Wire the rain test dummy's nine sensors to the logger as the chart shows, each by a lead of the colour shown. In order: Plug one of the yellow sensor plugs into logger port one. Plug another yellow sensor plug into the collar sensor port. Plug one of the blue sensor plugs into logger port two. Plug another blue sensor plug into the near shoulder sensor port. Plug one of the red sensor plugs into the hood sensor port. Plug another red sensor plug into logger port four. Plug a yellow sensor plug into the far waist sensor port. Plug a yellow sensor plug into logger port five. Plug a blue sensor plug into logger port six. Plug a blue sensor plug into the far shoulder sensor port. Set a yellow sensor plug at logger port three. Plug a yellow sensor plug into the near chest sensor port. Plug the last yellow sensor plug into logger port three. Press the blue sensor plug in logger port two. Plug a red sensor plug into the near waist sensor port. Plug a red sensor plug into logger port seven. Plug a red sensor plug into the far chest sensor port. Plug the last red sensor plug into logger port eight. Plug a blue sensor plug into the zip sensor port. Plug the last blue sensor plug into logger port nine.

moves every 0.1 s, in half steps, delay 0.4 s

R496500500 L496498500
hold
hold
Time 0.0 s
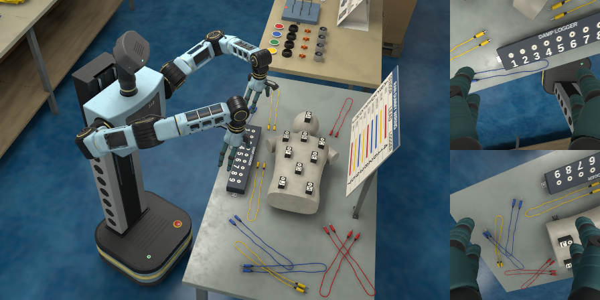C547 R520811531500600500554500584112t519434631i519566631m481566631r481434631e447772516 L545830628500600500446500416112t519566631i519434631m481434631r481566631e499797685

L498498499
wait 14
R497498498t500501500i500499500m500499500r500501500 Lt500499500i500501500m500501500r500499500
R497494498t500512500i500488500m500488500r500512500 L496494500t500488500i500512500m500512500r500488500
R496492500 L496492500t500488500r500488500
R496492500t500511499i500489499m500489499r500511499 Lt500489500i500511500m500511500r500489500
Rt500511499i500490499m500490499r500510499 Lt500489500i500511500m500511500r500489500
Rt500512496i500489498m500489498r500511498 L498496499t500489497i500511499m500511499r500489499
Rt500513489i500488492m500488492r500512492 Lt500489491i500511494m500511494r500489494
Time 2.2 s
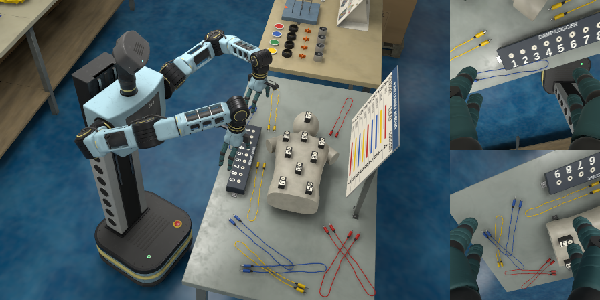C547 R520811531500600500554500584097t519444632i519557632m481557632r481443632e447772516 L545830628500600500446500416098t519556631i519443632m481443632r481557632e499797685

Rt500517483i500485486m500485486r500515486 Lt500485484i500512488m500512488r500488488
Rt500514485i500484483m500484483r500516483 Lt500485484i500516483m500516483r500484483
Rt500510489i500487486m500487486r500513486 L496498500t500489488i500514485m500514485r500486485
Rt500508494i500491490m500491490r500509490 Lt500491493i500510489m500510489r500490489
R491498500t500509497i500492494m500492494r500508494 Lt500492496i500508493m500508493r500492493
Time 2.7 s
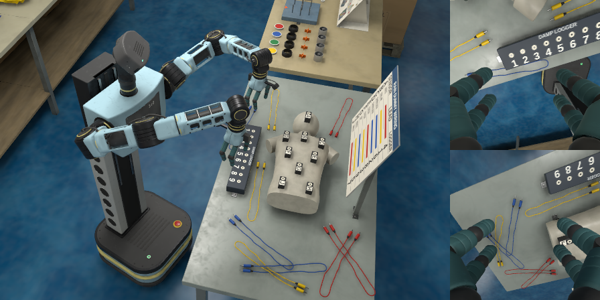C547 R520810531500600500554500584064t519462624i519542627m481542627r481458627e447772516 L545830628500600500446500416067t519540625i519457628m481457628r481543628e499796685

Rt500504499i500491497m500491497r500509497 Lt500491498i500508496m500508496r500492496
Rt500505500i500497499m500497499r500503499 Lt500494499i500508498m500508498r500492498
Rt500503500i500495500m500495500r500505500 Lt500496499i500502498m500502498r500498498
Rt500502499i500498499m500498499r500502499 Lt500499500i500503500m500503500r500497500
Rt500501500i500497500m500497500r500503500 Lt500498499i500503498m500503498r500497498
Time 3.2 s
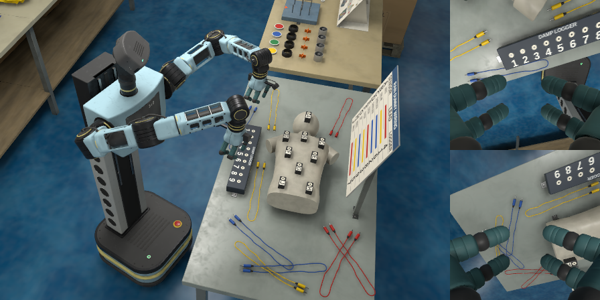C547 R520810531500600500554500584028t519479609i519524610m481524610r481476610e447772516 L545829628500600500446500416030t519522609i519475610m481475610r481525610e499796685

Rt500502499i500498499m500498499r500502499 Lt500500501i500503500m500503500r500497500
R496496500t500501500i500499500m500499500r500501500 L496496500t500499499i500502499m500502499r500498499
R496484500t500499500e503488502 L496484500t500501501i500500501m500500501r500500501e501486498
R496466500t500499501e502470501 L498466499i500500501m500500501r500500501e501468498
R497448498e502454504 L498448499e502450497
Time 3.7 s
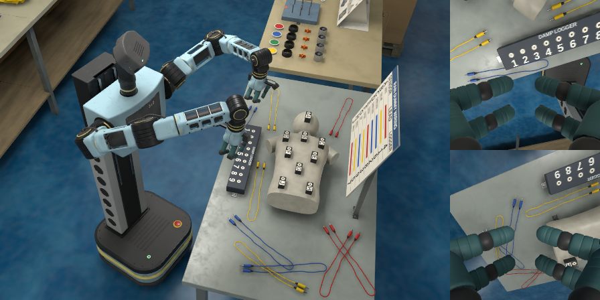C547 R520810531500600500554500584019t519483609i519518609m481518609r481482609e446771516 L545829628500600500446500416018t519516608i519482608m481482608r481518608e499796685

R497438498e502446508 L497434498e502440497
R496434500e504446509 L496432500e502438497
R496436500e503446506 L496436500e501440498
R496444500e502446504 L497444501e501442498
R496458500e502450497 L498456499e500448500
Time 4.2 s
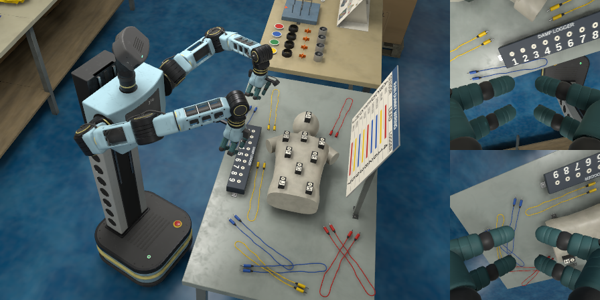C547 R520804531500600500554500584019t519483609i519518609m481518609r481482609e446767516 L545824628500600500446500416019t519517609i519483609m481483609r481517609e499792685

R496476500e502468497
hold
R497496498 L496496500
hold
hold
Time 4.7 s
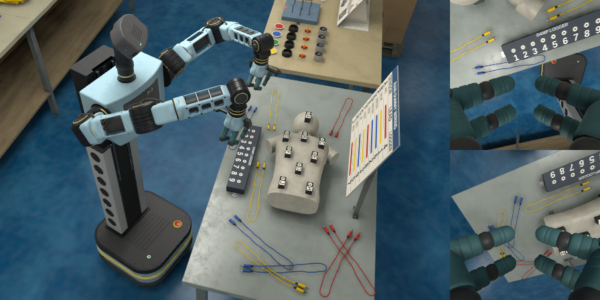C547 R520792531500600500554500584019t519483609i519518609m481518609r481482609e446755516 L545812628500600500446500416018t519517609i519483609m481483609r481517609e499780685

hold
R496500500
R495504502504496500500
R496514507513492501500
R497524514525486500500
R497534521537480500500
R498538524549474498500
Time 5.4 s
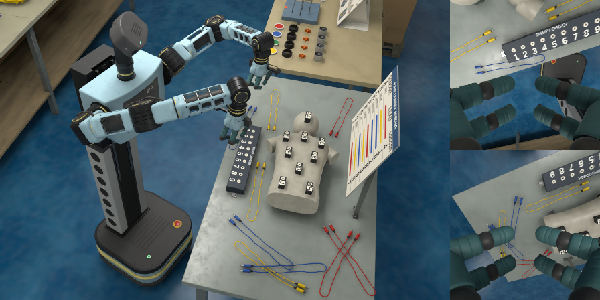C547 R520792531500600500554500584019t519483609i519518609m481518609r481482609e446753515 L545811628500600500446500416018t519517609i519483609m481483609r481517609e499778685

R496538528561470493500e502562439
R496536528571470488500e496578426
R494526522582472482500e488588420
R494514510589476472500e476602413
R496500491595482462500e461616411
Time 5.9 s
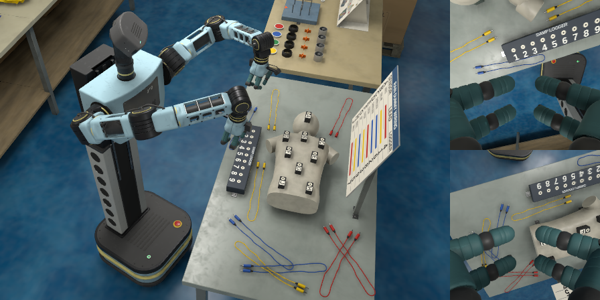C547 R520798535498597523542480588019t519483609i519518609m481518609r481482609e446760507 L545811628500600500446500416018t519517609i519483609m481483609r481517609e499778685

R494488462597494451500e447628410 Le500498500
R494478425595506441500e428634416
R487472385589522433500e406640422
R477472342578540427500e384634430
R458476302565556426500e362624440
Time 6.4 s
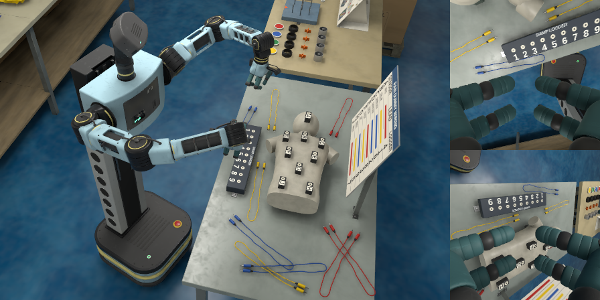C547 R520801540503572570520431570019t519483609i519518609m481518609r481482609e443776493 L545811628500600500446500416018t519517609i519483609m481483609r481517609e499778685

R437482271547570425500e340608453
R410486256529580429500e328586467
R388486255511588440500e320560481
R378484273507588460500e327534494
R380482294513582485500e342516507
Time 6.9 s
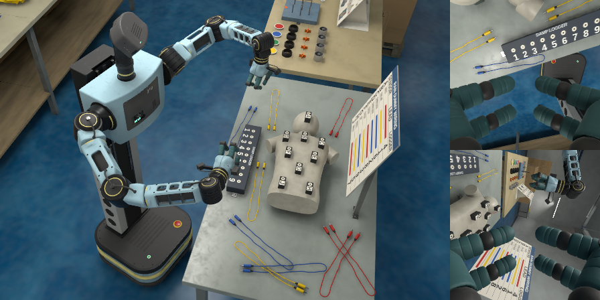C547 R517794511543505590479403515019t519483609i519518609m481518609r481482609e415807474 L545811628500600500446500416018t519517609i519483609m481483609r481517609e499778685

R390480321530572503500e365504515
R402478348548562513500e385496520
R416480381567550515500e401496524
R428488411584540513500e417502529
R439496433597532507500e427506532
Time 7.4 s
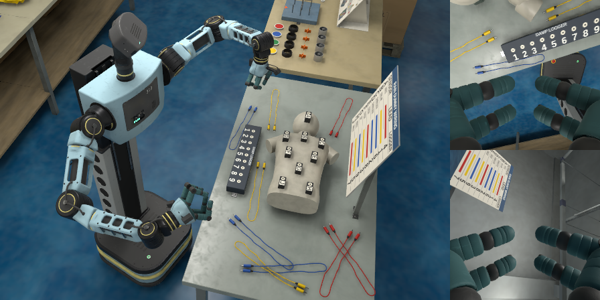C547 R495791462585477548462411526019t519483609i519518609m481518609r481482609e380815473 L545811628500600500446500416018t519517609i519483609m481483609r481517609e499778685

R441504446604526504500e436506533
R442510453601524500500e437502533
R442514460598522498500e443496532
R444518466597522495500
R446524474594520491500
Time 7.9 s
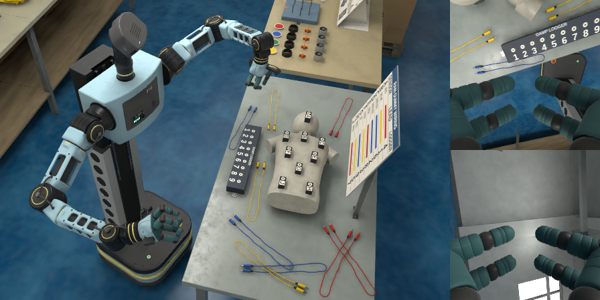C547 R479788439596473504474405485019t519483609i519518609m481518609r481482609e361814479 L545811628500600500446500416018t519517609i519483609m481483609r481517609e499778685

R446530481591520489500
R449534485587520489500
R450536490579520490500
R454534492569518491500
R458530497560516492500e469484522
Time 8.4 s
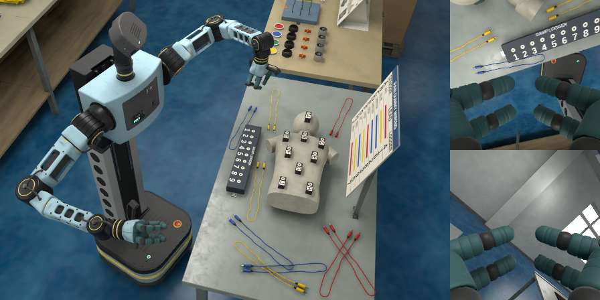C547 R468792430594480472465437430019t519483609i519518609m481518609r481482609e350812485 L545811628500600500446500416018t519517609i519483609m481483609r481517609e499778685

R464526498550514494500e474482517
R472520500541514493500e479482513
R478516502531512494500
R485510503518508496500
R490506501510504499500
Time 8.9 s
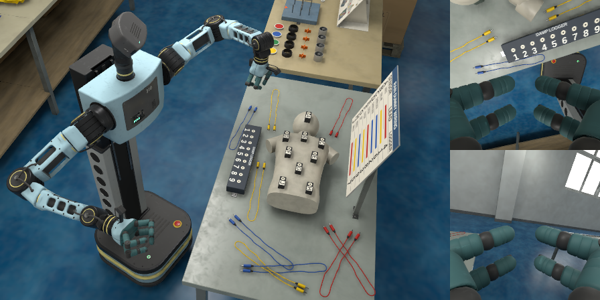C547 R459799428588492454453479414019t519483609i519518609m481518609r481482609e343810490 L545811628500600500446500416018t519517609i519483609m481483609r481517609e499778685

hold
hold
hold
hold
hold
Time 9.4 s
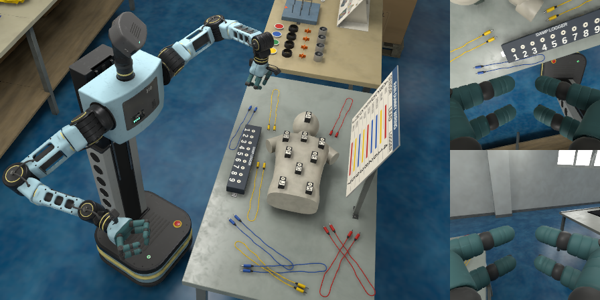C547 R454803428584500446446500416019t519483609i519518609m481518609r481482609e340808493 L545811628500600500446500416018t519517609i519483609m481483609r481517609e499778685

R499498502
R500498504
hold
hold
R499498502
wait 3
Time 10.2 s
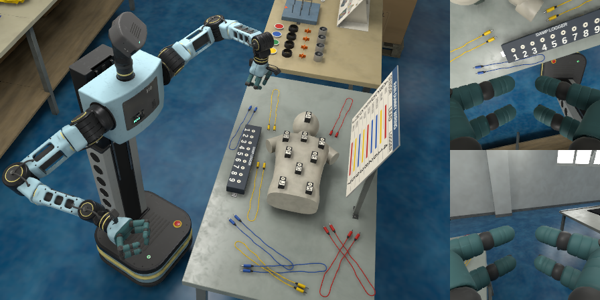C547 R455803428584500446446500416019t519483609i519518609m481518609r481482609e340808493 L545811628500600500446500416018t519517609i519483609m481483609r481517609e499778685

L500500500500498500500
L503502499501494498500
L507504499501490498500
L510506499499486497500e505502496
L515508497499482497500e507508495
L519510495499476497500e511512493
L522516494499472497500e513508489
L525520493499468497500e512510491
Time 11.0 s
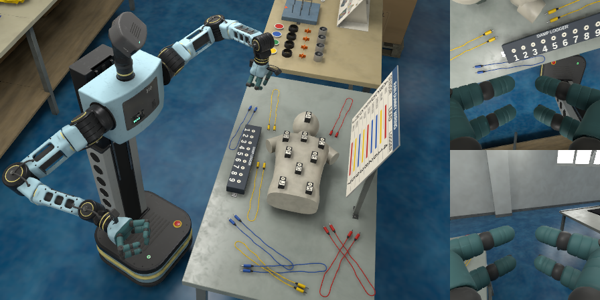C547 R455803428584500446446500416019t519483609i519518609m481518609r481482609e340808493 L546811628500600501449501414018t519517609i519483609m481483609r481517609e499778685

L526522491498464496500e512512491
L528526491498460496500e516518488
L531530490498458496500e516522488
L530538492495454497500e517522487
L532542493495452497500e515526490
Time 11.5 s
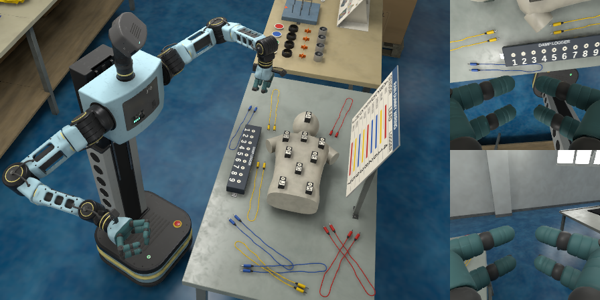C547 R455803428584500446446500416019t519483609i519518609m481518609r481482609e340808492 L551815626502600500469501405018t519517609i519483609m481483609r481517609e502780682

L530548496494448499500e511530493
Re501498498 L530552501494444499500e509536492
Re501498498 L529558505493442501500e507540492
L528562511495440502500e503540495
Re503502499 L524568518494438503500e498544499
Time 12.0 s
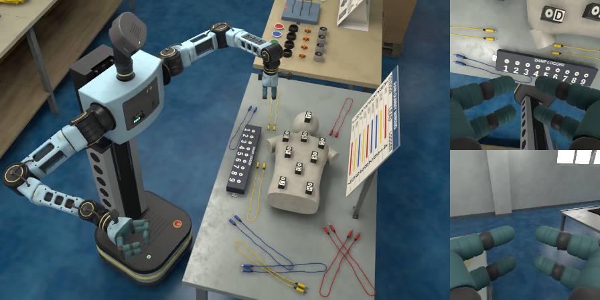C547 R455803428584500446446500416019t519483609i519518609m481518609r481482609e340808493 L558823624503600498503498400018t519517609i519483609m481483609r481517609e505785680

L522570526494436503500e495544502
L519572536495434504500e491544504
L516572546497434505500e487544507
L512572553497436505500e483544509
L508570560500436504500e479538513
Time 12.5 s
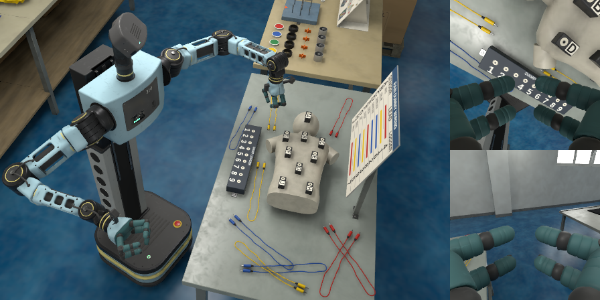C547 R455803428584500446446500416019t519483609i519518609m481518609r481482609e340808492 L565836626503600495546494411018t519517609i519483609m481483609r481517609e506793679

L503566564502438505500e476536514
L500562569502440504500e475530516
L497556570504444505500e475526516
L495550570505448503500e475522516
L494544568505454503500e479518513
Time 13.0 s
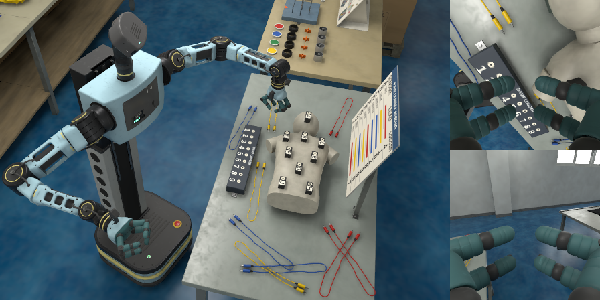C547 R455803428584500446446500416019t519483609i519518609m481518609r481482609e340808493 L568852637501600494582496443018t519517609i519483609m481483609r481517609e502802681

L491538564506460501500e479514513
L491530557506466501500e481510512
L491522545506472501500e485508510
L494516536506478501500e490506506
L493510524504486500500e494504503
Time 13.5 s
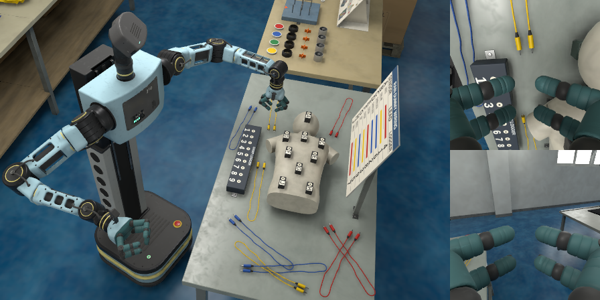C547 R455803428584500446446500416019t519483609i519518609m481518609r481482609e340808492 L567862651500600497597499477018t519517609i519483609m481483609r481517609e497806684

hold
L497500505
hold
hold
hold
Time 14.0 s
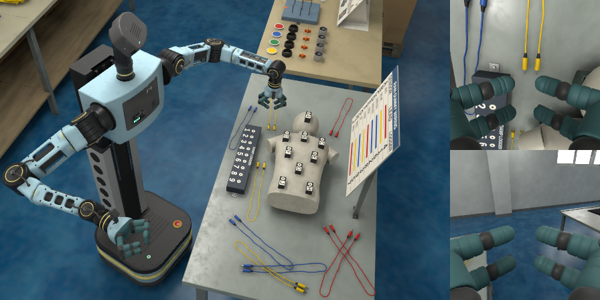C547 R455803428584500446446500416019t519483609i519518609m481518609r481482609e340808492 L566866658500600500600500492018t519517609i519483609m481483609r481517609e495807686

hold
hold
L496498502
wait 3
L498528503500502500500
L500560509500504500500
L501594514500506500500
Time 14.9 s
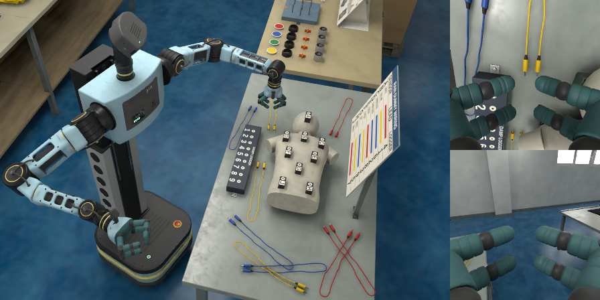C547 R455803428584500446446500416019t519483609i519518609m481518609r481482609e340808493 L566866659500600500600500492018t519517609i519483609m481483609r481517609e495807686

L504612518500508500500
L503614515500508500500
L501606507
L499590502
L497572501
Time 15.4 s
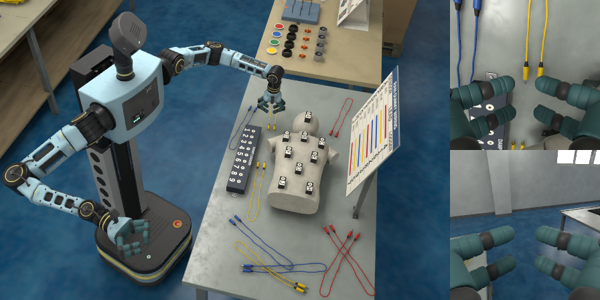C547 R455803428584500446446500416019t519483609i519518609m481518609r481482609e340808493 L567879661499600500599501489018t519517609i519483609m481483609r481517609e495813684

L497554501
L497538501
L497524501
L497516501
L497514501
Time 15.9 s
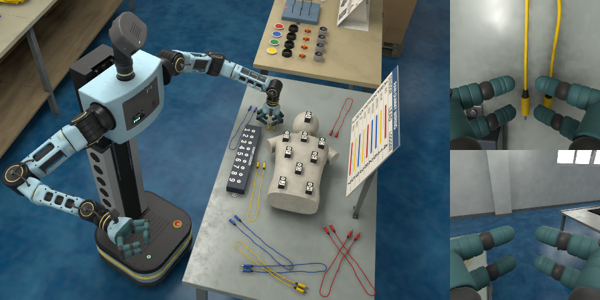C547 R455803428584500446446500416019t519483609i519518609m481518609r481482609e340808493 L567897662499600500599501486018t519517609i519483609m481483609r481517609e496820678

L499514502r500502502
hold
L500514500r500503503
hold
hold
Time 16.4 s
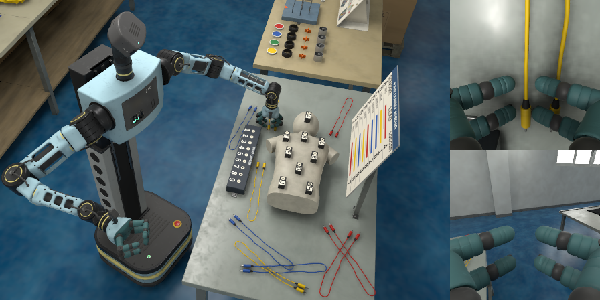C547 R454803428584500446446500416019t519483609i519518609m481518609r481482609e340808492 L567900662500600500599500486018t519517609i519483609m481483609r481516607e496822676

L499510502r500504504
L499506502t500496501i500504501m500504501r500498503
Lr500497502
Lt500495500i500505500m500505500r500496501
L497506501t500495500i500505500m500505500r500496501
Lt500495500i500505500m500503500r500499501
Lt500495500i500505500m500499500r500502501
Lt500495500i500505500r500502501
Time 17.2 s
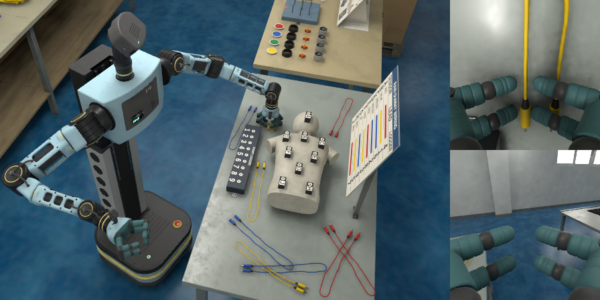C547 R454803428584500446446500416019t519483609i519518609m481518609r481482609e340808492 L567900662501600500599499486013t519514609i519485609m481485609r481514608e496822677

Lt500495500i500505500
Lt500495500i500505500
Lt500499500i500501500
Lt500498498i500504497m500504498r500496498
Lt500495496i500508495m500508496r500493496
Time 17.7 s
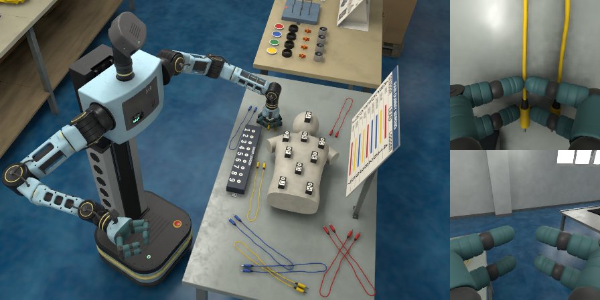C547 R454803428584500446446500416019t519483609i519518609m481518609r481482609e340808492 L567900662500600500599500486000t519507609i519492609m481487609r481512608e496822676

L497504501t500494495i500510493m500509494r500491495
L497496501
L497488501
L497478501
L497472501t500496497i500506495m500505497r500496497
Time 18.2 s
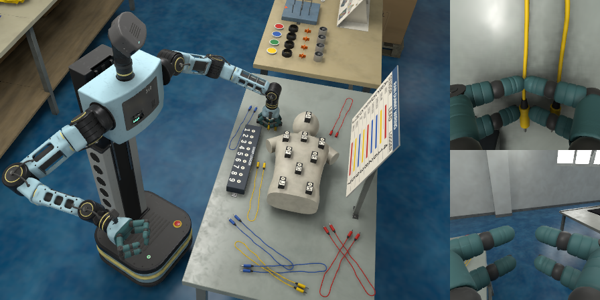C547 R454803428584500446446500416019t519483609i519518609m481518609r481482609e340808492 L567900662500600500599500486000t519505609i519493609m481488608r481511608e496822676

L497468501t500497499i500504498m500503499r500498499e496492511
L499468502t500497498i500504497e497492510
L498476499m500503498
Lt500496497i500506496m500504497r500496498
Lm500505497r500496497
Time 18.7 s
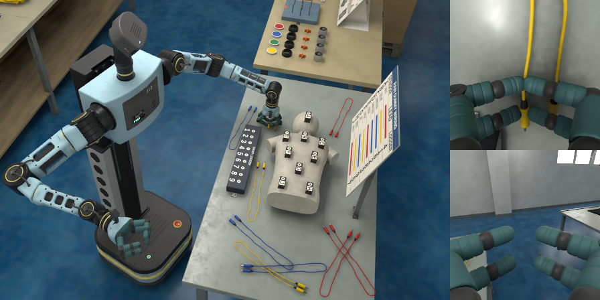C547 R455803428584500446446500416019t519483609i519518609m481518609r481482609e340808493 L567898662500600500599500486000t519505609i519493609m481489608r481510608e495821678

Lr500495497
Lt500495496i500507495m500506496r500495496
Lr500494496
L500494500499510497500t500497498i500505497m500503498r500497498
L503486499497526494500
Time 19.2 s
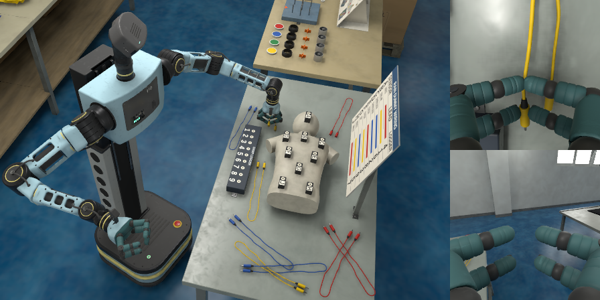C547 R455803428584500446446500416019t519483609i519518609m481518609r481482609e340808492 L567893662500600500599500486000t519506609i519493609m481488609r481511608e495820679

L505476498493546487500
L507470495492562482500
L508466491489574478500
L506464485488578473500e476468535
L505464480487580470500e470472533
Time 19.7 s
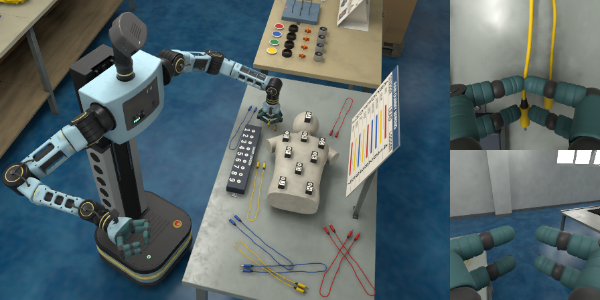C547 R455803428584500446446500416019t519483609i519518609m481518609r481482609e340808492 L567892661502600499598498478000t519506609i519493609m481488609r481511608e494818681

L504462477486580464500e463480532
L501462473486578460500e455494530
L498460471486574455500e444514526
L494458469487570449500
L493456471489566443500
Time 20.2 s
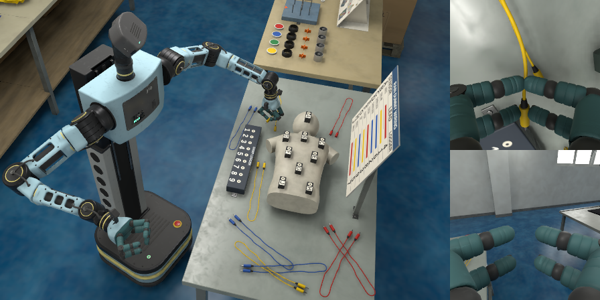C547 R455803428584500446446500416019t519483609i519518609m481518609r481482609e340808493 L569885658516598486570479432000t519506609i519493609m481488609r481511608e489811688

L491454472491560435500
L488452473496552429500
L485450473502542423500
L484448475509532420500
L484448479514520418500
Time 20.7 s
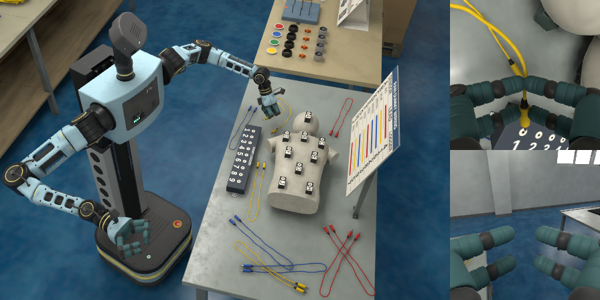C547 R455803428584500446446500416019t519483609i519518609m481518609r481482609e340808492 L569876651536586464515456411000t519506609i519493609m481488609r481511608e476817693

L483448486521506418500
L475456491520494420500
L460464493517482422500
L444482489511480428500
L430504481507482435500
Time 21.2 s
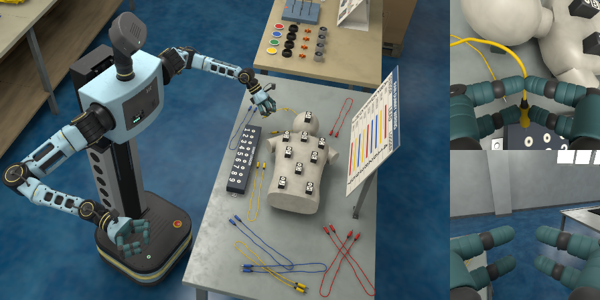C547 R455803428584500446446500416019t519483609i519518609m481518609r481482609e340808492 L568866646563562454470464412000t519506609i519493609m481488609r481511608e460824692

L430524474502486444500
L435540472498488455500
L449550476496492466500
L465554480496494475500
L479546488497496485500
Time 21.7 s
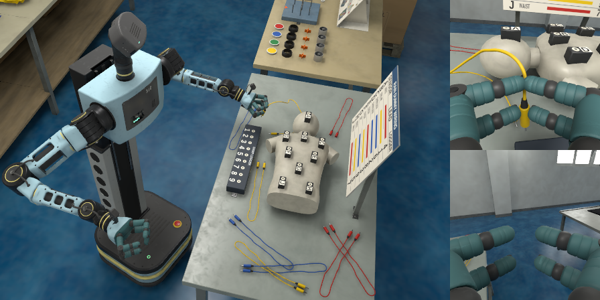C547 R454803428584500446446500416019t519483609i519518609m481518609r481482609e340808492 L558859644592521468468495405000t519506609i519493609m481488609r481511608e433835680

L491528492498498492500
hold
L500504500
hold
hold
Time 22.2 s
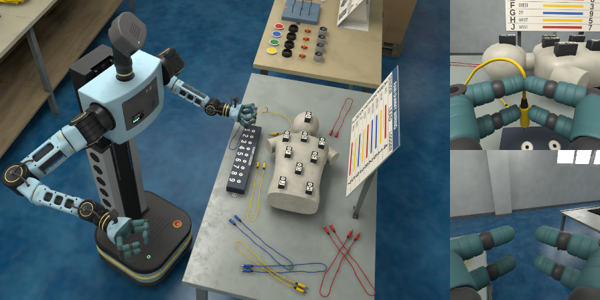C547 R454803428584500446446500416019t519483609i519518609m481518609r481482609e340808492 L550868641596501473473500404000t519506609i519493609m481488609r481511608e431836678

hold
hold
L502500501
L502502501
hold
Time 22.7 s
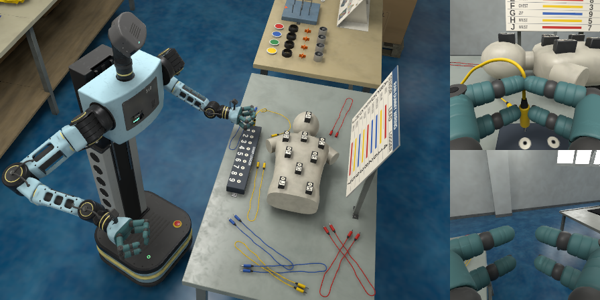C547 R454803428584500446446500416019t519483609i519518609m481518609r481482609e340808492 L550869640596499473473500404000t519506609i519493609m481488609r481511608e431837677

hold
L501500503
hold
hold
hold
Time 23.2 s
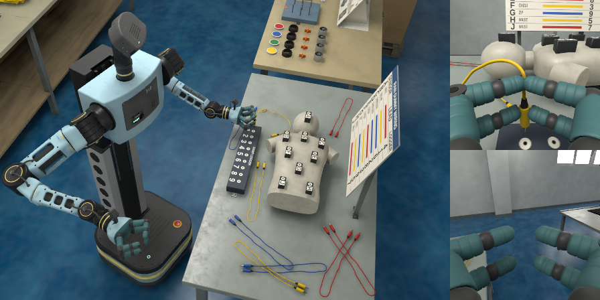C547 R454803428584500446446500416019t519483609i519518609m481518609r481482609e340808492 L550870640596499473473500404000t519506609i519493609m481488609r481511608e432837677

L498512499505500498500
L496524495508500498500
L498530496508500498500
L499526497
L500524500
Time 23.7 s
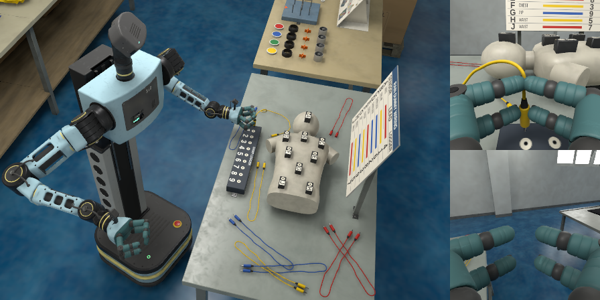C547 R454803428584500446446500416019t519483609i519518609m481518609r481482609e340808492 L550869641596499473473500404000t519506609i519493609m481488609r481511608e432837678

L499522502
L499522502
L499520502
L500516500m500504498
Lt500496497i500506496m500505497r500496498
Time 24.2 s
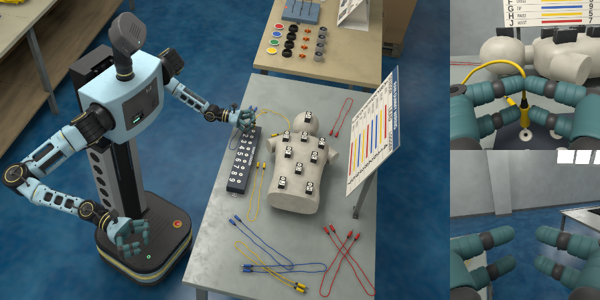C547 R454803428584500446446500416019t519483609i519518609m481518609r481482609e340808492 L550875640596499473473504404000t519506609i519493609m481488609r481511608e434838677

hold
Lt500495497i500507495m500506496r500495497
hold
Lt500495496i500508494m500507495r500494496
Lt500496497i500506496m500505497r500496498
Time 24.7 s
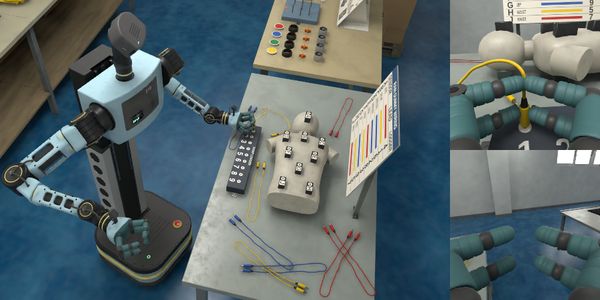C547 R454803428584500446446500416019t519483609i519518609m481518609r481482609e340808492 L549878640596499473473504404000t519506609i519493609m481488609r481511608e435839676

Lt500497498i500505497m500503498r500497499
L499506502
L499510502
L501512503t500496497m500504497
L501516503m500504498
L502512501t500497498
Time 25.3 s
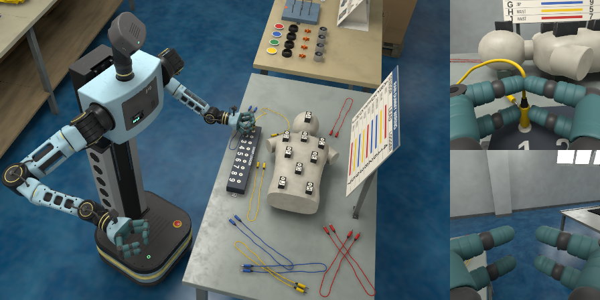C547 R454803428584500446446500416019t519483609i519518609m481518609r481482609e340808492 L549878640596499473473504404000t519505610i519493610m481488609r481511608e435839676

L502512501
L502510501
hold
hold
hold
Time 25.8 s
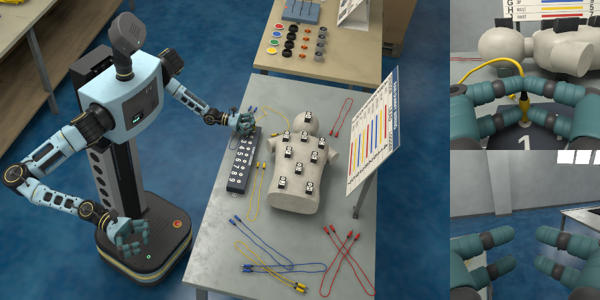C547 R454803428584500446446500416019t519483609i519518609m481518609r481482609e340808492 L549880640596499473473504404000t519505609i519493609m481490607r481510608e436839676

Lt500498499i500503498m500500501r500501500
Lt500502499i500500498m500499500
Lt500507500i500494499m500496501r500504501
Lt500510500i500491500m500495502r500505502
Lm500495502r500505501
Lr500503501
L502496501i500499500m500499500
L503474502496500502500
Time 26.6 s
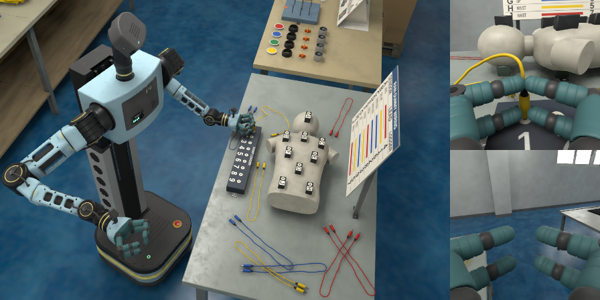C547 R454803428584500446446500416019t519483609i519518609m481518609r481482609e340808492 L549881640596500473473504404000t519508609i519492609m481489607r481511608e436840676

L505454503494500503500t500495500i500505500m500505500r500495500
L503456502494500503500
Lt500495500i500505500m500505500r500495500
Lt500495500i500505500m500499500r500501500
L500498500498500499500t500495500i500505500m500498500r500502500
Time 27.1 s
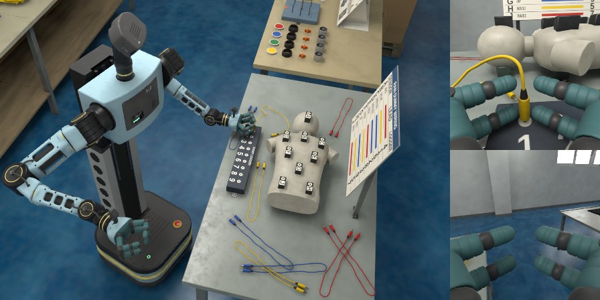C547 R454803428584500446446500416019t519483609i519518609m481518609r481482609e340808492 L550880640596500473473504404015t519516609i519484609m481485609r481515609e436839676

Lt500495500i500505500
Lt500499499i500502499m500504499r500496499
L501502503t500497496i500506495m500509495r500491495
L501504503t500499498i500502497m500505498r500495498
L499508502
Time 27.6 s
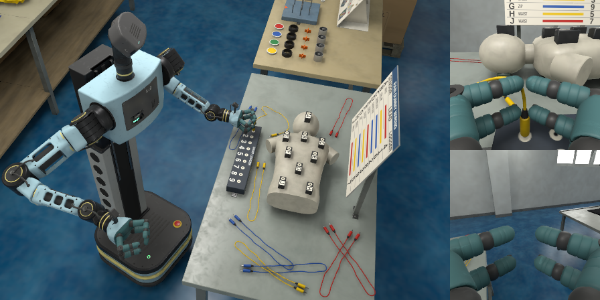C547 R454803428584500446446500416019t519483609i519518609m481518609r481482609e340808492 L550874640596500473473500404000t519507610i519492609m481487609r481512609e434838677

L500514500t500496498i500506496m500507496r500493496
L500518500t500493495i500511492m500512492r500488492
L500520500t500492494i500512490m500513490r500486490
L501522503i500512490m500513490
L501522503
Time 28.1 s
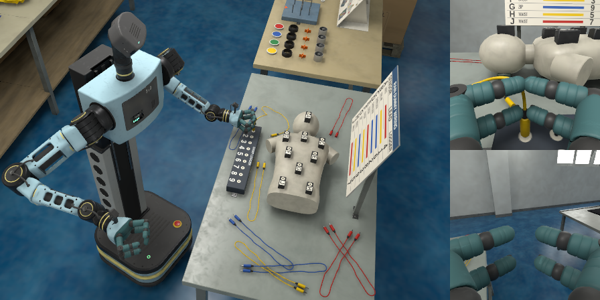C547 R454803428584500446446500416019t519483609i519518609m481518609r481482609e340808492 L550875640596500473473500404000t519506608i519493608m481490609r481509609e434838677

L502516504m500513490r500487490
hold
hold
hold
L503508502t500494495i500510492m500511491r500489491
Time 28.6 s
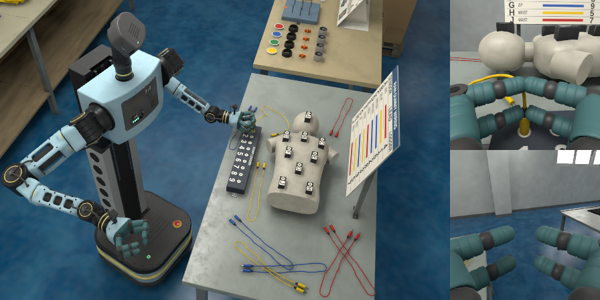C547 R454803428584500446446500416019t519483609i519518609m481518609r481482609e340808492 L550876640596500473473500404000t519505608i519495608m481491608r481508608e435839677

L503504502t500501499i500501497m500504496r500497496
Lt500509501i500492501m500495500r500506500
L502504501t500512502i500488502m500491501r500509501
L502502501t500509501i500490502m500491501r500509501
L496496502m500493501r500507501
L467482509m500498500r500502500
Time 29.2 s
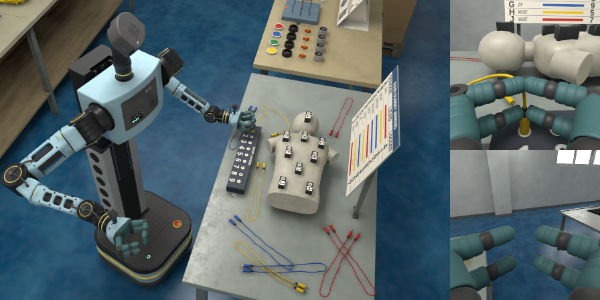C547 R454803428584500446446500416019t519483609i519518609m481518609r481482609e340808492 L550876640596500473473500404000t519506608i519494607m481491608r481509608e435839677

L440466517
L445440517m500501500r500499500
L466424511
L488438505
L497466501
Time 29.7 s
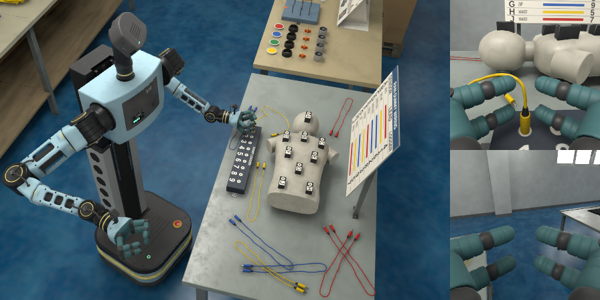C547 R455803428584500446446500416019t519483609i519518609m481518609r481482609e340808492 L549876640596500473473500404017t519517609i519483609m481482609r481519609e434838677

hold
hold
hold
hold
B500502500
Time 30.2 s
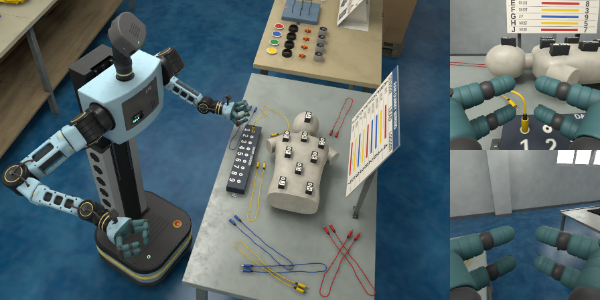C547 R454803428584500446446500416019t519483609i519518609m481518609r481482609e340808492 L542864642596501473473500404018t519517609i519483609m481482609r481518609e424830680

B501507500
B503515500
B505524500
B506532500
B507540500
B509546500
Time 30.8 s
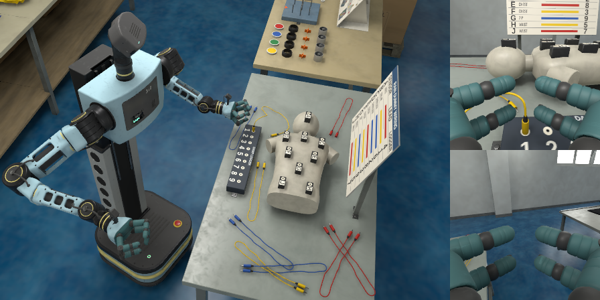C547 R455803429584500446446500416019t519483609i519518609m481518609r481482609e341808493 L542864643596500473473500404018t519517609i519483609m481483609r481518609e425830681

B510552500
B511557500
B511562500
B512565500
B512568500
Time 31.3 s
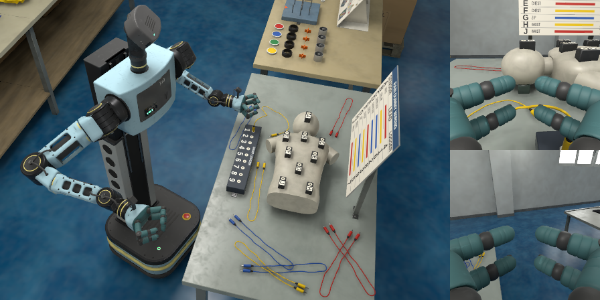C547 R470803445584500446446500416019t519483609i519518609m481518609r481482609e358808511 L557864659596500473473500404018t519517609i519483609m481483609r481518609e442830699

B513569500
B513570500
B513569500
B512568500
B512565500
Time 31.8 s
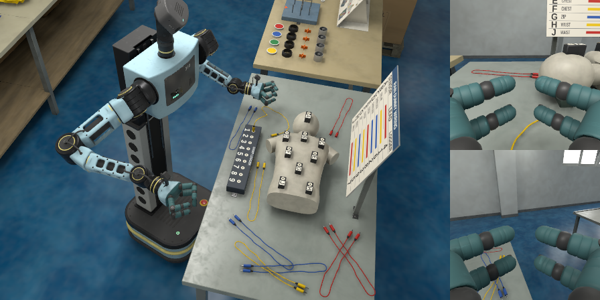C547 R491803468584500446446500416019t519483609i519518609m481518609r481482609e377808532 L579864682596500473473500404018t519517609i519483609m481483609r481518609e461830719

B512561500
B511557500
B510552500
B508546500
B507539500
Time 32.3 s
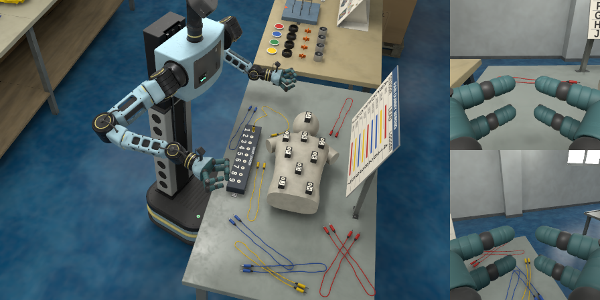C547 R520803498584500446446500416019t519483609i519518609m481518609r481482609e407808564 L607864712596500473473500404018t519517609i519483609m481483609r481518609e491830752

B506532500
B505524500
B503516500
B501508500
hold
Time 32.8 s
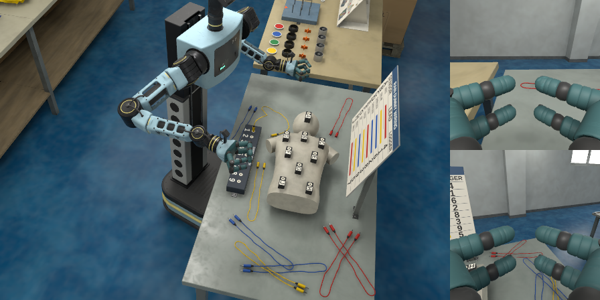C547 R536803516584500446446500416019t519483609i519518609m481518609r481482609e421808580 L624864730596500473473500404018t519517609i519483609m481483609r481518609e505830767

hold
hold
hold
hold
L502500501
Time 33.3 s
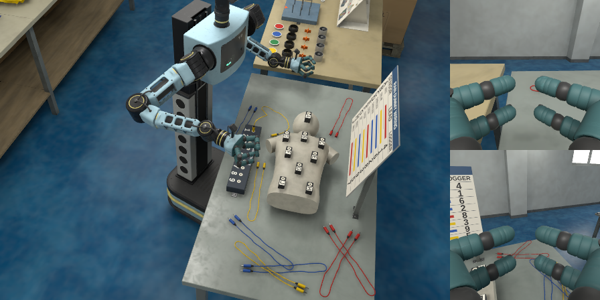C547 R541803521584500446446500416019t519483609i519518609m481518609r481482609e427808585 L629864735596500473473500404018t519517609i519483609m481483609r481518609e511830773

L504498489495504502500
L512494463481510505500e516510500
L520490428465518510500e532520500
L529482392447528516500e549530498
L532470357433538524500e567536499
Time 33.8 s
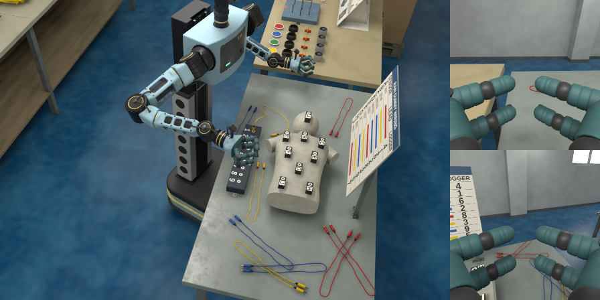C547 R541803521584500446446500416019t519483609i519518609m481518609r481482609e427808585 L628864735596500473473500404018t519517609i519483609m481483609r481518609e511831773

L529458330426546534500e585536500
L521446312420554544500e602534498
L509434305421558554500e614528498
L498428308426560562500e624520497
L486428322436558569500e631510496
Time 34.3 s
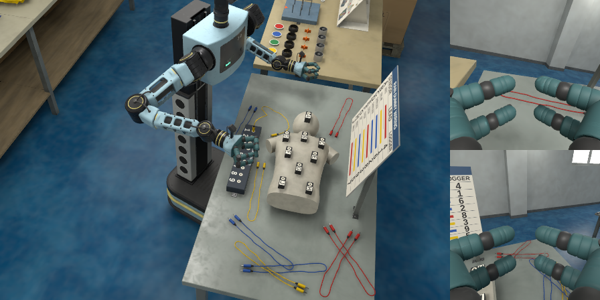C547 R541803521584500446446500416019t519483609i519518609m481518609r481482609e427808585 L633860715590498457459466415018t519517609i519483609m481483609r481518609e522837772

L478432340447552573500e631496496
L471440364459544573500e626484496
L472448392471536571500e618474498
L476458417479526566500e606468500
L479466440487518559500e591464501
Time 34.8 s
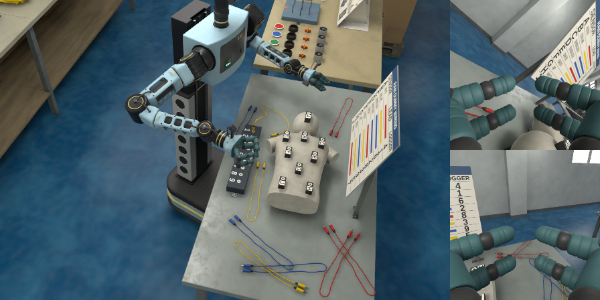C547 R541803521584500446446500416019t519483609i519518609m481518609r481482609e427808585 L634848677570498428458418461018t519517609i519483609m481483609r481518609e540842769

L484476459491510548500e575464501
L490482473495504536500e556468502
L494488485497502526500e538476501
Le522484501
L498496499501500507500
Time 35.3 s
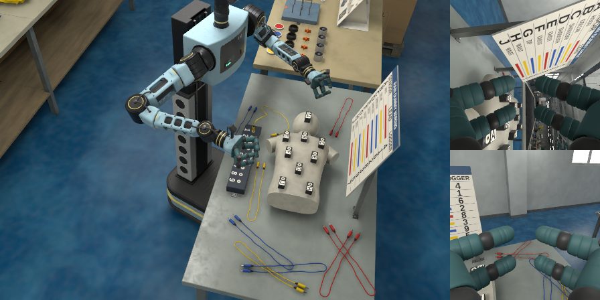C547 R541803521584500446446500416019t519483609i519518609m481518609r481482609e427808585 L628838654548510413499401488018t519517609i519483609m481483609r481518609e563839767

hold
hold
L499500502
hold
L499500502
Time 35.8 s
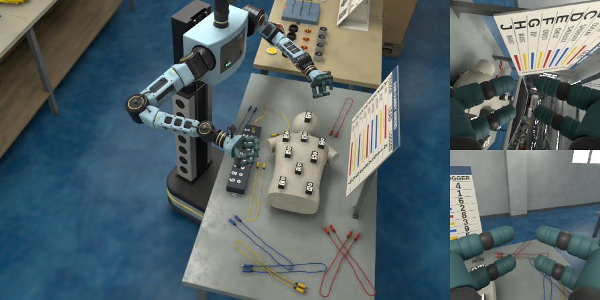C547 R541803521584500446446500416019t519483609i519518609m481518609r481482609e427808585 L627836650545516412517402490018t519517609i519483609m481483609r481518609e570835767

L496496495500502500500
L489490482502504501500
L482480462505508503500e535494479
L471470445507512504500e551490467
L463464431511514504500e569480456
L455458426517516503500e575472448
L448456429523516499500e583460443
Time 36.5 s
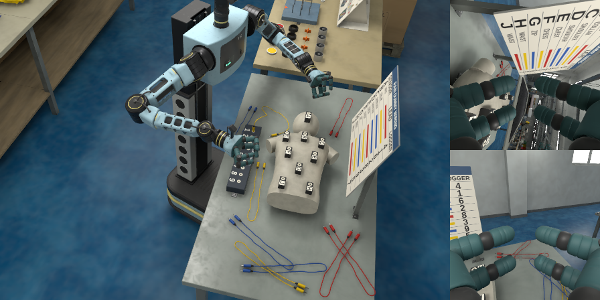C547 R541803521584500446446500416019t519483609i519518609m481518609r481482609e427808585 L626835648543518412517402489018t519517609i519483609m481483609r481518609e572835765

L448458438530514496500e585448443
L451462452532512493500e582438445
L461468467534508489500e573432452
L471474482530504487500e559434460
L482480492527500488500e547440467
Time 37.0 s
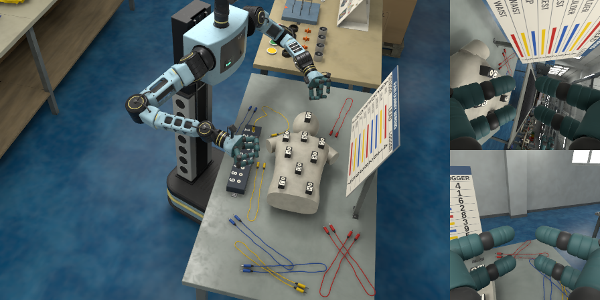C547 R541803521584500446446500416019t519483609i519518609m481518609r481482609e427808585 L618828633534528410517404477018t519517609i519483609m481483609r481518609e588830754

L489486499519498490500e533454478
L495490502513498493500e521470484
hold
hold
hold
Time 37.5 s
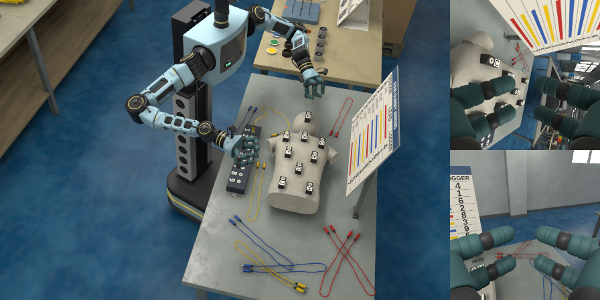C547 R541803521584500446446500416019t519483609i519518609m481518609r481482609e427808585 L611823627534543416510410457018t519517609i519483609m481483609r481518609e598819747

hold
hold
hold
L498498503
hold
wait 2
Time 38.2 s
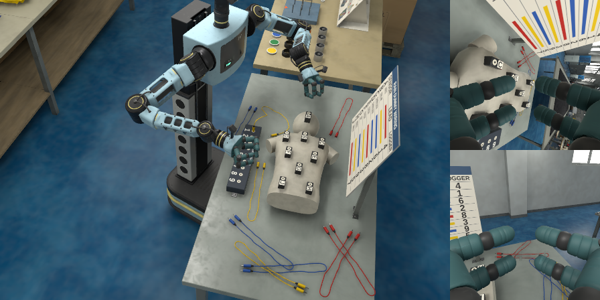C547 R541803521584500446446500416019t519483609i519518609m481518609r481482609e427808585 L610822627536547419507412452018t519517609i519483609m481483609r481518609e601816745

L498502503502500501500
L487526499509500508500
L460576493528500523500
L414636493556502539500
L362678505586508551500
L319686531609516550500
L304660562617526541500
L324612580609532527500
L370564576585530516500e472518404
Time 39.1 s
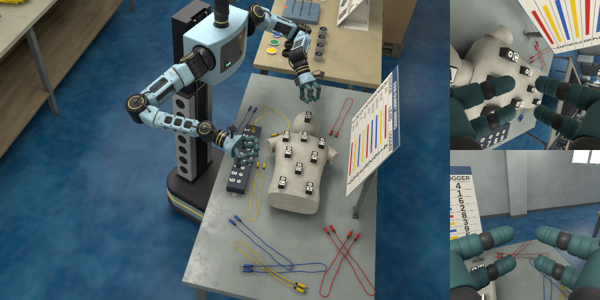C547 R541803521584500446446500416019t519483609i519518609m481518609r481482609e427808585 L605833626530561427516421441018t519517609i519483609m481483609r481518609e601818739

L424528553554522510500
hold
hold
hold
hold
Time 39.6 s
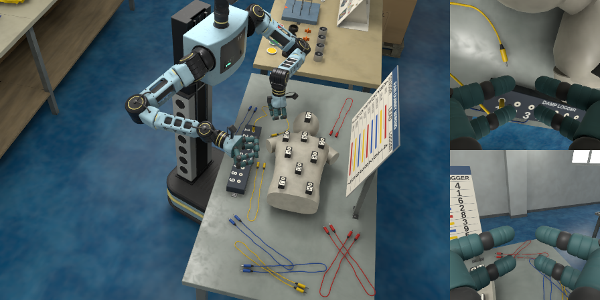C547 R541803521584500446446500416019t519483609i519518609m481518609r481482609e427808585 L567865639502600492515492401018t519517609i519483609m481483609r481518609e596825712

L499500502
L498504503
L502530504501502498500
L508560507501504498500
L514592508500506500500
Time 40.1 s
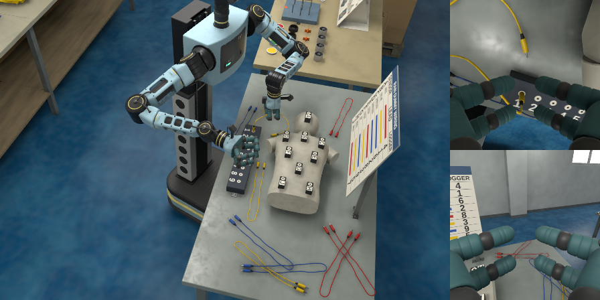C547 R541803521584500446446500416019t519483609i519518609m481518609r481482609e427808585 L565866641500600500512500401018t519517609i519483609m481483609r481518609e595825710

L516608509500508500500
L511612509498508499500
L506604506
L502588505
L501570503
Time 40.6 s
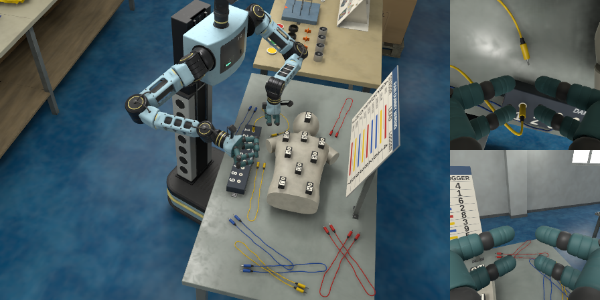C547 R541803521584500446446500416019t519483609i519518609m481518609r481482609e427808585 L566877642500600501509501400018t519517609i519483609m481483609r481518609e594827712

L498552503
L499536502
L499522502
L501514503t500495500i500505500m500505500r500495500
Li500505500
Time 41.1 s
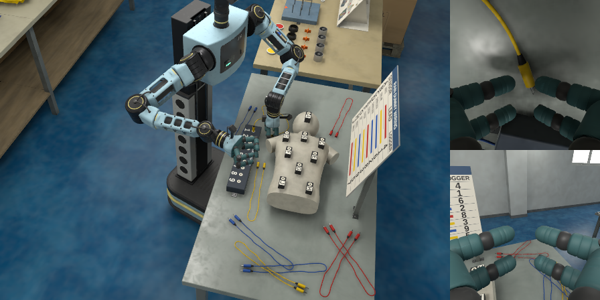C547 R541803521584500446446500416019t519483609i519518609m481518609r481482609e427808585 L567898643500600501506501400018t519517609i519483609m481483609r481518609e591832714

Lt500495500i500505500m500505500
Lt500501501i500499501m500504501r500496501
Lm500504501r500496501
Lm500504501r500496501
Lm500504501r500496501
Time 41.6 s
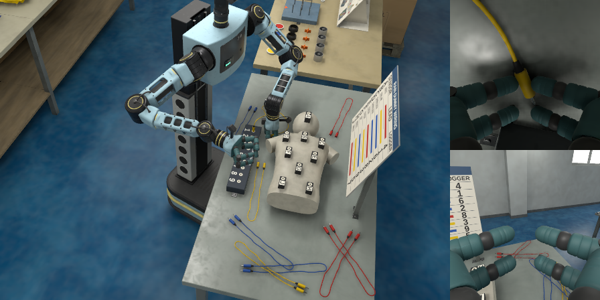C547 R541803521584500446446500416019t519483609i519518609m481518609r481482609e427808585 L567900642500600500506500400010t519513608i519487608m481487608r481513608e590833715

Li500499501m500504501r500496501
Lm500504501r500496501
Lt500499500i500503499m500501499r500499499
Lt500496498i500506497m500504496r500496496
Lt500495497i500509495m500506495r500494495
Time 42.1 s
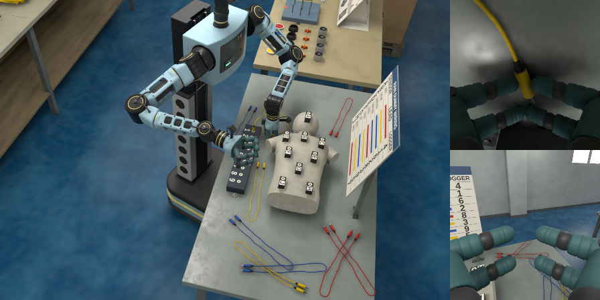C547 R541803521584500446446500416019t519483609i519518609m481518609r481482609e427808585 L567900642500600500506500400011t519513608i519486608m481494608r481507608e590833715

L500502504i500507496m500506495r500494495
L505482512t500496498m500506496r500494496
L513462526500502500500
L530454549500514500500m500506496
L543462575500530500500
L553472590502552501500
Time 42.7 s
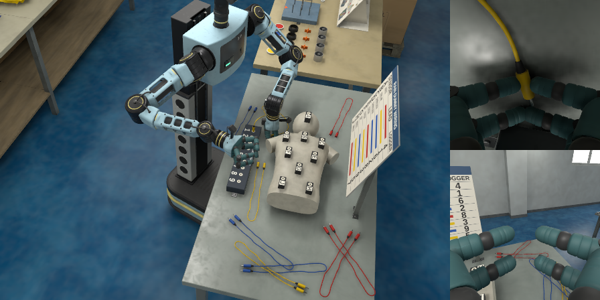C547 R541803521584500446446500416019t519483609i519518609m481518609r481482609e427808585 L567900643500600500506500400007t519512607i519489607m481495607r481506607e590833715

L554480591502570501500
L549486583502582501500
L544488576502586501500
L540490567502586501500
L539490561502586501500
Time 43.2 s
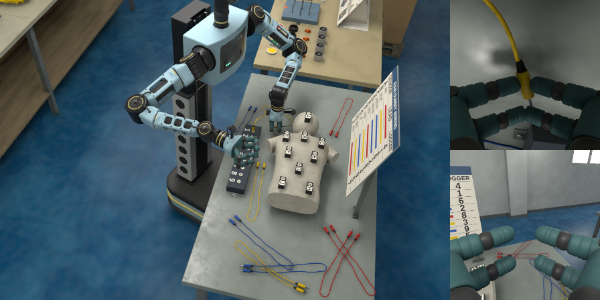C547 R541803521584500446446500416019t519483609i519518609m481518609r481482609e427808585 L575893655501600500487500401007t519512607i519488607m481495607r481506607e597826729

L539492557500586500500
L538492554500584500500
L539494552500582500500
L539494549502582501500
L540498548502582501500
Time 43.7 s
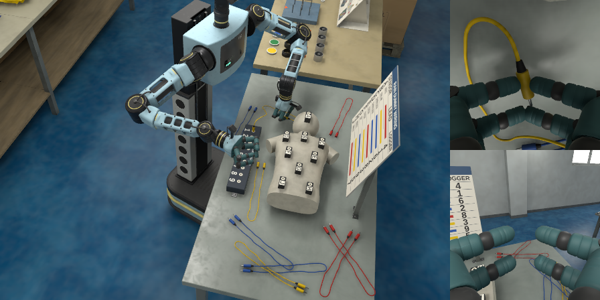C547 R541803521584500446446500416019t519483609i519518609m481518609r481482609e427808585 L584891669500600500431500428007t519512607i519488607m481495607r481506607e601816743

L541500546500580500500
L539504545500578500500
L540504543500578500500
L540506543503578499500
L540508543502578501500
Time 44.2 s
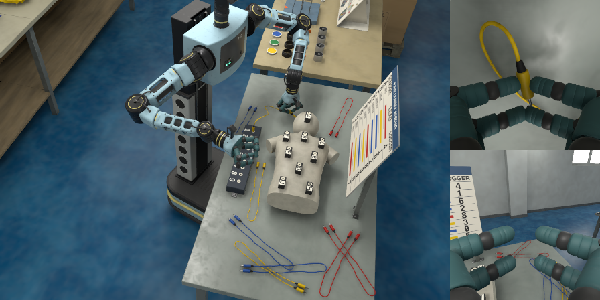C547 R541803521584500446446500416019t519483609i519518609m481518609r481482609e427808585 L592890679500600500403500475007t519512607i519488607m481495607r481506607e601811751

L542508544500576500500
L544508548500574500500
L547510554500570500500
L551514564501562498500
L554516574500546500500
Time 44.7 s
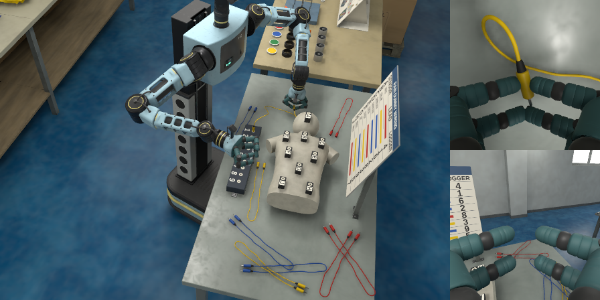C547 R541803521584500446446500416019t519483609i519518609m481518609r481482609e427808585 L602891688500600501407500537007t519512607i519488607m481495607r481506607e599805759

L556520580500528500500
L548528573
L535536556t500497499i500505497m500505497r500495497
L520528534501502498500t500499500i500502499m500502499r500498499
Lt500501500i500499500m500499500r500501500
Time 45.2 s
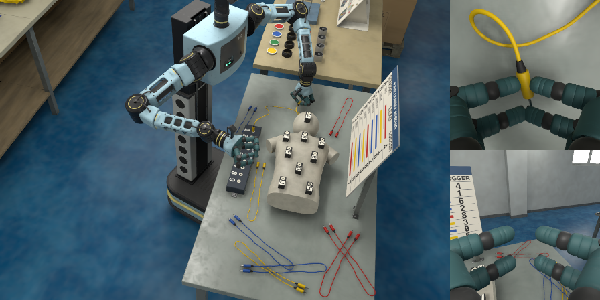C547 R541803521584500446446500416019t519483609i519518609m481518609r481482609e427808585 L613894701500600500432500573007t519512607i519488607m481495607r481506607e595802766

L502504505t500503500i500497500m500497500r500503500
Lt500505499i500495499m500495499r500505499
Lt500506500i500494500m500491500r500509500
Lt500504501i500496501m500492501r500508501
Lt500500501i500499501m500494501
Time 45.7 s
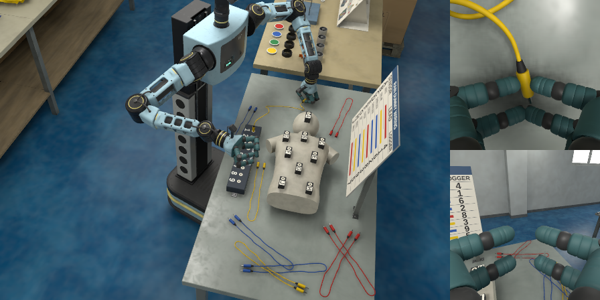C547 R541803521584500446446500416019t519483609i519518609m481518609r481482609e427808585 L619899710500600501435500576009t519512608i519488608m481494608r481507608e594802768

L499494502t500499501m500497501r500503501
L499470502i500501501m500498501
L500438500
L499408502
L498390499
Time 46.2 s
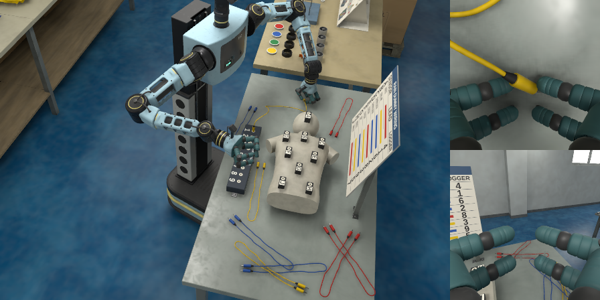C547 R541803521584500446446500416019t519483609i519518609m481518609r481482609e427808585 L619899710500600501435500576020t519518609i519482608m481484608r481516608e594802768

L497388501
L497394501
L500408500
L500424500
L499450502
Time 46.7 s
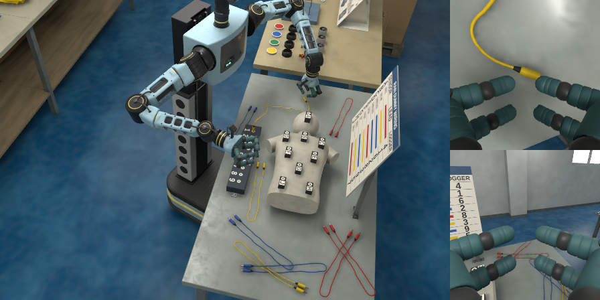C547 R541803521584500446446500416019t519483609i519518609m481518609r481482609e427808585 L619886710501600500435500576018t519517609i519483609m481483609r481517609e591797773

hold
hold
hold
hold
hold
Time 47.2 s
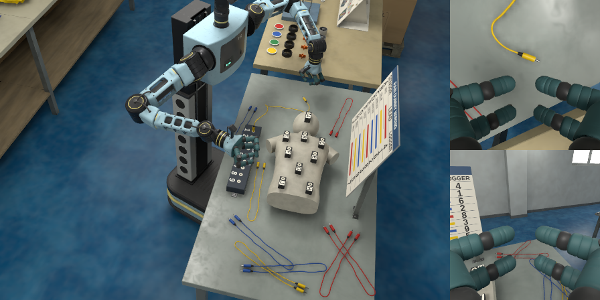C547 R541803521584500446446500416019t519483609i519518609m481518609r481482609e427808585 L619867710501600500435500576018t519517609i519483609m481483609r481517609e588792777

hold
L498498499
hold
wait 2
L500466500501488498500
L503432499502472497500
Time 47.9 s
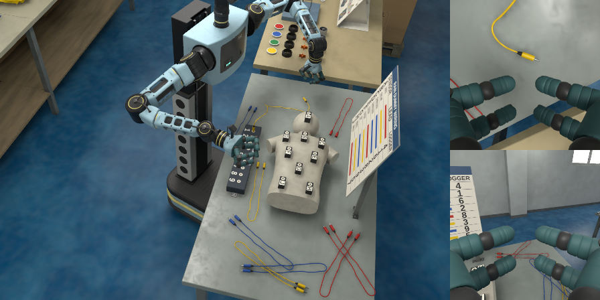C547 R541803521584500446446500416019t519483609i519518609m481518609r481482609e427808585 L619867710500600501435500576018t519517609i519483609m481483609r481517609e588792777

L505406498506450494500
L506404497507432495500
L506420494506418497500
L506442494503410499500
L500474496496408500500
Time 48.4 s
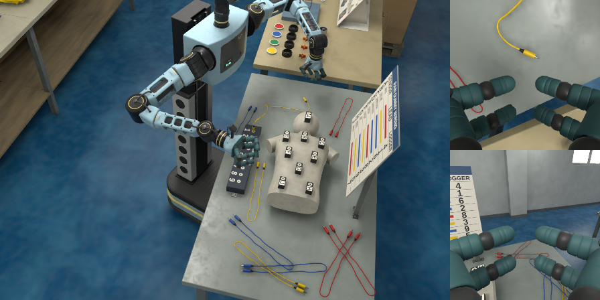C547 R541803521584500446446500416019t519483609i519518609m481518609r481482609e427808585 L619858709502600502425500566018t519517609i519483609m481483609r481517609e587791777

L491504495489410499500
L484546496488416498500
L481580496489422499500
L485598498495438502500
L491596500498458503500
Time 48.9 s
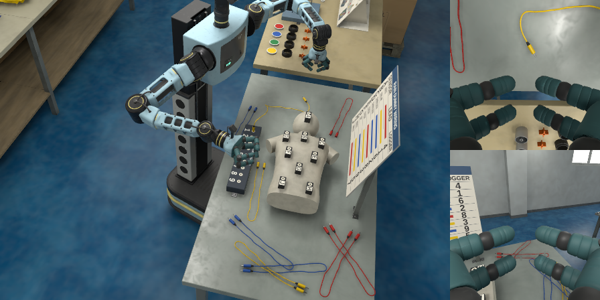C547 R541803521584500446446500416019t519483609i519518609m481518609r481482609e427808585 L620847708501600504401501516018t519517609i519483609m481483609r481517609e589790776

L496566500498476503500
L497534501499490502500
hold
L496502502
hold
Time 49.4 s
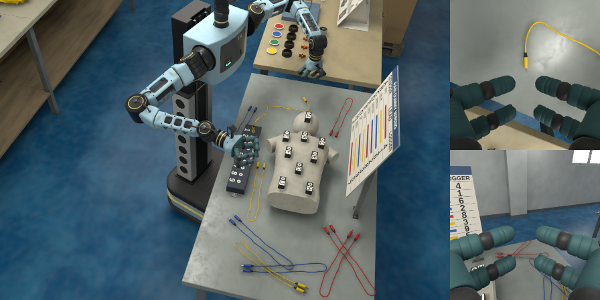C547 R541803521584500446446500416019t519483609i519518609m481518609r481482609e427808585 L618865707500600500405500468018t519517609i519483609m481483609r481517609e589793776

hold
L502528497
L502560492
L503594486
L504610481501498498500
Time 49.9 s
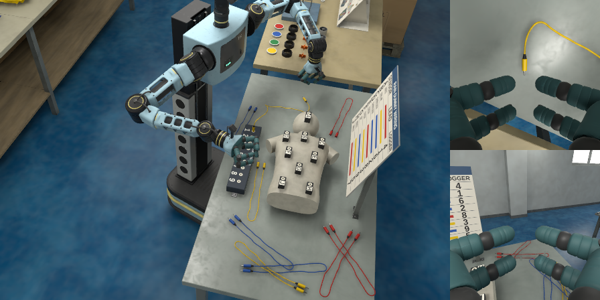C547 R541803521584500446446500416019t519483609i519518609m481518609r481482609e427808585 L618866707500600500406499466018t519517609i519483609m481483609r481517609e589793776

L502612485
L499604493
L498588499
L499572502
L499552502
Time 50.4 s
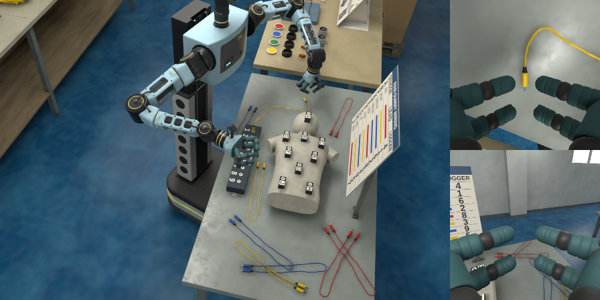C547 R541803521584500446446500416019t519483609i519518609m481518609r481482609e427808585 L618882705499600500406499466018t519517609i519483609m481483609r481517609e592798772

L499536502
L499524502
L497514501
L497508501
hold
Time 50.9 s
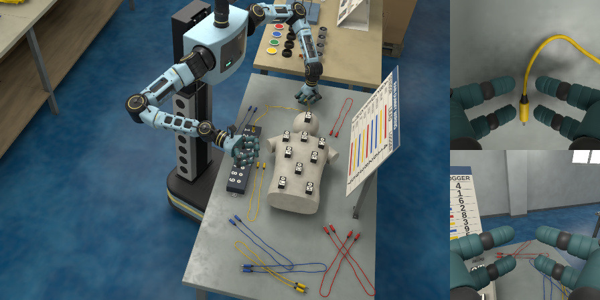C547 R541803521584500446446500416019t519483609i519518609m481518609r481482609e427808585 L619899704500600500406500466018t519517609i519483609m481483609r481517609e595805765

Lt500496501i500504501m500504501r500496501
hold
Lt500496501i500504501m500504501r500496501
Lt500496501i500504501m500504501r500496501
Lt500496501i500504501m500504501r500496501
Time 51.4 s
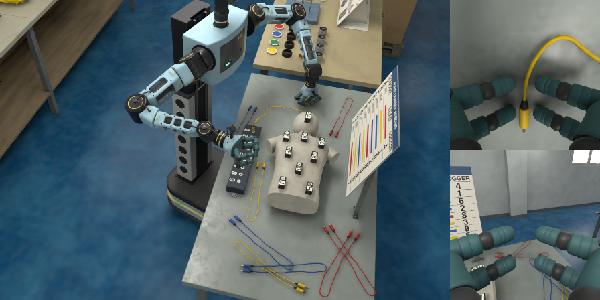C547 R541803521584500446446500416019t519483609i519518609m481518609r481482609e427808585 L619900704500600500406500466017t519517608i519483608m481483608r481517608e595806765

Lt500496501i500504501m500499501r500501501
Lt500495500i500505500
Lt500495500i500505500
Lt500499500i500501500m500501500r500499500
Lt500498498i500504497m500504498r500496498
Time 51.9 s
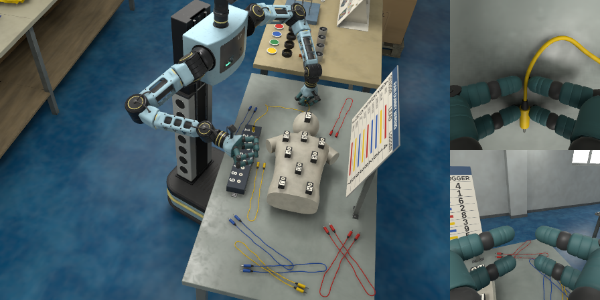C547 R541803521584500446446500416019t519483609i519518609m481518609r481482609e427808585 L619900704500600500406500466002t519509609i519491609m481488609r481512609e595806765

Lt500496497i500507495m500508496r500492496
Lt500494496i500509494m500509494r500491494
L499502502
L499494502m500508495r500492495
L501484503
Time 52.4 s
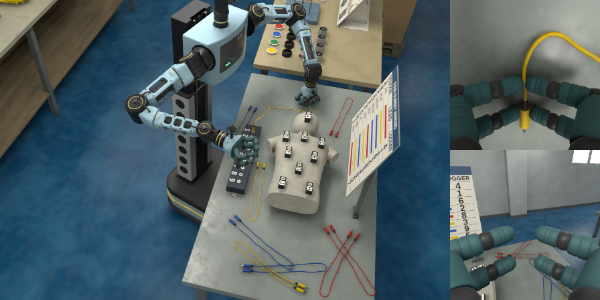C547 R541803521584500446446500416019t519483609i519518609m481518609r481482609e427808585 L618900704500600500406500466000t519508609i519492608m481488608r481512608e595806765

L499476502
L499470502
L499466502
L499472502t500495496
L499482502
hold
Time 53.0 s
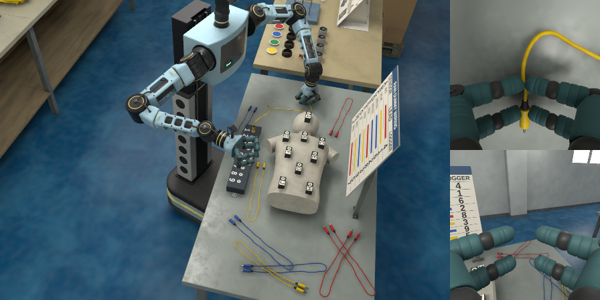C547 R541803521584500446446500416019t519483609i519518609m481518609r481482609e427808585 L619897704500600500406500466000t519507609i519492608m481489608r481511608e594805766

hold
hold
L498464499
L498428492
L495392468498506499500
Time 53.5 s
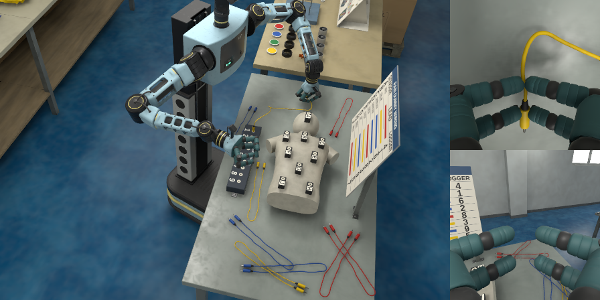C547 R541803521584500446446500416019t519483609i519518609m481518609r481482609e427808585 L619893704500600500406500466000t519507608i519492608m481489608r481511608e594803767

L491378440498516499500
L487376410498526499500e534484457
L483382387497534501500e546488434
L481390372490540501500
L478398364480542503500
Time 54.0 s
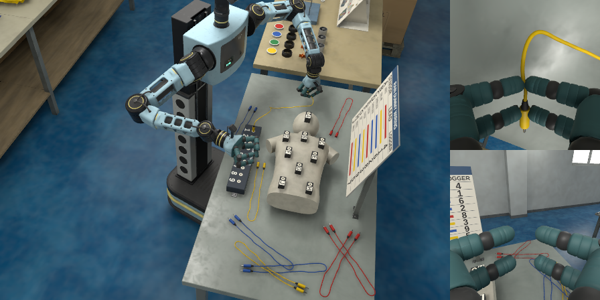C547 R541803521584500446446500416019t519483609i519518609m481518609r481482609e427808585 L618879699501600499405501469000t519507608i519492608m481489608r481511608e594800768

L477404363467540502500
L475410362456536500500
L476414360444530501500
L475418357435524502500
L475424357425516503500
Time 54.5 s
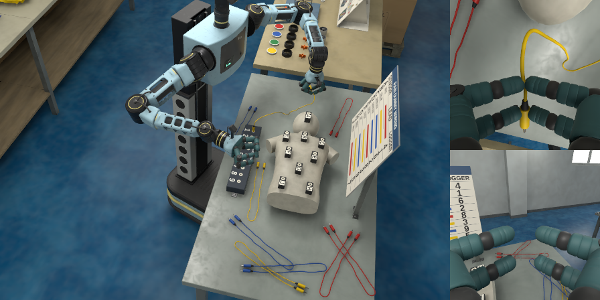C547 R541803521584500446446500416019t519483609i519518609m481518609r481482609e427808585 L614856673499599490400499495000t519507608i519492608m481489608r481511608e603798754

L474434359415508505500
L474450368409498506500
L474464380407492505500
L475476394409486506500
L475484406412482505500
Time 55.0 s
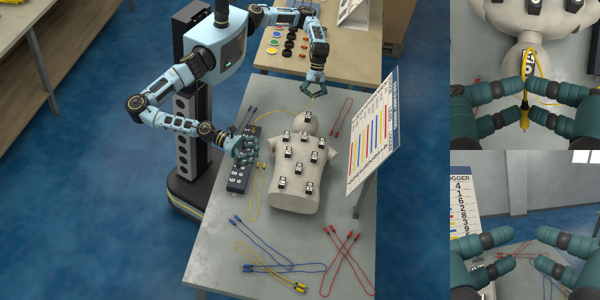C547 R541803521584500446446500416019t519483609i519518609m481518609r481482609e427808585 L608839641493585447401500513000t519507608i519492608m481489608r481511608e605800746

L476492420422480504500
L476498433432482503500
L479510444442484501500
L482522451447484500500
L487538465457486499500
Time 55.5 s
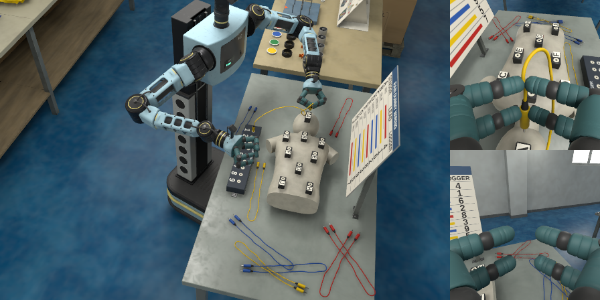C547 R541803521584500446446500416019t519483609i519518609m481518609r481482609e427808585 L604833617497538408400501503000t519507608i519492608m481489608r481511608e602814744

L493548480467488497500
L495540493
L498522499489494499500
hold
hold
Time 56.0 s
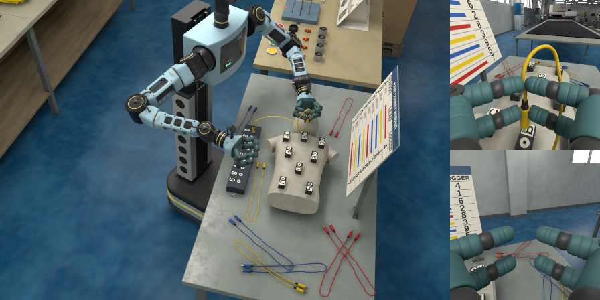C547 R541803521584500446446500416019t519483609i519518609m481518609r481482609e427808585 L601835607506506400400499494000t519507608i519492608m481489608r481511608e591833738

L498500503
hold
hold
L500510504498500499500
L500520504497500498500
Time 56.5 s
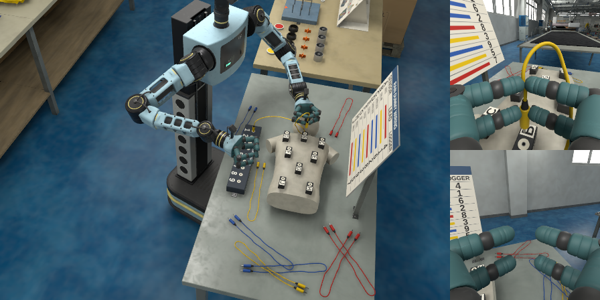C547 R541803521584500446446500416019t519483609i519518609m481518609r481482609e427808585 L600839606509500400400500491000t519507608i519492608m481489608r481511608e585839737

L500526504
L500524504
L501524503
L501522503
L501522503
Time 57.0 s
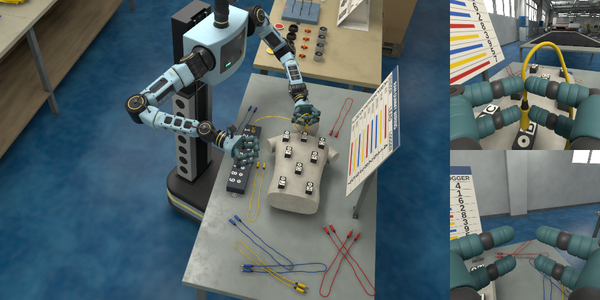C547 R541803521584500446446500416019t519483609i519518609m481518609r481482609e427808585 L600842606509498400400500491000t519507608i519492608m481489608r481511608e584840737

L500520504
L498514503
L499510502501500498500
hold
hold
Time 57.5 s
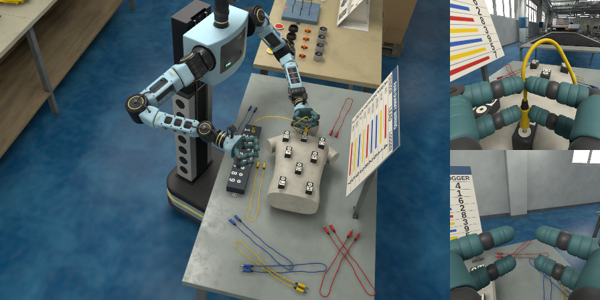C547 R541803521584500446446500416019t519483609i519518609m481518609r481482609e427808585 L601847606509498400400500491000t519507608i519492608m481489608r481511608e584840736

hold
Lt500494496i500510493m500510494r500490494
Lt500491493i500514488m500514489r500486489
L500506504t500490492i500515487m500515488r500485488
L500510504i500515487
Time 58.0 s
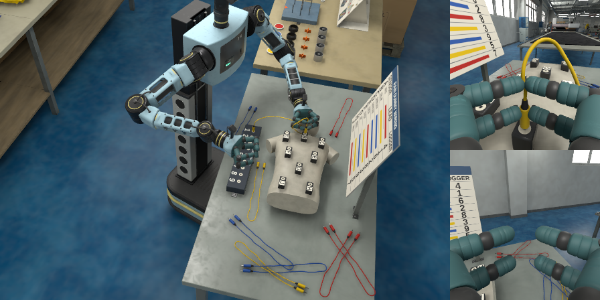C547 R541803521584500446446500416019t519483609i519518609m481518609r481482609e427808585 L601848606509498400400501491000t519507608i519492608m481489608r481511608e584840736

L500514504
L501516503m500515488
L501518503
L501518503
L501518503
hold
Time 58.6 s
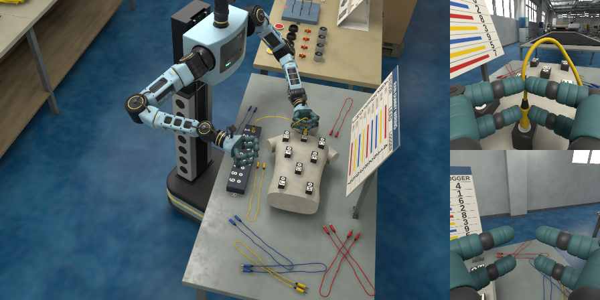C547 R541803521584500446446500416019t519483609i519518609m481518609r481482609e427808585 L600848606509498400400501491000t519506608i519493608m481490608r481510608e584840736

hold
L501506503
L501502503t500495495i500509492m500510492r500490492
Lt500504499i500499498m500501498r500499498e506496501
Lt500510501i500491501m500494501r500506501
Lt500511502i500489502m500493501r500507501
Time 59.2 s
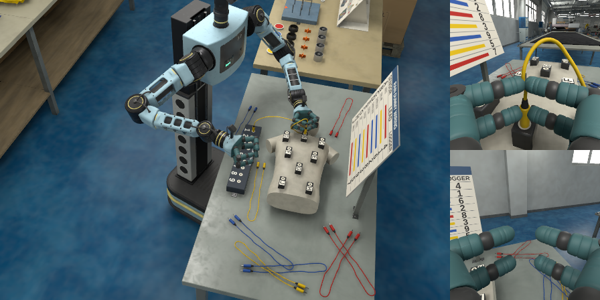C547 R541803521584500446446500416019t519483609i519518609m481518609r481482609e427808585 L600849606509498400400501491000t519506608i519493608m481490608r481510608e584840736

L498498508t500509502i500490502m500493501r500507501
L495492534t500503501i500496501m500497501r500504501
L490484566i500499500m500499500r500501500
L491472589t500499500
L491456594
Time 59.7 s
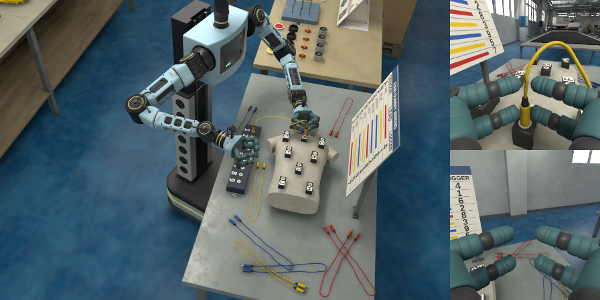C547 R541803521584500446446500416019t519483609i519518609m481518609r481482609e427808585 L601850606509499400400501491012t519515608i519486608m481485609r481515609e584840736

L492442571
L494434543
L495450518
L497470505
hold
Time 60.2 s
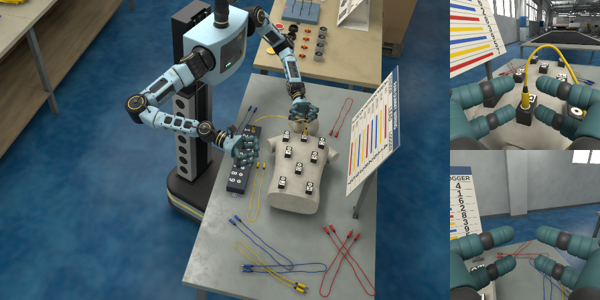C547 R541803521584500446446500416019t519483609i519518609m481518609r481482609e427808585 L600846618509499400400501491019t519518609i519482609m481482609r481518609e583838749

hold
hold
hold
hold
hold
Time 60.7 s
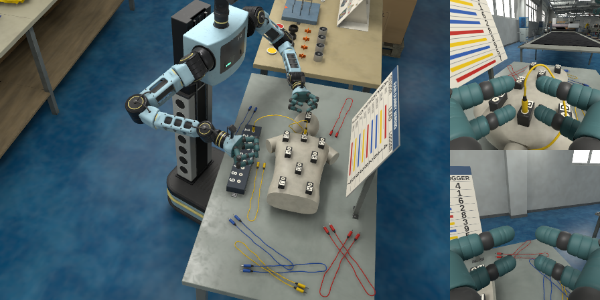C547 R541803521584500446446500416019t519483609i519518609m481518609r481482609e427808585 L599837623509499400400501491019t519518609i519482609m481482609r481518609e582836754

B499495506
B497487517
B494477530
B492468542
B491460552
B490454561
B489448568
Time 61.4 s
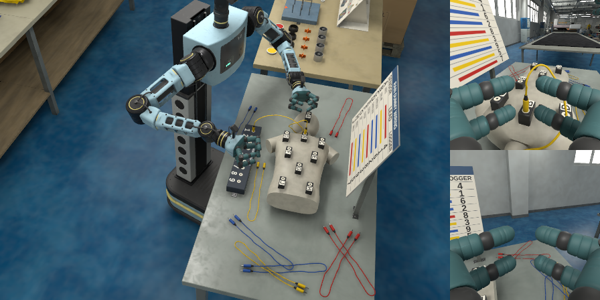C547 R544803521586500448448500414019t519483609i519518609m481518609r481482609e427808582 L599837625511498401401501489019t519518609i519482609m481482609r481518609e579836754

B489444573
B488442576
B488442577
L499500502 B488442576
B489445573
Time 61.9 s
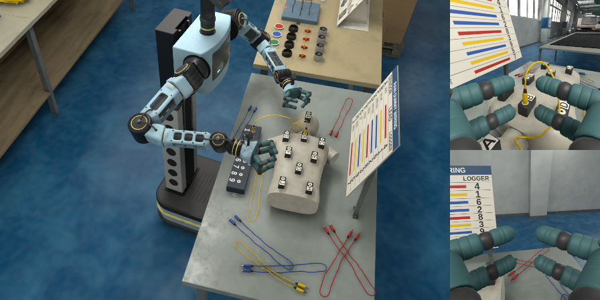C547 R563803517595500469469500405019t519483609i519518609m481518609r481482609e438808546 L593837631534498406406501466019t519518609i519482609m481482609r481518609e540836752

B490449567
B491455559
B491462550
B493470540
B495479528
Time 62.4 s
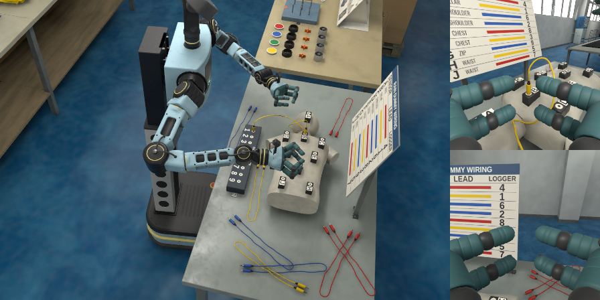C547 R587803518600500497497500400019t519483609i519518609m481518609r481482609e459808513 L584837636559499419419501441019t519518609i519482609m481482609r481518609e500835738

B497488516
hold
hold
hold
hold
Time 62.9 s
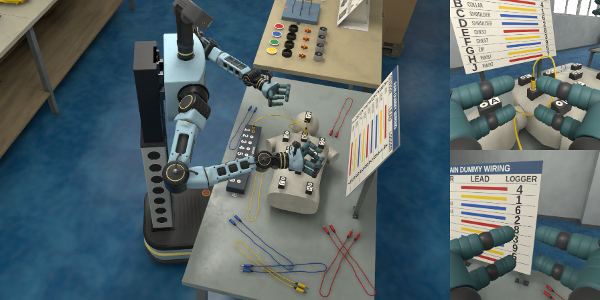C547 R600803522599500512512500401019t519483609i519518609m481518609r481482609e471808500 L580837638570499429429501430019t519518609i519482609m481482609r481518609e484835729

hold
hold
hold
hold
L500476504506504506500
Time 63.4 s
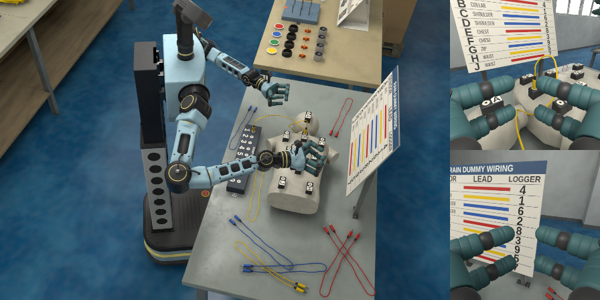C547 R601803523599500513513500401019t519483609i519518609m481518609r481482609e472808499 L580837639571498429429501429019t519518609i519482609m481482609r481518609e483836728

L503456506515508513500
L507448511531512522500
L506458517545516530500
L502472529560520532500e565392544
L492486539571524529500
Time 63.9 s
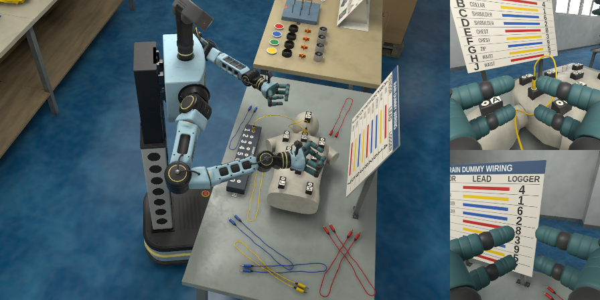C547 R601803523599500513513500401019t519483609i519518609m481518609r481482609e472808499 L580835639570501429429501430019t519518609i519482609m481482609r481518609e485833730

L478496547577530523500
L465502554579534519500
L454508561579540515500
L447512564577542514500
L438522568574546512500
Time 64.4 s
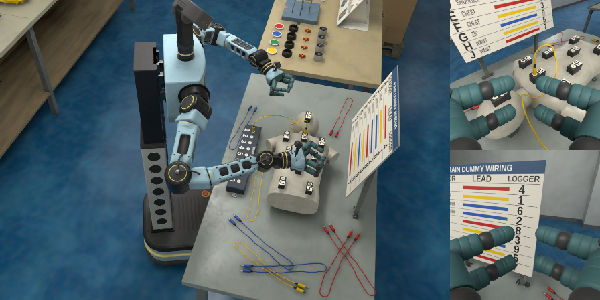C547 R601803523599500513513500401019t519483609i519518609m481518609r481482609e472808499 L581830643559536428421509440019t519518609i519482609m481482609r481518609e495817737

L432534572572550511500
L424554577570554510500
L418570580568556513500
L415584585562554517500
L416592588557550521500
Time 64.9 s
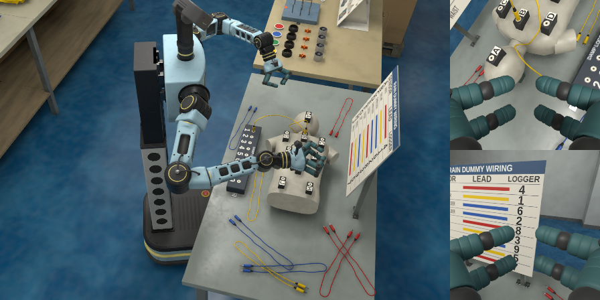C547 R601803523599500513513500401019t519483609i519518609m481518609r481482609e472808499 L570834657534580450406527479019t519518609i519482609m481482609r481518609e500803740

L422596585547542522500
L430594580540534523500
L444588567529522518500
L457576552520512514500
L472552533511504509500
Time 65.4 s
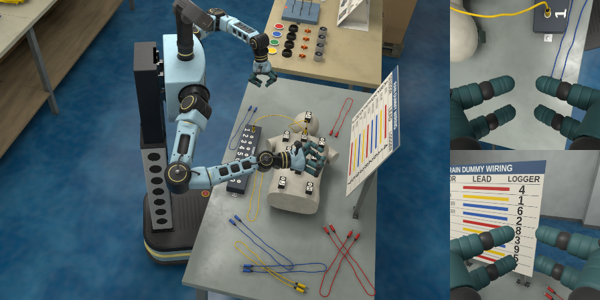C547 R601803523599500513513500401019t519483609i519518609m481518609r481482609e472808499 L553850676513598483405517526019t519518609i519482609m481482609r481518609e495802742

hold
hold
hold
hold
L496530495
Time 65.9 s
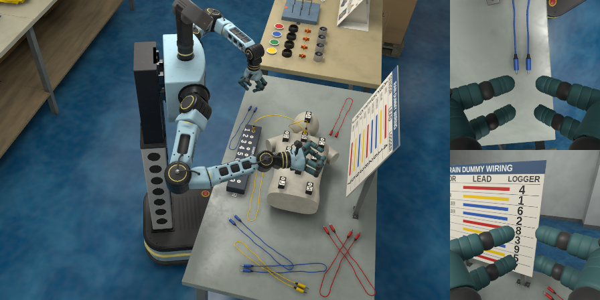C547 R601803523599500513513500401019t519483609i519518609m481518609r481482609e472808499 L543866688501600499408501539019t519518609i519482609m481482609r481518609e491804744

L494560490500498500500
L490594481502496501500
L488608477503494499500
L489612482501494498500
L493604489
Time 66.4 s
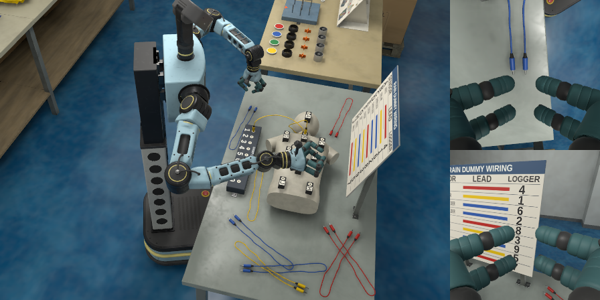C547 R601803523599500513513500401019t519483609i519518609m481518609r481482609e472808499 L543869688500600500408500539019t519518609i519482609m481482609r481518609e491805743

L495588497
L497570501
L497552501
L497536501
L497524501
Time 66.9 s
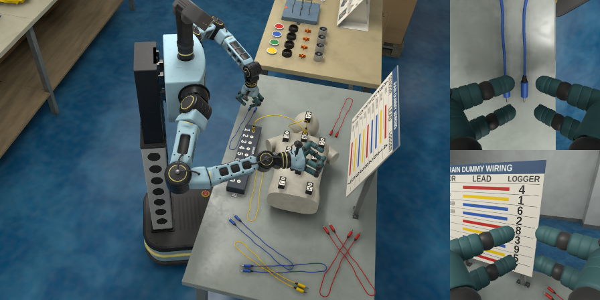C547 R601803523599500513513500401019t519483609i519518609m481518609r481482609e472808499 L542889684499600501407499536019t519518609i519482609m481482609r481518609e493813739

L499514502
hold
Lt500495500i500505500m500504501r500495500
L500508500
hold
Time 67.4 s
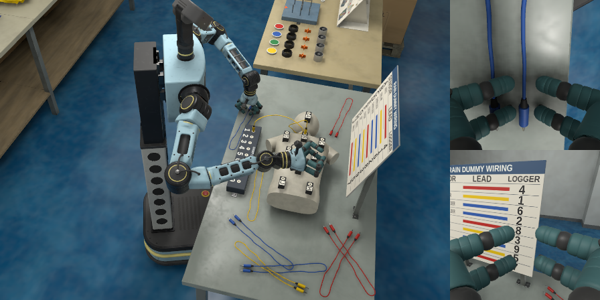C547 R601803523599500513513500401019t519483609i519518609m481518609r481482609e472808499 L542900684500600500407500536019t519518609i519482609m481483608r481518609e494817737

Lt500496501i500504501m500503502r500496501
Lt500496501i500504501m500503502r500496501
Lt500496501i500504501m500498502r500501501
Lt500496501i500504501
Lt500496501i500504501
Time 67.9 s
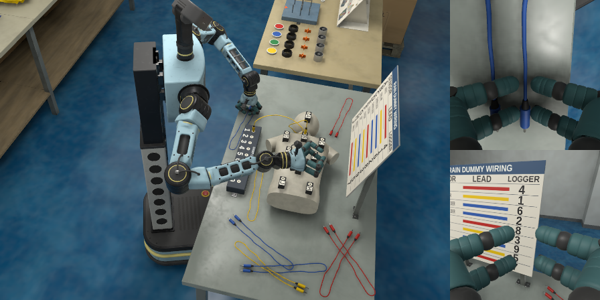C547 R601803523599500513513500401019t519483609i519518609m481518609r481482609e472808499 L542900684501600500407501536009t519512608i519487608m481488607r481513608e494817737

Lt500496501i500504501
Lt500495500i500505500
Lt500499500i500501500m500501500r500499500
Lt500498498i500504497m500504498r500495498
Lt500496496i500508494m500508495r500492495
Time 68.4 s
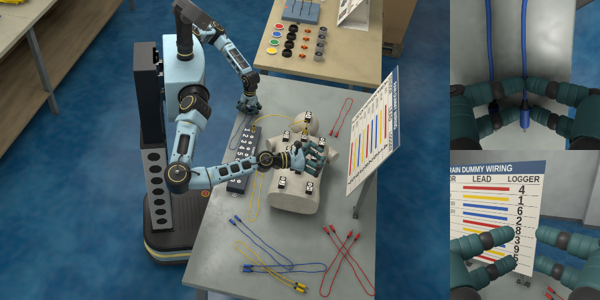C547 R601803523599500513513500401019t519483609i519518609m481518609r481482609e472808499 L542900684501600500407501536000t519506609i519492609m481487608r481513609e494817737

Lt500494496i500509494m500509495r500491495
L497502501i500509494r500492495
L497494501m500507496
L497484501
L497476501
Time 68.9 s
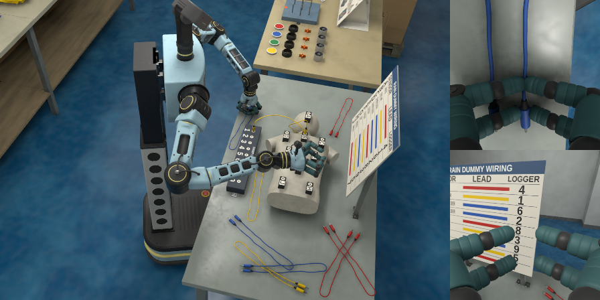C547 R601803523599500513513500401019t519483609i519518609m481518609r481482609e472808499 L542900684500600500407500536000t519505608i519492608m481489608r481511608e494817737

L497470501
L497468501
L499472502
hold
hold
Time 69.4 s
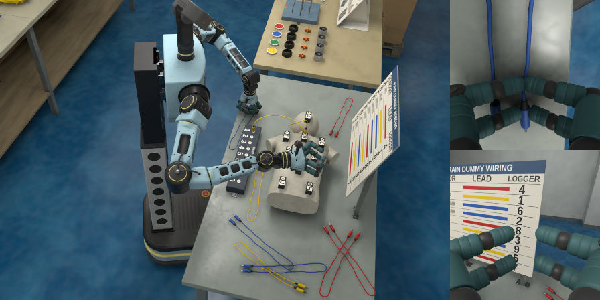C547 R601803523599500513513500401019t519483609i519518609m481518609r481482609e472808499 L542898684500600500407500536000t519505609i519493609m481489608r481511608e494817738

hold
hold
L500464500
L505426498
L518388492
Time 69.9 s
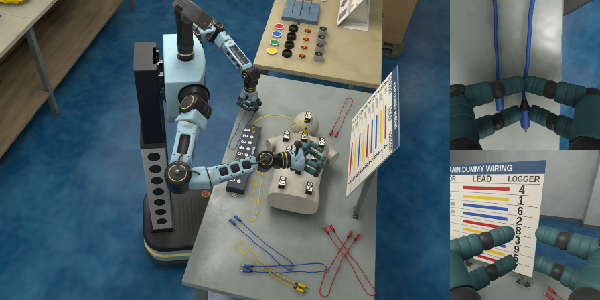C547 R601803523599500513513500401019t519483609i519518609m481518609r481482609e472808499 L542894684500600500407500536000t519505609i519493609m481489608r481511608e493815739

L531370481e532462500
L548370451497500501500
L560382419491500500500
L563408389480500495500
L559432368466498490500
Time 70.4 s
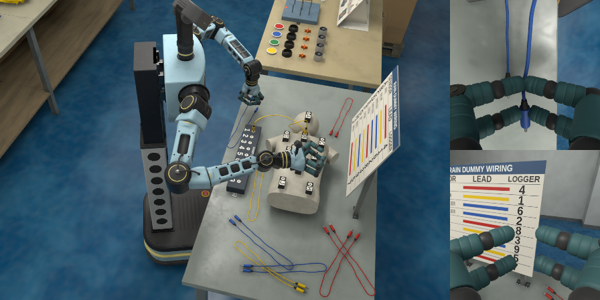C547 R601803523599500513513500401019t519483609i519518609m481518609r481482609e472808499 L543881683501600500407500536000t519505609i519493609m481489608r481511608e494812740

L546456358449494480500
L530474358434486474500
L511484371424480468500
L494486389418476467500
L480486410416476466500i500509494
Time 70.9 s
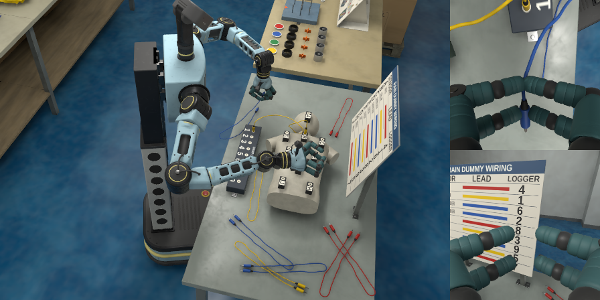C547 R601803523599500513513500401019t519483609i519518609m481518609r481482609e472808499 L557860660505599484407511534000t519505609i519493609m481489608r481511608e509810731

L467486428417476469500
L458486444419478473500
L451488456420480475500
L448490466423482477500
L445490476422482479500
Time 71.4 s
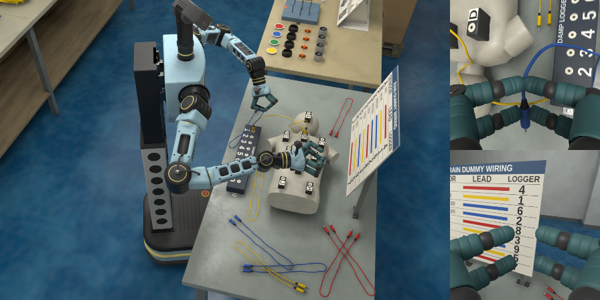C547 R601803523599500513513500401019t519483609i519518609m481518609r481482609e472808499 L557856635531572438409542503000t519505609i519493609m481489607r481511608e498819734

L442492488421478481500
L439492498420474482500
L439494507425462487500
L444498514432450494500
L456508517443434507500e335562393
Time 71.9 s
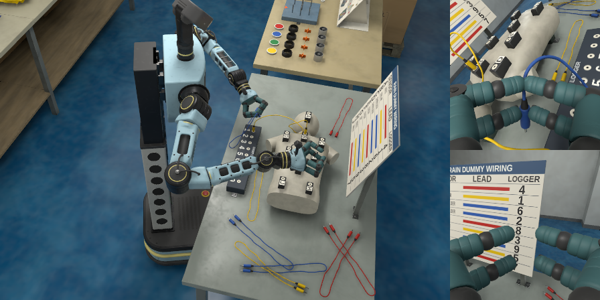C547 R601803523599500513513500401019t519483609i519518609m481518609r481482609e472808499 L548853628549523416418546465000t519505609i519493609m481489607r481511608e478828736

L472522516457426519500e328550357
L485544514468420528500e334536323
L495564513475418532500e357518302
L508578509481424530500e404510308
L521580503486434524500
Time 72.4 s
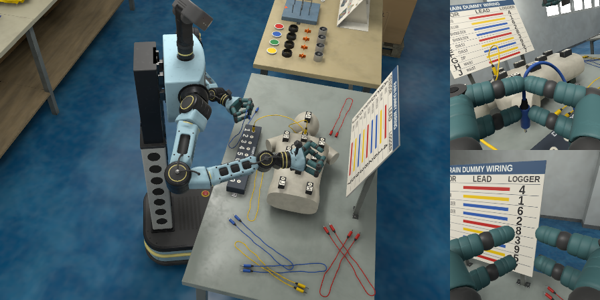C547 R601803523599500513513500401019t519483609i519518609m481518609r481482609e472808499 L539852630577487438440521422000t519505609i519493609m481489607r481511608e447841720

L537564496493454517500
L548544493
L538524494499490506500
L520510497
hold
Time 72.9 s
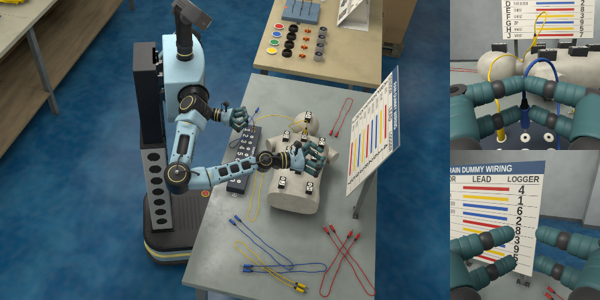C547 R601803522599500513513500401019t519483609i519518609m481518609r481482609e472808499 L541865632598497481481501402000t519505609i519493609m481489607r481511608e429844690

L500500500
hold
hold
hold
hold
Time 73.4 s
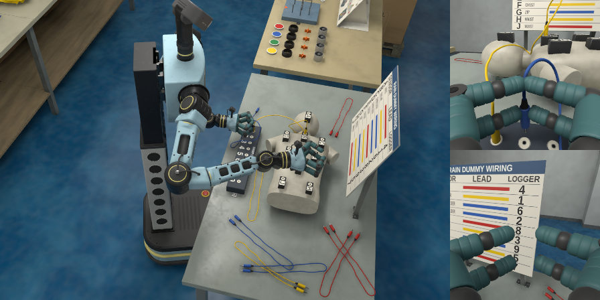C547 R601803523599500513513500401019t519483609i519518609m481518609r481482609e472808499 L547869631599500488488500401000t519505609i519493609m481489607r481511608e432847678

hold
hold
hold
L498512503503500495500
L496524502508500491500
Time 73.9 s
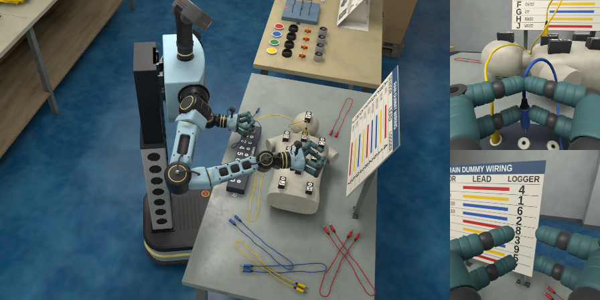C547 R601803523599500513513500401019t519483609i519518609m481518609r481482609e472808499 L547869631599500488488500401000t519505609i519493609m481489607r481511608e432847678

L496530502508500491500
L499528502
L499526502
L499524502
L499522502
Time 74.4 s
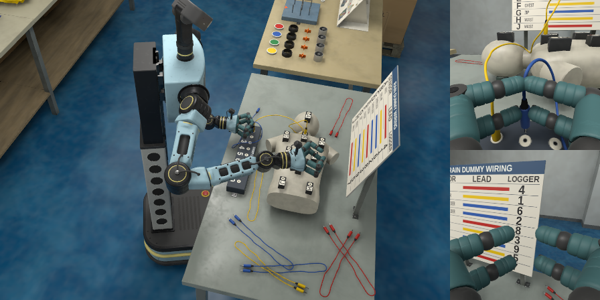C547 R601803523599500513513500401019t519483609i519518609m481518609r481482609e472808499 L547872631599497488488504401000t519505609i519493609m481489607r481511608e435848681

L499520502
hold
hold
L499506502
hold
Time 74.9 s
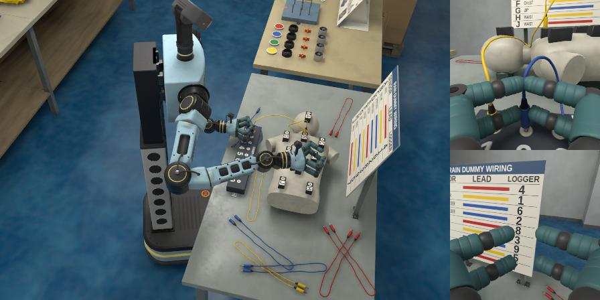C547 R601803523599500513513500401019t519483609i519518609m481518609r481482609e472808499 L547877631599496488489504401000t519505609i519493609m481489607r481511608e438850682

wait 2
Lt500492493i500513490m500511492r500488491
Lt500490491i500515486m500514489r500485488
L499508502i500516486m500514489
L499510502
L499514502
L499516502t500489491
L501518503m500514489r500485488
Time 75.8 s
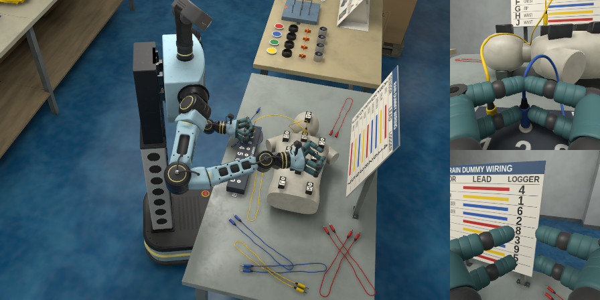C547 R601803523599500513513500401019t519483609i519518609m481518609r481482609e472808499 L547878631599496488488504401000t519505609i519494609m481490607r481510608e438850682

L501520503
Lt500490491i500515487m500513490r500486488
L499512502t500492493i500512490m500511492r500489491
Lt500493495i500510493m500508495r500491494
Lt500495497i500507495m500505497r500494496
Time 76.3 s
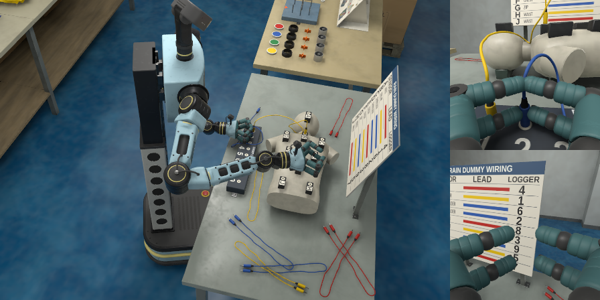C547 R600803523599500513513500401019t519483609i519518609m481518609r481482609e472808499 L547879631599496488489504401000t519505609i519494609m481490607r481510608e439851682

Lt500497498i500504497m500502499r500497498
hold
L501504503t500498498i500503497m500502499r500498498
L501498503t500504499i500498499m500498501r500502500
L502496501t500509500i500492500m500494502r500506501
Lt500510500i500490501m500493502r500507501
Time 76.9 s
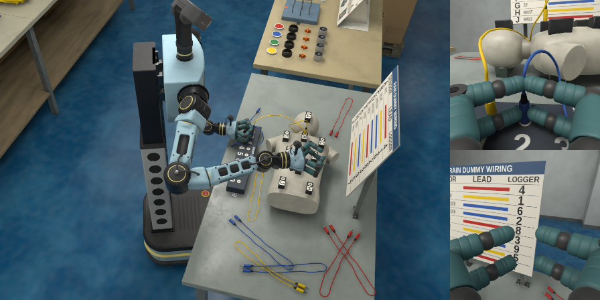C547 R600803523599500513513500401019t519483609i519518609m481518609r481482609e472808499 L547880631599497488488504401000t519505609i519494609m481490607r481510608e439851682

Lt500508501i500492501m500494502r500506501
L499498502m500497500
L484488505t500502500m500499500r500501500
L458472506
L452446500500512496500
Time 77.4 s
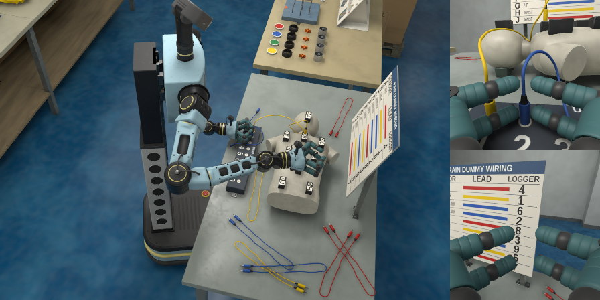C547 R601803523599500513513500401019t519483609i519518609m481518609r481482609e472808499 L547880631599496488488504401012t519514609i519486609m481484609r481516609e439851682

L472416489501534489500
L505400475506558481500
L535400462511572472500
L552410456520578468500
L561422457529578468500
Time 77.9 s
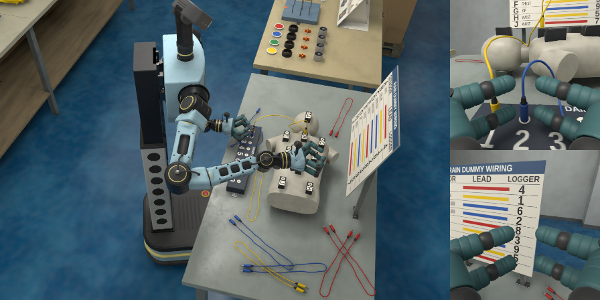C547 R601803523599500513513500401019t519483609i519518609m481518609r481482609e472808499 L542874631599496485485505401018t519517609i519483610m481483609r481518609e435848684

L559432460539574472500
L555440464548566476500
L546450471555558483500
L535458479562550492500
L524466486565542498500
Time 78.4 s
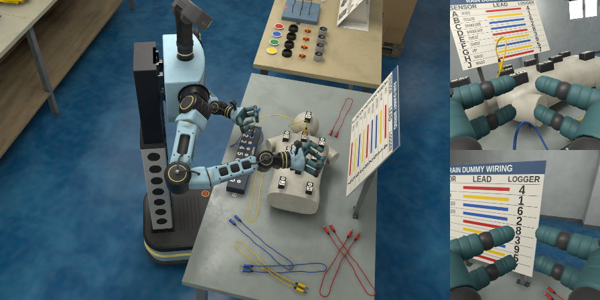C547 R601803523599500513513500401019t519483609i519518609m481518609r481482609e472808499 L549855621576483438441523422018t519517609i519483610m481483609r481518609e453849708

L516474493565534502500
L510480499566528505500
L506484506567524508500
L503490520569522512500
L497494533574520515500
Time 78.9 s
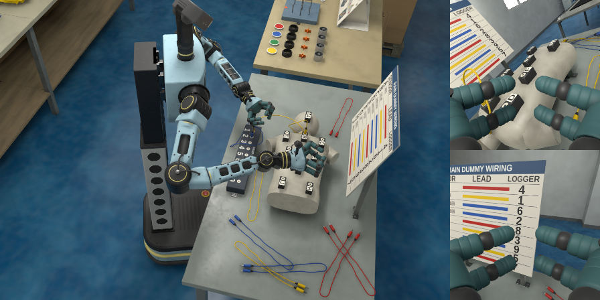C547 R601803523599500513513500401019t519483609i519518609m481518609r481482609e472808499 L557845613544513411421553469018t519517609i519483610m481483609r481518609e494830728

L495500550581518519500
L491506569587516521500
L486514593588512527500
L486522618587508529500
L484528638583504528500
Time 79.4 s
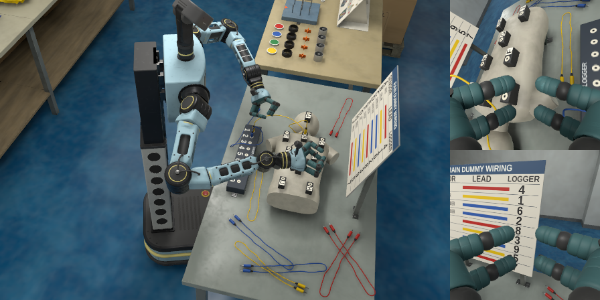C547 R601803523599500513513500401019t519483609i519518609m481518609r481482609e472808499 L558845617530554421416554505018t519517609i519483610m481483609r481518609e510810730

L485532652574500528500
L487534661564496525500e486464517
L491536663553494521500
L494538660541492516500
L496540654531494511500
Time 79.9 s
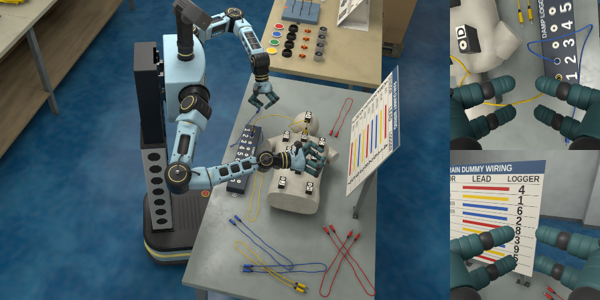C547 R601803523599500513513500401019t519483609i519518609m481518609r481482609e472808499 L555851643511595470410522537018t519517609i519483610m481483609r481518609e517792729

L496546633521496507500
L495556603
L495550566
L495534534
hold
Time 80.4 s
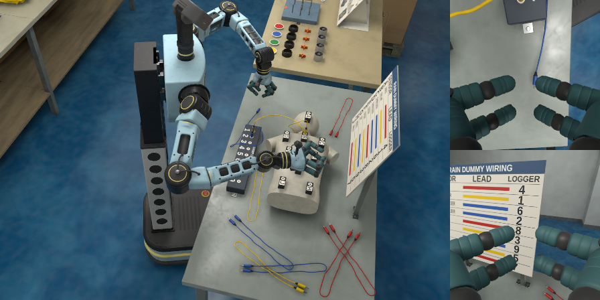C547 R601803523599500513513500401019t519483609i519518609m481518609r481482609e472808499 L554859673501600496407503537018t519517609i519483610m481483609r481518609e510789735

hold
hold
hold
L495528497
L493560492500504500500
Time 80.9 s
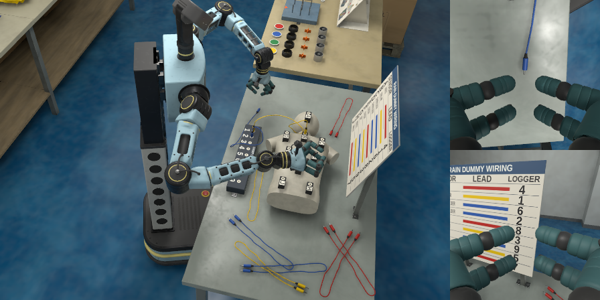C547 R601803523599500513513500401019t519483609i519518609m481518609r481482609e472808499 L554866684500600500407500536018t519517609i519483610m481483609r481518609e504792739

L488592484500508500500
L487608479500512500500e527538476
L488610484
L492604491501506498500
L495586497
L497570501
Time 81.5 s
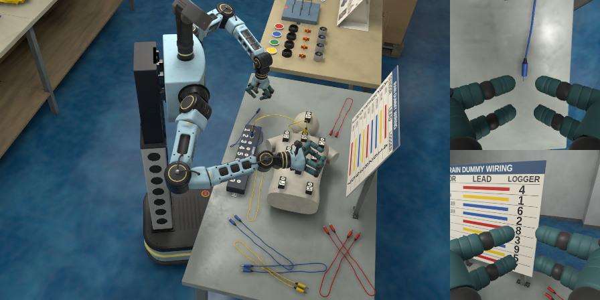C547 R601803523599500513513500401019t519483609i519518609m481518609r481482609e472808499 L553877682500600500408500538018t519517609i519483610m481483609r481518609e507797736

L499552502
L497538501
L497524501
L497514501
Li500499500
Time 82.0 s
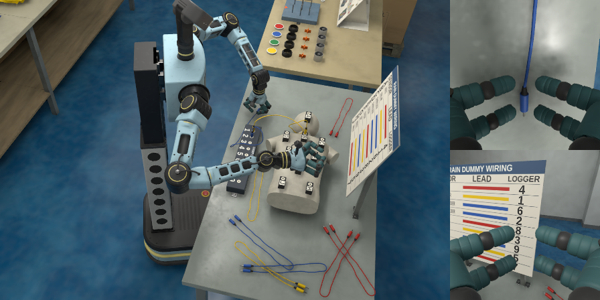C547 R601803523599500513513500401019t519483609i519518609m481518609r481482609e472808499 L552895680499600501409499542018t519517609i519483610m481483609r481518609e510803732

hold
Lt500496500i500504500m500505500r500495500
Li500504501
Lt500496501i500504501
Lt500496501i500504501m500504501r500496501
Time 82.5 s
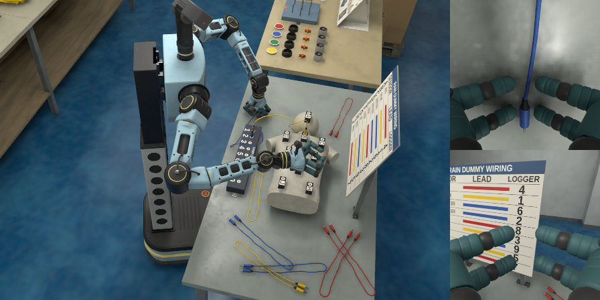C547 R601803523599500513513500401019t519483609i519518609m481518609r481482609e472808499 L552900680500600500409500542018t519517609i519483608m481483609r481517609e511805731

Lt500496501i500504501m500499501r500501501
Lt500496501i500504501
Lt500496501i500504501
Lt500496501i500504501
Lt500496501i500504501
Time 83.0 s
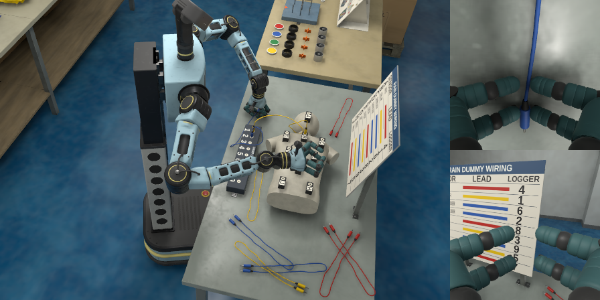C547 R601803523599500513513500401019t519483609i519518609m481518609r481482609e472808499 L552900680500600500409500542006t519511608i519489608m481488608r481512609e511805731

Lt500499500i500501500m500501500r500499500
Lt500497498i500505497m500505498r500495498
Lt500495496i500508494m500509495r500491495
L498502503t500494496i500509494m500509495r500491495
L498492503
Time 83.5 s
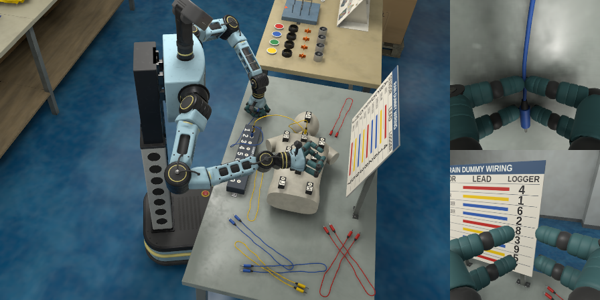C547 R601803523599500513513500401019t519483609i519518609m481518609r481482609e472808499 L552900680500600500409500542000t519507609i519492609m481487609r481514609e511805731

L498484503
L497474501
L497470501
L498468499i500508495r500492495
L498472499
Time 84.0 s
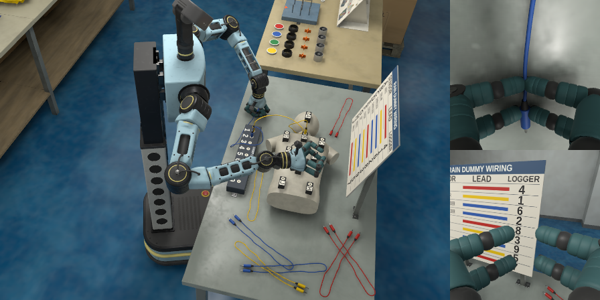C547 R601803523599500513513500401019t519483609i519518609m481518609r481482609e472808499 L552900680500600500409500542000t519506608i519493608m481489608r481511608e511805731

L499482502
Lm500508495
hold
hold
L498466499495496497500
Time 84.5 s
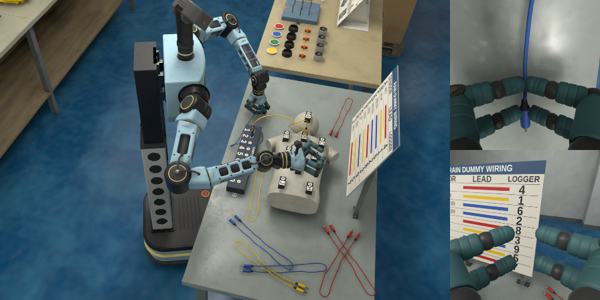C547 R601803523599500513513500401019t519483609i519518609m481518609r481482609e472808499 L552894680500600501409500542000t519506608i519493608m481489608r481511608e510803733

L501430494489492491500
L507392479479480488500
L513372461473468487500
L520364440467458488500e480460519
L525364422465454492500e495464509
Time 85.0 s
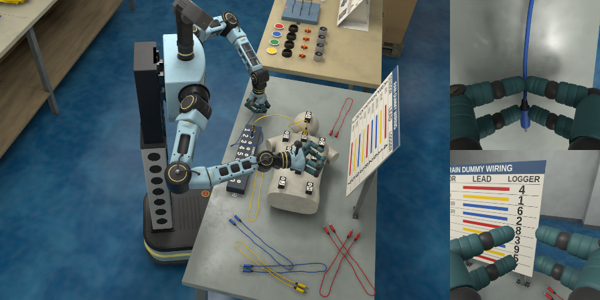C547 R601803523599500513513500401019t519483609i519518609m481518609r481482609e472808499 L552891680501600499409501541000t519506608i519493608m481489608r481511608e508801735

L529368408462454494500e511468497
L529374399458454497500e519474490
L532382391454454499500
L535388385452456500500
L539400378447458500500
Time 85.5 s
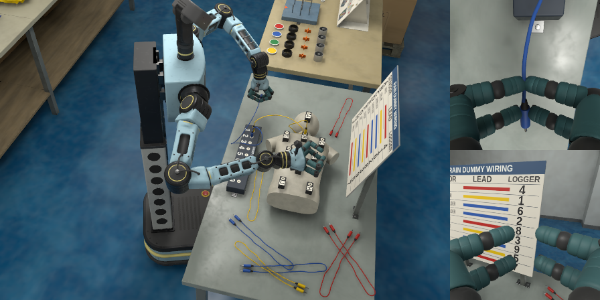C547 R601803523599500513513500401019t519483609i519518609m481518609r481482609e472808499 L556864669512597481402515515000t519506608i519493608m481489608r481511608e504793739

L544414369441458499500
L550436363432462494500
L556456360426466488500e541538461
L561472364422474479500e534564457
L560482373420482471500e524592454
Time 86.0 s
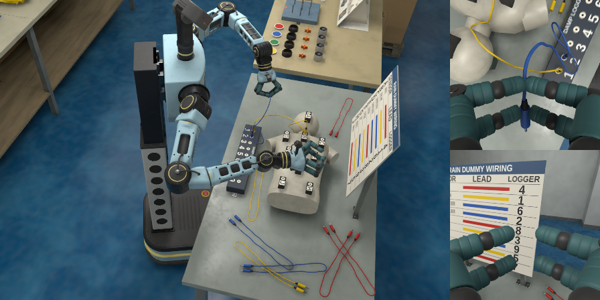C547 R601803523599500513513500401019t519483609i519518609m481518609r481482609e472808499 L564840645523587456404514478000t519506608i519493608m481489608r481511608e512790733

L553490394418488467500
L543502421418494465500
L527520456428496469500
L514538483440498473500
L504548500457498478500
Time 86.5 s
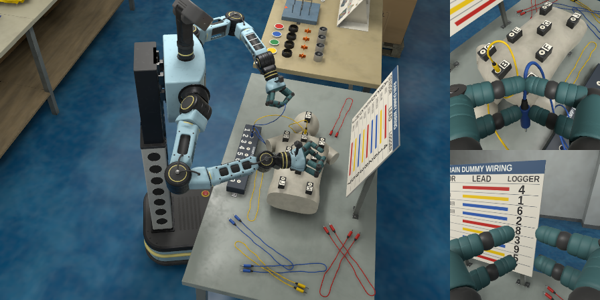C547 R601803523599500513513500401019t519483609i519518609m481518609r481482609e472808499 L577832615542551425412505453000t519506608i519493608m481489608r481511609e519804724

L500550504470498483500
L497538505483500490500
hold
L498506503497500498500
hold
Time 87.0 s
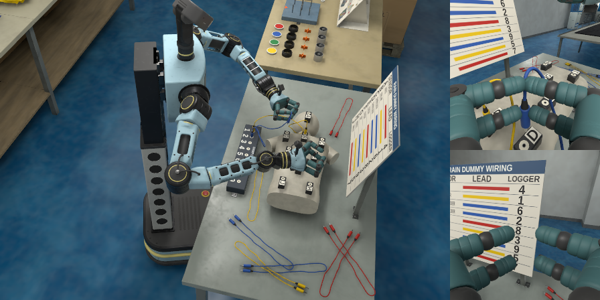C547 R601803523599500513513500401019t519483609i519518609m481518609r481482609e472808499 L582836607549506413413500451000t519506608i519493608m481489608r481511609e512826718

hold
L497498501
L497502501
L496512500501500494500
L494522499503500490500
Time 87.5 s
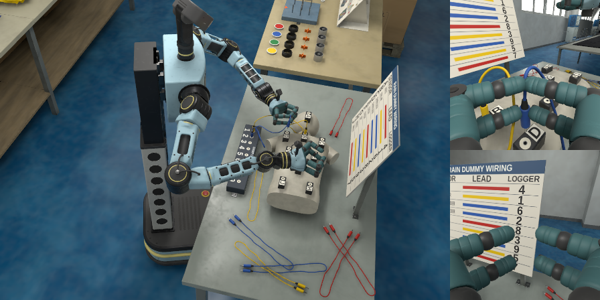C547 R601803523599500513513500401019t519483609i519518609m481518609r481482609e472808499 L582840607549500413413500451000t519506608i519493608m481489608r481511609e511828717

L496526500503500490500
L497524501
L497522501
L497522501
L497522501
L497518501
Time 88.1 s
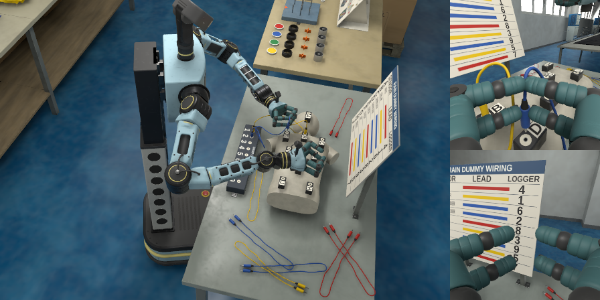C547 R601803523599500513513500401019t519483609i519518609m481518609r481482609e472808499 L582843607549499413413504451000t519506608i519494608m481489608r481511609e510830715

hold
L498510503
hold
hold
hold
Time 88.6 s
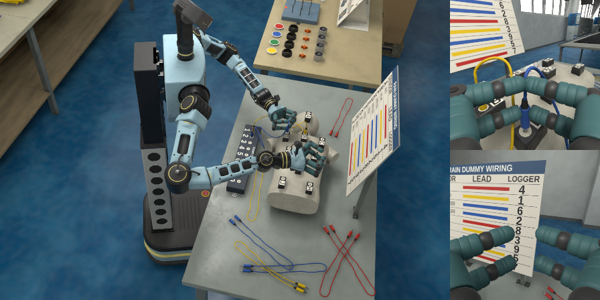C547 R601803523599500513513500401019t519483609i519518609m481518609r481482609e472808499 L582847607549499413413505451000t519506608i519494608m481489608r481511609e510831714

Lt500494495i500510493m500509493r500490493
Lt500491492i500514488m500514488r500485488
L499506502t500490492i500515487m500515488r500485487
L499508502
L499512502
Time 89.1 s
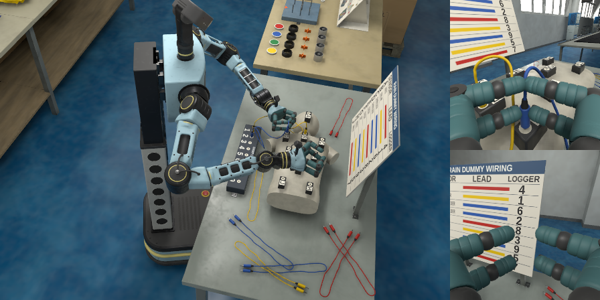C547 R601803523599500513513500401019t519483609i519518609m481518609r481482609e472808499 L582848607549499413413505451000t519506608i519494608m481489608r481511609e510831714

L499514502
L499518502
L499518502
hold
L499510502
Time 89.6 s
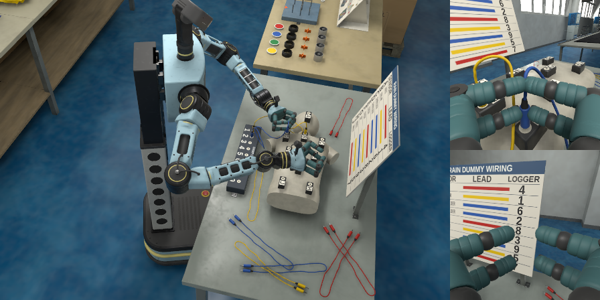C547 R601803523599500513513500401019t519483609i519518609m481518609r481482609e472808499 L582848607549499413413505451000t519505608i519495608m481490608r481510608e510831714

hold
hold
L499506502t500492494i500512490m500513490r500487490
L499502502t500500497i500503495m500506495r500494495
Lt500509501i500492500m500496500r500504500
Lt500510501i500488501m500493501r500507501
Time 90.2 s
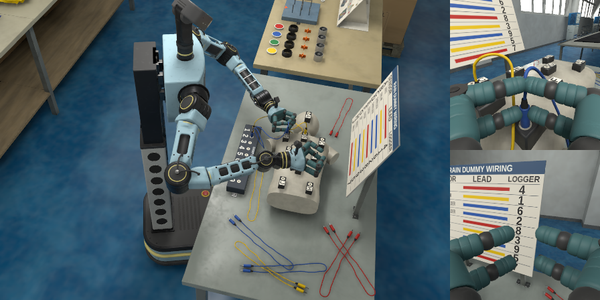C547 R601803523599500513513500401019t519483609i519518609m481518609r481482609e472808499 L582850607549499413413505451000t519505608i519495608m481490608r481510608e510831714

L498500503t500511502i500488502m500493502r500507501
L493494508t500506501i500493501
L478476531t500502501i500498501m500498501r500502501
L462454559
L454416577t500499500r500499500
L454382577500500500500
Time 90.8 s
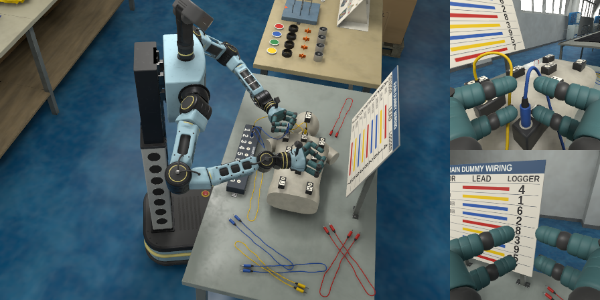C547 R601803523599500513513500401019t519483609i519518609m481518609r481482609e472808499 L582850607549499413413505451019t519518609i519483609m481483609r481517609e510831714

L465358558
L477348533
L488358514
L493380505
L495422502
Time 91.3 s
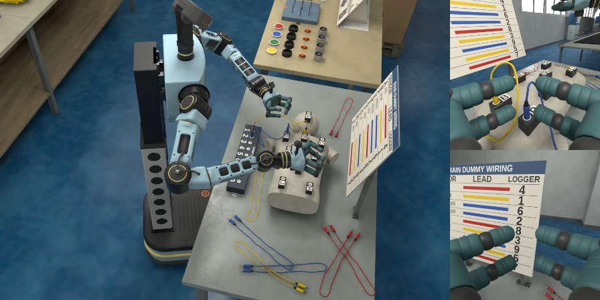C547 R601803523599500513513500401019t519483609i519518609m481518609r481482609e472808499 L575832621550500413414505450019t519517609i519483609m481482609r481517609e502822729

L496460502
hold
hold
hold
hold
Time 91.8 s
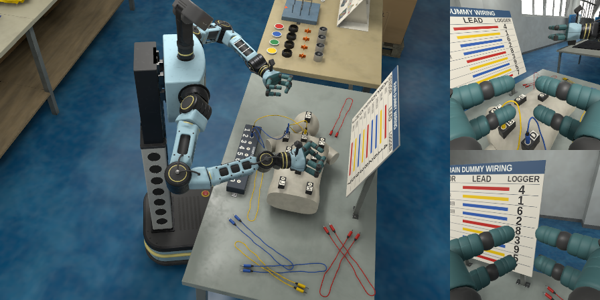C547 R601803523599500513513500401019t519483609i519518609m481518609r481482609e472808499 L573811622550500413413505450019t519517609i519483609m481482609r481517609e503813734

B502497497
B509490486
B518479472
B526469459
B532460449
B536455442
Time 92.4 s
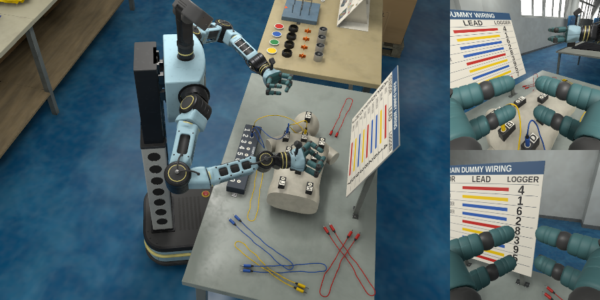C547 R600802520599500511511499401019t519483609i519518609m481518609r481482609e472808497 L574810620548499412412505452019t519517609i519483609m481482609r481517609e507812732

B538453440
B537454441
B533458446
B528465455
B521475467
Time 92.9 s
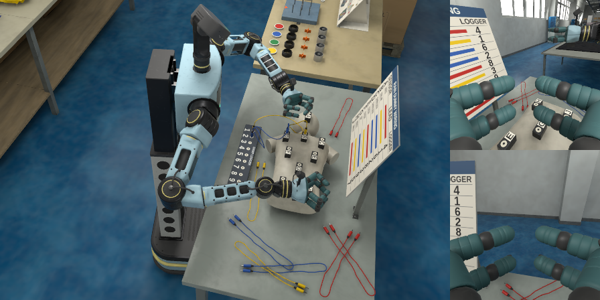C547 R599803474600500492492500400019t519483609i519518609m481518609r481482609e467808477 L592810577530500405405505470019t519517609i519483609m481482609r481517609e547812701

B512486481
hold
hold
hold
hold
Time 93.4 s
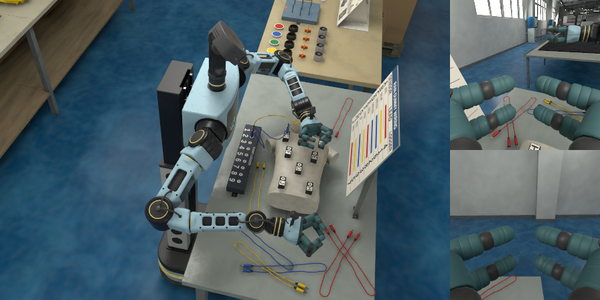C547 R590804439598500478478500402019t519483609i519518609m481518609r481482609e461808463 L599810542516500401401505484019t519517609i519483609m481482609r481517609e570812674

hold
hold
L496498502
hold
hold
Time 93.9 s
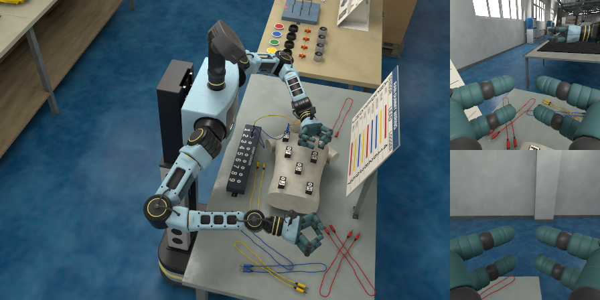C547 R590803440597500477477500403019t519483609i519518609m481518609r481482609e460808462 L599810542516500401401505484019t519517609i519483609m481482609r481517609e572812671

hold
hold
L499498502499500502500
L506492506496498511500
L520480514487496532500
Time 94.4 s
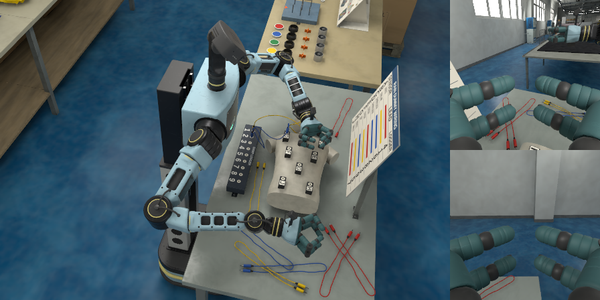C547 R590803440597500477477500403019t519483609i519518609m481518609r481482609e460808462 L598810543516499401401505484019t519517609i519483609m481482609r481517609e572812671

L539464524476494558500
L562448537461492586500
L585428553446492612500
L606412572430494633500e488496516
L626394594412496648500e486494520
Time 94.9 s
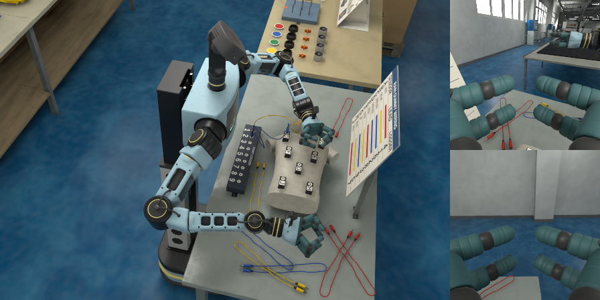C547 R590803440597500477477500403019t519483609i519518609m481518609r481482609e460808462 L602807544518497402402488482019t519517609i519483609m481482609r481517609e572812672

L641386621393500656500e484498521
L653380651374506658500e483496522
L659384677359510652500e480498523
L654392700345516640500e481496521
L641406713338518624500e481494521
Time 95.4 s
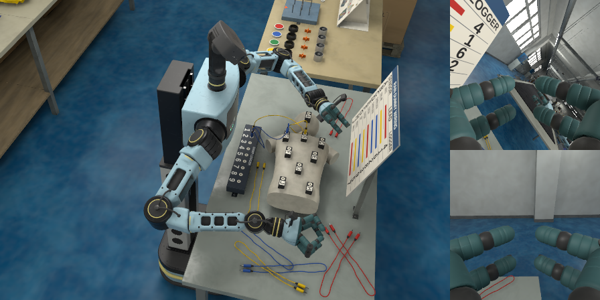C547 R590803440597500477477500403019t519483609i519518609m481518609r481482609e460808462 L625788559536473411458410509019t519517609i519483609m481482609r481517609e570810676

L622424719337518605500e484490521
L601442711344516584500e485490519
L579460689358514564500e487492515
L558472662378510546500e491490511
L539484626404508531500
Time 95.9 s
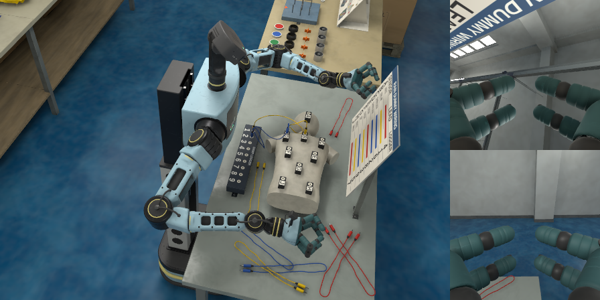C547 R590803440597500477477500403019t519483609i519518609m481518609r481482609e460808462 L654767595567451444539460583018t519517609i519483609m481482609r481517609e567808680

L522492586434504520500
L512498548
L504498521484500505500
L499498506
hold
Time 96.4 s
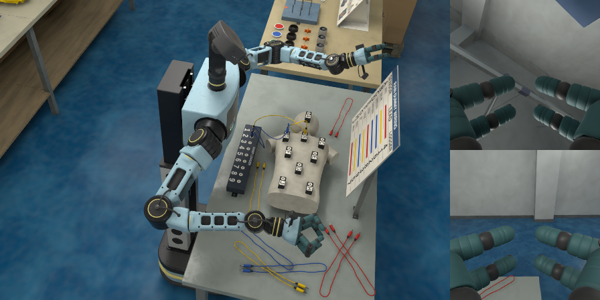C547 R590803440597500477477500403019t519483609i519518609m481518609r481482609e460808462 L671759632586451485545558568018t519517609i519483609m481482609r481517609e563806684

hold
hold
hold
hold
L496498502
hold
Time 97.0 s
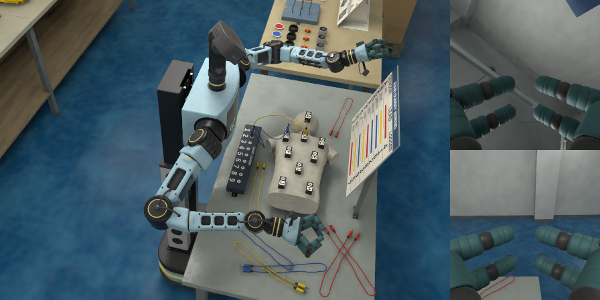C547 R590803440597500477477500403019t519483609i519518609m481518609r481482609e460808462 L671759635587452488544564563018t519517609i519483609m481482609r481517609e563806684

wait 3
L500494509488498500500
L504488530463498504500
L510486556428496510500e516506484
L514496584390496516500e521514475
L518522602356492522500e530520464
L519568605327488533500e534528452
L513630586303482547500e536530445
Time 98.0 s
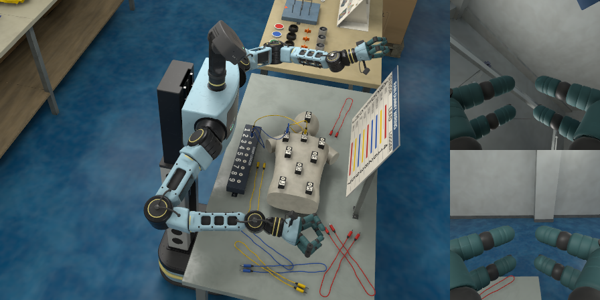C547 R590803440597500477477500403019t519483609i519518609m481518609r481482609e460808462 L672758638588452495542571556018t519517609i519483609m481482609r481517609e564807684

L498692545288476562500e538532437
L473746494283464579500e534538432
L449786469294442588500e526542434
L433802476323414590500e515540444
L421796494360394589500e504540456
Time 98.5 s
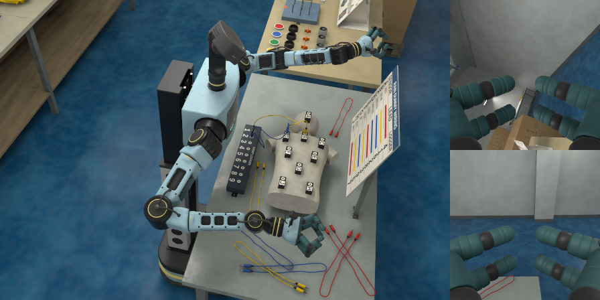C547 R590803440597500477477500403019t519483609i519518609m481518609r481482609e460808462 L676776659593506537518580443018t519517609i519483609m481482609r481517609e570812675

L407766505394386585500e499536465
L398724502423392578500e497532473
L401676497447406569500e495526476
L414628493466426556500e496520482
L438580492480450539500e499512486
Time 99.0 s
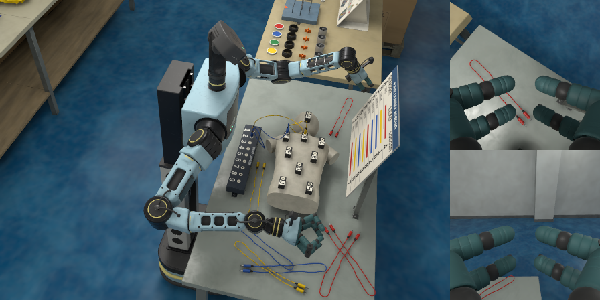C547 R590803440597500477477500403019t519483609i519518609m481518609r481482609e460808462 L665833656549585517542494410018t519517609i519483609m481482609r481517609e572820666

L464542495492472523500e502506492
L485516498497488510500
hold
L497500501
hold
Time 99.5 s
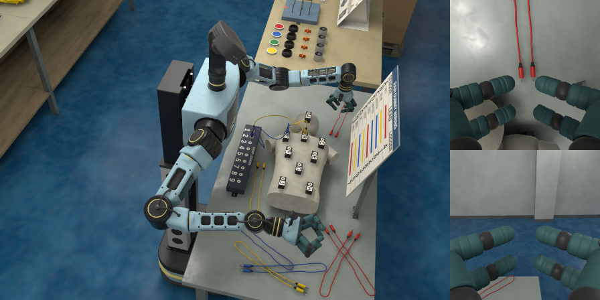C547 R590803440597500477477500403019t519483609i519518609m481518609r481482609e460808462 L646866655502600500588499452018t519517609i519483609m481482609r481517609e570826661

hold
L497528501500500500500
L497560501500498500500
L495594502500496500500
L495610502500496500500
L495612504500496500500
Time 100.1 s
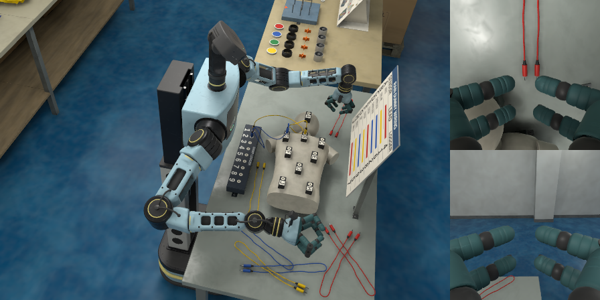C547 R590803440597500477477500403019t519483609i519518609m481518609r481482609e460808462 L645867655500600500589500454018t519517609i519483609m481482609r481517609e570827661

L497604501
L497588501
L497570501
L497550501
L497536501
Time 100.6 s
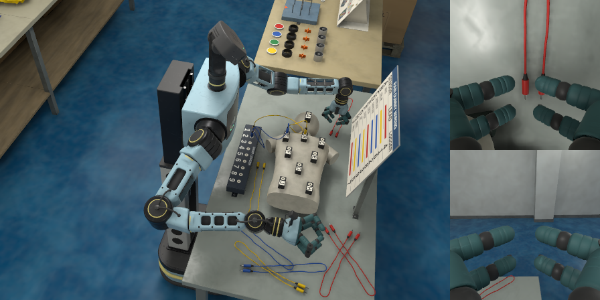C547 R590803440597500477477500403019t519483609i519518609m481518609r481482609e460808462 L645889655499600500590501456018t519517609i519483609m481482609r481517609e569831657

L497524501
L499514502
hold
L499508502r500502501
Lt500495500i500505500m500505500r500496501
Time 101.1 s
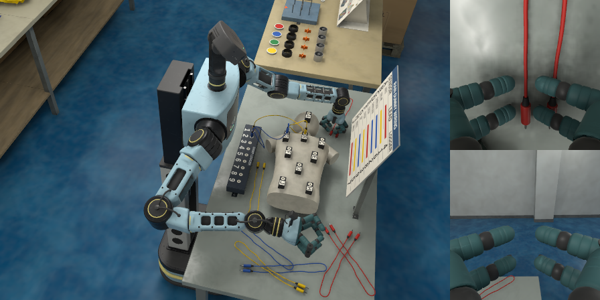C547 R590803440597500477477500403019t519483609i519518609m481518609r481482609e460808462 L645899655499600500590501456018t519517609i519483609m481482609r481517609e570831655

hold
Lt500495500i500505500m500505500r500496501
Lt500495500i500505500m500505500r500496501
Lt500496501i500504501m500500501r500502502
Lt500496501i500504501r500502501
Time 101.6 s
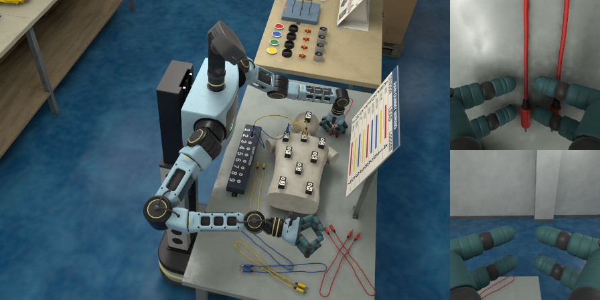C547 R589803440597500477477500403019t519483609i519518609m481518609r481482609e460808462 L645900655500600500590500456013t519514609i519485609m481485609r481514608e570831654

Lt500495501i500504501
Lt500495500i500505500
Lt500495500i500505500
Lt500499499i500501499m500501499
Lt500497498i500505497m500505498r500496498
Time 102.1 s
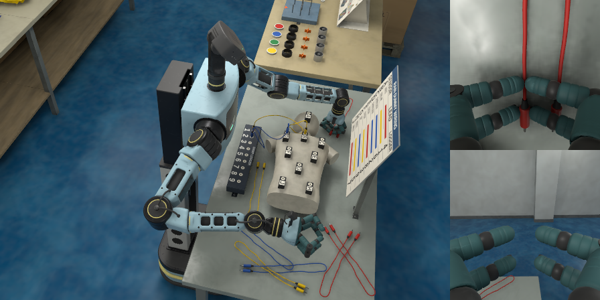C547 R590803439597500477477500403019t519483609i519518609m481518609r481482609e460808462 L645900655500600500590500456000t519507609i519492609m481487609r481513608e570831654

Lt500495496i500508494m500508495r500492496
Lt500494495i500510493m500509494r500491495
L496498502t500494496
L496488502i500509494m500508495r500493496
L498480503
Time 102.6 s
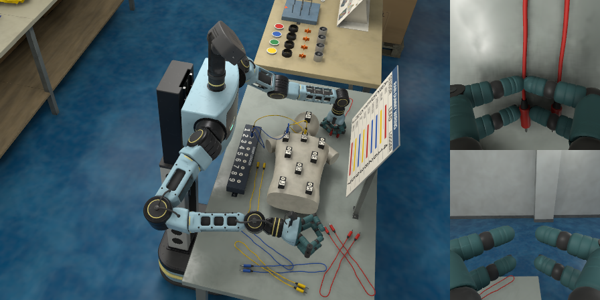C547 R590803439597500477477500403019t519483609i519518609m481518609r481482609e460808462 L645900655500600500590500456000t519505609i519492609m481488608r481512608e570831654

L499472502
L497468501
L497468501
L497476501
hold
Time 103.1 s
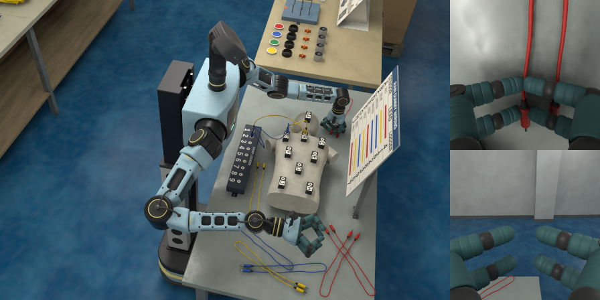C547 R590803440597500477477500403019t519483609i519518609m481518609r481482609e460808462 L645898655500600500590500456000t519505609i519493609m481489608r481511608e569832655

hold
hold
hold
hold
hold
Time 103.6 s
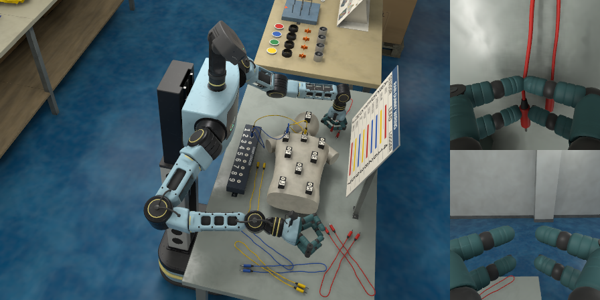C547 R590803440597500477477500403019t519483609i519518609m481518609r481482609e460808462 L645893655500600500590500456000t519505609i519493609m481489608r481511608e569832656

L500500500
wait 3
L490474522500502496500
L482446545503506490500e465504554
L473414572508510482500
L467392587512514475500
L464378597519518467500
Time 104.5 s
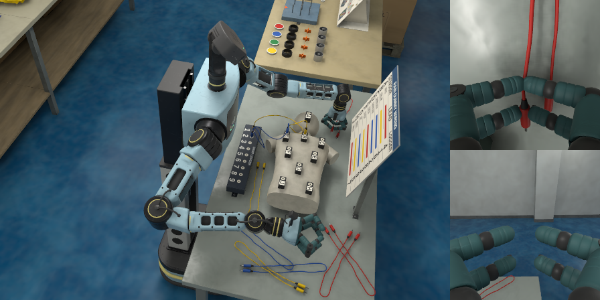C547 R590803440597500477477500403019t519483609i519518609m481518609r481482609e460808462 L645893655500600500590500456000t519505609i519493609m481489608r481511608e569831656

L463370598523520463500
L464366597530522459500
L465362595534524460500
L465358590538528457500
L467356587542530455500
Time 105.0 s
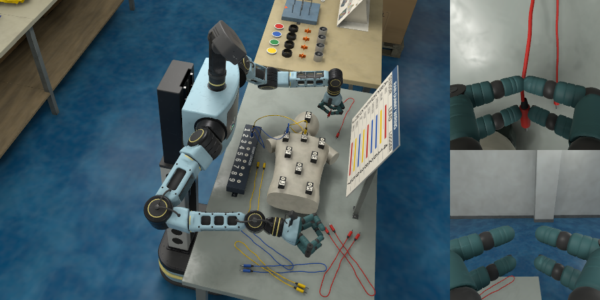C547 R590803440597500477477500403019t519483609i519518609m481518609r481482609e460808462 L641876669514599506586491450000t519505609i519493609m481489608r481511608e557832672

L466356584545534452500
L464354583548538451500
L464352581548542451500e418512502
L465352579547544453500e429514496
L465354574543546456500e446510495
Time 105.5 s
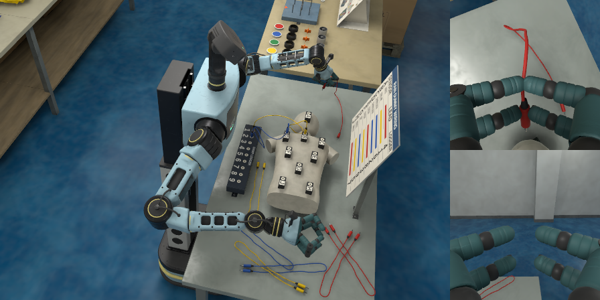C547 R590803440597500477477500403019t519483609i519518609m481518609r481482609e460808462 L634845691550583524568479429000t519505609i519493609m481489608r481511608e534827689

L468356569540548458500e465506496
L469358563534548460500e486496504
L469358558526550462500
L473352551518554464500
L475344544512558467500
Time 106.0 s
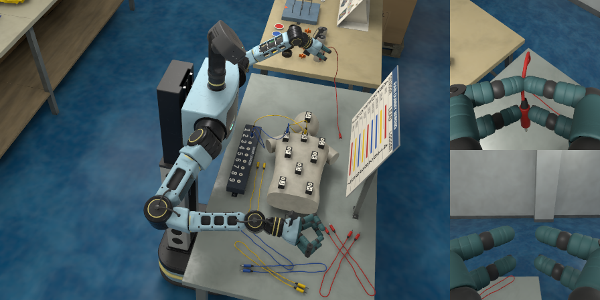C547 R590803440597500477477500403019t519483609i519518609m481518609r481482609e460808462 L628813707582552524534488407000t519505609i519493609m481489608r481511608e521829689

L481336530504562468500
L484334512499566469500
L484352484491572472500
L482382455488574473500
L477438423488568477500
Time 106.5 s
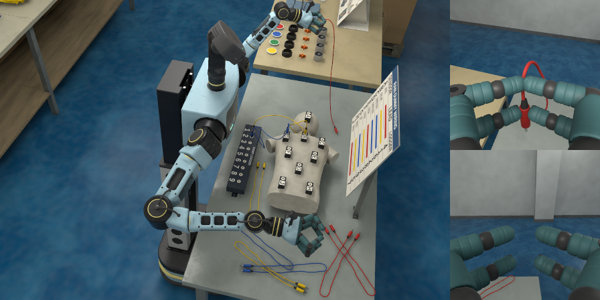C547 R590803440597500477477500403019t519483609i519518609m481518609r481482609e460808462 L623782717596528494494499400000t519505609i519493609m481489608r481511608e527820694

L475492398489562480500e507516492
L473540377491552483500e493564480
L475572366493544487500e484592468
L477592363496532491500e476610454
L477604365496522495500e465614444
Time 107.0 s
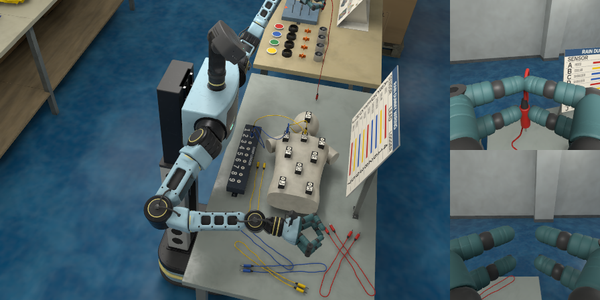C547 R590803440597500477477500403019t519483609i519518609m481518609r481482609e460808462 L620758709584508446446498416000t519505609i519493609m481489608r481511608e536807698

L478618373e453612432
L478628384e442606424
L478636393500504500500e437598416
L479640399e433586411
L483640396
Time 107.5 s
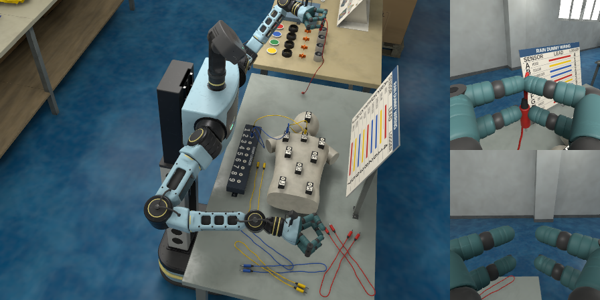C547 R590803440597500477477500403019t519483609i519518609m481518609r481482609e460808462 L615773681568500427427500432000t519505609i519493609m481489608r481511608e530828689

L485638393
L488634392
L489630397
L492626413
L494620434
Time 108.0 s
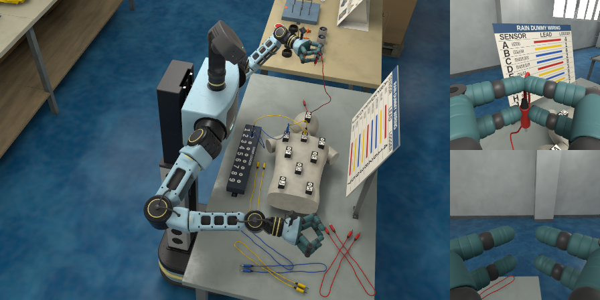C547 R590803440597500477477500403019t519483609i519518609m481518609r481482609e460808462 L611799661567499426426500433000t519505609i519493609m481489608r481511608e519844674

L496606459
L497586477
L499556490
hold
hold
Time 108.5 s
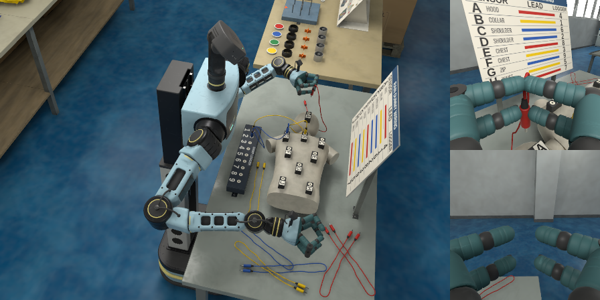C547 R590803440597500477477500403019t519483609i519518609m481518609r481482609e460808462 L610826642566499425425500433000t519505609i519493609m481489608r481511608e507852655

hold
hold
hold
L496510502503500495500
L496522502504500489500
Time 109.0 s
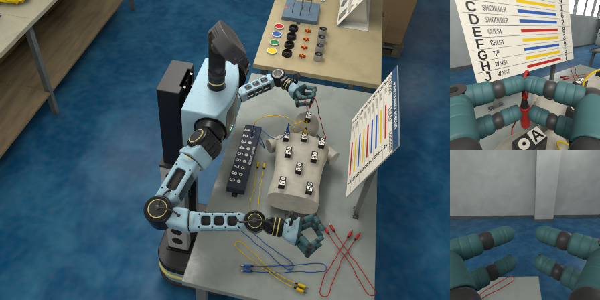C547 R590803440597500477477500403019t519483609i519518609m481518609r481482609e460808462 L610838638566500425425500434000t519505609i519493609m481489608r481511608e504853651

L496528502502500488500
L497526501
L499524502
L499522502
L499522502
L499520502
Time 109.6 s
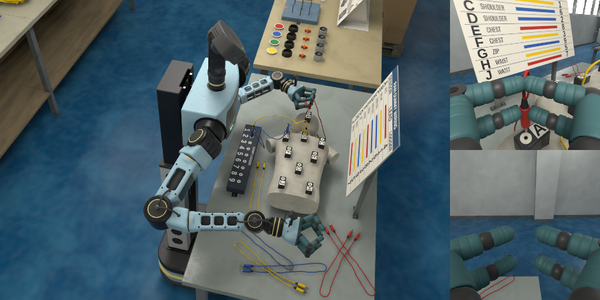C547 R590803440597500477477500403019t519483609i519518609m481518609r481482609e460808462 L609842639566497425425505434000t519505609i519493609m481489608r481511608e504853648

L499514502
hold
hold
hold
Lt500493495i500510493m500510494r500491494
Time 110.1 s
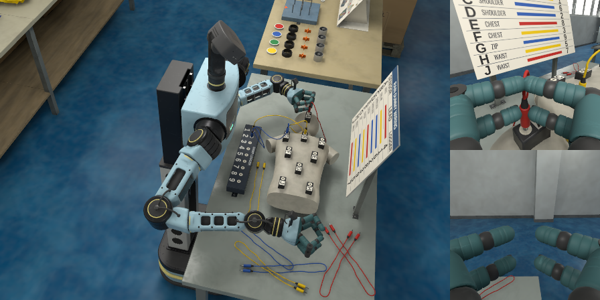C547 R590803440597500477477500403019t519483609i519518609m481518609r481482609e460808462 L609845638566497425425506434000t519505609i519493609m481489608r481511608e504853647

L502504501t500490491i500515487m500514488r500486489
L502506501m500515488
L501510503i500515487
L501512503t500490491m500515488r500486489
L501514503
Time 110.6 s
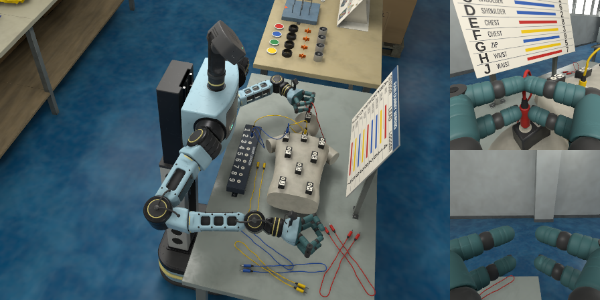C547 R589803440597500477477500403019t519483609i519518609m481518609r481482609e460808462 L609846638566497425425506434000t519505609i519494608m481490608r481510608e504853647

L501516503
L501518503
hold
hold
hold
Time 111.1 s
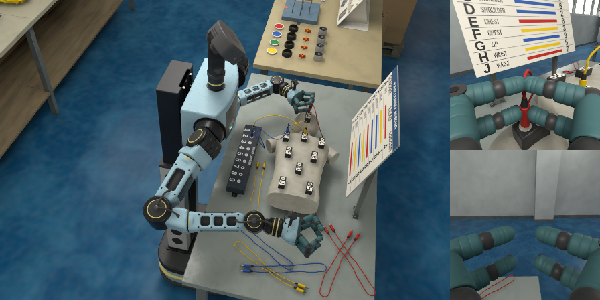C547 R589803439597500477477500403019t519483609i519518609m481518609r481482609e460808462 L609847638566497425425506434000t519505609i519494608m481490608r481510608e504854647

hold
hold
hold
L501506503
L501504503t500493493i500512489m500512490r500489491
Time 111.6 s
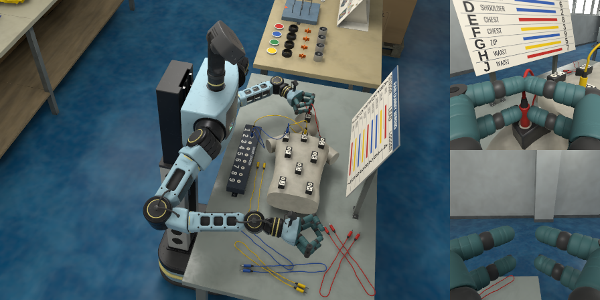C547 R589803439597500477477500403019t519483609i519518609m481518609r481482609e460808462 L609848638566497425425506434000t519505609i519494608m481490608r481510608e504854647

L501502503t500502497i500502496m500504496r500497497
Lt500509500i500492500m500495500r500505501
Lt500512501i500488501m500493501r500507501
L496502507i500490502m500493501r500507501
L477498528m500496501
L463496557503500499500r500502500
L483494587516506500500
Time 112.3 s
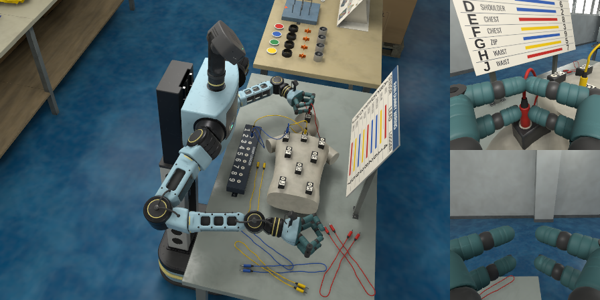C547 R589803440597500477477500403019t519483609i519518609m481518609r481482609e460808462 L610848638566497425425506434000t519508607i519493607m481488608r481512608e504854647

L521492609532512500500r500499500
L566490618550518496500
L592494621563522490500
L601496622572524483500
L598496624578524480500
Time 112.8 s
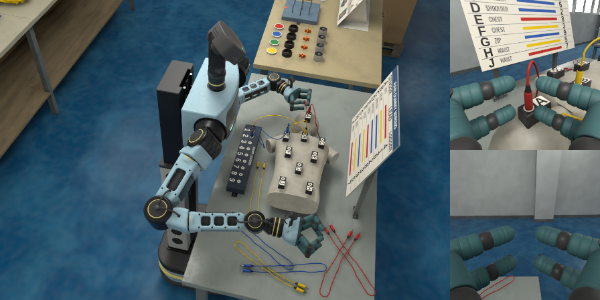C547 R589803439597500477477500403019t519483609i519518609m481518609r481482609e460808462 L606848648565501424424509435018t519518609i519483609m481482609r481518609e506852656

L585498626582526477500
L570500624585528479500
L545502615587530489500
L520504603586528503500
L489504581583518524500
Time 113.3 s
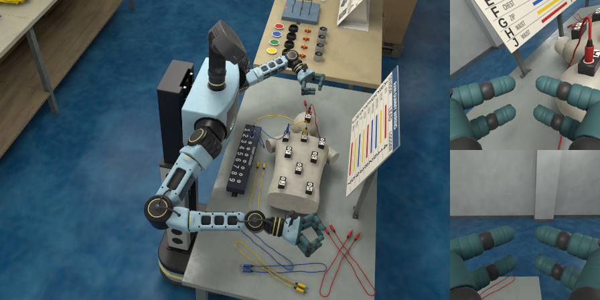C547 R590803440597500477477500403019t519483609i519518609m481518609r481482609e460808462 L623848671554527420418538458019t519518609i519483609m481482609r481517609e528842677

L462506559579504540500
L444512535571486554500
L436522519563474559500
L440540512558466556500
L447554512554464551500
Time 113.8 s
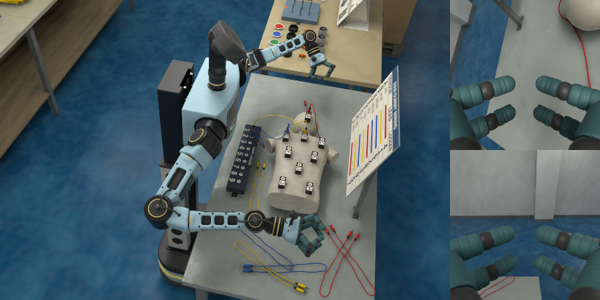C547 R590803440597500477477500403019t519483609i519518609m481518609r481482609e460808462 L631850695538573443415551509019t519518609i519483609m481482609r481517609e543818691

L461568508546472540500e502476508
L473568503536480530500
L484550500522490517500
hold
hold
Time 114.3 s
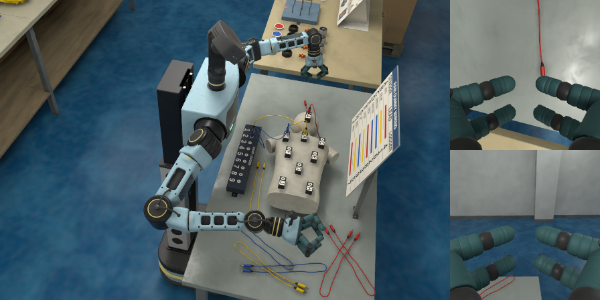C547 R590803440597500477477500403019t519483609i519518609m481518609r481482609e460808462 L619858701510599487401510504019t519518609i519483609m481482609r481517609e539812696

hold
hold
hold
L498528495500498500500
L498560487
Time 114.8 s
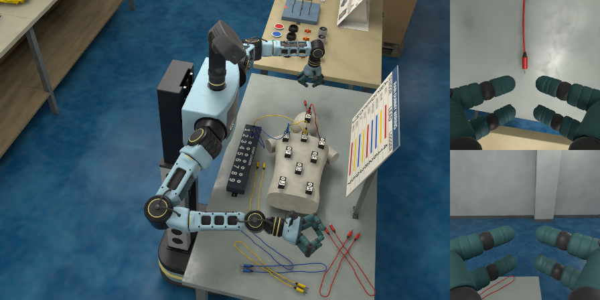C547 R590803440597500477477500403019t519483609i519518609m481518609r481482609e460808462 L616866701500600501400500498019t519518609i519483609m481482609r481517609e540811696

L498594478498496499500
L499610474498496499500
L501612478
L499604486
L498588495
L497570498
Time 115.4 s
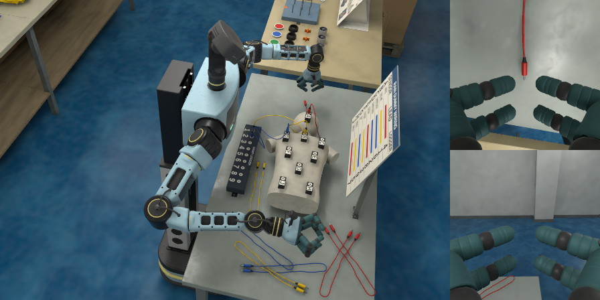C547 R590803440597500477477500403019t519483609i519518609m481518609r481482609e460808462 L616874699500600500400500497019t519518609i519483609m481482609r481517609e540815694

L498552499
L498538499
L498524499
L498514499
hold
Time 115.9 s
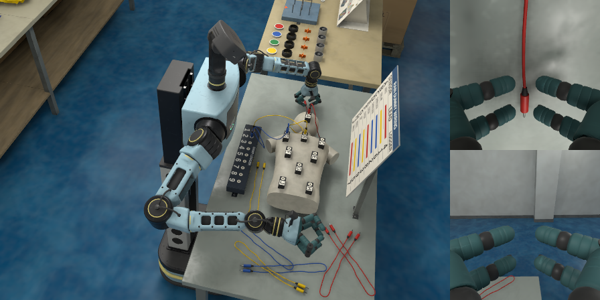C547 R590803440597500477477500403019t519483609i519518609m481518609r481482609e460808462 L617896697500600499400500496019t519518609i519483609m481482609r481517609e543825687

hold
Lm500500501
Lt500496501i500504501m500505501r500496501
hold
Lt500495500i500505500r500496500
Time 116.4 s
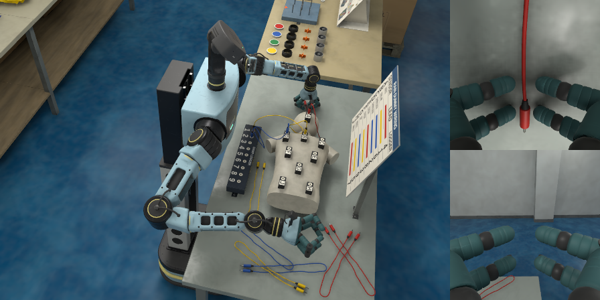C547 R590803440597500477477500403019t519483609i519518609m481518609r481482609e460808462 L617900697500600500400500496018t519517609i519483609m481482609r481517608e543826686

Lt500495500i500505500m500505500r500495500
Lt500495500i500505500m500505500
L497506501t500496501i500504501m500499501r500501501
Lt500496501i500504501
Lt500495500i500505500
Lt500495500i500505500m500499500
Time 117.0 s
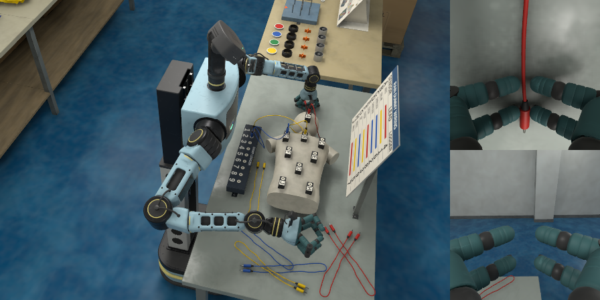C547 R590803440597500477477500403019t519483609i519518609m481518609r481482609e460808462 L617900696500600500400500496005t519511608i519489608m481488609r481512608e543826686

Lt500499499i500502499m500502499r500498499
Lt500497497i500506496m500506497r500494497
Lt500495495i500509493m500509494r500491494
L497502501m500509494r500491494
L497492501t500494496i500509494
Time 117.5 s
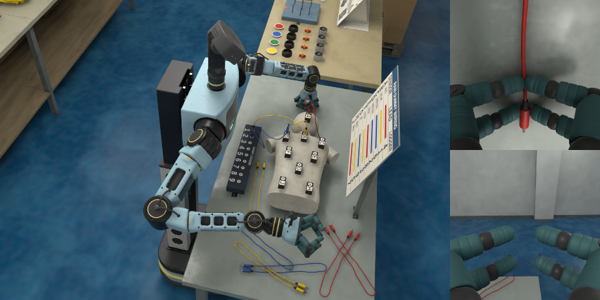C547 R590803440597500477477500403019t519483609i519518609m481518609r481482609e460808462 L617900696500600500400500496000t519506610i519492610m481487609r481513609e543826686

L497484501t500495497
L497476501
L497470501
L497466501
L497470501r500492495
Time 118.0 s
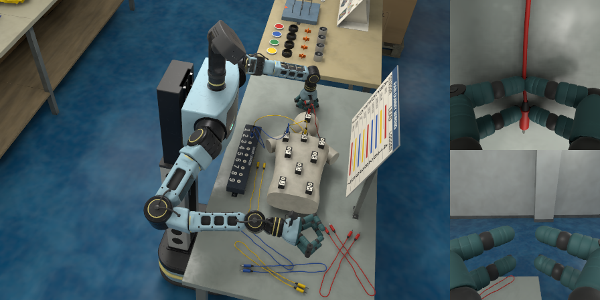C547 R590803440597500477477500403019t519483609i519518609m481518609r481482609e460808462 L617900696500600500400500496000t519506608i519493608m481489608r481511608e543826686

L498482499
hold
hold
hold
L496470500500516500500
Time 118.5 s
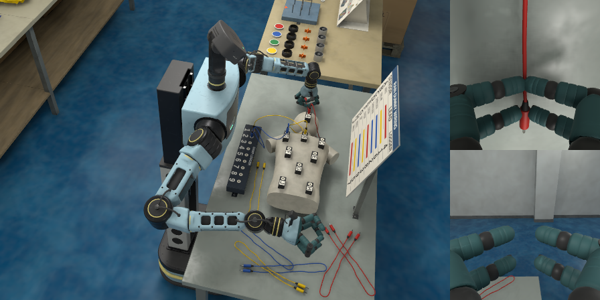C547 R590803440597500477477500403019t519483609i519518609m481518609r481482609e460808462 L617894697500600500400500496000t519506608i519493608m481489608r481511608e542823689

L493440501500534500500
L489416503500556500500
L487410502500572500500
L485414503500582500500
L485424503499588502500
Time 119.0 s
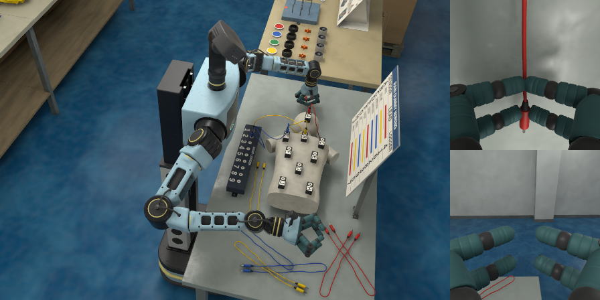C547 R590803440597500477477500403019t519483609i519518609m481518609r481482609e460808462 L616890697500600500400500503000t519506608i519493608m481489608r481511608e541821691

L486438504502590505500
L487452507507590508500
L488466509514586512500
L490474510519584515500
L490484510525582521500
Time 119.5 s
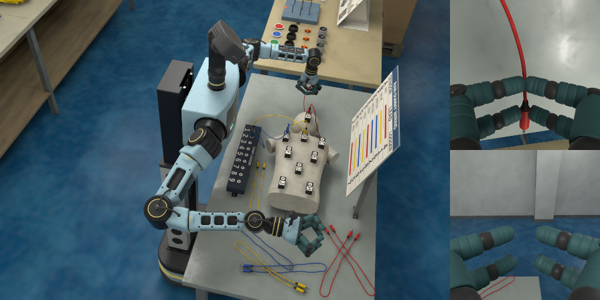C547 R590803440597500477477500403019t519483609i519518609m481518609r481482609e460808462 L614873697500600501418500557000t519506608i519493608m481489608r481511608e538810697

L491488511528580523500
L495492513534578526500
L495494513537576528500
L498494512540574527500
L499492511544572527500
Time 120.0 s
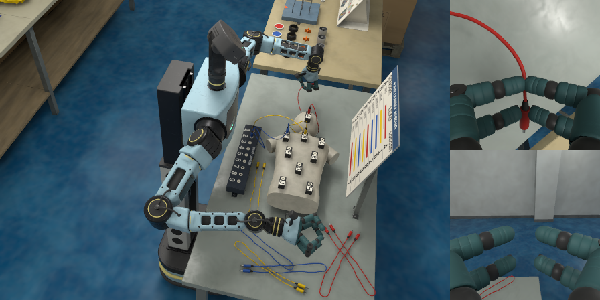C547 R590803440597500477477500403019t519483609i519518609m481518609r481482609e460808462 L612868699494599515462484591000t519506608i519494608m481489608r481511608e540804698

L499492506547570527500
L496492500551568524500
L494492494553568523500
L490492490554566522500
L488492484555566520500
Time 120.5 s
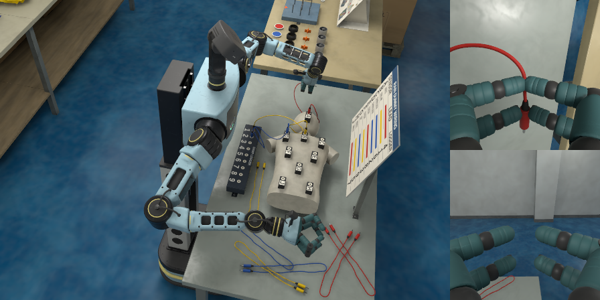C547 R590803440597500477477500403019t519483609i519518609m481518609r481482609e460808462 L612866703492586550525453585000t519506608i519494608m481489608r481511608e544804697

L484490479557566516500
L481490473558566515500
L476492466558566512500
L471492458559566510500
L468494454558568507500
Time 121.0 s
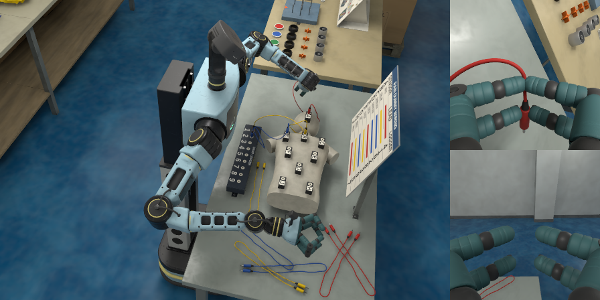C547 R590803440597500477477500403019t519483609i519518609m481518609r481482609e460808462 L611864702514560579566435538000t519506608i519494608m481489608r481511608e543804697

L464494450556568506500
L460494445554568505500
L455494438554568505500
L449494432554570505500
L443496422553570504500
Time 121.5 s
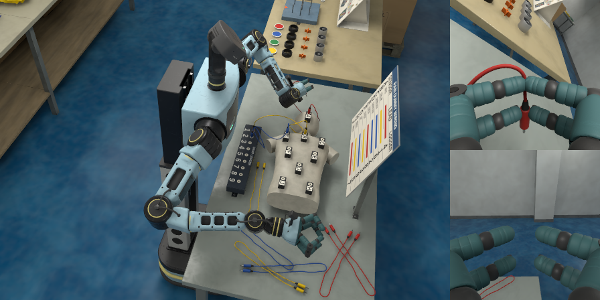C547 R590803440597500477477500403019t519483609i519518609m481518609r481482609e460808462 L607862694547530583574436480000t519506608i519494608m481489608r481511608e541803698

L435496412553572504500
L424498399553572507500
L413498389554570510500
L405500380551564511500
L401500375544560511500
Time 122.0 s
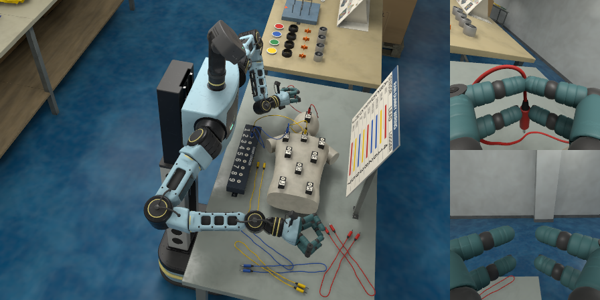C547 R590803440597500477477500403019t519483609i519518609m481518609r481482609e460808462 L596860677586503551548461421000t519506608i519494608m481490608r481511608e537802699

L398500376538554510500
L398500376531550511500
L398502376523548508500
L396502375518548505500
L397504377508548502500
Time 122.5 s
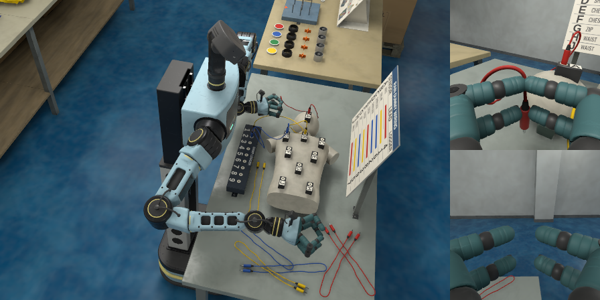C547 R590803440597500477477500403019t519483609i519518609m481518609r481482609e460808462 L579859654599499512512493401000t519506608i519494608m481490608r481511608e533804700

L399508383500548500500
L408522395492546498500
L420536411488542498500
L442550435488532498500
L465554460489522499500
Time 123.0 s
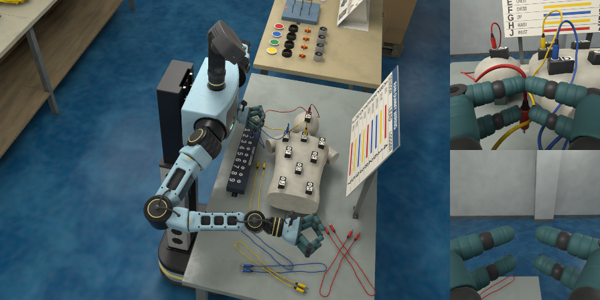C547 R590803440597500477477500403019t519483609i519518609m481518609r481482609e460808462 L557859627598505479478507403000t519506608i519494608m481490608r481511608e526813698

L483544481
hold
hold
hold
hold
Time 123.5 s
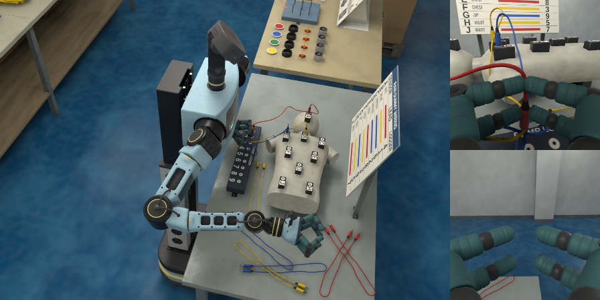C547 R590803440597500477477500403019t519483609i519518609m481518609r481482609e460808462 L543867611590500456456501410000t519506608i519494608m481490608r481511608e519823693

hold
hold
hold
L499502502
hold
hold
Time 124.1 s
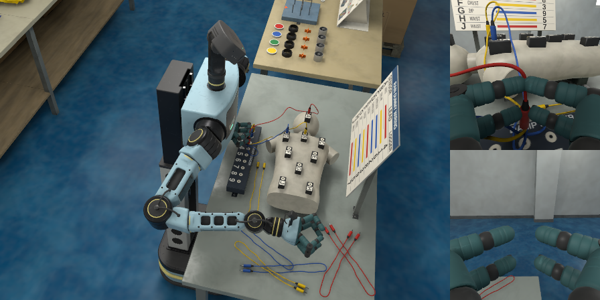C547 R590803440597500477477500403019t519483609i519518609m481518609r481482609e460808462 L543869610589500455455500411000t519506608i519494608m481490608r481511608e519825692

hold
L498506499497500501500
L495512497495500502500
L494518499495500502500
L496522500
L497522501
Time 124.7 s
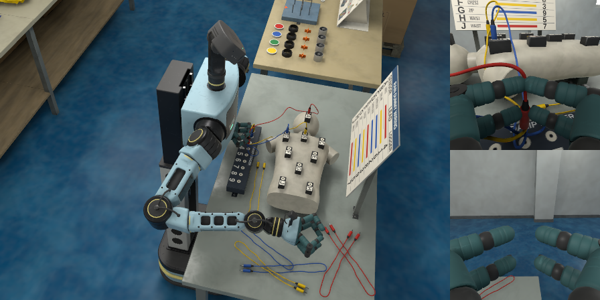C547 R590803440597500477477500403019t519483609i519518609m481518609r481482609e460808462 L542870610589500455455500411000t519506608i519494608m481490608r481511608e519825692

L500518500
L503510502
L507504504
L506502506
L506500506
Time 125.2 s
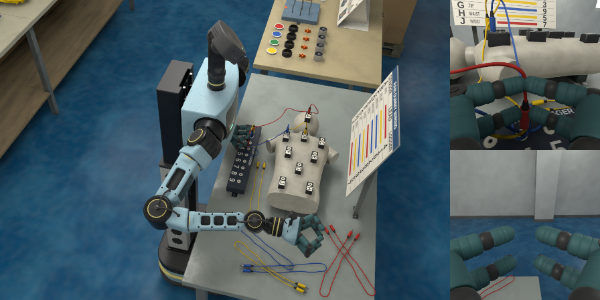C547 R590803440597500477477500403019t519483609i519518609m481518609r481482609e460808462 L542874610589499455455497411000t519506608i519494608m481490608r481511608e517828690

L506500506
L508500507
L508500507
L504500505
L497500498
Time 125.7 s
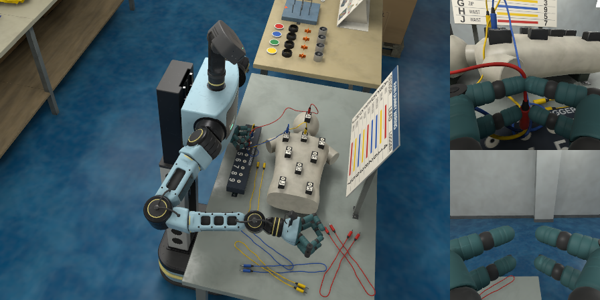C547 R590803440597500477477500403019t519483609i519518609m481518609r481482609e460808462 L543874611589499455455497411000t519506608i519494608m481490608r481511608e518827690

L490498494
hold
L492500498
L497506501
L499512502
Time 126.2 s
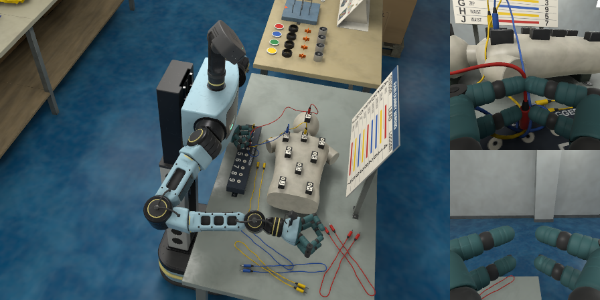C547 R590803440597500477477500403019t519483609i519518609m481518609r481482609e460808462 L544874611589499455455497411000t519506608i519494608m481490608r481511608e518827691

L500516500
L500518500
L500514500
hold
hold
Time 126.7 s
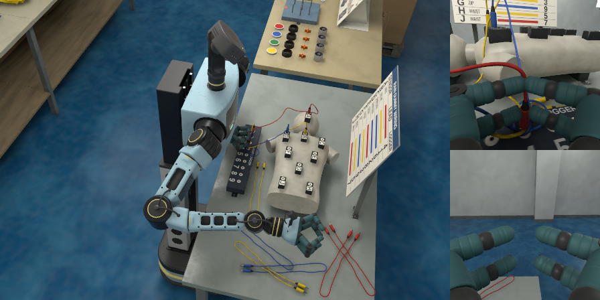C547 R590803440597500477477500403019t519483609i519518609m481518609r481482609e460808462 L543875611589499455455497411000t519506608i519494608m481490608r481511608e518828690

hold
hold
Lt500492494i500511491m500512492r500488491
Lt500490492i500514488m500515489r500485488
L499500502
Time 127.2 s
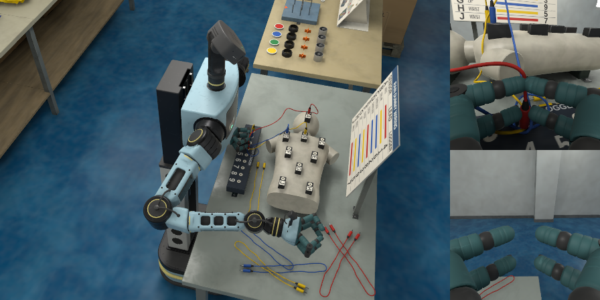C547 R589803440597500477477500403019t519483609i519518609m481518609r481482609e460808462 L543877610589499455455497411000t519506608i519494608m481490608r481511608e517829689

L499496502m500514488r500485487
L499492502
L499486502
L499480502
L499478502
L499474502
L500470500
L500466500
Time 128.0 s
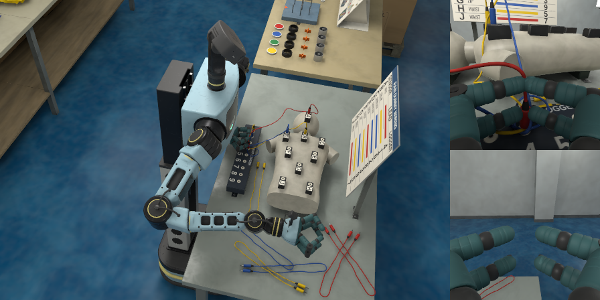C547 R590803440597500477477500403019t519483609i519518609m481518609r481482609e460808462 L543876610589500455455497411000t519505608i519494608m481490607r481511608e518828690

L500464500
L499472502
L499484502
hold
hold
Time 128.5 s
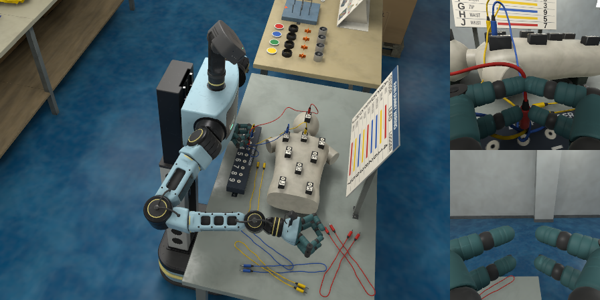C547 R590803440597500477477500403019t519483609i519518609m481518609r481482609e460808462 L543870610589500455455497411000t519505608i519494608m481490607r481511608e518825692

hold
L500494500
L500462500503500499500t500492494i500513490m500512491r500486490
L498430503505500498500t500493494i500511491m500511492r500488491e517466519
L482426511t500494495i500510492m500510493r500489492
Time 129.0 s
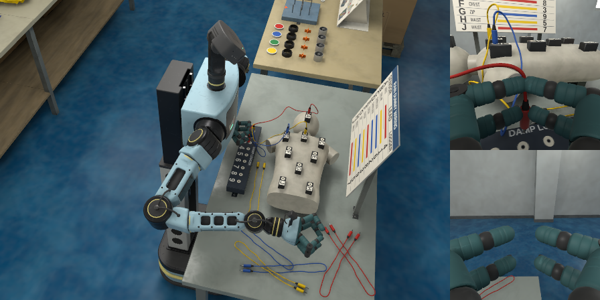C547 R590803440597500477477500403019t519483609i519518609m481518609r481482609e460808462 L543867610589500455455497411000t519505608i519494608m481490607r481511608e519824693

L471444518i500509493m500509494r500490493
L473468515t500494496i500509494
L483484509m500508494
Lt500495496i500508494r500491493
Lm500508495r500491494
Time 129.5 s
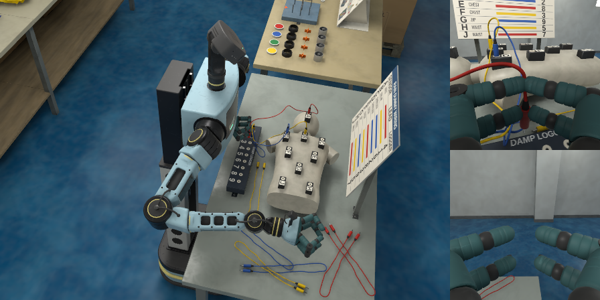C547 R590803440597500477477500403019t519483609i519518609m481518609r481482609e460808462 L541857611589501455455500411000t519505608i519494608m481490608r481511608e521818696

hold
Li500508494
Lt500495496
hold
L498500503496502500500
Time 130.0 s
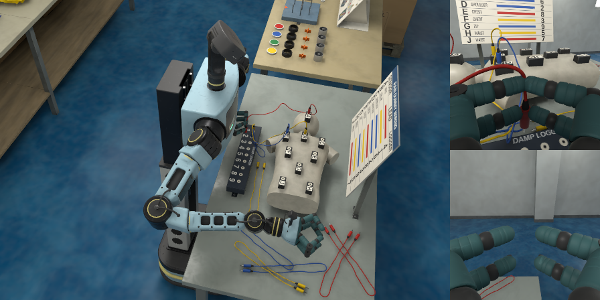C547 R590803440597500477477500403019t519483609i519518609m481518609r481482609e460808462 L538854613589500455455500411000t519505608i519494608m481490608r481511609e520817696

L494494506480508503500
L488488509470518504500
L479480509464534503500
L475492504478546499500
L481532494504550493500
L495572488527542490500
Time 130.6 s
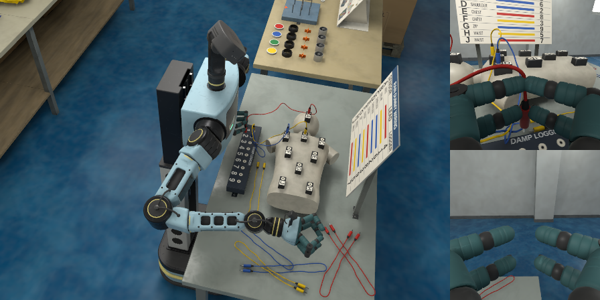C547 R590803440597500477477500403019t519483609i519518609m481518609r481482609e460808462 L538853613587497451451492413000t519505608i519494608m481490608r481511609e521816697

L512592486531528490500
L527588488525516493500
L543564490
L546538492509502500500
L533516494
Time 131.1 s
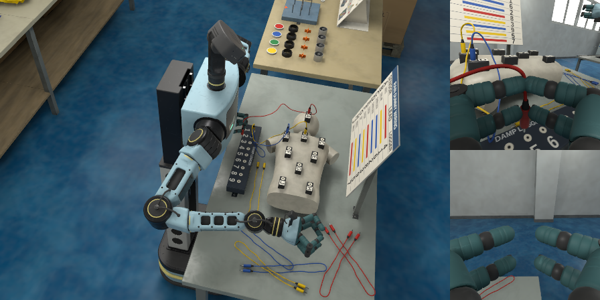C547 R590803440597500477477500403019t519483609i519518609m481518609r481482609e460808462 L534859612570494429429493430000t519505608i519494608m481490608r481511609e526810699

hold
hold
hold
L499498502
L497484505498500503500
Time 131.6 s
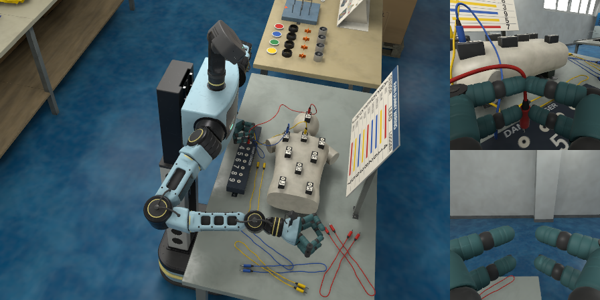C547 R590803440597500477477500403019t519483609i519518609m481518609r481482609e460808462 L542869609567499425425500433000t519505608i519494608m481490608r481511609e527814697

L494472510495500504500
L483476522
L471492532
L471518532
L479540520
L494544506
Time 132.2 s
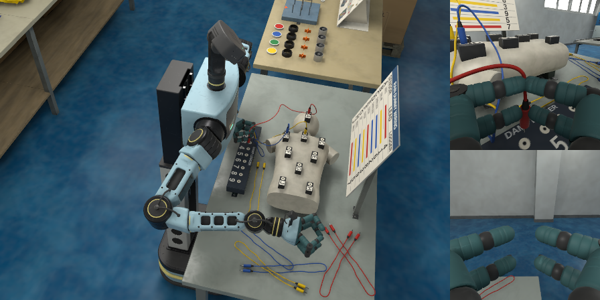C547 R590803440597500477477500403019t519483609i519518609m481518609r481482609e460808462 L542867610567500426426499433000t519505608i519494608m481490608r481511609e528812698

L506538494
L517522482
L524510474
L526504471
L524502474
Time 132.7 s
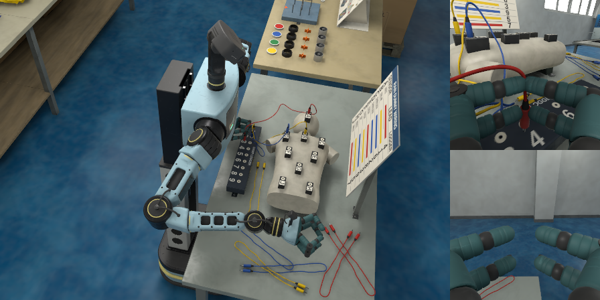C547 R590803440597500477477500403019t519483609i519518609m481518609r481482609e460808462 L537872615567499426426498433000t519505608i519494608m481490608r481511609e526814697

hold
L505500496
L499502502
L496504502
L496510502
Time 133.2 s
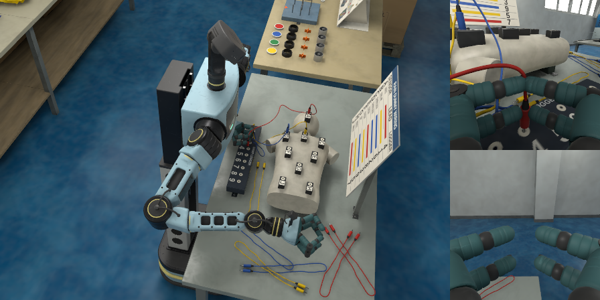C547 R590803440597500477477500403019t519483609i519518609m481518609r481482609e460808462 L542874610567499426426498433000t519505608i519494608m481490608r481511609e526817696

L499514502
L499518502
L499518502
L499514502
hold
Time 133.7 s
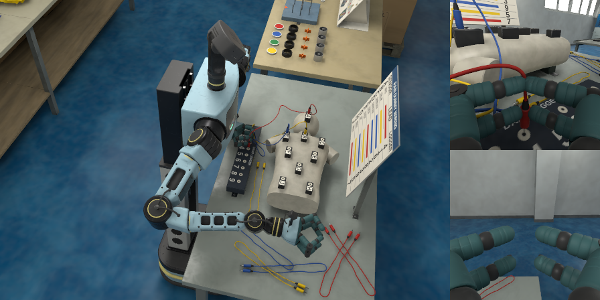C547 R590803440597500477477500403019t519483609i519518609m481518609r481482609e460808462 L542875609567500426426498433000t519505608i519494608m481490608r481511609e526818696

hold
hold
Lt500494495i500509493m500509493r500490492
L499504502t500491492i500514488m500514488r500485487
L499508502t500490492i500515487m500515488r500484487
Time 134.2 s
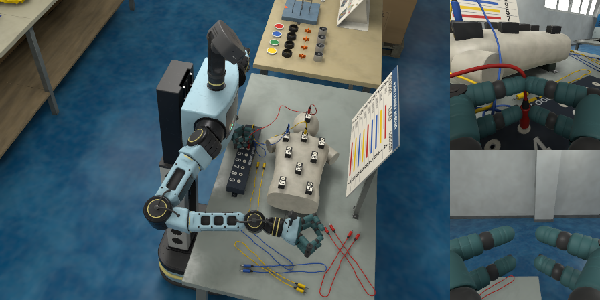C547 R589803440597500477477500403019t519483609i519518609m481518609r481482609e460808462 L542877609567499426426498433000t519505608i519494608m481490608r481511609e526819695

L499510502
L499514502
L499516502
L501518503
L502514501
hold
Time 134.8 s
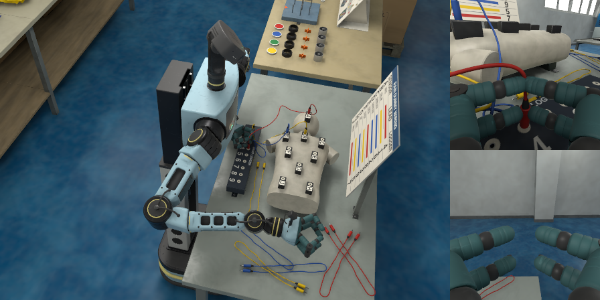C547 R589803440597500477477500403019t519483609i519518609m481518609r481482609e460808462 L542878609567500426426498433000t519505608i519495608m481490608r481510608e526820695

hold
hold
L499508502
L499504502t500495495i500509492m500510492r500489491
Lt500505499i500497498m500500498r500499497
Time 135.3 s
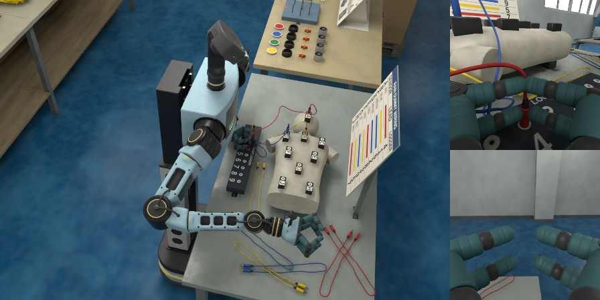C547 R589803440597500477477500403019t519483609i519518609m481518609r481482609e460808462 L542879609567500426426498433000t519505608i519495608m481490608r481510608e525820694

Lt500510501i500489501m500493501r500506501
L499504502t500511502i500488502m500492502r500507501
L497498505t500509502i500488502m500493502r500507501
L478482527t500504501i500491501m500497501r500503501
L458466545t500501500r500501500
L460442546i500496500
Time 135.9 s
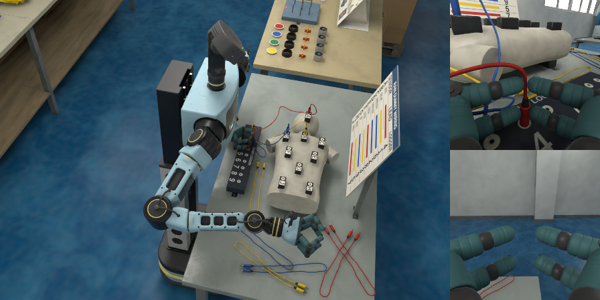C547 R590803440597500477477500403019t519483609i519518609m481518609r481482609e460808462 L542880609567500426426498433007t519512608i519489608m481487608r481513608e525820694

L476426535i500498500
L491440516i500502500
L500464504i500504500
hold
hold
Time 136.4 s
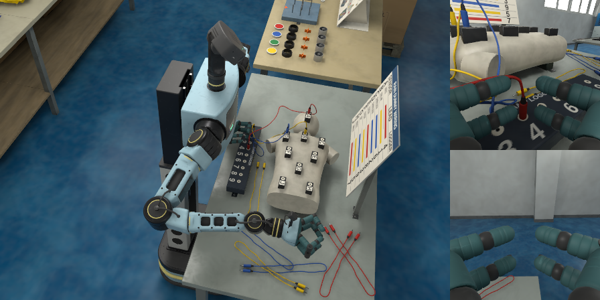C547 R589803440597500477477500403019t519483609i519518609m481518609r481482609e460808462 L536871615567500425425498433023t519518609i519478609m481483609r481518609e526813698

hold
hold
L496502502
L480504511500502504500
L436504535502502517500e502490504
L381498568504504534500e498476508
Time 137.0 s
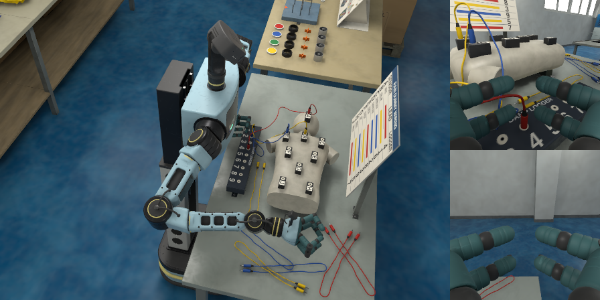C547 R590803440597500477477500403019t519483609i519518609m481518609r481482609e460808462 L536867616567500426426498433019t519518609i519482609m481483609r481518609e527810699

L331480604504504550500e493462512
L300450630504504562500e492450514
L298414641504502566500e495444513
L324390632505502565500e500448509
L368390607503500555500
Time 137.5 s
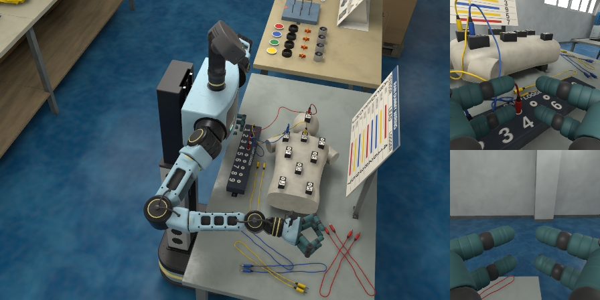C547 R590803440597500477477500403019t519483609i519518609m481518609r481482609e460808462 L524867623565509425425490434019t519518609i519482609m481483609r481518609e527806700

L418416571502498538500
L460452537
hold
L496494502499500502500
L500498500
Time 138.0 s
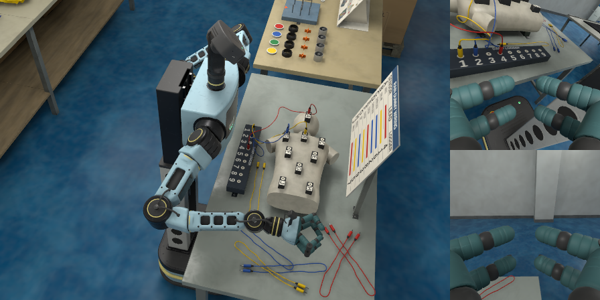C547 R589803440597500477477500403019t519483609i519518609m481518609r481482609e460808462 L488850650553539425436461434019t519518609i519482609m481483609r481518609e526796702

hold
hold
R508498502482500504500
R517494503464498507500e516504493
R531492502443494507500
R543494501430486502500
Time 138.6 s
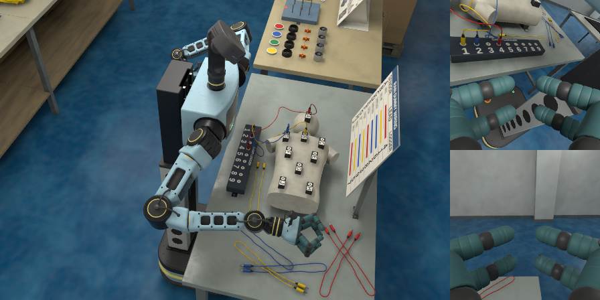C547 R589803440597500477477500403019t519483609i519518609m481518609r481482609e460808462 L484846653551542425438457434019t519518609i519482609m481483609r481518609e526795702

R551496499421478497500
R553498500419470493500
R548502500420466491500
R543504501420462491500
R534506501421460490500
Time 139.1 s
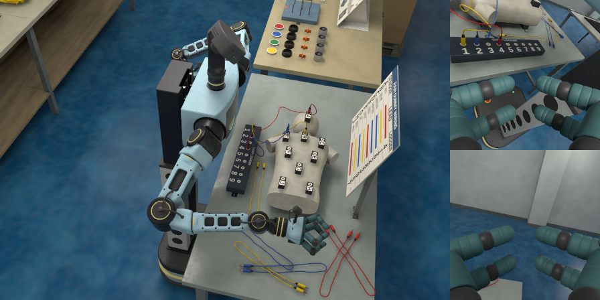C547 R594802440598497481481472406019t519483609i519518609m481518609r481482609e464809460 L484846653552542425438457434019t519518609i519482609m481483609r481518609e526795702

R527508501421456490500
R518512501423454493500e564480481
R507518499424452496500
R497526501428450501500
R488532500431448505500
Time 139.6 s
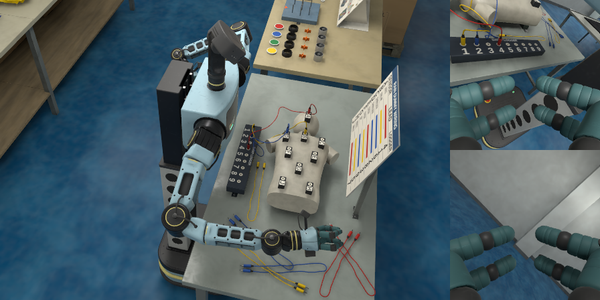C547 R605802441598488513499421439019t519483609i519518609m481518609r481482609e479810456 L484846653551542425438457434019t519518609i519482609m481483609r481518609e526795702

R484536505432446510500
R480542507433448517500
R475546511432450526500
R473550512433452533500 L499500502
R471552516432456539500
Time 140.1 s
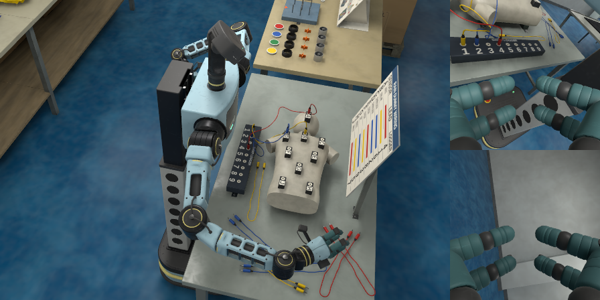C547 R606806442588501547509401485019t519483609i519518609m481518609r481482609e490807453 L485846653551542425438457434019t519518609i519482609m481483609r481518609e527795702

R470556517430460543500
R468558516428468546500
R466562515427474548500
R464566514428480551500
R463574516428484551500
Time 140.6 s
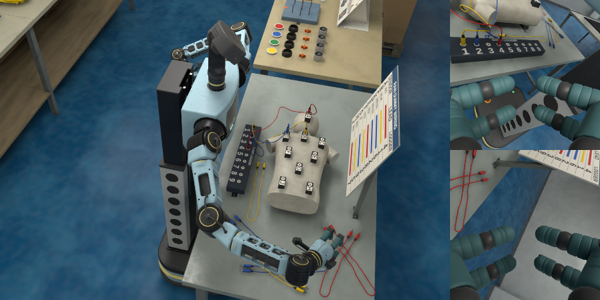C547 R599819444559549564524413544019t519483609i519518609m481518609r481482609e506802453 L485846653552542425438457434019t519518609i519482609m481483609r481518609e526795702

R462588515428490551500
R461604512429494547500
R464618512441496540500
R470626508456498528500
R478618506475500516500
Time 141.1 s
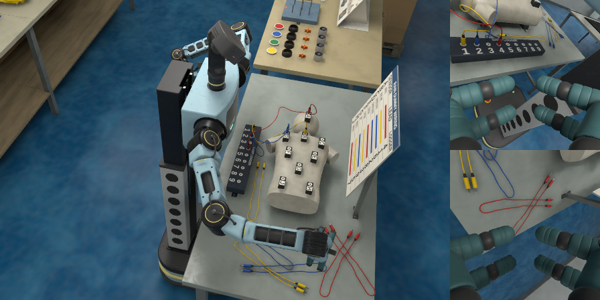C547 R592833447527588539536453581019t519483609i519518609m481518609r481482609e508799453 L484846653552542425438457434019t519518609i519482609m481483609r481518609e526795702

R485602503
R490568501
hold
hold
hold
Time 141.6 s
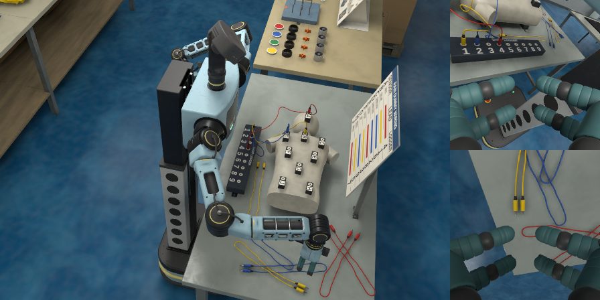C547 R585860448500600501540499591019t519483609i519518609m481518609r481482609e508804454 L485846653551542425438457434019t519518609i519482609m481483609r481518609e527795702

hold
R495528504500502500500
R491560508500506500500
R483592513500510500500
R478610518498512499500
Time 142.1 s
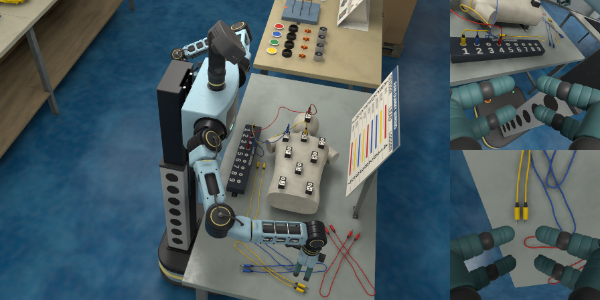C547 R584866448500600500541500591019t519483609i519518609m481518609r481482609e508805454 L485846653551542425438457434019t519518609i519482609m481483609r481518609e527795702

R482612515
R488604509
R494586503
R497570501501500498500
R500550500
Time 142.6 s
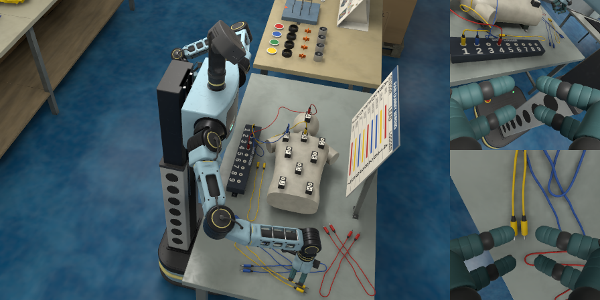C547 R581884451499600500546501589019t519483609i519518609m481518609r481482609e508811456 L485846653551542425438457434019t519518609i519482609m481483609r481518609e527795702

R500532500
R499518502
R498512499
R496506495500494500500r500499501
R495506493500490500500r500499502
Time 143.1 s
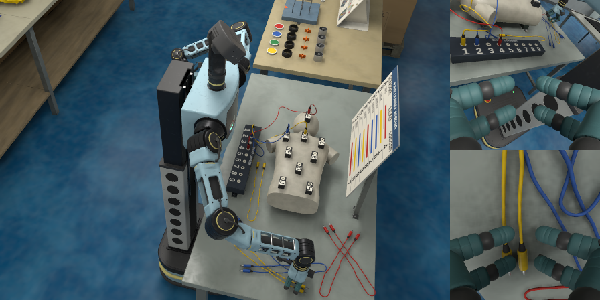C547 R581899451500600500546500589019t519483609i519518609m481518609r481483608e510816459 L485846653551542425438457434019t519518609i519482609m481483609r481518609e527795702

R495506493500490500500r500498503
R497508494
Rr500496504
Rt500505500i500495501m500495501r500502504
Rr500502503
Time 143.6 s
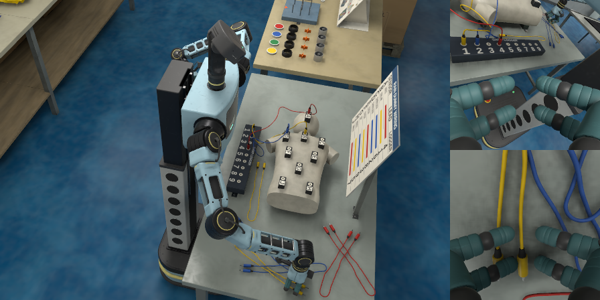C547 R580900451500600499543500591019t519483609i519518609m481518609r481485607e510817459 L484846653552542425438457434019t519518609i519482609m481483609r481518609e526795702

Rt500505500i500495500m500495500r500503502
Rt500505500i500495500m500495500r500503502
Rt500505500i500495500m500501500r500498502
Rt500505500i500495500m500501500
Rt500505500i500495500
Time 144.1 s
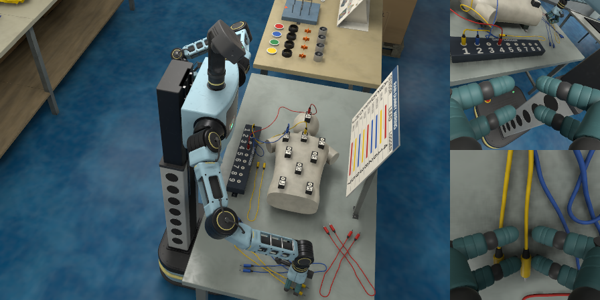C547 R580900450500600499542501591009t519488609i519513609m481513609r481489607e510817459 L484846653552542425438457434019t519518609i519482609m481483609r481518609e526795702

Rt500505500i500495500
Rt500505500i500495500
Rt500501499i500498499m500498499r500500501
Rt500503497i500494496m500494497r500504498
Rt500505495i500491493m500491495r500507496
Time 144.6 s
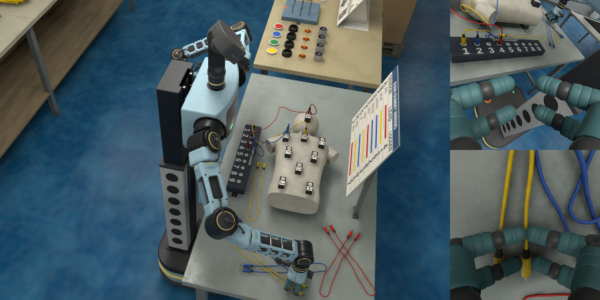C547 R580900450500600499542501591000t519494609i519508609m481514609r481489607e510817459 L484846653552542425438457434019t519518609i519482609m481483609r481518609e527795702

Rt500506495i500490493m500491494r500507496
R498498499m500492495
R498488499t500505497i500493496m500495497r500504499
R498480499t500503499i500496498m500497499r500502501
R498472499t500503498
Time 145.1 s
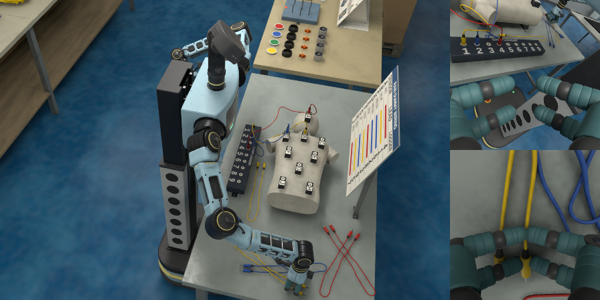C547 R580900450500600499542501591000t519495609i519507609m481512608r481490606e510817459 L484846653551542425438457434019t519518609i519482609m481483609r481518609e527795702

R500468500r500503499
R500468500i500495497m500497498
R500476500
R498488499
hold
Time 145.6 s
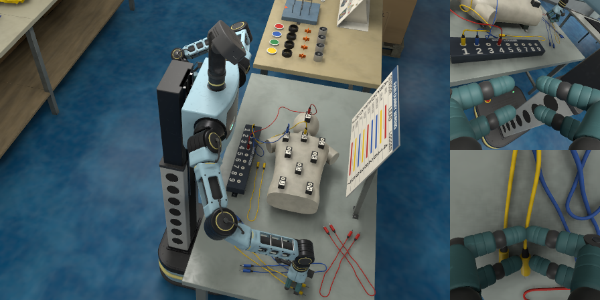C547 R580897450500600500542500591000t519495609i519507609m481512609r481489609e509816458 L485846653551542425438457434019t519518609i519482609m481483609r481518609e527795702

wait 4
R502500501
hold
hold
hold
R500494500501500498500
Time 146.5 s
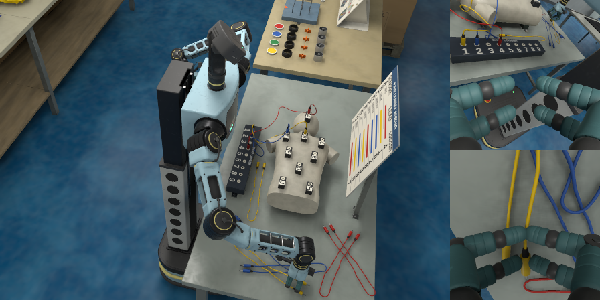C547 R580893450500600500542500591000t519495609i519507609m481512609r481489609e508814457 L485846653551542425438457434019t519518609i519482609m481483609r481518609e527795702

R509466500506500497500
R522432501515502494500
R537394500529504489500
R546368501541506484500
R549350503549512479500
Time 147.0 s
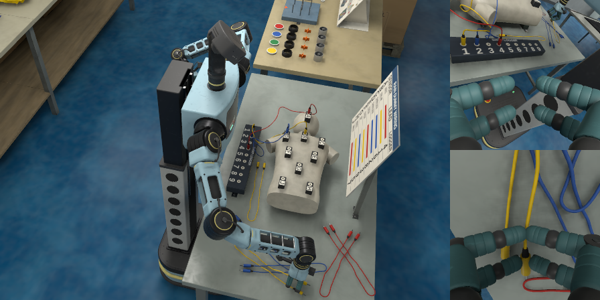C547 R581893450500600500542500591000t519494609i519507609m481512609r481489609e508814457 L485846653551542425438457434019t519518609i519482609m481483609r481518609e527795702

R550342505555516476500
R547338506559522476500
R545336505567528476500
R541338505570536478500
R536340506574542480500
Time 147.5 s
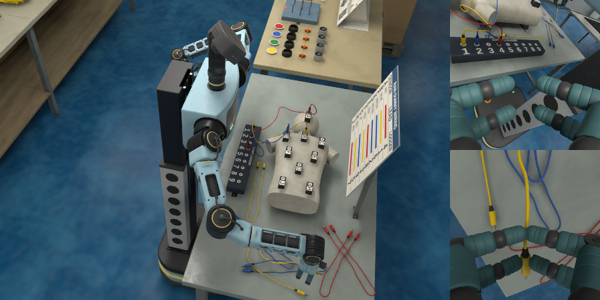C547 R590865451513595527545470584000t519495609i519507609m481512609r481489609e509808455 L485846653551542425438457434019t519518609i519482609m481483609r481518609e526795702

R527346506577546486500
R518356505578548491500
R511372509582548498500
R505392519580546504500
R502422545584542511500
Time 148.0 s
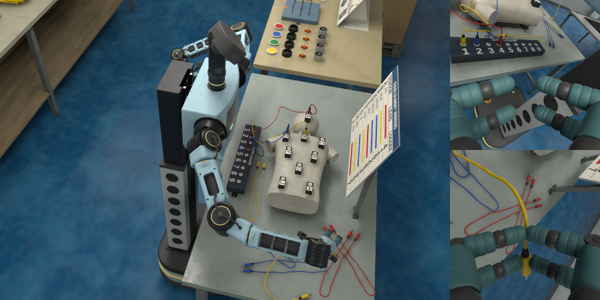C547 R599834453536572559554432550000t519494609i519507609m481512609r481489609e511804455 L485846653551542425438457434019t519518609i519482609m481483609r481518609e526795702

R499452575583538515500
R497486611582532521500
R494512637580528525500
R490534651577522527500
R490546655569520528500
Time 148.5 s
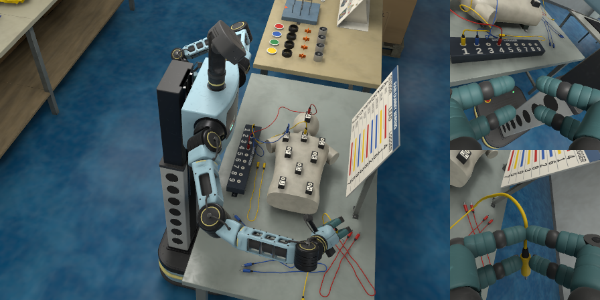C547 R602809460561530573561424481000t519494609i519507609m481512609r481489609e501803453 L485846653551542425438457434019t519518609i519482609m481483609r481518609e527795702

R490554655561516530500
R490558655552514530500
R490560655545512530500
R490558655539512529500
R492558656533510528500
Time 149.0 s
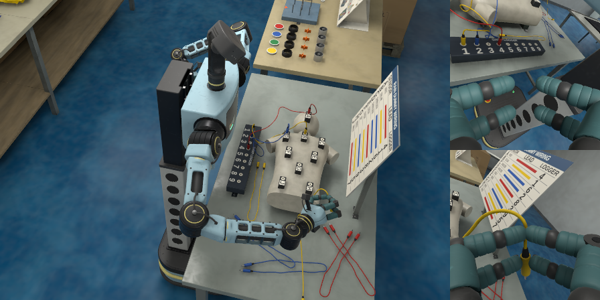C547 R602814490571503571565457437000t519494609i519507609m481512609r481489609e487801452 L484846653551542425438457434019t519518609i519482609m481483609r481518609e526795702

R493558655526508524500
R494560641520506521500
R494562621515504518500
R494566588
R495564557
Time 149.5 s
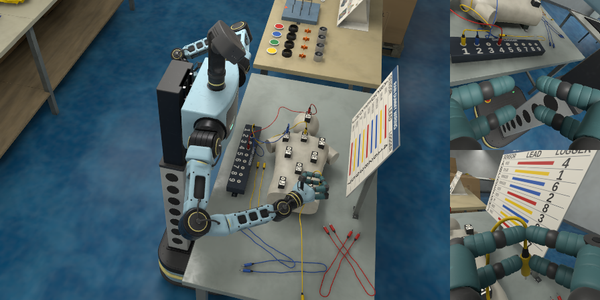C547 R601826522576498565564490424000t519494609i519507609m481512609r481489609e490816457 L484846653551542425438457434019t519518609i519482609m481483609r481518609e527795702

R498548529
hold
hold
R497502501
hold
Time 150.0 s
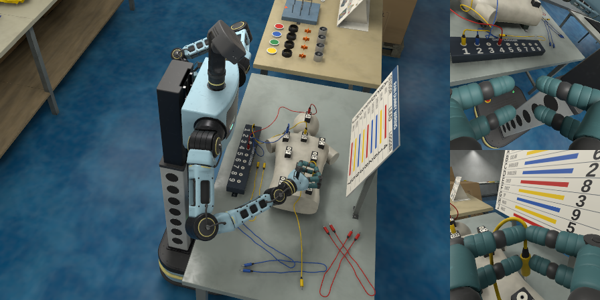C547 R601839540578500563563500422000t519494609i519507609m481512609r481489609e493831465 L484846653551542425438457434019t519518609i519482609m481483609r481518609e527795702

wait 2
R499514497498500503500
R499528497494500506500
R499534497
R501530498
R500526500
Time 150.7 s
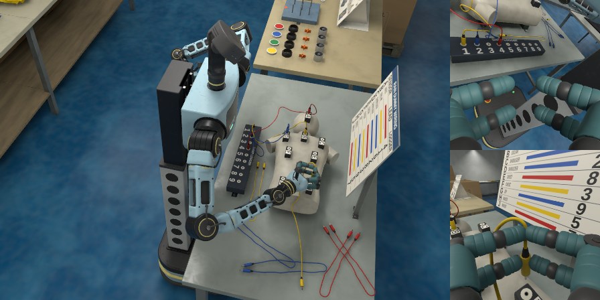C547 R601840541577500563563500423000t519494609i519507609m481512609r481489609e493831466 L484846653551542425438457434019t519518609i519482609m481483609r481518609e526795702

R498522499
R498522499
R498520499
R501516498
R501512498
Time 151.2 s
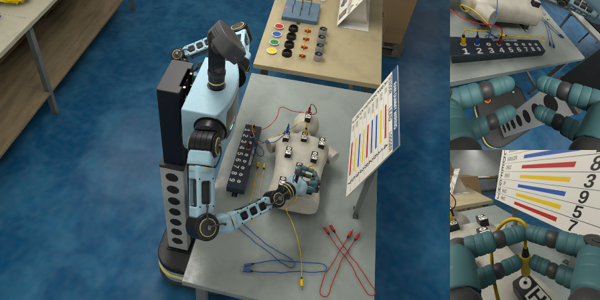C547 R601846540577504563563500423000t519494609i519507609m481512609r481489609e494832467 L484846653551542425438457434019t519518609i519482609m481483609r481518609e526795702

hold
hold
hold
R499502497
hold
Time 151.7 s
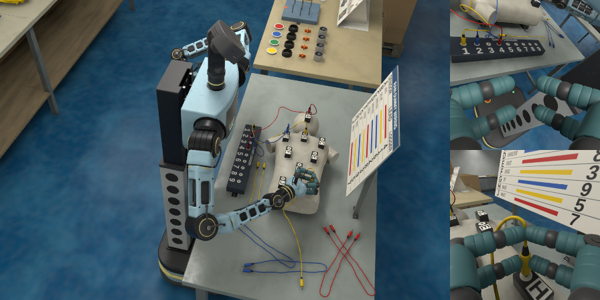C547 R601849540577504563563499423000t519495609i519507609m481511608r481490608e493833467 L484846653552542425438457434019t519518609i519482609m481483609r481518609e526795702

R499506497
R499510497
R501512498
R501512498t500503498
R502512501
R502512501
R502510501
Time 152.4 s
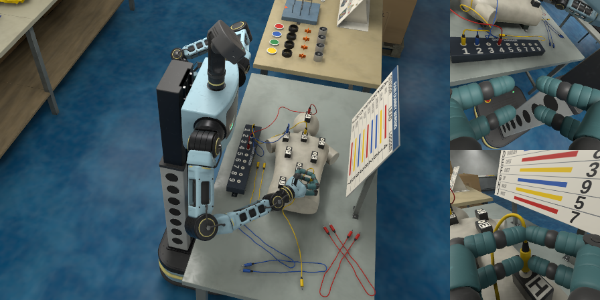C547 R600850540577504563563500423000t519495609i519507609m481510608r481491608e493834468 L484846653551542425438457434019t519518609i519482609m481483609r481518609e527795702

hold
R503504499
hold
hold
Rt500502499i500497498m500499500r500501500
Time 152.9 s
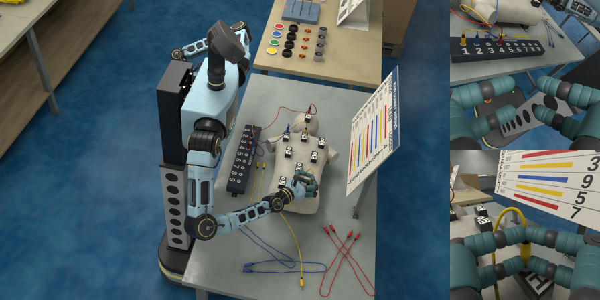C547 R600852540577504563563499423000t519495609i519507609m481510607r481491607e492835469 L484846653552542425438457434019t519518609i519482609m481483609r481518609e527795702

Rt500497500i500502499m500502501r500498501
Rt500492500i500507500m500504502r500495502
Rt500490500i500508500m500505502r500494502
Rt500491500r500494501
Rt500496500r500495501
Rr500498500
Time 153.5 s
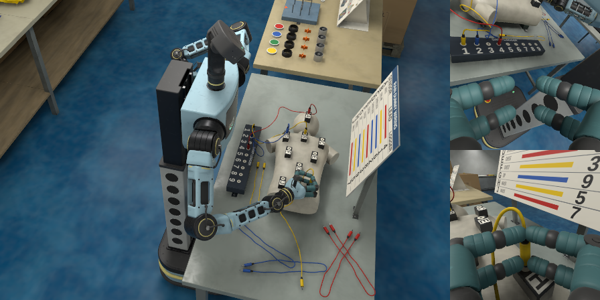C547 R600852540577504563563499423001t519492609i519509609m481511608r481490608e493834469 L484846653552542425438457434019t519518609i519482609m481483609r481518609e526795702

hold
R500482500503500499500t500501500r500501500
R503454502505500496500
R505442503506500494500t500505500i500495500m500495500r500505500
R503458502r500505500
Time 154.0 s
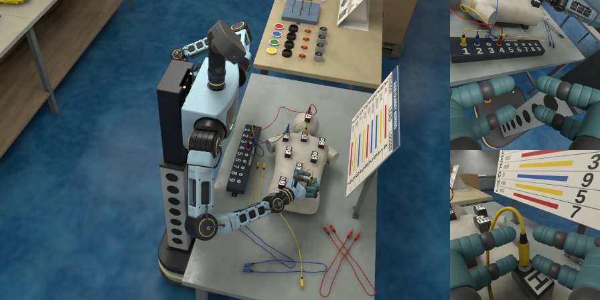C547 R601853540577504563563500423015t519484609i519515609m481515609r481484609e493835469 L484846653551542425438457434019t519518609i519482609m481483609r481518609e527795702

Rt500505500i500495500m500495500r500505500
Rt500505500i500495500m500495500r500505500
Rt500505500i500495500m500495500r500505500
Rt500505500i500495500m500500499r500499500
Rt500505500i500495500m500501499r500499499
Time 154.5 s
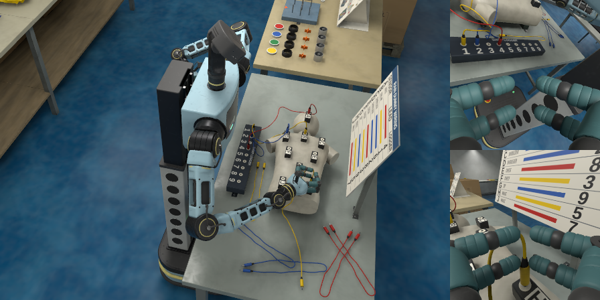C547 R601845540578500563563500422007t519489609i519511609m481511609r481488609e493833468 L484846653551542425438457434019t519518609i519482609m481483609r481518609e527795702

R500502500t500505500i500495500
R500506500t500506499i500494499
R498510499t500502498i500497497m500498499r500502499
R498514499t500505495i500491493m500493496r500507496
R499518497t500508492i500487488m500488492r500512492
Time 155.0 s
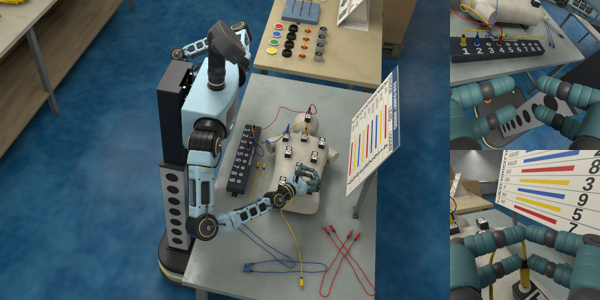C547 R601845540577500563563500423000t519495610i519507611m481510610r481489610e493833468 L484846653551542425438457434019t519518609i519482609m481483609r481518609e527795702

R499520497t500510491i500484486m500486489r500514489
R501522498i500484486m500486489r500514489
hold
hold
R501512498
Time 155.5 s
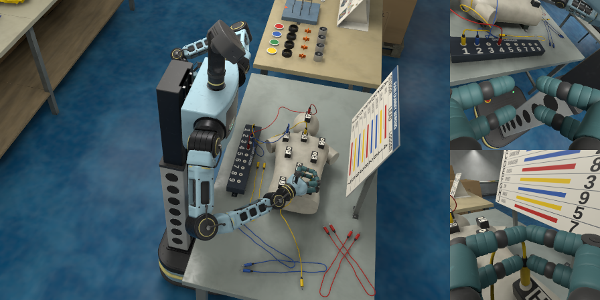C547 R601846541577500563563500423000t519496609i519506610m481509609r481491609e493834468 L484846653552542425438457434019t519518609i519482609m481483609r481518609e526795702

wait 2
R501508498t500507494i500487488m500488490r500511491
R501504498t500499497i500496494m500496495r500504496
R501502498t500491499i500507498m500505499r500495499
Rt500489500i500511499m500508500r500492500
R501502498t500490502m500508501r500492501
R496498495t500494501m500506501r500493501
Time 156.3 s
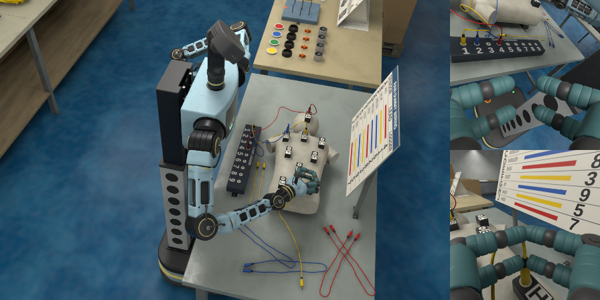C547 R601847541577500563563500423000t519496609i519506610m481509609r481491609e493834468 L484846653552542425438457434019t519518609i519482609m481483609r481518609e526795702

R475494479m500502501r500497501
R450486458r500500501e441476483
R434474442r500501500
R428458441
R446442458
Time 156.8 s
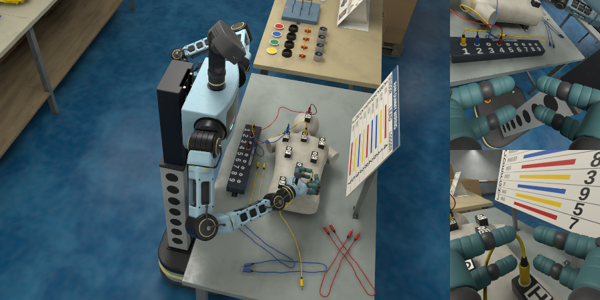C547 R601848540577500563563500423016t519484609i519516609m481517609r481483609e493834468 L485846653551542425438457434019t519518609i519482609m481483609r481518609e527795702

R469436478
R489450491
hold
hold
hold
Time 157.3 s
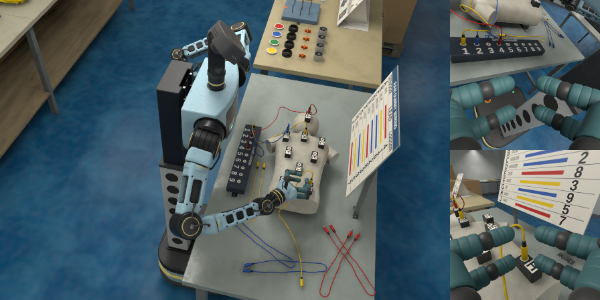C547 R588840530578501563563500422018t519483609i519517609m481518610r481482609e478823462 L484846653552542425438457434019t519518609i519482609m481483609r481518609e527795702

hold
hold
hold
hold
R501500498
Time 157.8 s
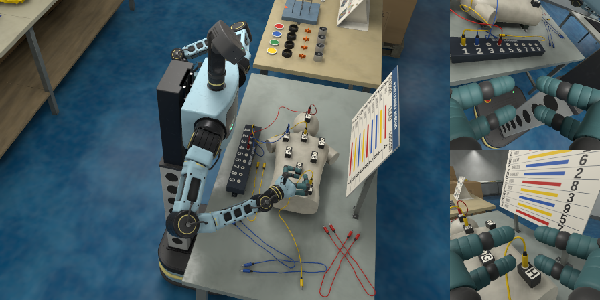C547 R588835529577500563563500423018t519483609i519517609m481518610r481482609e478821461 L484846653551542425438457434019t519518609i519482609m481483609r481518609e527795702

hold
hold
R499500497
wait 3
B497498503
B488494513
B476488528
B464481541
B455475551
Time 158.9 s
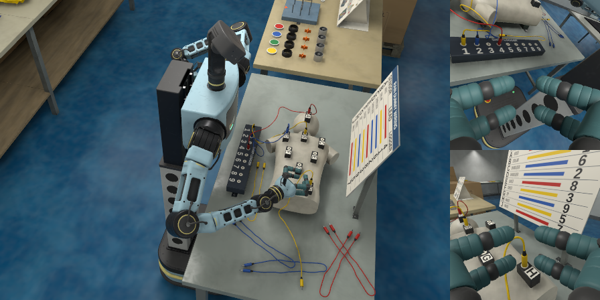C547 R588835529577500563563500423018t519483609i519517609m481518610r481482609e478821461 L484846653552542425439457434019t519518609i519482609m481483609r481518609e526795702

B449472557
B447471560
B449472558
B454475553
R504502500 B462479544
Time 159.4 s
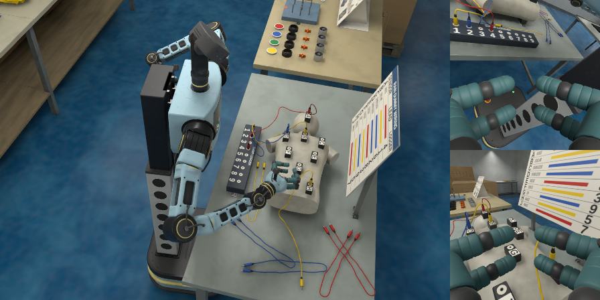C547 R572835539566500575575500434018t519483609i519517609m481518610r481482609e475821454 L451846644563542434450457425019t519518609i519482609m481483609r481518609e484796699

B472485532
B485492517
hold
hold
hold
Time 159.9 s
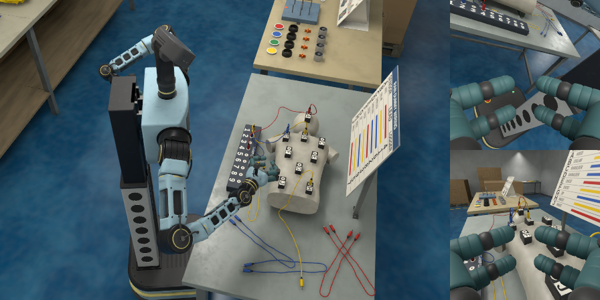C547 R554835545553500585585500447018t519483609i519517609m481518610r481482609e474821446 L416846629573541446463457417019t519518609i519482609m481483609r481518609e444795690

hold
hold
hold
hold
hold
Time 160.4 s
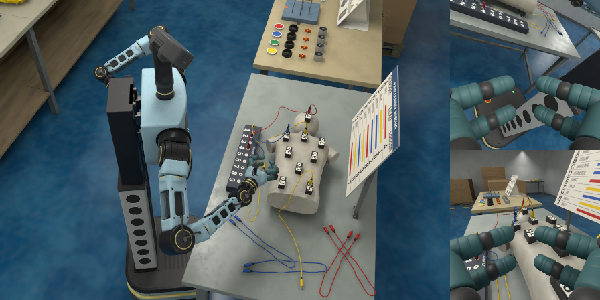C547 R554835547551500586586500449018t519483609i519517609m481518610r481482609e474821445 L415846628574542447465457417019t519518609i519482609m481483609r481518609e437795688

R521490507497504501500
R542480515495510502500
R567478524483522497500
R584480529473532491500
R593484534462538486500
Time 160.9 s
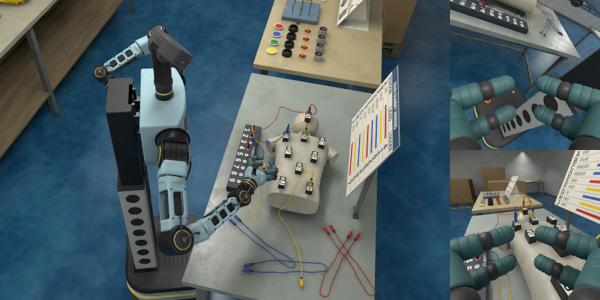C547 R554835546551500586586500449018t519483609i519517609m481518610r481482609e474821445 L414846627574542447465457417019t519518609i519482609m481483609r481518609e437795688

R597484536452540480500
R597488527439536477500
R598490514429530476500
R595494482420522480500
R590496450417514485500
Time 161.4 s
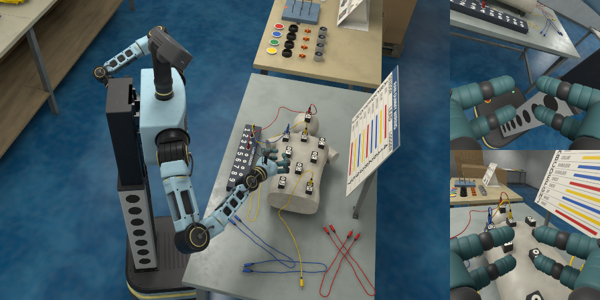C547 R572831553569511572572483433018t519483609i519517609m481518610r481482609e491824450 L414846627574542447465457417019t519518609i519482609m481483609r481518609e437795688

R573498412417506497500
R554500388424500508500
R534502375434498520500
R519502368442498529500e490420465
R508506364448498539500
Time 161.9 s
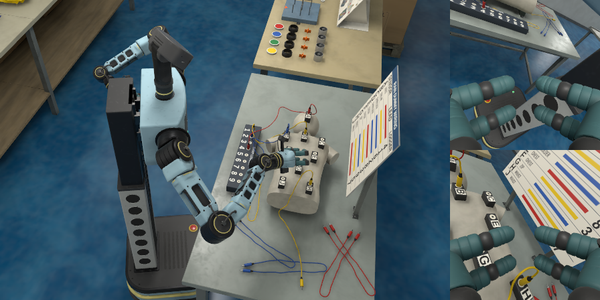C547 R592831547581534547557439446018t519483609i519517609m481517610r481482609e508815456 L414846627574542447465457417019t519518609i519482609m481483609r481518609e437795688

R500508358451500546500
R492516351455502551500
R485522347458506554500
R482530345463508557500
R481536347466508556500
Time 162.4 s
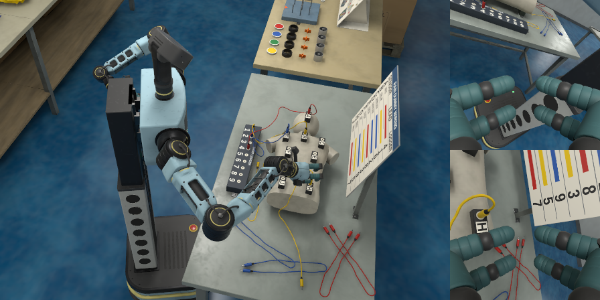C547 R596833519570567526572435475018t519483609i519517609m481517610r481483609e506799448 L414846627574542447465457417019t519518609i519482609m481483609r481518609e437795688

R480544349471506555500
R480552349476504555500
R482560349482500552500
R483568355489494549500
R483578371497488542500e526510519
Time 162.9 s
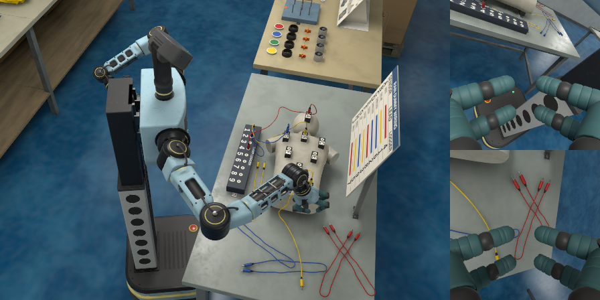C547 R593839489542591505590459486018t519483609i519517609m481517610r481483609e505796447 L414846627574542447465457417019t519518609i519482609m481483609r481518609e437795688

R484588390501484535500
R487592426502486524500
R489588459
R491564483
hold
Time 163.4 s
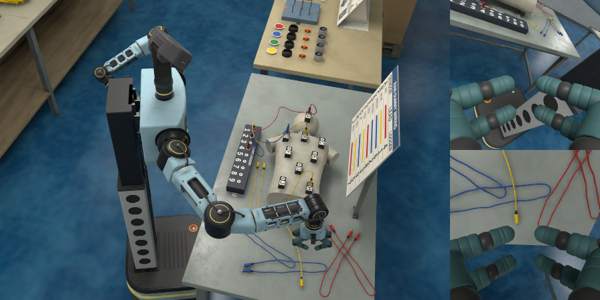C547 R588854457505600499600495494018t519483609i519517609m481517610r481483609e509797450 L414846627574542447465457417019t519518609i519482609m481483609r481518609e437795688

hold
hold
R497500501500500500500
hold
R498492492
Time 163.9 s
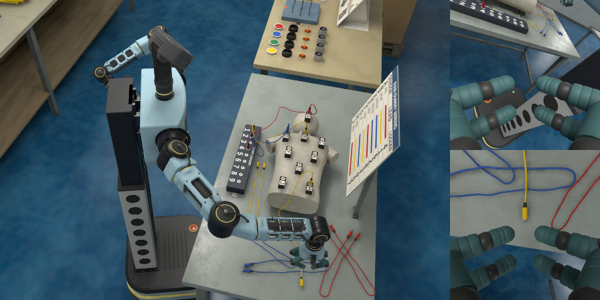C547 R587866452500600500600500497018t519483609i519517609m481517610r481483609e511801452 L414846627574542447465457417019t519518609i519482609m481483609r481518609e437795688

R496480475
R498482476501502498500
R498500495501504498500
R500514512500504500500
R501514514
hold
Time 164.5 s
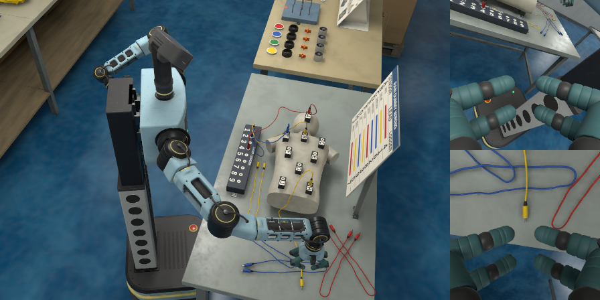C547 R586865450500600500600500497018t519483609i519517609m481517610r481483609e510800452 L414846627574542447465457417019t519518609i519482609m481483609r481518609e437795688

hold
hold
hold
hold
hold
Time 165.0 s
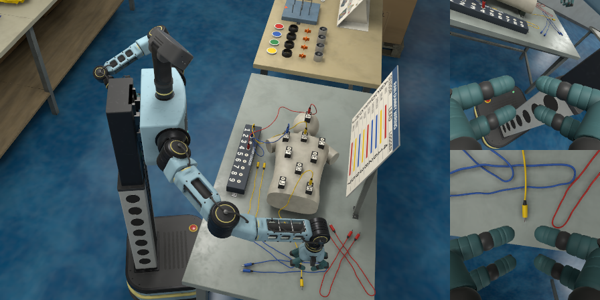C547 R586866451500600500600500495018t519483609i519517609m481517610r481483609e511801452 L414846627574542447465457417019t519518609i519482609m481483609r481518609e437795688

R497498501
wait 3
R498528503
R499560511
R499592518
R502610522
R500612516
R499604511
R498586503
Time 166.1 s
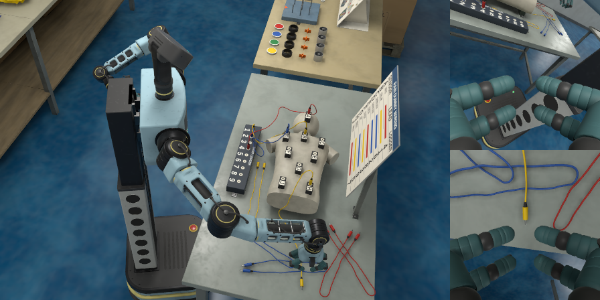C547 R586870452500600500600500495018t519483609i519517609m481517610r481483609e511802453 L414846627574542447465457417019t519518609i519482609m481483609r481518609e437795688

R497570501
R497552501
R500536500
R500524500
R500516500
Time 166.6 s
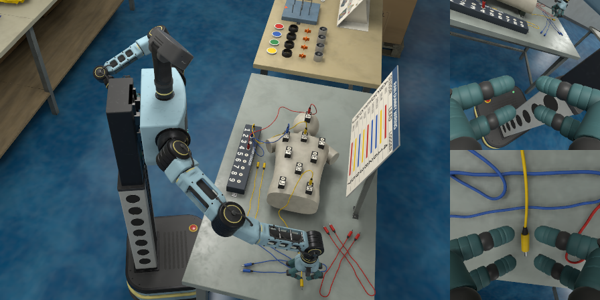C547 R587894455499600500600501495018t519483609i519517609m481517610r481483609e516813462 L414846627574542447465457417019t519518609i519482609m481483609r481518609e437795688

R498512499
hold
R498512499i500501501
hold
Rt500499501r500499501
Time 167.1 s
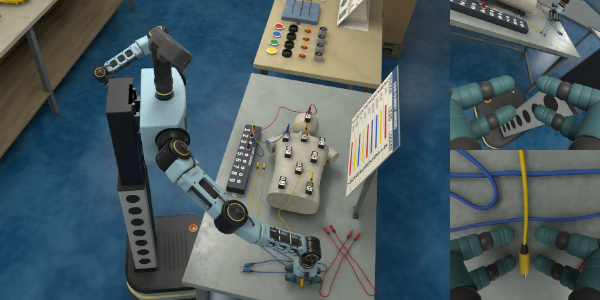C547 R587900455500600500600500495018t519483609i519517609m481517609r481483609e517815465 L414846627574542447465457417019t519518609i519482609m481483609r481518609e437795688

hold
Rt500499502r500499502
hold
R498510499i500502502m500501502
R498508499
R498506499t500504501i500496501m500496501r500504501
hold
Rt500505500i500495500m500495500r500505500
Rt500505500i500495500m500495500r500505500
Rt500505500i500495500m500495500r500504500
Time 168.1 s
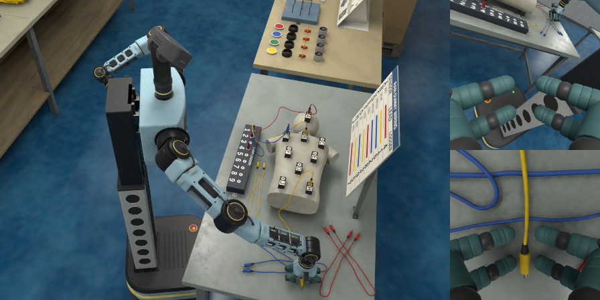C547 R587900455500600500600500495017t519483609i519517609m481517609r481483609e517815465 L414846627574542447465457417019t519518609i519482609m481483609r481518609e437795688

Rt500504501i500496501m500501501r500499501
Rt500504501i500496501
Rt500505500i500495500
Rt500505500
R498508499500500500500t500500499i500499500m500499500r500501500
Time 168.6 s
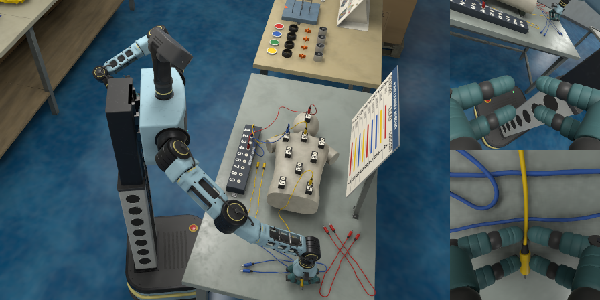C547 R587900455500600500600500495001t519492609i519509609m481512609r481488609e517815465 L414846627574542447465457417019t519518609i519482609m481483609r481518609e437795688

Rt500502498i500496497m500495498r500504498
Rt500504496i500492494m500492495r500508495
Rt500506495i500491493m500491494r500509494
Rt500506496i500491494
R498500499
R498492499t500505497i500492495r500508496e499488490
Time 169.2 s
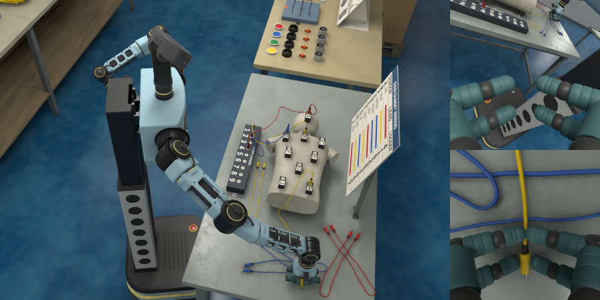C547 R587900455500600500600500495000t519494609i519508609m481512609r481488609e517815465 L414846627574542447465457417019t519518609i519482609m481483609r481518609e437795688

R498482499
R498474499
R497470501r500508495
R497466501
R497472501
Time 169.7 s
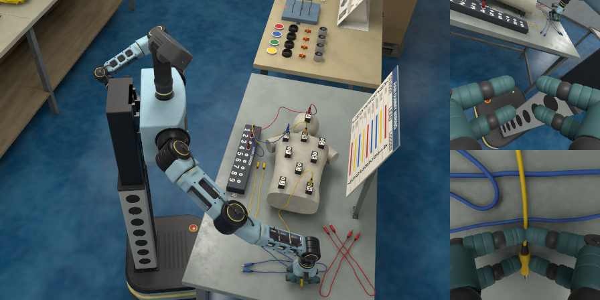C547 R587899455500600500600500495000t519495608i519507608m481511608r481489608e517814463 L414846627574542447465457417019t519518609i519482609m481483609r481518609e437795688

R498482499
hold
hold
hold
R500492500501500498500
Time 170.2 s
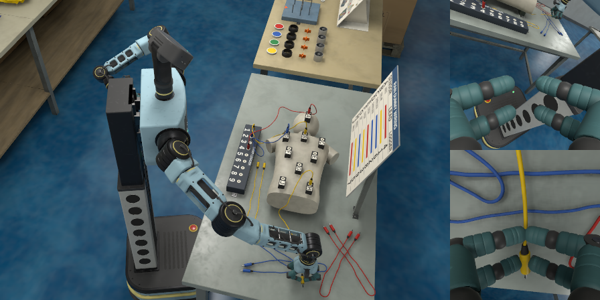C547 R586894455500600500600500495000t519495608i519507608m481511608r481489609e515811460 L414846627574542447465457417019t519518609i519482609m481483609r481518609e437795688

R504464500505500491500
R511430497512498484500
R531396490521502471500
R554376487533506461500
R578368489545518457500
R592370499556528458500
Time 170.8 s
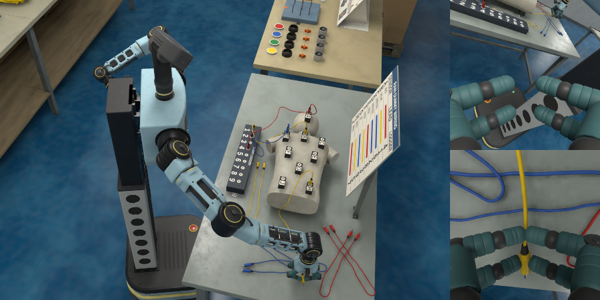C547 R587891455503600501600497495000t519495608i519507608m481511608r481489609e513809457 L414846627574542447465457417019t519518609i519482609m481483609r481518609e437795688

R593382527566536464500
R581396560574540471500
R557412599578538475500e488508493
R529428624580536481500e465514476
R494448641578530484500e439516461
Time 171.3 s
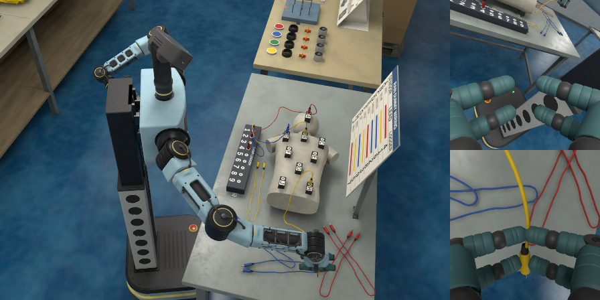C547 R599868454528593523596476484000t519495608i519507608m481511608r481489609e510804452 L414846627574542447465457417019t519518609i519482609m481483609r481518609e437795688

R464466649571524488500
R441480653562518487500
R425490653552512486500
R414494649545510486500
R406498647537508487500
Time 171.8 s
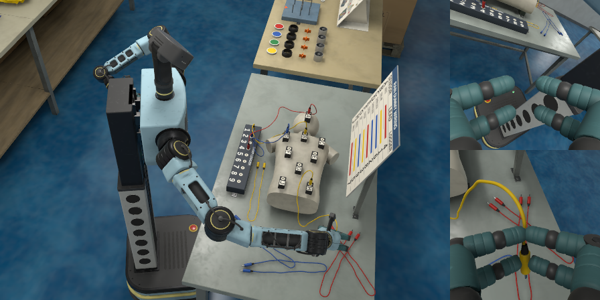C547 R611848477555561557580481444000t519495608i519507608m481511608r481489609e503806448 L414846627574542447465457417019t519518609i519482609m481483609r481518609e437795688

R402500645531508485500
R399500643525508484500
R397498642522510482500
R396496639519510483500
R394496638514510483500e490562526
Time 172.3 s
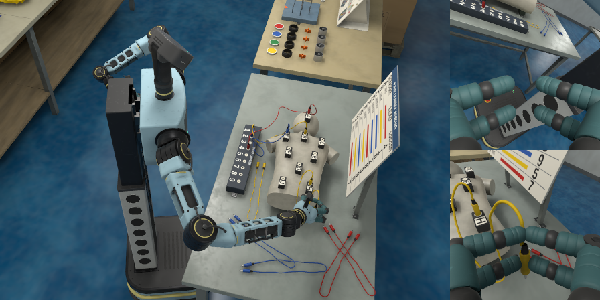C547 R595845509566533568573494432000t519495608i519507608m481511608r481489609e490808443 L414846627574542447465457417019t519518609i519482609m481483609r481518609e437795688

R394496638512512484500e500570537
R396496639511512485500e503588555
R396496639508514486500e493610577
R398496640507514488500e480622601
R400498641506516490500
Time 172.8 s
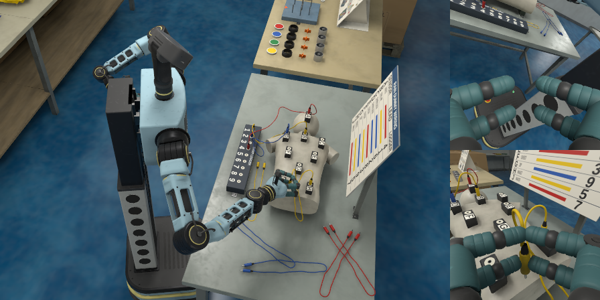C547 R574845539574516566567494426000t519495608i519507608m481511607r481489609e486820447 L414846627574542447465457417019t519518609i519482609m481483609r481518609e437795688

R403500643507518492500
R406504642507520492500
R409512644507522495500m500493496
R415526642508522498500
R427552633509522500500e453534660
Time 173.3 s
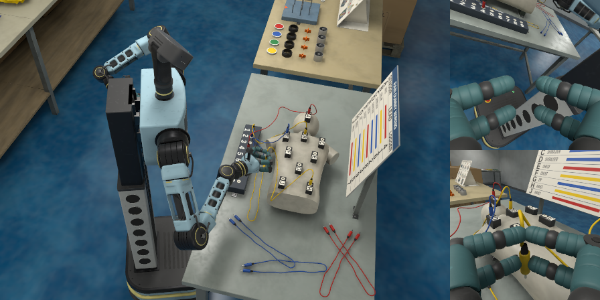C547 R553845569582505557557493418000t519495608i519507608m481510607r481489609e482845468 L414846627574542447465457417019t519518609i519482609m481483609r481518609e437795688

R442578614510522503500e469514641
R470598573510516503500
R499604534508510502500
R530584503
R550556489
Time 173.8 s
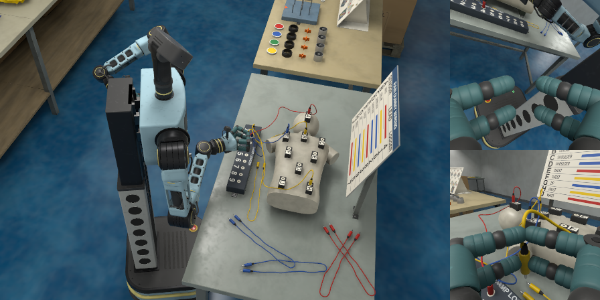C547 R538849596590500544544495410000t519495608i519507608m481510608r481489609e473856497 L414846627574542447465457417019t519518609i519482609m481483609r481518609e437795688

R543528490501500503500
R525512493
hold
R502500497499500502500
hold
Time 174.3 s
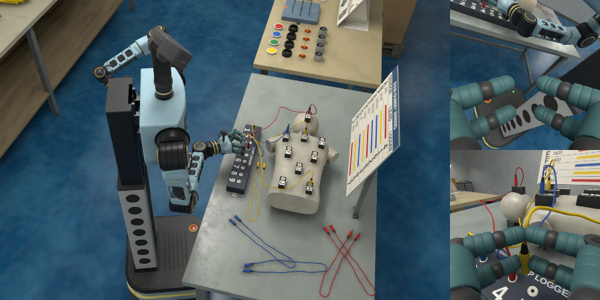C547 R539868604593499536536500407000t519495608i519507608m481510608r481489609e475856510 L414846627574542447465457417019t519518609i519482609m481483609r481518609e437795688

hold
hold
hold
hold
hold
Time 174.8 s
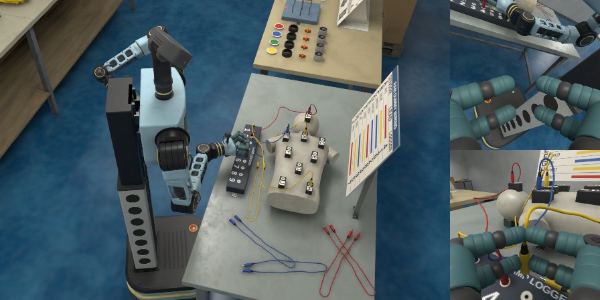C547 R541869604593500536536500407000t519495608i519507608m481510608r481489609e475856510 L414846627574542447465457417019t519518609i519482609m481483609r481518609e437795688

R501500498
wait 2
R498520496503500499500
R495538493505500498500
R495544493
R498534495
R499526497
R499524497
R499522497
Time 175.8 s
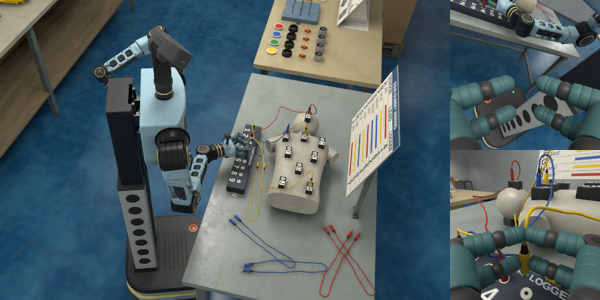C547 R541873603593499536536502407000t519495608i519507608m481510608r481489609e475856510 L414846627574542447465457417019t519518609i519482609m481483609r481518609e437795688

R501520498
R501514498
hold
hold
hold
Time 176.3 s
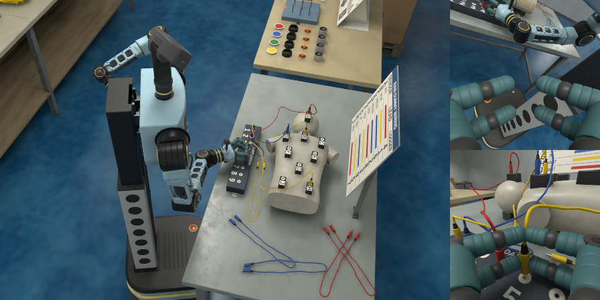C547 R541878603593498536536502407000t519495608i519507608m481510608r481489609e476856512 L414846627574542447465457417019t519518609i519482609m481483609r481518609e437795688

Rt500506495i500491493m500491494r500510492
Rt500509492i500486488m500486489r500515487
R501508498t500510492r500516487
R501512498i500485488
R499514497
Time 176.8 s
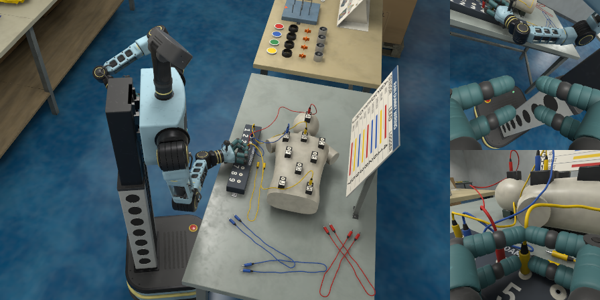C547 R541879603593498536536502407000t519495608i519506608m481510608r481489609e476856512 L414846627574542447465457417019t519518609i519482609m481483609r481518609e437795688

R499516497
R501518498i500485487m500486489
R501520498
hold
hold
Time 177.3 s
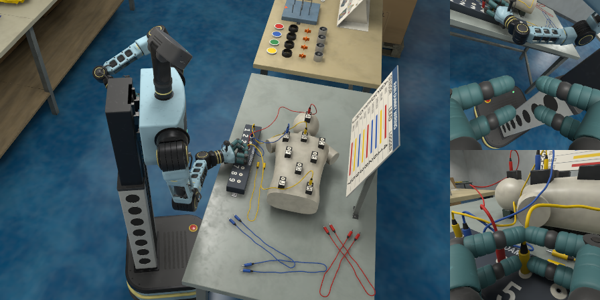C547 R540880603593498536536502407000t519495608i519506608m481509607r481489609e476856512 L414846627574542447465457417019t519518609i519482609m481483609r481518609e437795688

hold
R501508498i500486488m500487489e507500499
R501504498t500505495i500491492m500491493r500511491
Rt500495499i500502498m500500499r500501497
Rt500490501i500510501m500507502r500494500
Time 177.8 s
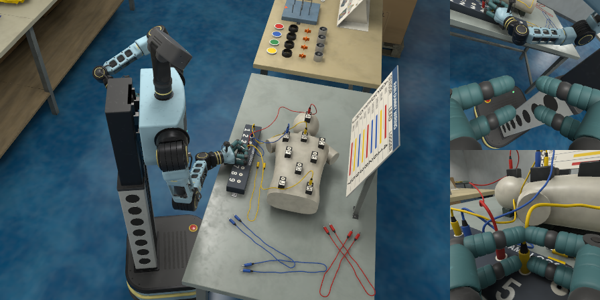C547 R540881603593498536536502407000t519495608i519506608m481509607r481489609e476856513 L414846627574542447465457417019t519518609i519482609m481483609r481518609e437795688

R500504496t500489502i500512502m500508502r500494501
R496498495t500491502i500510502m500507502r500494501
R474490485t500496501i500504501m500503501r500497501
R447478477t500499500i500501500m500501500r500499500
R425458469
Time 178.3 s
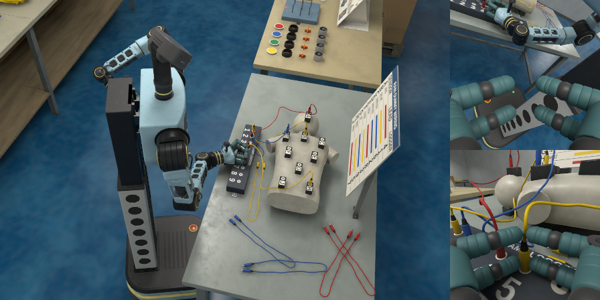C547 R540882603593499536536502407007t519488608i519511608m481513608r481486608e477856512 L414846627574542447465457417019t519518609i519482609m481483609r481518609e437796688

R419434468
R435414472e463500456
R458404481e475498467
R479406488e485498482
R491416495
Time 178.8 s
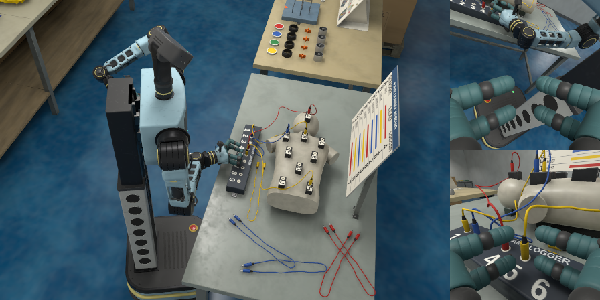C547 R530875599593499536536502407019t519483609i519517609m481518609r481482609e470857505 L414846627574542447465457417019t519518609i519482609m481483609r481518609e437795688

R499444497
R501470498
hold
hold
hold
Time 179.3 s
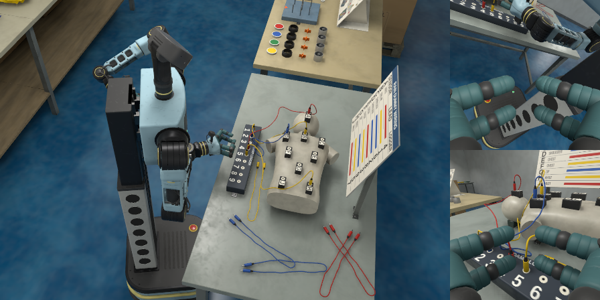C547 R524859597593499536536502407019t519483609i519517609m481518609r481482609e466857501 L414846627574542447465457417019t519518609i519482609m481483609r481518609e437795688

hold
B500501498
B501504492
B502507483
B502511473
B503515464
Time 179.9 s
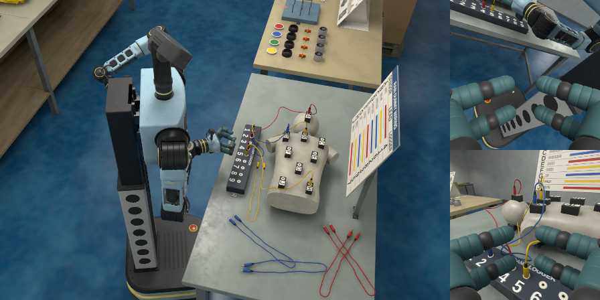C547 R524856597593499536536502407019t519483609i519517609m481518609r481482609e466857501 L414846627574542447465457417019t519518609i519482609m481483609r481518609e437795688

B504519456
B505523448
B506525441
B507528435
B507530430
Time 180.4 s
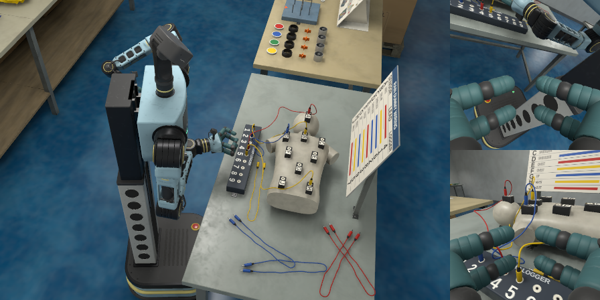C547 R528856594597498525525502403019t519483609i519517609m481518609r481482609e460857506 L422846637568542439456457421019t519518609i519482609m481483609r481518609e452795695

B508532425
B509533422
B509534420
B509534419
B509534418
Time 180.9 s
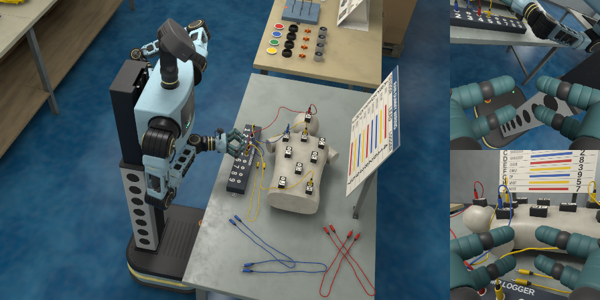C547 R537856588600498500500502400019t519483609i519517609m481518609r481482609e448857519 L445846656550542424437457435019t519518609i519482609m481483609r481518609e488795704

B509534419
B508533422
B508532425
B508531429
B507528434
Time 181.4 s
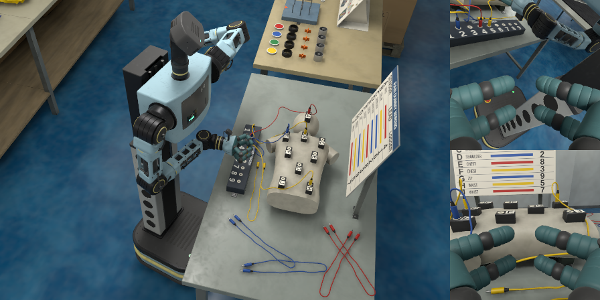C547 R544856578596498473473502404019t519483609i519517609m481518609r481482609e441857534 L474846669528542413422457454019t519518609i519482609m481483609r481518609e524795704

B506525440
B505523446
B504520454
B504516462
B503512471
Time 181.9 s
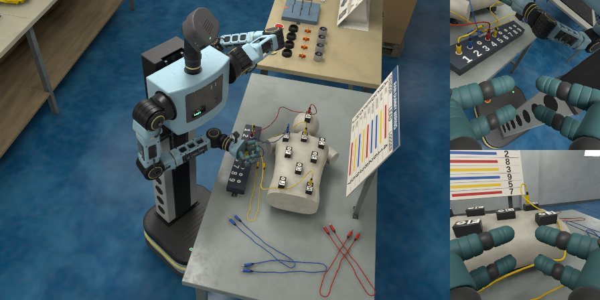C547 R549856567585499447447502415019t519483609i519517609m481518609r481482609e436857556 L507846673502542409412457479019t519518609i519482609m481483609r481518609e569795691

B502509480
B501505490
hold
hold
hold
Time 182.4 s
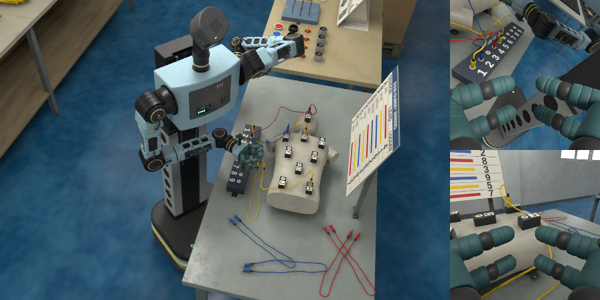C547 R550857561577499436436502423019t519483609i519517609m481518609r481482609e437857565 L523846672490542410410457490019t519518609i519482609m481483609r481518609e587795682

hold
hold
R507468492
R514438480
R522416446505500496500
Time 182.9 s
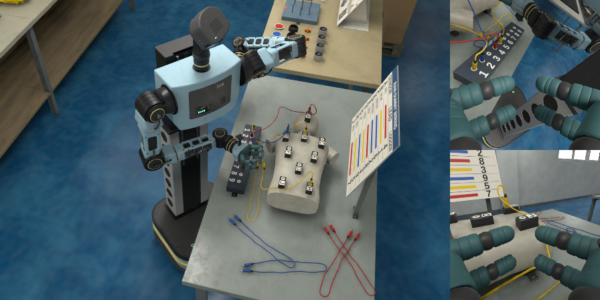C547 R549856561576498436436502424019t519483609i519517609m481518609r481482609e437857566 L523846672489542410410457491019t519518609i519482609m481483609r481518609e587795681

R526414409509500492500
R523424375523500479500e512498454
R515436359539498467500e506496444
R502450359553496454500
R493462367560492447500
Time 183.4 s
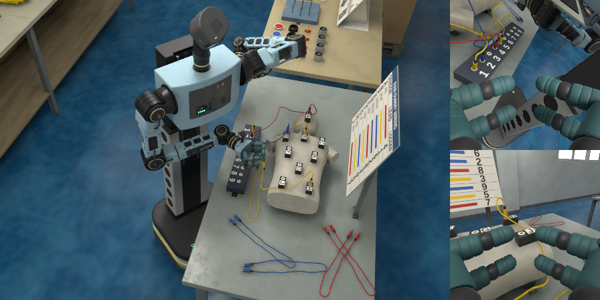C547 R553845554576499435436505424019t519483609i519517609m481518609r481482609e439857565 L523846672490542410410457491019t519518609i519482609m481483609r481518609e587795681

R482476386560480442500
R476486404555468444500
R472494424546454450500
R470498439536446456500
R471500454529442466500
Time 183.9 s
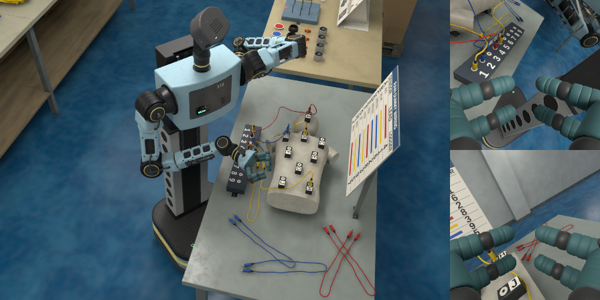C547 R554835526579497439448550430019t519483609i519517609m481518609r481482609e436855554 L523846672489542410410457491019t519518609i519482609m481483609r481518609e587795681

R473504466524440474500
R475504475521436484500
R474504481518434492500
R472502484516428500500
R472502489514422508500
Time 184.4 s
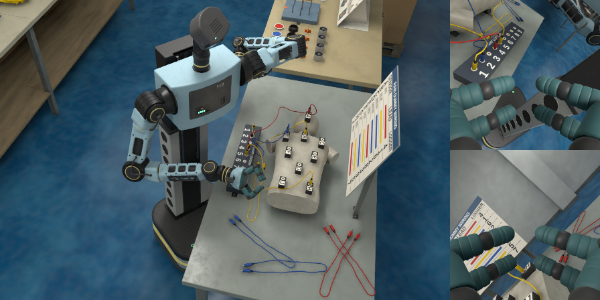C547 R549834514594483470494578438019t519483609i519517609m481518609r481482609e423851546 L523846672489542410410457491019t519518609i519482609m481483609r481518609e587795681

R471500495509418521500
R470500499505420532500
R471502507497424546500
R473504512491432557500
R476506518483442566500
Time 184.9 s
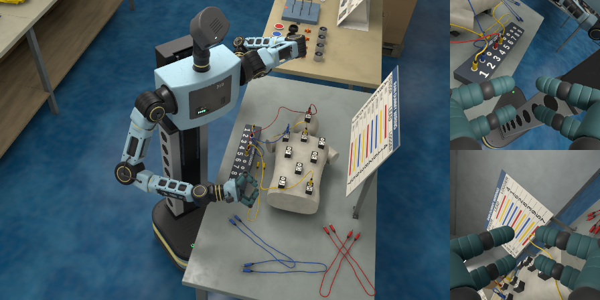C547 R544834512597485519523585453019t519483609i519517609m481518609r481482609e420844532 L523846672489542410410457491019t519518609i519482609m481483609r481518609e587795681

R478508519476452574500
R479510520469464579500
R478510518464476581500
R480510514457488579500
R480508511454498577500e551422458
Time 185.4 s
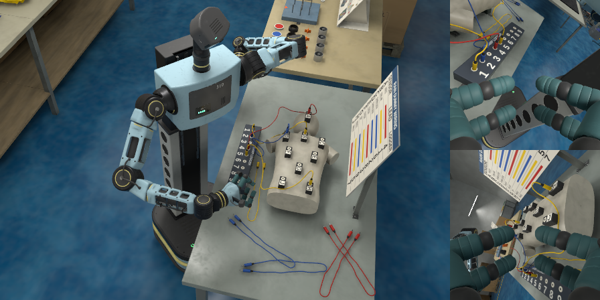C547 R539836516579517559512590458019t519483609i519517609m481518609r481482609e424831515 L523846672489542410410457491019t519518609i519482609m481483609r481518609e587795681

R482512508449510574500
R482520504446518571500
R484538500444528567500
R484556500444532562500
R487578499443536555500
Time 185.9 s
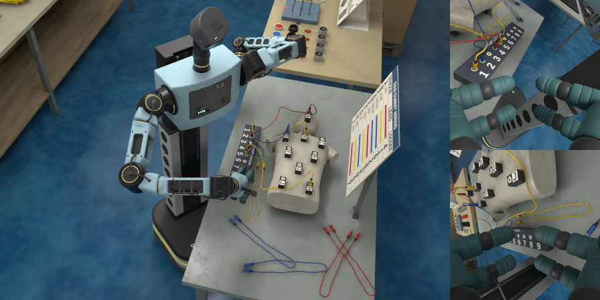C547 R534840519542574553466566434019t519483609i519517609m481518609r481482609e436811501 L523846672490542410410457491019t519518609i519482609m481483609r481518609e587795681

R488594498448534547500
R491600500461526533500
R493594501475516520500
R495566502485508510500e523514508
R496536502494502503500
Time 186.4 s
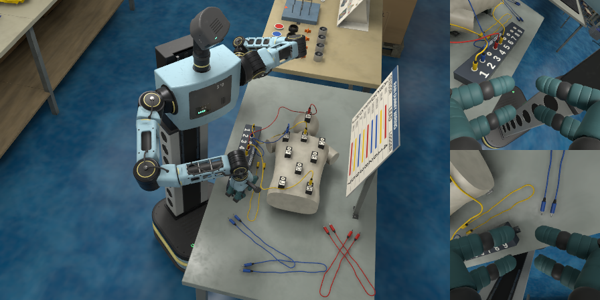C547 R530851518512598516433520429019t519483609i519517609m481518609r481482609e447805499 L523846672490542410410457491019t519518609i519482609m481483609r481518609e587795681

hold
hold
hold
hold
R499528497
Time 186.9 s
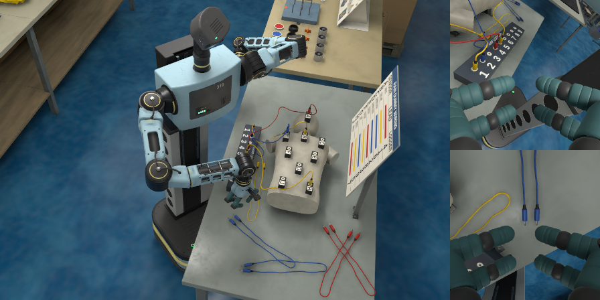C547 R529866518500600500425500434019t519483609i519517609m481518609r481482609e455808501 L523846672489542410410457491019t519518609i519482609m481483609r481518609e587795681

R503560495500498500500
R508594491500496500500
R511610488500494500500
R508614491
R503604495e511538520
R498588499499498497500e507530516
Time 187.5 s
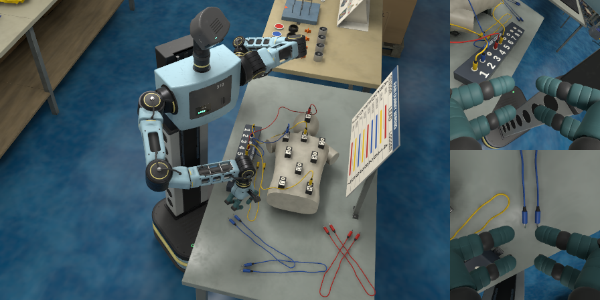C547 R530872517500600500425500434019t519483609i519517609m481518609r481482609e456811502 L523846672489542410410457491019t519518609i519482609m481483609r481518609e587795681

R497570501
R497552501
R497536501
R497524501
R496516500
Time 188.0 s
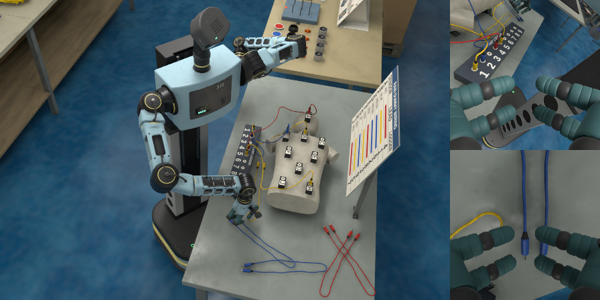C547 R531894516499600501427500432019t519483609i519517609m481518609r481482609e459819506 L523846672489542410410457491019t519518609i519482609m481483609r481518609e587796681

hold
Rt500505500i500495500m500498503r500505500
hold
Rt500505500i500495500m500497502r500505500
Rt500504500i500496500m500497502r500505500
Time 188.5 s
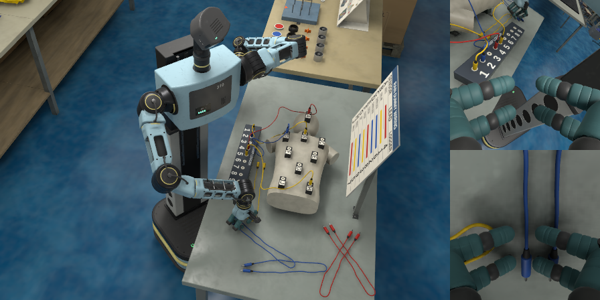C547 R532900516500600500427500431018t519483609i519517609m481515607r481483609e460821508 L523846672489542410410457491019t519518609i519482609m481483609r481518609e587796681

Rt500504500i500496500m500502502r500499500
Rt500504500i500496500
Rt500504500i500496500
Rt500504501i500496501
Rt500504501i500496501
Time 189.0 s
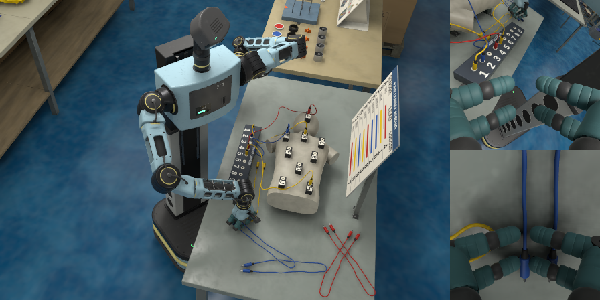C547 R531900516500600500427500431005t519490609i519511609m481511607r481488609e460821508 L523846672489542410410457491019t519518609i519482609m481483609r481518609e587796681

Rt500505501i500495501
Rt500501500i500499500
Rt500503498i500496497m500497500r500504499
Rt500505496i500492494m500494497r500507496
Rt500506495i500490493m500492496r500509495
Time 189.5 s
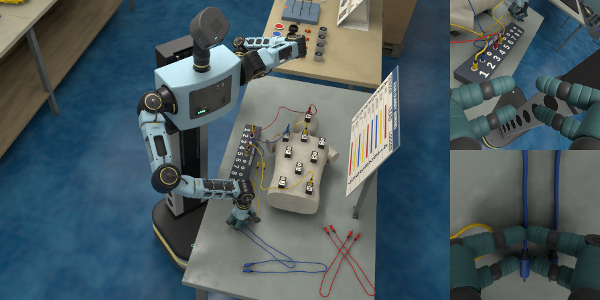C547 R531900516500600500427500431000t519494609i519508609m481512607r481486608e459821508 L523846672489542410410457491019t519518609i519482609m481483609r481518609e587796681

hold
R498498499
R498490499t500505497i500492495m500496499r500505497
R498480499t500503499i500495498m500499501r500502499
R497474501t500503498m500499500
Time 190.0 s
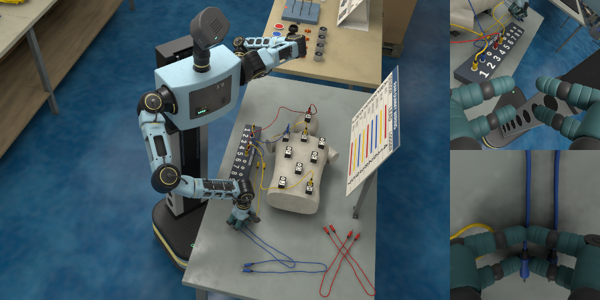C547 R531900516500600500427500431000t519495609i519507609m481510606r481489608e459821508 L523846672489542410410457491019t519518609i519482609m481483609r481518609e587796681

R497468501i500495497
R497468501i500494496m500498498r500503498
R497476501t500504497m500497498r500504498
Ri500493495m500496497r500505497
Rt500505497
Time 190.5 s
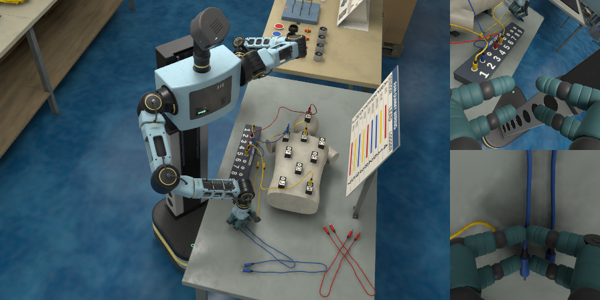C547 R531897516500600500427500431000t519495610i519507610m481511608r481488608e458820507 L523846672489542410410457491019t519518609i519482609m481483609r481518609e587796681

Rt500505496i500492494m500495497r500506496
Ri500492495r500505497
Rt500503497i500495496m500498499r500502498
R506482494
R517452482i500495497
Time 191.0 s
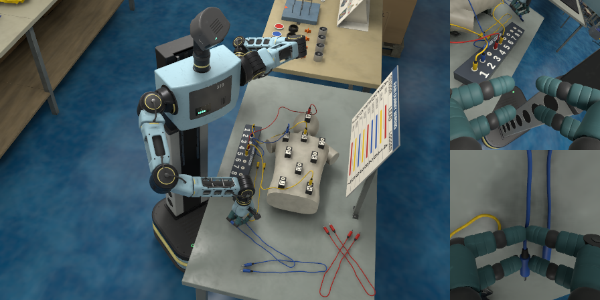C547 R531894516500600500427500432000t519495610i519507610m481511608r481489608e458819506 L523846672489542410410457491019t519518609i519482609m481483609r481518609e587796681

R530414467t500504498e519458488
R539384455e527444485
R546362450e533436486
R549352450e537434491
R548346447e541430496
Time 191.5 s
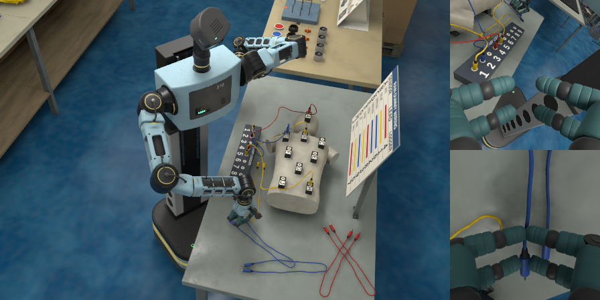C547 R532891515500600500427500431000t519494609i519507609m481511608r481488608e459818506 L523846672489542410410457491019t519518609i519482609m481483609r481518609e587796681

R548344447e549426503
R547344449499500497500e553424507
R545342452e554422514
R544340454498498492500i500494496r500503498e550418517
R543340456498496487500t500504497m500497498r500504498
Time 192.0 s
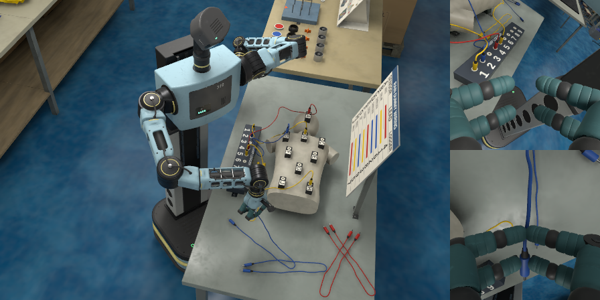C547 R542863504500600500427500432000t519495610i519507610m481511608r481488608e465805503 L523846672489542410410457491019t519518609i519482609m481483609r481518609e587795681

R542340457496490479500i500493495m500496497r500505497
R541340461493484471500t500505496i500492494m500495497
R540340463488476461500t500504497i500494496m500497498r500503498
R538338466483466453500m500498499
R535340471474456449500r500503499e478442499
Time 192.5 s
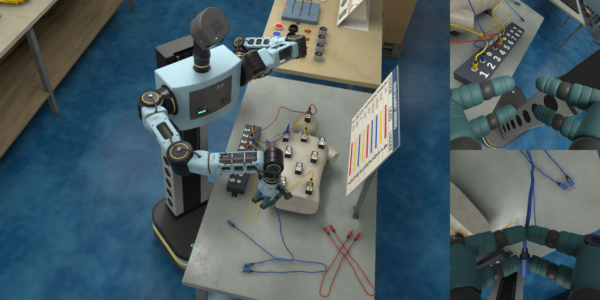C547 R553830493504600500428503431000t519495610i519507610m481511608r481488608e476788506 L523846672490542410410457491019t519518609i519482609m481483609r481518609e587796681

R529346477468448447500
R523354483462442446500
R518362489458440444500r500503498
R513368493456440443500
R508370498455440442500
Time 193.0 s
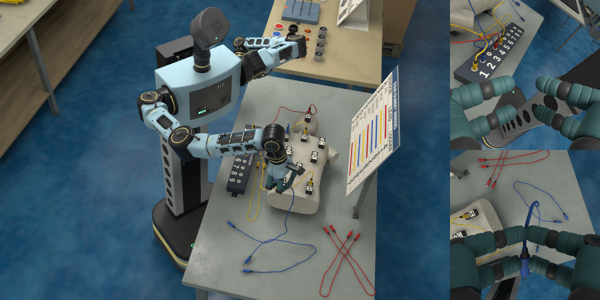C547 R563792485534594494449514415000t519495610i519507610m481511608r481489608e476772508 L523846672489542410410457491019t519518609i519482609m481483609r481518609e587796681

R503368499460442441500
R496360502469446437500e473500487
R493354501491456435500t500503498e486494497
R490354497521470438500
R490370494547480446500
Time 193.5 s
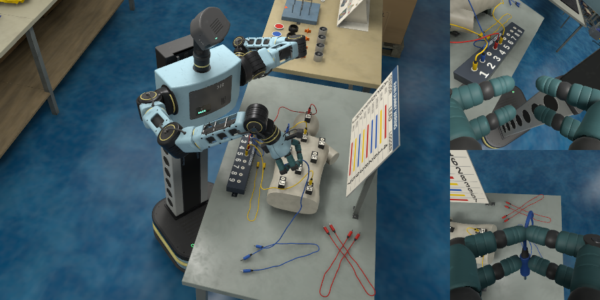C547 R568766483568573491488499401000t519495609i519507610m481511608r481489609e470769506 L523846672489542410410457491019t519518609i519482609m481483609r481518609e587795681

R491396492561490457500
R493426492560492467500
R493452492552492472500
R494470494538494478500
R495486497521496487500
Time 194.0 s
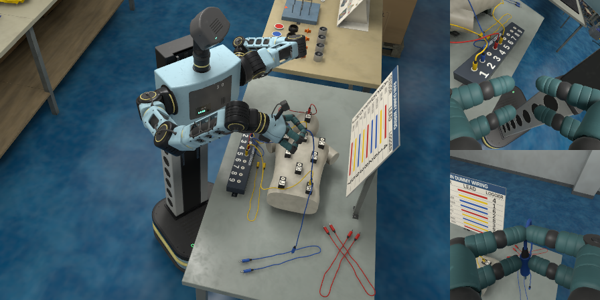C547 R567733484593534515516500401000t519495609i519507610m481511608r481489609e470766507 L523846672489542410410457491019t519518609i519482609m481483609r481518609e587795681

hold
hold
hold
hold
R496500500
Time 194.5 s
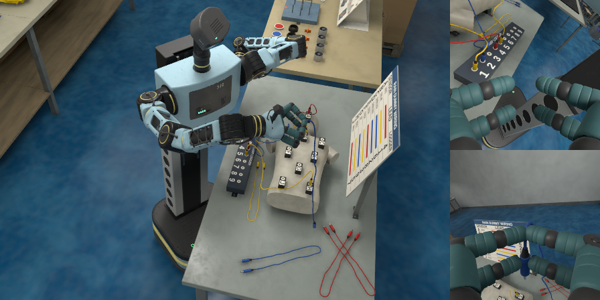C547 R567724482596512527523526406000t519495609i519507610m481511608r481489609e471767507 L523846672489542410410457491019t519518609i519482609m481483609r481518609e587795681

hold
R493500501
hold
hold
hold
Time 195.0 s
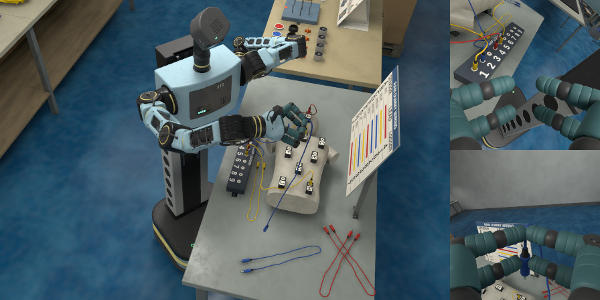C547 R567724483596512527523526406000t519495609i519507610m481511608r481489609e471767507 L523846672489542410410457491019t519518609i519482609m481483609r481518609e587795681

hold
R490514506
R481534510
R468562516500502500500
R461584520500504500500e433600460
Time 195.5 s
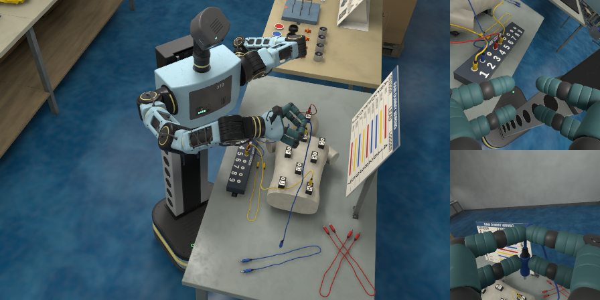C547 R567724483596512527523526406000t519495609i519507610m481511608r481489609e471768506 L523846672489542410410457491019t519518609i519482609m481483609r481518609e587795681

R459602523499506502500e424600464
R464606523498506503500
R469596522498506503500
R477580517498506503500
R484562512
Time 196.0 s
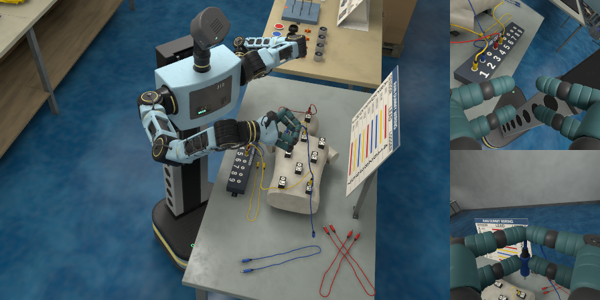C547 R562735485596512524521526406000t519495609i519507610m481511608r481489609e460784499 L523846672489542410410457491019t519518609i519482609m481483609r481518609e587796681

R490548506499504502500
R491538504499504502500
R493534505499506502500
R494534503500506504500
R495534502500506504500
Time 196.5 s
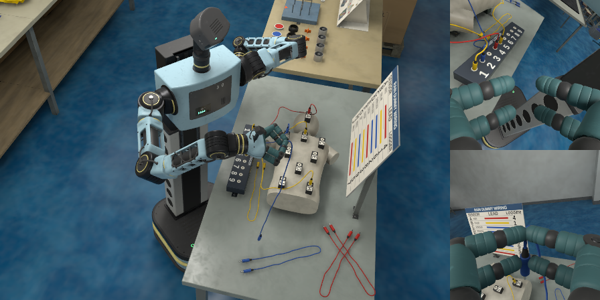C547 R558753488597514519515525404000t519495609i519507610m481511608r481489609e450796498 L523846672489542410410457491019t519518609i519482609m481483609r481518609e587795681

R496534500500508504500
R496534500500510504500
R496536502501514503500
R496540507502518505500
R490544529504524505500
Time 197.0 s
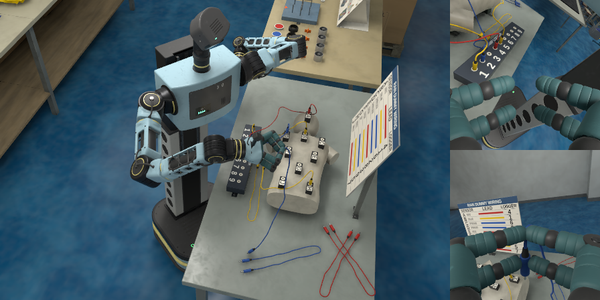C547 R557760489598515515511525404000t519495609i519507610m481511608r481489609e446799498 L523846672489542410410457491019t519518609i519482609m481483609r481518609e587795681

R484550560504524505500
R479562598506516501500
R474570623505506498500e456530512
R472578638505492498500e459538516
R472582643501480498500e462540518
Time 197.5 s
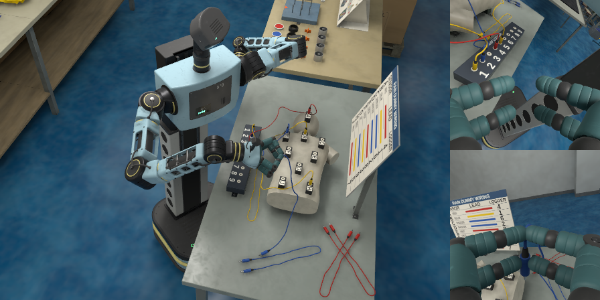C547 R557768489598519504499526403000t519495609i519507610m481511608r481489609e441802498 L523846672489542410410457491019t519518609i519482609m481483609r481518609e587796681

R480588640493466496500e469542519
R491596637486456492500e480540519
R511602630484454488500
R529606624483456486500
R540610619487464483500
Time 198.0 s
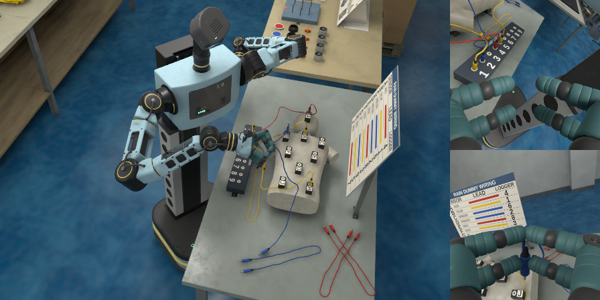C547 R552783513598518501495529404000t519495609i519507609m481511608r481489608e432809501 L523846672489542410410457491019t519518609i519482609m481483609r481518609e587795681

R541614618492472482500
R524614619496482482500i500495497
R500614622498488483500
R470608621496494486500
R445602621495496488500
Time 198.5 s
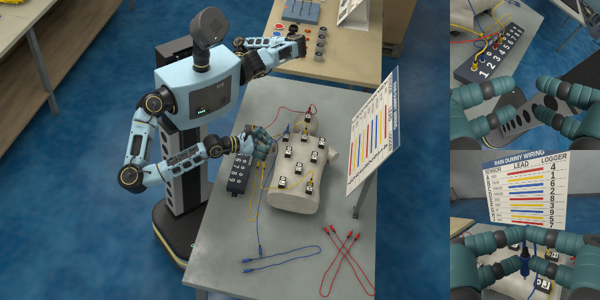C547 R556806544595511530528517405000t519495609i519507609m481511608r481489608e435824507 L523846672489542410410457491019t519518609i519482609m481483609r481518609e587795681

R424594618494498490500
R411590613492498491500
R404588609488498493500t500502499i500497498m500499500r500501500
R402590603487498495500
R410600594490498497500t500501498r500501499
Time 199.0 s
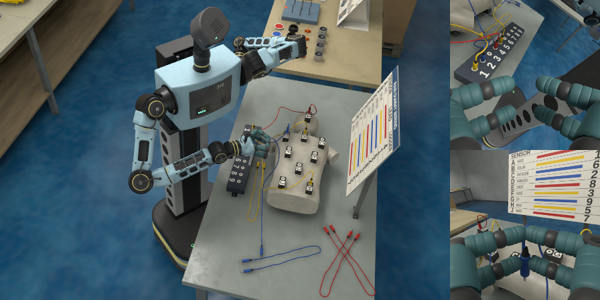C547 R555828567593502536535511407000t519495609i519507609m481511608r481489608e433841523 L523846672489542410410457491019t519518609i519482609m481483609r481518609e587795681

R424612577i500498498
R459618548497500498500
R495612520498500499500
R531584499
R548554488t500501499
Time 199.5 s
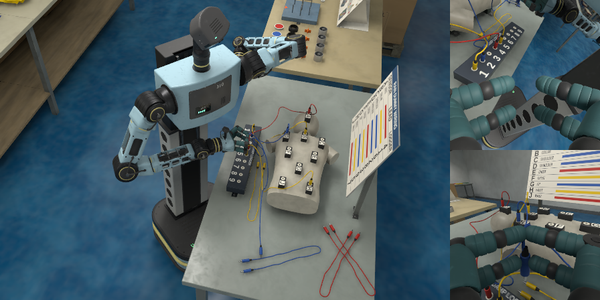C547 R535849591593500536536501407000t519495609i519507610m481511609r481489609e411846546 L523846672489542410410457491019t519518609i519482609m481483609r481518609e587795681

R539526488
hold
hold
hold
Ri500499498
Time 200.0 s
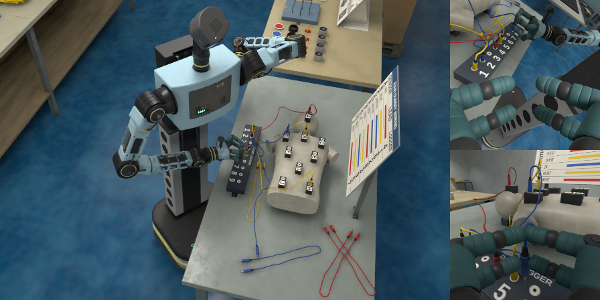C547 R537868595593499536536500407000t519494609i519507609m481511609r481489608e417850547 L523846672490542410410457491019t519518609i519482609m481483609r481518609e587795681

Rt500501499
hold
hold
R502500497i500498499
hold
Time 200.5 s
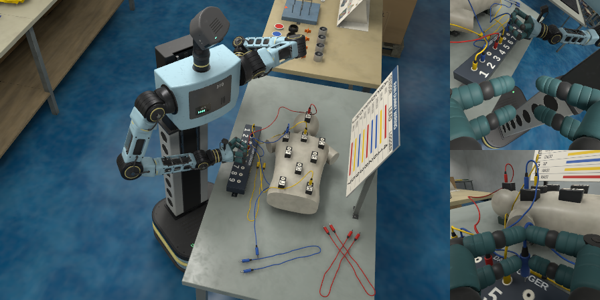C547 R538869595593500536536500407000t519494609i519507609m481511609r481489608e418850547 L523846672490542410410457491019t519518609i519482609m481483609r481518609e587795681

hold
hold
hold
hold
hold
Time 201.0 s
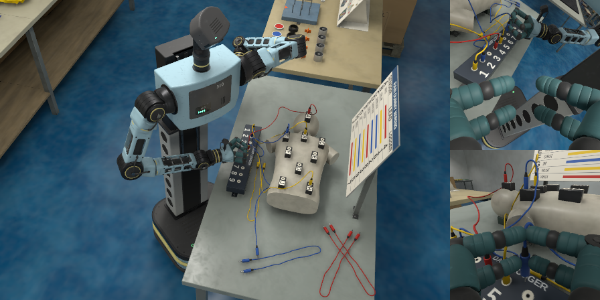C547 R539869594593500536536500407000t519494608i519508608m481511609r481489608e418850547 L523846672489542410410457491019t519518609i519482609m481483609r481518609e587795681

hold
hold
R496504495501500498500
R495508493503500495500
R495520493
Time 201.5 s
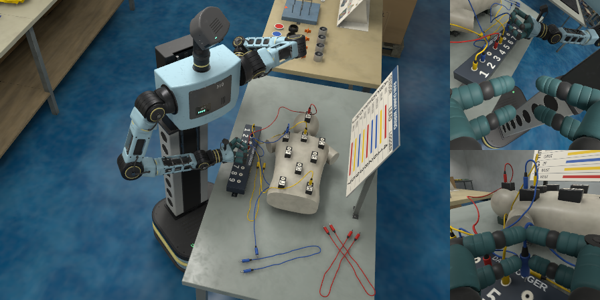C547 R539869594593500536536500407000t519494608i519507608m481511609r481489608e418850547 L523846672489542410410457491019t519518609i519482609m481483609r481518609e587795681

R496528495
R498530499
R498528499e505504507
R499526497e505504507
R499524497e505504507
R498522499
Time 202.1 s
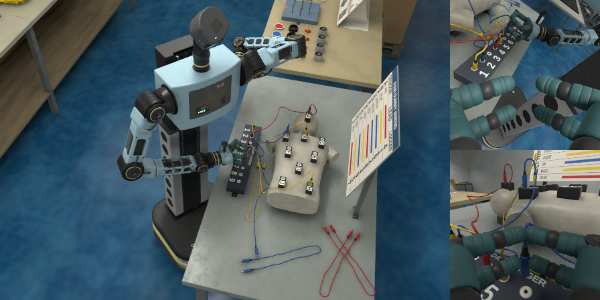C547 R538872593593497536536500407000t519494608i519507608m481511609r481489608e419850546 L523846672489542410410457491019t519518609i519482609m481483609r481518609e587795681

R498520499m500499499
R498514499
hold
hold
hold
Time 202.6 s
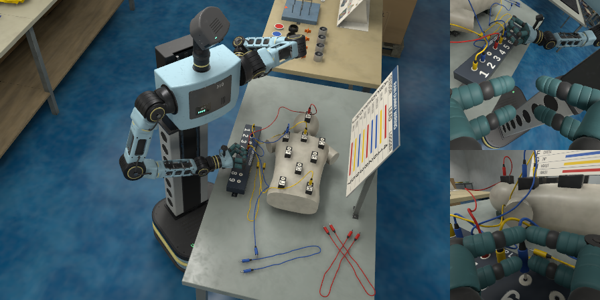C547 R538878593593497536536500407000t519494608i519507608m481510608r481489608e421851548 L523846672489542410410457491019t519518609i519482609m481483609r481518609e587795681

R498490499
R498482499
R498476499
R499474497
R499472497
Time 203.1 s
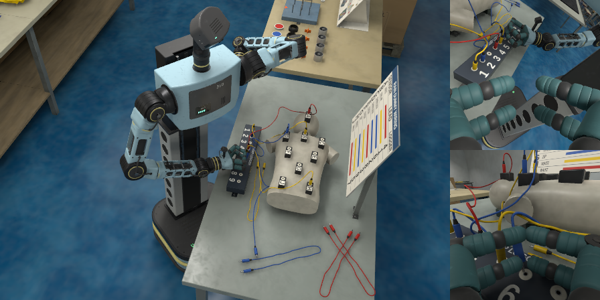C547 R538879593593497536536501407000t519494608i519507608m481510608r481490608e421851548 L523846672489542410410457491019t519518609i519482609m481483609r481518609e587795681

R499472497
R498480499
R498488499
hold
hold
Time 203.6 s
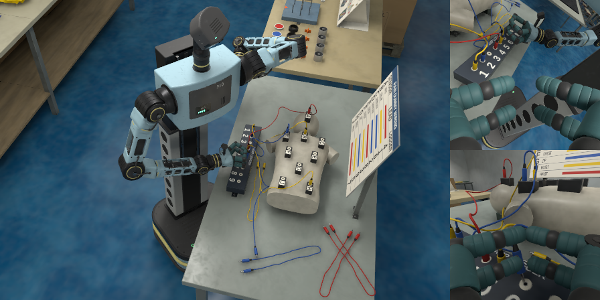C547 R538873593593497536536501407000t519494608i519507608m481510608r481490608e419850547 L523846672489542410410457491019t519518609i519482609m481483609r481518609e587795681

Ri500499499
hold
R498502499495494504500t500499499i500500499m500501500
R497506501490484510500t500493500i500505500m500504501r500497501
R496510502484476516500t500488501i500510501m500506502r500494502
R497510501481472521500t500488501i500511501m500507501r500493501
R499512502480472523500r500495501
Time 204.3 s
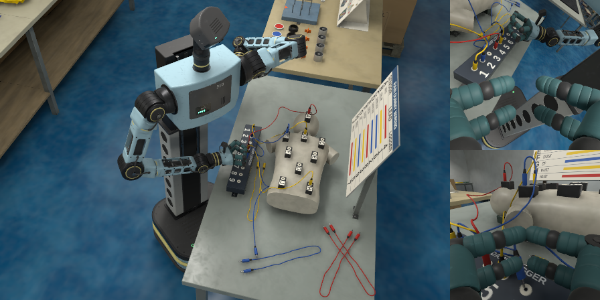C547 R538872593593497537537500407000t519494608i519508608m481510608r481490608e419850547 L523846672489542410410457491019t519518609i519482609m481483609r481518609e587795681

R501512503480470523500t500498500i500503500
R503512506480470523500m500501500
R505512507480470523500
R504512505482474520500
R502508501488482514500
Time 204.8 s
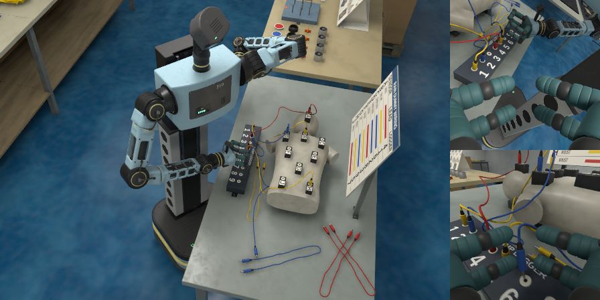C547 R538874595585514551552496415022t519481609i519519609m481517609r481483609e425846533 L523846672489542410410457491019t519518609i519482609m481483609r481518609e587795681

Rt500501500i500499500
hold
hold
hold
hold
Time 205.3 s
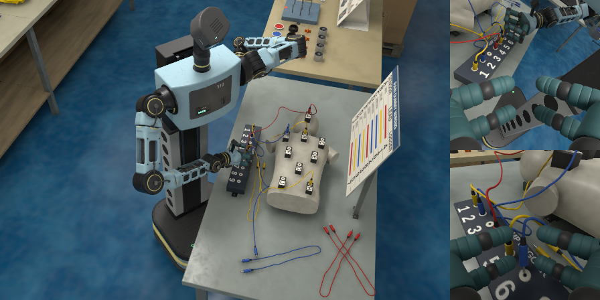C547 R539877596572531562566494425021t519482609i519519609m481518609r481483609e441837517 L523846672489542410410457491019t519518609i519482609m481483609r481518609e587795681

hold
R504502505499500502500
R508506509497498505500
R513508514498496508500
R514508515498496508500
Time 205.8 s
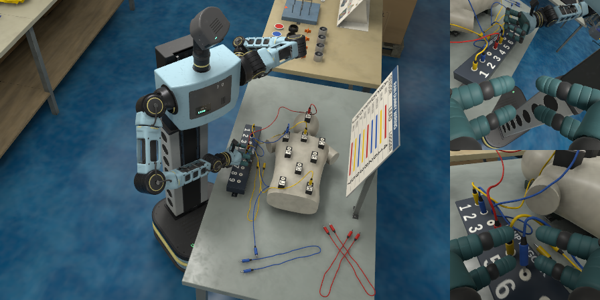C547 R539877596571532562567494426019t519482609i519518609m481518609r481483609e443836516 L523846672489542410410457491019t519518609i519482609m481483609r481518609e587795681

R514508515498496508500
R514506512498496508500
R509504508
hold
hold
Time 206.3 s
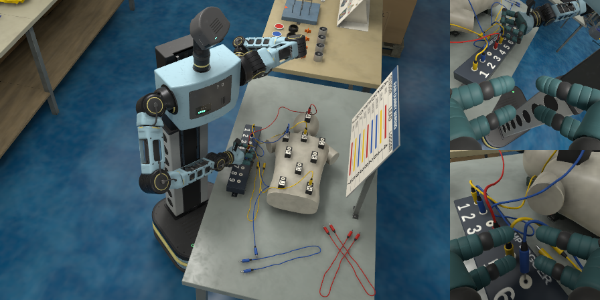C547 R541879599568536563569496428019t519482609i519518609m481518609r481483609e449835516 L523846672489542410410457491019t519518609i519482609m481483609r481518609e587795681

R497500501
hold
Rt500505500i500495500m500495500r500505500
hold
Rt500505500i500495500m500495500r500505500
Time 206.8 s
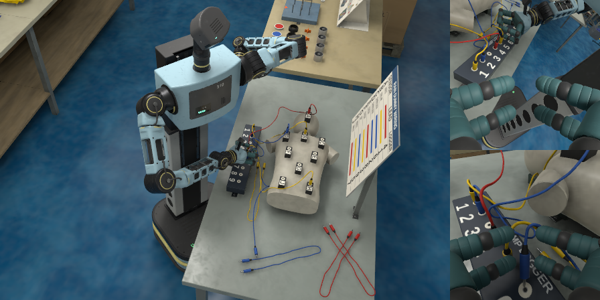C547 R543879600567538564570498428019t519482609i519518609m481518609r481483609e452834516 L523846672489542410410457491019t519518609i519482609m481483609r481518609e587795681

Rt500505500i500495500m500495500r500505500
Rt500505500i500495500m500495500r500505500
Rt500505500i500495500m500501500r500500499
Rt500505500i500495500m500501499r500499499
Rt500505500i500495500m500501499
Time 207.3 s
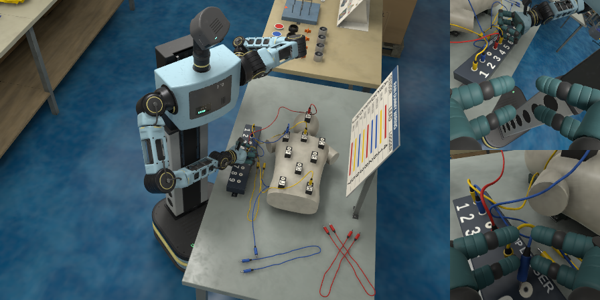C547 R543879600567538564570498428009t519488609i519513609m481513609r481487609e452834516 L523846672489542410410457491019t519518609i519482609m481483609r481518609e587795681

R498498499t500505500i500495500
R498494499t500505499i500494499
R495488497t500505499i500494499
R494484494t500502498i500497497m500499499r500501499
R491480492t500504496i500494495m500496498r500505498
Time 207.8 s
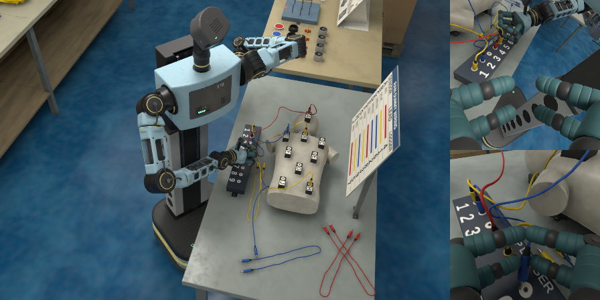C547 R543879600567538564570498428000t519495610i519507610m481513609r481487609e452834516 L523846672489542410410457491019t519518609i519482609m481483609r481518609e587795681

R488476489t500506494i500490492m500492496r500508496
R490478490t500508494i500488491m500491495r500509495
R492486493t500505495i500490492m500496497r500504497
Rt500501498i500496497m500502502r500497502
Rt500500498m500503502r500497502
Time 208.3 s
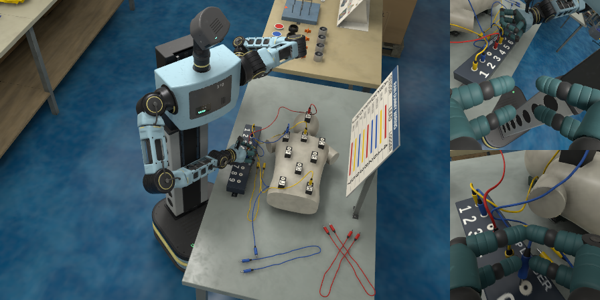C547 R541876599567538564570498428000t519496610i519507611m481509607r481491607e451833514 L523846672489542410410457491019t519518609i519482609m481483609r481518609e587795681

Ri500497497
hold
Rt500501498i500498497
Rt500497499i500502498m500502500r500498500
R498500499t500491500i500508499m500505501r500494501
Rt500487500i500512500m500507501r500492501
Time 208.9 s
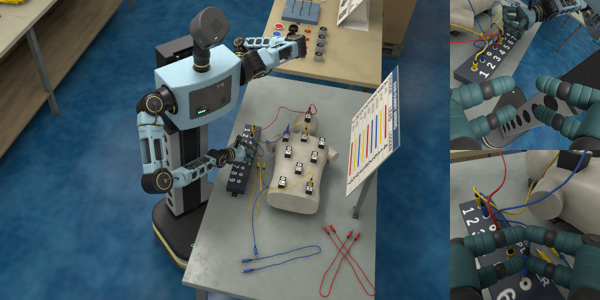C547 R541874598567538564570498428000t519494609i519506610m481509607r481491608e450832513 L523846672489542410410457491019t519518609i519482609m481483609r481518609e587795681

Rm500506501
Rt500495500m500504501
hold
Rt500501500
Ri500499500
Ri500499500
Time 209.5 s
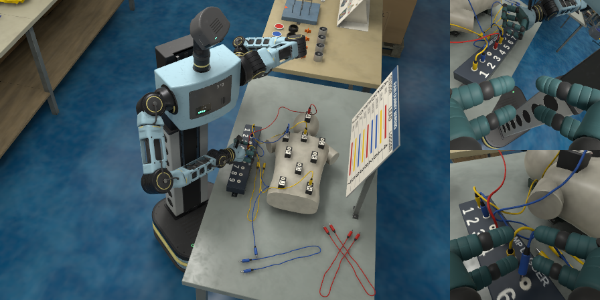C547 R541874598567538564570498428021t519481609i519518609m481516609r481484609e450831513 L523846672489542410410457491019t519518609i519482609m481483609r481518609e587795681

R495498497
R476492477i500499500
R459480451
R466460419494506503500
R490442396484514507500e469414446
R529438381470522513500e495410451
R559442375455528514500e527410460
R577448371442526518500e560400467
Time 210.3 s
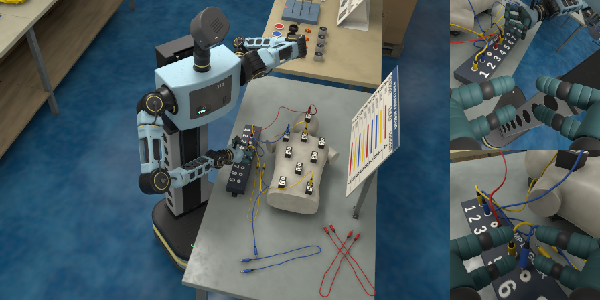C547 R537872593567539563570497428019t519482609i519517609m481517609r481483609e445826508 L523846672489542410410457491019t519518609i519482609m481483609r481518609e587795681

R583452370432520519500e583384476
R579456368426508525500
R573462367426500529500
R560464369430490534500
R548468375437484538500
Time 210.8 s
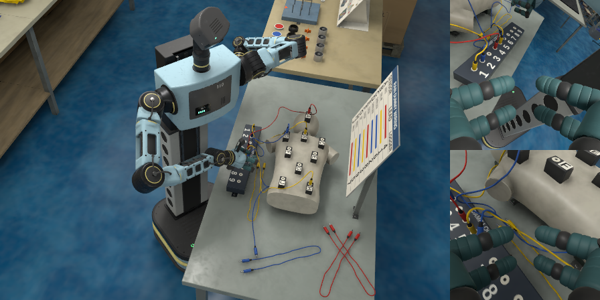C547 R543863570571556543560485421019t519482609i519517609m481517609r481483609e447811501 L523846672490542410410457491019t519518609i519482609m481483609r481518609e587795681

R532470383444476537500
R517474388452472537500
R504474392459466536500
R492478392463462537500
R479480391468458537500e508478509
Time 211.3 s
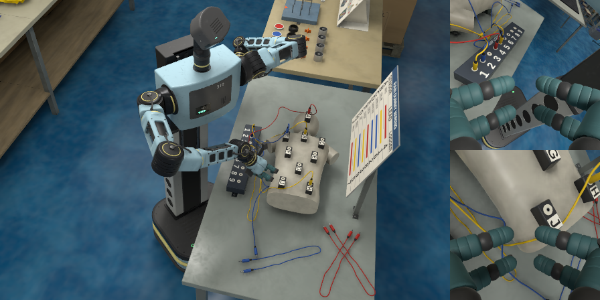C547 R558856539553585505568461439019t519482609i519517609m481517609r481483609e467780502 L523846672490542410410457491019t519518609i519482609m481483609r481518609e587795681

R469484393472456537500e504488505
R460490392479454537500e497494501
R455496396487454536500
R453508400496454535500
R456520406505456532500
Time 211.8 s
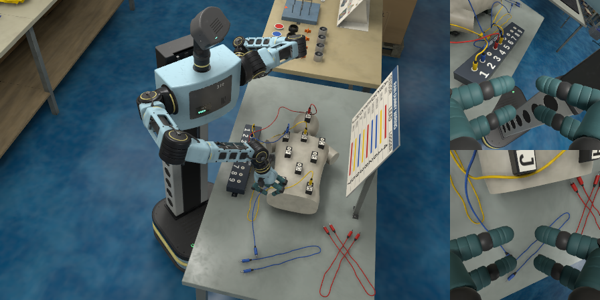C547 R557852516530595491590469471019t519482609i519517609m481517609r481483609e470774504 L523846672489542410410457491019t519518609i519482609m481483609r481518609e587796681

R463540410511462529500
R471556421515470522500
R479572440512480516500
R487576463507490508500
R492558482
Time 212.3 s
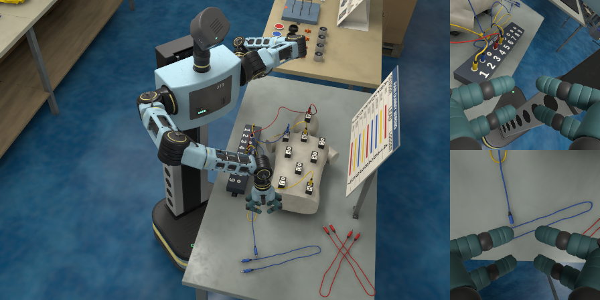C547 R548853494509599493600492504019t519482609i519517609m481517609r481483609e470779503 L523846672490542410410457491019t519518609i519482609m481483609r481518609e587796681

hold
hold
hold
hold
hold
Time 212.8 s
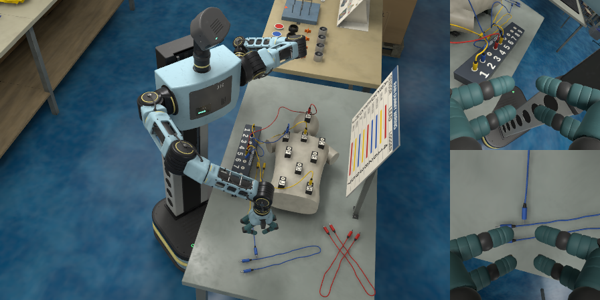C547 R545866485500600501599500515019t519482609i519517609m481517609r481483609e474789505 L523846672490542410410457491019t519518609i519482609m481483609r481518609e587796681

hold
hold
R496498502
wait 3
R497528505500502500500e504508505
R496558511500504500500e512526507
R495592520500506500500e518540513
R496608523500508500500
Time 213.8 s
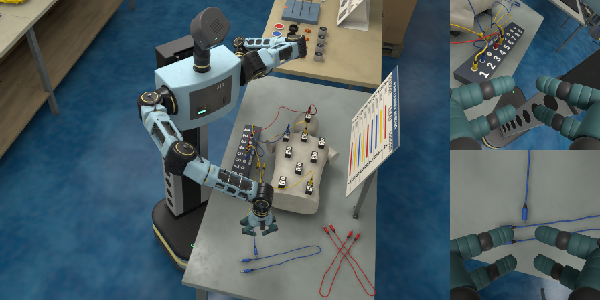C547 R544867485500600500599500515019t519482609i519517609m481517609r481483609e474789505 L523846672489542410410457491019t519518609i519482609m481483609r481518609e587796681

R496610519
R496602511499504497500
R495586504
R496570502
R497552501
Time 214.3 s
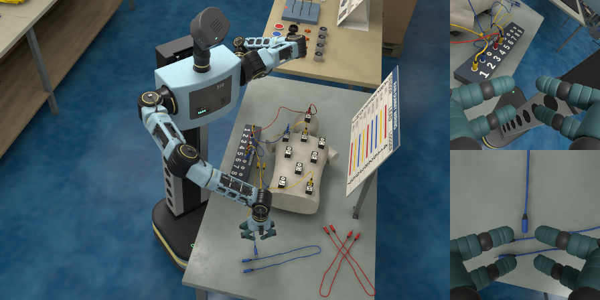C547 R544882488499600500599501511019t519482609i519517609m481517609r481483609e478798507 L523846672489542410410457491019t519518609i519482609m481483609r481518609e587795681

R499536502
R497524501
R497514501500500500500
hold
Rt500501501
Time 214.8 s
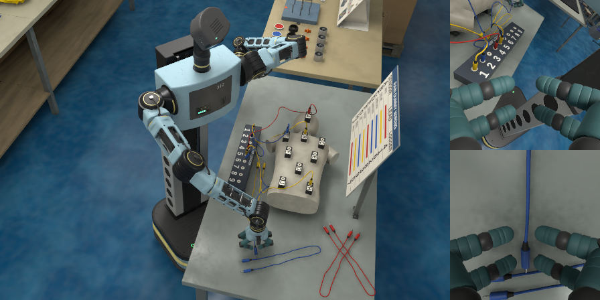C547 R544898489500600501599500510019t519482609i519517609m481517609r481483609e481808512 L523846672489542410410457491019t519518609i519482609m481483609r481518609e587796681

Rt500504501i500496501m500496501r500504501
R497506501t500504501
Rt500504501i500495501m500496501r500504501
Rt500505500i500495500m500495500r500504500
Rt500505500i500495500r500504500
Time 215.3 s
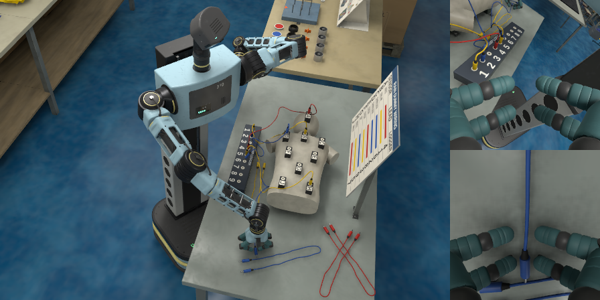C547 R544900489500600500599500510018t519483609i519517609m481517608r481483608e481809513 L523846672489542410410457491019t519518609i519482609m481483609r481518609e587795681

Rt500505500i500495500m500501500r500499500
Rt500504501i500496501
Rt500504501i500496501r500499501
Rt500504501i500496501
Rt500501500i500499500
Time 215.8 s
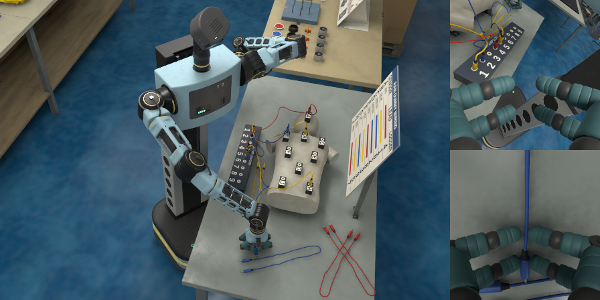C547 R544900489500600500599500510003t519491609i519509609m481512609r481488608e481809513 L523846672489542410410457491019t519518609i519482609m481483609r481518609e587795681

Rt500502498i500496497m500496498r500504498
Rt500504496i500493495m500493496r500507496
Rt500506496i500490494m500491495r500509495
R497496501i500491494
R496486500
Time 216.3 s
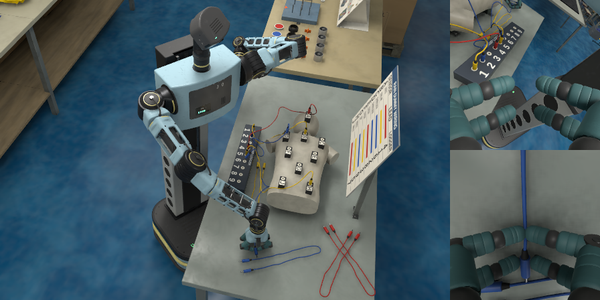C547 R544900489500600501599500510000t519493610i519508610m481513609r481487609e481809513 L523846672489542410410457491019t519518609i519482609m481483609r481518609e587795681

R497478498
R497472498
R497468501
R497468501
R497476501
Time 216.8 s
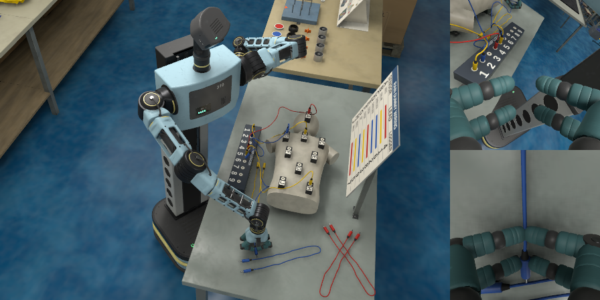C547 R544899489500600500599500510000t519494608i519506608m481511608r481489608e480808512 L523846672489542410410457491019t519518609i519482609m481483609r481518609e587795681

hold
hold
hold
hold
R498466512e495468488
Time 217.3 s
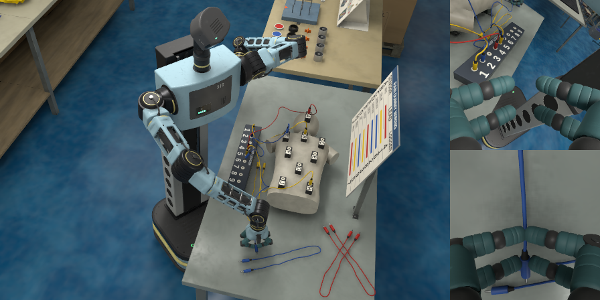C547 R544894489500600500599500510000t519494608i519506608m481511608r481489608e479804510 L523846672489542410410457491019t519518609i519482609m481483609r481518609e587795681

R498432524
R498394536
R498370545
R497352549e470404481
R496344551e475404488
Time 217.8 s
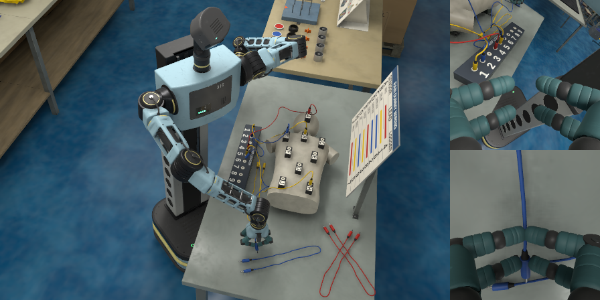C547 R544891489500600500599500510000t519494608i519506608m481511608r481489608e478803509 L523846672489542410410457491019t519518609i519482609m481483609r481518609e587795681

R496342551502500501500e475408495
R495340550503500499500e475416500
R497338549504500498500e475422504
R496338548505502496500e474426509
R498338547506508494500e477430512
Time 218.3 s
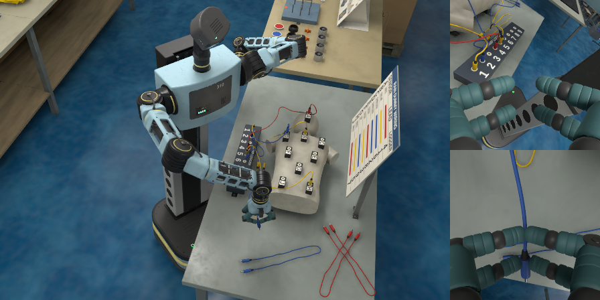C547 R544863499501600500599499510000t519494608i519506608m481511608r481489608e472785504 L523846672489542410410457491019t519518609i519482609m481483609r481518609e587795681

R499338546509512492500e478434515
R500338544510518490500e481438517
R500338541512522491500e485442522
R502336538515526490500e491444525
R503336536518530489500e493446528
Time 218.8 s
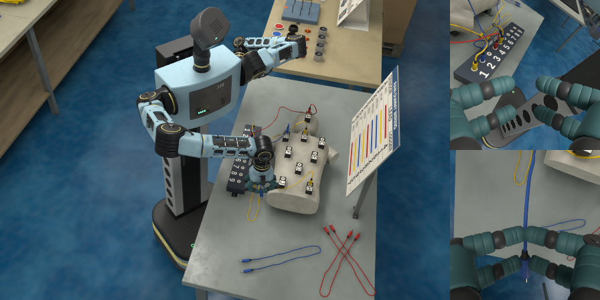C547 R544829509505600501600495508000t519494608i519506608m481511608r481489608e466768504 L523846672489542410410457491019t519518609i519482609m481483609r481518609e587796681

R502334533520532489500e499450530
R501334531523534488500e505452532
R501334526527538488500e510456535
R504334521531540485500e515458538
R504334514537542484500e517462539
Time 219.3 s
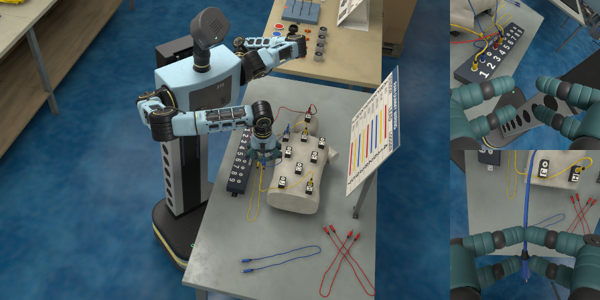C547 R546791517515598510598487486000t519494608i519506608m481511608r481489608e463753510 L523846672489542410410457491019t519518609i519482609m481483609r481518609e587795681

R503334506544544479500e518466538
R502340501550546473500
R502350497556548465500
R498370495559546460500
R498394492560542456500e449526455
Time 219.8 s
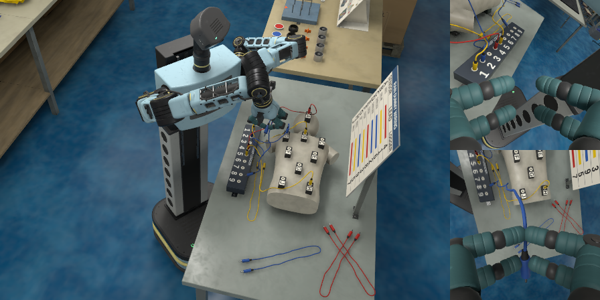C547 R547760521528593524590484459000t519494608i519506608m481511608r481489608e465746516 L523846672490542410410457491019t519518609i519482609m481483609r481518609e587795681

R494422490556536454500e434544438
R493444489547530453500
R493466489538524457500
R493480492530518464500
R494490494521512475500
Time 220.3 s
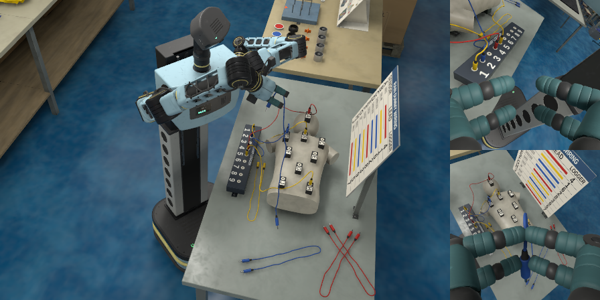C547 R549731521563564543564487424000t519494608i519506608m481511608r481489608e459745514 L523846672489542410410457491019t519518609i519482609m481483609r481518609e587795681

hold
R497498501
hold
hold
hold
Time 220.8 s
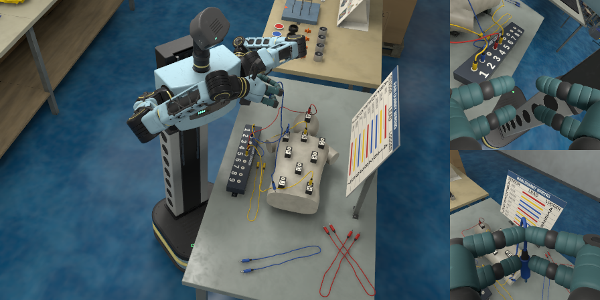C547 R549726519581539544551490415000t519495608i519506608m481511608r481489608e448754506 L523846672489542410410457491019t519518609i519482609m481483609r481518609e587795681

R495500497
R488510481
R478524462
R466538442
R459548426
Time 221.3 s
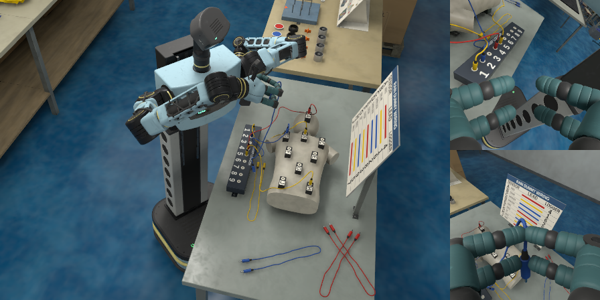C547 R549725519581538544551491414000t519495608i519506608m481511608r481489608e447754506 L523846672489542410410457491019t519518609i519482609m481483609r481518609e587795681

R455554417e464536482
R454558414
R454574414
R458588419
R467588436
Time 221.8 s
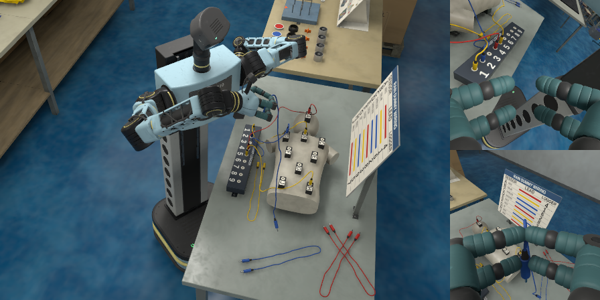C547 R544732509581538544551490414000t519495608i519506608m481511608r481489608e444759503 L523846672489542410410457491019t519518609i519482609m481483609r481518609e587796681

R476574454
R486556472
R491544483
R495536493497500501500e487512499
R496534495e487510499
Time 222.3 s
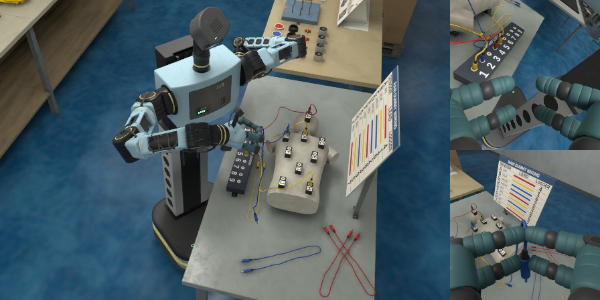C547 R536748492581538544551490414000t519495608i519506608m481511608r481489608e436769500 L523846672489542410410457491019t519518609i519482609m481483609r481518609e587795681

R495532497e487510499
R496534500498498499500e489514499
R499534502
R500534504497498498500
R502536505493496496500
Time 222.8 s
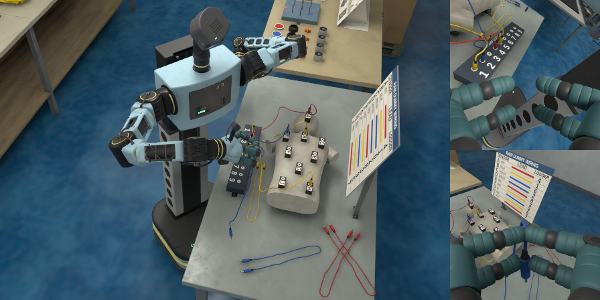C547 R535758489581538544551490414000t519495608i519506608m481511608r481489608e432774499 L523846672489542410410457491019t519518609i519482609m481483609r481518609e587795681

R501542514490494494500
R501558551483488490500
R501570592475484488500
R500580626473478487500e454528508
R498584641478474490500
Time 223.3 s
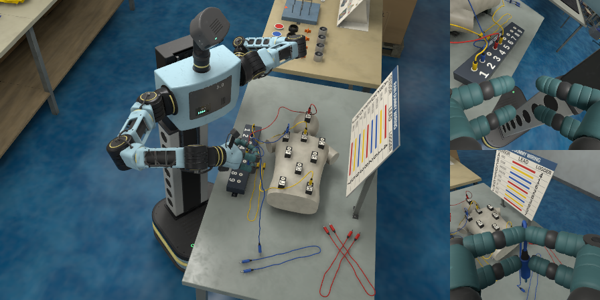C547 R535767490581538544553486416000t519495608i519506608m481511608r481489608e430778499 L523846672489542410410457491019t519518609i519482609m481483609r481518609e587795681

R499588644486472492500
R505594638495468493500
R518602623505464491500
R536612608515464490500
R556616592523468488500e574580491
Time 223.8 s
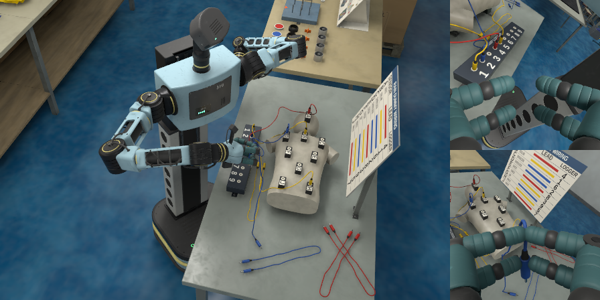C547 R536783513578539549562468428000t519495608i519506608m481511608r481489608e422785500 L523846672489542410410457491019t519518609i519482609m481483609r481518609e587796681

R569620581528476486500e587600501
R567620581530484483500e573620516
R552620587531494481500e553628532
R519616600530502480500e517634551
R490610611525508480500e482628564
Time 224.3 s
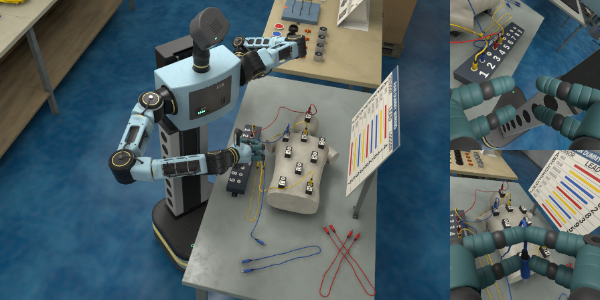C547 R543804534567530568574468441000t519495608i519506608m481511608r481489608e428795498 L523846672490542410410457491019t519518609i519482609m481483609r481518609e587796681

R459600621522512482500
R439590624518516485500
R427584624516520488500
R424582622514522492500
R425580621514524496500
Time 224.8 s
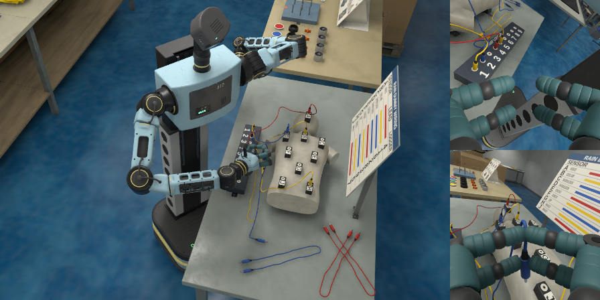C547 R549830557568504573571471436000t519495608i519506608m481511608r481489608e435826508 L523846672489542410410457491019t519518609i519482609m481483609r481518609e587795681

R429582618513528501500e413556625
R442586607517532510500e418546640
R458590594523536520500e430536651
R486596561525536528500e457528637
R512596527524530530500e487524608
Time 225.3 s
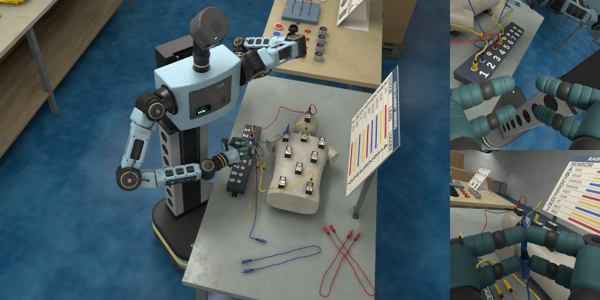C547 R535847583579492560557475422000t519495608i519506608m481511608r481489608e418842530 L523846672489542410410457491019t519518609i519482609m481483609r481518609e587795681

R537576503518520524500e521524560
R550550489510512515500e540524523
R539524488505506507500e536516502
R520510493e521508496
Re507502495
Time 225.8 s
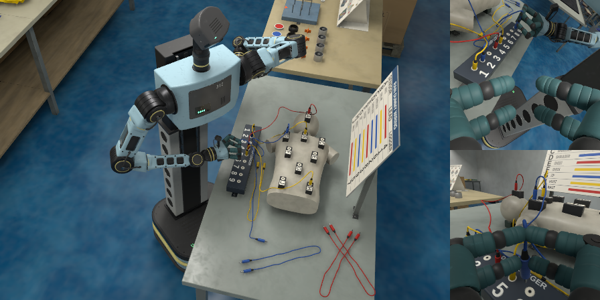C547 R533866595592498540540496408000t519495608i519506608m481511608r481489608e411849556 L523846672490542410410457491019t519518609i519482609m481483609r481518609e587795681

hold
hold
hold
hold
R499500497
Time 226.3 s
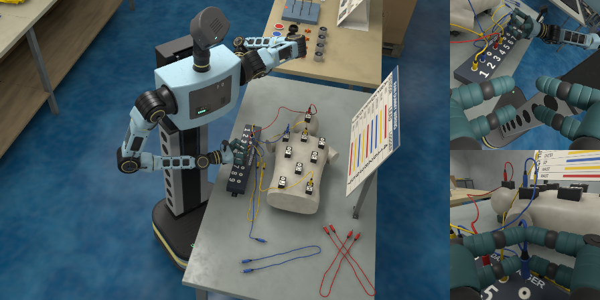C547 R538870593593500537537499407000t519495608i519506608m481511608r481489608e415851556 L523846672489542410410457491019t519518609i519482609m481483609r481518609e587795681

R500500496
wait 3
R498510499503500499500
R496520500504500498500
R496524500
R496524500503500499500
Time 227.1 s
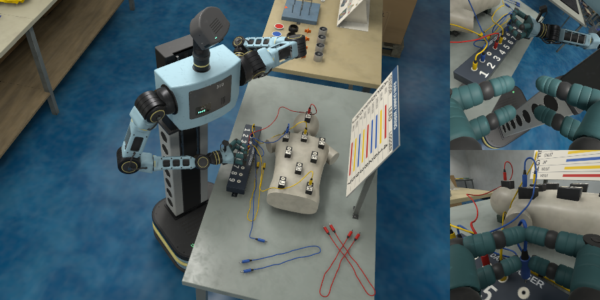C547 R539870593593500537537499407000t519495608i519506608m481511608r481489608e415851556 L523846672489542410410457491019t519518609i519482609m481483609r481518609e587795681

R498522499
R498524499
R498522499
R498520499
R498514499
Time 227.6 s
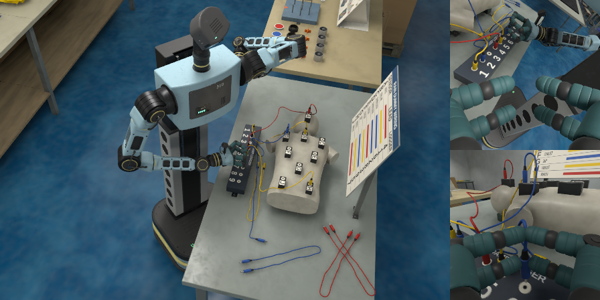C547 R538874593593499537537501407000t519495608i519506608m481511608r481489608e416851560 L523846672490542410410457491019t519518609i519482609m481483609r481518609e587795681

hold
R501506498
hold
R499504497
hold
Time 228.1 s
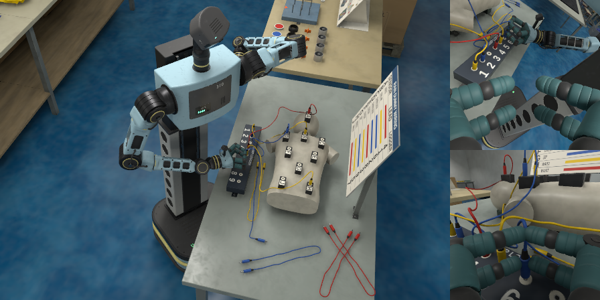C547 R538877593593498537537501407000t519495608i519506608m481511608r481489608e416852562 L523846672490542410410457491019t519518609i519482609m481483609r481518609e587795681

Rt500508494i500488490m500488491r500512491
Rt500510492i500485487m500485488r500515488
R499506497
R498508499i500485487
R498512499
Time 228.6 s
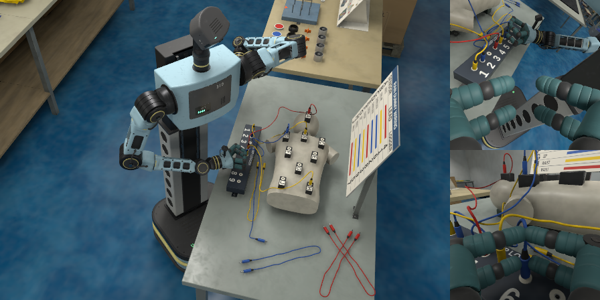C547 R538878593593499537537501407000t519495608i519506608m481511608r481489608e416852562 L523846672490542410410457491019t519518609i519482609m481483609r481518609e587795681

R498516499i500485487
R499518497
R499520497
R499516497
hold
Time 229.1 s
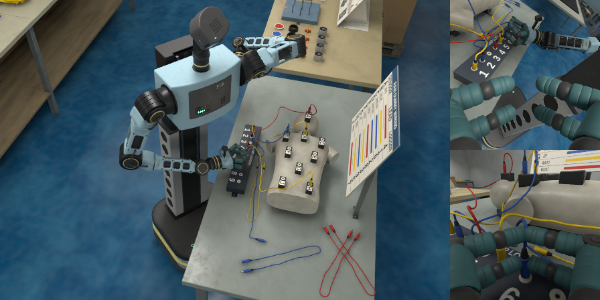C547 R538878593593498537537501407000t519495608i519506608m481510608r481489608e417852562 L523846672490542410410457491019t519518609i519482609m481483609r481518609e587795681

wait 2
R498508499t500508493i500487489m500487490r500513489
R498504499t500500497i500496495m500495496r500506495
Rt500491500i500507500m500504500r500497500
R499504497t500490501i500512501m500507501r500493501
R499502497t500489502i500512502m500507502r500493501
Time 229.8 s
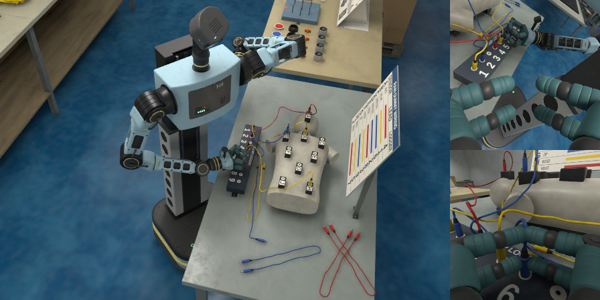C547 R538879593593499537537501407000t519495608i519506608m481510608r481489608e417852563 L523846672490542410410457491019t519518609i519482609m481483609r481518609e587795681

R495496497t500494501
R470488488i500503500m500502500r500498500
R445478476
R425458467t500501500i500499500r500501500
R420436466
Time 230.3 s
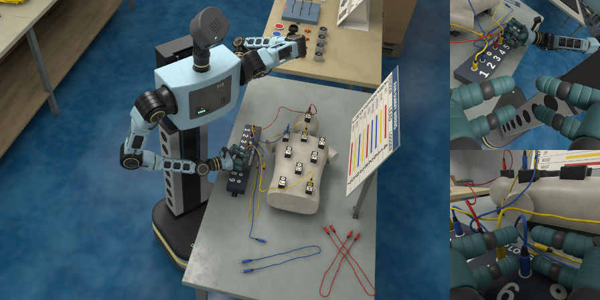C547 R538880593593499537537501407014t519485609i519515609m481516609r481484609e417852563 L523846672489542410410457491019t519518609i519482609m481483609r481518609e587795681

R435416472
R457404483
R478406490
R491416495
R498444496
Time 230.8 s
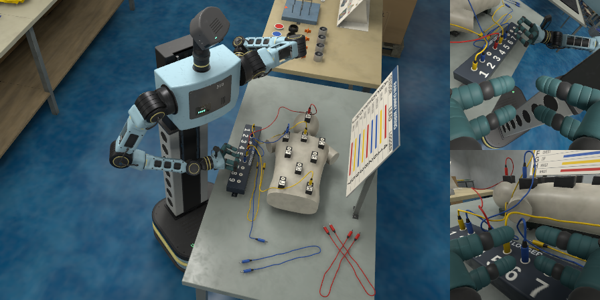C547 R527874589593499537537501407019t519483609i519518609m481517609r481483609e406846559 L523846672489542410410457491019t519518609i519482609m481483609r481518609e587795681

R498470499
hold
hold
hold
R499500497
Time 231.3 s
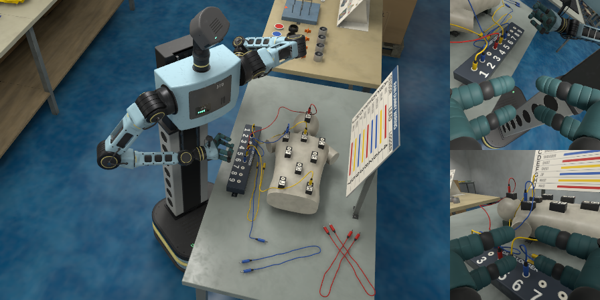C547 R522856587593500537537501407018t519483609i519517609m481517609r481483609e398839550 L523846672489542410410457491019t519518609i519482609m481483609r481518609e587795681

B501501504
B505503516
B511506533
B516509548
B519512559
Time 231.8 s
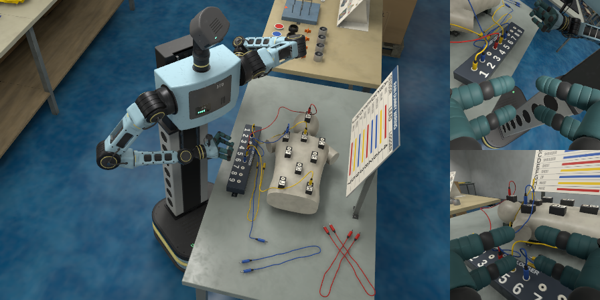C547 R522855587593499538538501407018t519483609i519517609m481517609r481483609e398839550 L523846672490542410410457490019t519518609i519482609m481483609r481518609e587795682

B520513565
B521513567
B520512563
B517511554
B512508540
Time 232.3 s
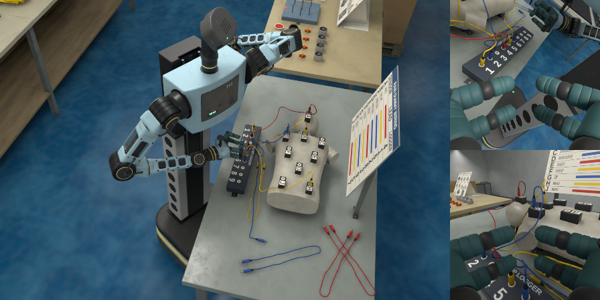C547 R534855591586499552552501414018t519483609i519517609m481517609r481483609e414839537 L521846675504542409413457476019t519518609i519482609m481483609r481518609e584795693

B507505524
hold
hold
hold
hold
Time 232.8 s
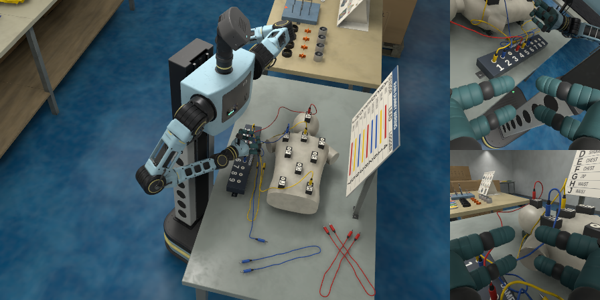C547 R548855598574499567567501426018t519483609i519517609m481517609r481483609e443839521 L519846679522542412419457460019t519518609i519482609m481483609r481518609e576795709

hold
R500496475492490486500
R500494452484478475500
R498492423478462462500
R499492408474448457500
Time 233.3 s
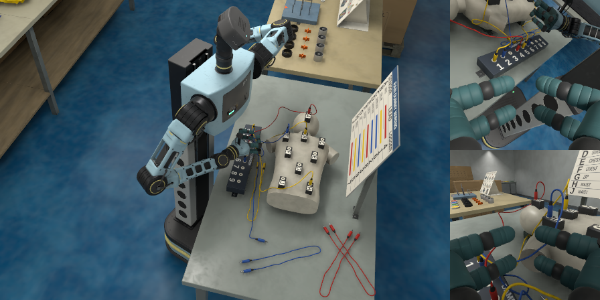C547 R547855599573499568568501427018t519483609i519517609m481517609r481483609e445839521 L518846679522542412419457459019t519518609i519482609m481483609r481518609e575795711

R499492401471436458500
R499494401467428465500
R500494403461424471500
R499496405456424475500e597478442
R500498406449430476500e595474450
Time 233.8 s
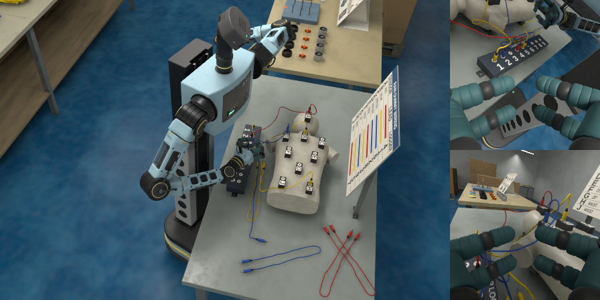C547 R546853587555495583580476445018t519483609i519517609m481518609r481483609e449835511 L518846679522542412419457459019t519518609i519482609m481483609r481518609e575795711

R499500408443434475500
R499502408438442472500
R499506408434448467500
R499508408433454460500
R499510405432458454500
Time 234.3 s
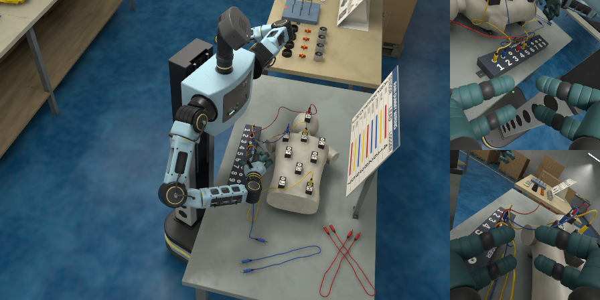C547 R545853567507517598587450502018t519483609i519517609m481518609r481483609e466830498 L518846679522542412419457459019t519518609i519482609m481483609r481518609e575795711

R500510403431462452500
R500510399432464450500
R504510392431464452500
R507510382432464454500
R509510367427466463500
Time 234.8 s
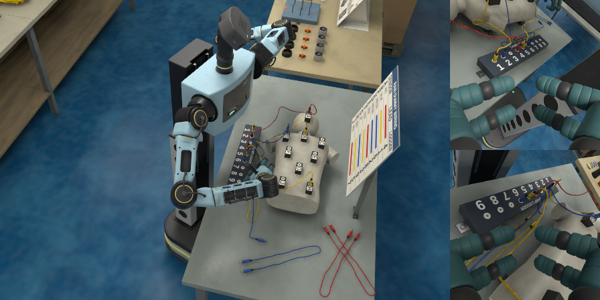C547 R544855547486562578562444555018t519483609i519517609m481518609r481483609e476822491 L518846679522542412419457459019t519518609i519482609m481483609r481518609e575795711

R512510357424470471500
R513512356429482483500
R513518363438492492500
R511532387457500499500
R508546417474502501500
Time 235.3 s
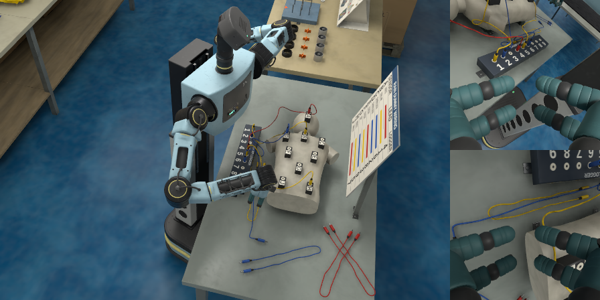C547 R545859522497594535528467590018t519483609i519517609m481518609r481483609e473813487 L518846679522542412419457459019t519518609i519482609m481483609r481518609e575795711

R504538452
R500524479
hold
hold
hold
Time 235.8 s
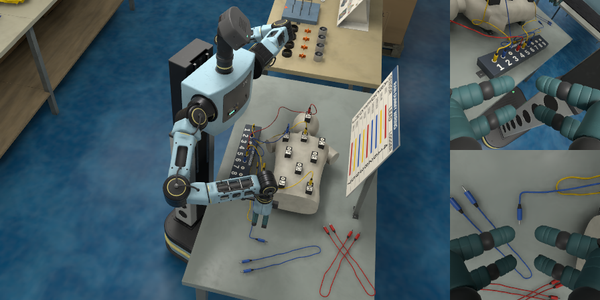C547 R548865496500600502523499597018t519483609i519517609m481518609r481483609e472810486 L518846679522542412419457459019t519518609i519482609m481483609r481518609e575795711

hold
hold
hold
R499500502
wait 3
R495528502
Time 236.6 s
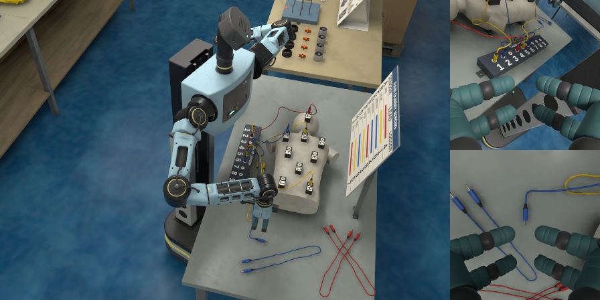C547 R548866495500600500523500597018t519483609i519517609m481518609r481483609e472811486 L518846679522542412419457459019t519518609i519482609m481483609r481518609e575795711

R489560503500502500500
R483592506
R477610508498504499500
R481612505
R486604504e503526511
R493586501
R498570499
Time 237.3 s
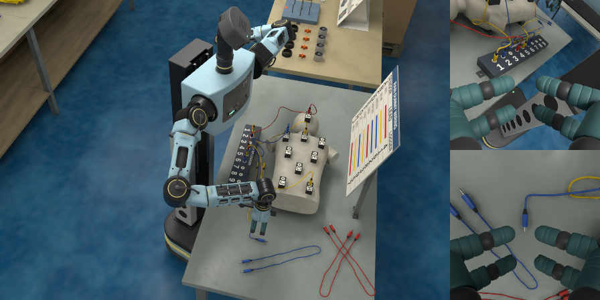C547 R546877496500600500524500597018t519483609i519517609m481518609r481483609e471814487 L518846679522542412419457459019t519518609i519482609m481483609r481518609e575795711

R500552500
R499538502
R499524502
R498514499
hold
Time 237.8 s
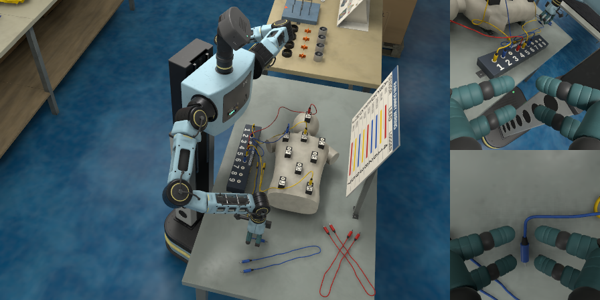C547 R544897496500600500525500597018t519483609i519517609m481518609r481483609e472819490 L518846679522542412419457459019t519518609i519482609m481483609r481518609e575795711

Rm500500501
Rt500504501i500496501m500496501r500505501
hold
Rt500505500i500496500m500496500r500505500
Rt500505500i500496500m500495500r500505500
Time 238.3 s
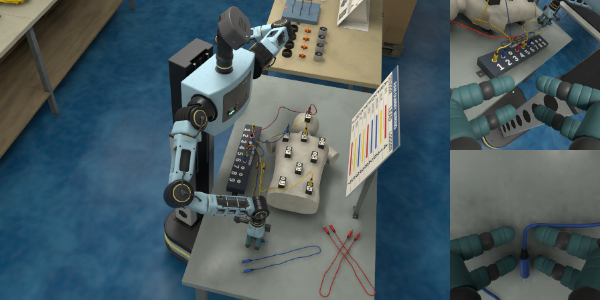C547 R544900496500600500525500597017t519483609i519517608m481517608r481483609e472820490 L518846679522542412419457459019t519518609i519482609m481483609r481518609e575795711

Rt500504501i500496501m500500501r500500501
Rt500504501i500496501
Rt500504501i500496501
Rt500505500i500496500r500499500
Rt500505500i500495500
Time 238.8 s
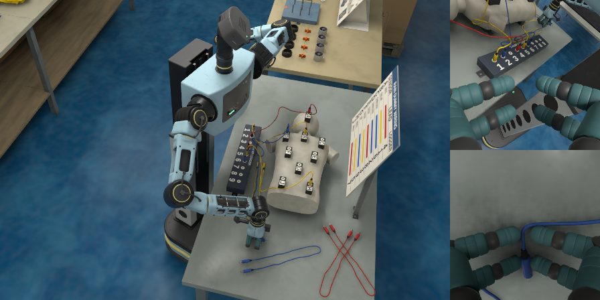C547 R544900496500600499525500597005t519490608i519512608m481513608r481489609e472820490 L518846679522542412419457459019t519518609i519482609m481483609r481518609e575795711

Rt500505500
Rt500501499i500498499m500498499r500502499
Rt500503497i500494496m500494497r500506497
Rt500505495i500491493m500491494r500510494
Rt500506496m500491495
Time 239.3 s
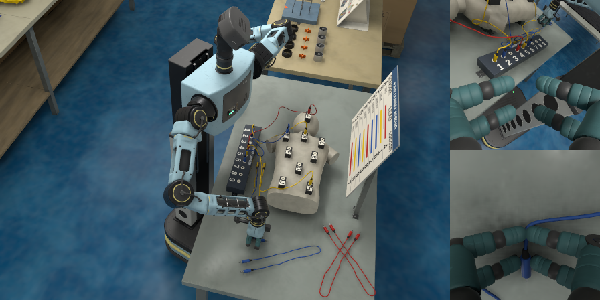C547 R544900496500600500525500597000t519495609i519508609m481513609r481488609e472820490 L518846679522542412419457459019t519518609i519482609m481483609r481518609e575795711

R498502499
R497492501
R497484501
R500476500
R500472500
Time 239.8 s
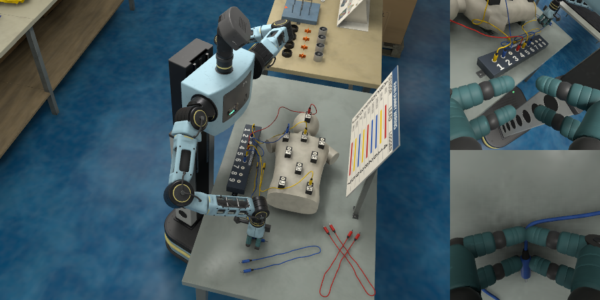C547 R544900496500600500525500597000t519495608i519508608m481511608r481490608e472820490 L518846679522542412419457459019t519518609i519482609m481483609r481518609e575795711

R500468500
R498472499
R498482499
hold
hold
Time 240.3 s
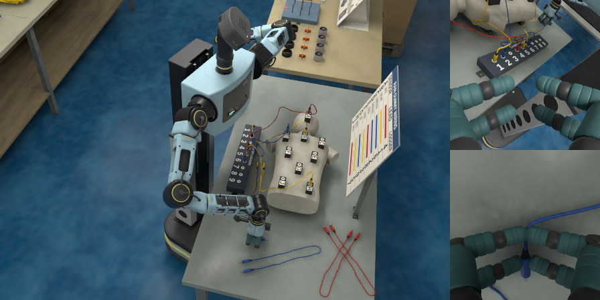C547 R544896496500600500525500597000t519495609i519508608m481511608r481490608e471819489 L518846679522542412419457459019t519518609i519482609m481483609r481518609e575795711

hold
R502466501501506498500
R504430500502512497500
R507390499503522495500
R510366503507534492500
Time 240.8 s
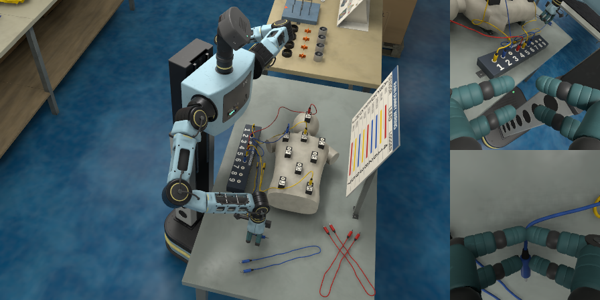C547 R544893496500600500525500597000t519495609i519508608m481511608r481490608e471818489 L518846679522542412419457459019t519518609i519482609m481483609r481518609e575795711

R518350513512546491500
R528346523518554489500
R542354540524562490500
R556366555531568490500
R570378572539570492500e563500494
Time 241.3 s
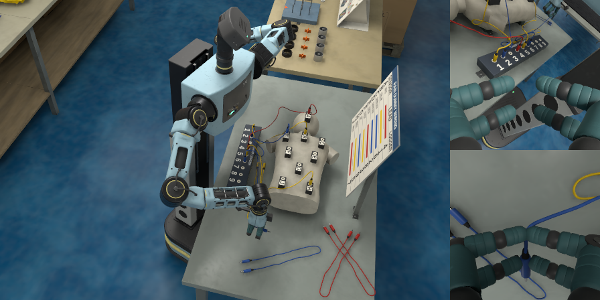C547 R546875497504600501539497592000t519495609i519508608m481511608r481490608e468811487 L518846679522542412419457459019t519518609i519482609m481483609r481518609e575795711

R577384578544566495500
R583386584549558498500
R583386584550552501500
R585386585552548502500
R583386584552546502500
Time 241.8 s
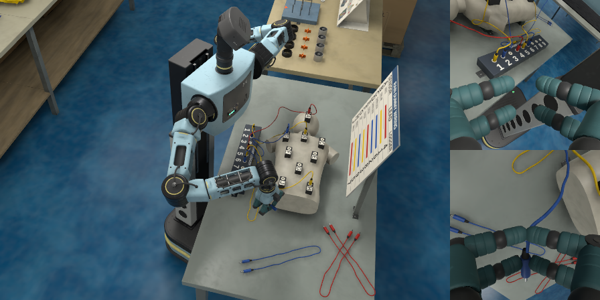C547 R555848505514598514572480567000t519495609i519508608m481511608r481490608e473809485 L518846679522542412419457459019t519518609i519482609m481483609r481518609e575795711

R583386584555548501500
R583386581555550501500
R580388578557558500500
R577396571558562499500
R571410565560566495500
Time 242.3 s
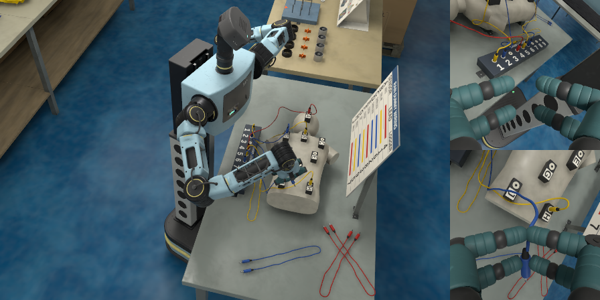C547 R573824523524589539590465524000t519495608i519508608m481511608r481490608e493809486 L518846679522542412419457459019t519518609i519482609m481483609r481518609e575795711

R564428562562566492500
R559466575563564485500
R556502592565560479500
R554536608561550477500
R549554620556540479500
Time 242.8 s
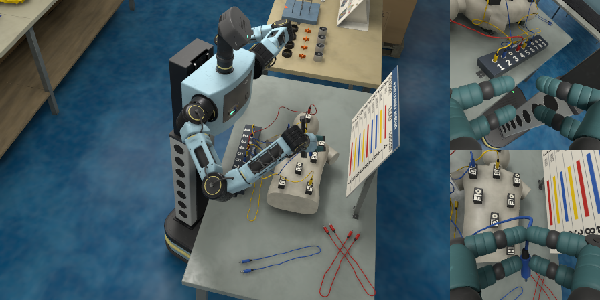C547 R593801540548567557588467466000t519496608i519508608m481511608r481490608e508809491 L519846679522542412419457459019t519518609i519482609m481483609r481518609e575795711

R547564628550528480500
R545568631545522482500
R543576630540518481500
R541584627536516481500
R536598619531512481500
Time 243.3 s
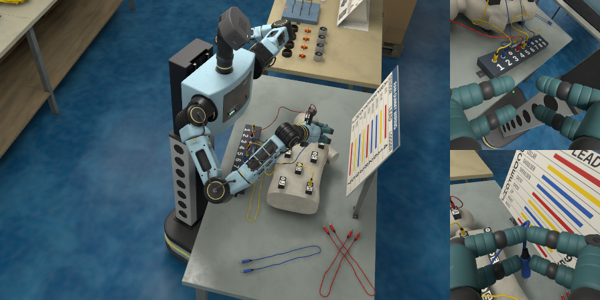C547 R606804561576535555563481425000t519496608i519508608m481511608r481490608e508827501 L518846679522542412419457459019t519518609i519482609m481483609r481518609e575795711

R530606609526510483500
R524606596522508485500
R520598583516506488500
R516582569
R513564554505502496500
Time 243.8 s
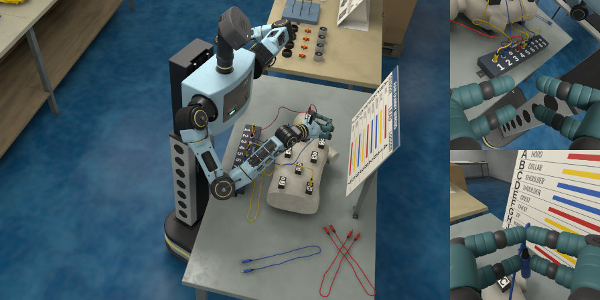C547 R617821586585511552553496415000t519496608i519508608m481511608r481490608e508846526 L519846679522542412419457459019t519518609i519482609m481483609r481518609e575795711

R508540534
R502520517
hold
hold
hold
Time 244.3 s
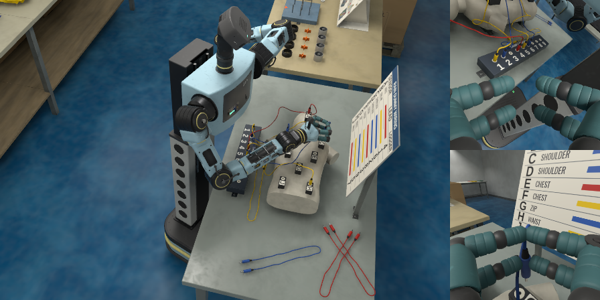C547 R621838602587500550550500413000t519496608i519508608m481511608r481490608e506851540 L518846679522542412419457459019t519518609i519482609m481483609r481518609e575795711

hold
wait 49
R499512497
R499524497
R499530497
R498526499
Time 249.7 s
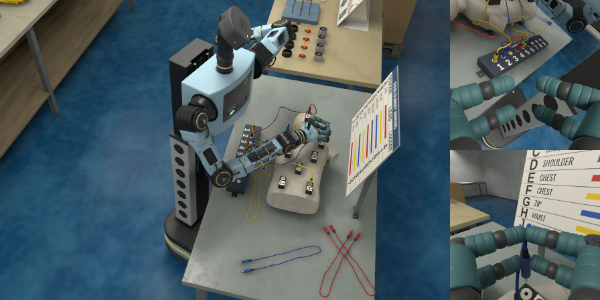C547 R622840603587500550550500413000t519495609i519507608m481511608r481490608e506851541 L518846679522542412419457459019t519518609i519482609m481483609r481518609e575795711

R498524499
R497522498
R497520498
R498520499
R498516499
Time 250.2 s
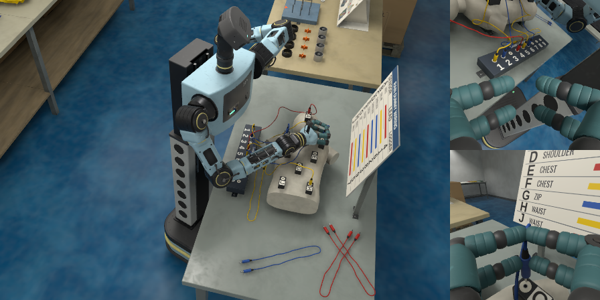C547 R622845603587500550550500413000t519495609i519507608m481511608r481490608e506851541 L518846679522542412419457459019t519518609i519482609m481483609r481518609e575795711

hold
hold
hold
Rt500506495i500490493m500490493r500510493
Rt500509492i500485489m500486489r500514489
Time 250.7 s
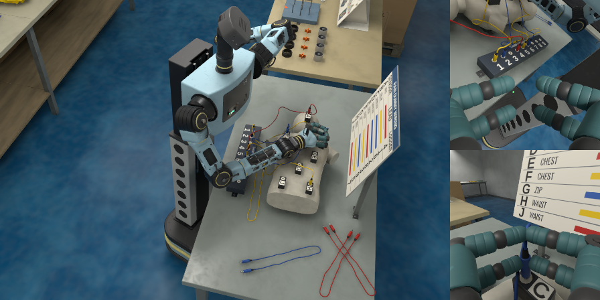C547 R622848603587500550550500413000t519495609i519507608m481511608r481490608e506851540 L518846679522542412419457459019t519518609i519482609m481483609r481518609e575795711

R499508497t500510491i500485487m500485487r500515487
R499512497i500485487
R499514497r500515488
R499518497
R501520498
R501520498
hold
Rm500485488
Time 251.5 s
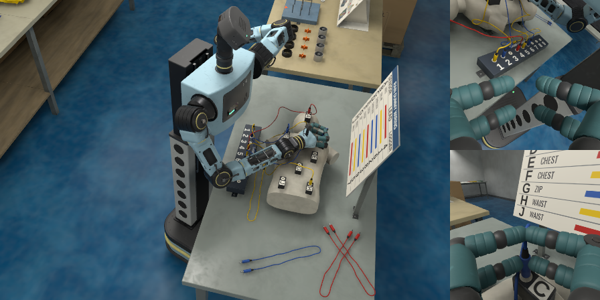C547 R621849603587500550550500413000t519495609i519507608m481511608r481490608e506851540 L518846679522542412419457459019t519518609i519482609m481483609r481518609e575795711

hold
R499514497501500503500
hold
R504504498499500502500
hold
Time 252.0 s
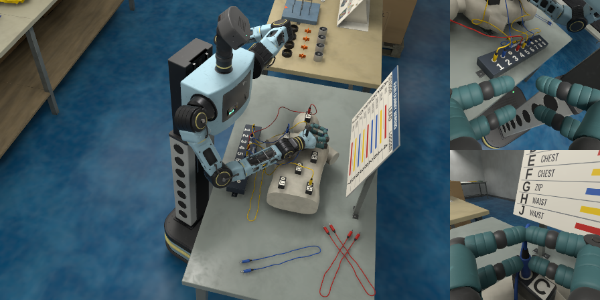C547 R621850603587499550550500413000t519495609i519507608m481511608r481491608e506851540 L518846679522542412419457459019t519518609i519482609m481483609r481518609e575795711

hold
R504506498
hold
R505502498500500500500
hold
hold
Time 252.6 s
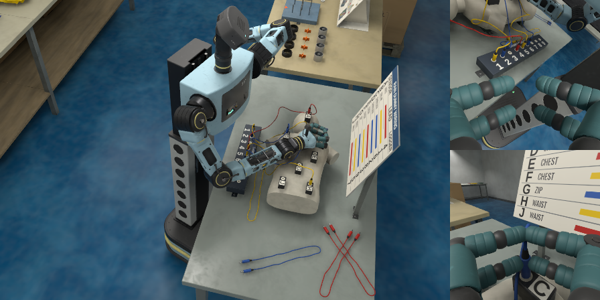C547 R621849603587498550550500413000t519495609i519507608m481511608r481490608e507850540 L517846679522542412419457459019t519518609i519482609m481483609r481518609e575795711

R501502498496500507500
R503502499493500512500
R503504499493500512500
R503508499
R503510499498500503500
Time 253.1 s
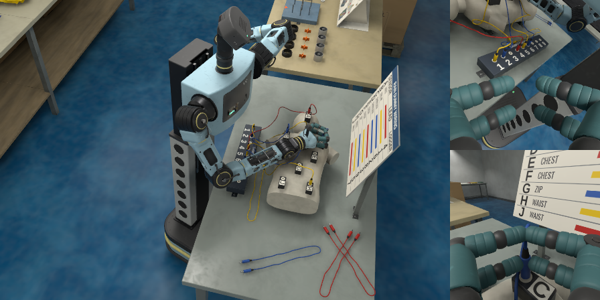C547 R622849603587499550550500413000t519495609i519507608m481511608r481490608e507851540 L518846679522542412419457459019t519518609i519482609m481483609r481518609e575795711

R503512499
R501514498
R501516498
R501516498
hold
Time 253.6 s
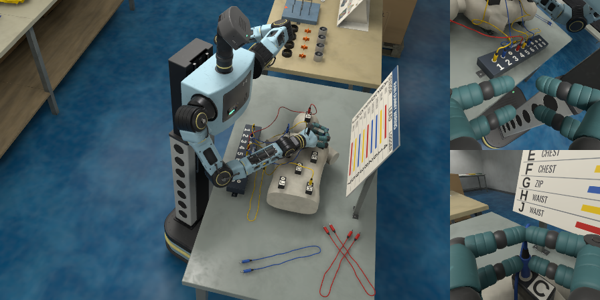C547 R622850603587506550550500413000t519495609i519507608m481511608r481490608e507851541 L518846679522542412419457459019t519518609i519482609m481483609r481518609e575795711

hold
R502514497501500498500
R502514497502500497500
R502516497
hold
R501518498
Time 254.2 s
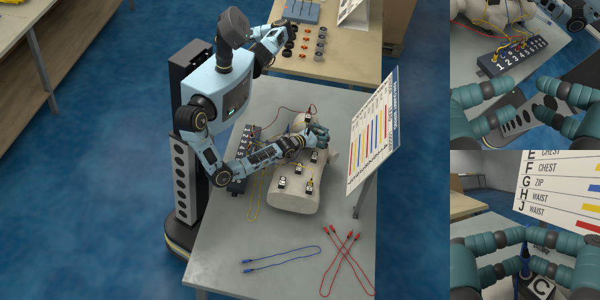C547 R622850603587506550550500413000t519495609i519507608m481511608r481490608e507851541 L518846679522542412419457459019t519518609i519482609m481483609r481518609e575795711

hold
hold
R502510497
R502506497t500505494i500491492m500490492r500510492
R502504497t500495499i500501498m500499498r500500498
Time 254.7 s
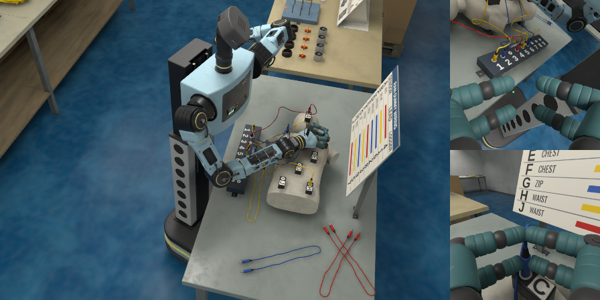C547 R622850603587504550550500413000t519495609i519507608m481511608r481490608e507851541 L518846679522542412419457459019t519518609i519482609m481483609r481518609e575795711

R501504498501500498500t500491500i500510501m500506501r500493501
R501504498t500489501i500511502m500507501r500493501
R496500495t500491501i500510502m500507501r500493502
R471494482i500504501m500503501
R443486467t500499500r500499500
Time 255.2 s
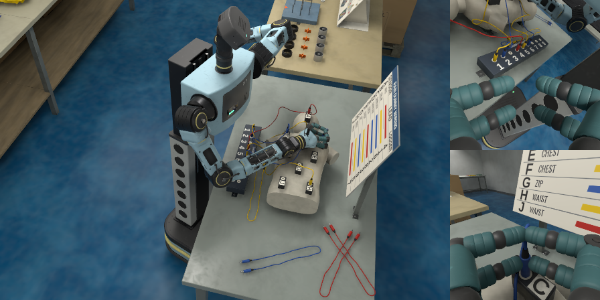C547 R622850603587504550550500413000t519494608i519507607m481511608r481489608e507851541 L518846679522542412419457459019t519518609i519482609m481483609r481518609e575795711

R422474456
R411458454r500497501
R430440465r500497501
R461436480
R487452490
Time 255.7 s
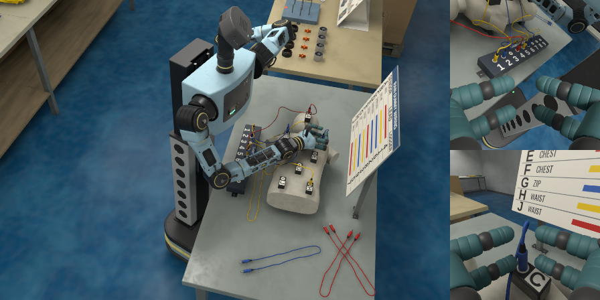C547 R618850600587504549549500413019t519483609i519517609m481518609r481486608e500853537 L519846679522542412419457459019t519518609i519482609m481483609r481518609e575795711

R498474496
hold
hold
hold
hold
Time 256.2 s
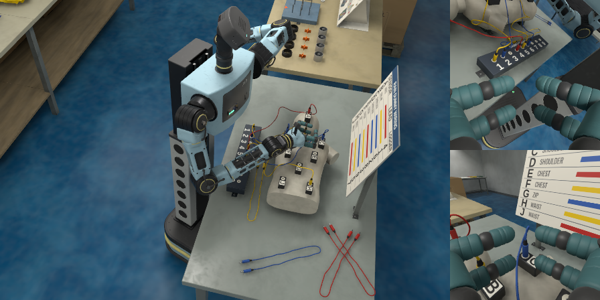C547 R607839595587504550550500413018t519483609i519517609m481518609r481482609e492853534 L518846679522542412419457459019t519518609i519482609m481483609r481518609e575795711

hold
hold
R498500496
hold
hold
hold
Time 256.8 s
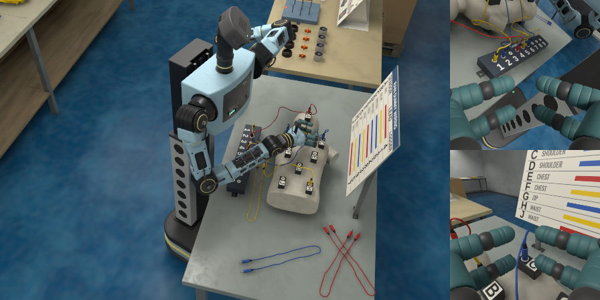C547 R607838594587504550550500413018t519483609i519517609m481518609r481482609e492853534 L518846679522542412419457459019t519518609i519482609m481483609r481518609e575795711

hold
R499500493497500501500
R500504472486500501500
R501510429461502503500
R499512375434504506500
R492502319407508510500
R480480275389510513500
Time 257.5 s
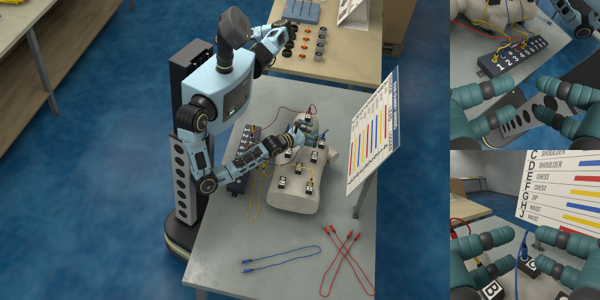C547 R607838594587504550550499413018t519483609i519517609m481518609r481482609e492853532 L518846679522542412419457459019t519518609i519482609m481483609r481518609e575795711

R464452252381516515500
R446428254383520519500
R435416282397522520500e463376394
R437422331419520516500e464396425
R451442392447516512500e475428456
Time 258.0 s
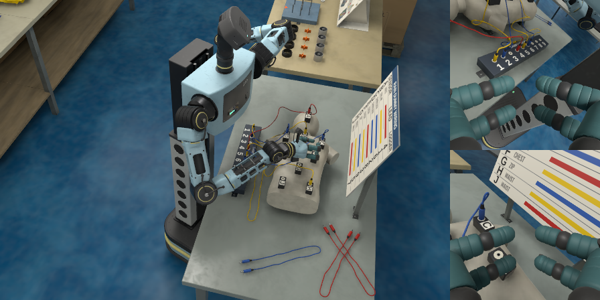C547 R605839561587534535548455425018t519483609i519517609m481518609r481482609e491838505 L518846679522542412419457459019t519518609i519482609m481483609r481518609e575795711

R472468443473510508500
hold
hold
hold
hold
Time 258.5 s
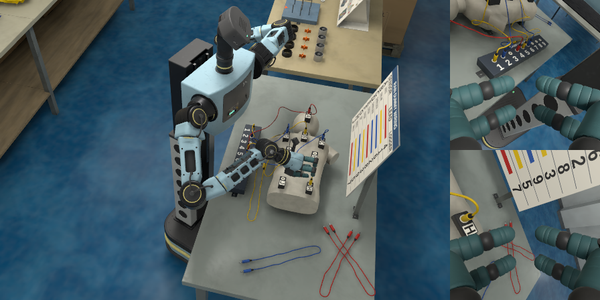C547 R593825523584554495547423457018t519483609i519517609m481518609r481482609e484819489 L518846679522542412419457459019t519518609i519482609m481483609r481518609e575795711

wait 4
R497498501
hold
hold
hold
R497504498499500502500
R480530495498500512500
R438588488497500542500e476512505
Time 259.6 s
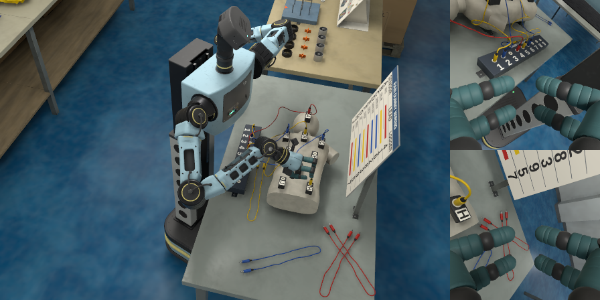C547 R593825522583555492548422459018t519483609i519517609m481518609r481482609e484818489 L518846679522542412419457459019t519518609i519482609m481483609r481518609e575795711

R374652484494496579500e456522509
R303692490495486614500e441528515
R256686504498474630500e435524518
R253642514502466626500e442518518
R304586518505468597500e460512514
R381540511505480560500e482508508
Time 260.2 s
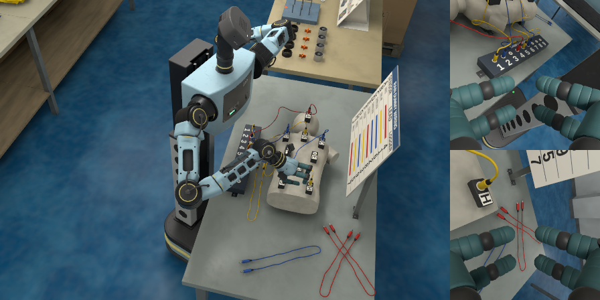C547 R580842520565576492568438461018t519483609i519517609m481518609r481482609e477821490 L519846679522542412419457459019t519518609i519482609m481483609r481518609e575795711

hold
R483504502
R496502500
hold
hold
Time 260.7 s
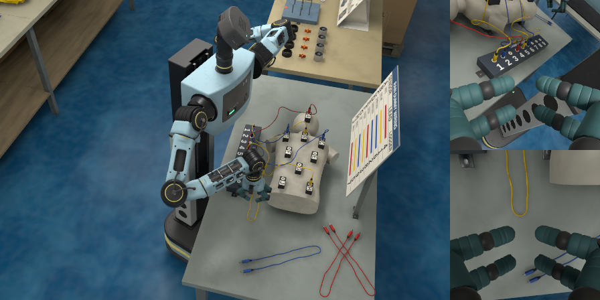C547 R539866523503600500597497477018t519483609i519517609m481518609r481482609e468823492 L518846679522542412419457459019t519518609i519482609m481483609r481518609e575795711

R500530504i500499499m500499499r500501499
R501562510500504500500t500502499i500496498m500496498r500504498
R501594519500506500500t500501500i500498499m500498499r500502499
R499610522500508500500t500503499i500495498m500495498r500505498
R498612520500506500500t500500501i500501501m500501501r500499501
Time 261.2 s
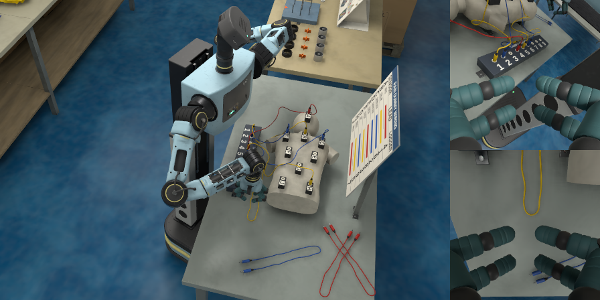C547 R538866523500600500597500477018t519483609i519517609m481518609r481482609e469823493 L518846679522542412419457459019t519518609i519482609m481483609r481518609e575795711

R499606511t500502499i500497499m500497499r500503499
R498590503t500500501i500501501m500501501r500499501
R497572501t500501499i500498499m500498499r500502499
R498552499t500500501i500501501m500501501r500499501
R498538499
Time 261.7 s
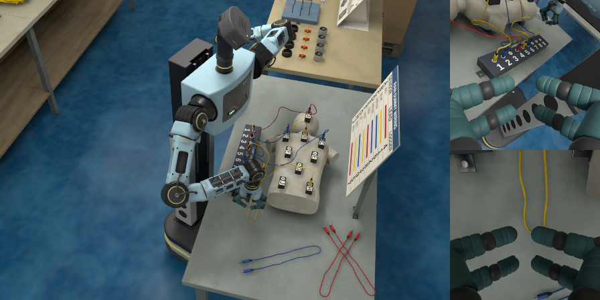C547 R538886526499600500596501473013t519485608i519514608m481515608r481485608e468830498 L518846679522542412419457459019t519518609i519482609m481483609r481518609e575795711

R500524500
R500516500i500501501
hold
Rm500500501r500500501
Rt500504501i500496501m500496501r500504501
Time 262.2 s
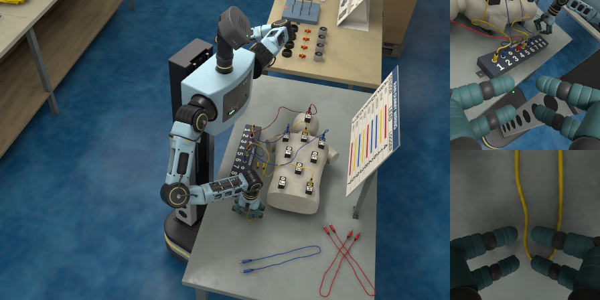C547 R538900527499600500596501473012t519486609i519514608m481514608r481486608e468833501 L518846679522542412419457459019t519518609i519482609m481483609r481518609e575795711

hold
Rt500504501i500496501m500496501r500504501
Rt500504501i500496501m500496501r500504501
Rt500504501i500496501m500496501r500504501
Rt500504501i500496501m500496501r500504501
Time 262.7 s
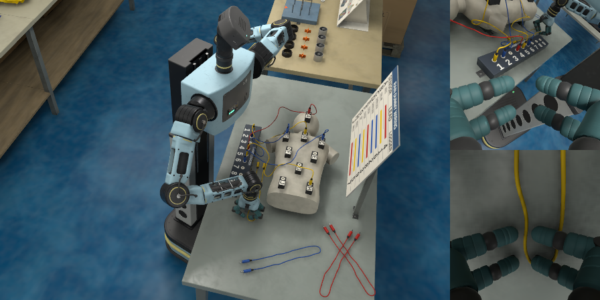C547 R538900527500600500596500473008t519488608i519512608m481512608r481488608e468833501 L518846679522542412419457459019t519518609i519482609m481483609r481518609e575795711

Rt500504501i500496501m500496501r500504501
Rt500504501i500496501m500496501r500504501
Rt500505500i500495500m500495500r500505500
Rm500494499r500506499
Rt500503499i500496499m500494499r500506499
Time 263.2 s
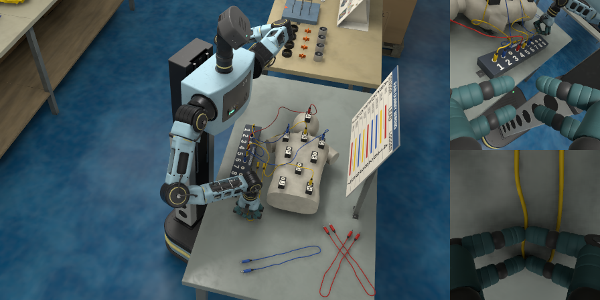C547 R538900527500600500596500473000t519494609i519507609m481507609r481493609e468833501 L518846679522542412419457459019t519518609i519482609m481483609r481518609e575795711

Rt500503497i500495496m500496496r500504496
Rt500506495i500492494m500492494r500508494
Rt500507494i500489492m500490492r500510492
R498506499
R498496499
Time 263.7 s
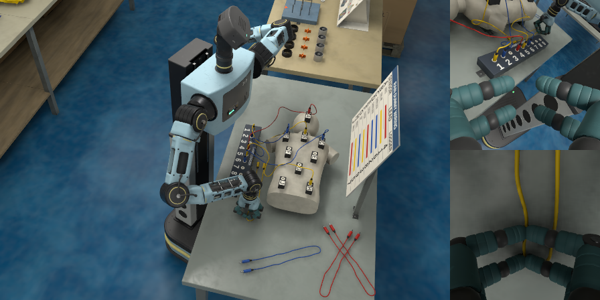C547 R538900527500600500596500473000t519495611i519507611m481506611r481494611e467833500 L518846679522542412419457459019t519518609i519482609m481483609r481518609e575795711

R498488499
R498478499
R498472499
R498468499
R499474497
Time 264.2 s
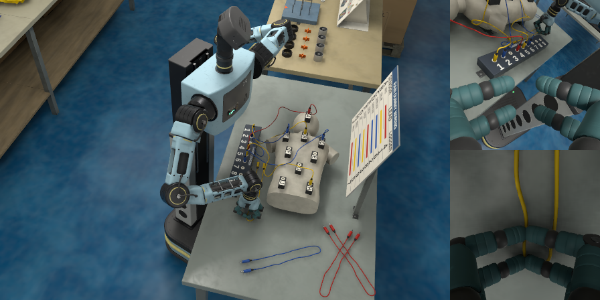C547 R538899527500600500596500473000t519495610i519507610m481506610r481494610e467833500 L518846679522542412419457459019t519518609i519482609m481483609r481518609e575795711

R499482497
hold
R500498500
hold
hold
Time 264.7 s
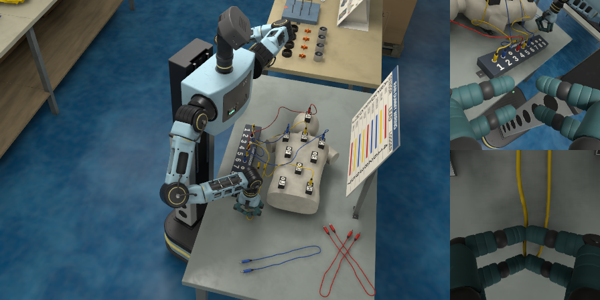C547 R538894527500600500596500473000t519495610i519507610m481506610r481494610e467832499 L518846679522542412419457459019t519518609i519482609m481483609r481518609e575795711

hold
hold
R488502468
R476502433501502498500
R461504395501506498500
R449504370501512498500
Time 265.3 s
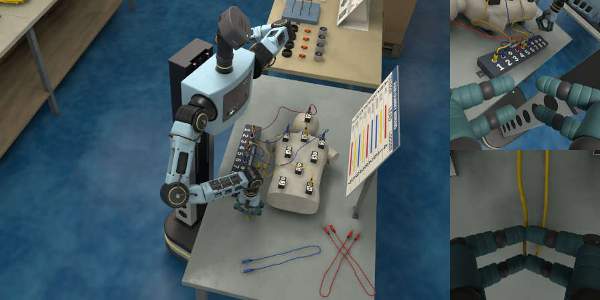C547 R538894527500600500596500473000t519495610i519507610m481506610r481494610e467832499 L518846679522542412419457459019t519518609i519482609m481483609r481518609e575795711

R436504358500520500500
R426502355498528499500
R418502357498532499500
R413502361498534499500
R409506364500532500500
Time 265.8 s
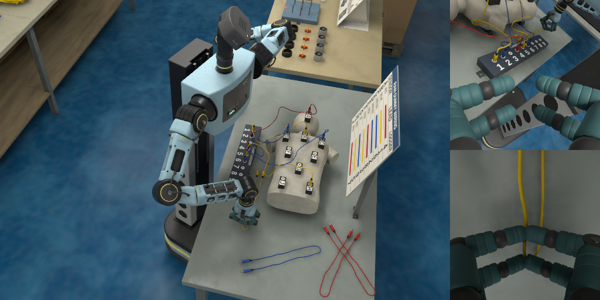C547 R531894509500600501595500469000t519495610i519507610m481506610r481494610e457819494 L518846679522542412419457459019t519518609i519482609m481483609r481518609e575795711

R409512368500530500500
R415516378499522502500
R422516394497514501500
R435512412
R449510432i500490493
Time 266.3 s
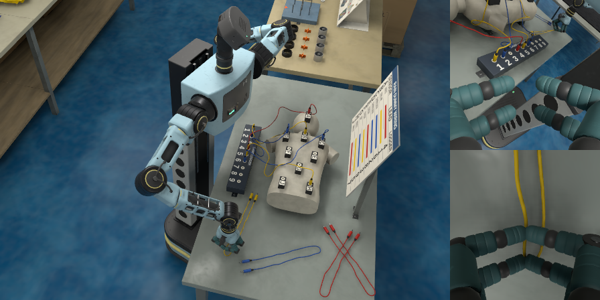C547 R515895483501600501587500450000t519495610i519507610m481506610r481494610e449802491 L518846679522542412419457459019t519518609i519482609m481483609r481518609e575795711

R466506458t500502497i500495495m500495495r500505495
R484504479t500494499i500504498m500504498r500496498
Rt500489499i500510499m500511499r500489499
Ri500510500m500511500r500489500
Rt500493501
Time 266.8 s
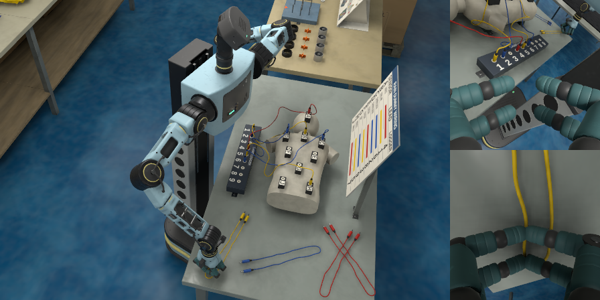C547 R499898461501600500581500441000t519495610i519507610m481506610r481494610e448795490 L518846679522542412419457459019t519518609i519482609m481483609r481518609e575795711

Rt500497500
hold
R500496500
R500476500
R500452500
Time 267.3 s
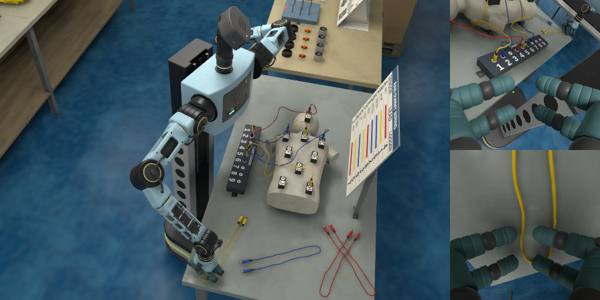C547 R497899458500600500581500441015t519484609i519516609m481516609r481484609e448795490 L518846679522542412419457459019t519518609i519482609m481483609r481518609e575795711

R500424500
R501406503
R499396502
R499396502
R499406502e492430518
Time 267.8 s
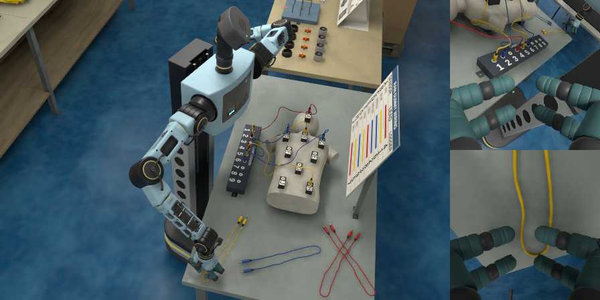C547 R497894458500600500581499441018t519483609i519517609m481517609r481483609e447792490 L518846679522542412419457459019t519518609i519482609m481483609r481518609e575795711

R500422500e492448518
R500450500
hold
R500492500 L500500500
hold
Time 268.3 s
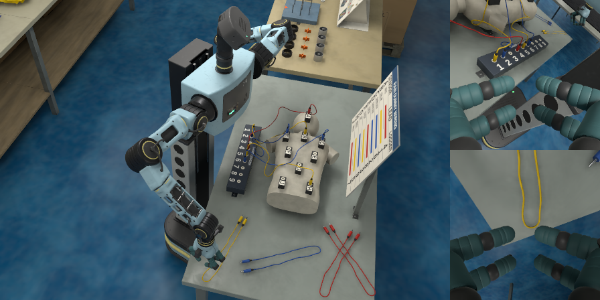C547 R497872459500600499581499441018t519483609i519517609m481517609r481483609e446771493 L518846679522542412419457459019t519518609i519482609m481483609r481518609e575795711

hold
hold
hold
R502498501
hold
hold
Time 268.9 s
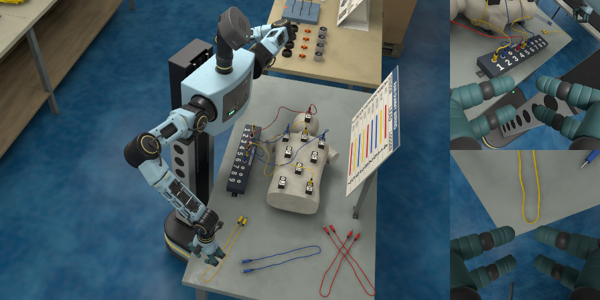C547 R497869458500600500581500441018t519483609i519517609m481517609r481483609e446769494 L518846679522542412419457459019t519518609i519482609m481483609r481518609e575795711

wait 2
B496505500
B488514500
R500498504500500500500 B480525500
B473533501
B467540501
B463546501
B461549501
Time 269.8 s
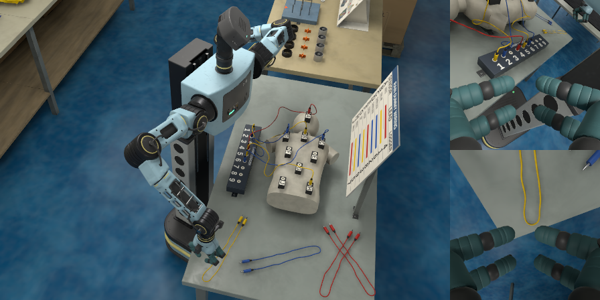C547 R497870462500600501581500441018t519483609i519517609m481517609r481483609e445769501 L518846682522542412419457459019t519518609i519482609m481483609r481518609e574796718

B460549501
B461548501
B464544501
B469538500
B476530500
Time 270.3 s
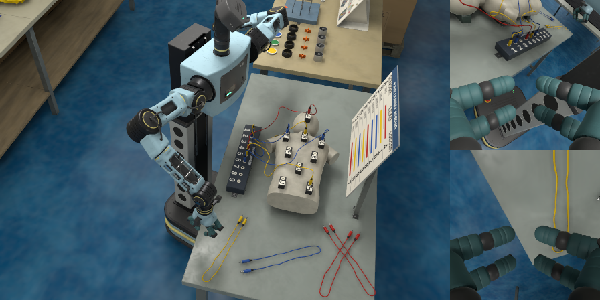C547 R495869490500600500581500442018t519483609i519517609m481517609r481483609e443770525 L515846710523542412419457459019t519518609i519482609m481483609r481518609e571795742

R501504494 B483521500
B491511500
hold
hold
hold
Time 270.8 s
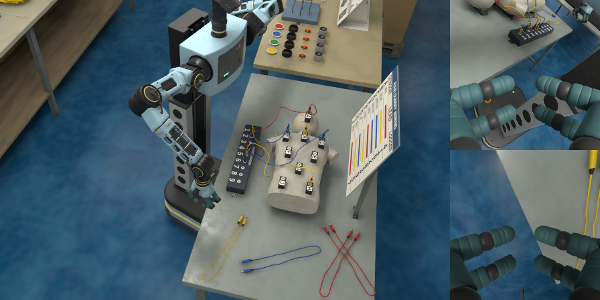C547 R492868521500600499581499442018t519483609i519517609m481517609r481483609e440770556 L511847741523541412420457459019t519518609i519482609m481483609r481518609e568795773

hold
hold
R496486475
R501476445497498498500
R535462430480490491500
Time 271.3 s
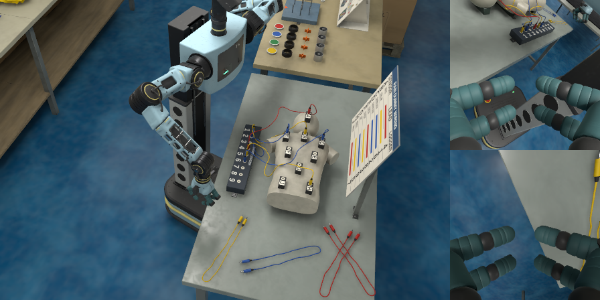C547 R492869522500600500581500442018t519483609i519517609m481517609r481483609e440770557 L511846742523542412420457459019t519518609i519482609m481483609r481518609e568795774

R576454435463480484500
R600454446444468477500
R605458456434458474500
R597464463431448475500
R588468470433440476500
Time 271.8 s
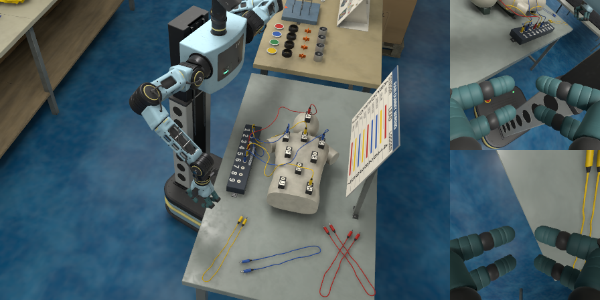C547 R493866515502600497582497443018t519483609i519517609m481517609r481483609e440771556 L511846742523542412420457459019t519518609i519482609m481483609r481518609e568795774

R578474475438436479500
R571478480442434481500
R563480483444432485500
R556482486446428486500
R552482490447424488500
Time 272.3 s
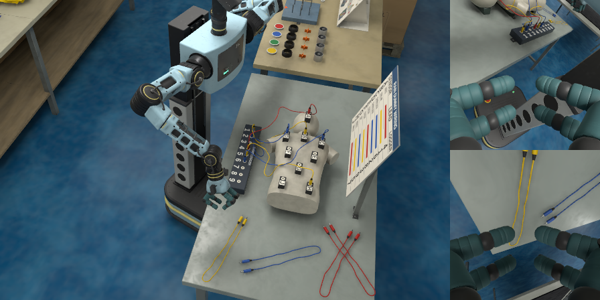C547 R513857503523588459591466479018t519483609i519517609m481517609r481483609e441771556 L511846742523542412420457459019t519518609i519482609m481483609r481518609e568795774

R545484493449422492500
R540486498453422494500
R536488502456422496500
R529490505461422501500
R527490506464422503500
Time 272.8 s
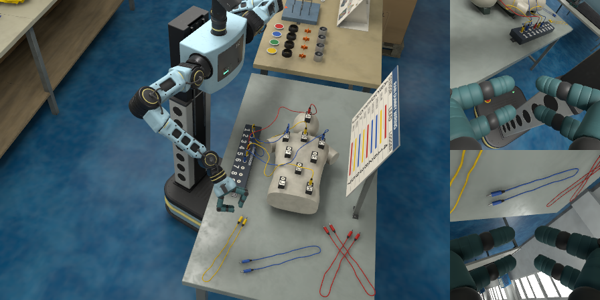C547 R528852498560562449580461545018t519483609i519517609m481517609r481482609e438777556 L511846742523542412420457459019t519518609i519482609m481483609r481518609e568795774

R520488509465422505500
R515488513466420508500
R506490517467418514500
R500494521469418519500
R492502526470418524500
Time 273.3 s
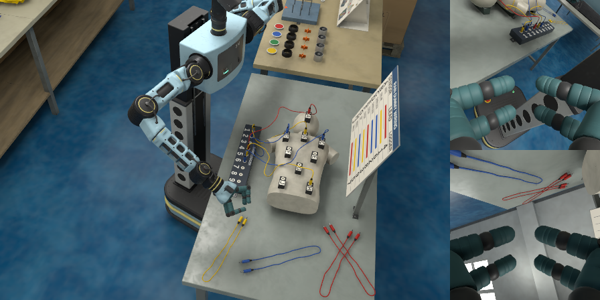C547 R535849499582549470545479587018t519483609i519517609m481517609r481482609e437785556 L511846742523542412420457459019t519518609i519482609m481483609r481518609e568795774

R489508528472420530500
R487512532469422538500
R486516533466426543500
R487520536463432548500
R487524536460438551500
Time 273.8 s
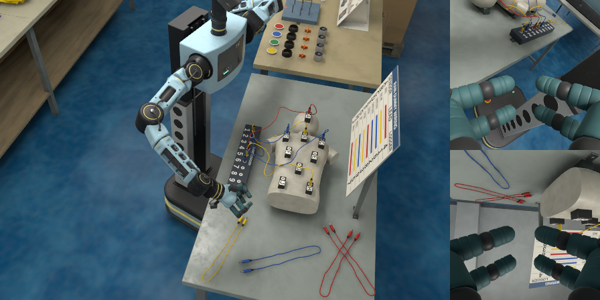C547 R536847503583555508487504599018t519483609i519517609m481517609r481482609e443791552 L511846742523542412420457459019t519518609i519482609m481483609r481518609e568795774

R488526537457442556500
R489528535453448558500
R491532532451456558500
R493538528450464552500
R495550525458474543500
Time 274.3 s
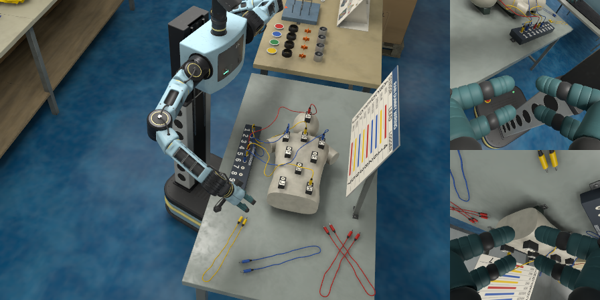C547 R533852511551581528436513576018t519483609i519517609m481517609r481482609e452795549 L511846742523542412420457459019t519518609i519482609m481483609r481518609e568795774

R497558521470482529500
R499546513484490516500
R501524507492496507500
hold
hold
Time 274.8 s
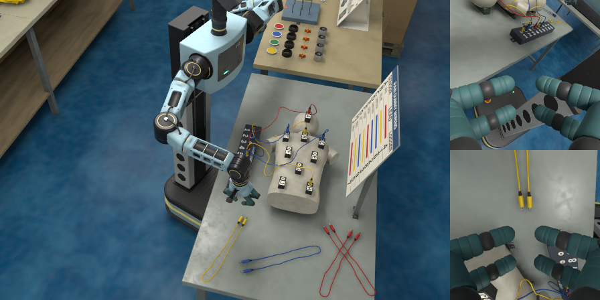C547 R530860516508599507413503549018t519483609i519517609m481517609r481482609e458797547 L511846742523542412420457459019t519518609i519482609m481483609r481518609e568795774

R497500501
hold
hold
R496530495500498500500
R493560489
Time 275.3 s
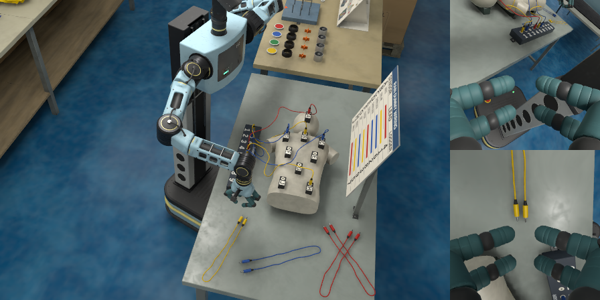C547 R530866518500600499411500545018t519483609i519517609m481517609r481482609e460799547 L511846742523542412420457459019t519518609i519482609m481483609r481518609e568795774

R487594479502496501500
R484610472502496501500
R485614478500496500500
R491606488
R497590498
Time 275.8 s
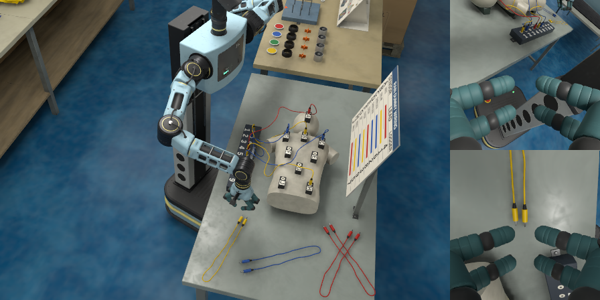C547 R529872516500600500411500545018t519483609i519517609m481517609r481482609e461800547 L511846742523542412420457459019t519518609i519482609m481483609r481518609e568795774

R499572502
R499550502
R499534502
R499520502e507502499
R498512499
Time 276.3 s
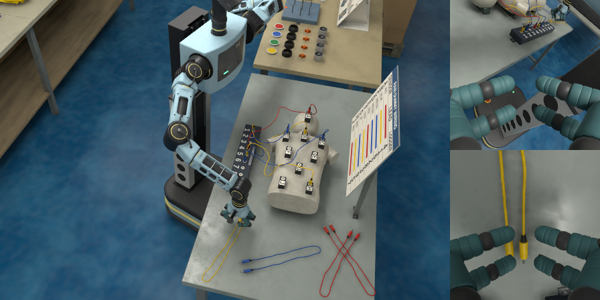C547 R527894513499600501410499543018t519483609i519517609m481517609r481482609e467808548 L511846742523542412420457459019t519518609i519482609m481483609r481518609e568795774

hold
R501504498500502500500r500498502
R501506498r500497503
R501508498r500497504
Rr500496504
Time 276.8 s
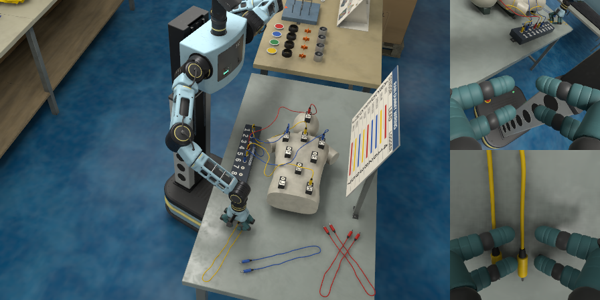C547 R527900513500600500410500543018t519483609i519517609m481517609r481484607e469810549 L511846743523542412420457459019t519518609i519482609m481483609r481518609e568796774

R501508498t500505500i500495500m500495500r500502503
hold
R501508498501502503500t500505500m500495500r500503502
Rt500504501i500496501m500496501r500503502
Rt500504500i500496500m500501500r500498502
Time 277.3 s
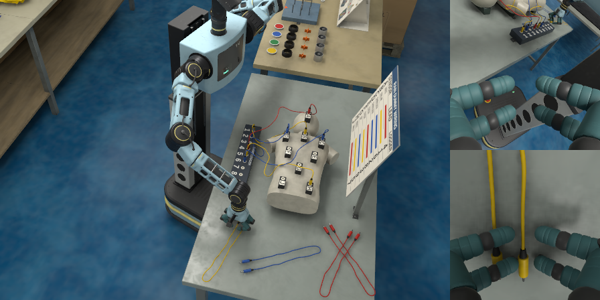C547 R527900513501600500410501543018t519483609i519517609m481517609r481485607e469810549 L511846743523542412420457459019t519518609i519482609m481483609r481518609e568796774

Rt500505500i500495500m500501500
Rt500505500i500495500
Rt500505500i500495500
Rt500505500i500495500
Rt500501500i500497500
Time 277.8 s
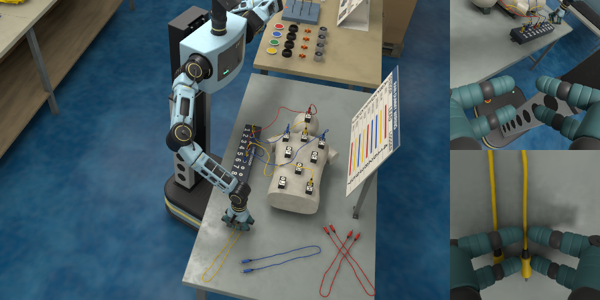C547 R527900513501600500410500544001t519492609i519509609m481513609r481489607e469811549 L511846743523542412420457459019t519518609i519482609m481483609r481518609e568796774

Rt500502498i500496497m500496498r500502500
Rt500504496i500493495m500493496r500505498
Rt500506495i500491493m500491494r500508496
R497500501m500492495
R497490501r500506497
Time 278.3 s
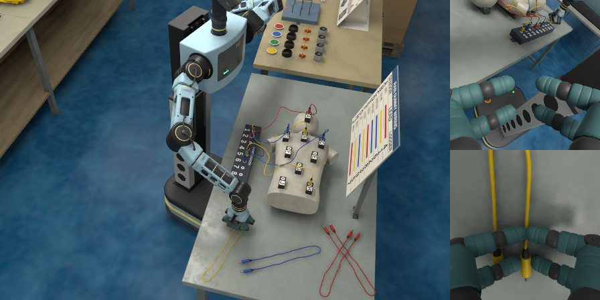C547 R527900513500600500410500544000t519494609i519508609m481513609r481488607e470810549 L511846743523542412420457459019t519518609i519482609m481483609r481518609e568796774

R498482499
R500474500
R499468502
R499466502
R500476500
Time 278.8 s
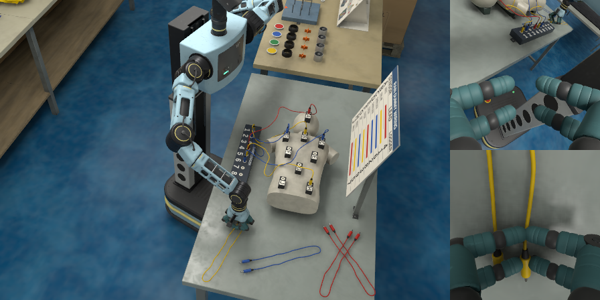C547 R527899513500600500410500544000t519495609i519507609m481511608r481490607e469810549 L511846742523542412420457459019t519518609i519482609m481483609r481518609e568796774

hold
R499496502
hold
hold
hold
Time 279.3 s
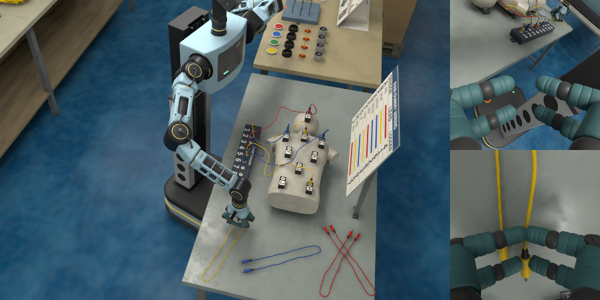C547 R527894513500600500410500544000t519495609i519507609m481511608r481490607e467808548 L511846742523542412420457459019t519518609i519482609m481483609r481518609e568796774

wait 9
R498466503500510500500
R499430511500522500500
R499392527503538499500
R498372547505552498500
R500366569514564499500
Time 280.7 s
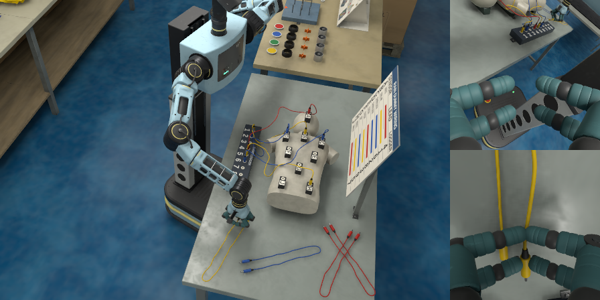C547 R527893513500600500411499545000t519495609i519507608m481511608r481490607e466807548 L511846742523542412420457459019t519518609i519482609m481483609r481518609e568796774

R504368587523572499500
R511382603532576500500
R514398614540578502500
R520424624544578507500
R523450630551576511500
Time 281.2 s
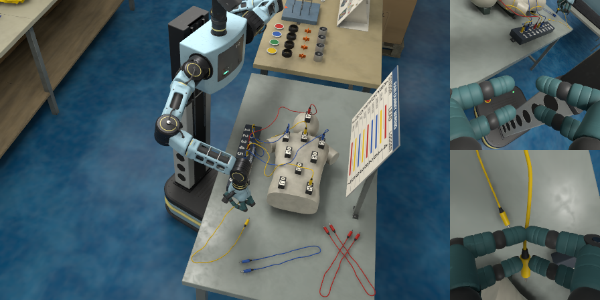C547 R527870522502600504430499571000t519495609i519507608m481511608r481490607e458800548 L511846742523542412420457459019t519518609i519482609m481483609r481518609e568796774

R526472637554572514500
R528486642558568519500
R526490648561562523500
R525492654565556523500
R519496658569552525500
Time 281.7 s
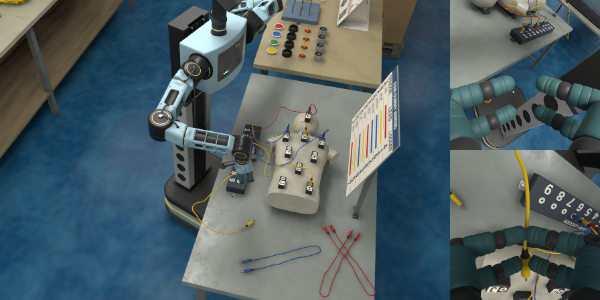C547 R532852550509594532483470594000t519495609i519507608m481511608r481490607e453795549 L511846742523542412420457459019t519518609i519482609m481483609r481518609e568796774

R510498657573548525500
R502500651576546524500
R495502639577544523500
R490506628579544519500
R487508617579544515500
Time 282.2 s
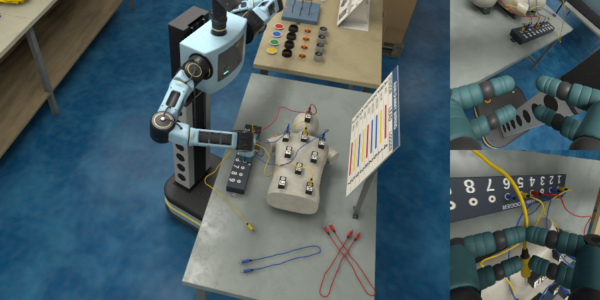C547 R537851579514577562523436573000t519495609i519507608m481511608r481490607e454797549 L511846742523542412420457459019t519518609i519482609m481483609r481518609e568796774

R486510602579544510500
R484512590577546507500e483526513
R485514574571546504500e488532514
R487516564565548502500
R488516553561550502500
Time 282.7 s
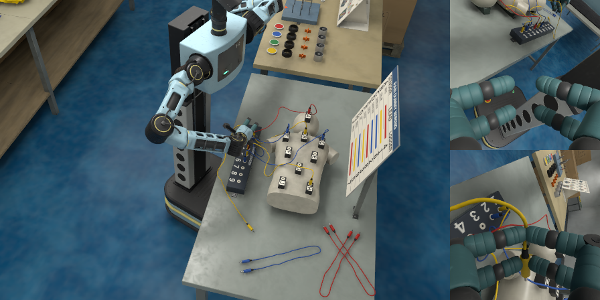C547 R536851610533532589550414512000t519495608i519507608m481511608r481490607e450802551 L511846742523542412420457459019t519518609i519482609m481483609r481518609e568796774

R491518545558552503500
R491518536559558506500t500505497i500493496m500495497r500505498
R494518527558562507500t500503499i500496498m500498499r500501500
R497518517558568512500
R500518509555570517500
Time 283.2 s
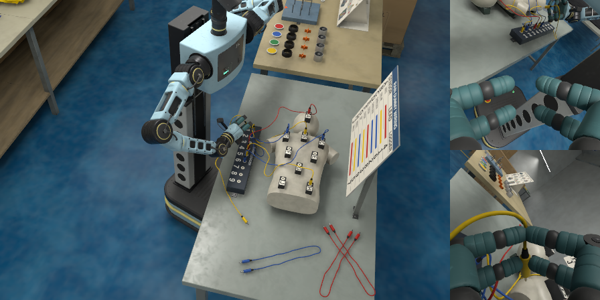C547 R535853624562490578545423455000t519495608i519507608m481511608r481490607e447810555 L511846742523542412420457459019t519518609i519482609m481483609r481518609e568795774

R502520501553570523500r500503498
R503524495552568530500
R505534491554564535500
R508542491554560535500
R516552488552552534500
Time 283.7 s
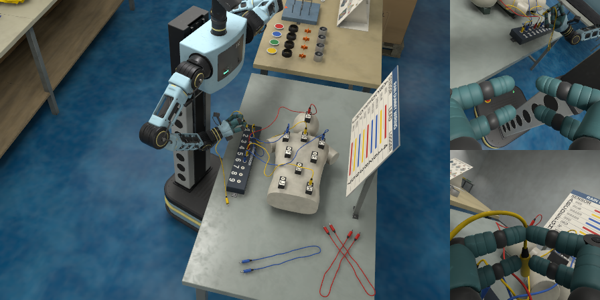C547 R535855627588473539522450416000t519495609i519507609m481511608r481489608e443822563 L511846743523542412420457459019t519518609i519482609m481483609r481518609e568795774

R527556485548544529500
R541550484536530522500
R551536483523520516500
R541520489
R523508492
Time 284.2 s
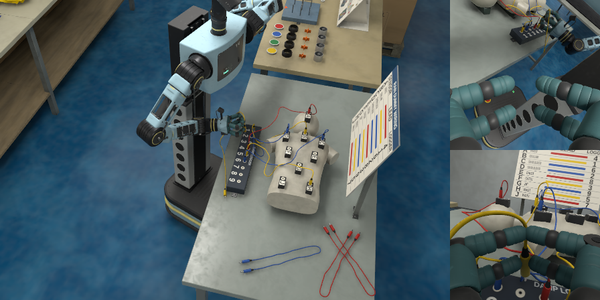C547 R537863624599489490488487401000t519495609i519507609m481511608r481489608e437833578 L511846743523542412420457459019t519518609i519482609m481483609r481518609e568795774

hold
R501500498502500501500
hold
hold
hold
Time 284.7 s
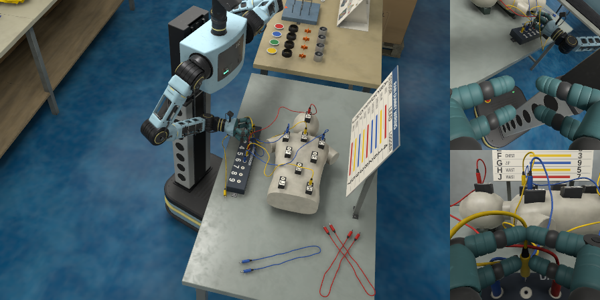C547 R545869621597499477477499403000t519495609i519507609m481511608r481489608e439840586 L511846743523542412420457459019t519518609i519482609m481483609r481518609e568795774

R499500497
R500500496i500495497
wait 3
R499516497499500497500
R499528497498500496500
R501534498498500496500
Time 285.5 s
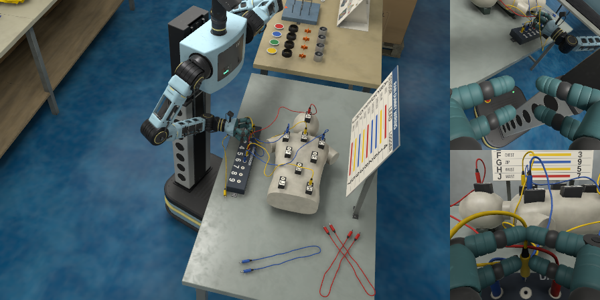C547 R545869621597500478478500403000t519495609i519507609m481511608r481489608e439840586 L511846743523542412420457459019t519518609i519482609m481483609r481518609e568795774

R501530498
R501526498e513508501
R498524499
R498522499
R499520497
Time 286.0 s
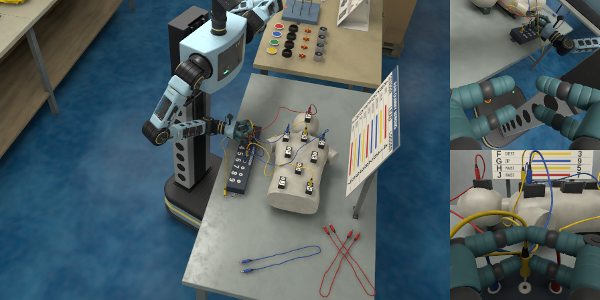C547 R545874621597498477477499403000t519495609i519507609m481511608r481489608e440841587 L511846743523542412420457459019t519518609i519482609m481483609r481518609e568795774

R501514498500500500500t500503498r500502499
R501508498i500495497m500498499r500502500
Rt500504497i500494496m500497499r500502499
Ri500493495m500497498r500503498
Rt500505497m500496498r500504498
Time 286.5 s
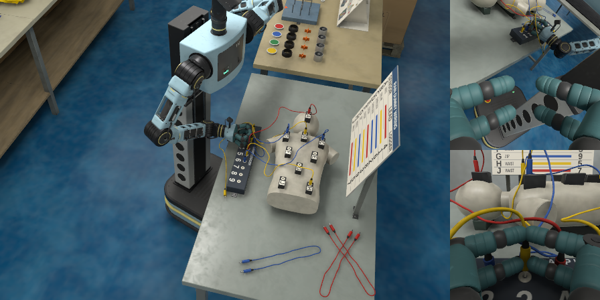C547 R545878621597497477477499403000t519495609i519507609m481510607r481491607e443843588 L511846743523542412420457459019t519518609i519482609m481483609r481518609e568795774

Rt500505496i500492494m500496497r500505497
R501498498t500506496m500495497
R501490498i500491494m500494496r500506496
R499482497t500506496
R499476497
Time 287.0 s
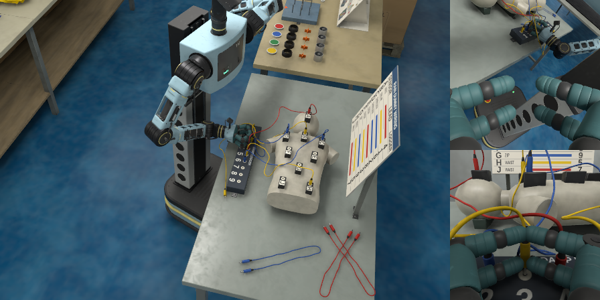C547 R545879621597497478478499403000t519496609i519506609m481509607r481491607e443843588 L511846743523542412420457459019t519518609i519482609m481483609r481518609e568795774

R499474497
R501472498i500490493
R500474500
R500482500
hold
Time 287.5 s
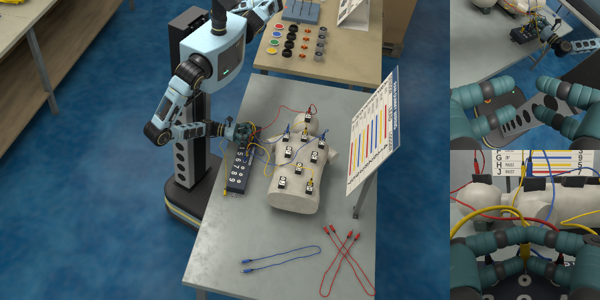C547 R545876621597498478478499403000t519496609i519506609m481509607r481491607e442842587 L511846743523542412420457459019t519518609i519482609m481483609r481518609e568795774

hold
Rm500497498
hold
hold
Ri500491494m500498499
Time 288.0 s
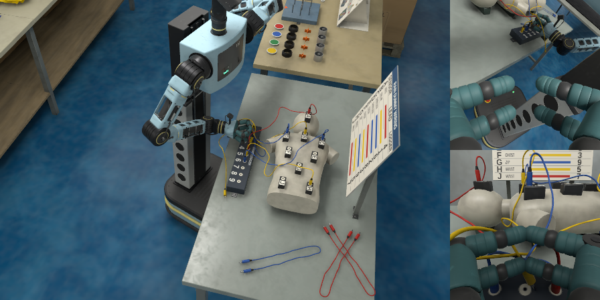C547 R545872621597498478478499403000t519496609i519506609m481506605r481494606e440841586 L511846743523542412420457459019t519518609i519482609m481483609r481518609e568795774

Rt500499498i500498497m500502501r500498501
Rt500491500i500506499m500508503r500492503
Rt500489500i500511500m500511503r500489503
Rt500490501
hold
hold
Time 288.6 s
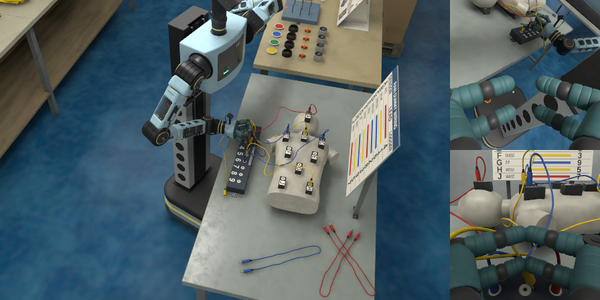C547 R545872621597497478478499403000t519494609i519507609m481507606r481493606e440841586 L511846743523542412420457459019t519518609i519482609m481483609r481518609e568795774

hold
hold
hold
hold
hold
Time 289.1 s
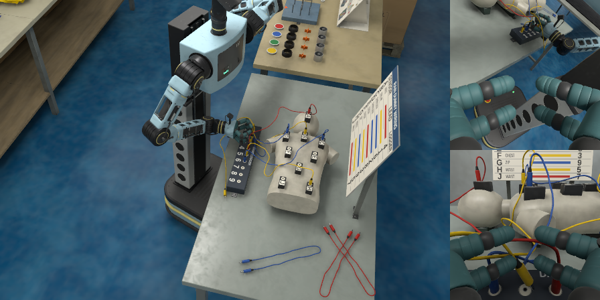C547 R545872621597497478478499403018t519483610i519517609m481517609r481483609e441841586 L511846743523542412420457459019t519518609i519482609m481483609r481518609e568795774

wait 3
R494500499
R468494505
R439488511
R415474516
R411460519
R433444513
R462436506
R484450500
hold
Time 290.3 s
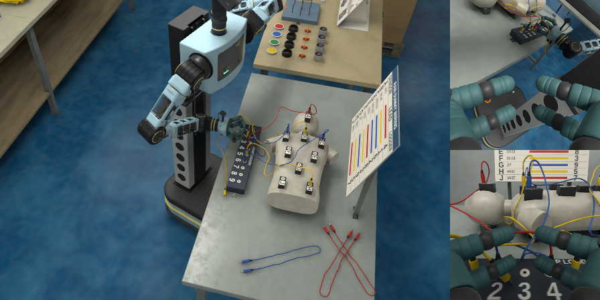C547 R533868624598498478478499402018t519483610i519517609m481517609r481483609e434836584 L511846743523542412420457459019t519518609i519482609m481483609r481518609e568795774

hold
hold
hold
hold
hold
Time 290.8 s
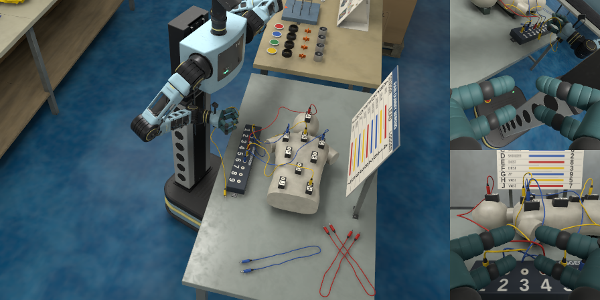C547 R528860625597498478478499403018t519483610i519517609m481517609r481483609e431831582 L511846743523542412420457459019t519518609i519482609m481483609r481518609e568795774

hold
hold
hold
hold
hold
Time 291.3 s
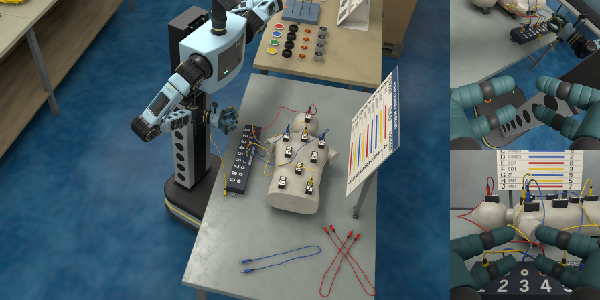C547 R528860625597497478478499403018t519483610i519517609m481517609r481483609e431831582 L511846743523542412420457459019t519518609i519482609m481483609r481518609e568795774

hold
hold
hold
hold
hold
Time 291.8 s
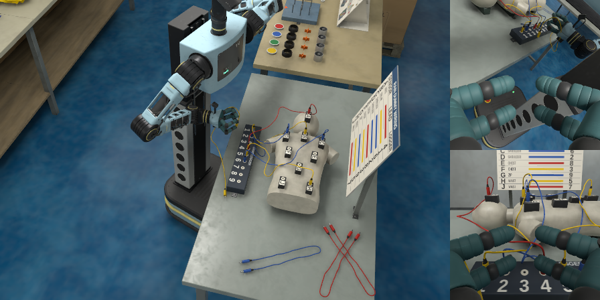C547 R528860625597497478478499403018t519483610i519517609m481517609r481483609e431831582 L511846743523542412420457459019t519518609i519482609m481483609r481518609e568795774

hold
hold
hold
hold
hold
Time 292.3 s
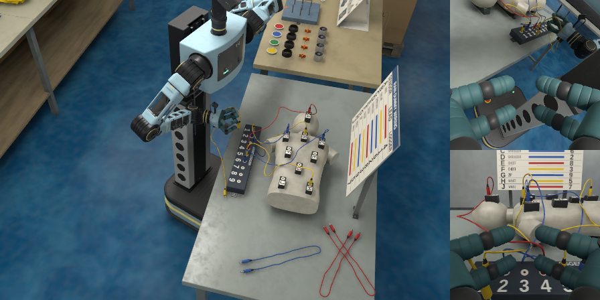C547 R528860625597497478478499403018t519483610i519517609m481517609r481483609e431831582 L511846743523542412420457459019t519518609i519482609m481483609r481518609e568795774

hold
hold
hold
hold
hold
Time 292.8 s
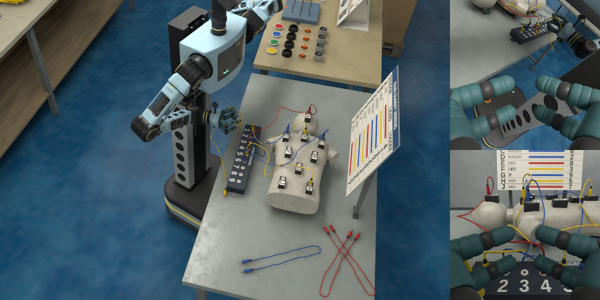C547 R528860625597497478478499403018t519483610i519517609m481517609r481483609e431831582 L511846743523542412420457459019t519518609i519482609m481483609r481518609e568795774

hold
hold
hold
hold
hold
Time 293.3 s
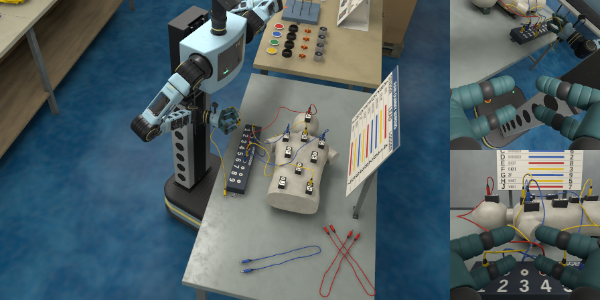C547 R528860625597497478478499403018t519483610i519517609m481517609r481483609e431831582 L511846743523542412420457459019t519518609i519482609m481483609r481518609e568795774

hold
hold
hold
hold
hold
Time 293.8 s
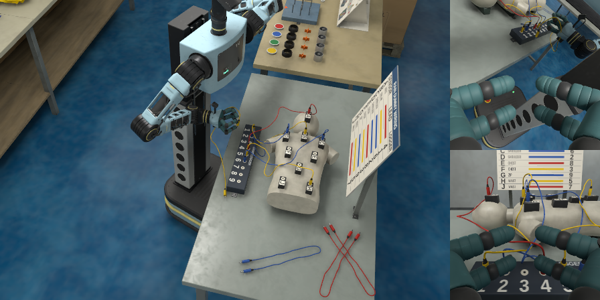C547 R528860625597497478478499403018t519483610i519517609m481517609r481483609e431831582 L511846743523542412420457459019t519518609i519482609m481483609r481518609e568795774

hold
hold
hold
hold
hold
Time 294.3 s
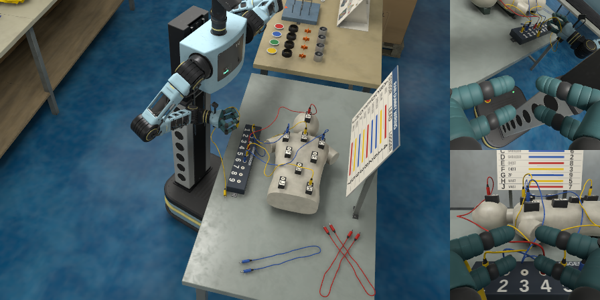C547 R528860625597497478478499403018t519483610i519517609m481517609r481483609e431831582 L511846743523542412420457459019t519518609i519482609m481483609r481518609e568795774

R507500476505500498500
R511500451508500498500
R512500422509500496500
R511500400508500498500
R501500385505504498500
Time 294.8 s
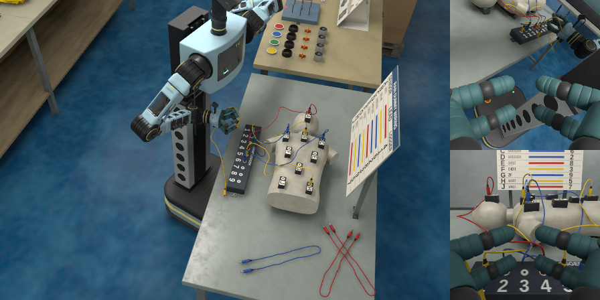C547 R528860624597497478478499403018t519483610i519517609m481517609r481483609e431831582 L511846743523542412420457459019t519518609i519482609m481483609r481518609e568795774

R493498379504506500500
R485500377502510501500
R483500376501514503500
R485500377501516503500
R489498377501518503500
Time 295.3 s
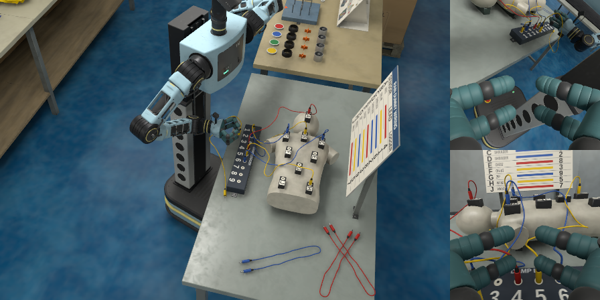C547 R529860606597497477478505403019t519483610i519517609m481517609r481483609e432823572 L511846743523542412420457459019t519518609i519482609m481483609r481518609e568795774

R499498375501520503500
R508496376501524503500
R519496377501526503500
R525494379501526503500
R528496378501526503500
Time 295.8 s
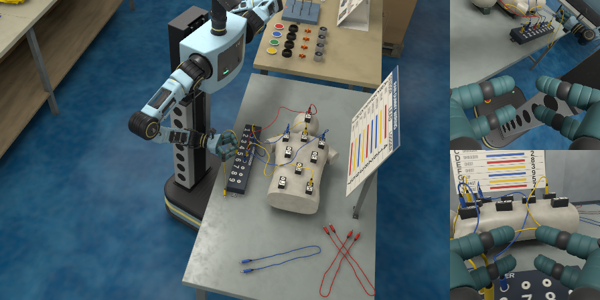C547 R526860580595499469469505405019t519483610i519517609m481517609r481483609e435807561 L511846743523542412420457459019t519518609i519482609m481483609r481518609e568795774

R527496380501526503500
R527500380502524505500
R527504380502524505500
R527508380501522507500
R527514380500522509500
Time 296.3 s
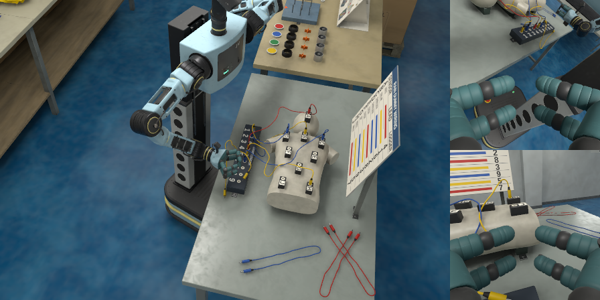C547 R531859552588501452452505412019t519483610i519517609m481517609r481483609e438800556 L511846742523542412420457459019t519518609i519482609m481483609r481518609e568795774

R522520379500520509500
R518524379501520510500
R509534383505520512500
R499546389507522513500
R492564401510520515500e520544505
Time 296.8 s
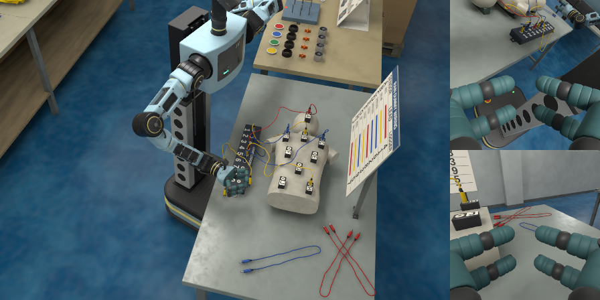C547 R536861526580504440440503420019t519483610i519517609m481517609r481483609e440803556 L511846742523542412420457459019t519518609i519482609m481483609r481518609e568795774

R487576414511518518500
R485572425505512528500
R484556438492504539500
R485528457473496551500
R485506478458488561500
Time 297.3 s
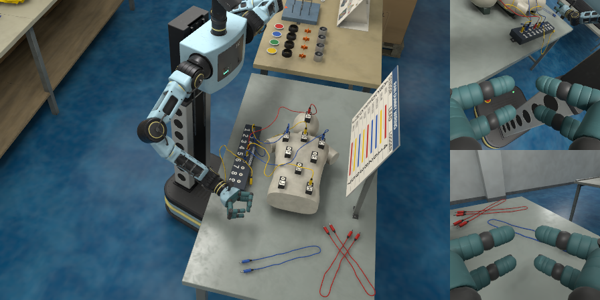C547 R536869505571512431430501428019t519483610i519517609m481517609r481483609e442810557 L511846742523542412420457459019t519518609i519482609m481483609r481518609e568795774

R484490491448482567500
R484482496444478570500
R476474489444476570500
R470466481445476568500
R462454469450476564500
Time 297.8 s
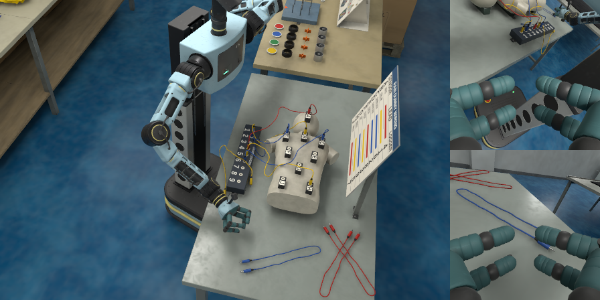C547 R533877494565524428435468431019t519483610i519517609m481517609r481483609e446814557 L511846742523542412420457459019t519518609i519482609m481483609r481518609e568795774

R457444462459480557500
R457444462467484546500
R463450468476488535500
R475466479486492520500
R488482489492496509500
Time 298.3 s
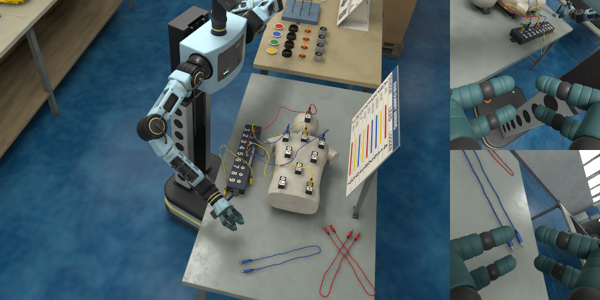C547 R526870490564529429480417448019t519483610i519517609m481517609r481483609e442800554 L511846742523542412420457459019t519518609i519482609m481483609r481518609e568796774

hold
hold
R500500500500500500500
hold
R502500504502498501500
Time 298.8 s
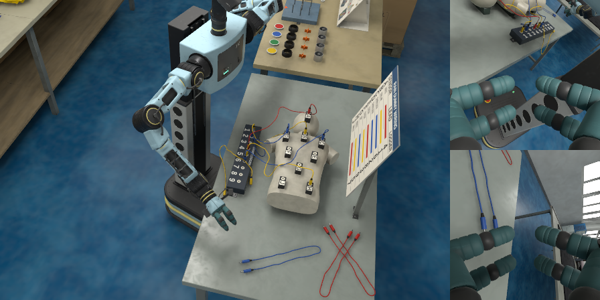C547 R521863485564531429496410457019t519483610i519517609m481517609r481483609e441792554 L511846742523542412420457459019t519518609i519482609m481483609r481518609e568796774

R514502515506492501500
R534504538514480503500
R556508568523466508500
R571512602531452518500
R574516636539440529500
R561520663544430541500
R534520680545426555500
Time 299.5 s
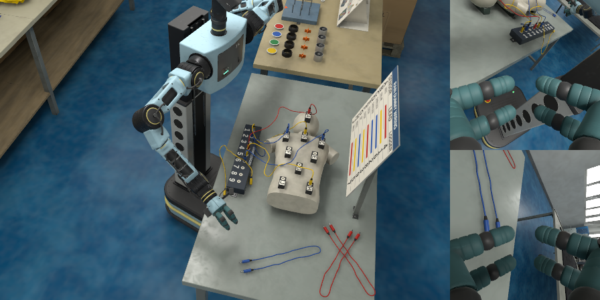C547 R525864489568535435500412452019t519483610i519517609m481517609r481483609e441791554 L511846742523542412420457459019t519518609i519482609m481483609r481518609e568795774

R499518681538428570500
R461516662527434582500e508464498
R429510630514442589500e511466497
R407500595503450589500e511470497
R400488558492460583500e513474498
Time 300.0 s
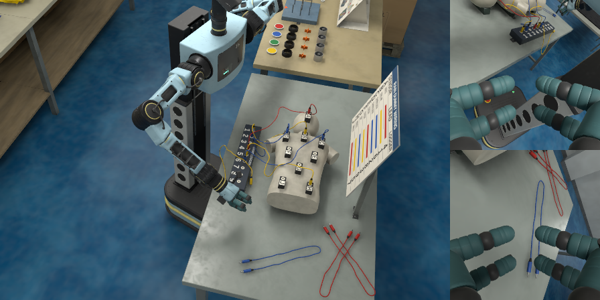C547 R537868520573566483545434440019t519483610i519517609m481518609r481483609e441785554 L511846742523542412420457459019t519518609i519482609m481483609r481518609e568795774

R407478530485470572500e507480499
R422476511484480557500
R445478503486488540500
R468488500491494525500
hold
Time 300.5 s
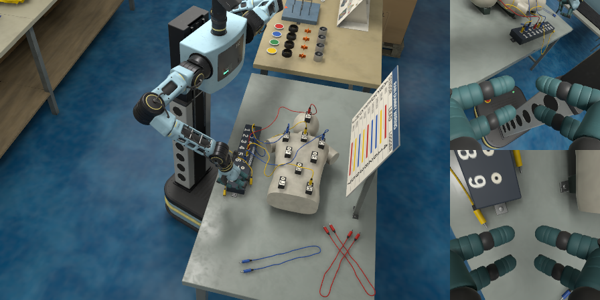C547 R523870543529596507589476460019t519483610i519517609m481518609r481483609e443778553 L511846742523542412420457459019t519518609i519482609m481483609r481518609e568795774

hold
hold
hold
hold
hold
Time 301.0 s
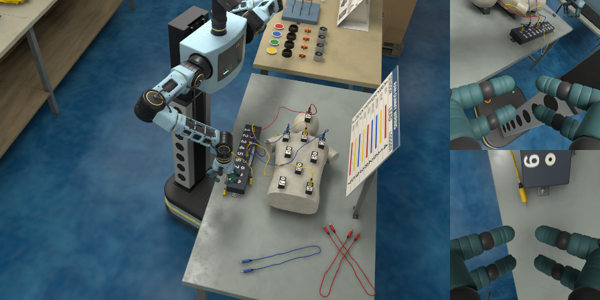C547 R511866545501600500595499470019t519483610i519517609m481518609r481483609e444776553 L511846742523542412420457459019t519518609i519482609m481483609r481518609e568796774

R499498502
hold
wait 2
R500530504502502501500
R501562510
R502594517502506501500
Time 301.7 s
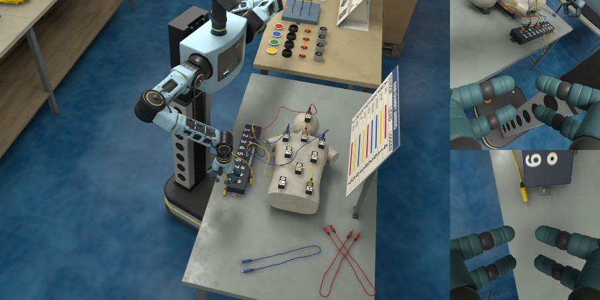C547 R511866545500600500595500470019t519483610i519517609m481518609r481483609e444776553 L511846742523542412420457459019t519518609i519482609m481483609r481518609e568796774

R503608520500508500500
R503610515
R503606511
R501590507
R500574504
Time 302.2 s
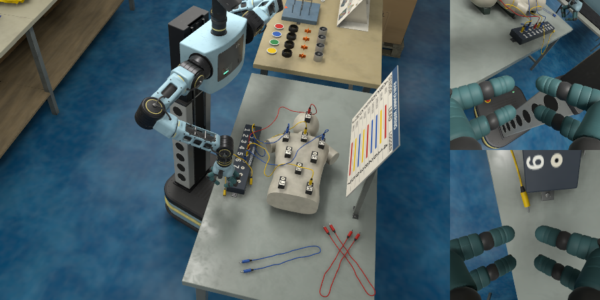C547 R511877547499600501595501468019t519483610i519517609m481518609r481483609e442794553 L511846742523542412420457459019t519518609i519482609m481483609r481518609e568795774

R501554503
R500538500
R500524500
R500514500t500505499i500495500m500495500r500505500
R500508500t500505500
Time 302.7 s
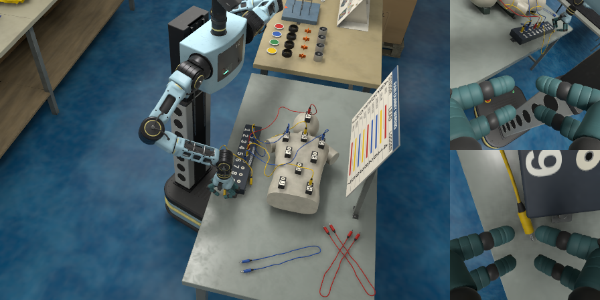C547 R512897548499600501594501466019t519483610i519517609m481518609r481483609e442814559 L511846742523542412420457459019t519518609i519482609m481483609r481518609e568795774

R500508500t500505500i500495500
Rt500504501i500496501m500496501r500504501
Rt500499501i500501501m500496501r500504501
Rm500496501r500504501
Rt500498500m500495500r500505500
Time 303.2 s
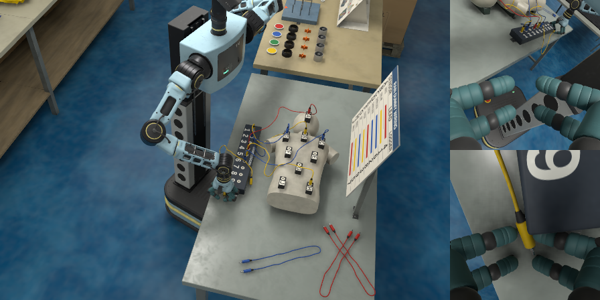C547 R512900548500600500594500466010t519487609i519514608m481514608r481486608e442816560 L511846743523542412420457459019t519518609i519482609m481483609r481518609e568795774

Rm500496501r500504501
Rt500500501
Rt500502500i500497499m500499499r500501499
Rt500504498i500494497m500496496r500504496
Rt500505496i500491494m500493494r500506494
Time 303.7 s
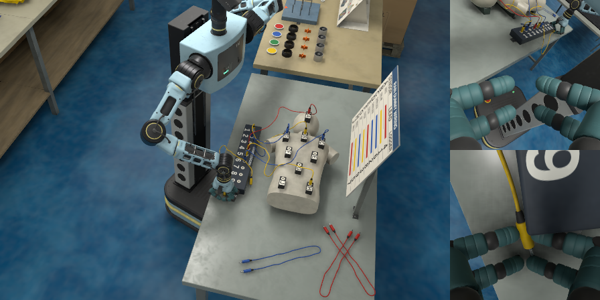C547 R512900548500600500594500466010t519487608i519513608m481507608r481493608e442816560 L511846743523542412420457459019t519518609i519482609m481483609r481518609e568796774

R499504497t500504497i500493495m500494495
R499486493500498500500t500504498i500493497m500494496r500506496
R500470484500492500500
R504474465500480500500
R508490449500466500500
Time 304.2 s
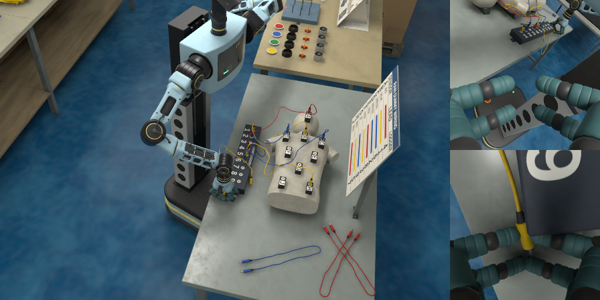C547 R512900548500600500594500466007t519489607i519512607m481506607r481494607e442816560 L511846743523542412420457459019t519518609i519482609m481483609r481518609e568796774

R512502433500454500500
R516504424500448500500
R516502419500452500500
R518504420500460500500
R515508426498474499500
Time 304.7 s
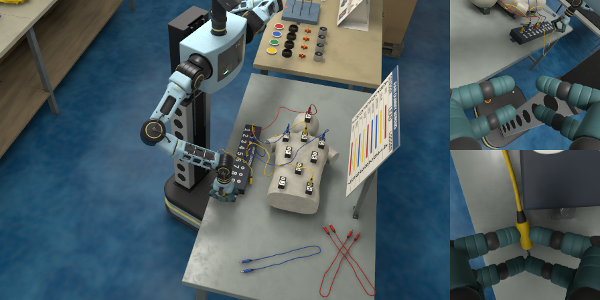C547 R512897544500600500597500476006t519489608i519511608m481506607r481494607e443814558 L511846742523542412420457459019t519518609i519482609m481483609r481518609e568796774

R511514435498486499500t500504498i500495496m500495497r500505497
R506510457t500501500i500498499m500498499r500502499
R501506478t500499500i500501500m500501500r500499500
Rt500497500i500503500m500503500r500497500
Rt500495499i500505499m500505499r500495499
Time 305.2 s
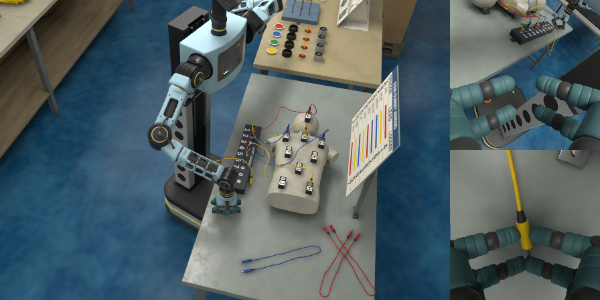C547 R516899526500600501600500508006t519489608i519511608m481506607r481494607e452820557 L511846742523542412420457459019t519518609i519482609m481483609r481518609e568796774

Rt500494500i500506500m500509500r500491500
Rt500497501i500503501m500508501r500492501
Ri500501501
R500494500m500503501r500497501
R500470500
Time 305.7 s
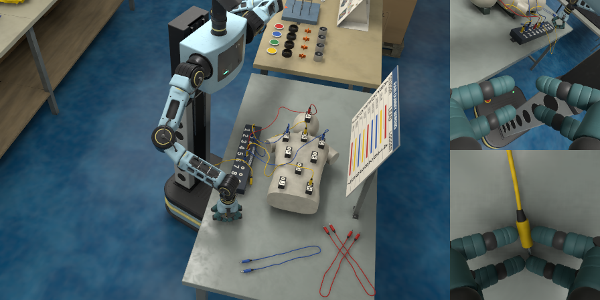C547 R516900522500600501600500510015t519484608i519515608m481510607r481490607e453821557 L511846742523542412420457459019t519518609i519482609m481483609r481518609e568795774

R500438500
R500408500
R500390500
R500388500
R500394500
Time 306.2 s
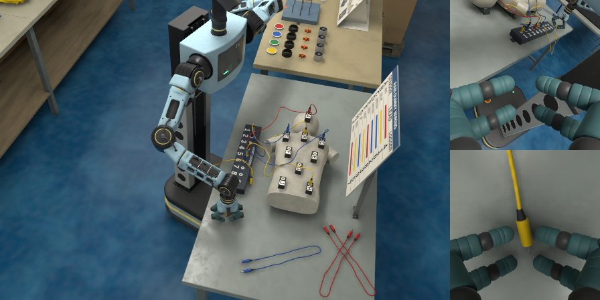C547 R516898522500600500600500510019t519482609i519517609m481517609r481483609e453821557 L511846742523542412420457459019t519518609i519482609m481483609r481518609e568796774

R500408500
R498422499
R498450499
R500474500
hold
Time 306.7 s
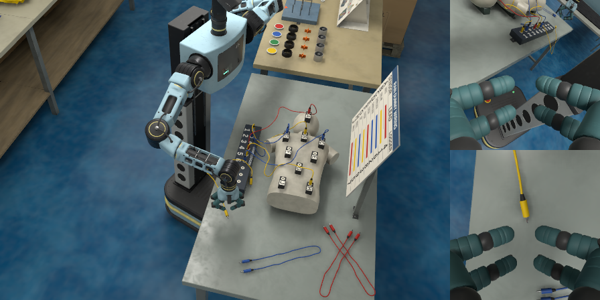C547 R516877522500600500600500510019t519482609i519517609m481517609r481483609e448810554 L511846742523542412420457459019t519518609i519482609m481483609r481518609e568796774

hold
hold
R493518524500488500500
R489542549500474500500
R484576560500468500500
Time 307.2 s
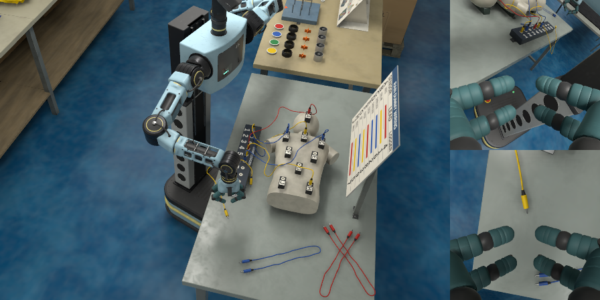C547 R516867521500600500600500510019t519482609i519517609m481517609r481483609e447805553 L511846742523542412420457459019t519518609i519482609m481483609r481518609e568796774

R487602555500472500500
R491614536501482498500
R495614520
R499596506
R501578503
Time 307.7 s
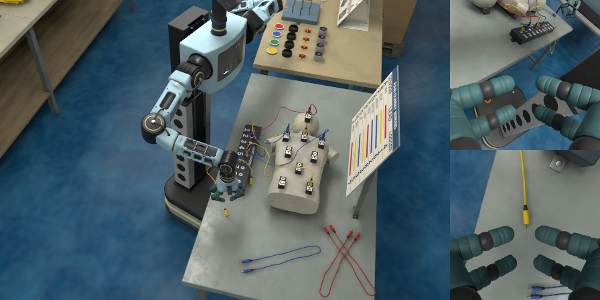C547 R514878530500600500597500524019t519482609i519517609m481517609r481483609e445805554 L511846742523542412420457459019t519518609i519482609m481483609r481518609e568795774

R500556500
R499538502
R500524500
R500514500
R500508500
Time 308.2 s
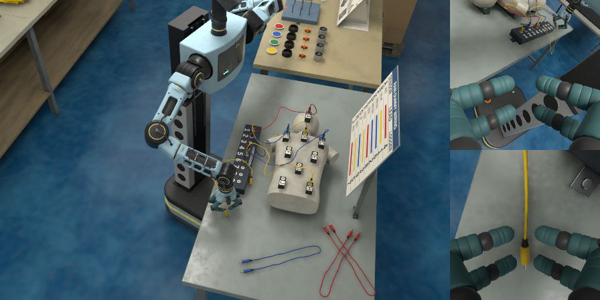C547 R514898532500600501596500528019t519482609i519517609m481517609r481483609e447816557 L511846742523542412420457459019t519518609i519482609m481483609r481518609e568795774

hold
Rt500504501i500496501m500496501r500504501
hold
Rt500504501i500496501m500496501r500504501
Rt500504501i500496501m500496501r500504501
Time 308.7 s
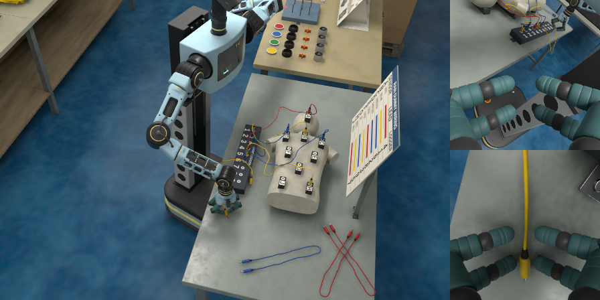C547 R514900532500600500596500528018t519483608i519517608m481517608r481483608e448818558 L511846743523542412420457459019t519518609i519482609m481483609r481518609e568795774

Rt500504500i500495500m500495500r500504500
Rt500505500i500495500m500501500r500499500
Rt500505500i500495500
Rt500504500i500495500
Rt500504501i500496501r500499501
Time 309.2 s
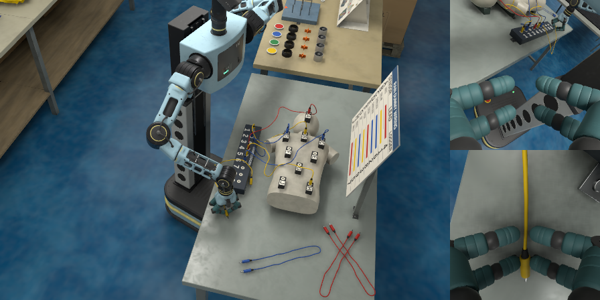C547 R514900532501600500596500528007t519489609i519512609m481512609r481488609e448818558 L511846743523542412420457459019t519518609i519482609m481483609r481518609e568796774

Rt500504501i500496501
Rt500501499i500498499m500498499r500502499
Rt500503497i500494496m500494497r500506497
Rt500505496i500491494m500491495r500509495
Rt500506496i500491494r500508495
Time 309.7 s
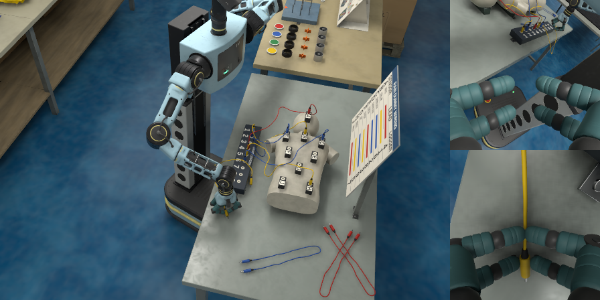C547 R514900532500600500596499528000t519494609i519507609m481513609r481487609e448818558 L511846743523542412420457459019t519518609i519482609m481483609r481518609e568795774

hold
R498498499
R500488500
R500480500
R500474500
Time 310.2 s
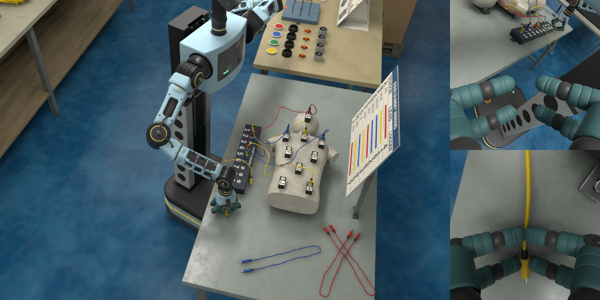C547 R514900532500600500596499528000t519494608i519507608m481511608r481489608e448818558 L511846743523542412420457459019t519518609i519482609m481483609r481518609e568796774

R497470501
R499468502
R499476502
hold
hold
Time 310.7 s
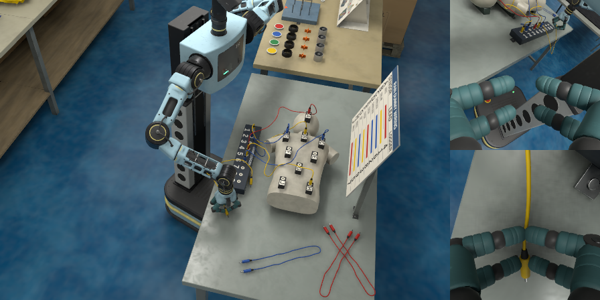C547 R514897532500600500596500528000t519494608i519507608m481511608r481489608e447815557 L511846742523542412420457459019t519518609i519482609m481483609r481518609e568795774

hold
R507466492500502500500
R514428487500504500500
R522386481504510498500
R528360479507516495500
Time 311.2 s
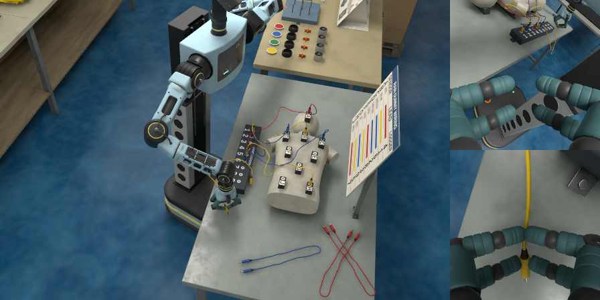C547 R514894532500600500596500528000t519494608i519507608m481511608r481489608e446813556 L511846742523542412420457459019t519518609i519482609m481483609r481518609e568795774

R532344477517526487500
R532336477526534478500
R533334478537542468500
R533334478546548464500
R532338479552554461500
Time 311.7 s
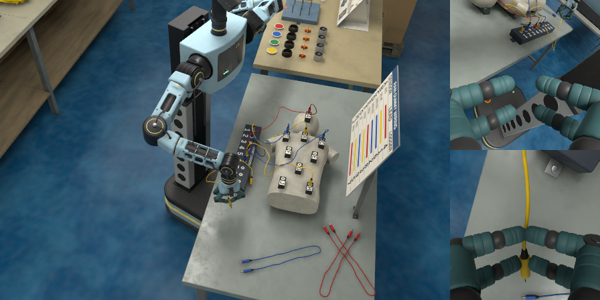C547 R519871528504600503598496519000t519494608i519507608m481511608r481489608e446805553 L511846742523542412420457459019t519518609i519482609m481483609r481518609e568796774

R531340478558556459500
R529342477563556458500e504490498
R526344478565554459500e509498496
R523342476565550459500
R520338477563544458500
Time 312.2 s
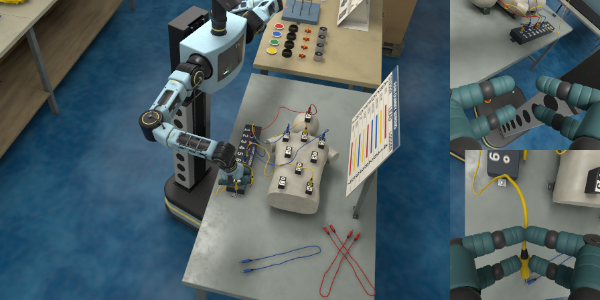C547 R525840525530592524595473484000t519494608i519507608m481511608r481489608e445799552 L511846742523542412420457459019t519518609i519482609m481483609r481518609e568796774

R517334478561538457500
R514332480556530458500
R512332484550524457500
R508330486544520458500
R507332492545520457500e516490493
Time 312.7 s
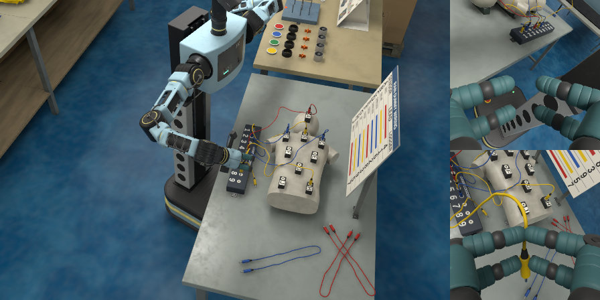C547 R532802520570558543568466435000t519494608i519507608m481511608r481489608e448798551 L511846742523542412420457459019t519518609i519482609m481483609r481518609e568795774

R510340503549522459500e506496497
R525380528551520467500e500524504
R543428554548516476500e499552511
R560492580539510488500
R574538597530506496500
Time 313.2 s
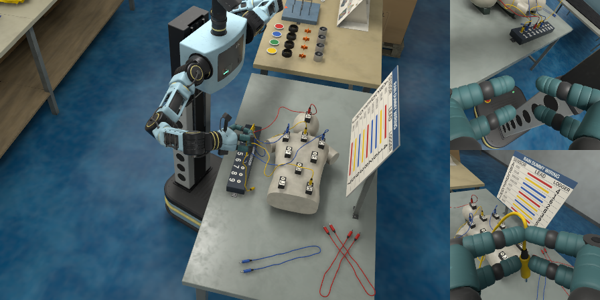C547 R534767517588519543547475415000t519494608i519506608m481511608r481489608e453797549 L511846742523542412420457459019t519518609i519482609m481483609r481518609e568795774

R580568610522502501500
R584582616517500503500
R583590618e495564529
R582600615506500501500
R580608610
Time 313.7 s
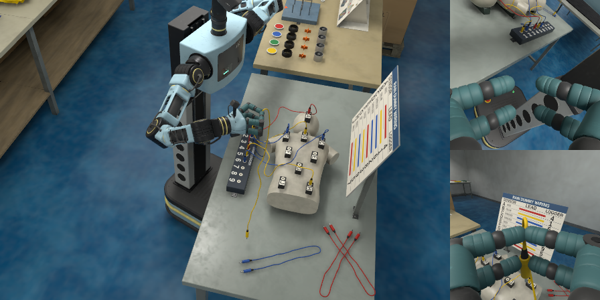C547 R545762531592502538538494408000t519494608i519506608m481511608r481489608e452807551 L511846742523542412420457459019t519518609i519482609m481483609r481518609e568795774

R579614604
R576618601
R574622601
R567628600
R559632598
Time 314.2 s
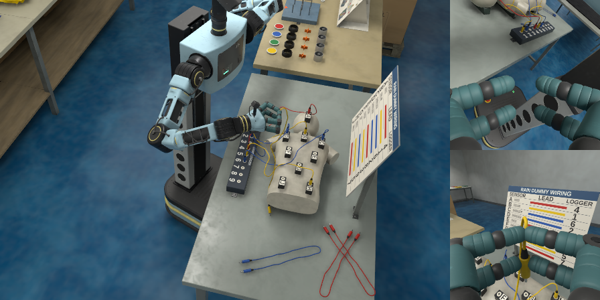C547 R565784556593501538538500407000t519494609i519506608m481511608r481489608e452822558 L511846742523542412420457459019t519518609i519482609m481483609r481518609e568795774

R551636593e519554543
R543638586e518556549
R533636572
R521628556
R509612533
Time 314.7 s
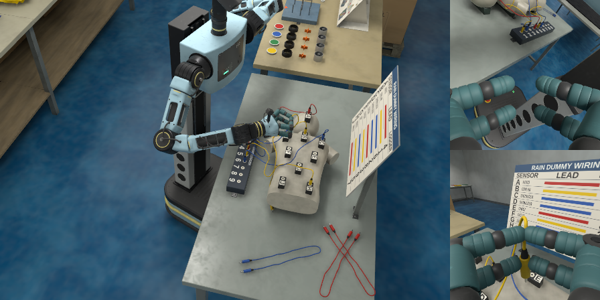C547 R579811576592500538538500408000t519494609i519506608m481511608r481489608e456834565 L511846742523542412420457459019t519518609i519482609m481483609r481518609e568795774

R502590517
R497556505
R497528501
hold
hold
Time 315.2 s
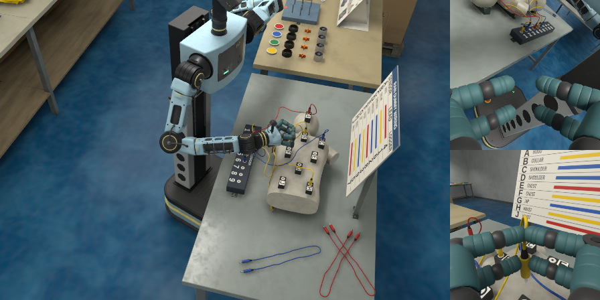C547 R584834587592500538538500408000t519494609i519506608m481511608r481489608e458843576 L511846743523542412420457459019t519518609i519482609m481483609r481518609e568795774

hold
hold
hold
hold
hold
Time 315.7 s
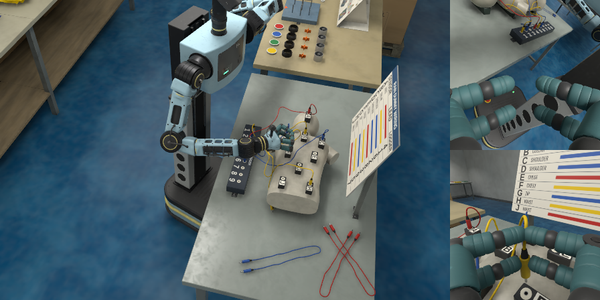C547 R584840587592500538538500408000t519494609i519506608m481511608r481489608e458846580 L511846743523542412420457459019t519518609i519482609m481483609r481518609e568795774

R499498497
hold
hold
hold
R476492473
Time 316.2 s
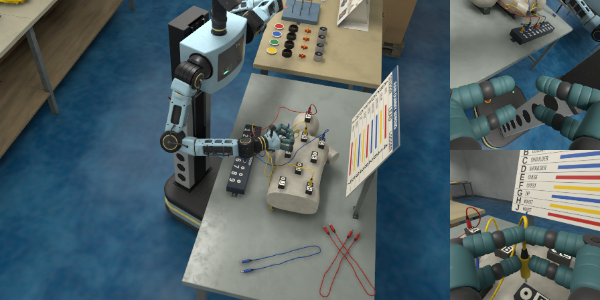C547 R584839587592500538538500408000t519494608i519506608m481511608r481489608e458846580 L511846743523542412420457459019t519518609i519482609m481483609r481518609e568795774

R453484446
R427474417
R412466400
R401460387
R398458380499502497500
R397456377e454468492
R397456377498504496500e459468491
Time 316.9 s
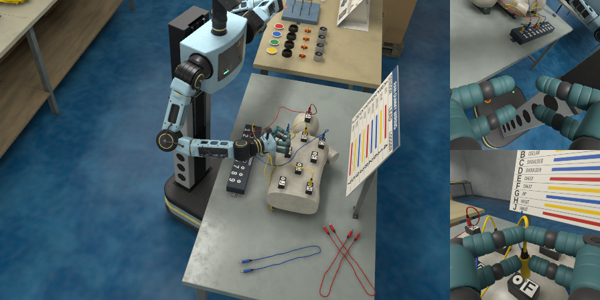C547 R576837578592501538538500408000t519494608i519506608m481511608r481489608e451842579 L511846743523542412420457459019t519518609i519482609m481483609r481518609e568795774

R395454376497506498500
R395454376495508497500
R395452376495508497500
R396452379496510495500
R396452379494512494500e490472476
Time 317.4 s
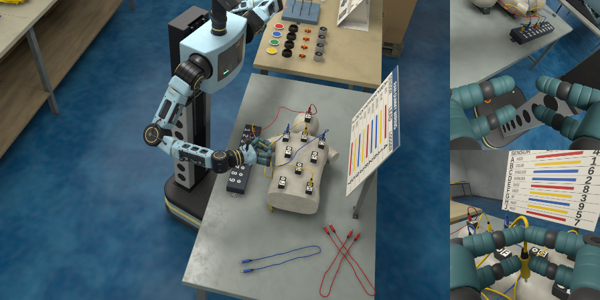C547 R554828553593500536536499407000t519494608i519506608m481511608r481489608e441836577 L511846742523542412420457459019t519518609i519482609m481483609r481518609e568795774

R396450379494514494500e492468473
R396448379491516495500e495464468
R398446380491520495500e499462465
R398446380490522494500e502460464
R400444381491524492500e506454462
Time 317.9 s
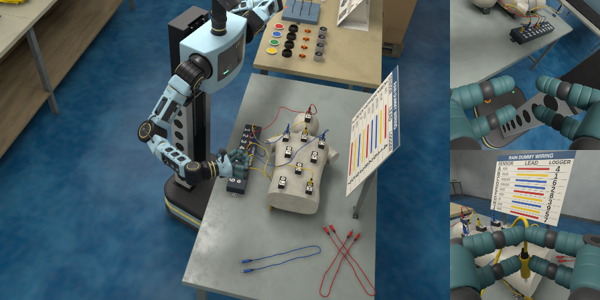C547 R532818527595499530530494405000t519494608i519506608m481511608r481489608e438830573 L511846742523542412420457459019t519518609i519482609m481483609r481518609e568795774

R399440383489528491500e507452460
R400438384487530490500e508446461
R401434387485536489500e508444461
R404428390483540486500e508444465
R414414401479546484500
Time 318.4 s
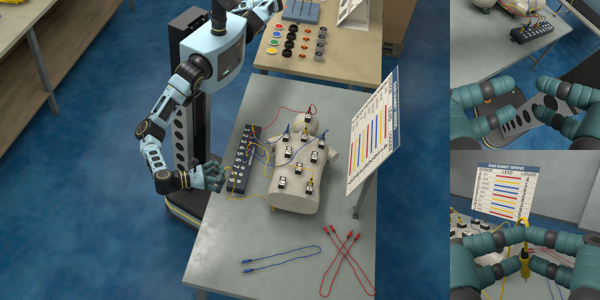C547 R510807502599497516516487402000t519494608i519506608m481511608r481489608e439821565 L511846742523542412420457459019t519518609i519482609m481483609r481518609e568795774

R431406419479550481500
R477410464485542487500
R526426510492528493500
R573464553503506502500
R603504579511486509500e484534528
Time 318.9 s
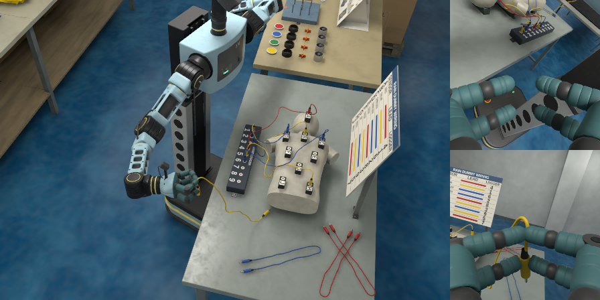C547 R491794480599489494491476403000t519494608i519506608m481511608r481489608e440812559 L511846742523542412420457459019t519518609i519482609m481483609r481518609e568795774

R616536591517468514500
R621552594521458516500
R621558594522452517500
R622560597522450517500e513490485
R618560599522450515500e516490484
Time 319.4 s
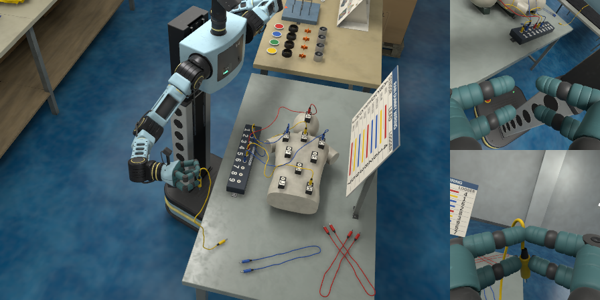C547 R499783483597487481478474406000t519494608i519506608m481511608r481489608e437818564 L511846742523542412420457459019t519518609i519482609m481483609r481518609e568795774

R613560605519454511500e524504486
R608562609517460507500e530526496
R605562615513468505500
R604562616511474504500
R603562618508480502500
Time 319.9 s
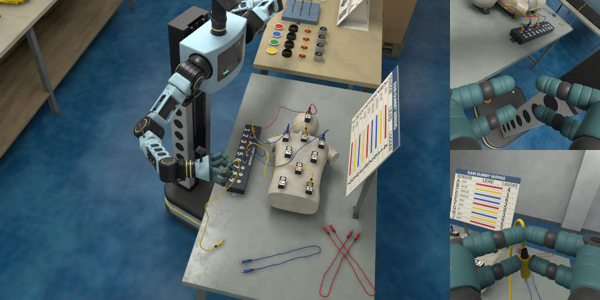C547 R525795504599499513513488402000t519494608i519506609m481511608r481489608e440818562 L511846742523542412420457459019t519518609i519482609m481483609r481518609e568795774

R602562620506486501500e520534514
R599562621503490502500
R596564623503492502500
R589564626
R582566631502496501500
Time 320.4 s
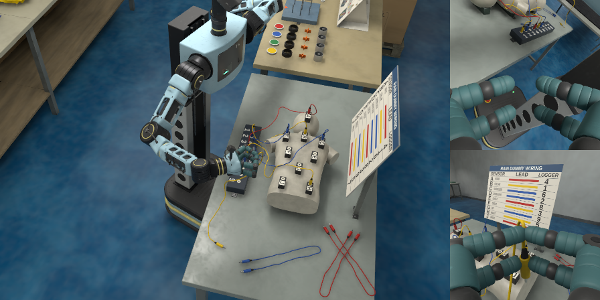C547 R548808527594500533533498406000t519494608i519506609m481511608r481489608e445826564 L511846742523542412420457459019t519518609i519482609m481483609r481518609e568795774

R573566635e518536524
R567566637e517534526
R561566636e519534527
R555560626e524534527
R547556612e527532525
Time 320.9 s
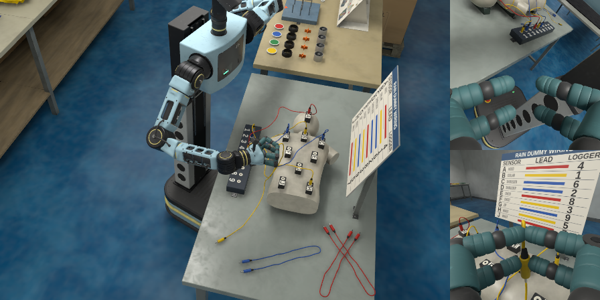C547 R567822554593500537537500407000t519494608i519506608m481511608r481489608e450834568 L511846742523542412420457459019t519518609i519482609m481483609r481518609e568795774

R541548590r500508495e528526520
R533540572e527522518
R523526545m500493495e519514511
Re511506504
hold
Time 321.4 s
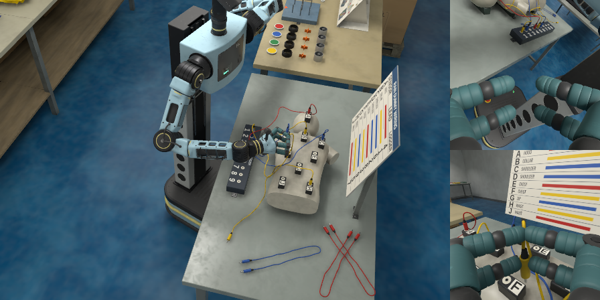C547 R579834577593500537537500407000t519494608i519506608m481511608r481489608e454839573 L511846742523542412420457459019t519518609i519482609m481483609r481518609e568795774

hold
hold
hold
R497512498505500496500
R497524498510500494500
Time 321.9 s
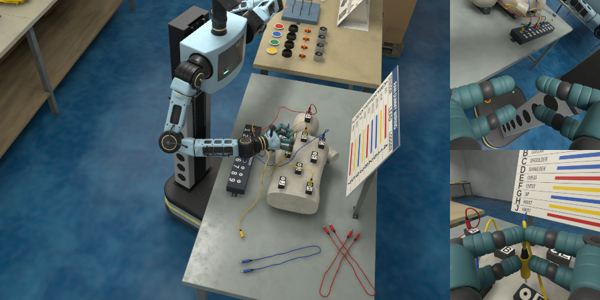C547 R584839587593500538538500407000t519494608i519506608m481511608r481489608e457842575 L511846743523542412420457459019t519518609i519482609m481483609r481518609e568795774

R497530498
R498528499
R498526499
R498522499
R498522499
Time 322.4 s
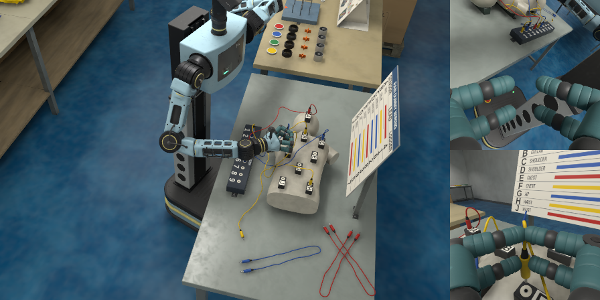C547 R584842587593497538538503408000t519494608i519506608m481511608r481489608e458845580 L511846742523542412420457459019t519518609i519482609m481483609r481518609e568795774

R500520500
R500516500
hold
hold
hold
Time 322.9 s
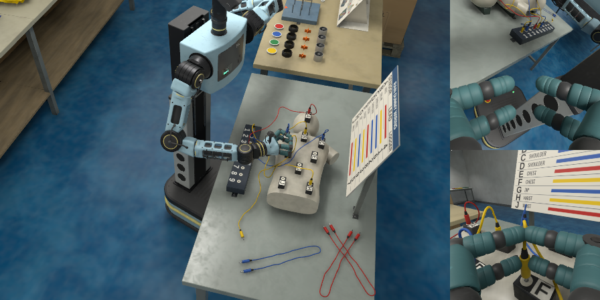C547 R584846587592496538538503408000t519494608i519506608m481511608r481489608e458847583 L511846743523542412420457459019t519518609i519482609m481483609r481518609e568795774

R499504497t500506495i500490493m500491494r500509494
Rt500509492i500486487m500486489r500514489
R499508497t500510492i500485487
R499512497m500486489r500515488
R499514497
R501516498i500485487
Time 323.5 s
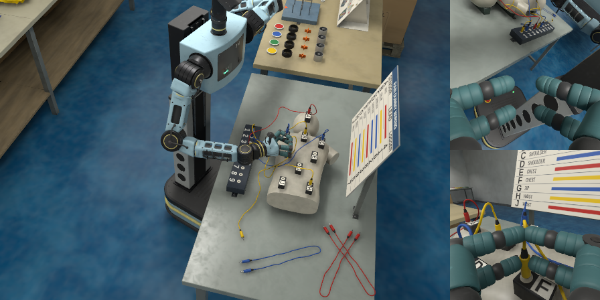C547 R584848587593496538538503407000t519494608i519506608m481510608r481489608e459848584 L511846743523542412420457459019t519518609i519482609m481483609r481518609e568795774

R501518498
R501520498
hold
hold
hold
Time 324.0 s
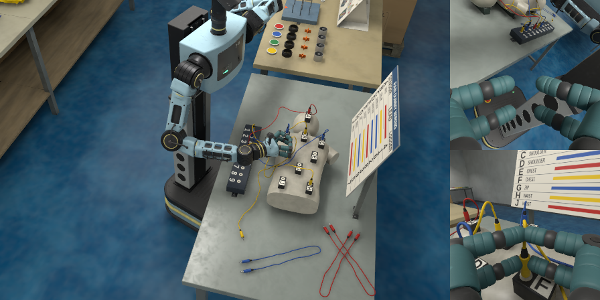C547 R584848587593496538538503407000t519495608i519505608m481510607r481490608e459848584 L511846743523542412420457459019t519518609i519482609m481483609r481518609e568795774

R499508497t500508493i500487489m500487490r500513490
R499504497t500501497i500496495m500495496r500505496
Rt500492500i500507500m500504500r500497500
Rt500490501i500512501m500507502r500493501
R499502497501500498500t500490502m500507502r500493501
R495496497m500505501
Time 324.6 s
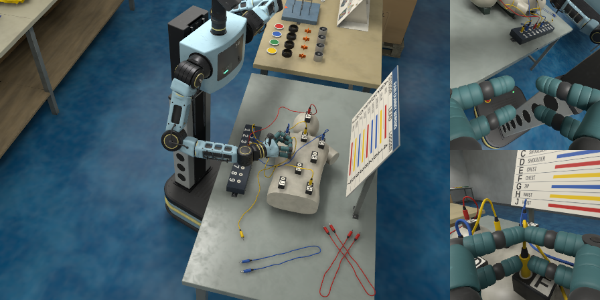C547 R584849587593497538538503407000t519494608i519506608m481510608r481490608e459848584 L511846743523542412420457459019t519518609i519482609m481483609r481518609e568795774

R468484487m500502500r500498500
R445472476506500501500
R443460467526498510500
R458452469551498520500e457460458
R481454473569496528500
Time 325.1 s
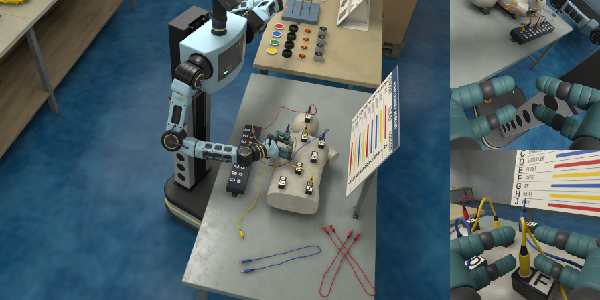C547 R583849586593496538538503407018t519483609i519517609m481518609r481482609e458848585 L512846743523542412420457459019t519518609i519482609m481483609r481518609e568795774

R497464477580496534500
R506472481582500537500
R509476484581504539500
R512476486576514541500
R515478490569522541500
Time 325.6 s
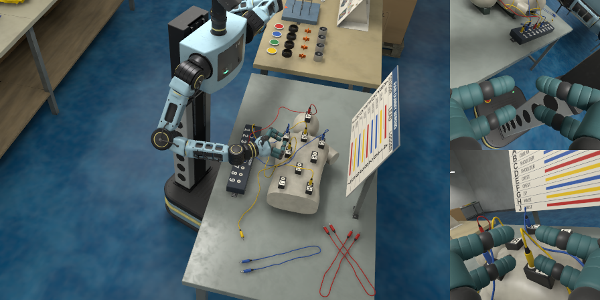C547 R575841581593496538537534413019t519482609i519518609m481518609r481482609e450842579 L511846742523542412420457459019t519518609i519482609m481483609r481518609e568795774

R516480493554530538500
R513482493541538530500
R508484493526540519500
R504486493513542510500
R503486495500546500500e522484485
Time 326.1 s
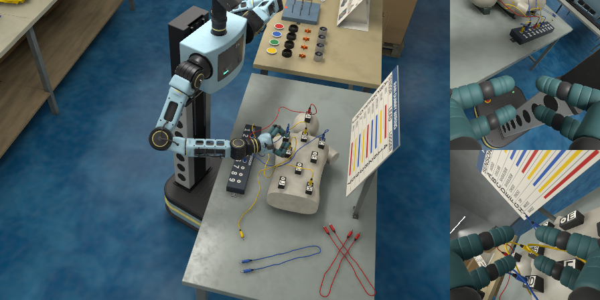C547 R578836577596505528511585448019t519482609i519518609m481517609r481482609e449827563 L511846742523542412420457459019t519518609i519482609m481483609r481518609e568795774

R505484498490550490500e527530506
R506484501477548480500
R506482506467542472500
R505484507455534465500
R504484509446528462500
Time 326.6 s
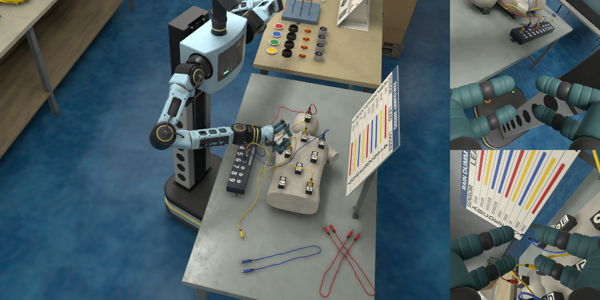C547 R580833576600509501492590458019t519482609i519518609m481517609r481482609e452814554 L511846742523542412420457459019t519518609i519482609m481483609r481518609e568795774

R503486511435520461500
R502490513428516461500
R500494512419510464500e525522512
R497496510415504468500
R487496495410498472500
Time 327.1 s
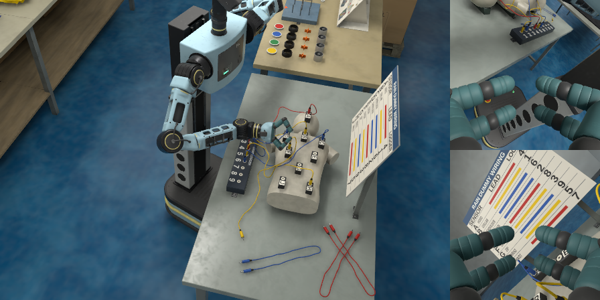C547 R581828577595481475497573432019t519482609i519518609m481518609r481482609e459830562 L511846743523542412420457459019t519518609i519482609m481483609r481518609e568795774

R478498478409494478500
R466500455409490483500
R455504438408486487500
R446506421410482493500
R441510409409480499500
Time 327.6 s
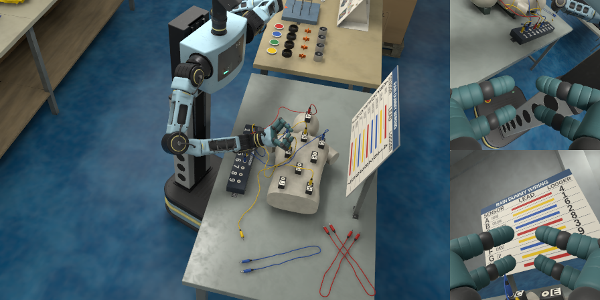C547 R580826577586449495505519402019t519482609i519518609m481518609r481482609e462830561 L512846743523542412420457459019t519518609i519482609m481483609r481518609e568795774

R435512396410478504500
R428516383409476511500
R424520374411476519500
R421522368413478524500
R420526365416480531500
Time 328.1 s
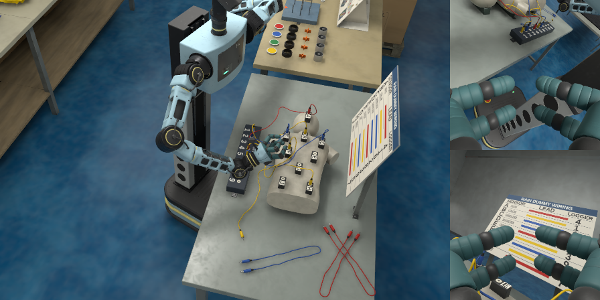C547 R568828563581456539517455413019t519482609i519518609m481518609r481482609e458814552 L511846742523542412420457459019t519518609i519482609m481483609r481518609e568795774

R421528363416480535500
R421530363417482541500
R422534366419484546500
R429536375421488550500
R436540386423492555500
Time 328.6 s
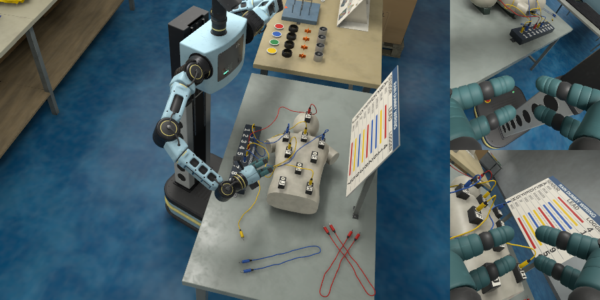C547 R552834537575505566541418460019t519482609i519518609m481518609r481482609e458804549 L511846742523542412420457459019t519518609i519482609m481483609r481518609e568795774

R446540405425494559500
R456544424426496562500
R470546448430500564500
R482552467431502565500
R493556484437504563500
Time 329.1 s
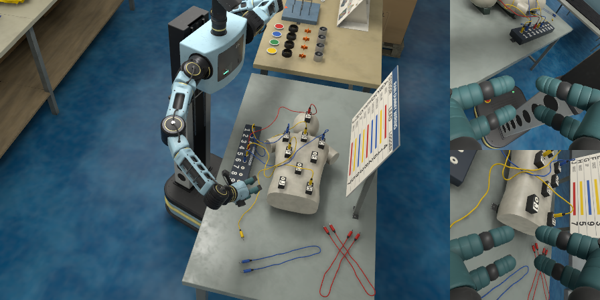C547 R536844512555564553571431509019t519482609i519518609m481518609r481482609e465798546 L511846742523542412420457459019t519518609i519482609m481483609r481518609e568795774

R499562493443506560500
R503570499456506549500e526502499
R503572502469506535500e531508497
R503552502
R501528503
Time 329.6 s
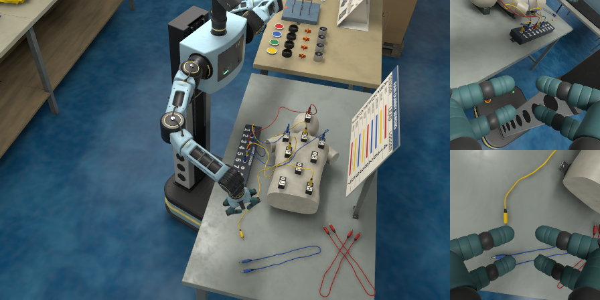C547 R530857504516598514593480530019t519482609i519518609m481518609r481482609e465795546 L511846742523542412420457459019t519518609i519482609m481483609r481518609e568795774

R501508503496500502500
hold
hold
hold
R499528506
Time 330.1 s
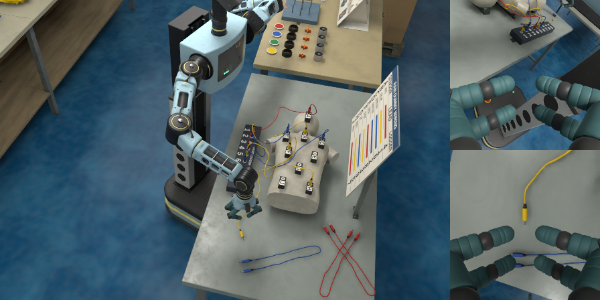C547 R530867503500600501596500529019t519482609i519518609m481518609r481482609e469796546 L511846742523542412420457459019t519518609i519482609m481483609r481518609e568796774

R497558510500502500500
R495592518500504500500
R494608522500506500500
R495610518
R496602511
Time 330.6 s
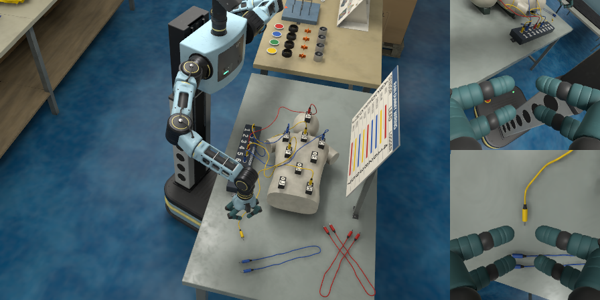C547 R530871504500600500596500529019t519482609i519518609m481518609r481482609e470797546 L511846742523542412420457459019t519518609i519482609m481483609r481518609e568796774

R497584505
R498568503
R499550502
R499536502
R497522501
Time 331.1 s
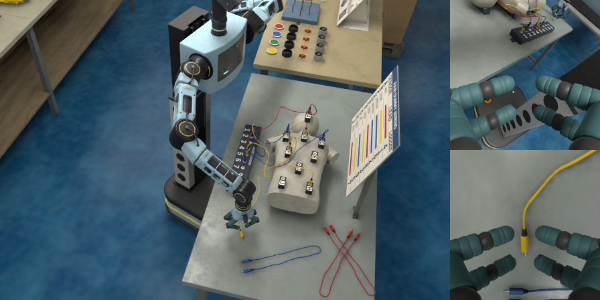C547 R530893507499600501596501526019t519482609i519518609m481518609r481482609e474805547 L511846742523542412420457459019t519518609i519482609m481483609r481518609e568796774

R500514500
hold
hold
Rt500505500i500495500m500496500r500505500
Rm500496501
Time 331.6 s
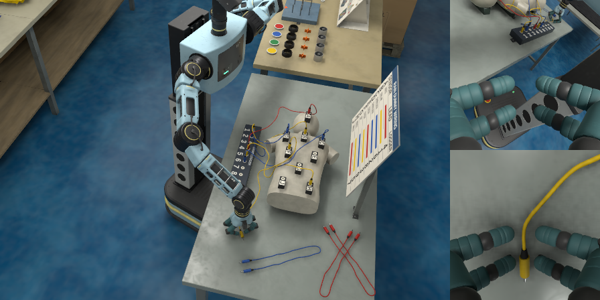C547 R530900507500600500596500526019t519483609i519517609m481517609r481482609e477809548 L511846742523542412420457459019t519518609i519482609m481483609r481518609e568795774

Rm500496501r500504501
Rt500504501i500496501m500496501r500504501
Rt500504501i500496501m500496501r500504501
Rt500504501i500496501m500501501r500499501
Rt500505501i500496501
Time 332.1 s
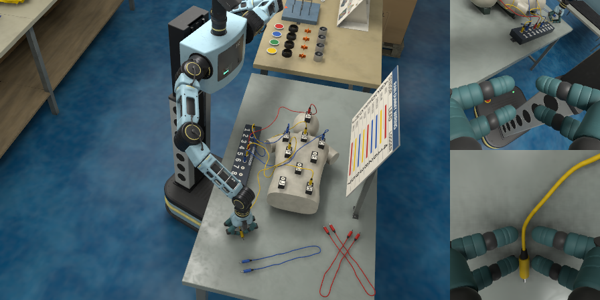C547 R530900507500600500596500526010t519487608i519513608m481514608r481486608e477809548 L511846743523542412420457459019t519518609i519482609m481483609r481518609e568796774

Rt500505500i500495500
Rt500503500
Rt500502498i500497498m500496498r500504498
Rt500504497i500494496m500493496r500507496
Rt500506495i500491493m500490494r500510494
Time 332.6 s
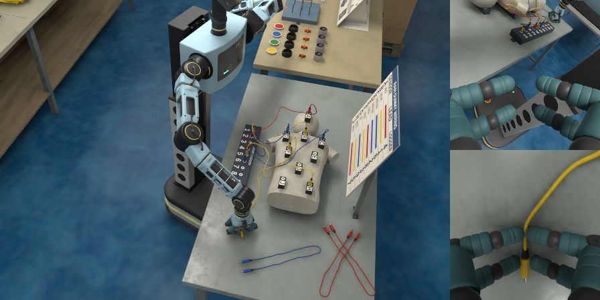C547 R530900507500600500596500526000t519493609i519509609m481513609r481487609e477809548 L511846743523542412420457459019t519518609i519482609m481483609r481518609e568796774

R497502501m500492495r500508495
R497492501
R497484501t500505497i500492495
R498476499
R500470500
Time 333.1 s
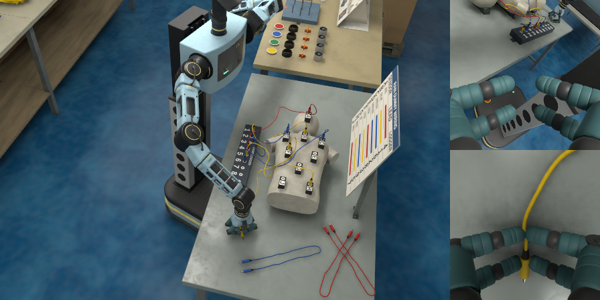C547 R530900507500600500596500526000t519493608i519508608m481511608r481489608e478809548 L511846743523542412420457459019t519518609i519482609m481483609r481518609e568796774

R499466502
R497470501
hold
hold
hold
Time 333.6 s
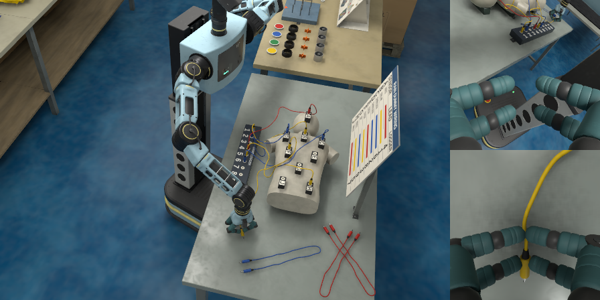C547 R530896507500600500596500526000t519493608i519508608m481511608r481489608e475806547 L511846742523542412420457459019t519518609i519482609m481483609r481518609e568796774

hold
hold
hold
R501498503
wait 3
R498466503510500494500
R500430509522498489500
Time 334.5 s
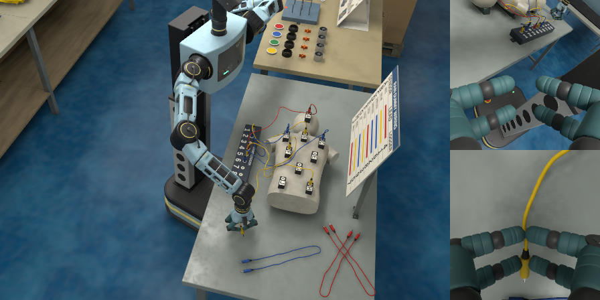C547 R530893507500600500596500526000t519493608i519508608m481511608r481489608e474805547 L511846742523542412420457459019t519518609i519482609m481483609r481518609e568796774

R500394521541500484500
R501374535557502480500
R505372551573506477500
R510382568581510475500
R512402589587516476500
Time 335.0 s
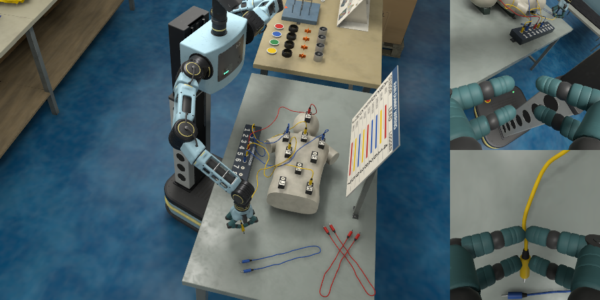C547 R530887508503600507596495526000t519493609i519508608m481511608r481489608e472804547 L512846742523542412420457459019t519518609i519482609m481483609r481518609e568796774

R510420612588520479500
R508440631587522480500
R508456645587524480500e441506510
R506472653585528479500
R504482656585530479500
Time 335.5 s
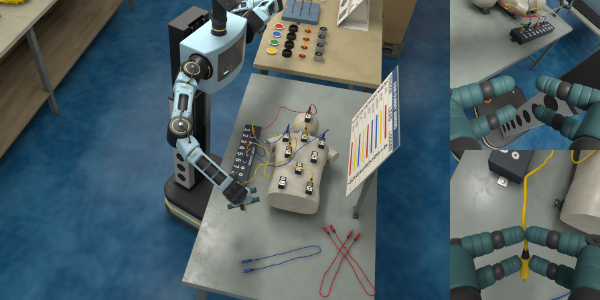C547 R532863522521581555595469509000t519493609i519508608m481511608r481489608e470800546 L511846742523542412420457459019t519518609i519482609m481483609r481518609e568796774

R501488657583536480500
R498490658580540481500
R496492657575548481500
R493496655572552483500
R491500649561556486500
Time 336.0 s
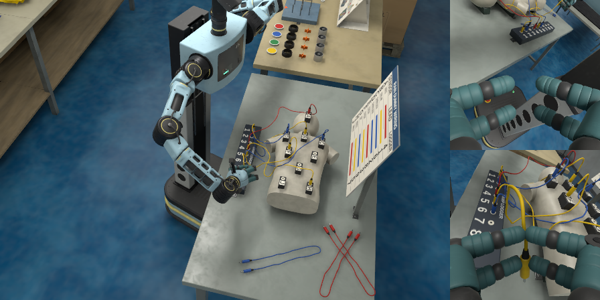C547 R535854554544533584587460470000t519493609i519507608m481511608r481489608e458802548 L511846742523542412420457459019t519518609i519482609m481483609r481518609e568795774

R492504640552556490500m500492495
R495508631541556493500i500493495r500508495
R496510622531554497500
R496514613524550502500
R497516606519548506500
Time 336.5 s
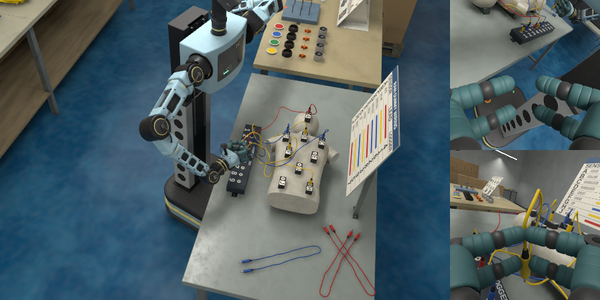C547 R535852589575482564560478423000t519494608i519507608m481511608r481489608e445803553 L511846742523542412420457459019t519518609i519482609m481483609r481518609e568795774

R498518600515548511500
R500520594513552514500
R500528581509556521500e499592564
R504538562507560529500
R517556535504556534500
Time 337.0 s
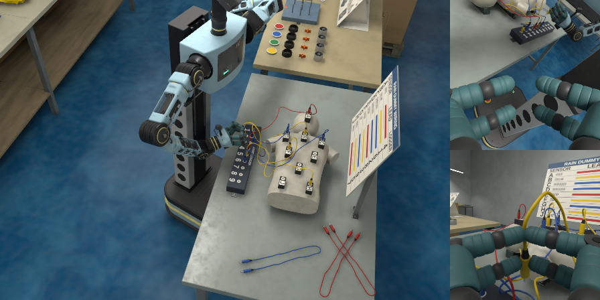C547 R536855612592474527527494404000t519494608i519507608m481511608r481489608e445817559 L511846742523542412420457459019t519518609i519482609m481483609r481518609e568795774

R528568511504550534500
R544560495503534527500
R551542487503520520500i500493495
R541522489t500505497
R521508491502504505500
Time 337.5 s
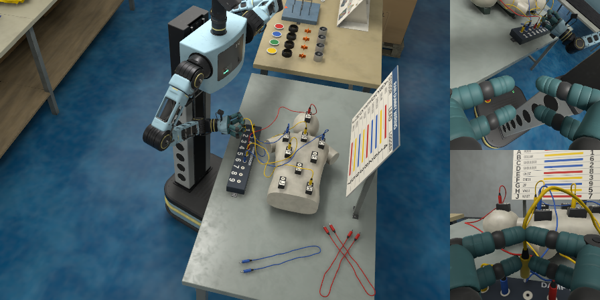C547 R538864623599491487487500401000t519494608i519507608m481511608r481489608e445836574 L511846743523542412420457459019t519518609i519482609m481483609r481518609e568795774

hold
hold
hold
hold
hold
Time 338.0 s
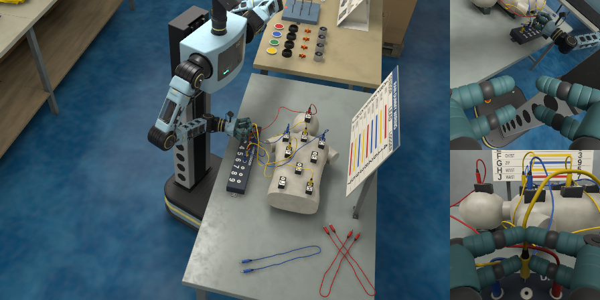C547 R545870621597499477477500403000t519494608i519506608m481511608r481489608e447840579 L511846743523542412420457459019t519518609i519482609m481483609r481518609e568795774

R501502498
R500502496
hold
R499500497
hold
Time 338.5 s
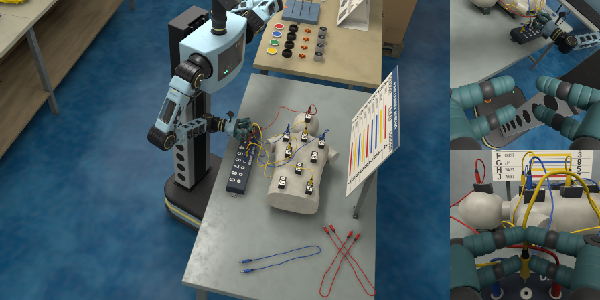C547 R545870621597500477477500403000t519494608i519506608m481511608r481489608e447840579 L511846743523542412420457459019t519518609i519482609m481483609r481518609e568795774

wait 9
R498512499497500498500
R498522499495500497500
R498528499
R498526499
R498524499
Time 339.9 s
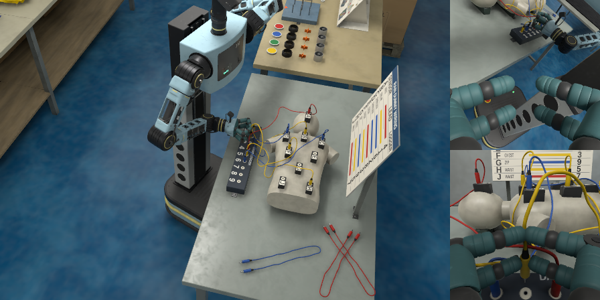C547 R545870621597499477477500403000t519494608i519506608m481511608r481489608e447840579 L511846743523542412420457459019t519518609i519482609m481483609r481518609e568795774

R499522497
R501522498
R501520498
hold
R499510497
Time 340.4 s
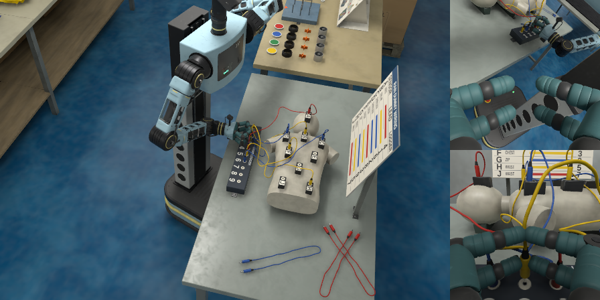C547 R545876621597497477477498403000t519494608i519506608m481511608r481489608e449842580 L511846743523542412420457459019t519518609i519482609m481483609r481518609e568795774

hold
hold
hold
Rt500507494i500489491m500488491r500512491
Rt500509492i500486488m500485488r500515488
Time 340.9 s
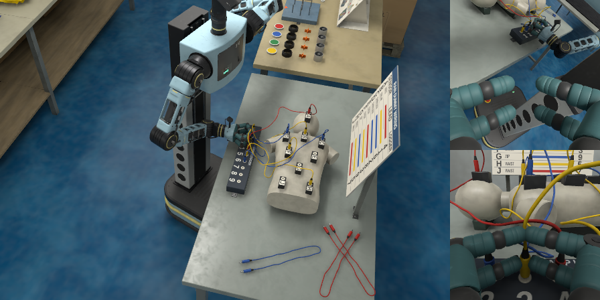C547 R545878621597498477477498403000t519494608i519506608m481511608r481489608e449843581 L511846743523542412420457459019t519518609i519482609m481483609r481518609e568795774

R501508498m500485488r500515488
R501512498r500515488
R501514498
R499516497
R499518497
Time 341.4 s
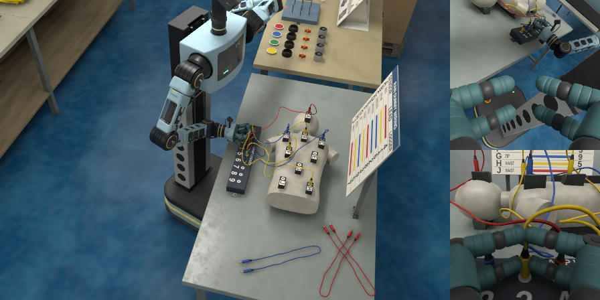C547 R545878621597498477477498403000t519495608i519506607m481510608r481490608e449843581 L511846743523542412420457459019t519518609i519482609m481483609r481518609e568795774

R499516497
R499512497
R499512497
hold
Rt500509493
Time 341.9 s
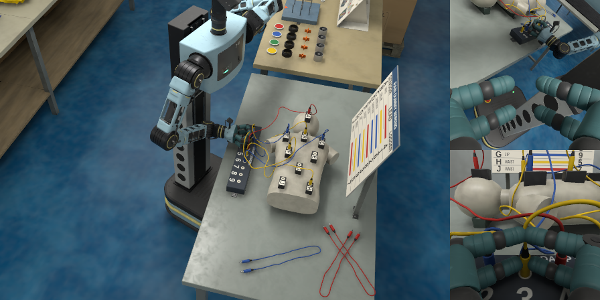C547 R545880621597498477477498403000t519495608i519505607m481510608r481490608e450843582 L511846743523542412420457459019t519518609i519482609m481483609r481518609e568795774

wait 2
R499508497t500507494i500488491m500487490r500513490
R499504497t500500498i500497496m500494495r500506495
Rt500491501i500508501m500504500r500496500
R499504497t500490501i500512502m500507501r500493501
Rt500489501i500512502m500507501r500493501
R498498499t500494501i500507501
R485496503502500501500t500498500i500502500m500502500r500498500
R468492507505500503500
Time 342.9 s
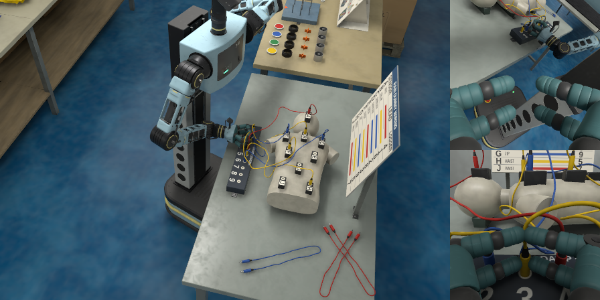C547 R545880621597498477477498403003t519490608i519509607m481512608r481488608e449843582 L511846743523542412420457459019t519518609i519482609m481483609r481518609e568795774

R460488519t500501500e484490496
R460486530
R477482544
R498482552
R524486543
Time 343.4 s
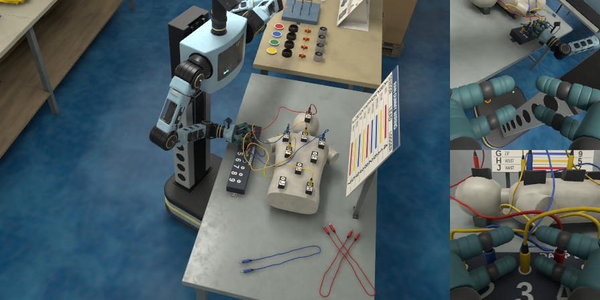C547 R543879621597499477477499403019t519482609i519518609m481518609r481482609e448843581 L511846743523542412420457459019t519518609i519482609m481483609r481518609e568795774

R542490524
R548496504
R544498495
R529500493
hold
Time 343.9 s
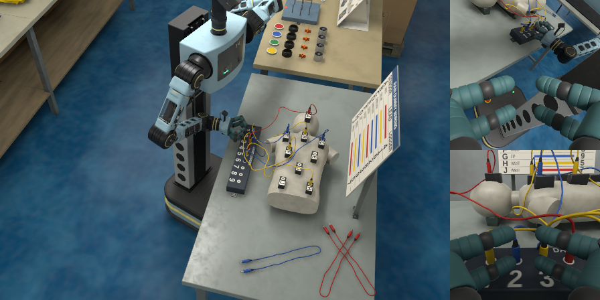C547 R540876631597500477477500403018t519483609i519517609m481518609r481482609e448845586 L511846743523542412420457459019t519518609i519482609m481483609r481518609e568795774

hold
hold
hold
Rt500501500i500498500m500499500r500501500
Rt500503499i500495498m500496498r500505498
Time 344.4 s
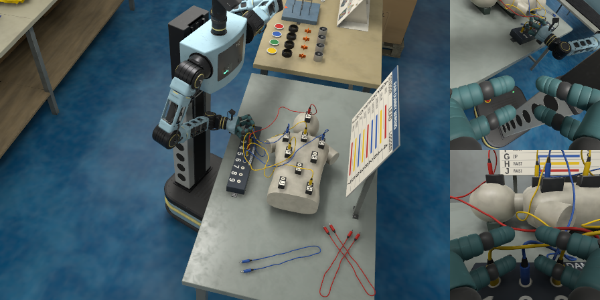C547 R547875631597500477477500403018t519483609i519517609m481518609r481482609e451847587 L511846743523542412420457459019t519518609i519482609m481483609r481518609e568795774

Rt500501499i500498499m500498499r500502499
Rt500503499i500495498m500495498r500505498
Rt500500501i500501501m500500501r500500501
R501498498
Rt500504501i500496502m500497502r500503502
Ri500496501r500504501
Rt500505500i500495500m500496500r500505500
Rt500505500i500495500m500495500r500505500
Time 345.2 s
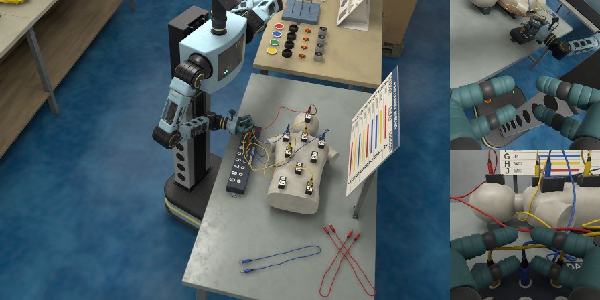C547 R547875631597500477477500403013t519485609i519514608m481515608r481486608e451847587 L511846743523542412420457459019t519518609i519482609m481483609r481518609e568795774

Rt500505500i500495500m500495500r500505500
Rt500505500i500495500m500498500r500499500
R499502497t500502498i500497497m500496497r500504497
R501504498t500505495i500492493m500491493r500510493
R501506498t500508493i500487489m500486489r500515489
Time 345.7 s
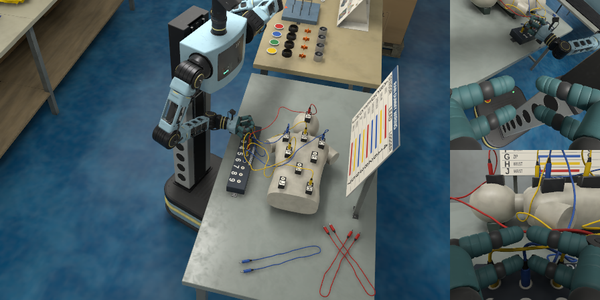C547 R548875631597500477477500403000t519493609i519508609m481509609r481491610e451847587 L511846743523542412420457459019t519518609i519482609m481483609r481518609e568795774

R501510498
R499514497t500505496i500491493m500490492r500511492
R499518497t500503498i500494496m500493495r500507495
R499520497t500502500i500497499m500496498r500504498
R502522497501500503500t500502499i500497498r500504498
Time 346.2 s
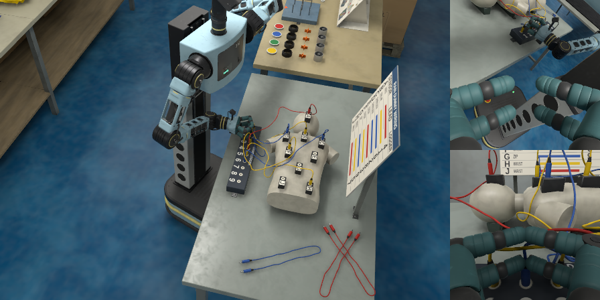C547 R548875631597499477477500403000t519495608i519505608m481508608r481493609e451847587 L511846743523542412420457459019t519518609i519482609m481483609r481518609e568795774

Rt500503498i500496497m500495497r500505497
Rt500502499m500496498r500504498
Rt500502499
Rt500501499i500499499m500497499r500503499
hold
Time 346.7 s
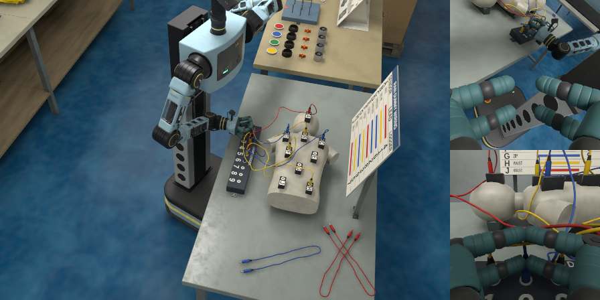C547 R547876631597500477477500403000t519494609i519506609m481508609r481493609e451847588 L511846743523542412419457459019t519518609i519482609m481483609r481518609e568795774

Rt500500499
hold
Rt500498500i500501499m500500499r500500499
Rt500494500i500506500m500504500r500495500
Rt500491500i500509500m500507500r500492500
Rm500507501r500491501
Rm500508502
R498518495t500499500m500508503
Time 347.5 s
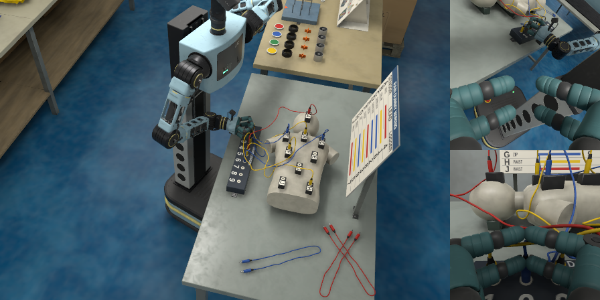C547 R547876631597500477477500403001t519491609i519508609m481508608r481493608e451847587 L511846743523542412419457459019t519518609i519482609m481483609r481518609e568795774

R499506493m500508504r500499500
R499494493t500505500i500495500m500505504r500505500
R503484495m500502502r500505500
Rt500505500i500495500r500505500
Rt500505500i500495500r500505500
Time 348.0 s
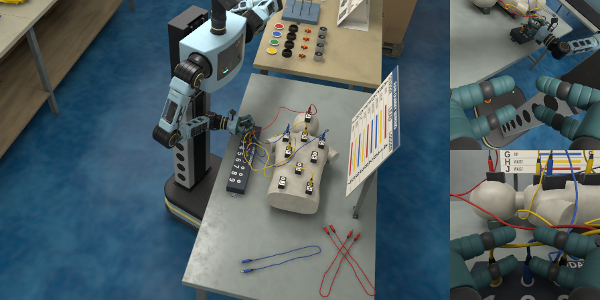C547 R548876631597500477477500403015t519484609i519516609m481512606r481484609e451847588 L511846743523541412420457459019t519518609i519482609m481483609r481518609e568795774

Rt500505500i500495500r500505500
Rt500505500i500495500r500505500
Rt500499500i500500499m500499499r500501500
Rt500501498i500497497m500495497r500503497
Rt500506495i500491493m500488493r500509493
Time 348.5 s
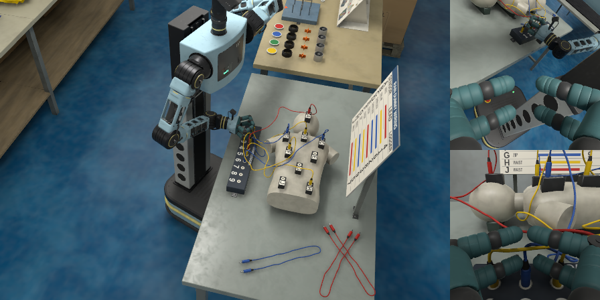C547 R548875631597501477477500403002t519491609i519509609m481516610r481491609e450847587 L511846743523542412420457459019t519518609i519482609m481483609r481518609e568795774

R499502497t500509493i500487490m500485490r500513489
R499506497m500488492
R499510497t500507496i500490492m500491494r500510492
R499514497t500505498i500492495m500494497r500507495
R500518496t500503499i500495497m500497499r500504497
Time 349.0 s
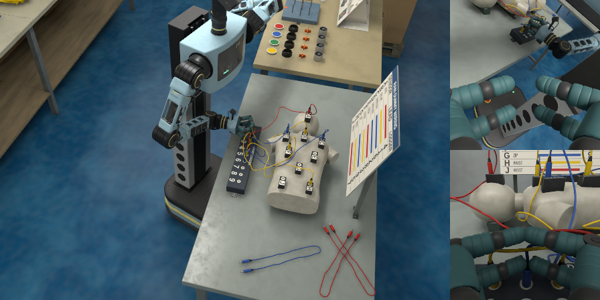C547 R548875631597501477477500403000t519494607i519505607m481511607r481495608e450847587 L511846743523542412420457459019t519518609i519482609m481483609r481518609e568795774

R502520497t500502500i500497499m500500501r500502500
R503520495t500503499i500496498m500499500r500503499
R503520495500500500500t500503498
Rt500502498i500496497
hold
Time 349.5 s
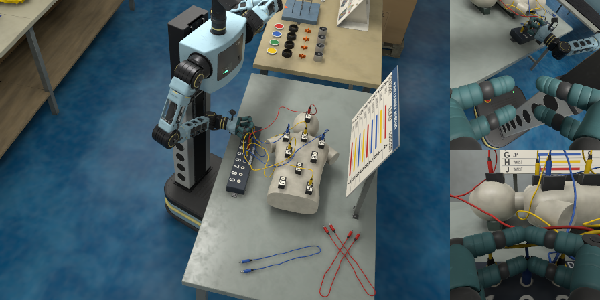C547 R547876631597500477477500403000t519494608i519506608m481510607r481495608e451847588 L511846743523542412420457459019t519518609i519482609m481483609r481518609e568795774

Rt500501499i500498498m500501501r500501500
Rt500501499
Rt500501499i500499499
hold
Rt500500499i500500499r500501500
Rt500496500i500504500m500503502r500496501
Rt500491500i500508500m500504502r500492501
Rt500491500i500509500m500505502r500490501
R500520496i500506500m500507503r500489502
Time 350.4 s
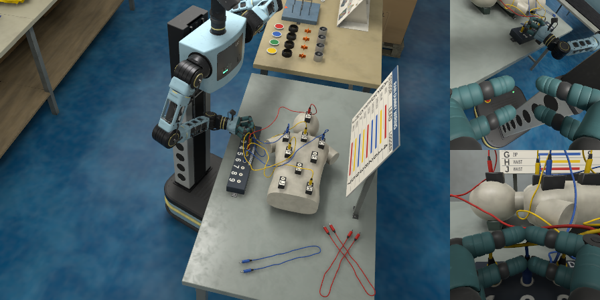C547 R548876631597500477477500403000t519494609i519507609m481510607r481495608e451847588 L511846743523541412419457459019t519518609i519482609m481483609r481518609e568795774

Rm500504502r500490503
R500512500r500489505
R504488500t500501500e506500494
R503474499t500501501r500500501
Ri500499500
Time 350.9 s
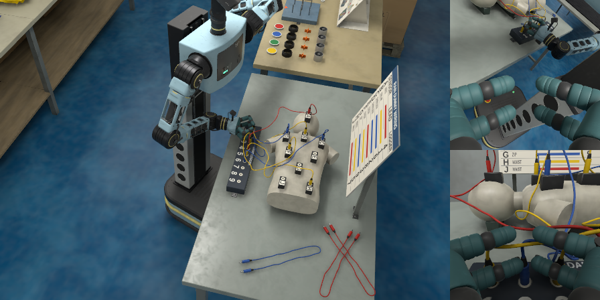C547 R547878630597502477477500403016t519484609i519516609m481515609r481487607e451847588 L511846743523542412419457459019t519518609i519482609m481483609r481518609e568795774

Rr500503500
hold
Rt500505500i500495500m500495500r500505500
Rr500505500
Rt500505500i500495500m500495500r500505500
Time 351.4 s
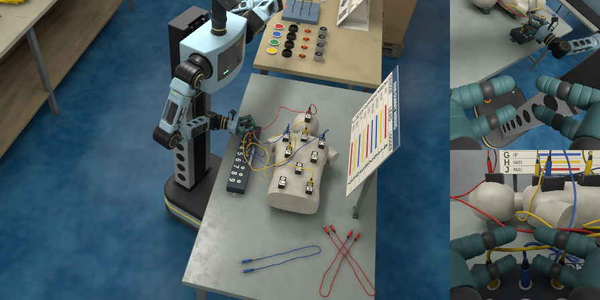C547 R548875630597500477477500403014t519485609i519515609m481516609r481483609e451847587 L511846743523542412420457459019t519518609i519482609m481483609r481518609e568795774

Rt500505500i500495500m500495500r500505500
Rt500505500i500495500m500495500r500505500
Rt500505500i500495500m500500499r500501500
Rt500501499i500498499m500497498r500503498
R501502498t500504496i500494495m500492494r500508494
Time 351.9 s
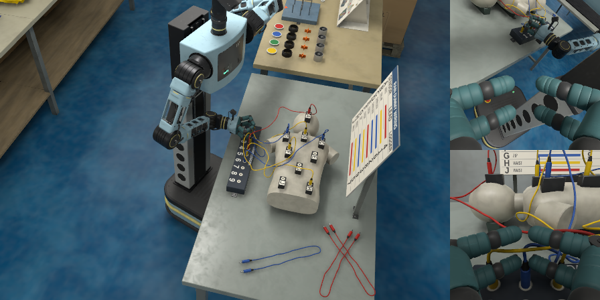C547 R548875630597500477477500403002t519491609i519509609m481510609r481490609e451847587 L511846743523542412420457459019t519518609i519482609m481483609r481518609e568795774

R501506498t500507493i500489491m500487491r500513490
R499510497t500509493i500487489m500485488r500515488
R498514499i500488490
R499520497
R499522497
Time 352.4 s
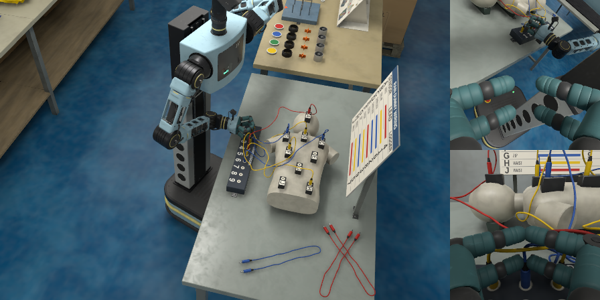C547 R548875630597500477477500403000t519495608i519506608m481509609r481492609e451847587 L511846743523542412420457459019t519518609i519482609m481483609r481518609e568795774

R499524497
hold
R501520498
hold
hold
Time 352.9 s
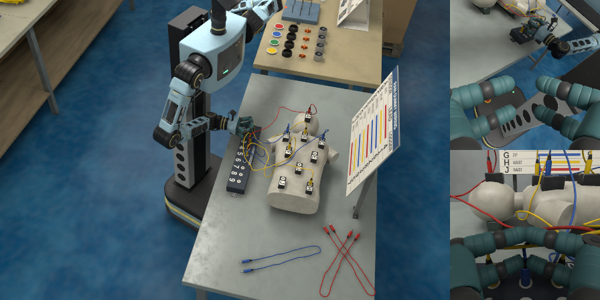C547 R548876630597500477477500403000t519495608i519505608m481509609r481492609e452847587 L511846743523542412419457459019t519518609i519482609m481483609r481518609e568795774

R501512498i500489491
R501504498t500503497i500494494m500490492r500509492
Rt500494500i500504499m500500497r500499497
R501504498t500488501i500511501m500507500r500492500
R499504497i500511502m500509500r500491500
R494500499t500493501m500508501r500491501
R472490505r500496501
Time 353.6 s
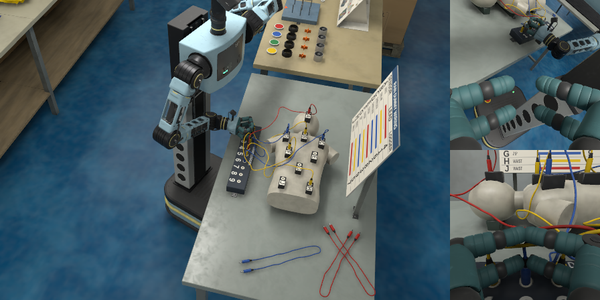C547 R548876631597501477477500403000t519495608i519505608m481509609r481492609e451847587 L511846743523542412419457459019t519518609i519482609m481483609r481518609e568795774

R443478511m500501500r500499500
R422456516
R417436517m500499500
R433416513
R455404507e468470480
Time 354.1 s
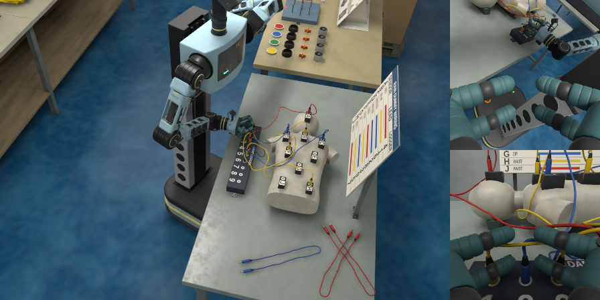C547 R546876631597501477477500403018t519483609i519517609m481518609r481482609e449846587 L511846743523542412420457459019t519518609i519482609m481483609r481518609e568795774

R477406503
R491418500
R498444499
hold
hold
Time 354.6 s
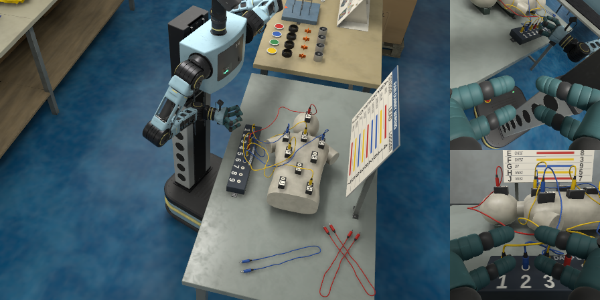C547 R532861634597501477477500403018t519482609i519517609m481518609r481482609e440839583 L511846743523542412420457459019t519518609i519482609m481483609r481518609e568795774

hold
hold
hold
B500497505
B500493513
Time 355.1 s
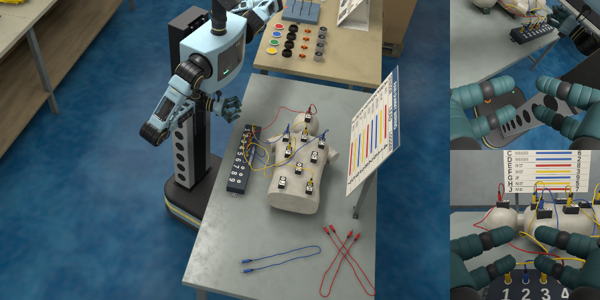C547 R531852635597501477477500403018t519482609i519517609m481518609r481482609e439838583 L511846743523542412420457459019t519518609i519482609m481483609r481518609e568795774

B500488523
B500484531
R498500495 B500479540
B500475549
B500471556
B500467562
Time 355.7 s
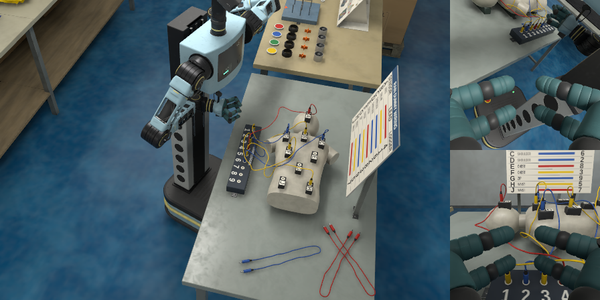C547 R531852634598500481481500402018t519482609i519517609m481518609r481482609e441838578 L507846741526542413421457456019t519518609i519482609m481483609r481518609e562795775

B501464568
B501462574
B501460577
B501458580
B502458581
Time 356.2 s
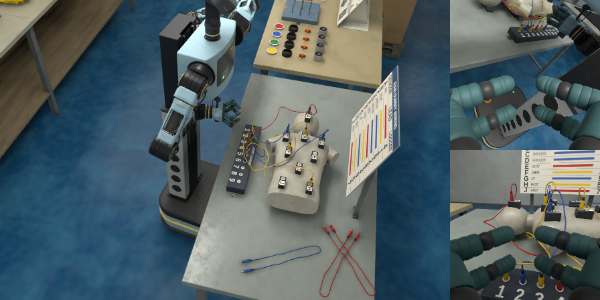C547 R531852629600500502502500400018t519482609i519517609m481518609r481482609e456838553 L484846729544542420432457440019t519518609i519482609m481483609r481518609e527795773

B502458582
B502458581
B501458580
B501460577
B501462573
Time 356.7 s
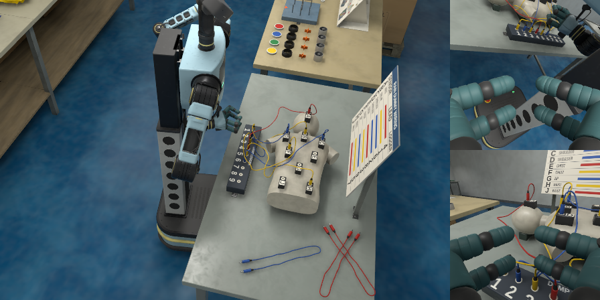C547 R531852623596500528528500404018t519482609i519517609m481518609r481482609e477838532 L460846707564542435451457424019t519518609i519482609m481483609r481518609e494795763

B501464568
B501467562
B500471555
B500476548
B500480540
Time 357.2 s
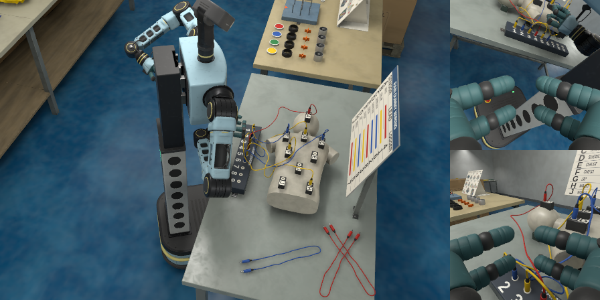C547 R535852617582500557557500418018t519482609i519517609m481518609r481482609e515838512 L440846674581542459477457413019t519518609i519482609m481483609r481518609e452795735

B500484531
B500488522
B500493512
hold
hold
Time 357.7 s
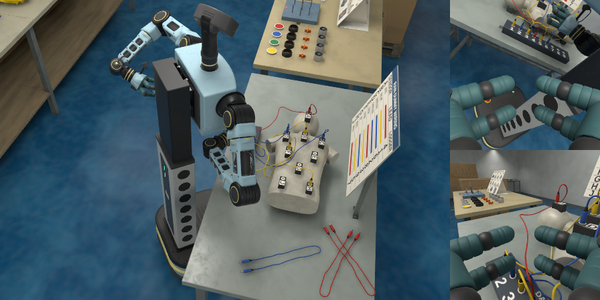C547 R537852613570500571571500430018t519482609i519517609m481518609r481482609e535838508 L434846652587542474494457410019t519518609i519482609m481483609r481518609e436796716

hold
hold
hold
R494504469487490483500
R487508442474480465500
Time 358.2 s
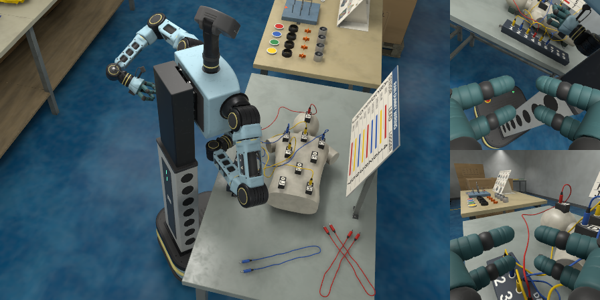C547 R538852613568500574574500432018t519482609i519517609m481518609r481482609e538838507 L434846649588542477496457410019t519518609i519482609m481483609r481518609e434795714

R477512416462470449500
R470514403459464442500
R464516390458458440500
R457518377459454438500
R454520362465450441500
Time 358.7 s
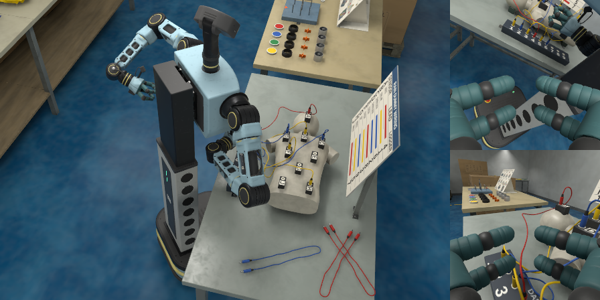C547 R536852608563500578577485438018t519482609i519517609m481518609r481482609e543830501 L434846649588542477496457410019t519518609i519482609m481483609r481518609e434795714

R457520349471448445500
R463518339480448454500
R472516335487450463500
R485512331496454475500
R500508330503456483500
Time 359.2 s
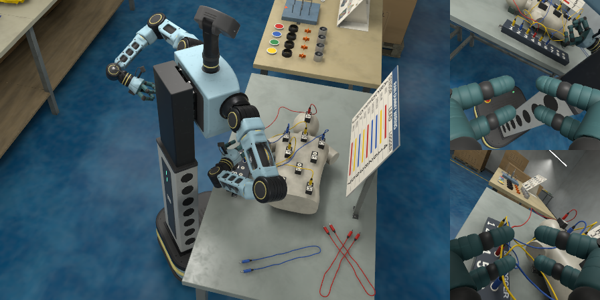C547 R528856586538503592575441471018t519482609i519517609m481518609r481482609e552810492 L434846649588542477496457410019t519518609i519482609m481483609r481518609e434795714

R520508330509454492500
R539508334511452497500
R565512344508450498500
R586514356503448495500
R610516374496448486500
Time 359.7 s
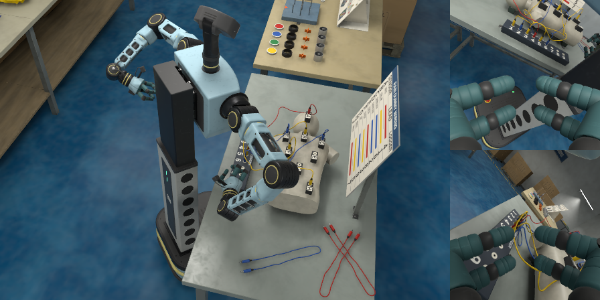C547 R521859552505507600562422502018t519482609i519517609m481517609r481482609e558790492 L434846649588542477496457410019t519518609i519482609m481483609r481518609e434795714

R628516388490450481500
R643510406484454472500
R651504420478460467500
R656492432473466462500
R657482437471472458500
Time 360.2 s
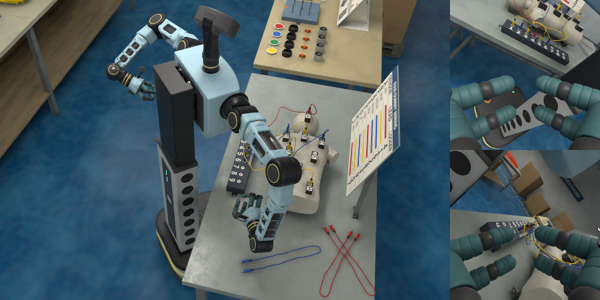C547 R536862516465505594552418523018t519482609i519517609m481517609r481482609e560788492 L434846649588542477496457410019t519518609i519482609m481483609r481518609e434795714

R658470445469478453500
R656458448469482450500
R654446451468486447500
R648434453466488446500
R642424452464488443500
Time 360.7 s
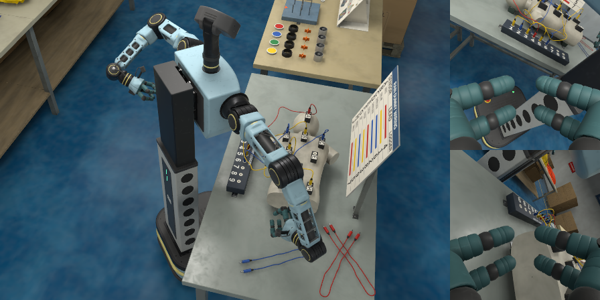C547 R564862500446528579524415547018t519482609i519517609m481517609r481482609e561788493 L434846649588542477496457410019t519518609i519482609m481483609r481518609e434795714

R634416450462486442500
R622414447459478442500
R607418448454470447500e503484502
R595428450449460453500e502478504
R589440456444452457500e501478503
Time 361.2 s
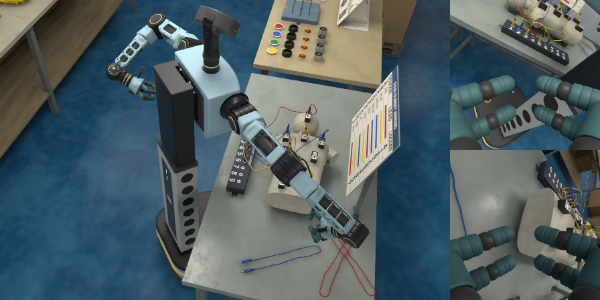C547 R599850487456568559483430569018t519482609i519517609m481517609r481482609e564785495 L434846649588542477496457410019t519518609i519482609m481483609r481518609e434795714

R590458466441444462500e506482506
R593480482441440467500
R597512507449446469500
R596544534462454469500
R586578560481468473500
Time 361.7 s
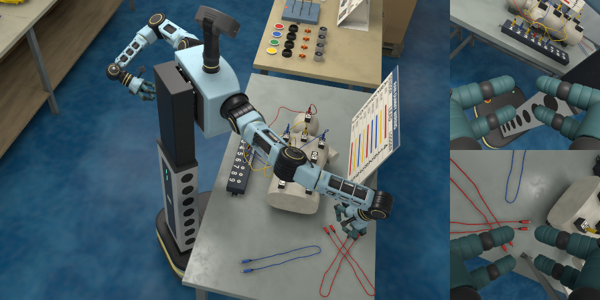C547 R620836475475595520444468577018t519482609i519517609m481517609r481482609e564781495 L434846649588542477496457410019t519518609i519482609m481483609r481518609e434796714

R572602580498482478500
R552612587512494484500
R537612590519500488500
R521604585521506491500
R510590575522508494500
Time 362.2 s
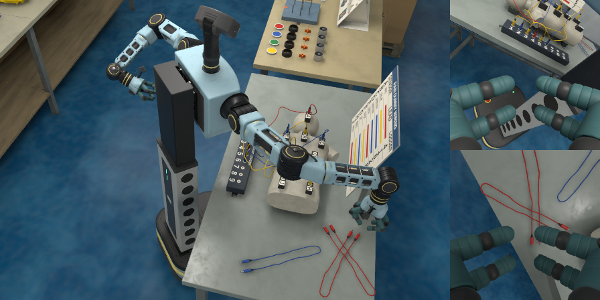C547 R637840477492599486419501559018t519482609i519517609m481517609r481482609e567781497 L434846649588542477496457410019t519518609i519482609m481483609r481518609e434795714

R504562550
R501532526510504499500
R500510509505502498500
R498502503
hold
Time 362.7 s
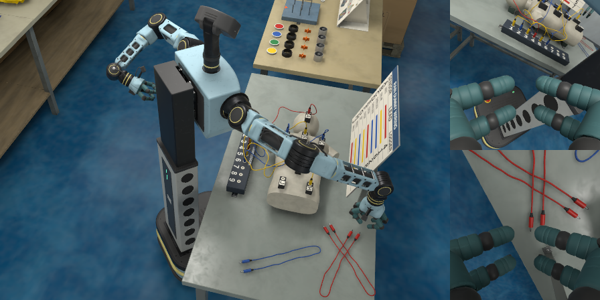C547 R645864496499600497419501559018t519482609i519517609m481517609r481482609e575781504 L434846649588542477496457410019t519518609i519482609m481483609r481518609e434795714

hold
Re498506496
Re493514492
Re491522488
Re491522488
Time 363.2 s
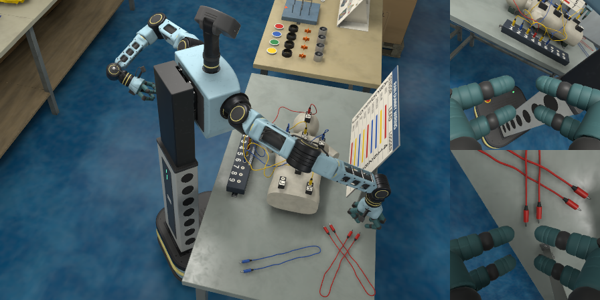C547 R646867499500600500420500560018t519482609i519517609m481517609r481482609e576781504 L434846649588542477496457410019t519518609i519482609m481483609r481518609e434795714

Re491522488
hold
hold
R500498500
hold
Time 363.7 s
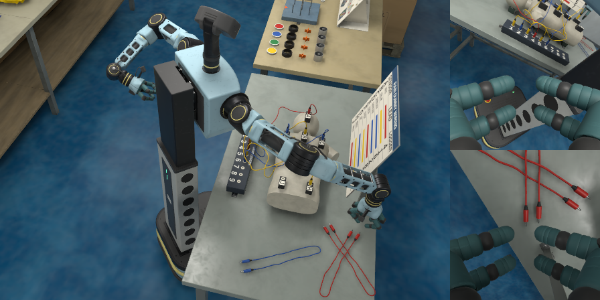C547 R646867499500600500420500560018t519482609i519517609m481517609r481482609e575784503 L434846649588542477496457410019t519518609i519482609m481483609r481518609e434795714

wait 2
R499496497
R498490487498500499500
R496480470497502498500
R492472454496504495500
R484468438494506494500
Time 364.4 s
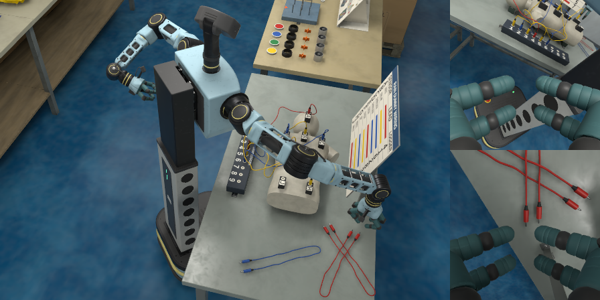C547 R646867498500600500420500560018t519482609i519517609m481517609r481482609e574786502 L434846649588542477496457410019t519518609i519482609m481483609r481518609e434796714

R479468431493508496500
R472476431494510499500
R468486438496510500500
R468502452497508501500e465546480 Le501500498
R472514473501504503500e474560490
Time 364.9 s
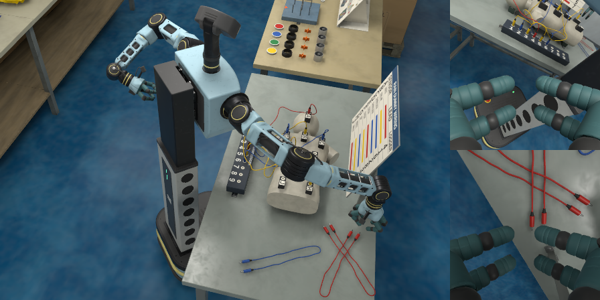C547 R644862490502600497421503561018t519482609i519517609m481517609r481482609e569788498 L434846649588542477496457410019t519518609i519482609m481483609r481518609e434796714

R482526499502502504500e483574502
R494532527504498505500e498570512
R506532547504494505500e508570523
R518524558505492503500e518560529
R525516565503490502500e522550533
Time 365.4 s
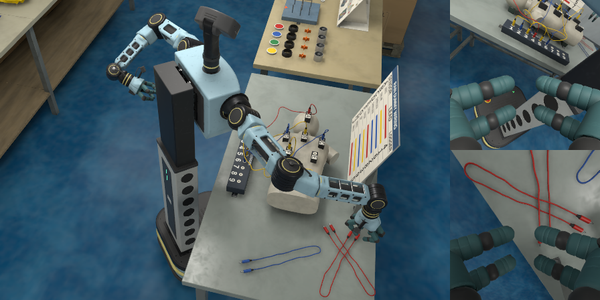C547 R638861479502600496425504566018t519482609i519517609m481517609r481482609e562798494 L434846649588542477496457410019t519518609i519482609m481483609r481518609e434795714

R528508564503490499500e525540533
R527502559503490499500e522532531
R521498544e517522523
R512498527
hold
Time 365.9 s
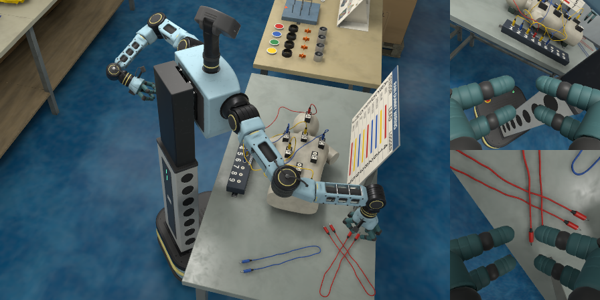C547 R640867489499600499422500562018t519482609i519517609m481517609r481482609e565810500 L434846649588542477496457410019t519518609i519482609m481483609r481518609e434795714

R502498505
hold
hold
hold
hold
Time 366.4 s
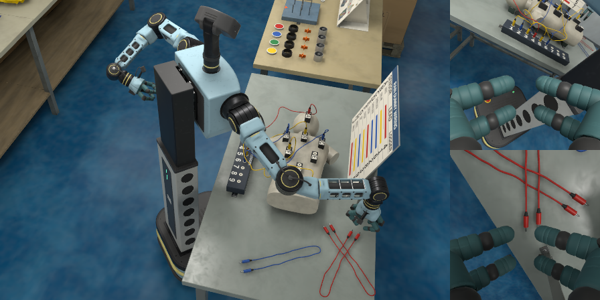C547 R644867496500600500420500560018t519482609i519517609m481517609r481482609e568813503 L434846649588542477496457410019t519518609i519482609m481483609r481518609e434795714

hold
R497498501
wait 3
R497528501
R498560503
R498594503
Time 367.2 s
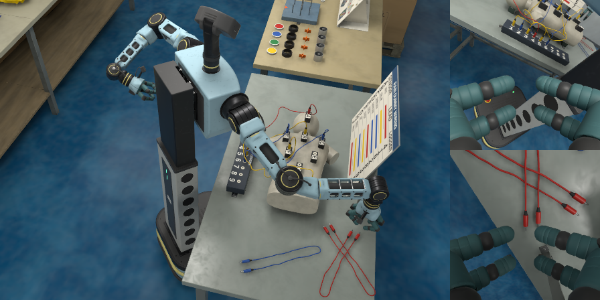C547 R644866496500600500420500560018t519482609i519517609m481517609r481482609e568813503 L434846649588542477496457410019t519518609i519482609m481483609r481518609e434795714

R498610503
R498614503
R499604502
R499588502
R499570502
R500552500
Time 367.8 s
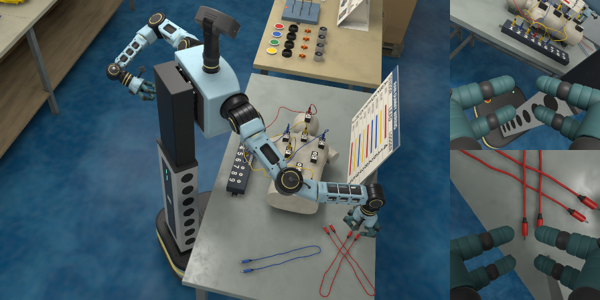C547 R643882496499600501420499560018t519482609i519517609m481517609r481482609e569819507 L434846649588542477496457410019t519518609i519482609m481483609r481518609e434795714

R500536500
R500522500
R500514500
R498510499
Rm500503503
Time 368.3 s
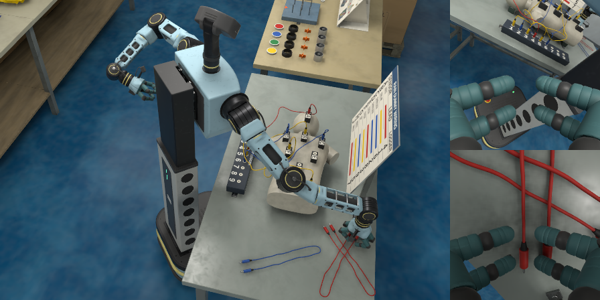C547 R643898497499600501420499560018t519482609i519517609m481517609r481482609e572823513 L434846649588542477496457410019t519518609i519482609m481483609r481518609e434795714

Rt500505500i500495500m500498503r500505500
hold
Rt500505500i500495500m500497502r500505500
Rt500504501i500495501m500497502r500505501
Rt500504500i500495500m500501502r500500501
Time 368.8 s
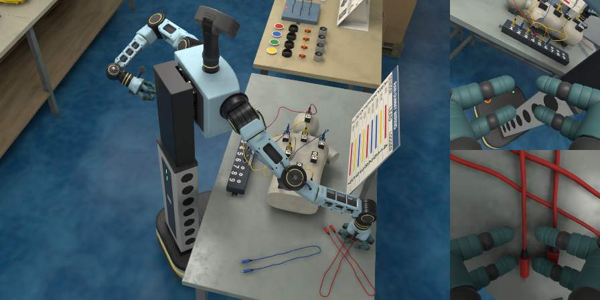C547 R643900497500600501420499560018t519483609i519517609m481515607r481482609e573823514 L434846649588542477496457410019t519518609i519482609m481483609r481518609e434795714

Rt500505500i500495500m500502502r500499500
Rt500505500i500495500
Rt500505500i500495500
Rt500505500i500495500
Rt500501499i500499499m500501501r500501500
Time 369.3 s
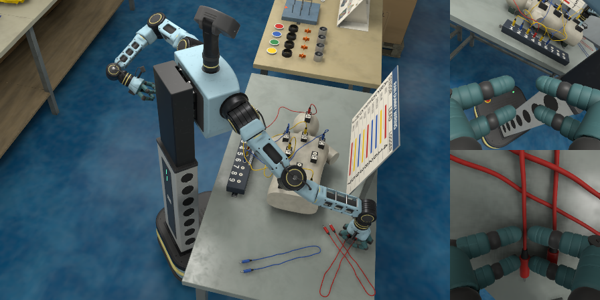C547 R643900497500600501420500560002t519491609i519509609m481511608r481487609e573823514 L434846649588542477496457410019t519518609i519482609m481483609r481518609e434795714

Rt500503498i500495497m500497499r500505498
Rt500505496i500492494m500493497r500508496
Rt500506495i500490493m500492496r500509494
R500500500
R500490500
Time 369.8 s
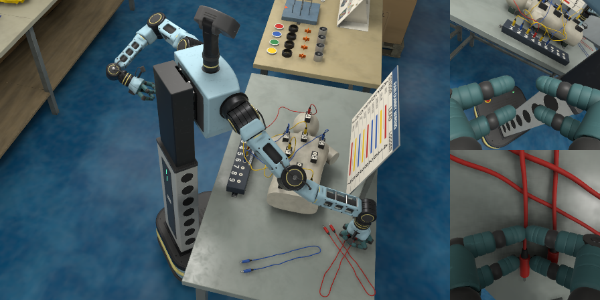C547 R643900497500600500420500560000t519494610i519507610m481512608r481487609e573823514 L434846649588542477496457410019t519518609i519482609m481483609r481518609e434795714

R500480500
R500474500
R497468501e489498487
R497468501
R498476499
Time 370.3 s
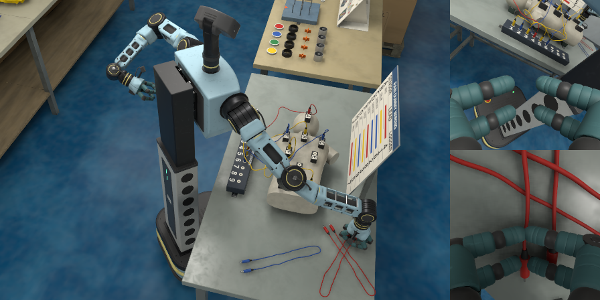C547 R643900497500600500420500560000t519494609i519506609m481510607r481489608e572823514 L434846649588542477496457410019t519518609i519482609m481483609r481518609e434795714

hold
hold
hold
hold
R489482496500494496500
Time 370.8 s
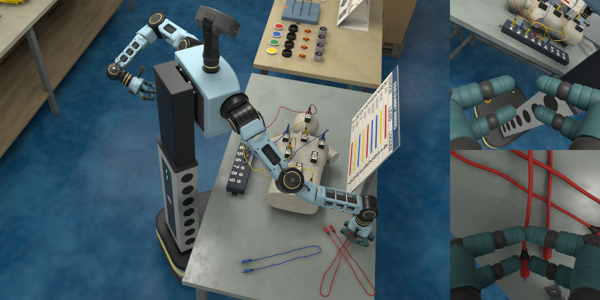C547 R643894497500600500420500560000t519494609i519506609m481510607r481489608e570822511 L434846649588542477496457410019t519518609i519482609m481483609r481518609e434795714

R480462491502486492500
R471440486504472489500
R466426483504460484500
R462416481503450483500e425468437
R461406483499442481500e421478448
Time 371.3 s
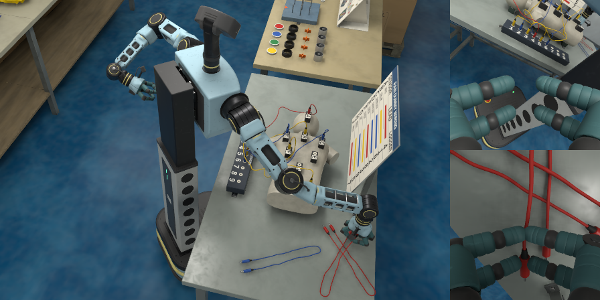C547 R643892496501600500419501558000t519494609i519506609m481510607r481489608e569822510 L434846649588542477496457410019t519518609i519482609m481483609r481518609e434795714

R458392481493434480500e417490460
R452378475485428478500
R447364472474424476500
R442352472468424475500
R441346474461428476500
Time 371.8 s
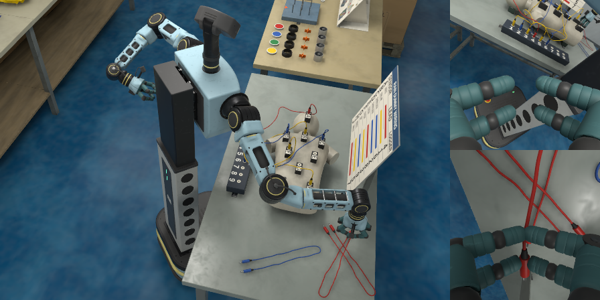C547 R635874492514599503404513525000t519494609i519506609m481510607r481489608e551816495 L434846649588542477496457410019t519518609i519482609m481483609r481518609e434795714

R443344475458432476500
R442342476454438476500
R443342479453442473500
R444342482452446471500
R445344483453450469500
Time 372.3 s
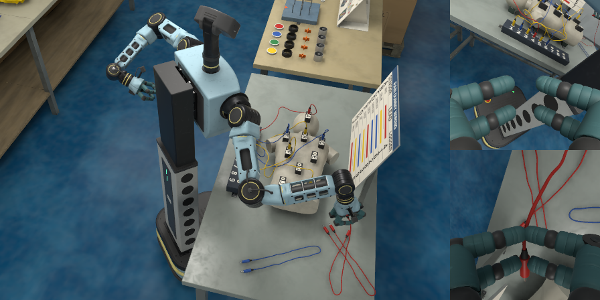C547 R624843487534594493410530468000t519494609i519506609m481510607r481489608e533817491 L434846649588542477496457410019t519518609i519482609m481483609r481518609e434795714

R446344486453452464500
R450342488454456460500
R451342489453460457500
R453342490455464454500
R454342492457468450500
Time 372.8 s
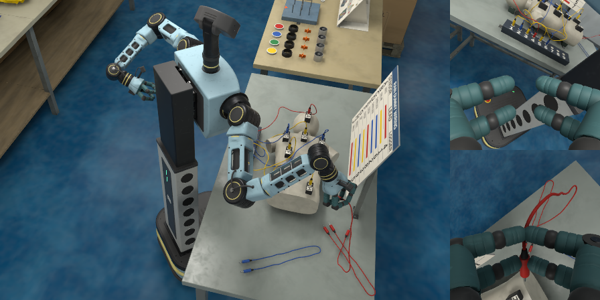C547 R613812483556581482435529430000t519494609i519506609m481510607r481489608e526817491 L434846649588542477496457410019t519518609i519482609m481483609r481518609e434795714

R457340494461474448500
R462340494463480447500
R468338496466486446500
R478338499470492448500
R486340501470496451500
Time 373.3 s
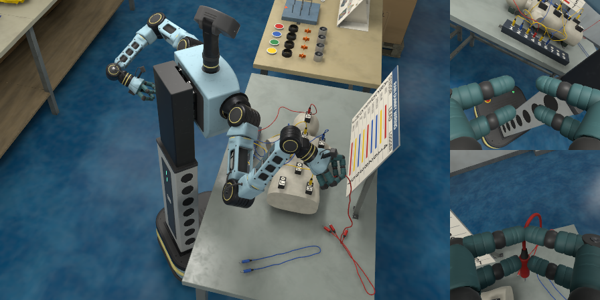C547 R604778481583552479465519408000t519494609i519506609m481510607r481489608e524818492 L434846649588542477496457410019t519518609i519482609m481483609r481518609e434795714

R492352502473500459500
R495368504478504467500
R498390503485504478500
R498412503492504486500e558444499
R499444502
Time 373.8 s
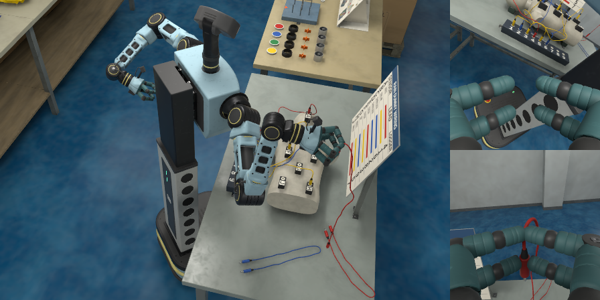C547 R598741481597512479478504403000t519494609i519506609m481510607r481489608e536810489 L434846649588542477496457410019t519518609i519482609m481483609r481518609e434795714

R501470503498502495500
R502490501
hold
hold
hold
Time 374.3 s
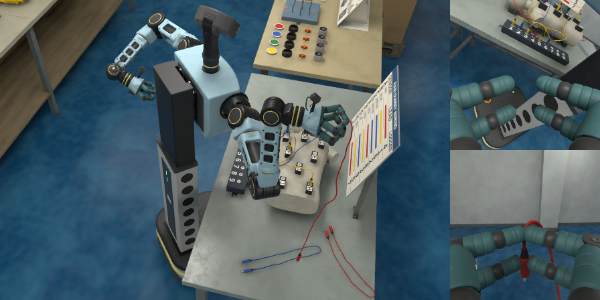C547 R598724481597501477477500403000t519494609i519506609m481510607r481489608e545799488 L434846649588542477496457410019t519518609i519482609m481483609r481518609e434795714

hold
B496503496
B489511487
B479521476
B471529467
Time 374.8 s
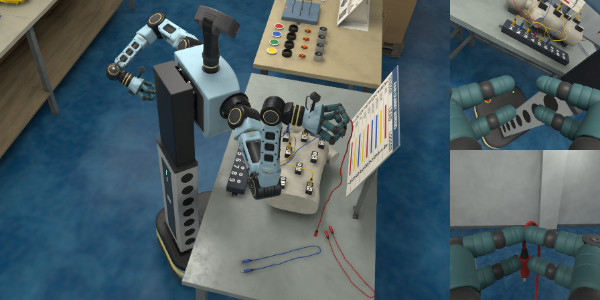C547 R598723481597500476476500403000t519494609i519506609m481510607r481489608e545800488 L434846649588542477496457410019t519518609i519482609m481483609r481518609e434795714

B464536459
B460542453
B457545449
B456545448
B457544450
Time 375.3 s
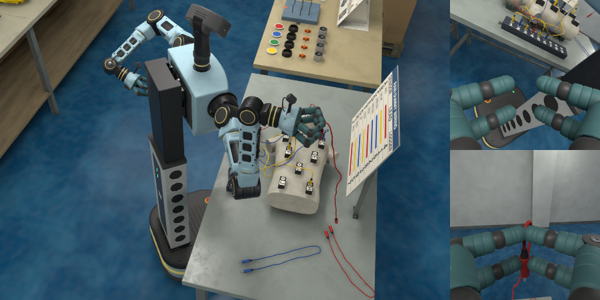C547 R570724476594500467467500406000t519494609i519506609m481510607r481489608e518799488 L423846659585542468488457410019t519518609i519482609m481483609r481518609e429795724

B461541454
B466535460
B472528468
B480519478
B490510488
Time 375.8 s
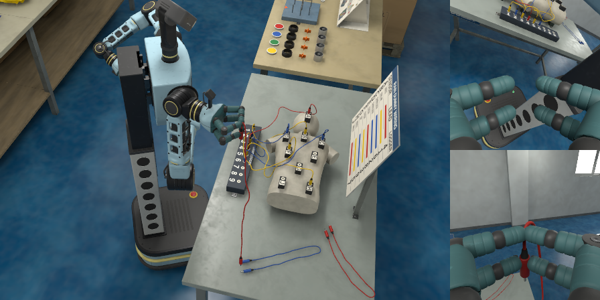C547 R514723474587499450450500413000t519494609i519506609m481510607r481489608e466800496 L404846681578542453471457414019t519518609i519482609m481483609r481518609e423795744

hold
hold
hold
hold
hold
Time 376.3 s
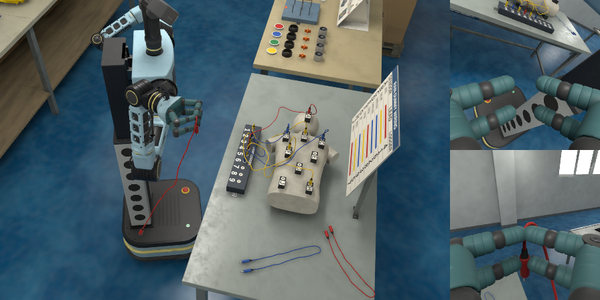C547 R492723477583499444444500417000t519494609i519506609m481510607r481489608e447800501 L398846692574541447465457417019t519518609i519482609m481483609r481518609e422795752

hold
hold
hold
R523510504
R543518509501498503500
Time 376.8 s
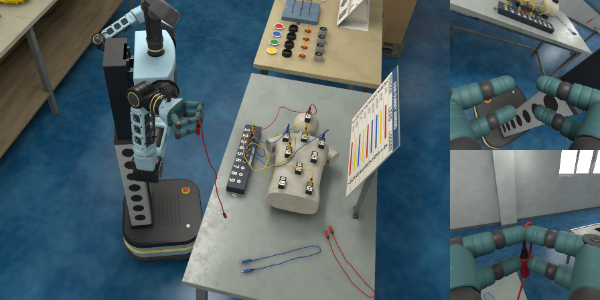C547 R493723477583499444444500417000t519494609i519506609m481510607r481489608e447800501 L399846691574542448465457417019t519518609i519482609m481483609r481518609e422795752

R567530515504496505500
R583536520506496506500
R596542522505494507500
R600544522504494509500
R600544522504492509500
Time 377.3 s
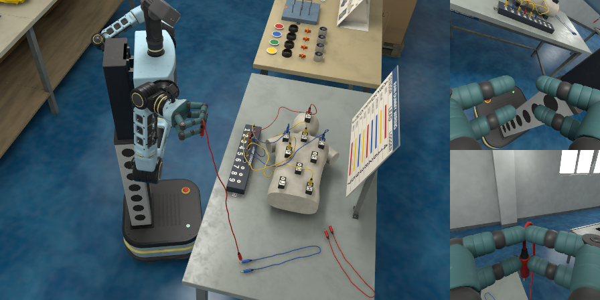C547 R499726477583501444444500417000t519494609i519506609m481510607r481489608e446801501 L399846691574542448465457417019t519518609i519482609m481483609r481518609e422795752

R600544522504490509500
R600544522504490509500
R600548522504488509500e504490498
R596562522504484509500e496496500
R588576520504482509500e485506503
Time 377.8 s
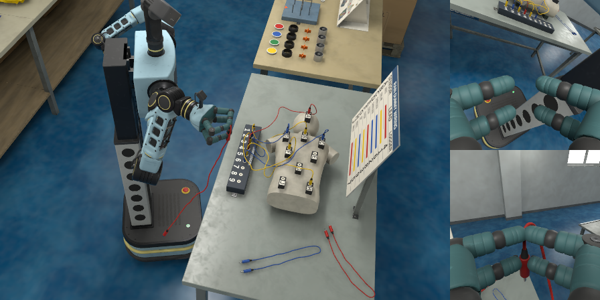C547 R520735482585508448448500415000t519494609i519506609m481510607r481489608e446802502 L399846691574542448465457417019t519518609i519482609m481483609r481518609e422795752

R566572514505484507500
R541556509504486505500
R522544506502488504500
R511536504501488503500
R508534502501488503500
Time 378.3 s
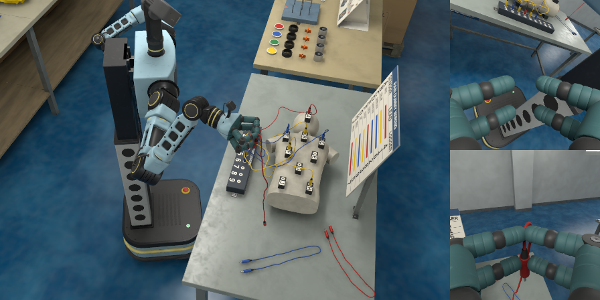C547 R539748486589515457457499410000t519494609i519506609m481510607r481489608e445801502 L399846691574542448465457417019t519518609i519482609m481483609r481518609e422795752

R507534504502488501500
R503536502501488503500
R503534502501486503500
R502536501501486503500
R502536501499482502500
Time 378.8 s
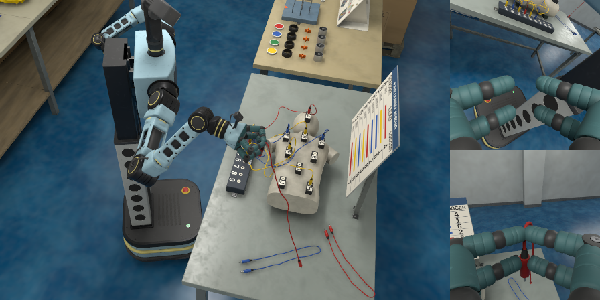C547 R543757486592517465465500406000t519494609i519506609m481510608r481489608e442805503 L399846691574542448465457417019t519518609i519482609m481483609r481518609e422795752

R502538504500476500500
R505540512499466497500
R519550540496456491500
R537560574495450484500
R556572603498456478500e486538520
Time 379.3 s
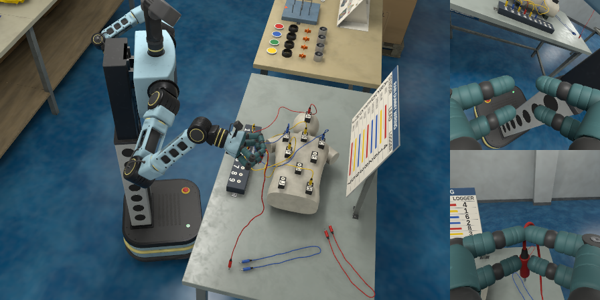C547 R543764487595518474474500403000t519494609i519506609m481510608r481489608e439809505 L399846691574542448465457417019t519518609i519482609m481483609r481518609e422795752

R565578620503466479500
R569586626504476481500
R569592626503484486500
R564608614503490490500
R558624600
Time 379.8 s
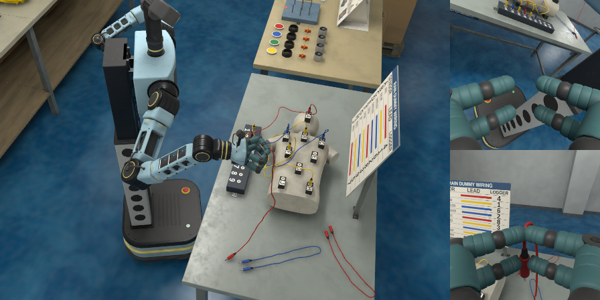C547 R550776500600509504504498400000t519494609i519506609m481510608r481489608e436816509 L399846691574542448465457417019t519518609i519482609m481483609r481518609e422795752

R551636589
R547642584
R545644583
R542642581
R535634577
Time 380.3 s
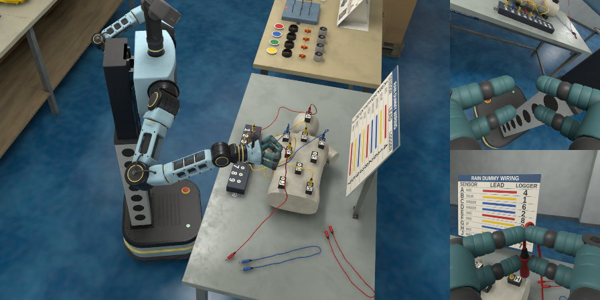C547 R565800525599500512512500401000t519494609i519506609m481510608r481489608e438825513 L399846691574542448465457417019t519518609i519482609m481483609r481518609e422795752

R529622567e517560572
R521604549e511544557
R514584533e507526541
R506554517e503512520
Re502504508
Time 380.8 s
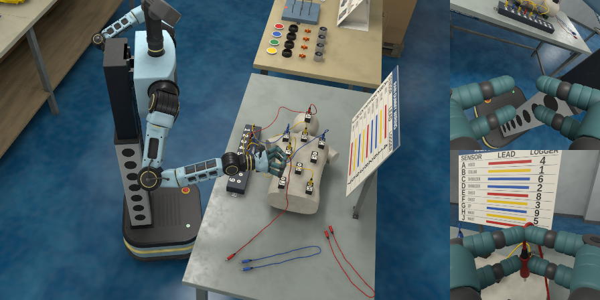C547 R573827539599500512512500401000t519494609i519506609m481510608r481489608e443840525 L399846691574542448465457417019t519518609i519482609m481483609r481518609e422795752

hold
hold
hold
hold
hold
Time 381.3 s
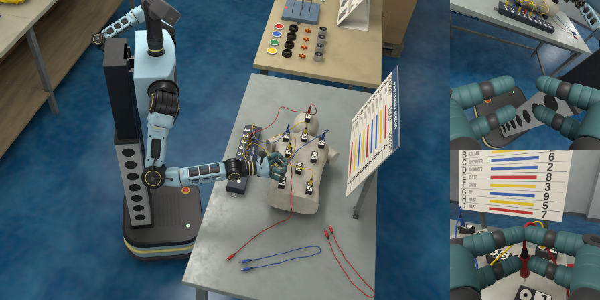C547 R575840545599500513513500401000t519494609i519506609m481510608r481489608e445846533 L399846691574542448465457417019t519518609i519482609m481483609r481518609e422795752

R501500498
hold
R502502497
hold
R501500498
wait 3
R497514501
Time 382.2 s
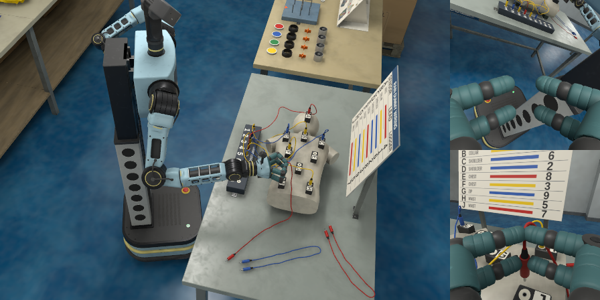C547 R575840544599500513513500401000t519494609i519506609m481510608r481489608e445846533 L399846691574542448465457417019t519518609i519482609m481483609r481518609e422795752

R495526502497500501500
R495532502
R496528500
R498524499
R500522500
R500522500
R500520500
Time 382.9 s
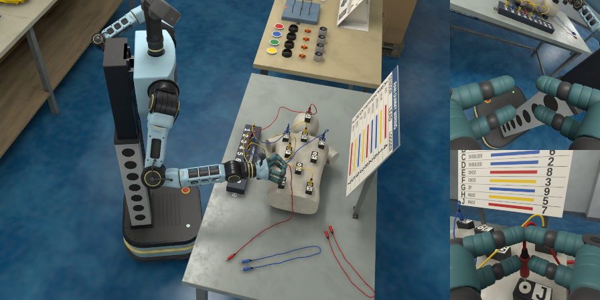C547 R575845545599501513513499401000t519494609i519506609m481510608r481489608e444846532 L399846691574542448465457417019t519518609i519482609m481483609r481518609e422795752

R501518498
R501514498501500503500
hold
hold
hold
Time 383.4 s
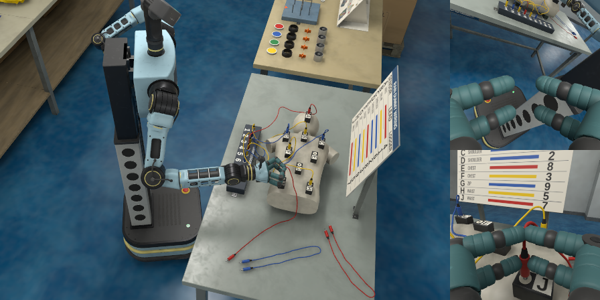C547 R574848545599500513513499401000t519494609i519506609m481510608r481489608e444845532 L399846691574542447465457417019t519518609i519482609m481483609r481518609e422795752

Rt500508493i500487489m500489492r500511491
Rt500510491i500485486m500486489r500514488
R503510499t500510492i500485487m500487490r500514489
R503512499t500508494i500488490m500490493r500511492
R503516499t500506496i500490493m500493495r500508495
R503518499t500505497i500493495m500496497r500505497
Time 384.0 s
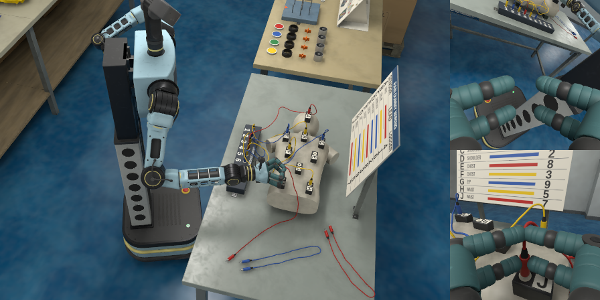C547 R574849545599501513513499401000t519494608i519506609m481509607r481489607e444845532 L399846691574542447465457417019t519518609i519482609m481483609r481518609e422795752

R503520499t500503498i500496497m500499499r500502499
R504520498t500503498
R504514498
hold
hold
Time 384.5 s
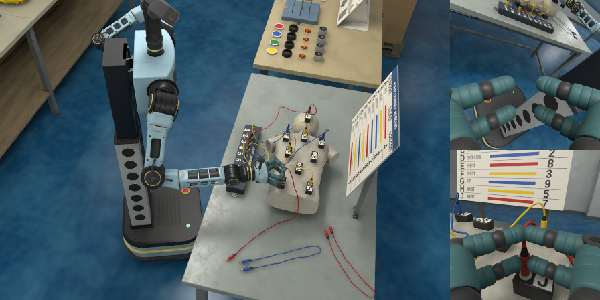C547 R574850545599501513513499401000t519494609i519506609m481510607r481490608e444845532 L399846691574542447465457417019t519518609i519482609m481483609r481518609e422795752

hold
Ri500496497
Rt500500499i500499498m500500501r500500501
Rt500494500i500505500m500503502r500497502
Rt500491500i500509500m500506502r500495502
Rm500506502r500494502
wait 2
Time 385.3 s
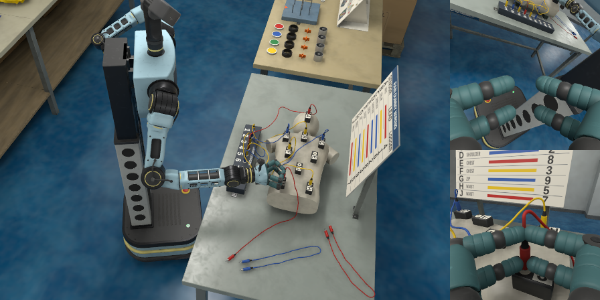C547 R574851545599501513513499401000t519494609i519507609m481510607r481490607e444845532 L399846691574542448465457417019t519518609i519482609m481483609r481518609e422795752

Rr500499500
R500496500
R503476499501500498500r500501500
R507456499502500497500
R505458498
hold
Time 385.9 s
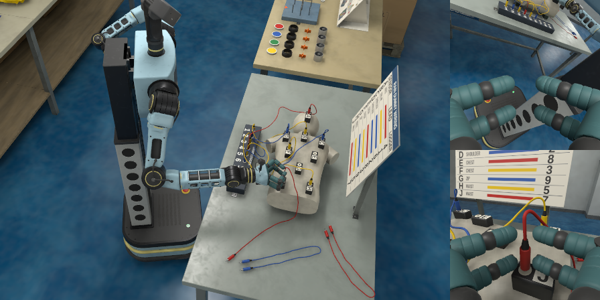C547 R575852545599501513513499401014t519485609i519515609m481516609r481484609e444845532 L399846691574542448465457417019t519518609i519482609m481483609r481518609e422795752

hold
R500498500t500505500i500495500m500495500r500505500
hold
Rt500505500i500495500m500495500r500505500
Rt500505500i500495500m500495500r500505500
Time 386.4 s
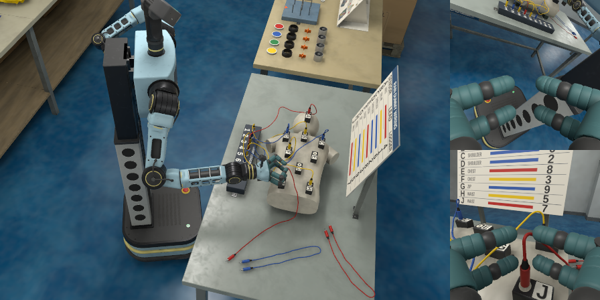C547 R575845545599500513513500401014t519485609i519515609m481516609r481485609e445846532 L399846691574542448465457417019t519518609i519482609m481483609r481518609e422795752

Rt500505500i500495500m500495500r500505500
Rt500505500i500495500m500501500r500499500
Rt500501500i500498499m500497498r500503498
R501502498t500504497i500494495m500491494r500509494
R501504498t500506494i500489491m500486491r500514491
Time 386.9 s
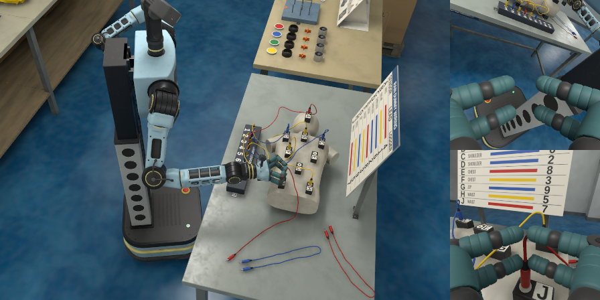C547 R575845545599500513513500401000t519493609i519508609m481510610r481491610e445846532 L399846691574542448465457417019t519518609i519482609m481483609r481518609e422795752

R501508498t500508493i500487489m500485488r500515488
R500514500m500485488r500515488
R500518500
R501522498
R503524499
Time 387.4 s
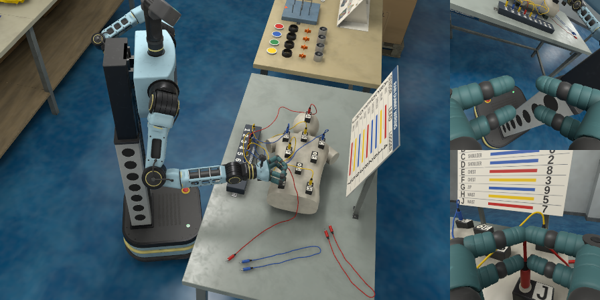C547 R575845545599500513513500401000t519495608i519506608m481509609r481492609e445846532 L399846691574542448465457417019t519518609i519482609m481483609r481518609e422795752

R504526498
hold
hold
hold
hold
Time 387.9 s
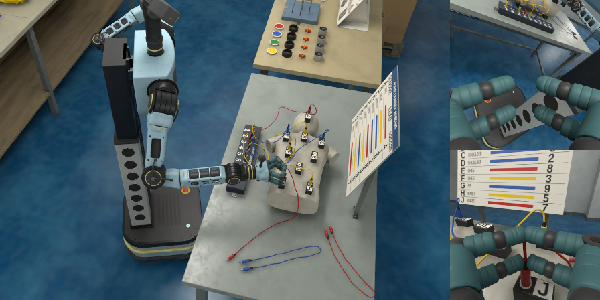C547 R575847545599499513513499401000t519495608i519505608m481509609r481492609e445846532 L399846691574542447465457417019t519518609i519482609m481483609r481518609e422795752

R501510498
R501504498t500503497i500493494m500490492r500509492
Rt500494500i500504499m500500497r500499497
R501504498t500488501i500511500m500508499r500492499
Ri500511501m500509500r500491500
R497500498t500493501m500508500r500492500
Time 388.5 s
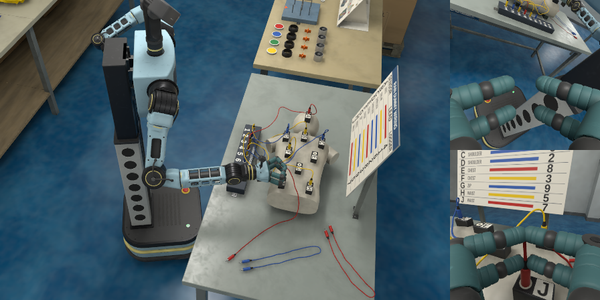C547 R575847545599500513513499401000t519495608i519505608m481509609r481492609e445846532 L399846691574542447465457417019t519518609i519482609m481483609r481518609e422795752

R467492493i500504501m500503501r500496501
R439484482499500502500r500499500
R433478460496504516500
R448472441489506531500
R467472424483510546500
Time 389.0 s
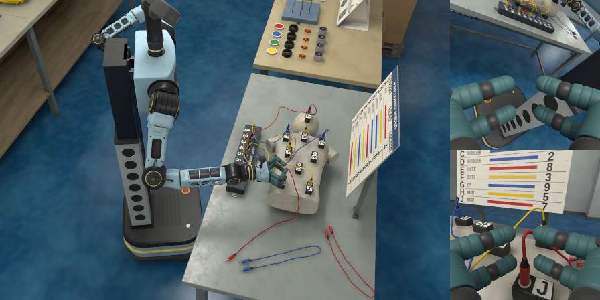C547 R575847545599500513513500401017t519483609i519516609m481518609r481483609e445846532 L399846691574542448465457417019t519518609i519482609m481483609r481518609e422795752

R481474416476512558500
R487480410470512566500
R490482405464512572500
R480484397461510577500
R468486390458508582500
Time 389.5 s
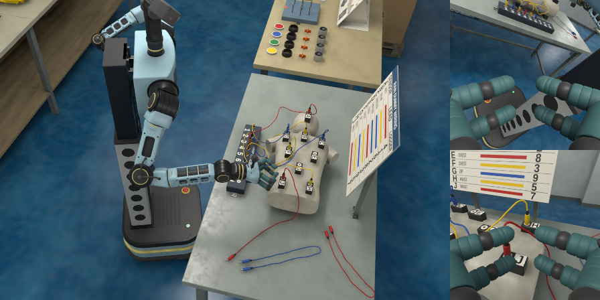C547 R564842533597523508509494401018t519483609i519517609m481518609r481482609e435839527 L399846691574542448465457417019t519518609i519482609m481483609r481518609e422795752

R448490388459502585500
R434494389462494584500
R417506395471480584500
R405522400479468582500
R397544402492458576500
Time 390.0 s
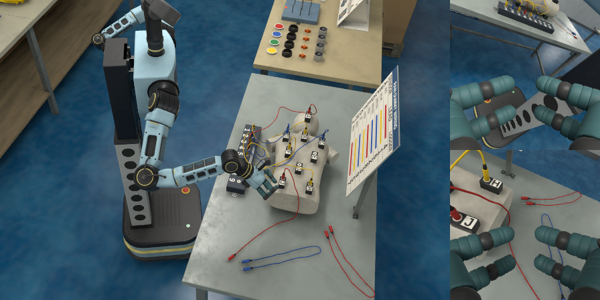C547 R558841511570570490513473405018t519482609i519517609m481518609r481482609e446823510 L399846691574542447465457417019t519518609i519482609m481483609r481518609e422795752

R394564403501454567500
R401578407509458558500
R413586414512464548500
R433588432512474536500
R455582454509484528500
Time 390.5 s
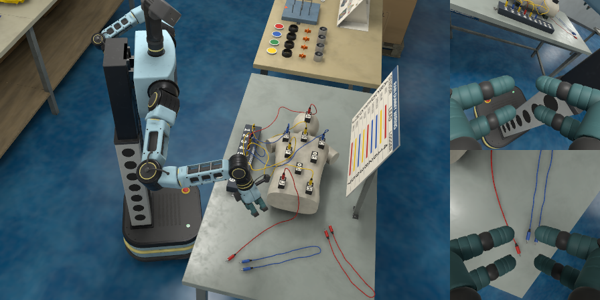C547 R539847491530595488545475415018t519482609i519517609m481518609r481482609e449812504 L399846691574542447465457417019t519518609i519482609m481483609r481518609e422795752

R475556475505492516500
R488528489
hold
hold
hold
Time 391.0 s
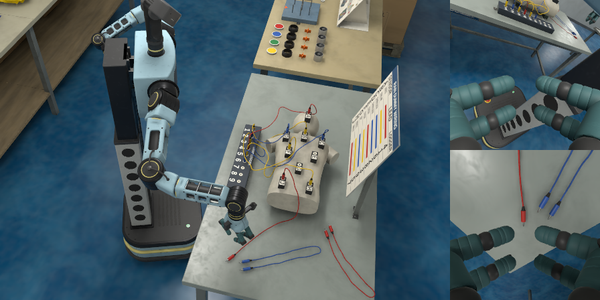C547 R524864477502600500567498426018t519482609i519517609m481518609r481482609e450809503 L399846691574542448465457417019t519518609i519482609m481483609r481518609e422795752

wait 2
R501500503
R502500504
hold
R501500503
hold
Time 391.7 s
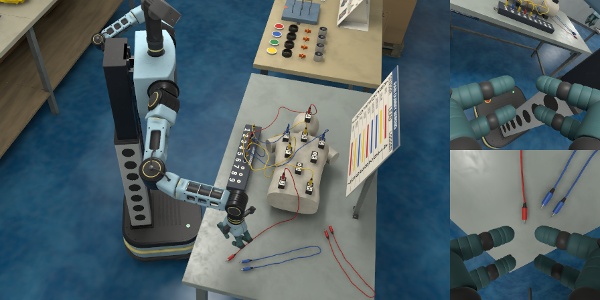C547 R522867476501600500568500426018t519482609i519517609m481518609r481482609e451808503 L399846691574542448465457417019t519518609i519482609m481483609r481518609e422795752

hold
hold
R504530505
R509564508
R515594513502502501500
R517608514
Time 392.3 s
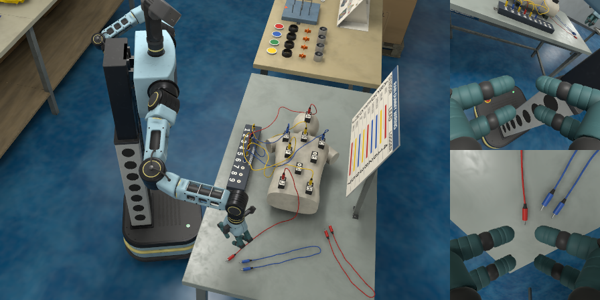C547 R523867476501600500568499426018t519482609i519517609m481518609r481482609e451808503 L399846691574542448465457417019t519518609i519482609m481483609r481518609e422795752

R514606512e534514505
R508598507e529526510
R502584504
R502570501
R502552501
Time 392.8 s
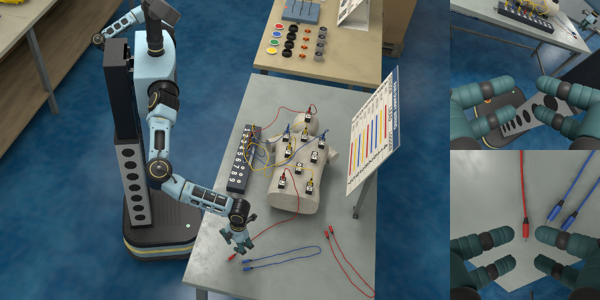C547 R525885479499600501567501426019t519482609i519517609m481518609r481482609e457809503 L399846691574542448465457417019t519518609i519482609m481483609r481518609e422795752

R502538501
R501524503
R500514500
R499508502
hold
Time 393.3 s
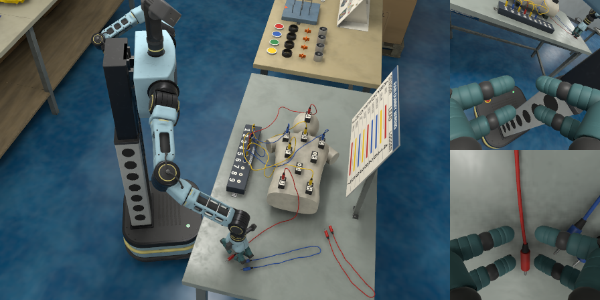C547 R526899479500600501567501426019t519482609i519517609m481518609r481482609e461815506 L399846691574542448465457417019t519518609i519482609m481483609r481518609e422795752

hold
Rt500505501i500495501m500496501r500504501
hold
Rt500505500m500496500r500504500
Rt500505500i500495500m500495500r500505500
Rt500505500i500495500
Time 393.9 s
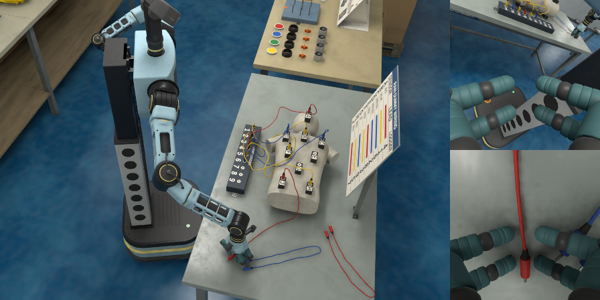C547 R526900479500600500567500426018t519483609i519517609m481517609r481483608e461816506 L399846691574542447465457417019t519518609i519482609m481483609r481518609e422795752

Rt500504501m500501501r500499501
Rt500504501i500496501
Rt500505501i500495501
Rt500505500i500495500
Rt500501499i500499499m500499500r500501500
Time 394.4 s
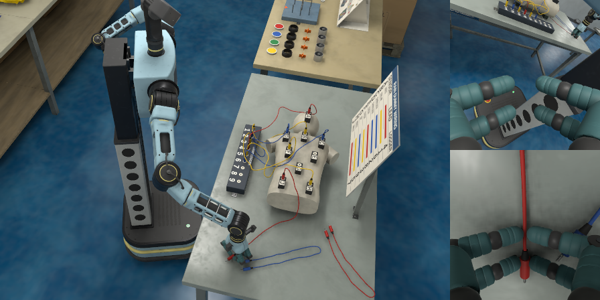C547 R526900479500600500567500426001t519492609i519509609m481512608r481488608e461816506 L399846691574542448465457417019t519518609i519482609m481483609r481518609e422795752

Rt500503497i500495496m500495497r500505497
Rt500505496i500492494m500492495r500508495
Rt500506496i500490494m500491495r500509495
Ri500491494
R500502500
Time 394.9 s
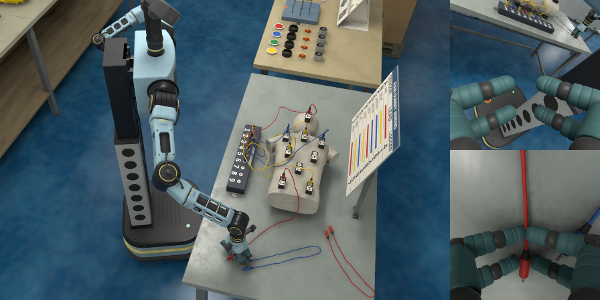C547 R526900479501600501567500426000t519494609i519508609m481512608r481487608e461816506 L399846691574542447465457417019t519518609i519482609m481483609r481518609e422795752

R500492500
R500484500
R500476500
R498470499
R499466502
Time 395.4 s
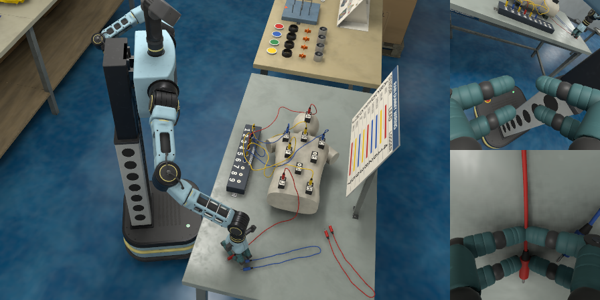C547 R526900479500600501567500426000t519495608i519507608m481511608r481489608e461816506 L399846691574542448465457417019t519518609i519482609m481483609r481518609e422795752

R499472502
R502482501
hold
hold
hold
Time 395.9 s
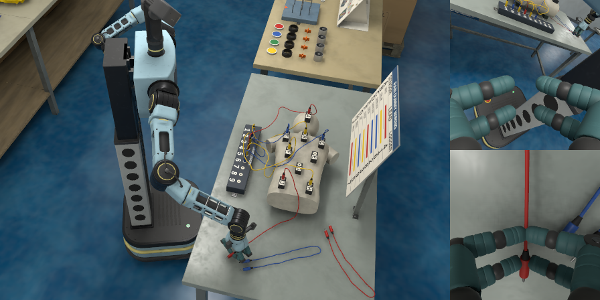C547 R526895479500600500567500426000t519495609i519507608m481511608r481489608e459812504 L399846691574542448465457417019t519518609i519482609m481483609r481518609e422795752

hold
hold
R497500501
hold
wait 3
R502468505
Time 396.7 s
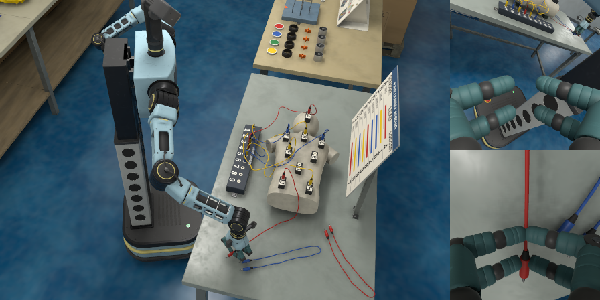C547 R526894479500600501567500426000t519495609i519507608m481511608r481489608e459811504 L399846691574542448465457417019t519518609i519482609m481483609r481518609e422795752

R503438511
R508404530e473478491
R514386552501498498500
R526380577503498490500
R535384596507496483500
R547396612512498475500
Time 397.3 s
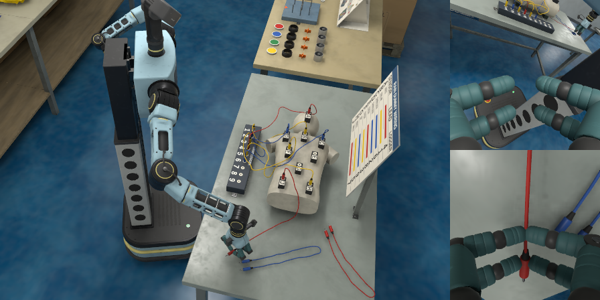C547 R526888480500600501567500426000t519495609i519507608m481511608r481489608e456808503 L399846691574542448465457417019t519518609i519482609m481483609r481518609e422795752

R555410623519502467500
R563432632529508461500
R569450638536514456500
R572468644544520454500
R571478646550522448500
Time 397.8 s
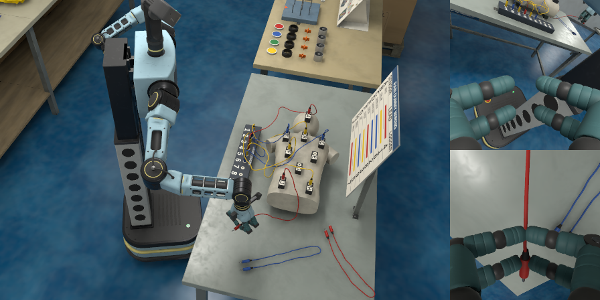C547 R532866495509600503568496427000t519495609i519507608m481511608r481489608e451809503 L399846691574542448465457417019t519518609i519482609m481483609r481518609e422795752

R565486649554522441500
R558486650552518433500
R543486648547516425500
R528486645539516419500
R507486635532522419500
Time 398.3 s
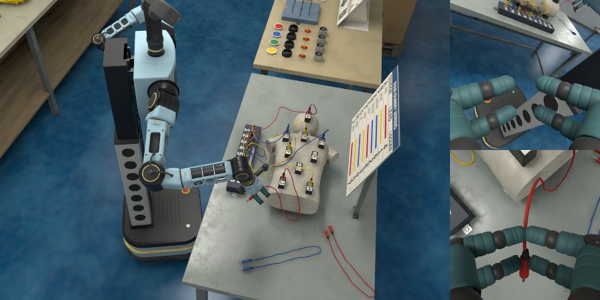C547 R547856524540589523558495419000t519495609i519507608m481511608r481489608e449817506 L399846691574542448465457417019t519518609i519482609m481483609r481518609e422795752

R485488625525528422500e402594656
R462490616526534430500e392572683
R441494612526538439500e388540689
R417500609525538452500e385496667
R396510602522532464500e389460614
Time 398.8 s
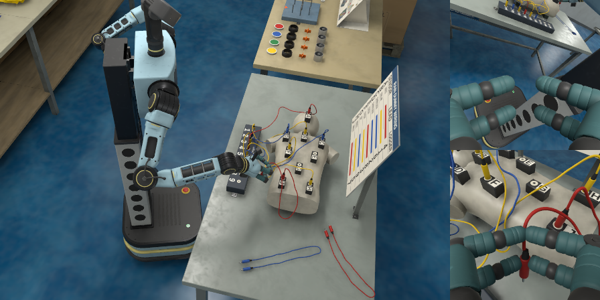C547 R557853554580547537544494411000t519495609i519507608m481511608r481489608e438837523 L399846691574542448465457417019t519518609i519482609m481483609r481518609e422795752

R382528583517522478500e406438536
R385550557
R427576528
R478592506
R526578494
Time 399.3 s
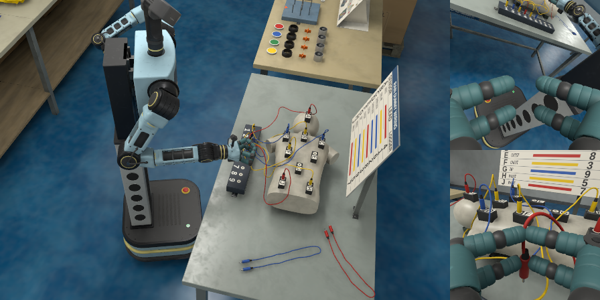C547 R542853580599504516516497401000t519495609i519507608m481511608r481489608e410840560 L399846691574542448465457417019t519518609i519482609m481483609r481518609e422795752

R549554491
R542526491
hold
hold
hold
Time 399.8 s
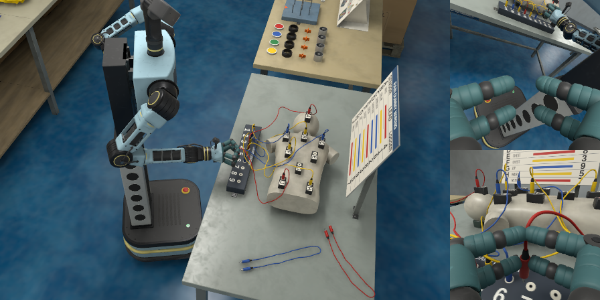C547 R533867584599500513513500401000t519495609i519507608m481511608r481489608e413841552 L399846691574542448465457417019t519518609i519482609m481483609r481518609e422795752

hold
hold
hold
hold
R502502497
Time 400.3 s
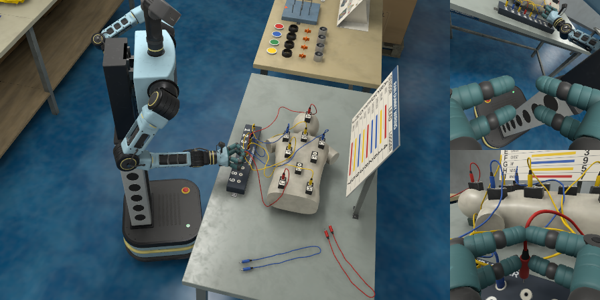C547 R536869583599500513513500401000t519495609i519507608m481511608r481489608e415842552 L399846691574542447465457417019t519518609i519482609m481483609r481518609e422795752

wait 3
R500514500492500498500
R497524501486500497500
R497530501
R498528499492500498500
R501524498
R501524498
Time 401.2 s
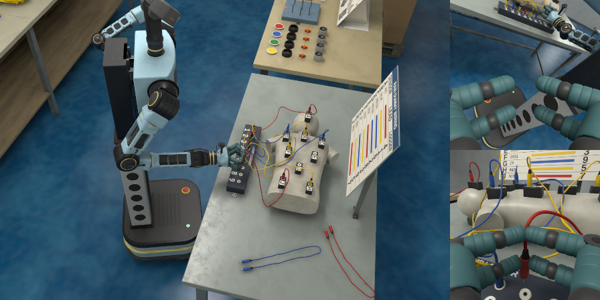C547 R536871583599500513513498401000t519495609i519507608m481511608r481489608e416843552 L399846691574542447465457417019t519518609i519482609m481483609r481518609e422795752

R501522498
R501520498
R501516498
hold
hold
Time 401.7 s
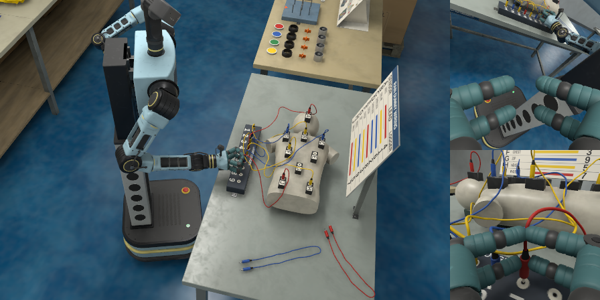C547 R536876583599499513513493401000t519495609i519507608m481511608r481489608e418844551 L399846691574542447465457417019t519518609i519482609m481483609r481518609e422795752

hold
Rt500506495i500490492m500491493r500510493
R501506498t500509492i500485488m500486489r500514488
R501510498t500510492i500485487m500485488r500515488
R501512498i500485487
R501516498t500510492r500515488
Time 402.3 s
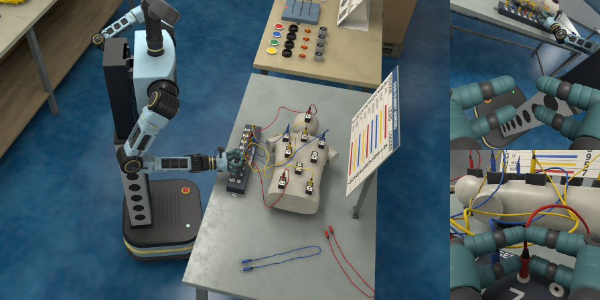C547 R536878583599499513513493401000t519495609i519507608m481511608r481489608e419844550 L399846691574542447465457417019t519518609i519482609m481483609r481518609e422795752

R501518498i500485487
R503520499
R503522499
hold
hold
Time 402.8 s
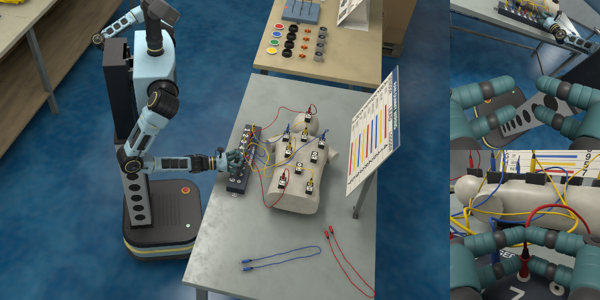C547 R536878583599499513512492401000t519495608i519506608m481510608r481489608e419844550 L399846691574542447465457417019t519518609i519482609m481483609r481518609e422795752

R501514498
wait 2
R501510498t500508493i500487489m500487490r500513489
R501506498t500500497i500496495m500495495r500506495
Rt500491500i500507500m500504500r500497500
R501506498t500490501i500511501m500507501r500493501
R501504498t500489502i500512502m500507502r500493501
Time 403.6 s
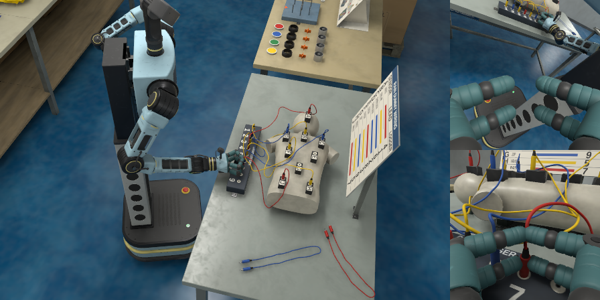C547 R536879583599499513512492401000t519495608i519506608m481510608r481490608e420845550 L399846691574542447465457417019t519518609i519482609m481483609r481518609e422795752

R497498498t500494501i500507501m500505501
R468492496r500498500e485480478
R439486491m500501500e466462462
R416474487e447444459
R412460485m500499500e440434464
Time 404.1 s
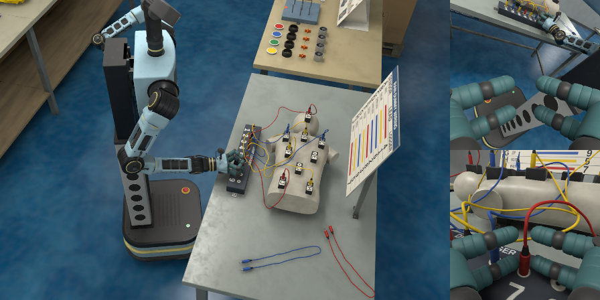C547 R536880583599499513513493401017t519484609i519516609m481516609r481483609e419845550 L399846691574542448465457417019t519518609i519482609m481483609r481518609e422795752

R432444489501500498500e445438476
R460436493i500499500
R486450497
hold
hold
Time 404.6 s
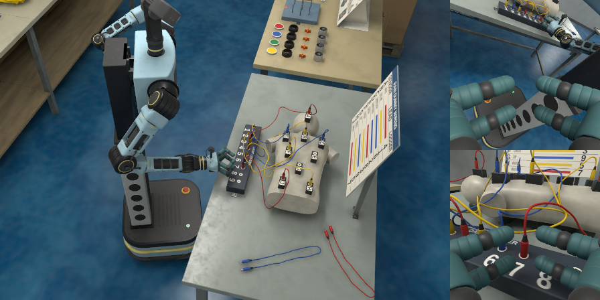C547 R524876582599500513513493401020t519482609i519518609m481518609r481482609e412837544 L399846691574542447465457417019t519518609i519482609m481483609r481518609e422795752

hold
hold
hold
R504502498
R517504487500496504500
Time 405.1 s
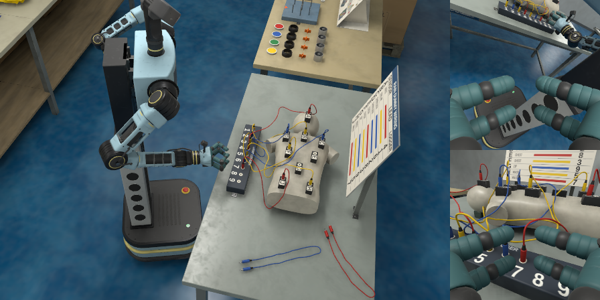C547 R519867581599499513513493401019t519482609i519517609m481517609r481482609e406830543 L399846691574542447465457417019t519518609i519482609m481483609r481518609e422795752

R539508467500488509500e519504474
R569508443498482515500e537508454
R599502414498478524500e557508436
R626480387496480532500e572504421
R642446367494484538500e586496413
R645400354493492540500e596486412
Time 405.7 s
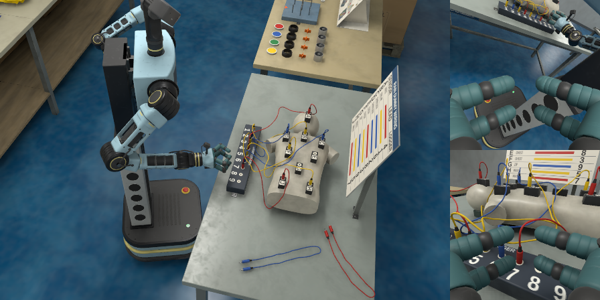C547 R524868577598503518519493402019t519482609i519517609m481517609r481482609e409831539 L399846691574542447465457417019t519518609i519482609m481483609r481518609e422795752

R634356353493502540500e599474418
R613320362494514538500e596466428
R581298381496522532500e592460439
R550296404498526524500e581458450
R524314429499526518500
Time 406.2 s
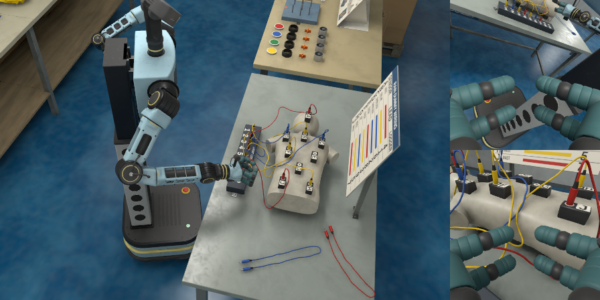C547 R549859553592525529531496405019t519482609i519517609m481517609r481482609e423830523 L399846691574542447465457417019t519518609i519482609m481483609r481518609e422795752

R507350451500524512500
R498398471499518506500
R496446486
R498478495
hold
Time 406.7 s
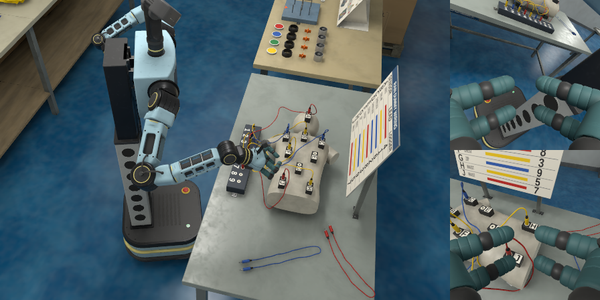C547 R563820531588544517518500402019t519482609i519517609m481517609r481482609e442821509 L399846691574542447465457417019t519518609i519482609m481483609r481518609e422795752

hold
hold
hold
hold
hold
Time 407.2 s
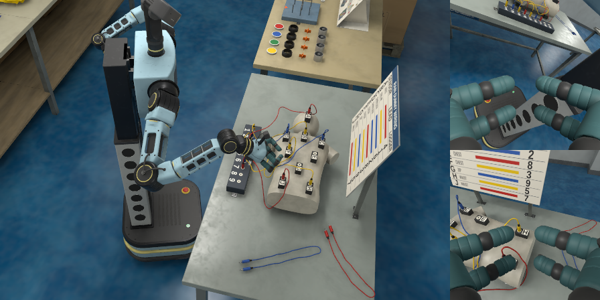C547 R562810528588545511512500401019t519482609i519517609m481517609r481482609e446818507 L399846691574542448465457417019t519518609i519482609m481483609r481518609e422795752

R499500502
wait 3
B501498500
B505492500
B512483500
R506504494 B519473500
B524464499
R509506492502500501500 B529457499
B533452499
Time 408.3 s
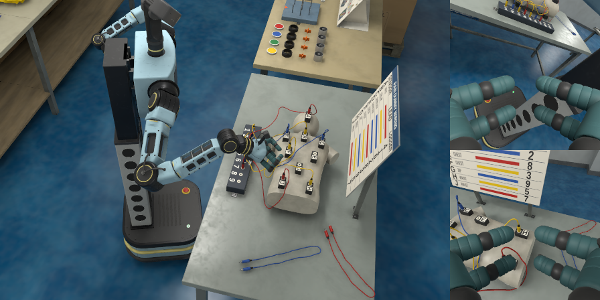C547 R563810527589545511512499401019t519482609i519517609m481517609r481482609e449818504 L400847690574541447465457417019t519518609i519482609m481483609r481518609e424795749

B535448499
B536446499
B537446500
B536447500
B533451499
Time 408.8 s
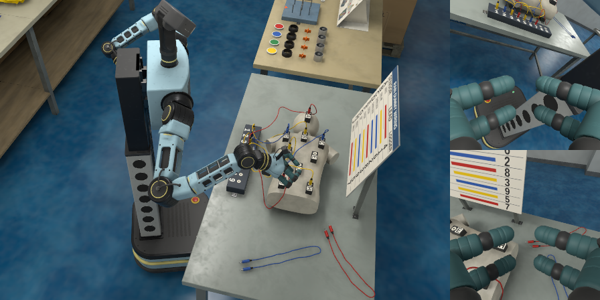C547 R579810509589545511512500401019t519482609i519517609m481517609r481482609e463818488 L416846671574542447465457417019t519518609i519482609m481483609r481518609e439795732

B529457499
B525464500
B519471500
B513481500
B506491500
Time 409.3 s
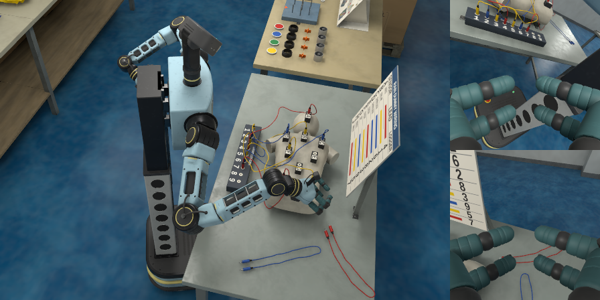C547 R602811482588545511512500401019t519482609i519517609m481517609r481482609e485818462 L440846645574542447465457417019t519518609i519482609m481483609r481518609e462795706

hold
hold
hold
hold
hold
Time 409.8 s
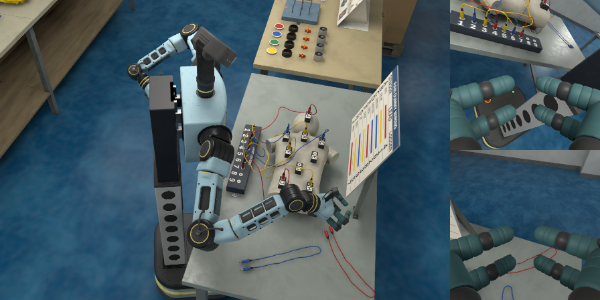C547 R613811469588546511512500401019t519482609i519517609m481517609r481482609e496818449 L450846633574542447465457417019t519518609i519482609m481483609r481518609e472795694

R492502493515508502500
R482498492532516504500
R475498491552526506500
R479500488563532510500
R486502488571538513500
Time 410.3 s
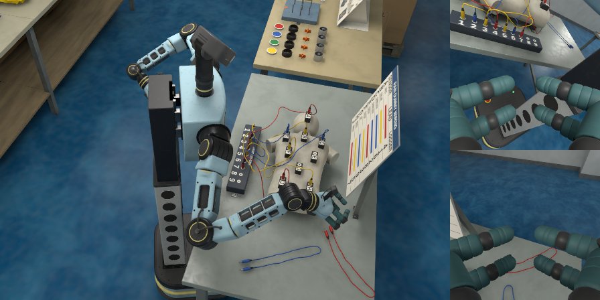C547 R612810470589545510512500401019t519482609i519517609m481517609r481482609e496818449 L450846633574542447465457417019t519518609i519482609m481483609r481518609e472795694

R493504487574540515500
R500506491576540516500
R503506495578540517500
R508506498577540518500
R512508500579538519500e523502499
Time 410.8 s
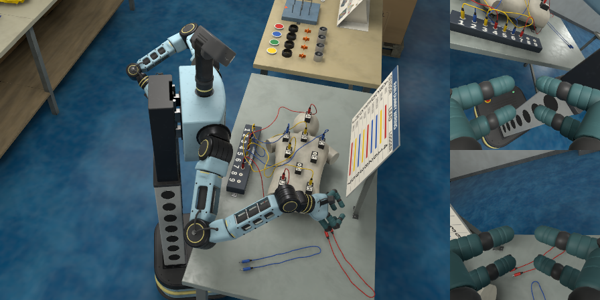C547 R608810468588546510490540409019t519482609i519517609m481517609r481482609e494824453 L450846633574542447465457417019t519518609i519482609m481483609r481518609e472795694

R516510504578536521500
R518510508578534524500
R524508514578530525500
R533508519579522526500
R548508529577506527500
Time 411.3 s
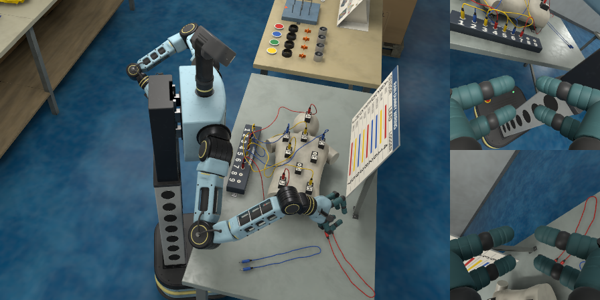C547 R609812467586550512464576446019t519482609i519517609m481517609r481482609e498826454 L450846633574542447465457417019t519518609i519482609m481483609r481518609e472795694

R559508538574488528500
R562510549561472530500
R556514555547462531500
R537528553523464536500
R515544547500468541500
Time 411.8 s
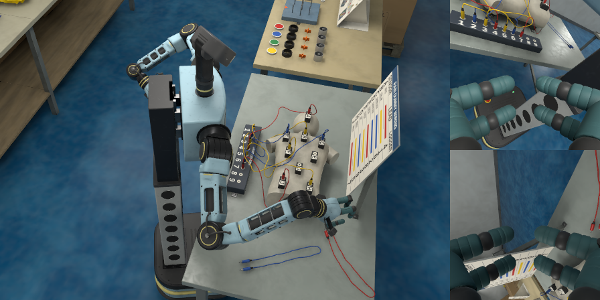C547 R616814472578554531441581507019t519482609i519517609m481517609r481482609e509823452 L450846634574542447465457417019t519518609i519482609m481483609r481518609e472795694

R494558538476476546500
R481570533461482549500e562470512
R475582532445490552500
R471594534436494551500
R474606543430498550500
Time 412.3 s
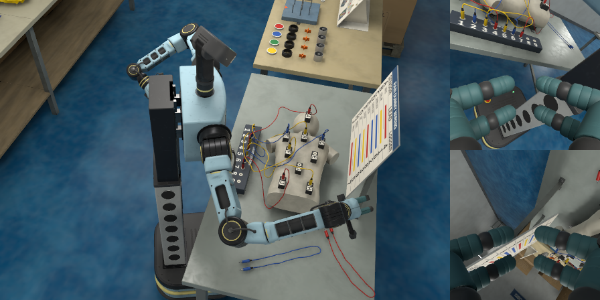C547 R625819482555559559422562510019t519482609i519517609m481517609r481482609e522812449 L450846633574542447465457417019t519518609i519482609m481483609r481518609e472795694

R477618549429500547500
R486620554437500538500
R495618554449500529500
R500608548467498518500
R503594539481498510500
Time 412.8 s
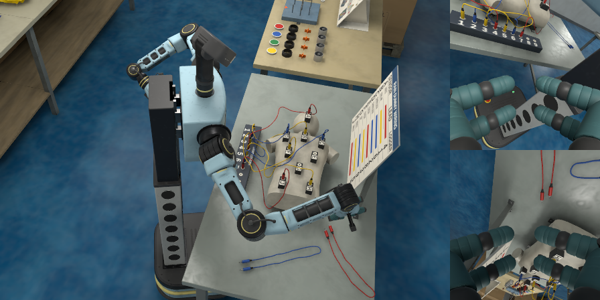C547 R619838489521591534405527486019t519482609i519517609m481517609r481482609e536809454 L450846633574542447465457417019t519518609i519482609m481483609r481518609e472795694

R502562524491498504500
R500532512
hold
R497502501
hold
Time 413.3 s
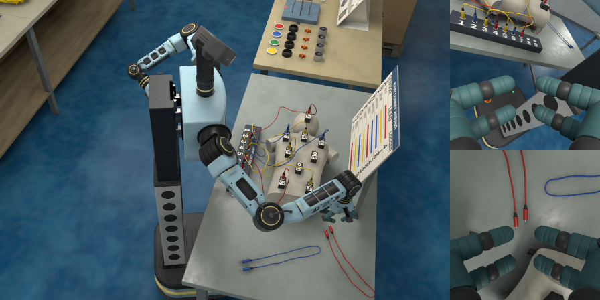C547 R618863499500600502402501482019t519482609i519517609m481517609r481482609e548817467 L450846634574542447465457417019t519518609i519482609m481483609r481518609e472795694

hold
hold
hold
R497498498
hold
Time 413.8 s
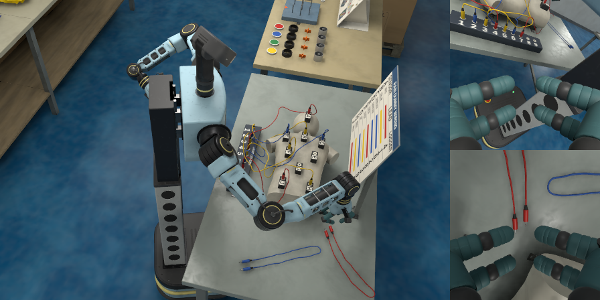C547 R618867501500600500402500481019t519482609i519517609m481517609r481482609e549818469 L450846634574542447465457417019t519518609i519482609m481483609r481518609e472795694

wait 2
R498528495
R499560490500502500500
R498592483
R499608481498504499500
R497612485
R498604492
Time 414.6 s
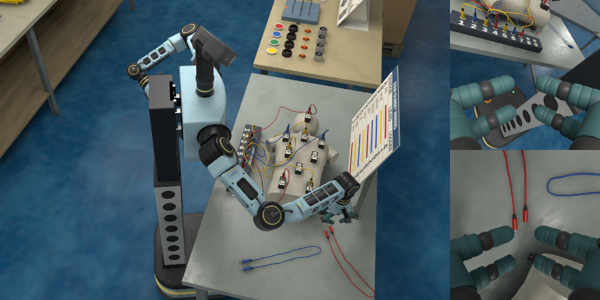C547 R618869500500600500402500481019t519482609i519517609m481517609r481482609e548819469 L450846634574542447465457417019t519518609i519482609m481483609r481518609e472795694

R498588496
R498570499
R498552499
R498536499501500498500
R498522499
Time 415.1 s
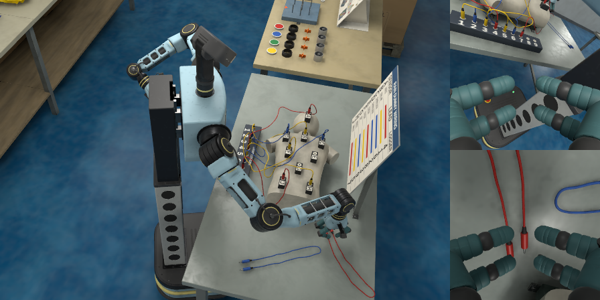C547 R618891497499600500401499483019t519482609i519517609m481517609r481482609e547825472 L450846634574542447465457417019t519518609i519482609m481483609r481518609e472795694

R498514499
hold
Ri500501500
Rt500501501m500501501r500501501
Rt500505501i500496501m500496501r500504501
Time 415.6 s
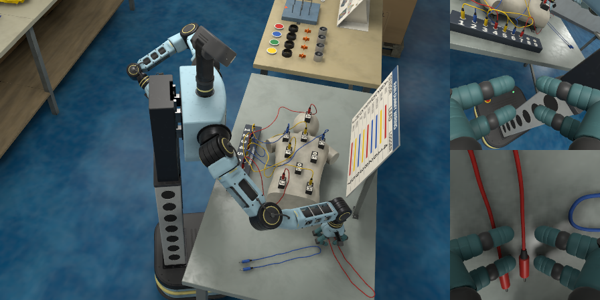C547 R618900497500600500401500483018t519482609i519517609m481517609r481482609e547827474 L450846634574542447465457417019t519518609i519482609m481483609r481518609e472795694

Rr500504501
Rt500505500i500496500m500496500r500505500
Rt500505500i500495500m500495500r500505500
Rt500505500r500504500
Rt500504501i500496501m500501501r500499501
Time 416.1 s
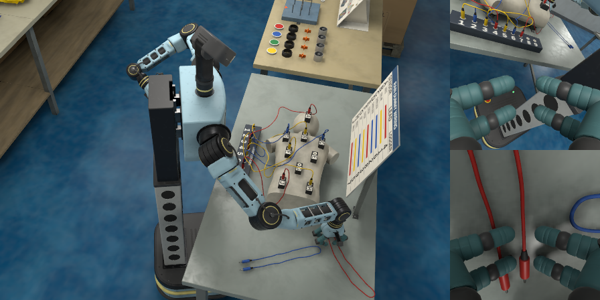C547 R618900497500600500401500483014t519485609i519515609m481515609r481484609e547827474 L450846634574542447465457417019t519518609i519482609m481483609r481518609e472795694

Rt500504501i500496501
Rt500505501i500496501
Rt500505500i500495500
Rt500505500i500495500
Rt500501499i500498499m500498499r500502499
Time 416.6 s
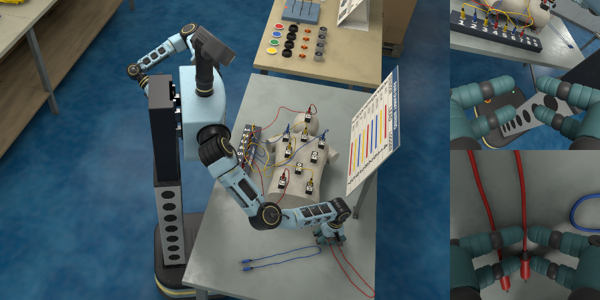C547 R618900497500600500401500483000t519493609i519509609m481512608r481488609e547827474 L450846634574542447465457417019t519518609i519482609m481483609r481518609e472795694

Rt500504497i500494496m500494497r500506497
Rt500506495i500491493m500491494r500509494
Ri500490493m500491494r500509494
R498502499
R498494499
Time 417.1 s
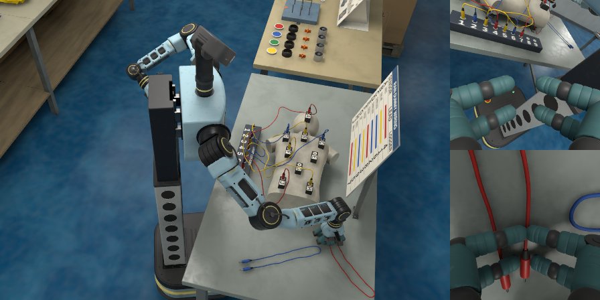C547 R618900497500600499401500483000t519495609i519508609m481512609r481488609e547827474 L450846634574542447465457417019t519518609i519482609m481483609r481518609e472795694

R498484499i500491494
R498476499
R498470499
R498468499
R498472499
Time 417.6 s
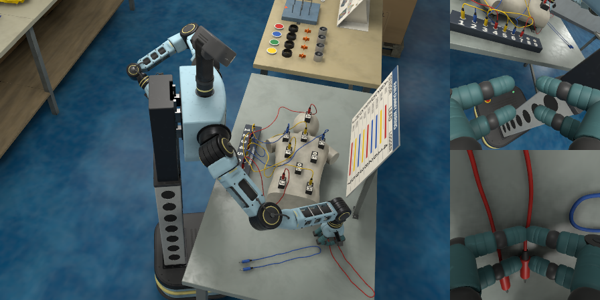C547 R618900497500600500401500483000t519495609i519508609m481511608r481489608e547827474 L450846634574542447465457417019t519518609i519482609m481483609r481518609e472795694

R500482500
hold
hold
hold
R502464492502494497500
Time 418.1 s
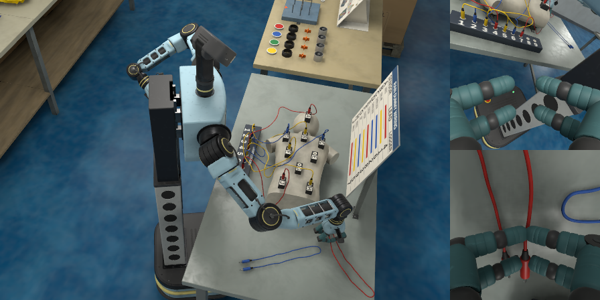C547 R618894497500600500401500483000t519495609i519508609m481511608r481489608e547825472 L450846634574542447465457417019t519518609i519482609m481483609r481518609e472795694

R504426484503488495500e490480473
R509384475504480489500
R512360470506472485500
R515342469506464481500
R515334469506458478500
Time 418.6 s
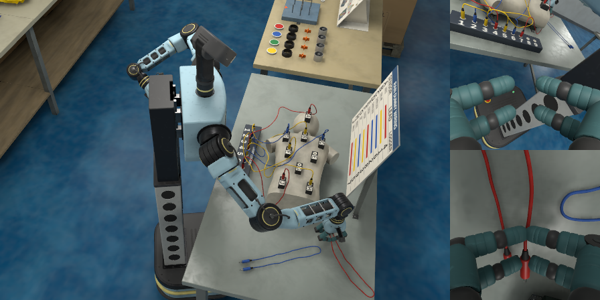C547 R618891497501600500402501481000t519495609i519508609m481511608r481489608e547825472 L450846634574542447465457417019t519518609i519482609m481483609r481518609e472795694

R516330472505454475500
R516330472504452472500
R514330476503450470500
R513328477503448470500
R514328480501446466500
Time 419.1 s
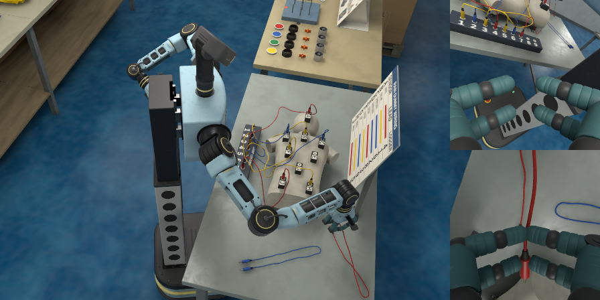C547 R622857490515599506411516457000t519496609i519508609m481511608r481489608e543813460 L450846634574542447465457417019t519518609i519482609m481483609r481518609e472795694

R513328482500444463500
R512330484499442461500
R510328487499440458500
R508330493498438455500
R506328497497436452500
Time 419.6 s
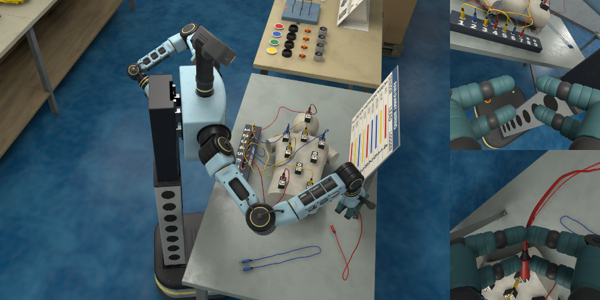C547 R626820486534593517440535428000t519496609i519508609m481511608r481489608e541802455 L450846633574542447465457417019t519518609i519482609m481483609r481518609e472795694

R503330502497436448500
R501334507498434443500
R495350520500432440500
R490374538503432437500e521484519
R486420566507436435500e508520509
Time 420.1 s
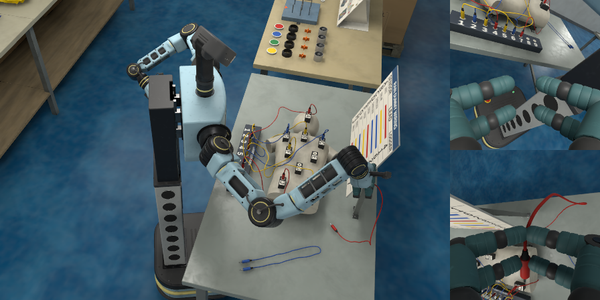C547 R628788485549581532485544411000t519496609i519508609m481511608r481489608e544795456 L450846633574542447465457417019t519518609i519482609m481483609r481518609e472795694

R482470593511440435500e496556500
R477518618517446438500e478594494
R474552632519452442500
R471572640522458446500
R472584643521464450500
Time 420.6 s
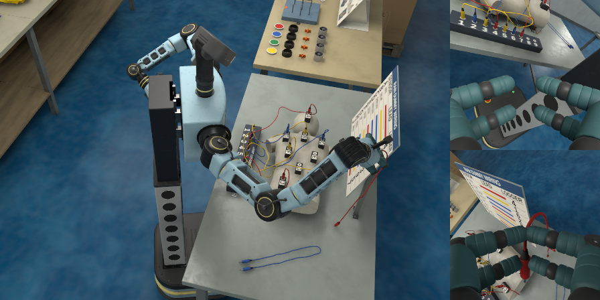C547 R626761493557557559546537419000t519496609i519507609m481511608r481489608e549789459 L450846634574542447465457417019t519518609i519482609m481483609r481518609e472795694

R481600634521472455500
R487614624518478460500
R493626613515484465500e460622562
R492630608514490471500e457610568
R484630610510494478500e453596567
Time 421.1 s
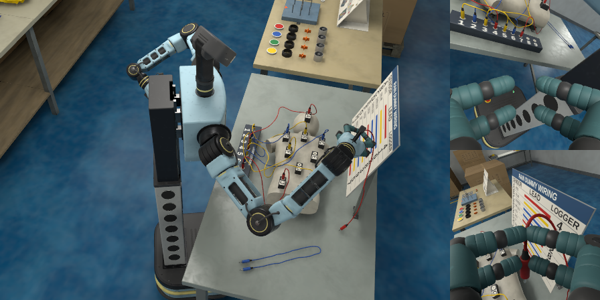C547 R622772522552525582580518443000t519496609i519508609m481511608r481489608e544811460 L450846633574542447465457417019t519518609i519482609m481483609r481518609e472795694

R474626614509496484500
R466622616507496488500
R461616618505496491500
R459616617503498495500
R458612614
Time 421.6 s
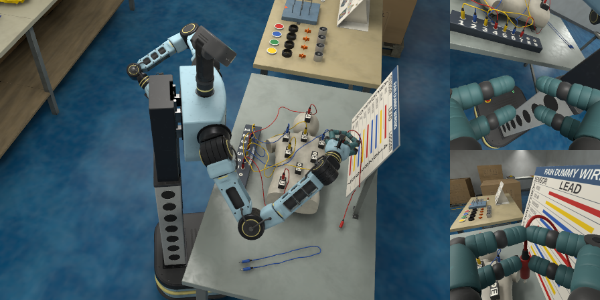C547 R620798546548505588588503452000t519496609i519508609m481511608r481489608e536835473 L450846634574542447465457417019t519518609i519482609m481483609r481518609e472795694

R462608603
R468600585500500500500e463532553
R477590561
R485576540
R491550520
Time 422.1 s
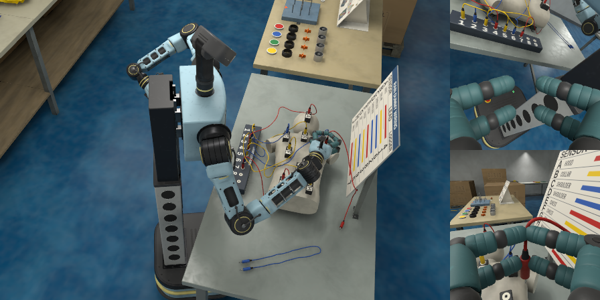C547 R612825574547500589589500453000t519496609i519507609m481511608r481489608e524849488 L450846634574542447465457417019t519518609i519482609m481483609r481518609e472795694

hold
hold
hold
hold
hold
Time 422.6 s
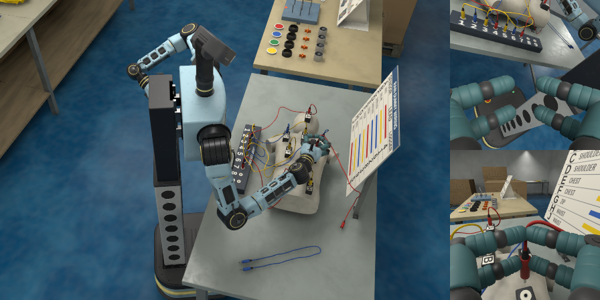C547 R609838583547500588588500453000t519496609i519507609m481511608r481489608e520853494 L450846634574542447465457417019t519518609i519482609m481483609r481518609e472795694

hold
hold
R502500497
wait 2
R499498497
hold
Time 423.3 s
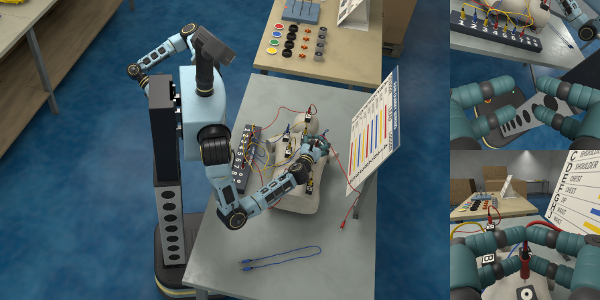C547 R609839583547500589589500453000t519496609i519507609m481511608r481489608e520853494 L450846634574542447465457417019t519518609i519482609m481483609r481518609e472795694

hold
hold
R493490464
R484480427
R477468386
R470460361e446478421
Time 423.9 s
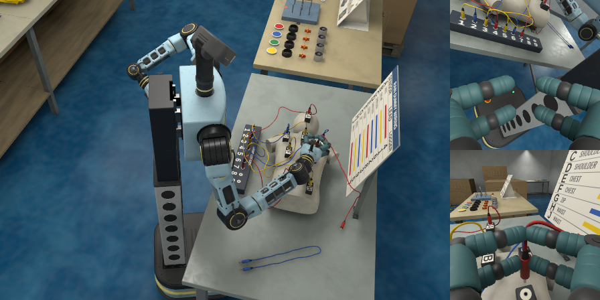C547 R609839582547500589589500453000t519496609i519507609m481511608r481489608e520853494 L450846634574542447465457417019t519518609i519482609m481483609r481518609e472795694

R468454346
R466452341
R466450341
R466450341
R467448339
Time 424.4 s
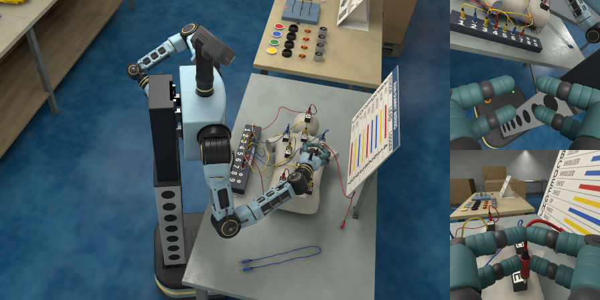C547 R605834563547501588588500453000t519496609i519507609m481511608r481489608e514850483 L450846634574542447465457417019t519518609i519482609m481483609r481518609e472795694

R467448339
R467446339
R467446339
R467444339
R467442339
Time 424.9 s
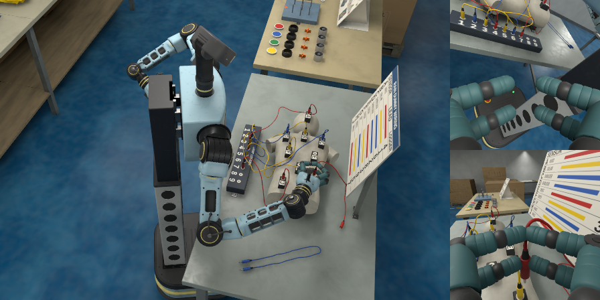C547 R597822526547501588588500453000t519496609i519507609m481511608r481489608e498842469 L450846634574542447465457417019t519518609i519482609m481483609r481518609e472795694

R467440339
R467438339
R468436342503500499500e519456458
R467436343e524448454
R469432344501502498500e527440453
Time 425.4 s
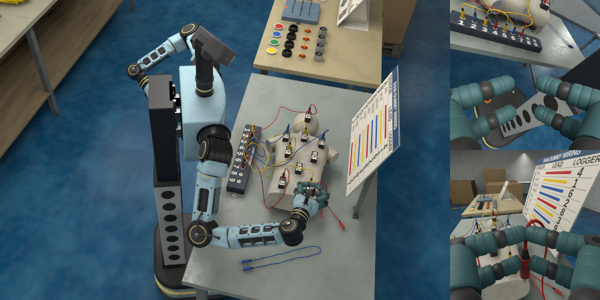C547 R590812496547501588588500453000t519495609i519507609m481511608r481489608e495838464 L450846634574542447465457417019t519518609i519482609m481483609r481518609e472795694

R468426346499506497500e532434451
R469418352498510495500e533428454
R470410361497516489500
R477394390496532482500
R485384429497548477500
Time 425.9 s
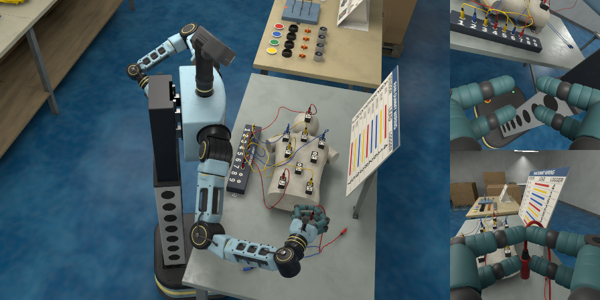C547 R583799462547500588588500453000t519495609i519507609m481511608r481489608e499829456 L450846633574542447465457417019t519518609i519482609m481483609r481518609e472795694

R498406487500558475500
R512440539503558474500
R527486586507548479500e450594564
R539518618508536486500e448590572
R547542639507520495500
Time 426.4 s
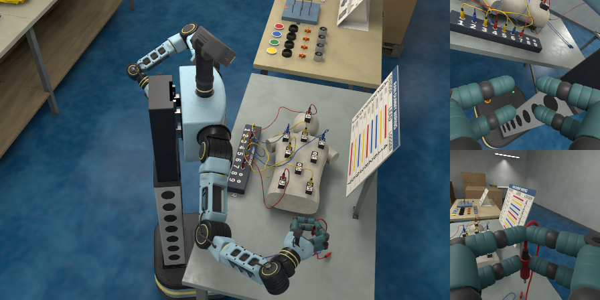C547 R579779438564497577576491436000t519495609i519507609m481511608r481489608e503817449 L450846633574542447465457417019t519518609i519482609m481483609r481518609e472795694

R550554648505506503500
R552560651500490512500
R549562652499478518500
R544562654495466520500e507490488
R532566651495460520500e517486482
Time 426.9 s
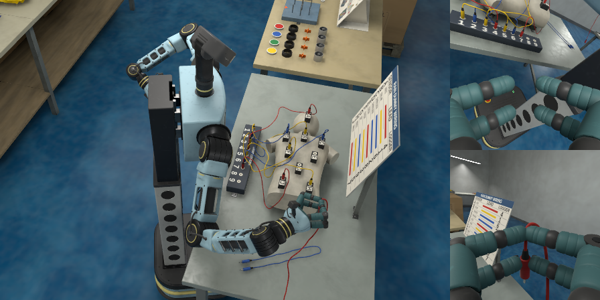C547 R588780461582487555554487417000t519495609i519507609m481511608r481489608e493835462 L450846633574542447465457417019t519518609i519482609m481483609r481518609e472795694

R506578644497454517500e511496493
R483592635499452513500
R468602629501458510500
R467604628503466506500
R483596635504478505500
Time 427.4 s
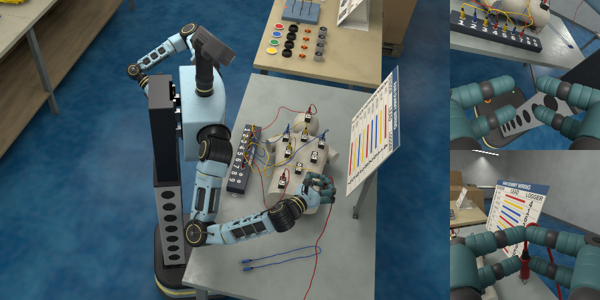C547 R596794493569498572572494431000t519496609i519507609m481511608r481489608e494835462 L450846633574542447465457417019t519518609i519482609m481483609r481518609e472795694

R503584644502486504500
R524572652501492503500
R537566654
R543560655
R546558655499498502500
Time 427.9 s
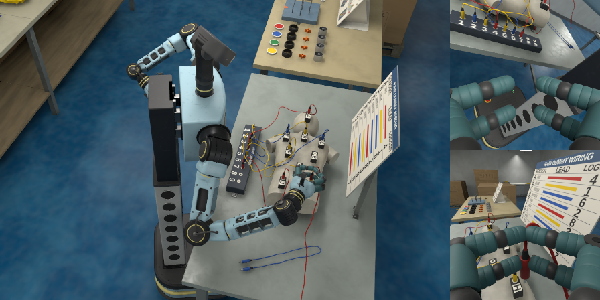C547 R592814521551499586586499449000t519496609i519507609m481511608r481489608e492841469 L450846634574542447465457417019t519518609i519482609m481483609r481518609e472795694

R547554653
R544554649
R540552640
R535550625
R526546604
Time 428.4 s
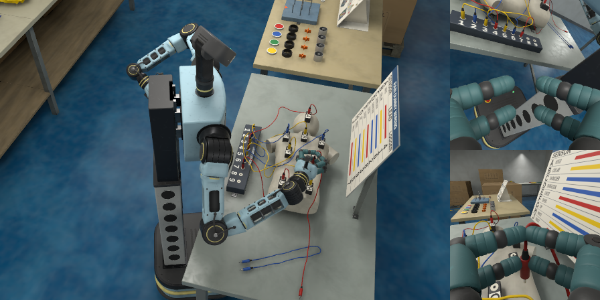C547 R600826551549499587587500451000t519496609i519507609m481511608r481489608e503846473 L450846634574542447465457417019t519518609i519482609m481483609r481518609e472795694

R516542581
R508528551
hold
hold
hold
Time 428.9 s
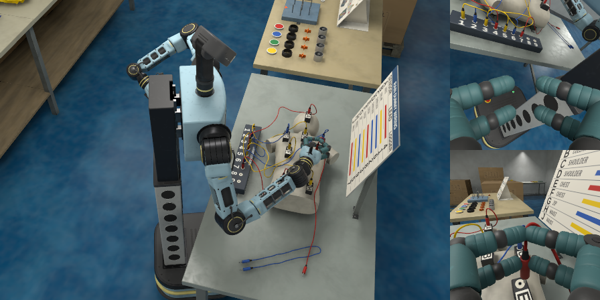C547 R608837578549500587587500451000t519496609i519507609m481511608r481489608e518851487 L450846634574542447465457417019t519518609i519482609m481483609r481518609e472795694

hold
hold
hold
R499512497503500495500
R498524496505500491500
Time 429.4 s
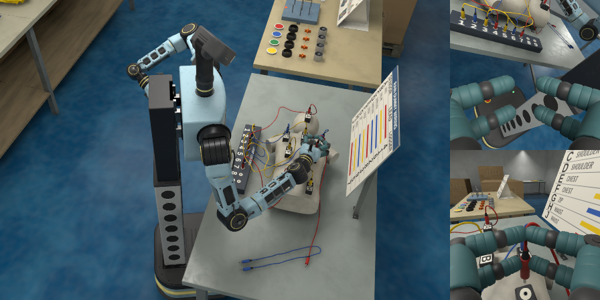C547 R609839582549500587587500451000t519496609i519507609m481511608r481489608e520852492 L450846634574542447465457417019t519518609i519482609m481483609r481518609e472795694

R498528496
R499526497
R498524499
R498524499
R499522497
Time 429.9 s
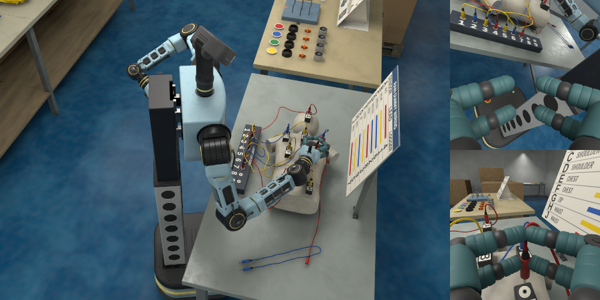C547 R609841582549497587587498451000t519496609i519507609m481511608r481489608e519853493 L450846634574542447465457417019t519518609i519482609m481483609r481518609e472795694

R499520497
R499516497
hold
R501506498
R501504498500500500500
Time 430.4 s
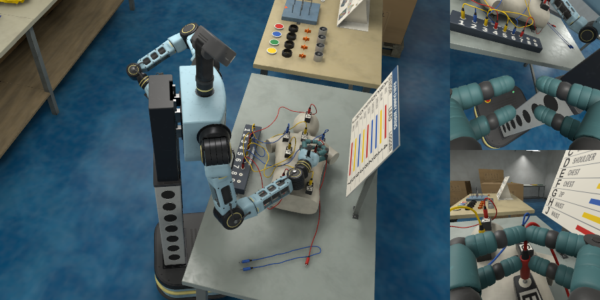C547 R609846582549496587587497451000t519496609i519507609m481511608r481489608e517854495 L450846634574542447465457417019t519518609i519482609m481483609r481518609e472795694

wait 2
Rt500508493i500487490m500488492r500512492
R501504498t500510491i500485487m500485489r500515489
R501508498t500511490i500485486m500485488r500515488
R501512498
R501514498i500485487
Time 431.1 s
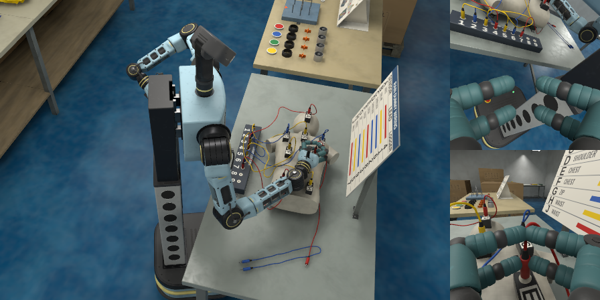C547 R609847582549496587587497451000t519496609i519507609m481511608r481489608e516854495 L450846634574542447465457417019t519518609i519482609m481483609r481518609e472795694

R501516498
R501518498
R501520498
hold
R501512498
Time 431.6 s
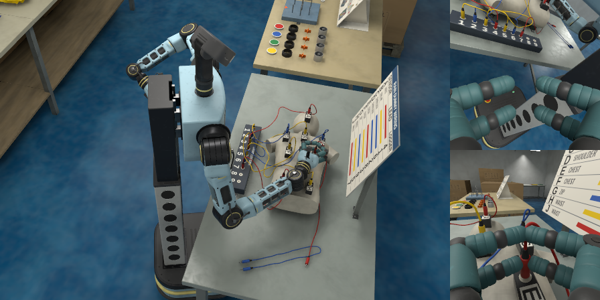C547 R609848582549496587587497451000t519496609i519506608m481510608r481490608e516854496 L449846634574542447465457417019t519518609i519482609m481483609r481518609e472795694

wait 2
R501508498
R501504498t500505494i500490491m500490492r500510492
Rt500495498i500502498m500499498r500500498
R501504498t500489500i500510501m500506501r500493501
Rt500488501i500511501m500507501r500493501
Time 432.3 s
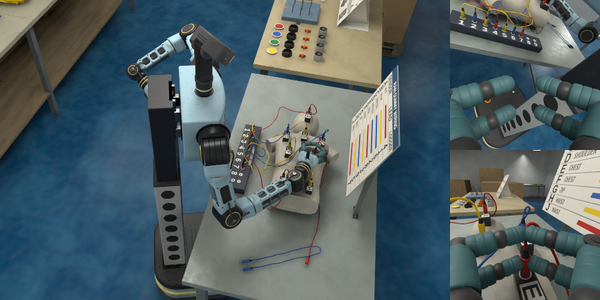C547 R609849582549497587587497451000t519496609i519506608m481510608r481490608e516854496 L449846634574542447465457417019t519518609i519482609m481483609r481518609e472795694

R498496495i500509502m500507502r500493502
R484488472m500503501r500497501
R470476444t500499500
R458452424
R457426418
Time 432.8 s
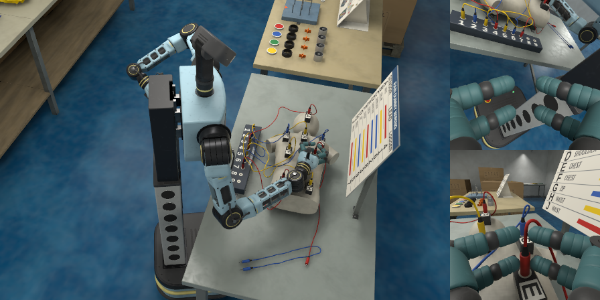C547 R609850582549497587587497451011t519486609i519513608m481515608r481485608e516854496 L450846634574542447465457417019t519518609i519482609m481483609r481518609e472795694

R466408439501500498500e482472430
R478402462
R489408482
R497422494
R499450497
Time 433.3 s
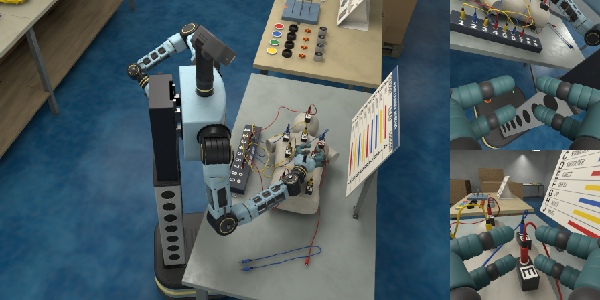C547 R602841570550497587587497450019t519482609i519517609m481518609r481482609e509850482 L450846634574542447465457417019t519518609i519482609m481483609r481518609e472795694

hold
R498490499
hold
hold
hold
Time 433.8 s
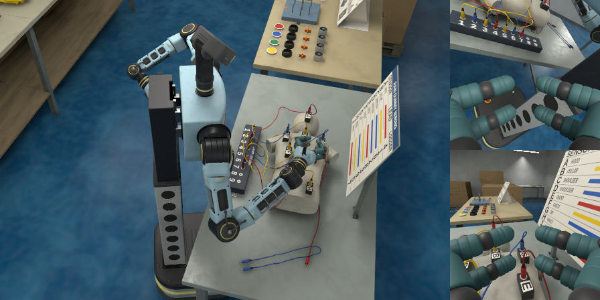C547 R600825567550497587587497450019t519482609i519517609m481518609r481482609e513847476 L450846634574542447465457417019t519518609i519482609m481483609r481518609e472795694

B496499500
B484496500
B469492501
B458488501
B454487501
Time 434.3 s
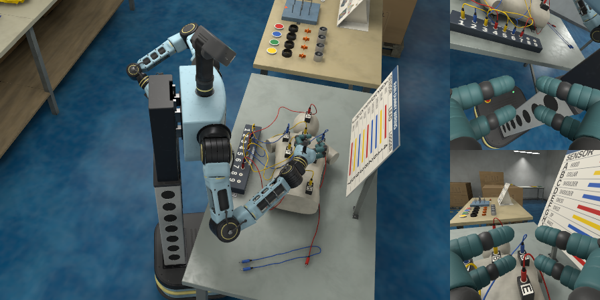C547 R600824567550496587587497450019t519482609i519517609m481518609r481482609e513847476 L450846634574542447465457417019t519518609i519482609m481483609r481518609e472795694

B458488501
B469492501
B486496500
hold
hold
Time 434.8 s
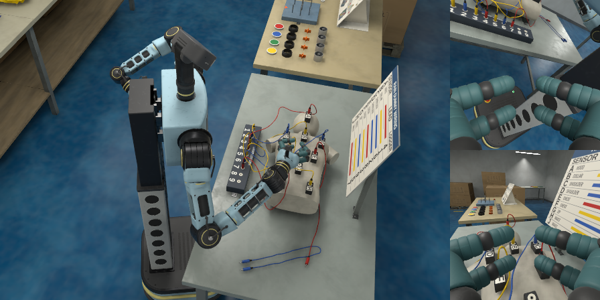C547 R578823558549496587587496451019t519482609i519517609m481518609r481482609e493847468 L428846625574541447465457417019t519518609i519482609m481483609r481518609e452795686

hold
hold
hold
hold
hold
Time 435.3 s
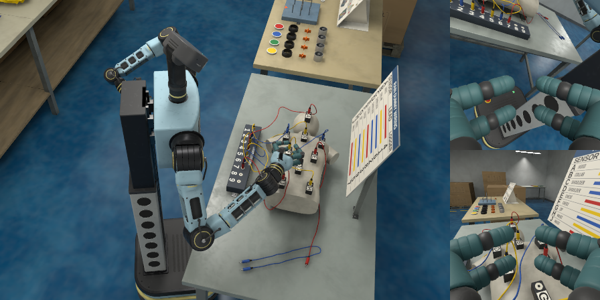C547 R578825558549497587587497451019t519482609i519517609m481518609r481482609e490847467 L427846624574542447465457417019t519518609i519482609m481483609r481518609e449795685

hold
hold
hold
hold
R502498501
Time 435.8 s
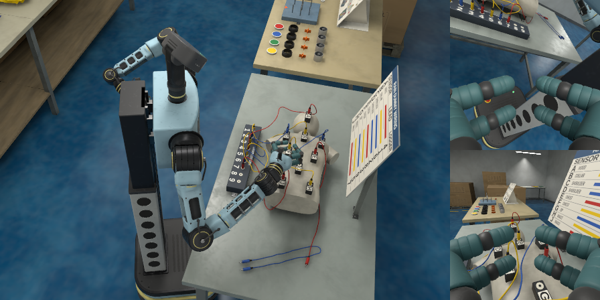C547 R577824558549496587587497451019t519482609i519517609m481518609r481482609e490847467 L426846624574542447465457417019t519518609i519482609m481483609r481518609e448795685

R506492506499498497500e520492493
R515486513497496494500e542480482
R525478517492494491500e566464473
R539474517488494489500e584446465
R553470507485498487500e595428457
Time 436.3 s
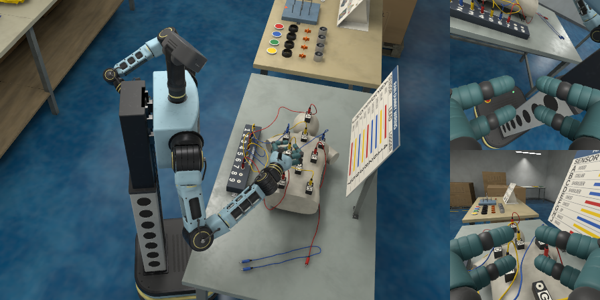C547 R577824558549496587587497451019t519482609i519517609m481518609r481482609e490847467 L426846624574542447465457417019t519518609i519482609m481483609r481518609e448795685

R570466489481504485500e596406449
R590460463478512483500e587388444
R605452433479520481500e572374442
R615442402480528482500e549372442
R616432377483534481500e526378446
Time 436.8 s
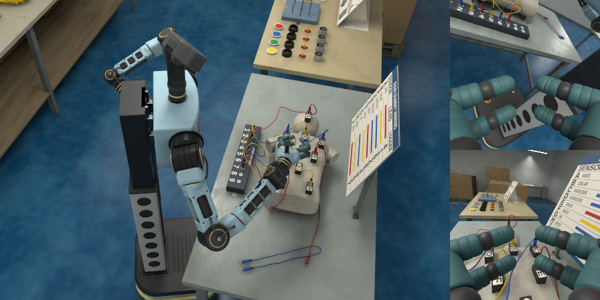C547 R584819561546499589588486454019t519482609i519517609m481518609r481482609e503839462 L426846624574542447465457417019t519518609i519482609m481483609r481518609e448795685

R607424363488538481500e505388450
R591422363492538482500e493408459
R572430377497532485500e485426466
R548446408499524490500e487454479
R526468441e491474488
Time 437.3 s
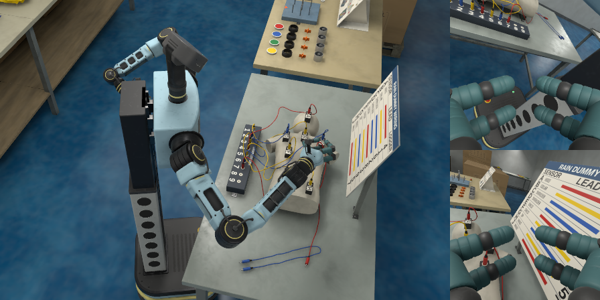C547 R607808545561504579576468444019t519482609i519517609m481518609r481482609e517815450 L426846624574542447465457417019t519518609i519482609m481483609r481518609e448795685

R511486472499508497500
hold
hold
hold
hold
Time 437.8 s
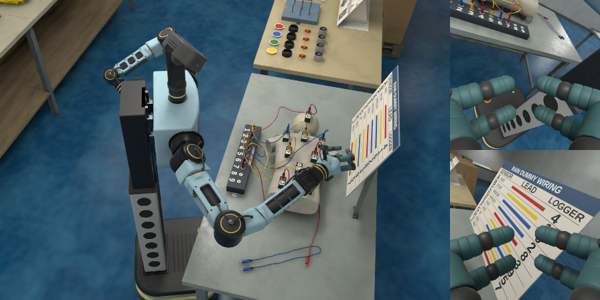C547 R619796524574501567562461432019t519482609i519517609m481518609r481482609e516800444 L426846624574542447465457417019t519518609i519482609m481483609r481518609e448795685

hold
hold
hold
R497500501
hold
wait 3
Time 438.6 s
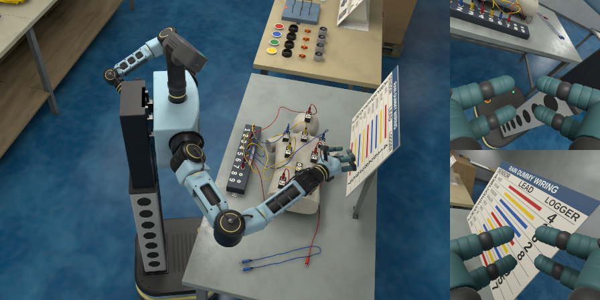C547 R619796524575501566561461431019t519482609i519517609m481518609r481482609e515799443 L426846624574542447465457417019t519518609i519482609m481483609r481518609e448795685

R498504499499500502500
R501526503493498508500
R503566506482496520500e510498506
R505616507467492534500e519492511
R498664499454490550500e526484515
R486702480438488564500e531476518
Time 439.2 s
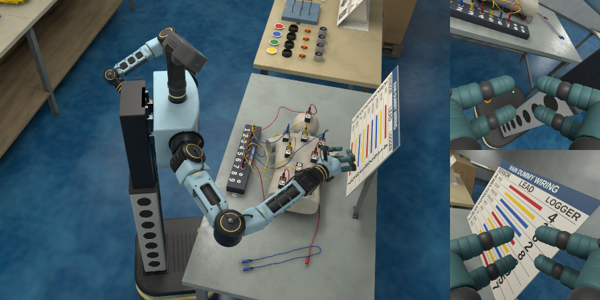C547 R619798524575502566562461432019t519482609i519517609m481518609r481482609e516799443 L426846624574542447465457417019t519518609i519482609m481483609r481518609e448795685

R467720449425488575500e537472523
R448716409416488579500e536460522
R430690368413492581500e536452522
R421650336414496580500e531450522
R419602318418502576500e527448522 Le497496501
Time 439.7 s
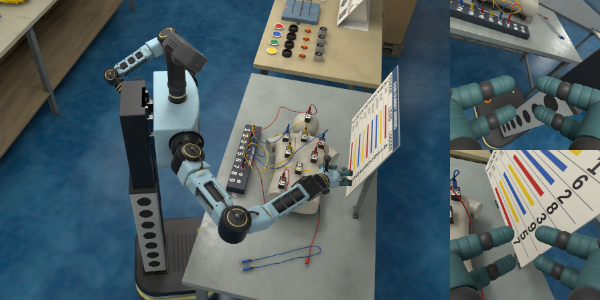C547 R618833522560550562580466450019t519482609i519517609m481518609r481482609e521796447 L426846624574542447465457417019t519518609i519482609m481483609r481518609e448795685

R424558326429506565500e523452520 Le497494501
R437526352441508552500e518462517
R455506392457508535500e513470514 Le503502499
R474498437474506522500
hold
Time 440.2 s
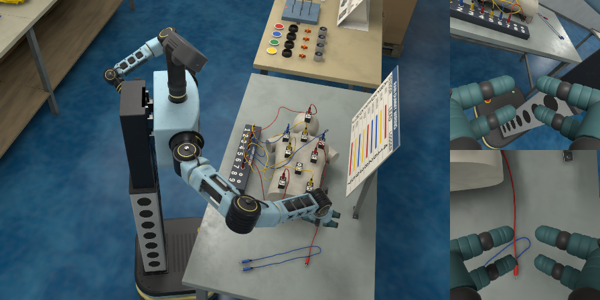C547 R603864493520595524593489465019t519482609i519517609m481518609r481482609e525789449 L426846624574542447465457417019t519518609i519482609m481483609r481518609e448795685

hold
R498498499
hold
hold
R500528504500490500500e507522504
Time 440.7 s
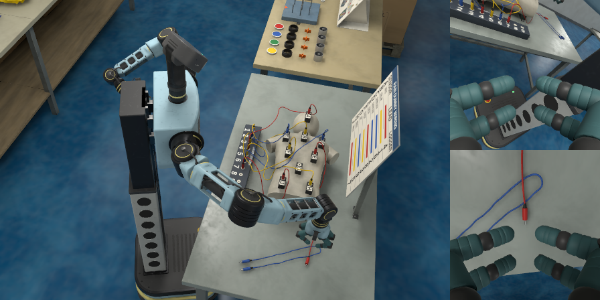C547 R595866475500600501593500463019t519482609i519517609m481518609r481482609e527783452 L426846624574542447465457417019t519518609i519482609m481483609r481518609e448795685

R503560511500482500500
R505594519500468500500
R506610522501462498500
R504612518499468497500
R501606510
R498588503
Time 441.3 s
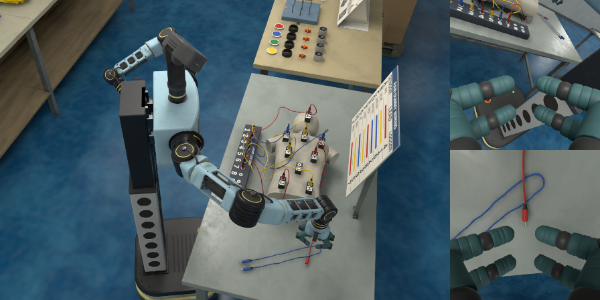C547 R595870476500600500594500467019t519482609i519517609m481518609r481482609e529786453 L426846624574542447465457417019t519518609i519482609m481483609r481518609e448795685

R497570501
R498550499501500498500
R498534499
R498520499
R500510500501504498500
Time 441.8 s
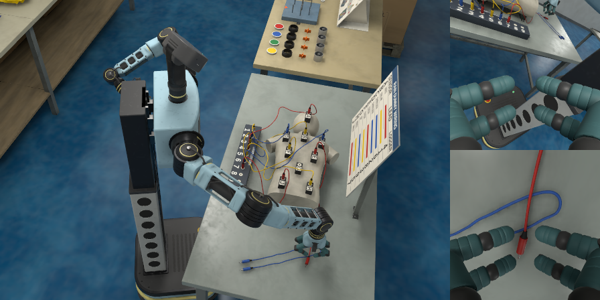C547 R596894479499600499599501485019t519482609i519517609m481518609r481482609e535798461 L426846624574542447465457417019t519518609i519482609m481483609r481518609e448795685

R500504500500524500500
R500502500500544500500
R498506499500542500500
R499508497t500505500i500495500m500495500r500505500
hold
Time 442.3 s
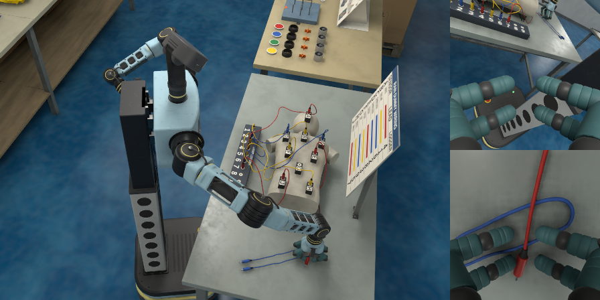C547 R596900479500600500599500484019t519482609i519517609m481518609r481482609e536801463 L426846624574542447465457417019t519518609i519482609m481483609r481518609e448795685

Rt500505500i500495500m500495500
Rt500504501i500496501m500496501r500504501
Rt500504501i500496501m500500501r500500501
Rt500504501i500496501m500501501r500499501
Rt500505500i500495500
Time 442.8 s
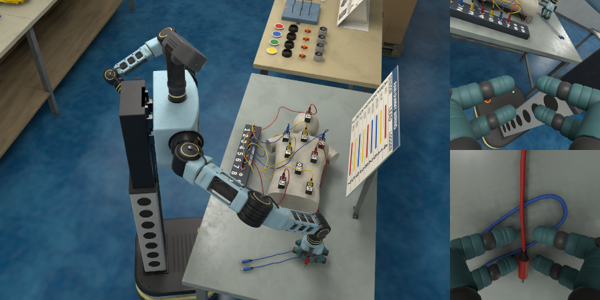C547 R596900479500600500593500463012t519486608i519514608m481514608r481486608e536801463 L426846624574542447465457417019t519518609i519482609m481483609r481518609e448795685

Rt500505500i500495500
Rt500505500i500495500
Rt500501500i500499500m500499500r500501500
Rt500502498i500496497m500495498r500505498
Rt500504496i500492494m500492495r500508495
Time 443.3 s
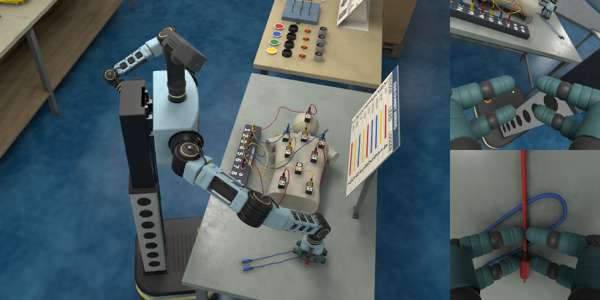C547 R597900479500600500593500463000t519493609i519508609m481513609r481487609e536801463 L426846624574542447465457417019t519518609i519482609m481483609r481518609e448795685

R498506499t500506495i500491493m500491494r500509494
R498498499t500505496i500491494r500508495
R498488499
R498478499
R498472499
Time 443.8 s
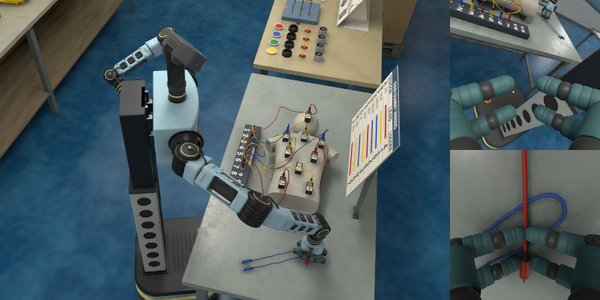C547 R597900479500600500593500463000t519494608i519507608m481511608r481488608e536801463 L426846624574542447465457417019t519518609i519482609m481483609r481518609e448795685

R498468499
R498468499
R498476499
Re501486498
hold
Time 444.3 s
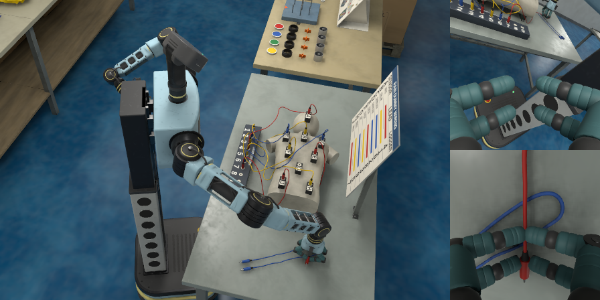C547 R596897479500600500593500463000t519494608i519506608m481511608r481489608e535799462 L426846624574542447465457417019t519518609i519482609m481483609r481518609e448795685

hold
hold
hold
R505466498
R514428496500502500500
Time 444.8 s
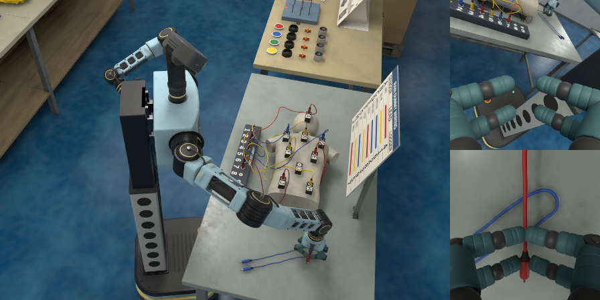C547 R596894479500600500593500463000t519494608i519506608m481511608r481489608e535797461 L426846624574542447465457417019t519518609i519482609m481483609r481518609e448795685

R524388495500508500500
R529364493500518500500
R531348494500534500500
R531342494500548500500
R521340503499564502500e495436502
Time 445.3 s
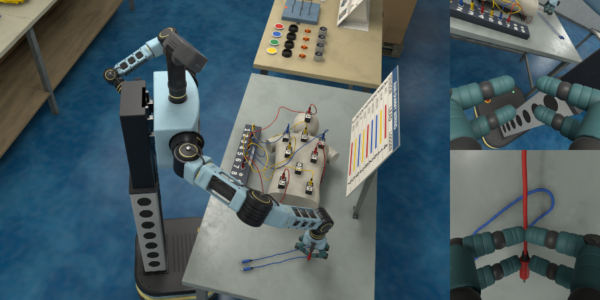C547 R598889479500600500593500463000t519494608i519506608m481511608r481489608e535794460 L426846624574542447465457417019t519518609i519482609m481483609r481518609e448795685

R509344512499574502500
R493356521499580502500
R480374528499582502500
R466400531502582501500
R457420535502580501500
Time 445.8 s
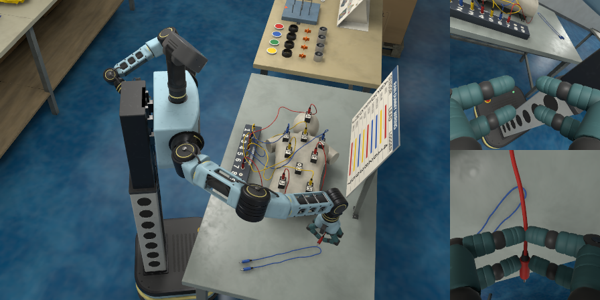C547 R604855478501600500577500436000t519494608i519506608m481511608r481489608e532780457 L426846624574542447465457417019t519518609i519482609m481483609r481518609e448795685

R450436536501580503500
R444442537499578502500
R442442538501578503500e474472485
R438442541501576503500
R437440542504578505500
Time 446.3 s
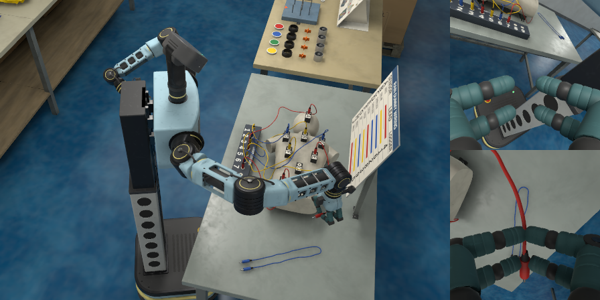C547 R599832484501600500529500404000t519494608i519506608m481511608r481489608e528772454 L426846624574542447465457417019t519518609i519482609m481483609r481518609e448795685

R434438543505578507500
R431436544507580508500
R429434545507582511500
R429432545510582515500e478474494
R429428545510584519500
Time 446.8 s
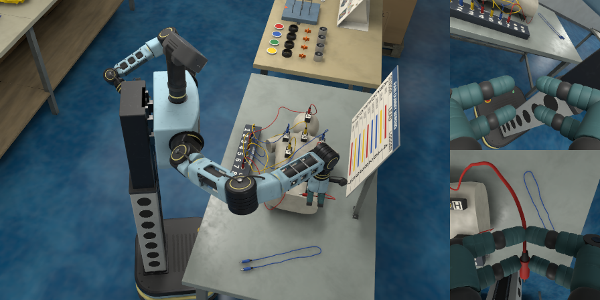C547 R587820493500600501473501404000t519494608i519506608m481511608r481489608e522767451 L426846624574542447465457417019t519518609i519482609m481483609r481518609e448795685

R430426546512584523500
R430426546513584526500
R435424541513584530500
R438424536513582535500
R448420530512582539500
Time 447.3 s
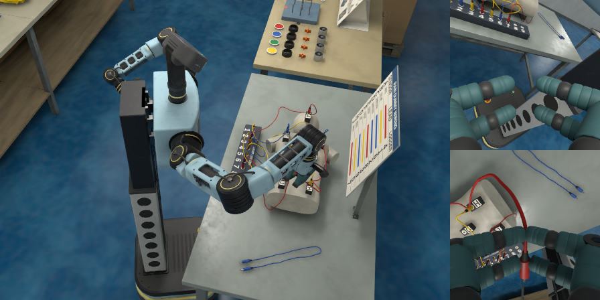C547 R574807502496600508428502431000t519494608i519506608m481511608r481489608e518763450 L426846624574542447465457417019t519518609i519482609m481483609r481518609e448795685

R456420525512580544500e488476505
R467418518514576549500e492478507
R474424517514572552500e493482505
R471446532519568556500e496496500
R463480553523564561500
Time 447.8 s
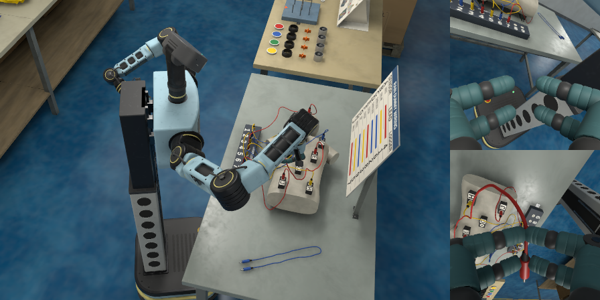C547 R560789511483595524402485490000t519494608i519506608m481511608r481489608e514758449 L426846624574542447465457417019t519518609i519482609m481483609r481518609e448795685

R460522579527558566500
R458558598531554568500
R464582613531550571500
R469592620535546573500
R472596622537544574500
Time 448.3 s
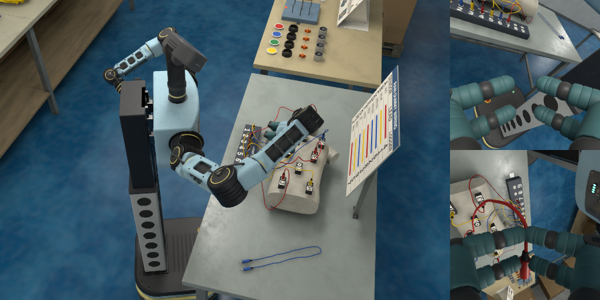C547 R553778518468583546418452530000t519494608i519506608m481511608r481489608e513757449 L426846624574542447465457417019t519518609i519482609m481483609r481518609e448795685

R476598620539542573500
R475600612542542572500
R473598604546542570500
R469596591545542567500
R465592579542542563500
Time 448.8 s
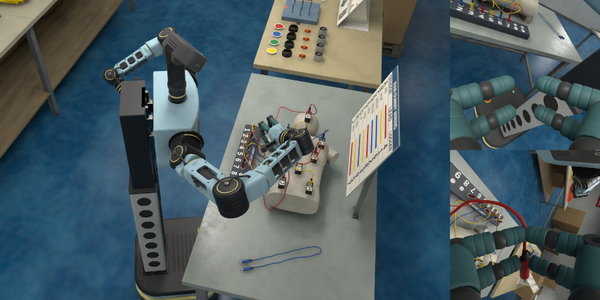C547 R546793542455549575465414536000t519494608i519506608m481511608r481489608e516766447 L426846624574542447465457417019t519518609i519482609m481483609r481518609e448795685

R461586565541540558500
R460580555537540553500
R459574544534540549500
R459572536531540547500
R455570530531542547500
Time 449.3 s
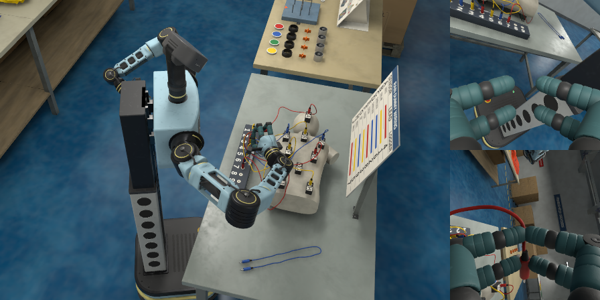C547 R540813566469496595524403504000t519494608i519506608m481511608r481489608e526789450 L426846624574542447465457417019t519518609i519482609m481483609r481518609e448795685

R451574525530546549500
R449578522529550553500e440636542
R450584520527554559500
R455586514525558562500
R461588508521560565500
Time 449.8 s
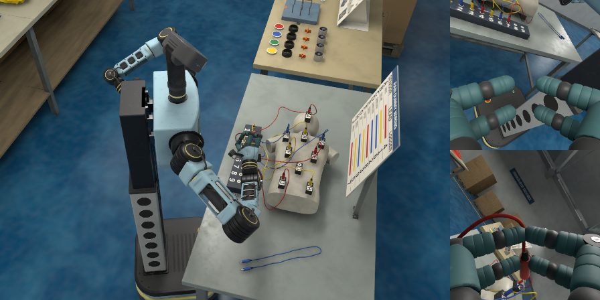C547 R533826575498468595550418474000t519494608i519506608m481511608r481489608e524811454 L426846624574542447465457417019t519518609i519482609m481483609r481518609e448795685

R473586499519560568500
R483586493517558572500
R495586493515556571500e407562562
R502586492515552571500e417550561
R517586491514544565500
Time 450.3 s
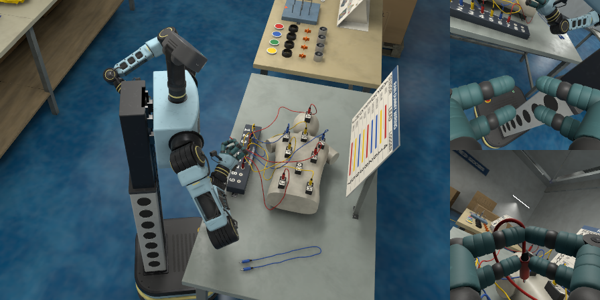C547 R525842579547459578561451438000t519494608i519506608m481511608r481489608e509838464 L426846624574542447465457417019t519518609i519482609m481483609r481518609e448795685

R529580489513536558500
R545562486509526542500
R550542485504516525500
R541522489
hold
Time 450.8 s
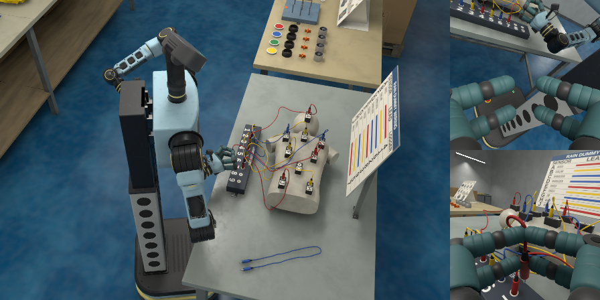C547 R526862577588488546545491411000t519494608i519506608m481511608r481489608e489852479 L426846624574542447465457417019t519518609i519482609m481483609r481518609e448795685

hold
hold
hold
hold
hold
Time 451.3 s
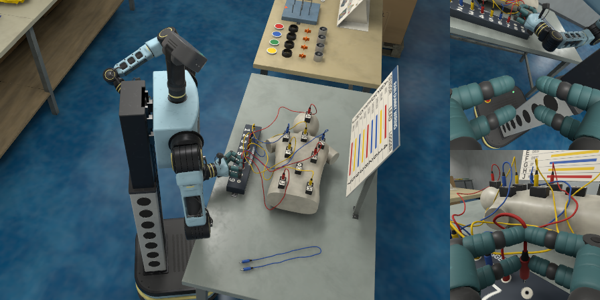C547 R534869574593500537537500407000t519494608i519506608m481511608r481488608e489853480 L426846624574542447465457417019t519518609i519482609m481483609r481518609e448795685

hold
R502502497
hold
hold
R501500498
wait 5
R501510498498500499500
R499520497494500499500
R498526499
R498524499
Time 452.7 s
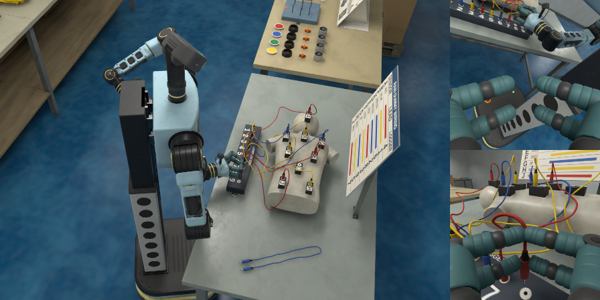C547 R534870574593500537537499407000t519494608i519506608m481511608r481488608e489853479 L426846624574542447465457417019t519518609i519482609m481483609r481518609e448795685

R501522498
R501522498
R501522498e508500507
R501520498e508500507
R501514498
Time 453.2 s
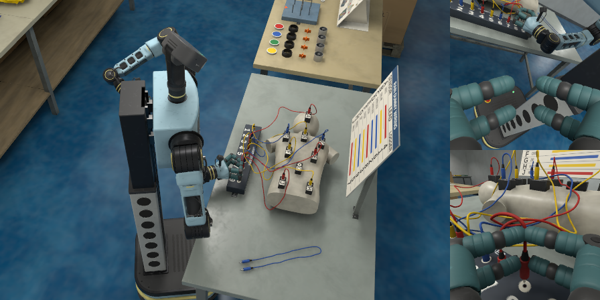C547 R534874574593501537537497407000t519494608i519506608m481511608r481488608e488853480 L426846624574542447465457417019t519518609i519482609m481483609r481518609e448795685

hold
hold
hold
Rt500508494i500489491m500488492r500512491
R501504498t500510492i500486488m500486489r500515488
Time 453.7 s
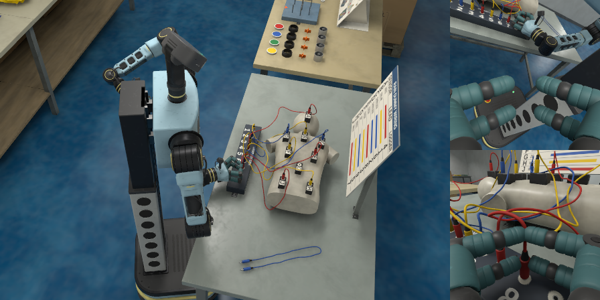C547 R534877574593500537537497407000t519494608i519506608m481511608r481488608e489853482 L426846624574542447465457417019t519518609i519482609m481483609r481518609e448795685

R501508498m500485489
R501510498r500515488
R501514498
R501516498i500486488
R501516498
R501518498
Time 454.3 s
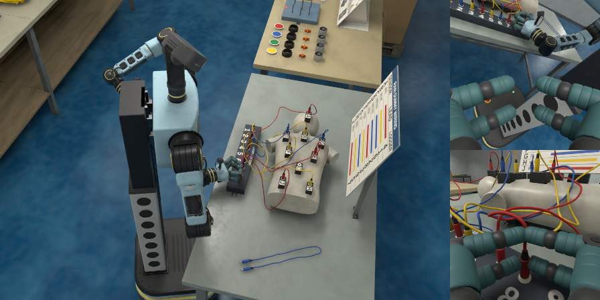C547 R534878574593501537537497407000t519495608i519506608m481510607r481489608e489853482 L426846624574542447465457417019t519518609i519482609m481483609r481518609e448795685

hold
hold
hold
R499506497
R499504497t500504495i500491492m500490492r500510492
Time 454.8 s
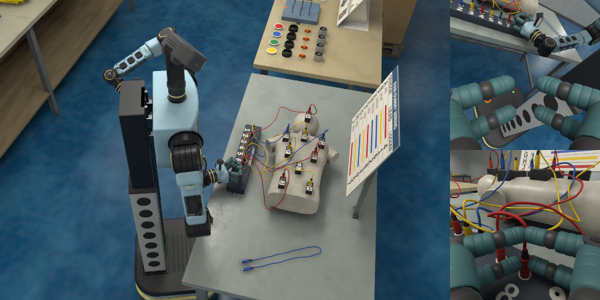C547 R534879574593501537537497407000t519495608i519506608m481510608r481489608e489853482 L426846624574542447465457417019t519518609i519482609m481483609r481518609e448795685

Rt500495499i500502498m500499498r500501498
R501502498t500490501i500511501m500506501r500494501
Rt500489502i500513502m500507501r500493501
R495498497t500491502i500511502m500507501r500494501
R472490489t500496501i500504501m500504501
R447480477t500499500m500501500r500499500
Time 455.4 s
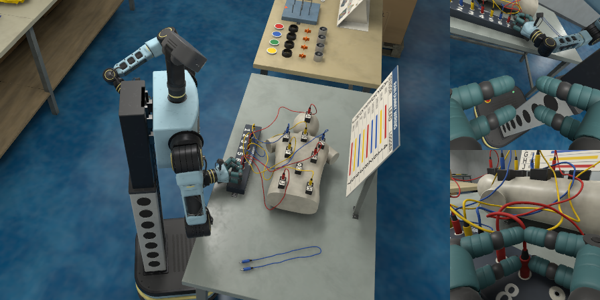C547 R534879574593501537537497407002t519490607i519509607m481512608r481487608e489853482 L426846624574542447465457417019t519518609i519482609m481483609r481518609e448795685

R426458468
R421436465r500501500e472488461
R438414472e480488463
R459404479
R479406488
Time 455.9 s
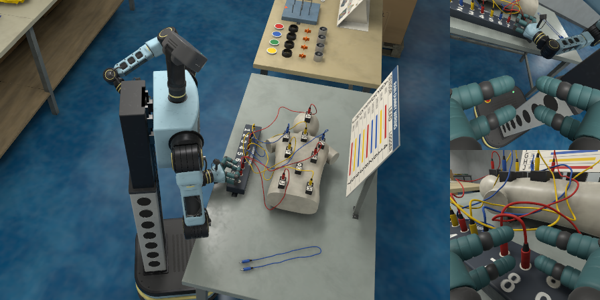C547 R528877572593501537537497407019t519482609i519518609m481518609r481482609e487853480 L426846624574542447465457417019t519518609i519482609m481483609r481518609e448795685

R492416493
R499444497
hold
hold
hold
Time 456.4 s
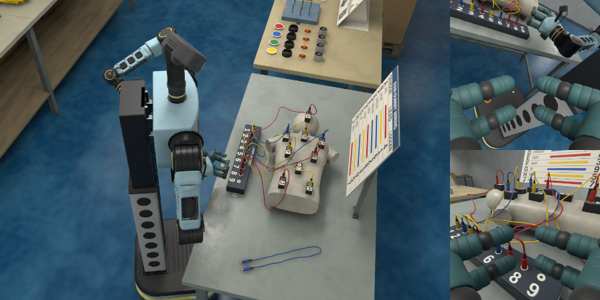C547 R517858568593502537537497407019t519482609i519518609m481518609r481483609e482850473 L426846624574542447465457417019t519518609i519482609m481483609r481518609e448795685

R502498497
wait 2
R504500498501500498500
R515496497502500497500
R537490496502498492500e506496490
R566480494505496487500e505490480
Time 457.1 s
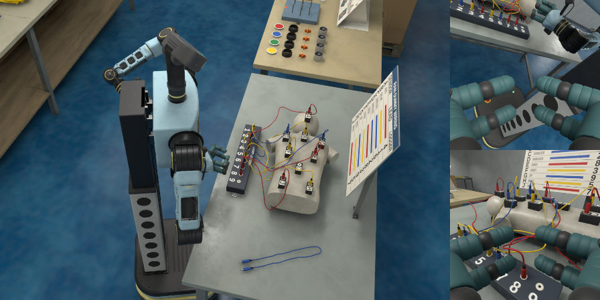C547 R517854568593501537537497407019t519482609i519518609m481518609r481483609e482850472 L426846624574542447465457417019t519518609i519482609m481483609r481518609e448795685

R592470488507494479500e502484469
R614458477507490472500e503478463
R629446467501486466500e504472452
R637434456494482462500e505466446
R636426446486476460500e506460441
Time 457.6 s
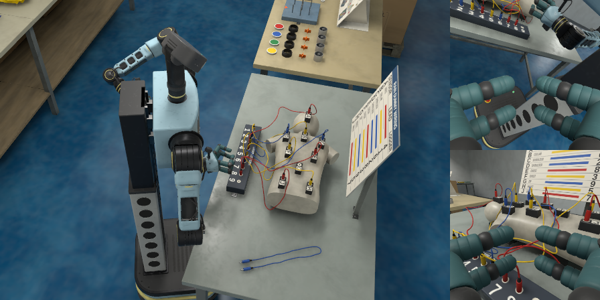C547 R527851567592493539538496408019t519482609i519517609m481518609r481483609e483849470 L426846624574542447465457417019t519518609i519482609m481483609r481518609e448795685

R627420438476474461500e508452438
R615420434465472464500e508448438
R601422431456474468500e508444440
R587430432449478473500e508444445
R572438433447484479500e507444451
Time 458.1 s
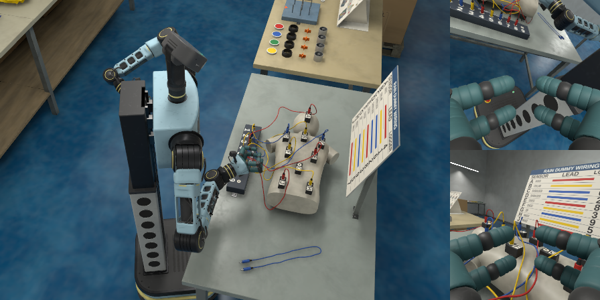C547 R554837559581473552548480415019t519482609i519517609m481518609r481483609e484842459 L426846624574542447465457417019t519518609i519482609m481483609r481518609e448795685

R558446438451490486500e507450460
R545454445456494489500e504456468
R532464456463498493500e503470474
R523476467473500494500e499480486
R514486480e498492495
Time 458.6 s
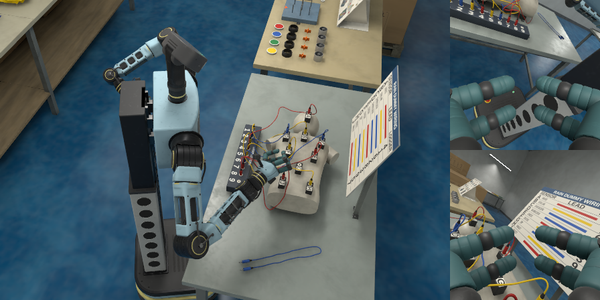C547 R572823545566481572554444437019t519482609i519517609m481518609r481483609e486830447 L426846624574542447465457417019t519518609i519482609m481483609r481518609e448795685

Re498498499
Re497502501
Re497502501
Re499502502
Re500502500
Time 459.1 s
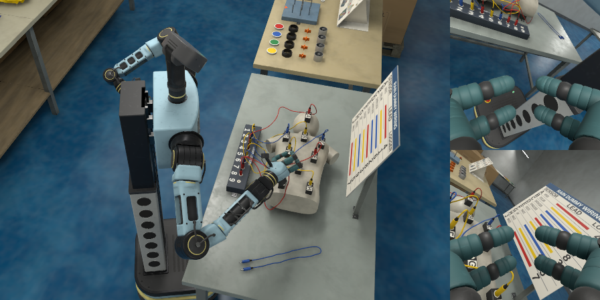C547 R576818539565493576552432449019t519482609i519517609m481518609r481483609e487825444 L426846624574542447465457417019t519518609i519482609m481483609r481518609e448795685

hold
hold
R500500500499500502500
R499506497497500505500
R499520493495498513500
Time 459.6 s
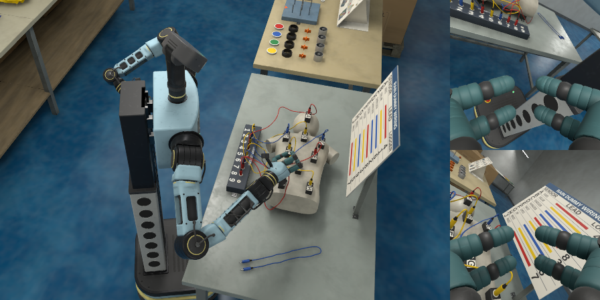C547 R576818539565492576552432449019t519482609i519517609m481518609r481483609e486825444 L426846624574542447465457417019t519518609i519482609m481483609r481518609e448795685

R499542486490496526500
R499568474483496546500
R494596453477500565500e476498498
R489618427470508582500e470498497
R477632395465520595500e464498498
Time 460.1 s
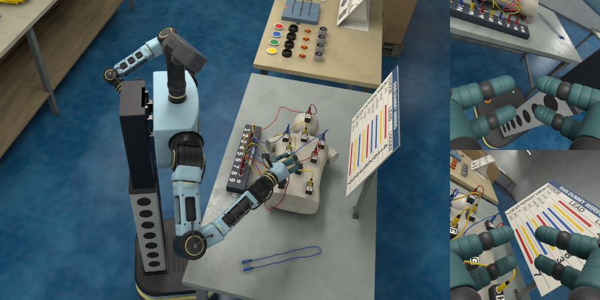C547 R576820538565497576555433450019t519482609i519517609m481518609r481483609e485827445 L426846624574542447465457417019t519518609i519482609m481483609r481518609e448795685

R461638361460536606500e460496498
R442634330458552612500e458494497
R424620305453568611500e459490495
R407594295451578608500e464488495
R392566301449584598500e468484496
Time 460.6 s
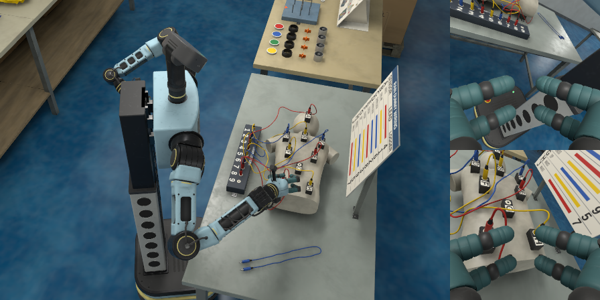C547 R573846522555549567583467455019t519482609i519517609m481518609r481483609e478826444 L426846624574542447465457417019t519518609i519482609m481483609r481518609e448795685

R387538319452582585500e473482494
R393516348455574571500e479482493
R411500381462560554500e488484493
R437496421472542537500
R465496457481524521500
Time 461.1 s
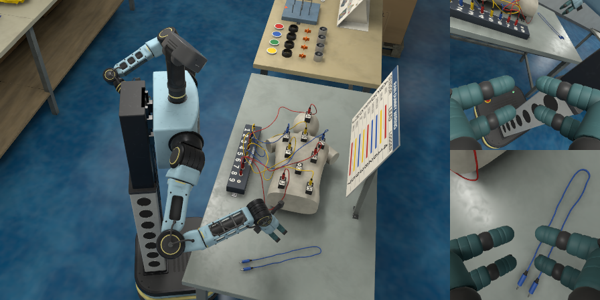C547 R552867480523595522558505419019t519482609i519517609m481518609r481483609e468825444 L426846624574542447465457417019t519518609i519482609m481483609r481518609e448795685

hold
hold
R500500500499500502500
hold
hold
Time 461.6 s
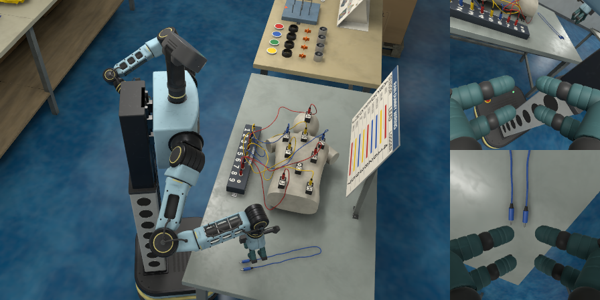C547 R539867463501600500530500405019t519482609i519517609m481518609r481483609e465823444 L426846624574542447465457417019t519518609i519482609m481483609r481518609e448795685

hold
hold
R502500501
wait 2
R506528501500502500500
R511560504500506500500
R518592505500510500500
R522608506500514500500
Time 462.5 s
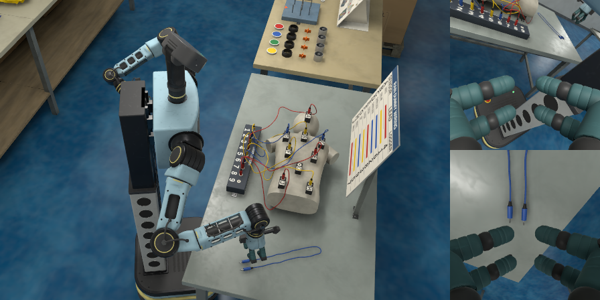C547 R539867463500600500530500405019t519482609i519517609m481518609r481483609e466822443 L426846624574542447465457417019t519518609i519482609m481483609r481518609e448795685

R516610504
R510604503
R502588501
R500572500
R499552502e502510505
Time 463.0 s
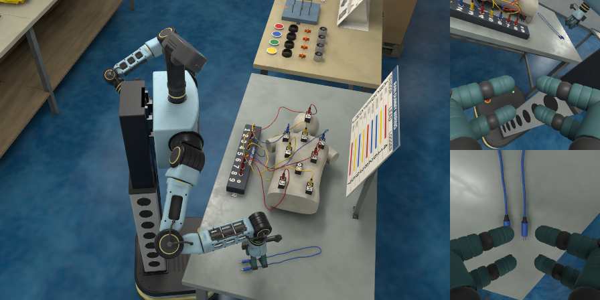C547 R542884464499600500524500403019t519482609i519517609m481518609r481483609e469825444 L426846624574542447465457417019t519518609i519482609m481483609r481518609e448795685

R499538502
R500524500
R500514500
R500508500
R500508500r500499501
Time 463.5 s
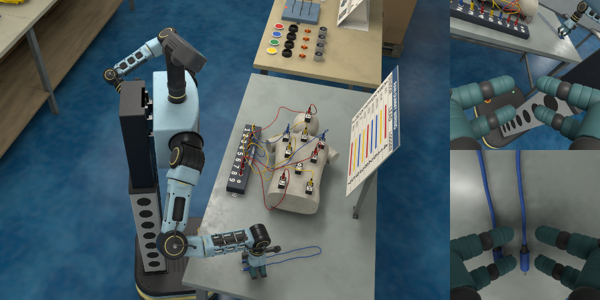C547 R542899465499600500523500403019t519482609i519517609m481518609r481483609e470829446 L426846624574542447465457417019t519518609i519482609m481483609r481518609e448795685

hold
Rt500505500i500495500m500495500r500504501
hold
Rr500504501
Rt500504501i500496501m500496501r500504502
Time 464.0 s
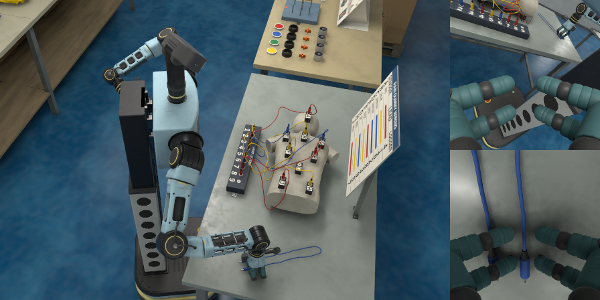C547 R542900464500600500523500403019t519482609i519517609m481518609r481484608e470829447 L426846624574542447465457417019t519518609i519482609m481483609r481518609e448795685

Rt500504501i500496501m500501501r500499501
Rt500504501i500496501
Rt500505500i500496500
Rt500504501i500496501
Rt500504501i500496501
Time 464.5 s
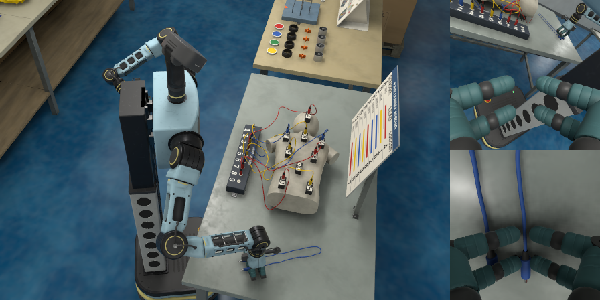C547 R542900465500600500523500403006t519489609i519511608m481513608r481489609e470829447 L426846624574542447465457417019t519518609i519482609m481483609r481518609e448795685

Rt500505501i500495501
Rt500503500i500497500
Rt500502498i500496497m500496498r500504498
Rt500504496i500492494m500492496r500507496
Rt500506495i500490493m500490494r500509495
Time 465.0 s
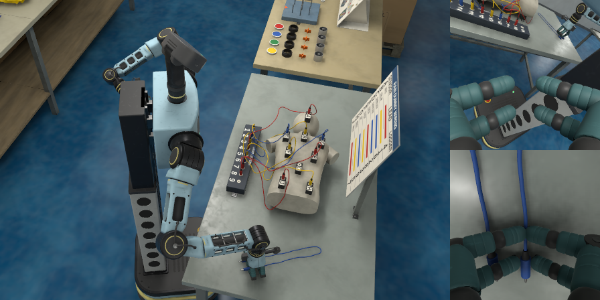C547 R542900465501600500523500403000t519494610i519508610m481514609r481487609e470829447 L426846624574542447465457417019t519518609i519482609m481483609r481518609e448795685

R501502498m500492495
R500494500
R500484500
R500476500
R500472500
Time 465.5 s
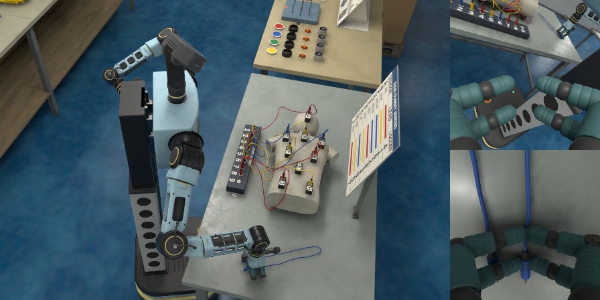C547 R543900465500600500523500403000t519495609i519507609m481511608r481489608e470829447 L426846624574542447465457417019t519518609i519482609m481483609r481518609e448795685

R498470499
R500474500
R501482498
hold
hold
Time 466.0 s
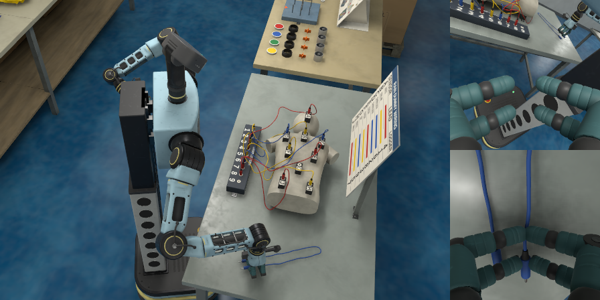C547 R542896465500600500523500403000t519495609i519507609m481511608r481490608e470828446 L426846624574542447465457417019t519518609i519482609m481483609r481518609e448795685

hold
R502466504503494499500
R506428506509488496500
R514390515521476491500
R528370527531466485500
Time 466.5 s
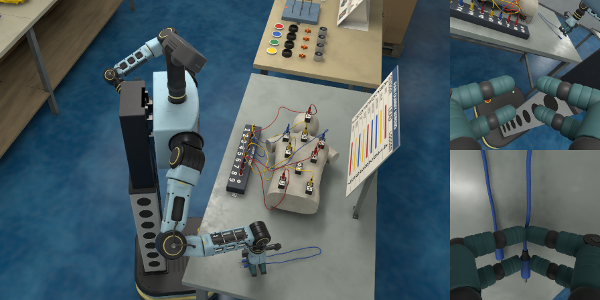C547 R542893464500600500523500403000t519495609i519507609m481511608r481490608e470827445 L426846624574542447465457417019t519518609i519482609m481483609r481518609e448795685

R545366551539460480500
R559372570543456474500e539496492
R570382588543458469500
R575390600541458464500
R576398610541462461500
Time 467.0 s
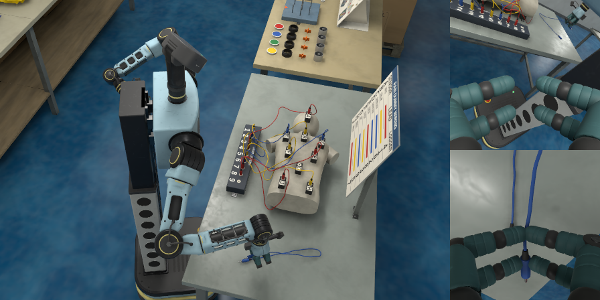C547 R546875468505599513537510408000t519495609i519507609m481511608r481490608e468825444 L426846624574542447465457417019t519518609i519482609m481483609r481518609e448795685

R577404615540464458500
R574410620539466455500
R571414625538470453500
R568420632541474452500
R562428638544476451500
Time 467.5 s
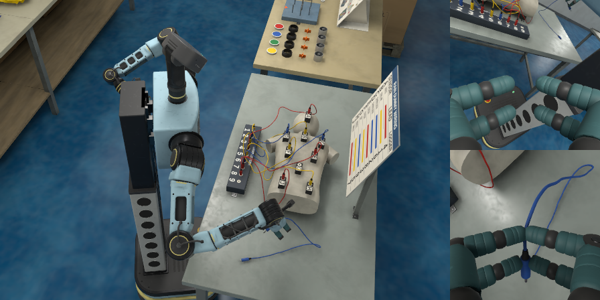C547 R561851488519588543566521428000t519495609i519507609m481511608r481490608e479825443 L426846624574542447465457417019t519518609i519482609m481483609r481518609e448795685

R556438644545480452500
R550450650548484451500
R545464656549486454500
R541478659551488458500
R539494658552490461500
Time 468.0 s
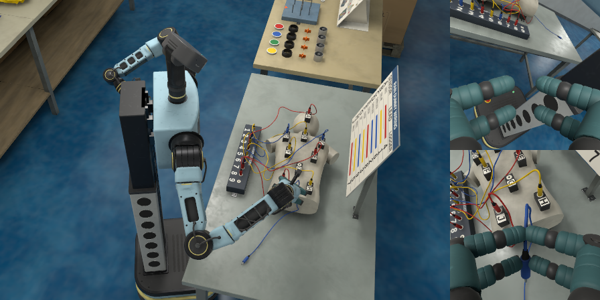C547 R576834516533564570585512449000t519495609i519507609m481511608r481490608e493828447 L426846624574542447465457417019t519518609i519482609m481483609r481518609e448795685

R539510651550494464500
R535532630545498473500
R529550604536500481500
R520560566527500490500
R511560538516500495500
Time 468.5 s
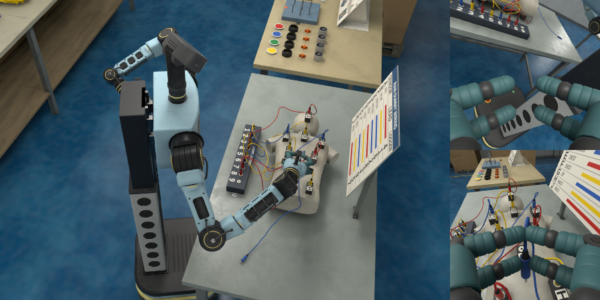C547 R586828548538525589592501460000t519495609i519507609m481511608r481490608e502842465 L426846624574542447465457417019t519518609i519482609m481483609r481518609e448795685

R505544516
hold
R500508500
R498502499500502500500
hold
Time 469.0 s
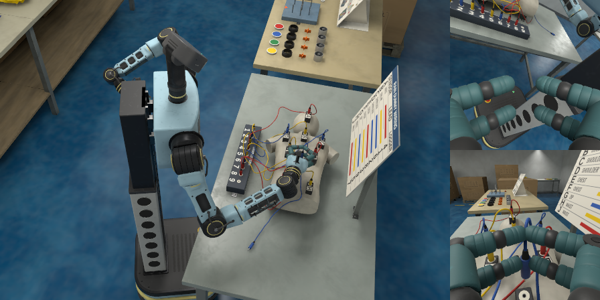C547 R591838566539501592592500461000t519495609i519507609m481511608r481490608e501852485 L426846624574542447465457417019t519518609i519482609m481483609r481518609e448795685

hold
hold
hold
hold
R500498496
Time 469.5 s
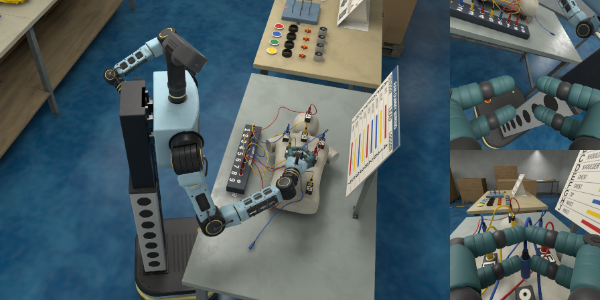C547 R591840567539500592592500461000t519495609i519507609m481511608r481490608e500852486 L426846624574542447465457417019t519518609i519482609m481483609r481518609e448795685

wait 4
R497512498
R495524497
R495528497
R497528498
R498526499
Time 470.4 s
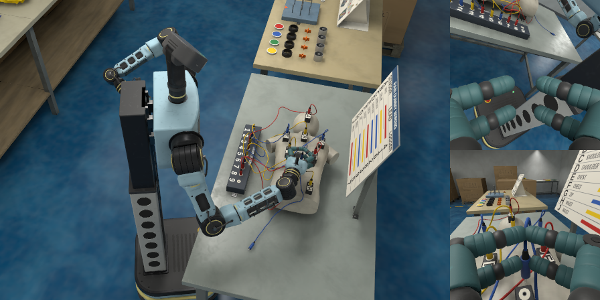C547 R591839566539500592592500461000t519495609i519507609m481511608r481490608e500852486 L426846624574542447465457417019t519518609i519482609m481483609r481518609e448795685

R498524499502500501500
R498522499
R497522498
R498516496
R498512496
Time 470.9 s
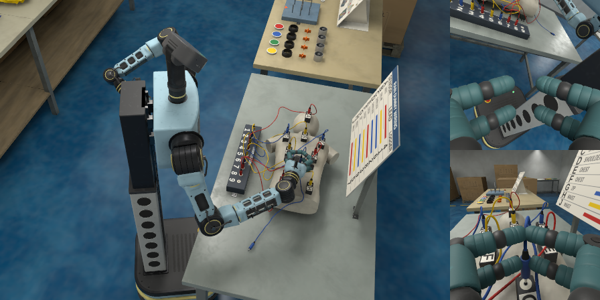C547 R591845566539501592592500461000t519495609i519507609m481511608r481490608e499853487 L426846624574542447465457417019t519518609i519482609m481483609r481518609e448795685

hold
hold
Rt500507495i500489492m500491494r500509494
Rt500510491i500485486m500486489r500513489
R498508496t500511491i500484486m500485488r500514489
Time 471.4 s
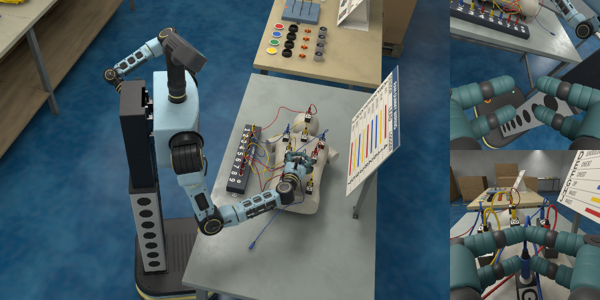C547 R591848566539501592592501461000t519495609i519507609m481511608r481490608e499853488 L426846624574542447465457417019t519518609i519482609m481483609r481518609e448795685

R498512496r500514489
R498516496t500509492i500486488m500488490r500512491
R498518496t500508494i500489491m500491493r500509494
R498520496t500506496i500491494m500493496r500506496
R499522497t500504497i500494496m500496497r500503498
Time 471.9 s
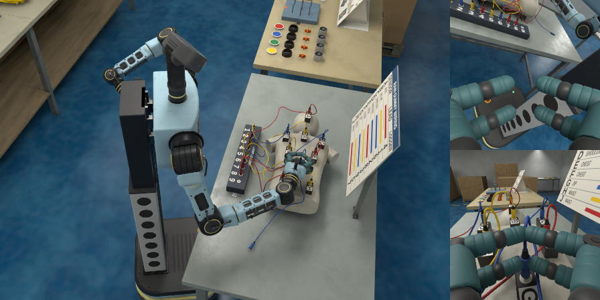C547 R591848566539501592592501461000t519495609i519506609m481510608r481490607e499853488 L426846624574542447465457417019t519518609i519482609m481483609r481518609e448795685

Rt500503498i500496497m500498499r500502499
Ri500495497m500497498
Rt500504497i500494496m500496498r500504498
hold
Rt500504497i500493495m500495497r500505497
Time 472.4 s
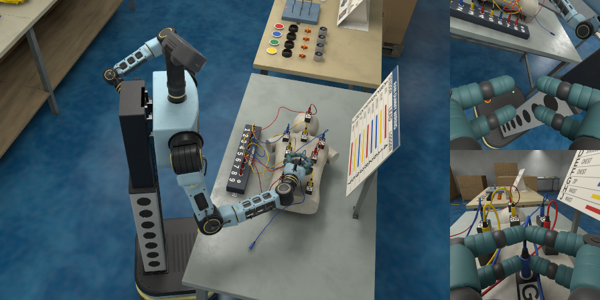C547 R591850566539502592592501461000t519495609i519507609m481511608r481489608e499853488 L426846624574542447465457417019t519518609i519482609m481483609r481518609e448795685

Rt500505497m500494497r500506497
Rt500503497i500494495m500495497r500504497
R498504496t500497499i500501498m500500499r500500499
Rt500491500i500508500m500505501r500495501
Rt500489500i500511500m500506501r500493501
R497502498i500509501m500506502r500493502
R497500498m500505501r500496501
R490496481
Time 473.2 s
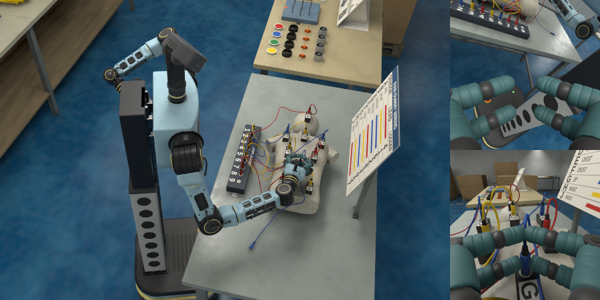C547 R591850566539503592592501461001t519491609i519508608m481513608r481488608e499853488 L426846624574542447465457417019t519518609i519482609m481483609r481518609e448795685

R478492453r500501500
R467482424r500501500
R458468407m500499500
R460450416
R469434441
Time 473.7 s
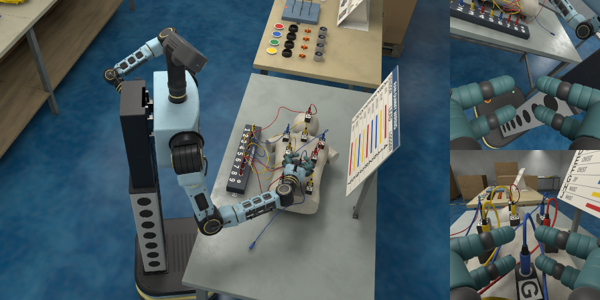C547 R590850564539502592592501461018t519483609i519517609m481519610r481482609e497853487 L426846624574542447465457417019t519518609i519482609m481483609r481518609e448795685

R474440457m500501500r500496501
R483458474r500495501
Rm500501500
R501490498r500499500
hold
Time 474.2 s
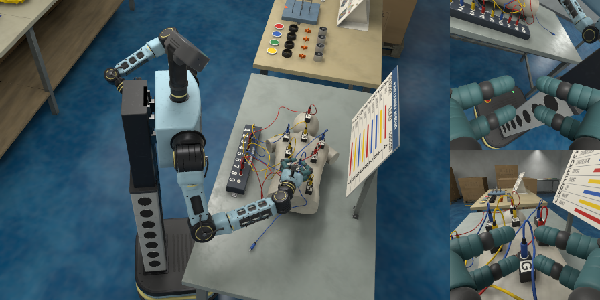C547 R585841551539500592592501461018t519483609i519517609m481517609r481485609e491852477 L426846624574542447465457417019t519518609i519482609m481483609r481518609e448795685

hold
R494468494
R496444495
R496424495
R494422494m500502500
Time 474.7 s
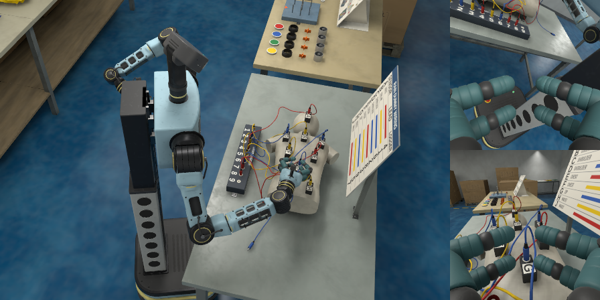C547 R584839551539500592592502462018t519483609i519517609m481517609r481482609e491852477 L426846624574542447465457417019t519518609i519482609m481483609r481518609e448795685

R495450497m500501500
R500474500m500499500
R503492499m500499500
hold
hold
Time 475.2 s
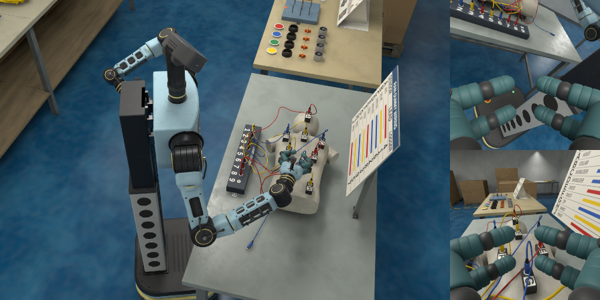C547 R583826550539500592592501461018t519483609i519517609m481518609r481482609e494850473 L426846624574542447465457417019t519518609i519482609m481483609r481518609e448795685

hold
R501500494
R511506469499506502500
R532512415499520506500
R553516342500536512500e463478447
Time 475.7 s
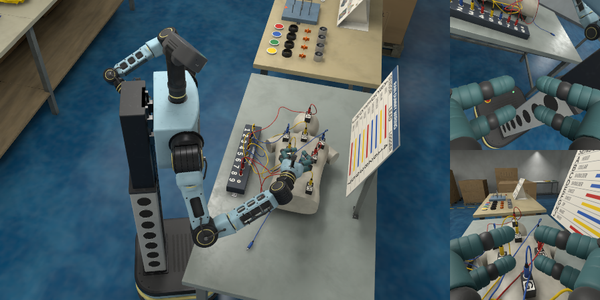C547 R584825550539500592592501461018t519483609i519517609m481518609r481482609e495849473 L426846624574542447465457417019t519518609i519482609m481483609r481518609e448795685

R564508270500550512500e449462423
R561488217500560509500e440444406
R547454193498564503500e439430401
R530416204498562496500e445420407
R511388244496554491500e454418419
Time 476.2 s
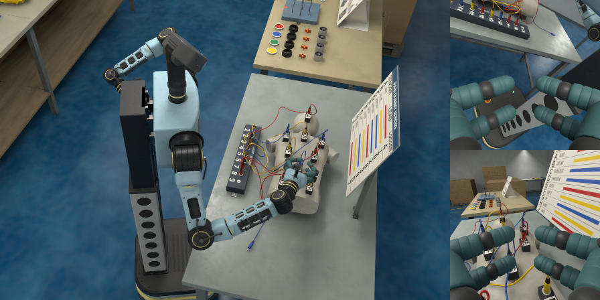C547 R591828528554503584584505446018t519483609i519517609m481518609r481482609e490846466 L426846624574542447465457417019t519518609i519482609m481483609r481518609e448795685

R501380303496542486500e467426436
R497398367496530486500e479444456
R498434426e489466475
R500466468e494484490
Re498494496
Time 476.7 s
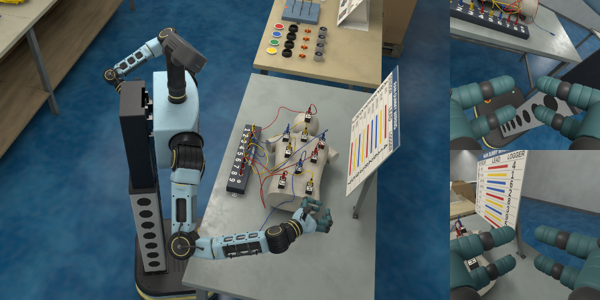C547 R597815474581504558558504419018t519483609i519517609m481518609r481482609e480834450 L426846624574542447465457417019t519518609i519482609m481483609r481518609e448795685

hold
hold
hold
hold
hold
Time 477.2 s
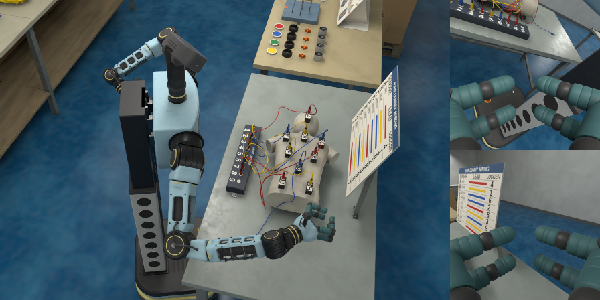C547 R597804461587500550550500413018t519483609i519517609m481518609r481482609e478826444 L426846624574542447465457417019t519518609i519482609m481483609r481518609e448795685

R501500503
hold
hold
R499500502
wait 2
B500500497
B499502489
B497504477
B496506465
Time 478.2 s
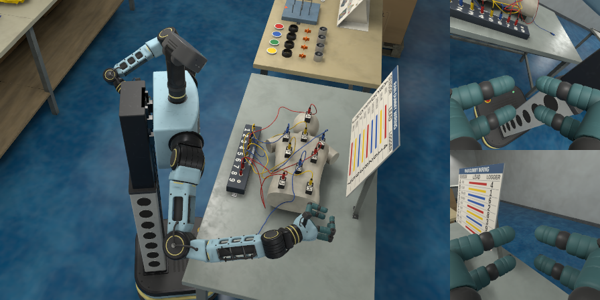C547 R597804461587500550550500413018t519483609i519517609m481518609r481482609e477826444 L426846624574542447465457417019t519518609i519482609m481483609r481518609e448795685

B495507454
B494508445
B493510437
B492511430
B492512425
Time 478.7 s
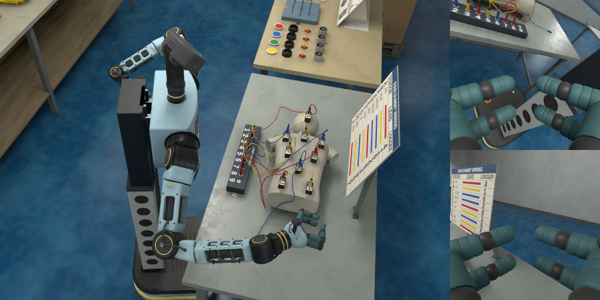C547 R585804449591500541541500409018t519483609i519517609m481518609r481482609e464826445 L431846628568542440457457421019t519518609i519482609m481483609r481518609e459795687

B492512423
B492513423
B492512424
B492511427
B493510433
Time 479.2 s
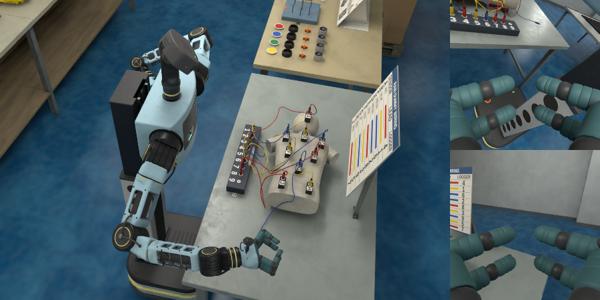C547 R547804425599500516516500401018t519483609i519517609m481518609r481482609e430826452 L446846638550542424437457435019t519518609i519482609m481483609r481518609e489795687

B493510441
B494508450
B496506460
B497505471
B498503483
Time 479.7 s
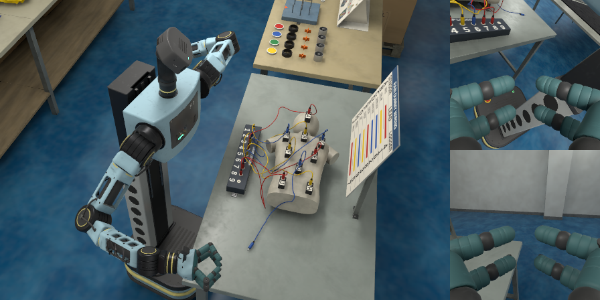C547 R505804411599500490490500401018t519483609i519517609m481518609r481482609e399826468 L463846644529542414423457453019t519518609i519482609m481483609r481518609e517795680

hold
hold
hold
hold
hold
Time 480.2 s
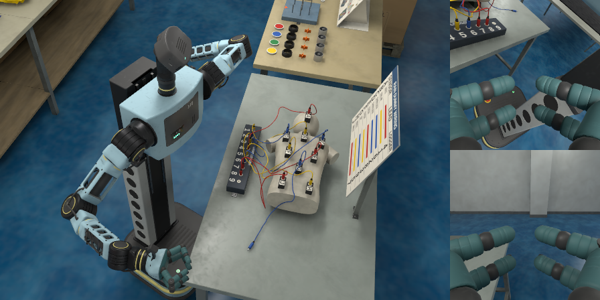C547 R490804410598500480480500402018t519483609i519517609m481518609r481482609e389826476 L469846645521542411419457461019t519518609i519482609m481483609r481518609e526795675

R528482504502496501500
R558464507502490504500
R591456515497476510500
R605458525489462512500
R605466550479448513500
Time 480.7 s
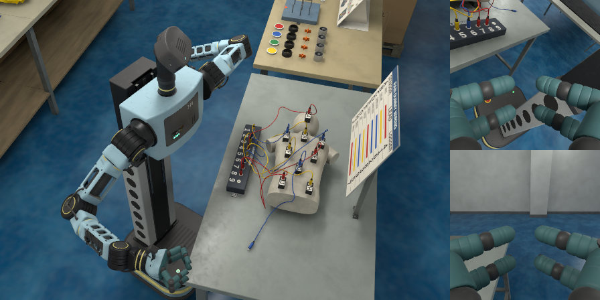C547 R490804409598500480480500402018t519483609i519517609m481518609r481482609e389826476 L469846645521542412419457461019t519518609i519482609m481483609r481518609e526795676

R597476580473440512500
R585498610472434514500
R573522631473430519500
R564548639476428530500
R556566640475428541500
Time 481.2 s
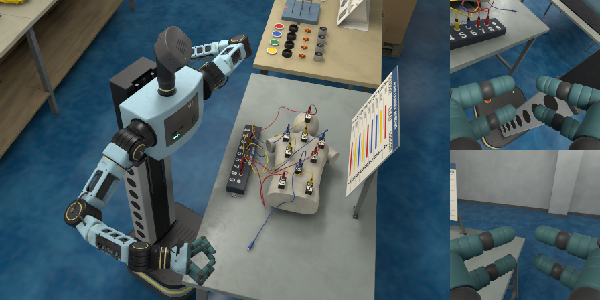C547 R512796418599508509510491401018t519483609i519517609m481518609r481482609e401814460 L469846645521542412419457461019t519518609i519482609m481483609r481518609e526795676

R551580637472432553500
R549590633468438560500
R546598630462448568500
R545604624456458569500
R545608620447468569500
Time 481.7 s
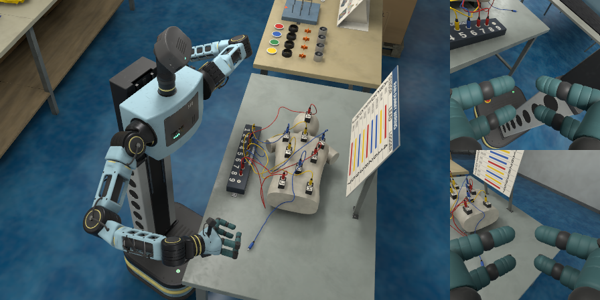C547 R525804444582530548554482418018t519483609i519517609m481518609r481482609e415813454 L469846645521542412419457461019t519518609i519482609m481483609r481518609e526795676

R545614615440476565500
R545620611434484559500
R543624603430490550500
R538626591430492538500e615496556
R533624576435492530500e599502561
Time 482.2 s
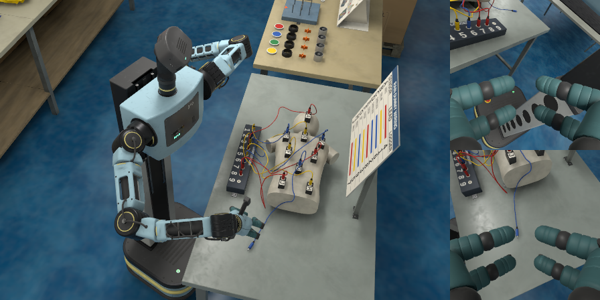C547 R534828470537576554583498445018t519483609i519517609m481518609r481482609e440811453 L469846645521542412419457461019t519518609i519482609m481483609r481518609e526795676

R520616550448492519500
R509602528464494512500
R501568510479496504500
hold
hold
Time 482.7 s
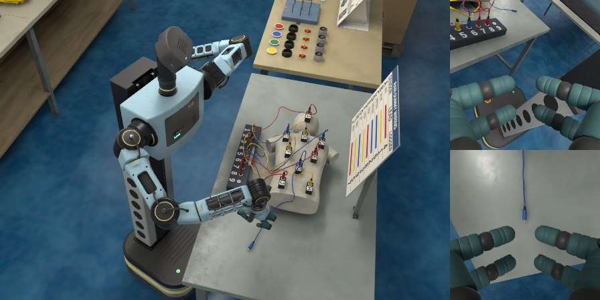C547 R543858490502600509588502452018t519483609i519517609m481518609r481482609e468811465 L470846645521542412419457461019t519518609i519482609m481483609r481518609e526795676

R497502501
hold
hold
hold
hold
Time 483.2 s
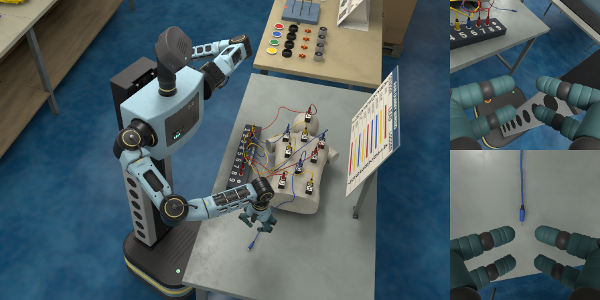C547 R544866491500600500588500453018t519483609i519517609m481518609r481482609e471813468 L469846645521542412419457461019t519518609i519482609m481483609r481518609e526795676

R494500499
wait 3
R498528503500502500500
R499560506500504500500
R500592512500508500500
R500608516500510500500
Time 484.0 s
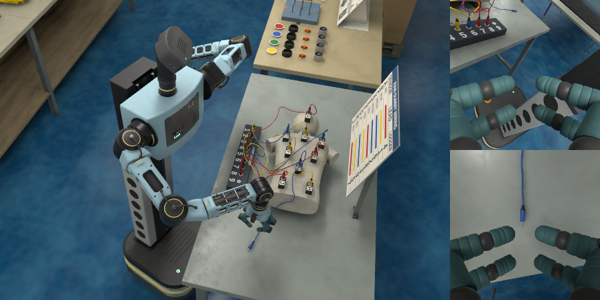C547 R543866491500600500588500453018t519483609i519517609m481518609r481482609e470813468 L469846645521542412419457461019t519518609i519482609m481483609r481518609e526795676

R499610513501510498500
R498604508499506497500
R497588501e501526523
R497572501e503518520
R497552498
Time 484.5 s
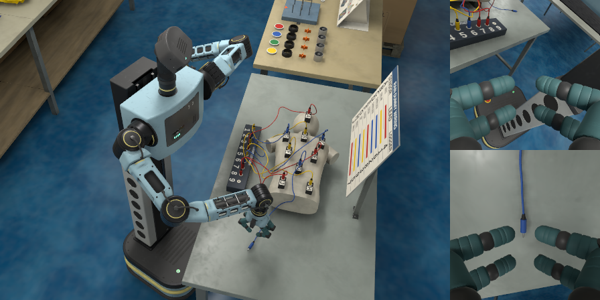C547 R544882493499600500586501449018t519483609i519517609m481518609r481482609e471820473 L469846645521542412419457461019t519518609i519482609m481483609r481518609e526795676

R497538501
R498522499
R498514499
hold
Rr500501500
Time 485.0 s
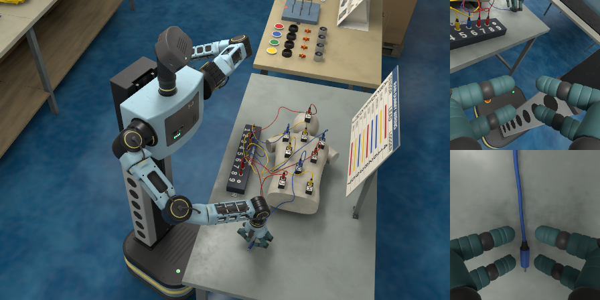C547 R544898494500600500585500448018t519483609i519517609m481518609r481482609e471825477 L469846645521542412419457461019t519518609i519482609m481483609r481518609e526795676

Rt500499501
Rt500504501i500496501m500495501r500504501
Rr500504501
Rt500504500i500495500r500504500
Rt500505500i500495500m500495500r500505500
Ri500495500m500495500
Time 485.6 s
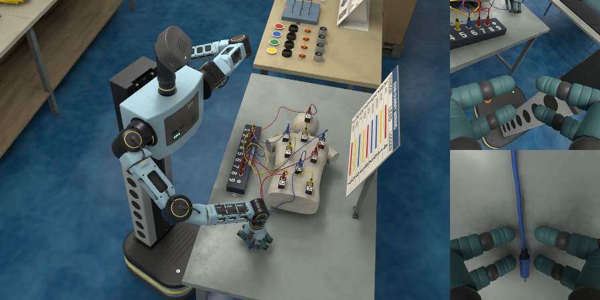C547 R544900493500600500585499448018t519483608i519517609m481517609r481483608e472825477 L469846645521542412419457461019t519518609i519482609m481483609r481518609e526795676

Rt500504501i500496501m500501501r500499501
Rt500504501i500496501
Rt500505500i500495500
Rt500503500i500495500
Rt500502498i500497498m500496498r500504498
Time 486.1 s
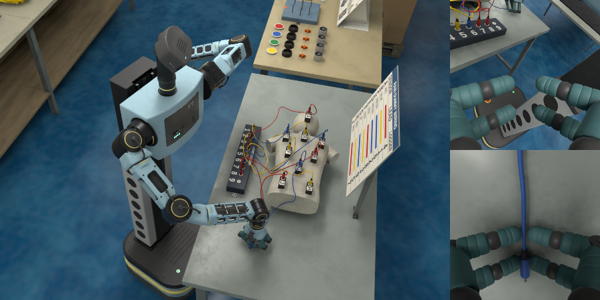C547 R544900494500600500585499448004t519490608i519510609m481511609r481488609e472825477 L469846645521542412419457461019t519518609i519482609m481483609r481518609e526795676

Rt500504497i500493495m500492496r500507496
Rt500506495i500491493m500490494r500510494
R497502498
R497492498r500508495
R497484498
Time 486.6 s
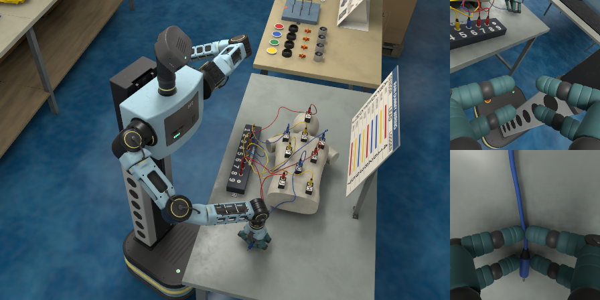C547 R544900494501600500585499448000t519492609i519508609m481512609r481487609e471825477 L469846645521542412419457461019t519518609i519482609m481483609r481518609e526795676

R498476499
R497470501
R497466501
R497470501
hold
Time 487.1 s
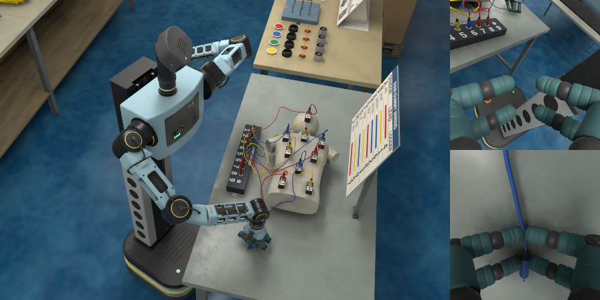C547 R544899493500600500585500448000t519493608i519508608m481511608r481489608e471825476 L469846645521542412419457461019t519518609i519482609m481483609r481518609e526795676

hold
hold
R498498499
hold
R498494499
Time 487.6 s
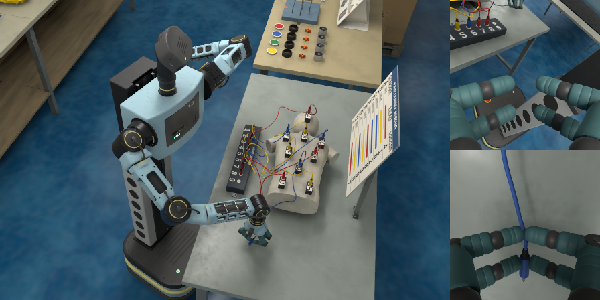C547 R544894494500600500585500448000t519493608i519507608m481511608r481489608e471823475 L469846645521542412419457461019t519518609i519482609m481483609r481518609e526795676

R498466503507498495500
R498430508516498488500
R497392521529500477500
R495368536541502468500e438484442
R491364561554506457500e423496445
R485374588564510451500
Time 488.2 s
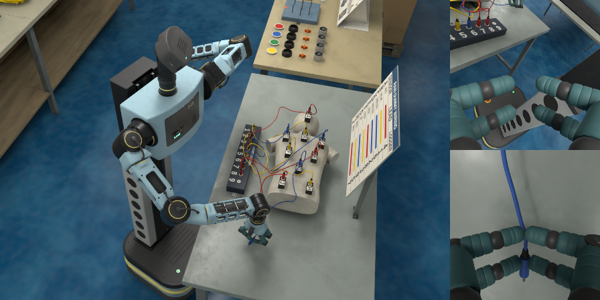C547 R544889494503600503586499448000t519493608i519507608m481511608r481489608e469822473 L469846645521542412419457461019t519518609i519482609m481483609r481518609e526795676

R474398614569514447500
R465422632572516446500
R455448640573518447500
R449470643573518447500
R441488646569520447500
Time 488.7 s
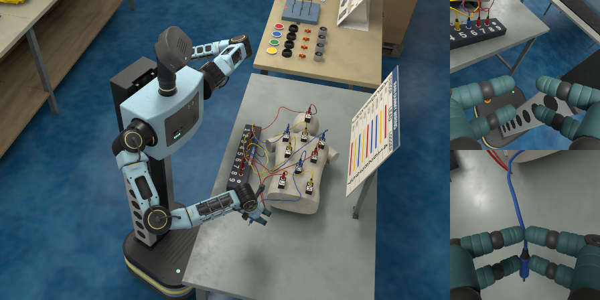C547 R543865506529590533582494444000t519493608i519507608m481511608r481489608e457821464 L469846645521542412419457461019t519518609i519482609m481483609r481518609e526795676

R435500647563522446500
R433506646554524450500
R435512643543528456500
R441518632534534460500
R454528614529542466500
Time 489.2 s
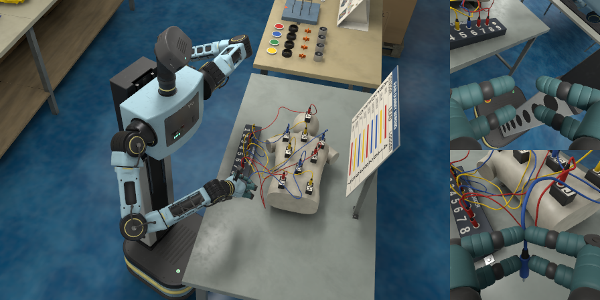C547 R534856540566543562570495429000t519493608i519506608m481510608r481489608e430839470 L469846645521542412419457461019t519518609i519482609m481483609r481518609e526795676

R477550572522544473500
R504568534517540482500
R529564505512530491500
R544546491507518495500
R538524489503510499500
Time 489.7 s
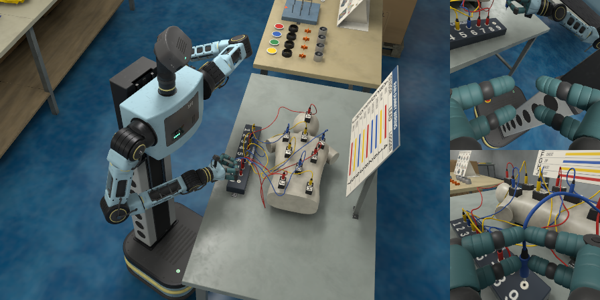C547 R525860565587506549549497413000t519494608i519506608m481510608r481489608e409853504 L469846645521542412419457461019t519518609i519482609m481483609r481518609e526795676

hold
R506502497
hold
hold
hold
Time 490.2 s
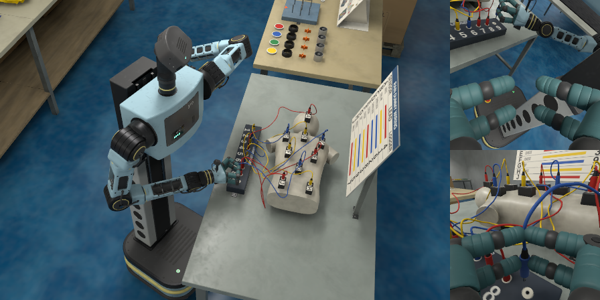C547 R531869565593500536536500407000t519494608i519506608m481510608r481489608e412855513 L469846645521542412419457461019t519518609i519482609m481483609r481518609e526795676

hold
hold
R501502498
R502502497
hold
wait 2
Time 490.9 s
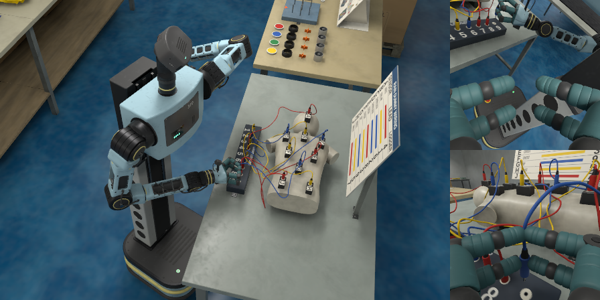C547 R532869564593500536536500407000t519494608i519506608m481510608r481489608e412855514 L469846645521542412419457461019t519518609i519482609m481483609r481518609e526795676

R497514498498500499500
R497526498495500497500
R497532498
R499528497
R499526497
R498524499
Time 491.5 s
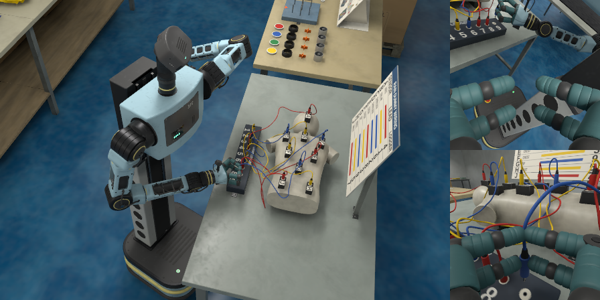C547 R532870564593500536536499407000t519494608i519506608m481510608r481489608e412855513 L469846645521542412419457461019t519518609i519482609m481483609r481518609e526795676

R499522497499500502500
R499520497
hold
R498512499
hold
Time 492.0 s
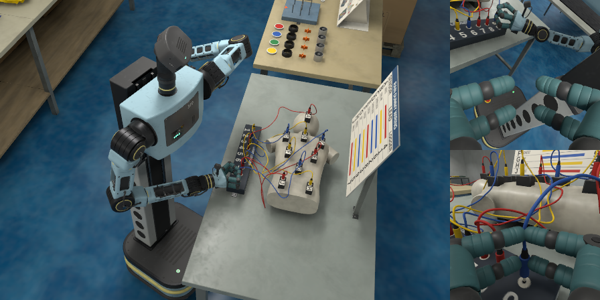C547 R531876564593500536536497407000t519494608i519506608m481510608r481489608e414855512 L469846645521542412419457461019t519518609i519482609m481483609r481518609e526795676

hold
hold
Rt500507494i500489491m500488491r500512491
Rt500509492i500486488m500485488r500515488
R501508498
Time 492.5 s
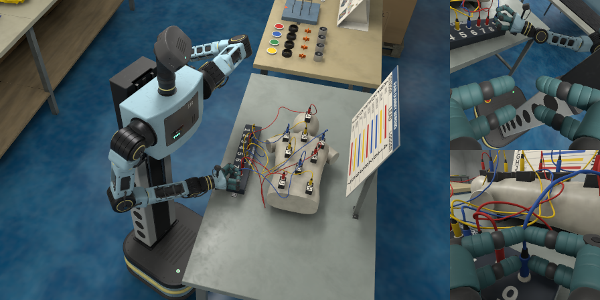C547 R531878564593501536536497407000t519494608i519506608m481510608r481489608e415855512 L469846645521542411419457461019t519518609i519482609m481483609r481518609e526795676

R501512498t500509493
R499514497
R499518497r500515488
R499520497
R498520499
R499514497
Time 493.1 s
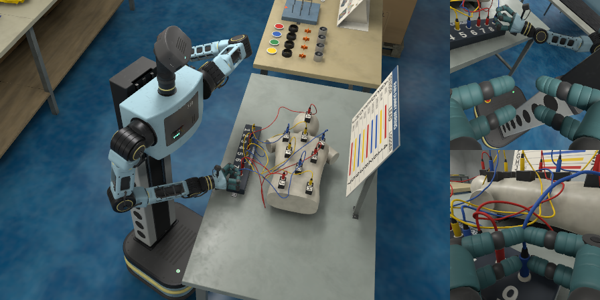C547 R532878564593501536536497407000t519494607i519505607m481509608r481489608e415855512 L469846645521542411419457461019t519518609i519482609m481483609r481518609e526795676

hold
hold
R499508497i500487489
R499504497t500505496i500492493m500490492r500510492
Rt500496500i500503499m500500498r500501498
R499504497t500490502i500511502m500507501r500494501
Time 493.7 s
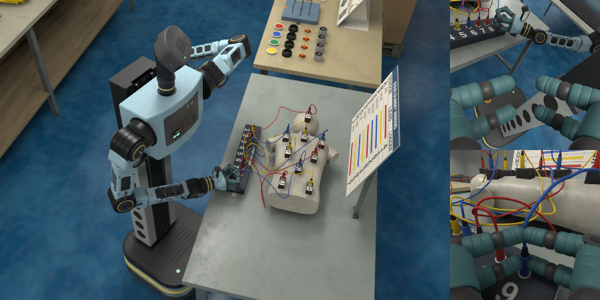C547 R532880564593501536536497407000t519494607i519505607m481510608r481489608e416855512 L469846645521542411419457461019t519518609i519482609m481483609r481518609e526795676

Rt500489502i500512502m500508501r500493501
R497496498501500498500t500491501i500510502m500507501r500494501
R476474489t500497500i500505500m500503500r500497500
R455448482i500501500
R450408479
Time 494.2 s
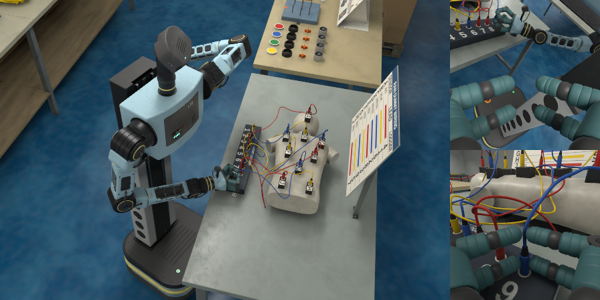C547 R531880564593501536536497407012t519485609i519513608m481515609r481485609e415855511 L469846645521542412419457461019t519518609i519482609m481483609r481518609e526795676

R461374483t500494500i500506500m500506500r500494500
R478356490t500484508i500517509m500517509r500483509
R491354495t500477518i500524520m500524520r500476520
R498368496t500485517
R498390495
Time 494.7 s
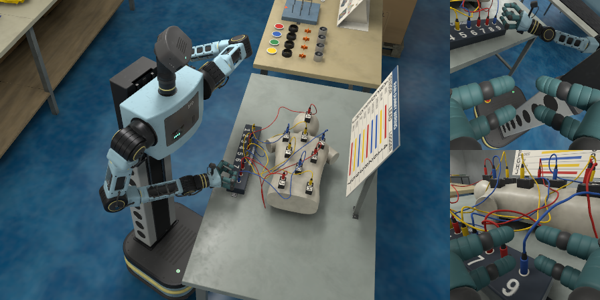C547 R524867561593501536536497407022t519481609i519519609m481519609r481481609e405852511 L469846645521542411419457461019t519518609i519482609m481483609r481518609e526795676

R498430495t500496504
R498464495
R500488496
hold
hold
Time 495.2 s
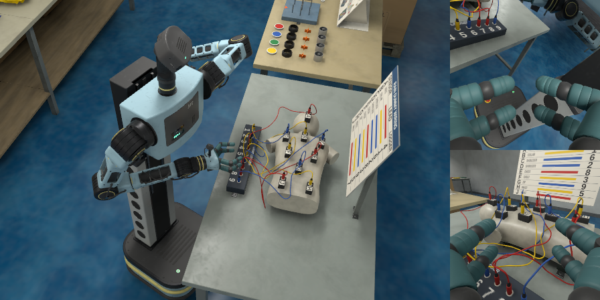C547 R523843561593501536536497407066t519460628i519542628m481542628r481457628e399850521 L469846645521542411419457461019t519518609i519482609m481483609r481518609e526795676

hold
hold
hold
hold
hold
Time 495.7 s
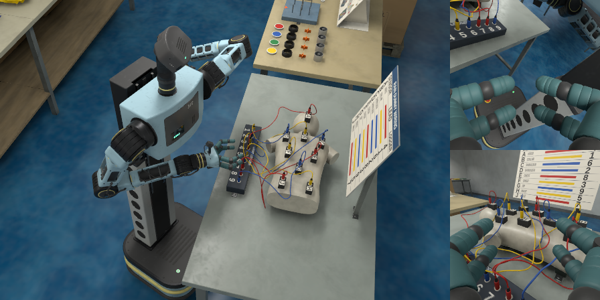C547 R523840561593501536536497407070t519457629i519543629m481543629r481457629e398850523 L469846645521542412419457461019t519518609i519482609m481483609r481518609e526795676

hold
hold
hold
hold
hold
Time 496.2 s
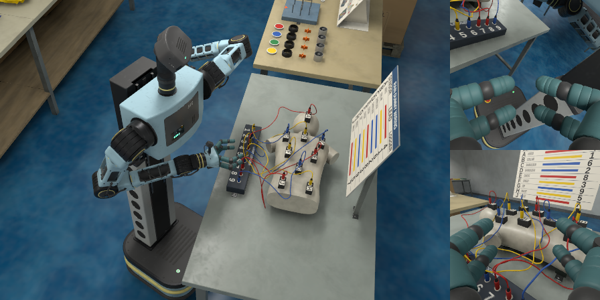C547 R523840561593501536536497407070t519457629i519543629m481543629r481457629e398850522 L469846645521542412419457461019t519518609i519482609m481483609r481518609e526795676

done
